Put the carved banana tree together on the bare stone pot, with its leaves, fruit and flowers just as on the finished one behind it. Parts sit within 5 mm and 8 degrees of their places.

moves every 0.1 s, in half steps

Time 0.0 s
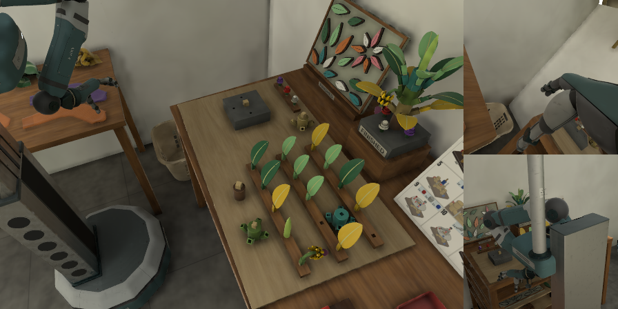C549 R370678480523588542549453573096t515488623i521606624m504606625e380582489

hold
B500500496
B500500484
B500500468
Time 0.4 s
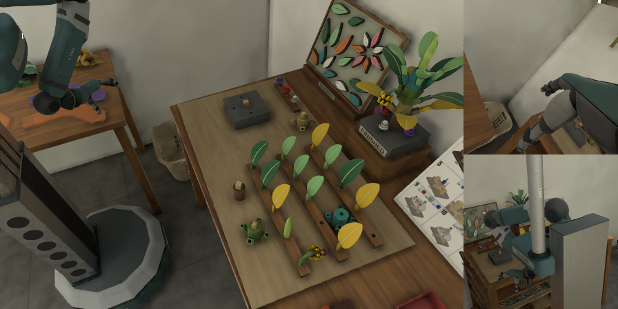C549 R372678479524588541551453572096t515488623i521606624m504606625e381582488

R501500498 B500500452
B500500441
R501500498 B500500433
B500500430
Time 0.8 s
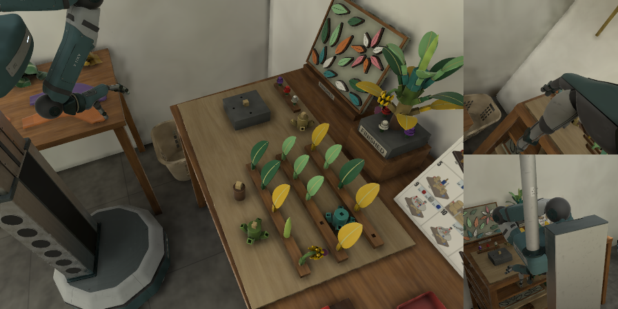C549 R383678469531588536564453561096t515488623i521606624m504606625e393582477

B500500430
B500500433
B500500441
B500500452
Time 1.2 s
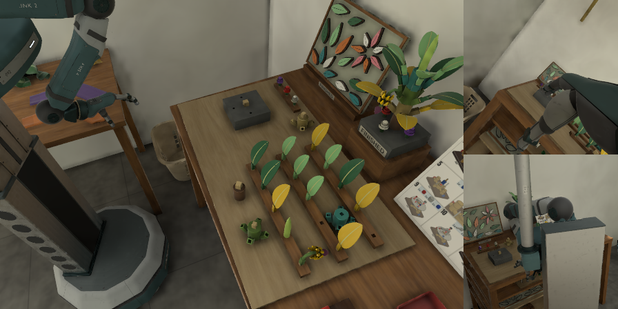C549 R393679456537588529574453548096t515488623i521606624m504606625e404582461

B500500466
B500500481
hold
R499500502 B501500501
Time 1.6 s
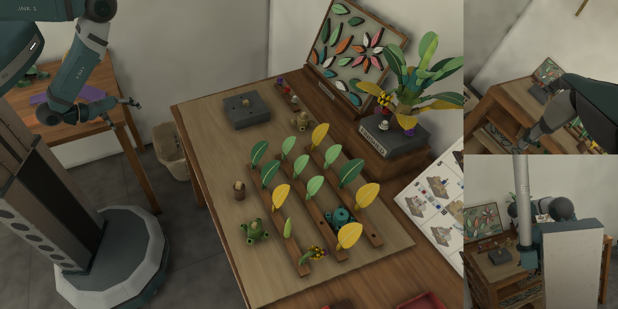C549 R395678453539588527576453544096t515488623i521606624m504606625e408582456

B503500502
B504500501
B505500500
B506500500
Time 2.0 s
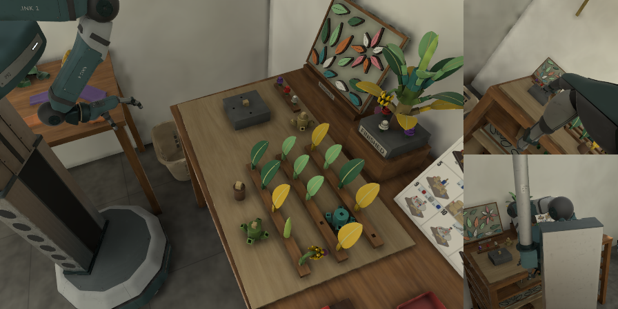C549 R397679453538588528576453544096t515488623i521606624m504606625e409582456

B507500500
B508500500
B509500500
B510500500
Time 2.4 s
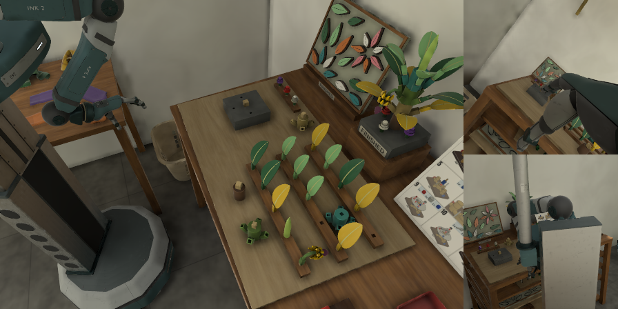C549 R400679453538588528576453544096t515488623i521606624m504606625e412582456

B510500500
B510500500
B510500500
B511500500
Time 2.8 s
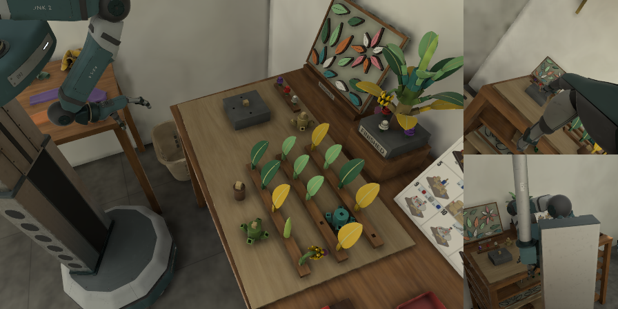C549 R405679452538588528576453544096t515488623i521606624m504606625e417582456

B511500500
B510500500
B509500500
B509500500
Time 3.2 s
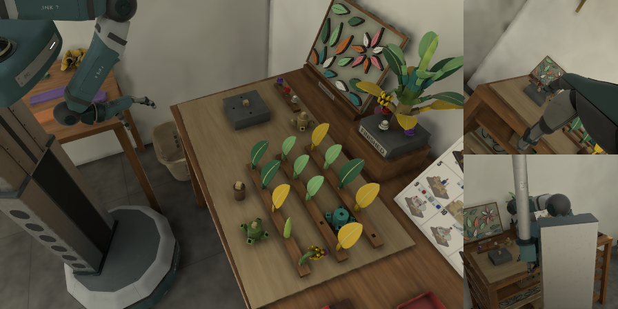C549 R409679452538588528576453544096t515488623i521606624m504606625e421582455

B509500500
B508500500
B506500500
B505500500
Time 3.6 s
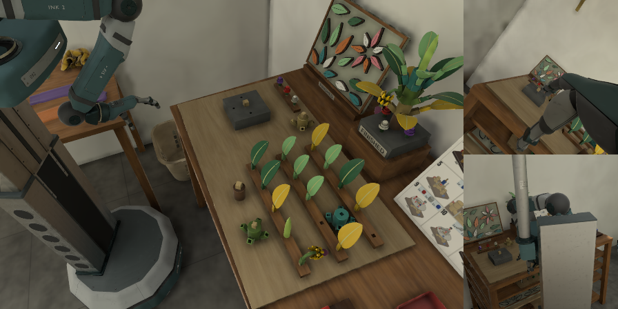C549 R412679452538588528576453544096t515488623i521606624m504606625e424582455

B504500500
hold
B501500500
hold
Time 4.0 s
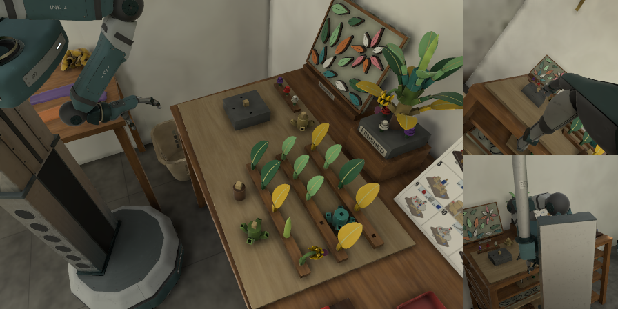C549 R413679452538588528576453544096t515488623i521606624m504606625e426582455

hold
hold
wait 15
B500500499
B500500496
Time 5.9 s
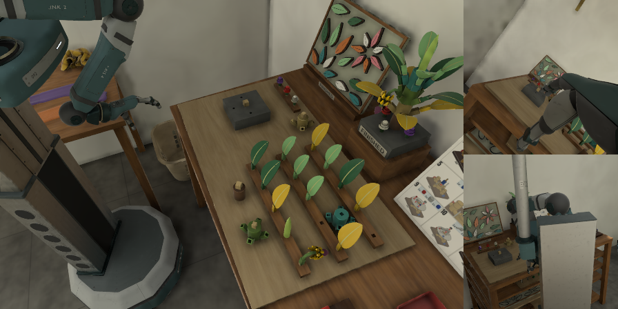C549 R413679452538588528576453544096t515488623i521606624m504606625e426582455

B500500495
hold
hold
hold
hold
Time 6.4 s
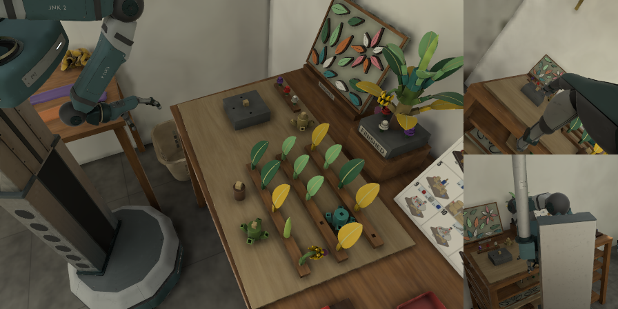C549 R413679451539588527577453544096t515488623i521606624m504606625e426582454

hold
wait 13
B499500500
B490500500
B475500500
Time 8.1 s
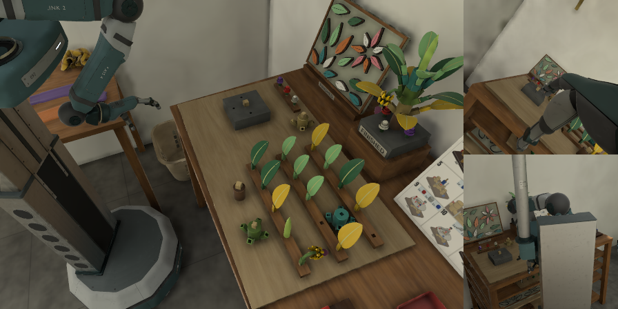C549 R411679451538588527577453544096t515488623i521606624m504606625e425582454

B463500501
B460500501
B468500501
B484500500
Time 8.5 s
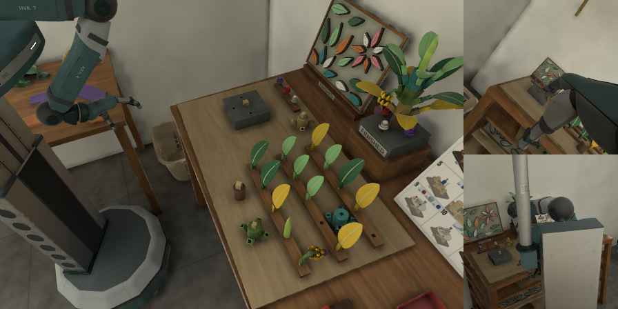C549 R395678453539588527576453544096t515488623i521606624m504606625e409582456

B497500495
B502500485
B501500473
B500500462
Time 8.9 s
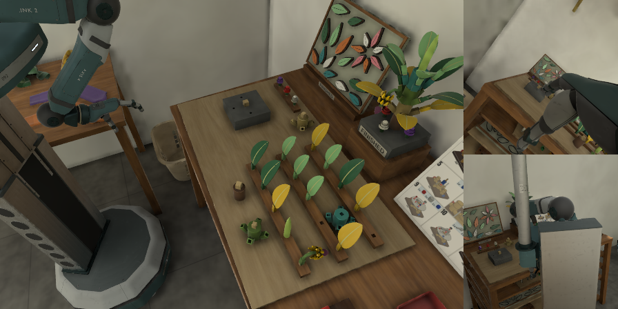C549 R398679449540588525579453540096t515488623i521606624m504606625e410582452

B500500452
R501500498 B500500442
B500500435
B500500429
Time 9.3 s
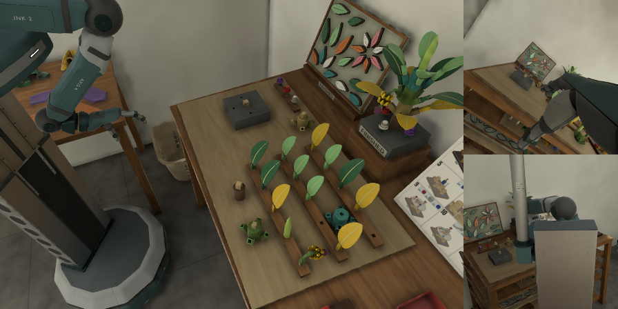C549 R403679435544588518585453525096t515488623i521606624m504606625e416582437

R498500499 B500500426
B500500423
R501500498 B500500421
B500500421
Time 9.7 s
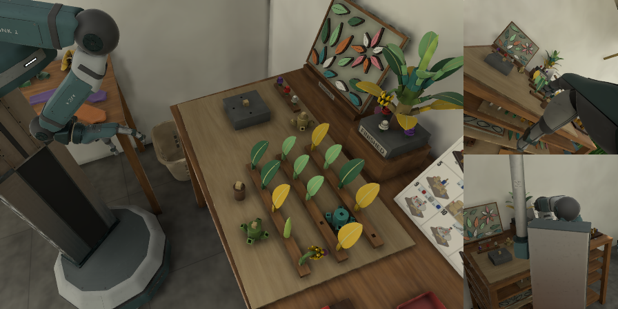C549 R406679418547588508588453507096t515488623i521606624m504606625e419582415

B500500424
B500500428
B500500435
B500500442
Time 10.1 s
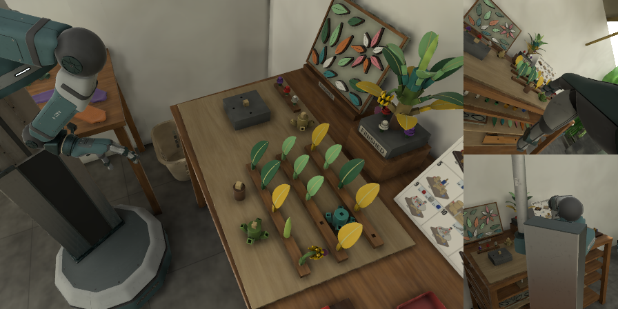C549 R405679398547588497587453486096t515488623i521606624m504606625e417582394

B500500450
B500500460
B500500471
B500500482
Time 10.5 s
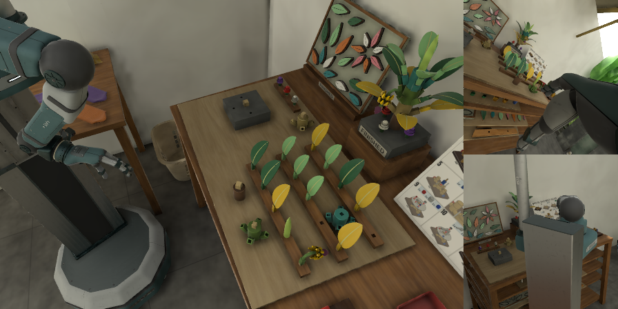C549 R403679389547588492585453477096t515488623i521606624m504606625e414582383

R500500503
B501500504
B503500512
B506500519
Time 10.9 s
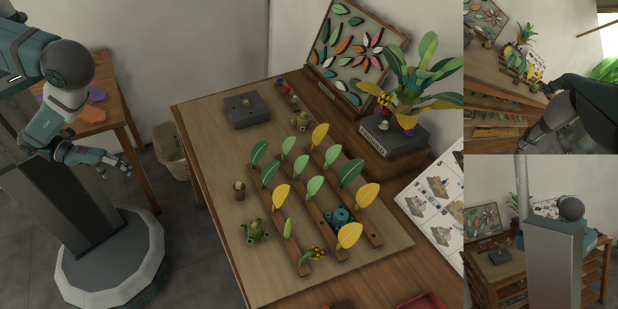C549 R404679390547588493585453478096t515488623i521606624m504606625e415582383

B508500526
B510500533
B511500540
B513500546
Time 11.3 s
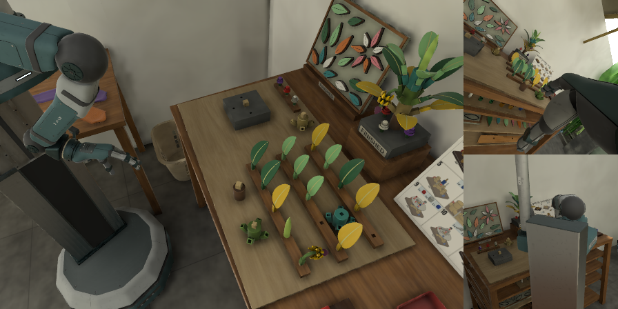C549 R409679395547588498587453487096t515488623i521606624m504606625e420582388

B515501552
B518501557
B519501562
B520501566
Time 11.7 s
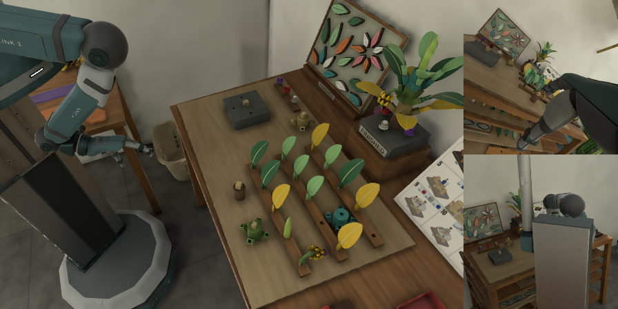C549 R416679405547588506588453503096t515488623i521606624m504606625e428582400

B521501571
R499500502 B523501575
B524502579
R502500501 B524502582
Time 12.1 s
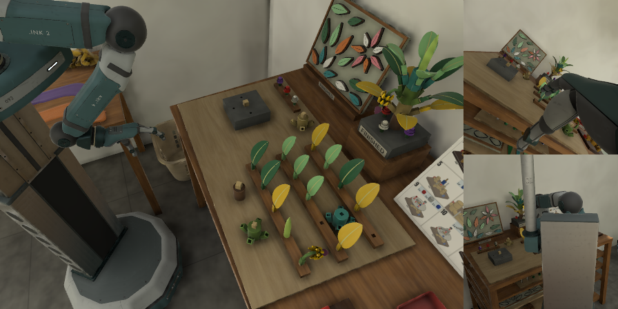C549 R422679420544588517585453523096t515488623i521606624m504606625e435582417

B525502583
B525502583
R500500500500500500500 B525502585
B525502585
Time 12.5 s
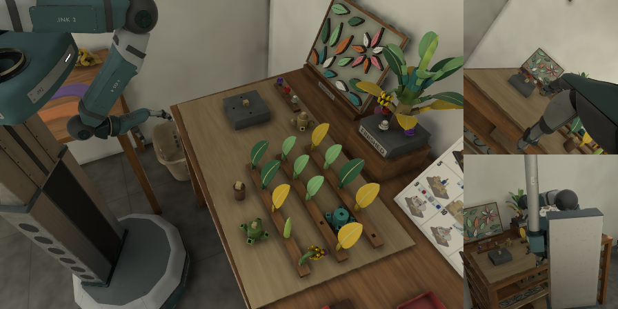C549 R425679437539588527577453543096t515488623i521606624m504606625e438582437

B526502584
B526502582
B525502581
B523502579
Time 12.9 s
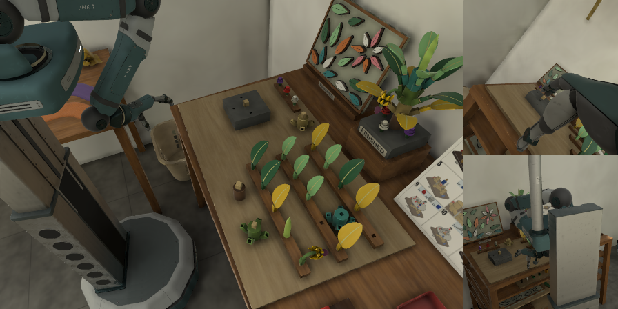C549 R424679454531588536564453561096t515488623i521606624m504606625e436582458

B522502575
B522502571
B521502566
B519502562
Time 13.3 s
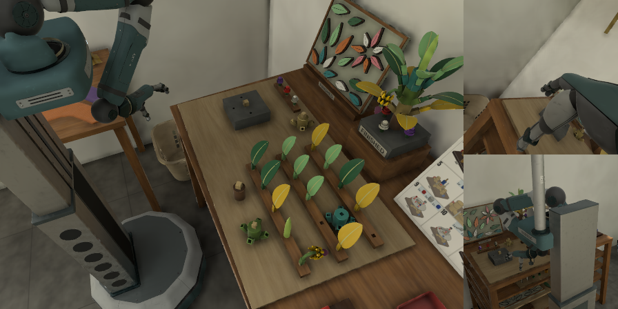C549 R420679469522588542549453573096t515488623i521606624m504606625e431582475

B517501557
B516501552
B514501546
R501500498 B512501540
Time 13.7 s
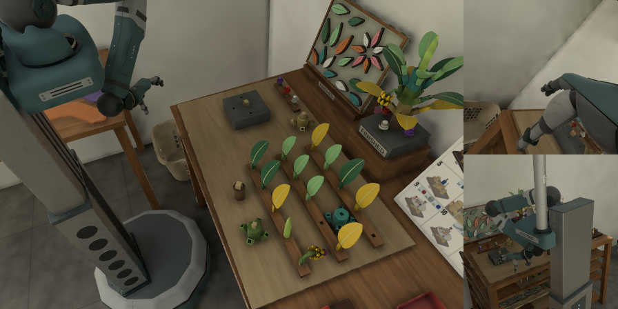C549 R415679478516588545538453580096t515488623i521606624m504606625e424582487

B510501533
B508501527
B506501520
B503501513
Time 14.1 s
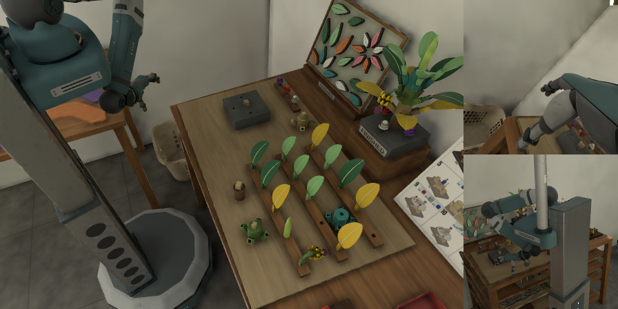C549 R412679482513588546532453582096t515488623i521606624m504606625e420582492

hold
hold
hold
hold
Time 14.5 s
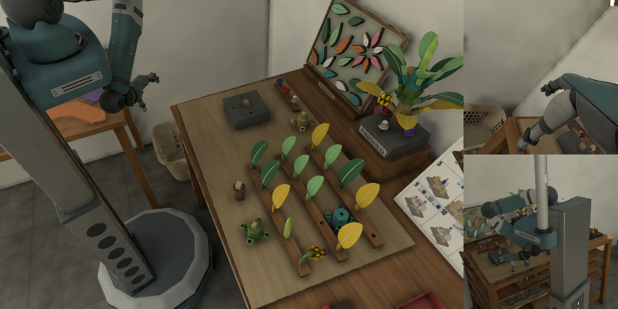C549 R412679482512588546531453582096t515488623i521606624m504606625e420582493

R513502500497504500500t500504501i500496501m500495500 B500500500
R527502502496510499500t500512501i500488501m500488500
R550504503492516501500t500510501i500486501m500488500
R571508506489524501500t500512500i500489500m500488500
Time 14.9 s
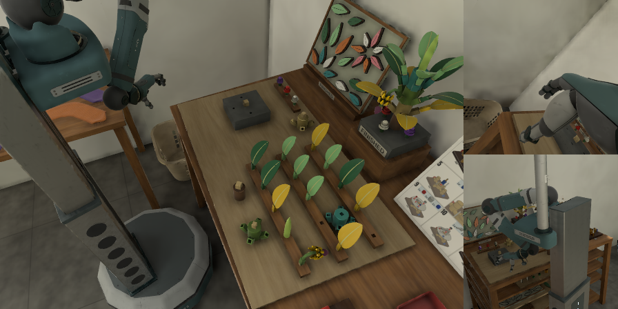C549 R417679483515590542537456582082t515498624i521594626m504596625e425579491

R588508508488528505500t500511500i500489500m500488500
R598508508486530507500t500512500i500489500m500488500
R604510508488530508500t500504500i500498500m500499500
R605510506489528509500t501515499i500492499m500496499
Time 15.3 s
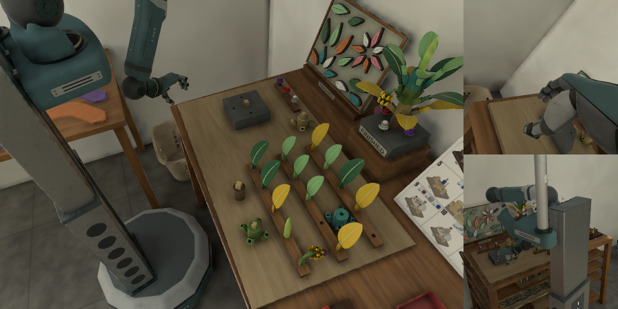C549 R440682485518594528558466574059t515510624i521583626m504585625e442567484

R607508505490528512500t500501500i500499500m500499500
R607508505491528513500t500512499i500491499m500493499
R607510505493526515500t499497500i500501500m500498500
R607510505494526516500
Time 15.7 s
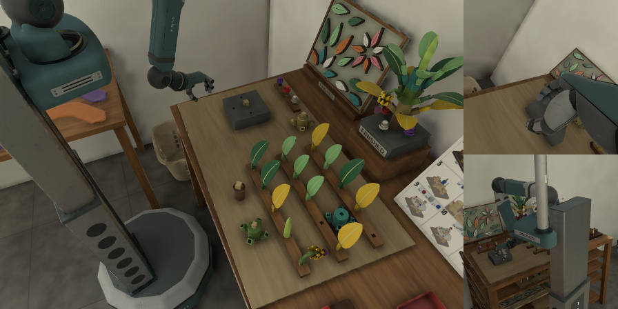C549 R463685486513597519575478563047t515517624i521578625m504580625e454556474

R608508503496526517500
R607508502496526517500t500498500
R607510502497526519500
R605510504498526517500
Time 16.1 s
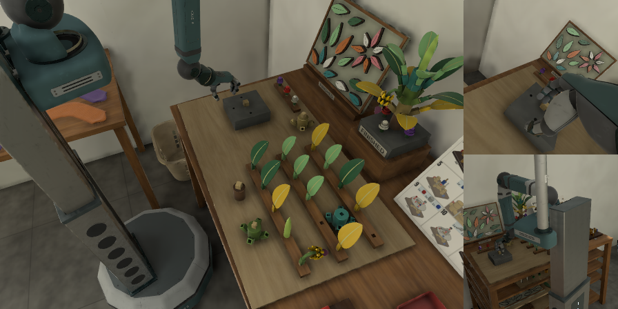C549 R485687488503599515588490547052t515513624i521580625m504581625e460550465

R597510501500524516500
R585508499501520514500
R564506500501516511500
R541504498499510507500
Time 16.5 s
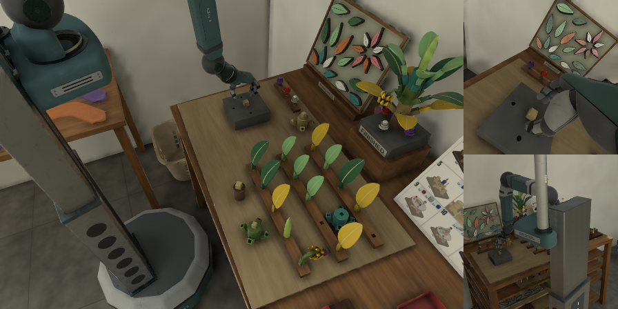C549 R501689489495599516594500534052t515514624i521580625m504581625e464551459

R520500499
hold
R501500498
hold
R500502500
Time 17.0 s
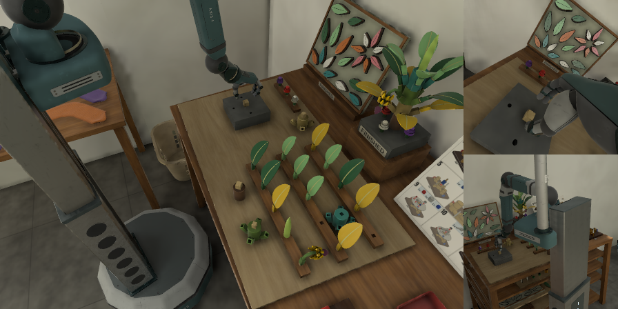C549 R503689489494599515594500533052t515513624i521580625m504581625e465551458

R499510502t501507500i500496500m500498500
R499522502t500505500i500495500m500496500
R500530500501502498500t500505500i500495500m500496500
R498534499t500504500i500495500m500496500
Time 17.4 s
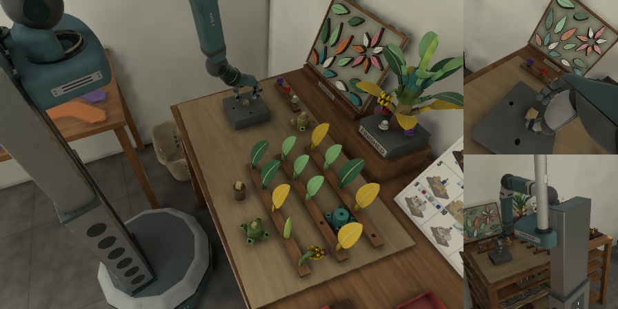C549 R503693489495599516594500533043t515518624i521576625m504577625e465555459

R500530500i500495500m500496500
R500524500500500500500t500503500m500496500
R500514500t500499500i500500501m500499500
Rt500509499i500494499m500498500
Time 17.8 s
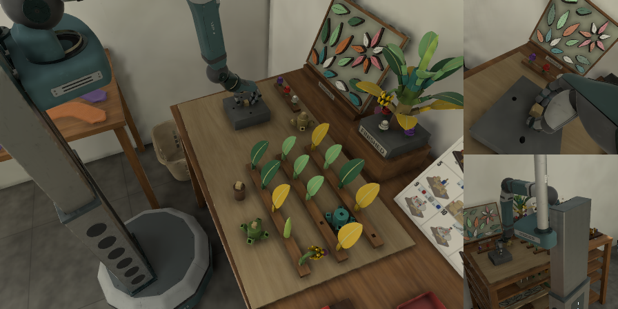C549 R503698489495599516594500533036t515521624i521571626m504573625e466560459

Rt500501500i500499500
Rt500507499i500494499m500498500
Rt500502500i500496500m500496500
Rt500503500
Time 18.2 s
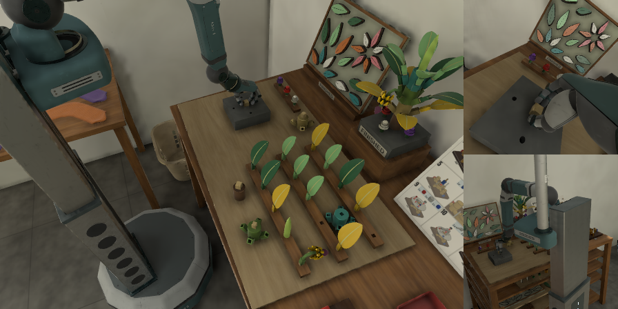C549 R503698489495599516594500533026t515527624i521566625m504571625e466560459

Rt500502501i500497501m500496501
Rt500502500i500496500m500496500
Rt500503500i500495500m500495500
Rt500504500m500495500
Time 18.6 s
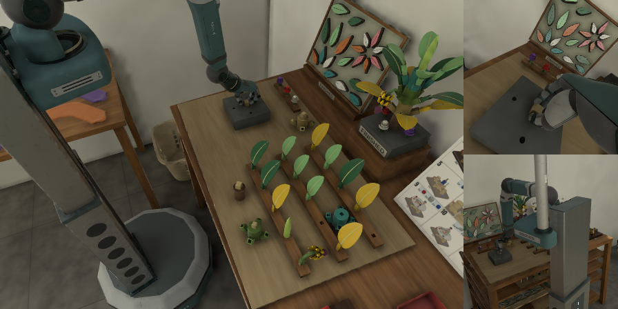C549 R503698489495599516594500533019t516529624i521562626m504565625e466560459

Ri500499500m500495500
Rt500499500m500495500
Rt500503499i500496499m500499500
Rt501515495i499488496m500496498
Rt502527490i499482493m500492496
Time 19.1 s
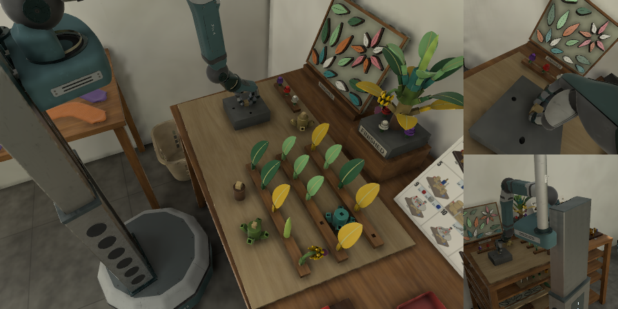C549 R503698489495599516594500533014t515532624i521561625m504561625e466560459

Rt503531487i499479491m500490495
hold
Rt503529488
R496500499
R490500496
R487500497
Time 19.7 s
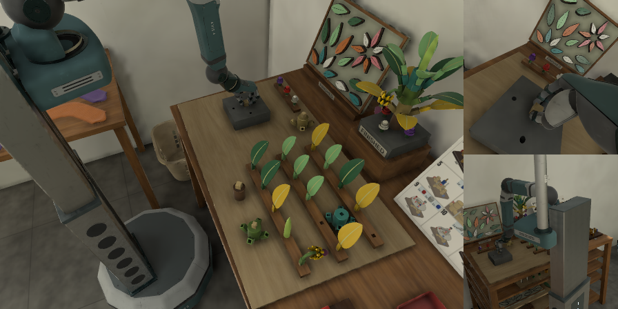C549 R502698489495599517594499533013t516533624i522561626m504562625e466560459

R483500496
hold
Rt503526489i498477490m501488495
hold
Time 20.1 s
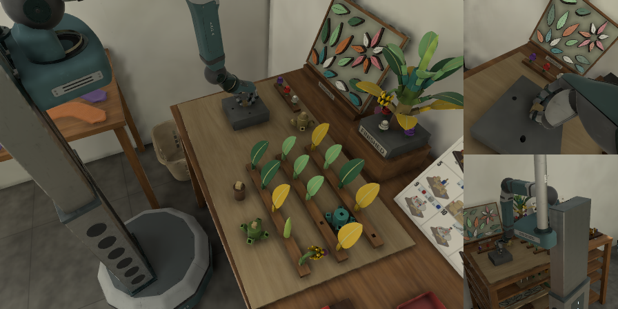C549 R501698488495598517594499533013t516534624i523562626m504563625e466560459

hold
R480498496
R467498493
R455498488499498502500
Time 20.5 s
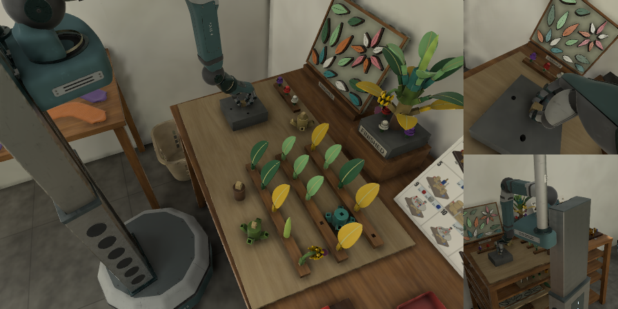C549 R499698487495598517594499533013t517535624i525563626m504563625e465560459

R448498484i495475489
R445498484500498503500
R446498485
R448500484
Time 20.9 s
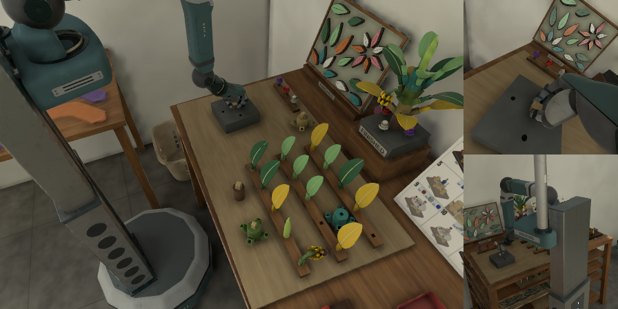C549 R491698484495598517594499534013t516536623i524564626m504563625e465559460

R448500484500500503500
R448498484500500503500t502523490i496473489m501486494
R445500484500500503500
R445500484500500503500
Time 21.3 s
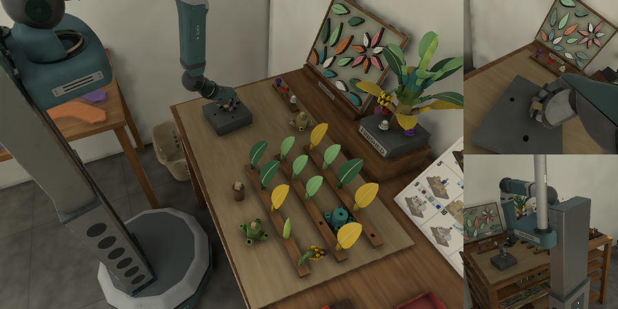C549 R482698481494598519594499534012t516536623i527563626m504564626e464559461

R446498483500498503500
R448498484500498503500i493473487
R448498484502500504500
R449500485
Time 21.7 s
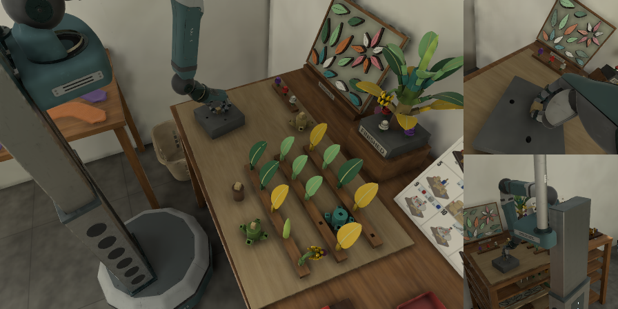C549 R473698478494598520594499533012t514536623i521563626m503564626e463560463

R455500488t505522491i498473489m502485493
R468500491500498503500t506522491i499475490m502484493
R478500494i500474489
hold
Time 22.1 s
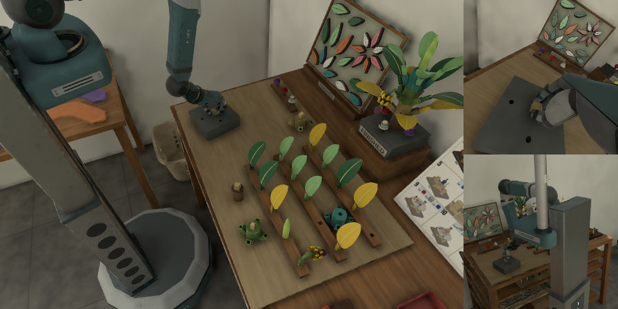C549 R470698477493598521594499534012t515536623i524563626m504564626e462561464

Ri497473488m501485493
hold
Rt502515495i496484494m500491496
Rt501503499i501497499m500499499
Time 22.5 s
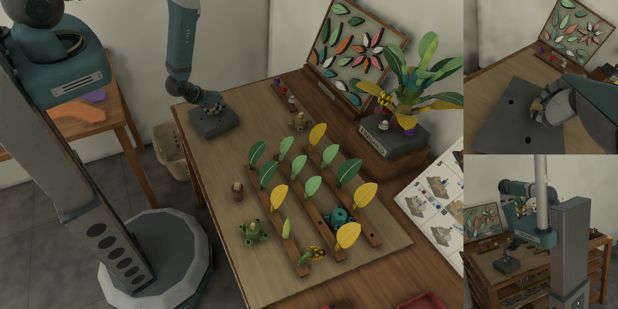C549 R469698477493598521594500534013t515535624i522563626m504564626e462561464

Rt501498500i503501500m500502500
Rt501496500i503503500m501504500
Rt500491500i501507499m501507500
R499500502500500500500t500486501i499512499m500513500
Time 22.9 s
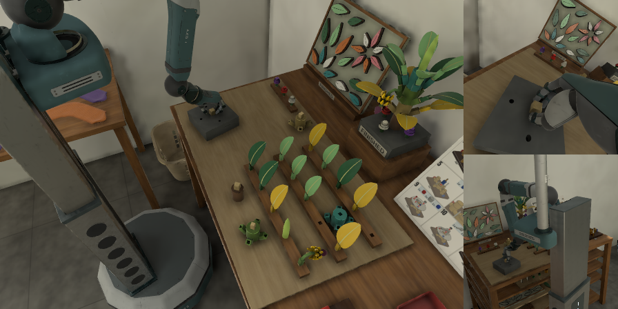C549 R468698477492598520594500534026t515529624i525569626m505570626e462561464

Ri497511499m500513499
Ri497505500m499506500
Rt500497500i497500500m499500500
Ri498498500m500496500
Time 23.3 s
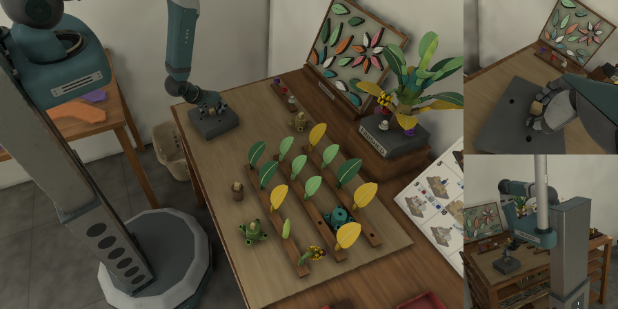C549 R468698477492598521594500534043t515520625i522577625m504579626e462561464

R500492500t500496500i499501500m500499500
R500478500
R510466501t500490500i500508500m500508500
R533460507498500496500
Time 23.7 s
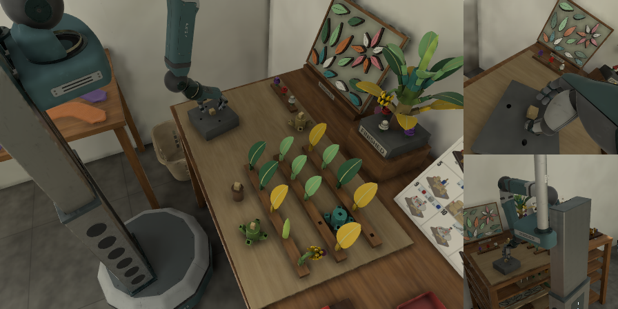C549 R470693477493598520594500534053t515513625i521581625m504581626e462557464

R560466513497498492500
R586482519495496490500t500498500i500502500
R602498522495496490500
R609504523495498488500
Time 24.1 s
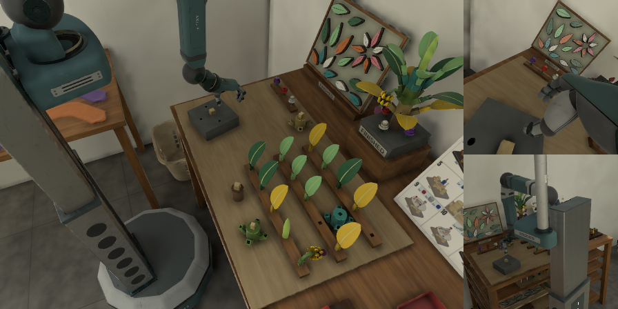C549 R489690482500599517593494536060t515509625i521584625m504584625e464552460

R609504523495496488500
R611502522495496488500
R611502522496498489500
R609502520496498489500
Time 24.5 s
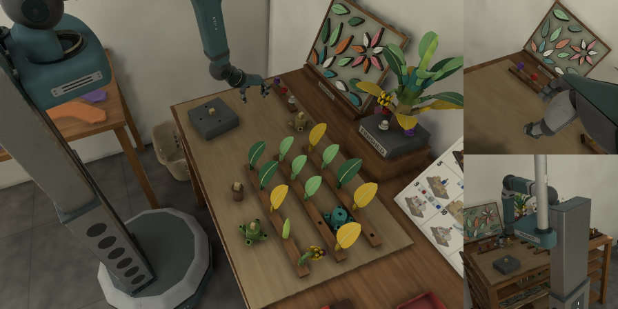C549 R513691487507599514591488539060t515509625i521584625m504584625e467556456

R608502522496496489500
R608502522495496488500
R606502521496496489500
R601504521496496489500
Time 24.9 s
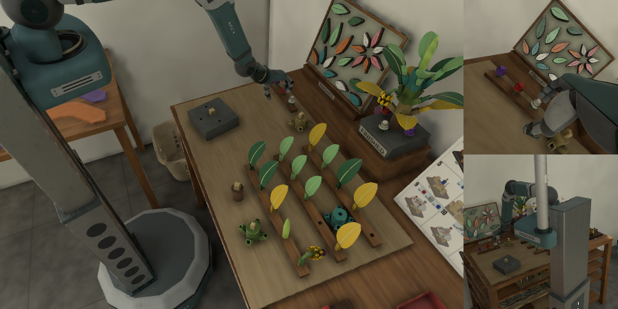C549 R537691492515598510589482542060t515509625i521584625m504584625e469565453

R588502518497498492500
R563502512498498493500
R539500507
R516500503
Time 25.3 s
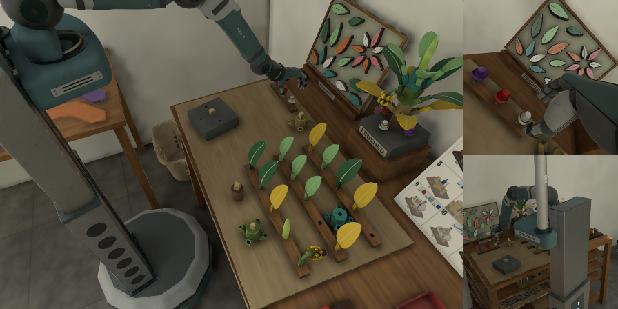C549 R548692495518598509588480543060t515509625i521584625m504584625e469574451

R503500500
hold
hold
R502514501
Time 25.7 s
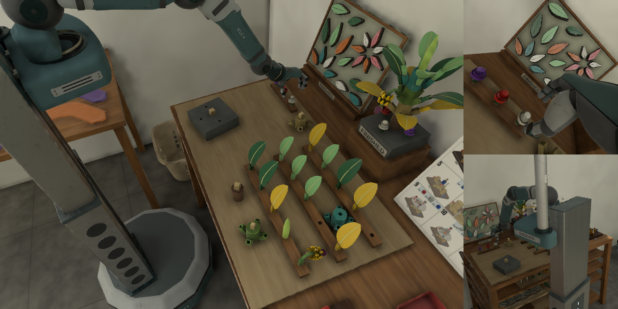C549 R549692495518598509588479543060t515509625i521584625m504584625e469575451

R500530503500498497500t500505500i500495500m500495500
R500540503
R500540503t500505500i500495500m500495500
R500536500i500498500m500499500
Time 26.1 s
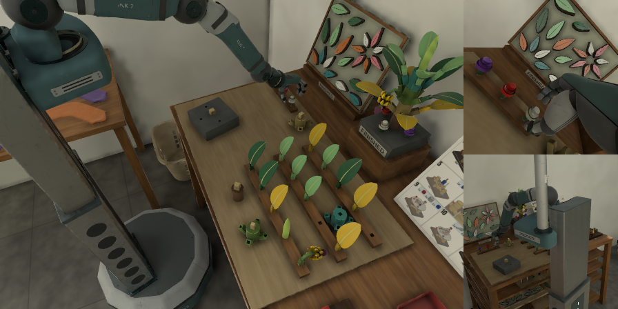C549 R549700495519598509587479544050t515514625i521579625m504579625e467584451

R500530500t500506499i500496499m500498499
R500516500t500501500i500499500m500499500
hold
hold
Rt500504500i500495500m500495500
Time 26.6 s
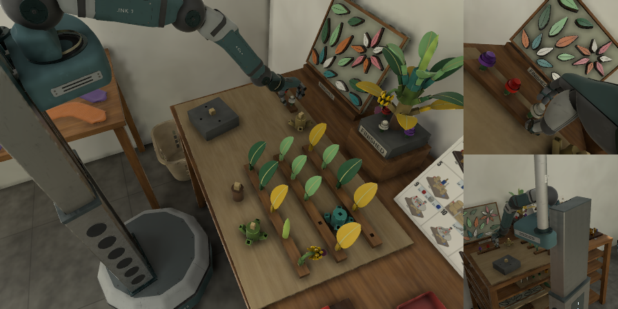C549 R549703495520598509587478544047t515516624i521578625m504578625e466589450

hold
Rt500505500i500495500m500495500
Rt500504500i500495500m500495500
Rt500504500i500495500m500495500
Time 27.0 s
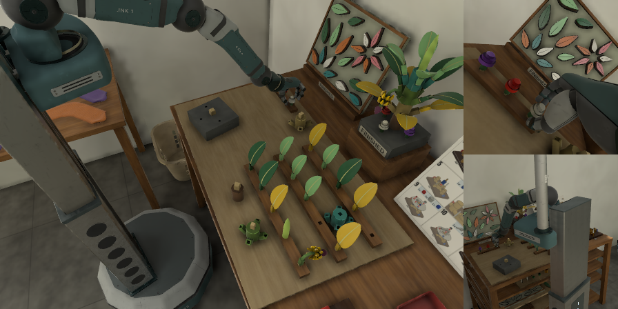C549 R549703495520598509587478544035t516521624i521570625m504571625e466589450

Rt500504500i500495500m500495500
Rt500504500i500495500m500495500
Rt500504500i500495500m500495500
Rt499505500i500495500m500495500
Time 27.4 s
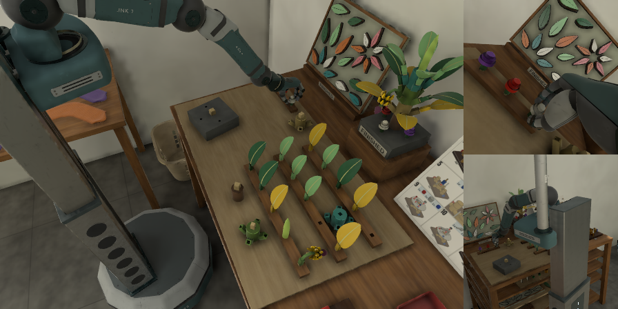C549 R549703495520598509587478544025t516525625i521565626m504565625e466589450

Rt499500500i500499500m500495500
Rt500502500i500498500m500499500
Rt501506499i500496499m500499499
R500502500t501511497i500494498
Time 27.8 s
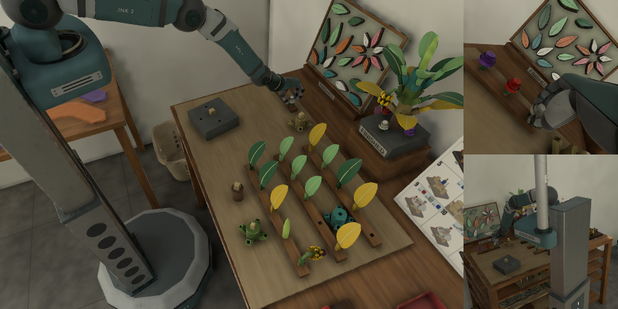C549 R549703495519598509587478544023t515525625i521564626m504564625e466589450

Rt501510498m500498499
Rt501508498
hold
R500498500
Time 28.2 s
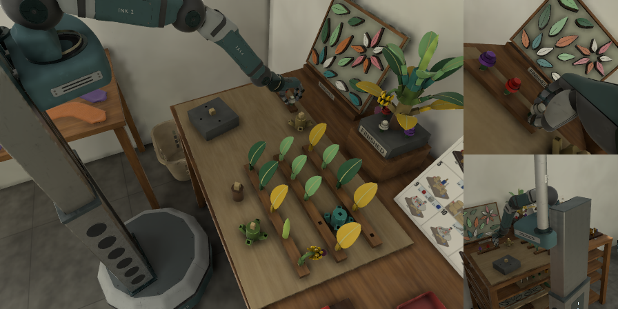C549 R549703495519598509587479544022t515526624i522564625m504564625e466589450

R500488500
R500476500
R500462500
R500456500
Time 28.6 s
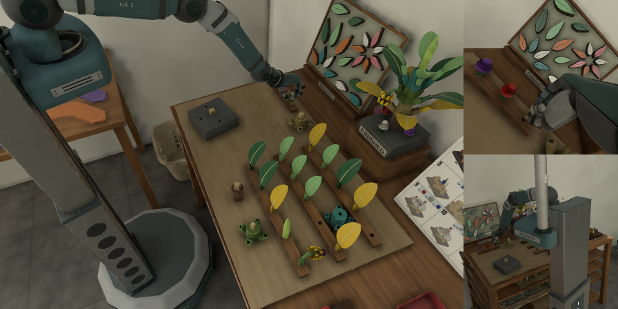C549 R549697495520598509587478544022t515526624i522564625m504564625e467583451

R500460500
R500470500
R500484500
hold
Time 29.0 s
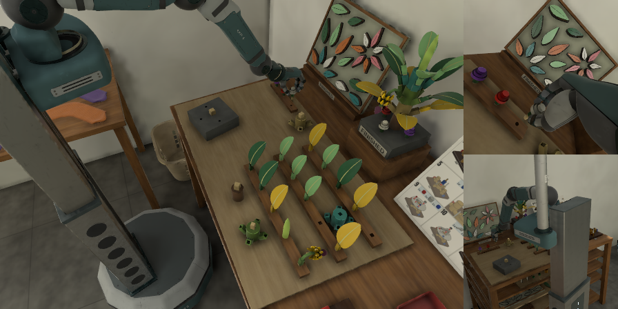C549 R549692495520598509587478544022t515526624i522564625m504564625e469576451

R500500500
hold
R498500499
R487498497
R472494492499498502500
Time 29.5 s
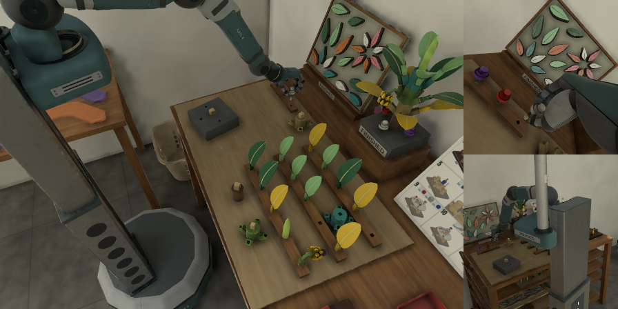C549 R547692495519598509587479544022t515526624i522564625m504564625e469575451

R449492488497496500500
R428490483497496500500
R412488477497496500500t501509498m500497499
R405486476497494500500t501510498
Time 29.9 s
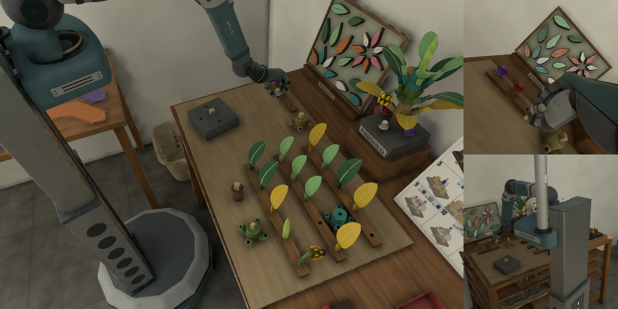C549 R531689490519598508585479547022t515526624i522564625m504563625e469564453

R402486476497494500500i499493498
R403488477499494502500t501511497
R403488477497494503500
R402486476497494503500
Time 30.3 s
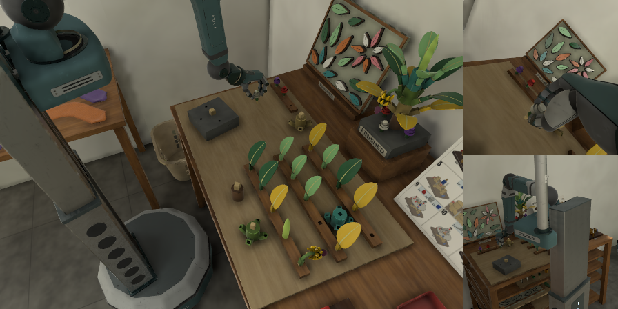C549 R510686485518598508583480552022t515527624i521564625m504563625e467554456

R402486476499492502500
R402488476499492502500
R402488476499492502500
R402488476499492502500
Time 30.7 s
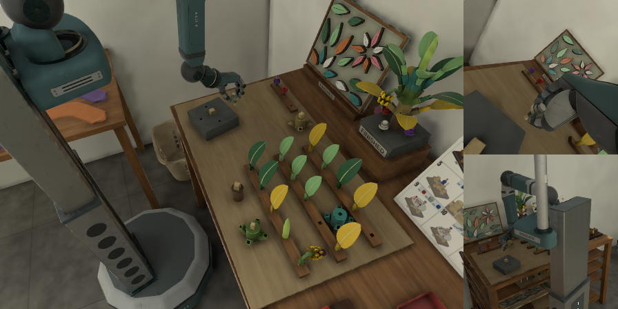C549 R489683479518598508580481556022t515527624i521564625m504563625e464549459

R403488477500492503500
R403486477500492503500
R403488477500492503500
R408492478502492504500
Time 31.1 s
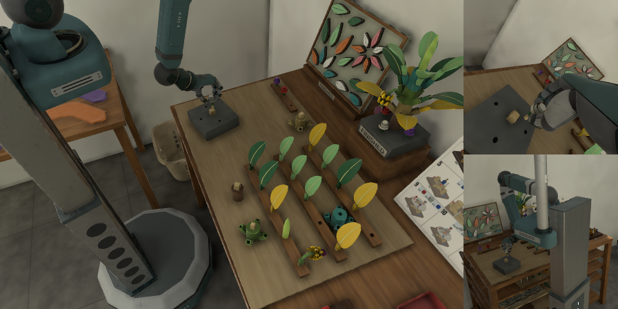C549 R468680474516598509577482561022t515527624i521564625m504563625e461549463

R426506481
R448522487502496501500
R474532496
R492532501
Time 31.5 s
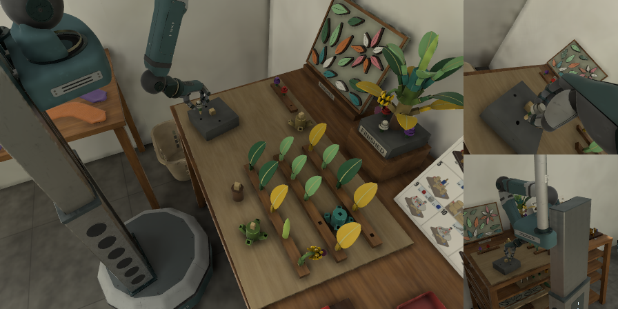C549 R459685471515598510576482563022t515527624i521564625m504563625e460556467

R499520502
hold
R500500500500500500500
hold
R500500500
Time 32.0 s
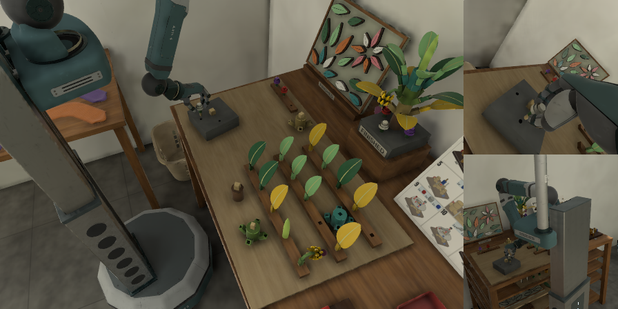C549 R459687471514598510576482563022t515527624i521564625m504563625e460559467

R500506500
R498512499
R496516499
R496516499
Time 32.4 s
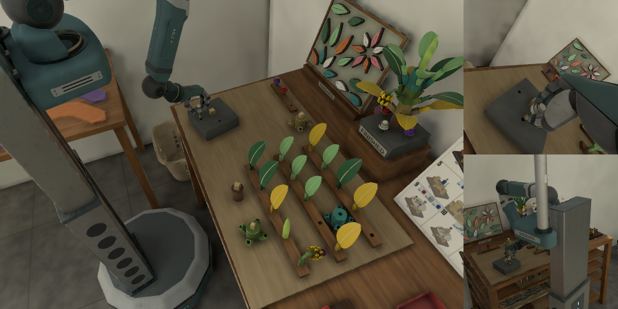C549 R458689471514598510576482563022t515527624i521564625m504563625e460561467

R500514500
R500512500
R498514499
R500516500
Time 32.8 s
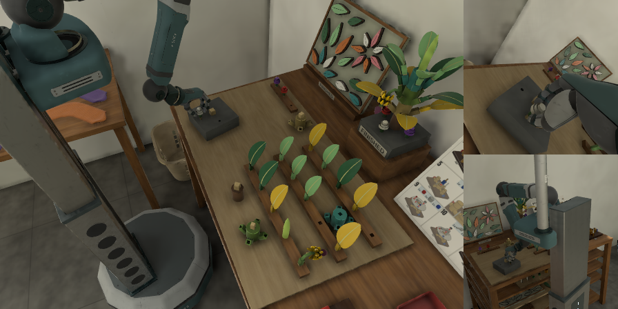C549 R458692471514598510576482563022t515527624i521564625m504563625e459564468

R500518500
R500518500498498499500t501510498m500496498
R500512500
R500504500500500500500
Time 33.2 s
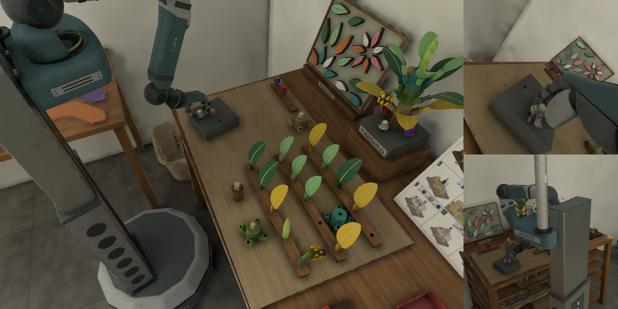C549 R458695471515598510575482564022t515527624i521563625m504563625e459568468

hold
hold
Rt501508498i500495498m501498499
Rt500503500i500498500m500499500
Rt500499500i500501500m500501500
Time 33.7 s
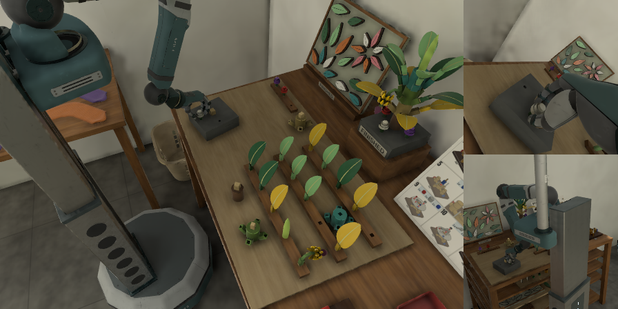C549 R458695471515598510575482563022t515526624i521564625m504563625e459568467

Rt500497500i500503500m500503500
Rt500495500i500505500m500505500
Rt500492500i500510500m500510500
Rt500496500i500507500m500508500
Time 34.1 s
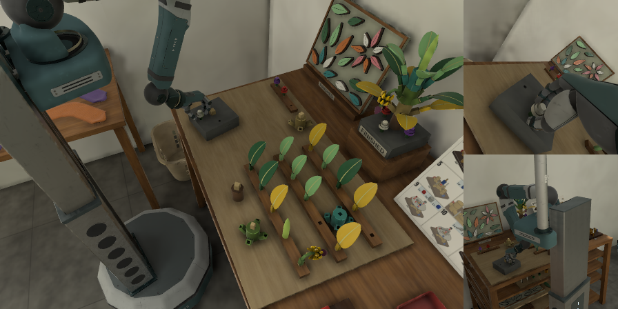C549 R458695471515598510575482563033t515521624i521570625m504569625e459568467

hold
hold
hold
R500498500t500499500i500502500m500502500
R500484500
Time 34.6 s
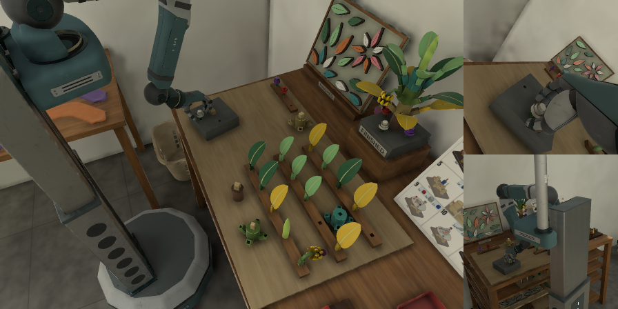C549 R458695471515598510575482563040t515519624i521574625m504575625e459568468

R502468501t500495500i500506500m500505500
R507444504t500490500i500509500m500509500
R518430507
R547442522500502500500
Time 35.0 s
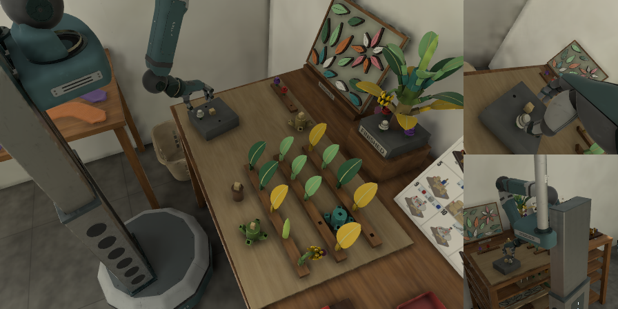C549 R461683472515598510576482563058t515510624i521583625m504584625e459556467

R575466536501504498500
R592484543500506497500
R598492545
R598496545500504500500
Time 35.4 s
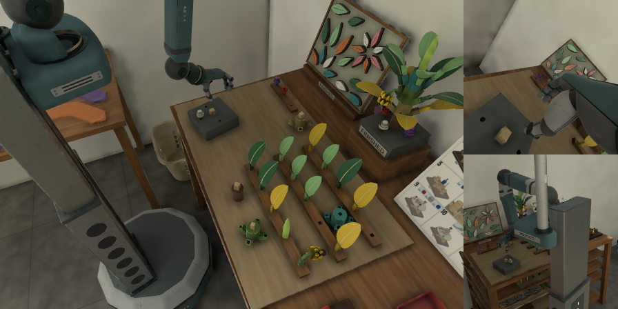C549 R481680482516598509577482561060t515509624i521584625m504584625e460546464

R597496544501506498500
R597498544501506498500
R597500544501504498500
R597504544501504498500
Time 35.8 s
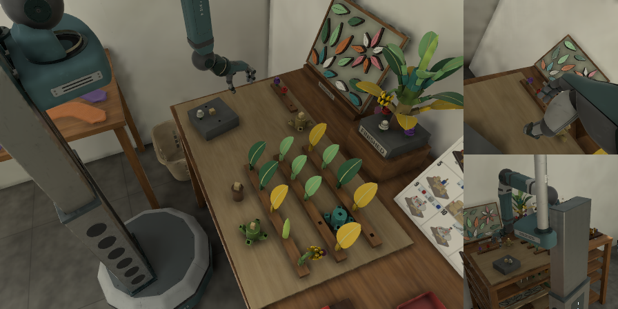C549 R499680491517598509579481558060t515509624i521584625m504584625e462546461

R597506544501504498500
R597510544503504500500
R595516543503504500500
R594526541503504500500
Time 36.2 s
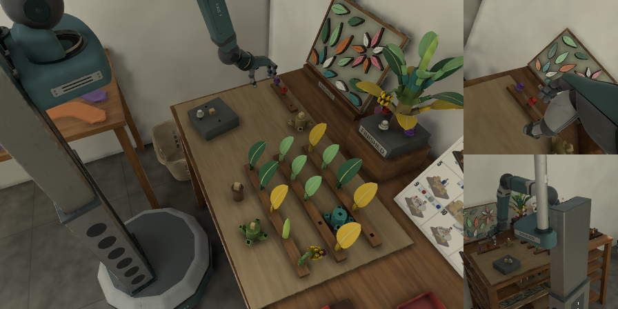C549 R522683502517598510581480555060t515509624i521584625m504584625e464553460

R591532542
R585534539501504498500
R576534534
R556528524501502498500
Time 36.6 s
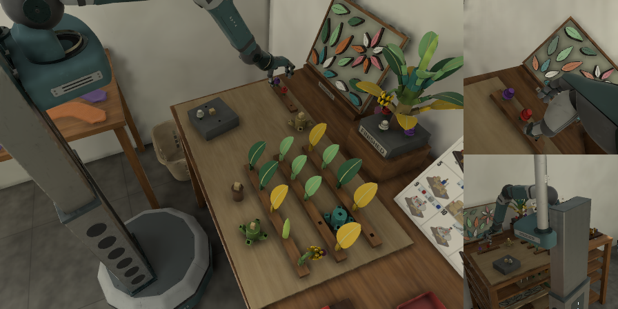C549 R540690511517598510582480553060t515509624i521584625m504584625e465571459

R535520514501502498500
R518510507
hold
R500500500501500498500
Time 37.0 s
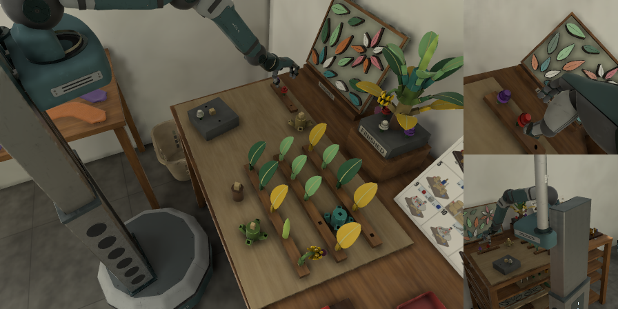C549 R543692512517598511583480552060t515509624i521584625m504584625e464578458

hold
R500502500
R500514500
R498528499t500506500i500495500m500495500
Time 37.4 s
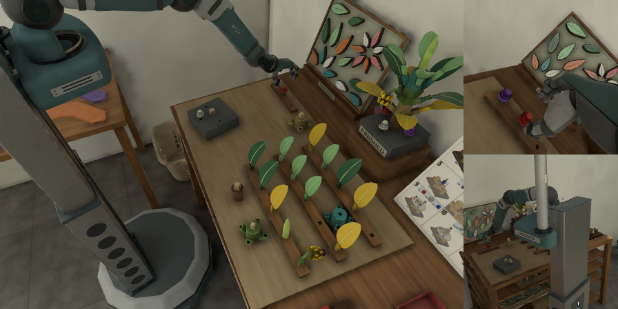C549 R543693512518598511583479552060t515509624i521584625m504584625e464579458

R498538499
R500542497i500495500
R500538497t500503500i500498500m500499500
R500530500t500507499i500496500m500498500
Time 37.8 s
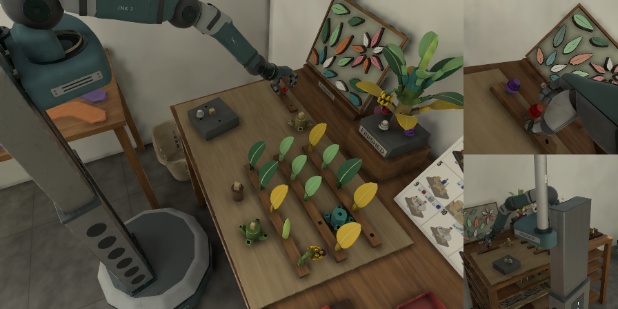C549 R543701512518598511583479552049t515515624i521579625m504580625e462590457

R500516500t500501500i500499500m500499500
Rt500499500
Ri500501500
Rt500504500i500495500m500496500
hold
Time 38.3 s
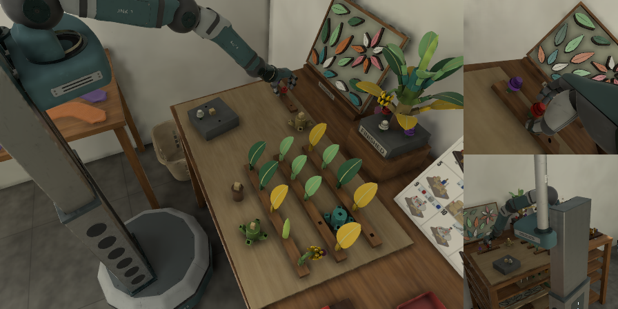C549 R543703512518598511583479552045t515517624i521576625m504578625e461593456

Ri500495500m500496500
Rt500504500i500495500m500496500
Rt500504500i500495500m500496500
Ri500495500m500496500
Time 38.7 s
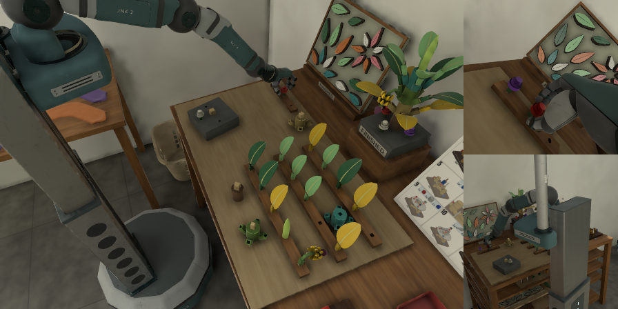C549 R543703512518598511583479552033t515522624i521569625m504572625e461593456

Rt500504500i500495500m500496500
Rt500504500i500495500m500496500
Rt500504500i500495500m500496500
Rt500499500i499500500m500496500
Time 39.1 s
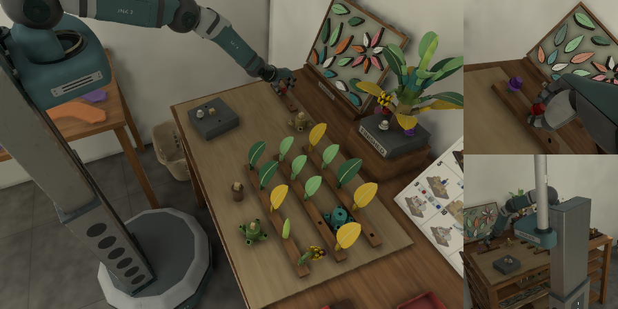C549 R543703512518598511583479552025t515525625i521565626m504567625e461593456

Rm500496501
Rm500496501
Rm500495500
Ri501500500m500494500
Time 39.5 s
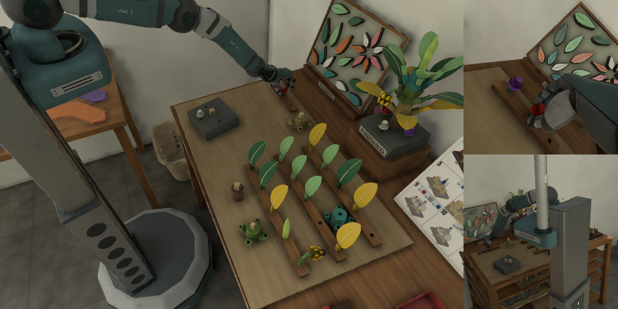C549 R543703512518598511583479552025t515524624i520565626m504563626e461593456

Rt500504499i501498499m500499499
Rt500509499i500495499m500499499
Rt500512497i500494498m500498498
Rt500510498
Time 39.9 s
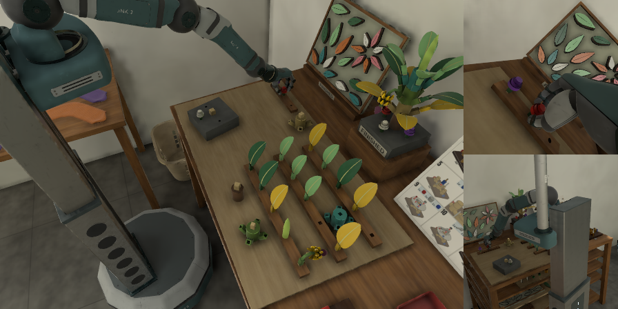C549 R543703512518598511583479552022t515526624i521563625m504562626e461593456

R500498500t500507499i500495499
R502488501m501496499
R502476501
R500464500t500508498i499496499
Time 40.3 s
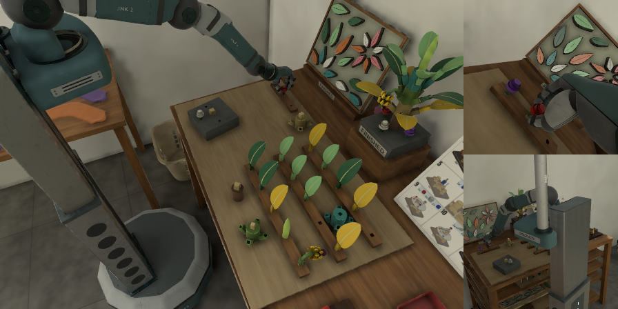C549 R543701512518598511583479552022t515525625i521562625m504562626e462589457

R500456500
R498460499
R498470499
R500484500
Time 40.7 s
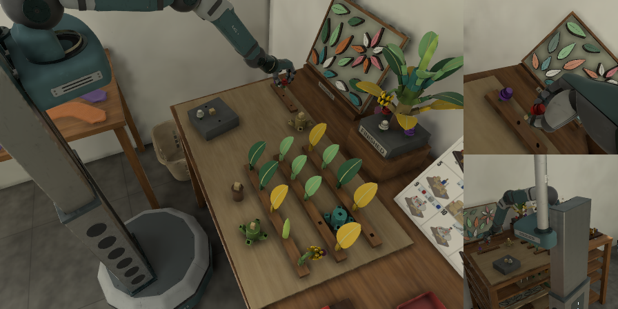C549 R543692512518598511583479552022t515525624i521563625m504562626e464579458

hold
hold
hold
R487498497
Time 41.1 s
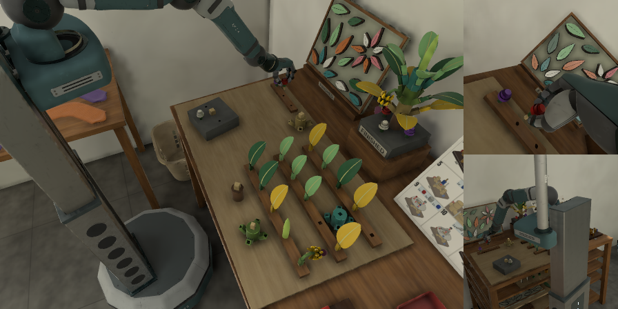C549 R543692512518598511583479552022t515525624i521563625m504562626e464578458

R471496491
R448490487498496499500
R426488481497494500500
R413486478496492502500
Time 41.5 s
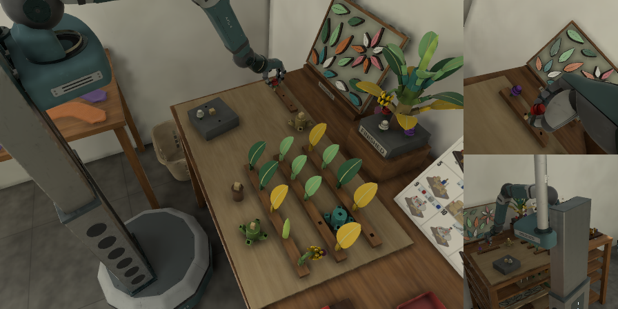C549 R530690508518598510581479555022t515525624i521563625m504562626e465568460

R405486476496492502500t501510498i500495499
R402486476496492502500t501511498
R402486476496492502500i500494498m500496498
R402486476496490502500
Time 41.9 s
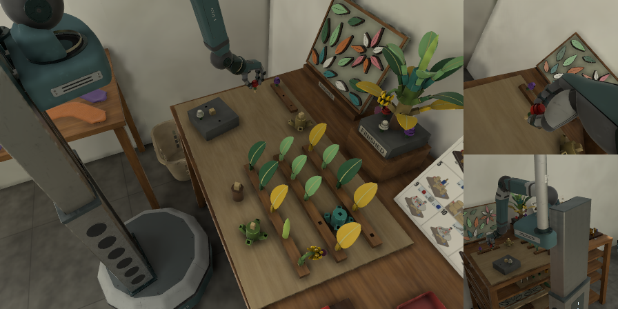C549 R509687502517598509577481561021t515526624i521562625m504562626e462556463

R400488475496490502500
R400488475497492503500
R402486476497492503500
R402486476497490503500
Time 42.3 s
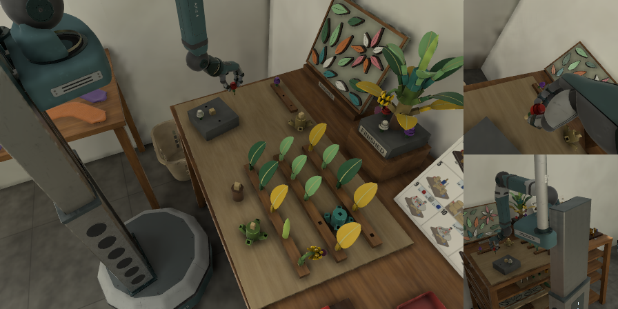C549 R488683496515598508573483566021t515526624i521562625m504562625e459549467

R402486476497490503500
R403486477499490504500
R406490477500490503500
R422504480500492503500
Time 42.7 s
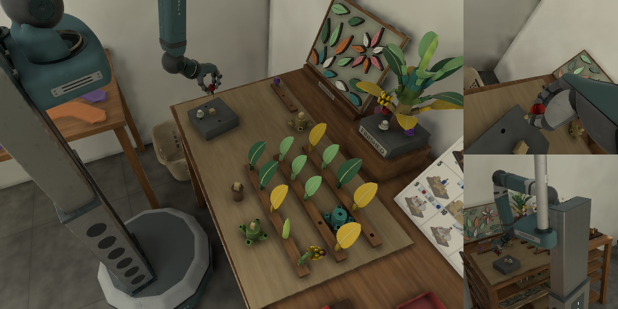C549 R468681491513599509568485571021t515526624i521562625m504562625e454545471

R442518487500494503500
R468528494t500509498i499496499m500497499
R489530498499498502500t500508498i500497499
R499520502
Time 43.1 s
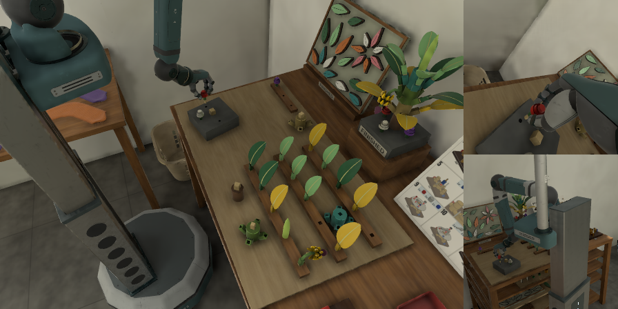C549 R462686489512599509567486573022t515526624i521563625m504562625e452551474

Ri500496499
Rm500497499
hold
hold
R498506499
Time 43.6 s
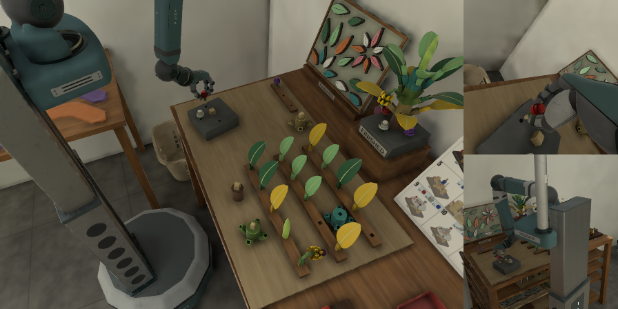C549 R462687490512599509567486573022t515526624i522563625m504562626e452552474

R498512499502502501500
R500514497
R501512498500502503500
R500512500
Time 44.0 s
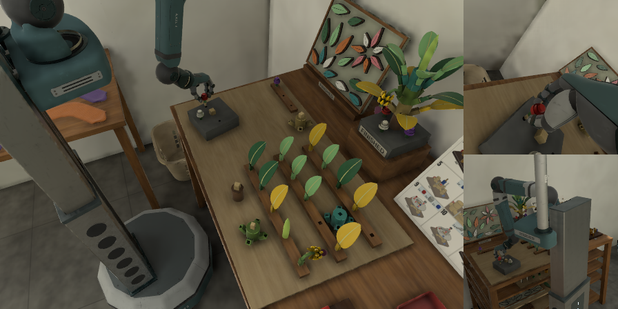C549 R462689489510599509568486572022t515526624i522563625m504562626e453555475

R500514500500500500500
R498514499
R500514500
R500518500
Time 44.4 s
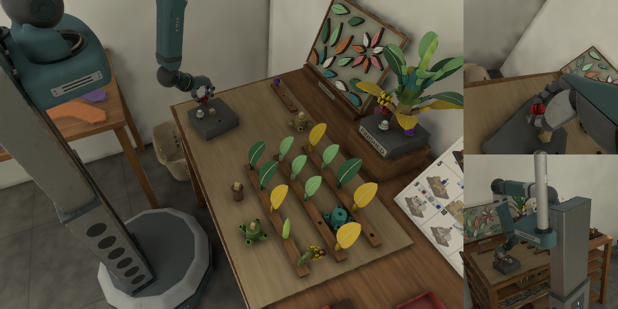C549 R462693489510599509568486572022t515526624i522563625m504562626e453558475

R500520500
R500512500
hold
hold
Rt500506499i499497499m500498499
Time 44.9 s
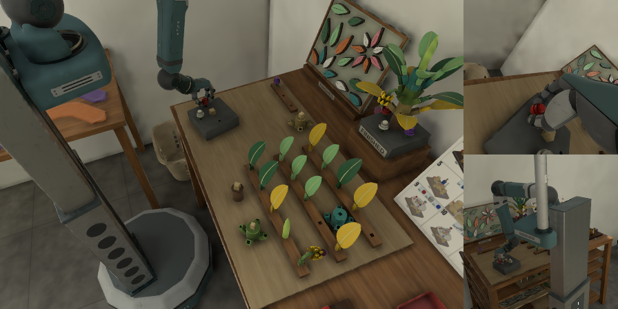C549 R462695489510599509568486572022t515526624i522563625m504562626e453560475

Rt500502500i500499500m500499500
Rt500499500i500501500m500501500
Rt500497500i500503500m500503500
Rt500495500i500505500m500505500
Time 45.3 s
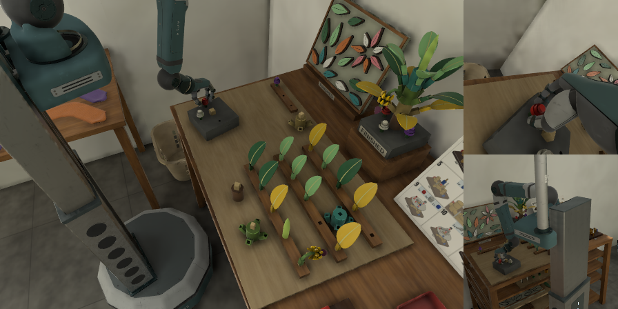C549 R462695489510599509568486572026t515523625i521565625m504564626e453560475

Rt500492500i500510500m500512500
Rt500496500i500508500m500509500
Rt500499500
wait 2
R500498500t500499500i500502500m501502500
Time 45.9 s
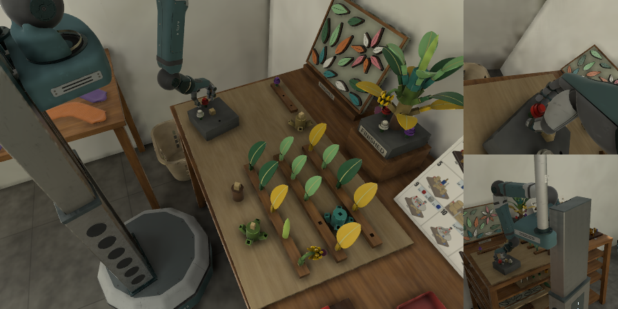C549 R462695489510599509568486572040t515519625i521574625m504574626e453560475

R500488500
R501474498t500495500i500505500m500505500
R504454501t500491500i500509500m500509500
R513440503500502500500
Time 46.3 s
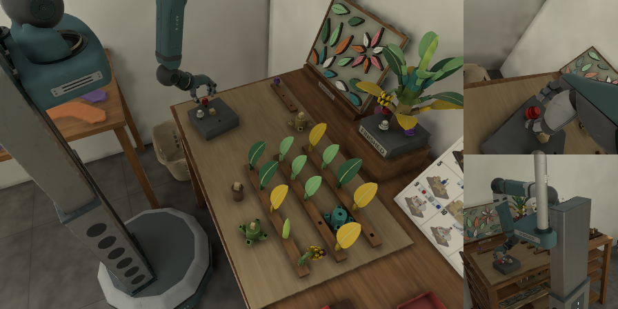C549 R462690489511599509568486572050t515515625i521579625m504580626e453555474

R542446513500504500500
R570460520500508500500
R586470526500510500500t500499500
R588472526500510500500
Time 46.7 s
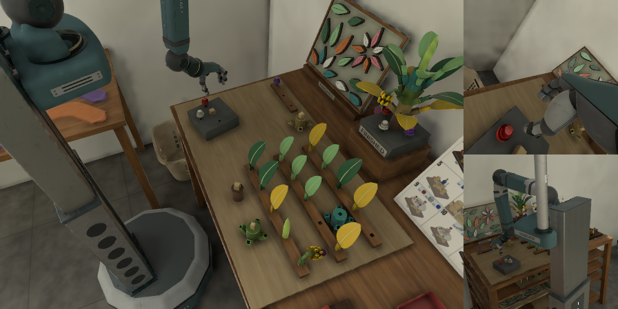C549 R475680494511599508572486568059t515510625i521584625m504584626e454544470

R588472526500508500500
R588470526500508500500
R583472524500508500500
R572476520502508501500
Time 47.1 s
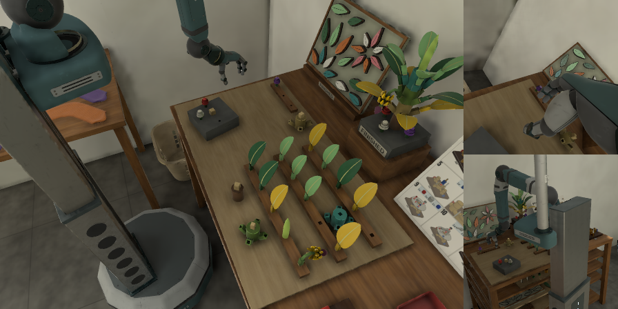C549 R491675499511599507576487564060t515509625i521584625m504584626e457539465

R552484516
R533488510501504498500
R517494504501502498500
R506498500
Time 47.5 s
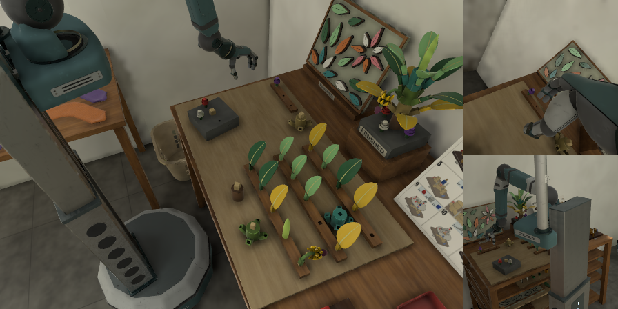C549 R501671502511599508578486561060t515509625i521584625m504584626e458538464

hold
hold
hold
R500508500e500508500
R500522500e500520500
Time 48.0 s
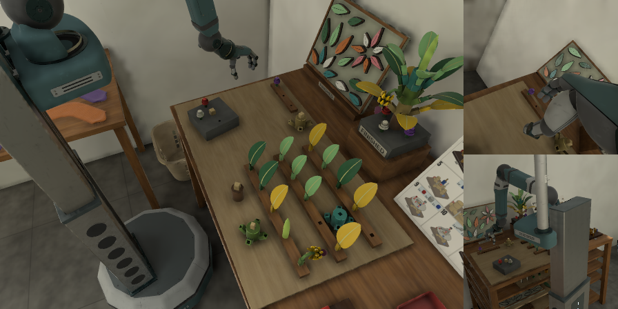C549 R501672502511599508578486561060t515509625i521584625m504584626e458539464

R500534500e500534500
R500544500e500544500
R500554500e502554501
R500552500e502552501
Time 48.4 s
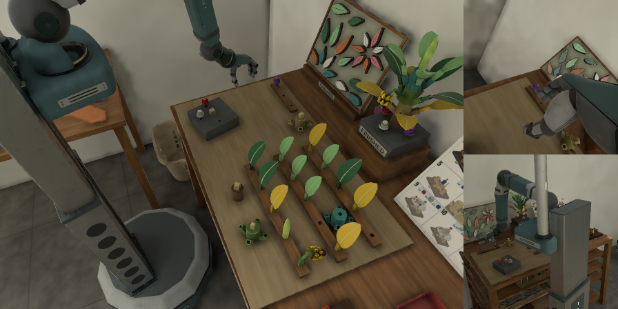C549 R501682502511599508578486561060t515509625i521584625m504584626e458548464

R500546500e500544500
R500544500e500544500
R500544500e500544500
R500544500e500544500
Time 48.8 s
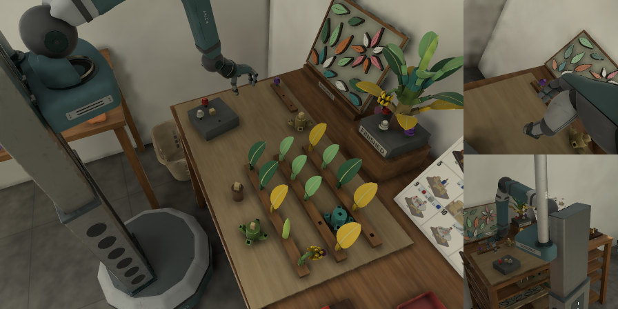C549 R501691502511599508578486561060t515509625i521584625m504584626e458558464

R500542500e500542500
R500540500e500540500
R500538500e500538500
R498534499e498534499
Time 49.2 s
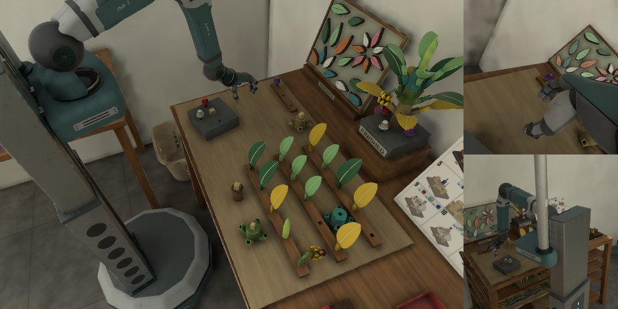C549 R501701502511599508578486561060t515509625i521584625m504584626e458567464

R500522500e497522497
hold
hold
hold
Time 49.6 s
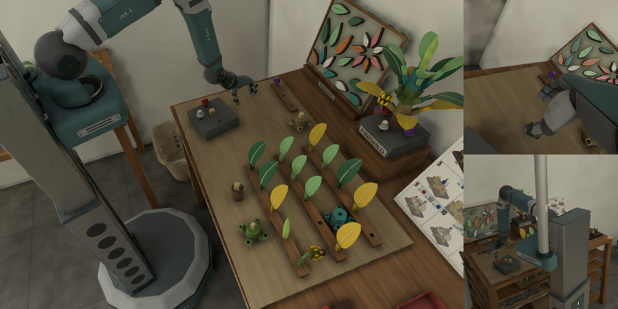C549 R501703502511599508578486561060t515509625i521584625m504584626e458570464

hold
hold
R510498506
R522492514
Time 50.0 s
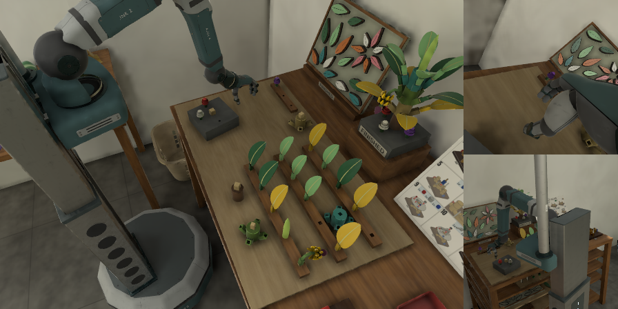C549 R503703503511599508578486561060t515509625i521584625m504584626e458570464

R542486528501500498500
R555480540503500497500
R566476549503500497500
R573474553503500497500
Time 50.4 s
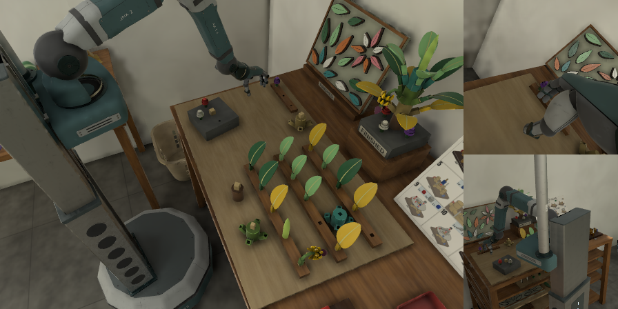C549 R513699511513599509578484561060t515509625i521584625m504584626e458571464

R576474555504502495500
R576474555504502495500
R572476551504500495500
R563478544
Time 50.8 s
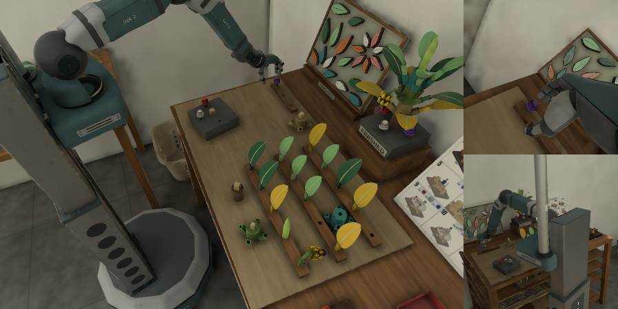C549 R530694523515598511578481560060t515509625i521584625m504584626e459577465

R546486532503500497500
R530492520
R515496510
hold
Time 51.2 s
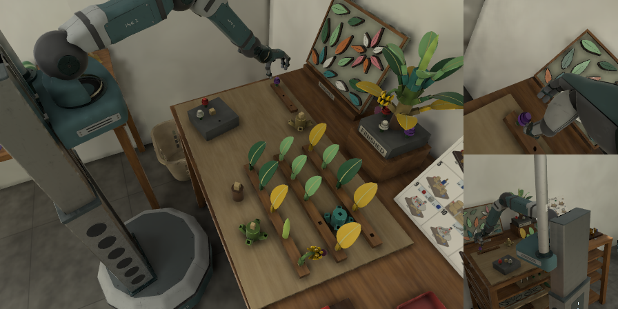C549 R537692528516598512578480560060t515509625i521584625m504584626e460582465

hold
hold
R500514500
R500530500501500498500t500505500i500495500m500495500
R500540500
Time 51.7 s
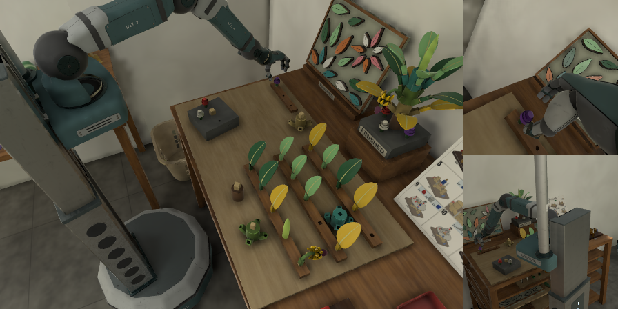C549 R537695528517598512577479560058t515510625i521583625m504583626e461585465

R500542500t500505500i500495500m500495500
R500536500t500502500i500498500m500499499
R498528499t500506499i500496500m500497499
R500518497t500501500i500499500m500499500
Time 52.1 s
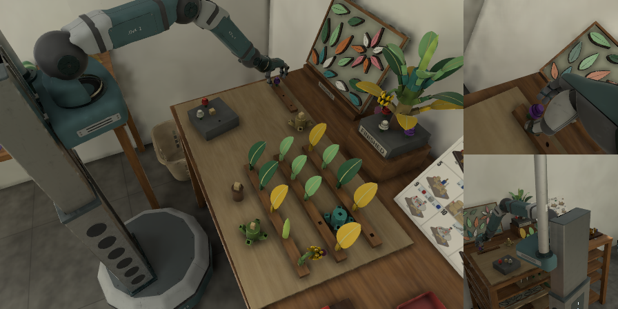C549 R537703528517598513577479560048t515515624i521578625m504579625e461592466

Rt500505500i500496500m500497500
R500500500t500498500i500501500m500501500
Rt500504500i500495500m500495500
Rt500504500i500495500
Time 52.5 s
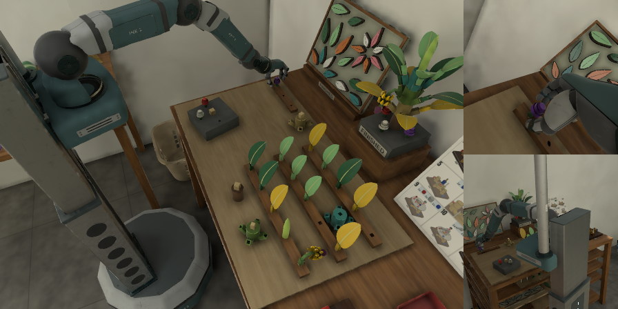C549 R537703528517598513577479560041t515518624i521574625m504575625e461592466

hold
Rt500504500i500495500m500495500
Rt500504500i500495500m500495500
Rt500504500i500495500m500495500
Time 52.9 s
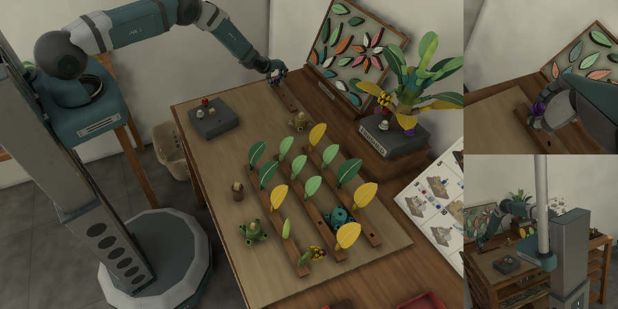C549 R537703528517598513577479560030t515523624i521568625m504569625e461592466

Rt500504500i500495500m500495500
Rt500504500i500495500m500495500
Rt500505500i500495500m500495500
Rt499500500i499500500m500495500
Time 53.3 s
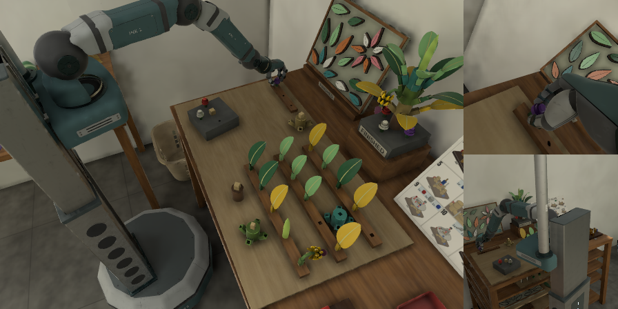C549 R537703528517598513577479560023t515526625i521564626m504564626e461592466

Rt500504499i500497499m500500499
Rt500509498i500495498m500499499
hold
Rt501509498i499495499m500497499
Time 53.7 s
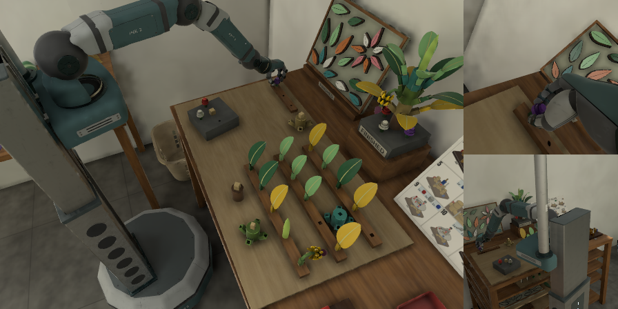C549 R537703528517598513577479560022t515527625i522563625m504565625e461592466

R500498500
R500488500
R500476500i500494498
R500464500t501509498
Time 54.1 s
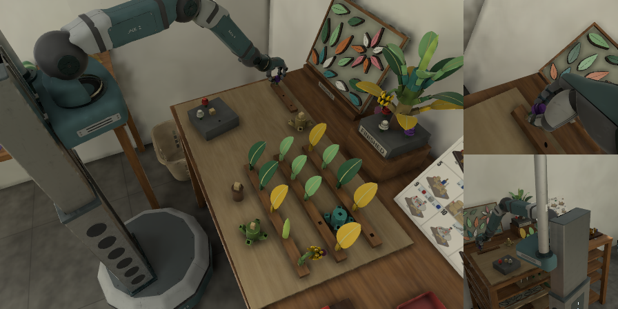C549 R537700528517598513577479560022t515527624i521563625m504564625e461590465

R500456500
R500460500
R500470500
R500484500t501510498
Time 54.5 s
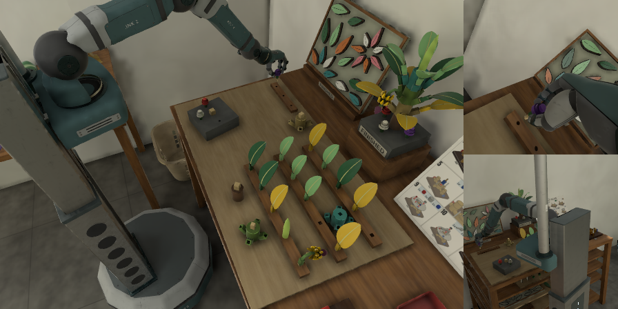C549 R537692528517598513577479560022t515527624i521563625m504564625e460583465

Ri499494499
hold
Ri499493498m500496499
R500500497
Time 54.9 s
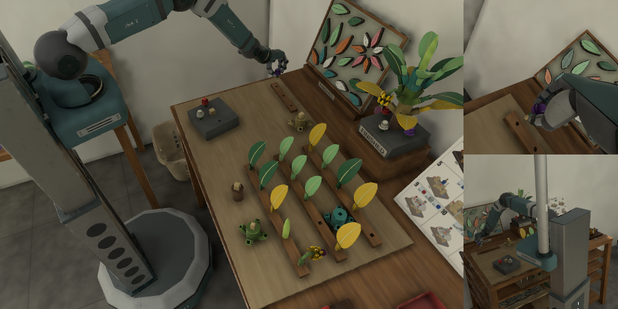C549 R537692528517598513577479560021t515527625i521563626m504564625e460582465

R491498489502502501500i500492498
R479494479t501511497i500493498
R460492460
R444488446499500502500
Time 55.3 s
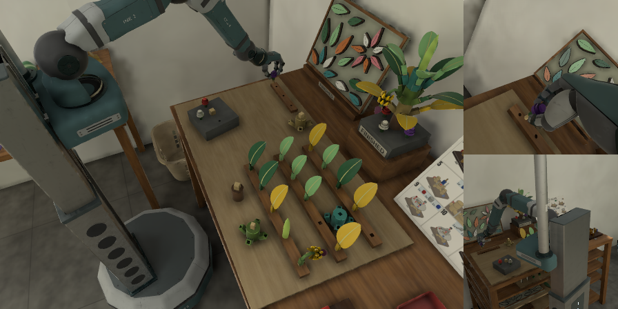C549 R531691522517598513578479559021t515527624i521563626m504564625e460576464

R433486434499502502500
R428486430499502502500
R425486427
R425486427499502502500
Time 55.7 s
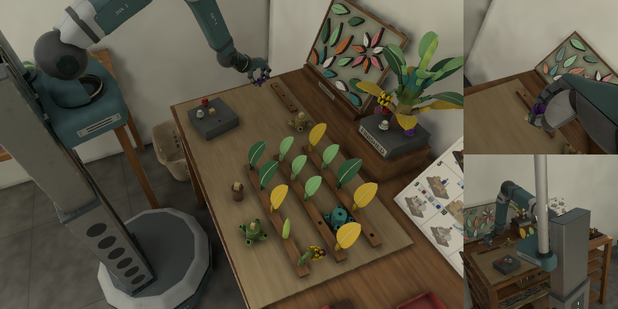C549 R517688509517598512579479558021t515527624i521563626m504564625e457563460

R425486427497502503500
R427486426496502502500
R427486426
R425486427499502502500
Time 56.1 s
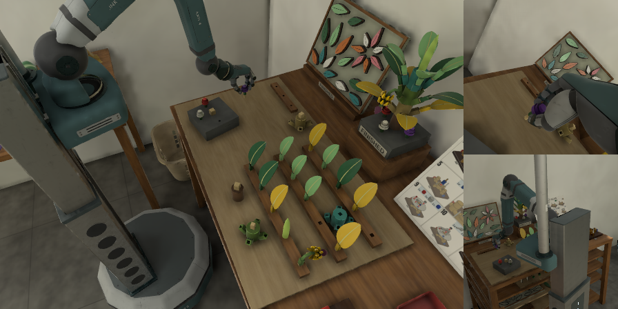C549 R499684491517598510580480557021t515527624i521563626m504564625e454553456

R427488429499504502500
R427488429496504502500
R427486429
R430488431497502500500
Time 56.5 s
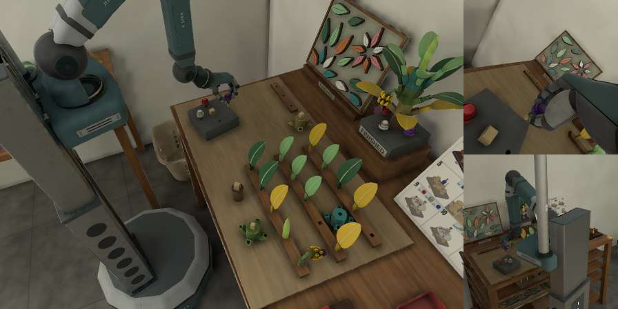C549 R483681475517598508581481555021t515527624i521563626m504564625e453547452

R440502441497502500500
R457518455497502500500
R478528476
R494530492
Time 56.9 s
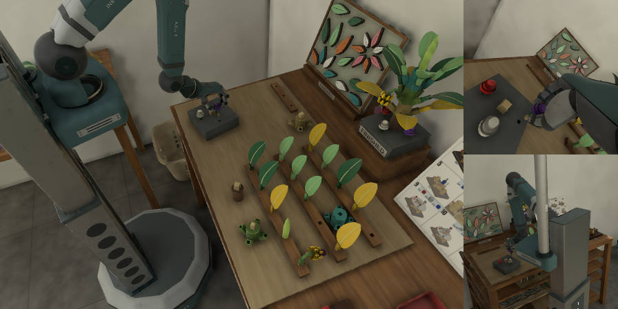C549 R476685467517598507582482554021t515527624i521563626m504564625e455550451

R500520500
R500508500
hold
hold
R500506500
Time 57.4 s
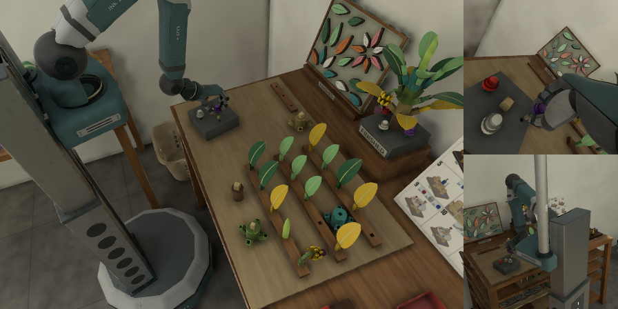C549 R476687467517598507582482554021t515527624i521563626m504564625e457553452

R502512501
R502514501
R502514501
R500514500
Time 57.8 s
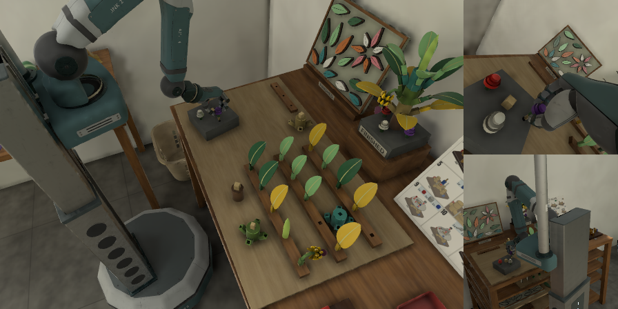C549 R476690468517598507582482554021t515527624i521563626m504564625e458556453

R500514500
R500514500
R500514500
R500518500
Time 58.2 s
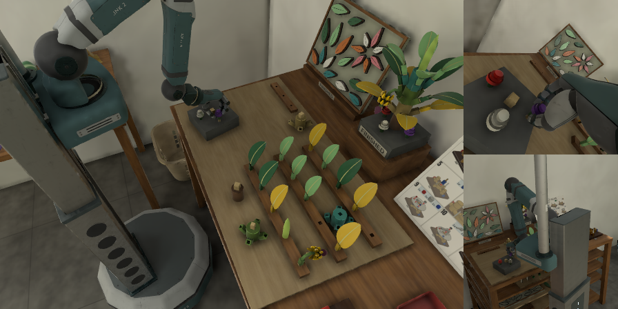C549 R476693468517598507582482554021t515527624i521563626m504564625e460559454

R500518500
R500512500
hold
hold
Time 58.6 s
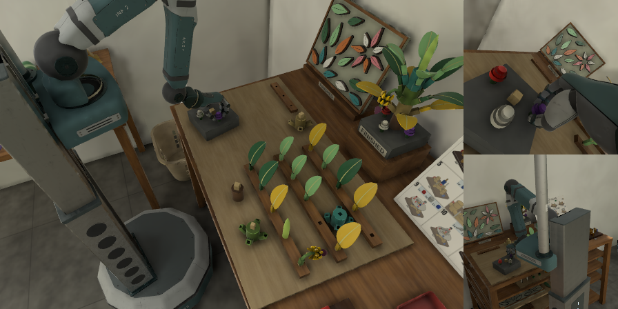C549 R476695468517598507582482554021t515527624i521563626m504564625e461562455

Rt500508498i500495498m500497499
Rt500503500i500498500m500499500
Rt500499500i500501500m500501500
Rt500497500i500503500m500503500
Rt500495500i500505500m500505500
Rt500491500i500511500m500510500
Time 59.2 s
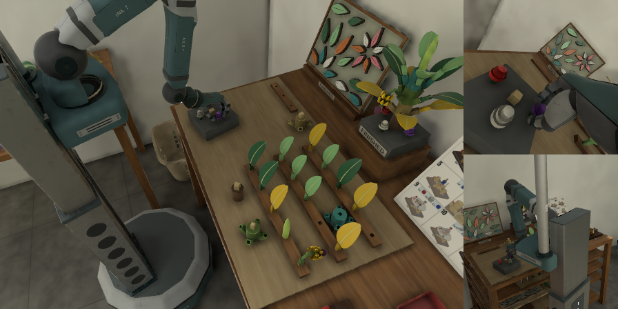C549 R476695468517598507582482554028t515524625i522566626m504567625e461562455

Rt500495500i500509500m500507500
Rt500498500i500505500
hold
hold
R500498500t500499500i500501500m500502500
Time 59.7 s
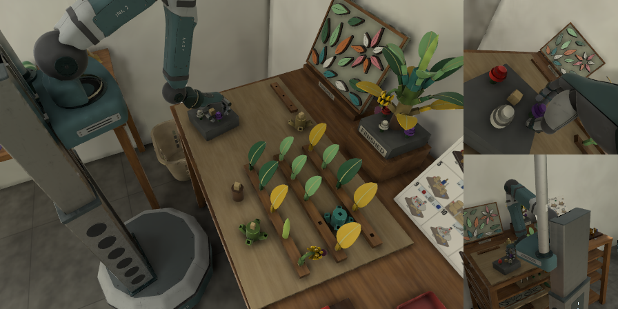C549 R476695468517598507582482554040t515519625i522574626m504574626e461562455

R500486500
R500470497t500496500i500505500m500505500
R502452489500502500500t500484500i500516500m500516500
R505444476499506502500t500485500
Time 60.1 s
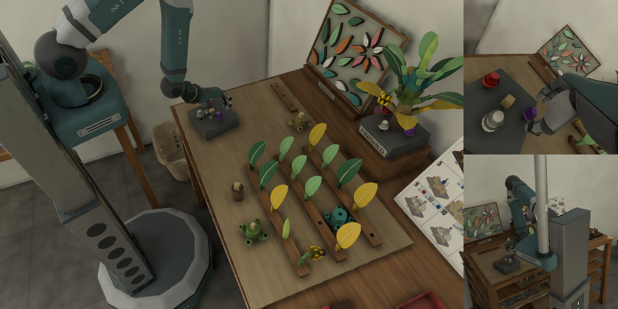C549 R476689467517598506582482554052t515514625i522581626m504581626e458555452

R512464447496516507500
R518490418495526512500
R524502402497532513500
R524504396497532513500
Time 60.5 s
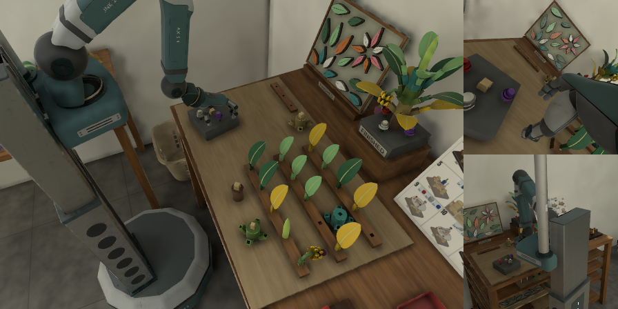C549 R480685449510600501593491537073t515503625i522591626m504591626e460548440

R522504395495532512500
R522504395497532513500
R524504396497532513500
R525504395498532511500
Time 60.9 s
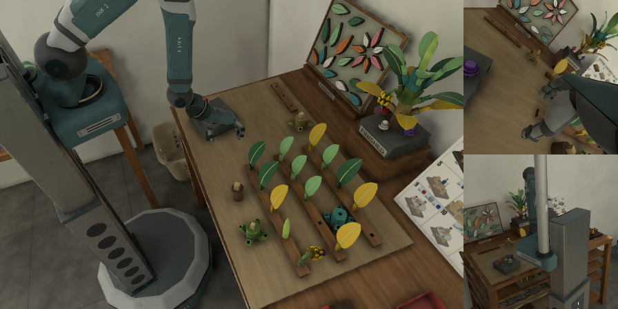C549 R484686427500600498599500514073t515503625i522591626m504591626e462546424

R523504393498532511500
R522504392500532513500
R523504393501532514500
R523504393502532513500
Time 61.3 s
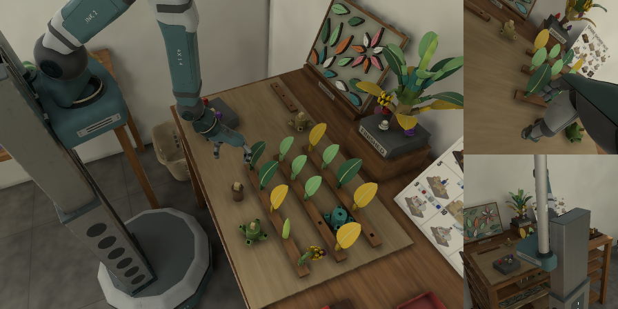C549 R489687406490599500599510489073t515503625i522591626m504591626e461544407

R520502401502528510500
R515502412502524510500
R511502435502518507500
R507502458502512504500
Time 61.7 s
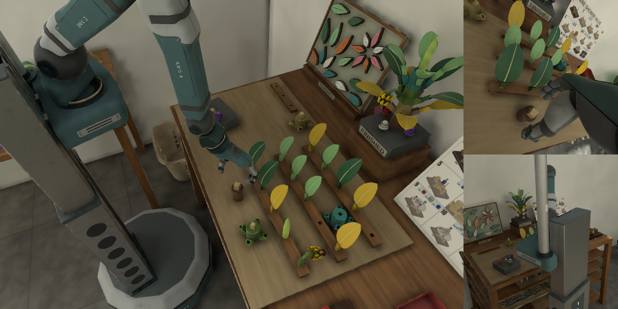C549 R493688390484599504595517474073t515503625i522591626m504591626e459544396

R504500477
hold
R500500497500500500500
R498500499
R498502499
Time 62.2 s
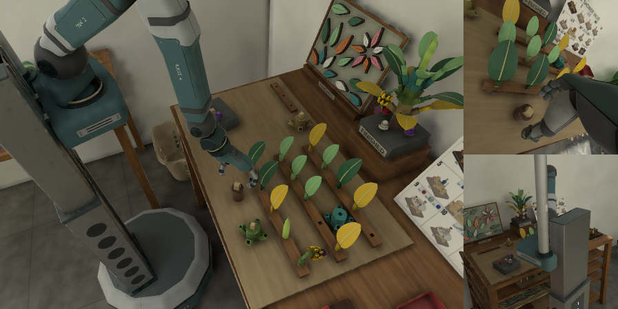C549 R493688388483598505594517472073t515503625i522591626m504591626e459544394

R500510500
R502522501
R502538501
R503546500t500504500i499497500m500495500
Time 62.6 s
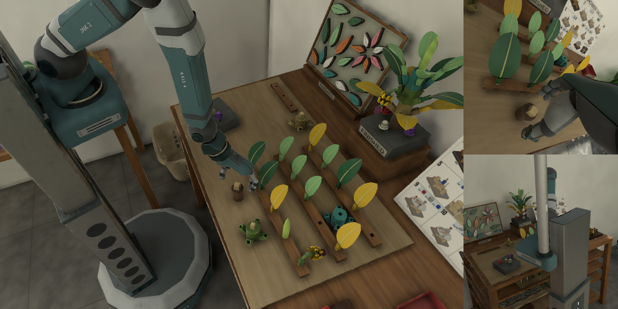C549 R493694388483598505595517472073t515503625i522591626m504591626e462548394

R501544498
R500538500t500504500i500497500m500495500
R500530500t500504500i500497500m500497500
R499524502i500497500
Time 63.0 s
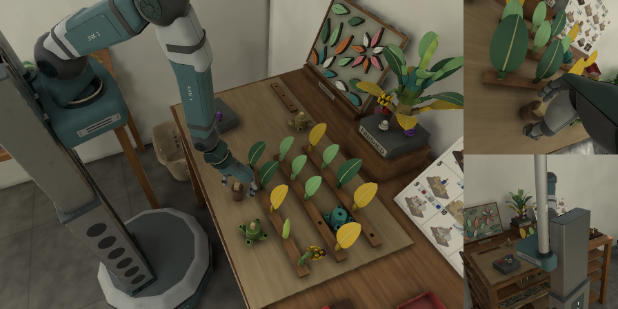C549 R493702388483598505595517472063t515508625i521587626m504585626e466556392

R500514500t500503500i500499500m500498500
Rt500501500i500498500m500499500
Rt500505500i500497500m500498500
Rt500504500m500495500
Rt500504500i500496500m500495500
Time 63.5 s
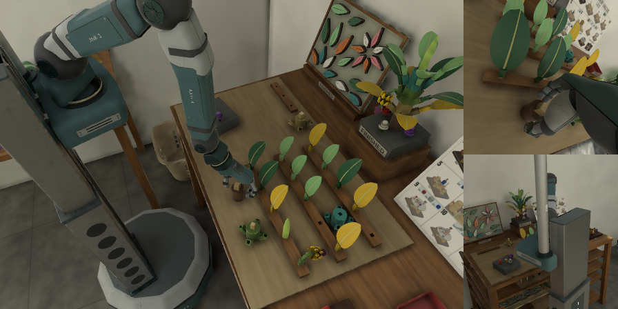C549 R493703388483598505595517472056t515512625i521583626m504582626e467558392

Rt500504500i500496500m500495500
Rt500504500i500496500m500494500
Rt500504500i500495500m500494500
Rt500504500i500495500m500494500
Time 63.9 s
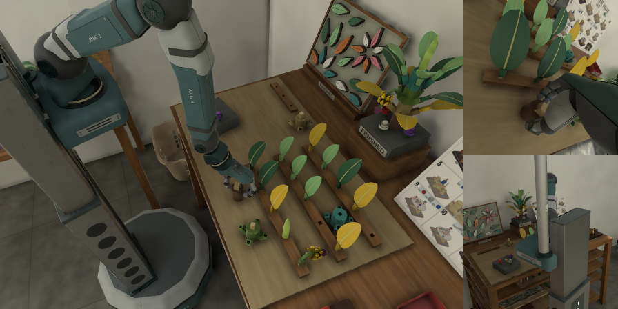C549 R493703388483598505595517472045t515516625i521578626m504575626e467558392

Rt500504500i500494500m500494500
Rt500504500i500494500m500494500
Rt500504500i500494500m500494500
Rt500499500i500494500m500499500
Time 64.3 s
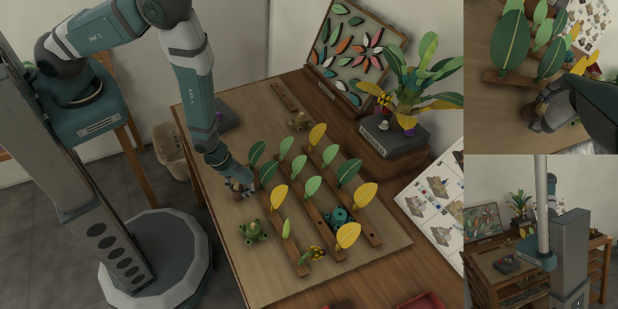C549 R493703388483598505595517472036t515519625i521571626m504569626e467558392

Rm500500499
Rt500508499i500496499m500496499
Rt501516497i500494498m500494498
Rt501513498i500496499m500496499
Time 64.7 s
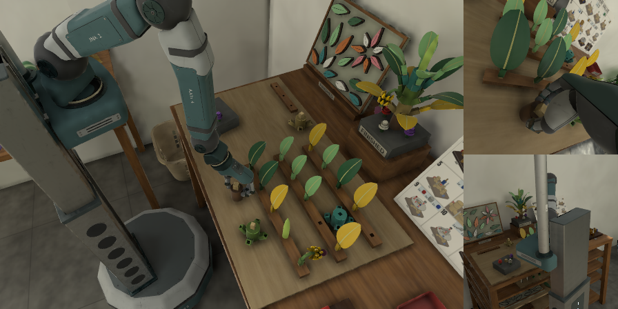C549 R493703388483598505595517472034t515519625i521569626m504568626e467558392

Rt501512498i500494499m501496499
Rt500512497i500493498m501495498
R500498500t500512498
R500488500
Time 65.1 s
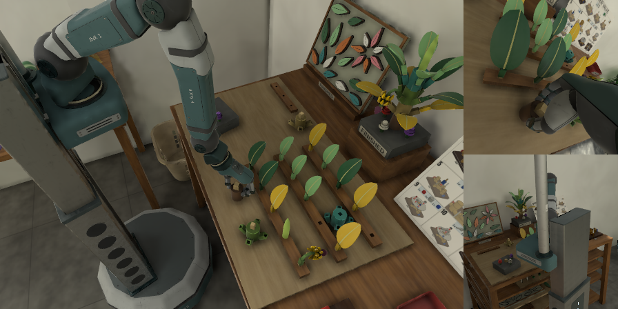C549 R493702388483598505595517472034t515520624i522569625m504568625e467558392

R500476500t501512498
R500464500
R499456502
R499460502
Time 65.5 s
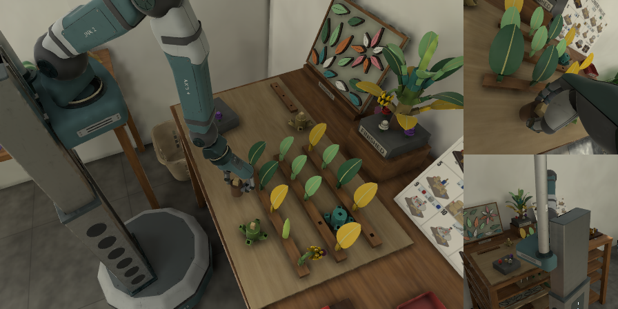C549 R493695388484599505595517472034t515520624i522569625m504568625e463551393

R500470500
R500484500
hold
hold
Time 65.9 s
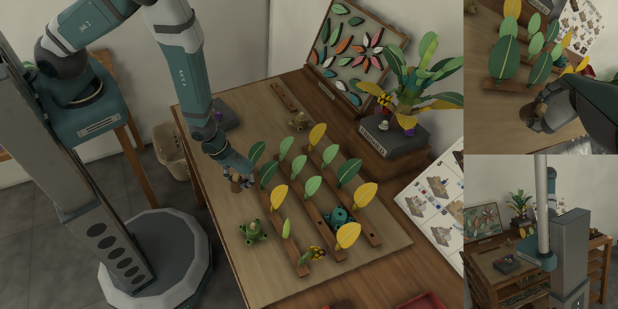C549 R493691389483598505595517472034t515520624i522569625m504568625e461547394

hold
R496490510500496500500
R495480524497490500500
R488466545497484500500
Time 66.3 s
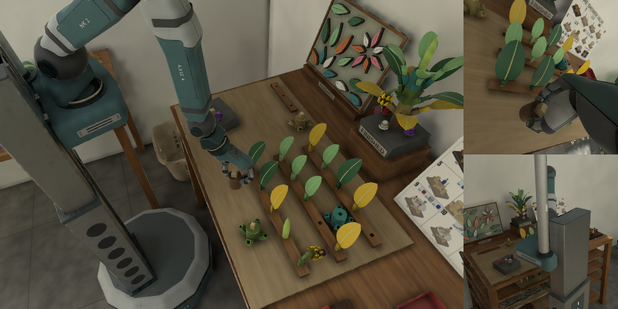C549 R492688392483599503596517477034t515520624i522569625m504568625e460545396

R485452564497478500500
R480444578497472500500
R480444588497468500500t502514497i499493498
R479448595497466500500t502516497i499492498m500494498
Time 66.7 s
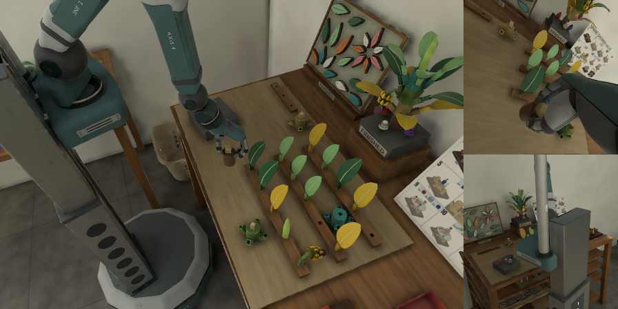C549 R488677408484599496599516498033t516520624i521569625m504568625e453535407

R478456599497466500500t502517497i499491498m500493498
R474466604497464500500i499490498
R472474608497462500500t501517497
R473486611498462499500
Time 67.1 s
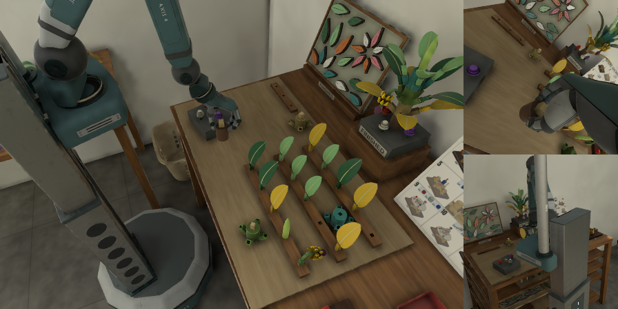C549 R482670429486598490596516524033t517521624i521569625m504568625e445527419

R471496613498462499500
R471502613500460500500
R471504613498460499500
R470508614498462499500
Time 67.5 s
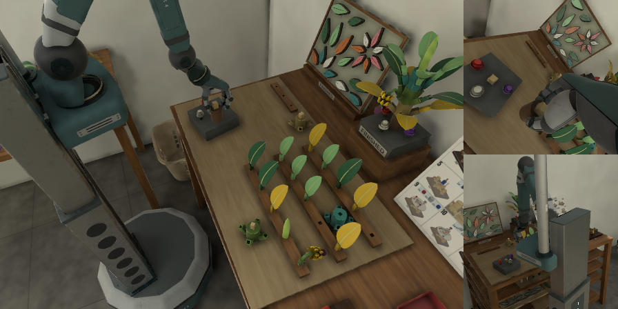C549 R476670451491598485585516551033t517521625i521569626m504568626e442527432

R470512614498462499500
R470516611498462499500t500516496
R469520606498464499500
R474528588500470497500
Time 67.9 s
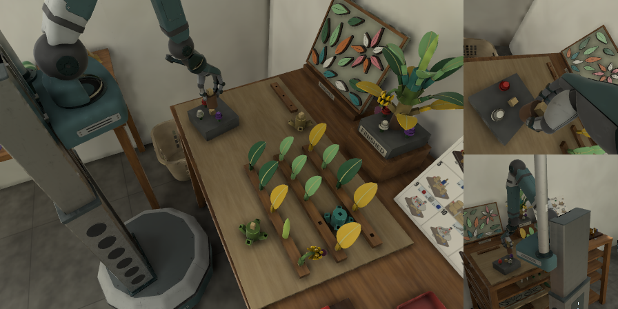C549 R471673470496598481570516570033t516521624i521569626m504568626e439531446

R481536565500478497500
R489538538500488500500
R494534516
R498520506t499514498i500491498
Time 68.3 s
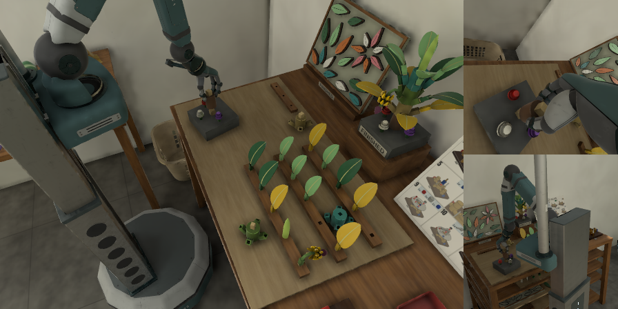C549 R469681479499598480562516576033t516521624i521569625m504568626e442537454

R499508502t499511498i500493498m501494498
hold
hold
R500506500501500498500t500512498
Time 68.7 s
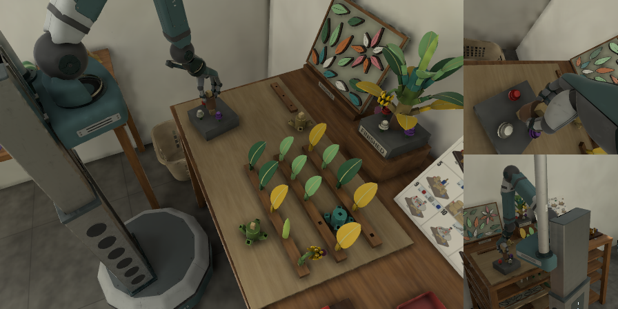C549 R469682479499598481563516576034t515520624i521569625m504568626e442538455

R500510500
R500514500
R500512500
R500510500501498498500
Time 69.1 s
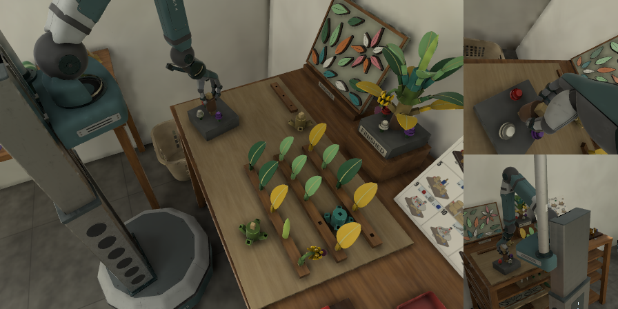C549 R469684479499598481563515576034t515520624i521569625m504568626e444541456

R500508500
R500508500500500500500
R500508500
R501506498
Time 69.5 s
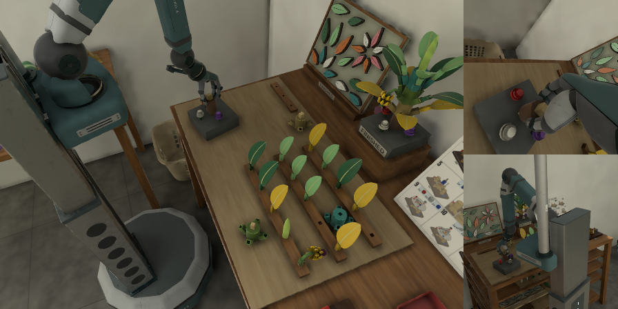C549 R469686479500598482562514577033t515520624i521569625m504568625e445542457

R501506496t501514497m500494498
R502510494t501516497i499492499
R502514494t501517497m500493498
R501516496i499491498
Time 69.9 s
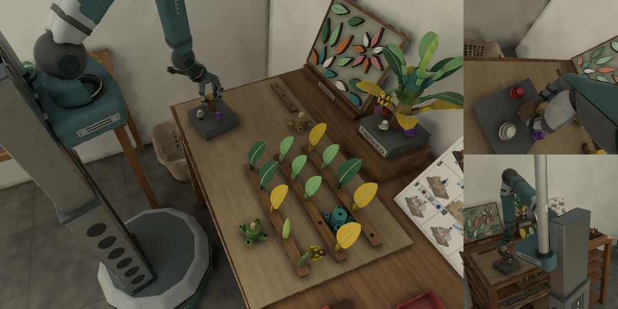C549 R469687479500598481563514577033t516520624i521569625m504568625e445543457

R501518496
R500518497
R500518497
hold
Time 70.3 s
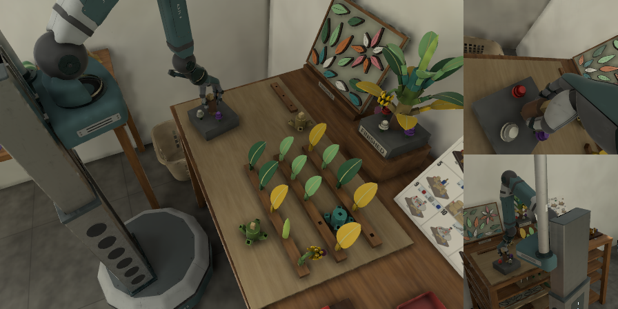C549 R470690479500598481563514577033t516520625i521569625m504567625e447546458

hold
hold
R500496497
R498488496502504501500
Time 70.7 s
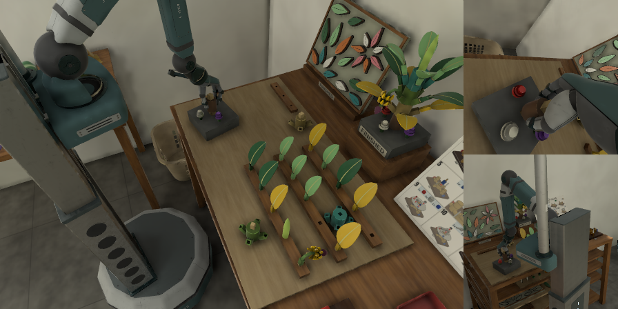C549 R470689479500598481563514576033t516520625i521569625m504567625e447546458

R501486496507518504500t500514497i500492498m500495498
R504486493512528508500t500512498i500493499
R504490493512528508500
R504492495509520505500
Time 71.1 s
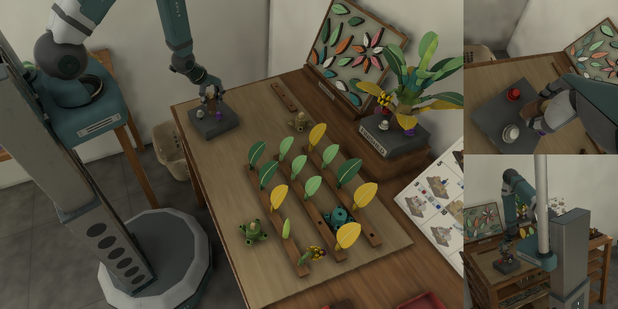C549 R470687478493599490575512565033t515520625i521569626m503567625e447543456

R503496497506510502500
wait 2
R500500500500500500500
hold
R500504500
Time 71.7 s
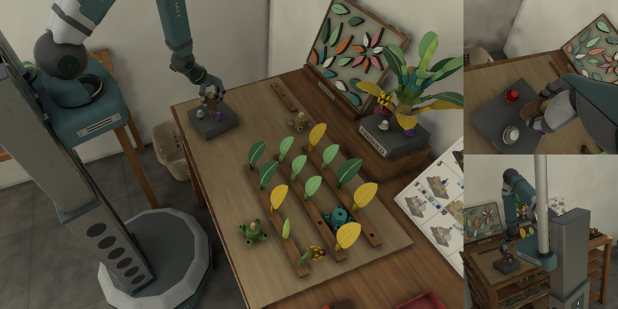C549 R470687478492599491577511563033t515520625i521569626m503567625e447543455

R500508500501502498500
R500510500503502497500
R499512502
R499512502501500498500
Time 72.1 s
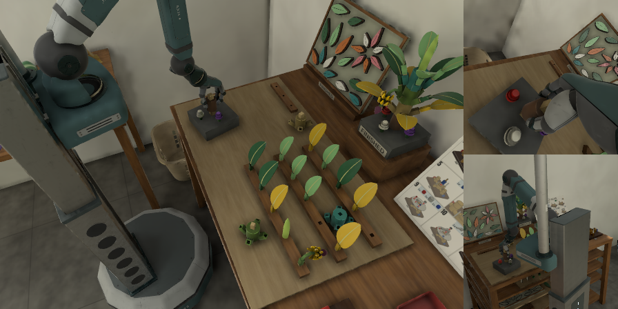C549 R470689478493600493577510562033t515520625i521569626m503567625e448545456

R500510500
R500510500
R499512502
R499514502
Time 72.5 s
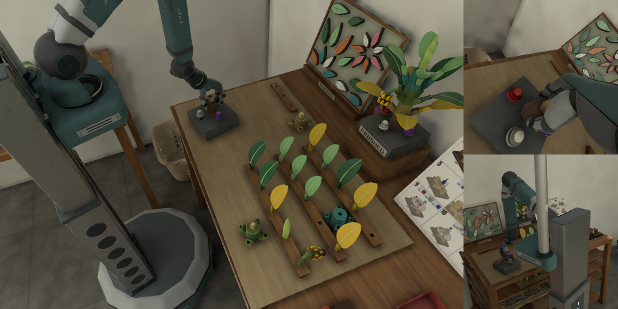C549 R470691478494600493577509563033t515520625i521569626m503567625e449548458

R499514502
R499516502
R499516502
R500510500
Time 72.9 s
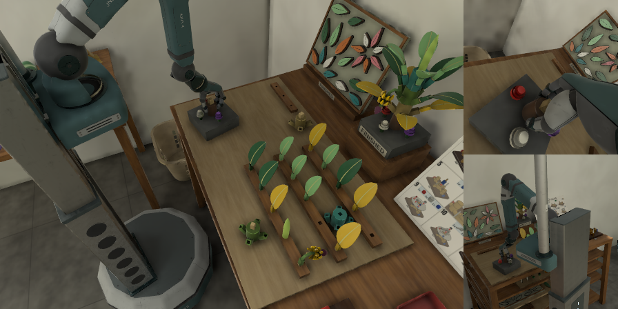C549 R470694478493600493577509563033t515520625i521569626m503567625e451551459

hold
Rt500513497m501496499
hold
Rt500510498i500494498m501497499
Rt500503500i500498500m500499500
Rt500499500i500501500m499501500
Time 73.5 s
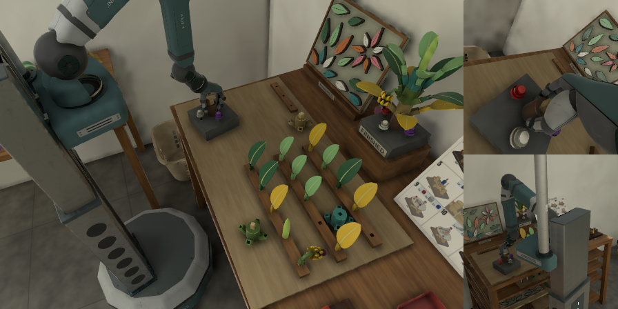C549 R470695478494600493577509563034t515519624i521570626m504568625e451552459

Rt500497500i500503500m499503500
Rt500495500i500505500m500505500
Rt500492500i500511500m500511500
Rt500497500i500508500m501509500
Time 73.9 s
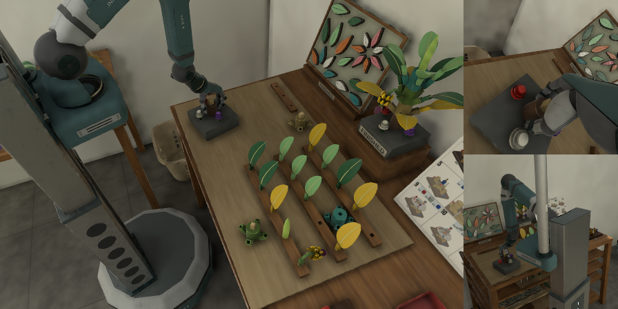C549 R470695478493600493577509563049t515513625i521578626m503576625e451552459

Ri500504500
hold
hold
R500498500t500499500i500501500m500501500
R500484500
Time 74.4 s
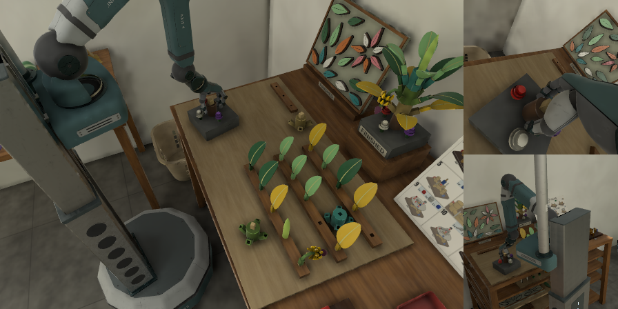C549 R470694478493600493577509563051t515513624i522580626m504580625e451552459

R500468500t500495500i500505500m500505500
R507446498500502500500t500490500i500510500m500511500
R519436493499504502500
R554454480497510500500t500494500
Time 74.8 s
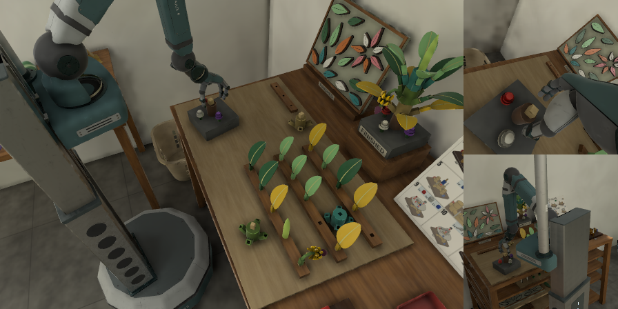C549 R473683477493600493579510561070t515505625i522589626m504590625e446542454

R586482468496516502500
R602498461495518503500
R605502461496518502500
R604500463499518502500
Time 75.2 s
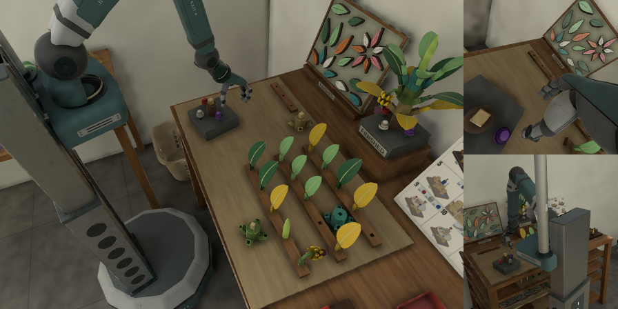C549 R494682470490599492586513549073t515503624i522590626m504591625e452542446

R607500465499518502500
R609504472497516503500
R609506478499514502500
R609508483499512502500
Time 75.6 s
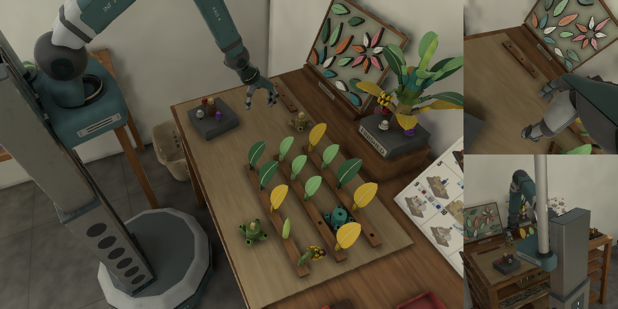C549 R517683465487599492591515539073t515503625i522590626m504591625e459548440

R608508491502512501500
R609510499502510501500
R607514505502508501500
R601514508502508501500
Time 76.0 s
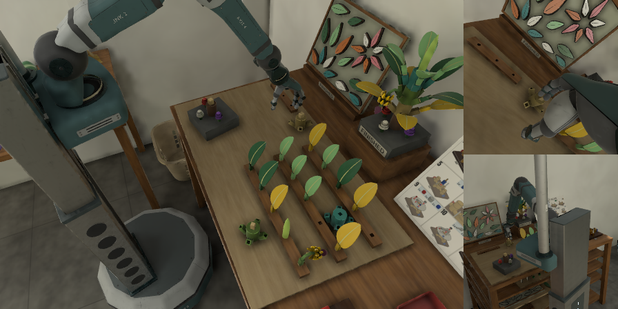C549 R540686466484598493593518532073t515503625i522590626m504591625e467561439

R593512506
R570508505501504498500
R544504504501504498500
R521502503
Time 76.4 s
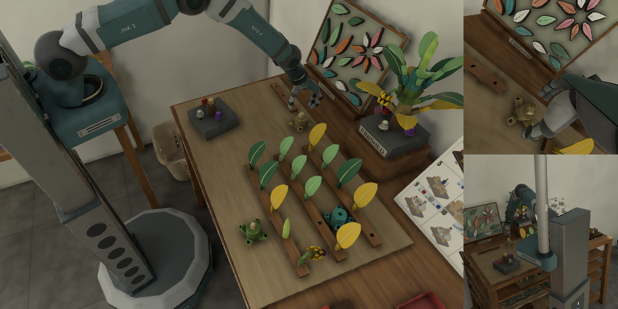C549 R553688467483598494594518529073t515503625i522590626m504591625e472573438

hold
hold
R500500500
R500502500
R500510500
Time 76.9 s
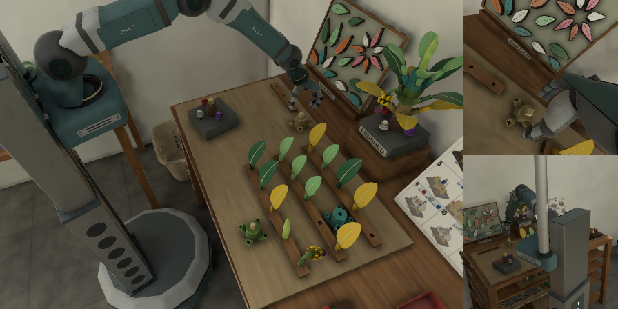C549 R554688467483598495594517529073t515503625i522590626m504591625e472574438

R502522501
R502538501
R503548500t500505500i500497500m500495500
R503546500
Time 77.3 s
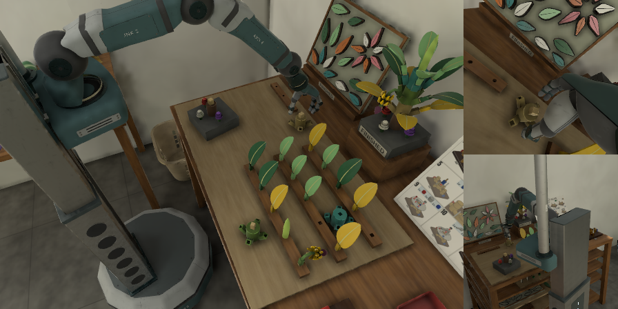C549 R554695467483598495594518529071t515504625i522590626m504590625e474580439

R503536500i500497500m500495500
R500530500t500503500i500497500
R500524500i500499500m500499500
R500514500t500508500i499496500m500497500
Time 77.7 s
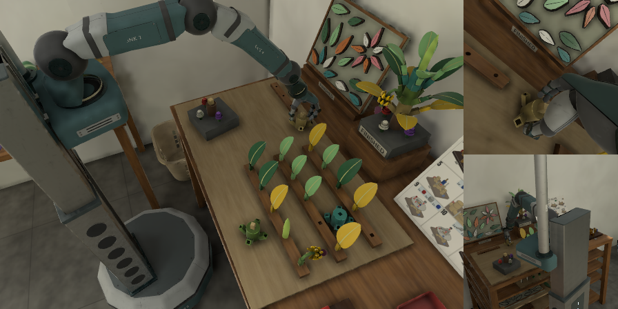C549 R554702467483598495594518529062t515508625i521586626m504585625e474586439

Rt501514499i499492500m500495500
Rt501515498i499490499m500494499
Rt500502500i500497500m500495500
Rt499501501i501495500m500496501
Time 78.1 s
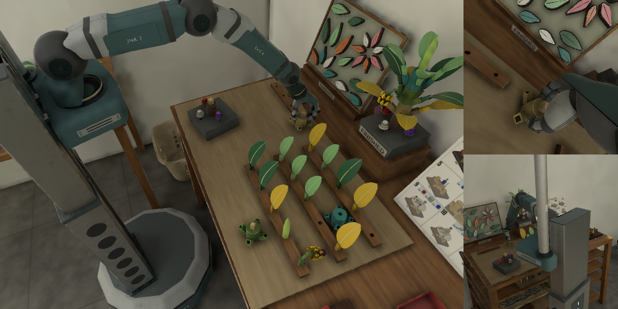C549 R554703467484598495594517529041t516522623i520577625m504579624e474587439

Rt499500501i501495500m500496501
Rm500495500
Rt500504500i500494500m500495500
Rt500504500i500495500m500495500
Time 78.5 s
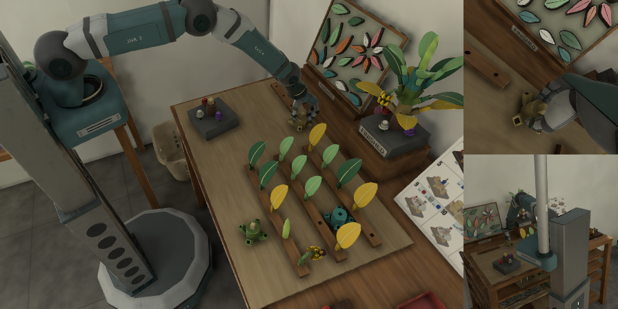C549 R554703467484598495594517529037t515521625i521573626m504574625e474587439

Rt500499500i499500500m500495500
Rt500504499i500497499m500499499
Rt501511498i500494499m500498499
Rt501516497i500491498m500498499
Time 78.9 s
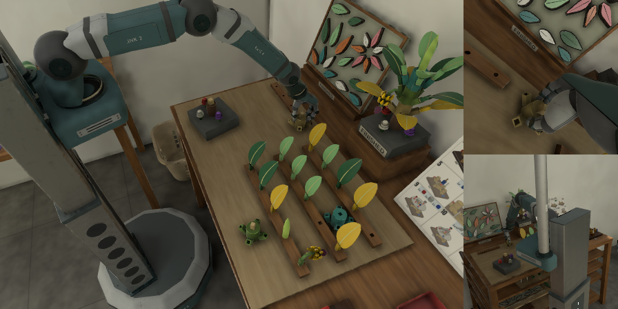C549 R554703467484598495594517529035t515521625i521571625m504572625e474587439

Rm500496499
Rt501514497i499490498m500495499
R500498500t501514497
R500488500t501515497
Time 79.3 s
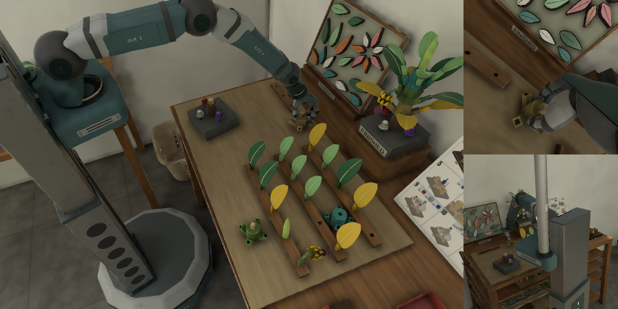C549 R554703467483598495594517529033t515523624i521571625m504572625e474587439

R500476500
R500464500i499489497m500495498
R500456500t501516496
R500458500
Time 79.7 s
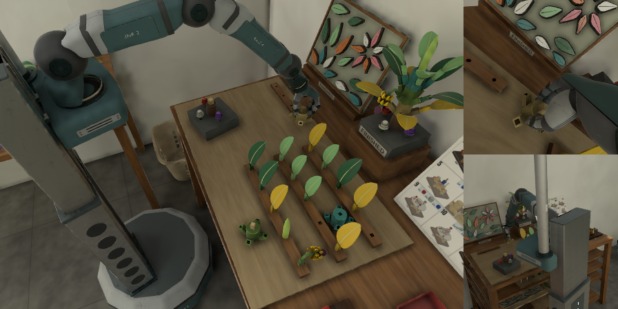C549 R554694467484599495594517529033t515523624i521570625m504572625e474581439

R500470500
R500484500
hold
hold
hold
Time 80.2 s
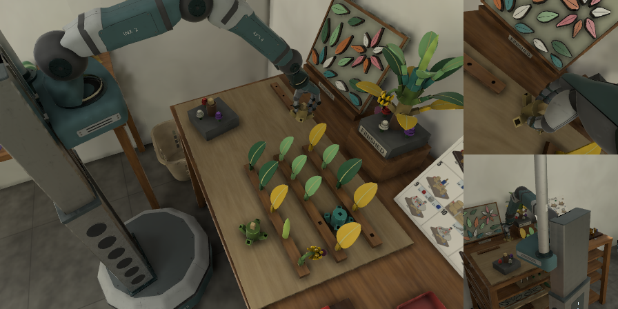C549 R554692467484598495594517529033t515523624i521571625m504572625e473577438

B500500503
B500500511
B500500523
R497498503 B500500536
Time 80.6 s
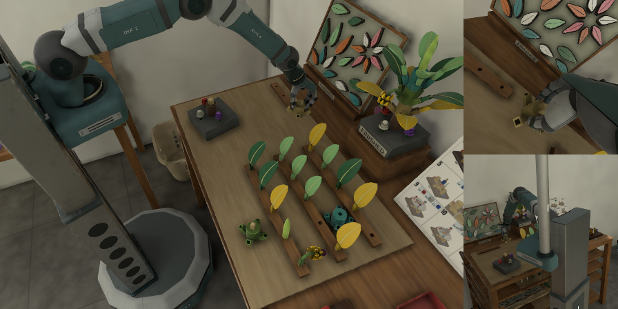C549 R551692475484598494593517534033t515523624i521571625m504572625e472577441

B500500547
B500500557
R500500500 B500500565
R499500502 B500500571
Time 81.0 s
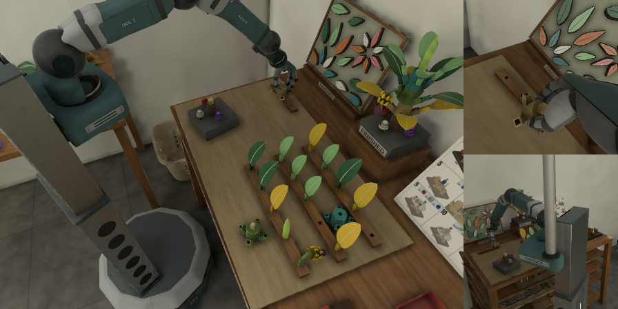C549 R536691505485598491585517549033t515523624i521571625m504572625e465577456

R499500502 B500500574
B500500577
B500500578
B500500576
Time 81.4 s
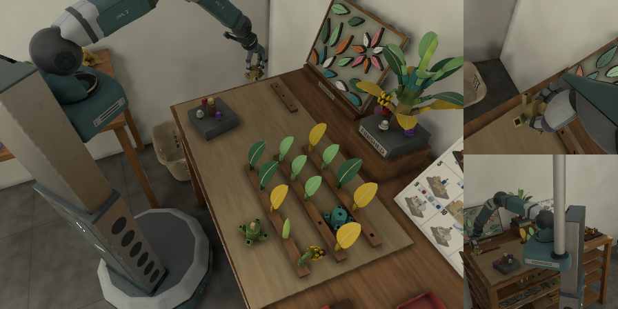C549 R509691538487598488571517568033t515523624i521571625m504572625e451577474

B500500572
B500500567
B500500560
B500500550
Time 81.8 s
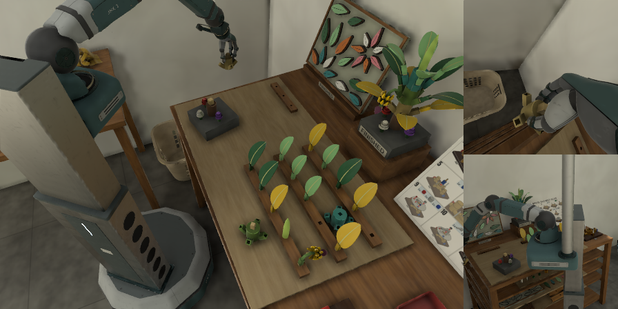C549 R481691560490598486557517580033t515523624i521571625m504572625e435577486

B500500540
R501500498 B500500528
B500500516
R503500500
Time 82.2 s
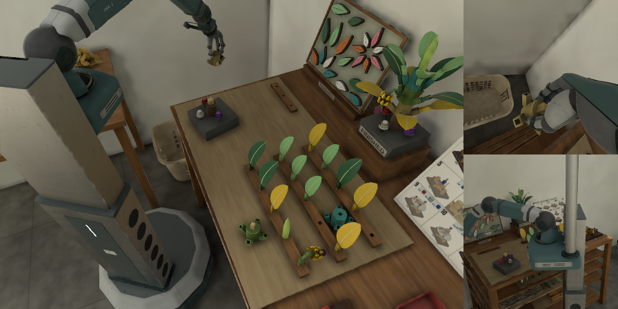C549 R469691567491598485551517584033t515523624i521571625m504572625e428577491

hold
hold
R500498500
hold
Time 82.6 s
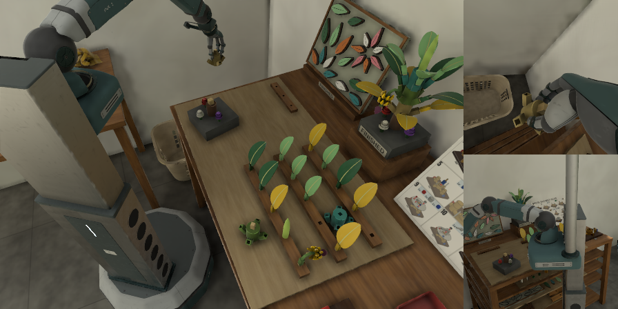C549 R470691567491598485551517584033t515523624i521571625m504572625e428577491

hold
hold
R500496487500502500500
R501490472502506501500
R501482450503512503500
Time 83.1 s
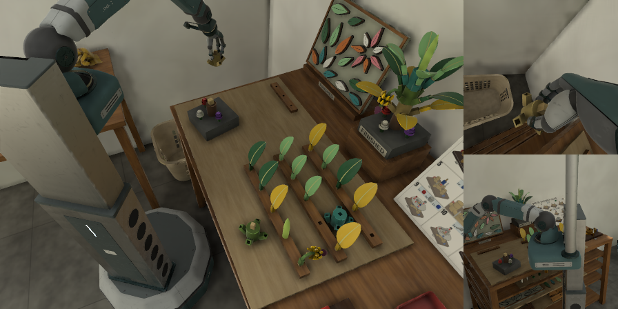C549 R470691564491599486553517583033t515523624i521571625m504572625e428574490

R500476429505516504500
R501470413505520504500
R499468406505520504500
R500468402505522504500
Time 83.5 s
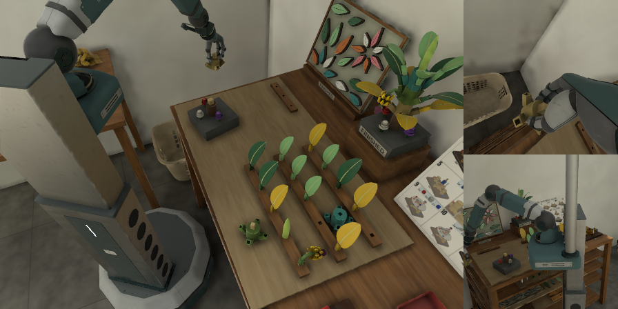C549 R470685547487599491563515576033t515523624i521571625m504572625e430559483

R500468402505522504500
R503468402505522504500
R503468402503522503500
R500468402503522503500
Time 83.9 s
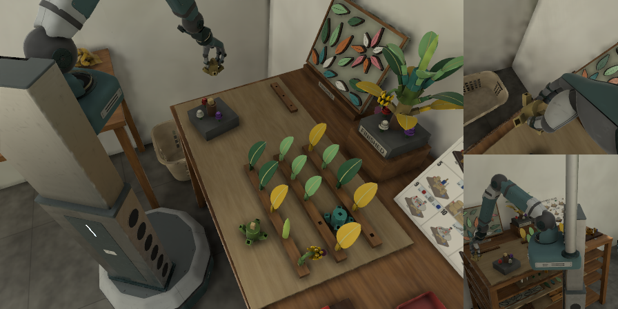C549 R470678526484599498575514565033t515523624i521571625m504572625e430546472

R500468402503522503500
R503468402503522503500
R503470402503522503500
R501470401502522501500
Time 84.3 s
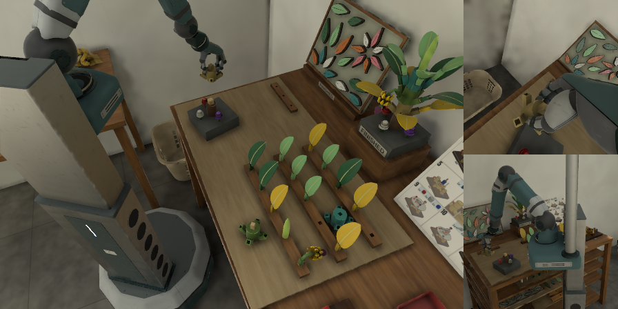C549 R470671505483598504585513551033t515523624i521571625m504572625e429535461

R501468401503522500500
R501468401503522500500
R502472406500522500500
R501490422500518500500
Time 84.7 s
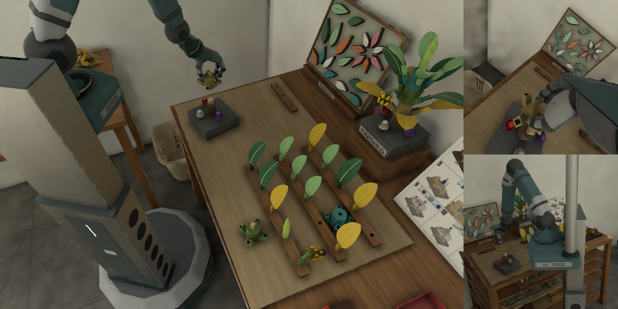C549 R470664485484598509592512537033t515523624i521571625m504572625e427527449

R501508440500514500500
R503522466
R503528487
R503518497
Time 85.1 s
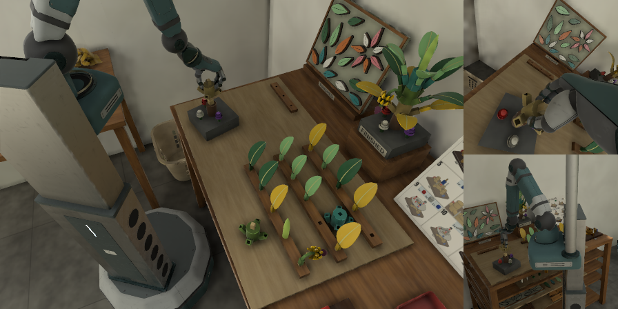C549 R470668477485598510594512531033t515523624i521571625m504572625e430528447

R501506498
hold
hold
R500506500
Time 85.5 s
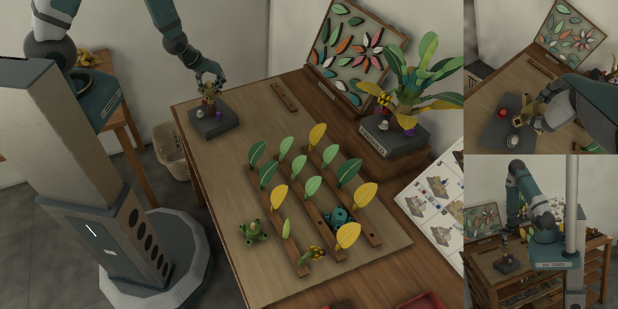C549 R470668477485598510594512531033t515523624i521571625m504572625e431529447

R500512500501500498500
R499514502
R497512500
R498510499
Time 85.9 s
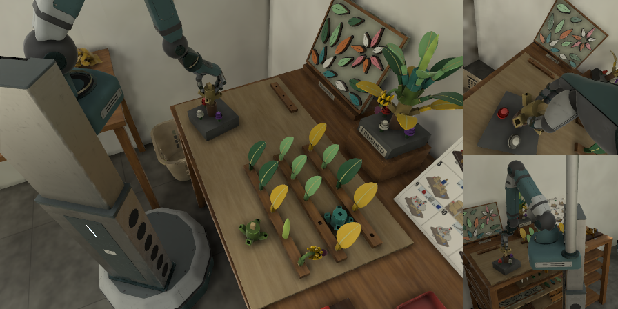C549 R470671477485598510595511531033t515523624i521571625m504572625e433531449

R500510500
R502508501
R500506500
R497506503
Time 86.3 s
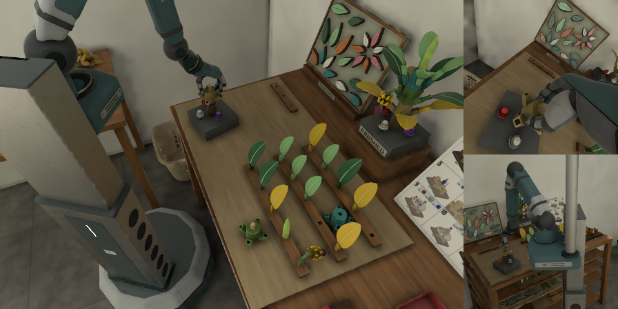C549 R470673477485598510595511531033t515523624i521571625m504572625e435533449

R498504506502500501500
R498506509
R499508507
R499510504
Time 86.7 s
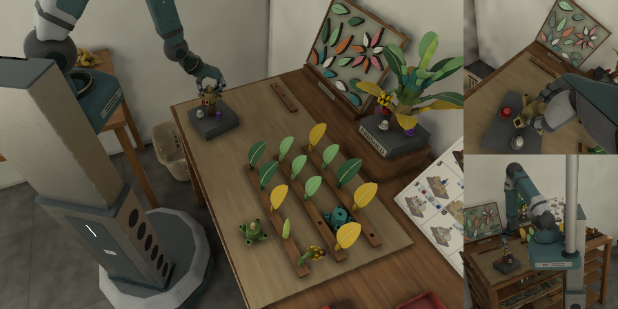C549 R469674478485598511594511531033t515523624i521571625m504572625e435534451

R499512502
R499514502
R499512502
R499508502
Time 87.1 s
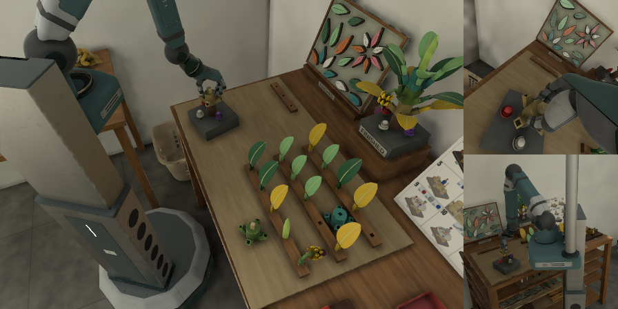C549 R469677478485598511594511531033t515523624i521570625m504572625e437536452

hold
hold
Rt501512497i500492498m501496499
Rt500504500i500497500m500499500
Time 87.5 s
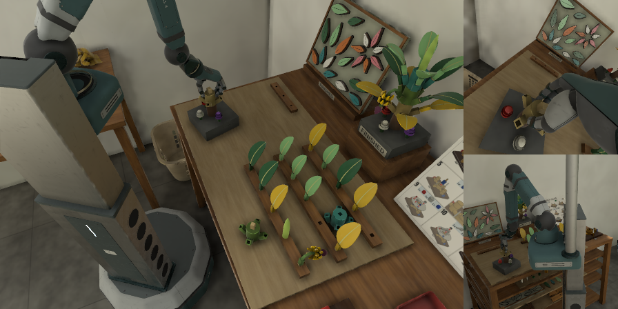C549 R469677478485598511594511531033t515523624i521570625m504572625e437536452

Rt500499500i500501500m500501500
Rt500497500i500503500m500503500
Rt500496500i500505500m500505500
Rt500492500i500508500m500509500
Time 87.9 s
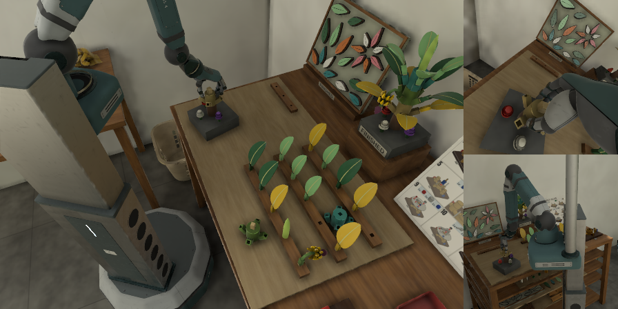C549 R469677479485598511594511531041t515519625i521575625m504576625e437536452

Rt500494500i500506500m500509501
Ri500503500m501508501
hold
Rt501500500m500502500
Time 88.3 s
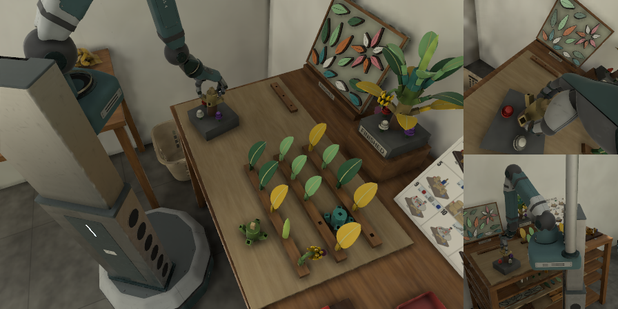C549 R469677479485598511594511531053t514514625i521579625m504584626e437536452

R500498500t501499500i500502500
R500484500m500499500
R501468498t500493500i500507500m500503500
R502448491500502500500t500489500i500510500m500507500
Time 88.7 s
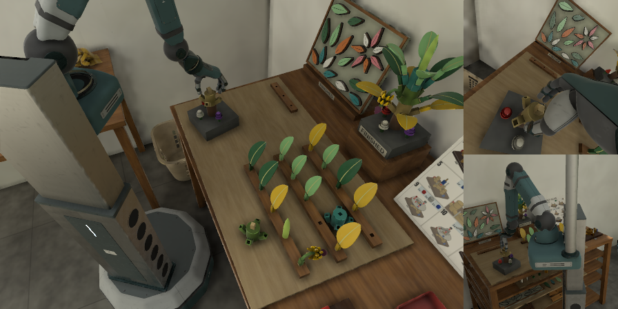C549 R469673478485598511594511531060t515510625i521584626m504586625e435534451

R504440480500504500500
R513464448498510499500
R522498416497516497500m500501500
R528518400495520496500
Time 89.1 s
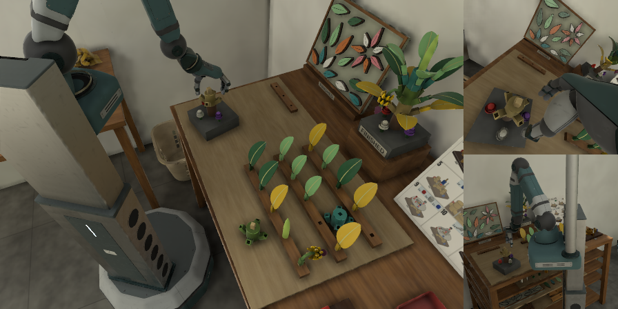C549 R473667466487599511597510522073t515503625i521590625m504591625e431527442

R529522396494520495500
R528520394494520495500
R526520393494520495500
R528522392493520496500
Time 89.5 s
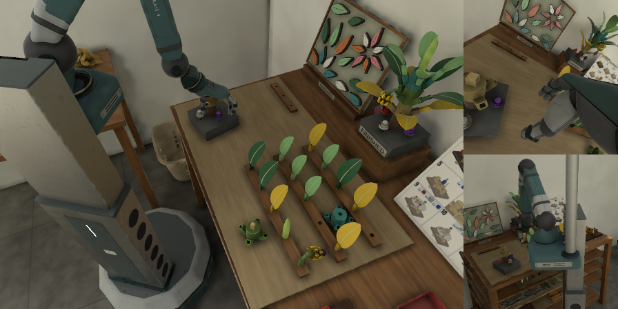C549 R479672444492599509600507507073t515503625i521590625m504591625e439530432

R530520391493520496500
R528520392493520496500
R528520392494522498500
R528520392494522498500
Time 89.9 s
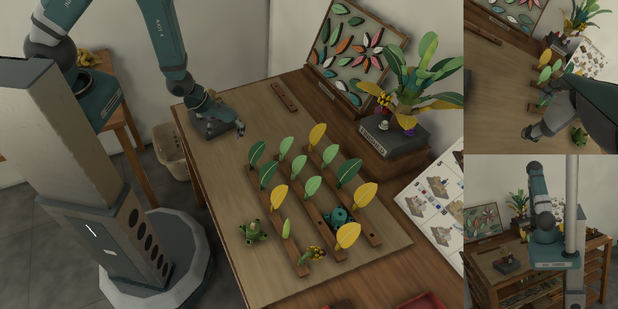C549 R485676422495600506599506491073t515503625i521590625m504591625e445535420

R528520392494520498500
R528520392494520498500
R528520392494520498500
R528520392494518498500
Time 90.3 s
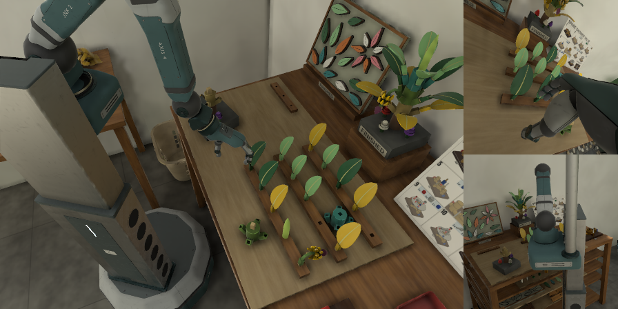C549 R491681400497600503597504476073t515503625i521590625m504591625e448540407

R526520390496518499500
R525520392496520499500
R526520393497520497500
R526520393497518497500
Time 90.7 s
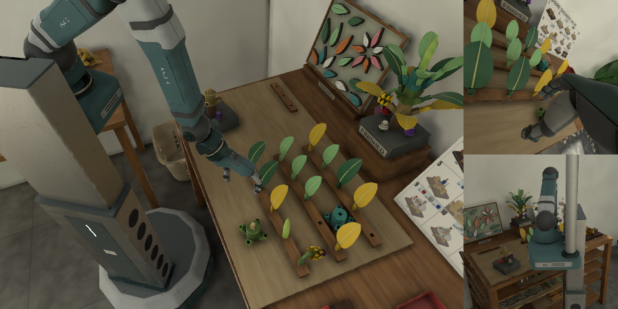C549 R498685378498600501593502462073t515503625i521590625m504591625e449546395

R525520395497518497500
R522518401497518497500
R519516411498516499500
R513512432498512499500
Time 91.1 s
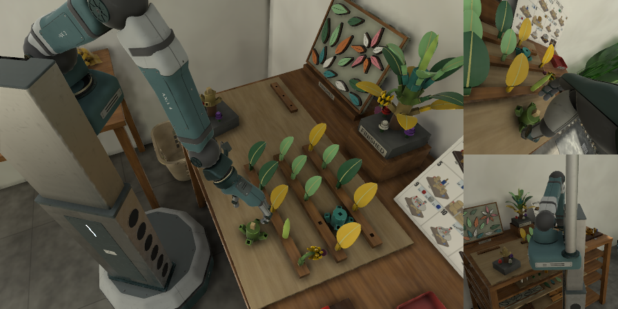C549 R503689358499600501587501451073t515503625i521590625m504591625e450553384

R509506455
R504502480498504499500
R501500493
hold
hold
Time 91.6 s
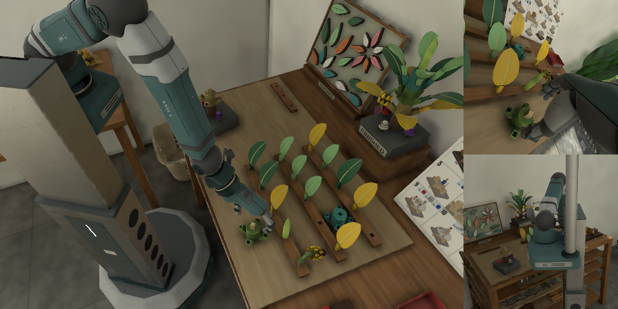C549 R504690354500600500586500449073t515503625i521590625m504591625e449555382

R500516500
R500532500t500504500i500495500m500495500
R500542500500498500500
R502542501t500504500i500495500m500495500
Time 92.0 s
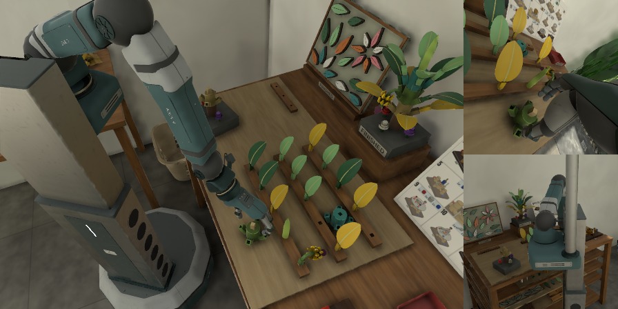C549 R504695354500600500586500449067t515505625i521587625m504587625e451560380

R500540503t500501500i500500499m500500499
R499532502t500504500i500497500m500498500
R500518500t500503500i500499500m500499500
R500506500498500499500t500505500i500495500m500497500
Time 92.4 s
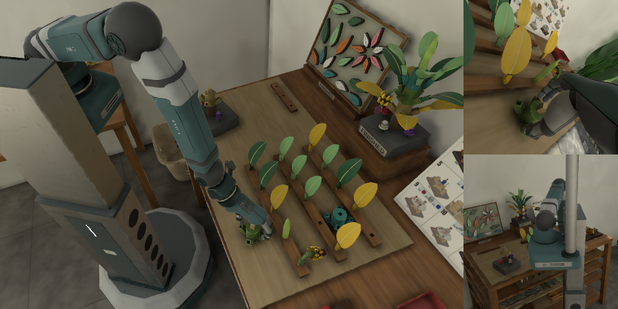C549 R504702354500600500586500450061t515509625i521584625m504585625e454565379

Rt500501500i500501500m500499500
R498500499500500500500t500504500i500495500m500495500
Rt500504500i500495500m500495500
Rm500495500
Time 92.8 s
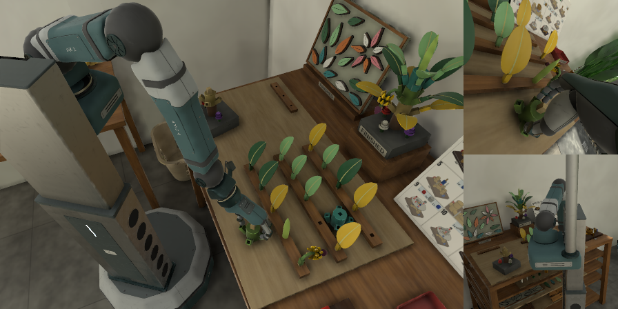C549 R504702354500600499586500450055t515512625i521581625m504582625e454566379

Rt500504500i500495500m500495500
Rt500504500i500495500m500495500
Rt500504500m500495500
Rt500504500i500496500m500495500
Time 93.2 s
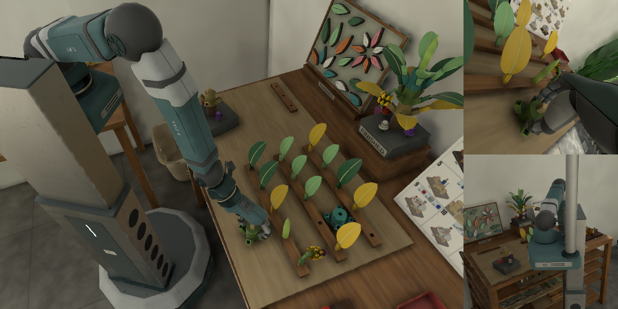C549 R504702354500600500586500450042t516517625i521574625m504575625e454566379

Rt500504500i500496500m500495500
Rt500505500i500496500m500495500
Rt500505500i500499500m500495500
Rt500502500m500499500
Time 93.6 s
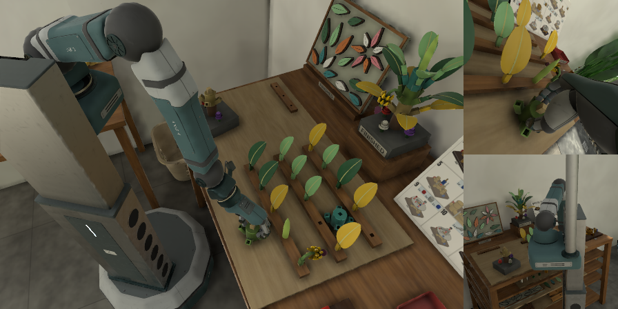C549 R504702354500600500586500450036t516520625i521571625m504570626e454566379

Rt500507498i500496499m500499499
Rt500513497i500492498m500497498
Rt501517496i500490498m500495498
Rt501515497
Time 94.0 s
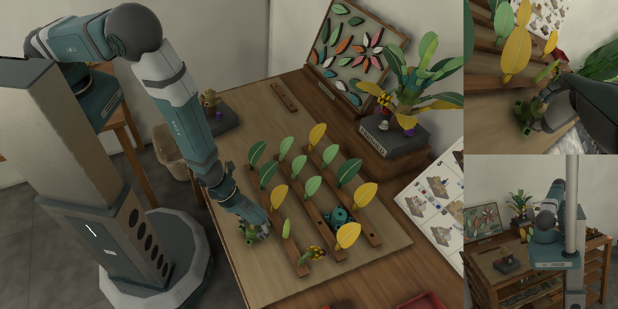C549 R504702354500600500586500450034t515521624i521570625m504570625e454566379

Rt501515497i499490498m500494499
R500496500
R500488500
R499476502
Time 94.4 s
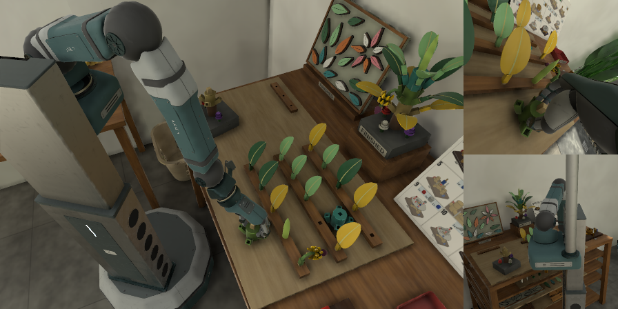C549 R504702354500600500586500450033t515521624i521570625m504570625e453565379

R499464502
R500456500
R501458498
R500470500
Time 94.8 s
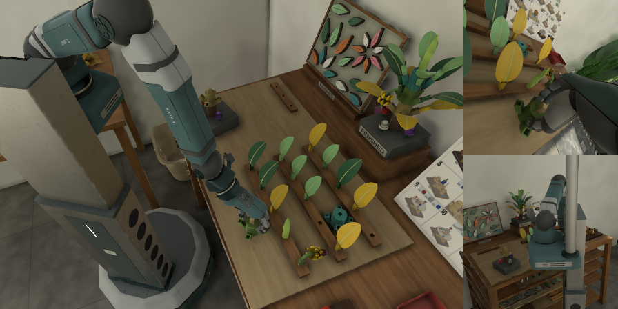C549 R504693354500600499586499450033t515521624i521570625m504570625e451558381

R500484500
hold
hold
hold
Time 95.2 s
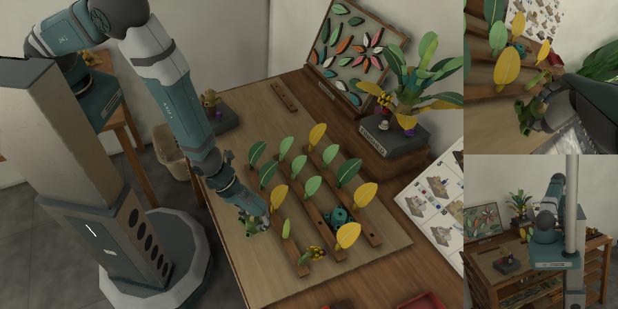C549 R504691354500600500586500450033t515521624i521570625m504570625e450556381

R498492514500496500500
R498484533500494500500
R497472556499488502500
R497462577499484502500
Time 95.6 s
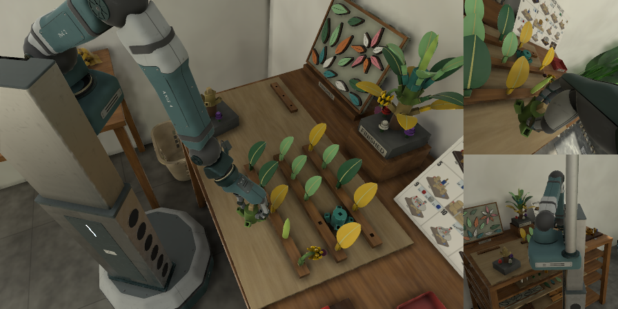C549 R503686362500600499590500456033t515521624i521570625m504570625e450552385

R495454591497480500500
R494450598498478499500
R495450601500478500500
R493452603502478501500
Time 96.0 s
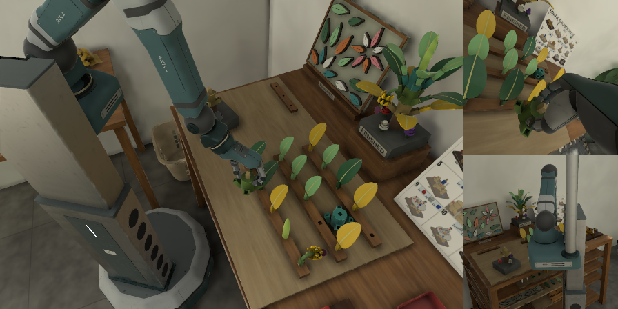C549 R502676383500600497595499470033t515521624i521570625m504570625e447541397

R495450604502478501500
R496450602500478500500
R495450604501478498500
R495450604503478500500
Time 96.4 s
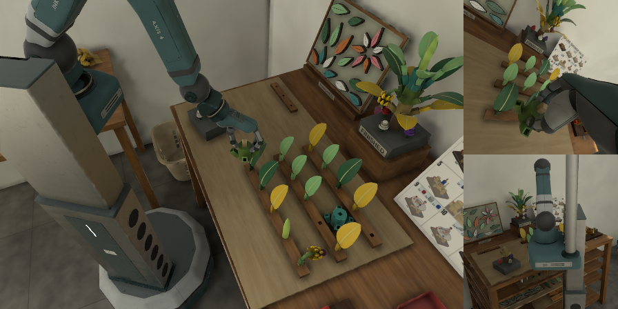C549 R500665404501600498599498486033t515521624i521570625m504570625e440531409

R495450604503478500500
R494452605503478500500
R489454607503476500500
R485458606503476500500
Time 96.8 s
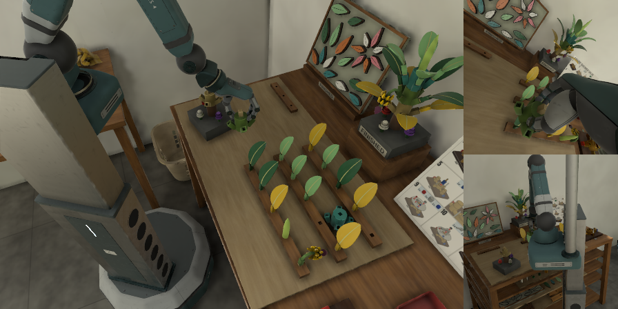C549 R498655425502600499600498504033t515522624i521569625m504570626e432524419

R477464607504476501500
R468468607504478501500m501493497
R461474606504478501500
R454482605504476501500
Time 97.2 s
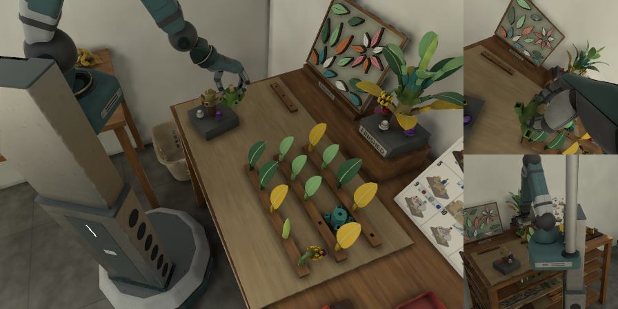C549 R490649447502600501598498520033t515521624i521569625m504569625e423519427

R445490600504478501500
R441494599506478502500
R436498598506478502500
R436502595506480502500
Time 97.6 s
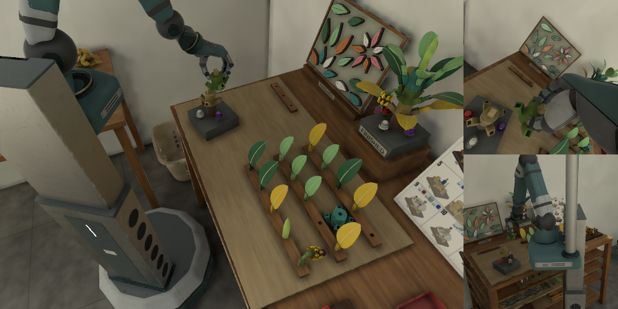C549 R479647464500600504594498535033t515521624i521569625m504569625e416517433

R445512579506484502500
R458522561506486502500
R474532539
R490534518t500513497i500493498m500495498
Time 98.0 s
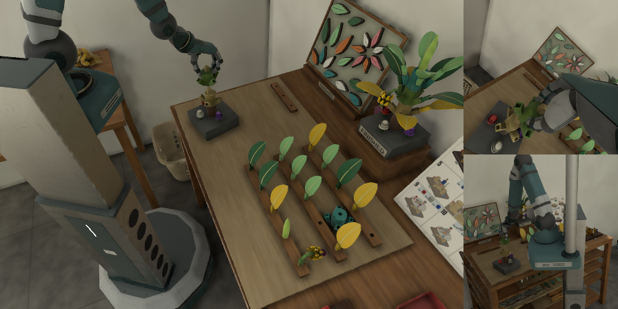C549 R470653477498600507590498544033t515521624i521569625m504569625e417519440

R498522506t500510498i500495499
Rm500495499
Rt500511498
hold
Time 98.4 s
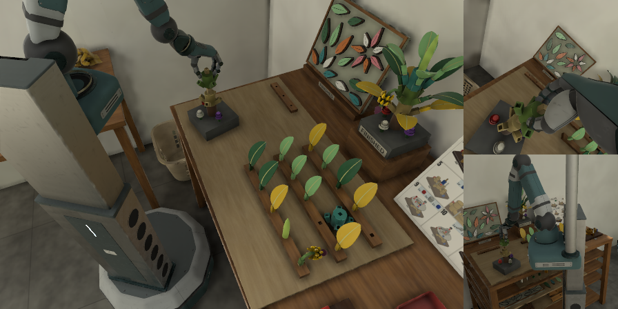C549 R470655477498600508590498543033t515521624i521569625m504570625e420520441

hold
R501506498504506501500
R503512497509514505500
R504514495510518506500
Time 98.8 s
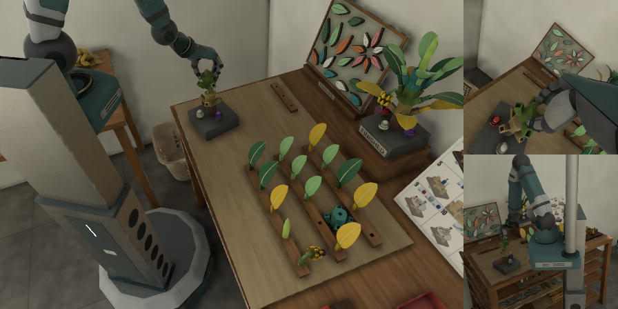C549 R470656477497599512593499537033t515521624i521569625m504570625e421521442

R504512495510516506500
R500512497506510502500
R500510497
R500508500
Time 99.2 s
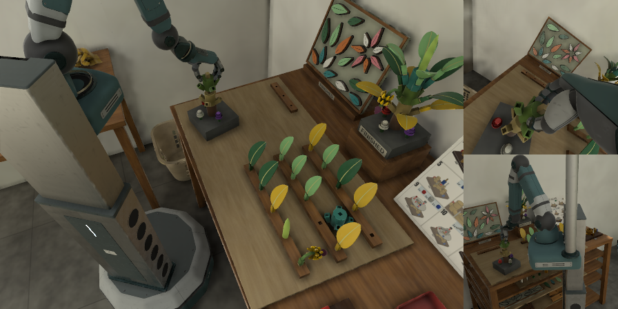C549 R470659477496599516595499532033t515521624i521569625m504570625e424523443

R500506500
R499506504500500500500
R496504507502500501500
R498504509
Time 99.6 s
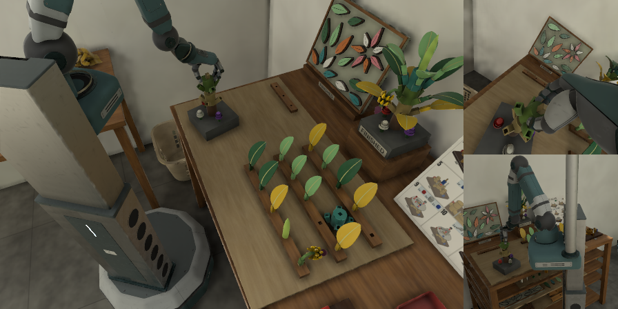C549 R470660478495599516595500532033t515521624i521569625m504570625e425524444

R499508507
R499510504
R499512502
R499514502
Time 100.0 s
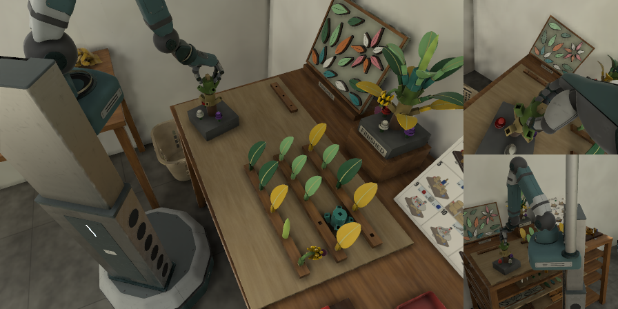C549 R470662478495599516595500532033t515521624i521569625m504570625e427525445

R499514502
hold
R499502502500500500500
hold
R500500500
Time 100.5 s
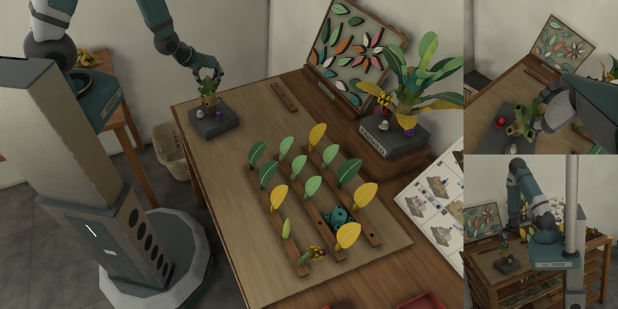C549 R469663479495599516595500532033t515521624i521569625m504570625e428527446

Rt501508499i500496499m500496499
Rt500503500i500499500m500499500
Rt500499500i500501500m500501500
Rt500497500i500503500m500503500
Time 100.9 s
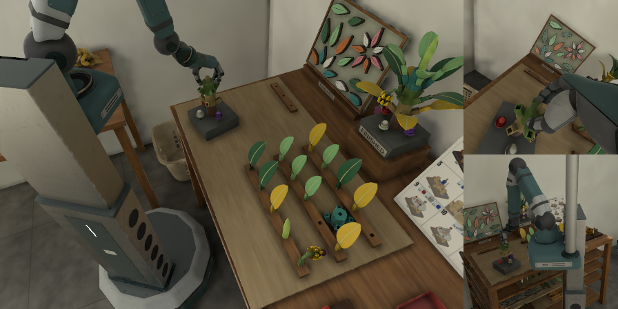C549 R469663479495599516595500532036t515520624i521570625m504571626e428527446

Rt500495500i500505500m500505500
Rt500493500i500509500m500509500
Rt500496500i500507500m500507500
Rm500504500
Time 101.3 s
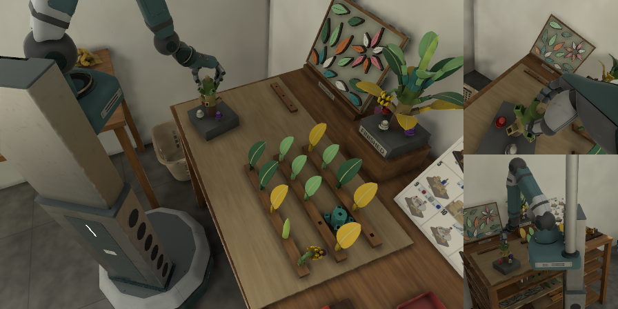C549 R469663479495599516595500532050t515514624i521579625m504579626e428527446

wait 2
R500498500t500499500i500502500m500501500
R500486500
R501470498t500495500i500505500m500505500
R504448493t500490500i500510500m500511500
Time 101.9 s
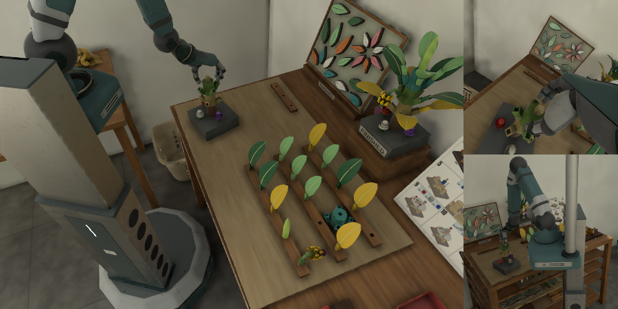C549 R470660479495599516595500532054t515512624i521582625m504581626e426524445

R511438481498504499500
R529458451496508499500t500494500
R545484423491514498500
R556498411491516498500
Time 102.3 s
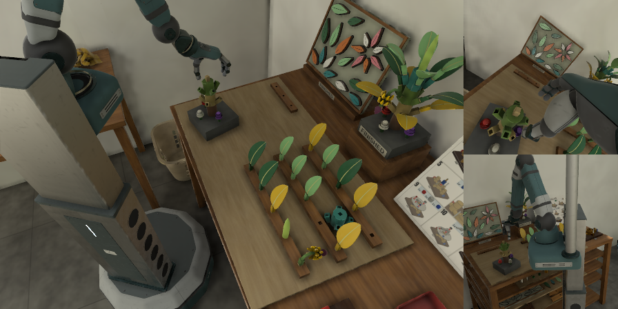C549 R475651469497599513597499526072t515503624i521590625m504591626e419519436

R557502409491516498500
R557500406490516496500
R557500404491516498500
R558500402491516498500
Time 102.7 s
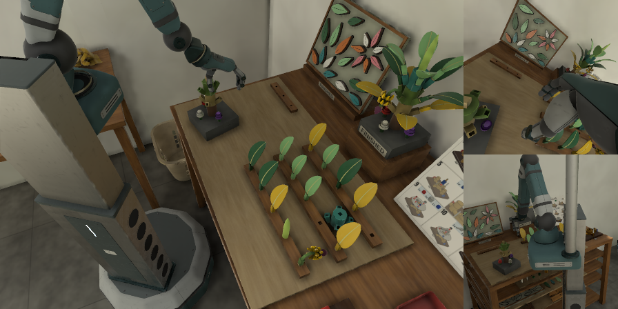C549 R486652453500600508599499516073t515503624i521590625m504591626e424520429

R558500402491516498500
R557500404493516499500
R558500402493516499500
R558502402493514499500
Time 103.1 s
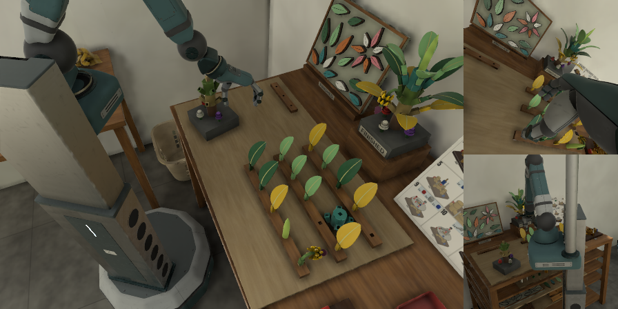C549 R500651431501600503600499502073t515503624i521590625m504591626e429522422

R557502404494514500500
R558504405494514500500
R558508408496514499500
R561518410497514500500
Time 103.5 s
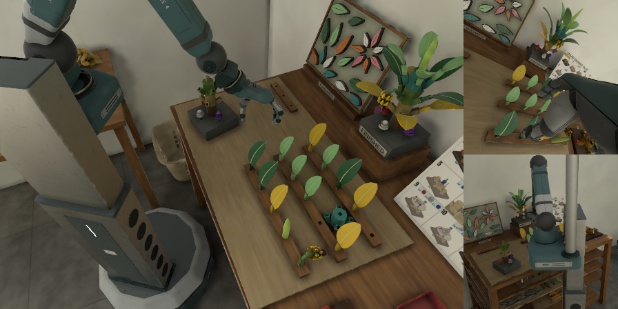C549 R513652411500600499600499492073t515503624i521590625m504591626e435526415

R565524413497512500500
R565532419497512500500
R565538424498510499500
R567546431498510499500
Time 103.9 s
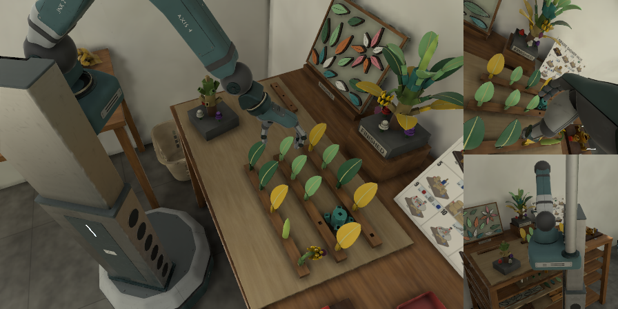C549 R525658396499600498599500484073t515503624i521590625m504591626e445537407

R569552435498510499500
R568558440500508497500
R568562445501508498500
R569564448501508498500
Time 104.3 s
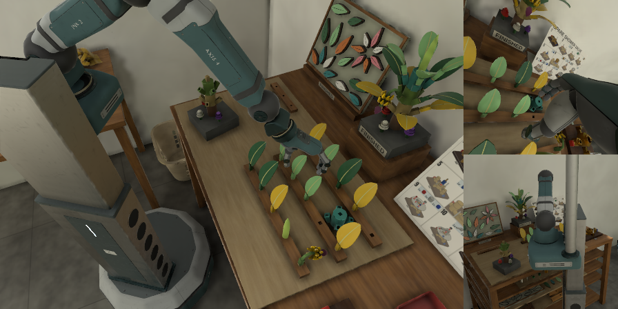C549 R542671381499600498597501477073t515503624i521590625m504591626e456553401

R569564448500506497500
R569564448500506497500
R567562450501506498500
R565560453501506498500
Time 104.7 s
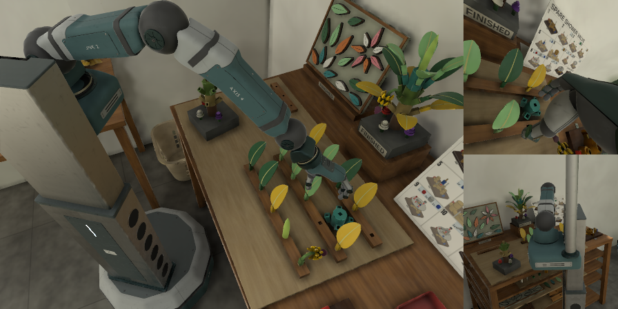C549 R557685370499600499596501472073t515503624i521590625m504591626e464576395

R558554457501506498500
R544542467500504497500
R528526479500502497500
R515512492500502497500
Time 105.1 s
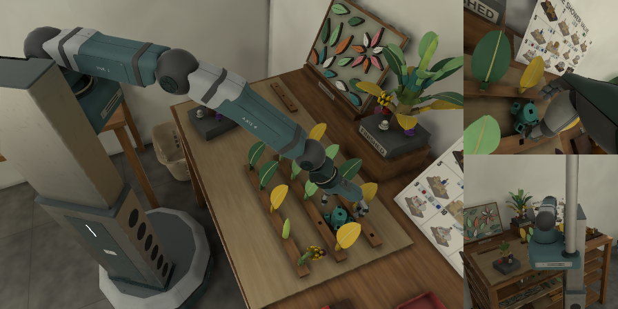C549 R567694363499600500595501469073t515503624i521590625m504591626e465598393

hold
R502500501
hold
hold
R500500500
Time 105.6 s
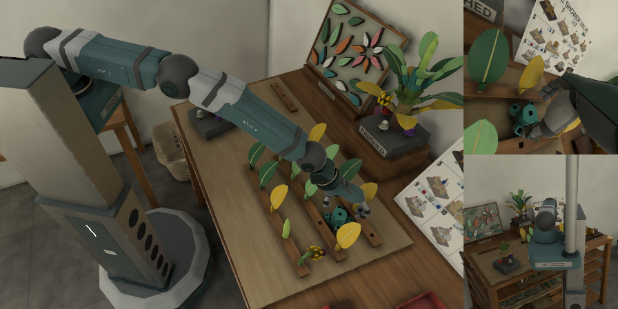C549 R567694363500600500595500468073t515503624i521590625m504591626e465599393

R500504500t500505500i500494500m500495500
R500512500
R499520502m500495500
R500526503m500499500
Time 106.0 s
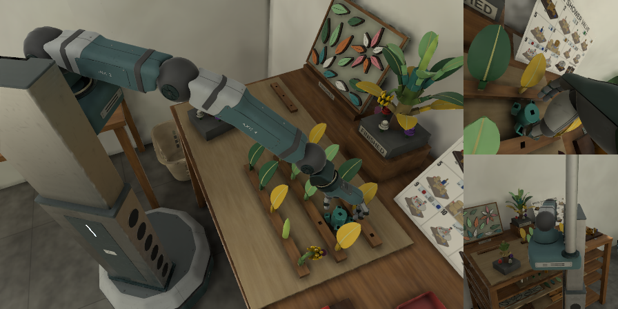C549 R567697363500600500595500468063t515507624i521585625m504586626e465602393

R502526501t500507500i500495500m500498499
R500524500t500502500i500498500m500499500
R500516500t501508500i500495500m500496500
Rt500498500i500503500m500499500
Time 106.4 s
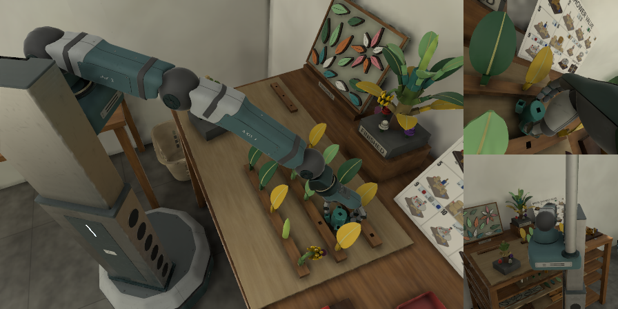C549 R567702363500600500595500468056t515512625i521581625m504584625e464608393

hold
Rt500504500i500495500m500495500
Rt500504500i500495500m500495500
Rt500504500i500495500m500495500
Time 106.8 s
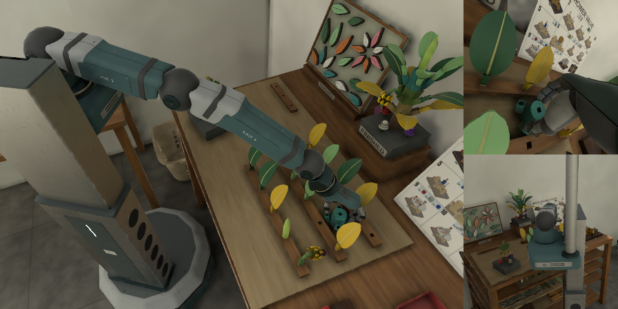C549 R567702363500600500595500468050t515514625i521579625m504580625e464608393

Rt500504500i500495500m500495500
Rt500504500i500495500m500495500
Rt500504500i500495500m500495500
Rt500504500i500495500m500495500
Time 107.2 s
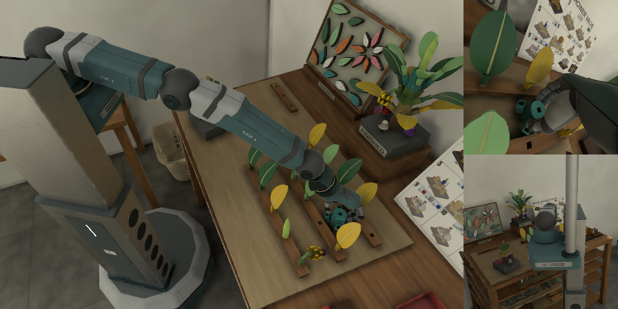C549 R567702363500600500595500468040t515518625i521573625m504574625e464608393

Rt500505500i500495500m500495500
Rt500505500i500495500m500495500
Rt500501500i500499500m500499500
Rt500507498i500496499m500499499
Rt501514497i499493498m500497499
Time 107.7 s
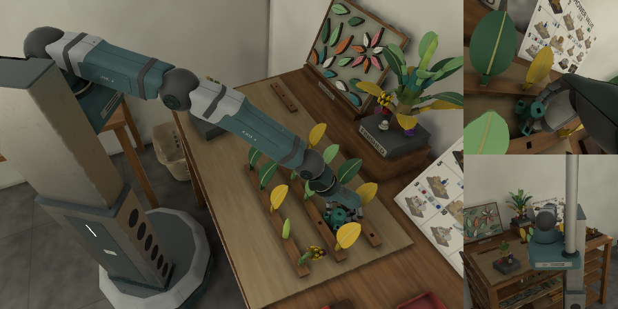C549 R567702363500600500595500468035t515520625i521570626m504571625e464608393

Rt501517496i499490497m500495498
hold
R500498500i500490497m501494498
R500486500t501511498i500493499m501495499
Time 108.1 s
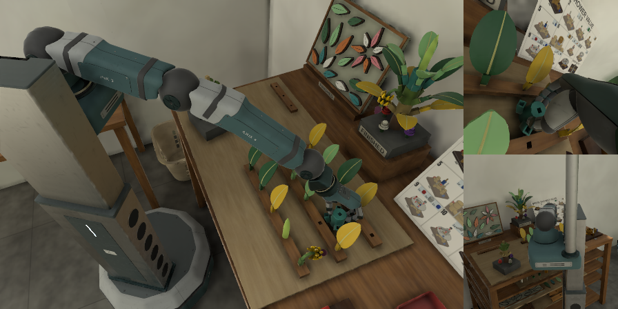C549 R567702363500600500595500468033t515522624i521569625m504570625e464608393

R500472500
R500454500
R498440506500498500500
R496426523499496502500t501512498i499492498
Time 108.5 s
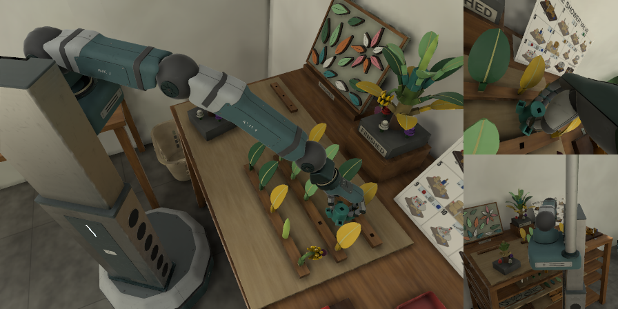C549 R567693363500600500595500469033t515522624i521569625m504570625e465597393

R494420540499494502500t500511498i499493498
R492416552500492500500t501512498i499492498
R492418562500490500500t501512498i500493499m500496499
R490430576502490501500t501513497i500492498m500495498
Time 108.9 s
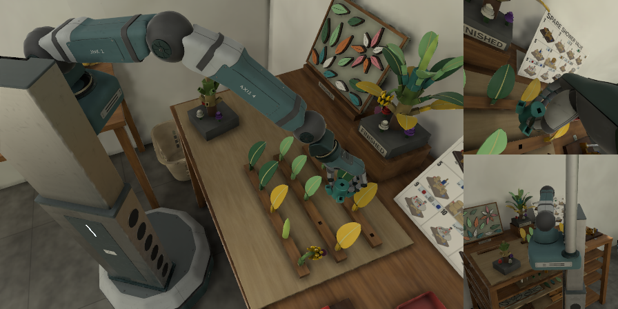C549 R566675374501600499597499474033t515521624i521569625m504570625e465576398

R489444586502488501500t501515497i500491498
R489460596499486502500t501516496i499490497m500494498
R486474602500484503500t501514497i499492498m500495499
R486486605502484501500t501511498i499494499m500496499
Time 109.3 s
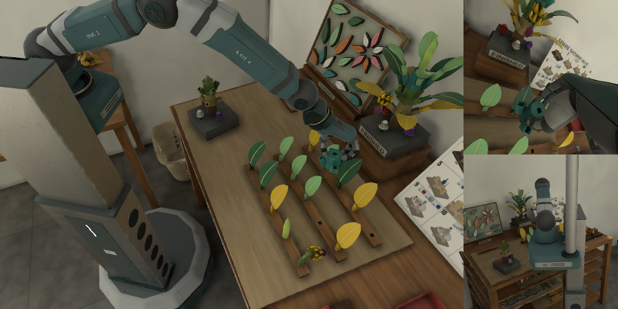C549 R563666393500600499599500484033t515522624i521569625m504570625e462563407

R486494605500486500500t501512498i500493499
R486500599502486501500t501511498
R488500590502486501500
R492500567500490500500i499493498
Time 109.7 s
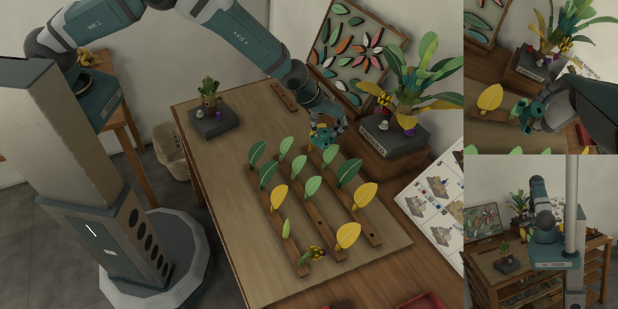C549 R560665414500600499600500495033t515522624i522569626m504570625e461558416

R493500544500494500500
R496500523
hold
R502500501500500500500
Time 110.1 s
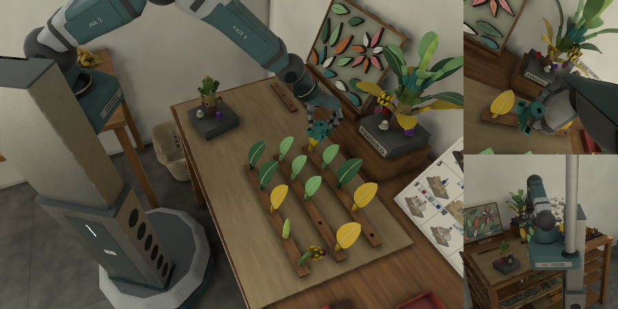C549 R559666420500600500600500498033t515522624i521569625m504570625e461558418

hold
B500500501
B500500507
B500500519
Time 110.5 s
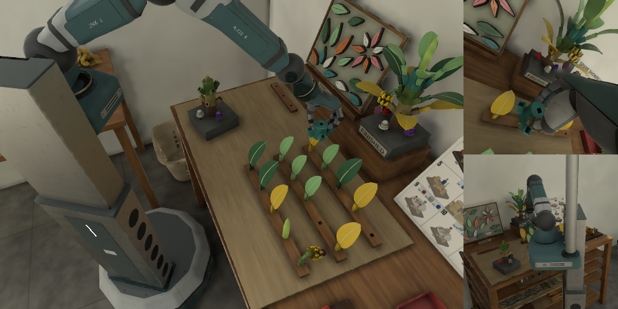C549 R559666420500600500600500498033t515522624i521569625m504570625e461558419

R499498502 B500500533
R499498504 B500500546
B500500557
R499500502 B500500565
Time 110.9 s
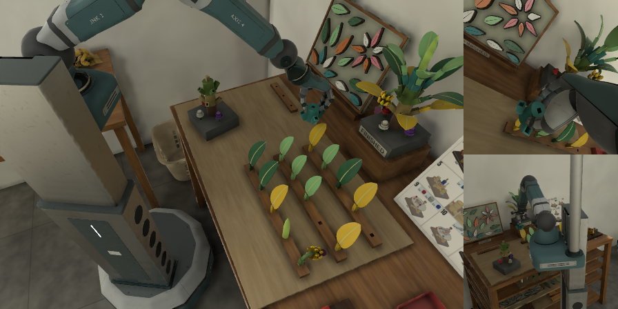C549 R555666444500600500599500512033t515522624i521569625m504570625e459558429

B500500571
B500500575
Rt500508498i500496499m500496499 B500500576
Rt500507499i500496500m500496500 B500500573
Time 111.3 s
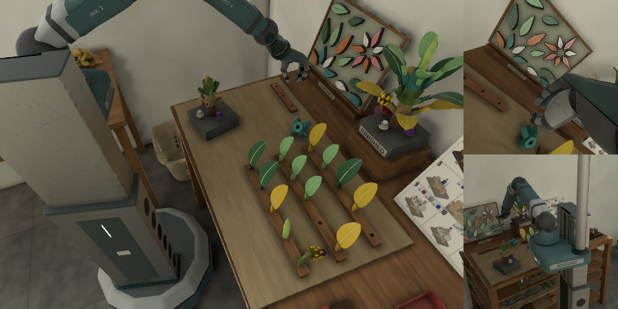C549 R542666481500600500594500533016t516533622i521562624m504566624e451558445

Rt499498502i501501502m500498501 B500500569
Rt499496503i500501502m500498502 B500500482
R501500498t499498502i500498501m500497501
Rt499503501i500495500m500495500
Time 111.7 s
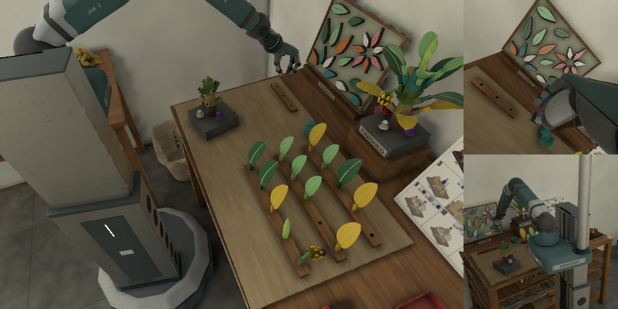C549 R541665483500600500594500534015t515532624i521561626m504563626e451558446

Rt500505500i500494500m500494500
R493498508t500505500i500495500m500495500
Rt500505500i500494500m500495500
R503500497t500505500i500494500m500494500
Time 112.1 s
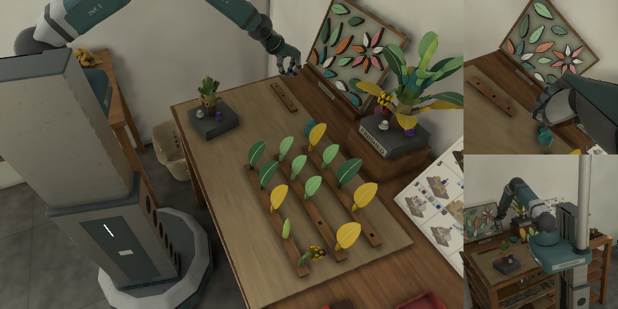C549 R540666485500600500594500535003t515537625i521554626m504556626e451558447

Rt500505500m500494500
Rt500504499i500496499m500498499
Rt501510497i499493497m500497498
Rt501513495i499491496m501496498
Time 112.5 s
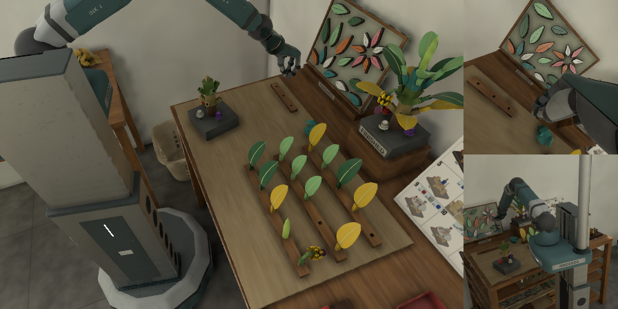C549 R540665485500600500593500536000t515541624i521551626m504551625e451558447

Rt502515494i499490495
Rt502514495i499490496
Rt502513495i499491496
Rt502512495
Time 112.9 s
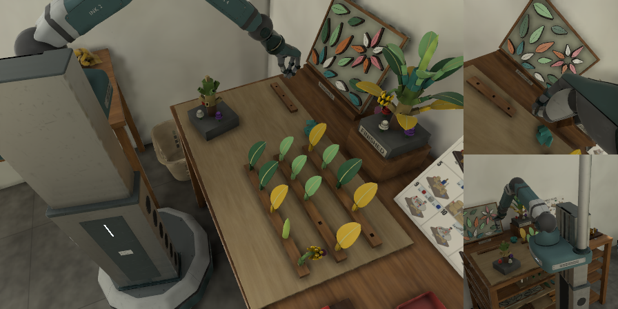C549 R540666485500600500593500535000t515543624i521551625m505550625e451558447

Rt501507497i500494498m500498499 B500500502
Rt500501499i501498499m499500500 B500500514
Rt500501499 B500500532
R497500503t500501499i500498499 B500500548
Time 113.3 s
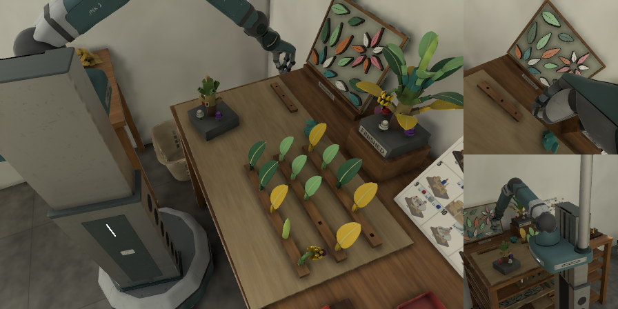C549 R535666495500600500591500541000t514542624i522551625m504550625e449558450

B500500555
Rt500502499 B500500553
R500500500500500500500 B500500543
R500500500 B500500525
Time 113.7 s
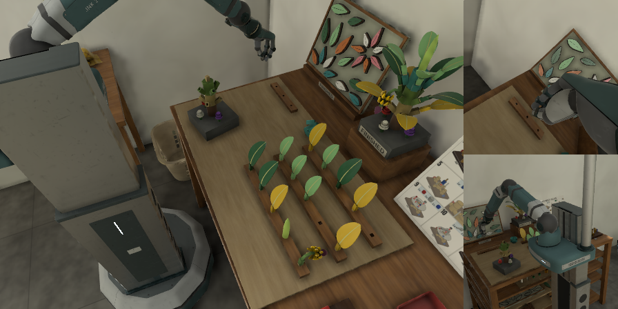C549 R520666516500600500584500554000t514542623i522551625m504550625e441558460

R501500498 B496500508
R503500497 B486500499
Rt500503500 B472500498
B458500499
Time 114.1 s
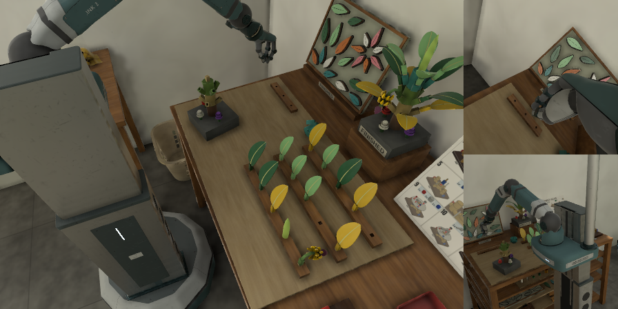C549 R523666509500600500584500554000t514542624i522551625m504550625e442558455

B447500500
Rt501503499i499497499 B442500500
B441500500
B445500501
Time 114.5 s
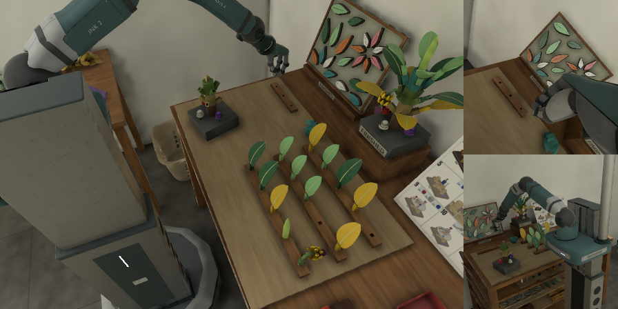C549 R532666485500600500584500554000t515542624i522551625m504550625e451558433

B453500501
B464500500
B477500500
hold
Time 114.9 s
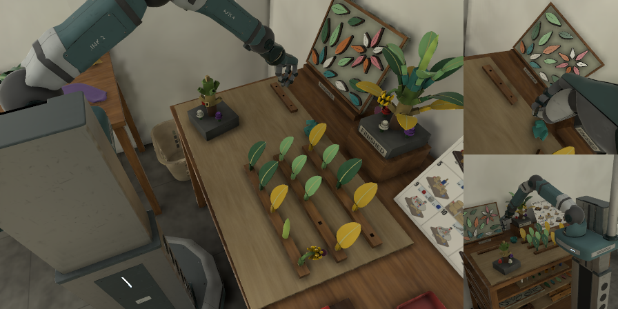C549 R537666473500600500584500554000t515542624i522551625m504550625e457558417

hold
hold
hold
hold
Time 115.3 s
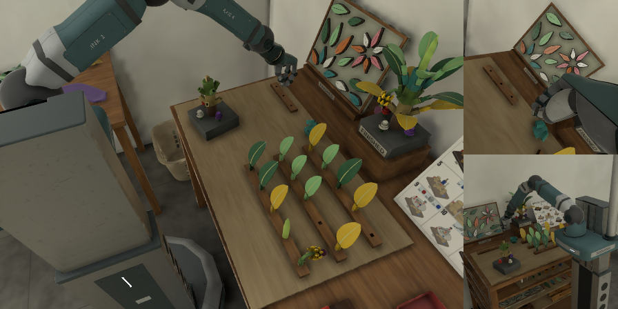C549 R537666473500600500584500554000t515542624i522551625m504550625e456558417

hold
hold
R501508498498494496500t500501499i500499500m500501500
R505516491495488490500t500491501i501509502m500510502
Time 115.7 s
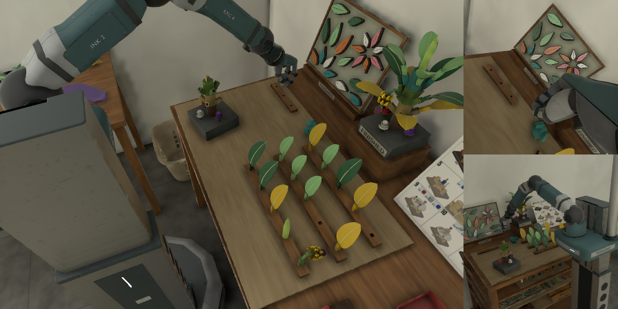C549 R537667473502600499582499557000t515542624i522552626m504551625e457558417

R507530485492480482500t500475501i501526502m500522502
R509542484488474474500t500468501i500532500m501530501
R511550481485470468500t500475499i499524498m501521499
R514554478482468466500t500487499m500515498
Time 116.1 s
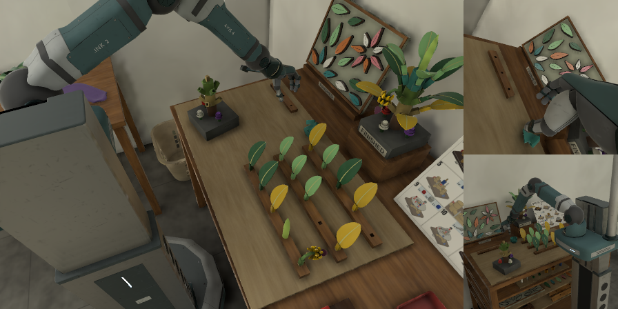C549 R539674470520598493571491570052t515513625i522582626m504578626e459562418

R514556478479468466500i499504499m500507499
R513558479478470465500
R513558479479470463500
R514558478477472462500
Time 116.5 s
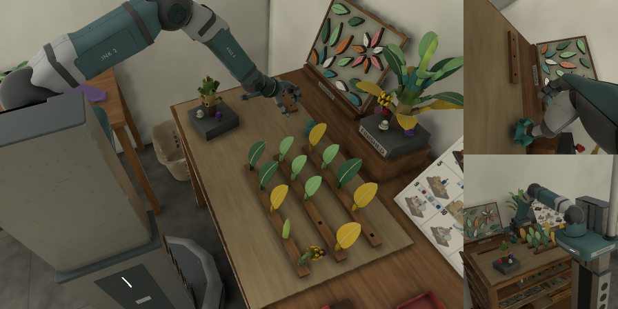C549 R544688464551585485547487588062t514508624i521585625m504585625e462572418

R512558476476474463500t501500500
R512558476475476462500
R514554478475478465500
R511550481478482468500
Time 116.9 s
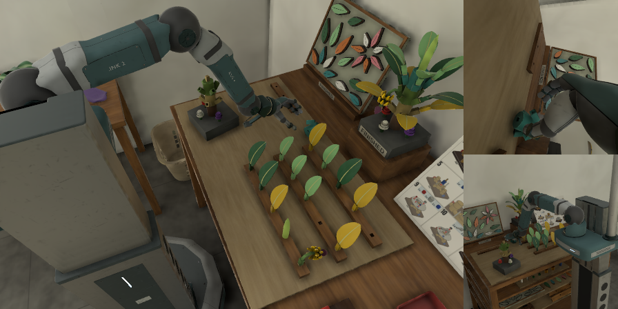C549 R548699459574565482528494596062t515508624i521585625m504585625e465585418

R509536487483486474500
R505524491487492484500
R502510494494496492500
R500504497
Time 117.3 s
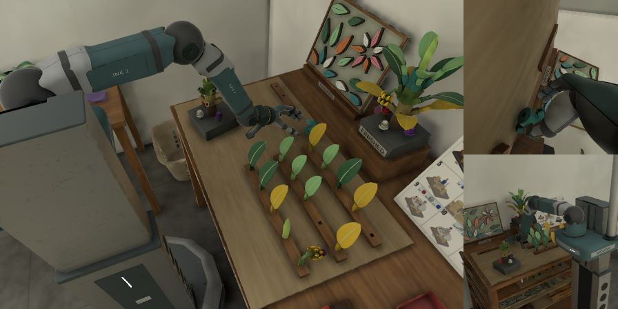C549 R549703457581555482522499597062t515508624i521585625m504585625e466593418

hold
hold
R508504499
R517510496500502500500
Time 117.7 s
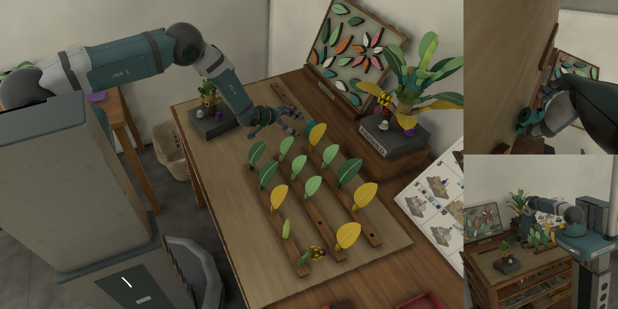C549 R551704457581555482523499597062t515508624i521585625m504585625e466594418

R524514494498502499500
R526516494
R525516495500502497500
R521514494
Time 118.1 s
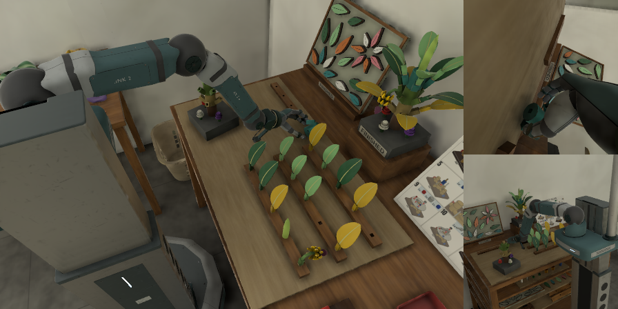C549 R556707456582554480524499597062t515508624i521585625m504585625e467600416

R518512494500502500500
R514510496
R508506499
hold
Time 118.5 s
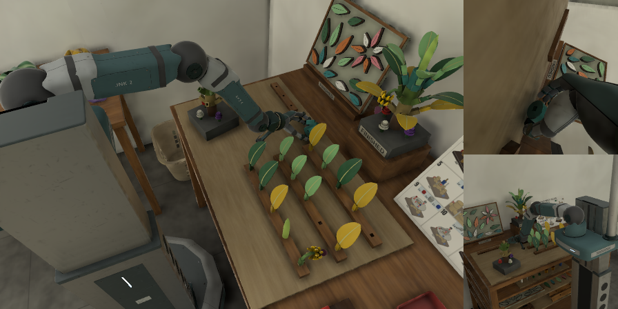C549 R559709455581554479525500597062t515508624i521585625m504585625e467604415

R500498500
Rt500506500i500495500m500495500
hold
Rt500506500i500495500m500495500
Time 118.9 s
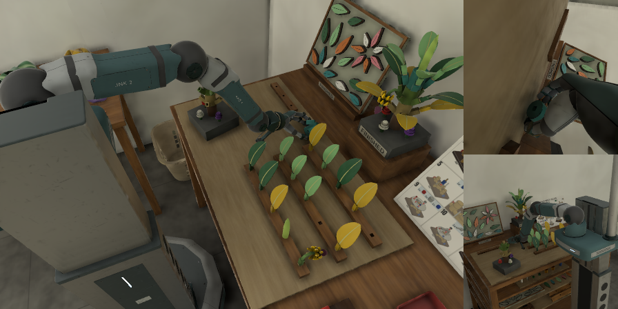C549 R559709455581554479525500597053t515513624i521581625m504581625e467604415

Rt500504500i500495500m500495500
Rt500504500i500495500m500495500
Rt500504500i500495500m500495500
Rt500504500i500495500m500495500
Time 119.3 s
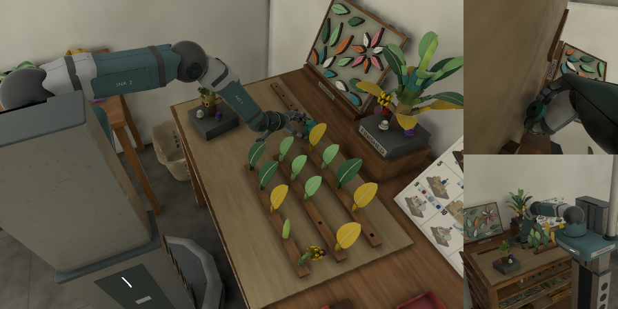C549 R559709455581554479525500597044t516517624i521576626m504576625e467604415

Rt500503500i500495500m500495500
Rt499504500i500495500m500495500
Rt499499500i500494500m499500500
Ri500494500m500501500
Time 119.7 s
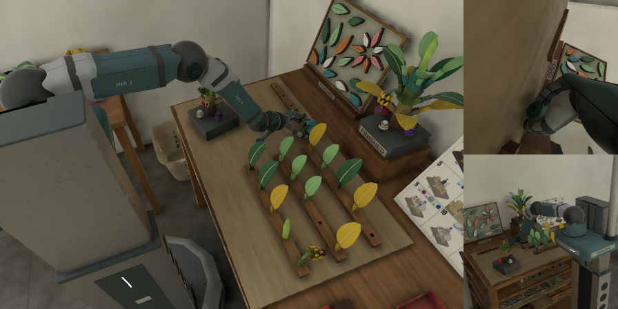C549 R559709455581554479525500597038t515518624i521570626m504572626e467604415

Rt500504499i500498499m500498499
Rt501513499i500496499m500495499
Rt502519497i500493498m500494499
Ri499491498m500495499
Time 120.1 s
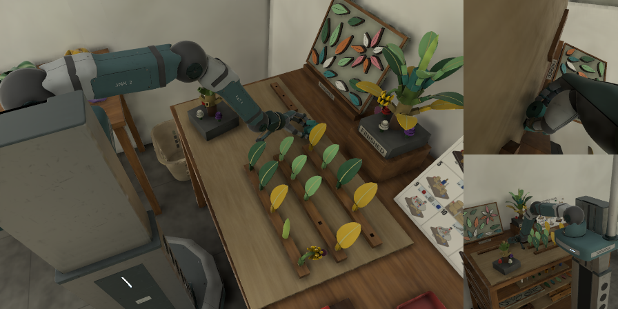C549 R559709455581554479525500597035t515520624i521570626m504572625e467604415

Rt501516497i499488497m500492498
R500498500
R500490500
R500478500i500489497m501494498
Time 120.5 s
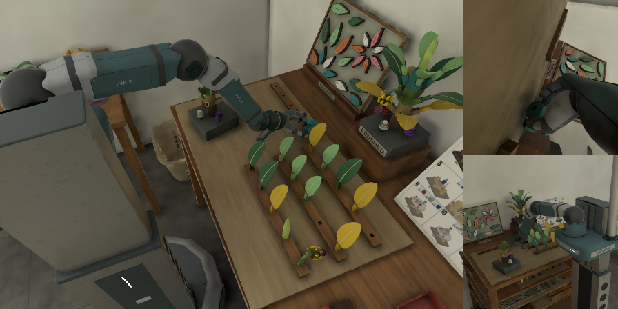C549 R559708455581554479525500597035t515520624i521569625m504571625e467603415

R500470500
R500466500
R500464500
R500466500
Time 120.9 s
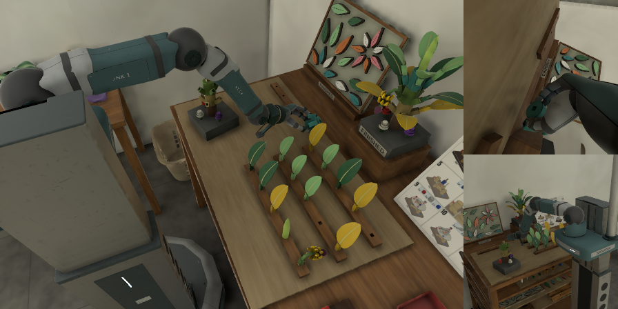C549 R559701456581554479525499597035t515520624i521569625m504571625e468596415

R500480500
hold
R501498498
hold
R500496500
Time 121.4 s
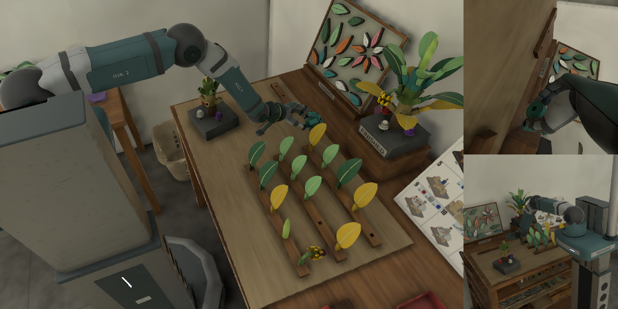C549 R559699455581554479525500597035t515520624i521569625m504571625e468593415

R498488499
R498476499
R495456496
R491436495
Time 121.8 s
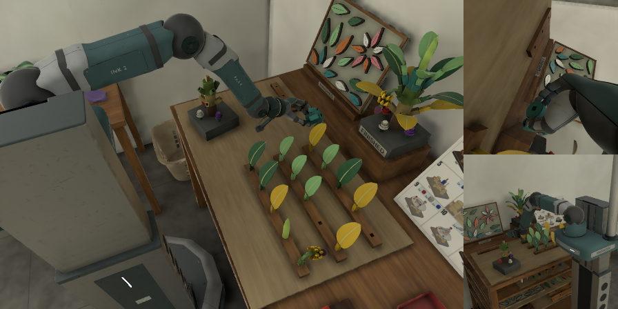C549 R558691455581554479525499597035t515520624i521569625m504571625e467588415

R475428489
R459432480
R447458473
R441484470
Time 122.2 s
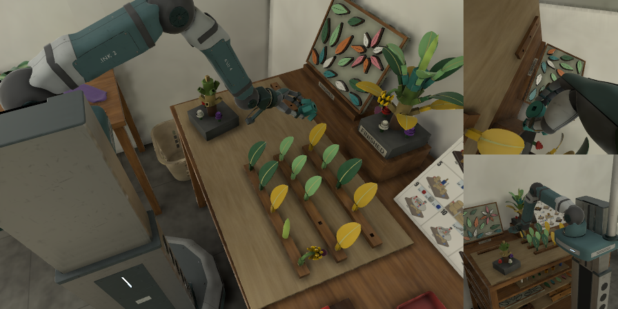C549 R548680451581554480525499597035t515520624i521569625m504571625e465571414

R454498476
R472500484
R487500491
R495500496
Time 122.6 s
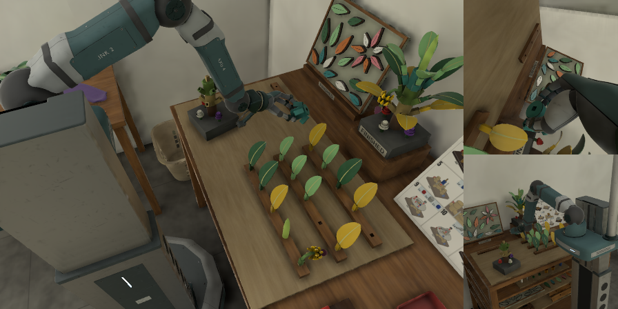C549 R543680448581554480525499597035t515520624i521569625m504571625e463567413

hold
hold
B496500502
B484500506
B471500511
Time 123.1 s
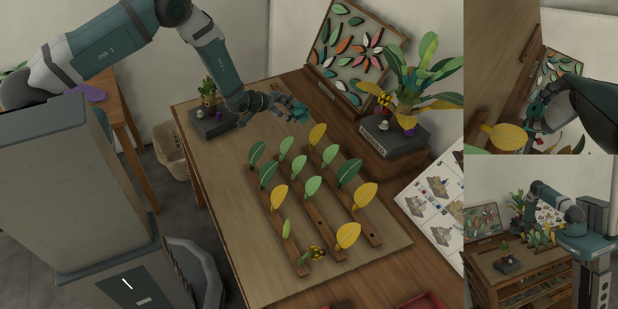C549 R543680447582554480524500597035t515520624i521569625m504571625e464567411

B466500514
B473500512
hold
hold
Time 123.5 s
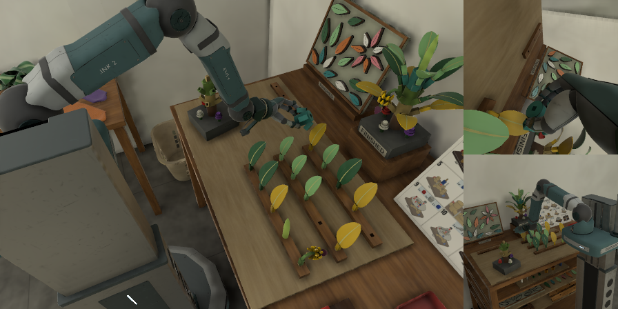C549 R545680440582555483521499598035t515520624i521569625m504571625e466567403

hold
hold
hold
Rt502517496m500493498
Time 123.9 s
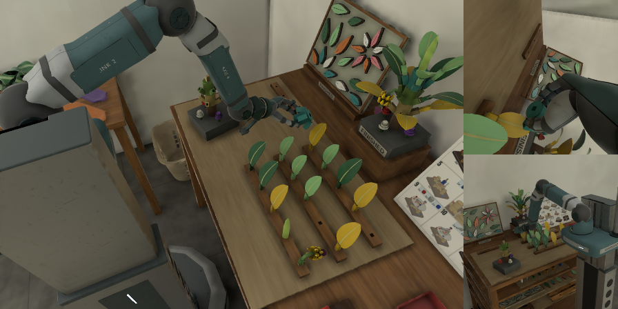C549 R544680441582554483521499598035t515520624i521569625m504571625e466567404

R499500502
hold
hold
hold
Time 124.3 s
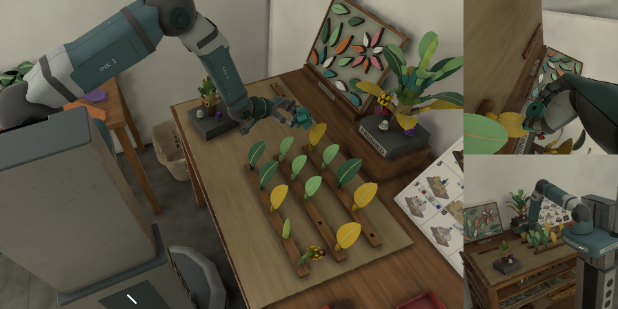C549 R544680441582554483521499598035t516520624i521569625m504570625e466567404

R491494498507504504500
R483488496516508509500
R470480492528514514500
R459474489537520519500
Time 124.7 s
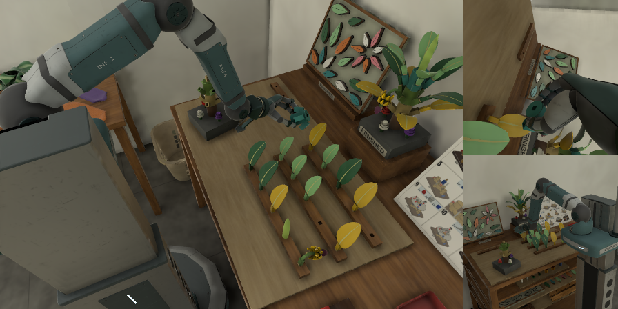C549 R540678440578561484527490596035t516520624i521569625m504570625e465564403

R454470486544522522500
R452472485546524524500
R452474485546524524500
R452478485546524524500
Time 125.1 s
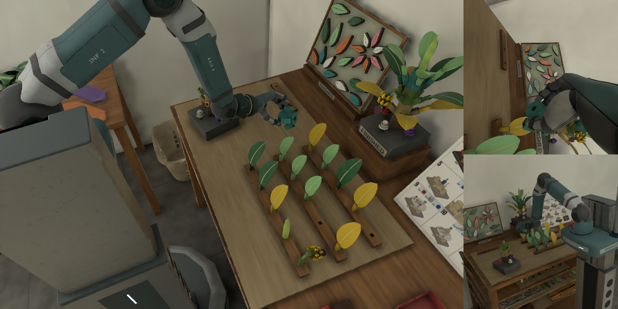C549 R530672438563577495547466581035t516520624i521569625m504570625e462555401

R451482484546524524500
R451484484546524524500
R451486484546524524500t500517497i499490498
R451492484546522524500
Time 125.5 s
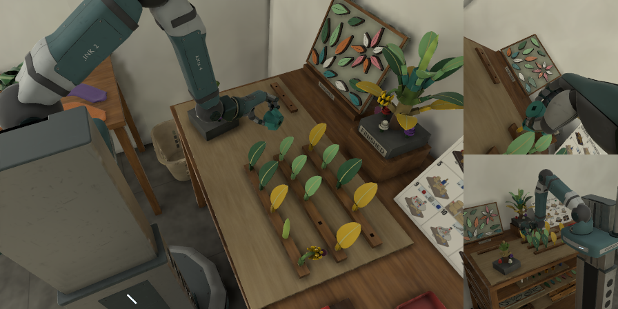C549 R518669435549586514567453557035t516520624i521569625m504570625e459550399

R451496484547522522500
R451500484547522522500
R451506484546522524500
R451510484546522524500
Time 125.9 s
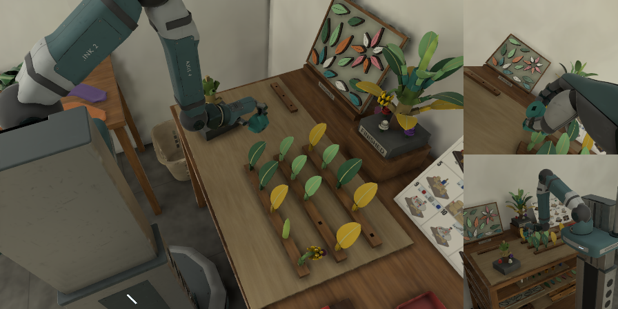C549 R507669432538585536583451527035t516520624i521569626m504570625e460550399

R451516484549522523500
R451524484549522523500
R451532484546520524500
R449540485546520524500
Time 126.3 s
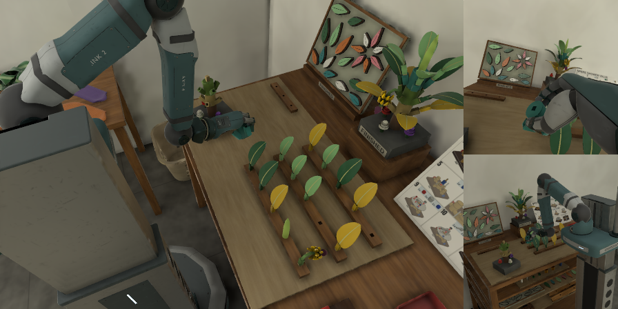C549 R496673429531574559593463498035t516520624i521569626m504570625e464559402

R449550485549518523500
R451556487549518523500
R451562487547518525500
R452566485546516526500
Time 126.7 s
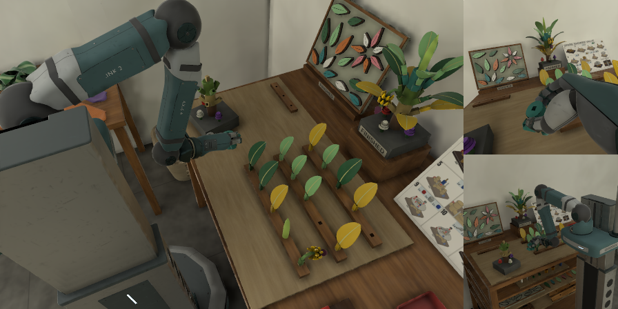C549 R485684427529555578596486475035t516520624i521569626m504570625e468579406

R456566486543514524500
R462560489537512521500t499517496
R477550493522508514500
R491538498
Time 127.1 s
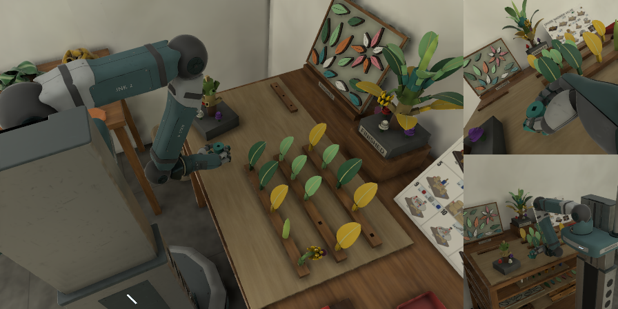C549 R477696425529538588594508466035t515520624i521569626m504571625e469598409

R498522499
R500506500500500500500
hold
hold
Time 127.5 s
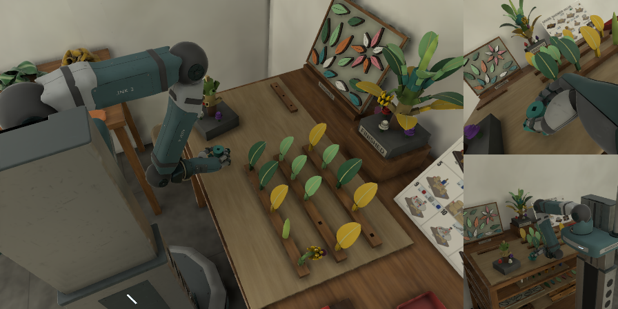C549 R477699425529537588594508466035t515520624i521569626m504571625e468601409

R501510498
R503518500502502501500
R502520501
R500516500
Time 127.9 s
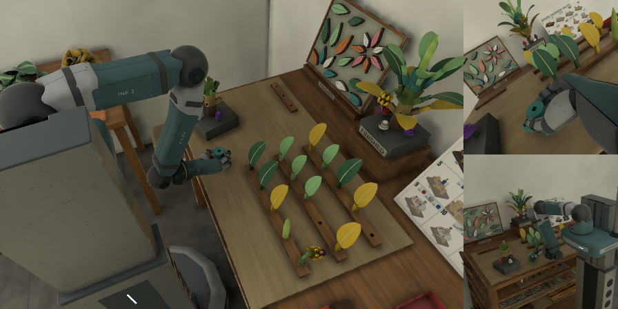C549 R477702425529536588593509465035t515520624i521569626m504571625e468604409

R500510500499500502500
hold
Rt501517497
hold
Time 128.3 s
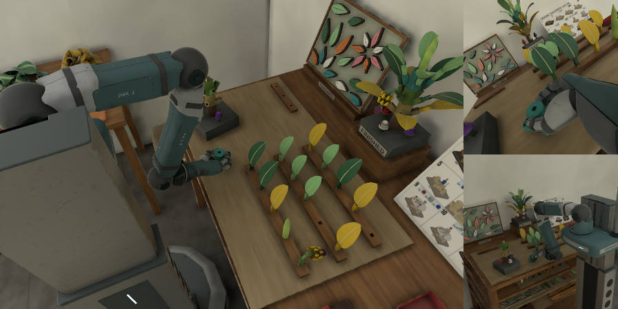C549 R477703425529537588593510465035t515520624i521569626m504571625e468604408

Rt501513497i500492498m500495498
Rt500504499i500497499m500498499
Rt500499500i500501500m500501500
Rt500497500i500503500m500503500
Rt500496500i500505500m500505500
Rt500487500i500517500m500514500
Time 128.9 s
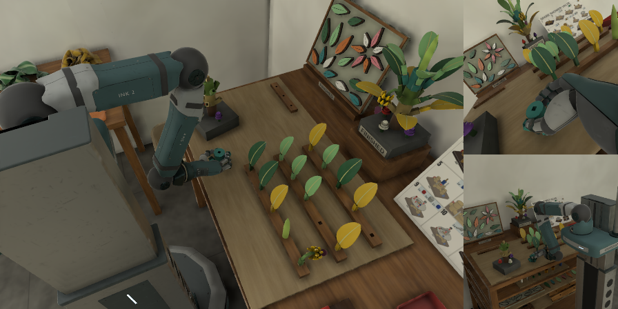C549 R477703425529537588593510465040t515517624i521572626m504573625e468604408

Rt500490500i500514500m500512500
Rt500494500i500508500
hold
Rt500501500
R500498497
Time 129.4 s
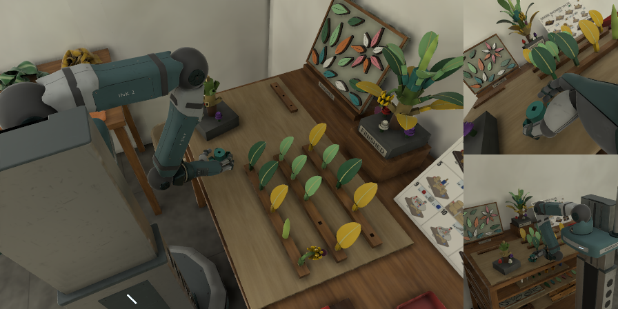C549 R477703425529537588593510465063t515508624i521585626m504586625e468604408

R496496489500502500500
R491492479500504500500
R486486467498506499500
R487478457497508497500t500494500i500505500m500505500
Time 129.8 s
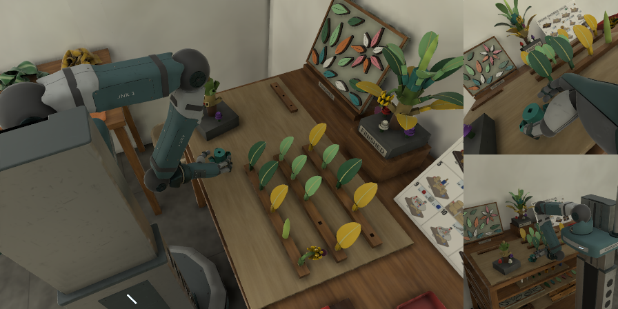C549 R476702420531538587592509463062t515508624i521585626m504586625e469605406

R496466446498514499500
R505454439498518499500
R517448441498518499500
R523448449500518500500
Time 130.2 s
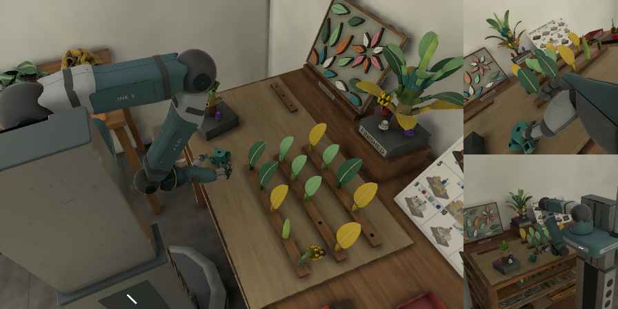C549 R477692408542539582588508452072t515503624i521590626m504590625e475599397

R520460462500514500500
R512476476501510498500
R505488488
hold
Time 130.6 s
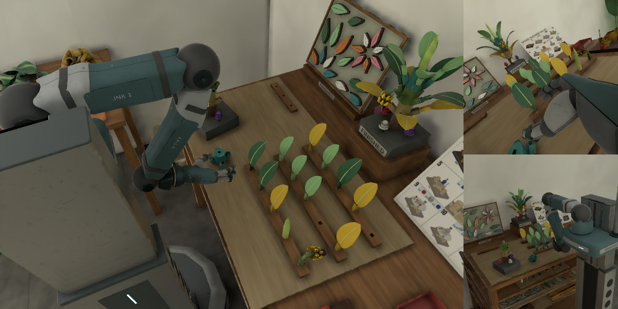C549 R481686402548538579584508446072t515503624i521590626m504590625e477593391

R501500498
hold
hold
hold
B504500499
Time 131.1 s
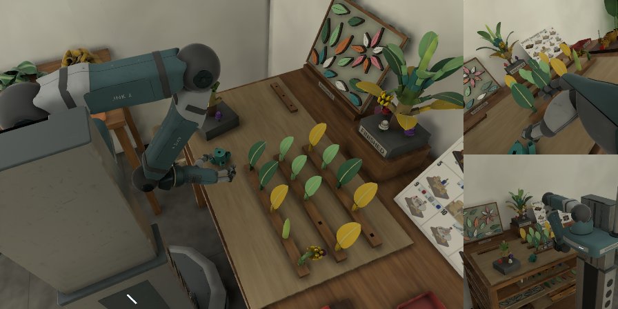C549 R481686402548538579584508446072t515503624i521590626m504590625e477593391

B514500497
B529500494
B543499489
B553499485
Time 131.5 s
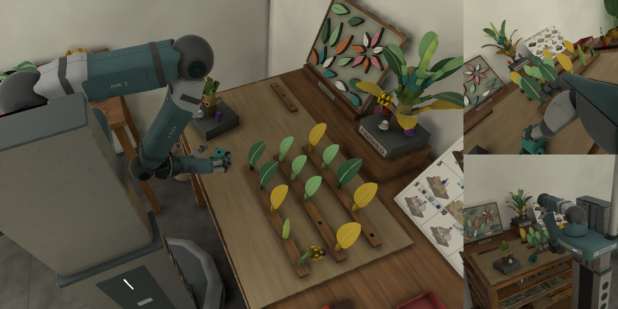C549 R476686414549538578583508444072t515503624i521590626m504590625e473593401

B558499486
R500500500 B558499487
B554499487
B546499490
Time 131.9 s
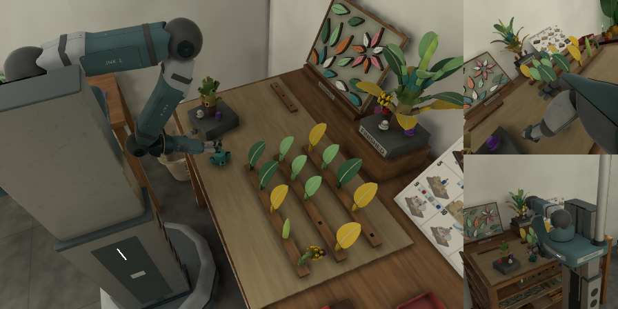C549 R469686434552538577581508442072t515503624i521590626m504590625e466593421

B534499493
B520499496
hold
hold
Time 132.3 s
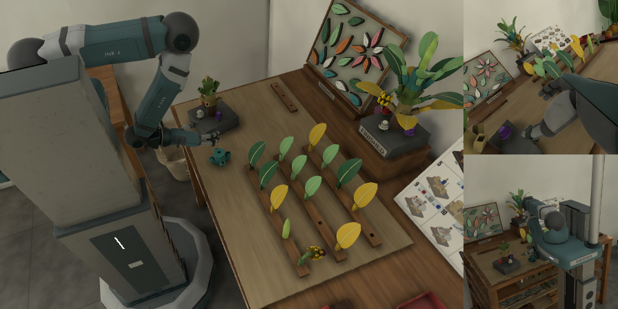C549 R467686439553538576580508440072t515503624i521590626m504590625e463593429

hold
hold
hold
hold
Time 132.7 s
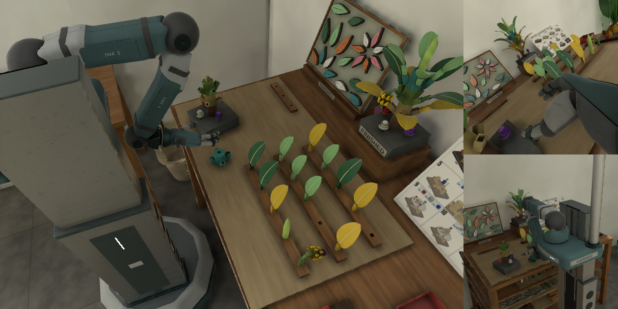C549 R467686439553538576580508441072t515503624i521590626m504590625e463593429

hold
R503500497490498502500 B500500500
R505502494476494503500
R511502491464490506500
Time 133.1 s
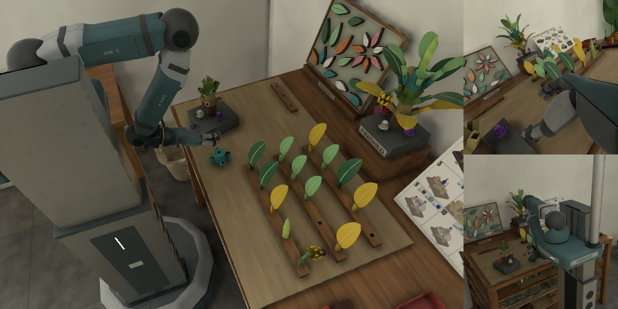C549 R468687438550548572582502442072t515503624i521590626m504590625e463590428

R513504488454486508500
R515504486450482509500
R515504486448478511500
R516506487450476512500
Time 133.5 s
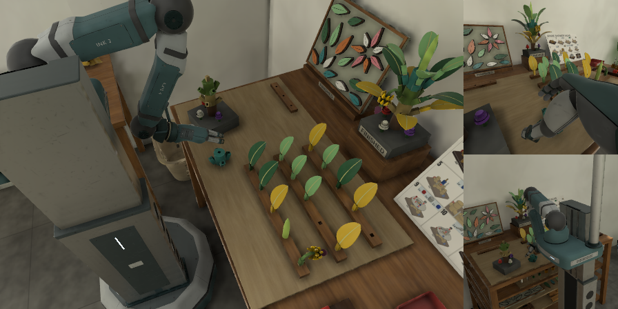C549 R471689435537575555589489457072t515503624i521590626m504590625e462577424

R516506487451474513500
R516506487451472513500
R516508487454470513500
R516508487456468515500
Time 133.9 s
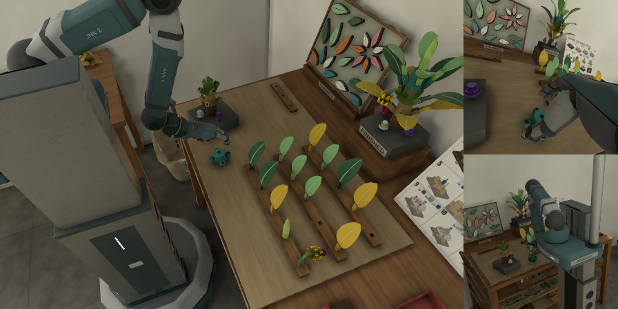C549 R474692432519593532597486482072t515503624i521590626m504590625e459564421

R517508486457466516500
R517508486460464516500
R516510487463464515500
R512508489471470512500
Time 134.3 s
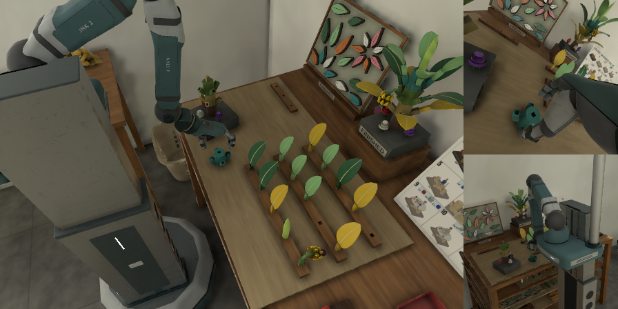C549 R477694428503600506599496510072t515503624i521590626m504590625e455556420

R508504494479478509500
R504502495
hold
R500500500500500500500
hold
R500502500t500505500i500497500m500495500
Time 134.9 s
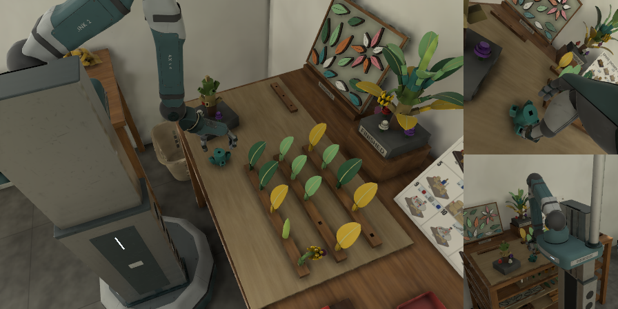C549 R477695427500600500598500517072t515503624i521590626m504590625e454554419

R499508502
R500516503499500502500t500505500m500495500
R500522503t500503500i500497500
R500526500500500500500t500502500i500500499m500499500
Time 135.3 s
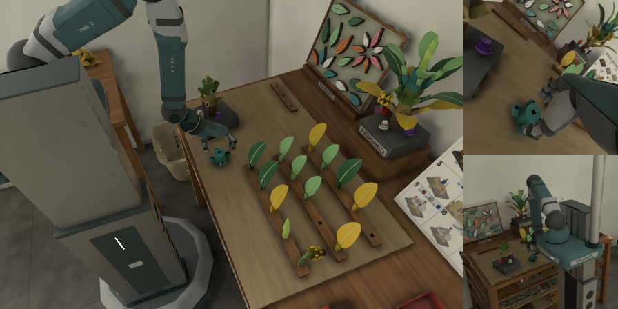C549 R477697427500600500598500518064t515508624i521587626m504585625e456557420

R500524500500500500500t500508500i500496500m500497500
R500520500t500503500i500499500m500499500
Rt500499500m500501500
Rm500501500
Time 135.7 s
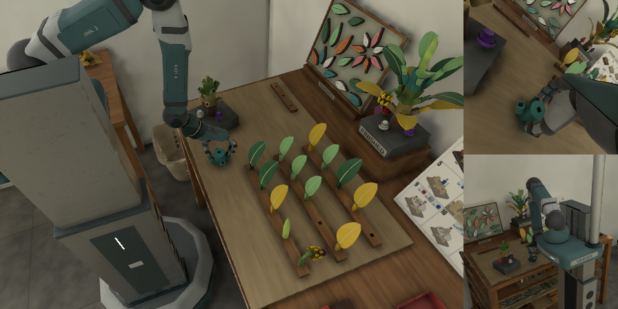C549 R477702427500600500598501518057t515512624i521585626m504584625e458561420

R500500500
Rt500505500i500496500m500495500
Rt500505500
Rt500505500i500496500m500495500
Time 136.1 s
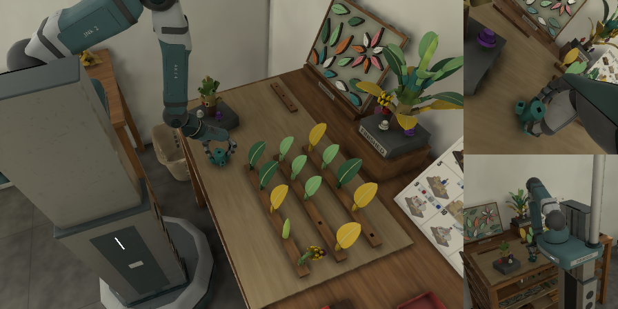C549 R477702427500600500598500518052t515514624i521581626m504580625e458561420

Rt500504500i500495500m500495500
Rt500504500i500495500m500495500
Rt500504500i500495500m500495500
Rt500504500i500495500m500495500
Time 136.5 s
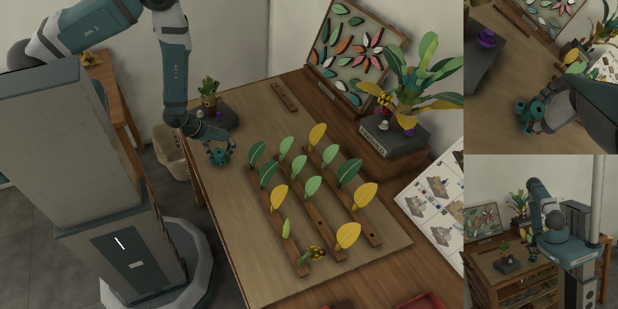C549 R477702427500600500598500518042t515518624i521576626m504574625e458561420

Rt500504500i500494500m500495500
Rt500504500i500494500m500495500
Rt500504500i500494500m500495500
Rt500501500i500498500m500499500
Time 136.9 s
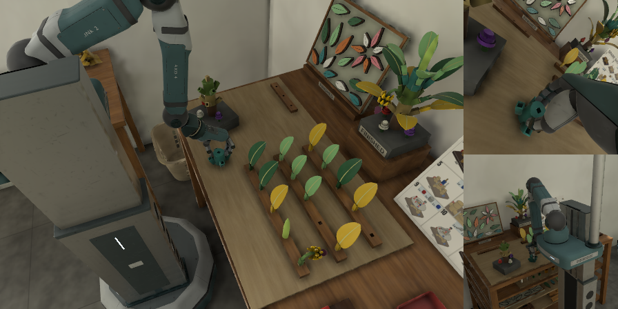C549 R477702427500600500598500518035t515520625i521570626m504570626e458561420

Rt500508499i500496499m500499499
Rt501514497i500493498m500497498
Rt501517496i500490497m500495498
hold
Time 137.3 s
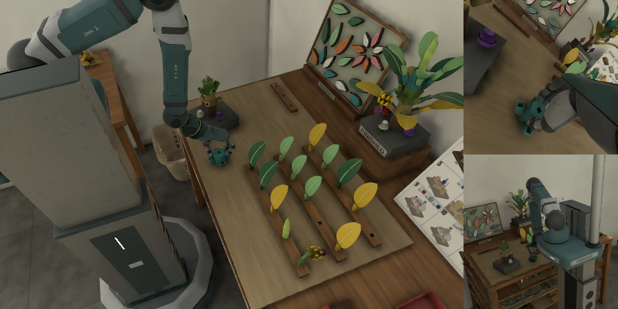C549 R477702427500600500598500518033t515522624i522569625m504570625e458561420

Rt501516496i499489497m500493498
R500494500t501511498i499492499m500495499
R500482500
R500470500
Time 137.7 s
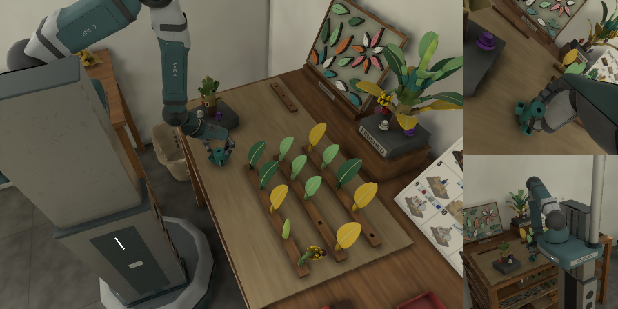C549 R477699427500600500598500518033t515522624i521569626m504570625e457559420

R500458500
R497458500
R500464500
R500476500
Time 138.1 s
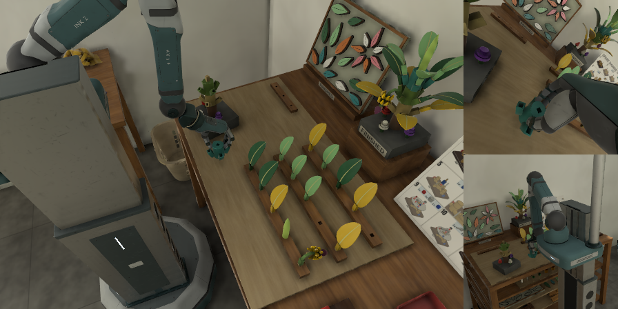C549 R477691427500600500598500518033t515522624i521569626m504570625e453551419

hold
hold
hold
B497500500
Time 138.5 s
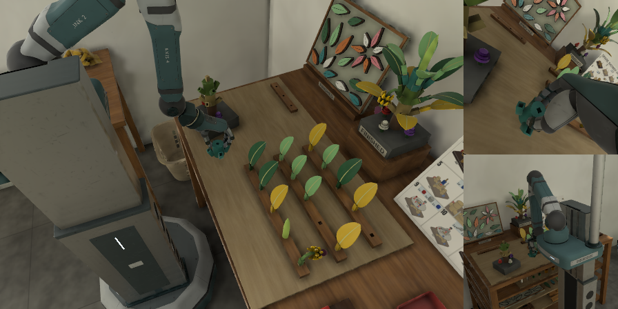C549 R477691427500600500598500518033t515522624i521569626m504570625e452550419

B487500501
B473500502
B460500503
B450500504
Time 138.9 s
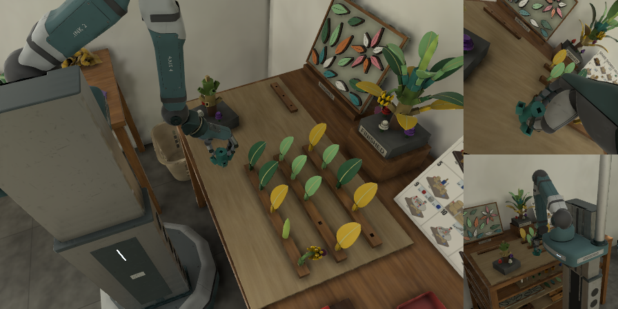C549 R480691418500600500598500518033t515522624i521569626m504570625e455550409

B443500505
B439500505
B439500505
B442500505
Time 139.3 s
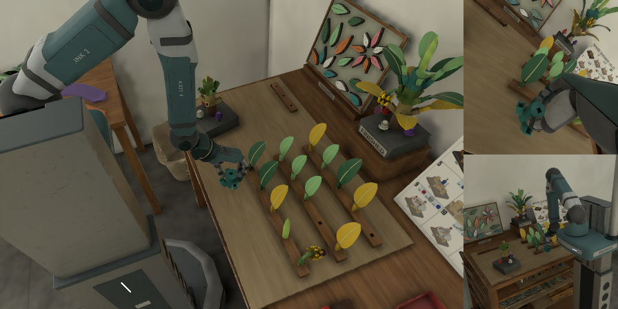C549 R490691392500600500598500520033t515522624i521569626m504570625e464550386

B450500505
B460500504
B473500503
B487500501
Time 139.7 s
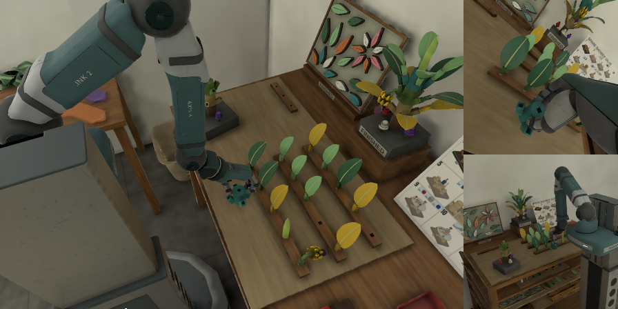C549 R495691379500600500598500521033t515522624i521569626m504570625e469550370

hold
hold
R495492515500496500500 B500500500
R492484528500492500500
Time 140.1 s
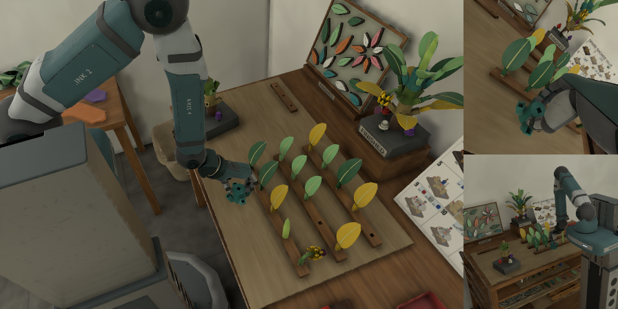C549 R494690381500600500597500523033t515522624i521569626m504570625e469549371

R487472549500486500500
R481460574500480500500
R477452588500476500500
R474448594502474501500t500513498i499492498m501495499
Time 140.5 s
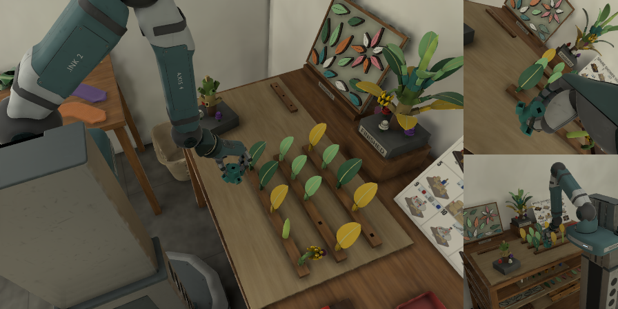C549 R490681396500600500593500538033t515522624i521569626m504570625e461541378

R474448597502474501500t500514497i499491497m501494498
R472448600501474498500t501516496i499490497
R472448600501472498500t501517496i499490497
R472448600500474500500
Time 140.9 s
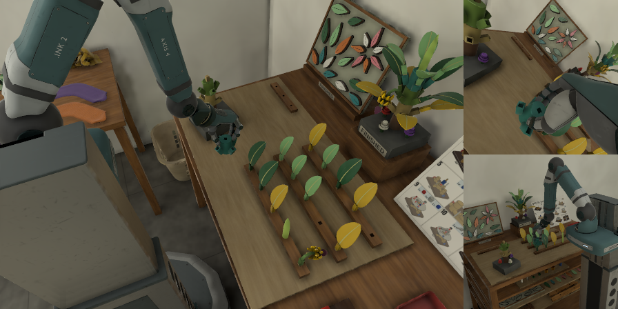C549 R484670416500600500583500556033t515522624i521569625m504570625e448532386

R472446600500474500500
R472448597500474500500
R472448600498474499500
R472448600498474499500
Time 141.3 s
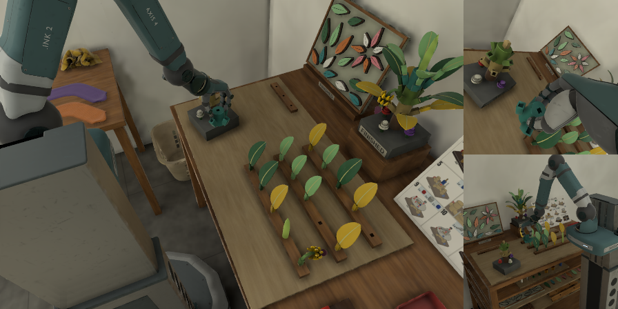C549 R479658437501600499571500571033t515522624i521569625m504570625e436526389

R470446599500474497500
R470446599500476497500
R470448599500476497500t501514497i500491498
R472448597498476496500t501516497i500490498
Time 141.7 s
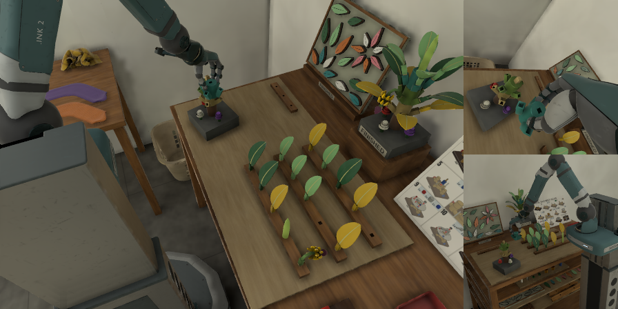C549 R473647457504600498556499583033t515522624i521569625m504570625e428523391

R472448597498474496500t501514497i500491498
R470450596498476496500t501513498i499492498m500495499
R472466584498478496500t501512498i499493498
R477486570498482496500
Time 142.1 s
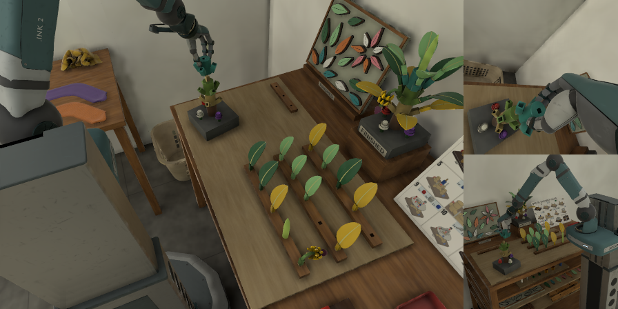C549 R468638476508600497541500591033t515521625i521569625m504570625e423524395

R487510542
R495526515
R497520503
hold
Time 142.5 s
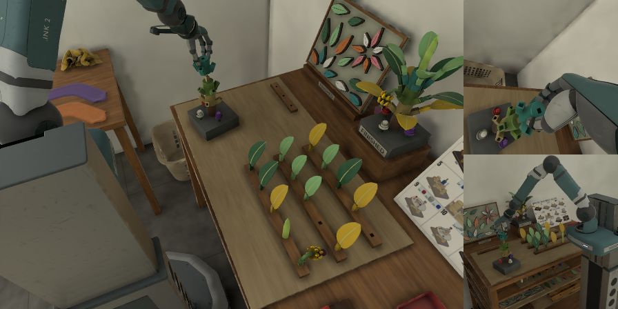C549 R467642480508600497539500592033t515521625i521569625m504570625e424527399

hold
hold
R501504498498498499500
R503510497497496497500
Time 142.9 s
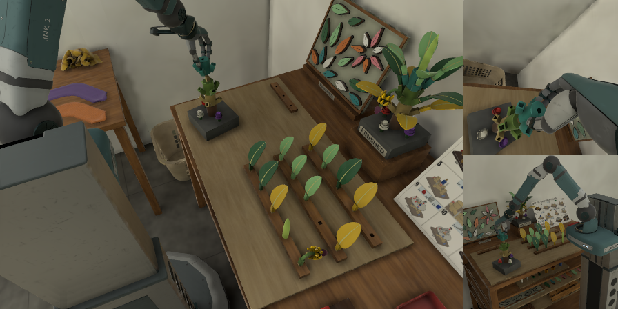C549 R467643479509600496538500592033t515521625i521569625m504570625e424527399

R503514497497494497500
R501512498498494496500
R501510498
R501510498
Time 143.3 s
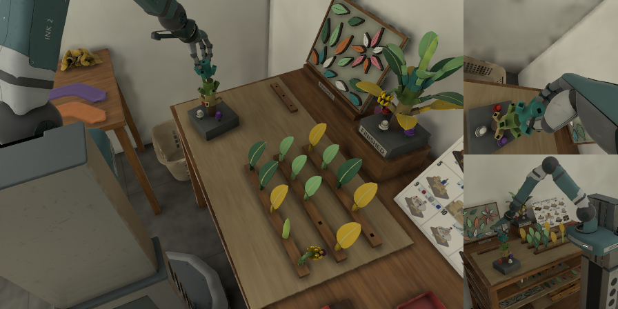C549 R467645479511599496535500594033t515521625i521569625m504570625e425528401

R500508500
R502506501
R503504500
R504504498
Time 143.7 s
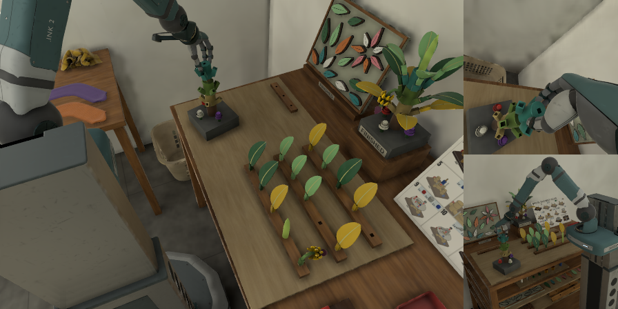C549 R468646479511599495536500593033t515521625i521569625m504570626e426529401

R505506497
R504508498500500500500
R501510498
R501512498
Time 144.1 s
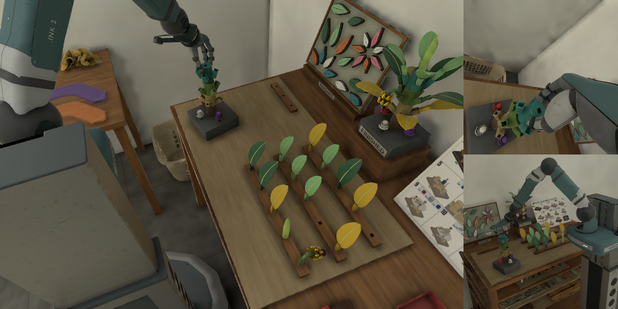C549 R468648479511599495536500593033t515521625i521569625m504570626e426529402

R501514498
R500512500
R500508500
hold
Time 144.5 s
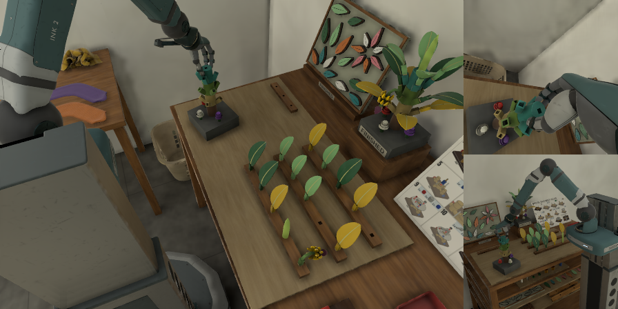C549 R468650479511599495536500593033t515521625i521569625m504570626e427531403

hold
Rt501509498i500495499m501496499
Rt500503500i500498500m500499500
Rt500499500i500501500m500501500
Rt500497500i500503500m500503500
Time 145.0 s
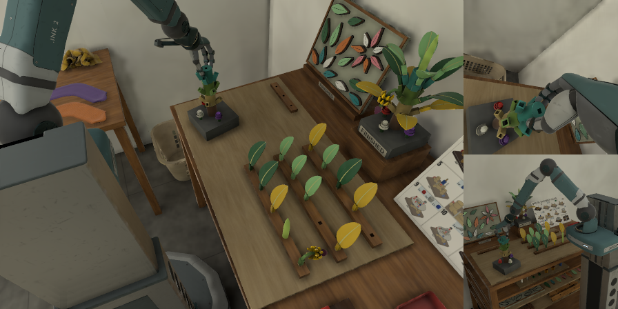C549 R468651479511599495536500593036t515520625i521569625m504571626e427531403

Rt500495500i500505500m500505500
Rt500493500i500511500m500510499
Rt500496500i500511500m500507500
Ri500510500
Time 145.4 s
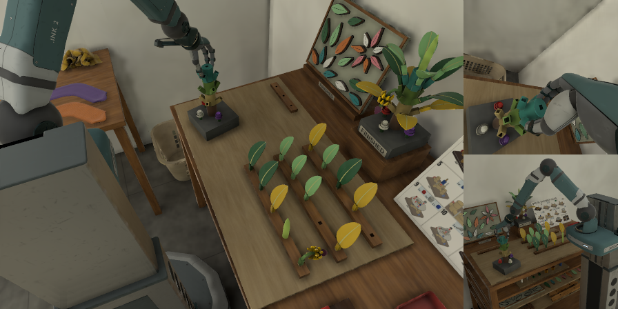C549 R468651479511599495536500593051t515514625i521580625m504580626e427531403

hold
Ri500501500m500499500
R500496500t500499500i500498500m500501500
R500484500
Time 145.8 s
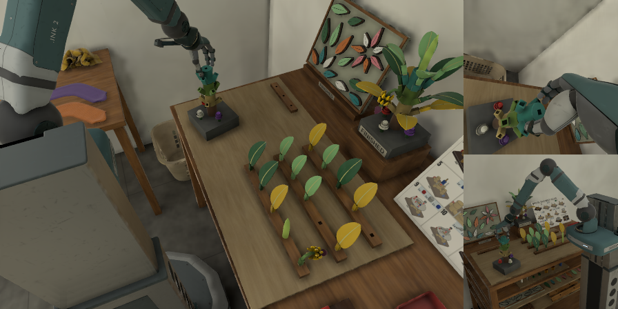C549 R468650479511599495536500593053t515513625i521582625m504580626e427531403

R505472497499502502500t500494500i500503500m500506500
R527468481499506502500t500492500i500506500m500508500
R553472464497512500500i500506500
R574484448496518502500
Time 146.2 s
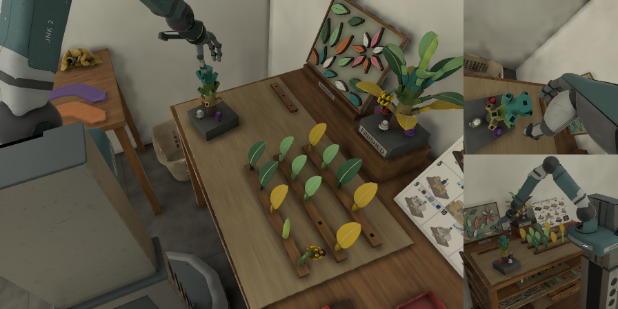C549 R476644473510599493542502591066t515506625i521587625m504588626e427528399

R585494438495520503500
R584504430495522503500
R581510425496522502500
R572514417497522503500
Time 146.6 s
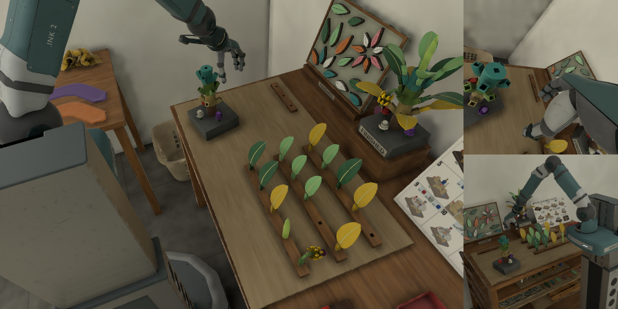C549 R493645459506599489556506583068t515506625i521588625m504588626e434528394

R563520409497522503500
R554526404496522505500
R547530403496520505500
R541532401496520502500
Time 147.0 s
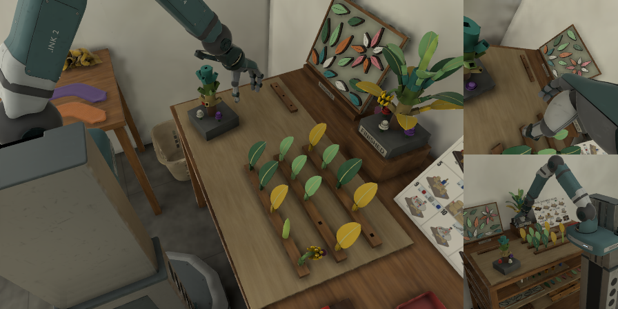C549 R504651439501599486568510573068t515506625i521588625m504588626e440528388

R535534398496520502500
R531536397496520505500
R531536397496520505500
R531536397496520502500
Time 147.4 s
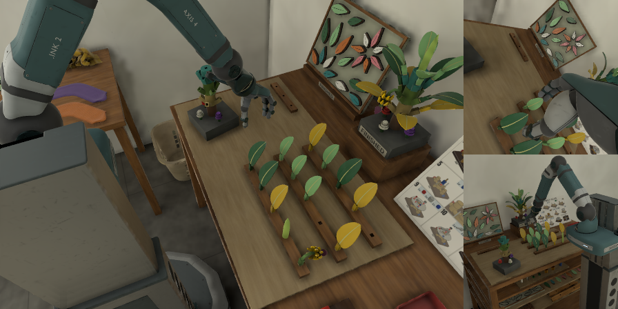C549 R510659418496599484578513561068t515506625i521588625m504588626e447530382

R532536398496520502500
R529536399496520505500
R529536399496520505500
R531536397497520503500
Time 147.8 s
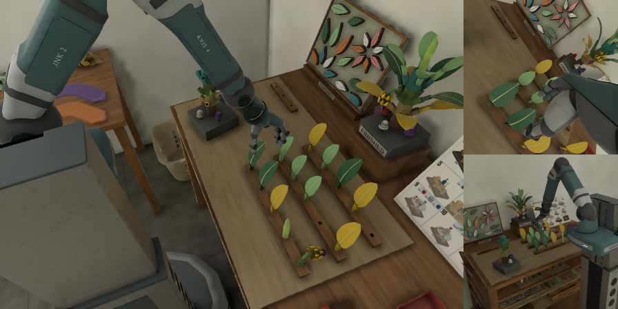C549 R516666399491598483585517550068t515506625i521588625m504588626e455533375

R531536397497520503500
R528534403497518503500
R526530412497516503500
R519522432497512503500
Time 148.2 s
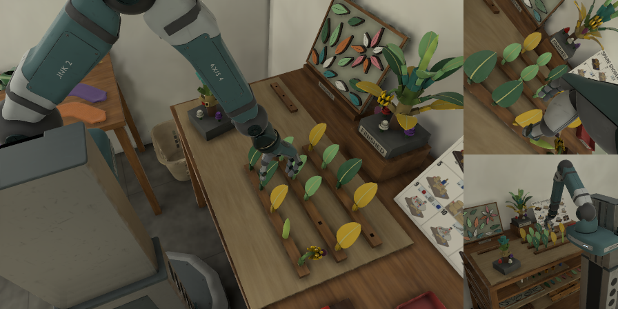C549 R522674378485597482591520536068t515506625i521588625m504588626e462539367

R512514455499508502500
R507506477
hold
R500500497
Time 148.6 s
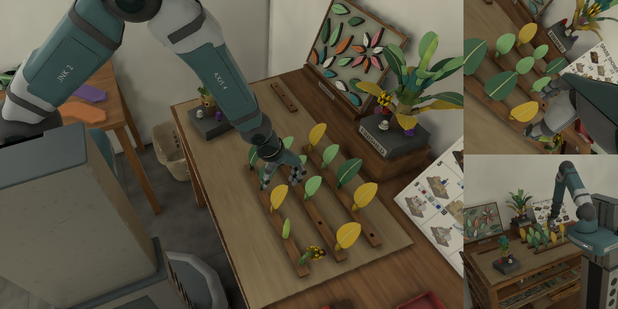C549 R523675373485597482592521534068t515506625i521588625m504588626e464540364

hold
R498502499t500505500i500494500m500494500
R497512497t500511500i500488500m500488500
R494528498t500511500i500488500m500488500
R491548495t500510500i500490500
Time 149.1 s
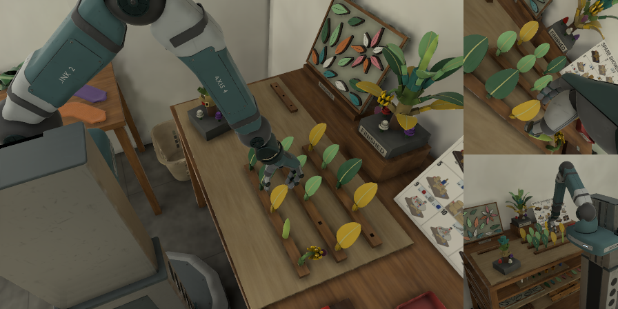C549 R522678373485597482592521534049t515514625i521578625m504578626e465542364

R489560491t500510500i500491500m500490500
R489560491500500500500t500510500i500495500m500494500
R491550495t500505500i500495500m500494500
R494540498t500504499i500495500m500495499
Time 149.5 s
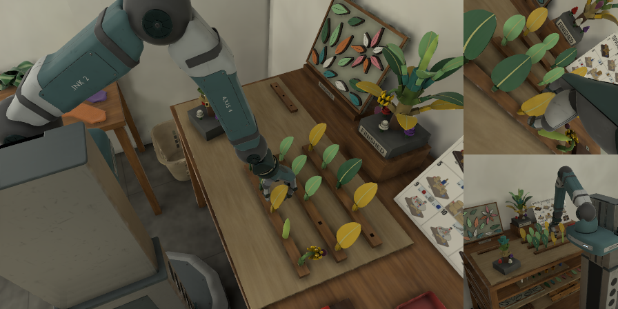C549 R520690371485597482592521533030t515525625i521570625m504570626e471550364

R496532499i500498500m500498499
R497518497t500503499i500499499m500498499
Rt500501500i500499500
R500500500500498500500t500501500i500498500
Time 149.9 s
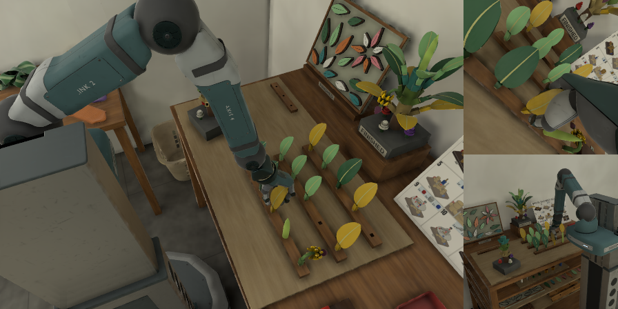C549 R520694371485597482592521533024t515527624i521567625m504567625e473554364

Rt500502501i500497501m500496501
R500500500500500500500t500503500i500496500
Rt500504500i500495500m500495500
Rt500501500i500498500m500499500
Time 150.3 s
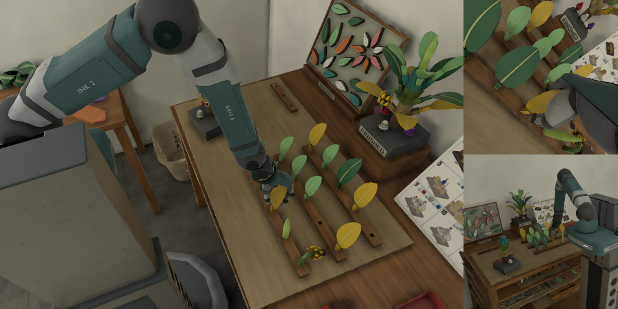C549 R520694371485597481592521534019t515529624i521563625m504563626e473554364

Rt500503499i500498499m500499499
Rt500501500i500499500m500499500
Rt500502500i500498500m500498500
Rt500501500i500498500
Rt500503500i500496500m500495500
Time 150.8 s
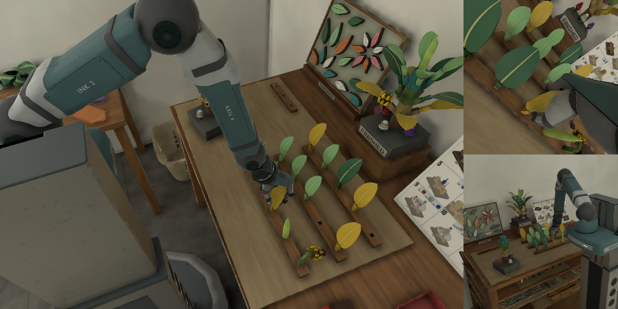C549 R520694371485597481592521534012t515533624i521559625m504560625e473554364

Rt500504500i500496500m500495500
Ri500496500m500495500
Rt500503500i500495500m500495500
Rt500503500i500495500m500495500
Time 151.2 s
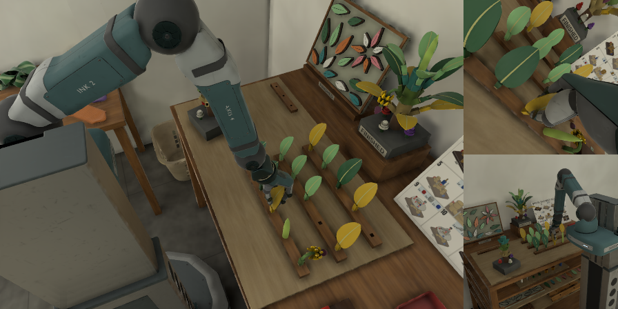C549 R520694371485597481592521534003t515536624i521554626m504554626e473554364

Rt500501500i500499500m500499500
Rt500503499i500499499m500500499
hold
Rt500505499i500497499m500498499
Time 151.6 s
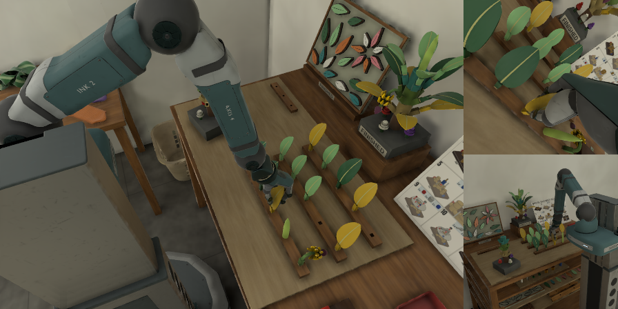C549 R520694371485597481592521534003t515536624i521554626m504554625e473554364

R500494500i500496499
R499486502
R497484500
R497484500
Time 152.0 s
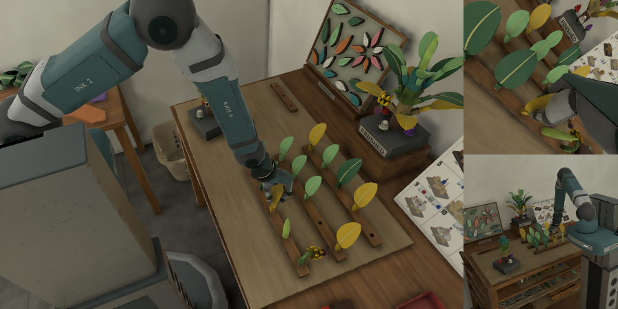C549 R520692371485597481592521534002t515536625i521554626m504553625e472552364

R496490507503504500500
R494498516504508501500
R493502520507510501500
R493500520507510501500
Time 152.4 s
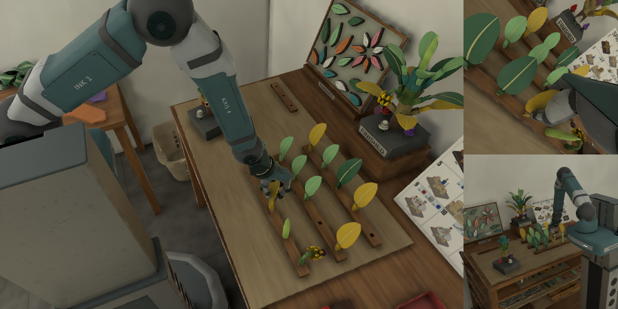C549 R518691375484598486594520529002t515536625i521554626m504553625e471551365

R495492515504506501500
R496482507
R499468504
R500460503
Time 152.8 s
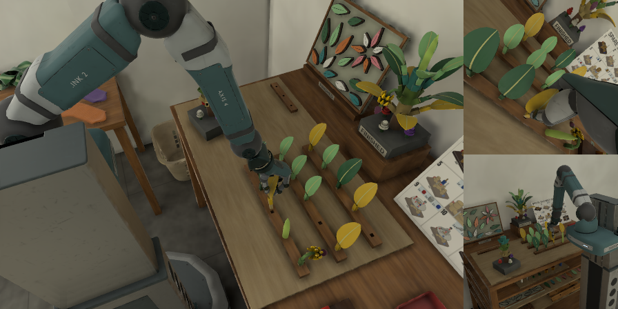C549 R518686376483598488594520528002t515536625i521553626m504553625e469548366

R499464502
R499472502
hold
R500496500
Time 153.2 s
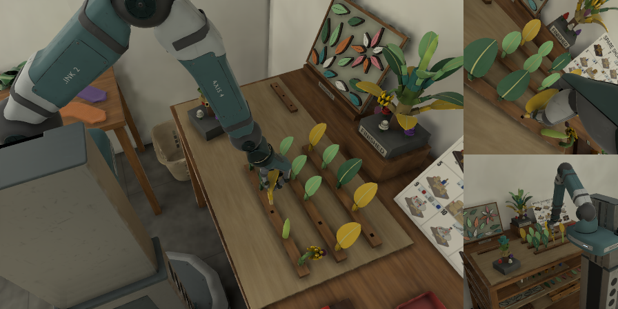C549 R518682376483598488594520528002t515536625i521553626m504553625e466543366

hold
hold
R499484502501502498500
R495466506503506500500
R487442515507512501500
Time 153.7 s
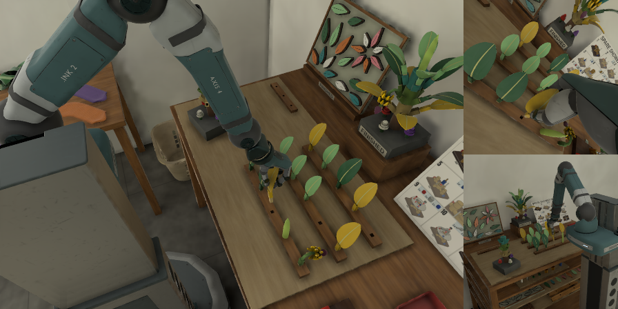C549 R517678377483598489594519526002t515536625i521553626m504553625e464540365

R479426524513520503500
R467426538520532504500
R457436550524542505500
R452456556529548506500
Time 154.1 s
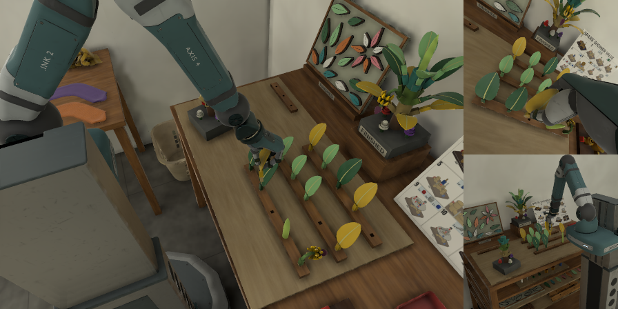C549 R510663385480598507598519507002t515536625i521553626m504553625e452529367

R450476558530550508500
R450490558530548508500
R449498559530548508500
R446502559531548511500
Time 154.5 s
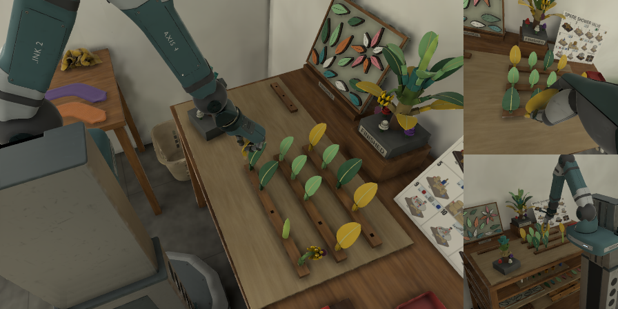C549 R500660398483592535594527477002t515536625i521553626m504553625e445525370

R449502559532548512500
R449502559532548512500
R449504559532548515500
R448504561531546516500
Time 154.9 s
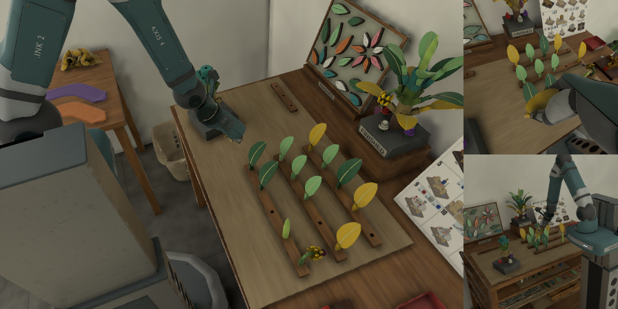C549 R489660411492579560578543454002t515536625i521553626m504553625e442524376

R448504561531546516500
R448504561531546519500
R448504561530546520500
R448502561529544522500
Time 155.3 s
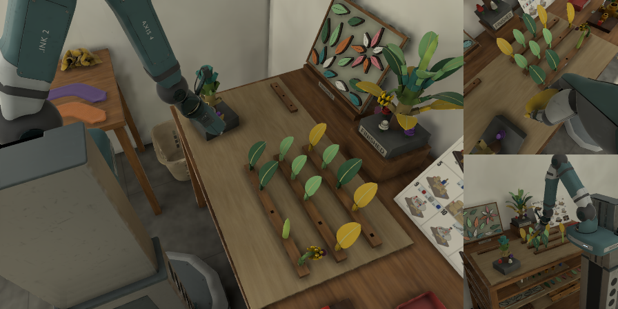C549 R479660424506563577552564443002t515536625i521553626m504553625e438525384

R448502561529544522500
R448502561529546525500
R446502562527546526500
R446502562526544528500
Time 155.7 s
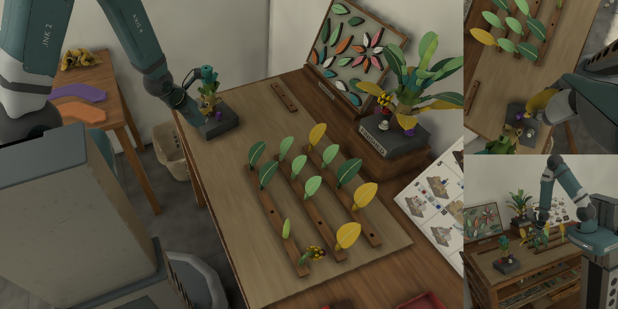C549 R468660437524549584520582446002t515536625i521553626m504553625e432526392

R448504561523542528500
R459518554519534524500
R472532545513524516500
R485538529508512509500
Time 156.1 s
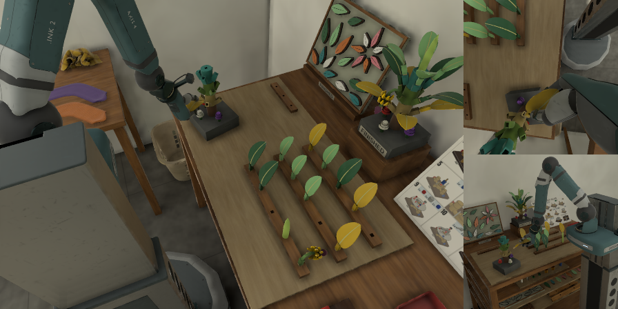C549 R461663448537543582493590457002t515536625i521553626m504553625e429530401

R494534516502504504500
R499520507
hold
hold
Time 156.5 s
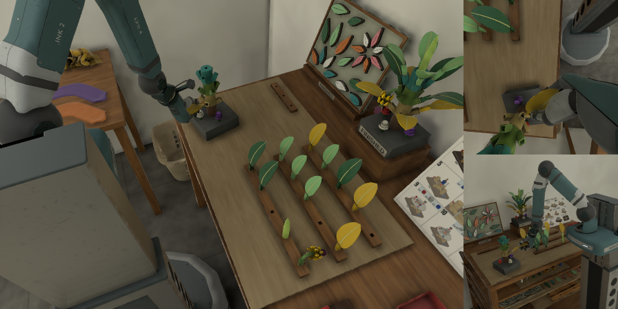C549 R460668450538543582490590457002t515536625i521553626m504553625e430534405

hold
R503502503
R506506505501498498500
R508506507
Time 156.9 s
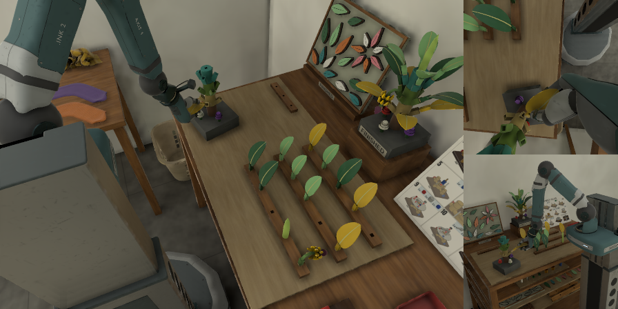C549 R461669451538542582491590458002t515536625i521553626m504553625e431534406

R508506507498498499500
R505506507
R502508507
R505508507501500498500
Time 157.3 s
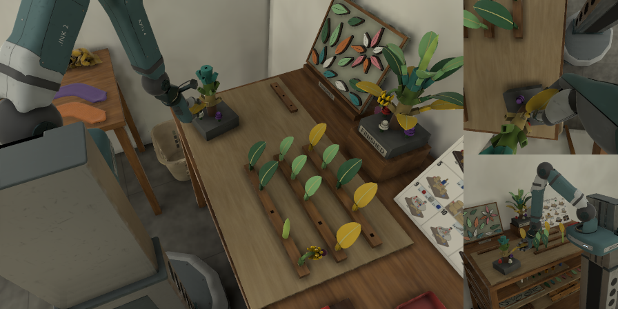C549 R462670452537543582492590457002t515536625i521553626m504553625e431536407

R508506507501498498500
R509504502498498499500
R509504502498498499500
hold
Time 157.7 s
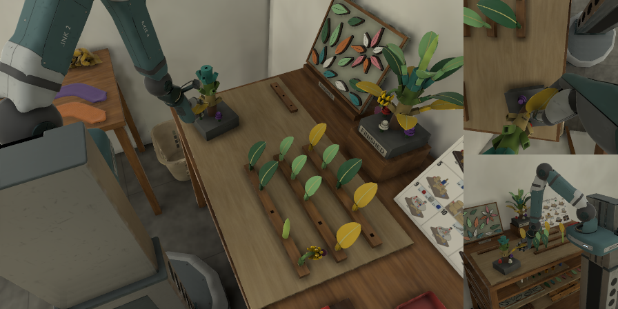C549 R464671453537543583494590457002t515536625i521553626m504553625e433537408

hold
hold
R503506505
R506510511
R506510511
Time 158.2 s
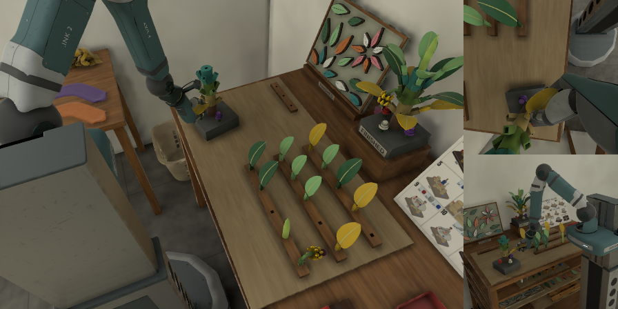C549 R464672454537542583494590457002t515536625i521553626m504553625e433538409

R503506505t501504499i500498499m500499500
R502502501t500501500i500499500
Rt500499500i500501500m500501500
Rt500497500i500503500m500503500
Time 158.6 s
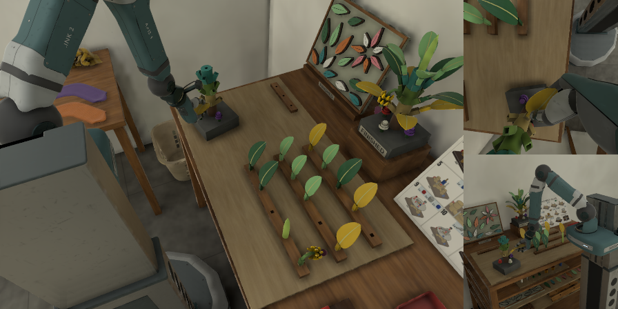C549 R465673455537542583494590457003t515535625i522554626m504553626e434539409

Rt500495500i500505500m500506500
Rt500487500i500515500m500513500
Rt500491500i500513500m500513500
hold
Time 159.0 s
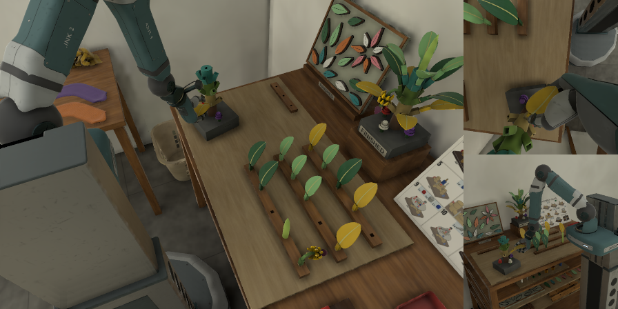C549 R465673455537542583494590457025t515525625i522566626m504565625e434539409

hold
hold
hold
hold
R498500499t500496500i500504500m500505500
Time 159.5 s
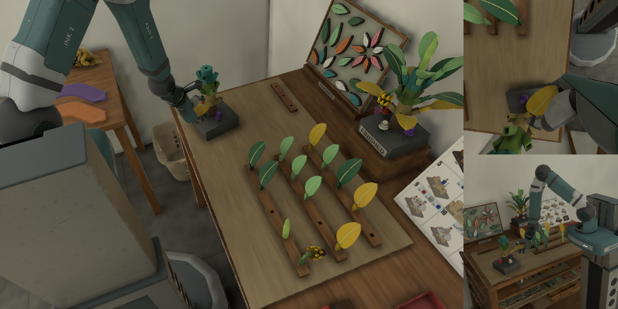C549 R465673455537542583494590457030t515524625i522569626m504569626e434539409

R498500487t500493500i500507500m500507500
R494500474
R491500458500500497500
R488498447
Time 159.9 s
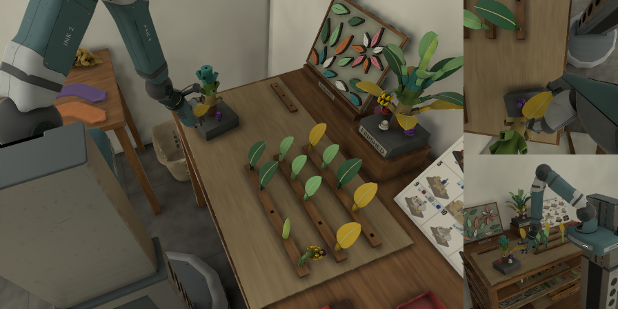C549 R464673450537542583494590457043t515518625i522576626m504576626e434539408

R485496429497502497500
R491494421497504497500t500496500i500504500m501504500
R529496445498510499500t500488500i500512500m501512500
R569498478498516499500
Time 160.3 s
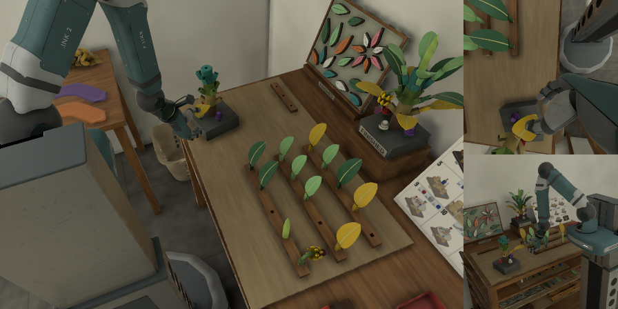C549 R464672436541543581494589455053t515513625i522581626m504580626e437536404

R589500501500518500500
R585500505500516500500
R564500502500512500500
R543500500500508500500
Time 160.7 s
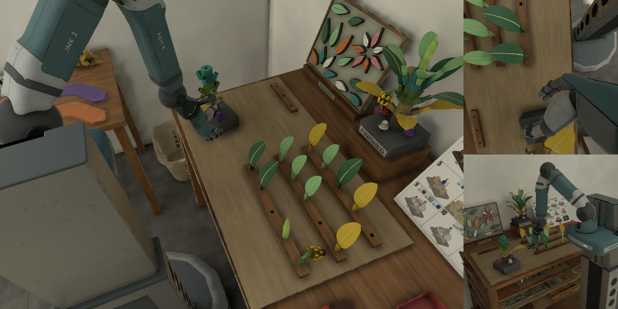C549 R481672436550543575489589456067t515506625i522588626m505588626e443538400

R521500500
hold
hold
hold
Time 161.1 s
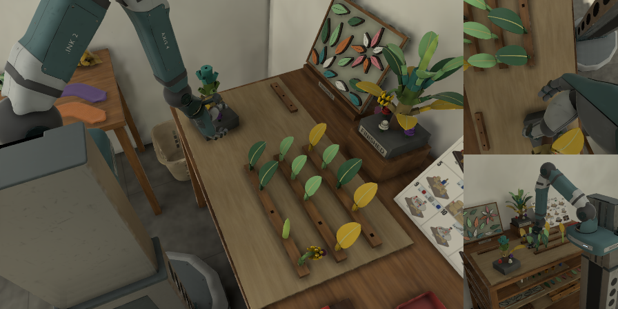C549 R484672436551543575489589456067t515505625i522588626m505588626e444538399

R500496500
R502484501e500486500
R500470500e502470501
R500456500e500456500
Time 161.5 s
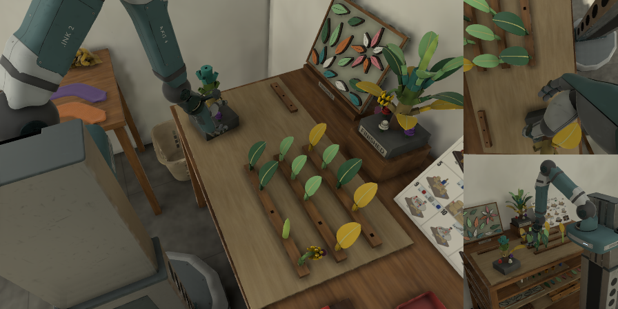C549 R484668437551543575489589456067t515505625i522588626m505588626e444535399

R500448500e495448496
R500448500e495450496
R500454500e498454499
R500458500e500458500
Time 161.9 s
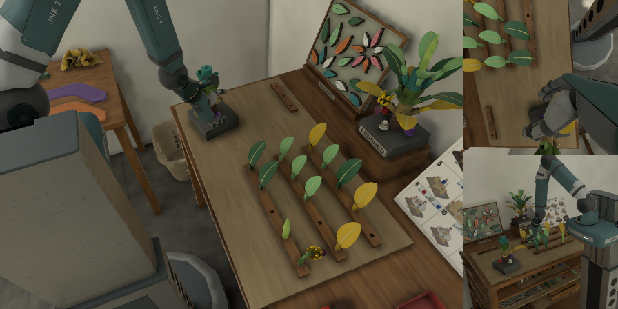C549 R484657437551543575489589456067t515505625i522588626m505588626e443524398

R500460500e502460501
R500458500e500458500
R500462500e502460501
R500472500e508470507
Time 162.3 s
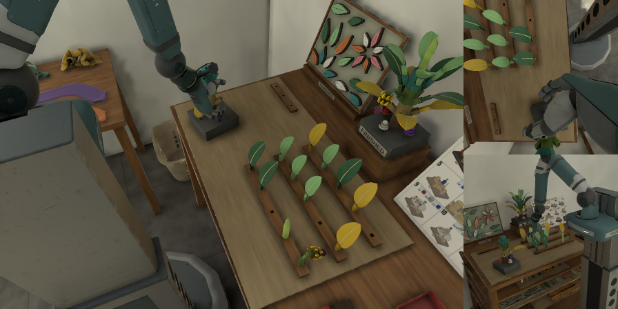C549 R484648436551543575489589456067t515505625i522588626m505588626e444515399

hold
hold
hold
hold
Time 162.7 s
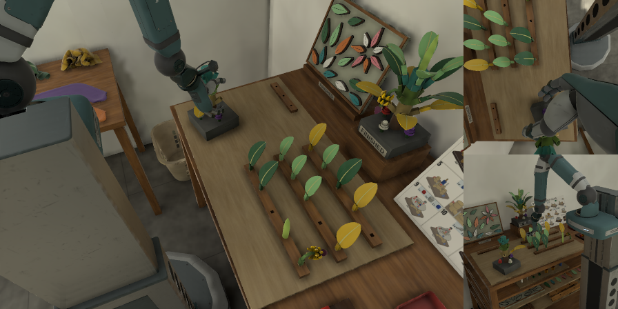C549 R484648437551543575489589456067t515505625i522588626m505588626e444513399

hold
hold
B507500496
B521500490
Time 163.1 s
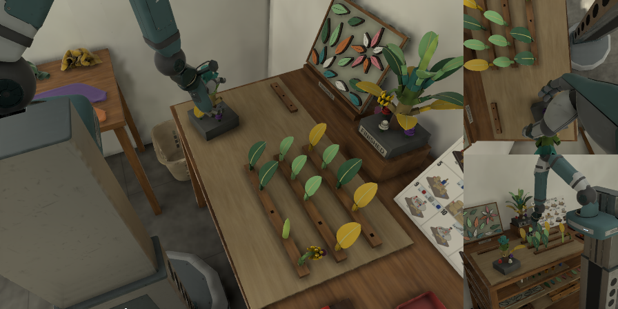C549 R484647437551543574488589457067t515505625i522588626m505588626e444513400

B536499483
B548499477
B555499474
R501500498 B559499472
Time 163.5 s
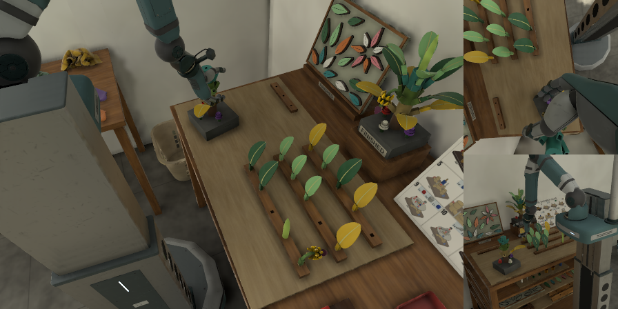C549 R483648452556543571485589457067t515505625i522588626m505588626e442513415

B558498471
B553499474
B543499480
B530499486
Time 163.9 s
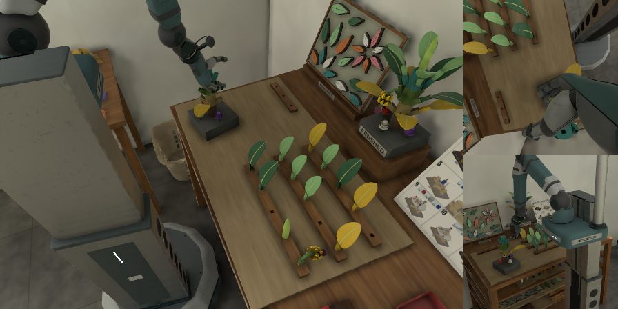C549 R484648466562543566482589458067t515505625i522588626m505588626e440513434

R501498496 B516500492
B504500495
B499500485
B499500468
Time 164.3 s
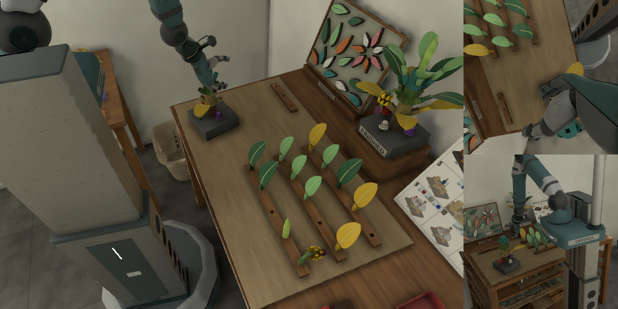C549 R487648464564543564481589459067t515505625i522588626m505588626e441513436

R500500500 B500500452
R502500501 B500500441
R501500498 B500500434
B500500429
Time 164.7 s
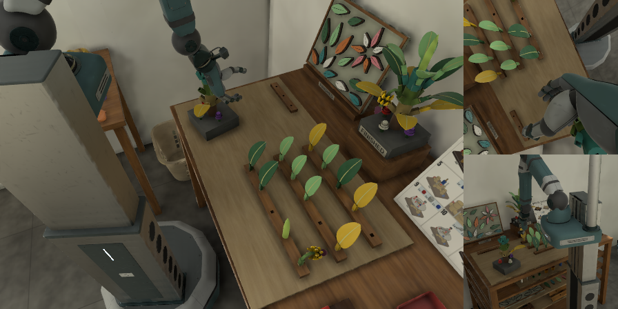C549 R500648446574543551474589463067t515505625i522588626m505588626e448513427

B500500429
B500500433
B500500440
B500500451
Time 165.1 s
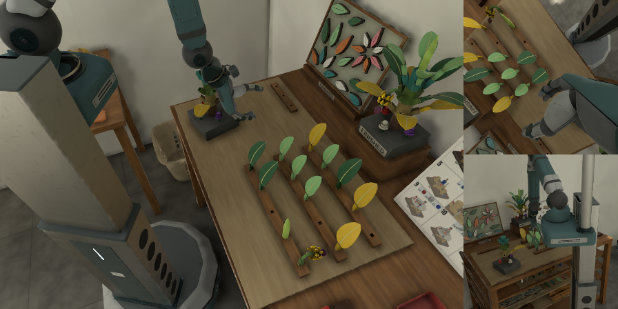C549 R509648424583543536467589469067t515505625i522588626m505588626e456513415

B500500465
B500500480
R499500502
hold
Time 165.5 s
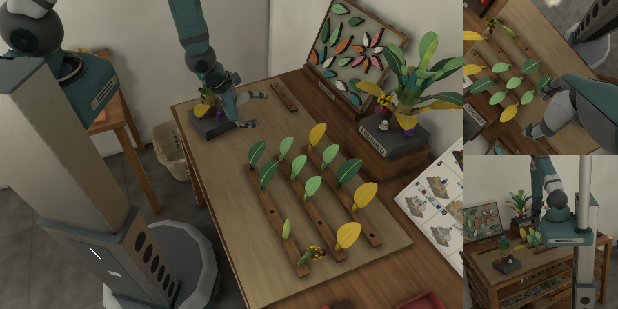C549 R511648418585543532466589471067t515505625i522588626m505588626e458513410

hold
R500498500
hold
hold
hold
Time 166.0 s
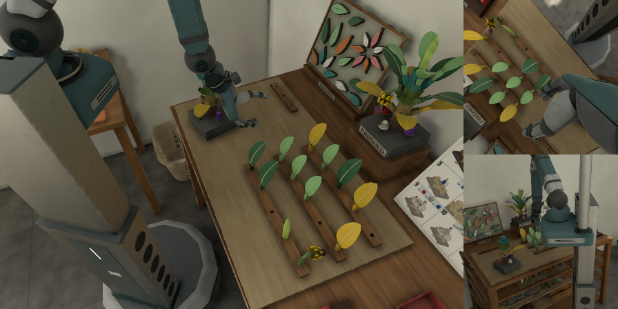C549 R511647418585543532466589471067t515505625i522588626m505588626e457513410

R505502491496492499500
R512506484489484498500
R520510470480472496500
R528512458471462496500
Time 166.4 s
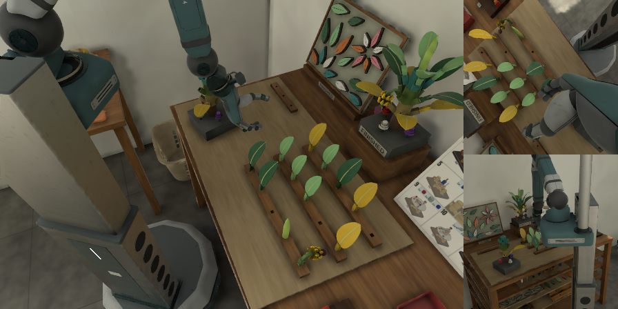C549 R513649415581544538471587459067t515505625i522588626m505588626e459515408

R533512452469458497500
R532514451469456497500
R532514451466456497500
R535512451467454498500
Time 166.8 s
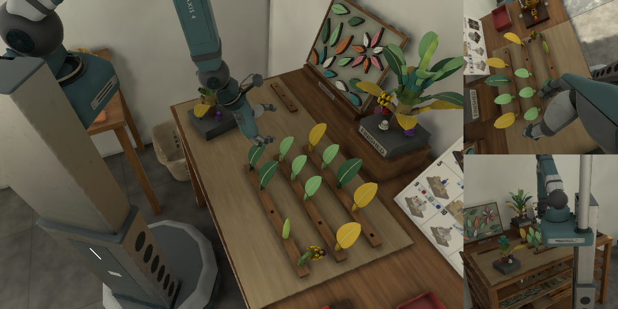C549 R520652406568553551491574434067t515505625i522588626m505588626e463519400

R536512449466454500500
R535514451466454500500
R535514451467456501500
R536512452467456501500
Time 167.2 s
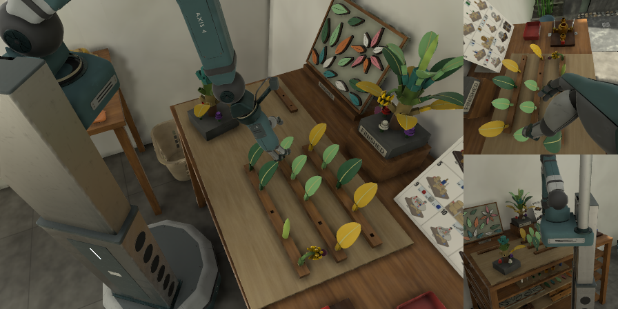C549 R527656396549567556517556419067t515505625i522588626m505588626e465523393

R535512453467454501500
R535512453466454502500
R535514453468454504500
R535514453468454504500
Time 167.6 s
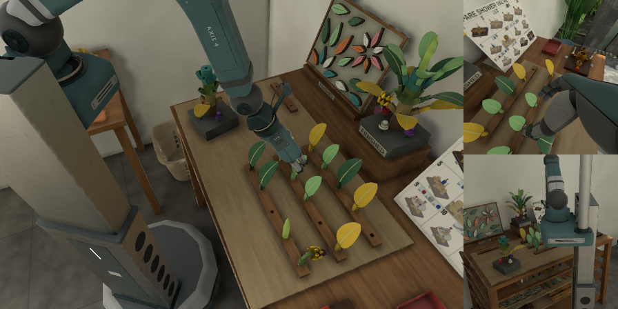C549 R534659386529581551545536418067t515505625i522588626m505588626e468527388

R534514455468454504500
R534512455468454504500
R535512456468454504500
R535514456469454505500
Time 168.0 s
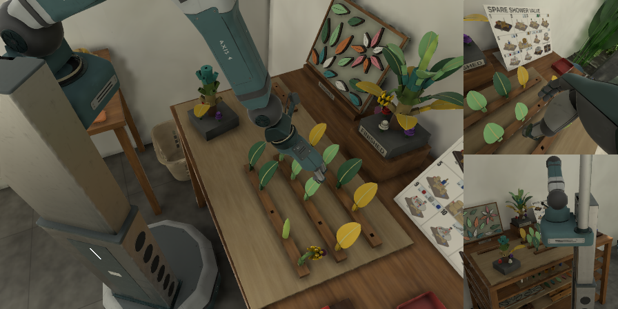C549 R541662376511592537571519432067t515505625i522588626m505588626e470533383

R535514456469454505500
R534516458468454507500
R532516457468454507500
R532514457469454505500
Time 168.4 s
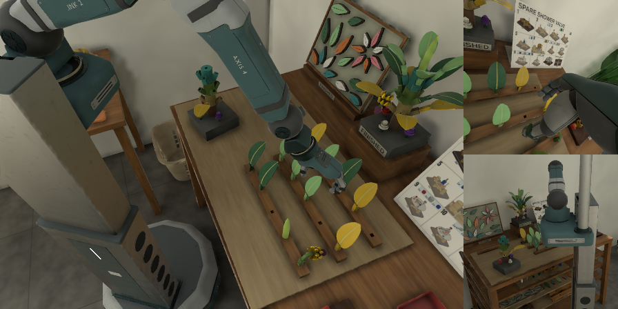C549 R548666366497599516590510457067t515505625i522588626m505588626e472541380

R532514459469454505500
R532516459468452507500
R532518459468452507500
R531518458468454507500
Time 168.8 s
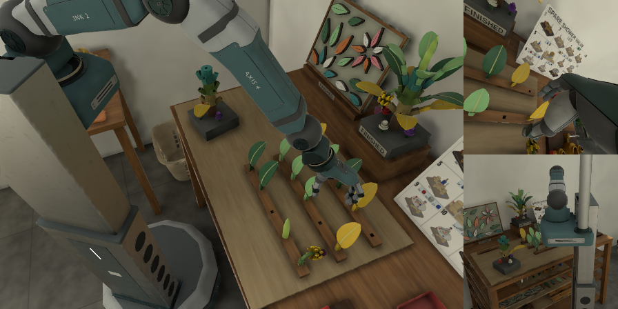C549 R556670356491599490599508489067t515505625i522588626m505588626e474549377

R531516458468454507500
R530516460468454507500
R528518461471456506500
R527518463471460506500
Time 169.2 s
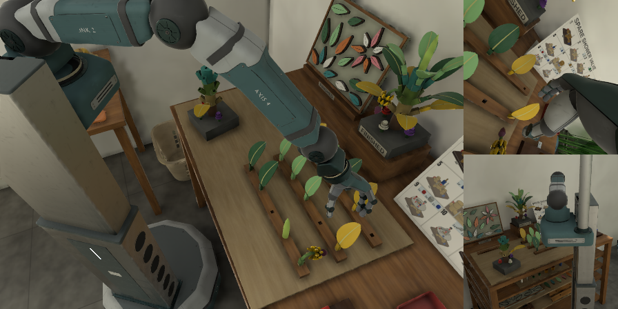C549 R562673347493593465597515520067t515505625i522588626m505588626e476560375

R520512470478468504500
R514508481485478503500
R506504490493490502500
hold
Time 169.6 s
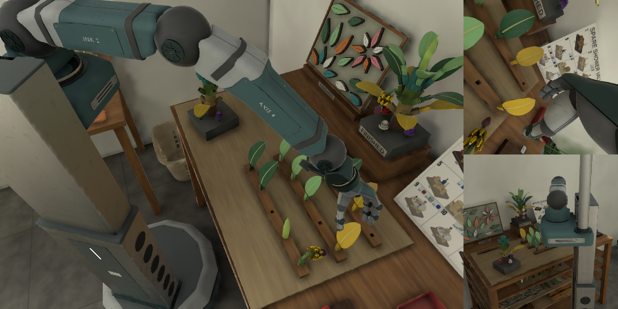C549 R566675342498588453592521534067t515505625i522588626m505588626e476567374

hold
hold
R497512500t500510500i499489500m500488500
R493528499
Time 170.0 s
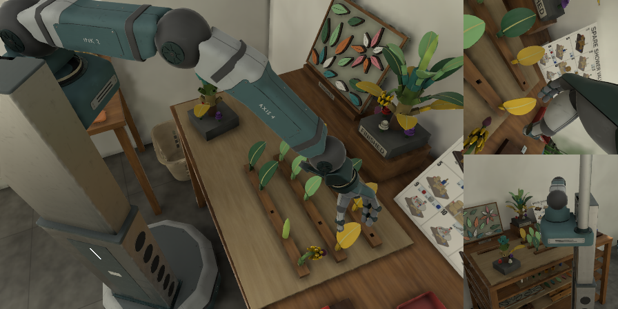C549 R565677342498588453592520534057t515510625i521582626m505581626e476567374

R489548498498500499500t500510500i500489500m500488500
R486560498t500510500i500488500m500491500
R487560497t500510500i500488500
R491550498t500511500i500493500m499494500
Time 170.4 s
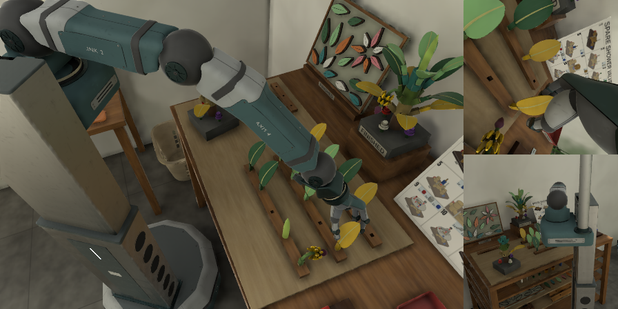C549 R563689341498588453592520534032t515522625i521568626m505570626e476576373

R493540499t500505500i500496500m499495500
R496532499t500501499m500499499
R497518500t500502499m500498499
Rm500499500
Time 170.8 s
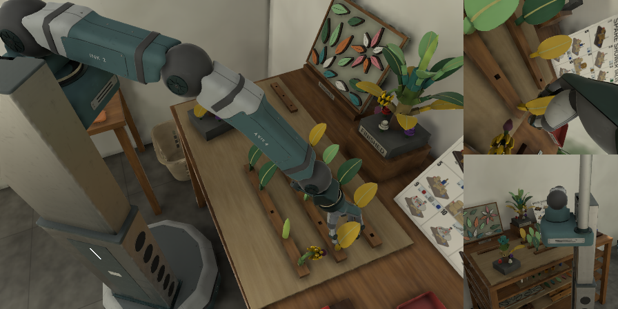C549 R562695341498588452592520534025t515526624i521566626m504567625e475583373

Rt500502500
R500500500t500504500i500495499m500496500
Rm500495500
Rt500504500i500496500m500495500
Rt500501500i500499500m501500500
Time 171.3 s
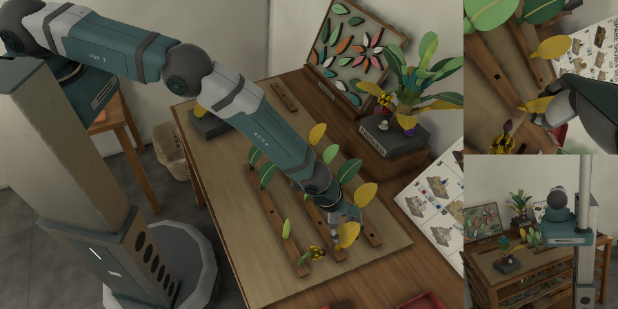C549 R562695341498588452592520534016t515531624i521561625m504562625e475583373

Rt500502500i500498500m500500499
Rt500501500m500499500
Rt500502500m500498500
Rt500504500i500495500m500496500
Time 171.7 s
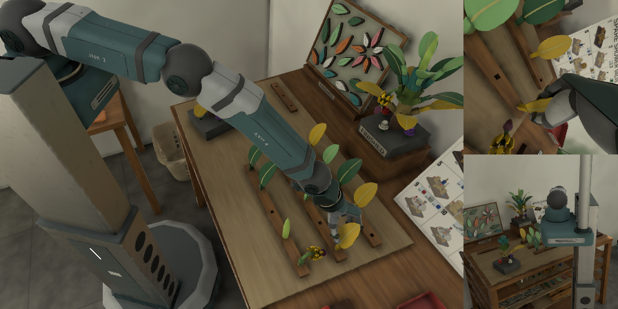C549 R562695341498588452592520534013t515532624i521559625m504561625e475583373

Rt500504500m500495500
Rt500504500i500495500
Rt500504500i500495500m500495500
Rt500502500i500498500m500495500
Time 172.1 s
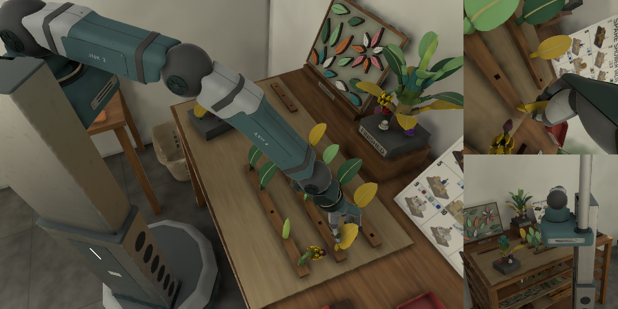C549 R562695341498588452592520534005t515536624i521555626m504556625e475583373

Rt500499500i500500499m500495500
Rt500504499i500496499m500500499
Rt500505499i500496499
hold
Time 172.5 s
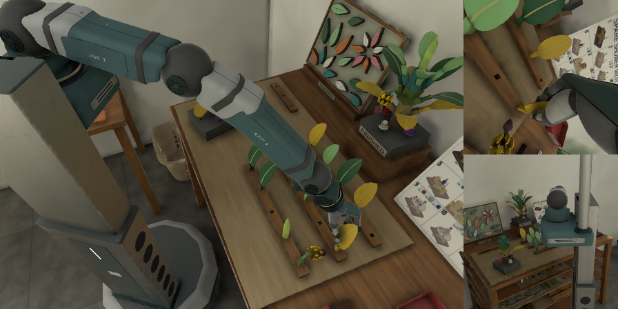C549 R562695341498588452592520534003t515536625i521553626m504554625e475583373

R500498500
R500494500m500499500
R500488500
R498484499
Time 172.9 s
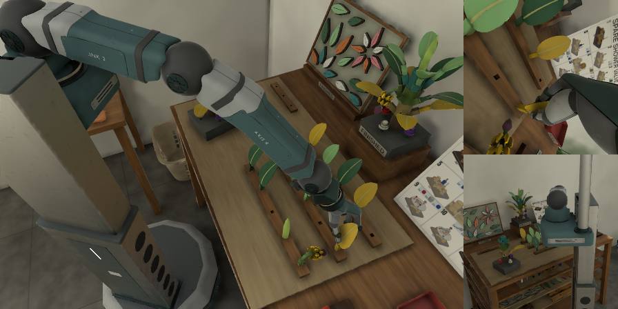C549 R562693341498588452592520534003t515536625i521553626m504555625e475581373

R500484497
R501490493497496500500
R505496488493492499500
R504502483488490495500
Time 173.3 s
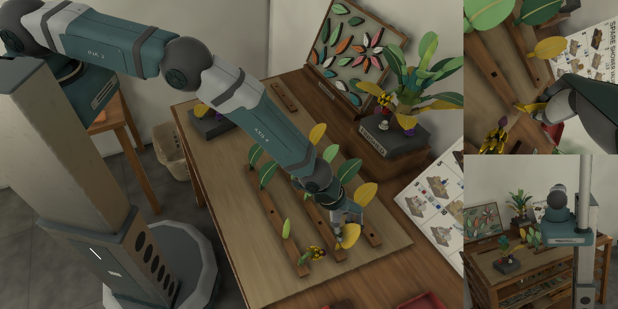C549 R563691339500587450591521536003t515536625i521553626m504555625e475579373

R503504481487488491500
R503504484488490492500
R503502487490492494500
R501492490
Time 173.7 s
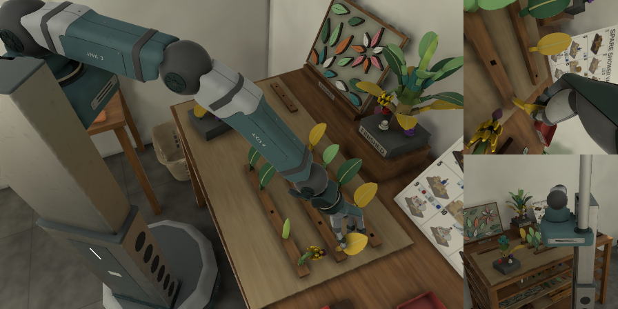C549 R564692336508582443589519541003t515536625i521553626m504555625e475580372

R500482494
R501468496
R500460497
R498464499
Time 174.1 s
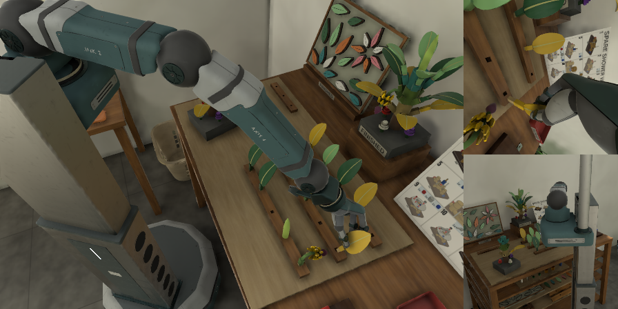C549 R564686335509581442589519541003t515536625i521553626m504555625e475574371

R500474500
R500486500
Rt501505498
hold
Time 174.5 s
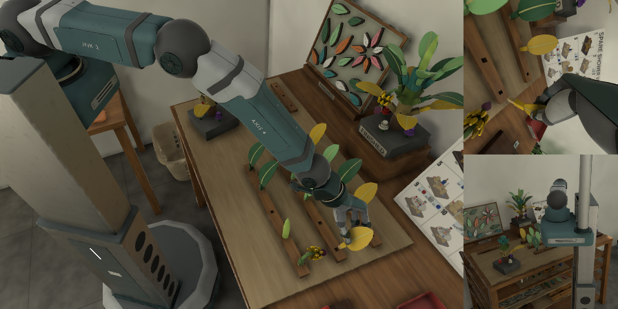C549 R564682335509581442589519541003t515536625i521553626m504555625e475570371

hold
R501500514499496502500
R501500533497490503500
R503500561495484503500
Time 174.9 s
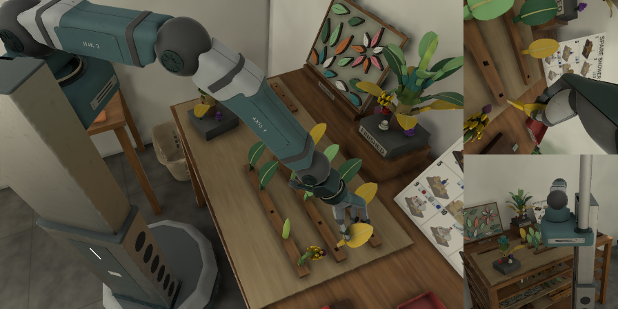C549 R564682337510581442588520543003t515536624i521553626m504555625e476570373

R505500583492476503500
R504500599492472503500
R504502609492470503500
R505502613492470503500
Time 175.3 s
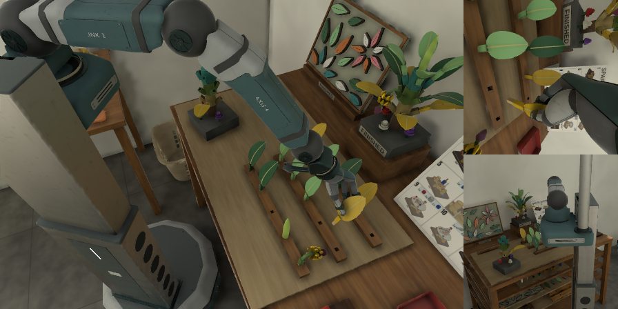C549 R565682358520577440577526558003t515536624i521553626m504555625e478565382

R505500613492468503500
R500498613490468502500
R494496611490468502500
R487494610490468502500
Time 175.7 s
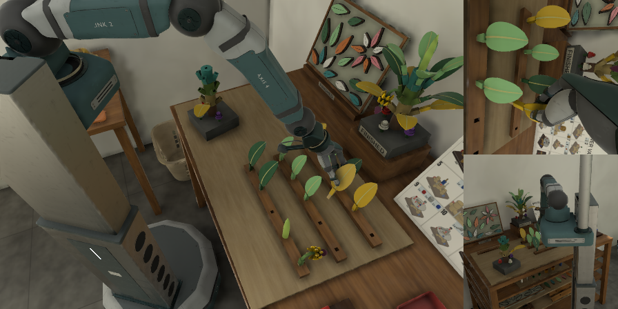C549 R565682382533573440561532573003t515536624i521553626m504555625e479562394

R481492611490468499500
R472490608491470498500
R465488605491470498500
R458484604491470498500
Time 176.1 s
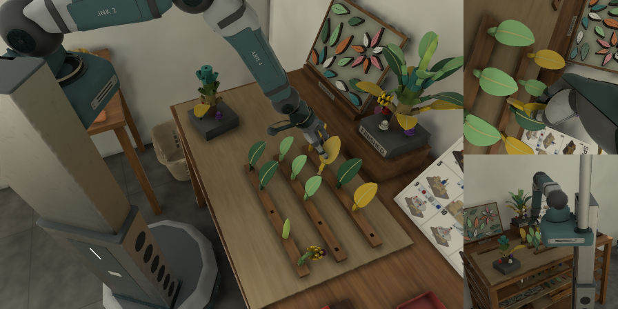C549 R560679405547568444543538582003t515536624i521553626m504555625e479556406

R452482601491470498500
R450480597493470496500
R449480596494472495500
R449480596494472495500
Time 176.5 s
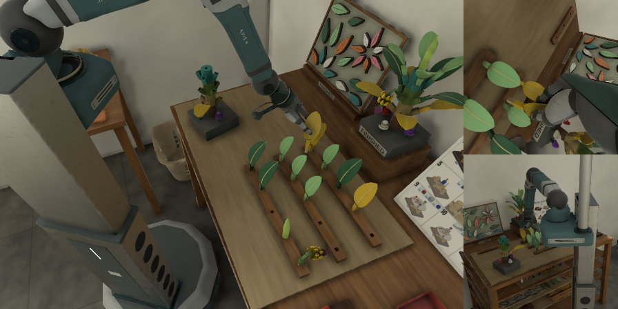C549 R550675426561563452526542587003t515536624i521553626m504555625e475548418

R446480596493470496500
R444478592494470495500
R443476591492470493500
R439476590492470493500
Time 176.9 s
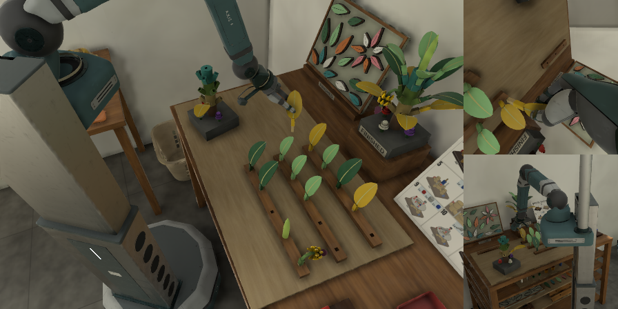C549 R538670446573558464508546589003t515536624i521553626m504555625e470542429

R435474587494470495500
R431474583495470493500
R429472579495470493500
R426470576495470493500
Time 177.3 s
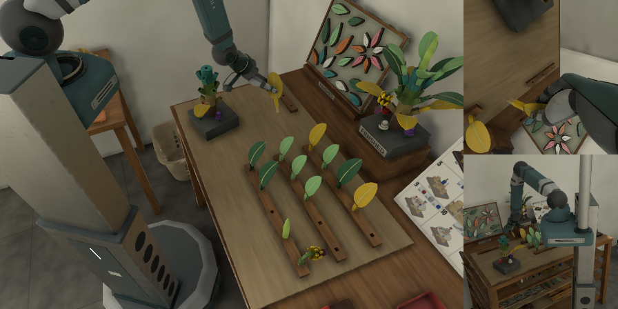C549 R524664464582553478491550586003t515536624i521553626m504555625e462535439

R423470574495470493500
R421470570495470493500
R420470568497470492500
R418472567497468492500
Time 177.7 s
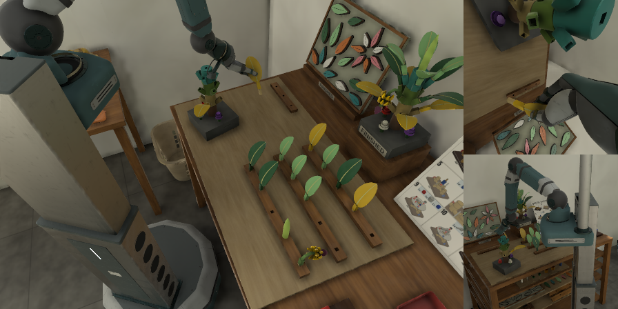C549 R507657480588547496475554580003t515536624i521553626m504555625e452528447

R415476564494468492500
R411478560492468493500
R405482555493468496500
R401486547491468495500
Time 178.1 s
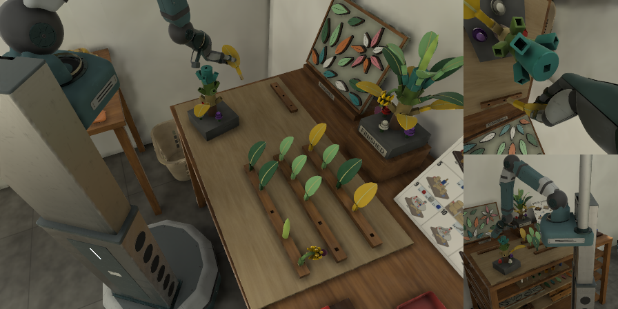C549 R488652493589543515460559570003t515536624i521553626m504555625e442523453

R398492536488466495500
R394494519487464494500
R391494504487462491500
R391492488485462490500
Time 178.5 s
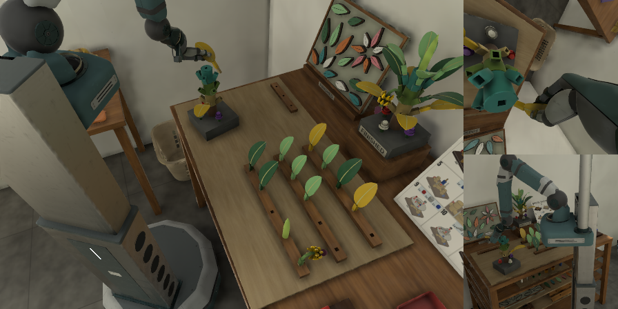C549 R466650498585541534447568551003t515536624i521553626m504555625e431519458

R393492477486460488500
R395498465486458485500
R404510455485458484500
R434532448483462483500
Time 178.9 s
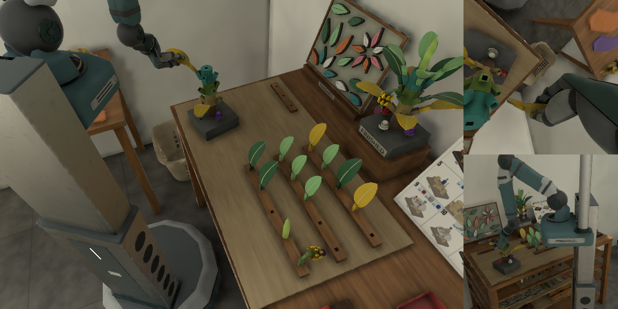C549 R443650491575537555443578526003t515536624i521553626m504555625e421518462

R465556446482468481500
R491566458486478485500
R504562474492488491500
R509550487495496496500
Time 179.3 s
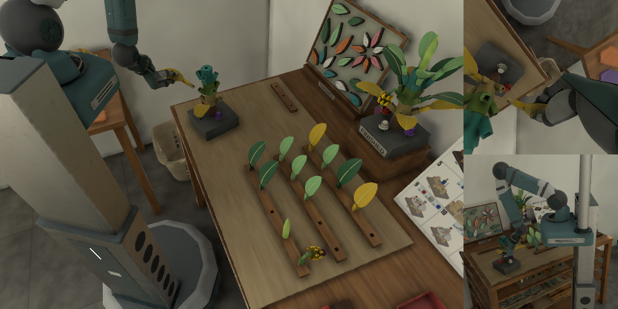C549 R439662482569535564449586508003t515536624i521553626m504555625e425532470

R510538495497500497500
R507522498
hold
R500500500
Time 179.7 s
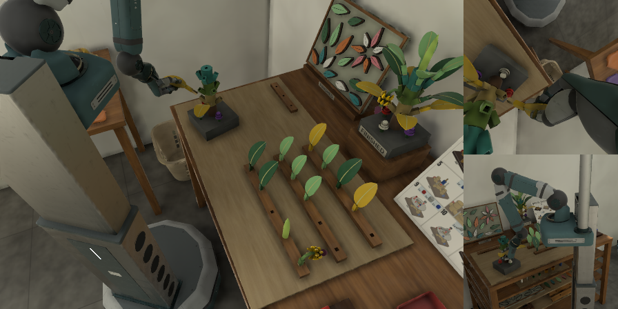C549 R441668481569535564450586507003t515536624i521553626m504555625e427538472

hold
hold
R504502501497502503500
R507506501495504503500
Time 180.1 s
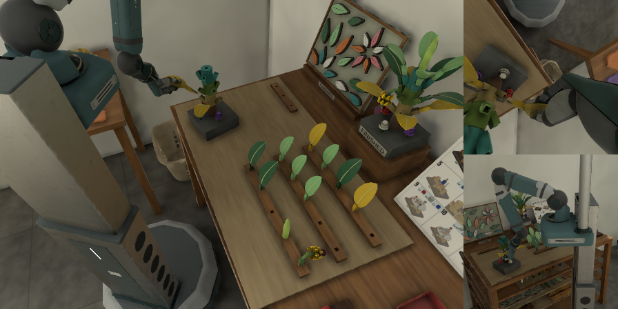C549 R440668481569535563450586507003t515536624i521553626m504555625e427538472

R509506502493502505500
R509506502495502503500
R510506501496502502500
R507506498
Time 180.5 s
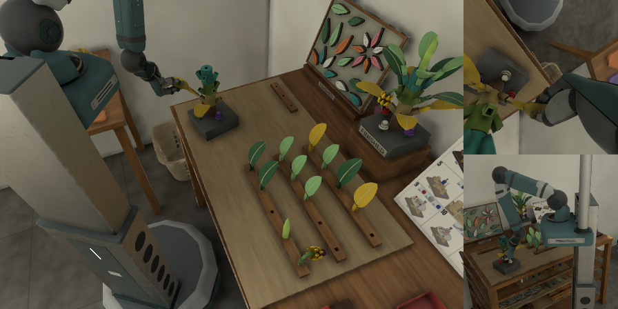C549 R443670482569540560448585504003t515536624i521553626m504555625e428537471

R507506498
R507508498
R507506498498500499500
R507506498
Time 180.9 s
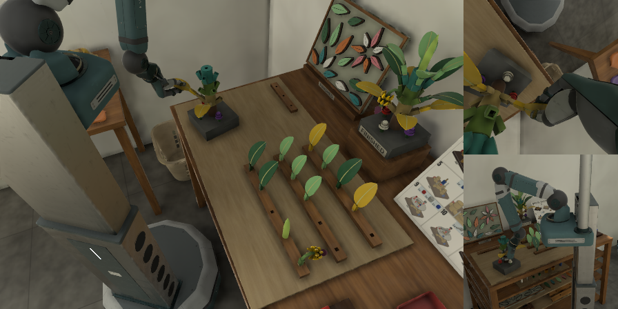C549 R444671481570540560448585504003t515536624i521553626m504555625e430538471

R504504498500502500500
hold
R498500499500500500500
hold
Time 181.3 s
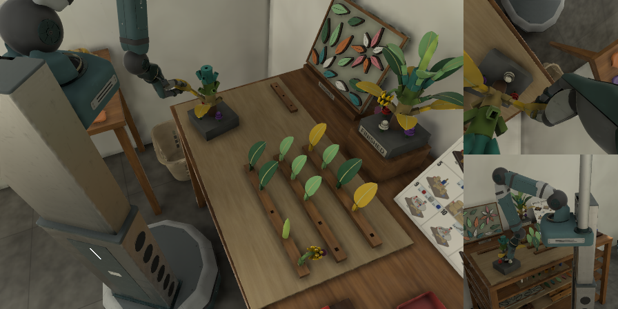C549 R445671481570540559448585504003t515536624i521553626m504555625e430538471

hold
hold
R506502500
R508506499
R510508501498500499500
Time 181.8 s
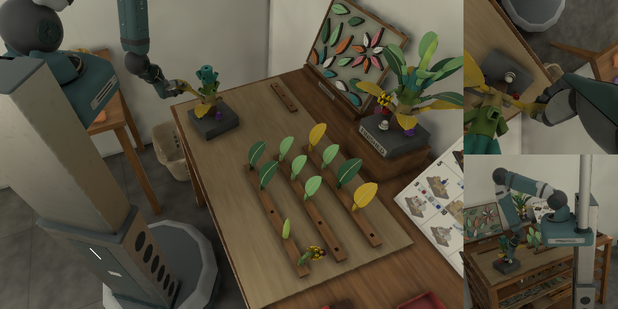C549 R445672481570540559449586504003t515536624i521553626m504555625e431539471

R510508501
R507506501
R506504500t501503499i500498499
Rt500501500i500499500m500499500
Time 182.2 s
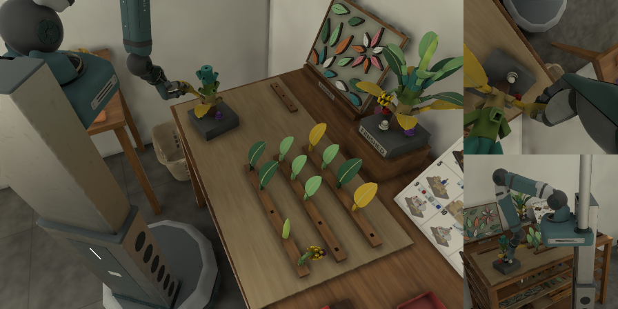C549 R447673481571540559449586503003t515536624i521553626m504555625e432540470

R501500498500500500500t500499500i500501500m500501500
Rt500497500i500503500m500504500
Rt500495500i500505500m500506500
Rt500488500i500517500m500513500
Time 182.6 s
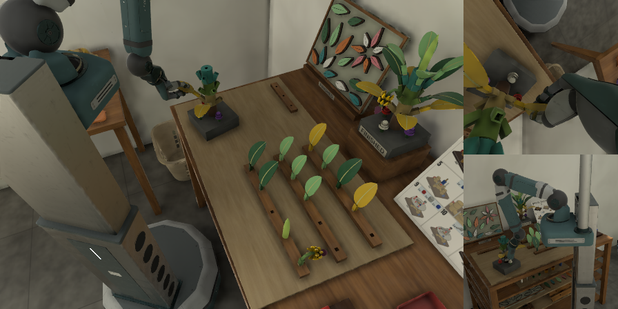C549 R447674481571540559449586503009t515533624i521556626m504558625e432540470

Rt500492500i500513500
hold
hold
hold
R497500500t500496500i500504500m500504500
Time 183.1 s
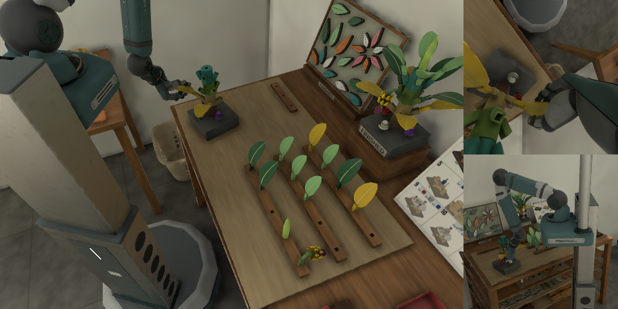C549 R447674481571540559449586503029t515525624i521569626m504569625e432540470

R486500504502498501500t500493500i500507500m500507500
R472500508502498504500t500493500
R455498509502496507500
R440496514503494508500
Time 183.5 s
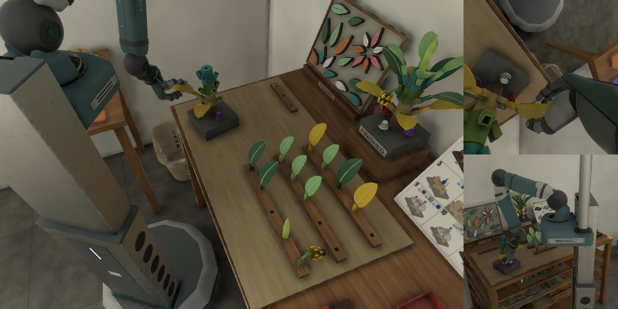C549 R441673482569541560447585503043t515518624i522576626m504576626e428540472

R425494520504492511500
R420486526502492513500t500495500i500505500m500505500
R455460537t500488500i500512500m500512500
R500434545
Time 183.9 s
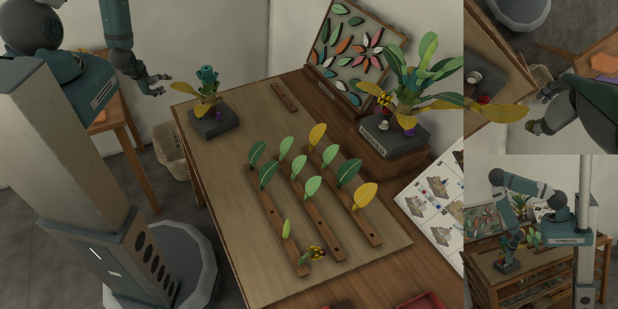C549 R428671487563545564441581502049t515515624i522579626m504579626e415535475

R535422549498502499500
R554422547500506497500
R571434540500510497500
R586448532498514496500
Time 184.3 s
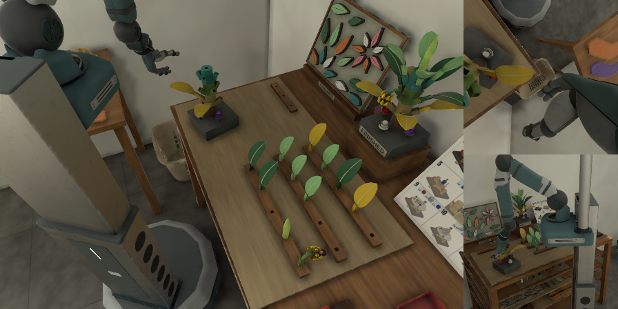C549 R438653498566544561442582504067t515506624i522588626m504588625e417517463

R599464522500516497500
R608476516500520497500
R608486509500522500500
R610494505500522500500
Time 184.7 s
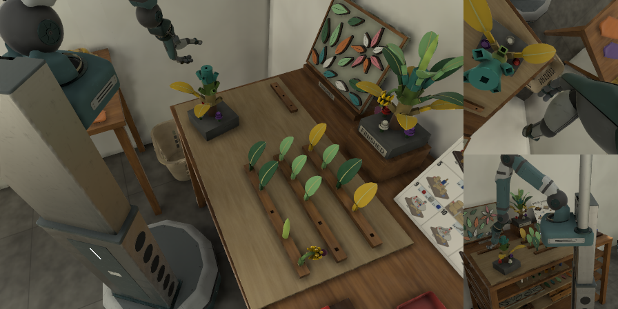C549 R460647502574543551444582511067t515506624i522588626m504588625e425514456

R609498502500522500500
R612500502500522500500
R611500500502522501500
R609500499502522501500
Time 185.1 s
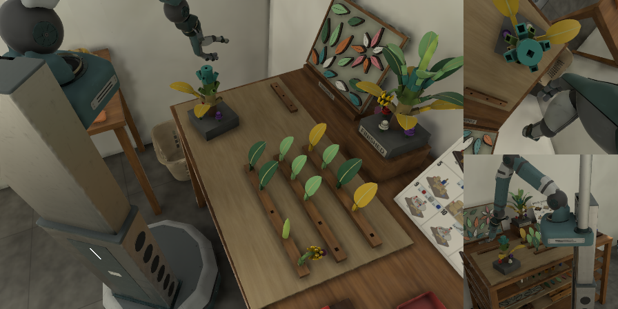C549 R484647502581544538446582520067t515506624i522588626m504588625e435518453

R603498500502520501500
R595498500502518501500
R571500500502514501500
R545500500502508501500
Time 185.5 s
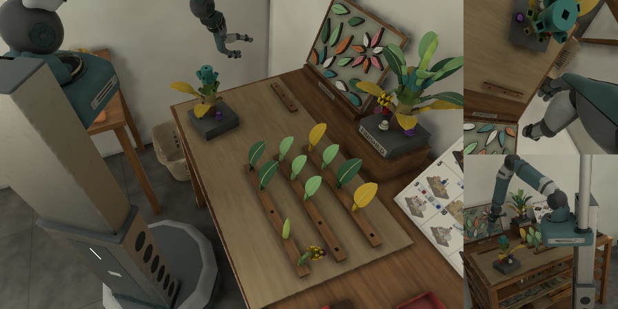C549 R503647503585545528448581528067t515506624i522588626m504588625e443522451

R520500499500504500500
R507498498
hold
hold
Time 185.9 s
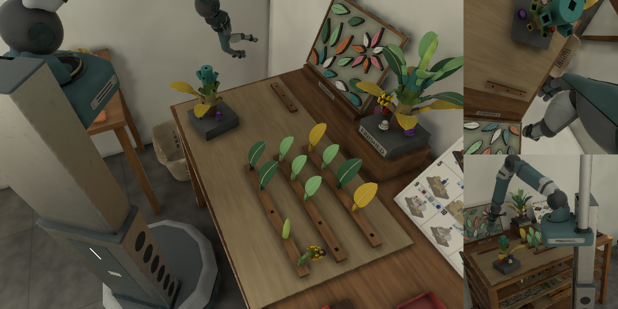C549 R506647502585545526449581529067t515506624i522588626m504588625e444523451

B500500499
B500500493
B500500481
B500500467
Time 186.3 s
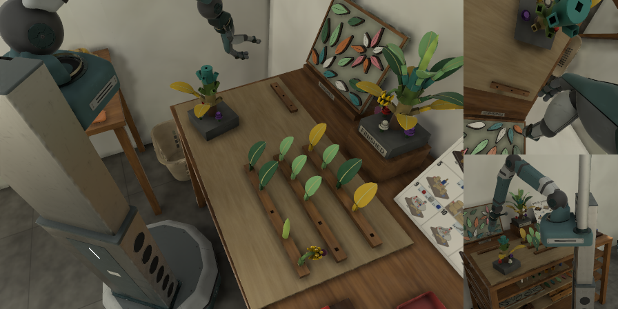C549 R510647498586545523450581531067t515506624i522588626m504588625e446523450

R501500498 B500500454
R501500498 B500500444
R501500498 B500500435
B500500429
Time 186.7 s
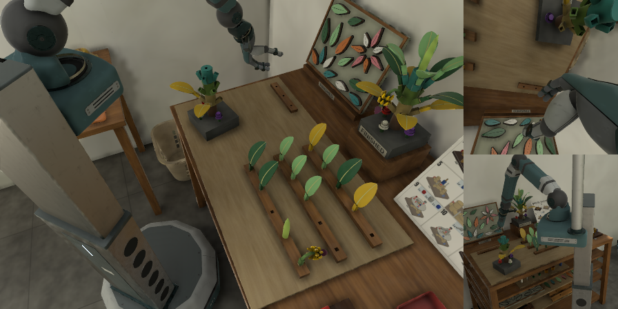C549 R528647475589545508456581539067t515506624i522588626m504588625e456523440

R501500498 B500500425
B500500424
B500500426
B500500430
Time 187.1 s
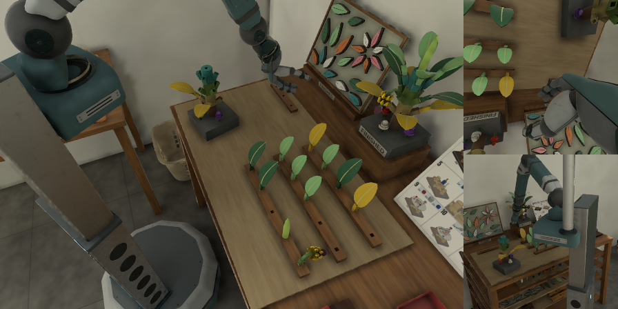C549 R545647442589545488466581548067t515506624i522588626m504588625e466523424

B500500437
B500500445
R499500502 B500500456
B500500468
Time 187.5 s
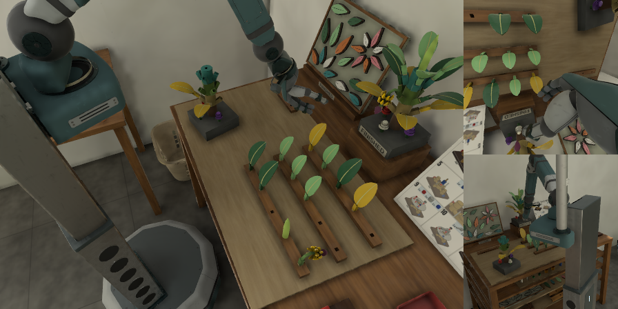C549 R552647418586545474474581553067t515506624i522588626m504588625e472523411

B500500482
R499500502
hold
hold
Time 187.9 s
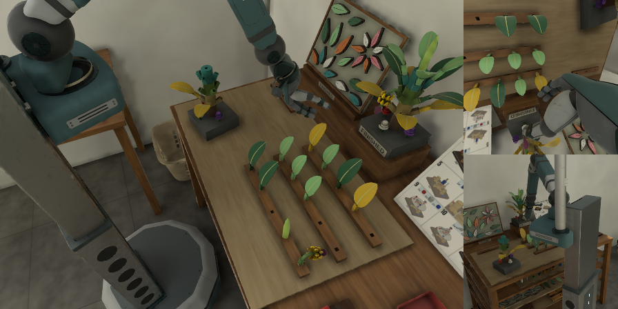C549 R552647415585545472475581553067t515506624i522588626m504588625e472523408

hold
hold
R500502500
R500512500e500512500
R500528500e500528500
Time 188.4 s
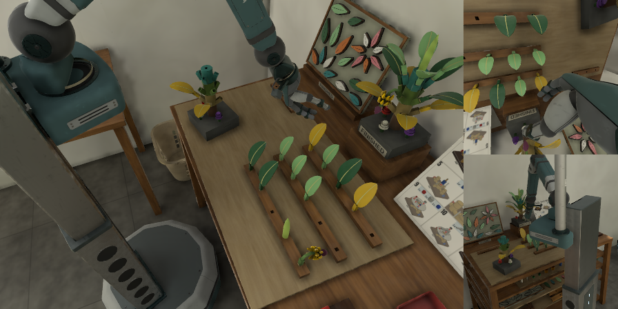C549 R552649415585545473475581553067t515506624i522588626m504588625e473524408

R500542500e500540500
R500550500e504548501
R500550500e504548501
R500542500e500542500
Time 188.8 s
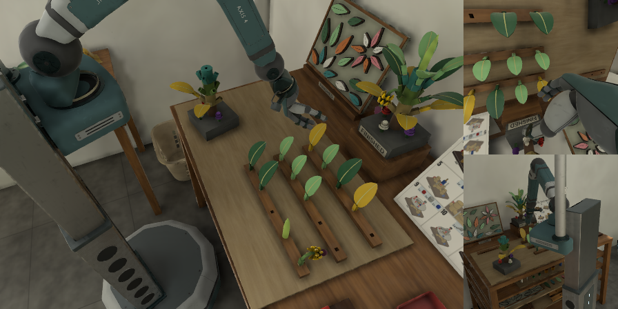C549 R552660415585545473475581553067t515506624i522588626m504588625e473534409

R500540500e500540500
R500538500e500538500
R500536500e500536500
R500534500e497536500
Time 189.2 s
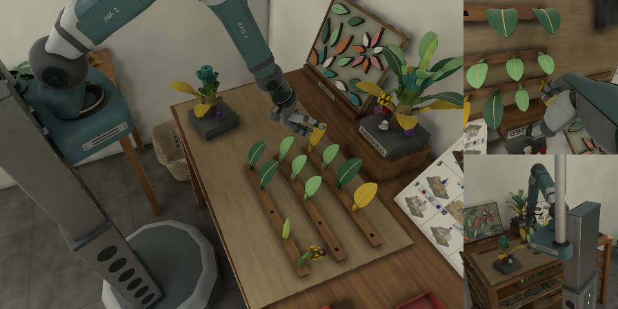C549 R553668415585545473475581553067t515506624i522588626m504588625e473543409

R500532500e496536499
R499526502e494528500
hold
hold
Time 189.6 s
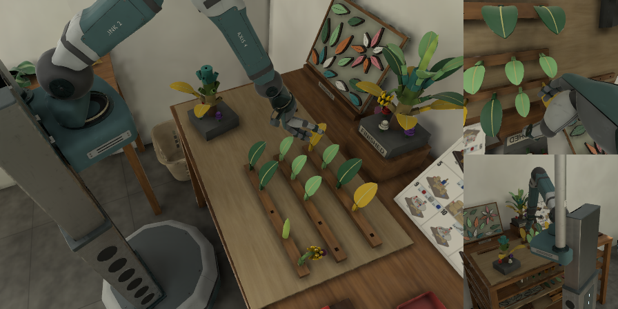C549 R552672415585545473475581553067t515506624i522588626m504588625e472548408

hold
hold
hold
R505498494504508501500
R512494486509518502500
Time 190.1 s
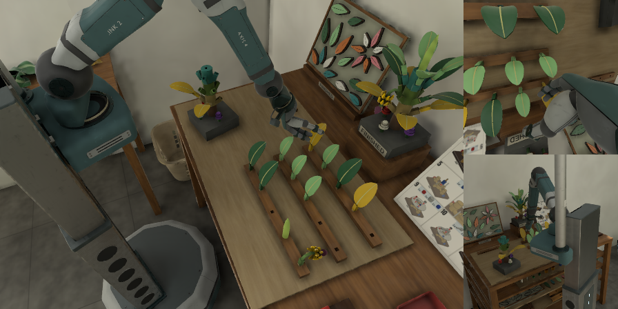C549 R553672415584545471476580555067t515506624i522588626m504588625e473548408

R521490476516530503500
R530486468520540504500
R533484465524546505500
R534484463524550505500
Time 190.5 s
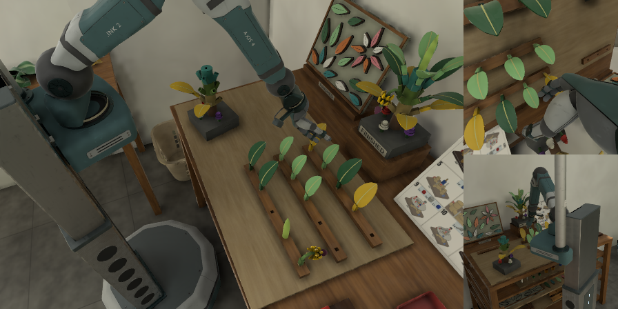C549 R558670408573553456491571570067t515506624i522588626m504588625e473549405

R535488462526550504500
R535490459526550504500
R535490459526550504500
R535490459524550502500
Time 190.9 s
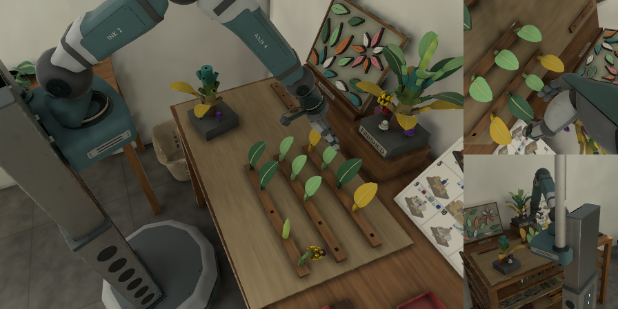C549 R565667399551565444518556581067t515506624i522588626m504588625e476551401

R535496459524548502500
R535498459524550502500
R535500459524550502500
R537502458523550501500
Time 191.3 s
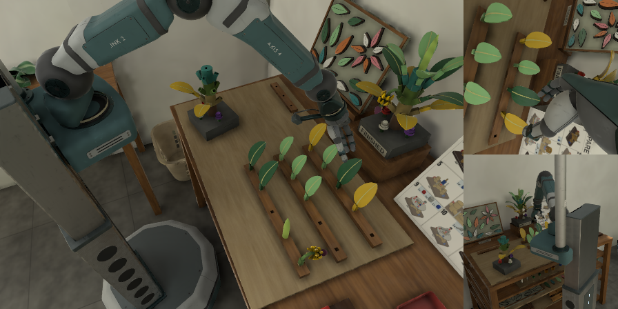C549 R572667390528577442547542578067t515506624i522588626m504588625e479557396

R535506456524550500500
R535510456524550500500
R535514456524550500500
R534518455524550500500
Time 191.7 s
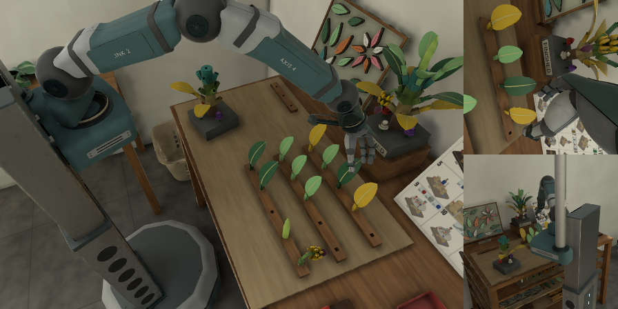C549 R579670381506587451573530561067t515506624i522588626m504588625e483566391

R532522457523548498500
R530522460520544499500
R523518470517534499500
R515512479511524499500
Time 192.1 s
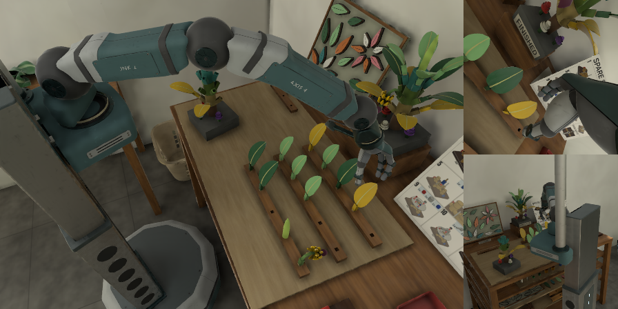C549 R585674373492593465590522538067t515506624i522588626m504588625e486578386

R506504490
R503500497
hold
hold
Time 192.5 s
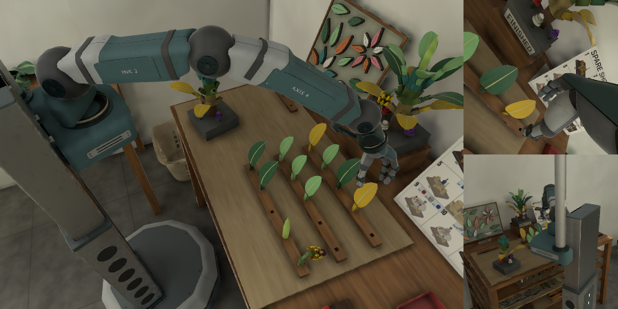C549 R586675372491594467592521534067t515506624i522588626m504588625e486581385

R496514499t500506500i500496500m500494500
R491530498t500512500i500490500m500488500
R487548497500502500500t500512500i500490500m500488500
R485560495t500511500i500489500m500488500
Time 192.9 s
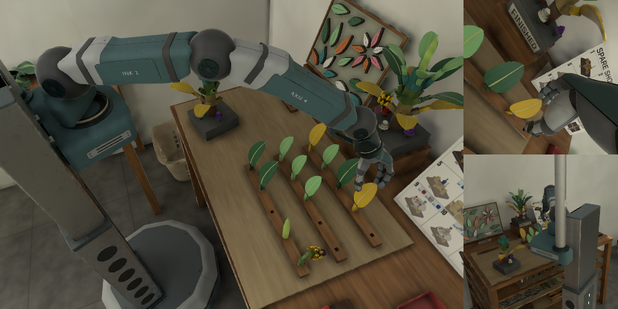C549 R584681372491594467592521534048t515515625i522579626m504578626e486583385

R487560497t500510500i500487500m500488500
R490552496498500499500t500509500i500493500m500494500
R493540496t500503500i500493500m500495500
R494530498t500504500
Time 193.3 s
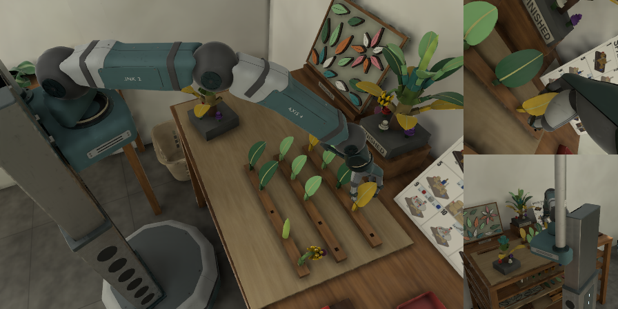C549 R582692371491594467592521534028t515525625i522569626m504568626e487589384

R497518500t500502499i499496499m500498499
Rt500504499i499497499m500498499
Rt500501500i500500499m500500499
Rt500503500i500496500m500496500
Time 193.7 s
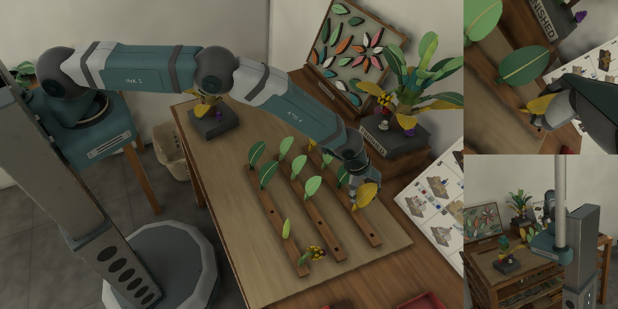C549 R581695371491594467592521534022t515528624i521565625m504565625e487591384

Rt500503500
Rt500504500
Rt500500501i501500500m500501500
Rt500502500i500499500m500499500
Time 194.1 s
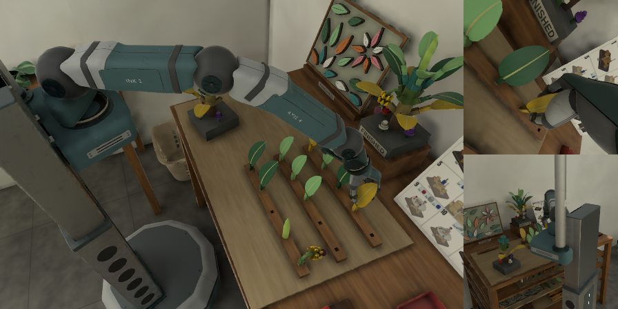C549 R581695371491594467592521534016t515531625i521561625m504562625e487591384

Rt500502500
Rt500504499i500498500m500499500
Rt500504500i500496500m500496500
Rt500504500i500495500m500496500
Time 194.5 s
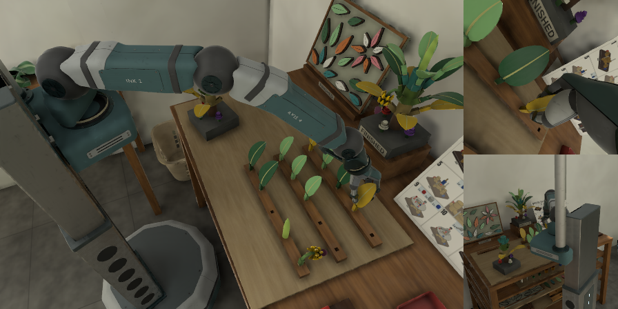C549 R581695371491594467592521534011t515534624i521559625m504560625e487591384

Rt500503500i500495500m500496500
Rt500504500i500495500m500495500
Rt500504500i500495500
Rt500499500i500500499m500495500
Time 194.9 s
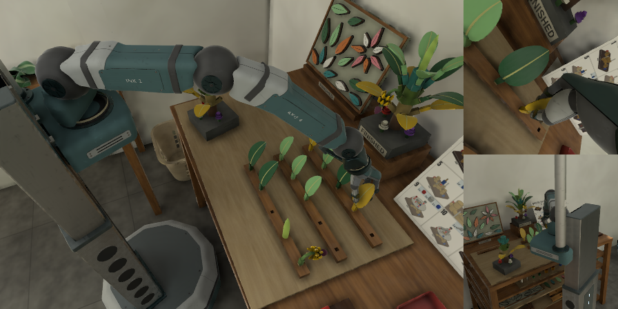C549 R581695371491594467592521534003t515537625i521554626m504555625e487591384

Rt500502499i500497499m500500499
Rt500505499i500497499
Rm500501500
hold
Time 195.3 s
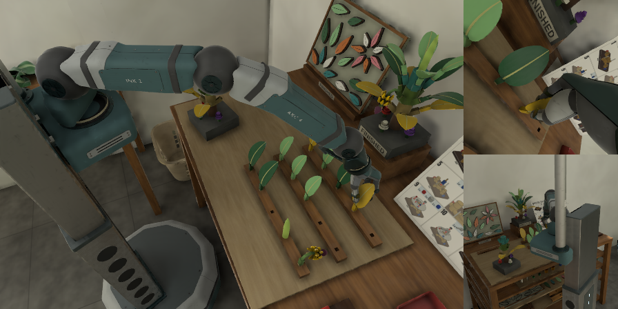C549 R581695371491594467592521534003t515537625i522554626m504555625e487591384

R500494500m500499500
R498488499
R498484499
R500484497
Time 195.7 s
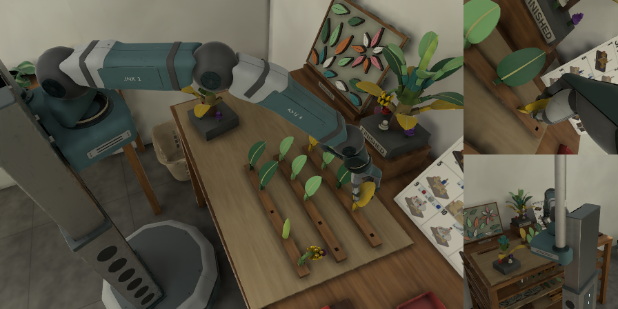C549 R581692371491594467592520534003t515537625i522554626m504555625e487589384

R502492494498496499500
R505498488494492498500
R504500483493492496500
R504498483494492498500
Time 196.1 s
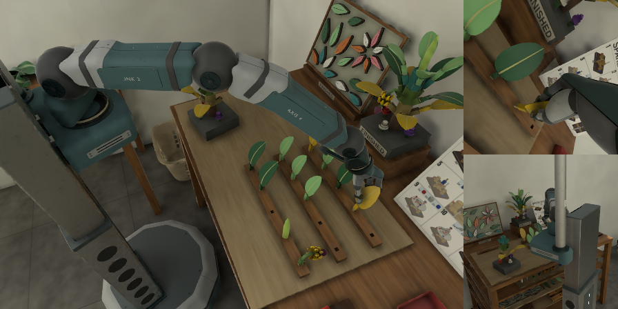C549 R582691368494593464591520537003t515537625i522554626m504555625e487588384

R504492490
R501482496498498499500
R500468497
R498458499
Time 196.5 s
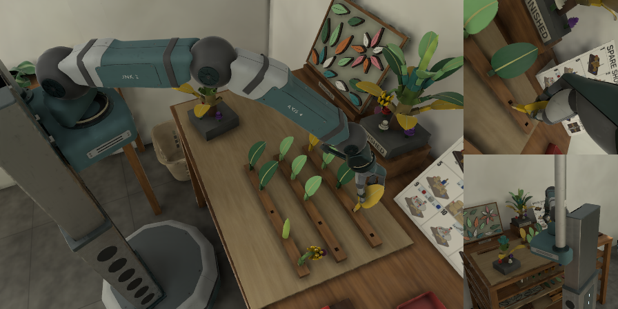C549 R583686367496592462590520539003t515537625i522554626m504555625e486585383

R500464500
R500474500
R500486500
hold
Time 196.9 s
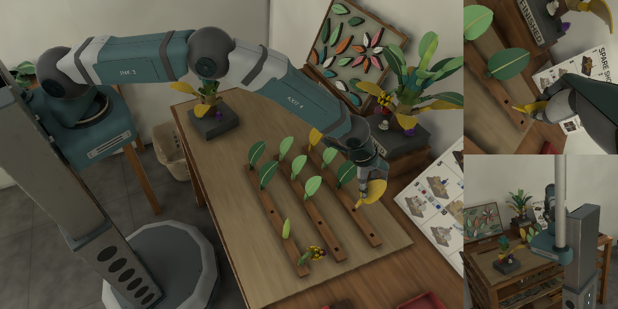C549 R583682367496592462590520539003t515537625i522554626m504555625e486580383

Rt501504498
hold
R499498502
R492492509500500503500
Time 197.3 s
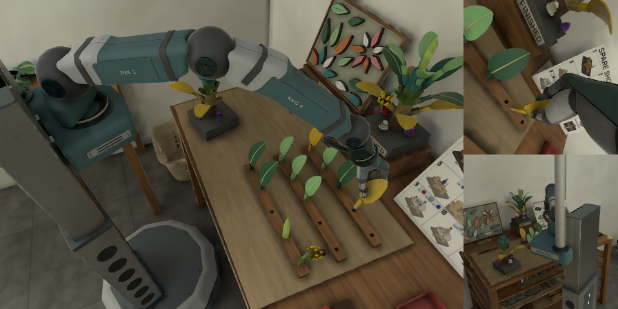C549 R582681367496592462590520539003t515537624i522554626m504555625e486580383

R486482519503502505500
R474470536506504511500
R464458551508504515500
R455448561508504518500
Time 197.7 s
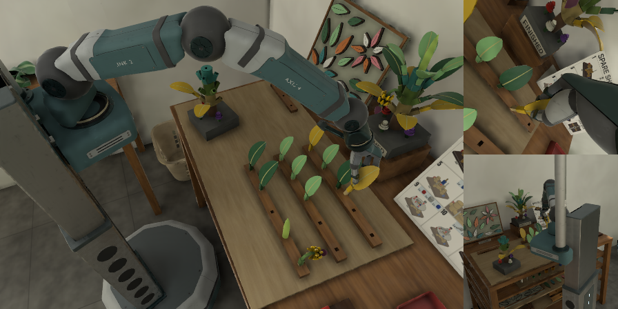C549 R576674376487593466589526538003t515537624i522554626m504555625e484572386

R450444568510506519500
R447444571509508521500
R447450573507508522500
R446456575506508524500
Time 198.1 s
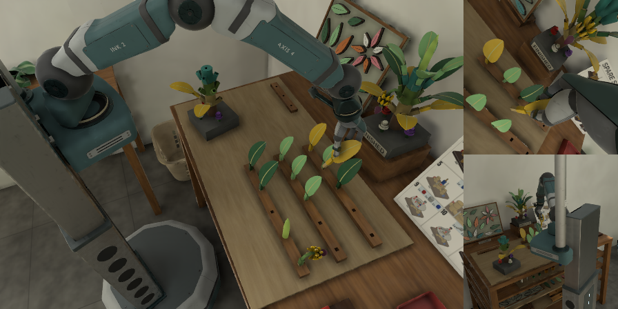C549 R564663391472592473586537535003t515537624i522554626m504555625e480559392

R445462579506508524500
R444468581505508525500
R441476581503508527500
R441484584502508525500
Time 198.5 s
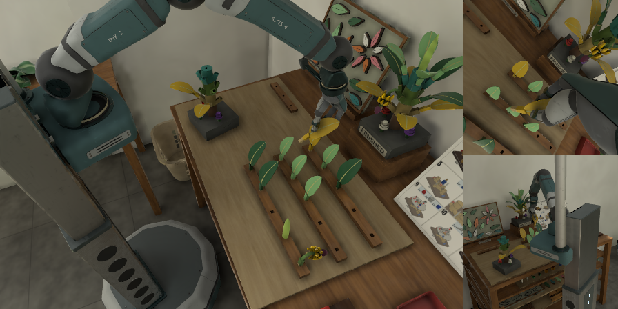C549 R551656408455586477580551532003t515537624i522554626m504555625e476553400

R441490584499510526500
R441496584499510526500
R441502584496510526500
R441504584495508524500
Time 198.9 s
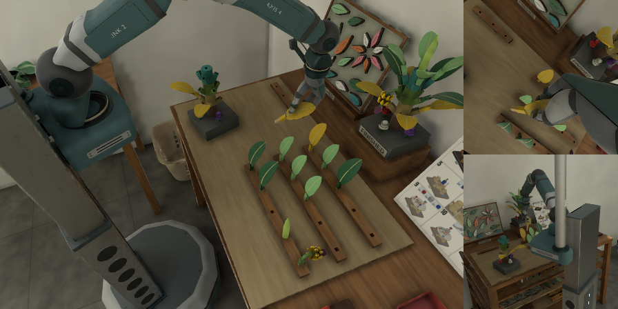C549 R537655426438576479571565525003t515537624i522554626m504555625e475552409

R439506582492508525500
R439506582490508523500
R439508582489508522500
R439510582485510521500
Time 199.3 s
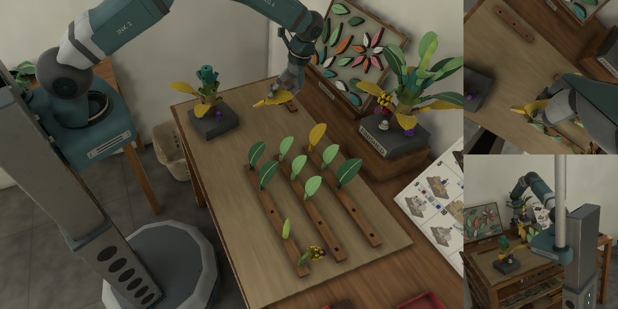C549 R523656444425563478561578515003t515537624i522554626m504555625e474555420

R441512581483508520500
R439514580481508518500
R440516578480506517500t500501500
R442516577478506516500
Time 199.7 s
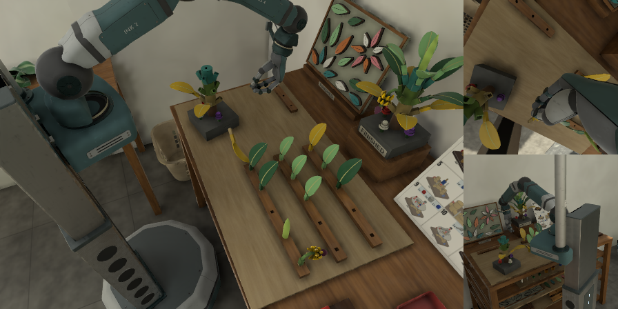C549 R509659462416548474550587500000t516540623i521552625m504554625e472562432

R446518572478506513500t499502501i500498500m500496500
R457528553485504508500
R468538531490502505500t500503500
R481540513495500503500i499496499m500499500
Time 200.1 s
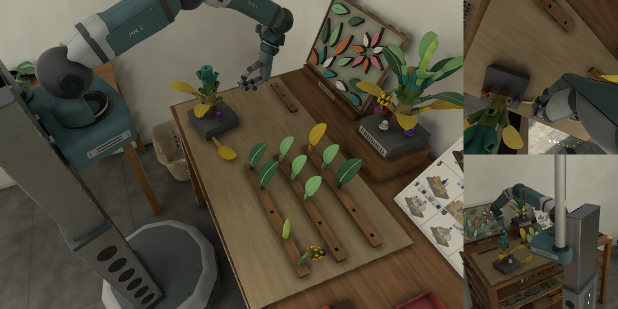C549 R499665472413541471545588489000t515541624i522552626m504551625e470571442

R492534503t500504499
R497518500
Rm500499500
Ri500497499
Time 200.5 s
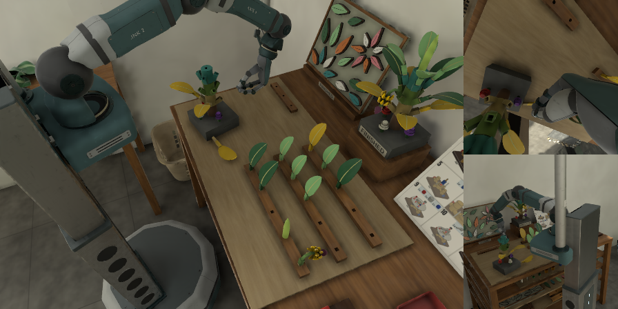C549 R499669473413540471545589489000t515541624i521551626m504550625e470575443

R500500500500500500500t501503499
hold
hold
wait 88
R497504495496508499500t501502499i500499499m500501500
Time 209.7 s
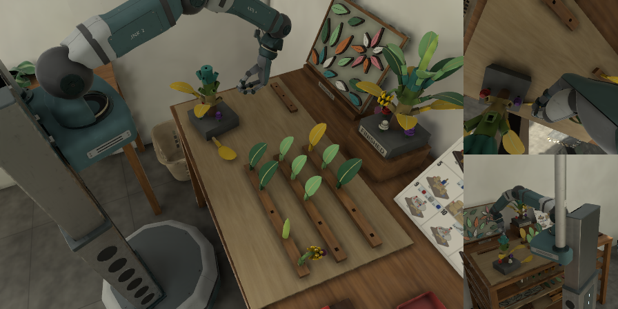C549 R499669473413540471545589489000t515541624i521551626m504550625e470575443

R494510489491518495500t500495500i500508501m500508500
R490516481485530493500t500486501i501515501m500512500
R487520475481540489500t500482500i500517500m500515500
R484522473476546488500i500514499m500514500
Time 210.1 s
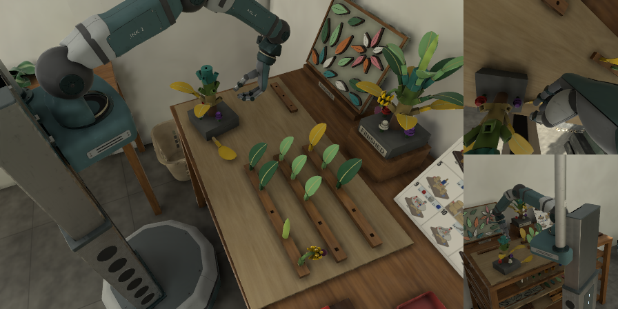C549 R497672469411543485546584470018t515529625i522564626m504561625e470572441

R482522472476548488500m500510500
R482524472476546488500
R483524474476546488500
R481524476474546488500
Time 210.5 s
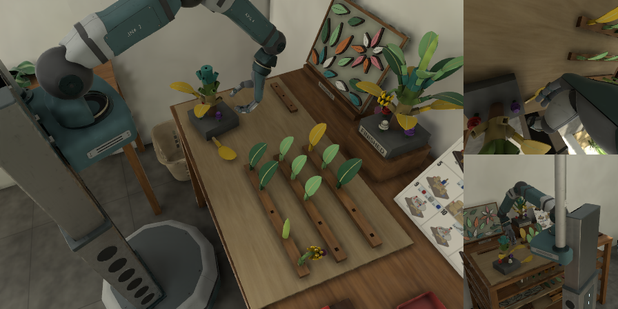C549 R493677464414551508537572441034t515522624i521572625m504571625e471568439

R480524475474546488500
R480522475474546488500
R480522477474544488500
R480522477472544486500
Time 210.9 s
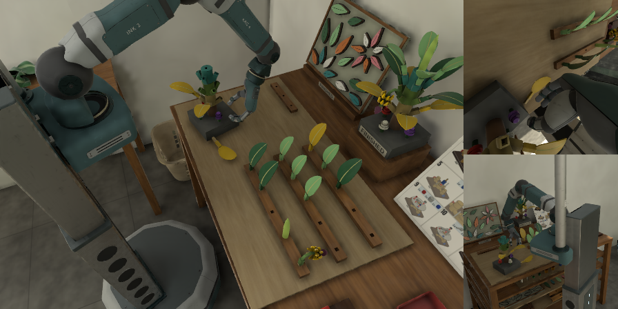C549 R490683459425562524519555419034t515522624i521572625m504571625e471566437

R480522477472546486500
R478522476472544486500
R479522479472544486500
R479522479471544485500
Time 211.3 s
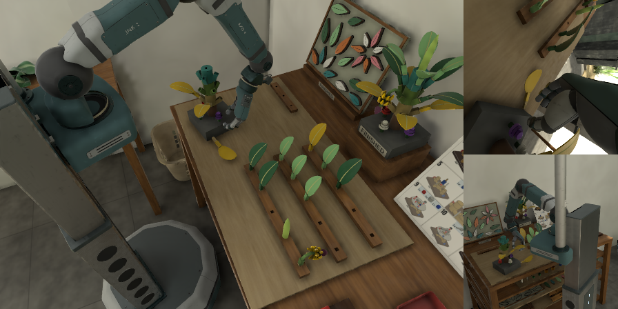C549 R486688454442575533494536407034t515522624i521572625m504571625e471564436

R479522479471544485500
R479522479469542487500
R480522480469542487500
R480524480471542485500
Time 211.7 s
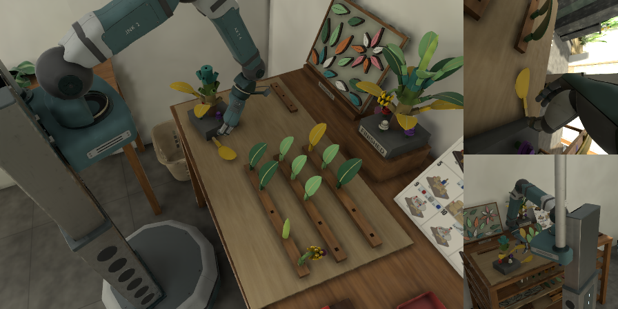C549 R483693449459586531469519407034t515522624i521572625m504571625e471565437

R479522479471542485500
R479522482471542485500
R480522483471540485500
R485518487478530489500
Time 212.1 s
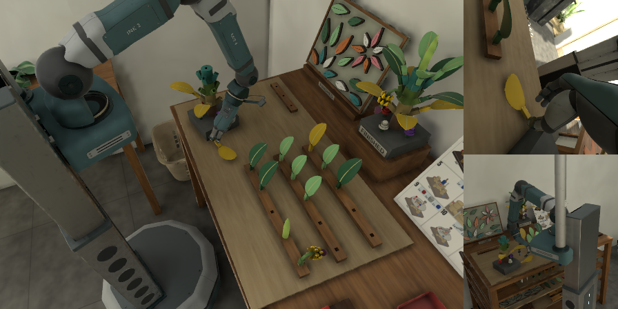C549 R479699444480596519440504420034t515522624i521572625m504571625e471567438

R491512489484520494500
R497504495491510498500
hold
R500500500
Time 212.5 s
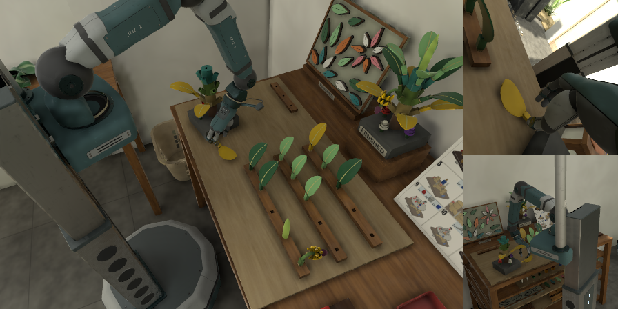C549 R478701443485598514433500426034t515522624i521572625m504571625e471568439

hold
R500502500
R499510502498500499500
R495520503497502497500
R493528505
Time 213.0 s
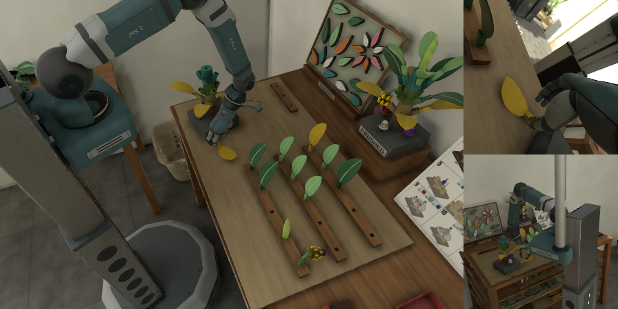C549 R477704443486598512432499427034t515522624i521572625m504571625e471570440

R495530506498500496500
R496530505
R496526505498500499500
R496522502
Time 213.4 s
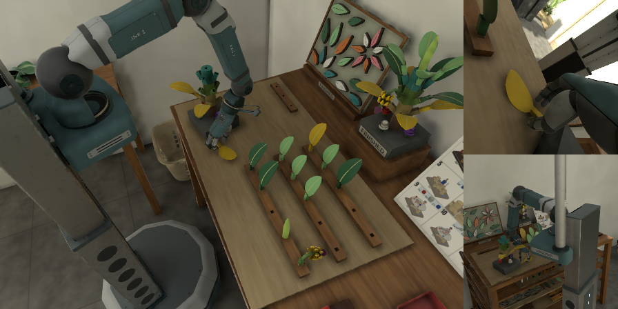C549 R476709444487598512432500427034t515522624i521572625m504571625e471576442

R499518502
R498512499
R500506500
Rt500505500i499496500m500495500
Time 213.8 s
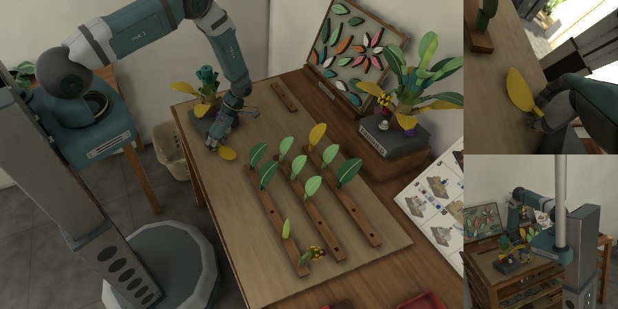C549 R476711444487599511432499427034t515522624i522571625m504571625e471577443

hold
Rm500495500
Rt500504500i500496500m500495500
Ri500496500m500495500
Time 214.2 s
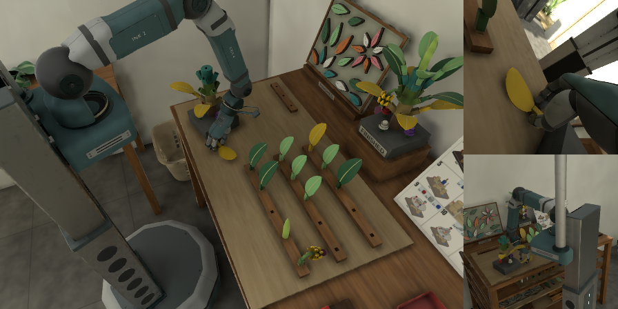C549 R476711444487599511432499427024t515528624i521569625m504564625e471577443

Rt500503500i500496500m500495500
Rt500504500i500495500m500495500
Ri500495500m500495500
Rt500504500i500494500m500495500
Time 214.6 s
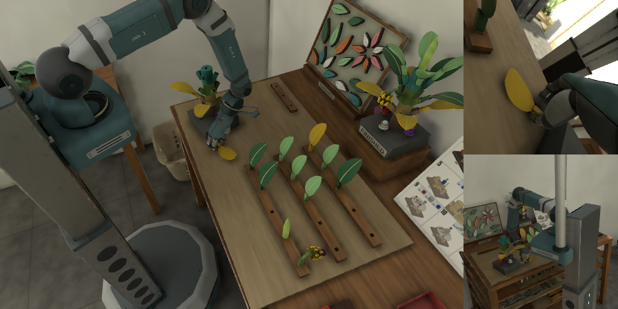C549 R475711444487599511432499427016t515532624i521568626m504558625e471577443

Rt500504500i500493499m500495500
Rt500504500i500492499m500495500
Rt500499500i500492499m500500499
Rt500501499i500497499m500498499
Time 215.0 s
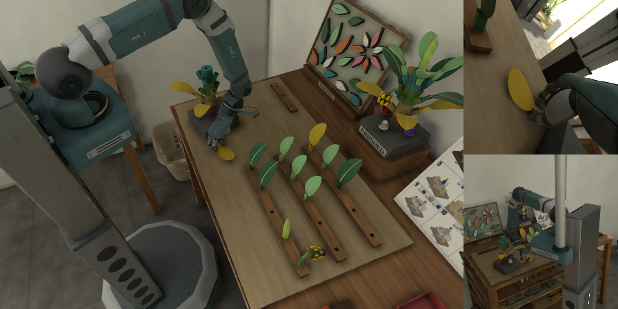C549 R475711444486599510432498427014t515533625i521566626m504556626e471577443

Rt500505499i500496499m501497499
Rt500506499
Rt500505499
R504502501i500495499
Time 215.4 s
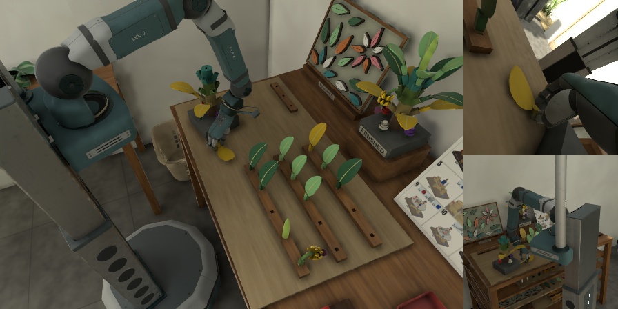C549 R475711444487599511432499427012t516534624i521566626m505556626e471577443

R504492501
R503478500i500497499
R501466498
R500462500i500501500m500496498
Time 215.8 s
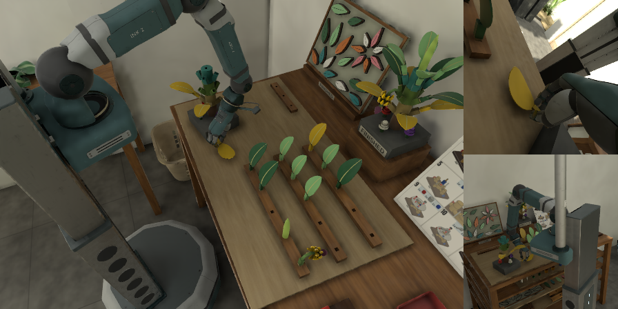C549 R476707444487599511432500426010t516534624i521563625m505556626e470573442

R500464500
R500474500
R500488500
hold
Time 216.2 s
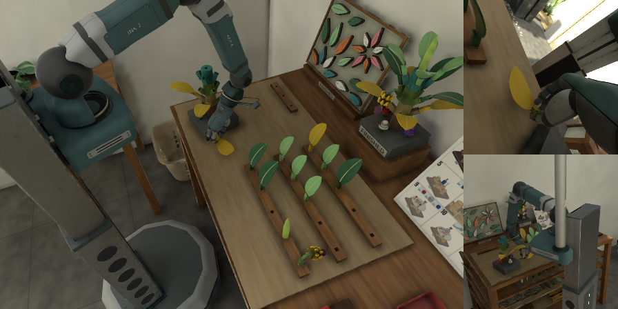C549 R476701444487599511432500426010t516534624i521564625m504556626e469568441

hold
hold
R493496486498504499500
R484492470498508499500
R472484447497514497500
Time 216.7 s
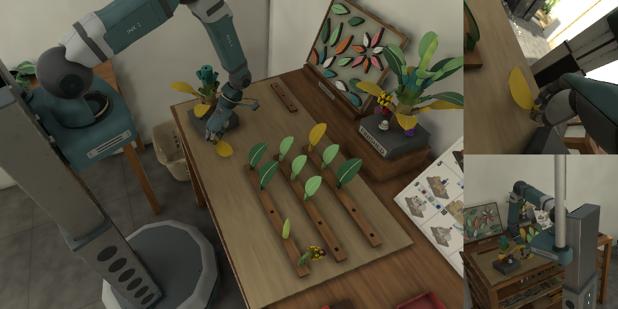C549 R475700441488599511430500428010t516534624i521564625m504556626e470567439

R464478429494522498500
R455476414494526498500
R449476409496528499500
R449474406497530500500
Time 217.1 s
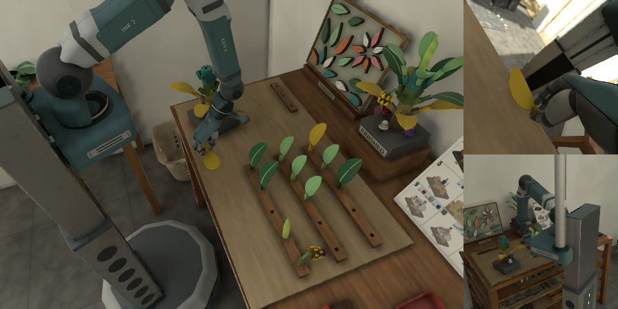C549 R466696423492599510418499442010t516534624i521564625m504556626e472558428

R451472407499530502500
R453474414502530501500
R458478424504528501500
R469484444504520501500
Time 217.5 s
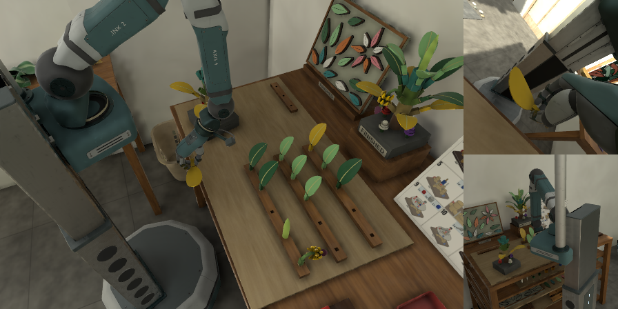C549 R456690404494599513408500462010t516534624i521564625m504556626e474550409

R480490465503512503500
R491496487502506501500
R497498497
hold
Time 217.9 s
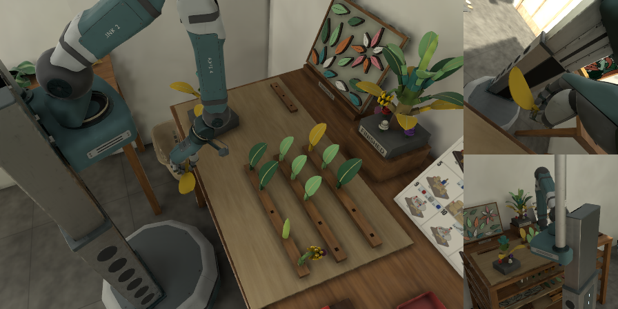C549 R454689399495599516405500468010t516534624i521564625m504556626e474548403

hold
Rt498503499
B500500504
B500500512
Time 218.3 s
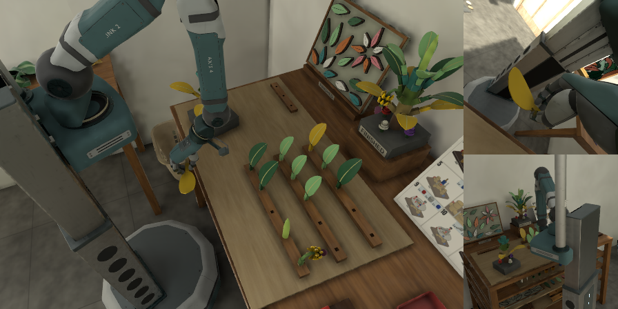C549 R453689400494599516406500467010t515534624i521564625m504556626e474548403

B500500521
B500500529
B500500537
R499500502 B500500545
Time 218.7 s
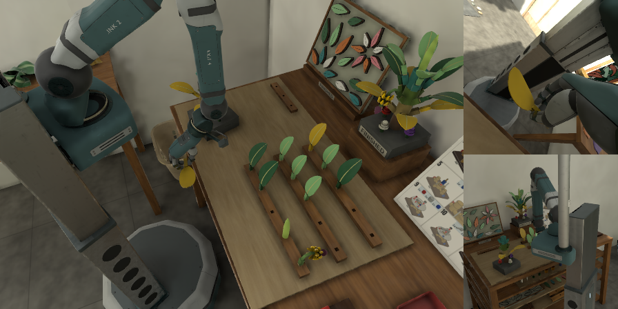C549 R452689406493599515409500458011t515534624i521564625m504556626e472548410

B500500551
B500500557
B500500563
B500500569
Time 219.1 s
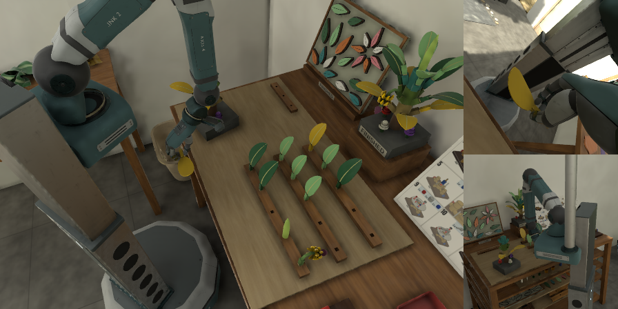C549 R447689416490599513418500443011t515534624i521564625m504556626e466548423

B500500574
B500500577
B500500579
B500500581
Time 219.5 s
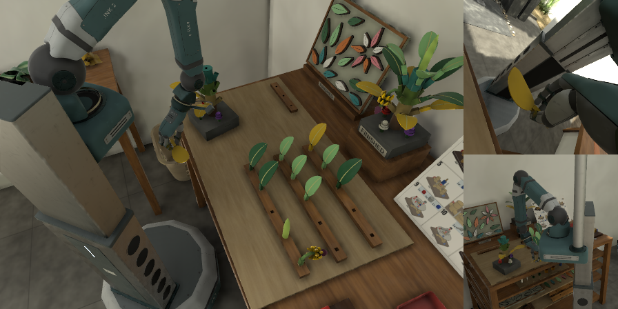C549 R438689428487599511434500425011t515534624i521564625m504556626e456548440

B500500583
B500500583
B500500583
B500500581
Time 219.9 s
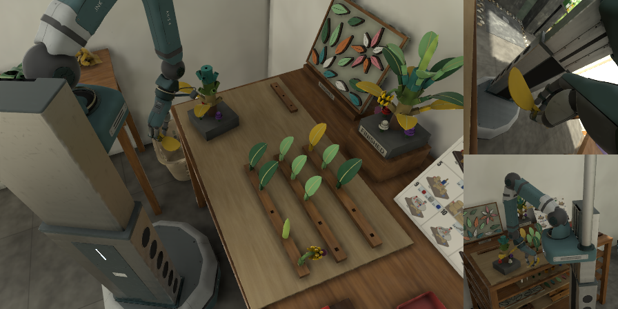C549 R426689439485599507454500411011t515534624i521564625m504556626e440548454

B500500579
B500500576
B500500571
B500500566
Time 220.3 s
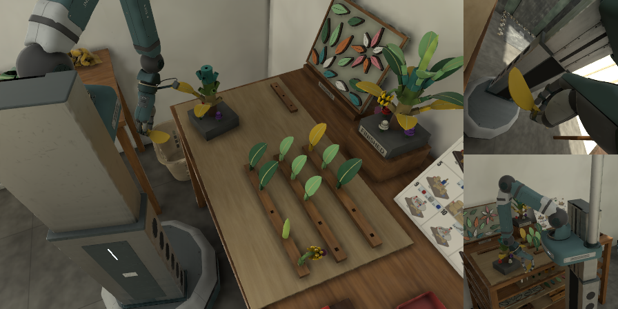C549 R413689445484599504475500403011t515534624i521564625m504556626e423548463

B500500561
B500500555
B500500548
B500500541
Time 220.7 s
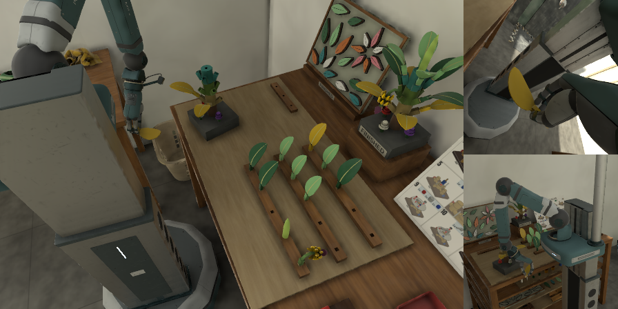C549 R403689448484599501491500400011t515534624i521564625m504556626e409548468

B500500534
B500500525
B500500517
R502500501 B500500509
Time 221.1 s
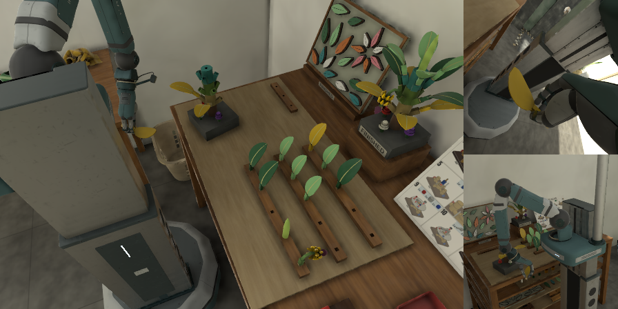C549 R399689449484599500498500400011t515534624i521564625m504556626e403548469

B505500502
B518500499
B533500499
B541500499
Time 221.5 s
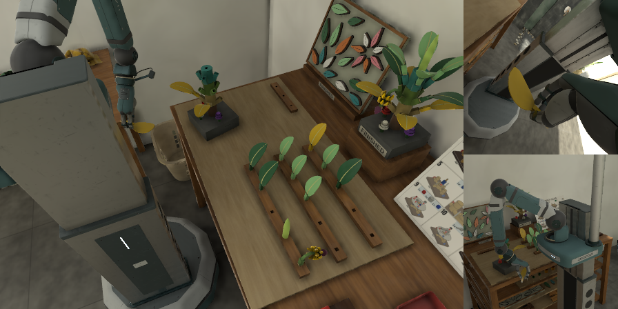C549 R396689458483599500498500400011t515534624i521564625m504556626e400548476

B537500499
Rt499504499 B524500499
B508500497
B500500489
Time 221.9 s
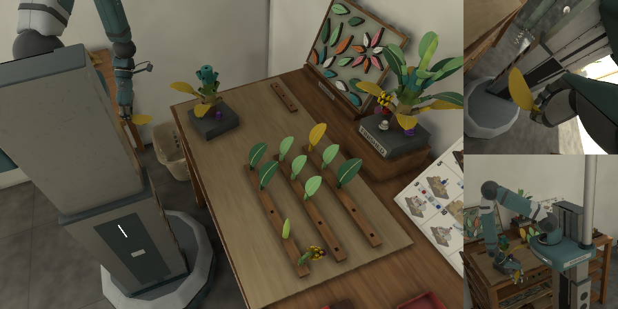C549 R393689466483599500497499400010t515534624i521564625m504556626e396548486

B498500476
B500500463
B500500451
R501500498 B500500441
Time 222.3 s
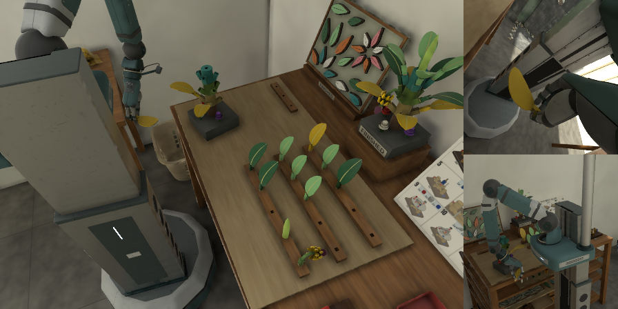C549 R401689464484599502485500401010t515534624i521564625m504556626e405548484

B500500433
B500500428
R502500501 B500500425
B500500424
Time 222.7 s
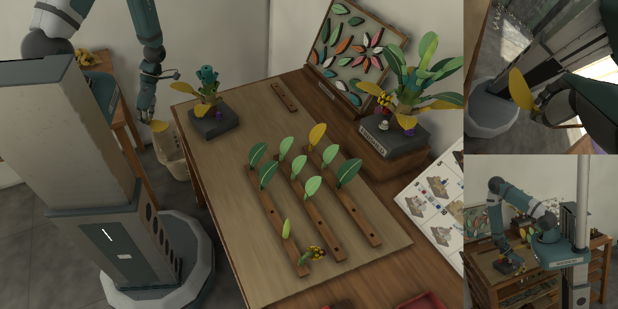C549 R414689459484599506464500407010t515534624i521564625m504556626e422548478

B500500426
B500500430
B500500437
B500500446
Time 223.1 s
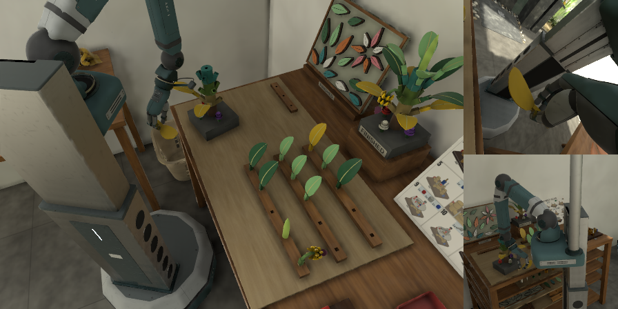C549 R425689452486599509446500416010t515534624i521564625m504556626e437548468

B500500457
B500500469
R499500502 B500500482
hold
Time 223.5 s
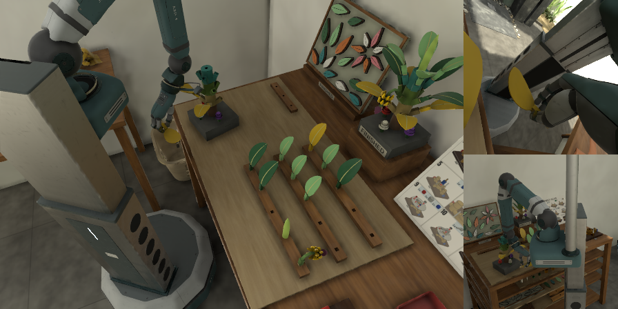C549 R429689448487599510439500421010t515534624i521564625m504556626e444548462

hold
hold
hold
R508500491508500499500
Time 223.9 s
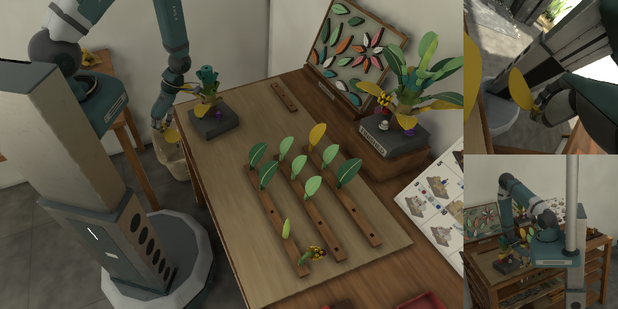C549 R429689448487599511439500420010t515534624i521564625m504556626e443549463

R520500480518502497500
R534500463530502489500
R549502450540500481500
R559502440543496471500
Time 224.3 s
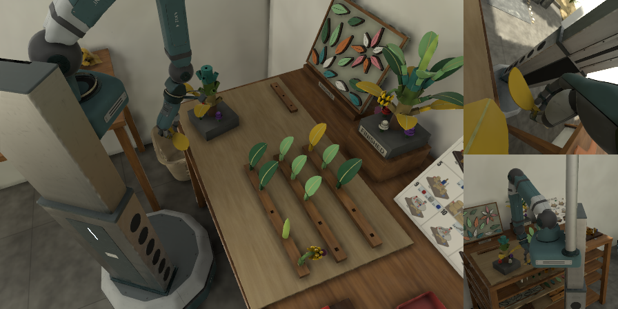C549 R438689440495594535440525424010t515534624i521564625m504556626e450544448

R566502433538494462500
R570502431529492454500
R573504431519490448500
R574504432508488441500
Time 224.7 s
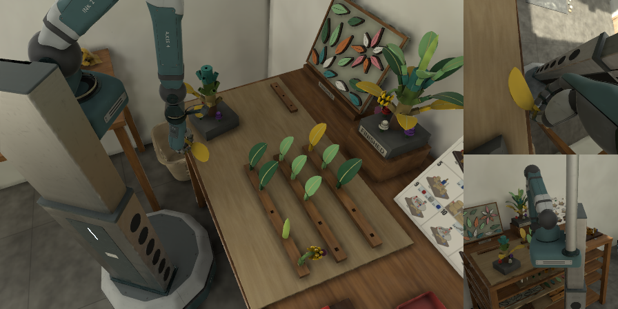C549 R455689425523581553461558429010t515534624i521564625m504556626e455541422

R575502435500488442500
R574502432492488442500
R576504428486490443500
R577504426480492443500
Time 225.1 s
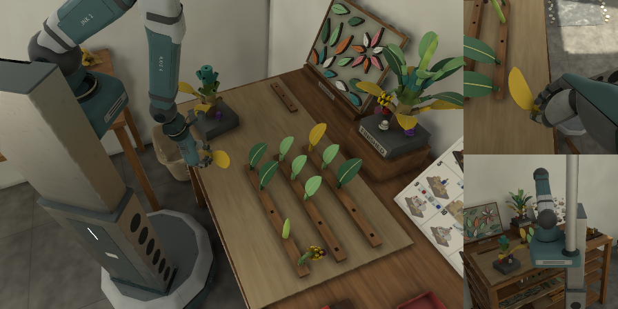C549 R472689412550569552493563423010t515534624i521564625m504556626e459548408

R577504426476492445500
R576504428472494447500
R574504429471496448500
R574504429468496448500
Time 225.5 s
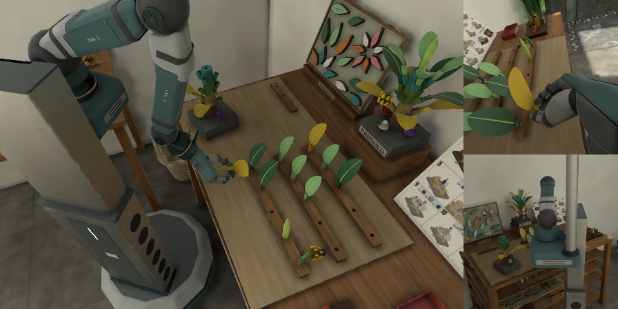C549 R490690396572556542518544412010t515534624i521564625m504556626e465562396

R576506431467498450500
R576506431465500451500
R574506432464500453500
R576506433463502455500
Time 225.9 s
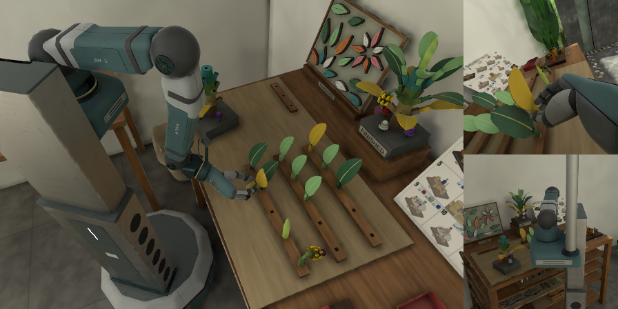C549 R507690382588537531529511405010t515534624i521564625m504556626e468581387

R575508435463502455500
R565516443467504461500
R549524455476504469500
R528530474486502483500
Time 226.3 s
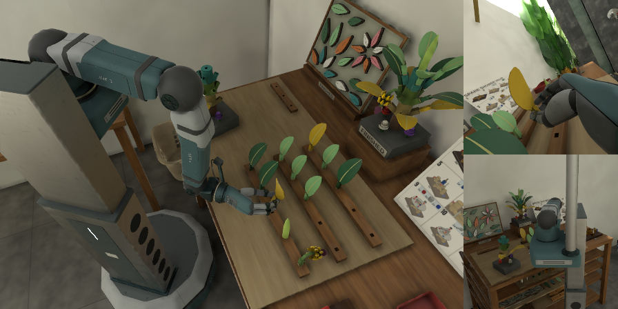C549 R520693371596519523526483405010t515534624i521564625m504556626e467600383

R511534491
R501522498
R500508500501500498500
hold
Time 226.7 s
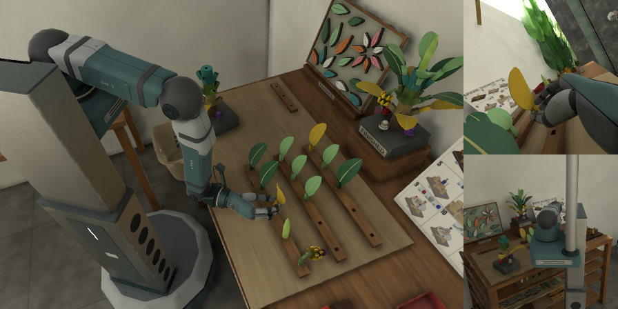C549 R520696370596518522526482405010t515534624i521564625m504556626e466607383

R500500500
hold
R500504500499500502500
R500510500497500503500
R499512502
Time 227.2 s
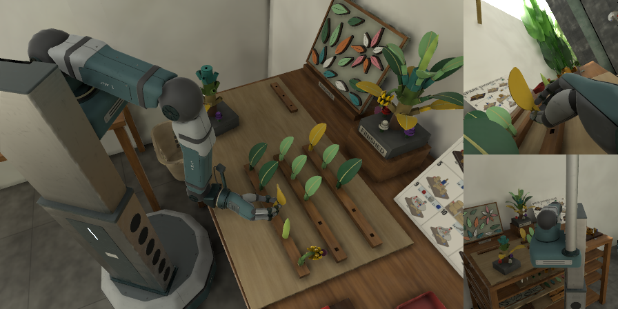C549 R520698370596519522526481405010t515534624i521564625m504556626e466608383

R499512502497500500500
R500512500497500500500
R500510500
R500508500
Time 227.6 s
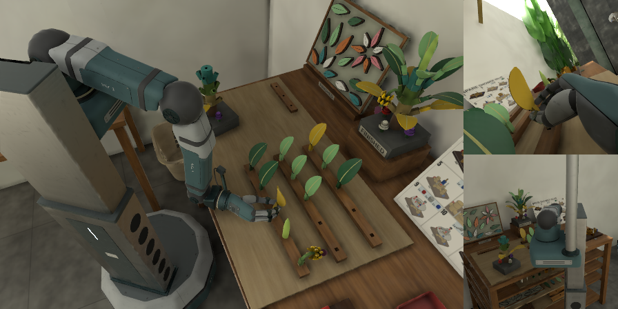C549 R520700370596519522526480406011t515534624i521564625m504555626e466610383

R497508500
R494506500
R493502499
R490500499t500504499i500499500
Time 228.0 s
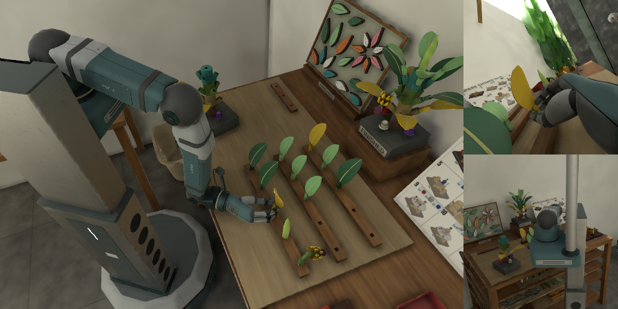C549 R519701370596519522526480405011t515534624i521564625m504556626e466611383

R490502499
R490506499500500500500
R490506499
R494504500
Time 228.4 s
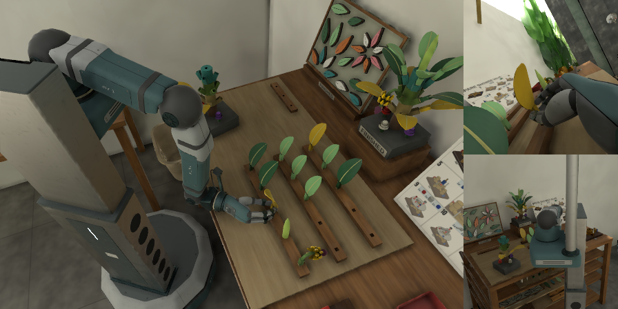C549 R517702370596519521525480405010t516534624i521563625m504556626e465612383

hold
R500500500500500500500
hold
hold
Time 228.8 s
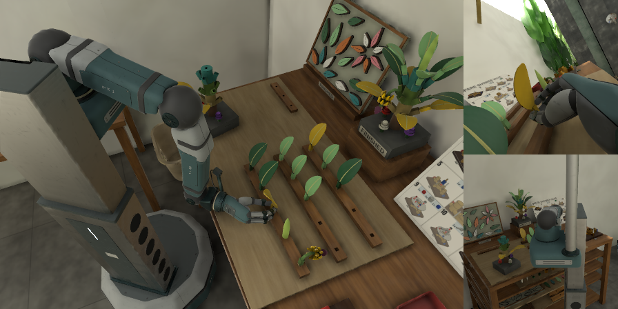C549 R517702370596519521525480405010t516534624i521563625m504556626e465613383

R500504500
R500508500
R500510500
R500508500t500503499m500497499
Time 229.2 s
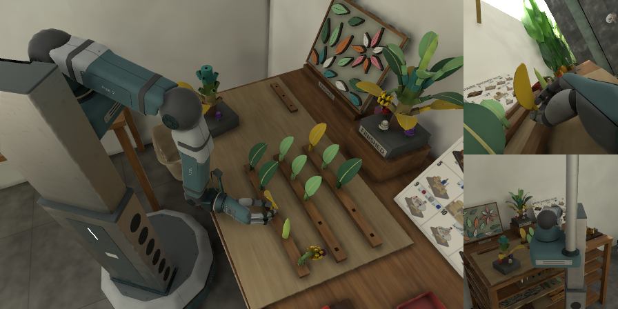C549 R517704370596519521525480405010t516534624i521563625m504556626e465614383

Rt500501500m500499500
Rt500499500i500501500m500501500
Rt500497500i500504500m500503500
Rt500495500i500506500m500505499
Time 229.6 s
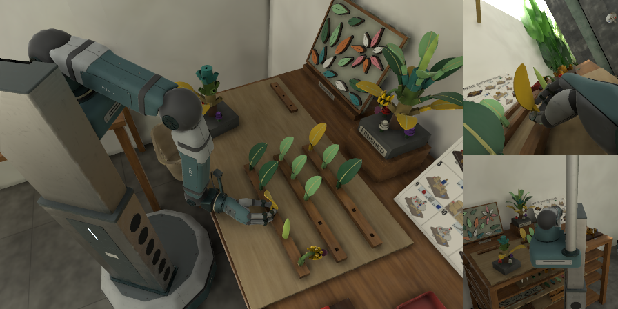C549 R517704370596519521525480405015t516532624i521566625m504558626e465614383

Rt500489500i500511500m500514499
Ri500506500m500513499
Rt499494500i500501500
Rm500503500
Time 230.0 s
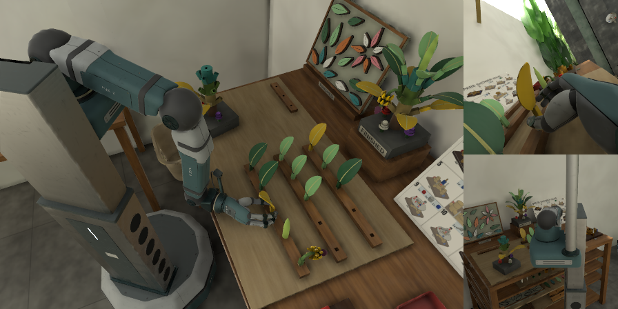C549 R517704370596519521525480405034t515523625i521572625m504571625e465614383

hold
R497500500
R486498498500502500500
R473496495500504500500
R460490492500506500500
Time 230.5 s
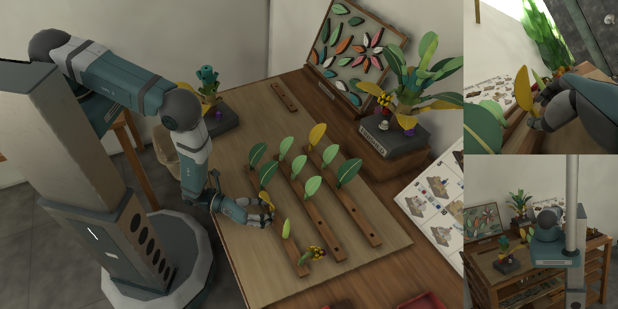C549 R514704369596519520524480405034t515522625i521571625m504572625e464614382

R451486489502508504500t500495500i500505500m500505500
R457476479514508517500
R472466468526510531500
R486460464534510537500
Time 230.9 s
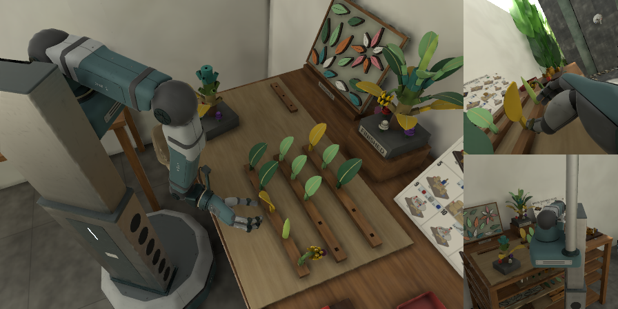C549 R506699365594530516519492402043t515518625i521576625m504576625e464602376

R493460465536510541500
R496462465536512541500
R498462466537512540500
R499464470538512541500
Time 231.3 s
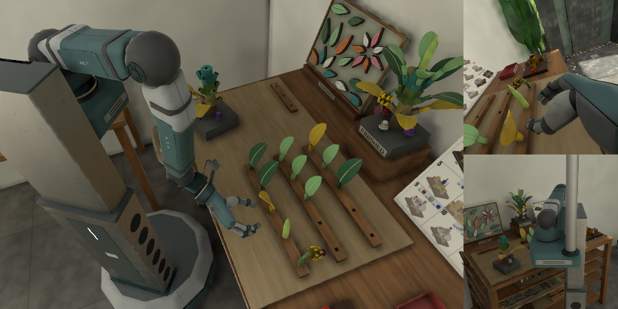C549 R505692357584551519508523403044t515517625i521576625m504576625e459573374

R501468472538514541500
R505472476538514541500
R509476481538514541500
R513482488538514541500
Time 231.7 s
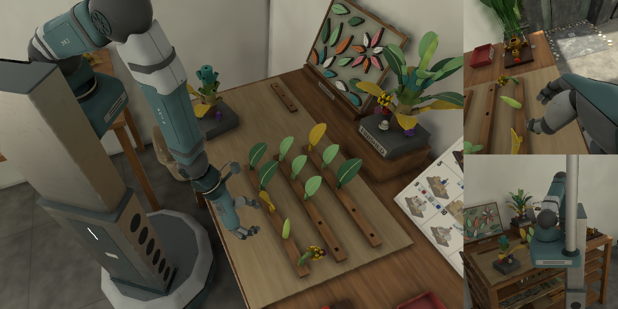C549 R505686353568568528487549414044t515517625i521576625m504576625e452553377

R517486493537516543500
R521490500536516541500
R525494508534518543500
R525496514532520543500
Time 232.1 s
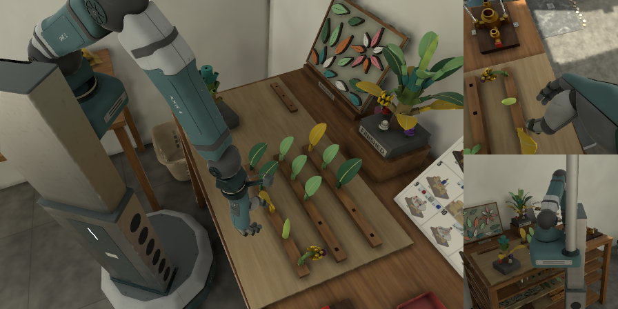C549 R509684353550577539460561432044t515517625i521576625m504576625e452552379

R524498518529522546500
R523502522526524546500
R520504525520524547500
R519506530518526547500
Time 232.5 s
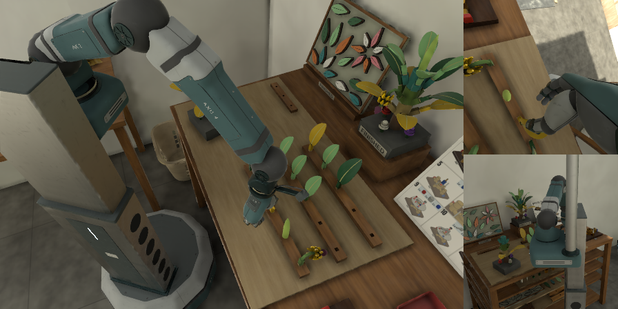C549 R513684357533582546433555451044t515517625i521576625m504577625e459563379

R516504530512524545500
R510504525507518538500
R507502517503512527500
R502502507501506514500
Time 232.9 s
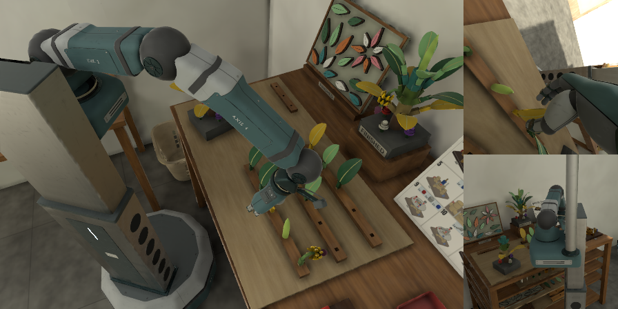C549 R516685363515586549412535467044t515517625i521576625m504577625e465579381

hold
R498500499500500500500
hold
R500500500
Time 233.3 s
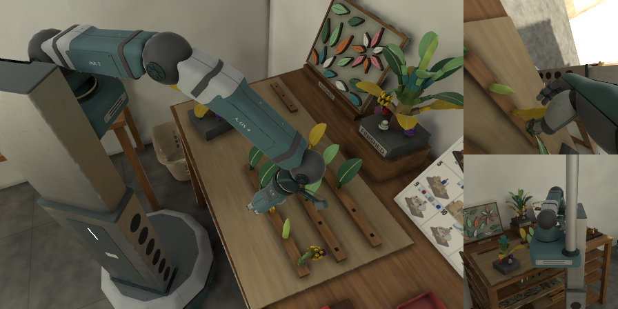C549 R516685364513586548410531468044t515517625i521576625m504577625e465581381

R500508506
R499516510t500508500i500495500m500494500
R500524516498498499500t500513500i500489500m500488500
R501528517i500489500m500488500
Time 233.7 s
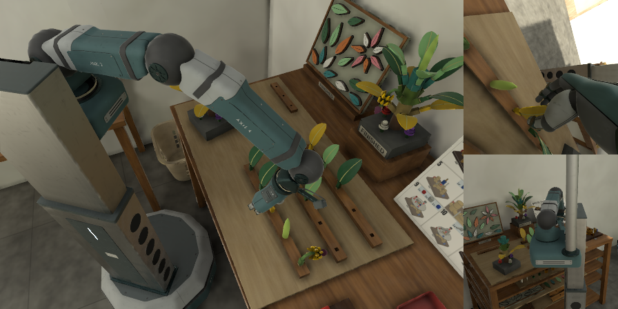C549 R516689366513587548411532467027t515526625i521569625m504568626e466582382

R503526515t500505500i500495500m500494500
R502524513498500499500m500499500
R504520511t500503499i500498500m500499500
R502516510500500500500t500501500
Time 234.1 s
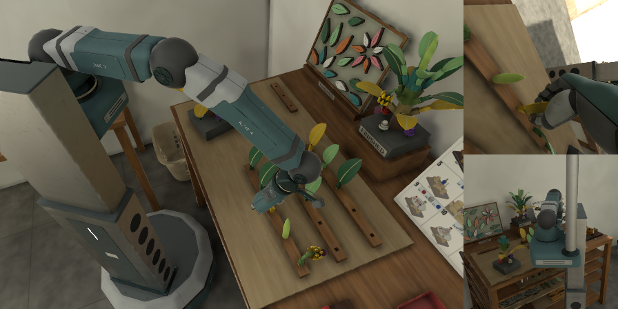C549 R517694369513587547411532467021t515530624i521565625m504565626e467585384

R500510506t500503499m500498499
R499504502500500500500t500499500i501500500m500499500
R500500500t500499500i500499500
Rt500503500i500496500m500496500
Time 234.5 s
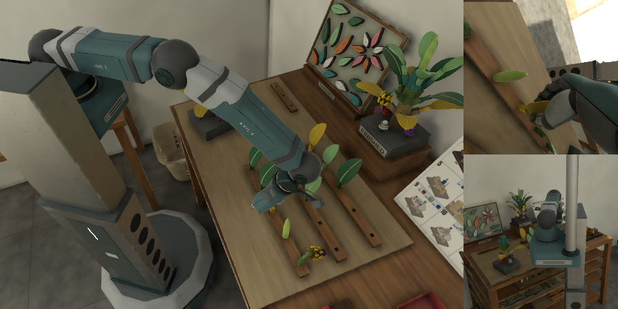C549 R517695369513587547411531466018t515530624i521563625m504563625e467586384

Rm500495500
Rt500504500i500495500m500495500
Rt500503500i500495500m500495500
Rt500503500i500495500m500495500
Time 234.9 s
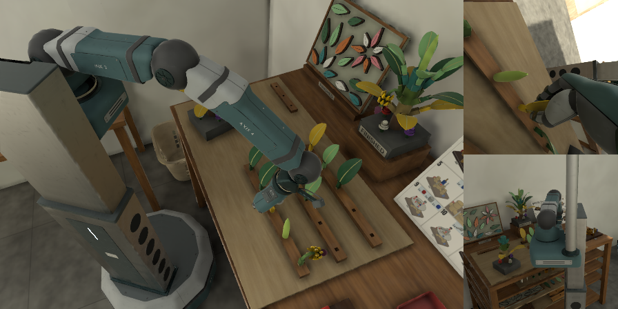C549 R517695369513587547411531466007t515534624i521557625m504556625e467586384

Rt500504500i500495500m500495500
Rt500499500i500495500m500495500
Rt500501500i500499500m500500499
Rt500504499i500499499m500500499
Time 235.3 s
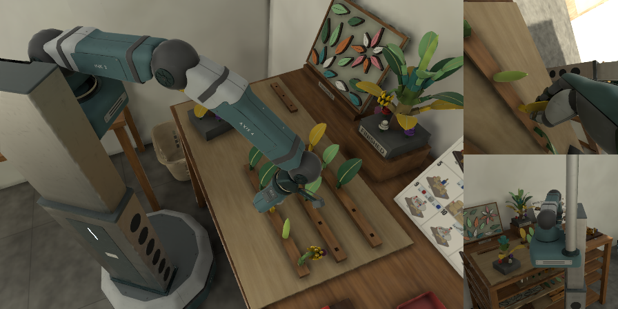C549 R517695369513587547411531466004t515534625i521554626m504553625e467586384

hold
R500498500t500506499i500498499m500498500
R498492499
R497484500
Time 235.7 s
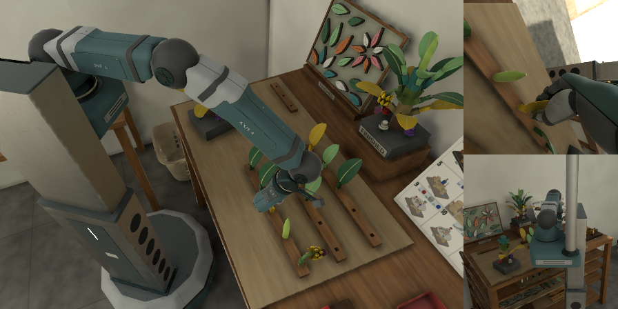C549 R517694369513587547411531467003t515536625i521554625m504553626e467586384

R497478500
R498472499
R498468499
R500464500
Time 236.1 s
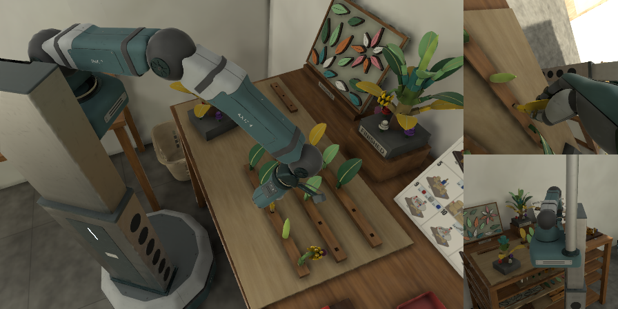C549 R517688369513587547411531467002t515536625i521554625m504553626e467581385

R499470502
R499476502
R500486500
hold
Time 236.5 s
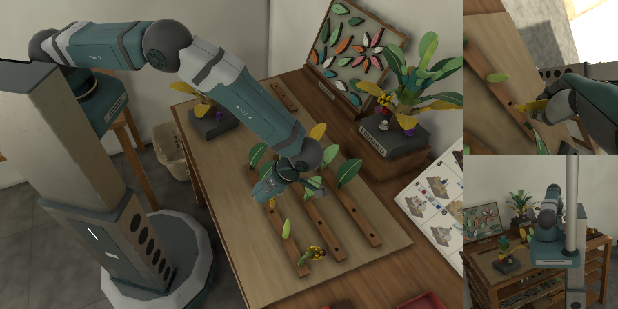C549 R516683369513587547411531467002t515536625i521554625m504553626e466576385

hold
hold
R499486502500498500500
R498468506503496500500m500497498
R498442514504490498500
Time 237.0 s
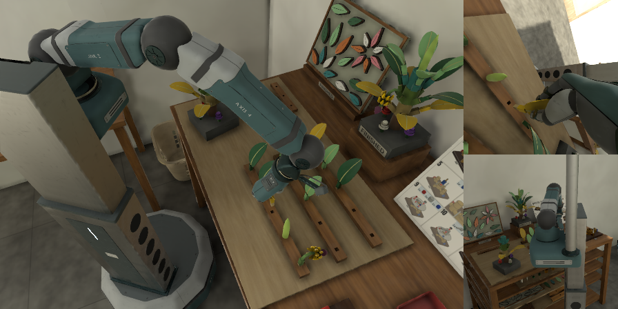C549 R516680370512587548412532465002t515536625i521554625m504553626e465574385

R499422523507484498500
R497412537511474496500
R495416549514464496500
R495432561518456494500
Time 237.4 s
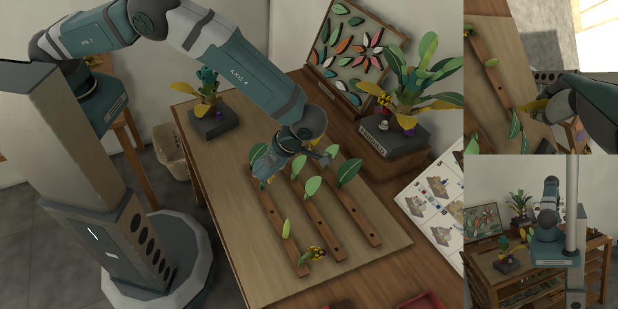C549 R515663378505583556420537452002t515536625i521554625m504553625e462560390

R494452569520450496500
R494472571520448496500
R494486571520448496500
R494496571520448496500
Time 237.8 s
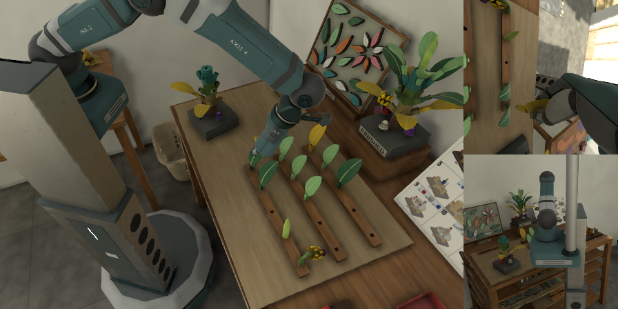C549 R513656392488575564441546434002t515536625i521554625m504553625e461553398

R494500571521446497500
R495502573521446497500
R495502573520448499500
R494502571520448499500
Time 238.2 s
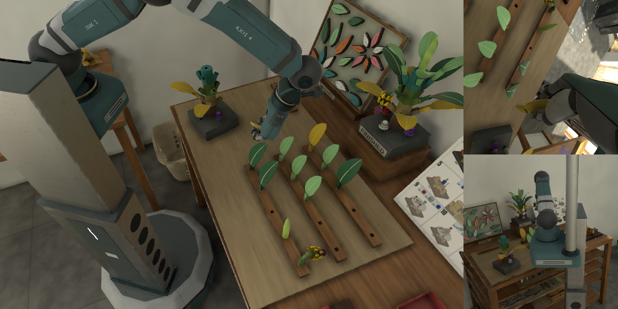C549 R511655410459565565475560424002t515536625i521554625m504553625e463553407

R493502573520448499500
R494502574520448499500
R494502574520448499500
R494502574520448501500
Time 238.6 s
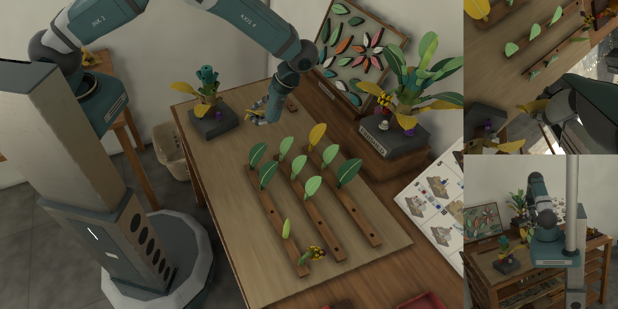C549 R509655425439557555501570428002t515536625i521554625m504553625e464554417

R493504576520448501500
R494506577520448501500
R491506577519448503500
R491506577519448503500
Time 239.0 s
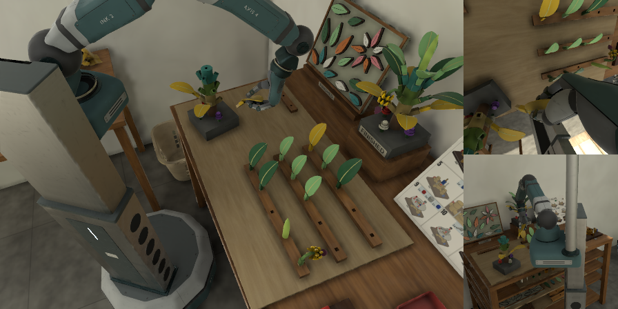C549 R506656443418549530528580447002t515536625i521554625m504553625e465558428

R493508576519448503500
R493512576519448506500
R491512577519448506500
R490512576519448506500
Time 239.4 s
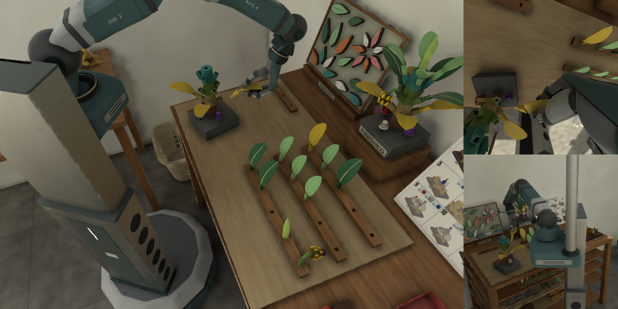C549 R504658460410543502541587473002t515536625i521554625m504553625e465564440

R488514572516452506500
R487528558512462505500
R487538539507474504500
R489540519504486501500
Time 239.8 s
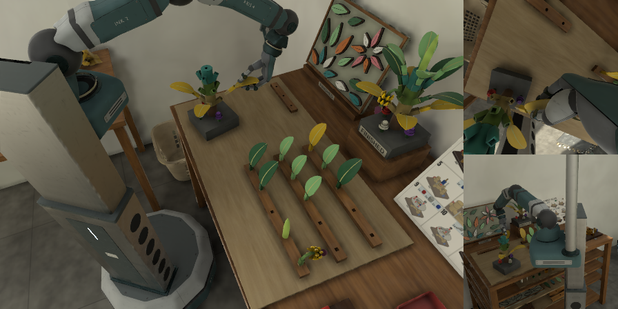C549 R500664472411540479542590494002t515536625i521554625m504553625e464572450

R492534503
R494520498
hold
hold
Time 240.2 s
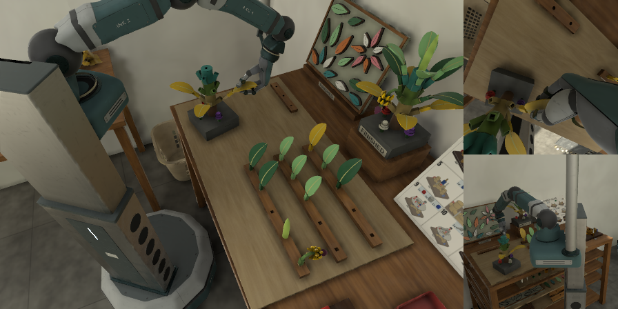C549 R499668473411541478543590496002t515536625i521554625m504553625e464574451

hold
R497502503500498500500
R495504509500496503500
R492506512500496503500
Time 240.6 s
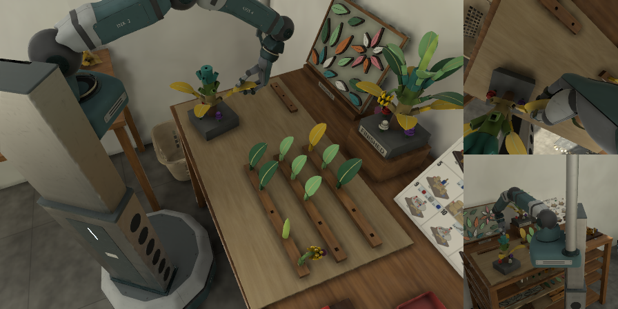C549 R498669474411540476542591496002t515536625i521554625m504553625e464575451

R491506511500496503500
R492504506
R493504502
R494504500500500500500
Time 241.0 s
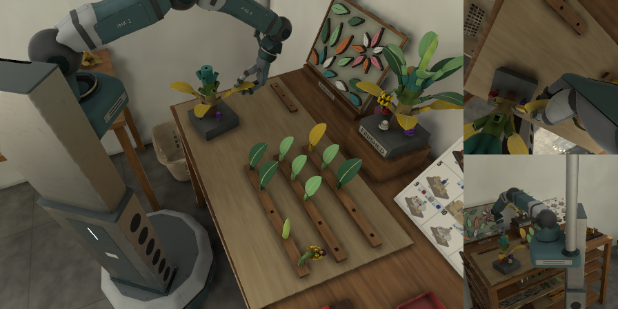C549 R497670475412539475541591497002t515536625i521554625m504553625e464576453

R494504500
R494504498
R495504493
R495506490
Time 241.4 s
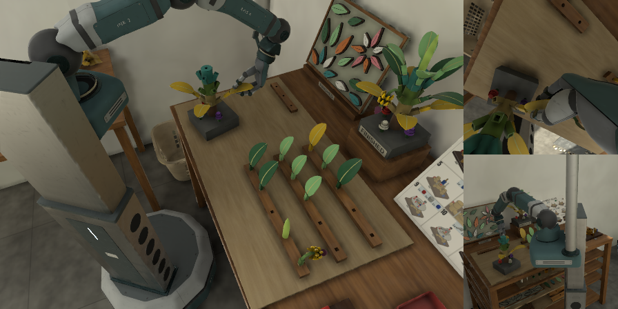C549 R496671474412539475541591497002t515536625i521554625m504553625e464575452

R494506492
hold
hold
R500500500
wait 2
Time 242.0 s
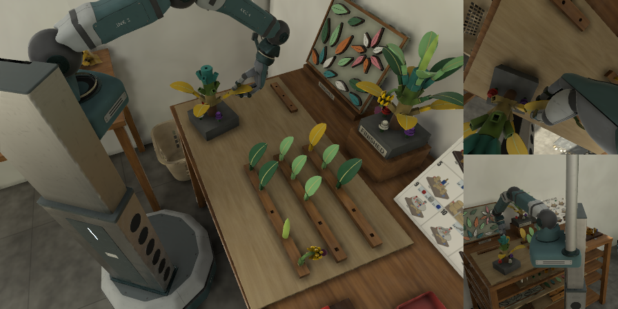C549 R495672473411539475541591497002t515536625i521554625m504553625e464574452

R496502502
R493506502
R492508503
R490508502
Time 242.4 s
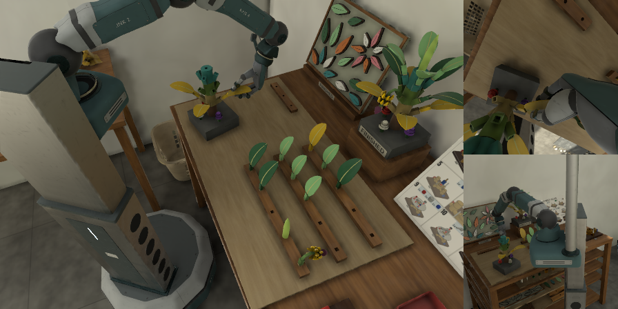C549 R494673474412539475541591497002t515536625i521554625m504553625e463574452

R492506501
R496504502t501503499
Rt500501500i500499500m500499500
R499500502500500500500t500499500i500501500m500501500
Rt500497500i500504500m500504500
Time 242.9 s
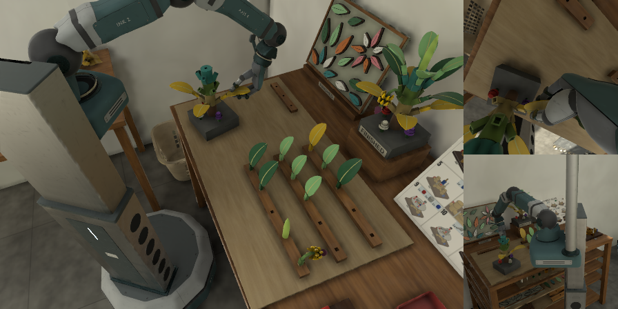C549 R493674474412539474541591497004t515535625i522554625m504553625e463574453

Rt500495500i500506500m500506500
Rt500485499i500517500m500513499
Rt500484499i500519500m500517500
Rm500515500
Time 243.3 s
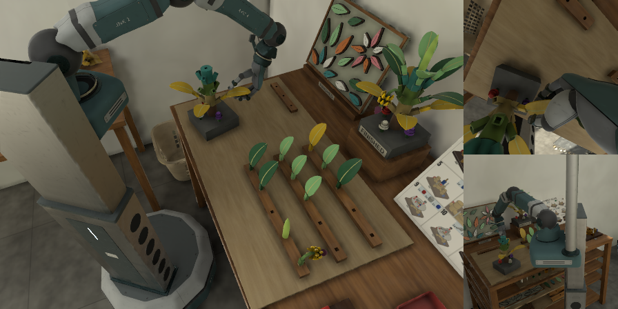C549 R493674474412539474541591497030t515523624i522569625m504566625e463574453

Rt500494500m500510501
hold
hold
hold
R501500498
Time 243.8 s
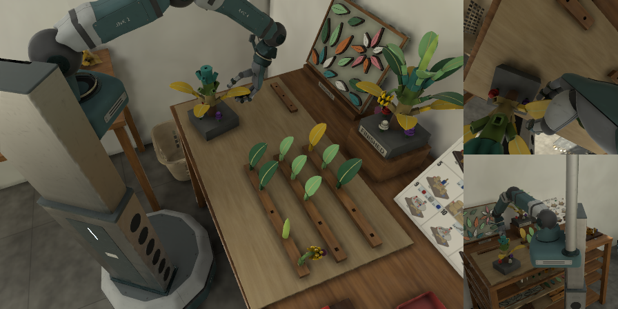C549 R493674474412539474541591497044t515517624i522576625m504576626e463574453

R511502496
R519504493502500501500
R524504484502502501500
R525502471504502501500
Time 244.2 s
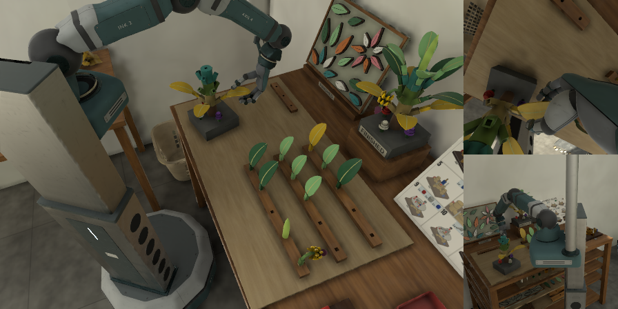C549 R497674471411539476541591497044t515517624i522576625m504576626e465577451

R523498449506504500500
R519490432507504501500t500499500i500501500m500502500
R516464442506502502500
R509434465503502503500
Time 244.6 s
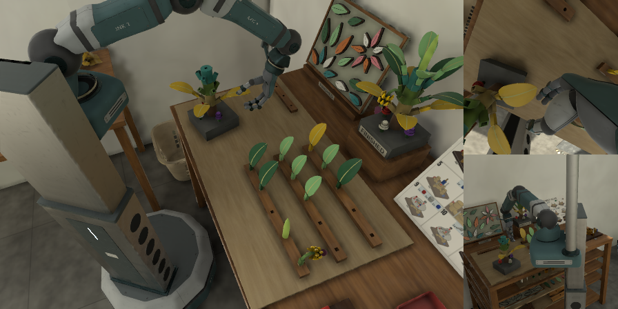C549 R501669459410539479540592501046t515516624i522577625m504578626e467574443

R502412489
R496402502
R496400507500498500500
R495402512500496500500
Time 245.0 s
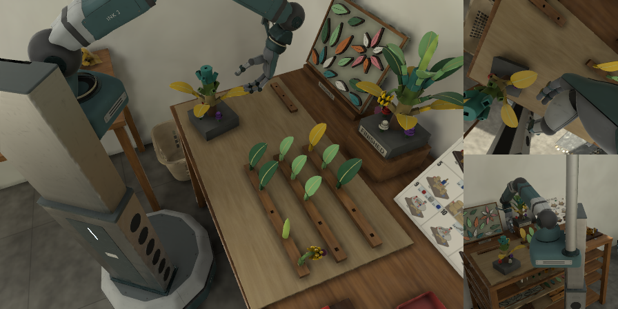C549 R501648459410539479540592501046t515516624i522577625m504578626e463561441

R489408525499494502500
R482418540499490502500
R476448556499486502500
R471478565499484502500
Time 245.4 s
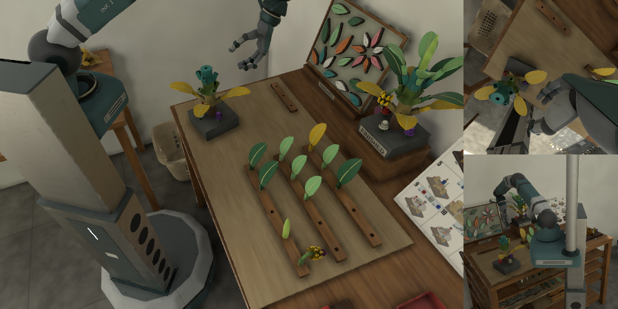C549 R496634469412539472539592504046t515516624i522577625m504578626e457552445

R477494554500486500500
R485498532500490500500
R492500512
hold
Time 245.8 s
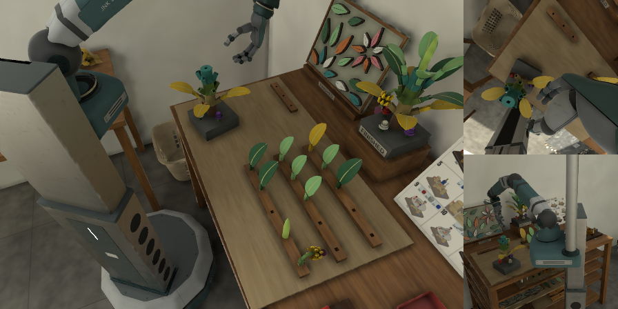C549 R493634475414539466539592506046t515516624i522577625m504578626e455552450

hold
hold
R501500498
hold
R500500500 B500500503
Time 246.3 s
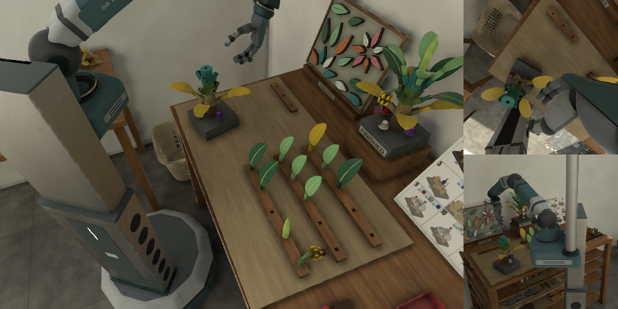C549 R494634475414539467539592506046t515516624i522577625m504578626e455552450

B500500515
B500500531
R497500503 B500500547
R496500505 B500500559
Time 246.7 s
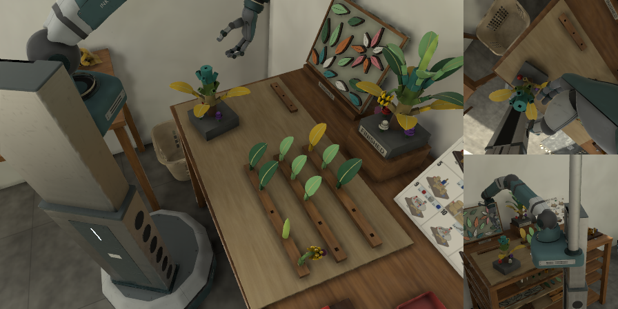C549 R485634486418539458538592510046t515516624i522577625m504578626e451552455

B500500567
B500500570
B500500568
B500500563
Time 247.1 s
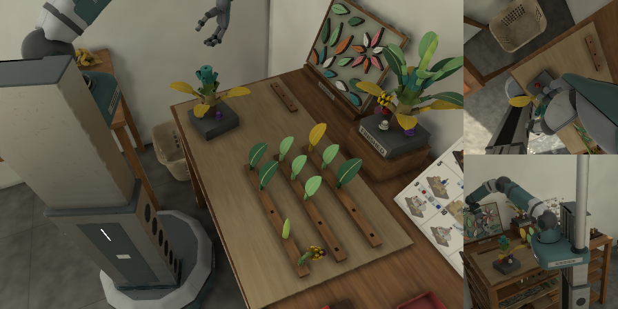C549 R465634505429539442535592518046t515516624i522577625m504578626e438552468

B500500553
B500500541
B500500525
B498500509
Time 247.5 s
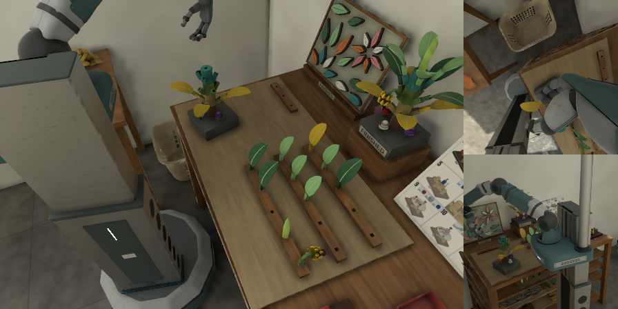C549 R454634513435539434533592522046t515516624i522577625m504578626e429552474

R504500498 B488500500
B473500498
B461500499
B459500499
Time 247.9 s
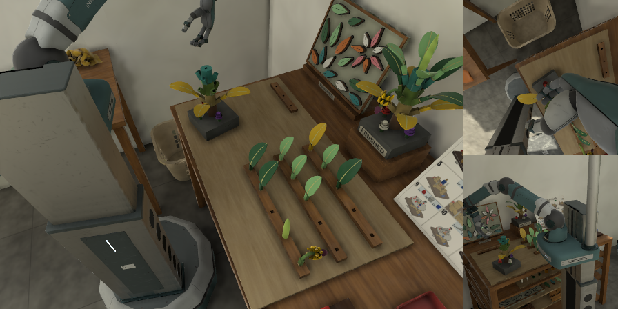C549 R456634500435539435533592522046t515516624i522577625m504578626e431553464

B467500500
B483500500
R499502507 B496500497
B502500489
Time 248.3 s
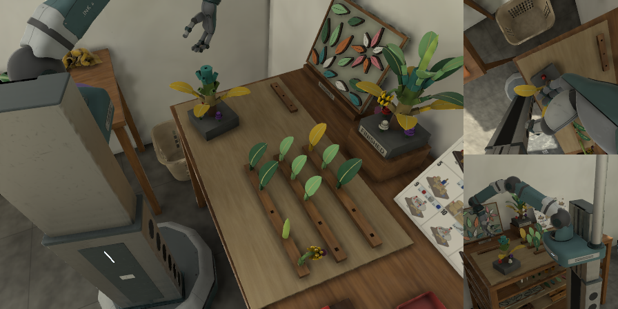C549 R458634494434539435533592521046t515516624i522577625m504578626e432552455

B501500478
B500500468
R504500495 B500500460
B500500452
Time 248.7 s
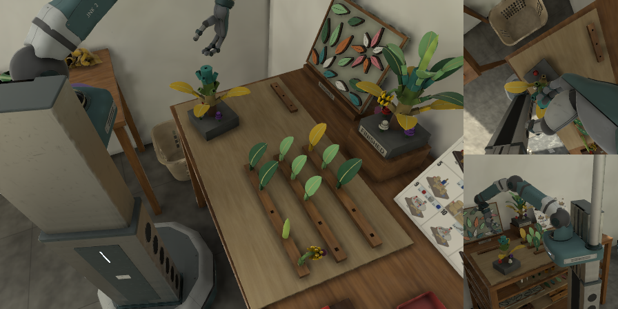C549 R469634486428539442535592518046t515516624i522577625m504578626e439552451

B500500444
B500500437
B500500431
R501500498 B500500427
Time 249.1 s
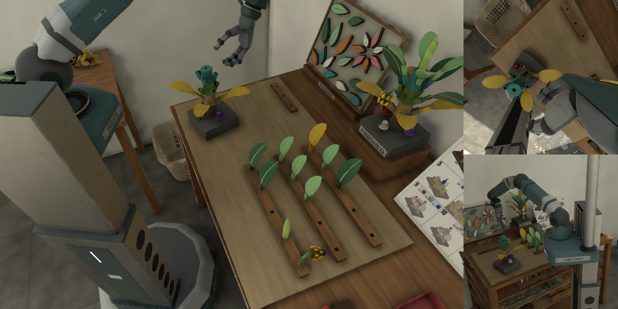C549 R488634468418539457538592511046t515516624i522577625m504578626e450552441

B500500424
B500500420
B500500419
B500500418
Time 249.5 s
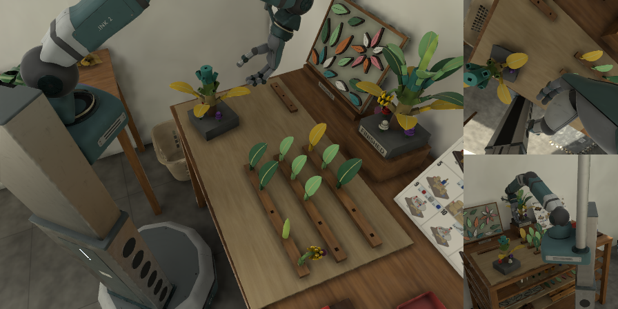C549 R505634442410539478539592501046t515516624i522577625m504578626e462553424

B500500419
B500500421
B500500425
B500500429
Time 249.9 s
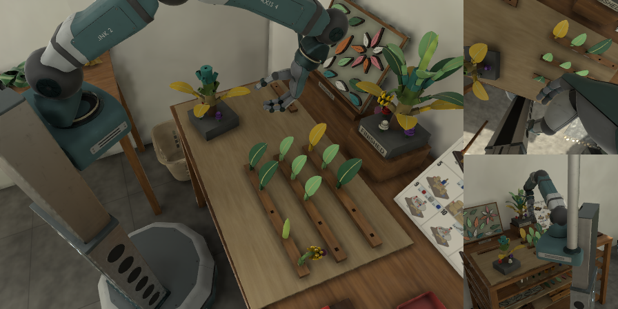C549 R515634413408539499539592492046t515516624i522577625m504578626e470553405

B500500434
B500500440
B500500449
R499498502 B500500457
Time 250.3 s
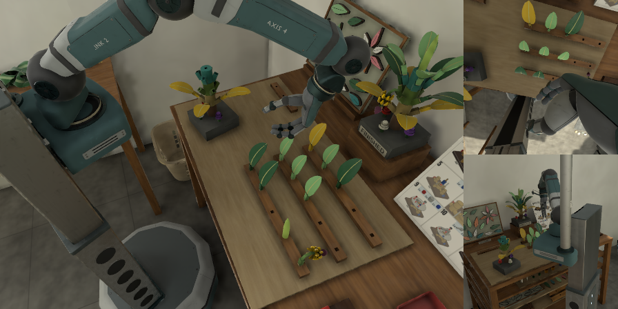C549 R518634390409539515537592486046t515516624i522577625m504578626e472553390

B500500465
R500500503 B500500473
R500500503 B500500483
R499500504 B500500493
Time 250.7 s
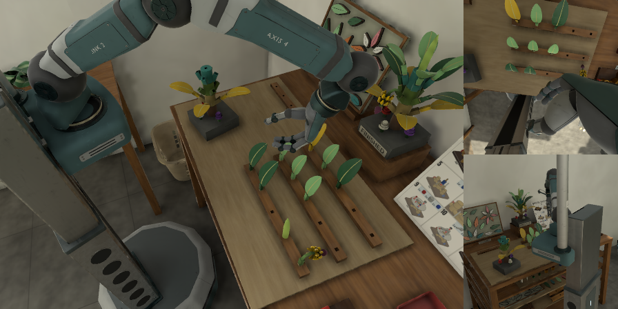C549 R519634381410539522536592483046t515516624i522577625m504578626e472552383

hold
hold
hold
hold
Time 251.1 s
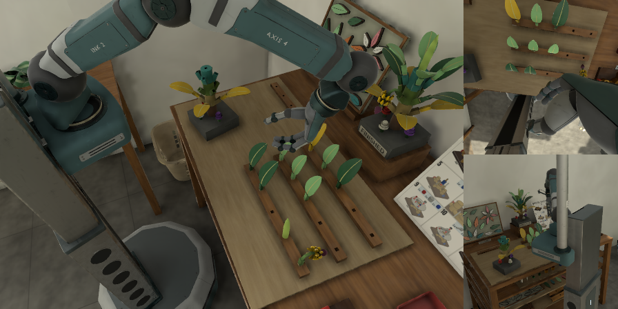C549 R518634382410539521536592483046t515516624i522577625m504578626e472552383

R509500511500496494500
R519498524499492489500
R536500544499486480500
R550506559501480472500
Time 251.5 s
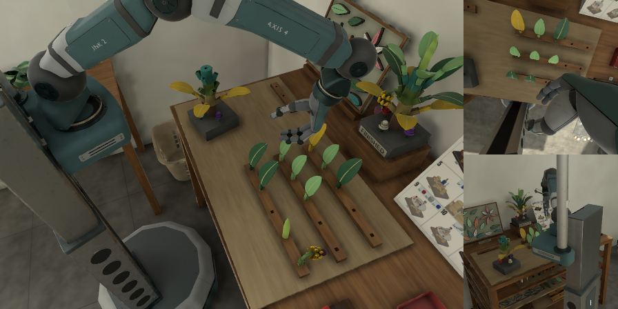C549 R524634388414549514547587486046t515516624i522577625m504578626e472551386

R560516571500476466500
R565526575501474462500
R564538573501474462500
R560548571503476463500
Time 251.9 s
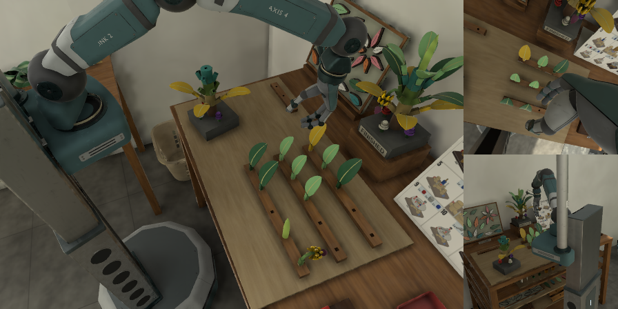C549 R538641404428570500570572499046t515516624i522577625m504578626e472552396

R557558568503476466500
R556562567503476466500
R556566564503478466500
R554568563503478466500
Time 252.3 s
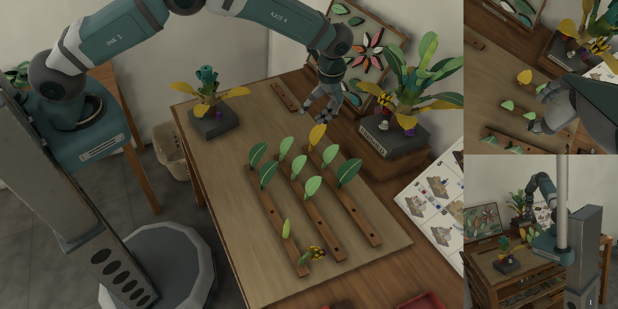C549 R551655418448585491584553514046t515516624i522577625m504578626e475557403

R553570564503478466500
R551568563502478467500
R548564557502480470500
R543558551502482473500
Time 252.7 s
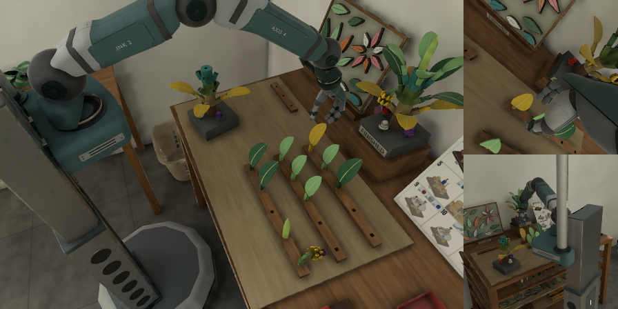C549 R562670431470594486590533529046t515516624i522577625m504578626e478566409

R533544539503486479500
R520528525502492486500
R508514512502496491500
hold
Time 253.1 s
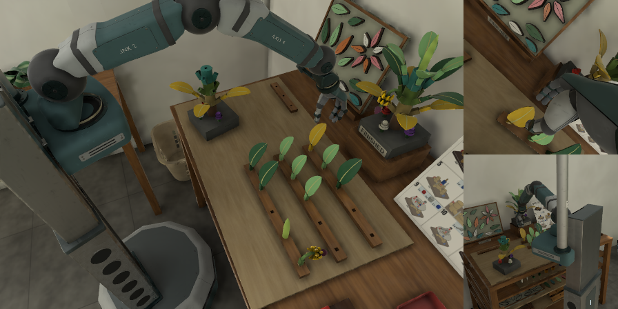C549 R566675435479597486591525534046t515516624i522577625m504578626e479571412

R500500500
R500500500500500500500
R500502500t500505500i500495500m500494500
R494514498
R487528494t500502500i499500500m500499500
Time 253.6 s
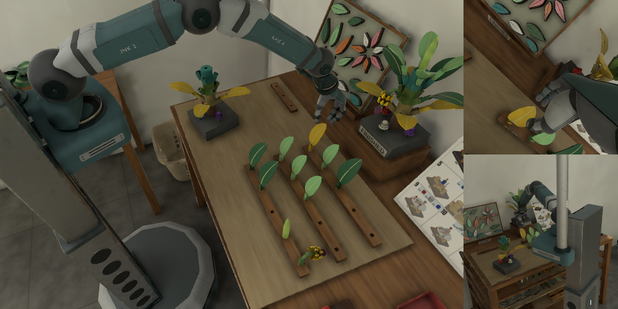C549 R566677435479597486591524534038t515520624i521573625m504573626e479572412

R479548490t500504500i499498500m500499500
R477560490t500504500i500495500m500494500
R478560492t500504500i500495500m500494500
R481552494t500505500i500495500m500494500
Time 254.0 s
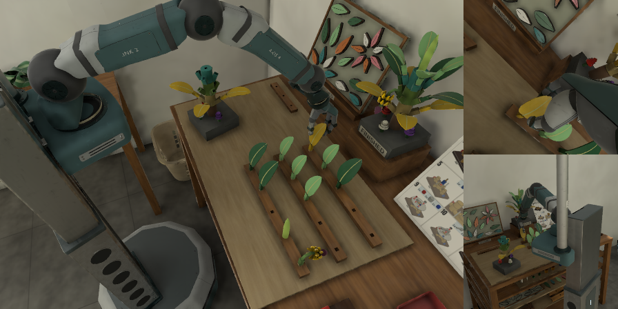C549 R561689433479597486591525534030t515523624i521569625m504568626e480575412

R487540497i500496500
R491532498t500501500i500499500
R497520497t500503499i500498499m500498499
R498506499i500499500
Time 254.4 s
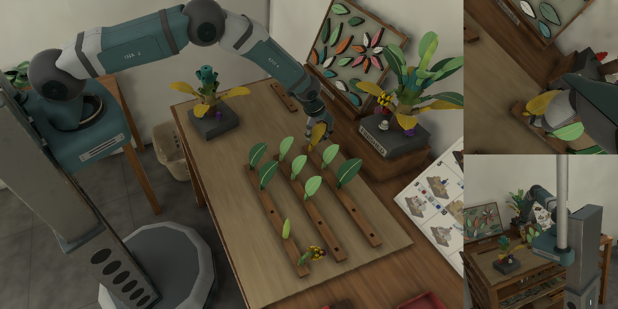C549 R560695433479597486591525534023t515527624i521566625m504565625e481579412

Ri500498500
Rt500503500i500498500m500496500
Rt500502501i500496501
Rt500502501
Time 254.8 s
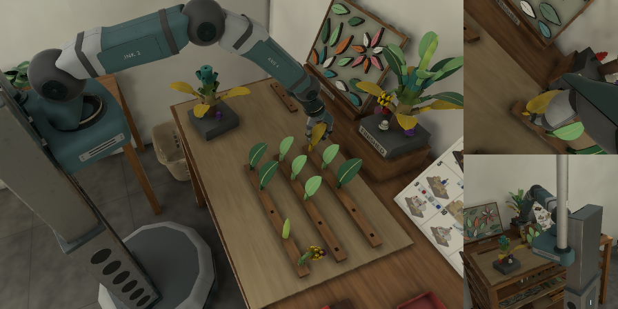C549 R559695433479597486591525534018t515530624i521563626m504562625e481578412

Rt500503500i500497500
Rt500503499i500497499m500498500
Rt499500500m500501500
Rt500502500i500497500m501500500
Rt500503500i500496500m500496500
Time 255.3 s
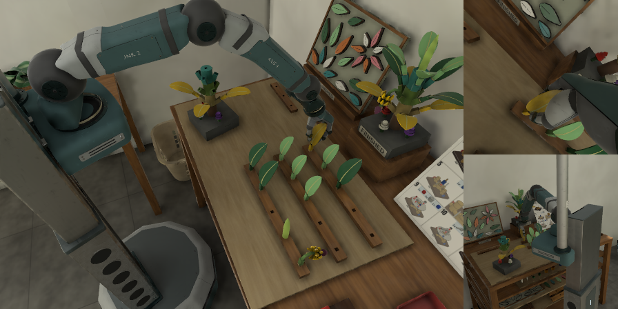C549 R559695433479597486591525534012t515533624i521559625m504561625e481578412

Rt500504500i500496500
Rt500504500i500495500m500496500
Rt500503500i500495500m500495500
Rt500504500i500495500
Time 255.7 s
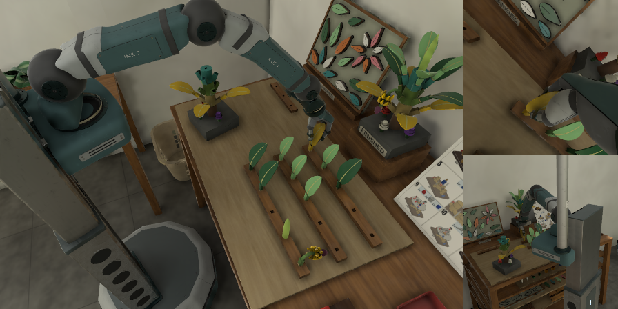C549 R559695433479597486591525534003t515536624i521554626m504555625e481578412

Rt500499500i500500499m500495500
Rt500502499i500497499m500500499
Rt500504499
Rt500505499i500496499m500501500
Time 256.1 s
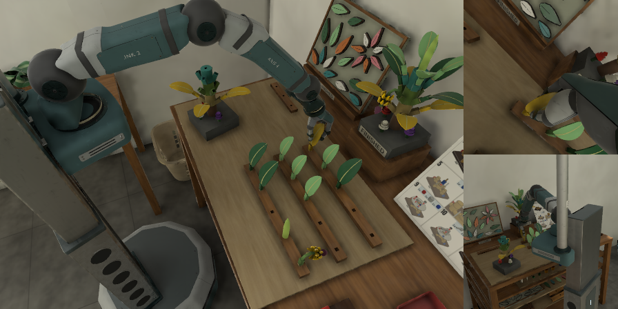C549 R559695433479597486591525534003t515536624i521553626m504554625e481578412

Ri500497499
R500494500m500499500
R500488500
R500484500
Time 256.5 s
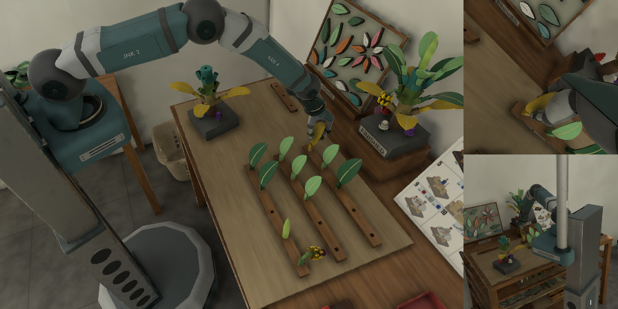C549 R559693433479597486591525534003t515536625i522553626m504555625e480577412

R499484502500502500500
R498490509502506501500
R495496515504508501500
R494500519504510501500
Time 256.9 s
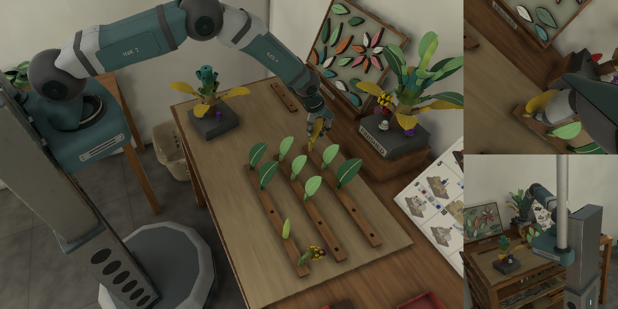C549 R559691434478597488592524531003t515536625i522553626m504554625e480576412

R493500518504510501500
R495492512503506500500
R499480507
R499468504
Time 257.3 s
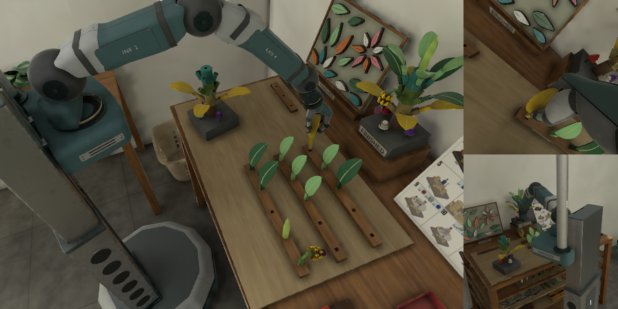C549 R558689437478597491593524528003t515536625i522553626m504554625e479574413

R497460503500500500500
R499464502
R500474500
R500486500t502504499m500499499
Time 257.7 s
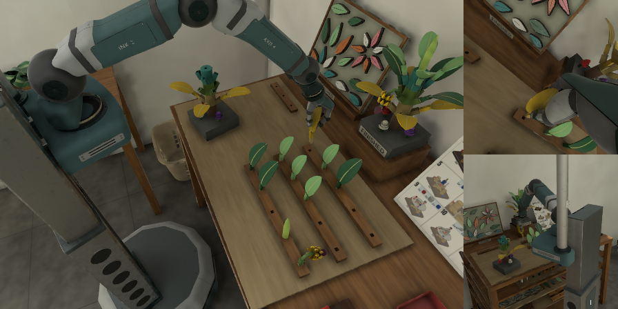C549 R558682437478597492593524528003t515536625i522553626m504554625e477568413

R500496500
hold
hold
R490492505500498500500
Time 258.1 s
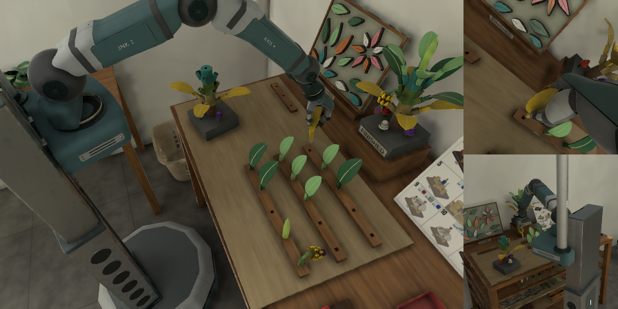C549 R558682438478597491593524528002t516536625i522553626m504554625e477568413

R480484514500496500500
R465470525500494500500
R449462535500492500500
R438452541500490500500
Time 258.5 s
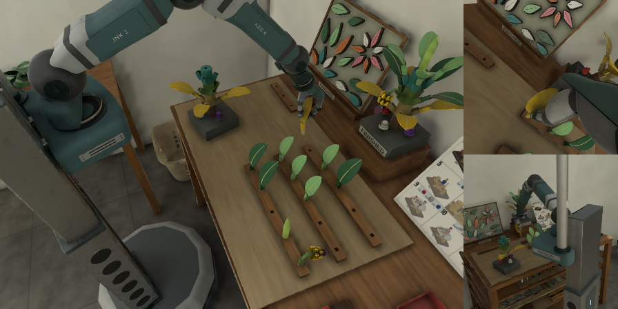C549 R549675443479597490592523533002t516536625i522553626m504554625e473559415

R432448545499488502500
R437450543499488502500
R442456540500490500500
R458468530500492500500
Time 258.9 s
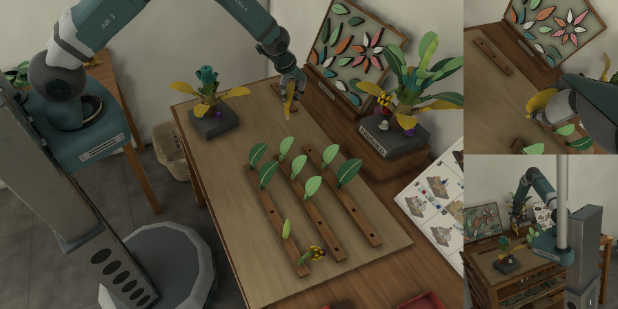C549 R536665452480597489589523540002t516536625i522553626m504554625e464546419

R473480519
R487492512500498503500
hold
hold
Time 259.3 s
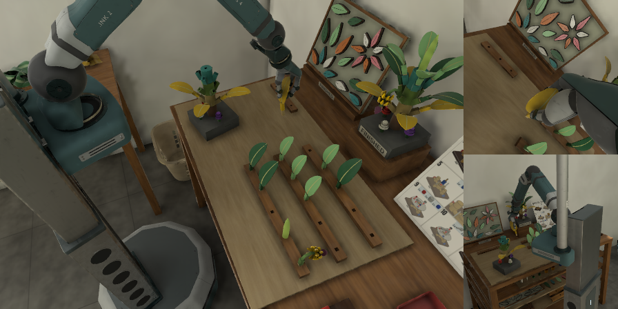C549 R533663454479597488588524541002t516536625i522553626m504554625e462544420

hold
R500502500
R500516500e500516500
R500532500e500534500
R500546500e500544500
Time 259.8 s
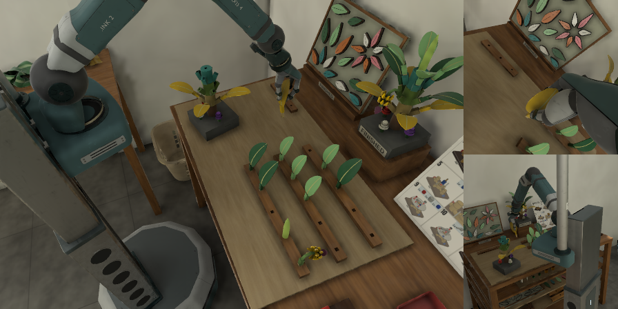C549 R533667454479597488588524541002t516536625i522553626m504554625e462547420

R500550500e503546500
R501548498e503544500
R501542498e500542500
R500540500e500542500
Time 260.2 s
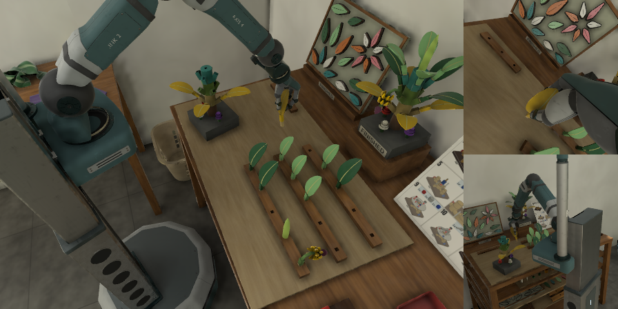C549 R533677453479597488588524541002t516536625i522553626m504554625e463557420

R500538500e498540499
R500530500e494534498
hold
hold
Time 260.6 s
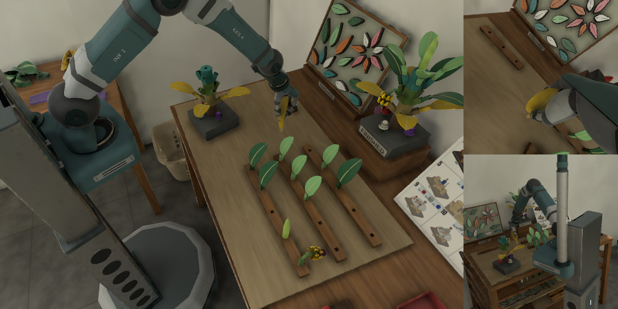C549 R533683453479597488588524541002t516536625i522553626m504554625e462564420

hold
hold
hold
R494494510500498500500
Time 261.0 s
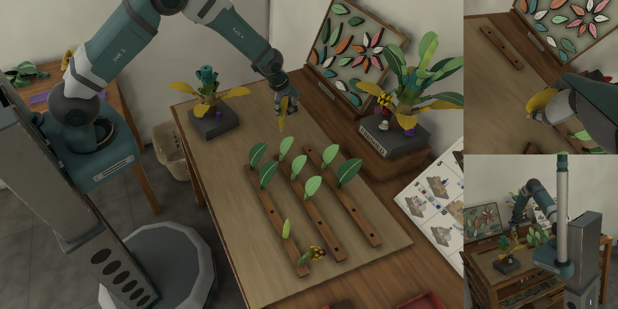C549 R533683454479597488588524541002t516536625i522553626m504554625e462564420

R486486522500494500500
R476472543500490500500
R469464558500488500500
R465460565500486500500
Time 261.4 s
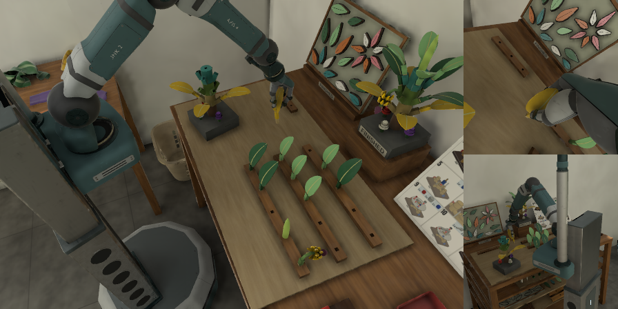C549 R529678462480597487585524547002t516536625i522553626m504554625e458560422

R465460565500486500500
R472468550500490500500
R483480532500494500500
R491490516
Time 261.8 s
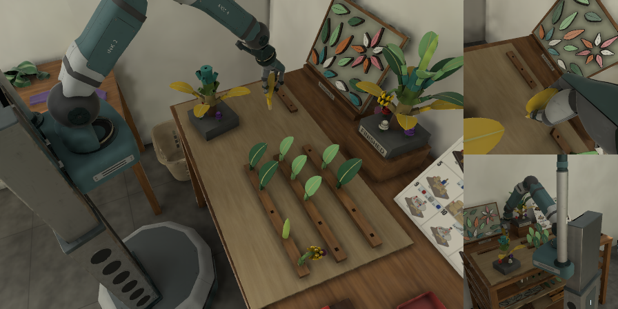C549 R523671472481597485581524554002t516536625i522553626m504554625e453557425

R496498507
hold
hold
R500500500500500500500
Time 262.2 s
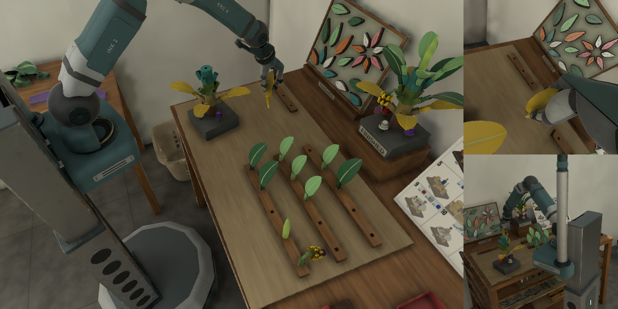C549 R523671473481597485581524554002t516536625i522553626m504554625e453557426

R500510500e500510500
R500526500e500526500
R500540500e500540500
R500548500e502546501
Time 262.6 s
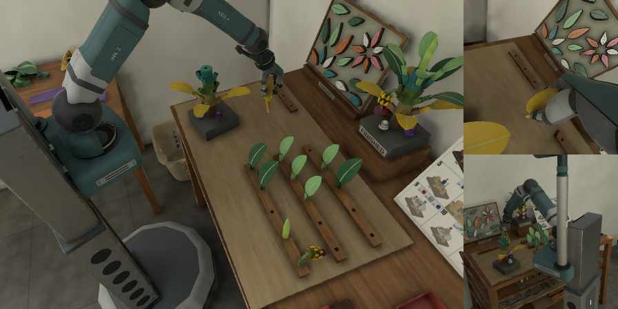C549 R523677473481597485581524554002t516536625i522553626m504554625e453562426

R500552500e503548503
R500546500e502544501
R500540500e500540500
R500530500e497536497
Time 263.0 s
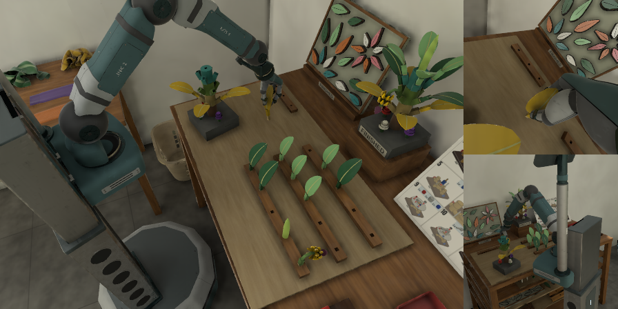C549 R523687473481597485581524554002t516536625i522553626m504554625e453572426

R500516500e495524496
hold
hold
hold
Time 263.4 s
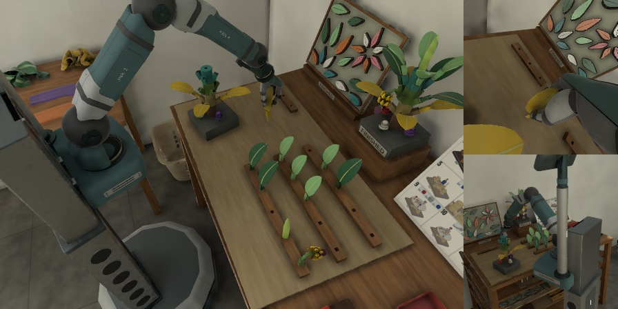C549 R523688473481597485581524554002t516536625i522553626m504554625e452575426

hold
hold
R498494499e500494500
R498480499e500478500
R501462498e500464500
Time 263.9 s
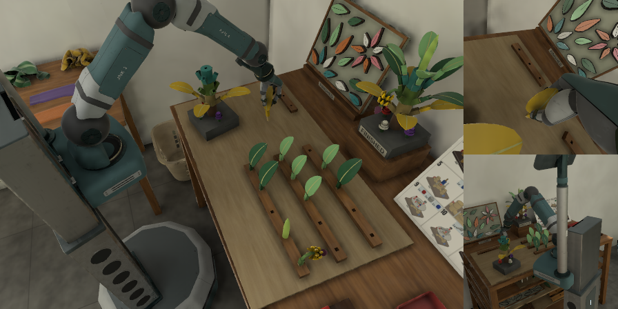C549 R522686473481597485581524554002t516536625i522553626m504554625e452573426

R501450498e498456499
R500452500e498456499
R500456500e500458500
R500460500e502460501
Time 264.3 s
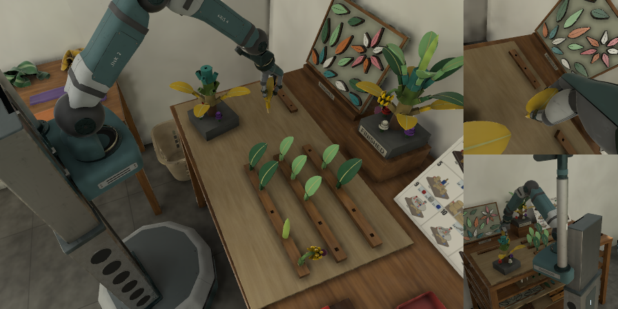C549 R523676473481597485581524554002t516536625i522553626m504554625e452563425

R500464500e503462503
R500478500e505470504
hold
R500500500
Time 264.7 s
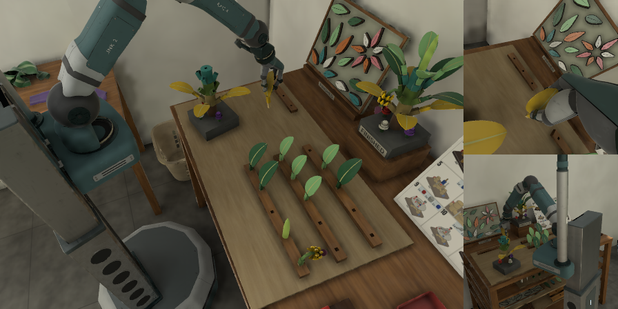C549 R523671473481597485581524554002t516536625i522553626m504554625e453557426

hold
hold
hold
R500504500
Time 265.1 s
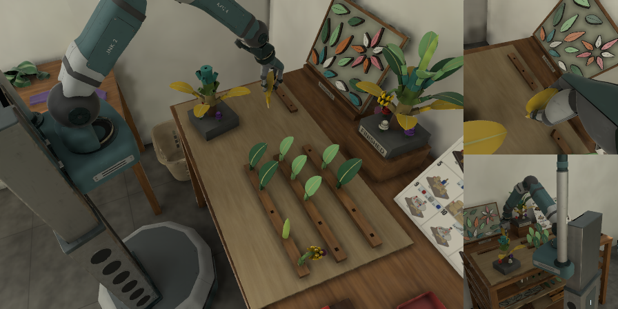C549 R523671473481597485581524554002t516536625i522553626m504554625e452557426

R500514500t500504498e500516500
R500530500e500534500
R500544500e500544500
R500552500e503548503
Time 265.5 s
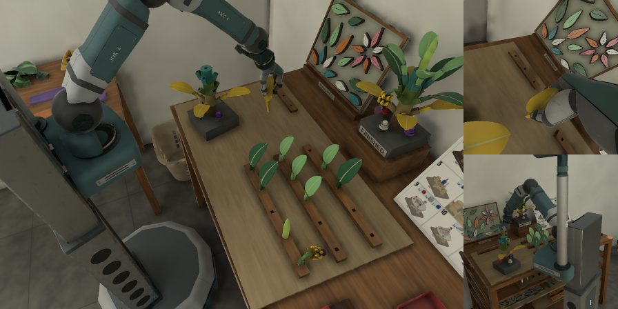C549 R523675473481597485581524554002t515536624i522553626m504554624e453563426

R500552500e503548503
R500546500e502544501
R500536500e498540499
R500524500e495532496
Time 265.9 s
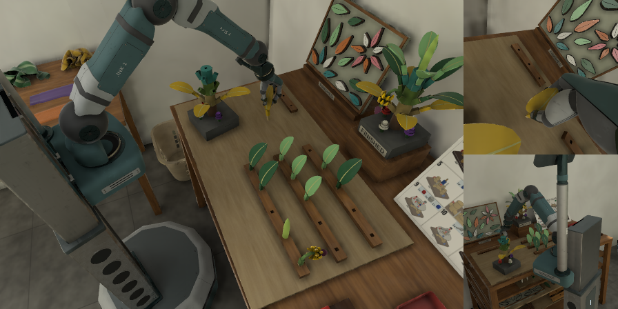C549 R523687473481597485581524554002t515536624i522553626m504554624e453573426

hold
hold
hold
hold
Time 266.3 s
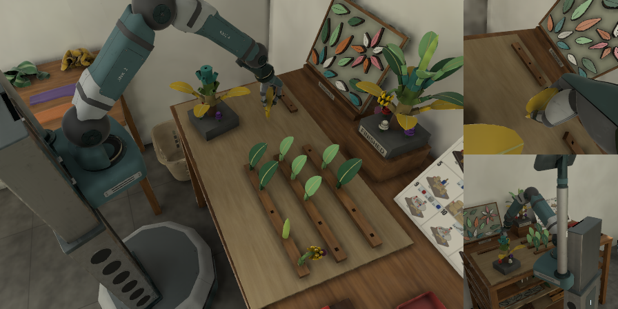C549 R523688473481597485581524554002t515536624i522553626m504554624e452575426

hold
R496496510496496505500
R492488525494492510500
R485480548488488516500
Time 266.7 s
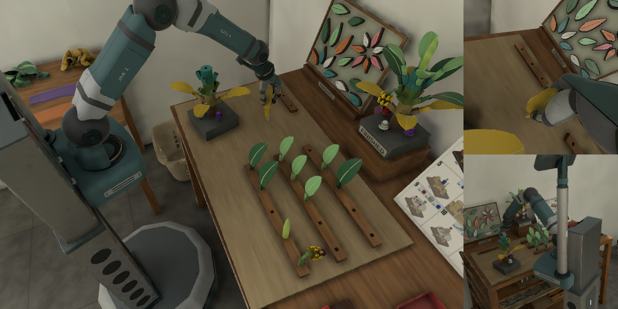C549 R522687474479596483579527555003t515536624i522553626m504554624e453576427

R477472567482482524500
R468466580477478530500
R457462587473476535500
R442460582470474535500
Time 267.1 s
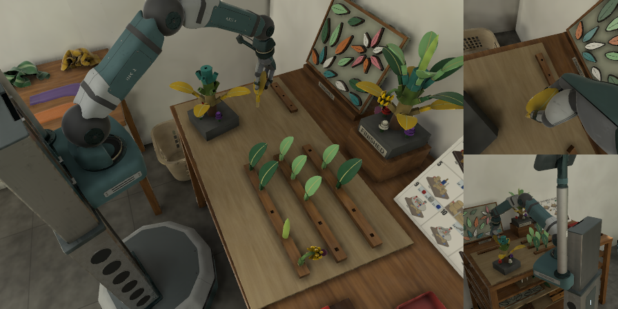C549 R516681488466588466564548560003t515536624i522553626m504554624e455586438

R430460569470474535500
R417460553471474533500
R411462539471476530500
R404464525472478529500
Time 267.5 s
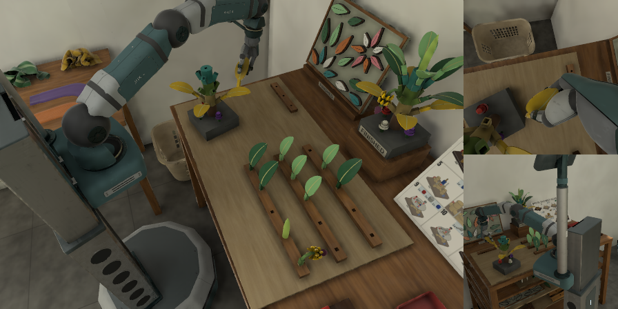C549 R497670502455565438535576555002t515536624i522553626m504554624e453602451

R405470515472478526500t502504499m500499500
R413480512475480523500
R429492512479484519500
R464510511485492511500
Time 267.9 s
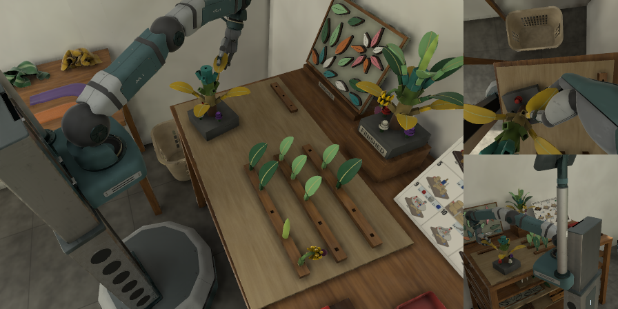C549 R478665505457545422514589543003t516536624i522553626m504554625e447609459

R495524509493498505500
R506520502
hold
hold
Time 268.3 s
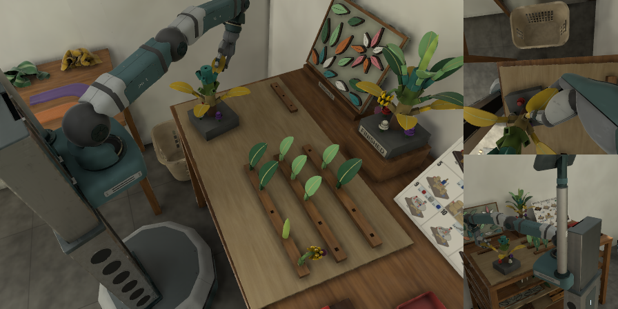C549 R477668506456542420511591541002t516536624i522553626m504554625e448618461

hold
R502500501
hold
R498502499
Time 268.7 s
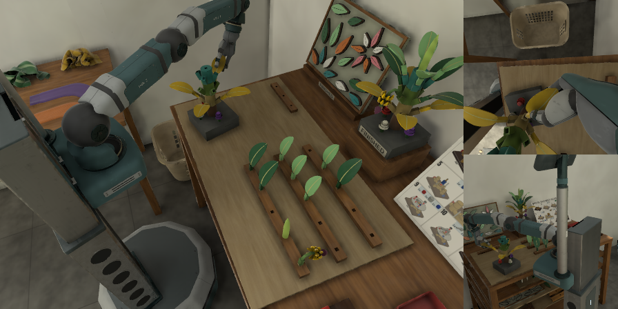C549 R477668506456542420512591541002t516536624i522553626m504554625e448619462

R498506496502498501500
R498508493502496501500
R497506492502496501500
R497506492502496501500
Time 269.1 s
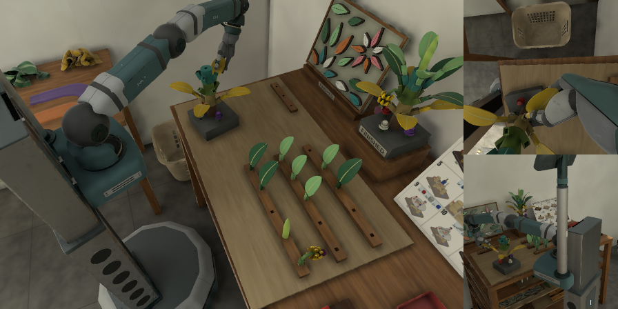C549 R476669505458542420510590542002t516536624i522553626m504554625e447614461

R498506493
R500506494
R500504494
R498504496
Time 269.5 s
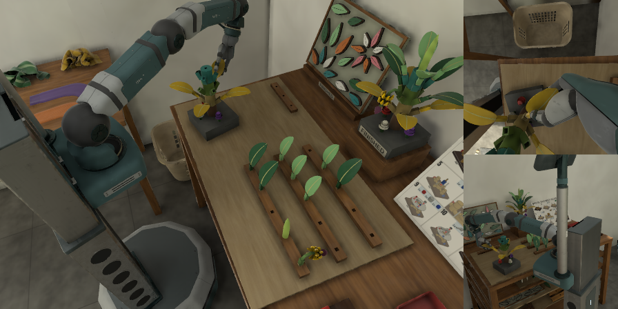C549 R476671504458542419509590542002t516536624i522553626m504554625e447611460

R495504496
R494504498t500504500
R493504496
R495504496
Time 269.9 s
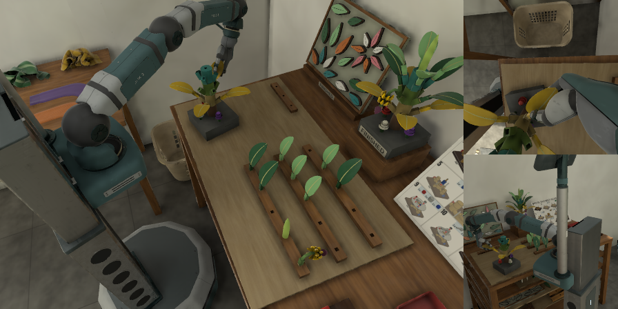C549 R475671503458542419509590542003t516536624i522553626m504554625e446608460

hold
hold
hold
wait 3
R501500498
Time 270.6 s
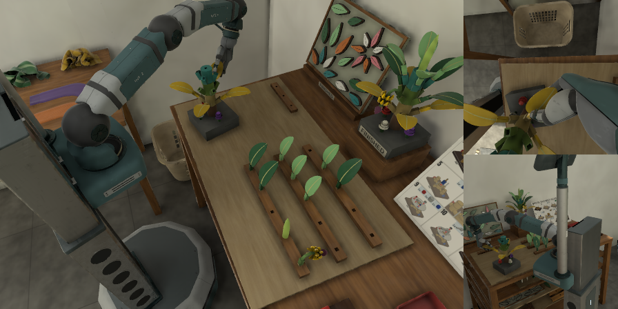C549 R475672503458542419509590542002t516536625i522553626m504554625e446608459

hold
hold
hold
R498502496
R497506492
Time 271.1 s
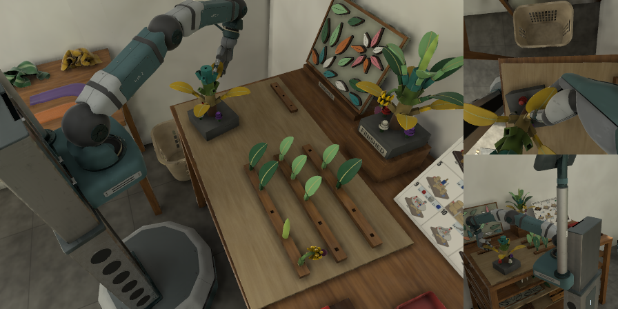C549 R475672502458542419509590542002t516536625i522553626m504554625e446607459

R496508489500502500500
R498508490
R500504494
hold
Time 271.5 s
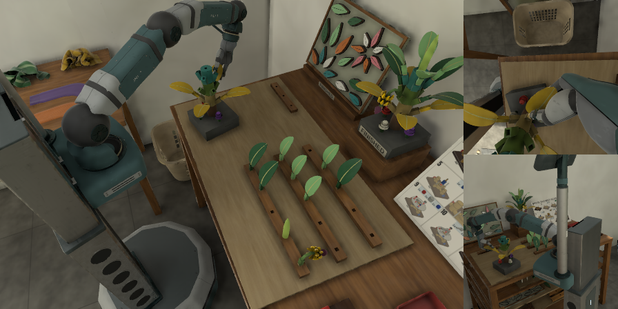C549 R474673500458542420509590542002t516536625i522553626m504554625e446605458

R498500499
hold
hold
Ri500498500
R500500500499500502500t500501500i500499500
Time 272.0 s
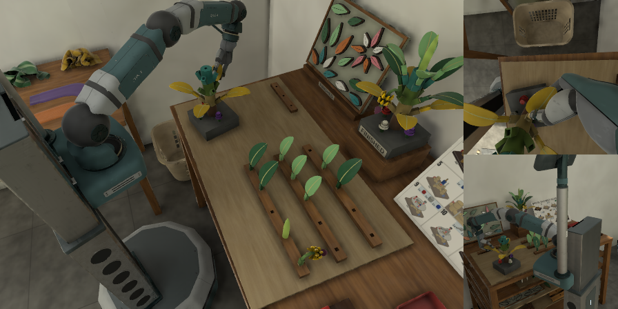C549 R474673500458542420509590542002t516536625i522553626m504554625e446604458

Rt500499500i500501500m500501500
Rt500497500i500503500m500504500
Rt500495500i500507500m500506500
Rt500485499i500521500m500516500
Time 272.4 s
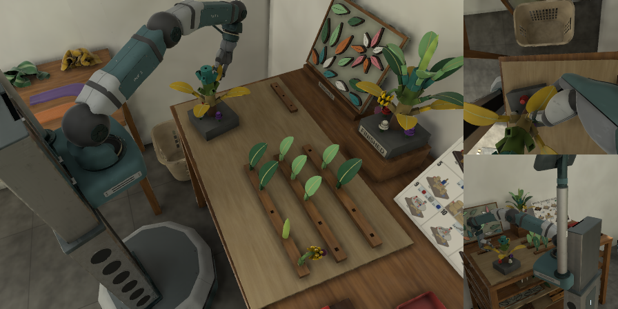C549 R474673500458541419509591541007t515534625i522555626m504556625e446605459

Rt500484499i499517499m500514500
Ri499514499m500515500
hold
Rt500498500
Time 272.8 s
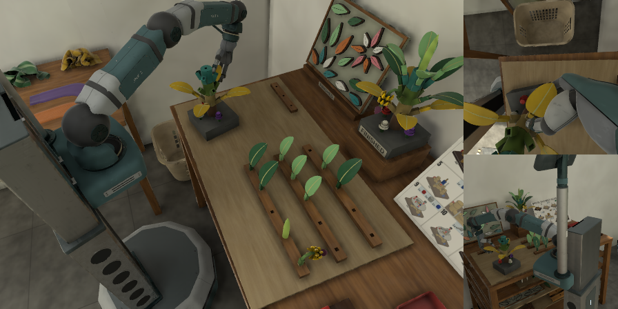C549 R474673500458541419509591541042t515518624i521575625m504575625e446605459

hold
hold
R502500501
R504506511
R502510523
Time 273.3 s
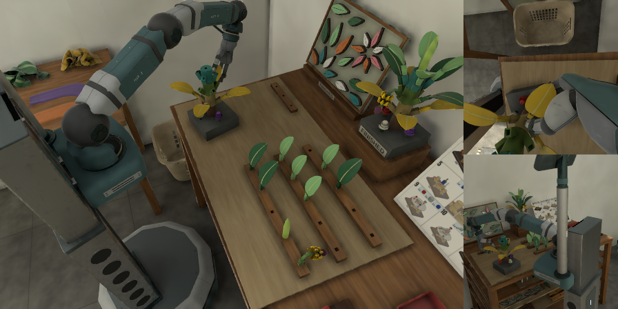C549 R475674501458541419509591542044t515517624i521576625m504576625e447607459

R479508527500498497500
R454500529500498494500t500499500i500502500m500501500
R438480526502498491500
R438460523508498488500
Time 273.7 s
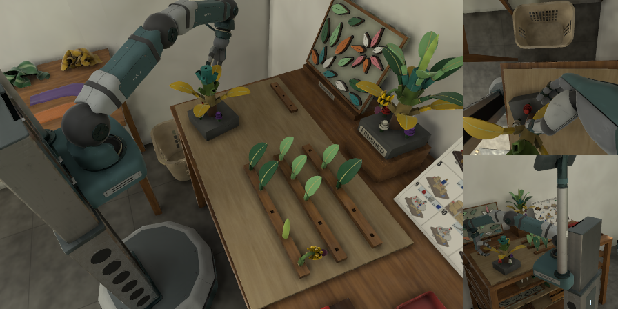C549 R466673507461543419512590542045t515517624i521577625m504577625e441605462

R457426513520500483500
R481398497530502481500
R505392476534506479500
R522406456533512481500
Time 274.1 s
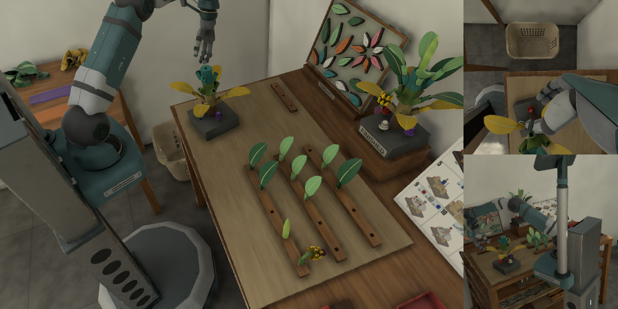C549 R461655508467563429524578558046t515516624i521578625m504577625e432579451

R542436433526518483500
R556464416519522487500
R565490413512522492500
R566504412508522494500
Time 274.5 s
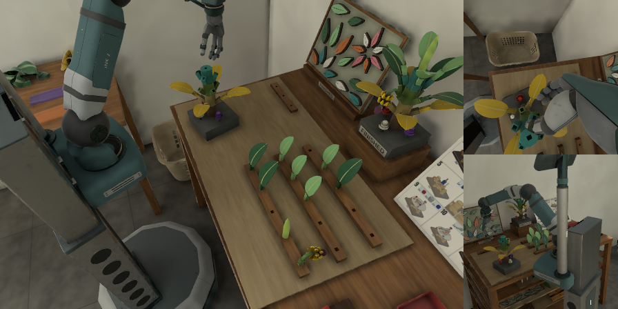C549 R472647492464576446541565564046t515516624i521578625m504577625e430563432

R565512413507522495500
R563512412505522494500
R563514412505522494500
R563518412505522494500
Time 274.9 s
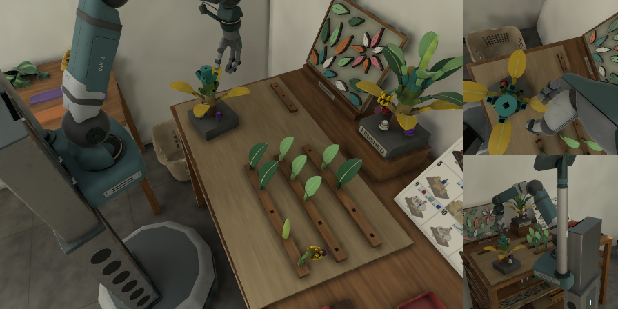C549 R486650473459580456554560559046t515516624i521578625m504577625e432559422

R561520410505520494500
R558524408505520491500
R554528407506520490500
R550532408506520490500
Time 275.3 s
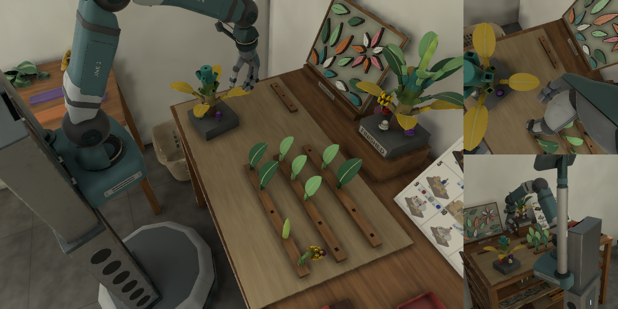C549 R499655454458584466566554551046t515516624i521578625m504577625e435558414

R546536407505520488500
R541540406505518488500
R537546405505518485500
R536548407504518483500
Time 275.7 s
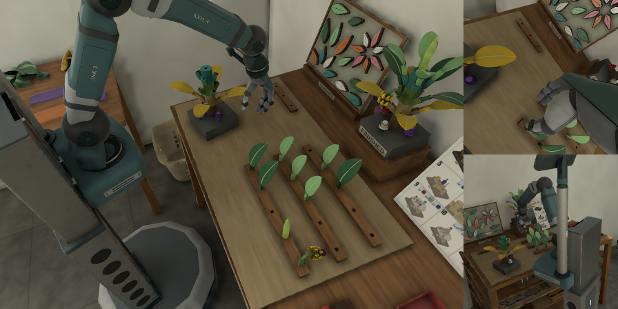C549 R508664435461589475578546543046t515516624i521578625m504577625e437557407

R532546411503518484500
R528542419502516486500
R521532439501510490500
R514520459501506493500
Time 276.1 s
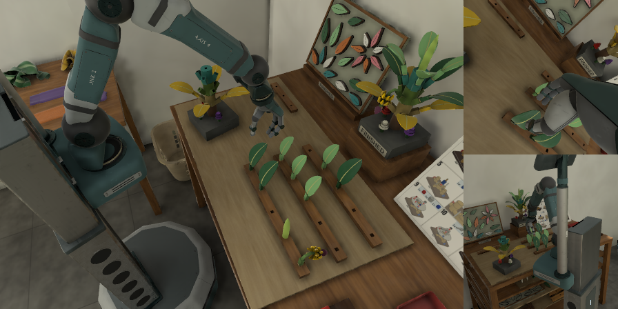C549 R514673419467593481586537534046t515516624i521578625m504577625e440558401

R507510480
hold
R501500498500500500500
hold
R498502499t500505500i500496500m500496500
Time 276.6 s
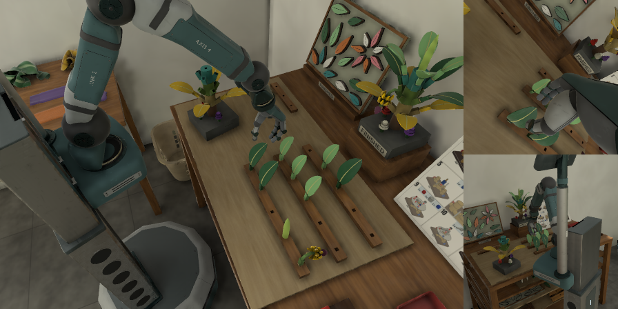C549 R515674416469593482587536533046t515516624i521578625m504577625e441559401

R493512496
R485524493i500496500m500496500
R478540486498498499500i500499500m501500500
R472554484t500502500i500499500m501500500
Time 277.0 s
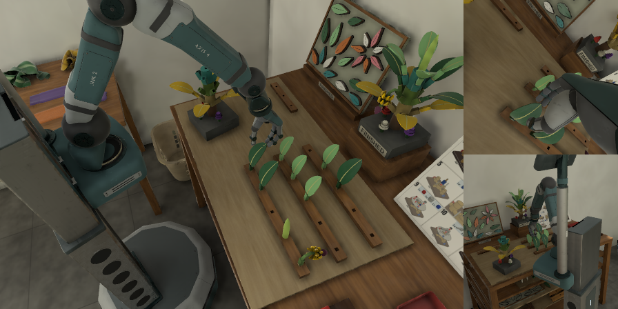C549 R512679415469593481587536533037t515521624i521573625m504573625e442559400

R472554486t500503500i500496500m500496500
R478546492500498500500t500504500
R484538494t500504500i500496500m500496500
R490530496t500504500i500496500m500496500
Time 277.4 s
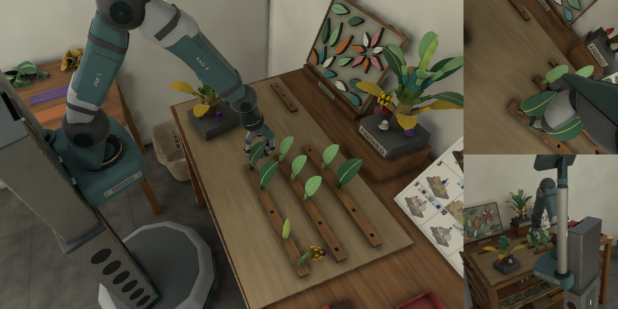C549 R508690412469593480587536534030t515524624i521569625m504569625e445561400

R496516499500500500500t500499500i500501500m500501500
R498506499t500502500i500499500m500499500
Ri500498500m500498500
Ri500498500m500499500
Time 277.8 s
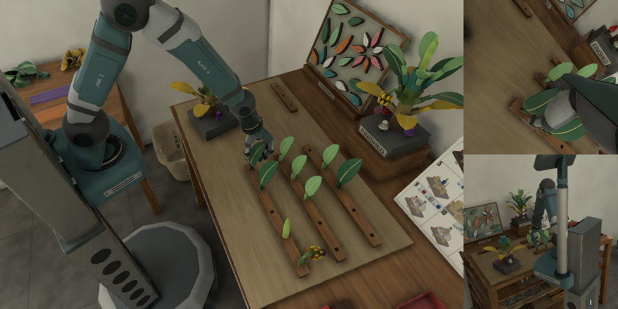C549 R507692412469593480587536534026t516526624i521568625m504568625e447562401

Rt500504500i500497500m500497500
Rt500504500i500496500m500496500
Rt499504500
Rt499504500i500496500m500496500
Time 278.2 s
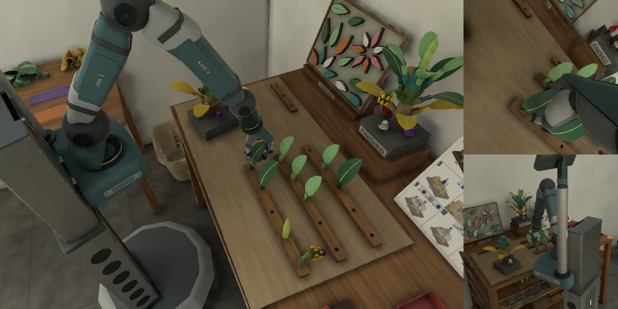C549 R507692412469593480587536534018t515531624i521564625m504564625e447562401

Rt500502500i500499500m499500500
Rt500502499i500498500m500499500
Rt500501500i500499500
Rt500502500i500498500
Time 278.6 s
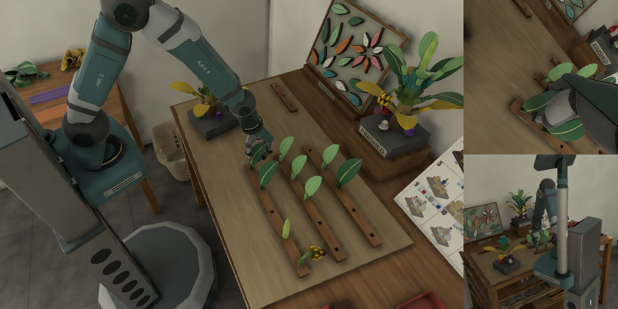C549 R507692412469593480587536534013t515533624i521561625m504562625e447562401

Rt500503500i500496500m500496500
Rt500504500i500496500
Ri500495500m500496500
Rt500503500i500495500m500496500
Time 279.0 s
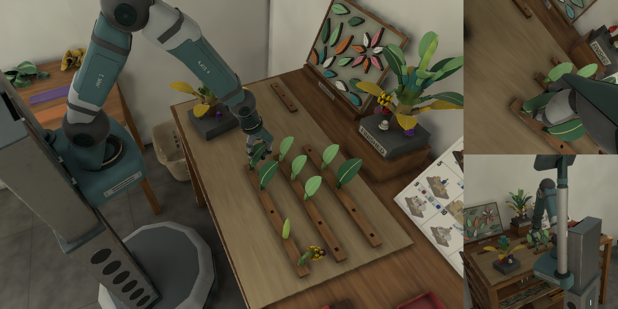C549 R507692412469593480587536534005t515537624i521557626m504558625e447562401

Rt500503500i500495500m500496500
Rt500499500i501500500m500496500
Ri500501499m500495500
Rt500503499i500497499m500500499
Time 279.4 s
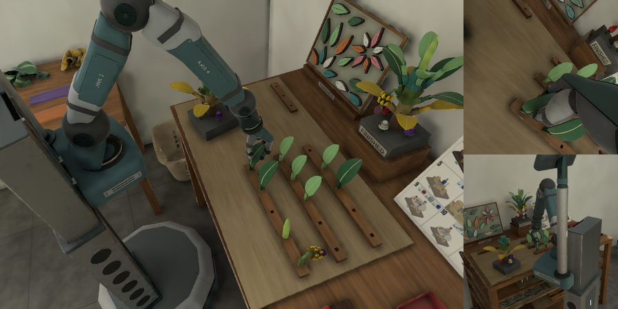C549 R507692412469593480587536534004t515535625i521556625m504554626e447562401

Rt500506498i500495499m500501499
Rt500506499
hold
Rt500504499m500499500
R499498504500502500500
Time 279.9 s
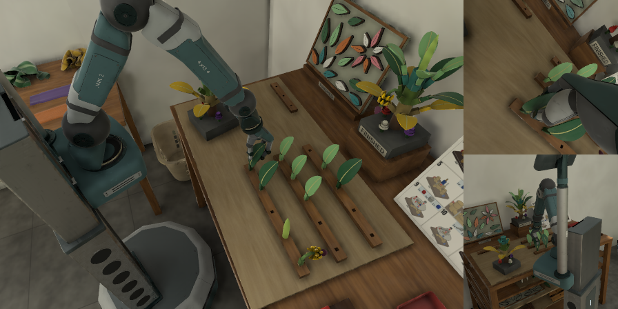C549 R507692412469593480587536534003t515537625i522554626m504556625e447562401

R496496507502504501500
R498492506
R500488503500502500500
R500486500
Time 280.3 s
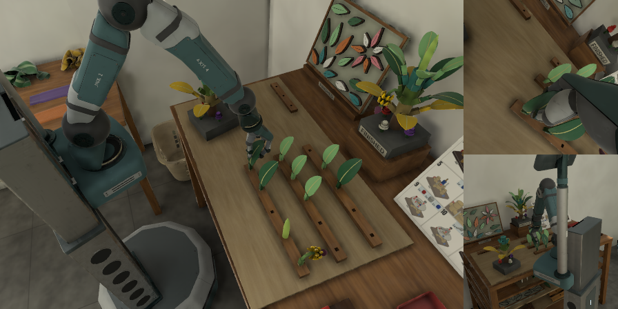C549 R507690413468593482588536532003t515537624i522554626m504555625e445561401

R499486502
R496492507503506500500
R495498515504510501500
R493502520506514500500
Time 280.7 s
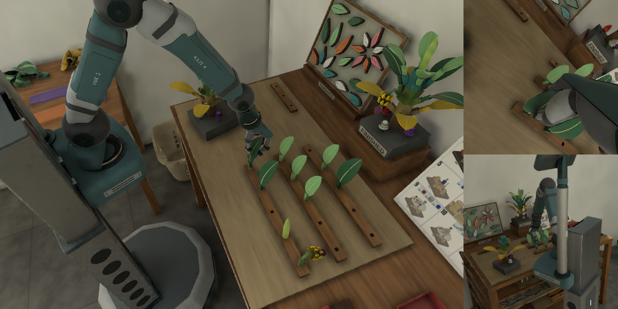C549 R506688415468593484589536529003t515537624i522554626m504555625e444560401

R493502523507516498500
R492504525507516498500t502504499
R492506525507516498500
R492508522508514497500
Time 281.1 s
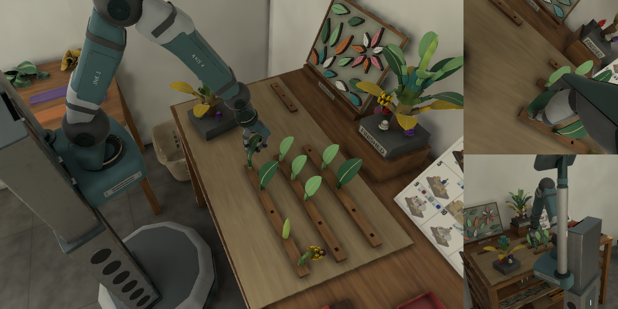C549 R504689420467594493592534520003t515536624i521553625m504555625e443560403

R491506519507512495500
R495494515
R498482511503502500500
R499470507
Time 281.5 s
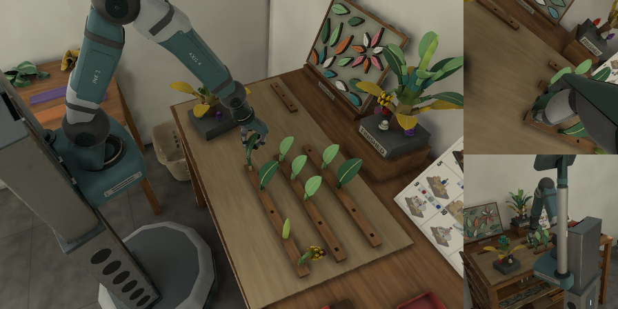C549 R503688423469595497594531516002t515537624i521552625m504555625e441559403

R497462503
R499464502
R500472500
hold
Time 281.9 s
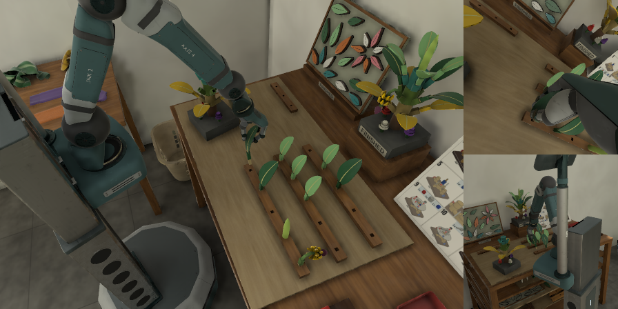C549 R503681423469595498594531516002t516537624i521552625m504555625e436556402

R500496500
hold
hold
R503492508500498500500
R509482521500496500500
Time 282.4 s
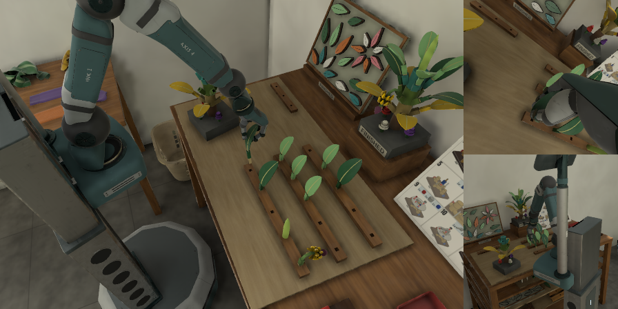C549 R503681424469595497594531516002t516537624i521552625m504555625e436556402

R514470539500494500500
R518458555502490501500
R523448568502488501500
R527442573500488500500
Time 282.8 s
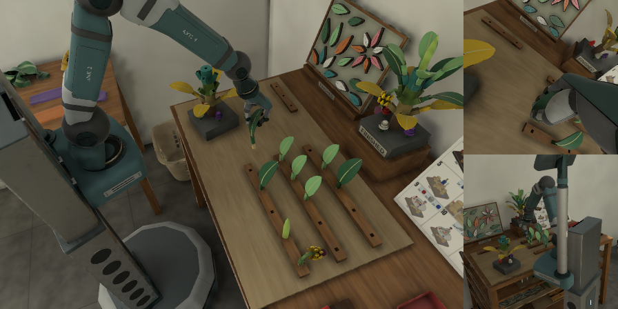C549 R507671435468595496592532523001t516537624i521552625m504555625e434556405

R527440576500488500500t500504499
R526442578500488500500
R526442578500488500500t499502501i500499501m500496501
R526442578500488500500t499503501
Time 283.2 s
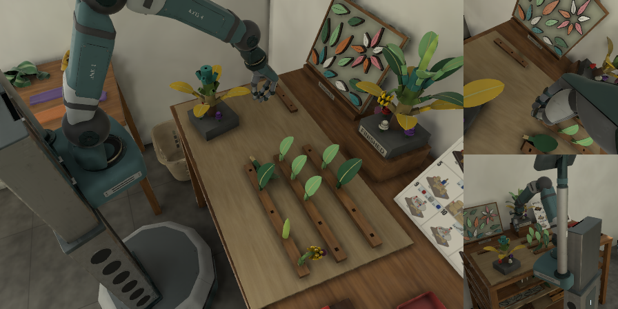C549 R513659451469595493589532532000t516540624i521552626m504554625e434557409

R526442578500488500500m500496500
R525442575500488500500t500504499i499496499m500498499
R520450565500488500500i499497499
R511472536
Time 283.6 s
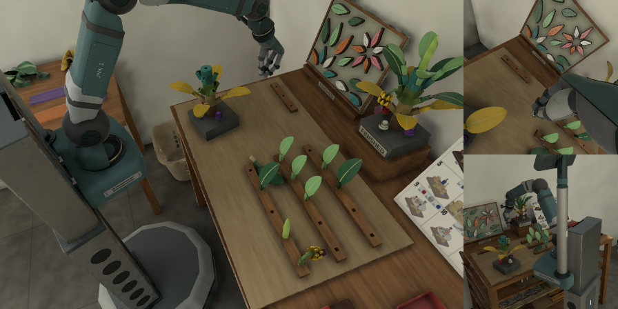C549 R518647466469595490586532539000t515541625i521551626m504550625e438560415

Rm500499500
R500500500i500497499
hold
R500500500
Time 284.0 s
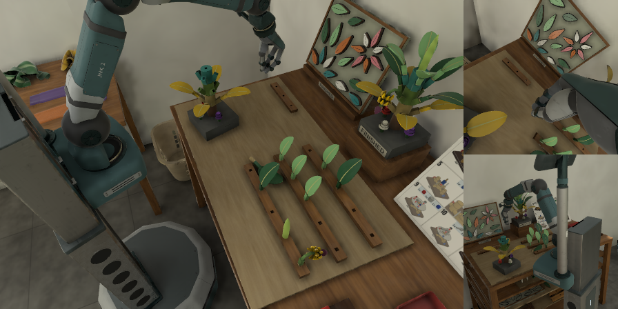C549 R519646467470595489586532540000t515541625i521551626m504550625e438560415

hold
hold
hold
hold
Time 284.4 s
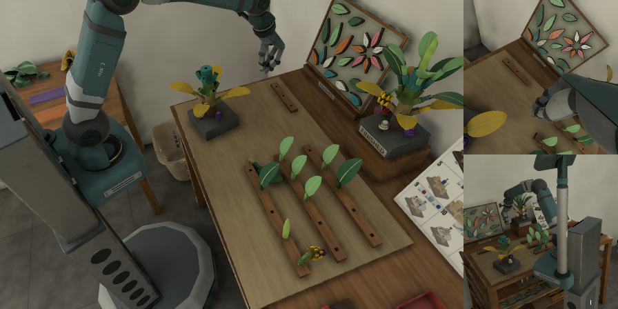C549 R519645467470595489586532540000t515541625i521551626m504550625e438560415

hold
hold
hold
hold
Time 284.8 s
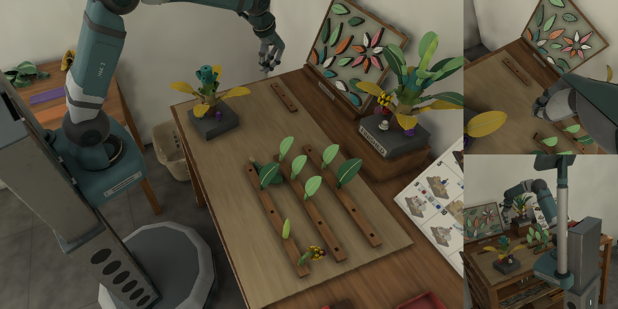C549 R519645467470595490586532540000t515541625i521551626m504550625e438560415

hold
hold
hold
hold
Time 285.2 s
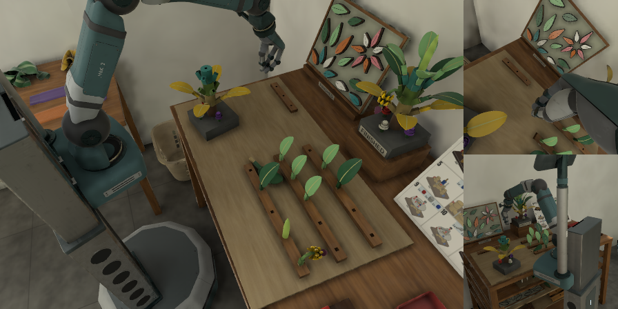C549 R519645467470595490586532540000t515541625i521551626m504550625e438560415

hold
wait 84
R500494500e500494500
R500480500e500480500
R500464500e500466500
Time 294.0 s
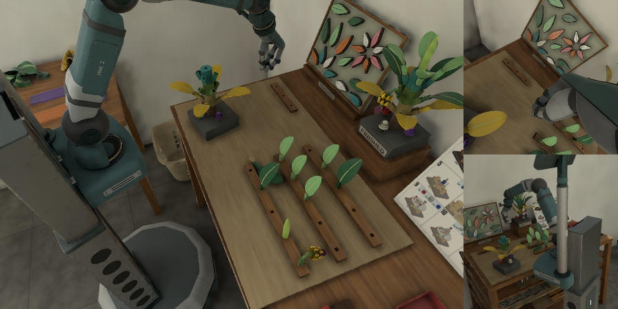C549 R519644467470595489586532540000t515541625i521551626m504550625e438558415

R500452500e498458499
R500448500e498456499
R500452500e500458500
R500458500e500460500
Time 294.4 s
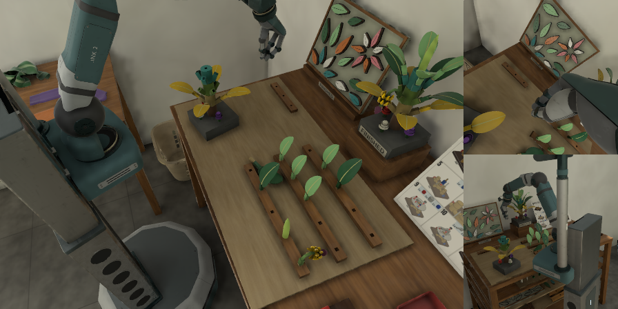C549 R519633467470595490586532540000t515541625i521551626m504550625e438549415

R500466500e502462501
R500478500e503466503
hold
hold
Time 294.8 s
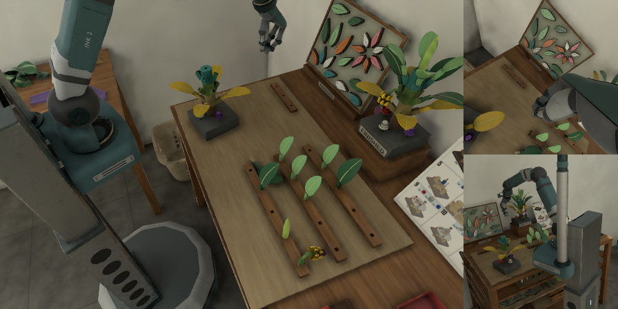C549 R519628467470595490586532540000t515541625i521551626m504550625e438542415

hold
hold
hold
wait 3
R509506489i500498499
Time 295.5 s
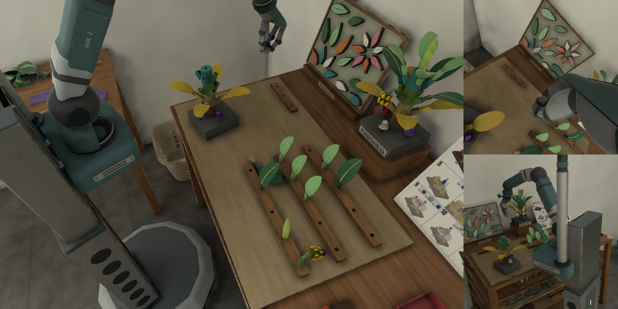C549 R519628467470595490586532540000t515541625i521551626m504550625e438543415

R518514476498500499500t500495500i500506501m500508501
R532524459497500497500t500479501i501525503m500526503
R546534444496500499500t501470501i501532501m500535501
R555540434496500499500t500471500i499524499m500525499
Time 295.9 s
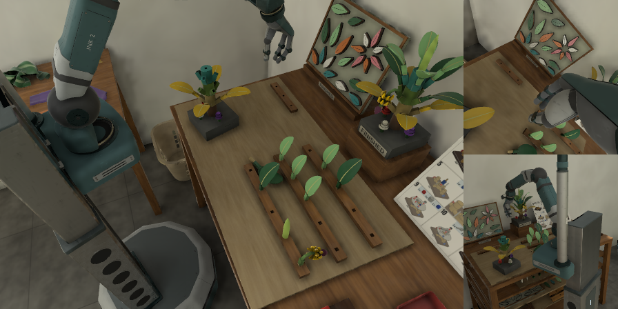C549 R525633459470595488586532539034t515524626i522572628m504573628e442545414

R560544428495502496500t500482498i499516497m500514497
R560544425495502496500m500506498
R560544425495500496500
R560546425495500496500t500498500m500502500
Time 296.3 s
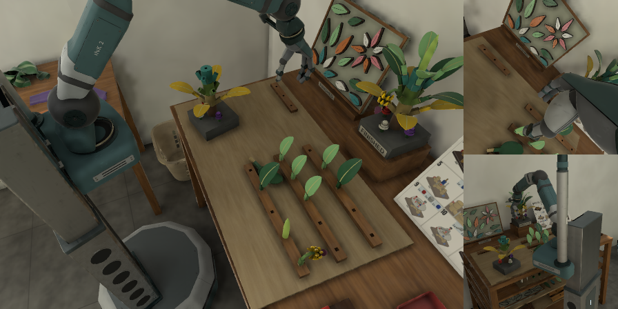C549 R538643444472595485587531538066t515506624i521588626m504587625e451550411

R560546425494500498500
R560544425
R560544425495500496500
R560546425495500496500
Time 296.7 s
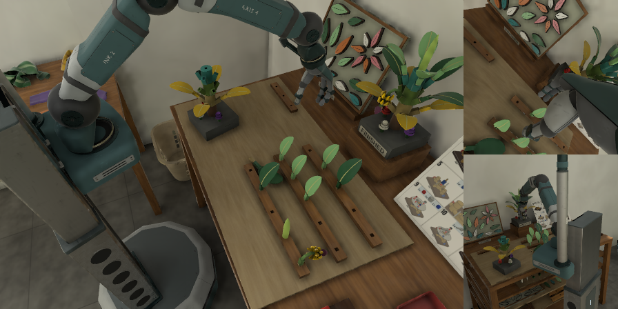C549 R551652428474595481588532536068t515505624i521588625m504588625e462559407

R560546425496500499500
R560546425496502499500
R560546425497502497500
R560544425495500496500
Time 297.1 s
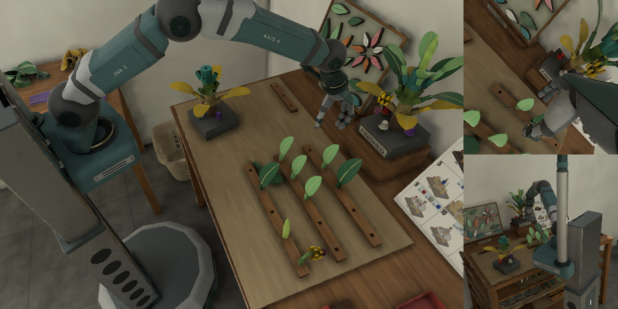C549 R564662412474594479588532534068t515505624i521588625m504588625e472571401

R558544426
R557542431496500499500
R551540435
R536530452497500497500
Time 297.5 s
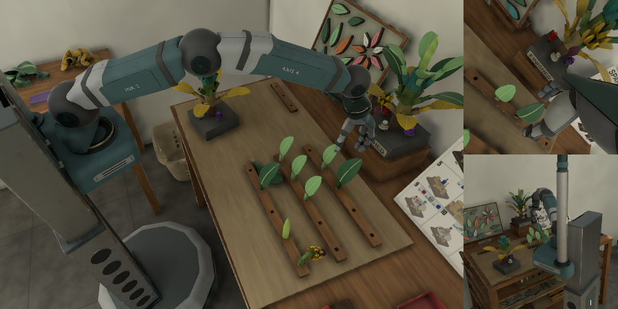C549 R577672397474594476588533533068t515505624i521588625m504588625e480590395

R523518470
R512506484
hold
hold
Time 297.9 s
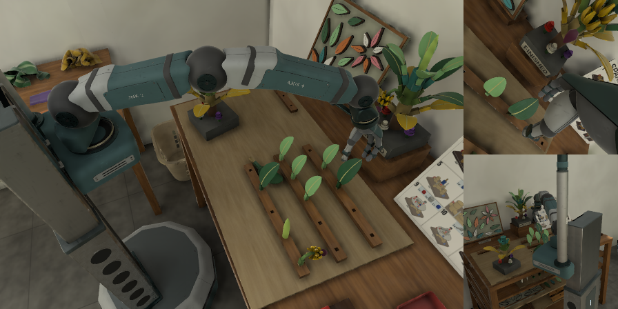C549 R580674393475594475589532533068t515505624i521588625m504588625e482596393

hold
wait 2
R500500503
hold
hold
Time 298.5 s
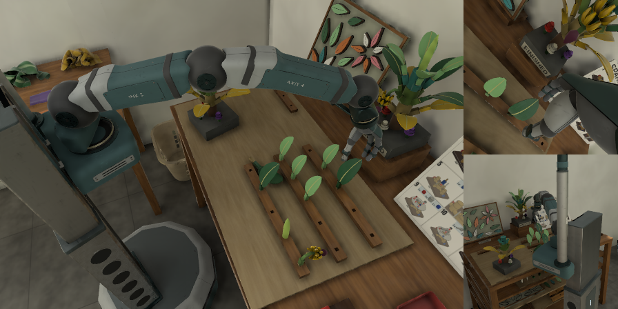C549 R580674394476594475589532533068t515505624i521588625m504588625e482596393

hold
R494512498t500512500i500489500m500488500
R490526496
R485542495t500511500i500489500m500488500
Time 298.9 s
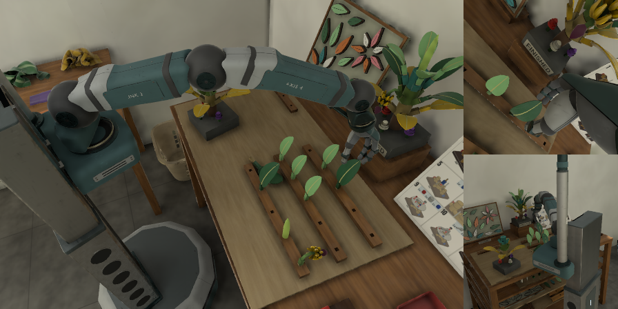C549 R579677393476594475589532533051t515513625i521580626m504579625e482595393

R481554494t500510500i500488500m500491500
R482554493500502500500t500510500i500488500m500489500
R488546495t500509500i500494500m500495500
R491538498t500503500i500496500m500495500
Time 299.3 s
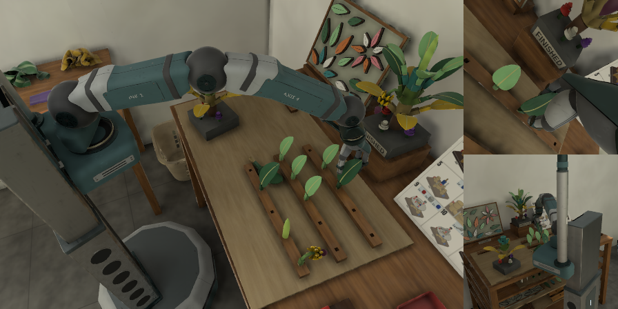C549 R575689392475594475589532532027t515526625i521567626m504568625e482596393

R494530498m500499500
R496518499t500502499i500496499m500498499
Rt500501500i500499500m500499500
Rt500502500i500501500
Rt500504500i500496500m500496500
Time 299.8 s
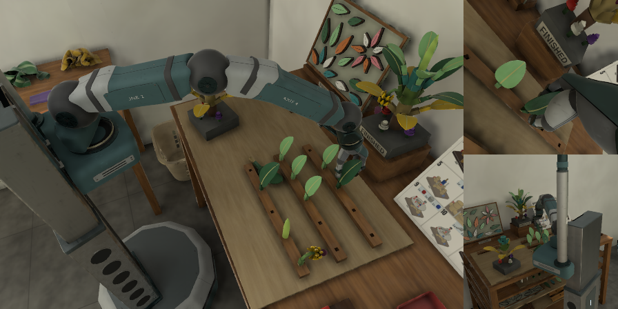C549 R575692392475594475589532532024t515527624i521565625m504566625e482597392

Rt500505500m500495500
Rt500505500
Rt500502500m500499500
Rt500503499i500498499m500499499
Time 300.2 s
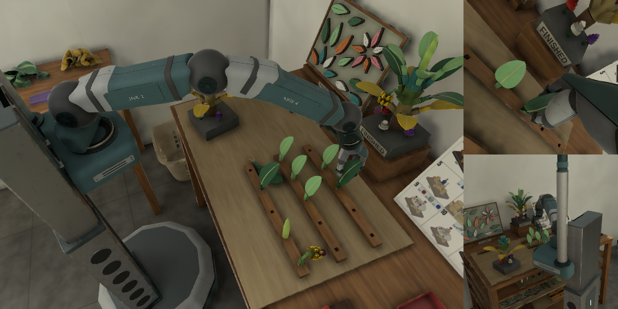C549 R575692392475594475589532532014t515532624i521560625m504561625e482597392

Rt500502500i500499500m500499500
Rt500502500i500499500
Rt500503501i500497501m500496501
Rt500504500i500496500m500495500
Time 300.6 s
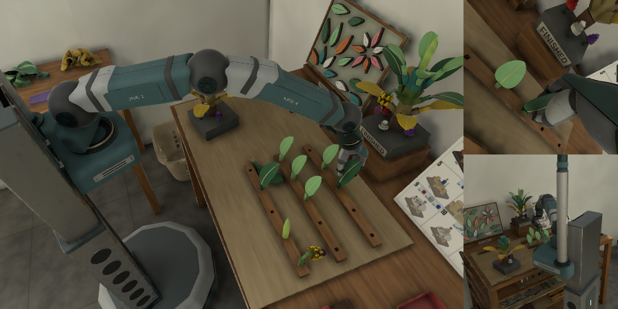C549 R575692392475594475589532532010t515534624i521559625m504560626e482597392

Rt500505500i500495500m500494500
Rt500505500i500494500m500494500
Rt499500500i500498500m500497500
Rt500504499i500498499m500499499
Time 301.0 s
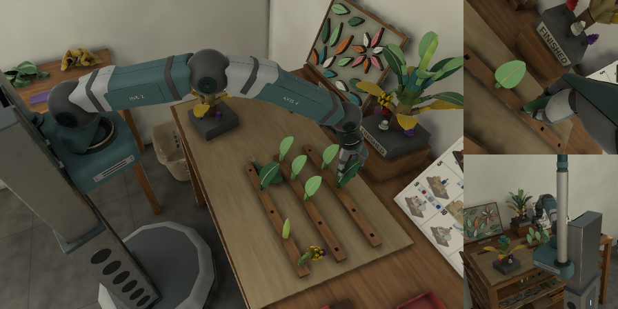C549 R575692392475594475589532532003t515536625i521554626m504554626e482597392

Rt500504498
Ri500499499
hold
R500498500
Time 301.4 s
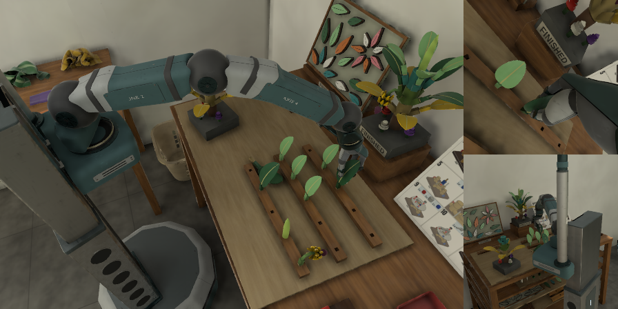C549 R575692392475594475589532532003t515537624i521555625m504555626e482597392

R500488500
R498476499
R498462499
R500456500
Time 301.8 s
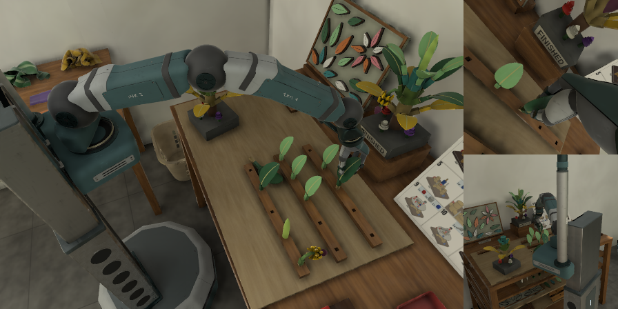C549 R575687392475594475589532532003t515537624i521555625m504555626e482594392

R500460500
R500470500
R500484500
R500494500
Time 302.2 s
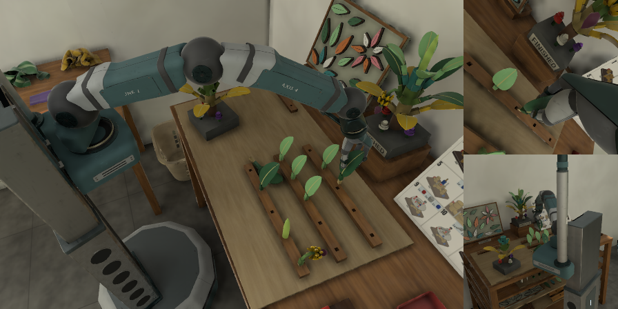C549 R575681392475594475589532532003t515537624i521555625m504555626e481590392

hold
hold
R495488506500498503500
R488476516
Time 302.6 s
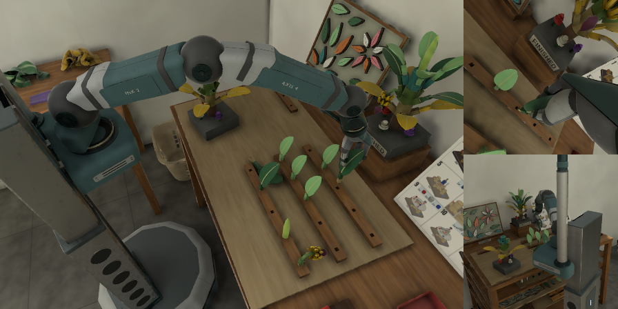C549 R574679392475593475588533533003t515537624i521555625m504555626e480589393

R477456530500496506500
R469440542501496508500
R464428548501496511500
R460424553501494511500
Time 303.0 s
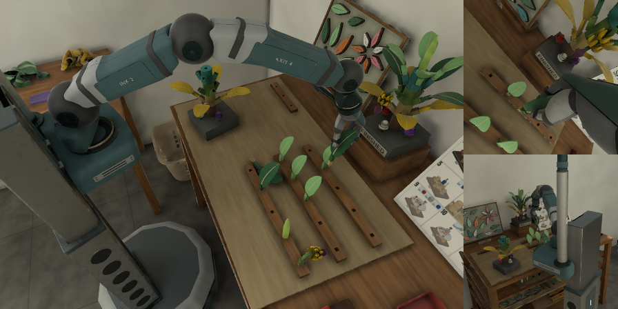C549 R567666401470592475585538536003t515537624i521555625m504555626e476579396

R459422557501494511500
R459422557501494511500
R457424558501494511500
R455430561500494513500
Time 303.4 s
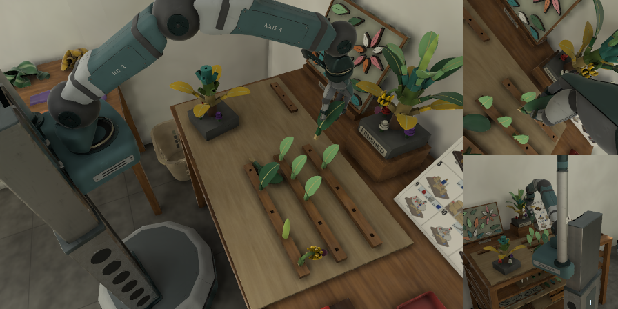C549 R557649413464589473580544540003t515537624i521555625m504555626e470569401

R451436566498494514500
R447446571498494514500
R446456575498494514500
R443464578497492516500
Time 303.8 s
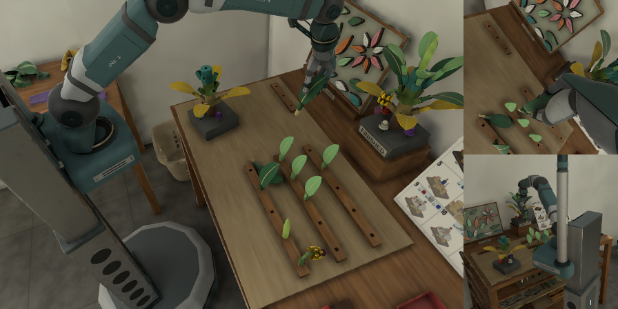C549 R545638429457585470573552543003t515537624i521555625m504555626e464562407

R441476581496492517500
R439484582496492517500
R438492584494492516500
R438498584495492515500
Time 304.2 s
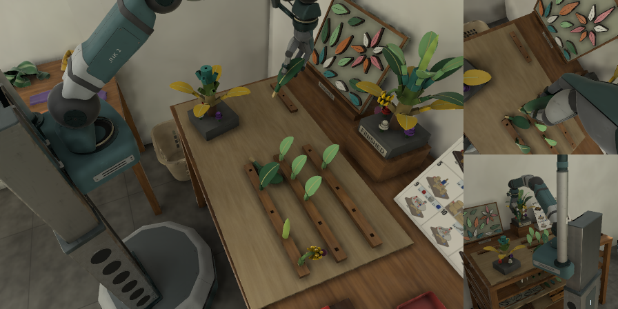C549 R532635446449578464564562546003t515537624i521555625m504555626e461561416

R438502584493492515500
R437502583493492515500
R437502583493492515500
R438502581491492513500
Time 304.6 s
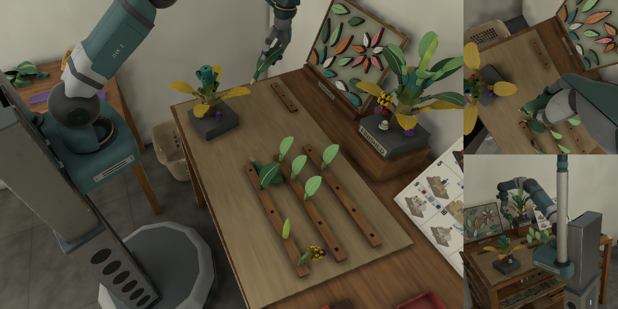C549 R517635464444570457554571546003t515537624i521555625m504555626e458562425

R439502582490492512500
R439504582490492512500
R438506581488492511500t501503499
R439508580488492511500
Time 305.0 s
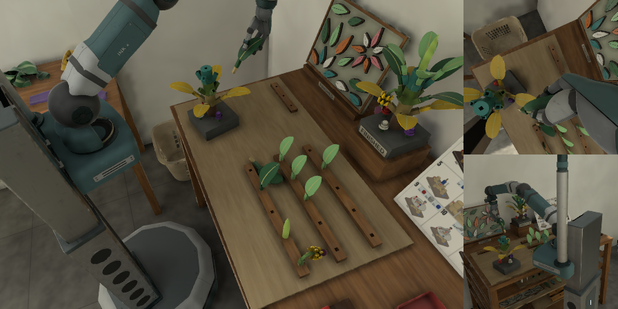C549 R503635482441561447545579542003t516537624i521555625m504555626e455568437

R442516577488492511500
R448528566488492508500
R463542542492496506500
R477552517495498503500
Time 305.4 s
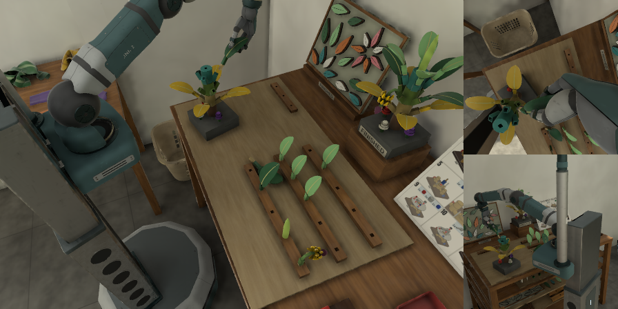C549 R493642494441554440538584538003t516537624i521555625m504555626e453579448

R489546501
R495536493
R500518494
R501506498
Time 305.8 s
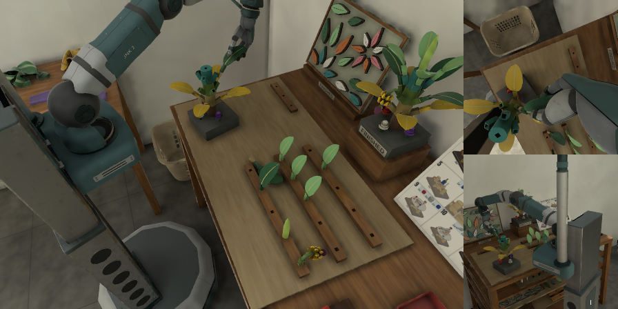C549 R492649493441553440538585538003t516537624i521555625m504555626e453580448

hold
hold
R498504496501502498500
R498508493
R497510492500502500500
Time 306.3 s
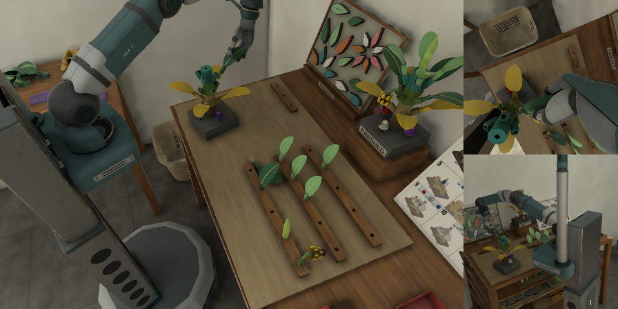C549 R491650493441554441539584538003t516537624i521555625m504555626e453578448

R497510495500504500500
R497510495
R495508496
R494506498500500500500
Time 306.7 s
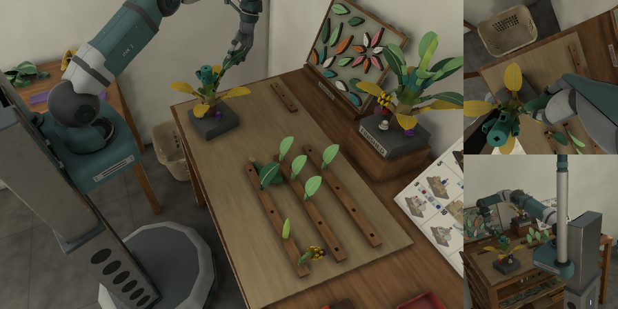C549 R491652492440554441540584537003t516537624i521555625m504555626e453577447

R493506499
R493508499
R494506498
R497504500
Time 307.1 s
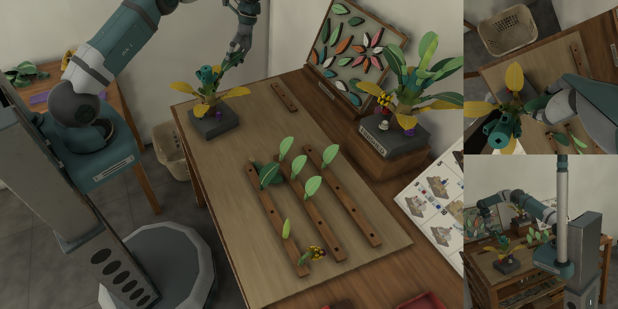C549 R489653491440554441540584537003t516537624i521555625m504555626e452576447

hold
R500500500
hold
hold
hold
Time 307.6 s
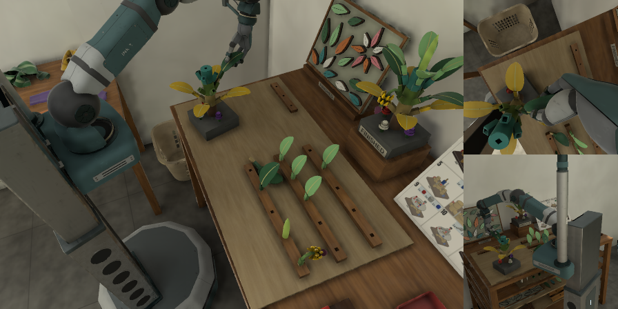C549 R489653492440554441540584537003t516537624i521555625m504555626e452576447

R495508496
R491514492
R491510495
R496506499t500502499
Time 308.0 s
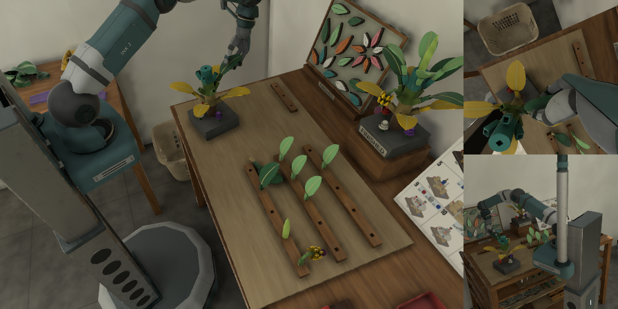C549 R488655490440554441540584537003t516537624i521555625m504555626e451575447

Rt500501500i500499500
Rt500499500i500501500m500501500
Rt500497500i500503500m500504500
Rt500495500i500506500m500506500
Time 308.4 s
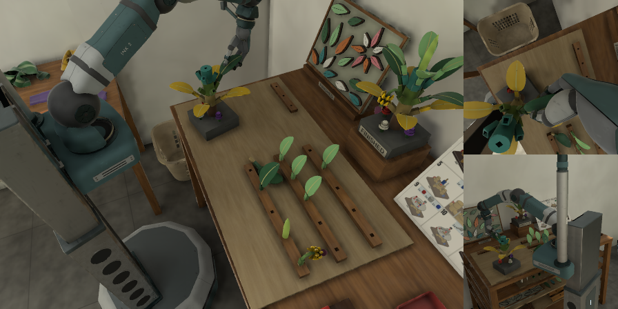C549 R488656491440554441540584537007t516535624i521557625m504557626e451575447

Rt500484500i500517500m500513499
Rt500483500i500518500m500517500
Rm500514500
hold
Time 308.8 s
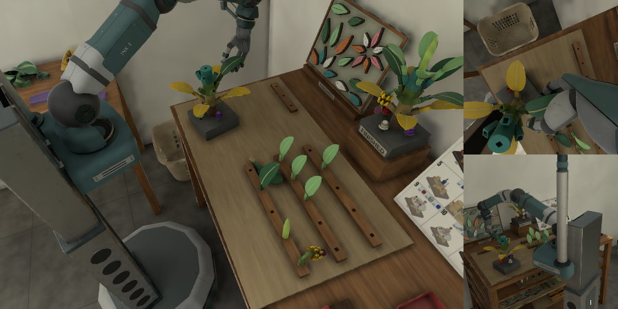C549 R488656491440554441540584537041t515519624i521575625m504575625e451575447

hold
hold
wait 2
R509500505
R519502509
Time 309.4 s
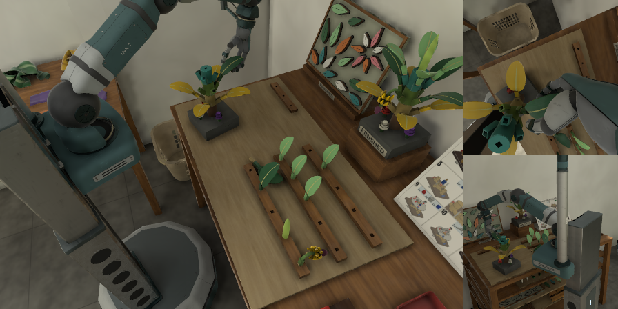C549 R488656491440554441540584537044t515517624i521576625m504576625e452576447

R528502508
R536502502502500501500
R548500484
R561494466503502503500t500505500i500495500m500495500
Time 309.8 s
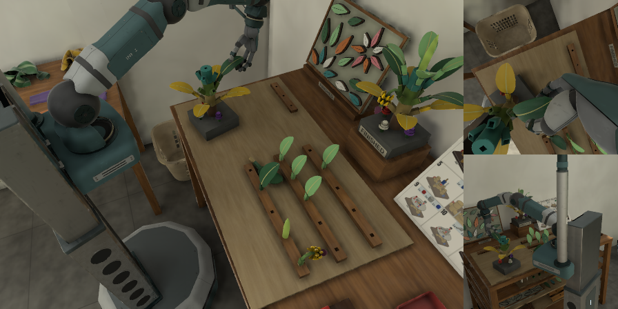C549 R496656491439554442539584538044t515517624i521576625m504576625e456583448

R565480453503506503500
R559466447502508501500t500505500i500495500m500495500
R551450444502512501500t499500500i500499500m501500500
R544440443500514500500t500502500i500498500m500499500
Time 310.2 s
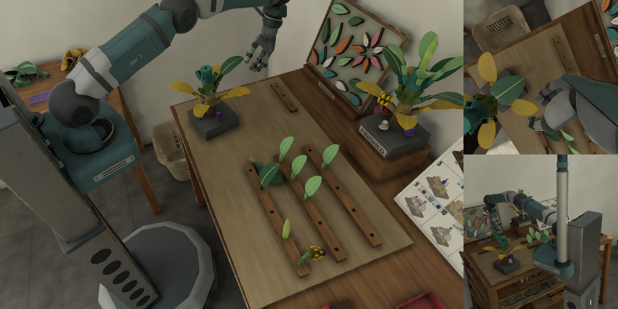C549 R508651482436555446540584537034t516522624i521571625m504571625e463586441

R537440448500514500500t500502500m500499500
R532448457500510500500i500498500
R523462467500508500500m500499500
R515476479499506502500t500502500i500498500m500499500
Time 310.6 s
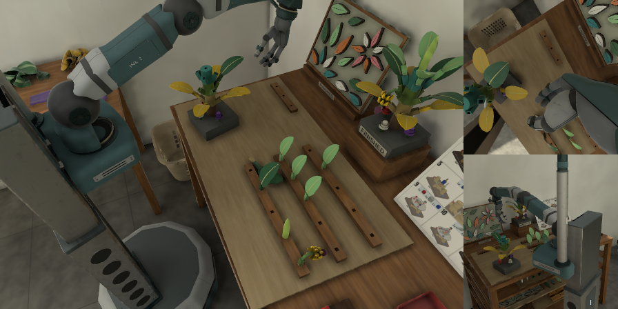C549 R517638470431555453544584533031t515524624i521569625m504570625e466584435

R505488491t500499500i500499500
R501498498t499500500i500501500
Ri500501500
Rt500501500
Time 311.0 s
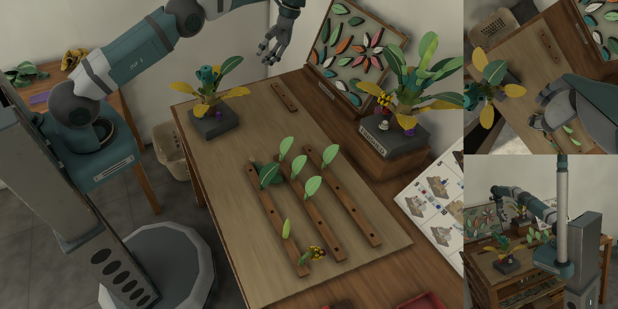C549 R517637469430554453544584532030t515524624i521569625m504569625e467585435

hold
B500500504
B500500511
B500500520
R497500503 B500500528
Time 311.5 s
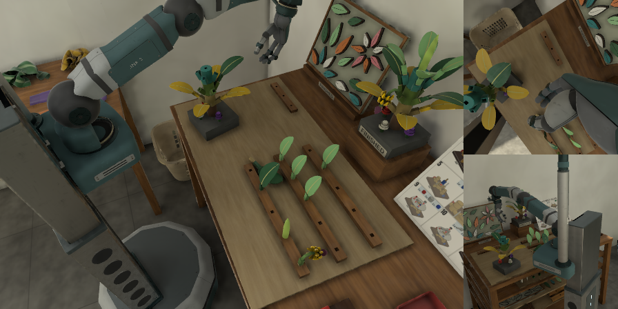C549 R515637473432554451543584533030t515525624i521569625m504569625e466585437

B500500536
B500500543
B500500550
R499498502 B500500555
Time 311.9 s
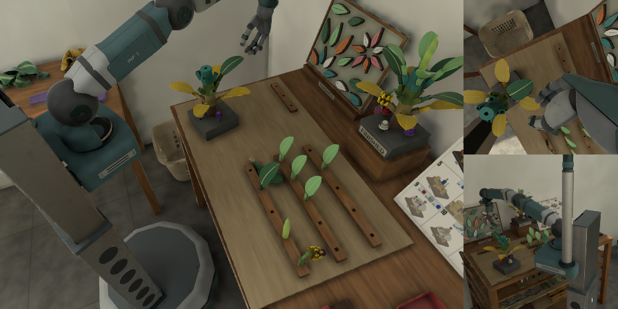C549 R502637488438554443538584538030t515525624i521569625m504569625e458585446

B500500561
B500500567
B500500572
R497500500 B500500576
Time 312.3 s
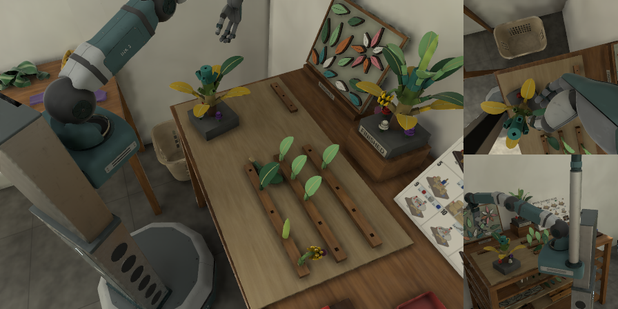C549 R479636509451554432530584545030t515525624i521569625m504569625e444585459

B500500578
B500500581
B500500583
B500500583
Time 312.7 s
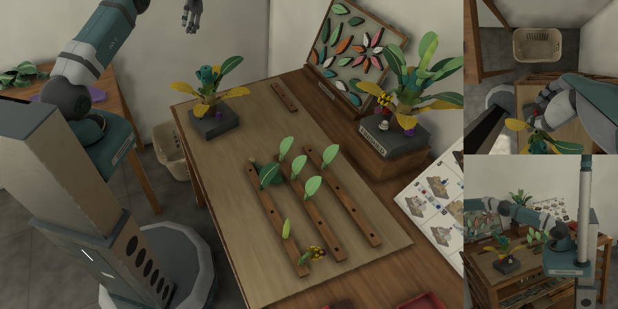C549 R446637528469554422518584551030t515525624i521569625m504569625e424585471

R500500500 B500500583
B500500583
B500500582
B500500579
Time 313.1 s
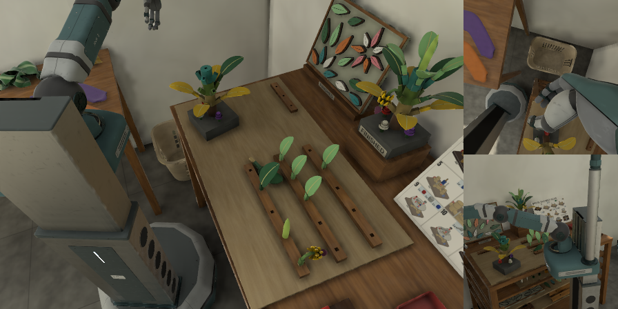C549 R408637538489554417505584554030t515525624i521569625m504569625e401585477

B500500575
B500500572
R503500500 B500500568
B500500562
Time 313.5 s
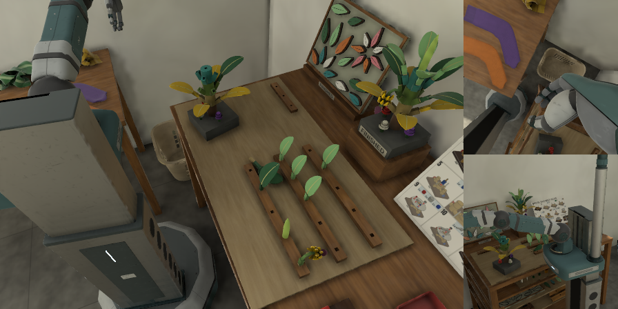C549 R374637538507554416493584554030t515525624i521569625m504569625e381585478

B500500556
B500500550
B500500543
R503500500 B500500536
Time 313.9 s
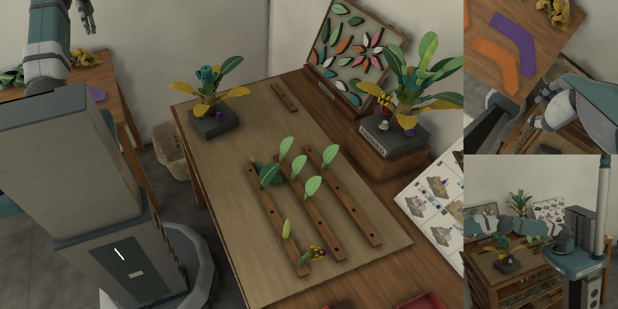C549 R351637535520554418485584552030t515525624i521569625m504569625e366585476

B500500528
B500500520
B500500512
R504500501
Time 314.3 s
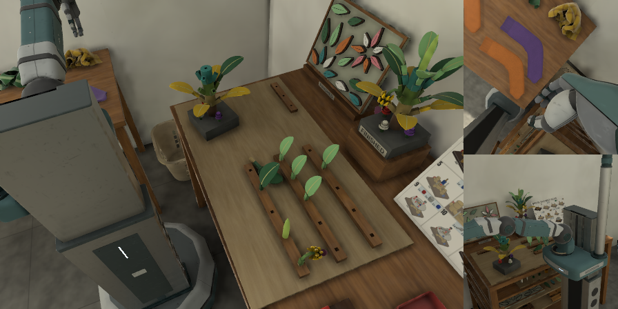C549 R342637532525554420482584551030t515525624i521569625m504569625e360585474

B496500501
B488500500
R501498498 B480500500
B472500499
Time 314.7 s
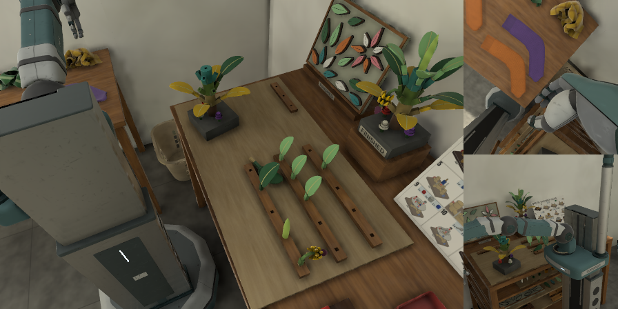C549 R343637528526554420481584551030t515525624i521569625m504569625e362585470

B465500500
B458500500
B452500500
B446500500
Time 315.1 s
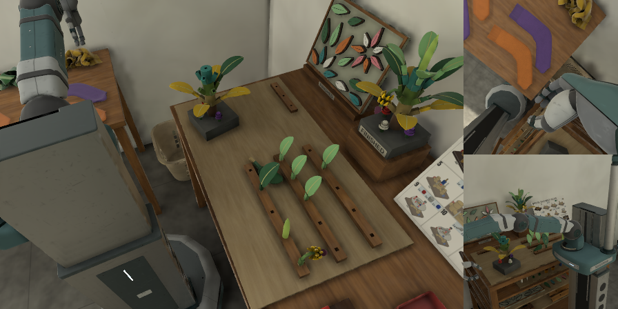C549 R350637512525554420481584551030t515525624i521569625m504569625e369585454

B442500501
B438500501
B434500500
B431500500
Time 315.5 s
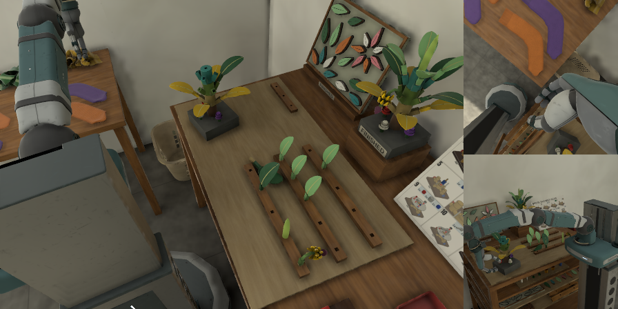C549 R361637488526554420481584551030t515525624i521569625m504569625e380585429

B429500501
B428500501
B428500500
B429500500
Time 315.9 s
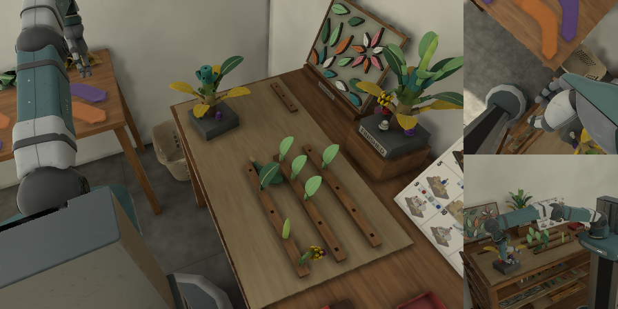C549 R373637459526554420481584551030t515525624i521569625m504569625e392585401

B431500501
B434500501
B437500500
B442500500
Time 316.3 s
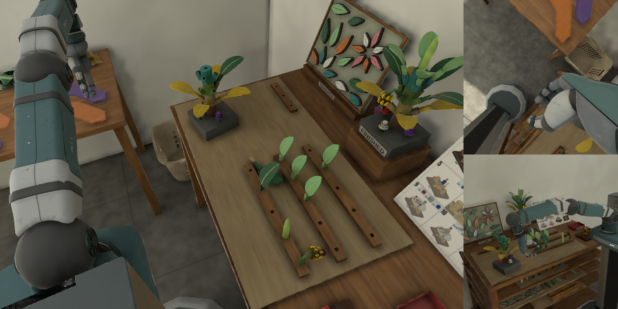C549 R385637432526554420481584551030t515525624i521569625m504569625e404585375

B446500500
B452500501
B458500501
B465500500
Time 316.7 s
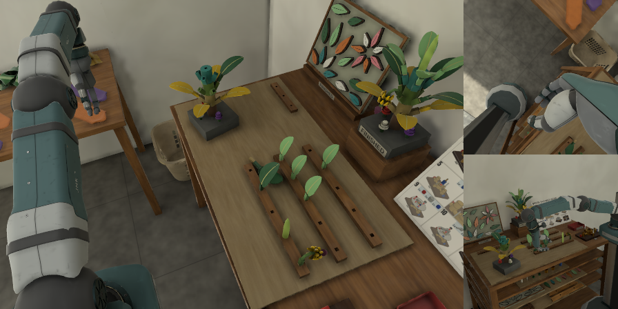C549 R393636413526554420481584551030t515525624i521569625m504569625e413585355

B473500500
B481500500
B488500500
hold
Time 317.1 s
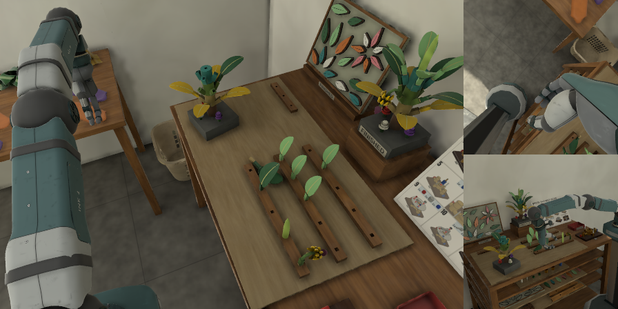C549 R397637404526554420481584551030t515525624i521569625m504569625e416585347

hold
hold
hold
hold
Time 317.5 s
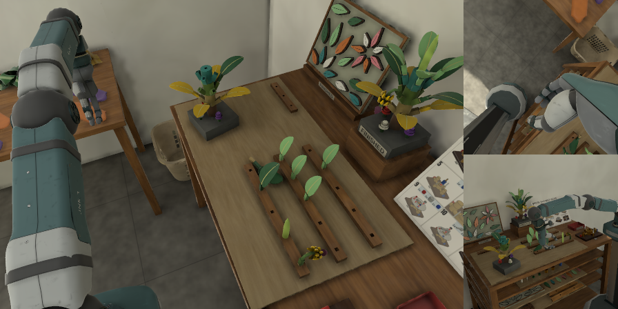C549 R397637405526554420481584551030t515525624i521569625m504569625e416585347

R513506500503504500500
R526514504507508501500
R550522506513514500500
R569532506517520502500
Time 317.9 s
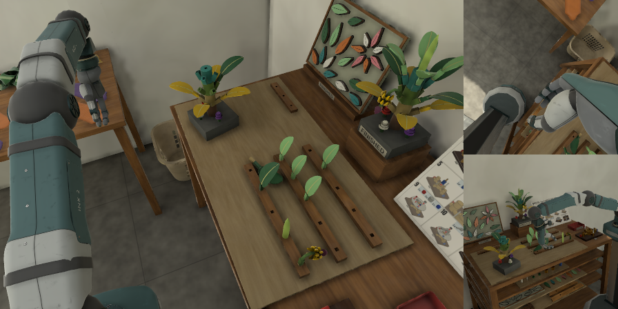C549 R402640405521558421484581556030t515525624i521569625m504569625e420578345

R584540509521524503500
R590544512524526502500
R593546512527528502500
R593548509526528501500
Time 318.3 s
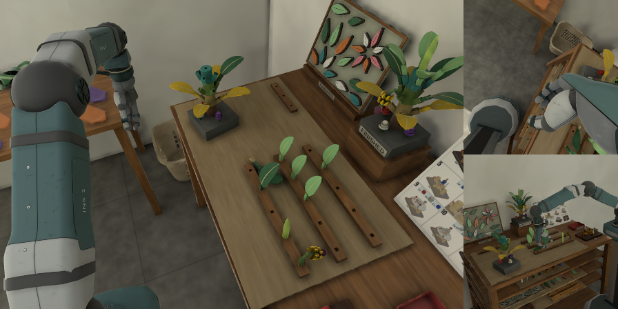C549 R421650408505571430495570571029t515525624i521569625m504569625e431567340

R593546509526528501500
R592546510527528499500
R593546509527528499500
R593548509525528498500
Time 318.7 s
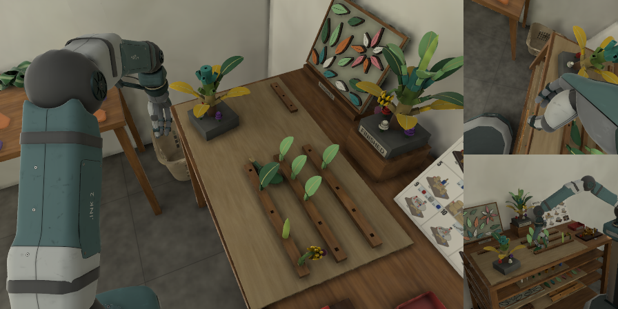C549 R441660411492583445512556582029t515525624i521569625m504569625e441562336

R594548510525528498500
R594550510525528498500
R594550507525528498500
R594548507525528498500
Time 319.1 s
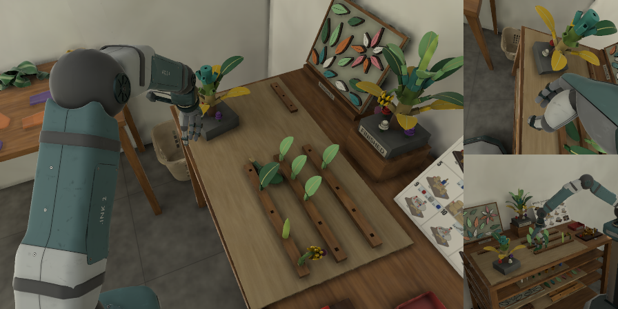C549 R460671414483591463530540586029t515525624i521569625m504569625e450562335

R594548507527528497500
R594550507527528497500
R594550507525526495500
R594550510525526495500
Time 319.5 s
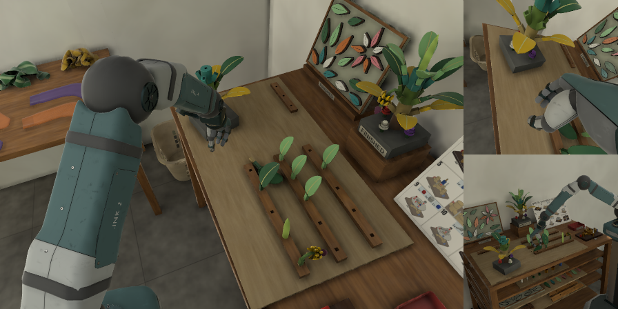C549 R477681416479596483547525585029t515525624i521569625m504569625e459566336

R594552507525526495500
R591552507527526497500
R586548508524524497500
R577542506521522497500
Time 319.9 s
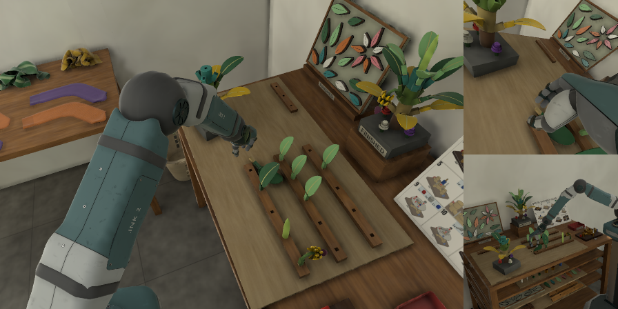C549 R499693419480598507565508576029t515525624i521569625m504569625e469574338

R557530504515516497500
R536520502510510498500
R517508502507504498500
hold
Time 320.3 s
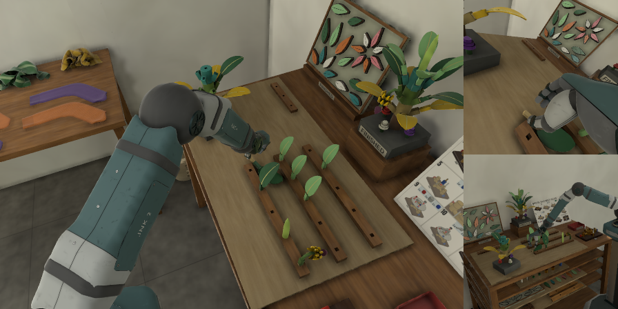C549 R507697421482597517571500570029t515525624i521569625m504569625e473579339

hold
hold
hold
R499514502
R497528503498498499500
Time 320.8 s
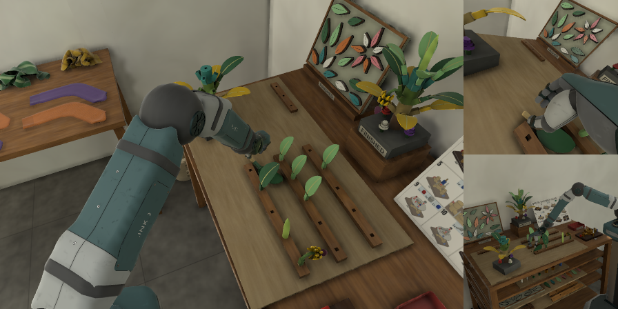C549 R508698421483597517571500570029t515525624i521569625m504569625e473580339

R496534505
R495534506
R495528506500500500500
R495524503
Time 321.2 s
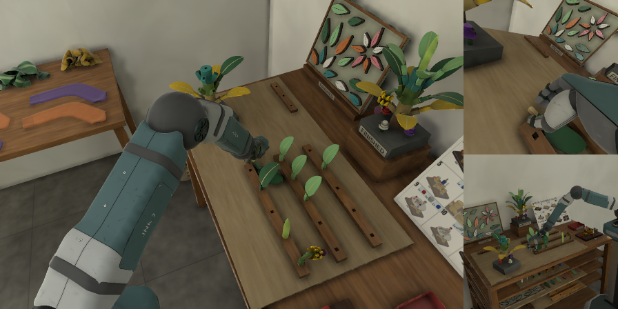C549 R507705422483597516570501571029t515525624i521569625m504569625e474586341

R496514502500500500500
hold
R500502500
Rt500504500i500495500m500495500
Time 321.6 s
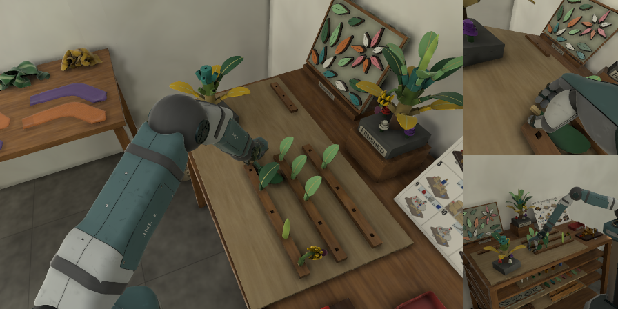C549 R506707422482597516570501571029t515525624i521569625m504569625e474587342

hold
Ri500495500m500495500
Rt500504500i500495500m500495500
Rt500504500i500495500m500495500
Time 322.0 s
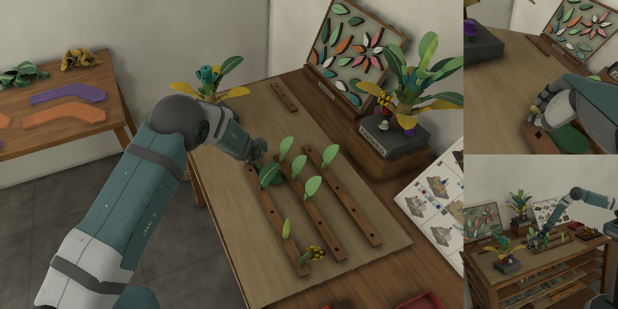C549 R506707422482597516570501571021t515527624i521563626m504563625e474587342

Rt500505500i500494500m500495500
Rt500505500i500494500m500495500
Rt500506500i500494500m500495500
Rt499506500i500494500m500495500
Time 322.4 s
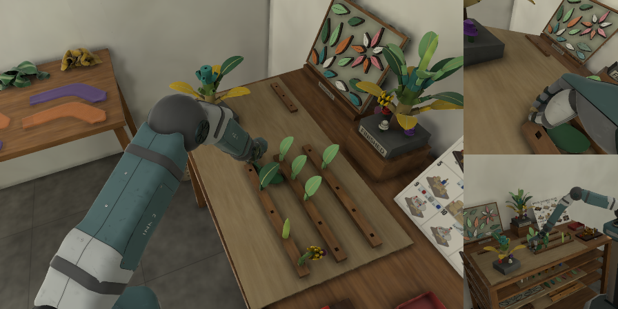C549 R506707422482597516570501571009t516531625i521555626m504556626e474587342

Rt499507500i500494500m500494500
Rt499503499i500498499m500499499
Rt500507498i499496498m500498499
Rt500511496i499494497m500497498
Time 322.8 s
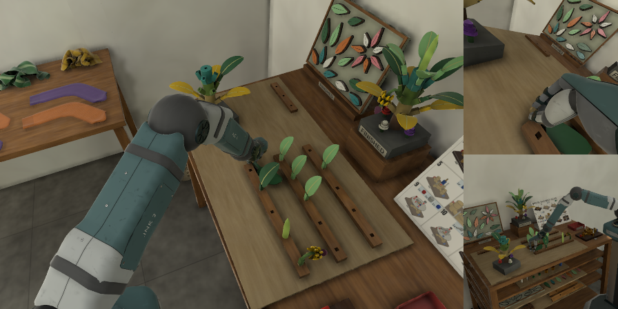C549 R506707422482597516570501571007t516532625i521553626m504555626e474587342

R500504500
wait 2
R500502500
R500496500
R500488500
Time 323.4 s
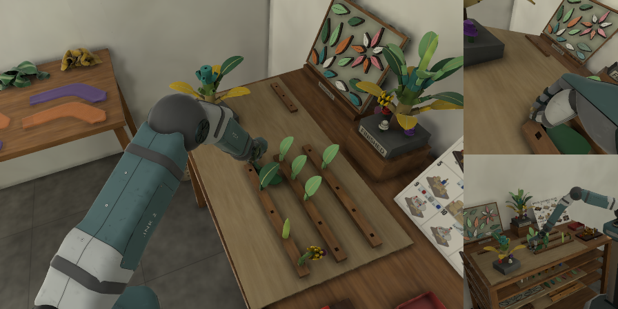C549 R506706422482597516570501571005t515533624i521553625m504555626e474587342

R500478500t500508498i500495498
R500474500t500507499i500496499m501498499
R500474500
R500480500t500507498
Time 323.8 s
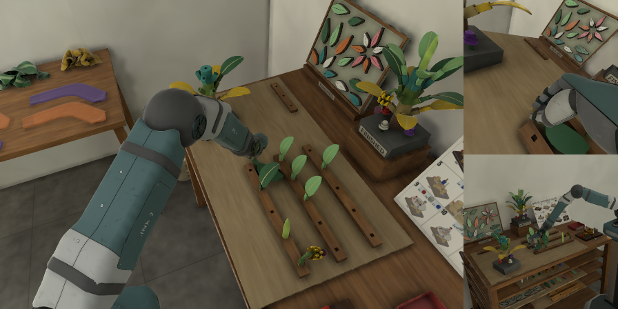C549 R506701422482597517570500571006t515533625i521553626m504555626e473583340

R500488500
hold
hold
hold
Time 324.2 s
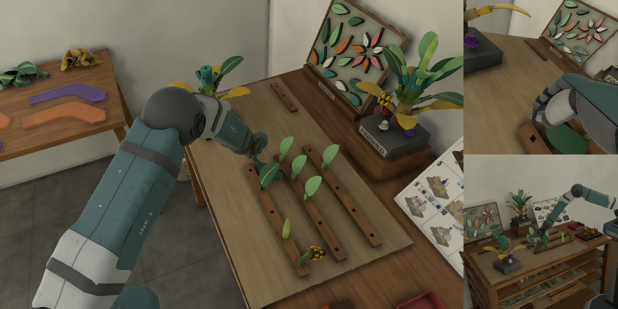C549 R506700422482597517570501571006t515533625i521553626m505555626e473582340

R497500513502500501500
R491500529
R484500549503500503500
R482498564505500504500
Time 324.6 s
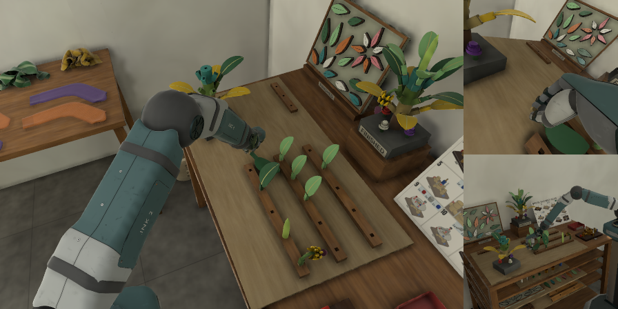C549 R504700430480596518570501572006t515533625i521553626m505555626e472585342

R481500571503496503500
R480502572501492498500
R483506572499484492500t501507498m500497498
R484510571496476486500t501508498i499495498
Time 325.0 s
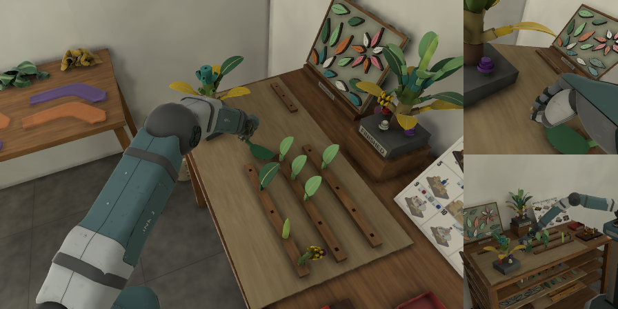C549 R500701445482597516563499578006t516533625i521553626m505555625e469595347

R489514556493474483500i499494497
R492514540495478485500t501509498
R496516523498486490500t501508498i500495498
R498520511t501507498i500496499
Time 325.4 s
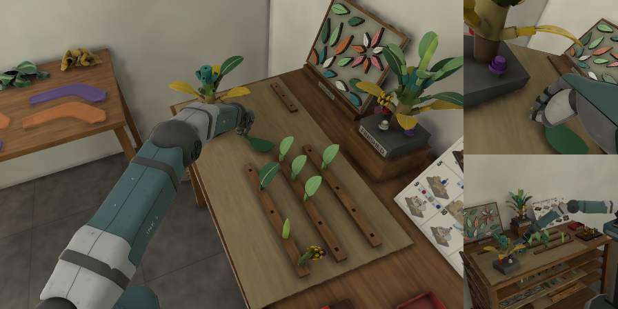C549 R499705453489599510551497586006t516533625i521553625m505555625e467608350

R499522504
R500518500m500498499
R500510500
R500502500
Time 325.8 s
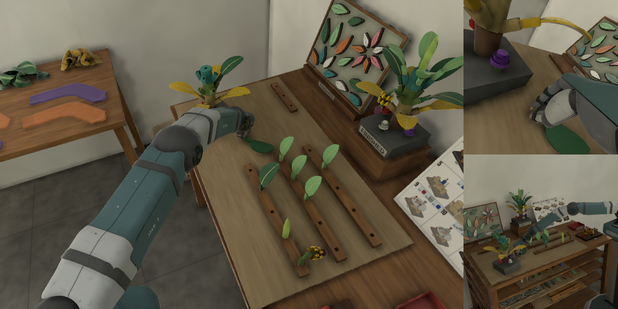C549 R498708453489599511552497586006t516533625i521554626m505555625e467612350

hold
hold
Rt501505499i500496499m500499500
Rt500502500i500499500
Rt500499500i500501500m500501500
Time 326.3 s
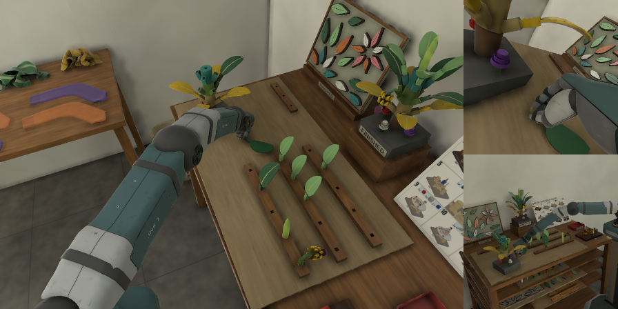C549 R498708453489599511552497586007t516533625i521554626m504555626e467612350

Rt500497500i500503500m500503500
Rt500495500i500506500m500505500
Rt500488499i500516499m500513500
Rt500493500i500513500
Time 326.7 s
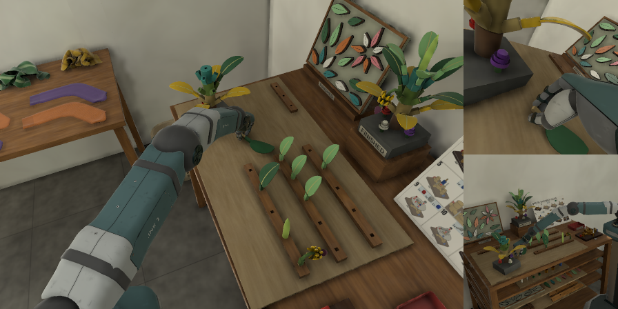C549 R498708453489599511552497586019t516527625i521561626m504561625e467612350

Rt499497500
Ri500502500
hold
hold
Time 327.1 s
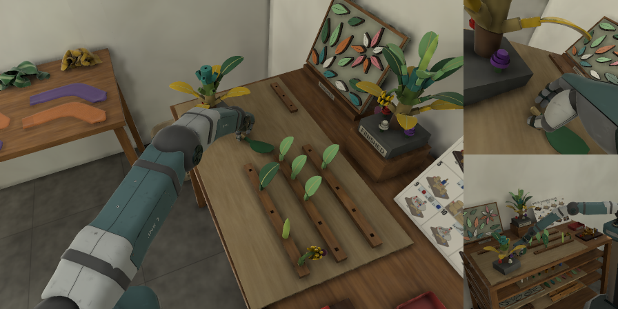C549 R498708453489599511552497586030t515524625i521569626m504569625e467612350

hold
R500498500
R501488498498498499500
R504476495
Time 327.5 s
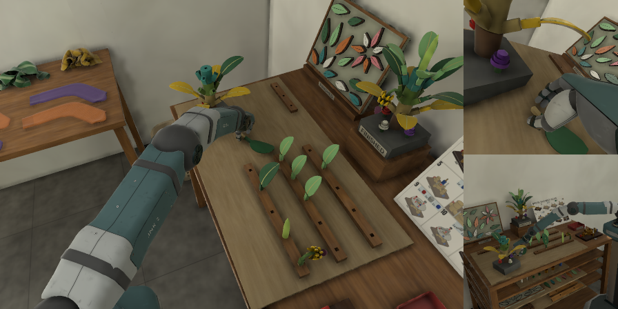C549 R499707453489599510551497586030t515524625i521569626m504569625e467611350

R500466484
R498462469500502500500t500496500i500505500m500505500
R505456451497506503500t500492500i500509500m500509500
R512450437495514509500
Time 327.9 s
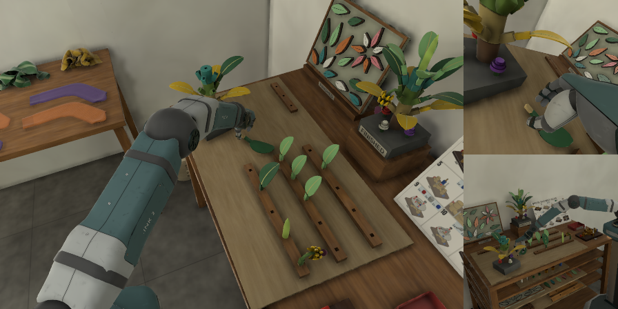C549 R499700448489599510552497585035t515522625i521572626m504572625e467597348

R524448426493522515500
R534448421491526516500
R541448419490530518500
R544448419489532519500
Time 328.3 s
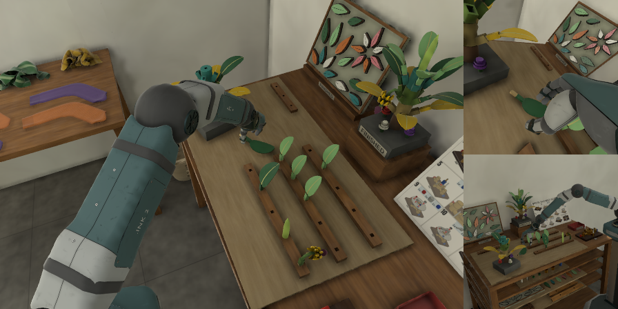C549 R505687430479597508567508574047t515516625i521578626m504578625e470579340

R542450418489532519500
R543452416490532518500
R546458413490534518500
R546464413490534518500
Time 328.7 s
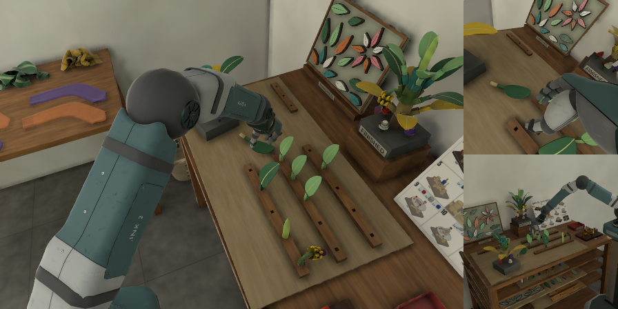C549 R514677413468595508581522554047t515516625i521578626m504578625e474567330

R542478418490532518500
R538492425490530515500
R530500444494522510500
R520500464496514507500
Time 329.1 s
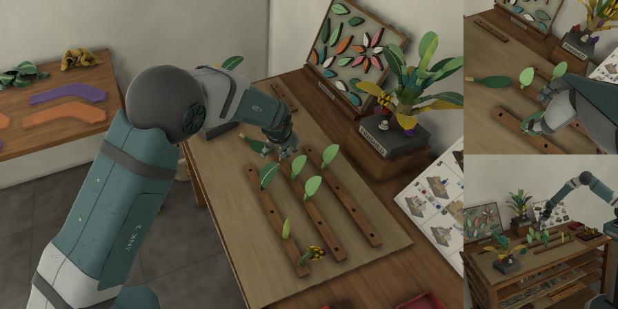C549 R521674398461591511588533535047t515516625i521578626m504578625e477562323

R510500482
R505500494499502502500
hold
hold
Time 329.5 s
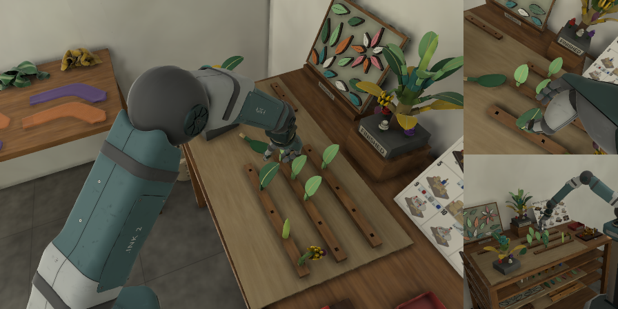C549 R523674395460591511588535531047t515516625i521578626m504578625e478561323

R493510496500498500500t500505500i500494500m500495500
R485524493
R478542489500496500500m500495500
R472556484t500505499i500498499m500499499
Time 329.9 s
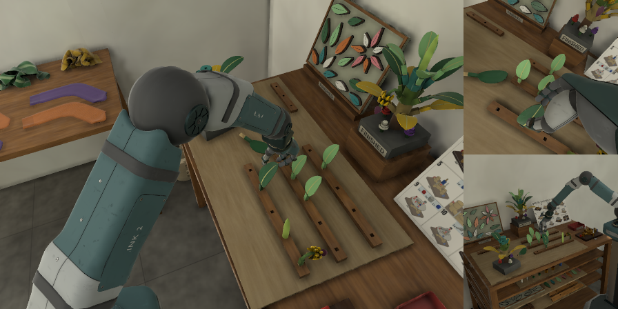C549 R520679394460591510588535533037t515521625i521573626m504573625e478562324

R473554485500498500500t500505500i500494500m500495500
R479546490500498500500t500505500
R485538493t500504500m500496500
R490530496t500502500m500499500
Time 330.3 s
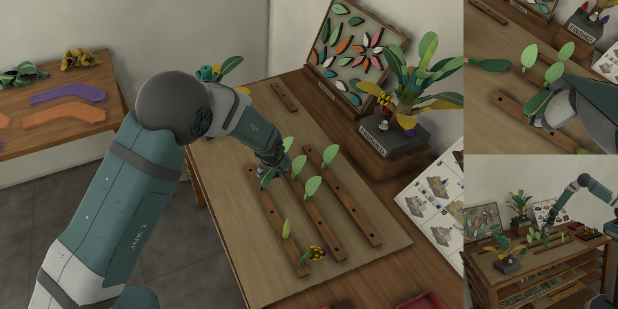C549 R516689391460591509587535534028t515525625i521567626m504569625e479566326

R496516499t500504499i500497499m500499499
R498506499t500502500m500499500
Rt500503499
Rt500503500i500497500m500496500
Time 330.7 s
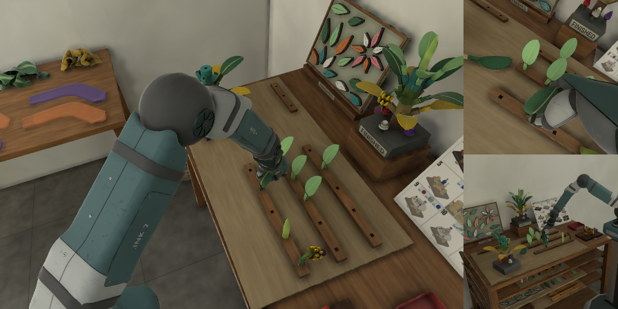C549 R515692391459591509587535534022t515529624i521564625m504568625e479567327

Rt500504500i500497501m500495500
hold
Rt499500500i499500500
Rt500502499i500498499
Rt500501500i500499500m500498500
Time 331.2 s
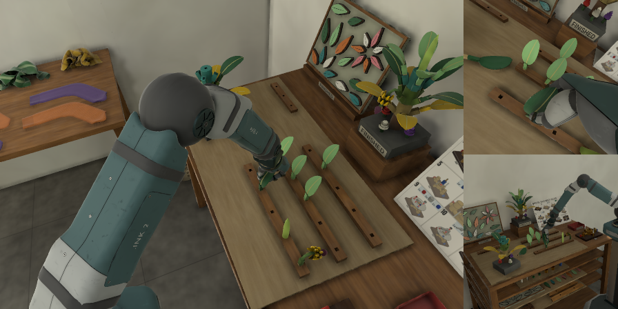C549 R515692391459591509587535534014t515533624i521561625m505563625e479567327

Rt500502500i500497500m500499500
Ri500498500
Rt500503500i500496500m500496500
Rt500503500i500496500
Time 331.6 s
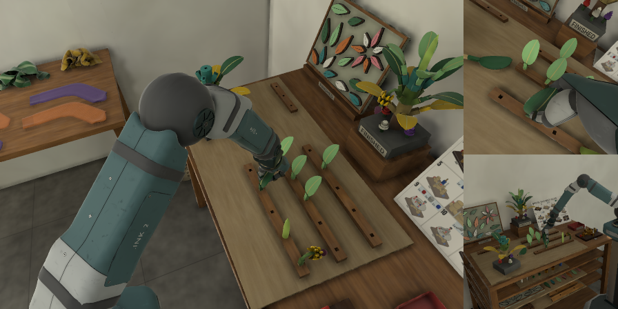C549 R515692391459591509587535534009t515535624i521558625m505560625e479567327

Rt500503500i500495500m500495500
Rt500498500i500501500m500495500
Ri500502500m500495500
Ri500502500m500495500
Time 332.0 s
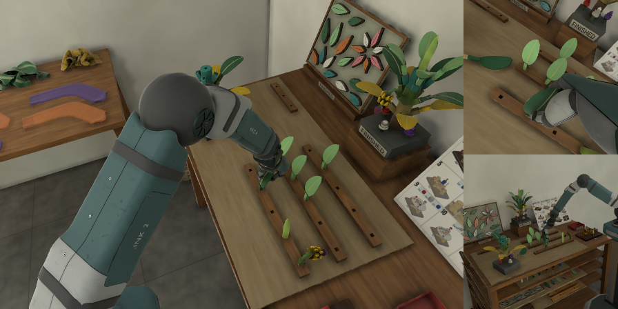C549 R515692391459591509587535534007t515533624i521557625m505554625e479567327

R500500500t500502500i500499500m499500500
Rt500504499i500497499
Ri500497499m500501499
Rt500504499
hold
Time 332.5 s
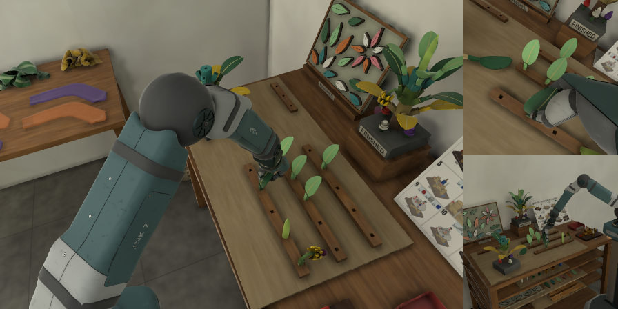C549 R515692391459591509587535534004t515535624i521555625m504554625e479567327

R499498504502502501500
R498494506502504501500
R499490504
R500488503
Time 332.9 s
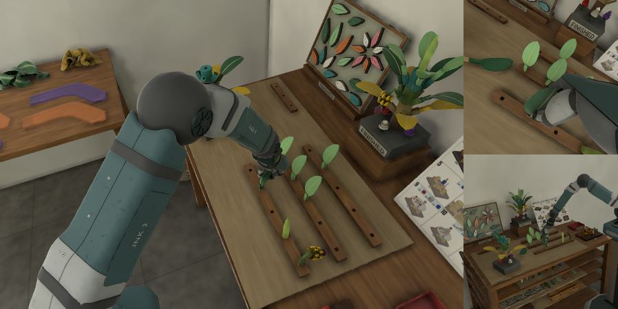C549 R514691392459591510587536533004t515536624i521555625m504554625e478566327

R500486500
R499486502503502500500
R498492506504506501500
R495498512506510502500
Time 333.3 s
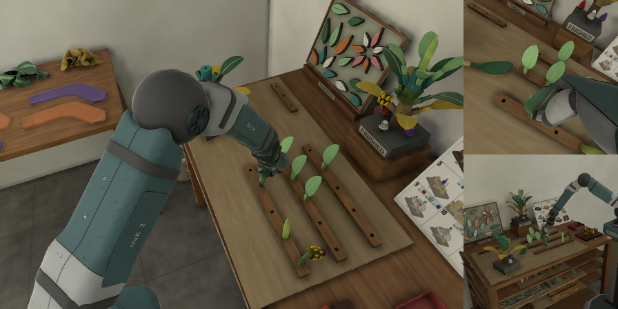C549 R514688393459590514588535531004t515536624i521555625m504554625e477565326

R494502516509514502500
R494500516510514501500
R496488510
R496474505
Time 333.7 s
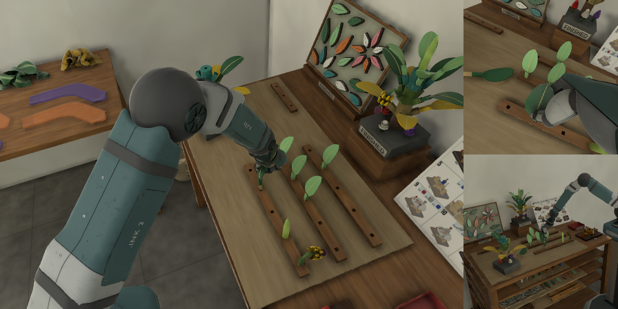C549 R513687396460589521590535526004t515536624i521555625m504554625e476565327

R492454501
R481438497500498500500
R457430492500492500500
R437428488498488499500
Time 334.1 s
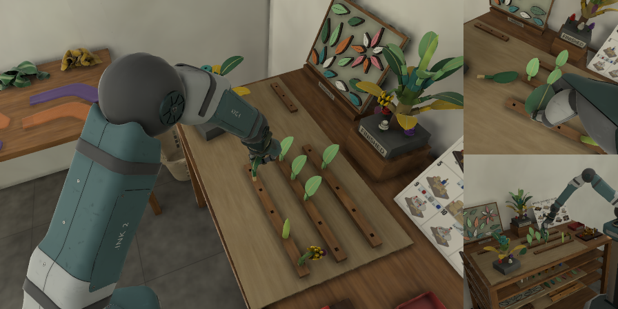C549 R507674395459589520589534529004t515536624i521555625m504554625e471556322

R425428486498486499500
R420428486498484499500
R418430485497484500500
R418432485497484500500
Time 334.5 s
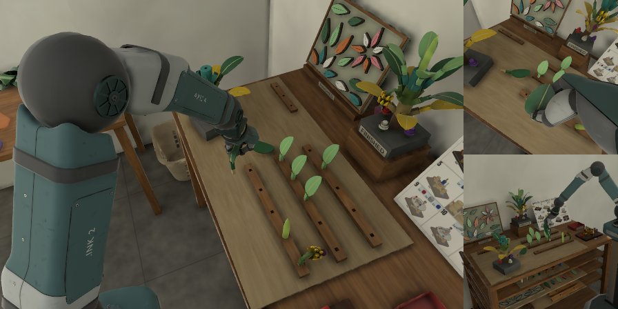C549 R490658391458590514586534539004t515536624i521555625m504554625e460544312

R418430485498484499500
R417430483500484500500
R417430483499484502500
R417430486499484502500
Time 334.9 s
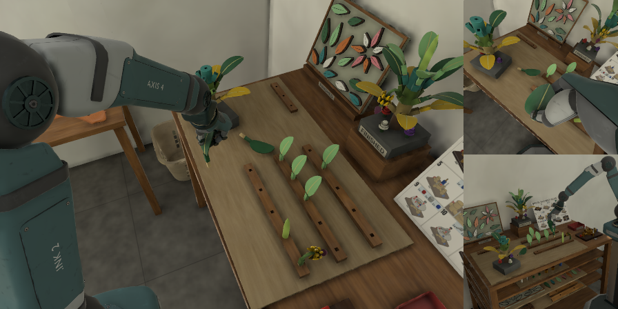C549 R473643386457590509581534549004t515536624i521555625m504554625e450536299

R417432486499484502500
R415430485499484502500
R415430485499482502500
R417430486499482502500
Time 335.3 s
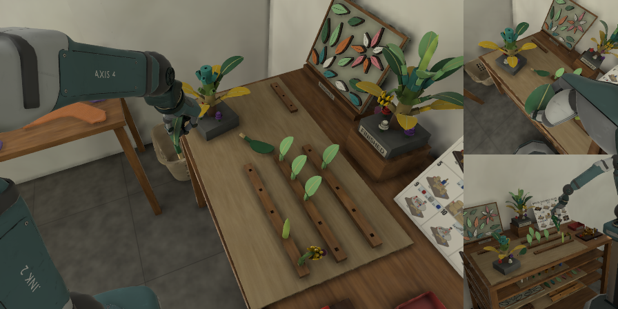C549 R456628382456590504574534558004t515536624i521555625m504554625e442532286

R420434486499484502500
R427440487500486503500
R444454491500490503500
R461470496499494502500
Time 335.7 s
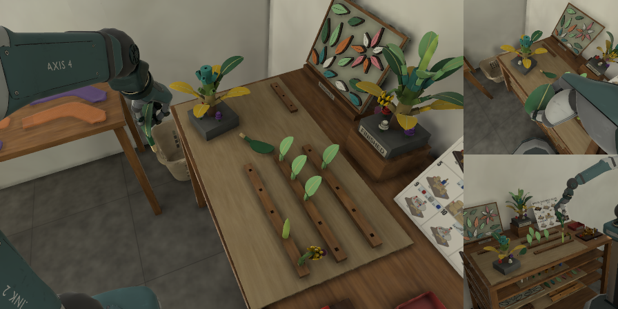C549 R444617379455589500568534565004t515536624i521555625m504554625e439530276

R479486500
R490496502500498500500
hold
hold
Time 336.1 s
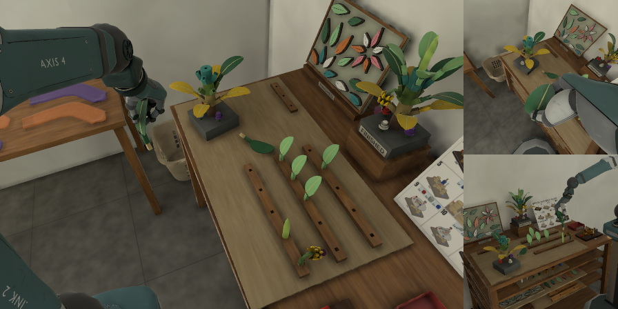C549 R442616379455589499567535565004t515536624i521555625m504554625e438530275

hold
hold
R512504495500502500500t501501500m500498500
R530508489500502497500
R554512480498504496500
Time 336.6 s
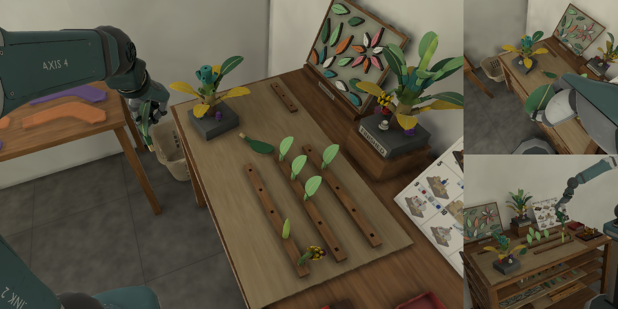C549 R444617378456590499568534565004t516535624i521555625m504554625e438530275

R573518473498504493500
R588522468499504492500
R597522465498506490500
R599522464497506492500
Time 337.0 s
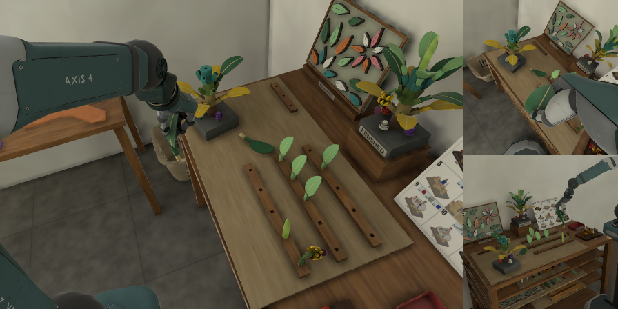C549 R462621372460592500572531562004t516535624i521555625m504553625e439530274

R602524464497506492500
R604524463497506492500
R602524461495506490500
R605522461495506490500
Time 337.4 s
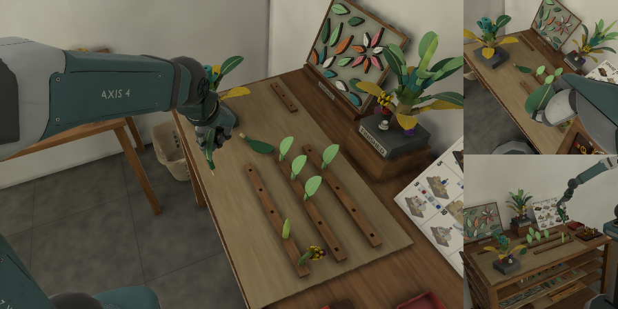C549 R482627365466594499577528557004t516535624i521555625m504553625e442530277

R604522463494506492500
R604524463495506493500
R603524460495506493500
R603524460495504493500
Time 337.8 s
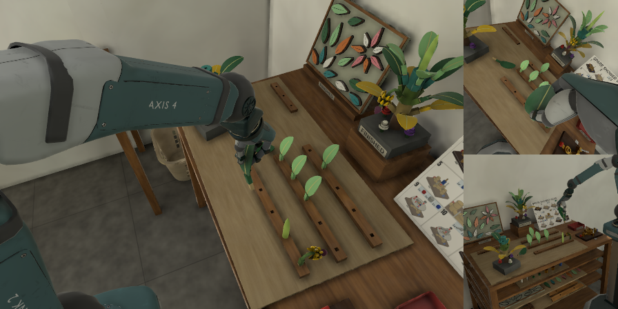C549 R504632358470595497581527553004t516535624i521555625m504553625e448531282

R602524461495504493500
R604524463495506493500
R602524461495506493500
R601524460495506496500t499503499
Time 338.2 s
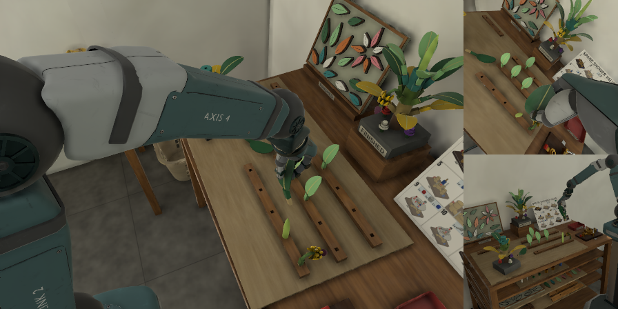C549 R525637351474596494584525549004t516535624i521555625m504553625e458534287

R601524460495506496500
R602524461495504496500
R602524461495504496500
R599524462495504496500
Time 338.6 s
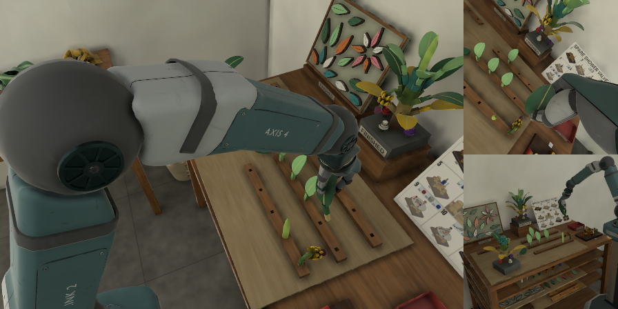C549 R546642343476597492586525544003t515536624i521555625m504553625e471539291

R598524463495504496500
R594522465498506496500
R584520467498506496500
R562516474
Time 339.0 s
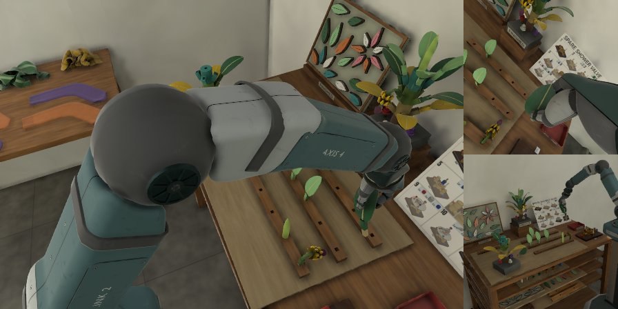C549 R566647336477597490588525541003t515536624i521555625m504553625e484547292

R541510483498502499500
R521504491
hold
hold
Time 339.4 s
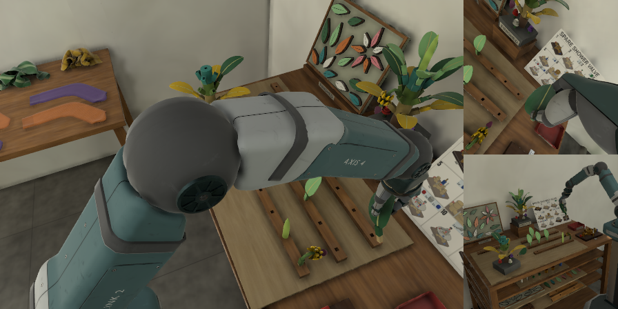C549 R571648334477597490588525540003t515536624i521555625m504553625e488550292

hold
hold
B504500500
B511500500
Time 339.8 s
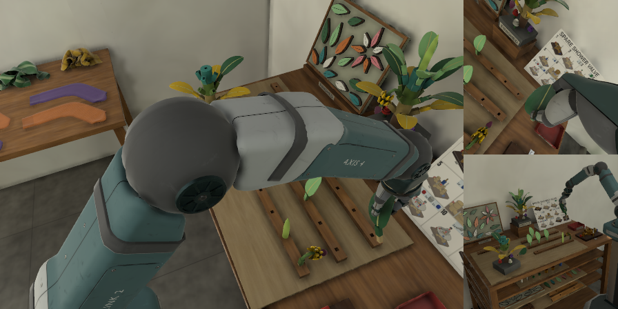C549 R571648334477597490588525540003t515536624i521555625m504553625e487550293

B519500499
B527500498
Rt501502500i500498500 B535500498
B541500497
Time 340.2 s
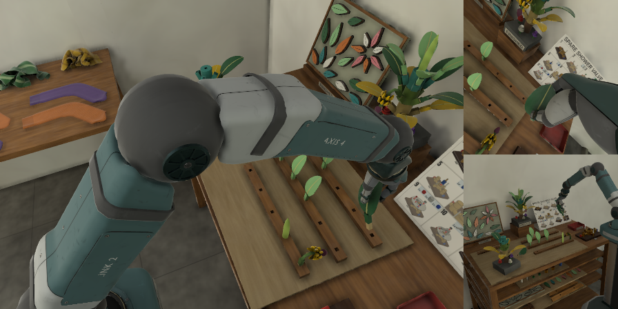C549 R567648344477597490589525539004t515536624i521555625m504553625e483550303

B547500497
B553500497
B559500497
B563500496
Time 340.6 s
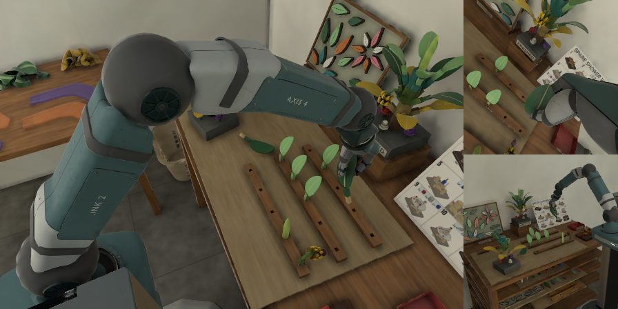C549 R559648364477597490589525539004t516536624i521555625m504553625e474550323

B566500496
B569500496
B571500496
B572499495
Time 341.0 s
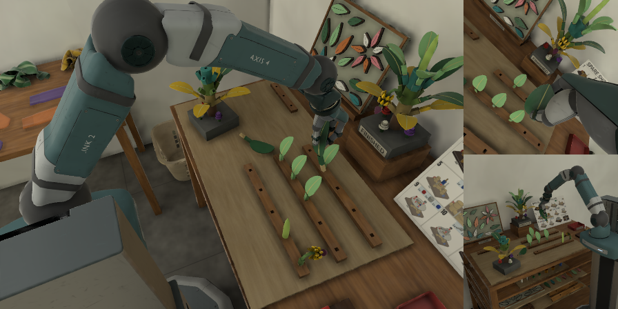C549 R548648390477597491589525538004t516536624i521555625m504553625e463550350

B571499495
B571500497
B569500499
B567500497
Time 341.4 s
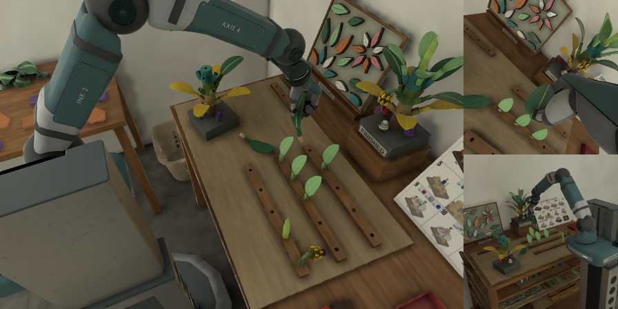C549 R537648417477597491590525537004t516536624i521555625m504553625e452550377

B563500496
B559500496
B554500497
B548500497
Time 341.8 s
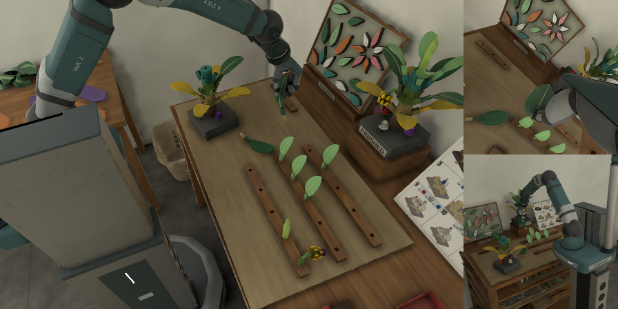C549 R528648439477597491590525536004t516536624i521555625m504553625e442550401

B541500497
B535500498
B528500499
B520500499
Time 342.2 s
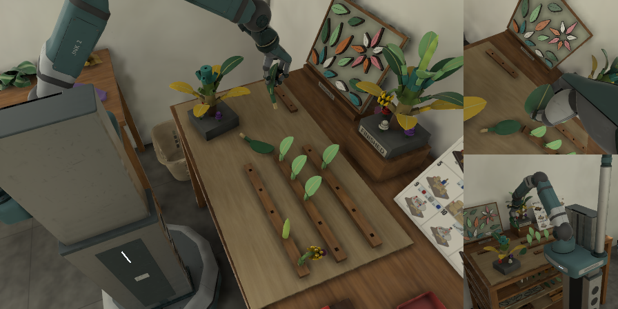C549 R523648453477597491590525535004t516536624i521555625m504553625e437550415

Rt499503499i500498499m500498499 B512500499
hold
B500500495
B499500486
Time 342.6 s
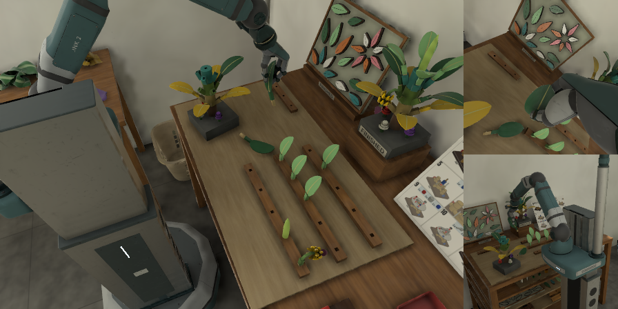C549 R522648455477597491591525535003t515536624i521555625m504553625e436550418

B500500474
R500500500 B500500464
B500500455
B500500447
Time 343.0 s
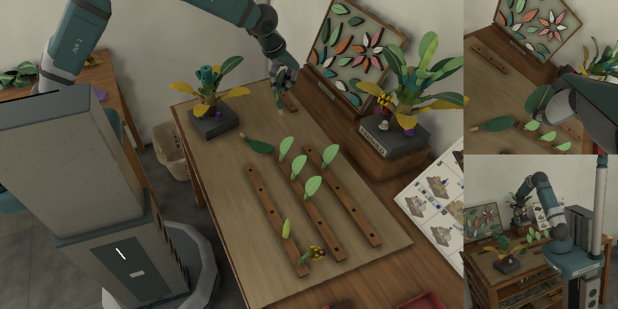C549 R529648441476597494594525525003t515536624i521555625m504553625e439550413

R501500498 B500500440
B500500433
B500500428
B500500424
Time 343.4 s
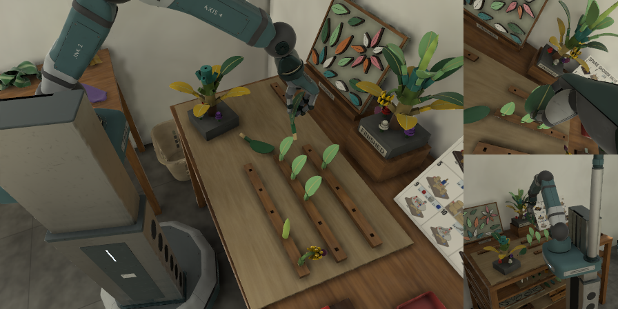C549 R537648417476597498596525509003t515536624i521555625m504553625e444550403

R498498499 B500500421
B500500419
B500500419
B500500420
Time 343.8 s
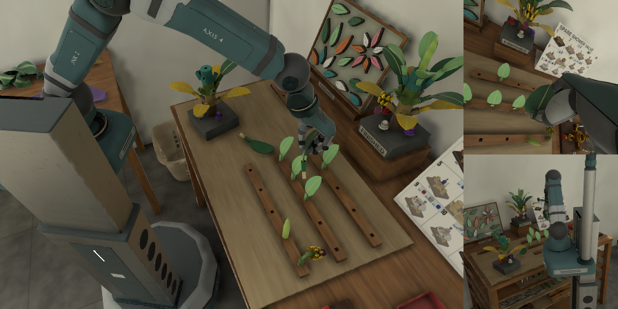C549 R540648377476597504595525483003t515536624i521555625m504553625e447549389

B501500423
R500500500 B501500427
B500500432
B499500437
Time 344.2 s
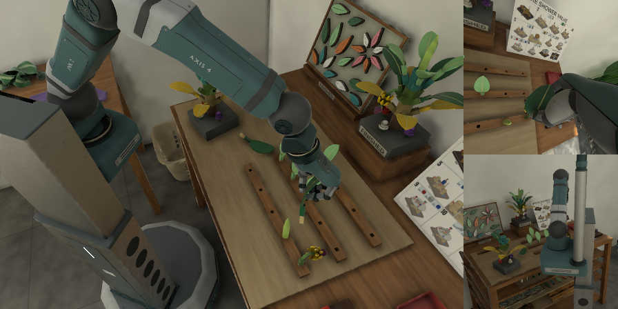C549 R535648344477597509589525462003t515536624i521555625m504553625e447550377

Rt501503499 B500500445
R500500500 B500500453
B500500462
B500500471
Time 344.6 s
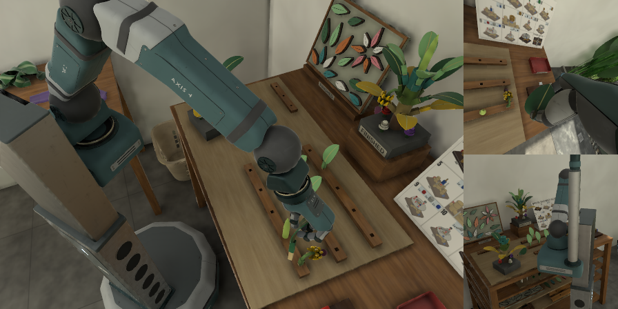C549 R527648323479597513583525450003t516536624i521555625m504553625e445550369

R500500500 B500500482
B500500491
R500500503
hold
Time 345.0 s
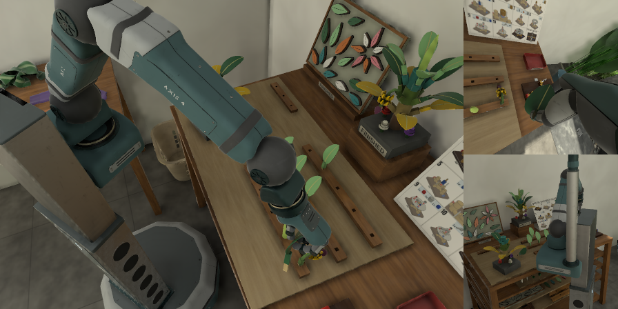C549 R525648319479597514581525447003t516536624i521555625m504553625e444550367

hold
R495492512500496503500
R492484528500490506500
R484472549501484508500
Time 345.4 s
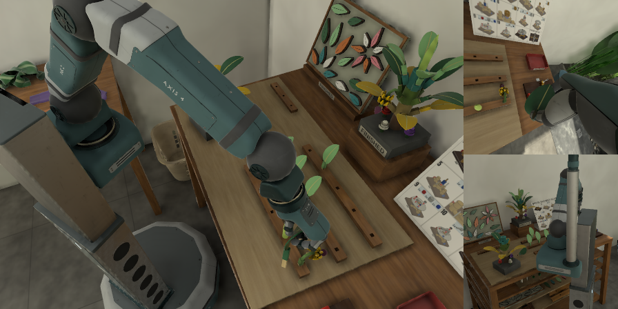C549 R524647320478597513582526449003t516536624i521555625m504553625e444548368

R478460568499476510500
R473452583501472514500
R470448590503470515500
R470446593503468515500
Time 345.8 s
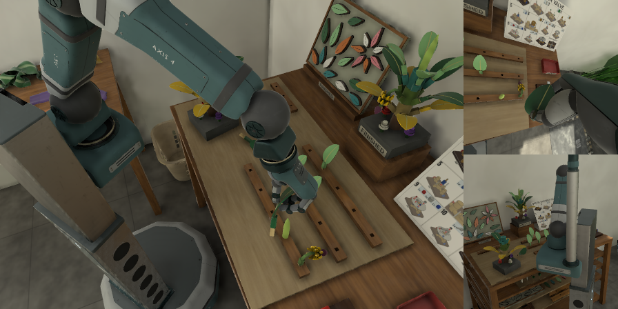C549 R518637338467594508588534467003t516536624i521555625m504553625e437541377

R470446596503466515500
R470446596503466515500
R470448596503468515500
R470452599503466515500
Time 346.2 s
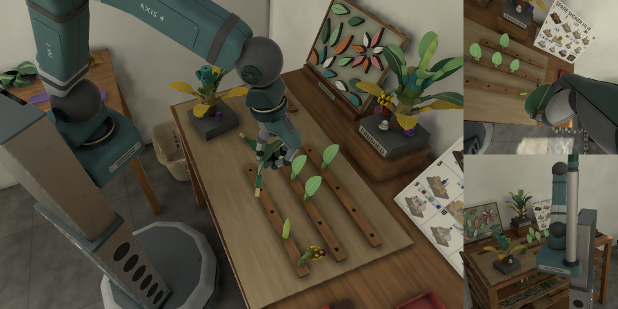C549 R510626357456590499590543490003t516536624i521555625m504553625e429536386

R468458602503466515500
R466464603503466515500
R467470606503464515500
R467478609501462517500
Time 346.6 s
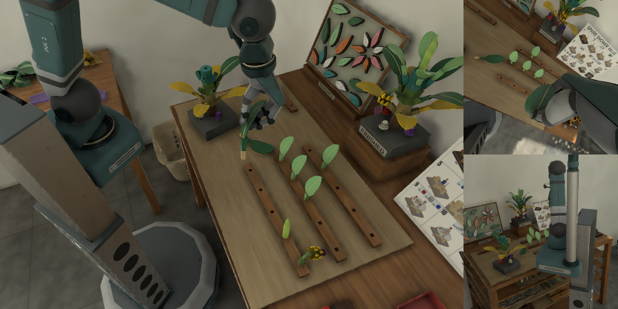C549 R503618378449585488584552513003t516536624i521555625m504553625e422533393

R466486610501462517500
R464492609501462517500
R463498611501462517500
R463500608500462516500
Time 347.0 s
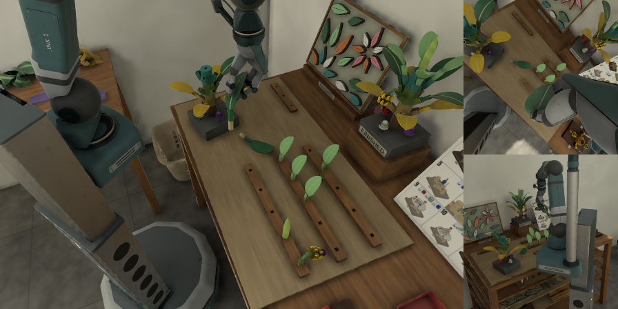C549 R494615401445579473570562536003t516536624i521555625m504553625e419532398

R463502608498462517500
R463502608497462516500
R463502608497462516500
R462502605495462515500
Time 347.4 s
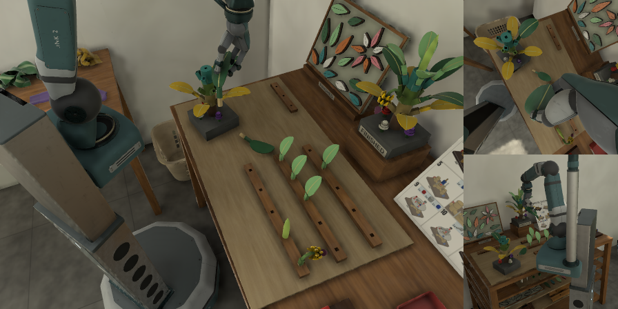C549 R486615424447572455549569552003t516536624i521555625m504553625e420533404

R464502603495464515500
R462504602494464516500
R464502603493462515500
R465502602494462513500
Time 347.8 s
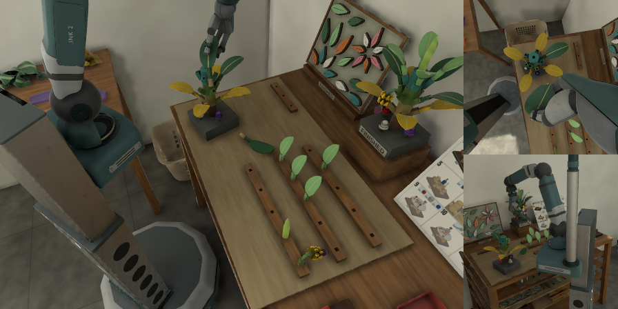C549 R477615446454564438525576560003t516536624i521555625m504553625e425535413

R462502602494462513500
R462504602491462513500
R465504602491464513500
R465506602491464513500
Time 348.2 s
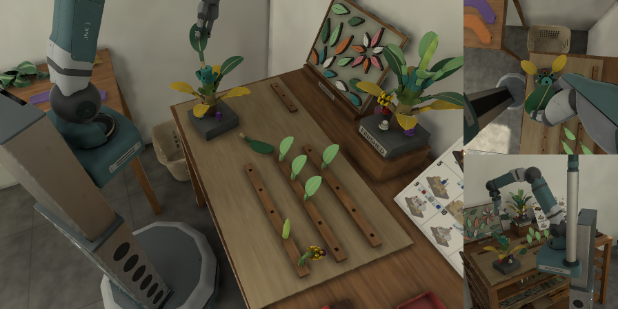C549 R468615468468556423501581559003t516536624i521555625m504553625e428541428

R464510603491464513500
R463518601491464513500
R465532596491466513500
R469552584492470512500
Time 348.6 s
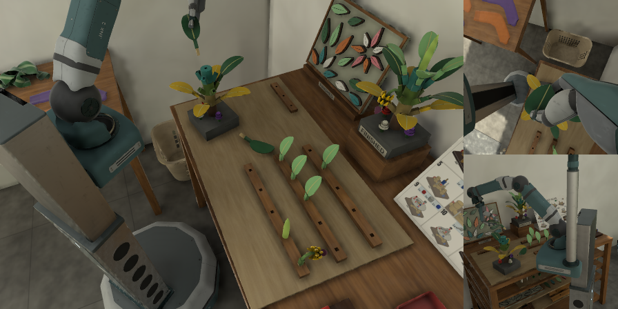C549 R460619490485548413478584550003t516536624i521555625m504553625e431554447

R474572573494474510500
R483586554496480507500
R490592536498486506500
R496582517499492504500
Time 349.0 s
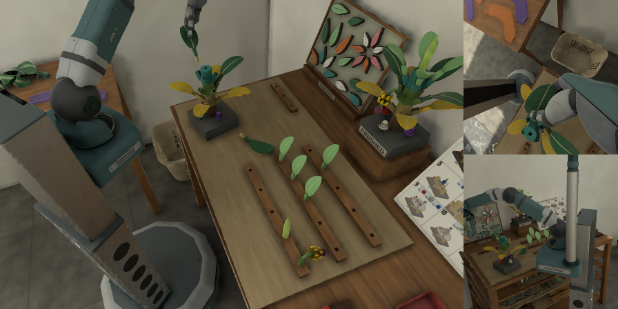C549 R456636503496544410465584542003t516536624i521555625m504553625e431569461

R502570504
R505554497
R507538492502500501500
R504520495
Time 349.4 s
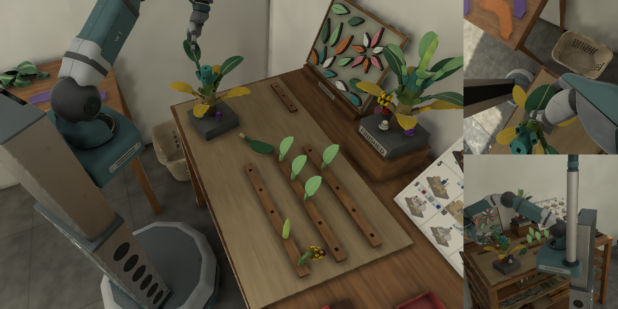C549 R456648503497543410464583541003t516536624i521555625m504553625e433574463

hold
hold
hold
R505504497
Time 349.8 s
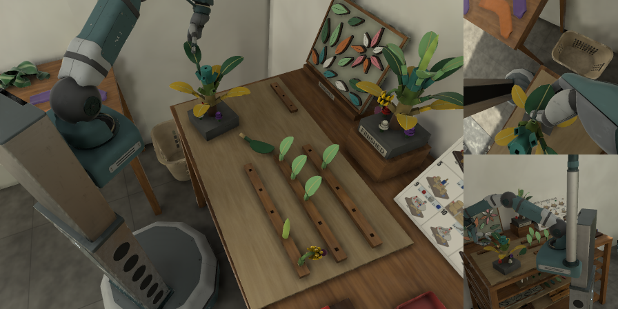C549 R456649503497544410463583542003t516536624i521555625m504553625e433574463

R507508495499502502500
R508508494
R507508495499502502500
R505506497
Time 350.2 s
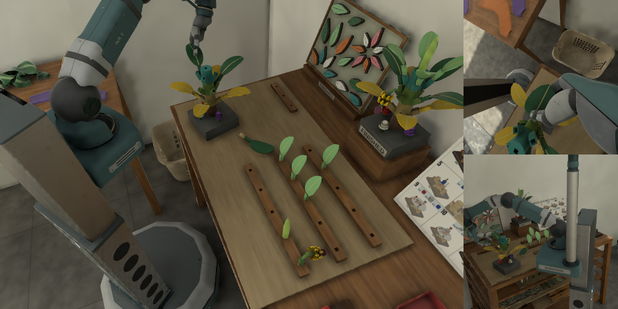C549 R458651501496543410463583541003t516536624i521555625m504553625e434575463

R504506495
R503506497
R501506496
R498504496
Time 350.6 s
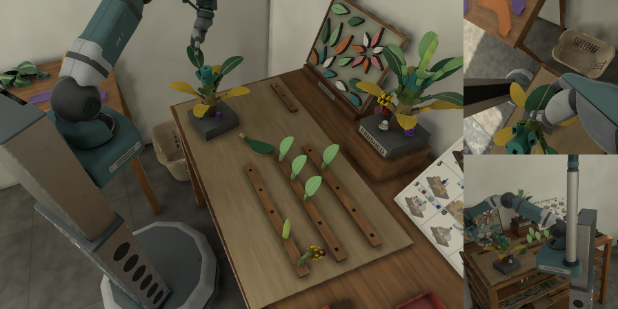C549 R458652501495543410463583541003t516536624i521555625m504553625e435575463

R494502495
R491502495
R493502496
R492504493
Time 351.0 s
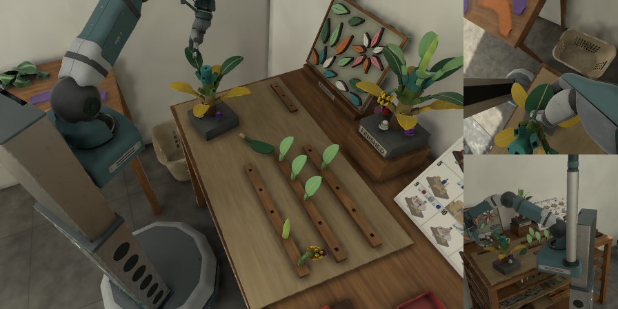C549 R457653500496543410463583541003t516536624i521555625m504553625e434574463

R494506492
R497504495t499503500i499497500m500499500
R500502497
R500500500500500500500
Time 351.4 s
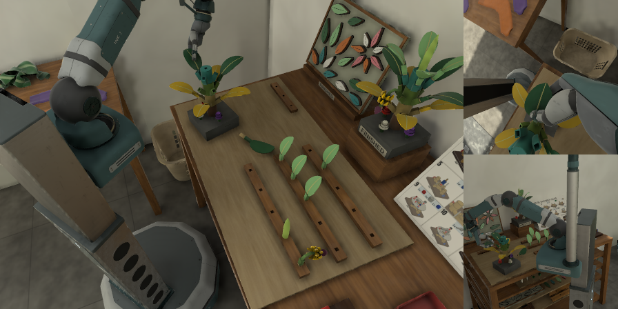C549 R456654499496543410463583541003t515535625i521555626m504553625e434573462

hold
R500500500
R504506495
R508512494
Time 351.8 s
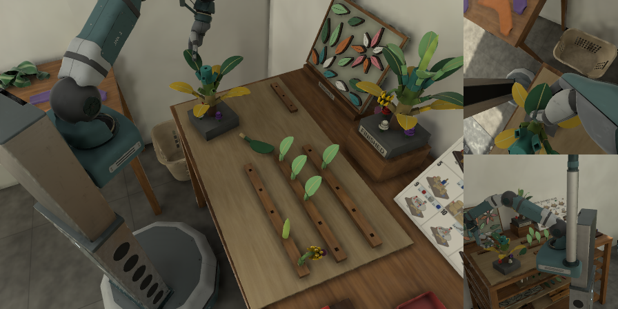C549 R457655498496543410463583541003t515535625i521555626m504553625e434573462

R508510494502500501500
R504506495t500503499i500499499
Rt500501500m500499500
Rt500499500i500501500m500501500
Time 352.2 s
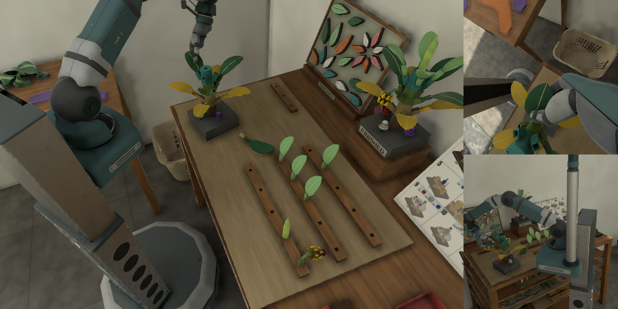C549 R457656497496543410463583542003t515535625i521555625m504553625e435573462

R501500498t500496500i500503500m500504500
Rt500495500i500505500m500506500
Rt500488500i500514500m500514500
Rt500492499i500512500m500513500
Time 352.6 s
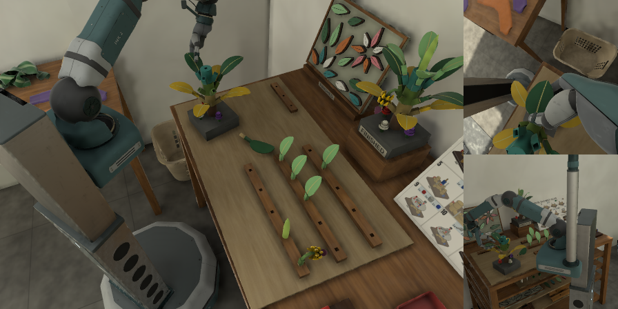C549 R457656497496543410463583542022t515527625i521565626m504563625e435573462

Ri500508500m500509500
hold
hold
R499500502t500495500i500505500m500505500
R492500512498500499500t500493500i500507500m500507500
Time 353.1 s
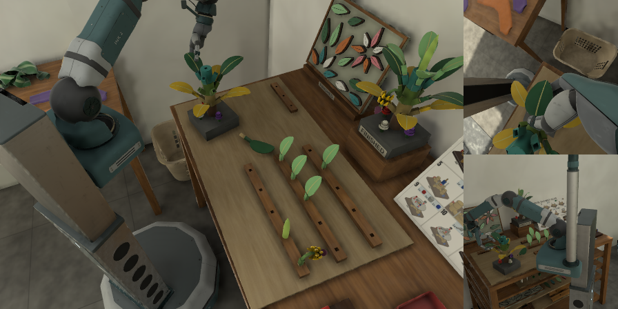C549 R457656497496543410463583542032t515524624i521570626m504570625e435573462

R485500524
R472498539498498496500
R464496551498496496500
R455492564497496495500
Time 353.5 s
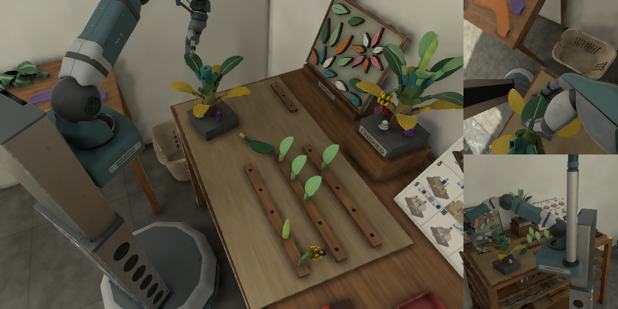C549 R452655505498542409464585540043t515518624i521576626m504576625e431578466

R454484571498498493500t500504501i500495500m500496500
R468454549497504492500t500504500i500497500m500499500
R493422518495514490500t500504500i500496500m500496500
R515406489494526489500t500503500i500497500m500499500
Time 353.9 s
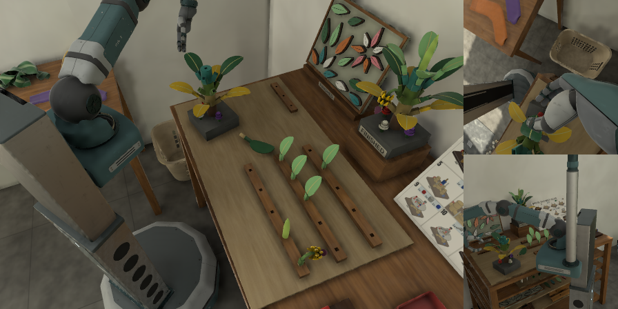C549 R445646516498540408471588539037t515521624i521573626m504573625e427583471

R529412472491534487500t500499500i500499500m501500500
R537434466487542484500t500503500i500498500m500499500
R537458463487548481500t500500501i500501500
R540476460486550480500t500501500
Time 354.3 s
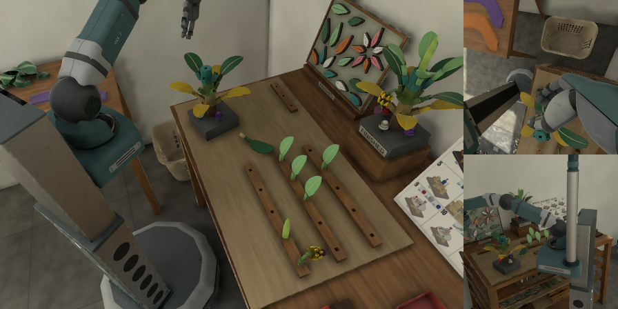C549 R451632510478535409490592538033t515523624i521570626m504572625e432575465

R538486459484552481500t500499500i500501500
R538494459483552480500
R538498459483550480500
R538500459484550481500
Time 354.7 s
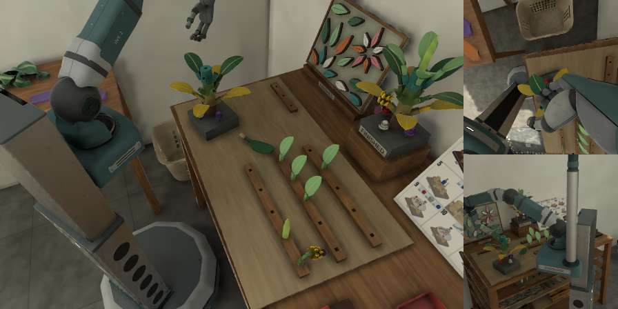C549 R459629500446530421520595523034t515522625i521572626m504571625e438570458

R538498459483550480500
R537500458482550481500
R537500458482550481500
R534500458480548483500
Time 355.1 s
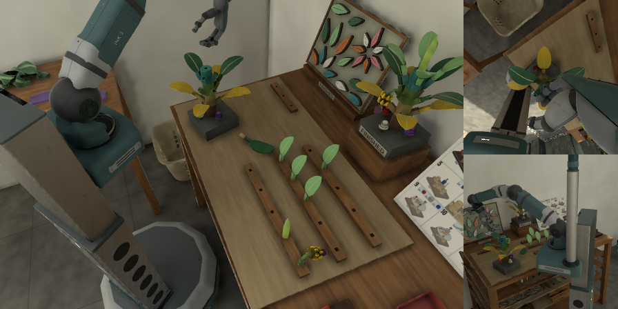C549 R467629492424530443538593499034t515522625i521572626m504571625e443566451

R534498458480548483500
R534498458479550482500
R534500458477550483500
R534498458477548483500
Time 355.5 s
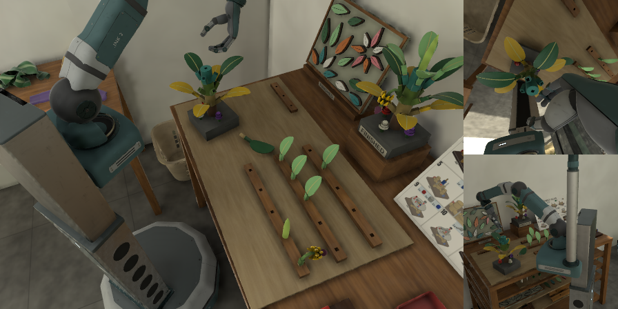C549 R475629483411534469543584469034t515522625i521572626m504571625e447563444

R532498459476548485500
R531500458475548483500
R530504460475548483500
R532510459473548485500
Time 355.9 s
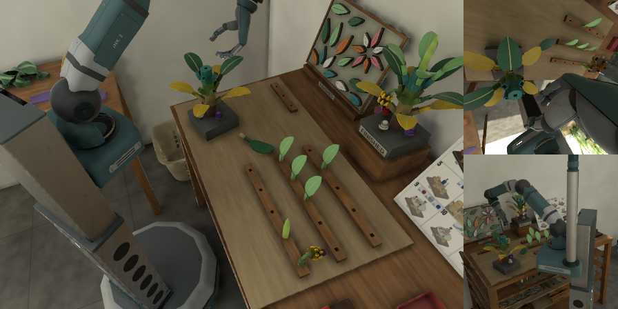C549 R482629475409542495536571439034t515522625i521572626m504571625e450561438

R532520459473546485500
R532532459473546485500
R530542460472546486500
R528558461471546488500
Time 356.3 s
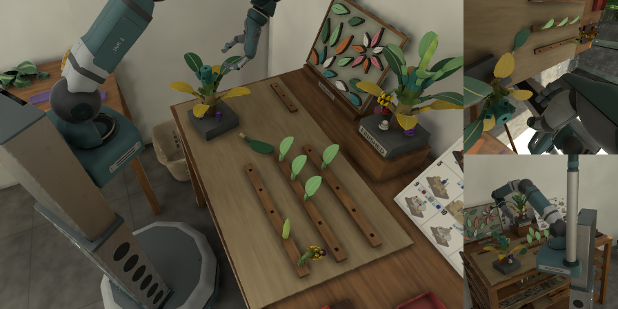C549 R490636466417553517517553417034t515522625i521572626m504571625e455562433

R529574464471546488500
R526586467472542486500
R525592468474538488500
R523596470475536489500
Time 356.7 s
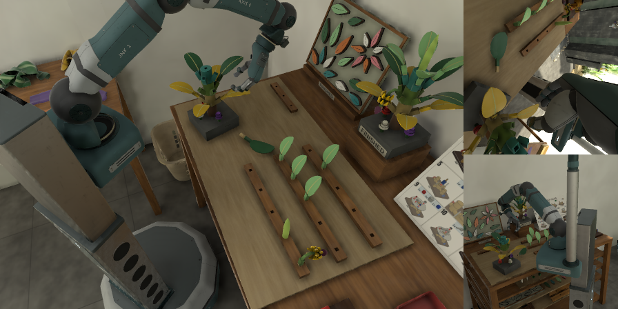C549 R497654458430565529492534406034t515522625i521572626m504571625e462569431

R524598473477534490500
R521598473475534489500
R522598471474534491500
R524598473474534491500
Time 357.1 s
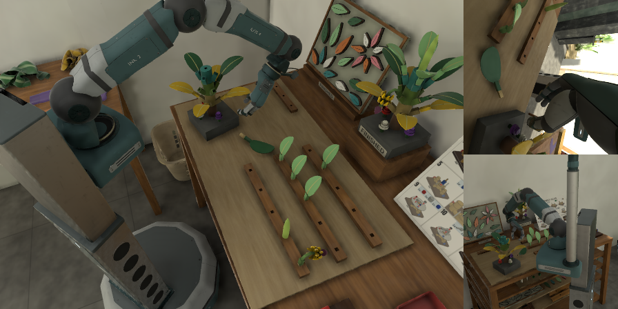C549 R502676452443575533469517406034t515522625i521572626m504571625e470582430

R524598473474532491500
R521590476477530490500
R517578477478526492500
R513556485484520494500
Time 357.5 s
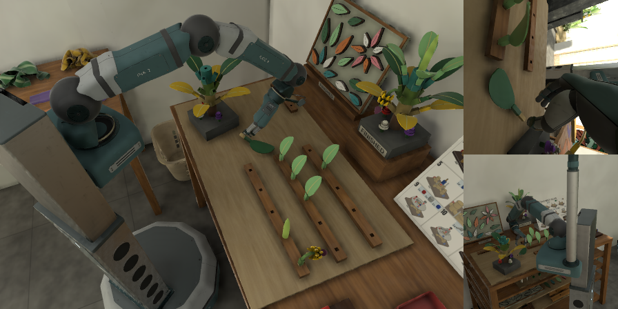C549 R507696446455584530449504414034t515522625i521572626m504571625e476597429

R508536491490512496500
R503518497
R500504500498502499500
hold
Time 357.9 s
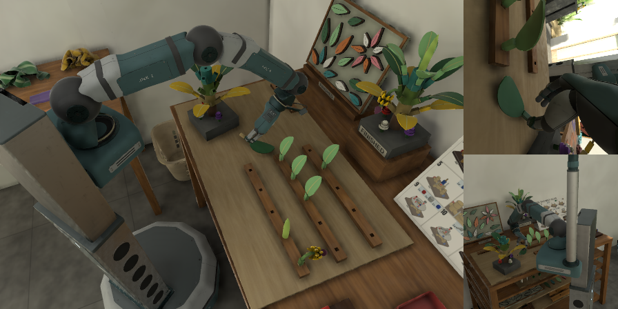C549 R509701445458586529444500417034t515522625i521572626m504571625e477602428

hold
R497508503
R492516506498500499500
R487524509497500497500
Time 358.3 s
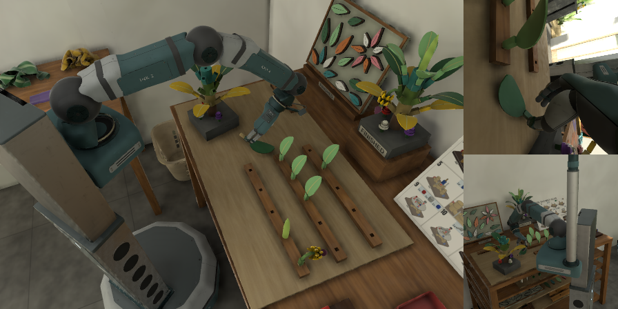C549 R508703446458587528444500417034t515522625i521572626m504571625e477602429

R484526513497500497500
R487526509
R491522508498498499500
R492518506
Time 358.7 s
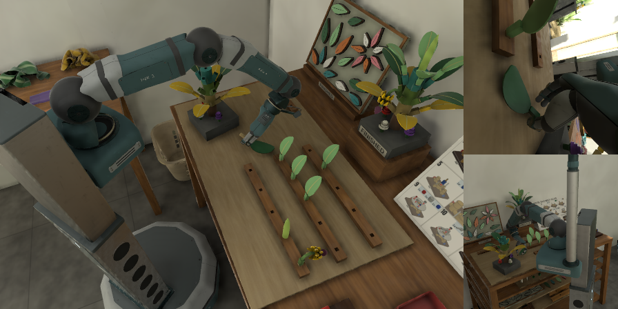C549 R505708448459588526445499417034t515522625i521572626m504571625e476605431

R493516505
R496510502
hold
hold
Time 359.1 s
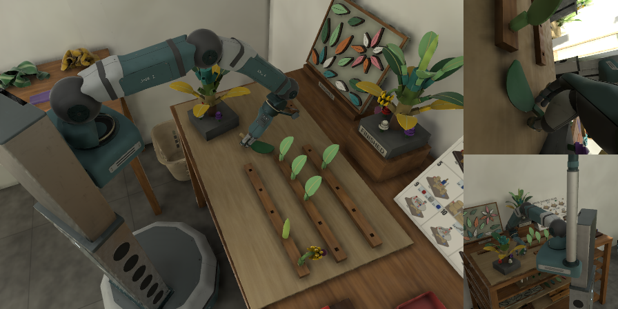C549 R504710448459588526445499416034t515522625i521572626m504571625e476606432

Rt500506500i500494500m500495500
hold
Ri500494500m500495500
R499500502t500505500i500494500m500495500
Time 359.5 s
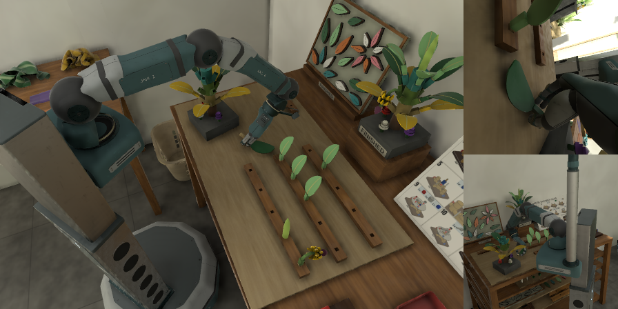C549 R504710448460588526445499416023t515528625i521565626m504566625e476606432

Rt500505500i500494500m500495500
Ri500494500m500495500
Rt500505500i500494500m500495500
R501500498t500505500i500494500m500495500
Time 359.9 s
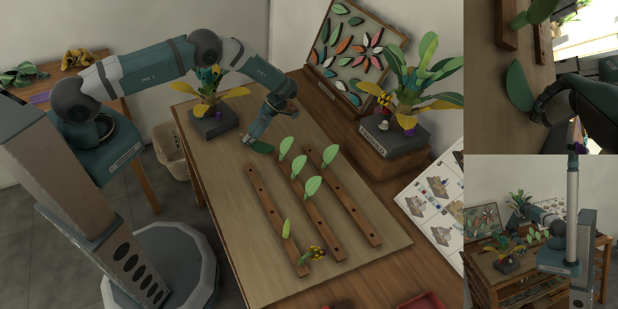C549 R504710448460588526445499416011t515533625i521558626m504560625e476606432

Rt500505500i500493500m500495500
Rt500500499i500499499m500495500
Rt500505498i500495498m500499499
Rt500508498i500495498
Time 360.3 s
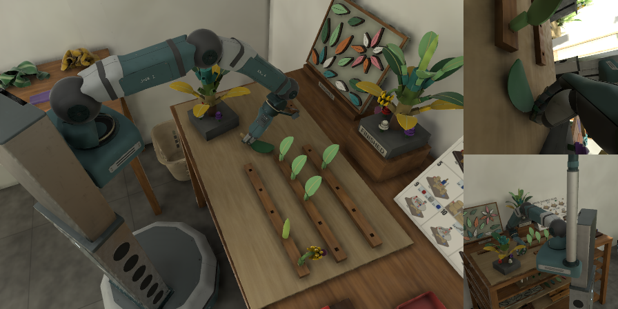C549 R504710448460588526445499416009t515532625i521556626m504556626e476606432

hold
Rt501507499
R500494500
R500484500
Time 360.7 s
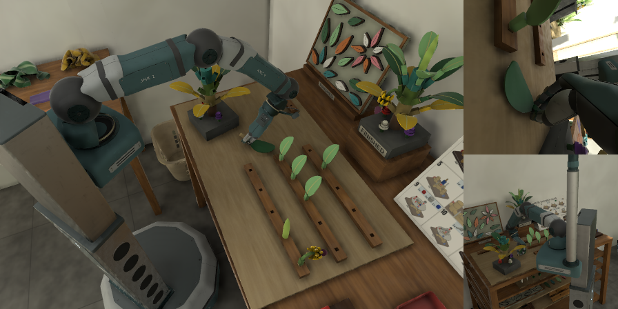C549 R504709448460588526445499416009t515534625i521556626m504558625e476605432

R500474500
R498466499
R500464500
R500464500
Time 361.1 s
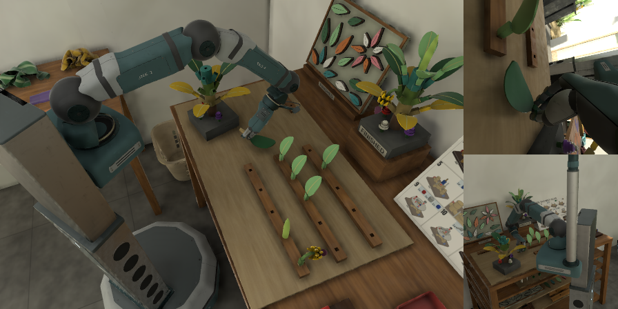C549 R504703448460588526445500416009t515534625i521556626m504558625e475600432

R499472502
hold
hold
hold
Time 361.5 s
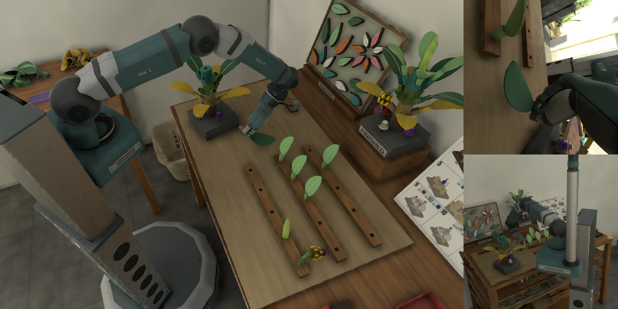C549 R504700448460588526445499416009t515534625i521556626m504558625e474597432

R500500500
hold
R498500499501500498500
R496498489505500494500
R494496476509500487500
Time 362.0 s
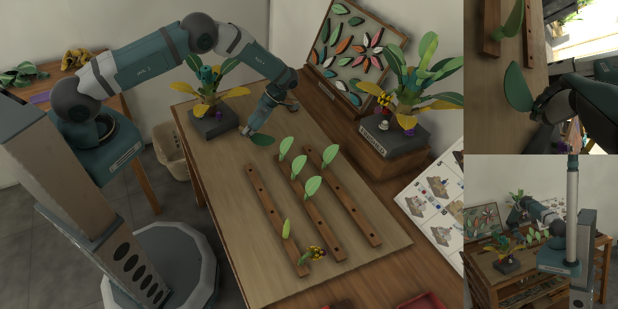C549 R504700447462588528445503416009t515534625i521556626m504558625e474595431

R488494458517500475500
R480492443524500463500
R477490432527500457500
R474490430525498453500
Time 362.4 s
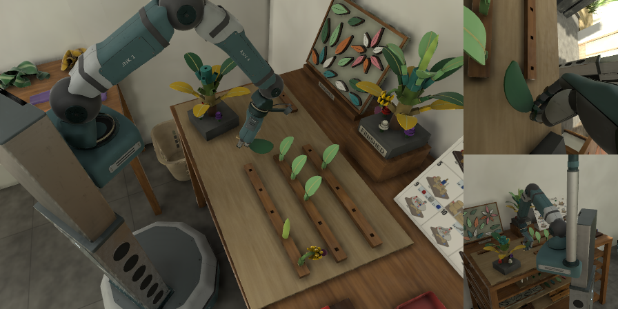C549 R501698434487589544450533420009t515534625i521556626m504558625e469573421

R472492431522498450500
R472494431519498448500
R477494432515496446500
R481494433510496445500
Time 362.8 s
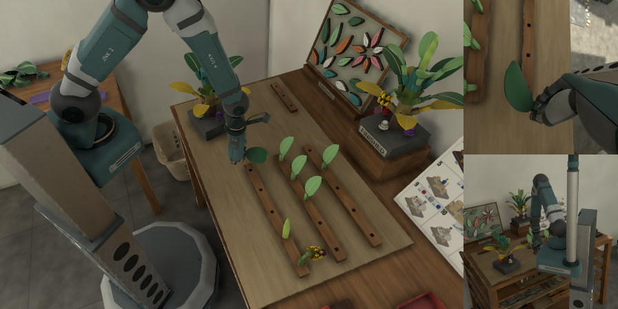C549 R497696419519580556471559425009t515534625i521556626m504558625e460557408

R488496434506496444500
R494496431500496445500
R503494429497498445500
R509496428492500445500
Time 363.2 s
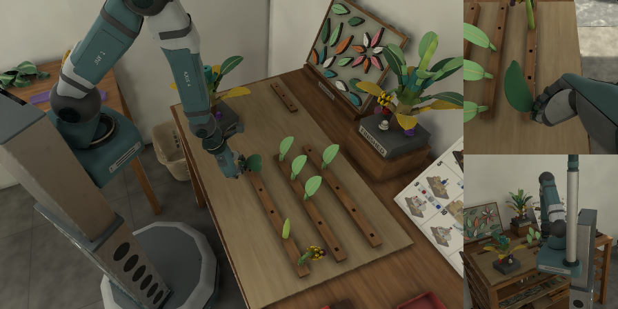C549 R498695405548566557499566425009t515534625i521556626m504558625e458554399

R516496429487500444500
R522498432483500446500
R528498434482502447500
R532498435479504448500
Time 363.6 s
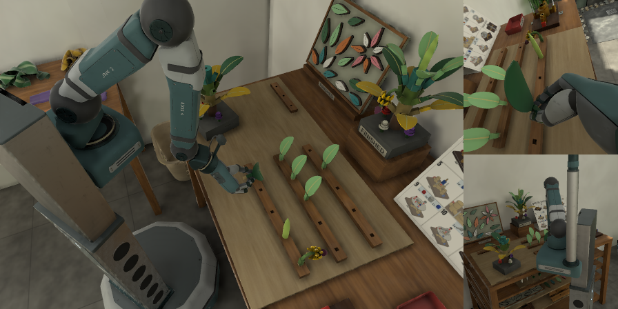C549 R504693391571549551523552418009t515534625i521556626m504558625e467565389

R535498435476504448500
R538500435476506448500
R539500436475506449500
R538502438474508451500
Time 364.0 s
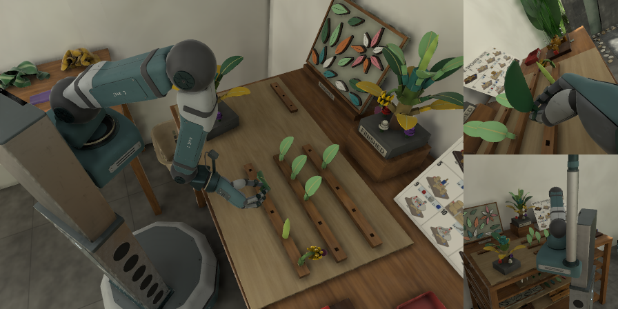C549 R513691378587528541535525410009t515534625i521556626m504558625e476584379

R533510444475508455500
R528520453479506463500t502507498
R516530472487504478500
R505532488
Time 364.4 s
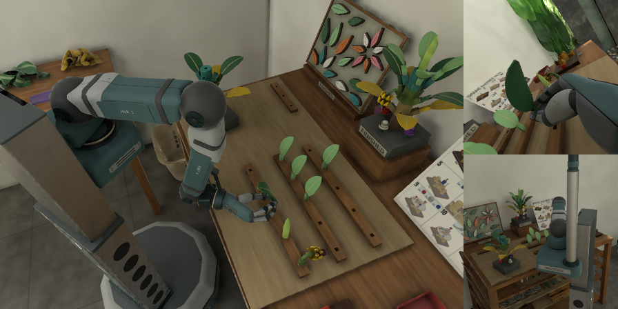C549 R518695370593513535534506406008t515534625i521557626m504558625e480603373

R500520497
R498506499500500500500
hold
hold
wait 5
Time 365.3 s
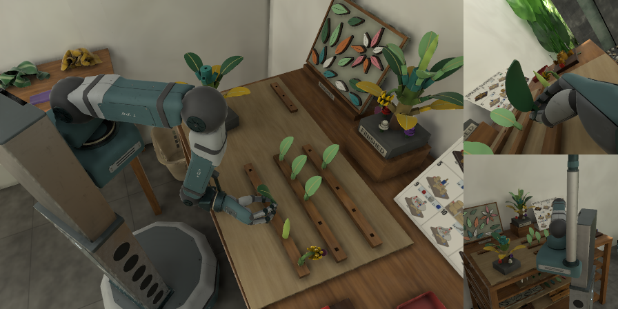C549 R518697370593512535534506406008t515534625i521557626m504558625e480606372

R500506500497500500500
R501512498496500502500
R503514500496500502500
R502512501496500502500
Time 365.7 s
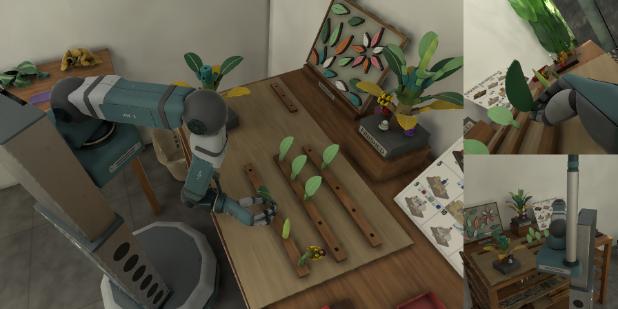C549 R518699370593514535534503406008t515534625i521557626m504558625e480608372

R499510502
R500510500
R500510500
R500510500
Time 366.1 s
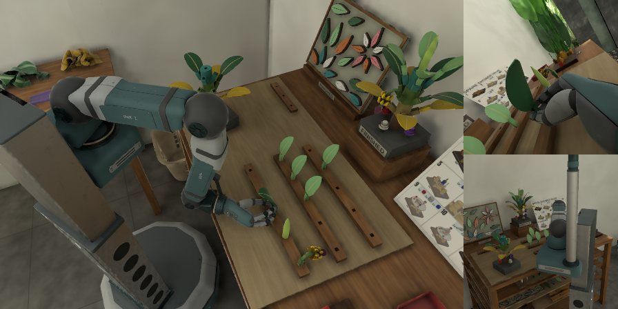C549 R518701370593515535535503406008t516534625i521557626m504558625e480610372

R500510500
R500508500
R500504500
hold
hold
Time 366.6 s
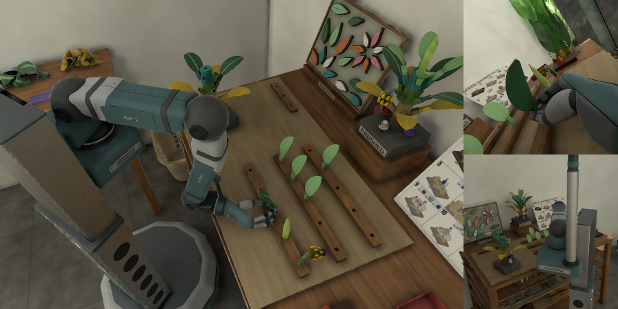C549 R518703370593515535535503406008t516534625i521557626m504558625e480612372

R500504500
R500508500
R500510500
R500508500t500505499i500496499m500499500
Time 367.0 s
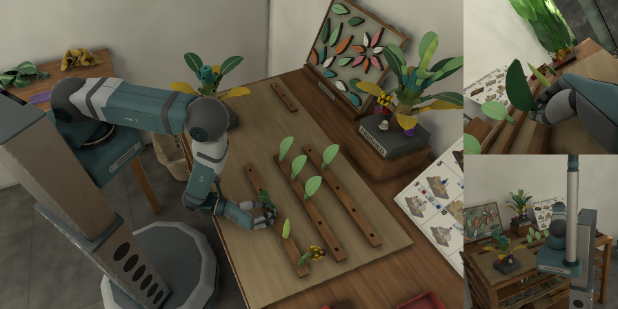C549 R518704370593515535535503406008t516534625i521557626m504558625e480613372

Rt500502500i500499500
R500502500t500499500i500501500m500501500
Rt500497500i500503500m500504500
Rt500495500i500505500m500506500
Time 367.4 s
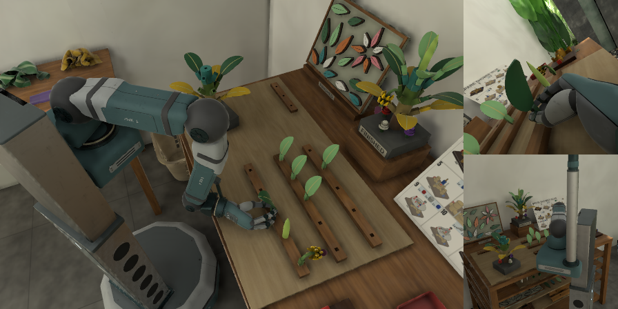C549 R518705369593515534534503406013t516531625i522559627m504560625e480614372

Rt500487499i500516499m500513500
Rt500491499i500513499m500510500
Ri500508499
hold
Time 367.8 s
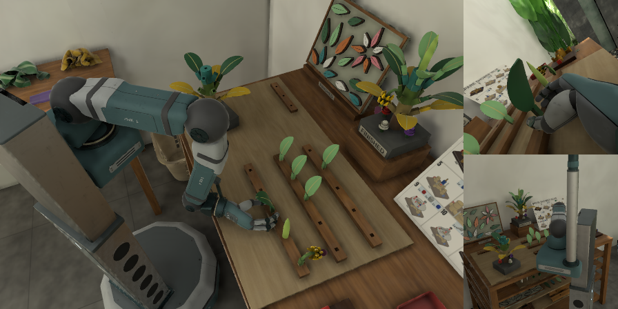C549 R518705369593515534534503406034t516522624i522572626m504571625e480614372

hold
R497498500
R487498497500502500500t500501500
R475496492500504500500
R459494486500506500500
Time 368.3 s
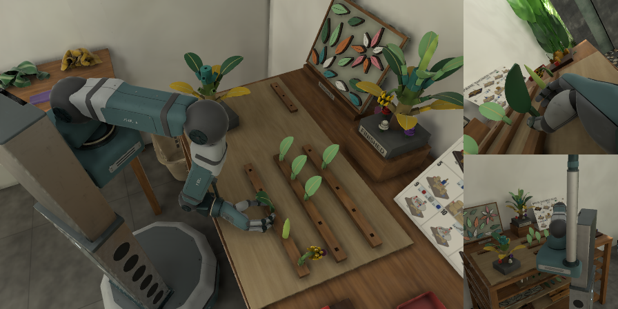C549 R514704368593515533533503406034t516522624i522572626m504571625e480614371

R449486480499508502500t499494500i499506500m500506500
R449468464499514502500
R455446448500518500500m500505500
R460434436498520499500
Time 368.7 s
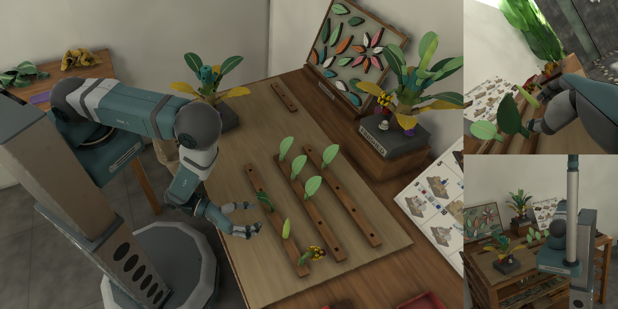C549 R505698361596516524524503403045t515517624i521577626m504577625e477609363

R464428432498520499500t500499500
R467424432501520498500
R468426433501520498500
R468430436498518499500
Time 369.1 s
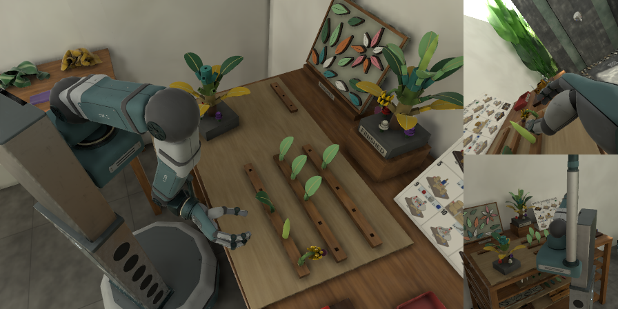C549 R497680344598516508508502400046t515516624i521578626m504578625e469592353

R472436441498518499500
R478452455500514500500
R486470470501508498500
R492486485
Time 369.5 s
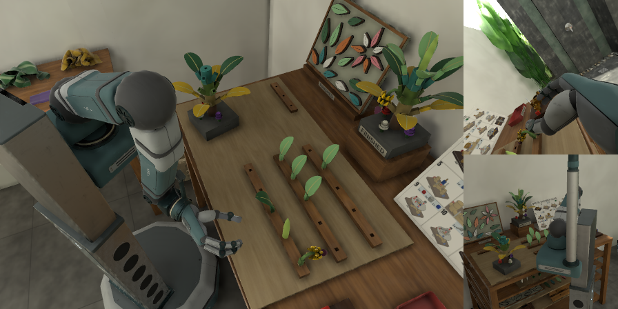C549 R493671335599515500499503400046t515516624i521578626m504578625e461580350

R497496495500502500500
hold
hold
R502500501
B500500505
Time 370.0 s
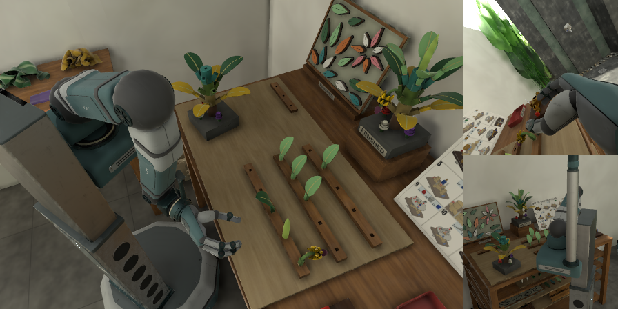C549 R493671335599515499499503400046t515516624i521578626m504578625e460580349

B500500514
B500500525
B500500535
B500500545
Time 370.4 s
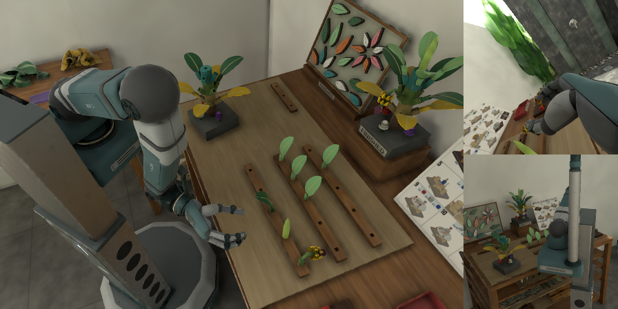C549 R496671342599515506506503400046t515516624i521578626m504578625e462580354

B500500554
R500500503 B500500561
R500500503500500500500 B500500566
B500500572
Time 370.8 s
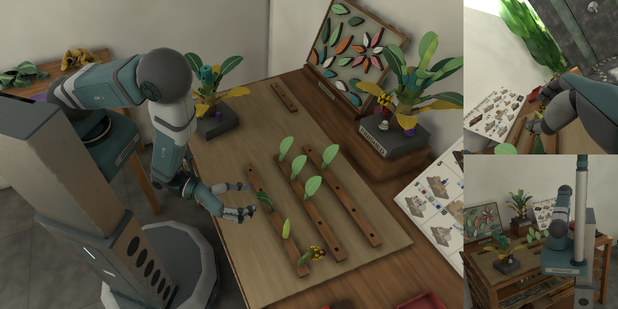C549 R502671361596515524523503403046t515516624i521578626m504578625e467580367

B500500577
B500500579
B500500580
B500500581
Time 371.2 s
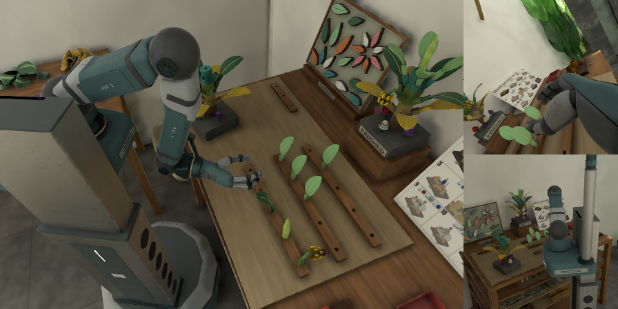C549 R504671388588515545546503411046t515516624i521578626m504578625e468580386

B500500580
B500500576
B500500572
B500500567
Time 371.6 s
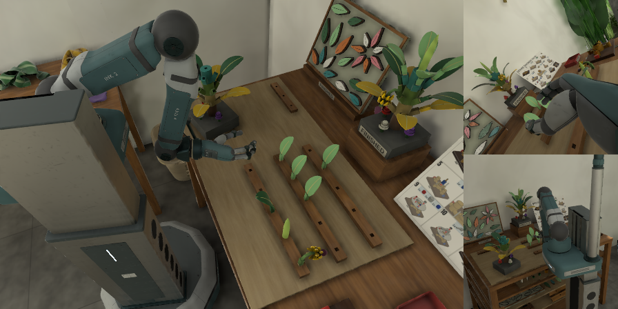C549 R500671414575515564565503424046t515516624i521578626m504578625e466580404

B500500561
B500500553
B500500544
R500500500 B500500535
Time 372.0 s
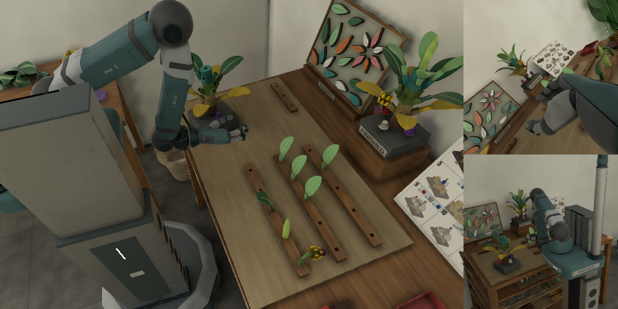C549 R494671432563515576576503436046t515516624i521578626m504578625e462580416

B500500525
B500500514
R501500498 B499500505
B495500500
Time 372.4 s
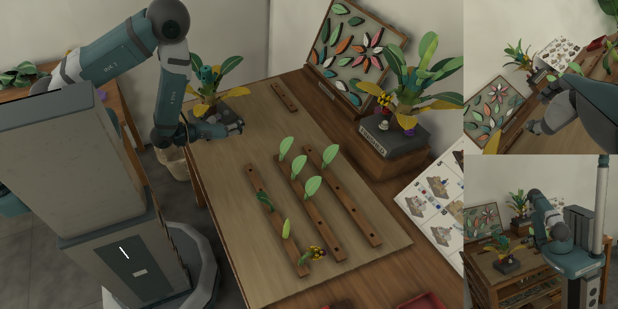C549 R491671437560515579579502439046t515516624i521578626m504578625e460580419

B488500499
B480500500
B473500500
B466500500
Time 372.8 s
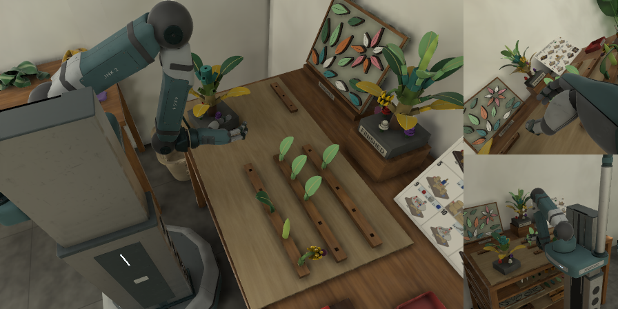C549 R494671429560515579579502439046t515516624i521578626m504578625e463580412

B459500500
B453500500
B447500501
B442500501
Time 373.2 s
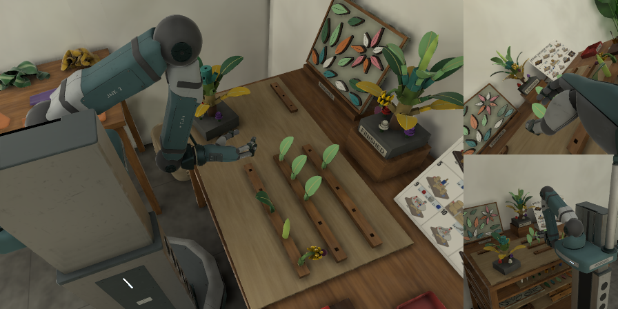C549 R501671411560515579579502439046t515516624i521578626m504578625e470580393

B438500501
B435500500
B432500500
B429500500
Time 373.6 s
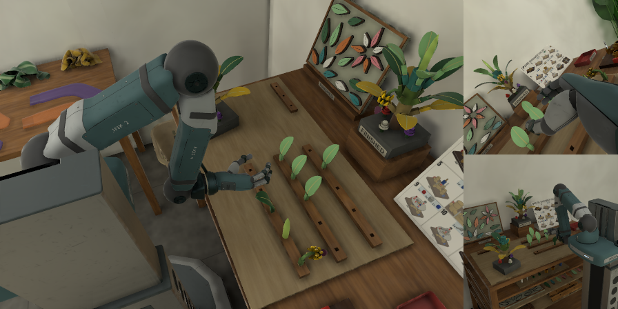C549 R509671388560515579580502439046t515516624i521578626m504578625e479580367

B428500501
B428500501
B429500501
B430500500
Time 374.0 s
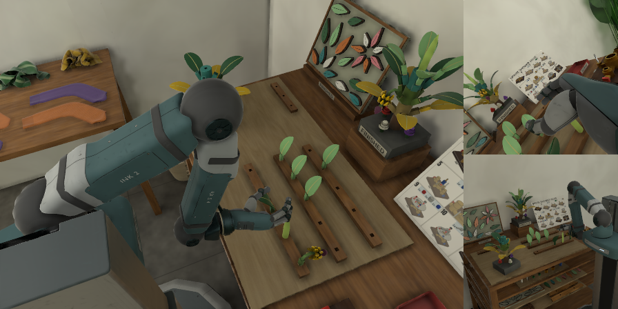C549 R521671355559515579580503440046t515516624i521578626m504578625e490580338

B431500500
B434500501
B438500501
B443500500
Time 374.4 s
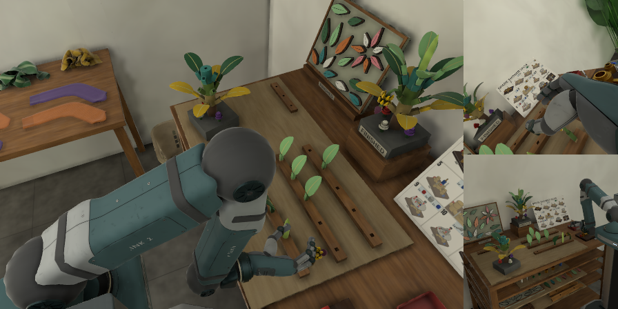C549 R531671328559515579580503440046t515516624i521578626m504578625e499580311

B448500500
B453500500
B459500501
B466500500
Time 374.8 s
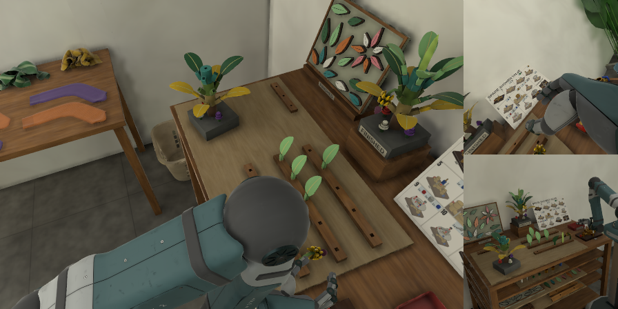C549 R538671309559515579580503440046t515516624i521578626m504578625e507580291

B473500500
B480500500
B487500500
hold
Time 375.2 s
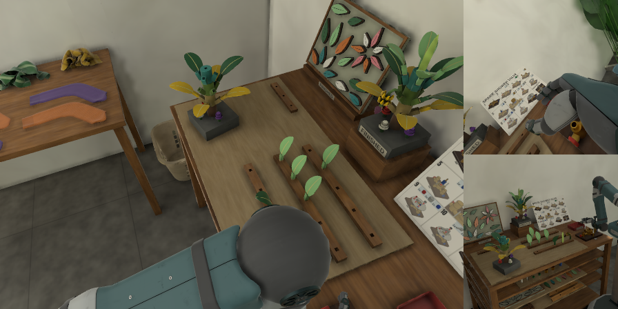C549 R541671300559515579580503440046t515516624i521578626m504578625e510580283

hold
hold
R498502506490498505500 B500500500
R498504511481494510500
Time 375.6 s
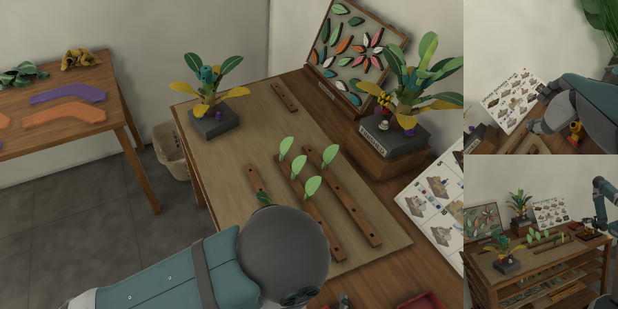C549 R541671301558518579580502440046t515516624i521578626m504578625e509578282

R495506524467488511500
R491504535454482510500
R490502539448478508500
R490502542449474507500
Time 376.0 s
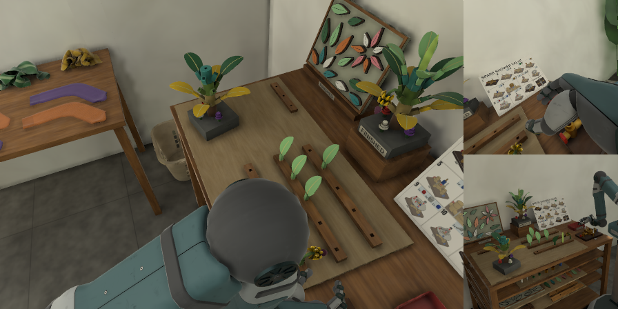C549 R539673306549542576586493449046t515516624i521578626m504578625e502567284

R491502545449472504500
R491500545451470502500
R491500545452468501500
R491500545452466501500
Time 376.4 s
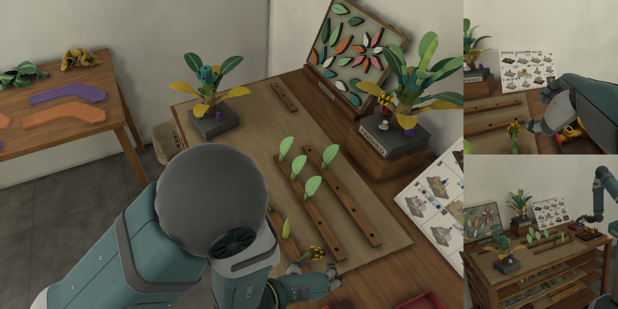C549 R536675315531572562595479478046t515516624i521578626m504578625e492557286

R489500546453464499500
R489500546456462499500
R488500545456462499500
R486500544457460497500
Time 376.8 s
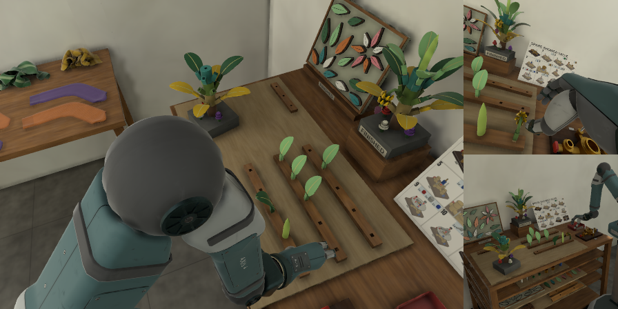C549 R533676324517590541596476512046t515516624i521578626m504578625e483550288

R483500544459460499500
R480500541460460500500
R479496540462458499500
R477496539462456499500
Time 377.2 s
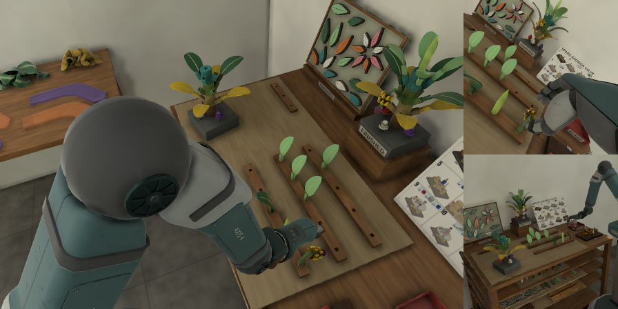C549 R529676332510598516586483547046t515516624i521578626m504578625e477546290

R474496536463456500500
R473496535464456498500
R471494533466454500500
R468494534466454500500
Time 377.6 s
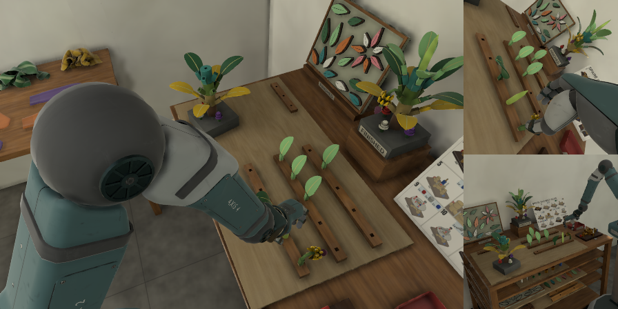C549 R524675338510599492565499576046t515516624i521578626m504578625e472544292

R467494532467452501500
R467494529467452501500
R467492529470452501500
R465492528472452502500
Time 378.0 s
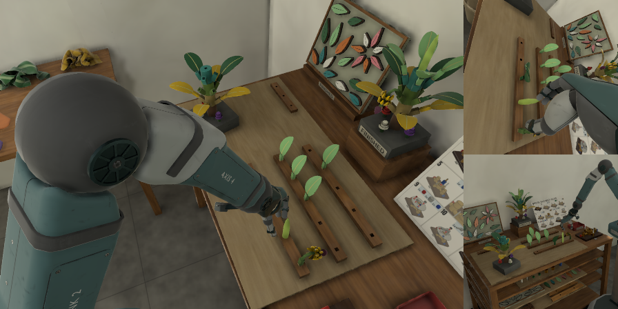C549 R517673343517595473534520592046t515516624i521578626m504578625e468544294

R465494528472450502500
R466496527473450503500
R469496526473450503500
R472496526475448505500
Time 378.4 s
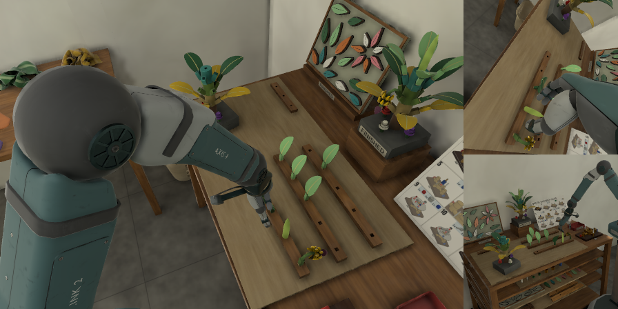C549 R512672347526589463502537593046t515516624i521578626m504578625e466545298

R476498527475448505500
R481500526476448506500
R483500523476448506500
R486500522478448507500
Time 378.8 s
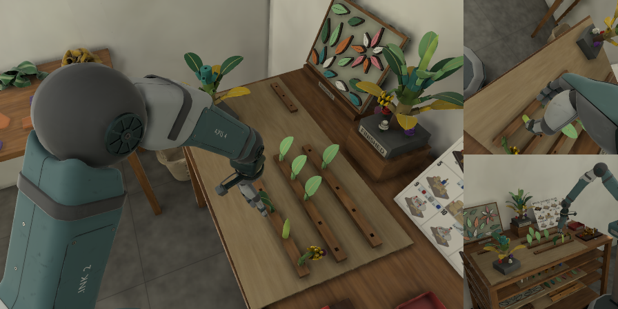C549 R507672353540583460462554575046t515516624i521578626m504578625e465548304

R490502521479448509500
R493502520479448509500
R496504520480448511500
R500504518481448513500
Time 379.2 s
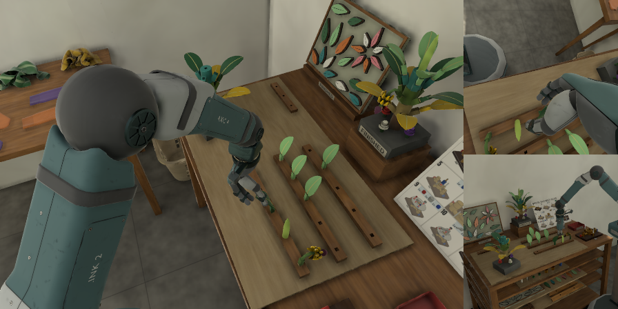C549 R506672357549580465434560545046t515516624i521578626m504578625e466553310

R504506520483448514500
R506506521484448515500
R507504519484448518500
R507504519485448521500
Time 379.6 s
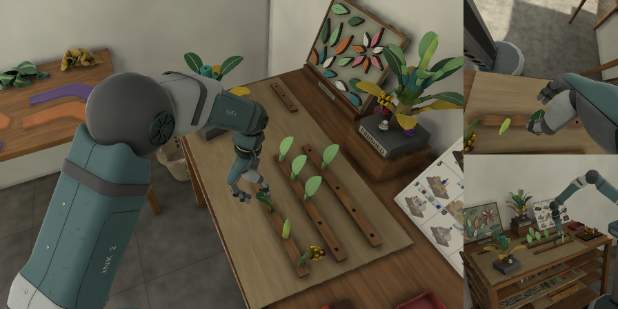C549 R507673362551582475417555508046t515516624i521578626m504578625e469560317

R507506519486450522500
R507506519489452522500
R505504515491462519500
R502502510495472515500
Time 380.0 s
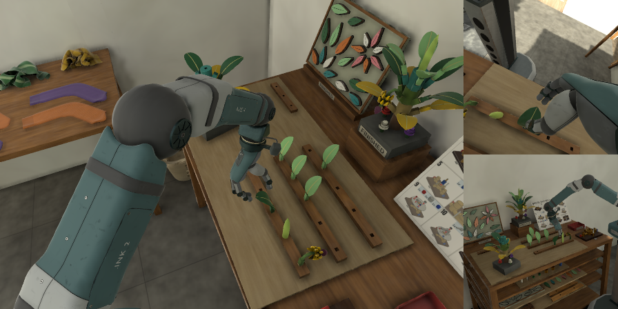C549 R508674366545588484412540473046t515516624i521578626m504578625e472568322

R500500506498486509500
R500500503499496502500
hold
hold
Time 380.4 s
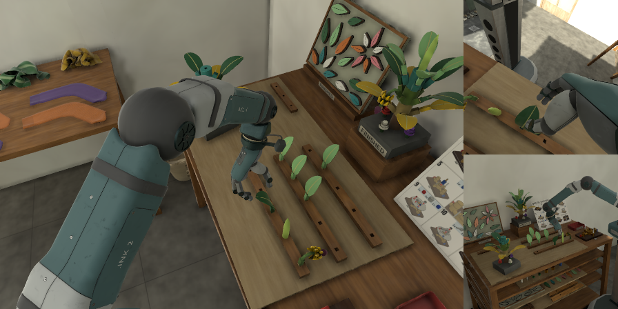C549 R508674367543589486413536467046t515516624i521578626m504578625e472570323

R504510501500500500500t500505500i500495500m500495500
R513524503
R524544505502500501500t500501500i500499500m500499500
R532554509t500504500i500498500m500499500
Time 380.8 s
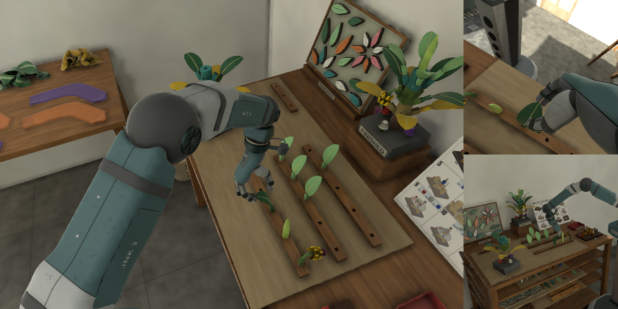C549 R511680368542590487413536467039t515520624i521574626m504574625e474574325

R529554506t500504500i500495500m500495500
R522546506
R515536505501500498500t500504500i501494500m500495500
R507530504t500504500m500496500
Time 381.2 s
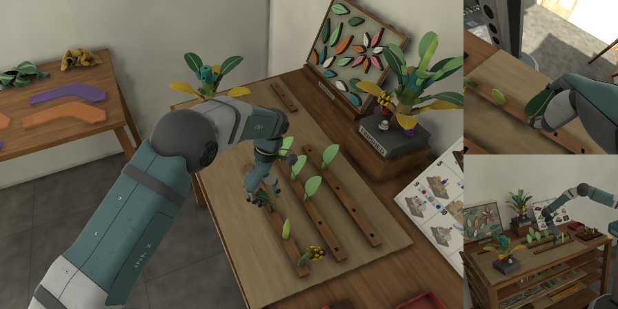C549 R516689369541590487412536467031t515523624i521569626m504569625e478583327

R503516503500500500500t500501500i500499500m500499500
R502506501500500500500t500503499i500497499m500498499
Rt500502500i500499500m500499500
Rt500503500i500497500
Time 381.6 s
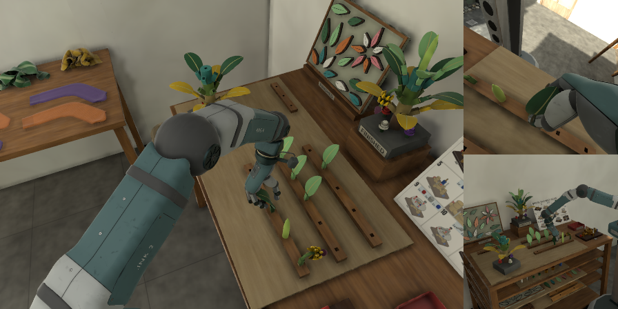C549 R517692370542590487412536468024t515527624i521566625m504567625e479585328

Rt500503500i500496500m500496500
Rt500504500i500495500m500495500
Rt500504500i500497500m500495500
Rt499500500i500499500m500499500
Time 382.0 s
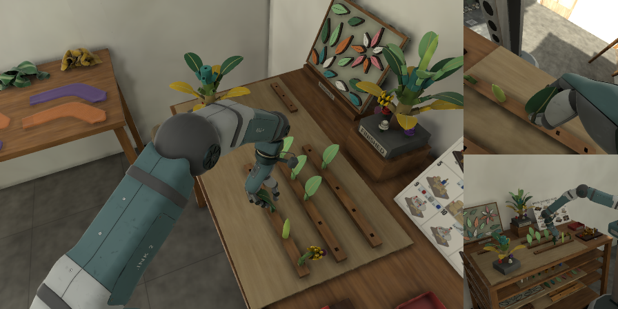C549 R517692370542590487412536468016t515530624i521561625m504562625e479585328

Rt500502499i500498499m500499499
Rt500504500i500495500m500495500
Rt500504500i500496500m500496500
Ri500496500m500496500
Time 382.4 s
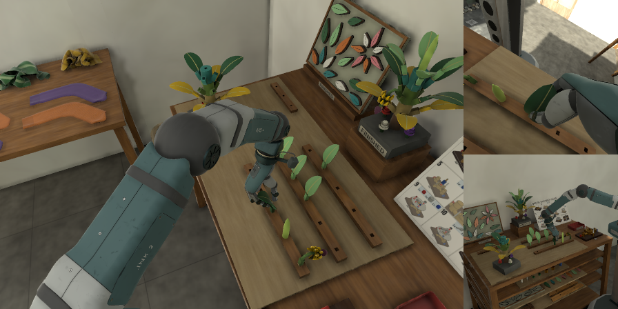C549 R517692370542590487412536468008t515534624i521557625m504558625e479585328

Rt500504500i500495500m500495500
hold
Rt500499500m500495500
Rt500503499m500500499
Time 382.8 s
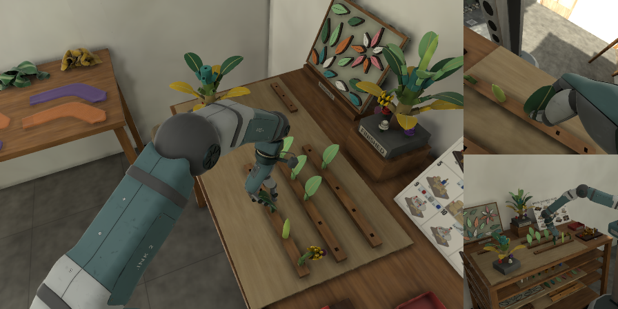C549 R517692370542590487412536468004t515535625i521554626m504554626e479585328

Rt500504499
Rt500506499i500498499m500500499
hold
R498498499t500504499
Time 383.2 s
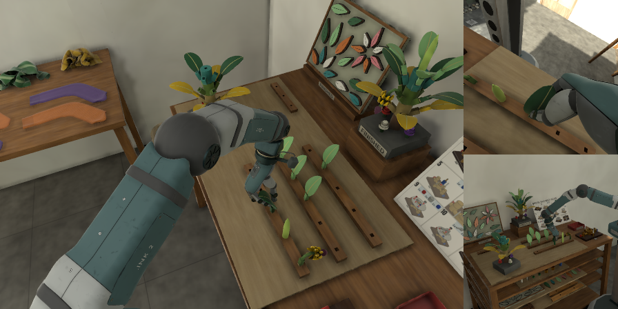C549 R517692370542590487412536468003t515536625i522554626m504554625e479585328

R500488500
R500476500
R500464500
R498456499
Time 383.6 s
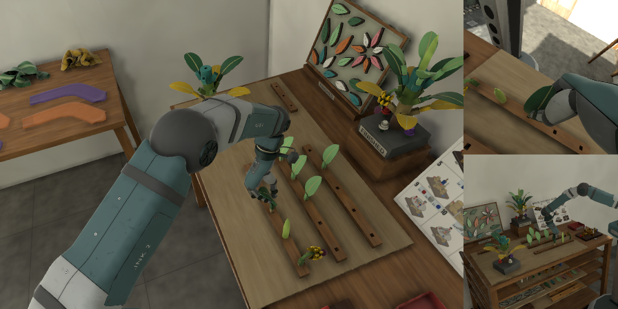C549 R517686370542590487412536468003t515536624i522554626m504554625e478582327

R500460500
R500470500
R500484500
hold
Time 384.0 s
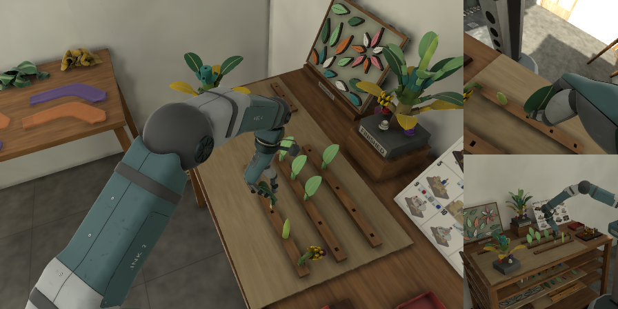C549 R517681370542590487412536468003t515536624i522554626m504554625e477578325

hold
R498496509498510496500
R493494518498520490500
R488490526497534485500
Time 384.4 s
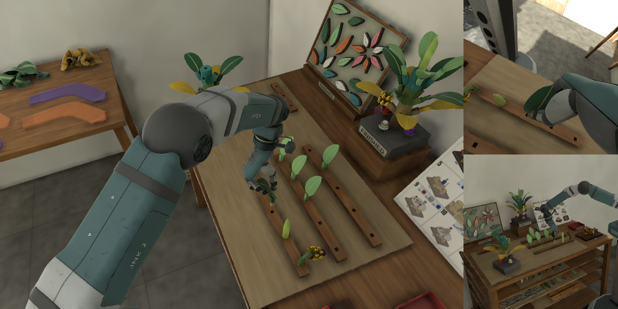C549 R516680372544588482411540477003t515536624i522554626m504554625e477579326

R485488532499546480500
R486486538498552477500
R486484538499554480500
R486484538500554482500
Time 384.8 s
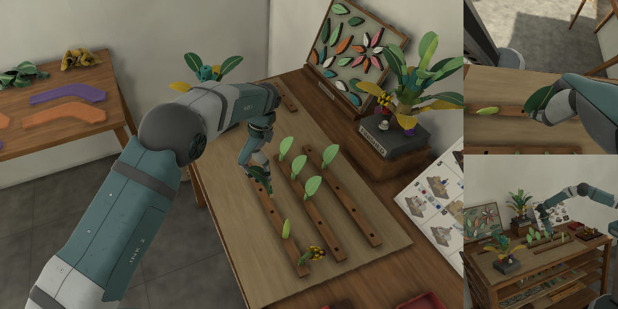C549 R512676379546580463416553510003t515536624i522554626m504554625e474581329

R487486536501554480500
R489486538502556483500
R489484538502556483500
R489484538503556484500
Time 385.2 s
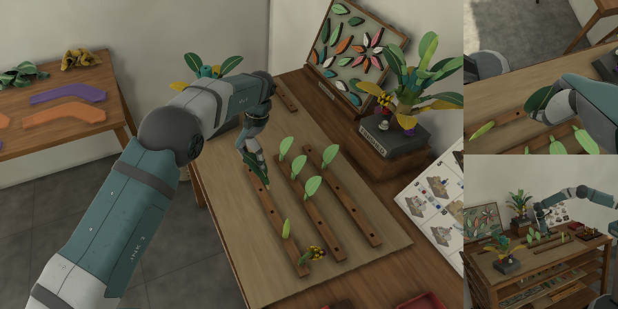C549 R509673387537575446435563542003t515536624i522554626m504554625e472584332

R490484536505556485500
R490482536505556485500
R490482536505556488500
R491484535505556488500
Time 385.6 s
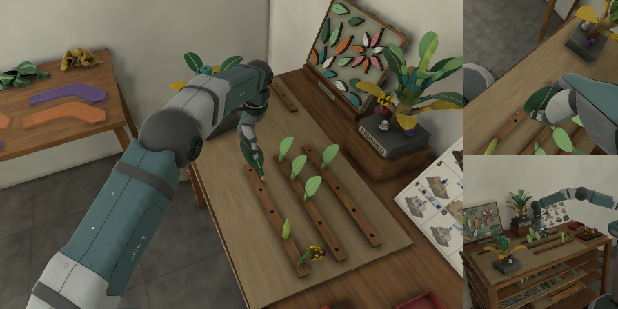C549 R506669393522574437461566564003t515536624i522554626m504554625e471587333

R491484535506556490500
R491482535508556491500
R491482535508558491500
R490482533508558494500
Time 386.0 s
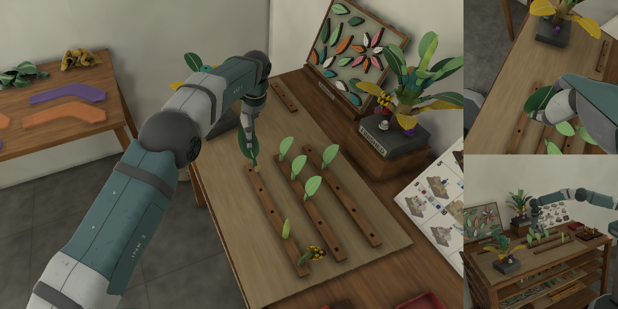C549 R503665402497577436501564577003t515536624i522554626m504554625e470589334

R491484532508558494500
R491482532510558495500
R491482532510556495500
R491482532510556498500
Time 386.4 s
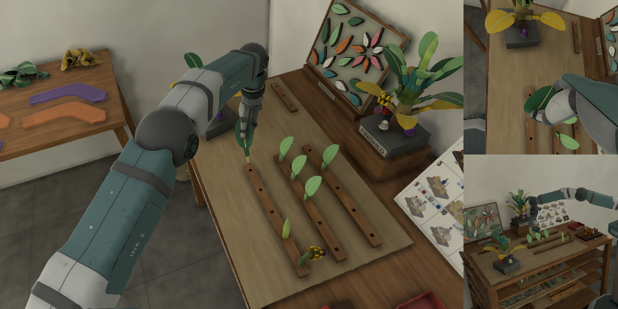C549 R500662409474581448536558573003t515536624i522554626m504554625e470588334

R491482532510558498500
R489482531511558499500
R488482529511556499500t501504499i499497499
R488482529513556500500
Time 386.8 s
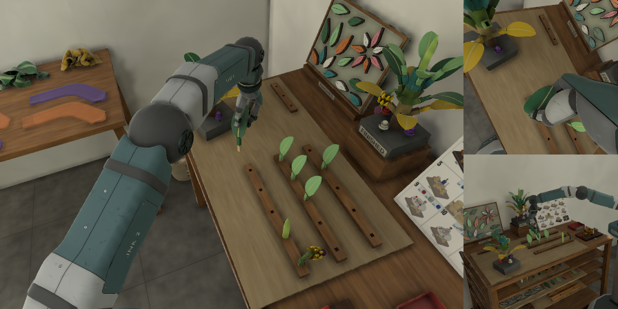C549 R497658417457585469564553556003t515536624i521554626m504554625e468585334

R488482529511556502500
R489482528513558503500
R488482529513558503500
R486484528513556506500
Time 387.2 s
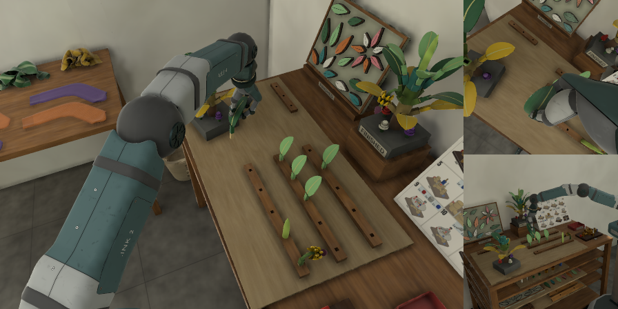C549 R494654424447585498581551529003t515536624i521554626m504554625e466580333

R486484528513556506500
R486484528515556507500
R485484527513556509500
R485484527515554510500
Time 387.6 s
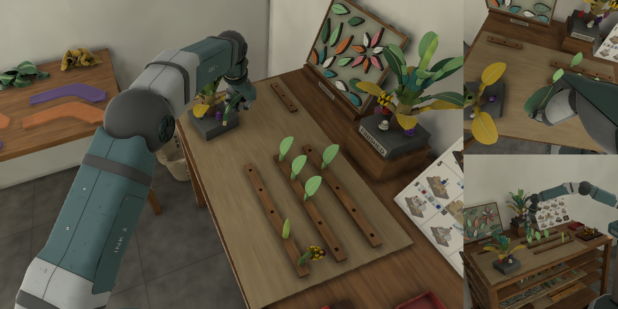C549 R491651431448580529584555499003t515536624i521554626m504554625e463576332

R484484528515554510500
R484484528515556513500
R484486528515556513500
R484486528515554516500
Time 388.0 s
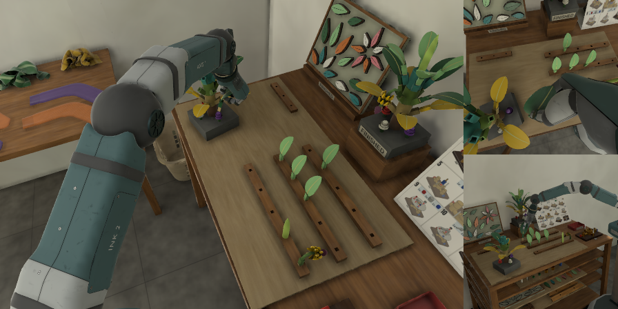C549 R488647439458571557572564474003t515536624i521554626m504554625e459573331

R482486530515552516500
R482486530517552517500
R481486531517554520500
R482486530517552520500
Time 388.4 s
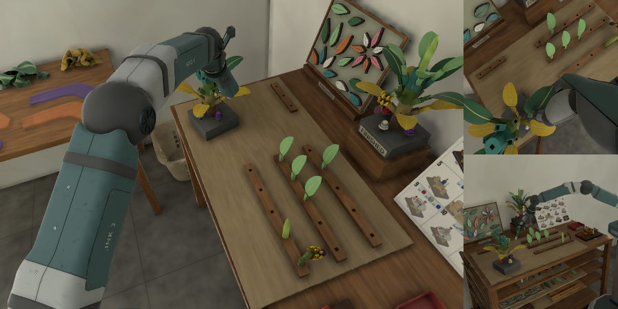C549 R484644446477558578548577458003t515536624i521554626m504554625e456573332

R480490530516550522500
R481506528513544519500
R485524527511532515500
R489536519506518508500
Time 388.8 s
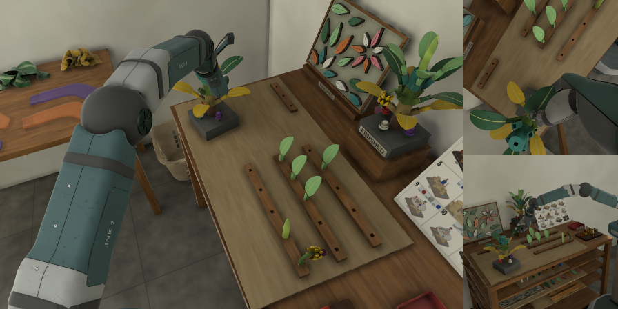C549 R481646452494548587525585455003t515536624i521554626m504554625e453576335

R494532510
R497520503
R499506502500500500500
hold
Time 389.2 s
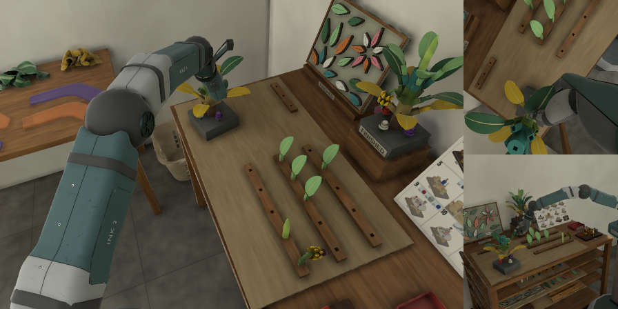C549 R481650453495548587524586454003t515536624i521554626m504554625e453579336

hold
R500508503501498498500
R498514506501496498500
R496512507501498498500
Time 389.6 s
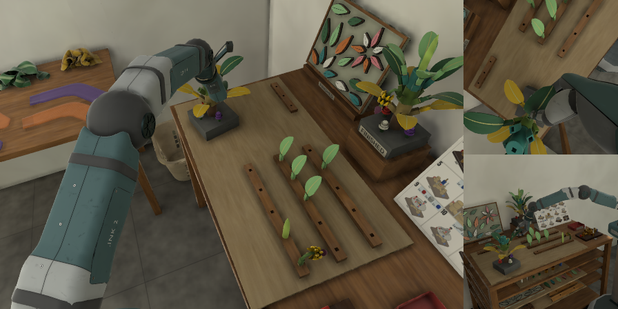C549 R480652454494548588525586455003t515536624i521554626m504554625e453580337

R498506506
R497506503
R497506503
R502504504
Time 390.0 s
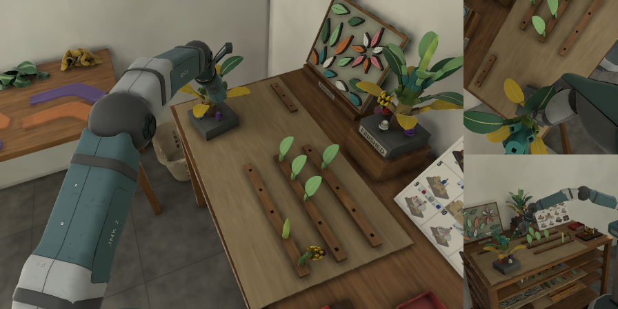C549 R480653455494547588525586456003t515536624i521554626m504554625e453581338

R506504505
R509502505
R509500505
R508504507
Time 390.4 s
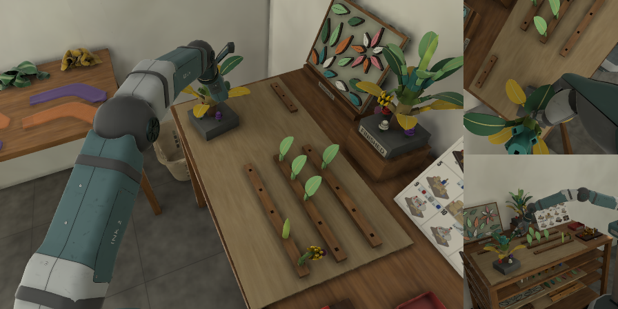C549 R482653456494547588526586455003t515536624i521554626m504554625e454584338

R506506508
hold
R502500501
R501500498
hold
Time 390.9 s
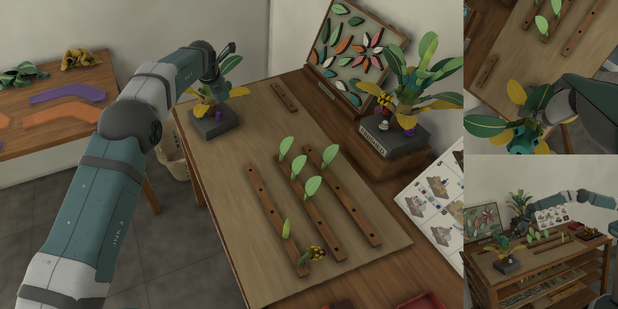C549 R482654457494547588526586455003t515536624i521554626m504554625e454586339

R500502500
R496504502
R493506502
R493508502
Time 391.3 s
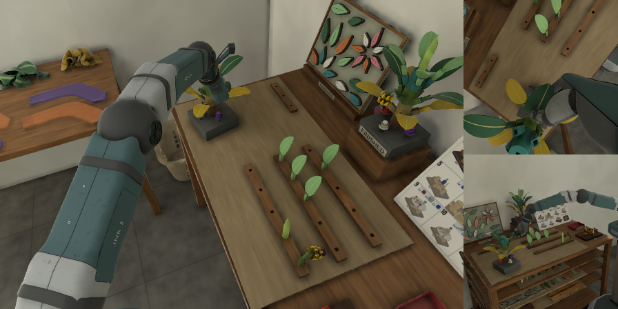C549 R482655457494547588526586456003t515536624i521554626m504554625e454586339

R493508502
R495506503t499504499i500498499
R497504503t500503499m500499500
R499502502500500500500t500501500i500499500
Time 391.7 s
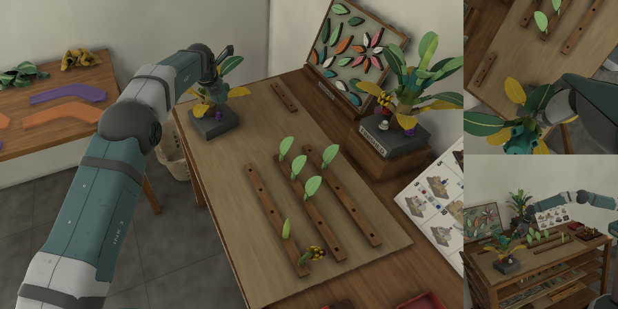C549 R481656458493547588525586456003t515536624i521554625m504554625e453587340

Rt500499500i500501500m500501500
Rt500496500i500503500m500503500
Rt500495500i500505500m500506500
Rt500488500i500514500m500513500
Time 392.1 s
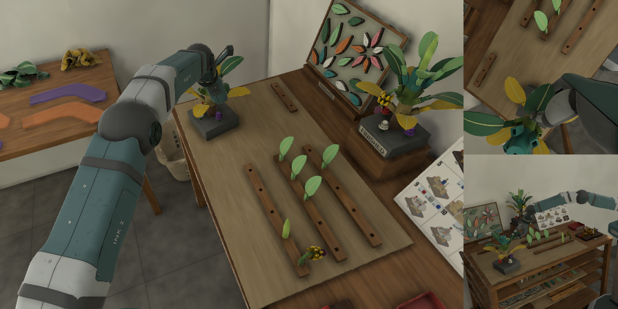C549 R480656458493547588525586456009t515533624i521557626m504557625e453588340

Rt500492500m500512500
hold
hold
hold
R501500498t500496500i500504500m500504500
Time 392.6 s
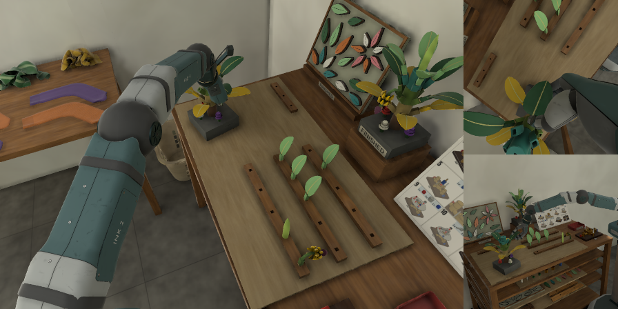C549 R481656458493547588525586456029t515525624i521569626m504569625e453588340

R508498488t500493500i500507500m500507500
R517496477
R526494464500500497500
R535490453500502497500
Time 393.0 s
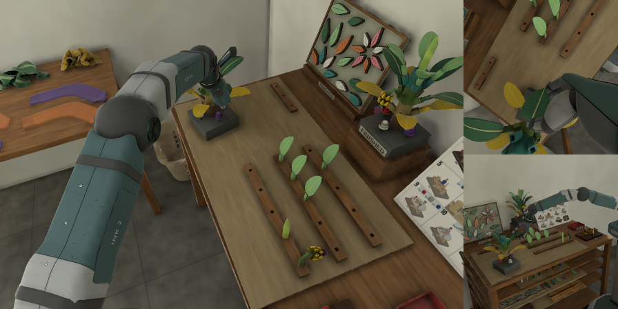C549 R484656453494547588526586456042t515518624i521576626m504575625e455582337

R544486440497502497500
R551486428497500495500t500495500i500505500m500505500
R551496420498490490500t500483500i500516500m500517500
R549510413499482483500t500481500i500519500m500519500
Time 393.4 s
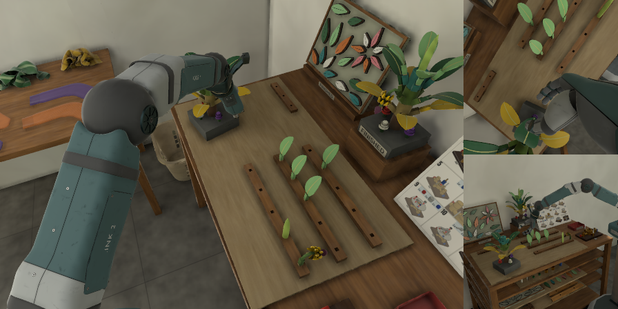C549 R494653439495548587531584455055t515512625i521582626m504582625e458568329

R546522410497474479500
R544526409495468475500
R543528408494466474500
R543530408494466474500
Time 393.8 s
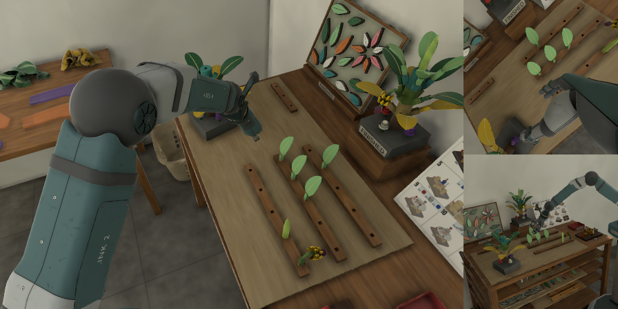C549 R502658422486551585552577462082t515498625i521596626m504595625e462559320

R543530408492468472500
R543530408491468471500
R542528409491468471500
R542528409489468470500
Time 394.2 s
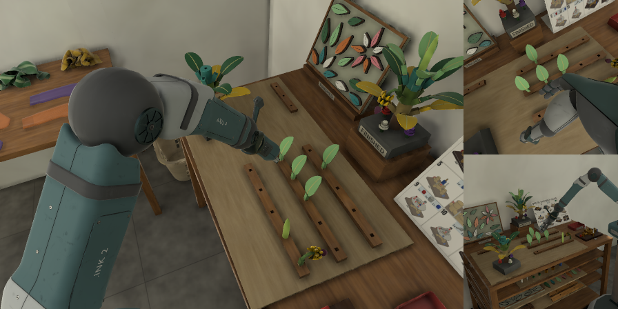C549 R512665399477561576577559476083t515498624i521596626m504596625e467555312

R542528409486470470500
R542528409486470470500
R540528408484470470500
R540530408482470469500
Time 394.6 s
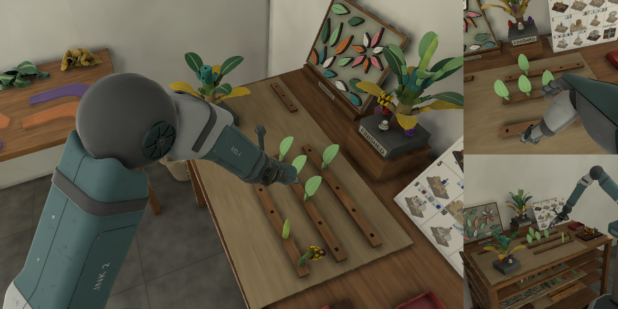C549 R520672379477573564592537490083t515498624i521596626m504596625e472553306

R540530408482472469500
R540530408479472469500
R539528409478472470500
R539528409475474471500
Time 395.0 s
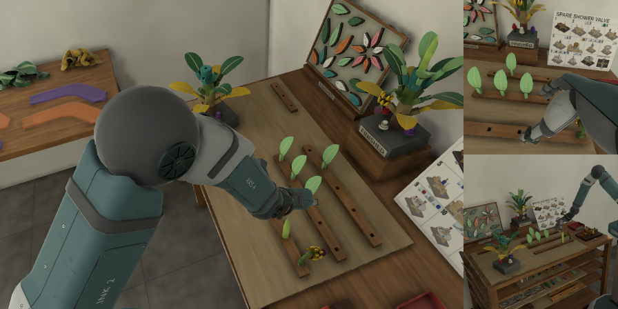C549 R529679359484586548599515507083t515498624i521596626m504596625e478553301

R539530409475474471500
R537530411474474472500
R534526418474476475500
R530522428477480478500
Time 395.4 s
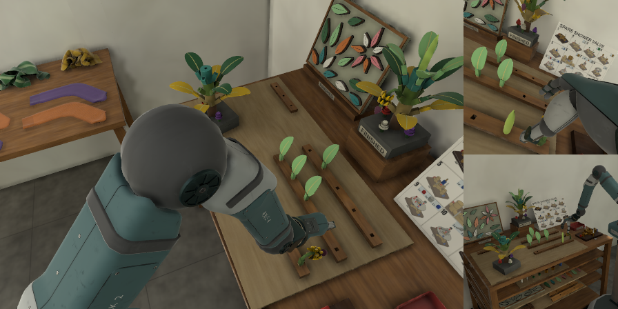C549 R537685340495596529597497525083t515498624i521596626m504596625e485555296

R522516447483486483500
R514510465488492490500
R507506482494496495500
hold
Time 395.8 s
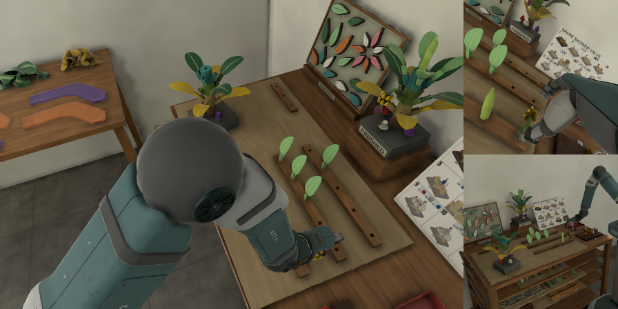C549 R541688332502598520594491533083t515498624i521596626m504596625e488557293

hold
hold
R501514498
R501528498t500503500i500496500m500497500
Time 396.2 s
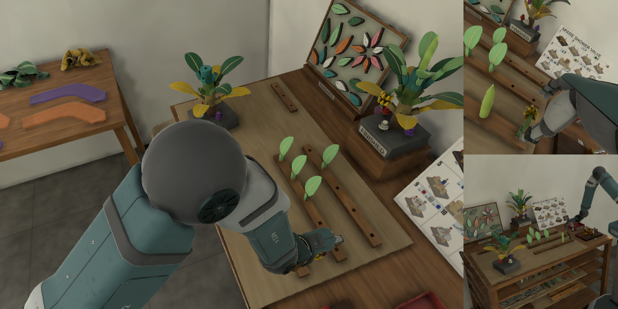C549 R541689332502598520594491533083t515498624i521596626m504596625e489557294

R501542498502502501500t501504500i500498500m500498500
R500548497t500503500i500497500m500497500
R500544497t500503500
R500534500t500499500i500501500m500499500
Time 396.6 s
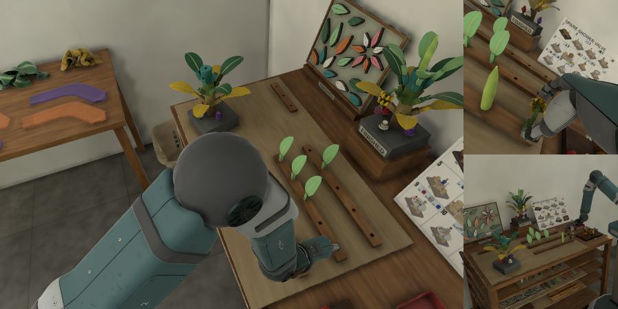C549 R541699331502598520594492532075t515502625i521592626m504593625e494565297

R500518500t500499500i500499500
Rt500499500i500499500
hold
R500500500t500504500i500496500m500496500
hold
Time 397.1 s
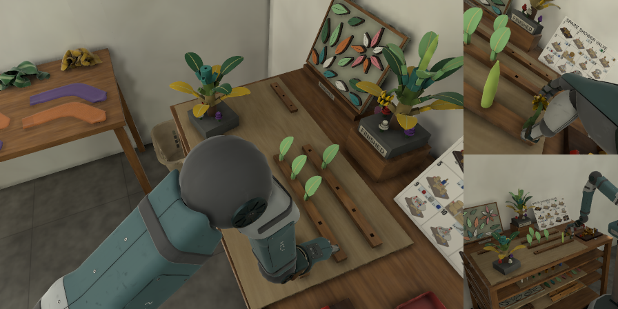C549 R541701331502598520594491532076t515501625i521592626m504592625e495567297

Ri500499500m500499500
Ri500499500m500499500
Rt500503500i500498500m500498500
Rt500504500i500497500m500495500
Rt500504500i500496500m500495500
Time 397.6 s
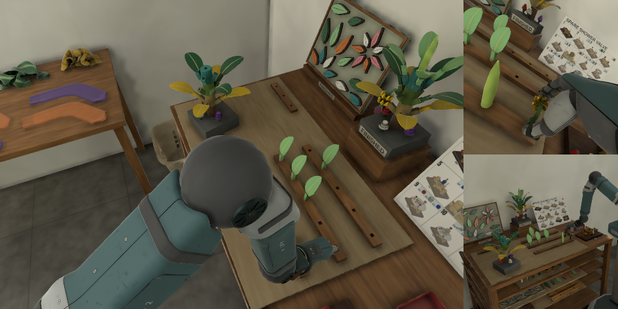C549 R541701331502598520594491532064t515507625i521587626m504586625e495567297

Rt500504500i500496500m500495500
Rt500504500i500496500m500495500
Rt500499500i500501500m500495500
Rm500495500
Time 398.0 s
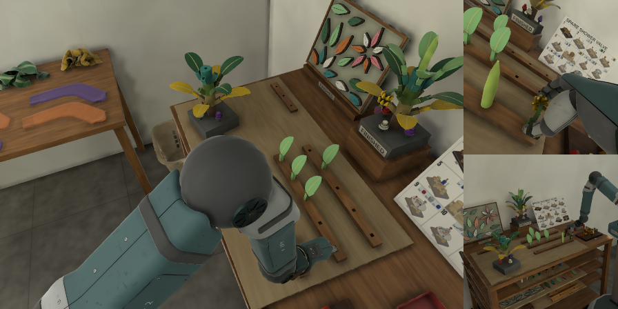C549 R541701331502598520594491532060t515508624i521586626m504581625e495567297

Rt500501500i500500499m501500500
Rt500505500i500497500m500499500
Rt501509500i500494500
Rm500498499
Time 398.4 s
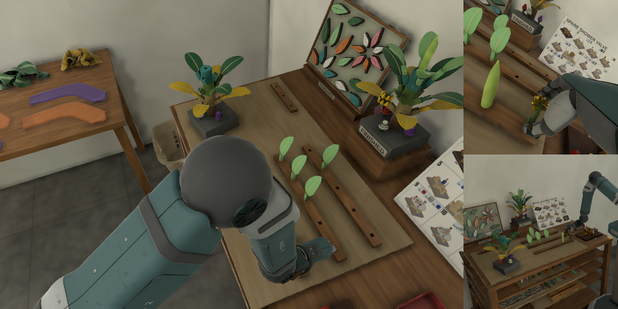C549 R541701331502598520594491532058t515510625i521585625m504580625e495567297

Rt500508499i500494500m500496499
R500498500
R500486500m500497500
R500470500t500508500
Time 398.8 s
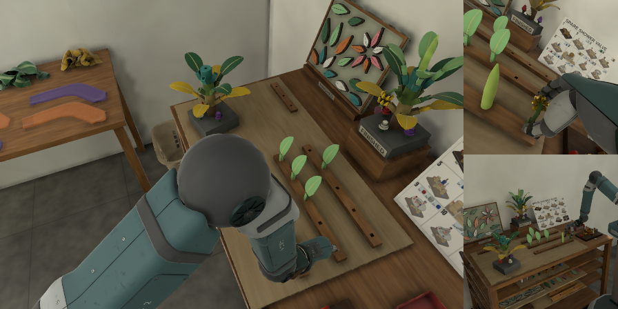C549 R541699332502598520594491532057t515510624i521584625m504579625e495566297

R499454502
R496440505500498500500
R486426517500494500500
R473418532500490500500
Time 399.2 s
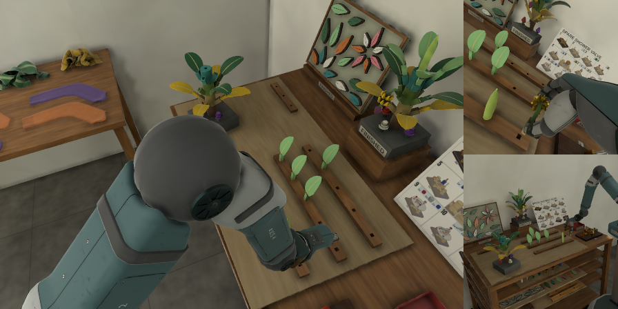C549 R539685334502598520594491534057t515510624i521584625m504579625e487556294

R461420545500486500500
R450430558500484500500
R440458570500480500500
R433486577500478500500
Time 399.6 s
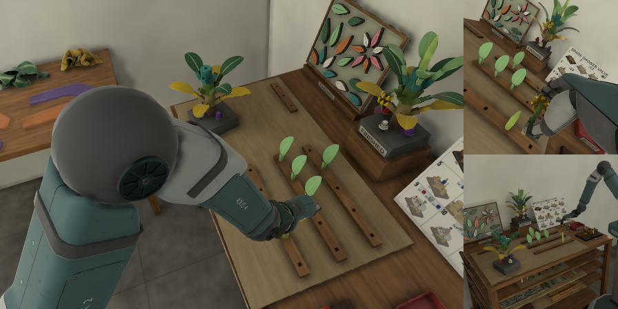C549 R527673346500598520588491546057t515510624i521584625m504579625e474546293

R433508577499478502500
R440522570499480502500
R454522553502486501500
R471516533503492500500
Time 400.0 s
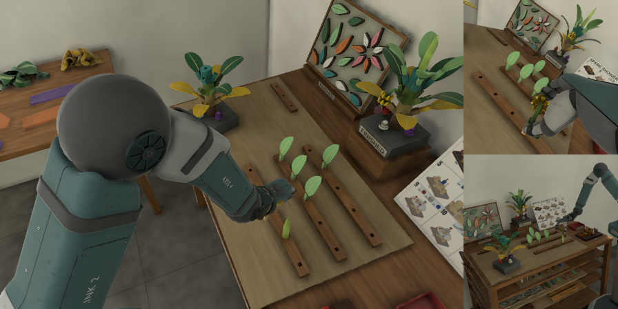C549 R517677359496598520582492557057t515510624i521584625m504579625e471549300

R486508517
R492502506500498500500
R497500503
hold
R499500502
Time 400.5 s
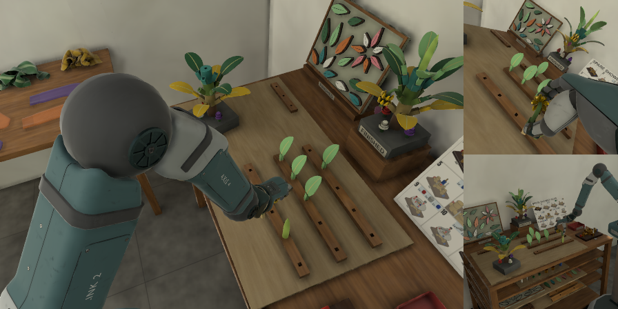C549 R515677360496598520581491558057t515510624i521584625m504579625e471549302

R490496505500498500500
R481492513500496500500
R466486524500490500500
R454482532500488500500
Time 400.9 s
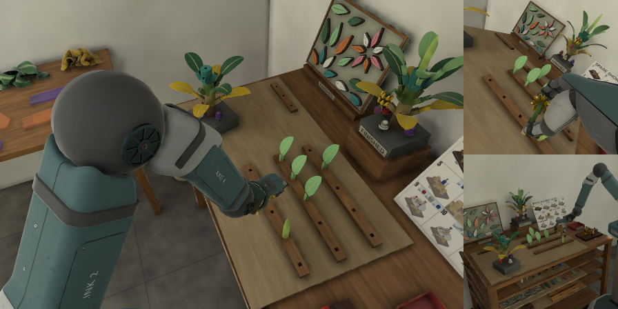C549 R511676363495598520578491562057t515510624i521584625m504579625e469548302

R447480536500486500500
R450480536500486500500
R461484530500490500500
R473490519500492500500
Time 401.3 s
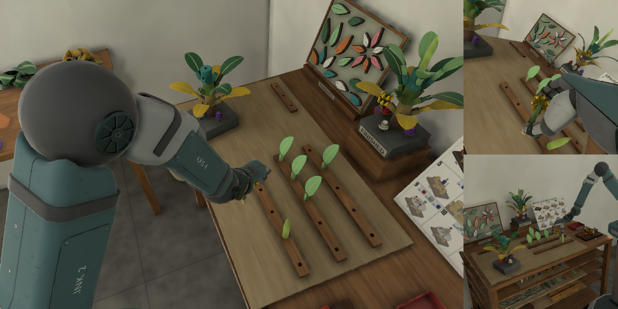C549 R502672370494598519572491569057t515510624i521584625m504579625e463546303

R485496511
R493498505
hold
hold
hold
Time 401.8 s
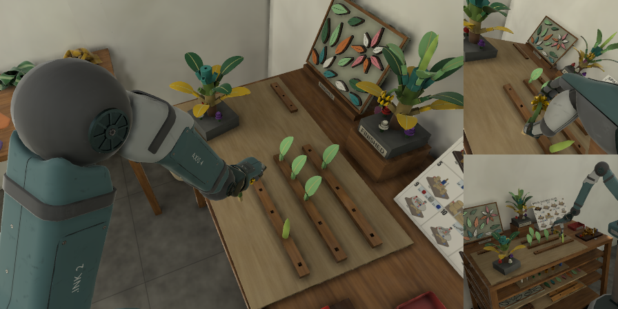C549 R500671371493598519571491570057t515510624i521584625m504579625e462546303

B507500498
B519500495
B533500492
B545500489
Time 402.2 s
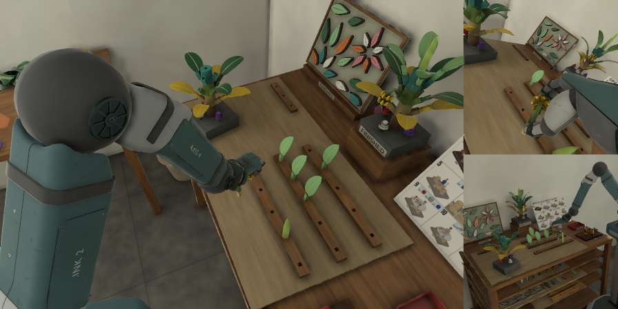C549 R499671377494598519572491569057t515510624i521584625m504579625e460546309

B554499486
B559499484
B562499485
B562499485
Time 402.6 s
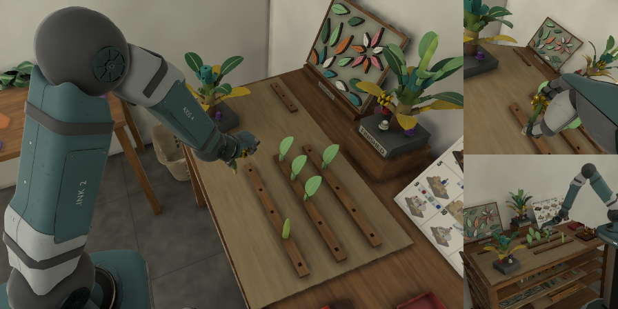C549 R496671398494598519575491566057t515510624i521584625m504579625e455546332

B558499485
B551499488
B541499491
B530500493
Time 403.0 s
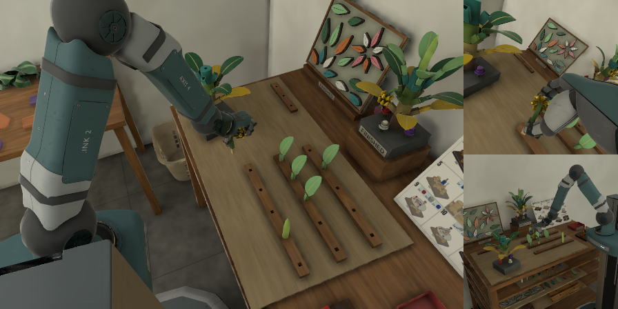C549 R495671417495598519577491563057t515510624i521584625m504579625e451546352

B516500497
B505500496
B499500489
B499500478
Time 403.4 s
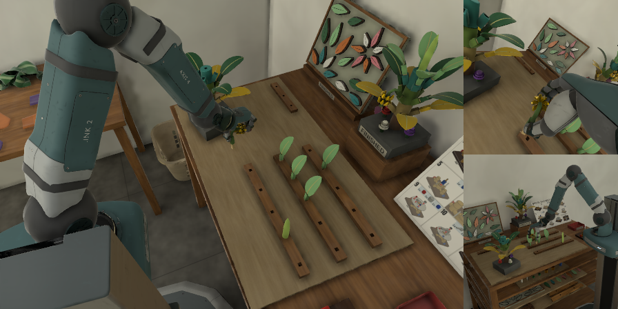C549 R496671419496598520578491562057t515510624i521584625m504579625e451546356

R500500500 B500500467
B500500457
R501500498 B500500448
B500500439
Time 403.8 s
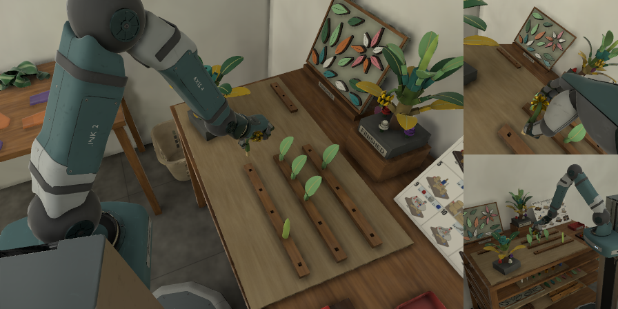C549 R510671409498598520585491551057t515510624i521584625m504579625e457546352

B500500432
R502500501 B500500427
B500500424
B500500422
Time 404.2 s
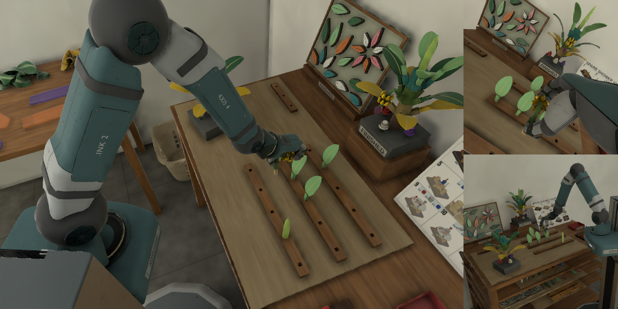C549 R528671392502598520593491535057t515510624i521584625m504579625e467546343

B500500421
R498500499500502500500 B500500421
B500500423
B500500428
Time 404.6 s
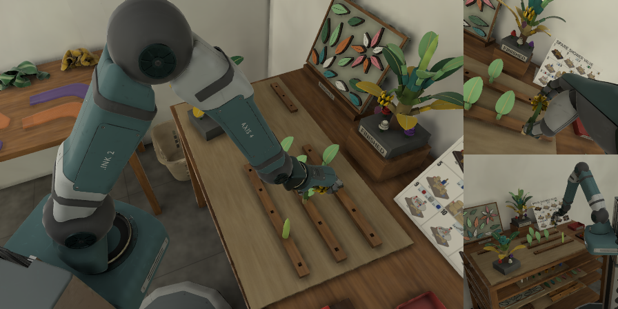C549 R547671361507598519599491508057t515510624i521584625m504579625e475546332

R500500500500500500500 B500500435
B500500442
B500500450
R500500500 B500500459
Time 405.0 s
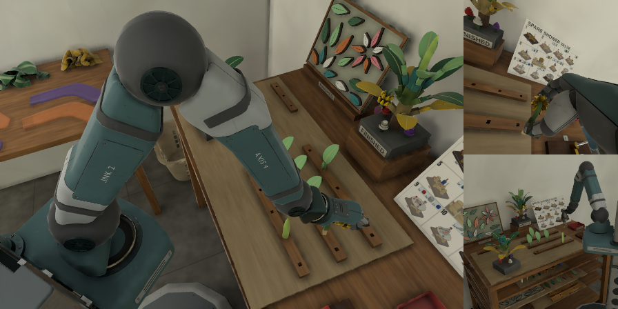C549 R556671337510598518599491490057t515510624i521584625m504579625e479546322

B500500469
Rt502508500i499495500 B500500480
R499498502
hold
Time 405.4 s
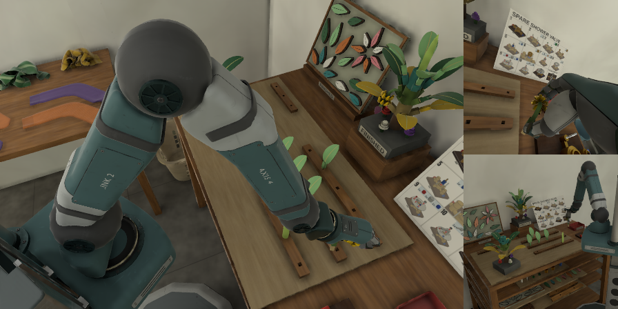C549 R558671329511598517598491484057t516510625i521584625m504579625e481546319

hold
R500500500
hold
Rt499508500
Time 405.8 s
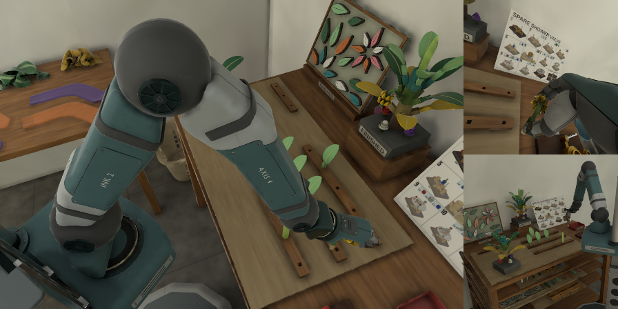C549 R558671329511598517598491484057t516510625i521584625m504579625e480546319

hold
hold
R492498509496494502500
R481494518492486503500
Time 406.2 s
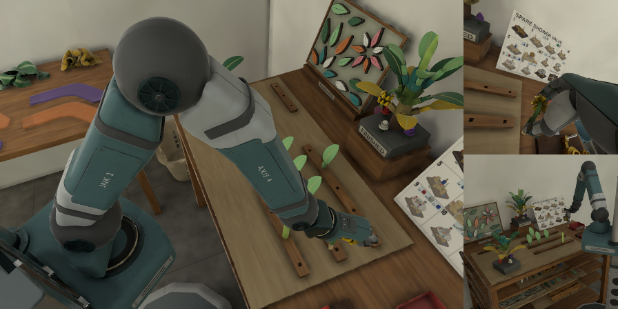C549 R556671330510598515599492488057t515510625i521584625m504579625e480545319

R468490534486476507500
R455488549481466510500
R445486558477458512500
R438484563477454512500
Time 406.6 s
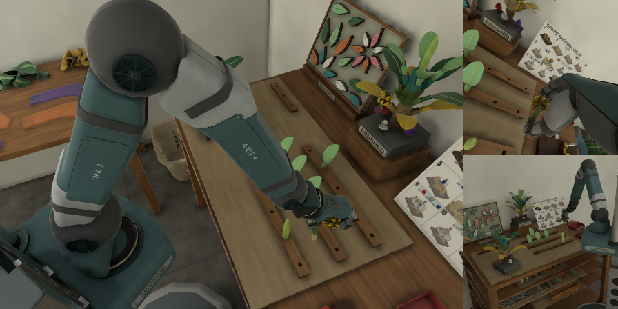C549 R546668340501600502599499515057t515510625i521584625m504579625e474541322

R437482567477452512500
R436482569477450512500
R434484570478448510500
R434484570480448511500
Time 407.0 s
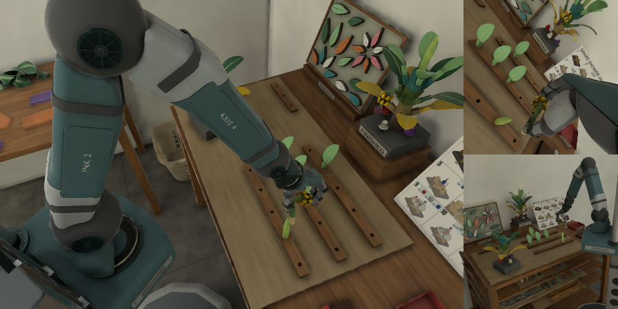C549 R534665351497599486589509545057t515510625i521584625m504579625e464537326

R434484570481448510500
R433484569481448510500
R433484569482448508500
R433484569482448508500
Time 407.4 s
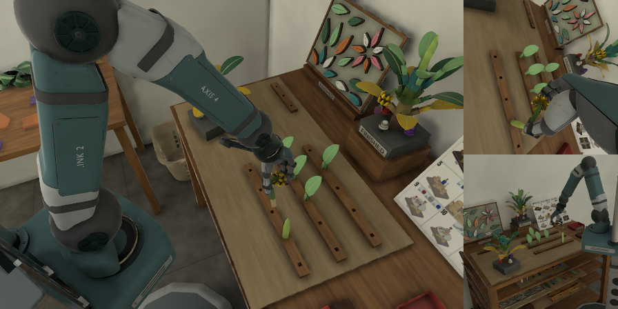C549 R520662363499596470564523573057t515510625i521584625m504579625e456535329

R433484569482448508500
R431484570482448508500
R430486569483448507500
R430486566483446507500
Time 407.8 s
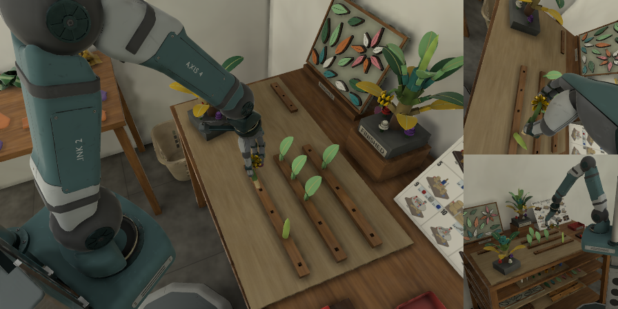C549 R504658378510591459525538589057t515510625i521584625m504579625e451534333

R430484566485446505500
R430484566485448505500
R430486566485448505500
R428486565485446505500
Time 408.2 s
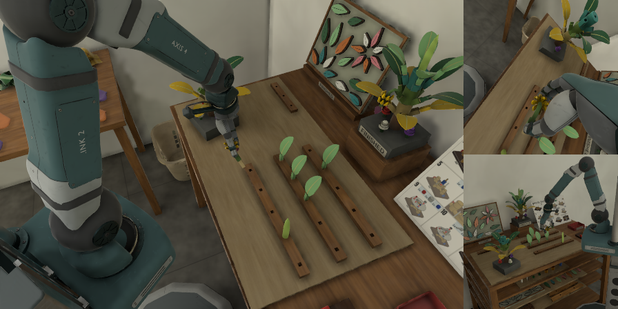C549 R490654390524586455488549587057t515510625i521584625m504579625e447534337

R429486563485446505500
R429486563485446505500
R434488564485446505500
R437488567486446504500
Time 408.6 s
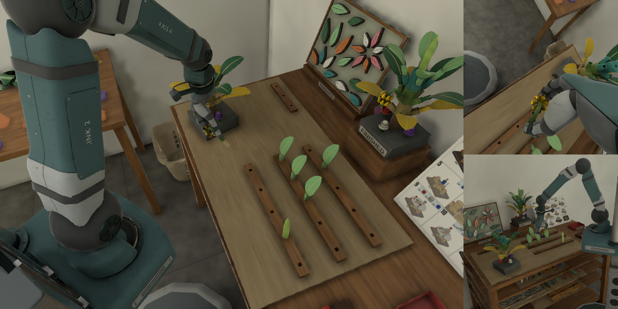C549 R477651404539582458454557568057t515510625i521584625m504579625e445536344

R440490570486446504500
R444492571486448504500
R450494573486448504500
R454496574486446504500
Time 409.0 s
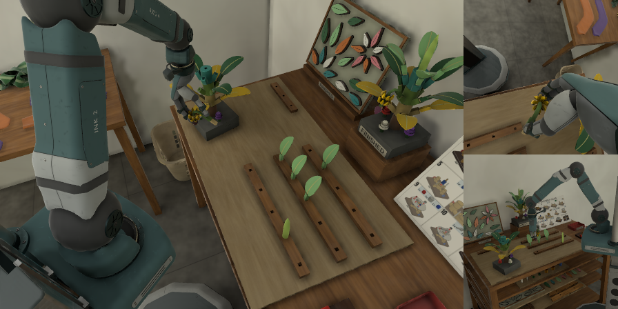C549 R465649419552579468430561538056t515510625i521584625m504579625e442540355

R457498577485446505500
R462498581486448507500
R464500585486448507500
R467500585488446508500
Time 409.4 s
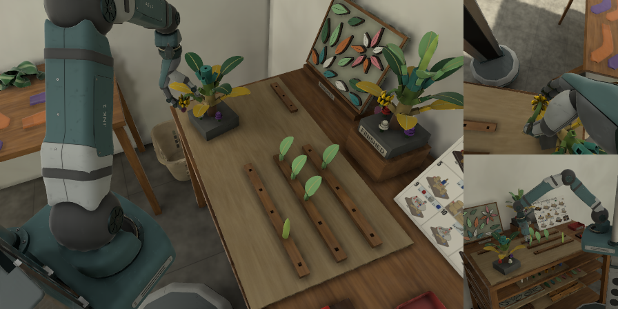C549 R457649438558579482419559501056t515510625i521584625m504579625e439550370

R467500585488446508500
R468500583487448509500
R468500583488448511500
R470504580488452511500
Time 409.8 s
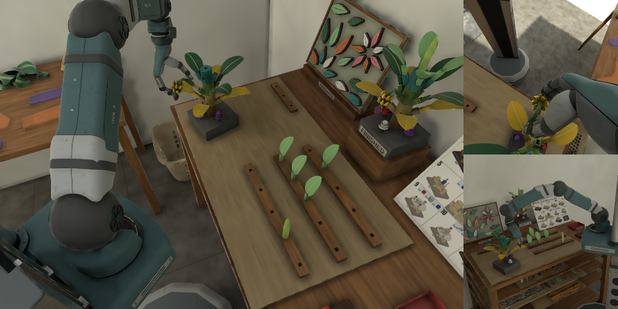C549 R450649456556583496422551463056t515510625i521584625m504579625e436565385

R479518561492464509500
R492534540495478506500
R500538521499490504500
R505534510502496501500
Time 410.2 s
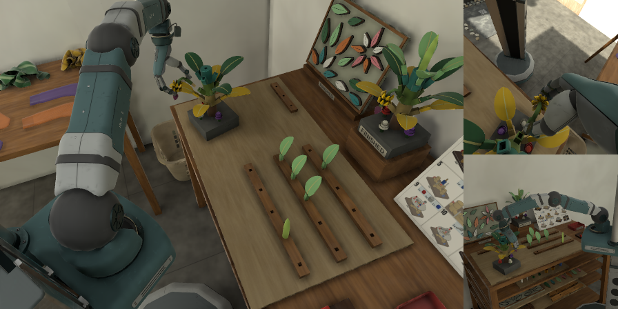C549 R448656464553585501427547450056t515510625i521584625m504579625e435580394

R503518503
hold
R500500500
hold
hold
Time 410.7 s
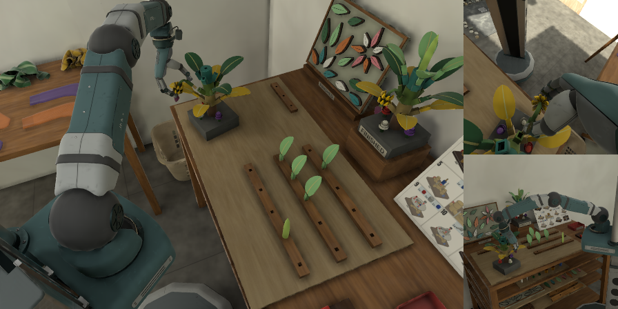C549 R448658464553585502427547450056t515510625i521584625m504579625e435581394

R504504501501502498500
R509508502503504500500
R510510504504504498500t499508499m500499500
R509510502504504498500
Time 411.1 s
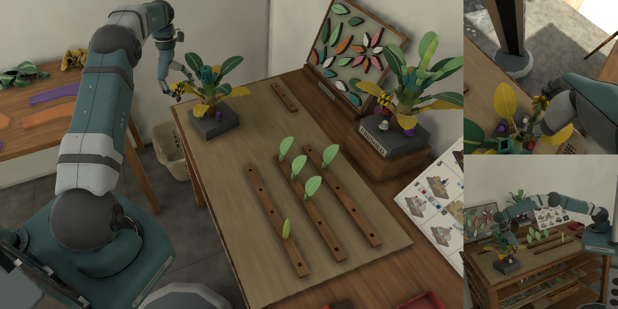C549 R450660465554584502426548453056t514510625i521584625m504579625e436582394

R507508501
R506506502
R505506504500500500500
R506508502
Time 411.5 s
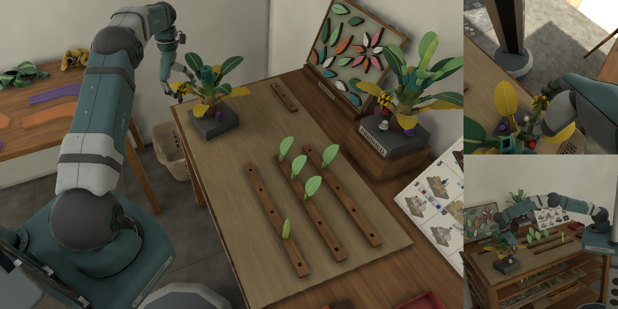C549 R451661466554584502426549454056t514510624i521584625m504579625e436582394

R506508502
R506506502t501507500
hold
hold
hold
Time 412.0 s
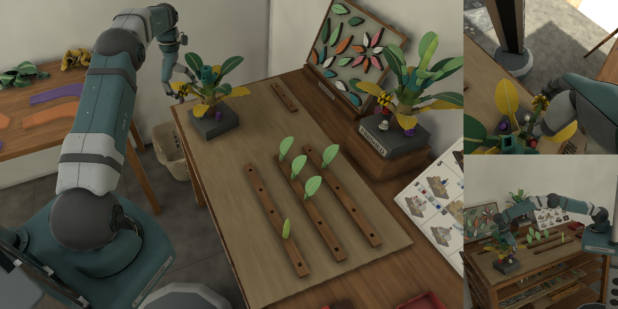C549 R452662466554584502426549454057t514510624i521584625m504579625e437584395

R503504503
R505508504
R506510505
R505508504
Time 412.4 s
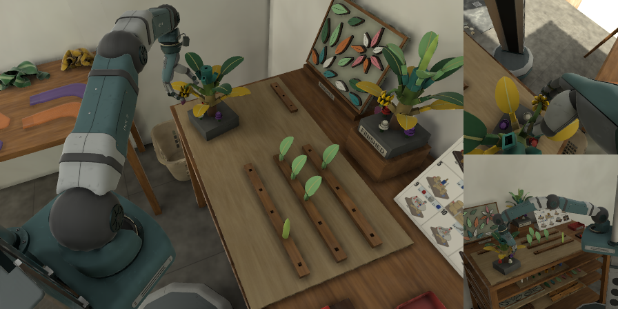C549 R453664467554584502425549454057t514510624i521584625m504579625e437586396

R503506503t502508500
hold
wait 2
Rt500504500i500497500m500499500
Rt499500500i500499500m500499500
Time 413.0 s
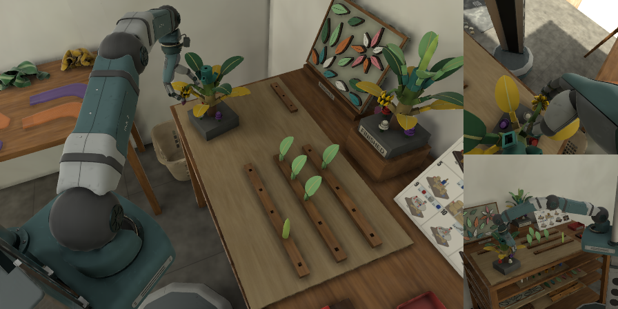C549 R453664467554584502426549454057t515510625i521585625m504579626e438587396

Rt500498500i500502500m500502500
Rt500496500i500504500m500505500
Rt500493500i500508500m500513500
Rt500494500i500507500
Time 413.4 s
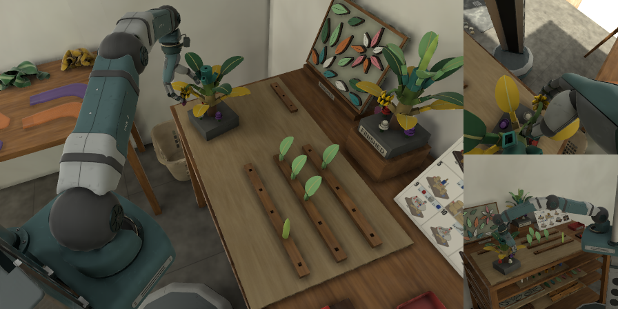C549 R453664467554584502425549454070t515504625i521591625m504588626e438587396

Rt500497500i500504500m500506500
hold
R495494496t501499500i500501500m500501500
R487484491
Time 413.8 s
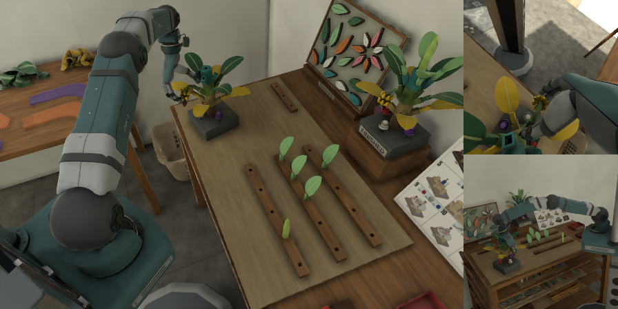C549 R452664467554584502426549454076t515502625i521594625m504591626e437586396

R479470479501502498500t500511500i500488500m500488500
R475458465503508497500t500511500i500488500m500488500
R492462454505522494500t500510500i500489500m500489500
R527480447508540491500t500502500
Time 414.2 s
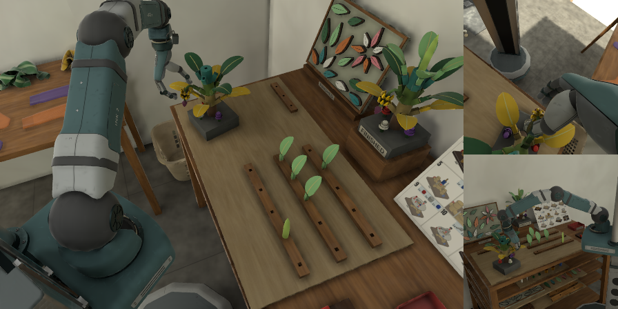C549 R448657460556583500424552461054t515512625i521582626m504580626e435573390

R551496444509552489500t500502500i500495500
R560500443511556491500t500502500
R558500442509556492500t500503500i500498500
R555500442509554492500i500498499m500498499
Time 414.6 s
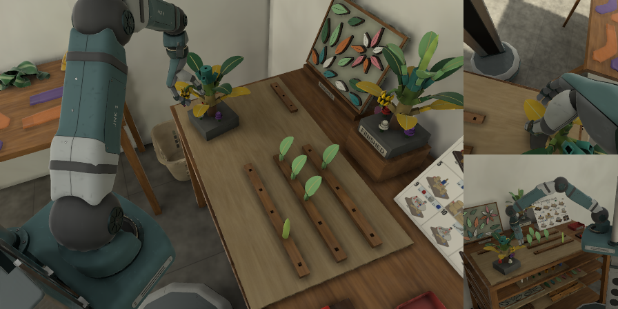C549 R462656446558579481419559503048t515515625i521578626m504578626e441561381

R557500443509554492500i501500500m500500499
R557500443511556494500i500501500
R557498443511556494500i500501500m500501500
R557498443510554495500
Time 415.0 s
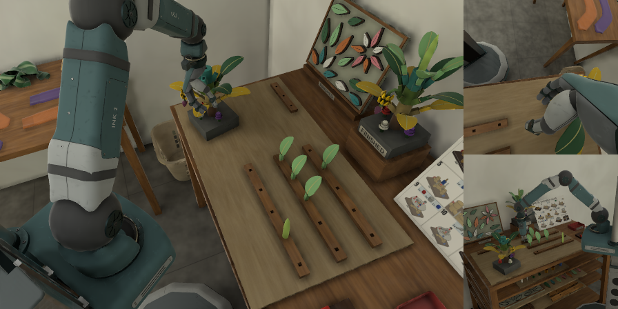C549 R474656433550579465431561539047t515515625i521578625m504578625e447552371

R558500442510554495500
R558500442510554495500
R558498442511554496500
R558498442511556496500
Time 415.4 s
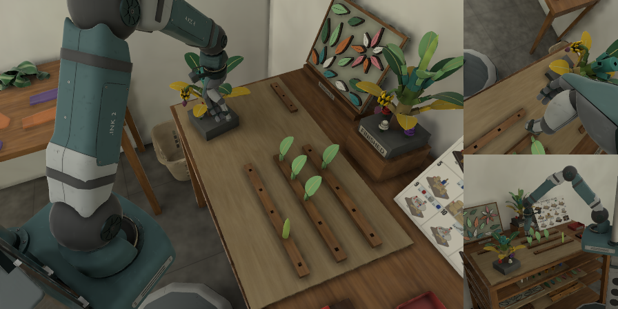C549 R486656420535581453456559568047t515515625i521578625m504578625e452547362

R559498440511556496500
R559498440511554496500
R559500440511554496500
R561500442511554496500
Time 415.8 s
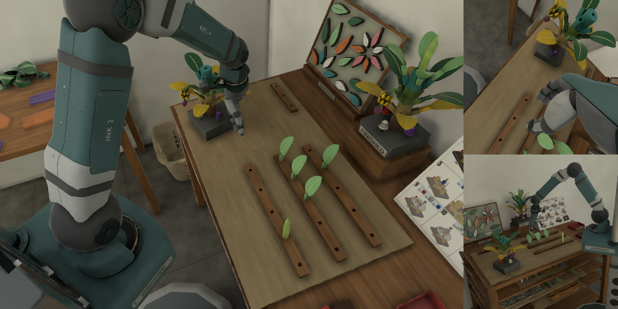C549 R498656407516584449490553584047t515515625i521578625m504578625e456543353

R565504443511554496500
R567506447512554495500
R570512449514554496500
R572518454514554496500
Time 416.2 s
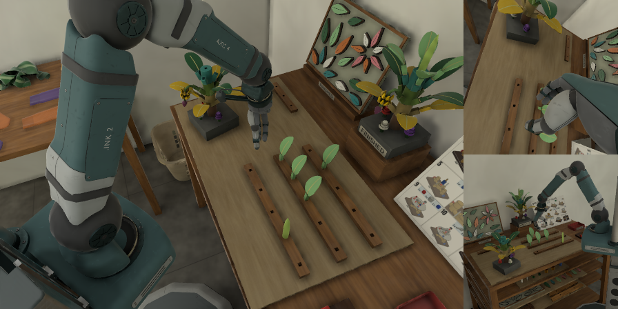C549 R512658396498589454527544586047t515515625i521578625m504578625e461541347

R575524456513554498500
R579528460514554496500
R583532466515554495500
R584538470517554496500
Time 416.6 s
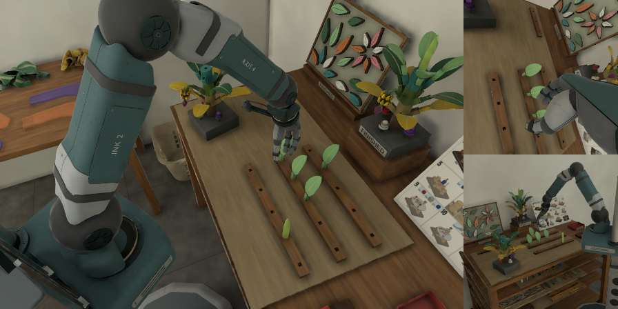C549 R528665389484593468561535571047t515515625i521578625m504578625e469544345

R587542472517552496500
R589544474517552496500
R585542475517550496500
R575538477517546496500
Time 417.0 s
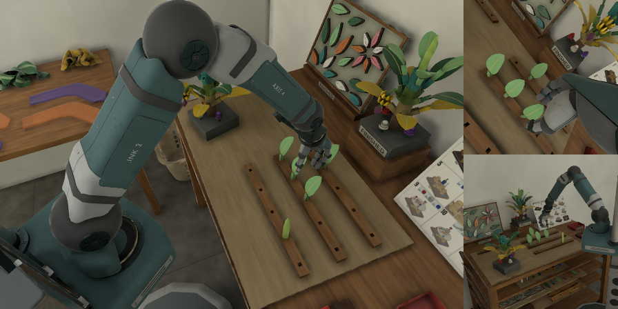C549 R546674385477596488584526547047t515515625i521578625m504578625e481552345

R558532482514536496500
R540522487510524498500
R525512492507514498500
hold
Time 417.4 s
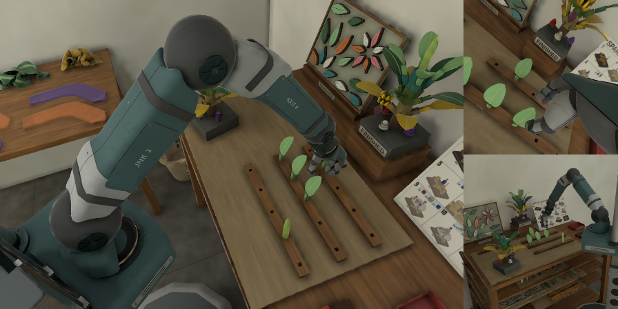C549 R554678384477597498592523533047t515515625i521578625m504578625e487557344

hold
hold
R494512498t500506499i500496500m500496500
R488528495
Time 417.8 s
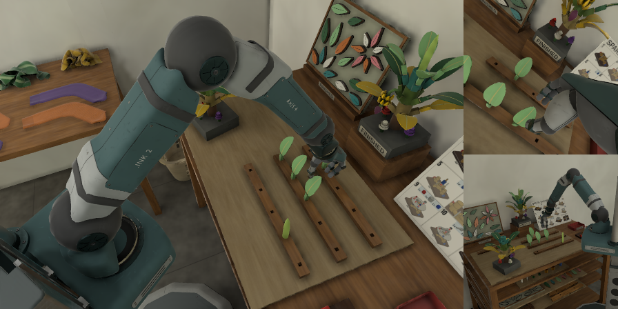C549 R553680383477597498592522534043t515518624i521576625m504576625e487557344

R480546493i500496500m500496500
R477556493t500501500i500499500m501500500
R480554493t500502500i500499500m501500500
R484546494t500503500i500496500m500496500
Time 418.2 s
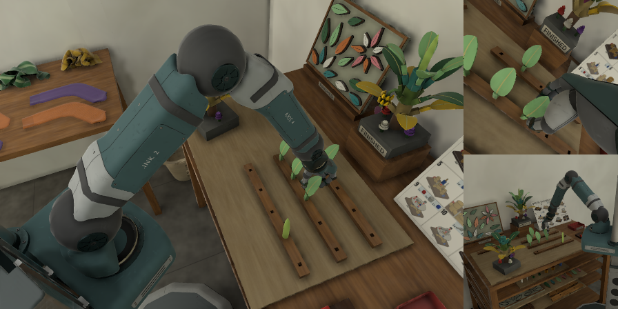C549 R549691382477597498591522534037t515521624i521573625m505574625e490561346

R488538495
R491530498t500503500i500496500m500496500
R494518498t500503500i500496500m500496500
R498506499i500496500m500496500
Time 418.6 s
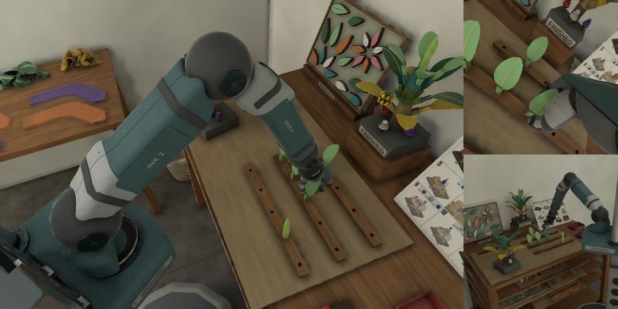C549 R547697381477597498591522534028t516525624i521568625m504568625e492565347

Rt500498500i500499500m500499500
Rt500502500i500499500
Rt500503500i500496500m500496500
hold
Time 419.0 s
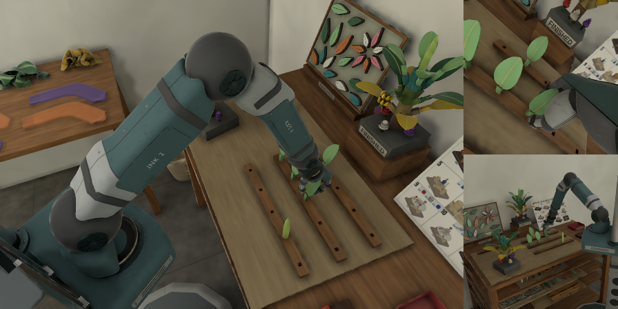C549 R547697381477597498591522534023t516527624i521564625m504566625e492565347

Rt500504500i500496500
Rt499504500i500497500m500496500
hold
Rt500503500
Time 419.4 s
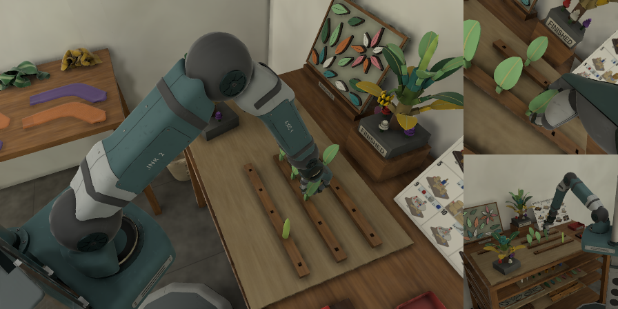C549 R547697381477597498591522534015t515531624i521561625m504561625e492565347

Ri500498500
Rt500502500i500499500
Ri500498500m500499500
Rt500503500i500496500m500496500
Rt500504500i500496500m500496500
Rt500504500i500495500m500496500
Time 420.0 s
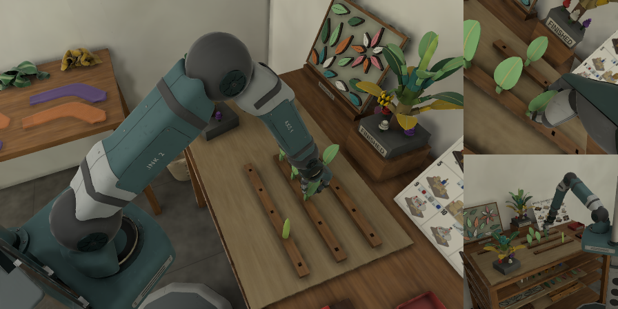C549 R547697381477597498591522534007t515535624i521557625m504558625e492565347

Rt500504500i500495500m500495500
Rt500504500i500495500
Rt500499500i500500499m500495500
Rt500503499i500497499m500500499
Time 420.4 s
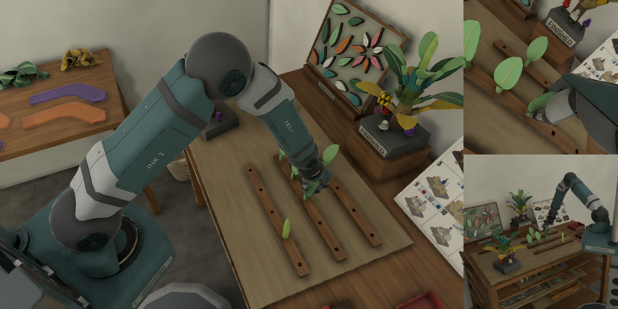C549 R547697381477597498591522534002t515536625i521554626m504553626e492565347

Rt500504499
Rt500506499m500501500
hold
R500498500t501504499m500499500
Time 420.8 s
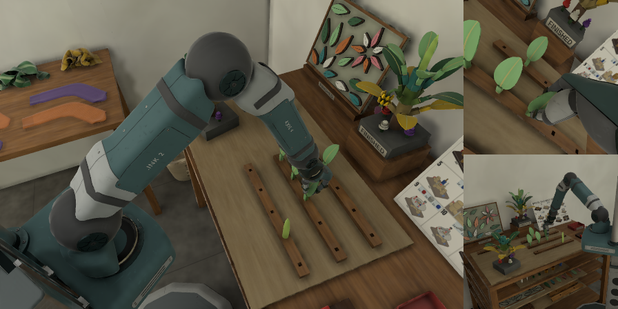C549 R547697381477597498591522534002t515537625i521553626m504554625e492565347

R500486500
R500472500
R500454497
R501442490500502500500
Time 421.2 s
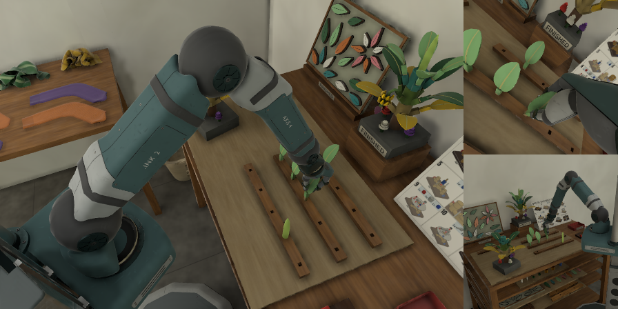C549 R547691381477597498591522534002t515537625i521554626m504554625e490561346

R500436466500508500500
R498432441502514501500
R499432425502516501500
R500434418499518502500
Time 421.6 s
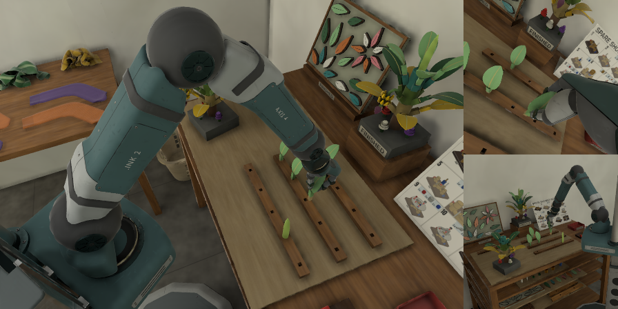C549 R547677370477597501594522526002t515537625i521554626m504554625e482550337

R499436415499518502500
R501434413500518500500
R501434413500518500500
R499434412499518502500
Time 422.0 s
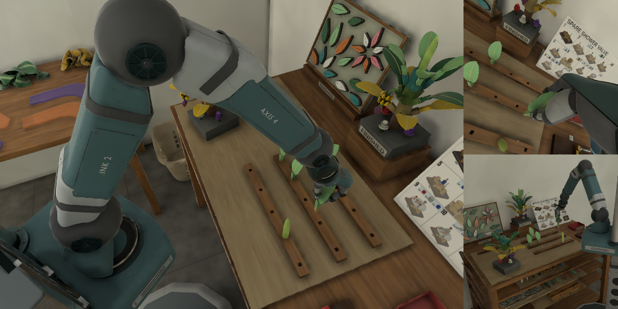C549 R547662352477597504597522512002t515537625i521554626m504554625e472541327

R499436412499518502500
R499436412499520502500
R501434411499520502500
R502434412499518502500
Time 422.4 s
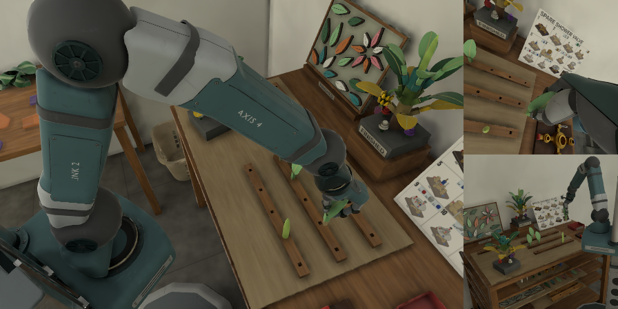C549 R547648335478597507597523498002t515537625i521554626m504554625e462536319

R501440416498516499500
R500446426498516499500
R500458442499512502500
R500474460499506502500
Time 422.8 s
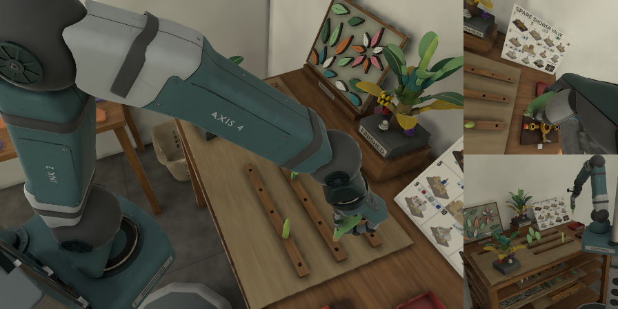C549 R547637320479597509597522487002t515537625i521554626m504554625e454533316

R500488479
R501496493500502500500
hold
hold
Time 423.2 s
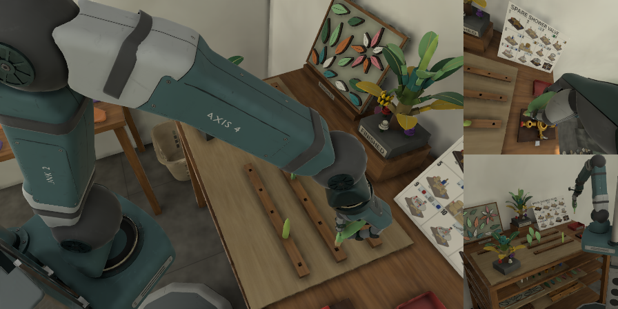C549 R547635317479597510596523485002t515537625i521554626m504554625e454533315

hold
B500500505
B500500514
B500500525
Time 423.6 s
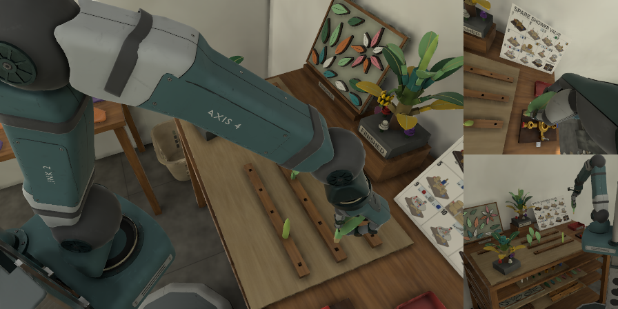C549 R547635321478597509597523488002t515537625i521554626m504554625e453533316

B500500535
B500500544
R499500502 B500500552
B500500559
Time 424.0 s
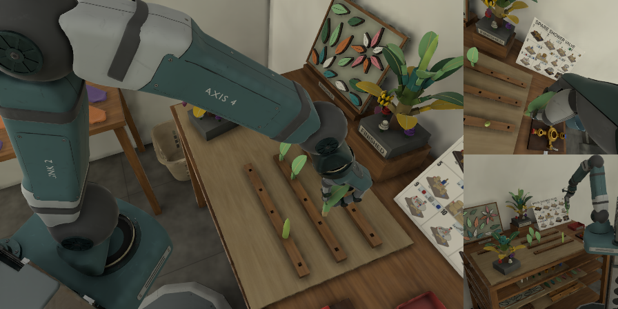C549 R544635335478597506597523499002t515537625i521554626m504554625e452533319

B500500566
B500500572
R502498501500498500500 B500500576
B500500579
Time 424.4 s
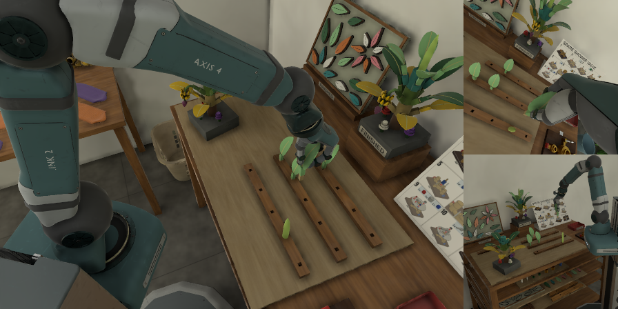C549 R534635360477597501595523520002t515537625i521554626m504554625e448533325

R499500502 B500500580
B500500581
B500500580
B500500578
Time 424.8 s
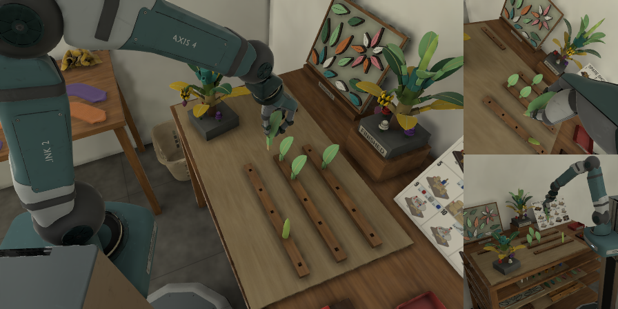C549 R515635388477597495586523545002t515537625i521554626m504554625e442533330

B500500574
B500500570
R500500500 B500500563
B500500557
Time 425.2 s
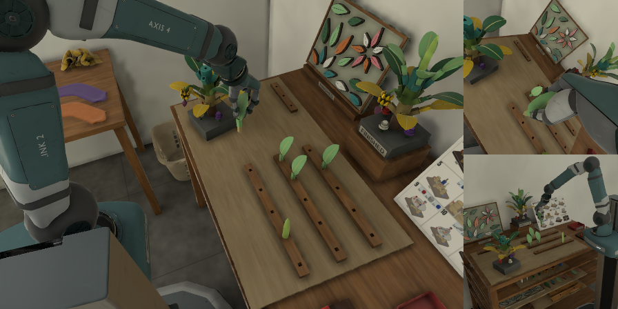C549 R496635405479597490575523562002t515537625i521554626m504554625e435533334

B500500548
R500500500 B500500540
B500500530
R501500498 B500500521
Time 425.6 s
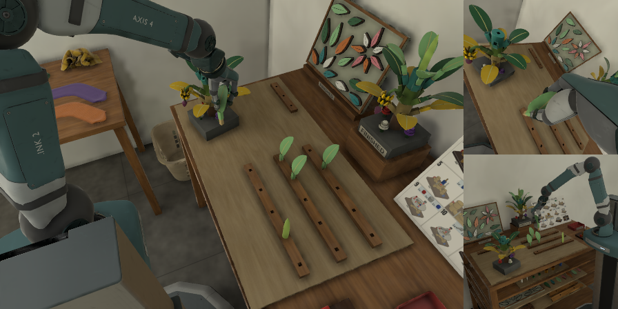C549 R484635412480597488568523570002t515537625i521554626m504554625e432533335

B500500510
R503500500 B504500503
B515500499
R500500503500502500500 B530500499
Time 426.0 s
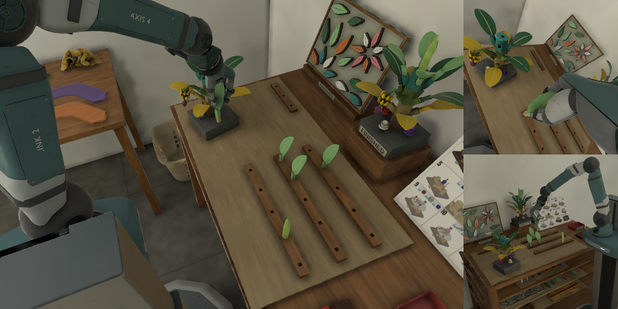C549 R482635416480597488567522570002t515537625i521554626m504554625e430533338

R496502507 B543500500
B553500500
B558500500
B559500500
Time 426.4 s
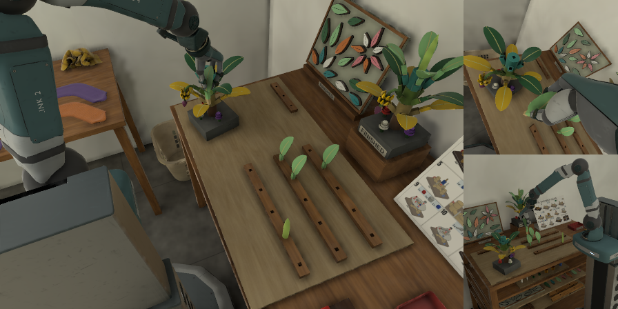C549 R473635438480597488568522570002t515537625i521554626m504554625e422533357

B556500500
B548500500
B537500500
R501498496 B523500500
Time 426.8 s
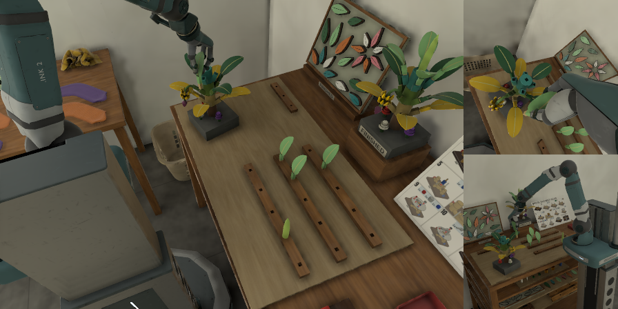C549 R466636456480597488568523570002t515537625i521554626m504554625e415533377

B509500500
hold
hold
hold
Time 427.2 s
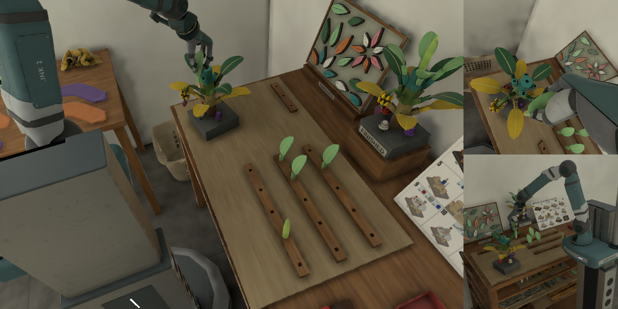C549 R466635456480597488568522570002t515537625i521554626m504554625e414533379

hold
hold
hold
hold
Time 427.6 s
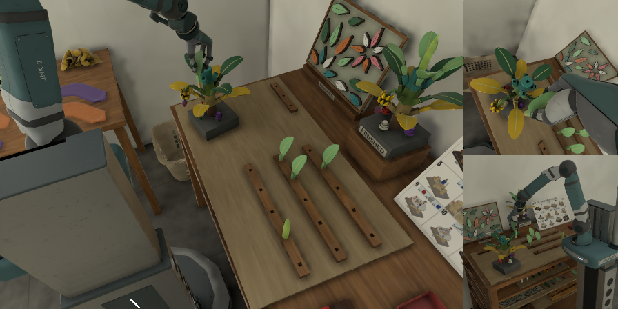C549 R466635456480597488568522570002t515537625i521554626m504554625e414533379

hold
R500498500502510504500
R503498500502524510500
R504496498505538515500
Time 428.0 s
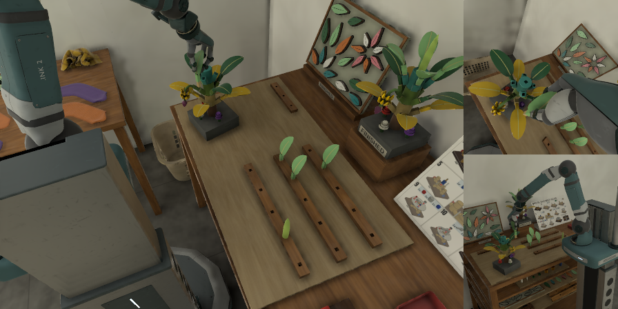C549 R466635457474596492574525562002t515537625i521554626m504554625e414533379

R504494498506548518500
R504494495506552521500
R503494497506554521500
R503494497504554520500
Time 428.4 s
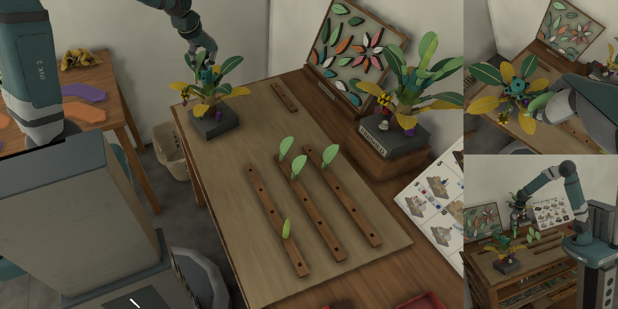C549 R466633457460591510588536531002t515537625i521554626m504554625e414533379

R503494497504552520500
R503496497504554520500
R503496497504554517500
R501494496504554517500
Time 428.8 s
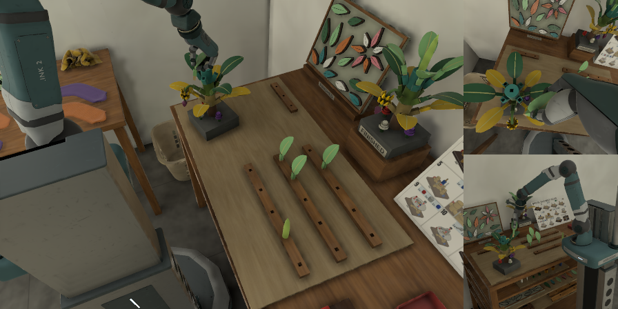C549 R466632457456584530588548496002t515537625i521554626m504554625e414533379

R501494496503556518500
R500494497501556517500
R500494497503554515500
R498494499501554514500
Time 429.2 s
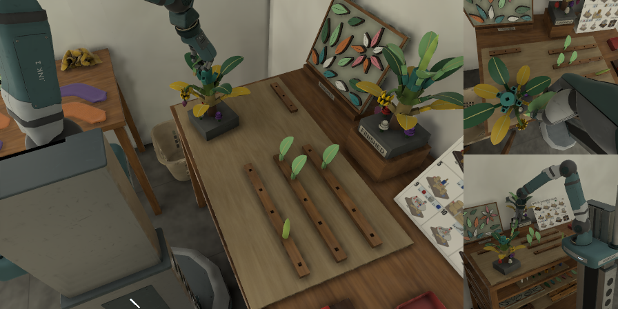C549 R466631457462579549573558463002t515537625i521554626m504554625e414533378

R497496497500556516500
R498496499501556514500
R497494500500556513500
R496492499500556513500
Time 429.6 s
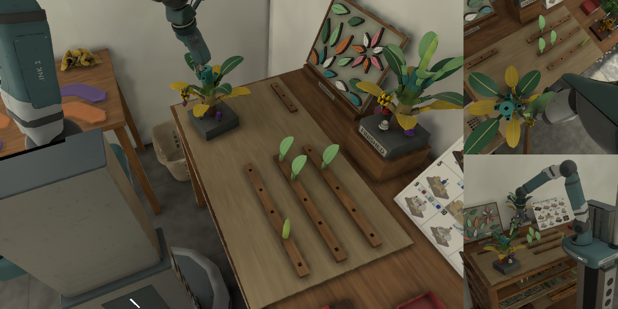C549 R466629457478575562545564438002t515537625i521554626m504554625e413533378

R496494499498556511500
R496494502498556511500
R496494502496558510500
R495492503496558510500
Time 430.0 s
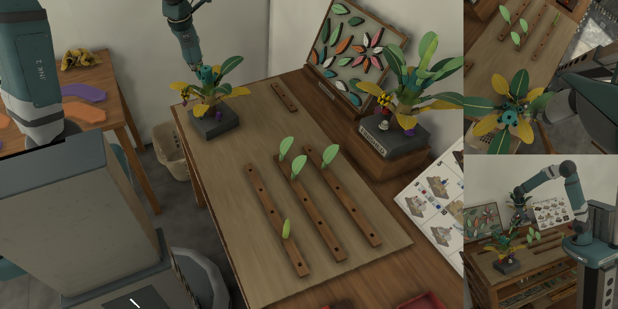C549 R466628458499576566509565425002t515537625i521554626m504554625e413533379

R496496505495554509500
R498514506496546507500
R499532507496536505500
R499538507497522503500
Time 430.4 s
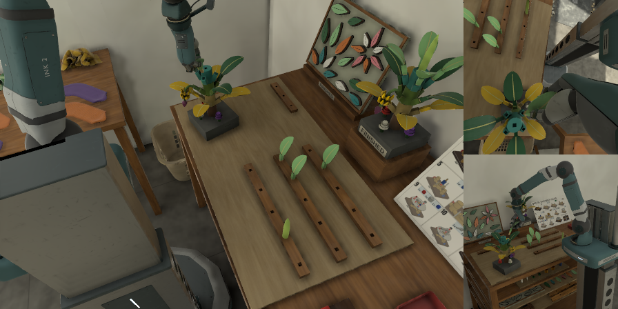C549 R466632459516578561482563424002t515537625i521554626m504554625e415534383

R500534506
R500520503
R500506500
hold
hold
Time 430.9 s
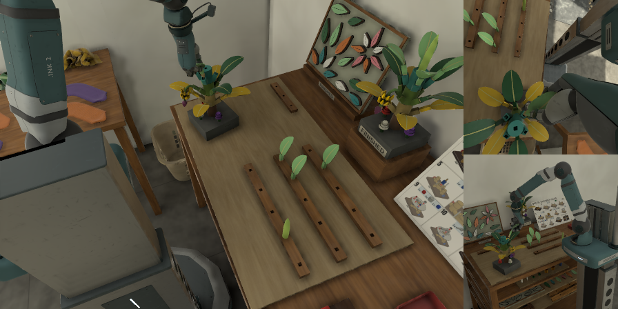C549 R466636459517578560481563424002t515537625i521554626m504554625e416535385

R497506503500504500500
R493510505500508500500
R492510506500510500500
R493510505500508500500
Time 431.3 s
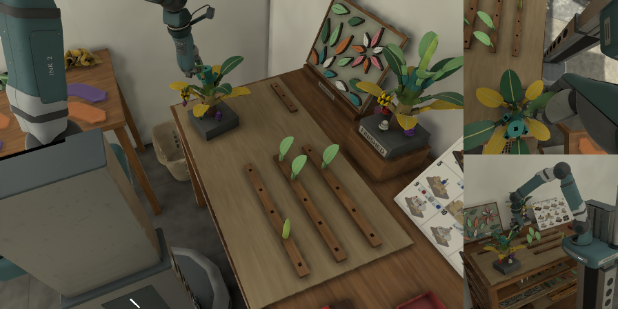C549 R465637460519578560477563425002t515537625i521554626m504554625e416535386

R496510505500506500500
R500508506500502500500
R502508504500498500500
R503510503500496500500
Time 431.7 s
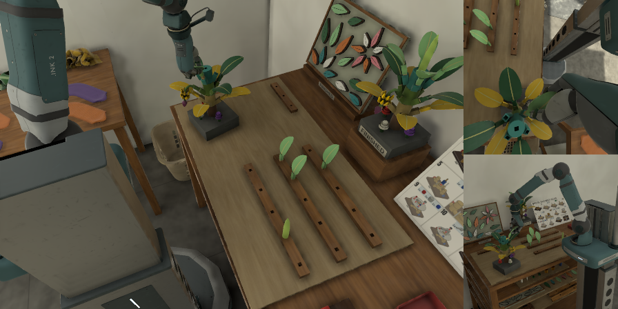C549 R465639461520578559476563426002t515537625i521554626m504554625e417536388

R503508503500494500500
R505506504501492498500
R504504501
R501502498500498500500
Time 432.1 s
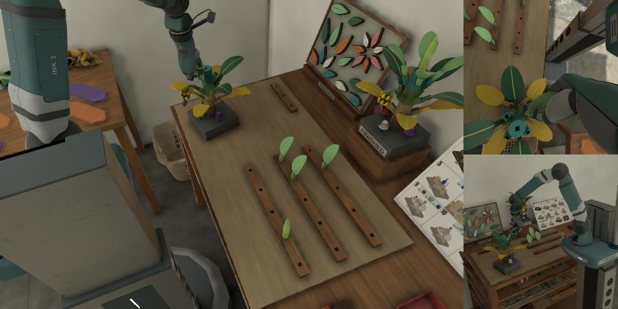C549 R466641462518578561479563425002t515537625i521554626m504554625e418536388

hold
hold
R502502501
R505506504
R505510504
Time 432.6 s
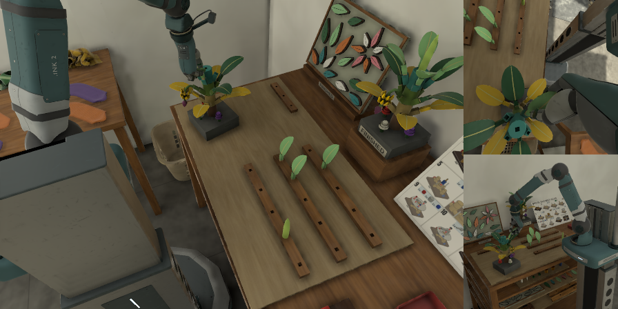C549 R466641462518578560479563425002t515537625i521554626m504554625e418537389

R505510504
R502508504
R500506503
Rt500501500i500499500
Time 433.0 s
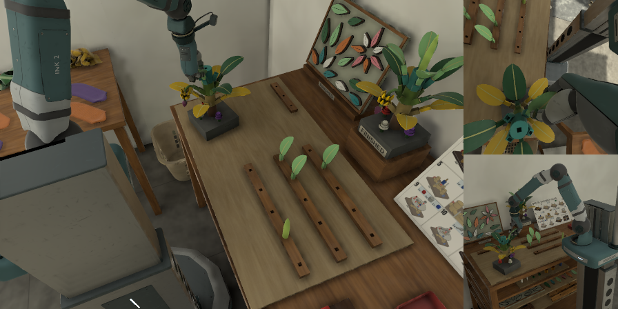C549 R467643463518578560479563425002t515537625i521554626m504554625e419537391

Rt500499500i500501500m500501500
Rt500497500i500503500m500504500
Rt500495500i500506500m500506500
Rt500488500i500515500m500512500
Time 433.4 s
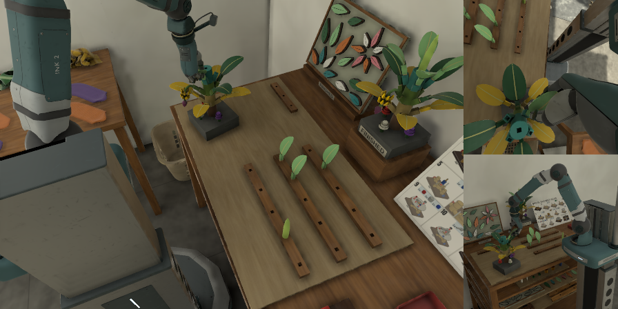C549 R467643463518578560479563425008t515534625i521556626m504558625e419537391

Rt500491499i500512499m500510500
Rt500495499
Ri500502500
hold
R500498497t500495500i500505500m500506500
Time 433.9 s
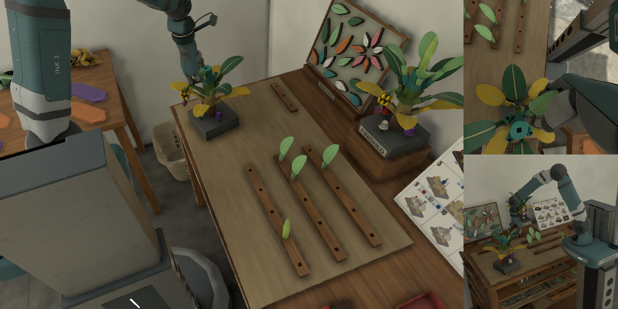C549 R467643463518578560479563425027t515526624i522568626m504568625e419537391

R498494487
R494488474
R488480458
R485470444t500494500i500505500m500505500
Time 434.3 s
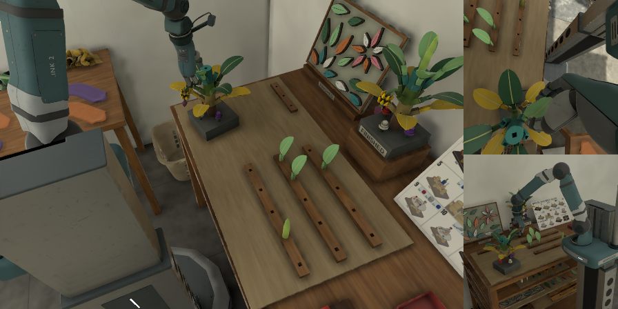C549 R466641457518578560480563425037t515521624i522573625m504573625e417535386

R484462430500498500500
R492464424500492500500
R523492440501472496500
R555524463502454491500
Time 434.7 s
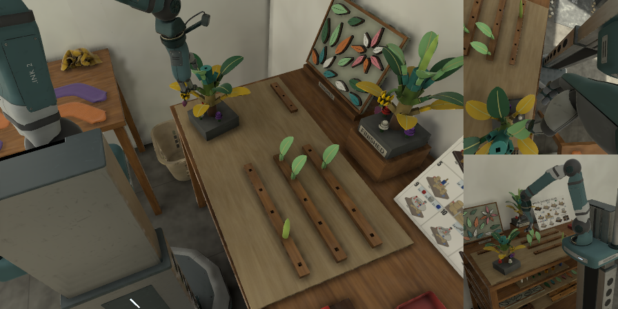C549 R465635443514577563488564424047t515516624i522577625m504578625e410531374

R574540479501446490500
R575542483502444489500
R574542482500444487500
R575540480499444486500
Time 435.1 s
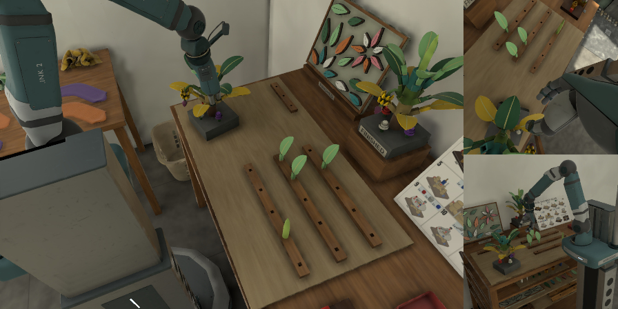C549 R480644439493576565524564427047t515516624i522578625m504578625e419534378

R577540482497444485500
R575542483497444485500
R575542483496444483500
R575540483494444482500
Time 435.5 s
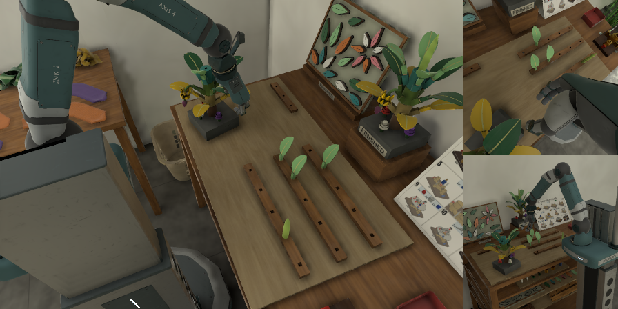C549 R493651436477579558555559441047t515516624i522578625m504578625e431538382

R574540485494446482500
R574540485492446482500
R573540486490446481500
R571540485490446481500
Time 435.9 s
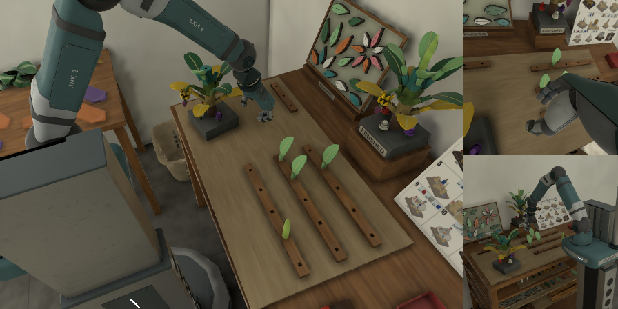C549 R510661432466586539583546470047t515516624i522578625m504578625e443545385

R571540485487446481500
R570540486487448481500
R567540487486448483500
R567540487484448481500
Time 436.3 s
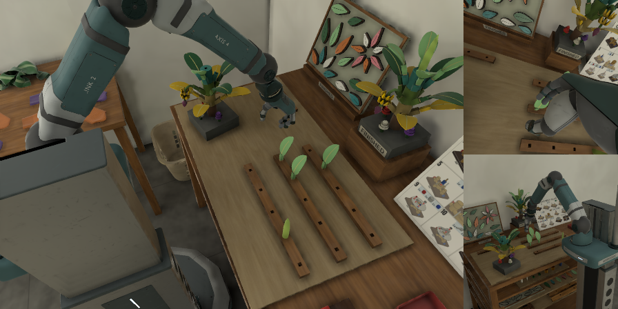C549 R525670429467593516594533502047t515516624i522578625m504578625e454554387

R564538487484450481500
R557534489486456483500
R542526491491468487500
R525516492492478491500
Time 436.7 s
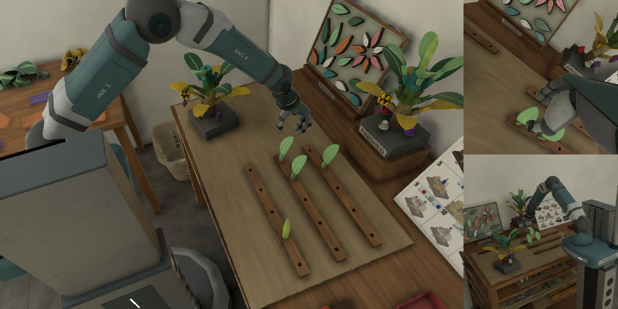C549 R537677426476597497592524530047t515516624i522578625m504578625e462563388

R512506495
R504502498
hold
hold
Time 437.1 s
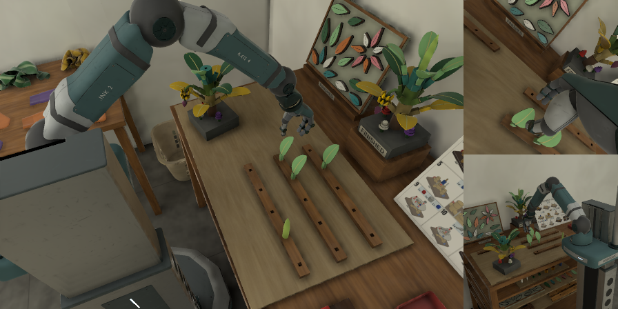C549 R539678425478597495591523534047t515516624i522578625m504578625e463564388

R494512498t500505500i500495500m500495500
R487526497
R480544493t500505500i500495500m500495500
R474556491t500502500i499499500m500499500
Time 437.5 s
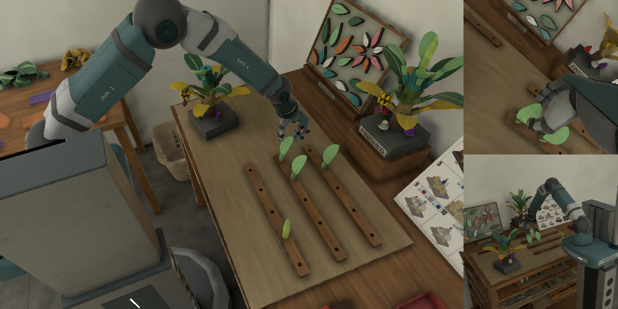C549 R536685424478597495591523534037t515520624i522572625m504573625e464565388

R477556490t500502500i499499500m500499500
R482548493t500503500i500496500m500495500
R488540495t500503500
R491530498t500504500i500496500m500495500
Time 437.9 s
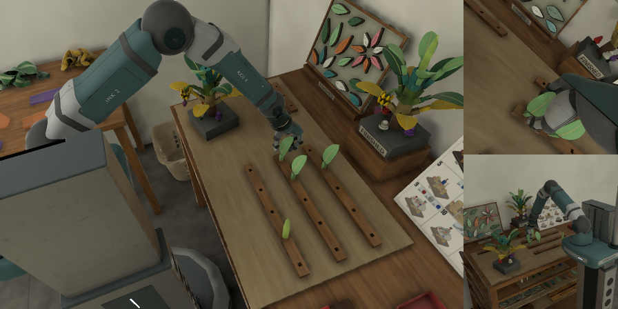C549 R532695423478597495591523534030t515523624i521569625m504568625e466569390

R496518499i500496500m500497500
Rt500503500
Rt500501500i500499500
Rt500502500i500499500m500498500
Rt500504500i500496500m500495500
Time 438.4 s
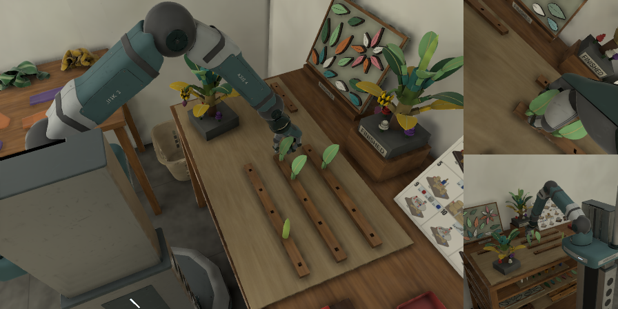C549 R532697422478597495591523534025t515526624i521566625m504566625e467571390

Rm500495500
Rt500504500i500496500
Rt500504500
Rt500499500i500499500
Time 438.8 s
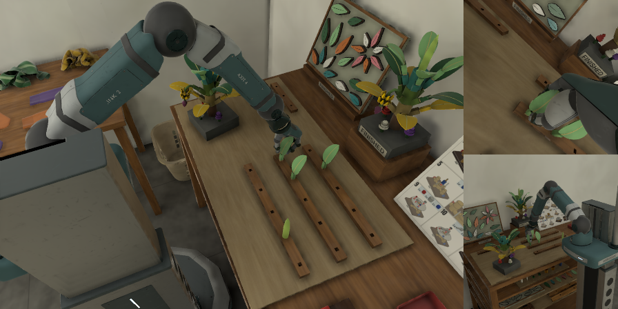C549 R532697422478597495591523534015t515531624i521561625m504561625e467571390

Rt500502500i500498500m500499500
Ri500499500m500499500
Rt500503500i500499500
Rt500504500i500496500m500495500
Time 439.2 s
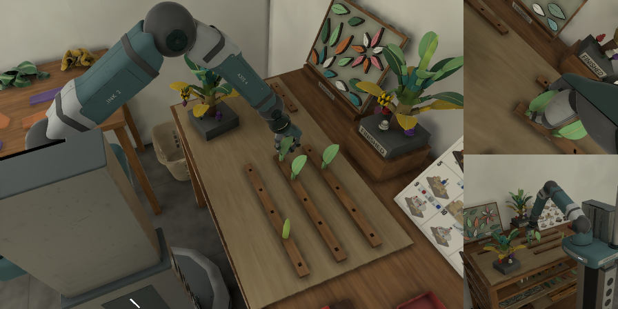C549 R532697422478597495591523534012t516533624i521560625m504560625e467571390

Rt500504500i500495500
Rt500504500i500495500m500495500
Rt500504500i500495500m500495500
Rt499504500i500495500m500495500
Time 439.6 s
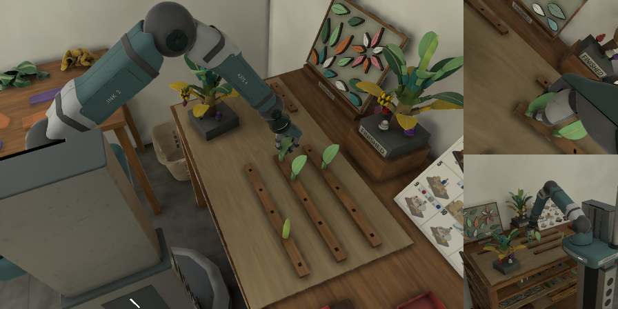C549 R532697423478597495591523534003t516536625i521554626m504554626e467571390

Rt500502499i500498499m500500499
Rt500503499
hold
Rt500504499i500498499m500498500
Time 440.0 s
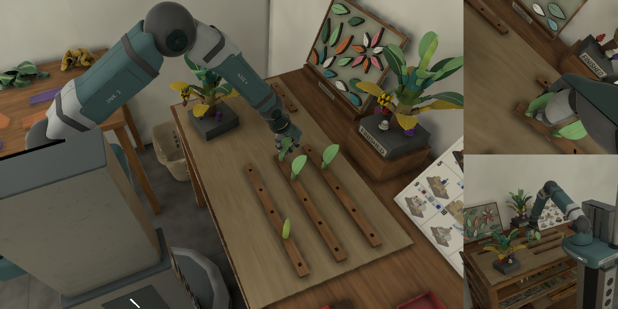C549 R532697423478597495591523534003t515537624i521554625m504555625e467571390

R500498500
R500488500
R500476500
R500464500
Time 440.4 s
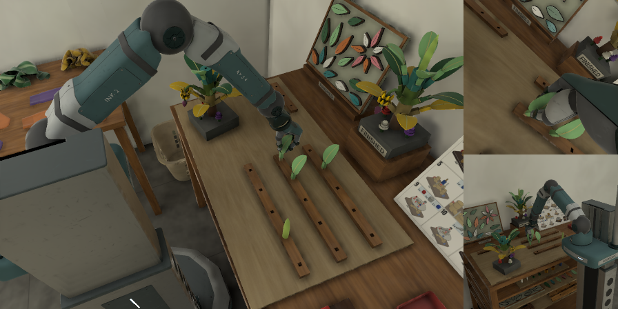C549 R532693422478597495591522534002t515537624i522554625m504554626e466569389

R498456499
R499460502
R499470502
R500484500
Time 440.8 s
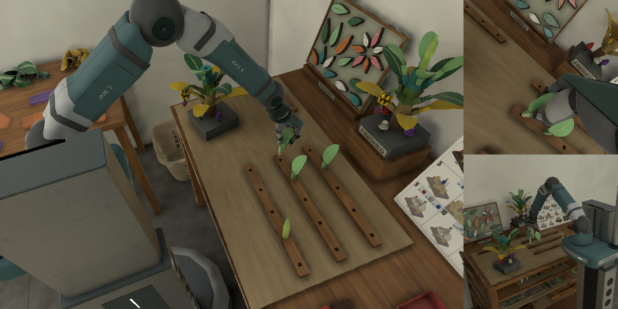C549 R532686423478597495591522534002t515537624i522554625m504554626e463564388

hold
hold
hold
R495490512500496500500
R490478523499492502500
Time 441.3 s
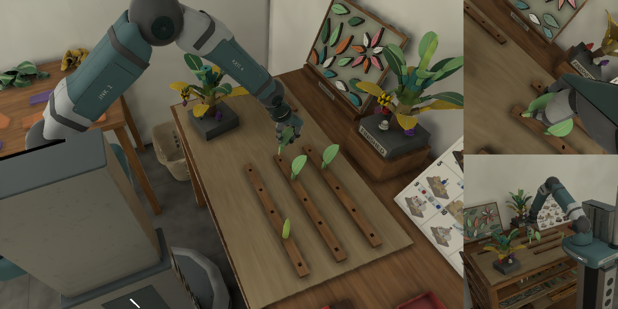C549 R532685423478597494591523535002t515537624i522554625m504554626e462563388

R483462541496488505500
R476450558495482506500
R470440572495478506500
R467434578495476506500
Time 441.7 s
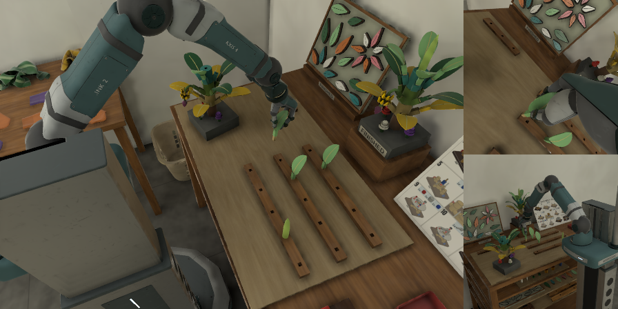C549 R527675434476596488585527545002t515537624i522554625m504554626e457559392

R466430579493476508500
R466432579492476506500
R466432579492476506500
R465432581492476506500
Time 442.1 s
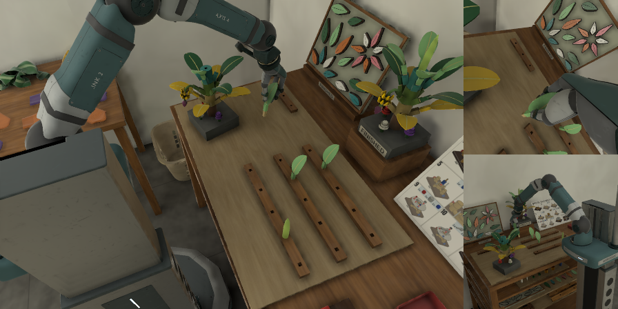C549 R520660451475594478574533558002t515537624i522554625m504554626e451557397

R465432581492476506500t501504499
R465434581492476506500
R465434578493476505500
R465434578493474505500
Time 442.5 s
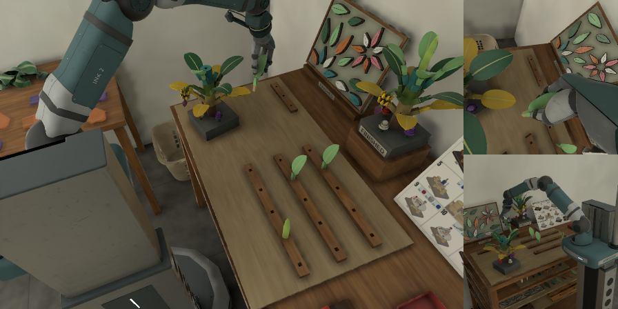C549 R512645467476592468561540568002t516537624i522554625m504554626e447559404

R459436578492474506500
R452440577492474506500
R442448574490472505500
R431454570489470506500
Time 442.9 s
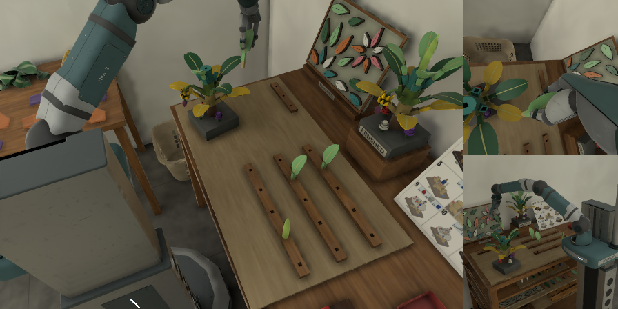C549 R502632483480588458544547577002t516537624i522554625m504554626e445565414

R418468561489470506500
R409482553490470505500
R404492544490470505500
R407502534490472505500
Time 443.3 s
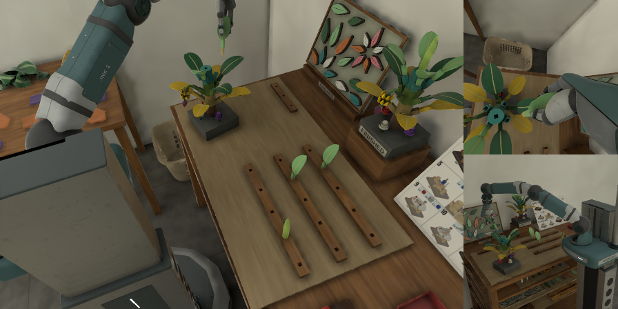C549 R483626494487584448524554581002t516537624i522554625m504554626e439569422

R428522522493480505500
R454538510496488502500
R479540500499494502500
R494534498
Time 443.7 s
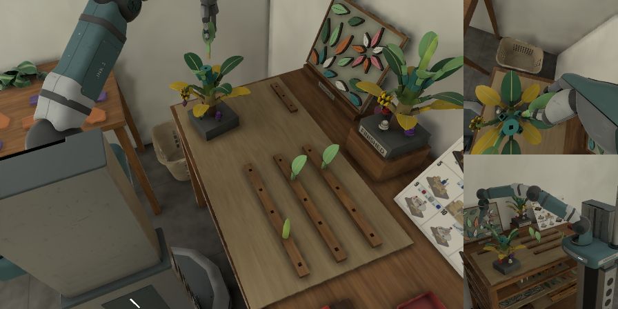C549 R472632497492582443514557581002t516537624i522554625m504554626e434569424

R500520497500500500500
hold
hold
hold
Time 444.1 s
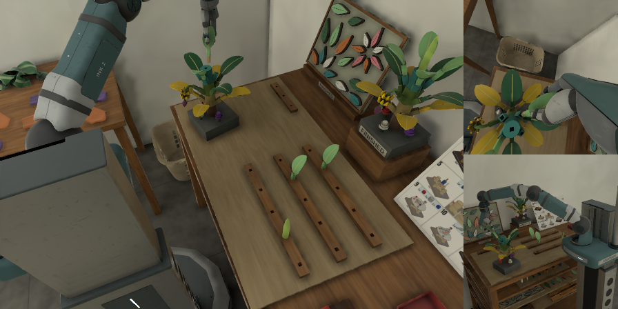C549 R472636496492582443514557581002t516537624i522554625m504554626e434568424

R498504499500498500500
R498510496
R497510495500496500500
R498508493500496500500
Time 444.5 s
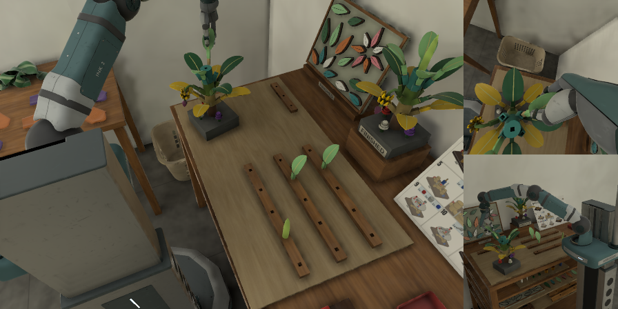C549 R472637495493582443512557581002t516537624i522554625m504554626e434568424

R498510496
R500510497
R501510496
R502508494
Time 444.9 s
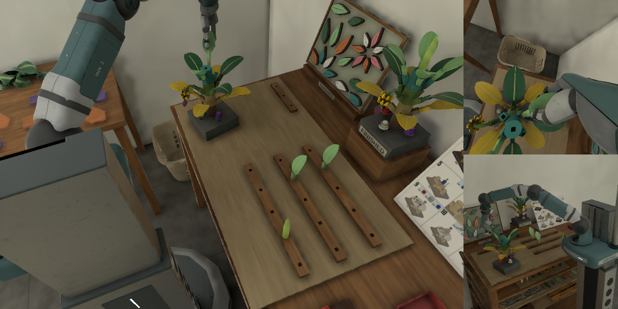C549 R472639495493582443512557581002t516537624i522554625m504554626e434567423

R502508494500502500500
R504506495
R503504497500502500500
hold
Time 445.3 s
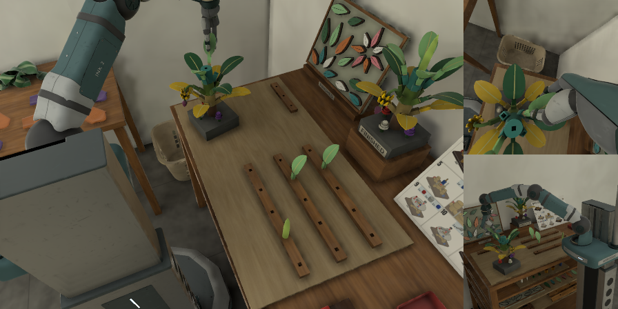C549 R472641494492582443513558581002t516537624i522554625m504554626e434567423

hold
hold
R500508497
R498514493
R498512493
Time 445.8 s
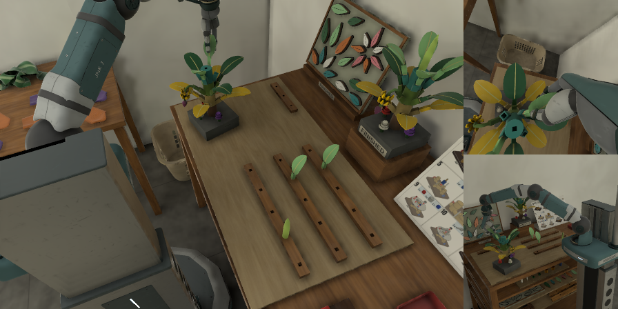C549 R472642493492582443513558581002t516537624i522554625m504554626e434566422

R498508496t501502499
Rt500501500i500499500m500499500
Rt500499500i500501500m500501500
R500500500t500497500i500504500m500504500
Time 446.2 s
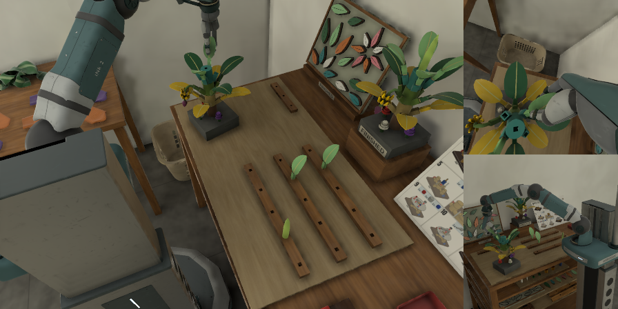C549 R472643493492582443513557581003t516536625i522555626m504554626e434566422

Rt500495500i500506500m500506500
Rt500484500i500517500m500516500
Rt500486500m500513499
Rm500512500
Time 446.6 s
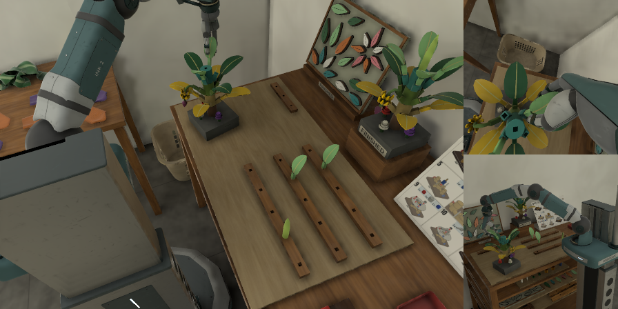C549 R472643493492582443513557581029t516524625i522569625m504567625e434566422

Rm500506500
hold
hold
hold
R500498503
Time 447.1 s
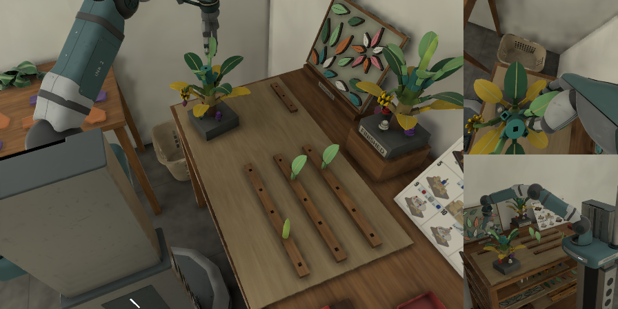C549 R472643493492582443513557581038t516520624i522573625m504573626e434566422

R502496513
R503494524
R494492532t500501500
R480486536t500496500i499505500m500505500
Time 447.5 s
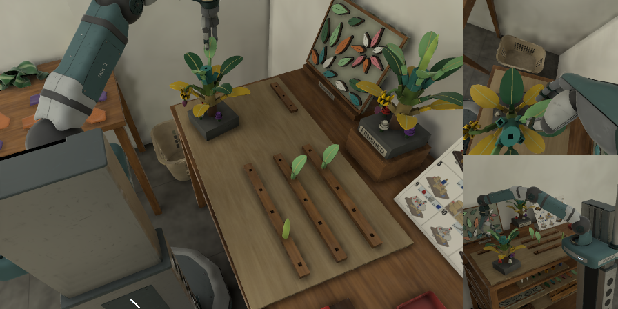C549 R471642498492582443513558581038t516520624i522573625m504573626e434570425

R456480541
R444470544501502498500i500504500
R469442518503506500500
R507418482504510498500
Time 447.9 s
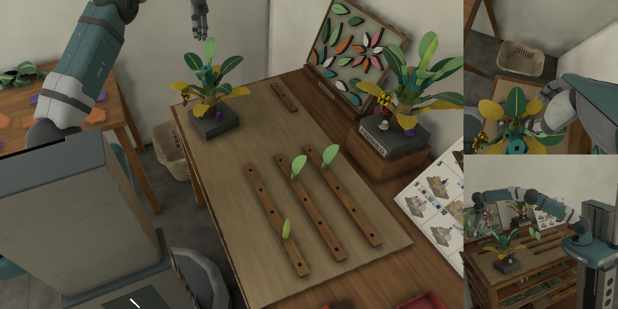C549 R464632504491583444515556581046t515516624i521577625m504578626e431572428

R542424449504514498500
R559446429505520497500
R565468421508522497500
R566482417508524497500
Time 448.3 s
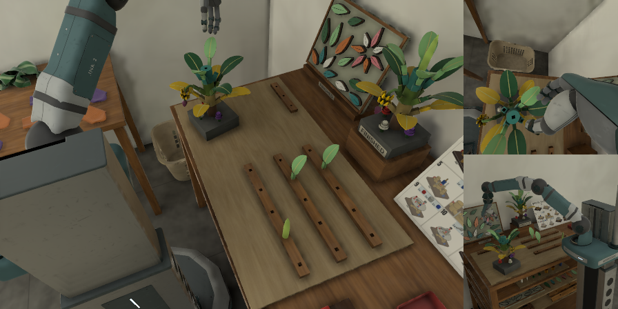C549 R476622489485586451529552581047t515516624i521578625m504578626e433559416

R569490414507524495500
R570496413507524495500
R570498415507524495500
R570498415507524495500
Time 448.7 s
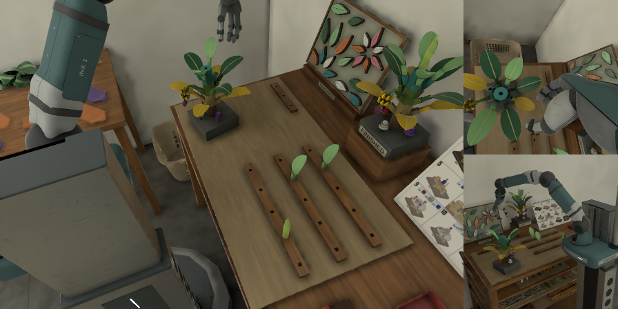C549 R491621471480589459545546576047t515516624i521578625m504578626e435549403

R570500413508524494500
R570500413508524494500
R570500413505524494500
R569504414505524494500
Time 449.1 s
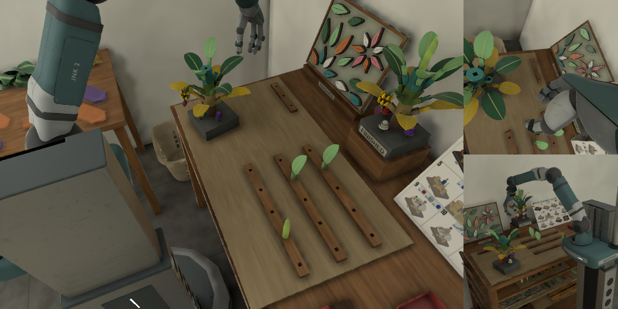C549 R506621453477592467561540569047t515516624i521578625m504578626e436545393

R569514414507524492500
R568524416507522492500
R565536419505522494500
R562548422505520494500
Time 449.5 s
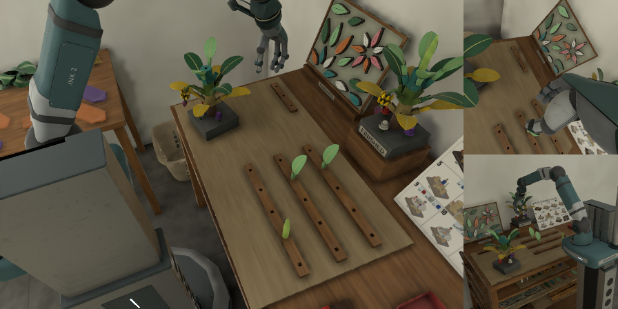C549 R520628436476594475574534558047t515516624i521578625m504578626e440544386

R557560428504518493500
R552570434502518494500
R547580440504516495500
R544584446502514494500
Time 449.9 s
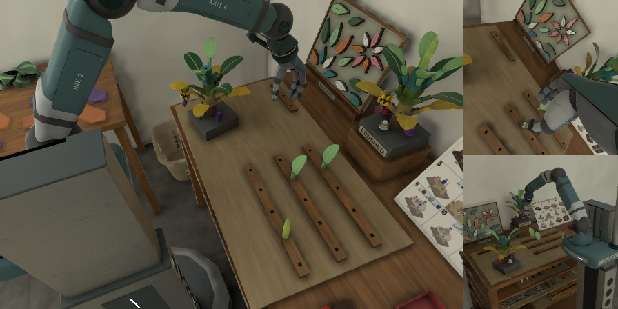C549 R531644423477595481582530549047t515516624i521578625m504578626e447547383

R540588447502514494500
R539588449502514494500
R537588450502514494500
R537588450502514494500
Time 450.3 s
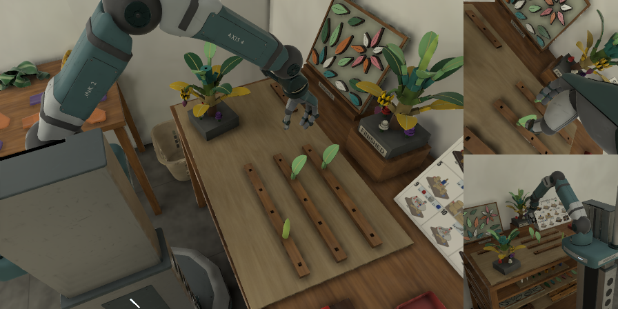C549 R539663413479597485588526541047t515516624i521578625m504578626e456554382

R538584453502512494500
R534574458501512496500
R524556466501508496500
R515536479501506496500
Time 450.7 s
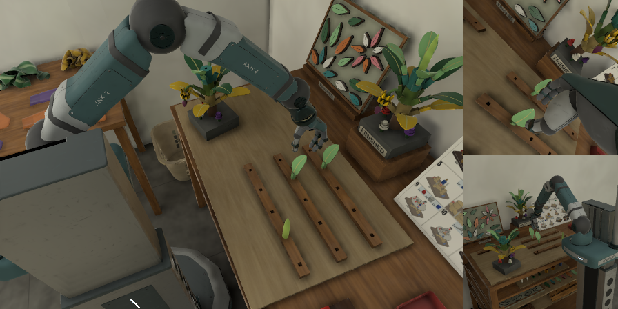C549 R546677405480597488591523535047t515516624i521578625m504578626e465563380

R506516490
hold
hold
hold
hold
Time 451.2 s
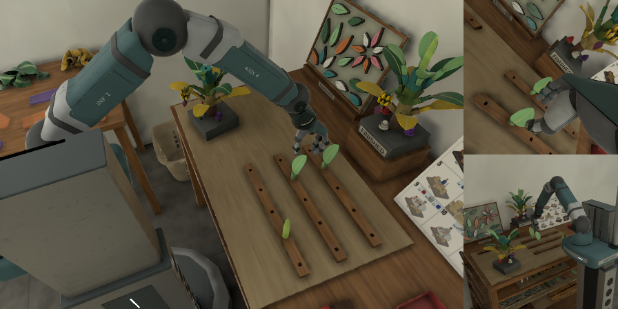C549 R546678405481597488591522534047t515516624i521578625m504578626e466564379

R494512498t500505500i500495500m500494500
R488526495
R482544493t500502500i500499500m500499500
R477558490499500502500t500504500i500498500m500500499
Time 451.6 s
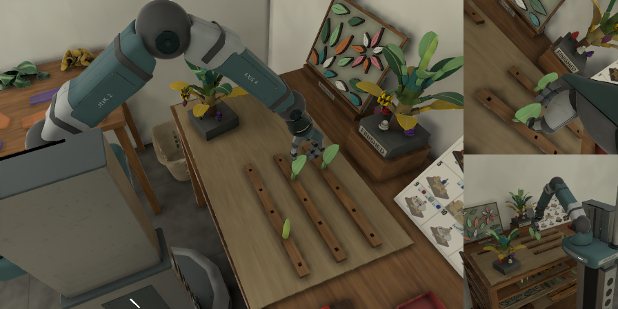C549 R543685403481597488591522534039t516520624i521574625m504574626e467565379

R478556492t500504500i500495500m500494500
R482548493m500495500
R488538495t499504500i500495500m500495500
R491530498t499504500i500496500m500496500
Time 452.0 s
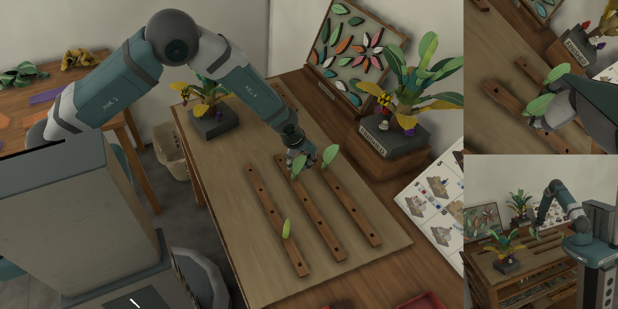C549 R540695402480597488591523534028t515525624i521568625m504569625e470570380

R496518499t500502500i500498500m500499500
Rt500503499i500498499m500498499
Ri500498500m500499500
Rt500503500i500498500
Ri500497500m500496500
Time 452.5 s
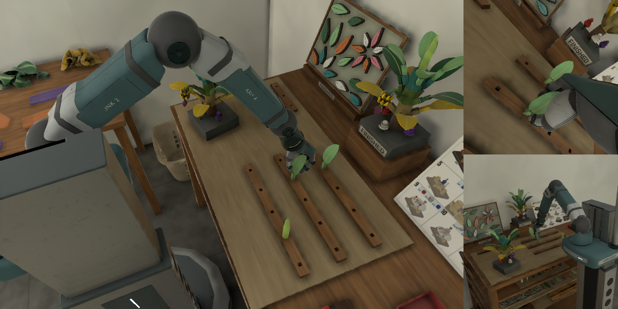C549 R540697402480597488591523534021t515529624i521564625m504566625e471571380

Rt500503501i500496500m500495500
Rt500504500m500495500
Rt500503500i500499500m500499500
Rt500503499i500498500m500499500
Ri500499500
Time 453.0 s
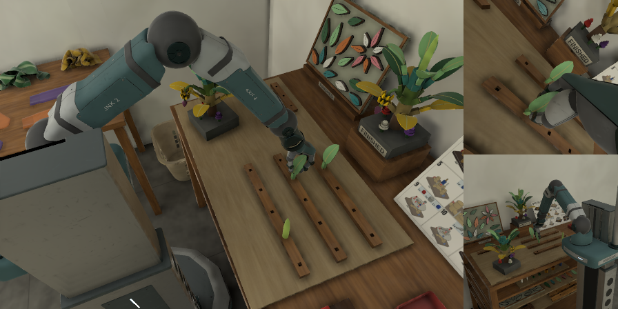C549 R540697402480597488591523534012t515533624i521561625m504561625e471571380

Ri500498500m500499500
Rt500503501i500495500m500495500
hold
Rt500503501i500495500m500495500
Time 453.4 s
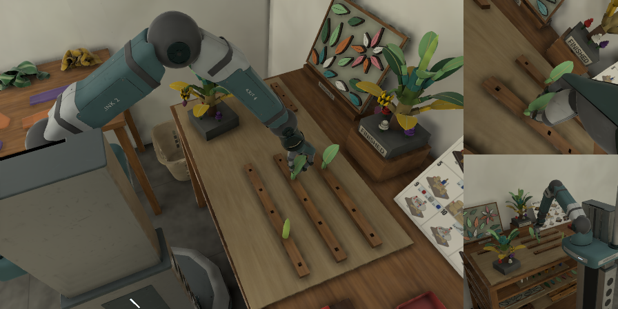C549 R540697402480597488591523534005t516536625i521556625m504557625e471571380

Rt500505500i500495500m500495500
Rt500506500i500495500m500495500
Rt500503499i500498499m500500499
Rt500505498
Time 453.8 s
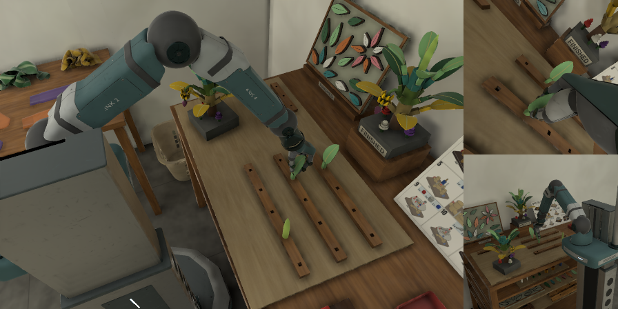C549 R540696402480597488591523534002t515537626i522554626m504554626e471571380

Rm500500499
R498498499i499498499
R498488499t500503499i499497499
R500476500
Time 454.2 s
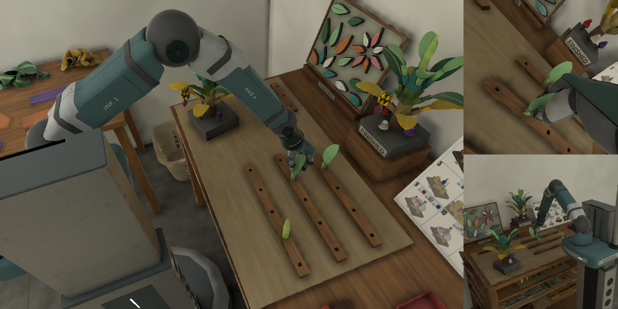C549 R540695402480597488591523534002t515538625i521555626m504555625e470570380

R500464500
R500458500
R500460500
R500468500
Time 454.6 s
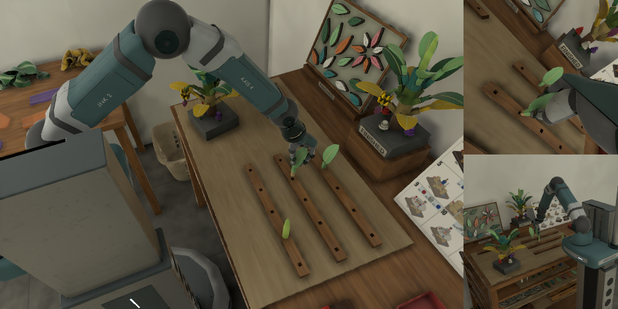C549 R540687402480597488591523534002t515538625i521555626m504555625e467565379

hold
R500494500
hold
hold
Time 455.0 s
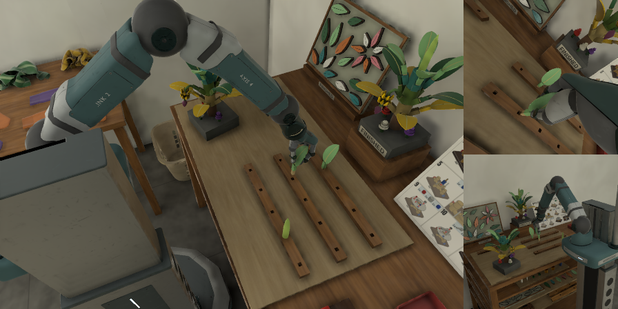C549 R540685402480597488591523534002t515538625i521555626m504555625e466564379

R498494511502502501500
R493484526503504505500
R489470546505508507500
R486458565508512509500
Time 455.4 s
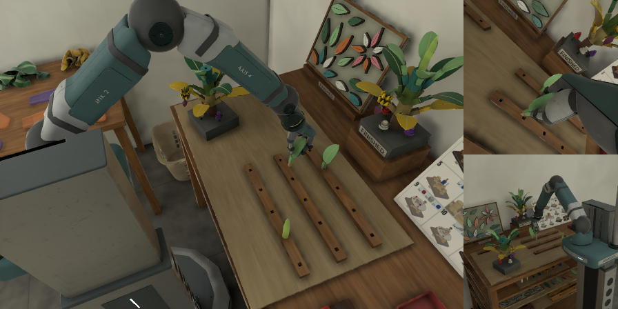C549 R538682407477597491592525531002t515538625i521555626m504555625e464562381

R483448578508514512500
R482444585507514514500
R481444586505514515500
R478444587505516515500
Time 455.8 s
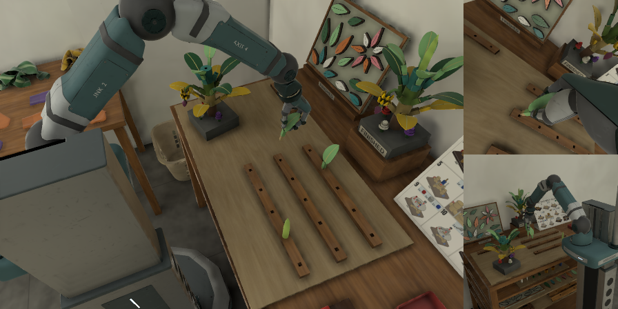C549 R533669427466594499592534522002t515538625i521555626m504555625e460560387

R472442584504516514500
R466442582504516514500
R459442578502516513500
R453442573501516514500
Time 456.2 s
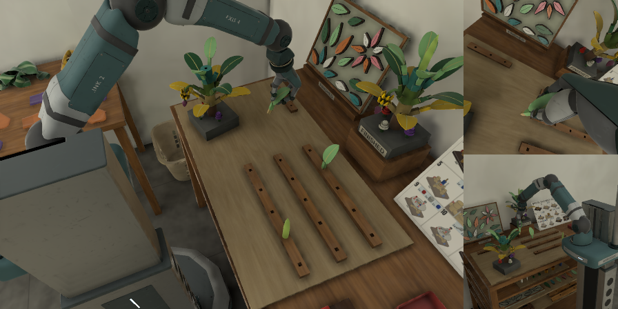C549 R525656444457590506590542511002t515538625i521555626m504555625e455558393

R446442569501518514500
R439442564500518513500
R433444559498516511500
R432444555498516511500
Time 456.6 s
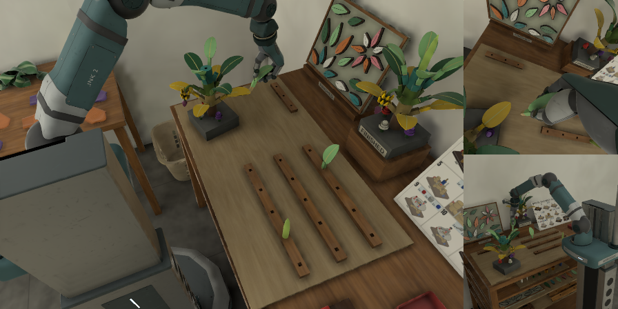C549 R512644457450586511586551500002t515538625i521555626m504555625e448554397

R429444552497516513500
R426444549495516512500
R427446548495516509500
R430454545495516509500
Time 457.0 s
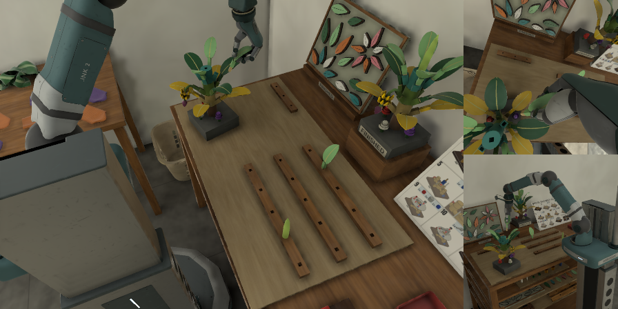C549 R496632468445582516581557488002t515538625i521555626m504555625e440550399

R442480537496512507500
R458512527496508505500
R477530514
R490532505499500502500
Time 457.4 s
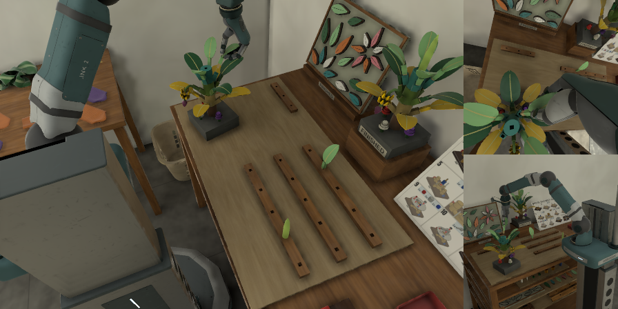C549 R488634473443581517579559482002t515538625i521555626m504555625e437550402

R497520500
hold
hold
hold
R498504499
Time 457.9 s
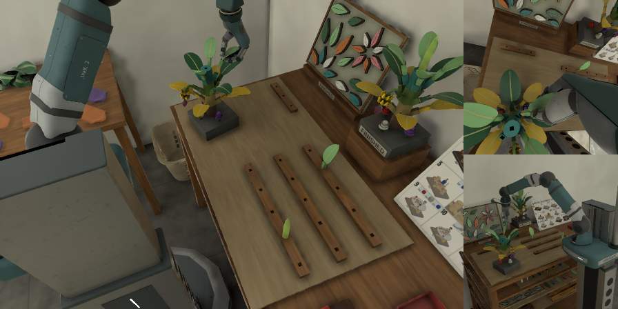C549 R488636473443581516579559483002t515538625i521555626m504555625e437550402

R496508499
R494508500500502500500
R494508500
R497508500
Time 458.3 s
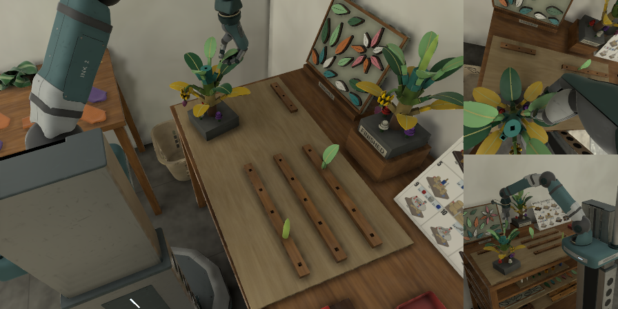C549 R486638473443581517579559482002t515538625i521555626m504555625e437550402

R497508500
R497508500
R497508500
R497504503
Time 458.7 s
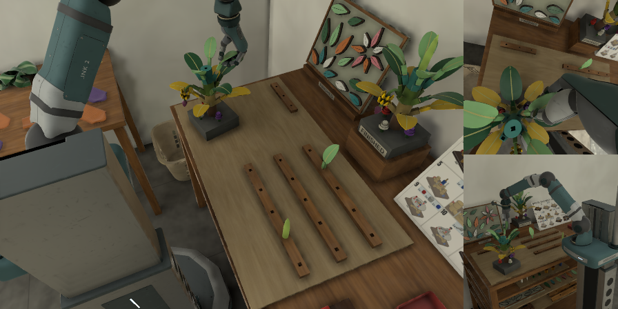C549 R486639473443581517579559482002t515538625i521555626m504555625e437550403

R498502509
R498504509
R498506506
R497504503
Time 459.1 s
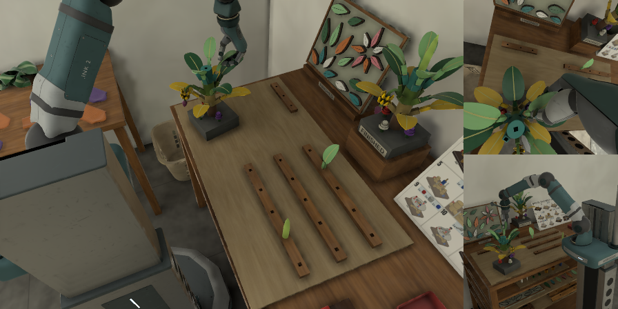C549 R485640474443581517579559482002t515538625i521555626m504555625e437551404

hold
hold
R497506500
R496510499
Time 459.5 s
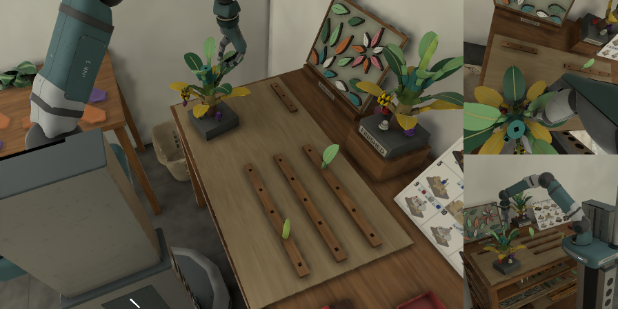C549 R485641474443581517579559482002t515538625i521555626m504555625e437551404

R494510500
R494508500
R496508499
R497506500t501503499m500499500
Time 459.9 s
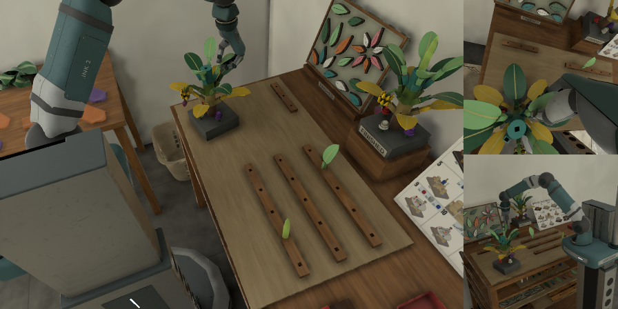C549 R484643474443581517579559482002t515538625i521555626m504555625e437551404

Rt500501500i500499500m500499500
Rt500499500i500501500m500501500
Rt500497500i500503500m500504500
Rt500495500i500505500m500506500
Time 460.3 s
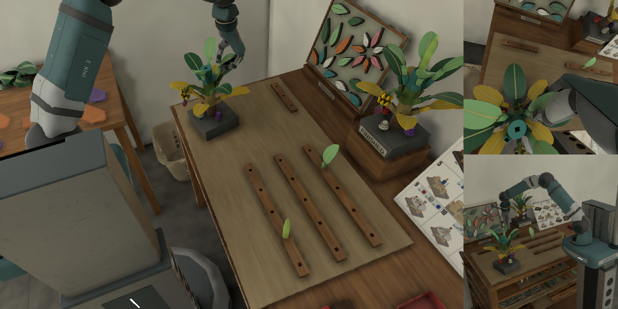C549 R484643474443581517579559482006t515536625i521557626m504557625e437551404

Rt500488500i500512500m500512500
Rt500491500
hold
hold
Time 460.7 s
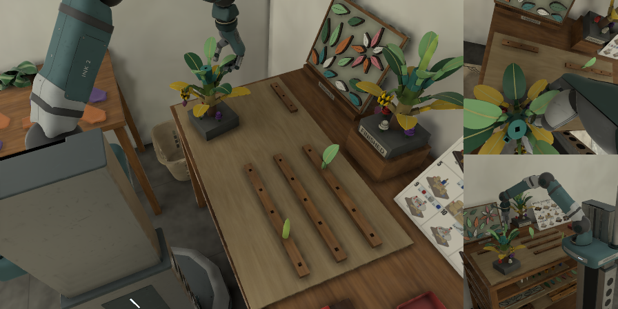C549 R484643474443581517579559482026t515526625i521568626m504568625e437551404

hold
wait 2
R501500498t500495500i500505500m500505500
R513496498
R525490495
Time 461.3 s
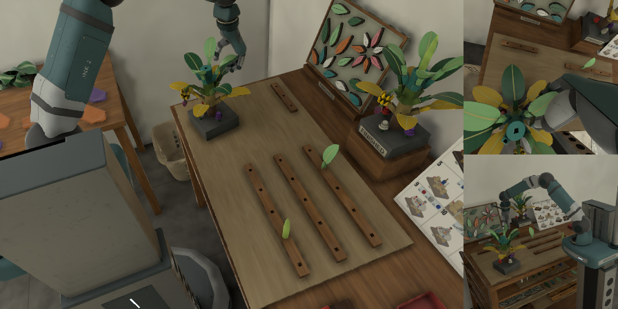C549 R486643474443581517579559482035t515522625i521572626m504572625e437551404

R541482493
R552474489
R564466490
R577466484t500495500i500504500m500504500
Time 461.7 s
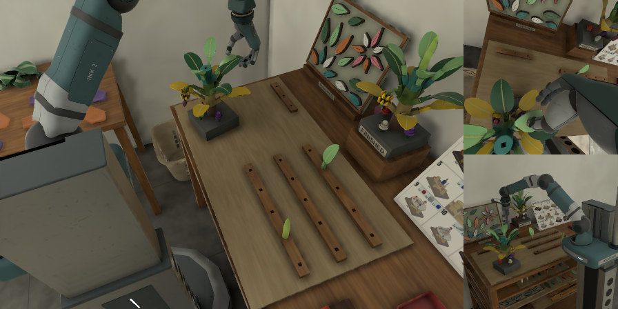C549 R498636472443581517579559482037t515521625i521573626m504573625e442554404

R580486471503494497500i500505500m500505500
R578514456504488493500
R573532446505484491500
R571542442505482488500
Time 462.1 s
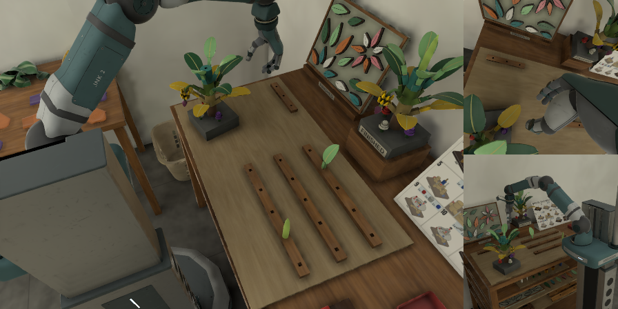C549 R513639464445583514582556489046t515517625i521578626m504578625e450559402

R569546441505482488500
R569546441503482487500
R569546441503482487500
R569546441502482486500
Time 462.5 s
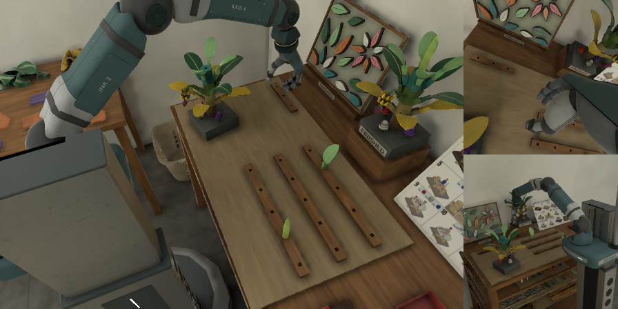C549 R530650450452588509588547504046t515517625i521578626m504578625e457562397

R571546440500482487500
R571546440499482486500
R569544441499484486500
R568544443499484486500
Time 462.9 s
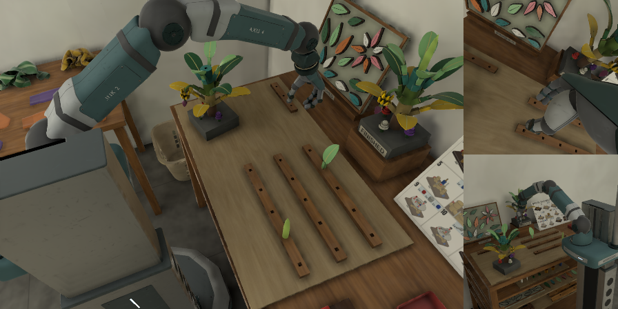C549 R544659439459591503591540514046t515517625i521578626m504578625e465569393

R569544441497482485500
R569546441497482485500
R568546440496484483500
R567546441495484485500
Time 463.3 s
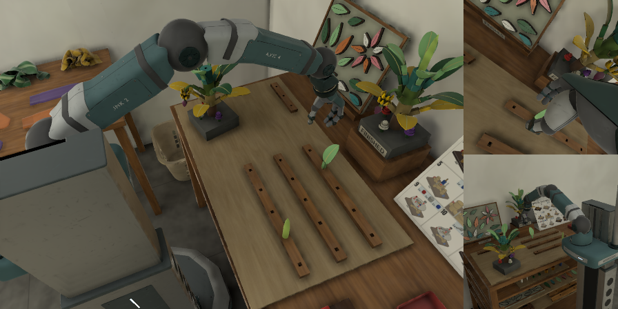C549 R559669426470595496592530525046t515517625i521578626m504578625e472578388

R564542444493486486500
R557538452495488488500
R543528463495490490500
R527518475497492492500
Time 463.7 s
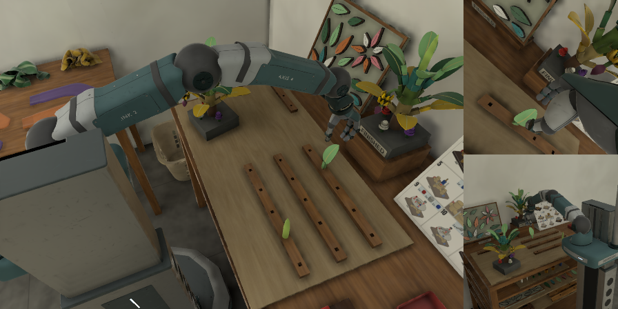C549 R572678416479597489591524533046t515517625i521578626m504578625e478589385

R512508486
hold
hold
hold
R496512499t500505500i500494500m500495500
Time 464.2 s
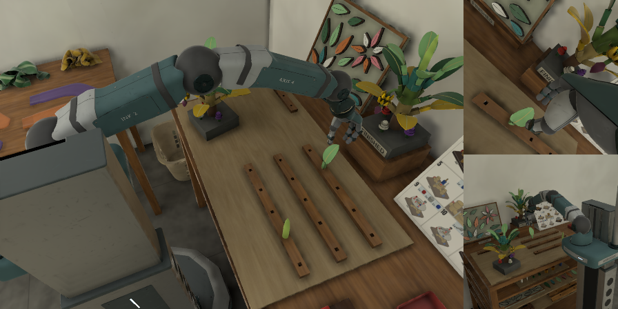C549 R573678414481597489591522534046t515517625i521578626m504578625e479590384

R487526497
R480544493t500502500i500498500m500498500
R477554490500502500500t500505499i500498499m500499499
R478556492t500505500i500494500m500495500
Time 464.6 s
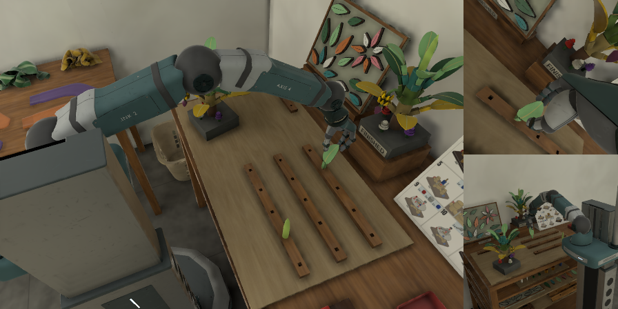C549 R570687413480597489591522534037t515521625i521573625m504574625e479590384

R483548496i500495500
R487538497t500504500i500496500
R491530498t500501500i500499500m501500500
R497518497t500503499i500497499m500499499
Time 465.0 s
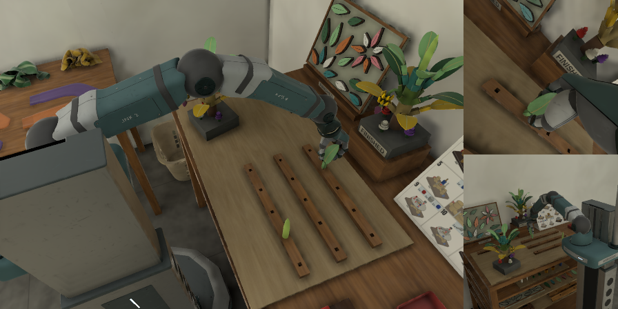C549 R567696412480597489592522533027t515526624i521568625m504569625e479592384

R498506499t500502500i500498500m500497500
Rt500503500m500499500
Rt500503500i500497500m500497500
Rt500504500i500495500m500495500
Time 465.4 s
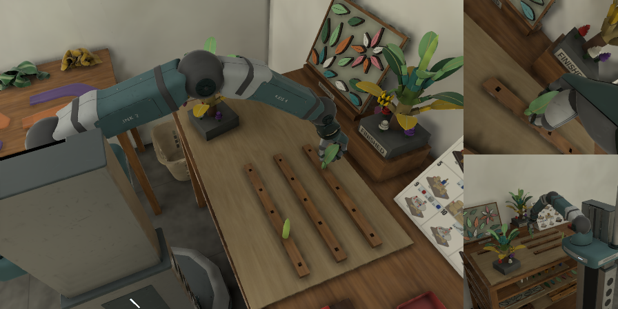C549 R567696412480597489592522533022t515529624i521565625m504567625e479592384

Rt500504500
Ri500497500m500496500
Rm500499500
Rt500502500i500498500
Ri500499500m500499500
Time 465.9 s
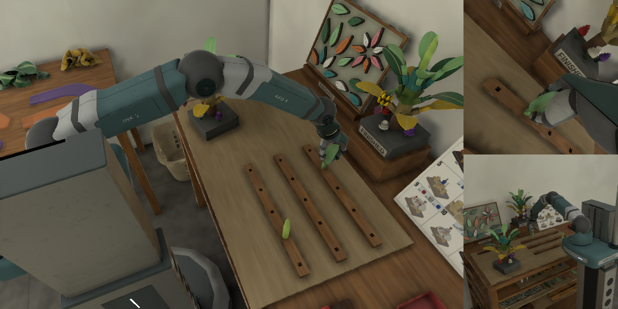C549 R567696412480597489592522533012t515534624i521560625m504562625e479592384

Rt500503500i500498500
Rt500504500i500495500m500495500
Rt500504500
Rt500504500i500495500m500495500
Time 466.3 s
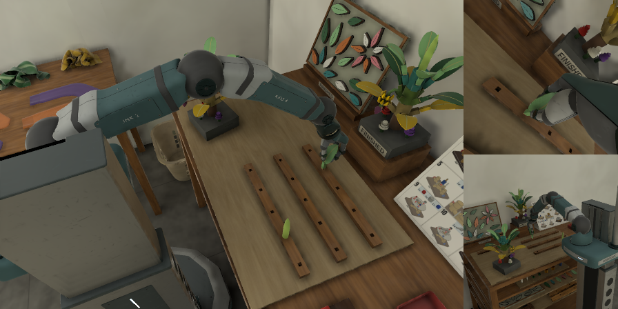C549 R567696412480597489592522533004t516537624i521556626m504558625e479592384

Rt500504500i500495500m500495500
Rt500499500i500500499m500495500
Rm500495500
Rt500506498i500496498m500500499
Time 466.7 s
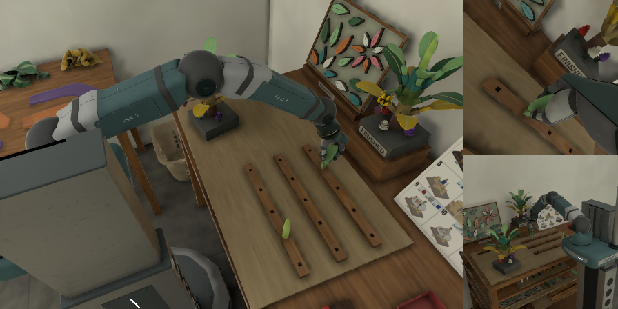C549 R567696412480597489592522533003t516536625i521555625m504553626e479592384

hold
Ri500495500
Rt500505499i500496500
R500498500m500499500
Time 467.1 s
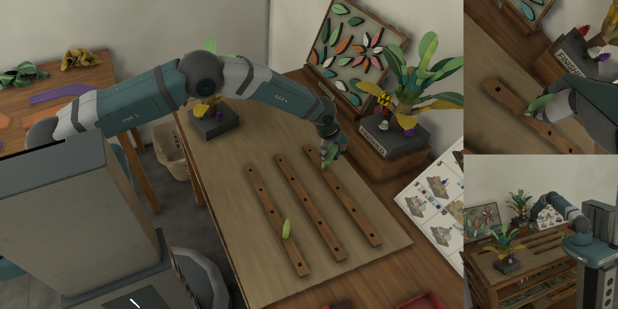C549 R567696412480597489592522533002t515538625i522554626m504555625e479592384

R500490500
R500478500
R500464500
R498456499
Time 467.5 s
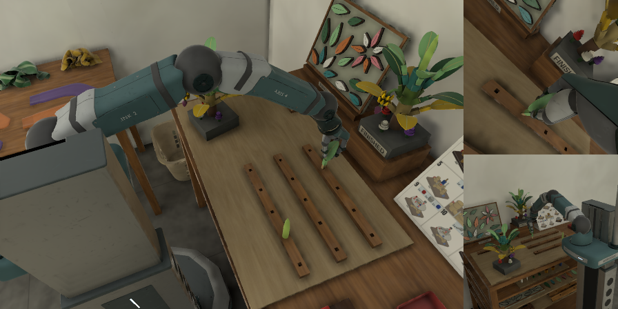C549 R567691412480597489592522533002t515538625i522553626m504555625e479590384

R500458500
R500470500
R500484500
hold
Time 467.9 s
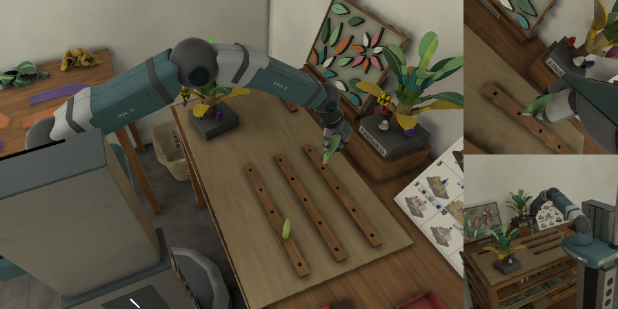C549 R567685412480597489592522533002t515538625i522553626m504555625e477585383

R500498500t502505498
hold
R499498502
R493488505499496502500
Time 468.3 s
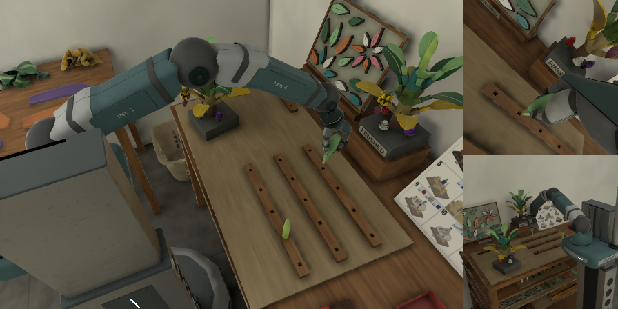C549 R566685412480597489591522534002t515537624i522553626m504555625e477585383

R487474509497492500500
R474450517494484500500
R461432524493478502500
R454418529490474502500
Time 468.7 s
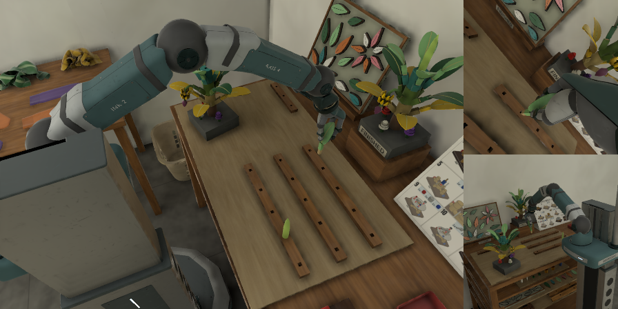C549 R561675415481597483587524542002t515537624i522553626m504555625e473577384

R451412532490472502500
R450408533490472502500
R449408535490472502500
R447408534490472502500
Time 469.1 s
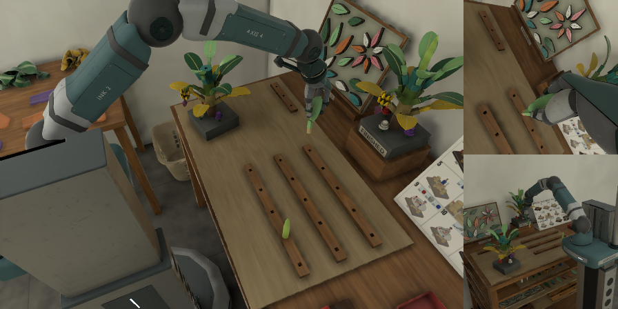C549 R549654422486595472575528560002t515537624i522553626m504555625e463563386

R449408535490470502500
R446410535490470502500
R443414538490468502500
R436422540490464502500
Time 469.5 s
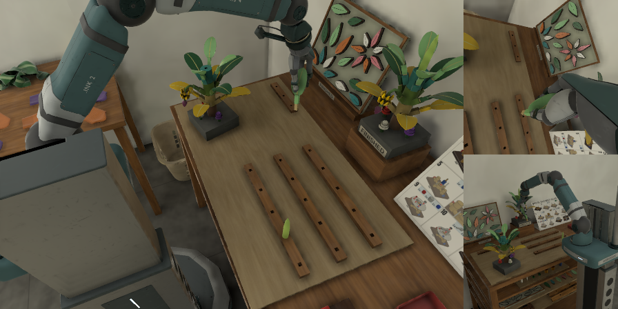C549 R538635429493593463558533574002t515537624i522553626m504555625e452553387

R430430545489460504500
R422440551487454502500
R415454556487450502500
R409470556487448502500
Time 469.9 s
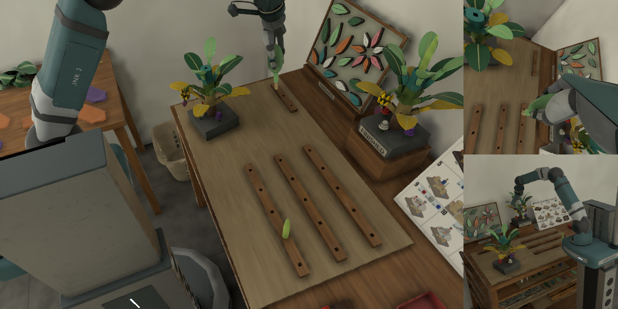C549 R521623439507589455530541586002t515537624i522553626m504555625e442546388

R405484558487446502500
R404494560487446502500
R404500560489446501500
R402502558489444501500
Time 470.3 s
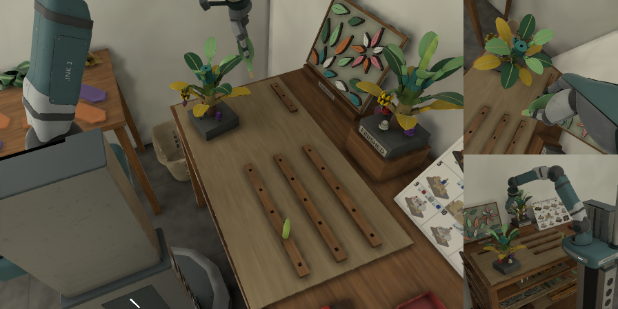C549 R504621450524586454498548588002t515537624i522553626m504555625e432542390

R402504558489444501500t500504499
R402506558489444501500
R403506557489444501500
R402508555490444502500
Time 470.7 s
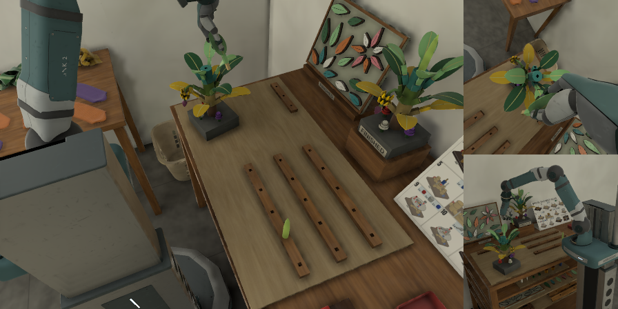C549 R481622463544582463458555572002t515537624i522553626m504555625e425540394

R402510555492446501500
R403512554492446501500
R406514554492444501500
R410514552492446501500
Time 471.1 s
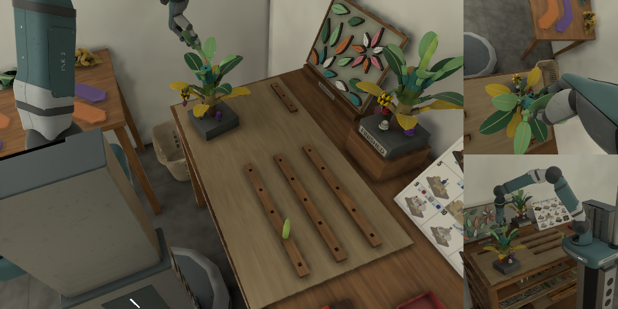C549 R461625475556580479433559545002t515537624i522553626m504555625e418540398

R417516547492450501500
R439528534494464500500
R466542521497478500500
R488544508
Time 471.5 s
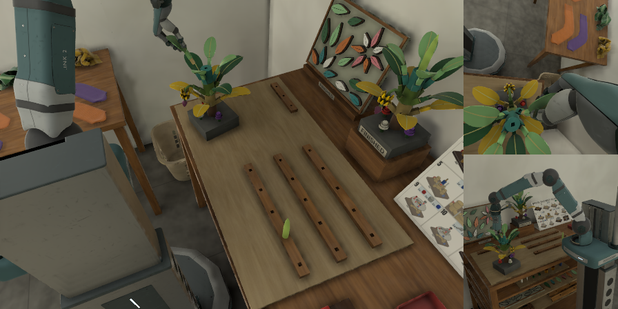C549 R450632482560579489425560526002t515537624i522553626m504555625e415543404

R500536500500496500500
R501520498
R500506500
R500500500
hold
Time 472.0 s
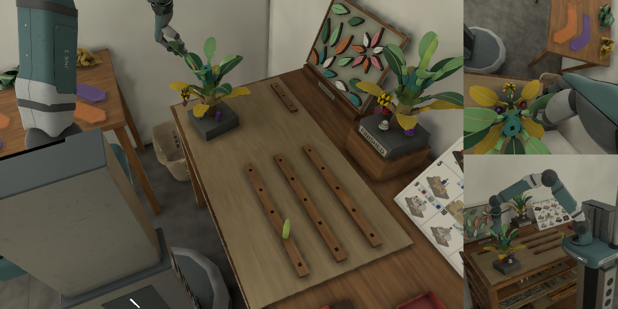C549 R451635482560579490424560525002t515537624i522553626m504555625e415544405

hold
R503504500
R506510500500502500500
R507512498
R505510497
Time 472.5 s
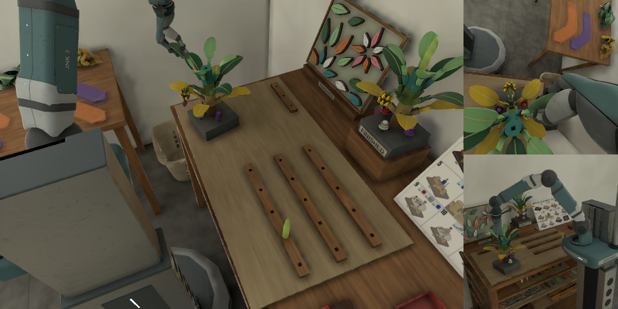C549 R452637481560579489425560526002t515537624i522553626m504555625e416544406

R504508498
R503508500
R503510500
R504510498
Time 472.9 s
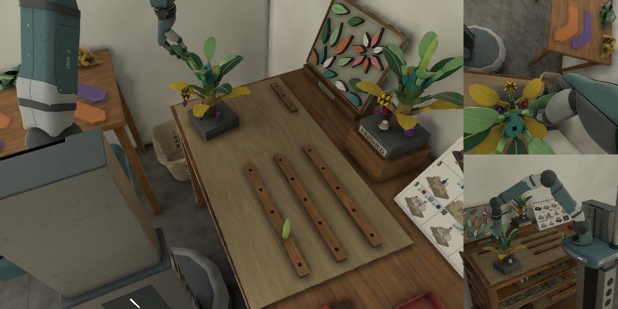C549 R452639481560579490425560526002t515537624i522553626m504555625e416544406

R505508497
R504506498
R503504500
hold
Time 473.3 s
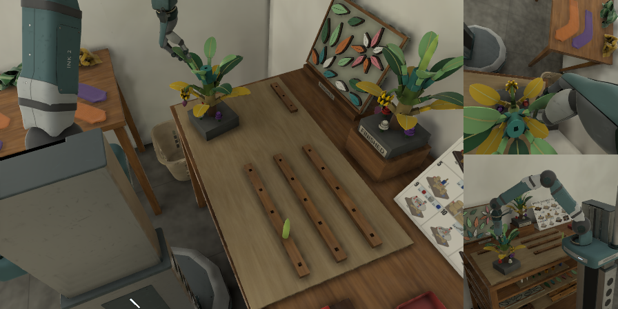C549 R453641481560579489425560526002t515537624i522553626m504555625e417545407

hold
hold
R501506498501502498500
R504510498
R504512498
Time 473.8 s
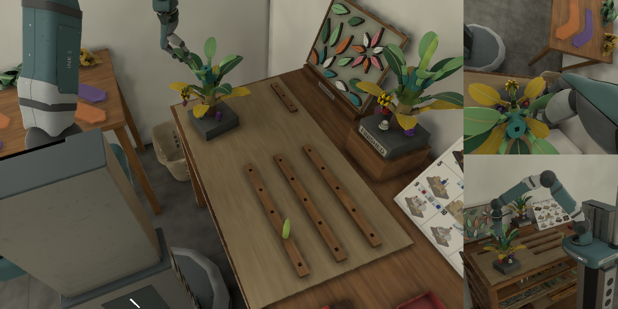C549 R454642481560579489425560527002t515537624i522553626m504555625e417545407

R503512500
hold
hold
hold
Rt501503500i500498500
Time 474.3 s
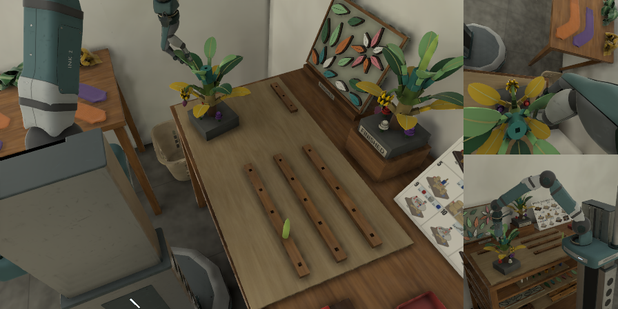C549 R454643481560579489425560527002t515537625i522553626m504555625e417545407

Rt500501500i500499500m500499500
Rt500498500i500502500m500502500
Rt500496499i500507500m500505500
Rt500490499i501515499m500511500
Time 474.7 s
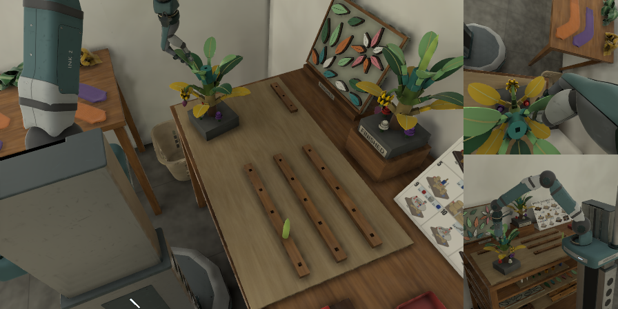C549 R454643481560579490425560527008t515533625i522554627m504558625e417545407

R500500500t501487499i501519499m500511500
Rt500493500i500513499
Rt500498500i499505499
Rt500502500
hold
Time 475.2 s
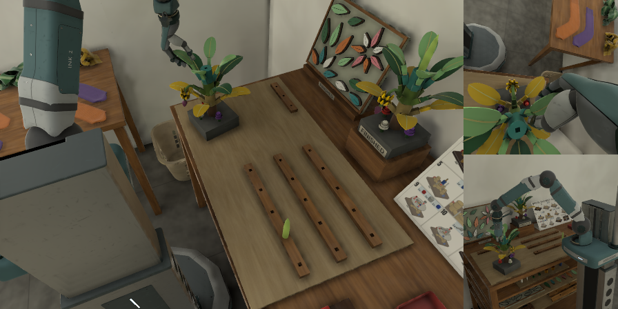C549 R454643481560579489425560527028t515525624i521568625m504568625e417545407

R494498500t500496500i500504500m500505500
R483492504500500500500
R469486508
R457478510
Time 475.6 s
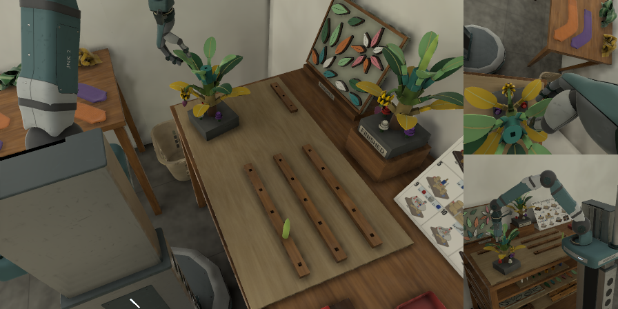C549 R450641482560579490425560527036t515521624i521572625m504572625e416545407

R446472514502500501500
R436466516
R440466514
R457474510
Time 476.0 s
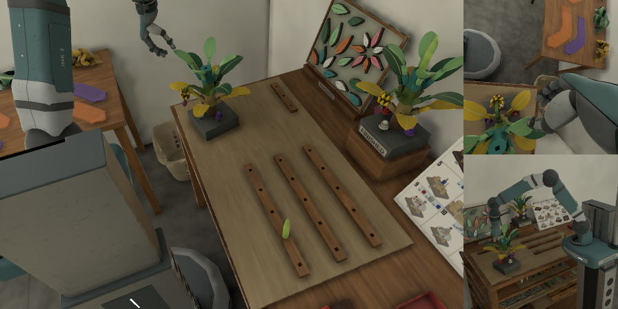C549 R437634485560580490424560527036t515521624i521573625m504573625e411543405

R476486506
R490496502
hold
R500500500
hold
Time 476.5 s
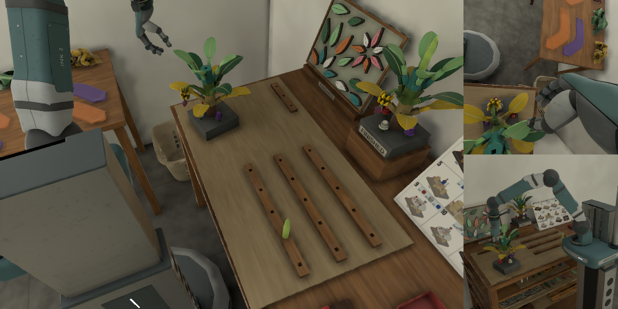C549 R435633485559580490424559527036t515521624i521573625m504573625e410542405

B498500500
B490500500
B480500500
B469500500
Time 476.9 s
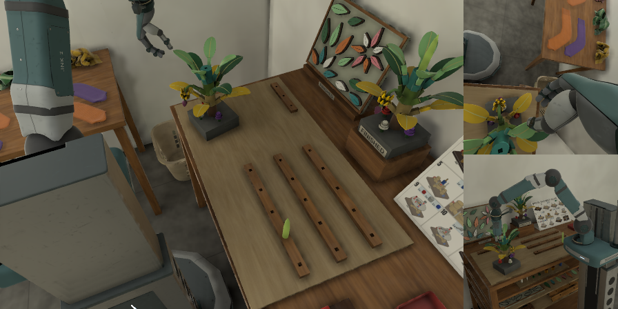C549 R437633480559580490424560527036t515521624i521573625m504573625e411542401

B459500500
B450500500
B444500500
B439500499
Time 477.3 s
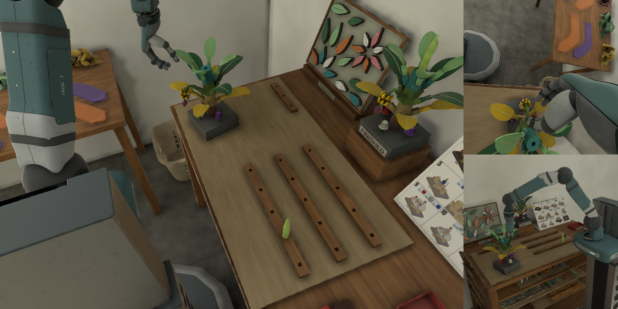C549 R445633459559580490424559527036t515521624i521573625m504573625e419542382

B435500499
B432500500
B432500500
B434500500
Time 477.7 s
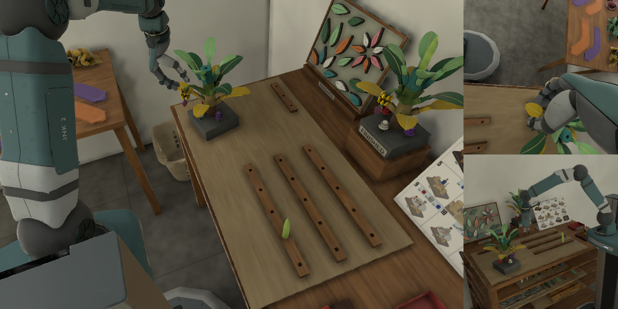C549 R456633432559580490424559527036t515521624i521573625m504573625e429542355

B438500499
B442500500
B449500500
B457500500
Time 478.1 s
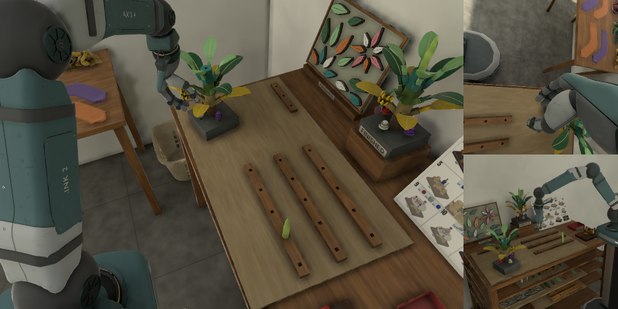C549 R464633412559580490424559527036t515521624i521573625m504573625e438542332

B466500499
B476500500
B487500500
hold
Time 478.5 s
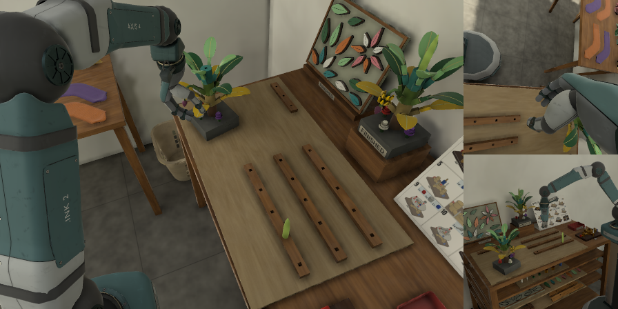C549 R468633401559580490424559528036t515521624i521573625m504573625e442542321

hold
hold
hold
hold
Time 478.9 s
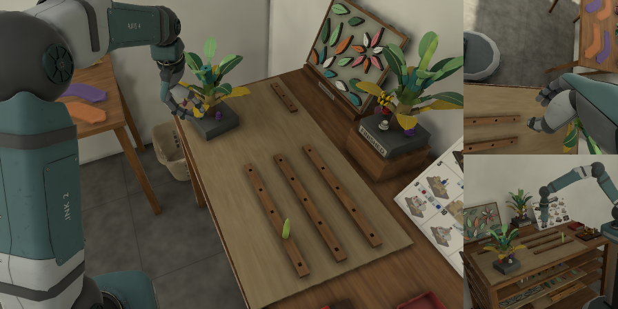C549 R468633401559580490424559527036t515521624i521573625m504573625e442542321

hold
hold
hold
R508504494503508500500t500495500i500504500m500504500
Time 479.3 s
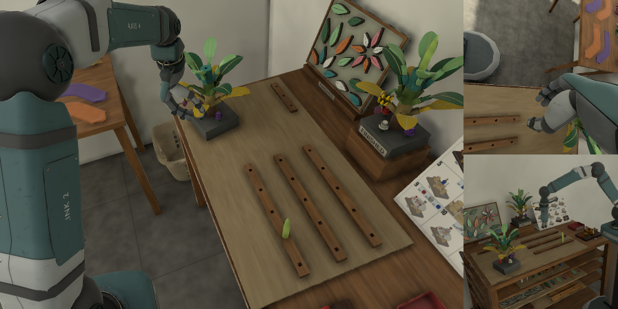C549 R468633402559580490425559528037t515521624i521573625m504573625e442542321

R517512486504518501500t500492500i500508500m500508500
R529522475507532501500
R540528466511544502500
R550534461514550502500
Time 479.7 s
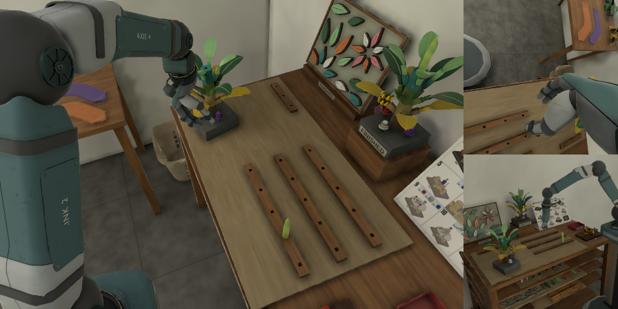C549 R475638395555581480435556551052t515514624i521580625m504580625e444541318

R552536458517554502500
R552536458516554503500
R554536456516554503500
R555536455516554503500
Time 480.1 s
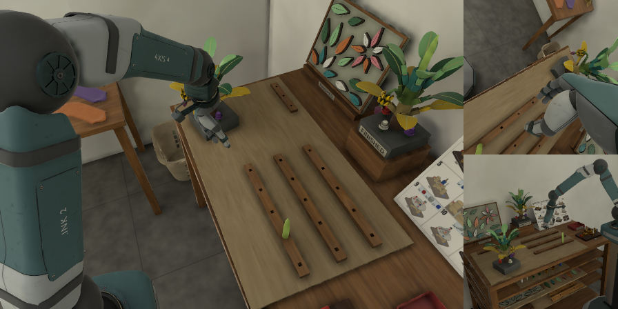C549 R486647386542585470461547579052t515513624i521580625m504581625e448539313

R555536455519554503500
R555536455519554503500
R556536453519554503500
R557536452519554503500
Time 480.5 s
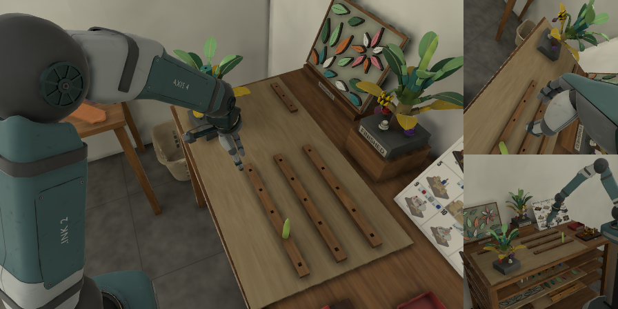C549 R497655376527591468496535594052t515513624i521580625m504581625e452539310

R556536451519552503500
R556538451519552503500
R556538451521552503500
R557538449521554503500
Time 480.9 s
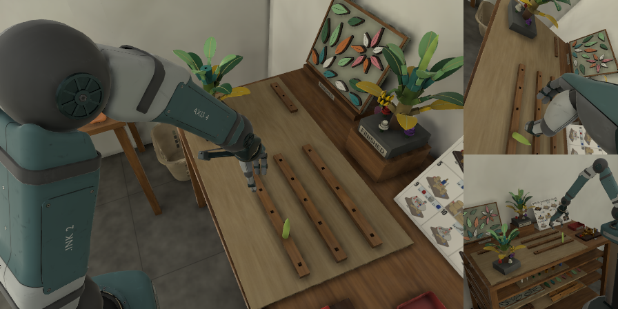C549 R508663366512596474533521592052t515513624i521580625m504581625e458539308

R559536447521552503500
R559538447523552501500
R556538448524552502500
R553536448523548501500
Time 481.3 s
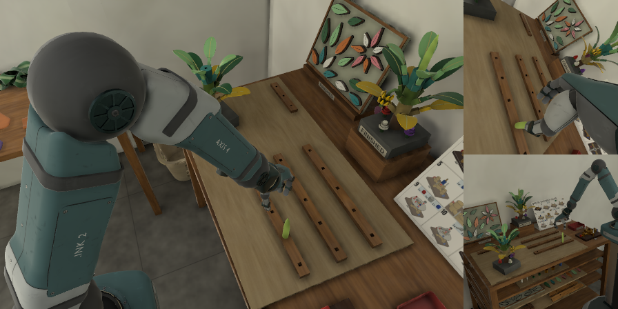C549 R520671357502599489566507575052t515513624i521580625m504581625e466542307

R549534452521542500500
R537526463516532500500
R524516476510522501500
R512508486506510500500
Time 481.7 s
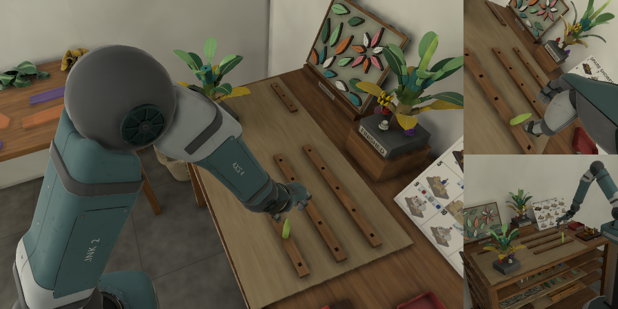C549 R527676350500600500581501559052t515513624i521580625m504581625e472545307

hold
hold
R501500498500500500500
R501502498
R500514500
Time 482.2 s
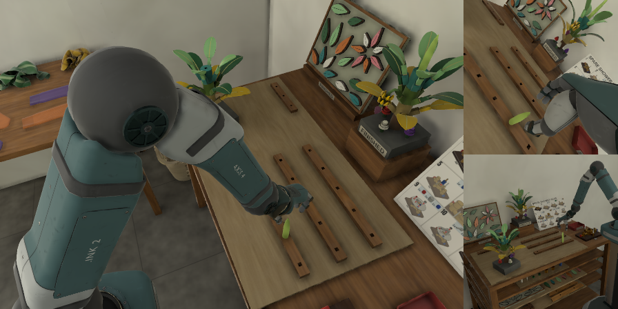C549 R527677350500600500581500559052t515513624i521580625m504581625e473546306

R500530500
R500552500
R501564498t500506500i500495500m500495500
R500562500
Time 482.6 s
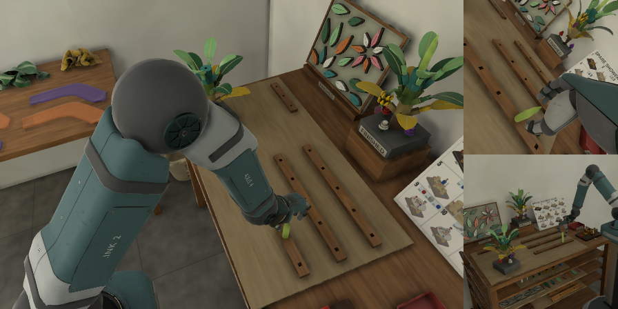C549 R527688350500600500581500559047t515516624i521578625m504578625e479552311

R500550500t500506500i500495500m500495500
R500538500t500501500i500499500m500499500
R500530500t501505499i500496499m500498499
R500518500t500501500i500499500m500499500
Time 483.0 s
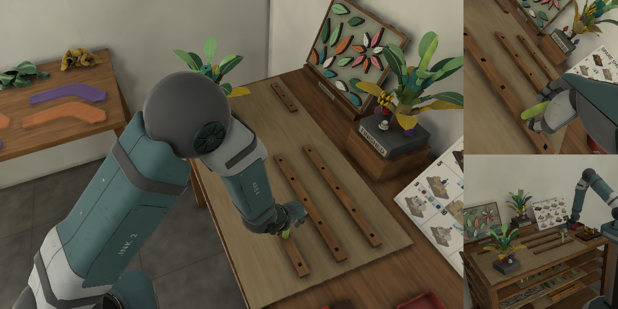C549 R527696350500600500581500559038t515521624i521574625m504575625e485559315

Rt500504500i500496500m500498500
Rt500500501i499500500m501500500
Rt500505500i500497500m500498500
Rt500504500i500496500m500495500
Rt500505500
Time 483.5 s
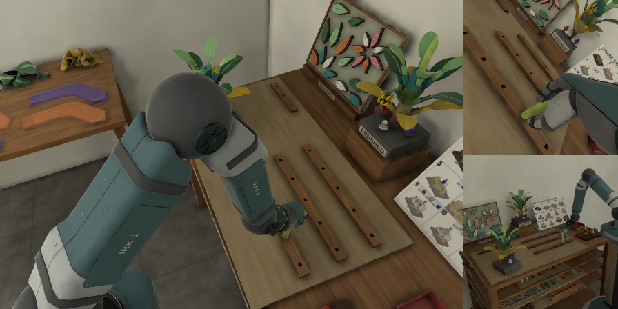C549 R527696350500600500581500559031t515525624i521571625m504572625e485559315

Rt500504500i500496500m500495500
Rt500504500i500496500m500495500
Rt500504500i500496500m500495500
Rt500504500i500496500m500495500
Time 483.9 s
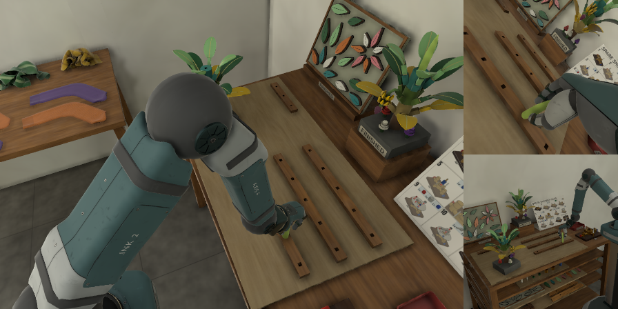C549 R527696350500600500581500559021t515530624i521565625m504565625e485559315

Rt500504500i500496500m500495500
Rt500504500i500496500m500495500
Rt500504500i500495500m500495500
Rt500499500i500501500m500495500
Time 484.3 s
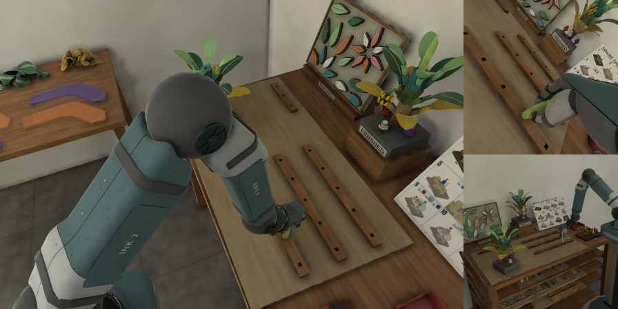C549 R527696350500600500581500559013t515533625i521562626m504560625e485559315

Ri500501500m500495500
Rt500505498i500497499m500500499
Rt500511497i500493498m500500499
Rt500507498i500495499m500502499
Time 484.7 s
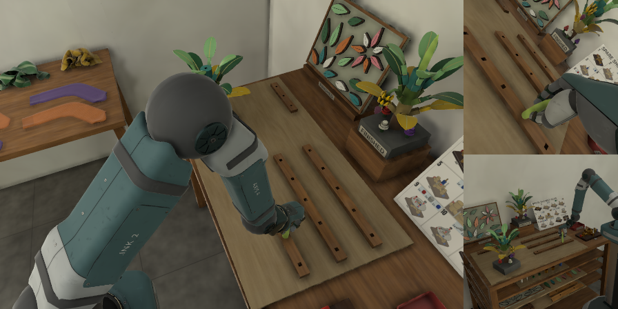C549 R527696350500600500581500559011t515533624i521562625m504558625e485559315

Rm500499500
R500498500t501506499i499495499
R500488500
R498476499
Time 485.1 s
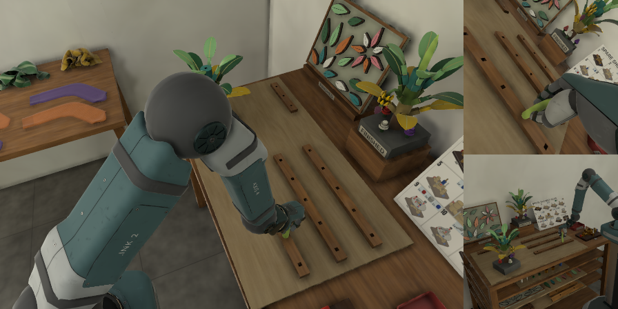C549 R527695350500600500581500559011t515534624i521562626m504558625e485559315

R498464499i500494498
R497454497
R479450485t502507498
R458452469m500499499
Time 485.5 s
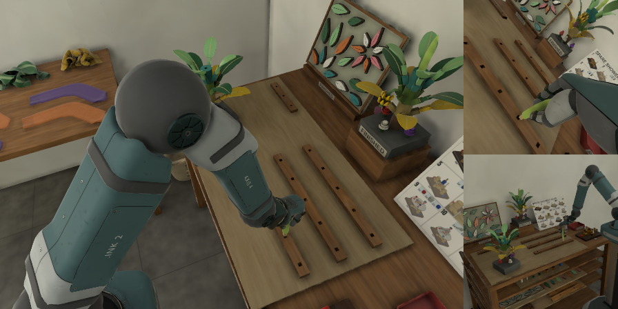C549 R525686349500600500581500559011t515534624i522561626m504558625e479551311

R447460460
R447472460t501508498i499494498
R458482469i499493498
R473488479
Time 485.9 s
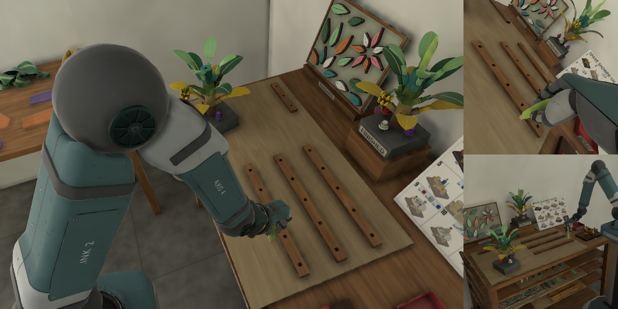C549 R515680341501600500581500559010t515534624i521562626m504557625e471543304

hold
R497500497
hold
R500500500
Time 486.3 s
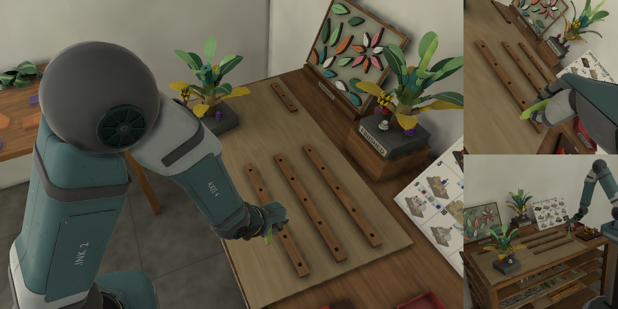C549 R513679339500600500581500559010t515534624i521562626m504557625e469543304

R500500500500500500500
B505500500
B514500500
B525500500
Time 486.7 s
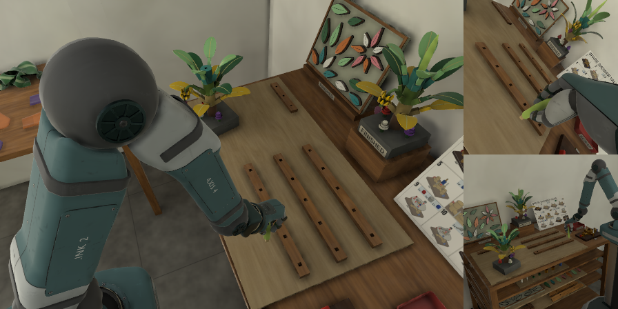C549 R512679342500600500581500559010t515534624i521562626m504557625e469543306

B534500501
B543500501
B550500501
B557500501
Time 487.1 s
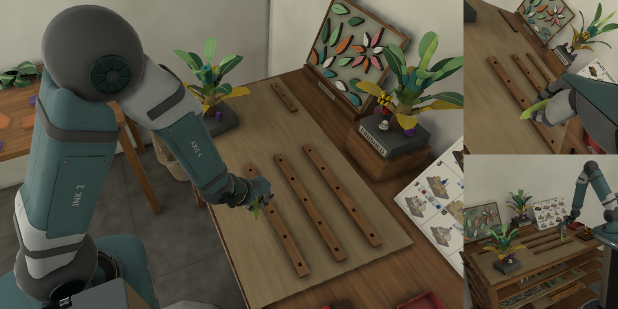C549 R505679361500600500581500559010t515534624i521562626m504557625e462543323

B562500501
B566500501
B568500501
B569500501
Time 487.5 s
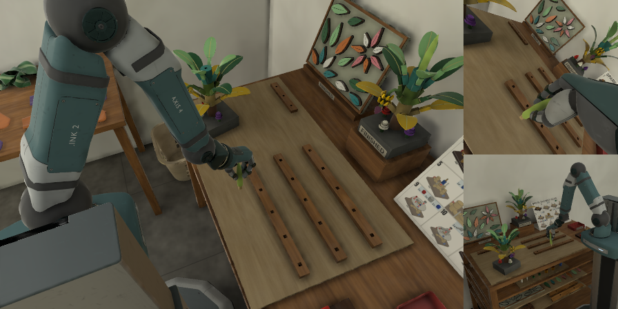C549 R494679388500600500581500559010t515534624i521562626m504557625e452543349

B568500500
B566500500
B562500501
B556500501
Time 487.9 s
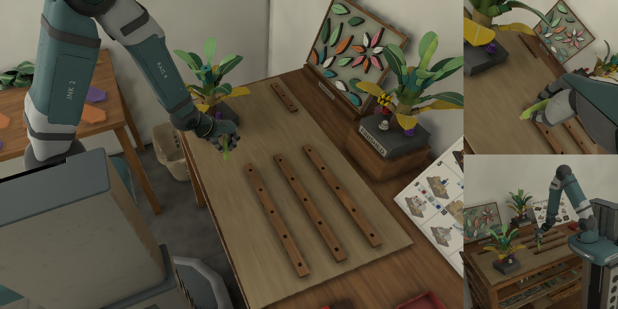C549 R483679414500600500581500559010t515534624i521562626m504557625e441543375

B549500501
B542500501
B533500500
B523500500
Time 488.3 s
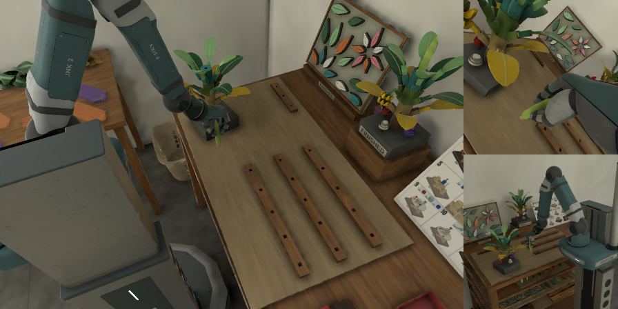C549 R478679429500600499581500559010t515534624i521562626m504557625e434543393

B513500500
hold
hold
hold
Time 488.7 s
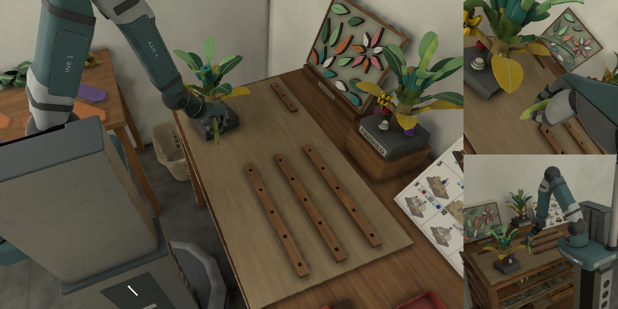C549 R476679432500600500581500559010t515534624i521562626m504557625e433543396

hold
hold
R503484500
R507466501
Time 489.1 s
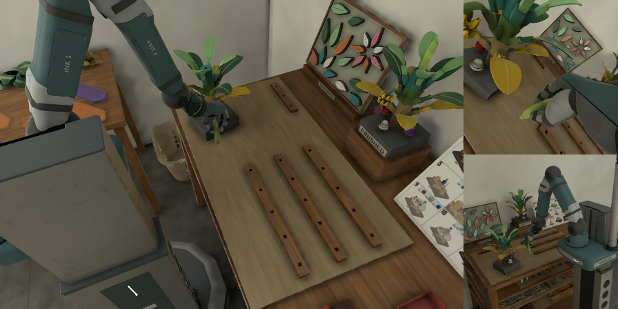C549 R477677432500600500581500559010t515534624i521562626m504557625e432542395

R511440502497498500500
R515416505494496500500t502508498i499492498m500500501
R519402506
R519396506497498500500
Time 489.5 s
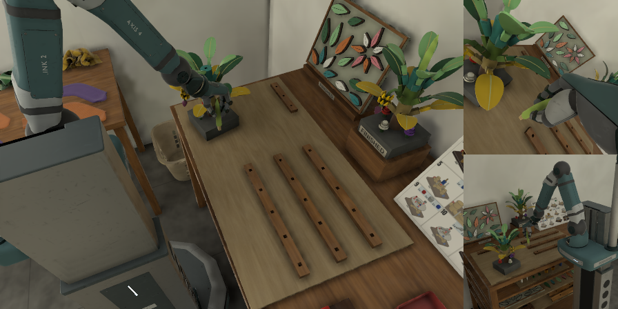C549 R480659433500600497580501561010t515534624i521562626m504558626e420535386

R519394511496496502500
R516394519496494502500
R509400532498492499500
R504408548501490498500
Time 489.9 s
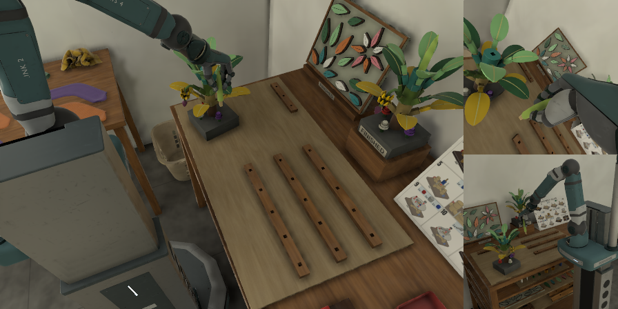C549 R483639437501600495577503564010t515534624i521562626m504558626e407531377

R492422567503488500500
R483438583506486500500
R474460594507486501500
R468472602508486499500
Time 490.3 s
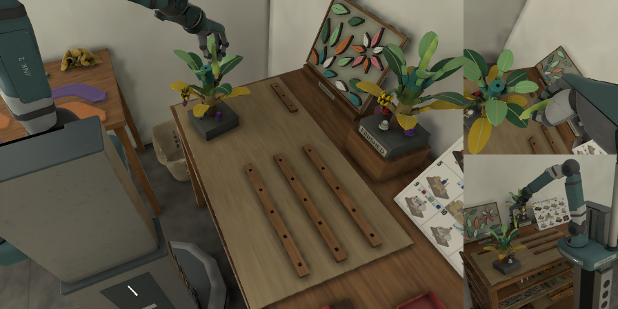C549 R479624456501600499570500572010t515534624i521562626m504558626e405531377

R464480603509486502500
R461486601507488504500
R462502584506492505500
R466520563505496507500
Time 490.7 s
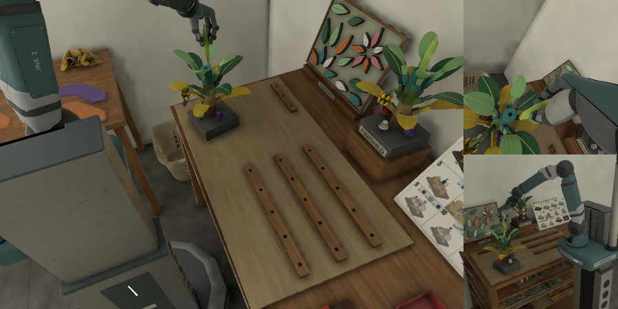C549 R473622473499600503564499577010t516534624i521562626m504558626e408532384

R477532536
R490532512t501507498m501498499
R496520502
hold
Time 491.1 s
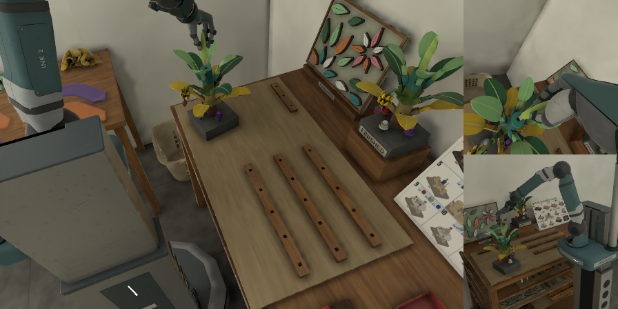C549 R470628477497600504564499577011t516534625i521561626m504559626e410533388

R499502502
hold
hold
hold
R501506498t499508498
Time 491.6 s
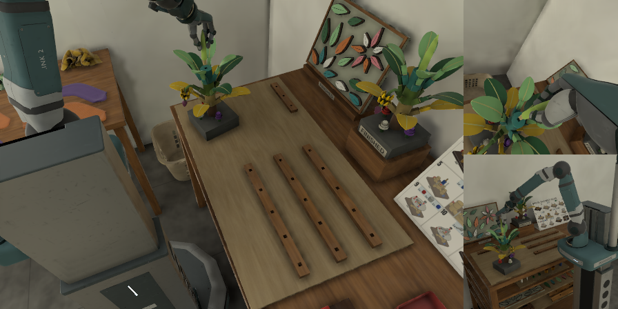C549 R470628478497600504564499577011t516534625i521560626m504559626e410533388

R504512498
R504514498
R503514500
R501512498501500498500
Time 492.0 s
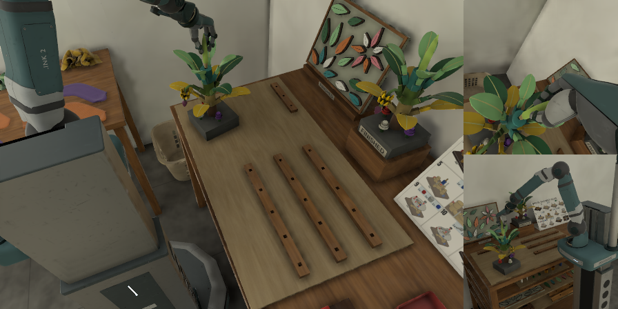C549 R470631477497600504564499577011t515534625i521560626m504559626e412534390

R501512498
R500512500
R500510500
R500506500
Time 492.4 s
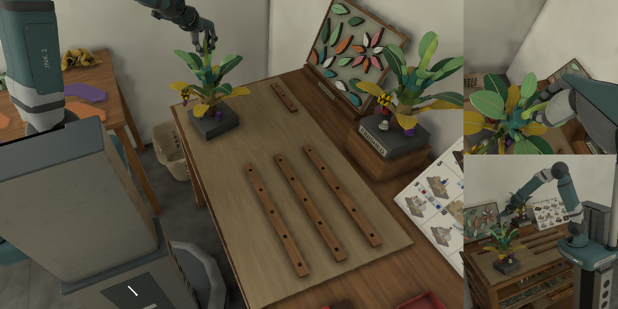C549 R470634477498600504564498577011t515534625i521560626m504559626e412534390

hold
hold
R499508502
R497514503
R496518505500500503500
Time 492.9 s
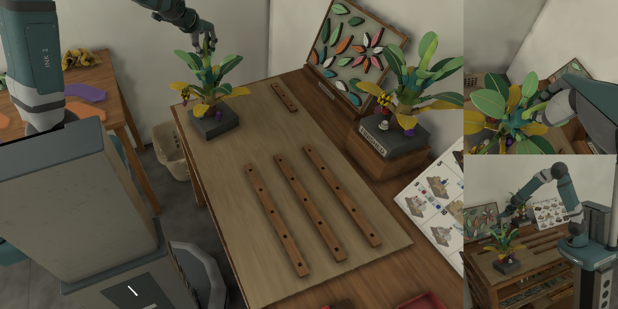C549 R470635477497600504564498577011t515534625i521560626m504559626e413534391

R496516505t501506498i500496498
R499510502t500502500i500499500m500499500
R500504500500500500500t500499500i500501500m500501500
Rt500497500i500503500m500504500
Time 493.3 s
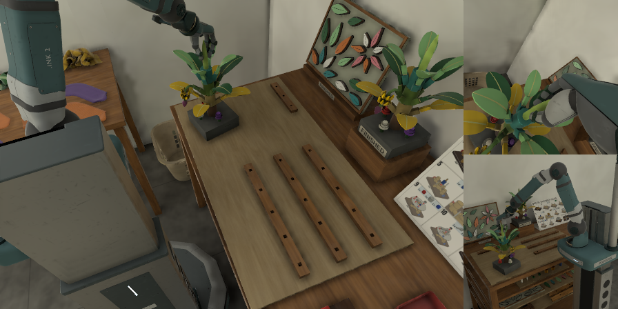C549 R470637478497600504564499577012t515533625i521561626m504559626e413535393

Rt500495500i500505500m500506500
Rt500488499i500512499m500513499
Rt500491500i500508500m500509500
Rt500495500m500505500
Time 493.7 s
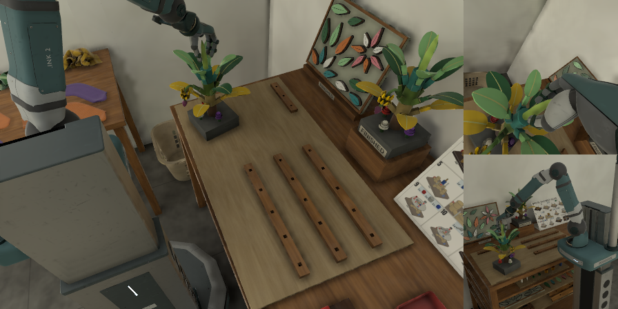C549 R470638478497600504564499577032t515523624i521571625m504570626e414535393

Rm500501500
hold
R500498500t500499500i500501500m500502500
R500490500
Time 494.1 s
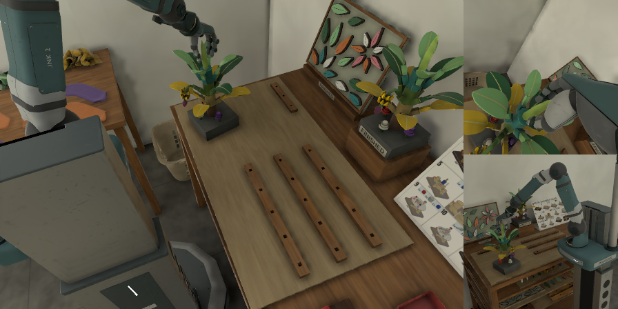C549 R470638478497600504564499577034t515522625i521571625m504572626e414535393

R500476500
R500456500
R498442499
R498436499
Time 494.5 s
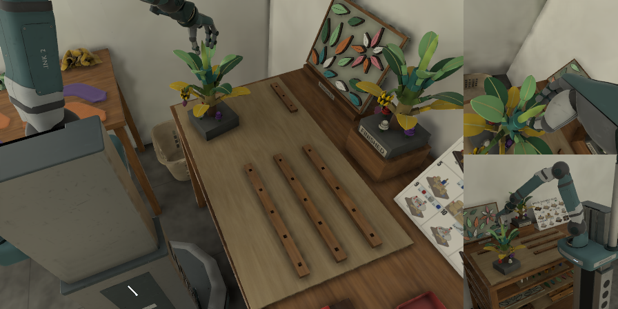C549 R470629478497600504564499577036t515521625i521572626m504573626e411533389

R500436500
R500452500
R500468500
hold
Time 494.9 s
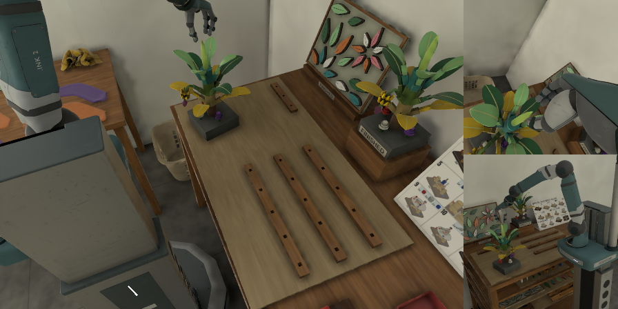C549 R469619478497600504564499577036t515521625i521572626m504573626e408532385

R500494503
R500500500
hold
B499500500
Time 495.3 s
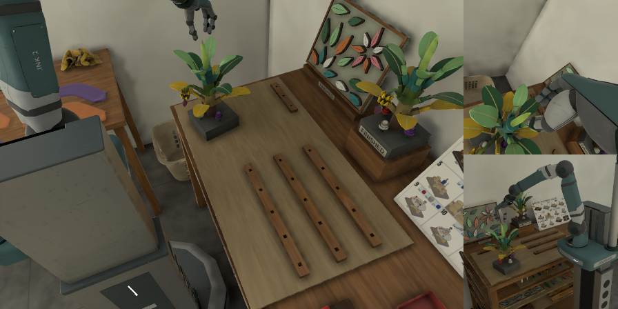C549 R470618478497600504564499577036t515521625i521572626m504573626e408532385

B492500500
R500500500 B479500500
B464500499
B452500499
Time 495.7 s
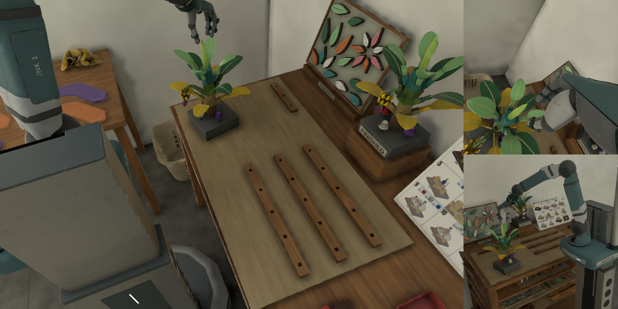C549 R472618471497600504564499577036t515521625i521572626m504573626e411532377

B445500499
B442500499
B443500498
B450500498
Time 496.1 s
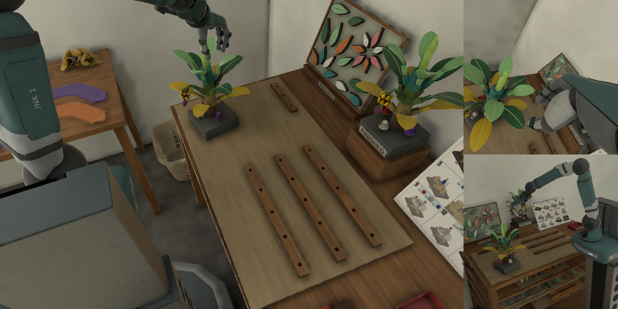C549 R482618447497600504564499577036t515521625i521572626m504573626e420532355

B460500499
B473500499
B488500500
hold
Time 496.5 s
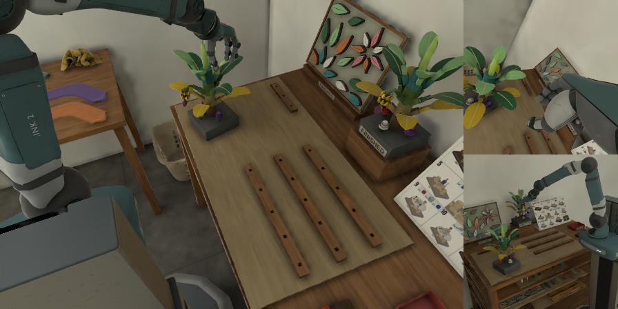C549 R487618435497600505565499576036t515521625i521572626m504573626e425532343

hold
hold
hold
hold
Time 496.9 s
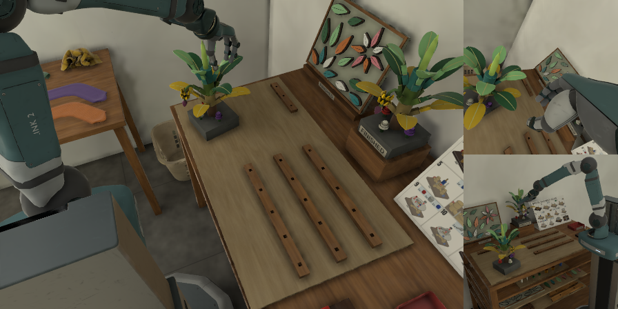C549 R487618436497600504564499576036t515521625i521572626m504573626e425532343

hold
hold
hold
R493508499500496497500t500496500i500504500m500503500
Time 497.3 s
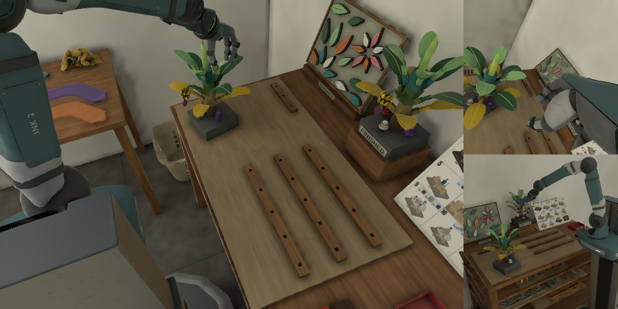C549 R487618436497600504564499576036t515521625i521572626m504573626e425532343

R481522497499488492500t500484500i500516500m500515500
R468538494499480486500t500482500i500517500m500517500
R457554492500472482500m500513499
R444568491500466476500
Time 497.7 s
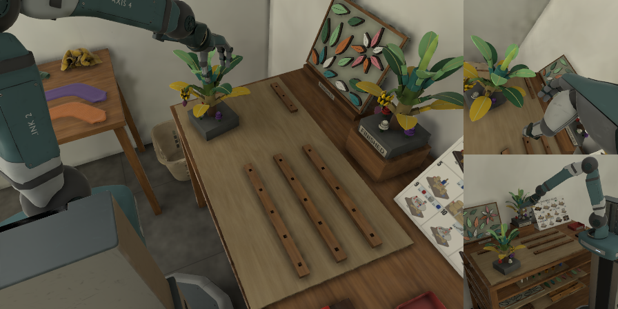C549 R481626434506600504553493585069t515505625i521589626m504589626e423532342

R435578489499462473500i500502500
R431582488498460472500
R430584490499460470500
R431586494501460469500
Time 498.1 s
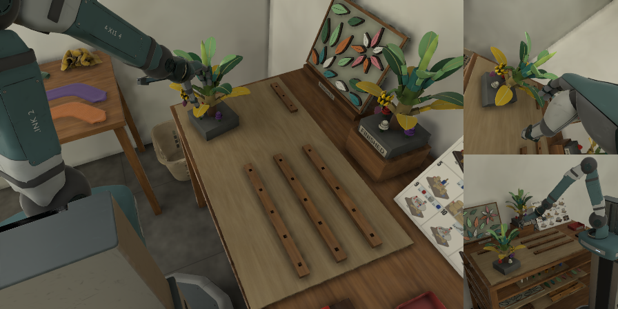C549 R468643432526596508523486596073t515503625i521591626m504591625e423532345

R433586501501460469500
R435588508502460467500
R439588516503460469500
R444588523505462467500
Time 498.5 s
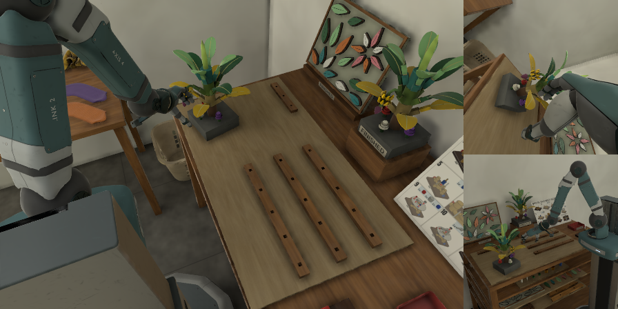C549 R457659432542589518494483598073t515503625i521591626m504591625e426538362

R447588531505462467500
R450588539506464466500
R454586545507466467500
R455586546507468467500
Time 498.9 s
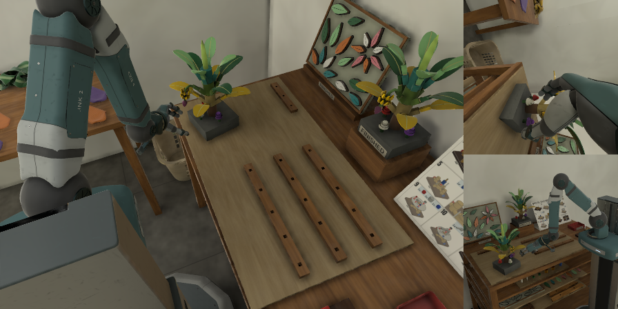C549 R446680441557573537460485590073t515503625i521591626m504591625e428555387

R457586547507468464500
R459584547509470463500
R465580547509474465500
R483568544507482474500
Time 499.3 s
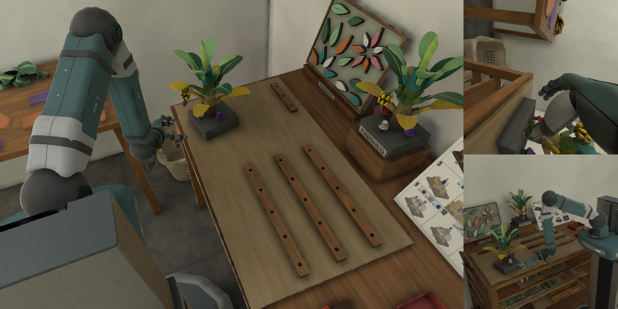C549 R438698452564554555438494578073t515503625i521591626m504591625e425579404

R503552539506492481500
R522538535502498489500
R535528533500504494500
R536520526500506497500
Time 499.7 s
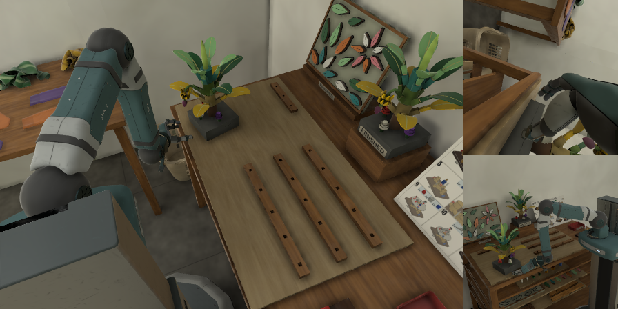C549 R442707460568546557436499577073t515503625i521591626m504591625e427591408

R527514518
R513506509500502500500
hold
hold
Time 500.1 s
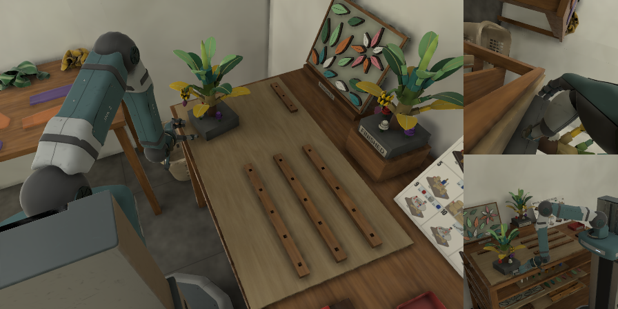C549 R446708462569546556437499578073t515503625i521591626m504591625e429593408

hold
R509500505501502498500
R518502510503502497500
R522502514501502496500
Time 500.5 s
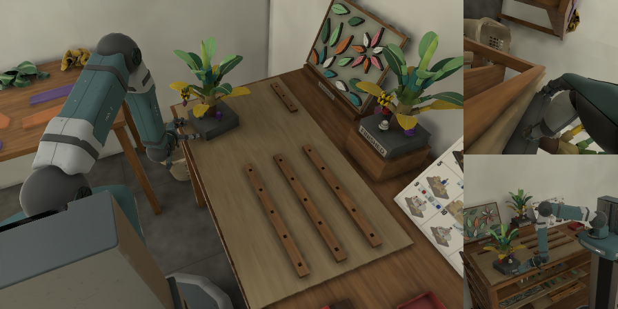C549 R448709464570544556438499579073t515503625i521591626m504591625e430593409

R521500515501502496500
R516500512
R516500509500502500500
R518500516499504502500
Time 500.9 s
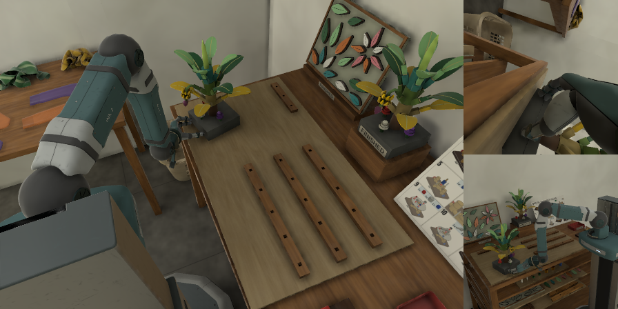C549 R452708465572543554440501580072t516504625i521591626m505592625e432594408

R520500520498504506500
R524500524496506507500t498499499m499499501
R527500521493506508500t498499499
R528500519493508508500m499499502
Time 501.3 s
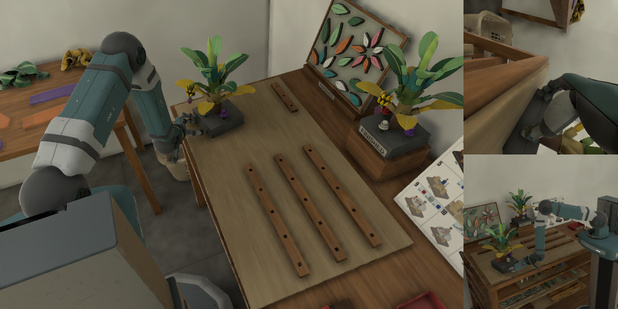C549 R456708468572548550442501582073t516503624i521591626m504591624e433592407

R528500519495508509500
R531500519495508509500t498498500
R529502515495508506500
R523502510496506505500
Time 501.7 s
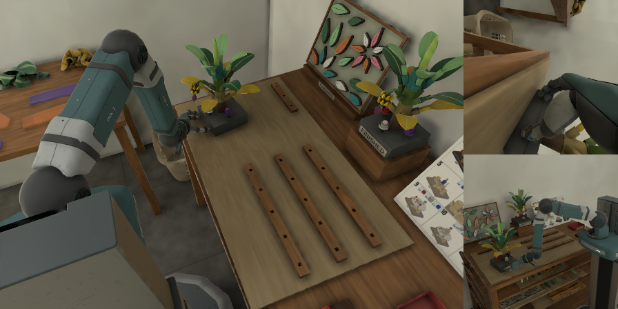C549 R459708471571553546446500584073t515503624i521591626m504592625e435590406

hold
hold
Rm499498501
hold
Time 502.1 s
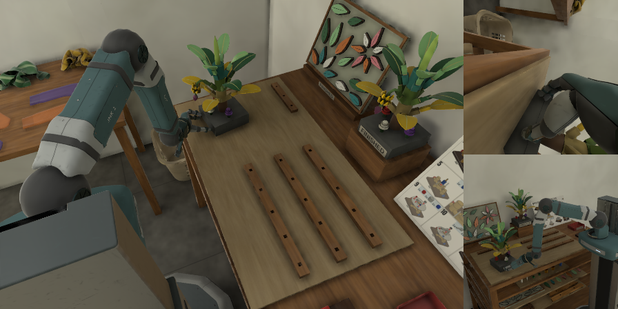C549 R460708471571554545446500584074t515502624i521591626m504592626e435590406

hold
hold
Rm500497500
R508500499t500500501
R516500503499504502500
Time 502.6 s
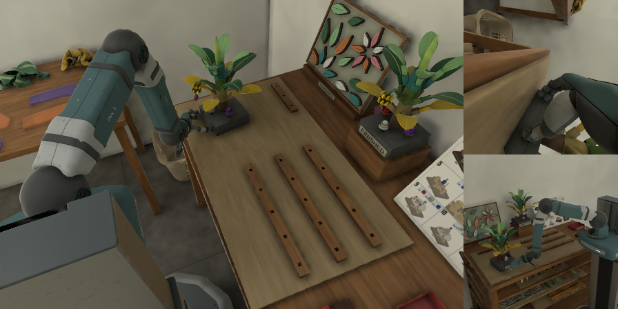C549 R460708472571554545446500584074t514502624i521591626m504592626e435590406

R525502508496506505500
R532502515495508506500t500502500i500499500m500498500
R541502520496508507500t500506500i500497500
R547504522495510509500t500508500i500496500m499497501
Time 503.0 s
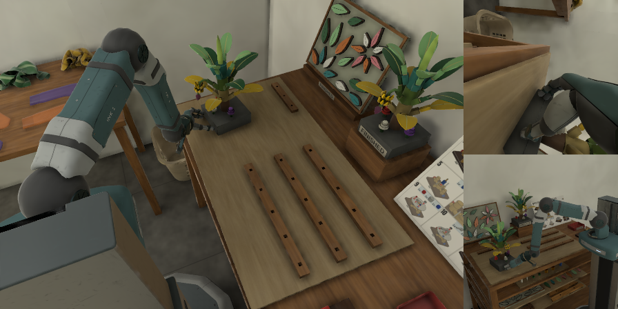C549 R463708473570558542449500586073t516503625i521590626m506592624e436589406

R551504523494512510500
R554506523494512510500t499506500i500497500m499495501
R557506523495512509500t498503500i500499500m498496502
R555506521496512507500t498500500i500501500
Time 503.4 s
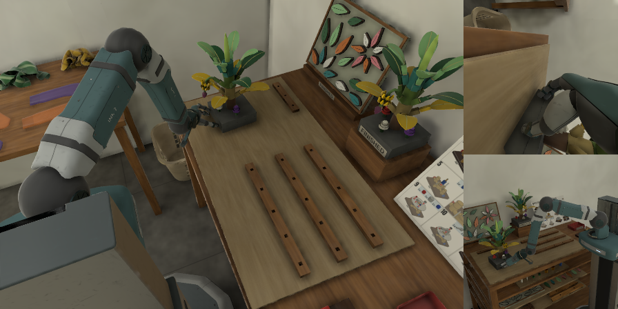C549 R469708477569563536454500589067t518508625i521586626m506593624e439589405

R552508519496510505500t498499500i500502500m499496502
R545506512t498498500i500503500m499497501
R543508508500504497500t498497500
R543508508501504496500
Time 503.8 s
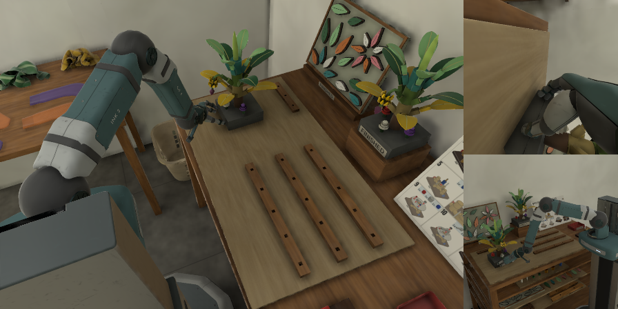C549 R475708480570564533457500590068t517508625i521589626m505593624e441591404

R542508507501504496500
R537506506i500501500
R532506506500502497500t498497499
R524506502500502497500
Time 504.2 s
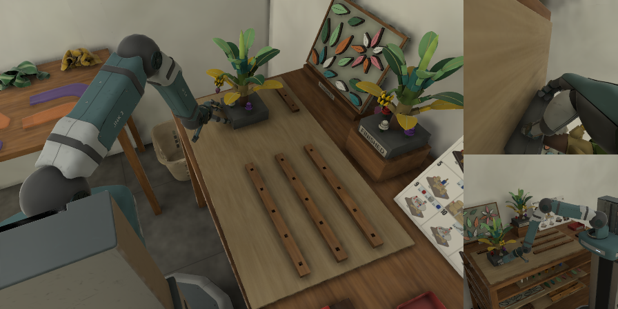C549 R480708482571562533458500591069t517507625i521589626m504592624e443593404

hold
hold
hold
R500502494499500502500
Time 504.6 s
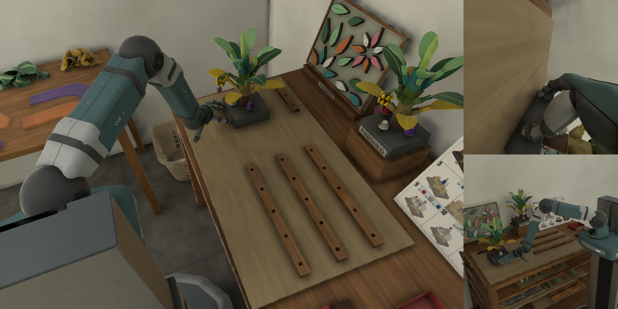C549 R481708482572560534458500591071t516505624i521590626m504592624e444593404

R485502490
R466496484500496503500t500498500m501500500
R452490479500496503500i500501500
R444486473500494503500t500499500
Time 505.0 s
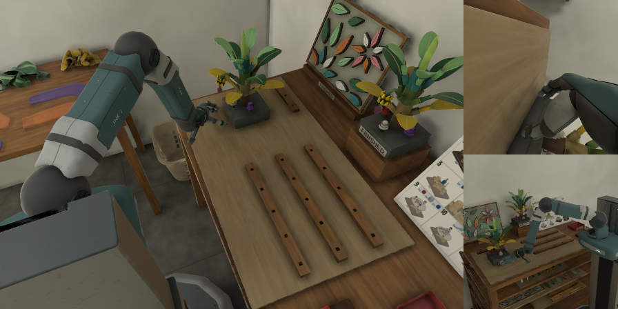C549 R474707479570562535456499590072t515503624i521590626m504591625e441590404

R438482468500494503500
R433476461500492503500
R430470458500492506500
R430468458500492506500
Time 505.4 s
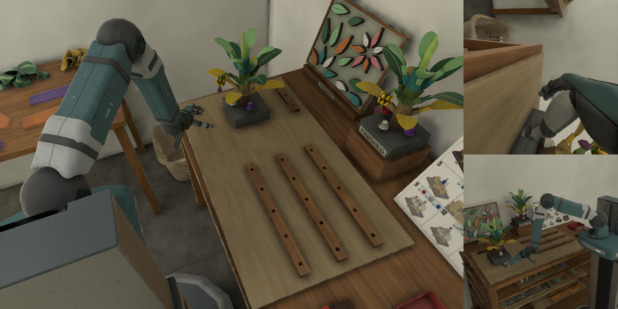C549 R460702471567563539451497587073t515503624i521591626m505591625e435582403

R435470462502492504500
R451478471500494503500
R469486481500496503500
R485494493
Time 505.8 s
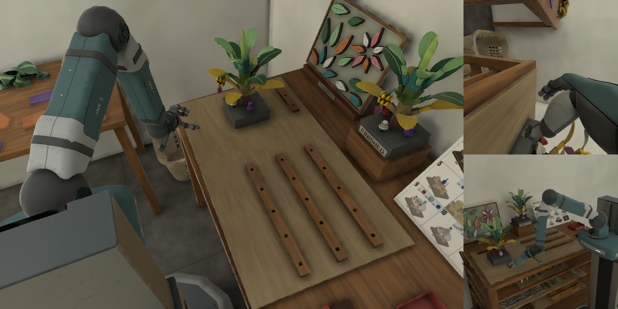C549 R449697464563565542447496585073t515503624i521591626m505591625e430575401

R496498499
hold
hold
R504490495500504506500t500513500i500489499m499488500
R508476491501510514500
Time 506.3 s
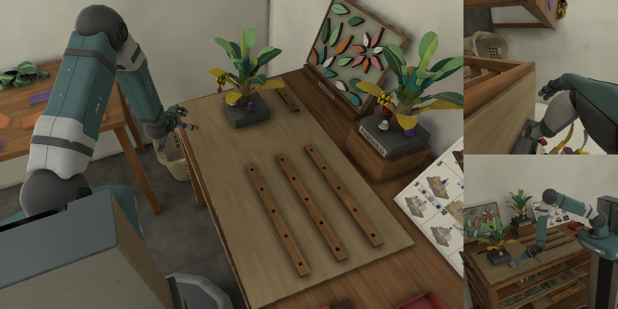C549 R449696464562566542448495585067t515506624i521588626m504588625e429574401

R513458482502518525500t500512500i500489500m500488500
R521440476504526532500t500502500i500499500m500499500
R525430471504532538500t500505500i500496500m500499500
R527424468504536541500t500499500i500499500
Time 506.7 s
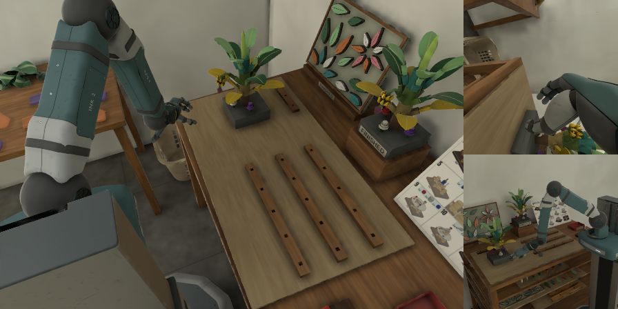C549 R452685459553578533467483593048t515516624i521579625m504579625e431562392

R526422467505536544500t500503500i500496500m500497500
R527422465506538542500t500501500i500499500m500499500
R530426468507538541500t500506499i500497500m500499500
R533432471507538541500t500499500i500500501m500499500
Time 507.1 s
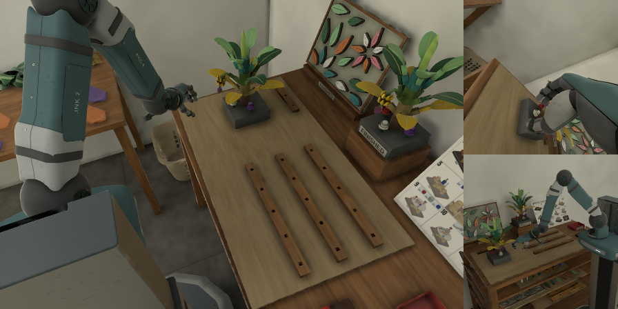C549 R457669451534591525501473596043t515519624i521576625m504577625e430547376

R534440473509540539500t500499500i500501500
R535448478509540539500i500501500
R538458480507540538500t500499500
R541466486508540536500
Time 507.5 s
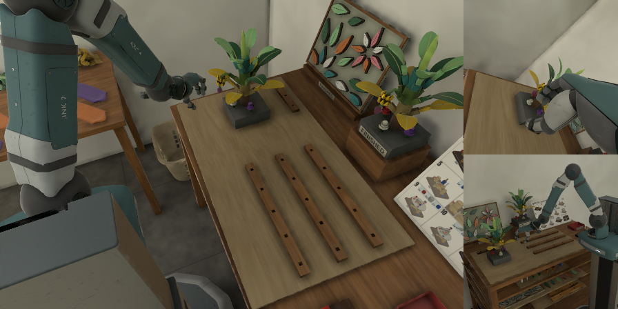C549 R463658446513596523537474589043t515518624i521576625m504576625e430540364

R542474488511542536500
R543482490511542536500
R546488492511542536500
R546492495512542535500
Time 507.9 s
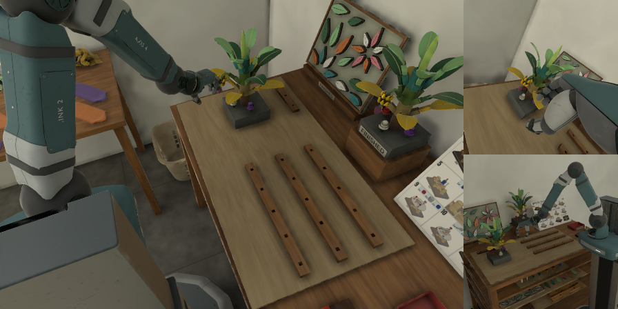C549 R471653445494595530569482570044t515518624i521576625m504576625e432539361

R548496496514542533500
R547500498514542533500
R547502498514542533500
R547502498514544533500
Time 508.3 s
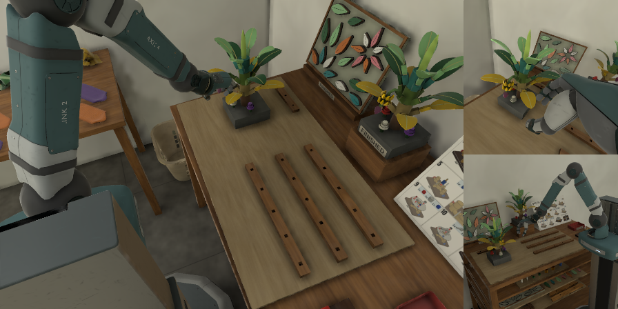C549 R480653445482588543590497543044t515518624i521576625m504576625e435540361

R545502497514544533500
R545504497515544532500
R545502497516544530500
R544502495515544532500
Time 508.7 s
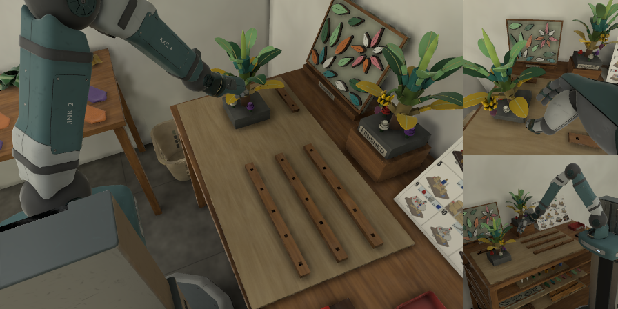C549 R488653446478579557597515517044t515518624i521576625m504576625e439542362

R542502497515544532500
R542502497516544530500
R541502498516544530500
R539504497516546530500
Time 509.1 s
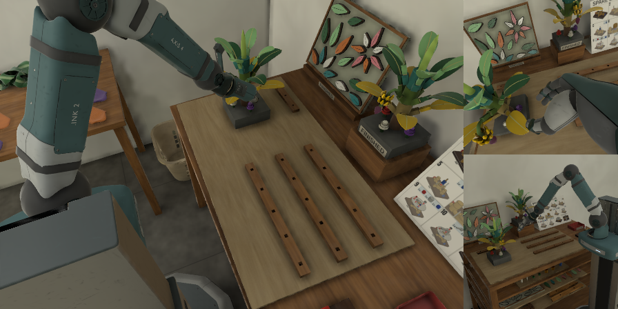C549 R498653446483565574590541485044t515518624i521576625m504576625e443544364

R541502498518546528500
R541502498518546528500
R538502499516546530500
R538502499516546530500
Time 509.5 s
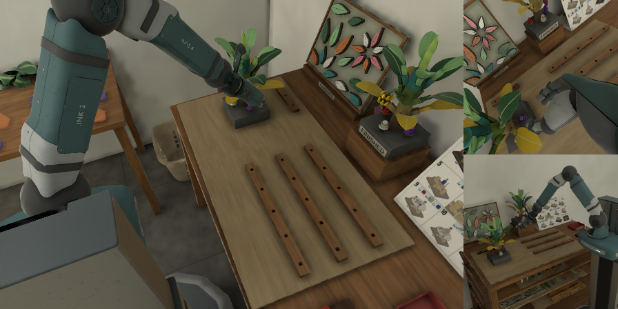C549 R507653447498552585569562464044t515518624i521576625m504576625e446546365

R538502499516546527500
R537502500516546527500
R538500501516546527500
R536500502515544526500
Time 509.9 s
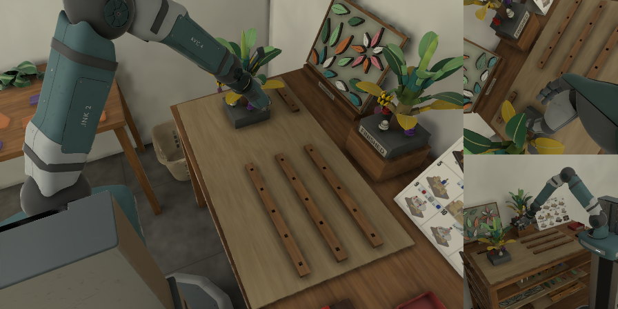C549 R516653447518544588539579453044t515518624i521576625m504576625e449548367

R526500501513534519500
R518500500508524512500
R511500499505512507500
hold
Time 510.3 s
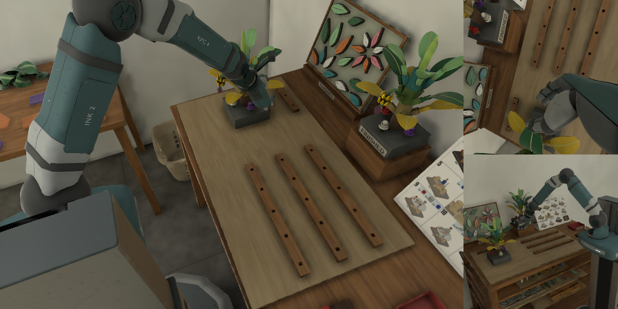C549 R521653448530541586522585452044t515518624i521576625m504576625e450550368

R500500500500500500500
hold
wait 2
R495502512
R489506525502498501500
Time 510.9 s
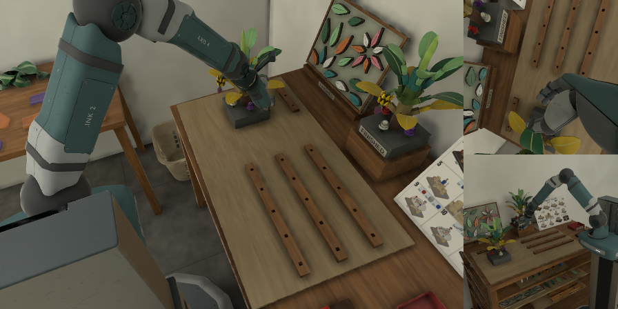C549 R521653448530540586521585452044t515518624i521576625m504576625e450550369

R482510540503498503500
R477512551502498504500
R476512556503498505500
R474512557505498504500
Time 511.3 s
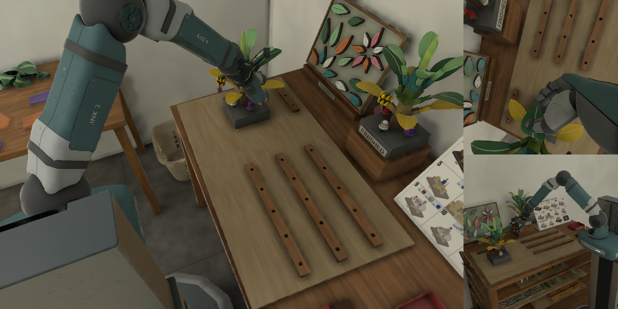C549 R516655459528540588520587454044t515518624i521576625m504576625e450554374

R478510547503498503500
R481504537502498501500
R485500529502498501500
R488502526502498501500
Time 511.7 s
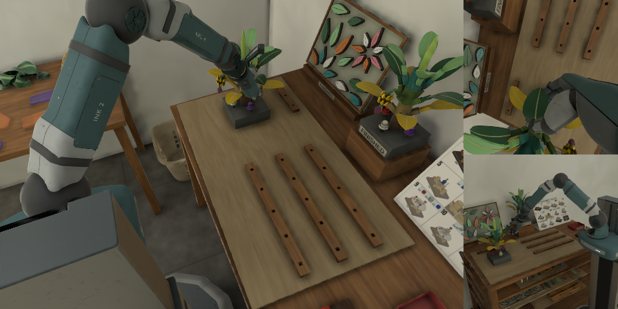C549 R512657467526539589519588456044t515518624i521576625m504576625e449557378

R494502516
hold
hold
Rt500505500i500495500m500496500
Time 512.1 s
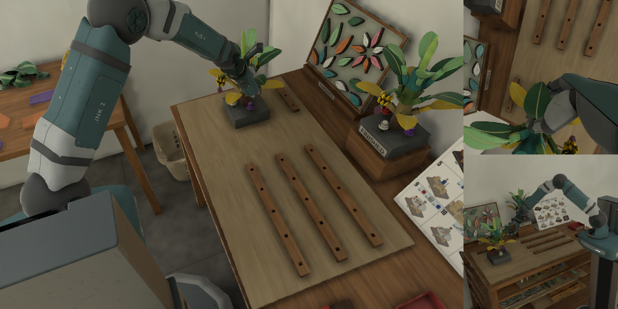C549 R511657469525538589519588457044t515518624i521576625m504576625e449557379

hold
Ri500495500m500496500
Rt500504500i500495500m500496500
Ri500495500m500496500
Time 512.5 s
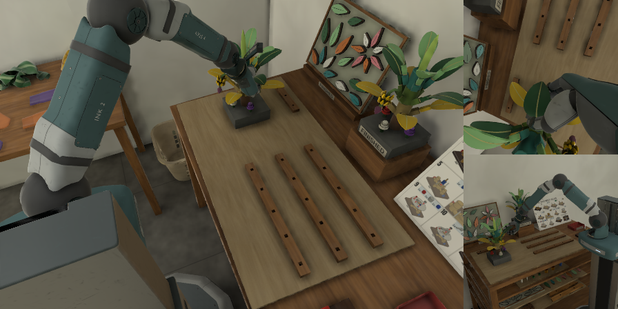C549 R511657469525538589519588457033t515523624i521570625m504571625e449557379

Rt500504500i500495500m500496500
Rt500504500i500495500m500496500
Rt500504500i500495500m500496500
Rt500504500i500495500m500496500
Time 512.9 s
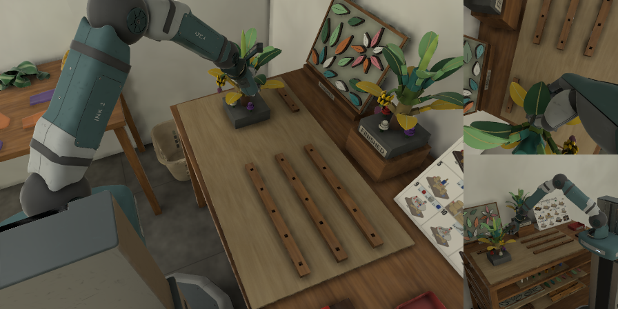C549 R511657469525538589519588457024t515527624i521564626m504567625e449557379

Rt500504500i500494500m500496500
Rt500504500i500494500m500496500
Rt500504500i500494500m500496500
Rt499504500i500494500m500496500
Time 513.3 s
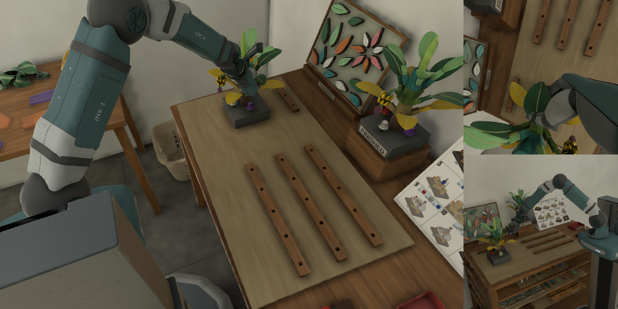C549 R511657469525538589519588457013t516531624i521558626m504562625e449557379

Rt499504500i500494500m500495500
Rt500504500m500495500
Rt501500500i500498499m500495500
Rt500499500m500495500
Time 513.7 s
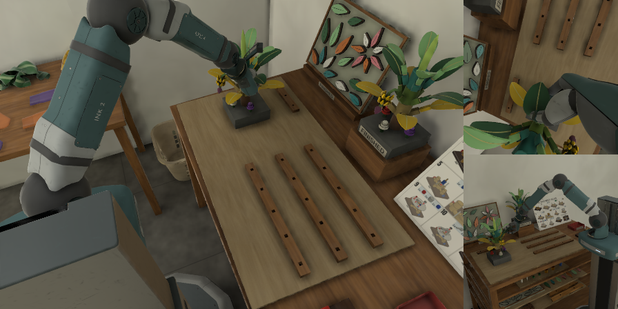C549 R511657469525538589519588457005t515534625i521553626m504555625e449557379

Rm500495500
Rt500506499i499496499m500501500
hold
Rm500502499
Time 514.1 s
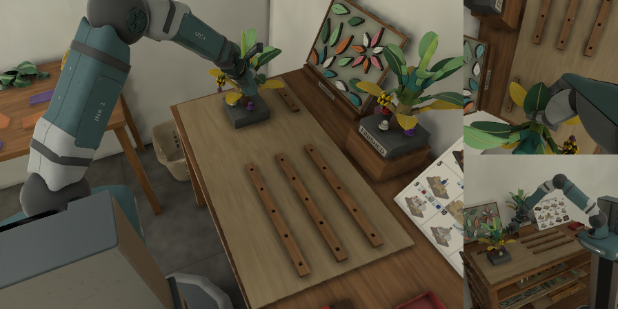C549 R511657469525538589519588457004t515534625i521552626m504554625e449557379

Ri500495499
R497500500
R496500499
R494500498
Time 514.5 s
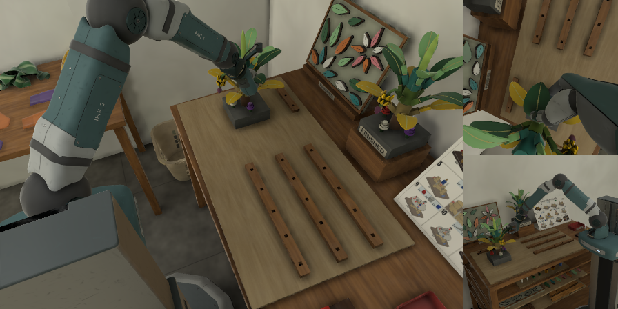C549 R511657469525538589519588457004t515534625i521552626m504554624e449557379

R493500496
R493500496
R491500498
R494500498500500500500
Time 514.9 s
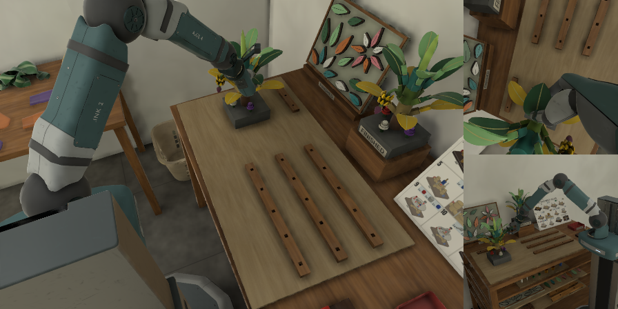C549 R509657468525538589519588457004t515534625i521552626m504554624e448556379

R497500500
hold
hold
hold
R503500500
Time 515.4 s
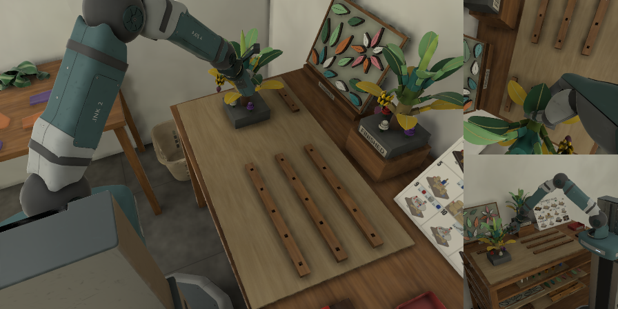C549 R509657468525538589518588457004t515534625i521552626m504554624e448556378

R504500501
R504500501
R504500501
hold
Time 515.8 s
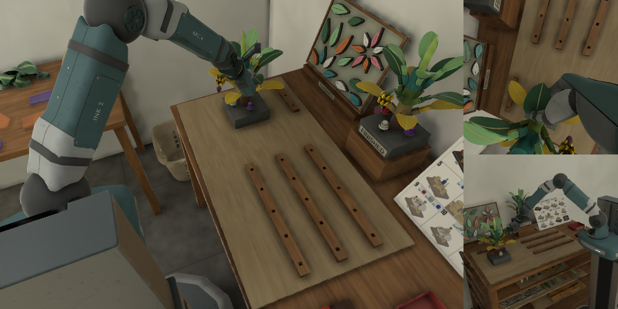C549 R510657469525538589519588457004t515534625i521552626m504554624e449557379

hold
hold
R503500500
R504500501
R506500502
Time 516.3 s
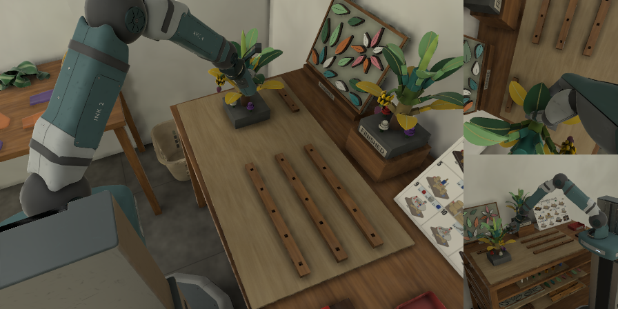C549 R510657469525538589519588457004t515534625i521552626m504554624e449557379

R504500501
hold
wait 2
R498500499t501504499i500497499
Rt500501500i500499500
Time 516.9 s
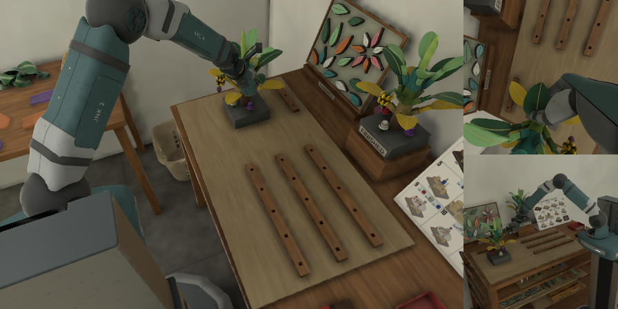C549 R511657469525538589519588457004t515534625i522552626m504554624e449557379

Rt500499500i500501500m500501500
Rt500497500i500504500m500504500
Rt500495499i500506500m500506500
Rt500488499i500522499m500513501
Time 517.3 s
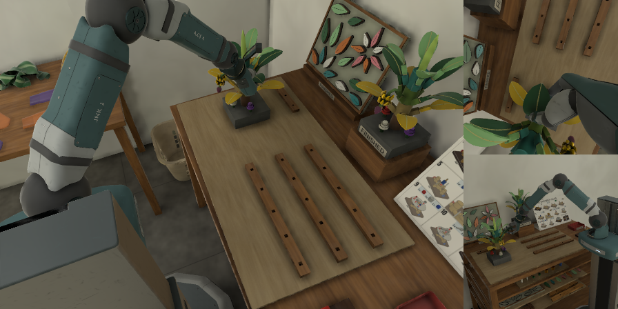C549 R510657469525538589519588457009t515531625i521552626m504558624e449557379

Ri500520499
Rt500496500i500510498
Rt500501500i500503499
Rt500503500
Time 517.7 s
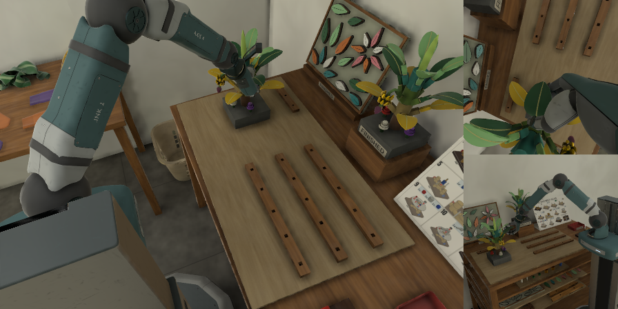C549 R510657469525538589519588457030t515523624i521569625m504568625e449557379

R500500497t500497500i500505500m500506500
R504500490t500494500i500507500m500508500
R508498478498502499500
R513496469
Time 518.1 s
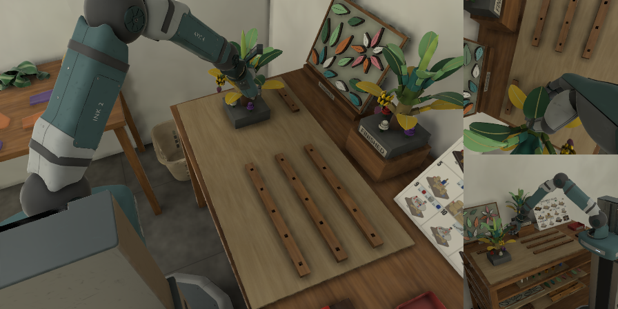C549 R512657466526539588519588456042t515519624i521576625m504576625e449556378

R516494461498502499500
R523490446497502497500
R530486431495504496500t500494500i500505500m500505500
R538484422495506496500t500485500i500515500m500514500
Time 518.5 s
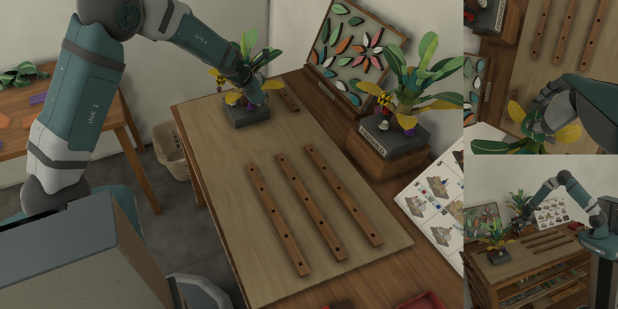C549 R517654453529540587520586454049t515515625i521579625m504579626e450552372

R544486419497508497500
R552488421498514499500
R558490423500516500500
R561492423500518500500
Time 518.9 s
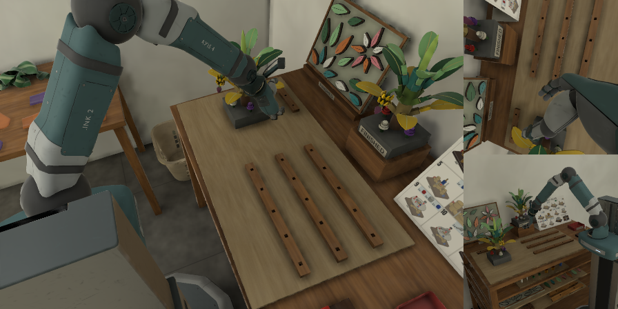C549 R529652437538541583516586451072t515503624i521591625m504590625e452548364

R564492423500518500500
R565492421500518500500
R564492423500518500500
R560492428500516500500
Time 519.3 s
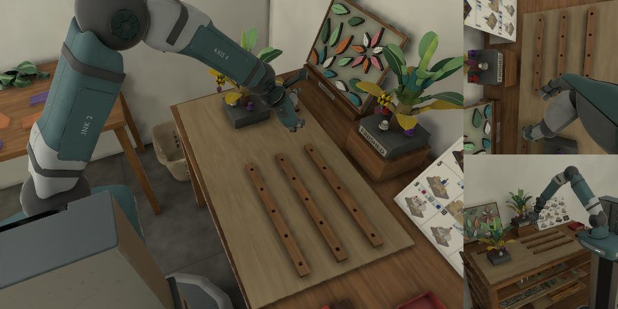C549 R543650420549541577509586449072t515503624i521591625m504590625e456548358

R552492437500514500500
R539496452500512500500
R526498467500508500500
R512498484
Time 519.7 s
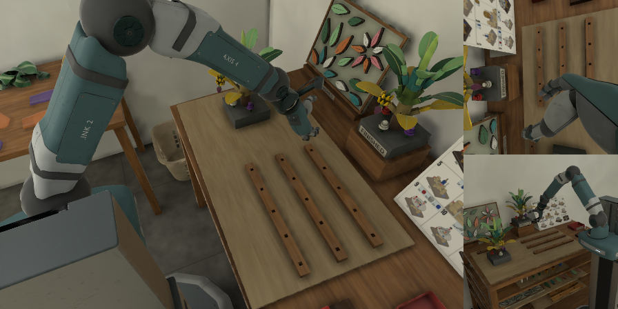C549 R550649412554541574506586449072t515503624i521591625m504590625e458548355

hold
hold
R501500498
hold
hold
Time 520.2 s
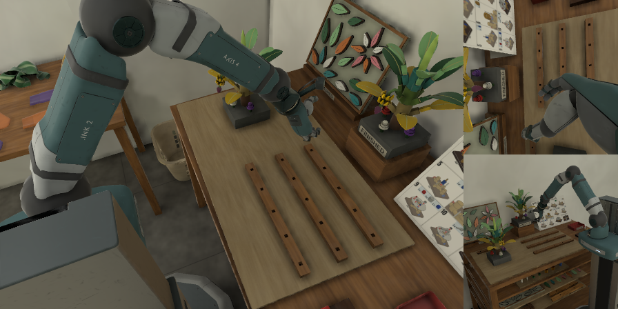C549 R550649411554541573506586449072t515503624i521591625m504590625e459548355

hold
hold
hold
hold
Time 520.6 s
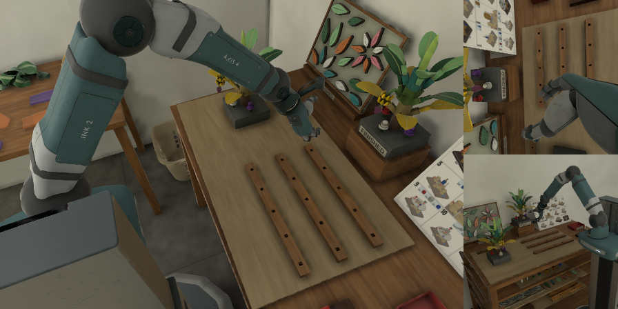C549 R550649411554541573506586449072t515503624i521591625m504590625e459548355

hold
hold
hold
hold
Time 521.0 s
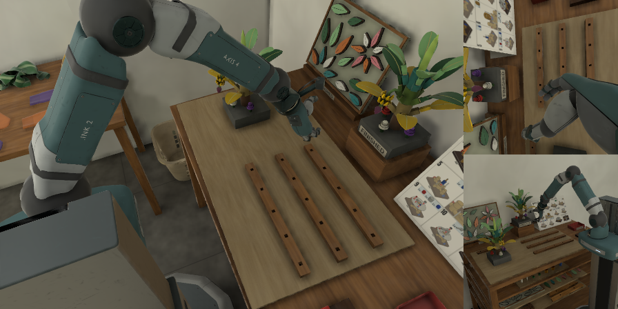C549 R550649411554541573506586449072t515503624i521591625m504590625e459548355

done
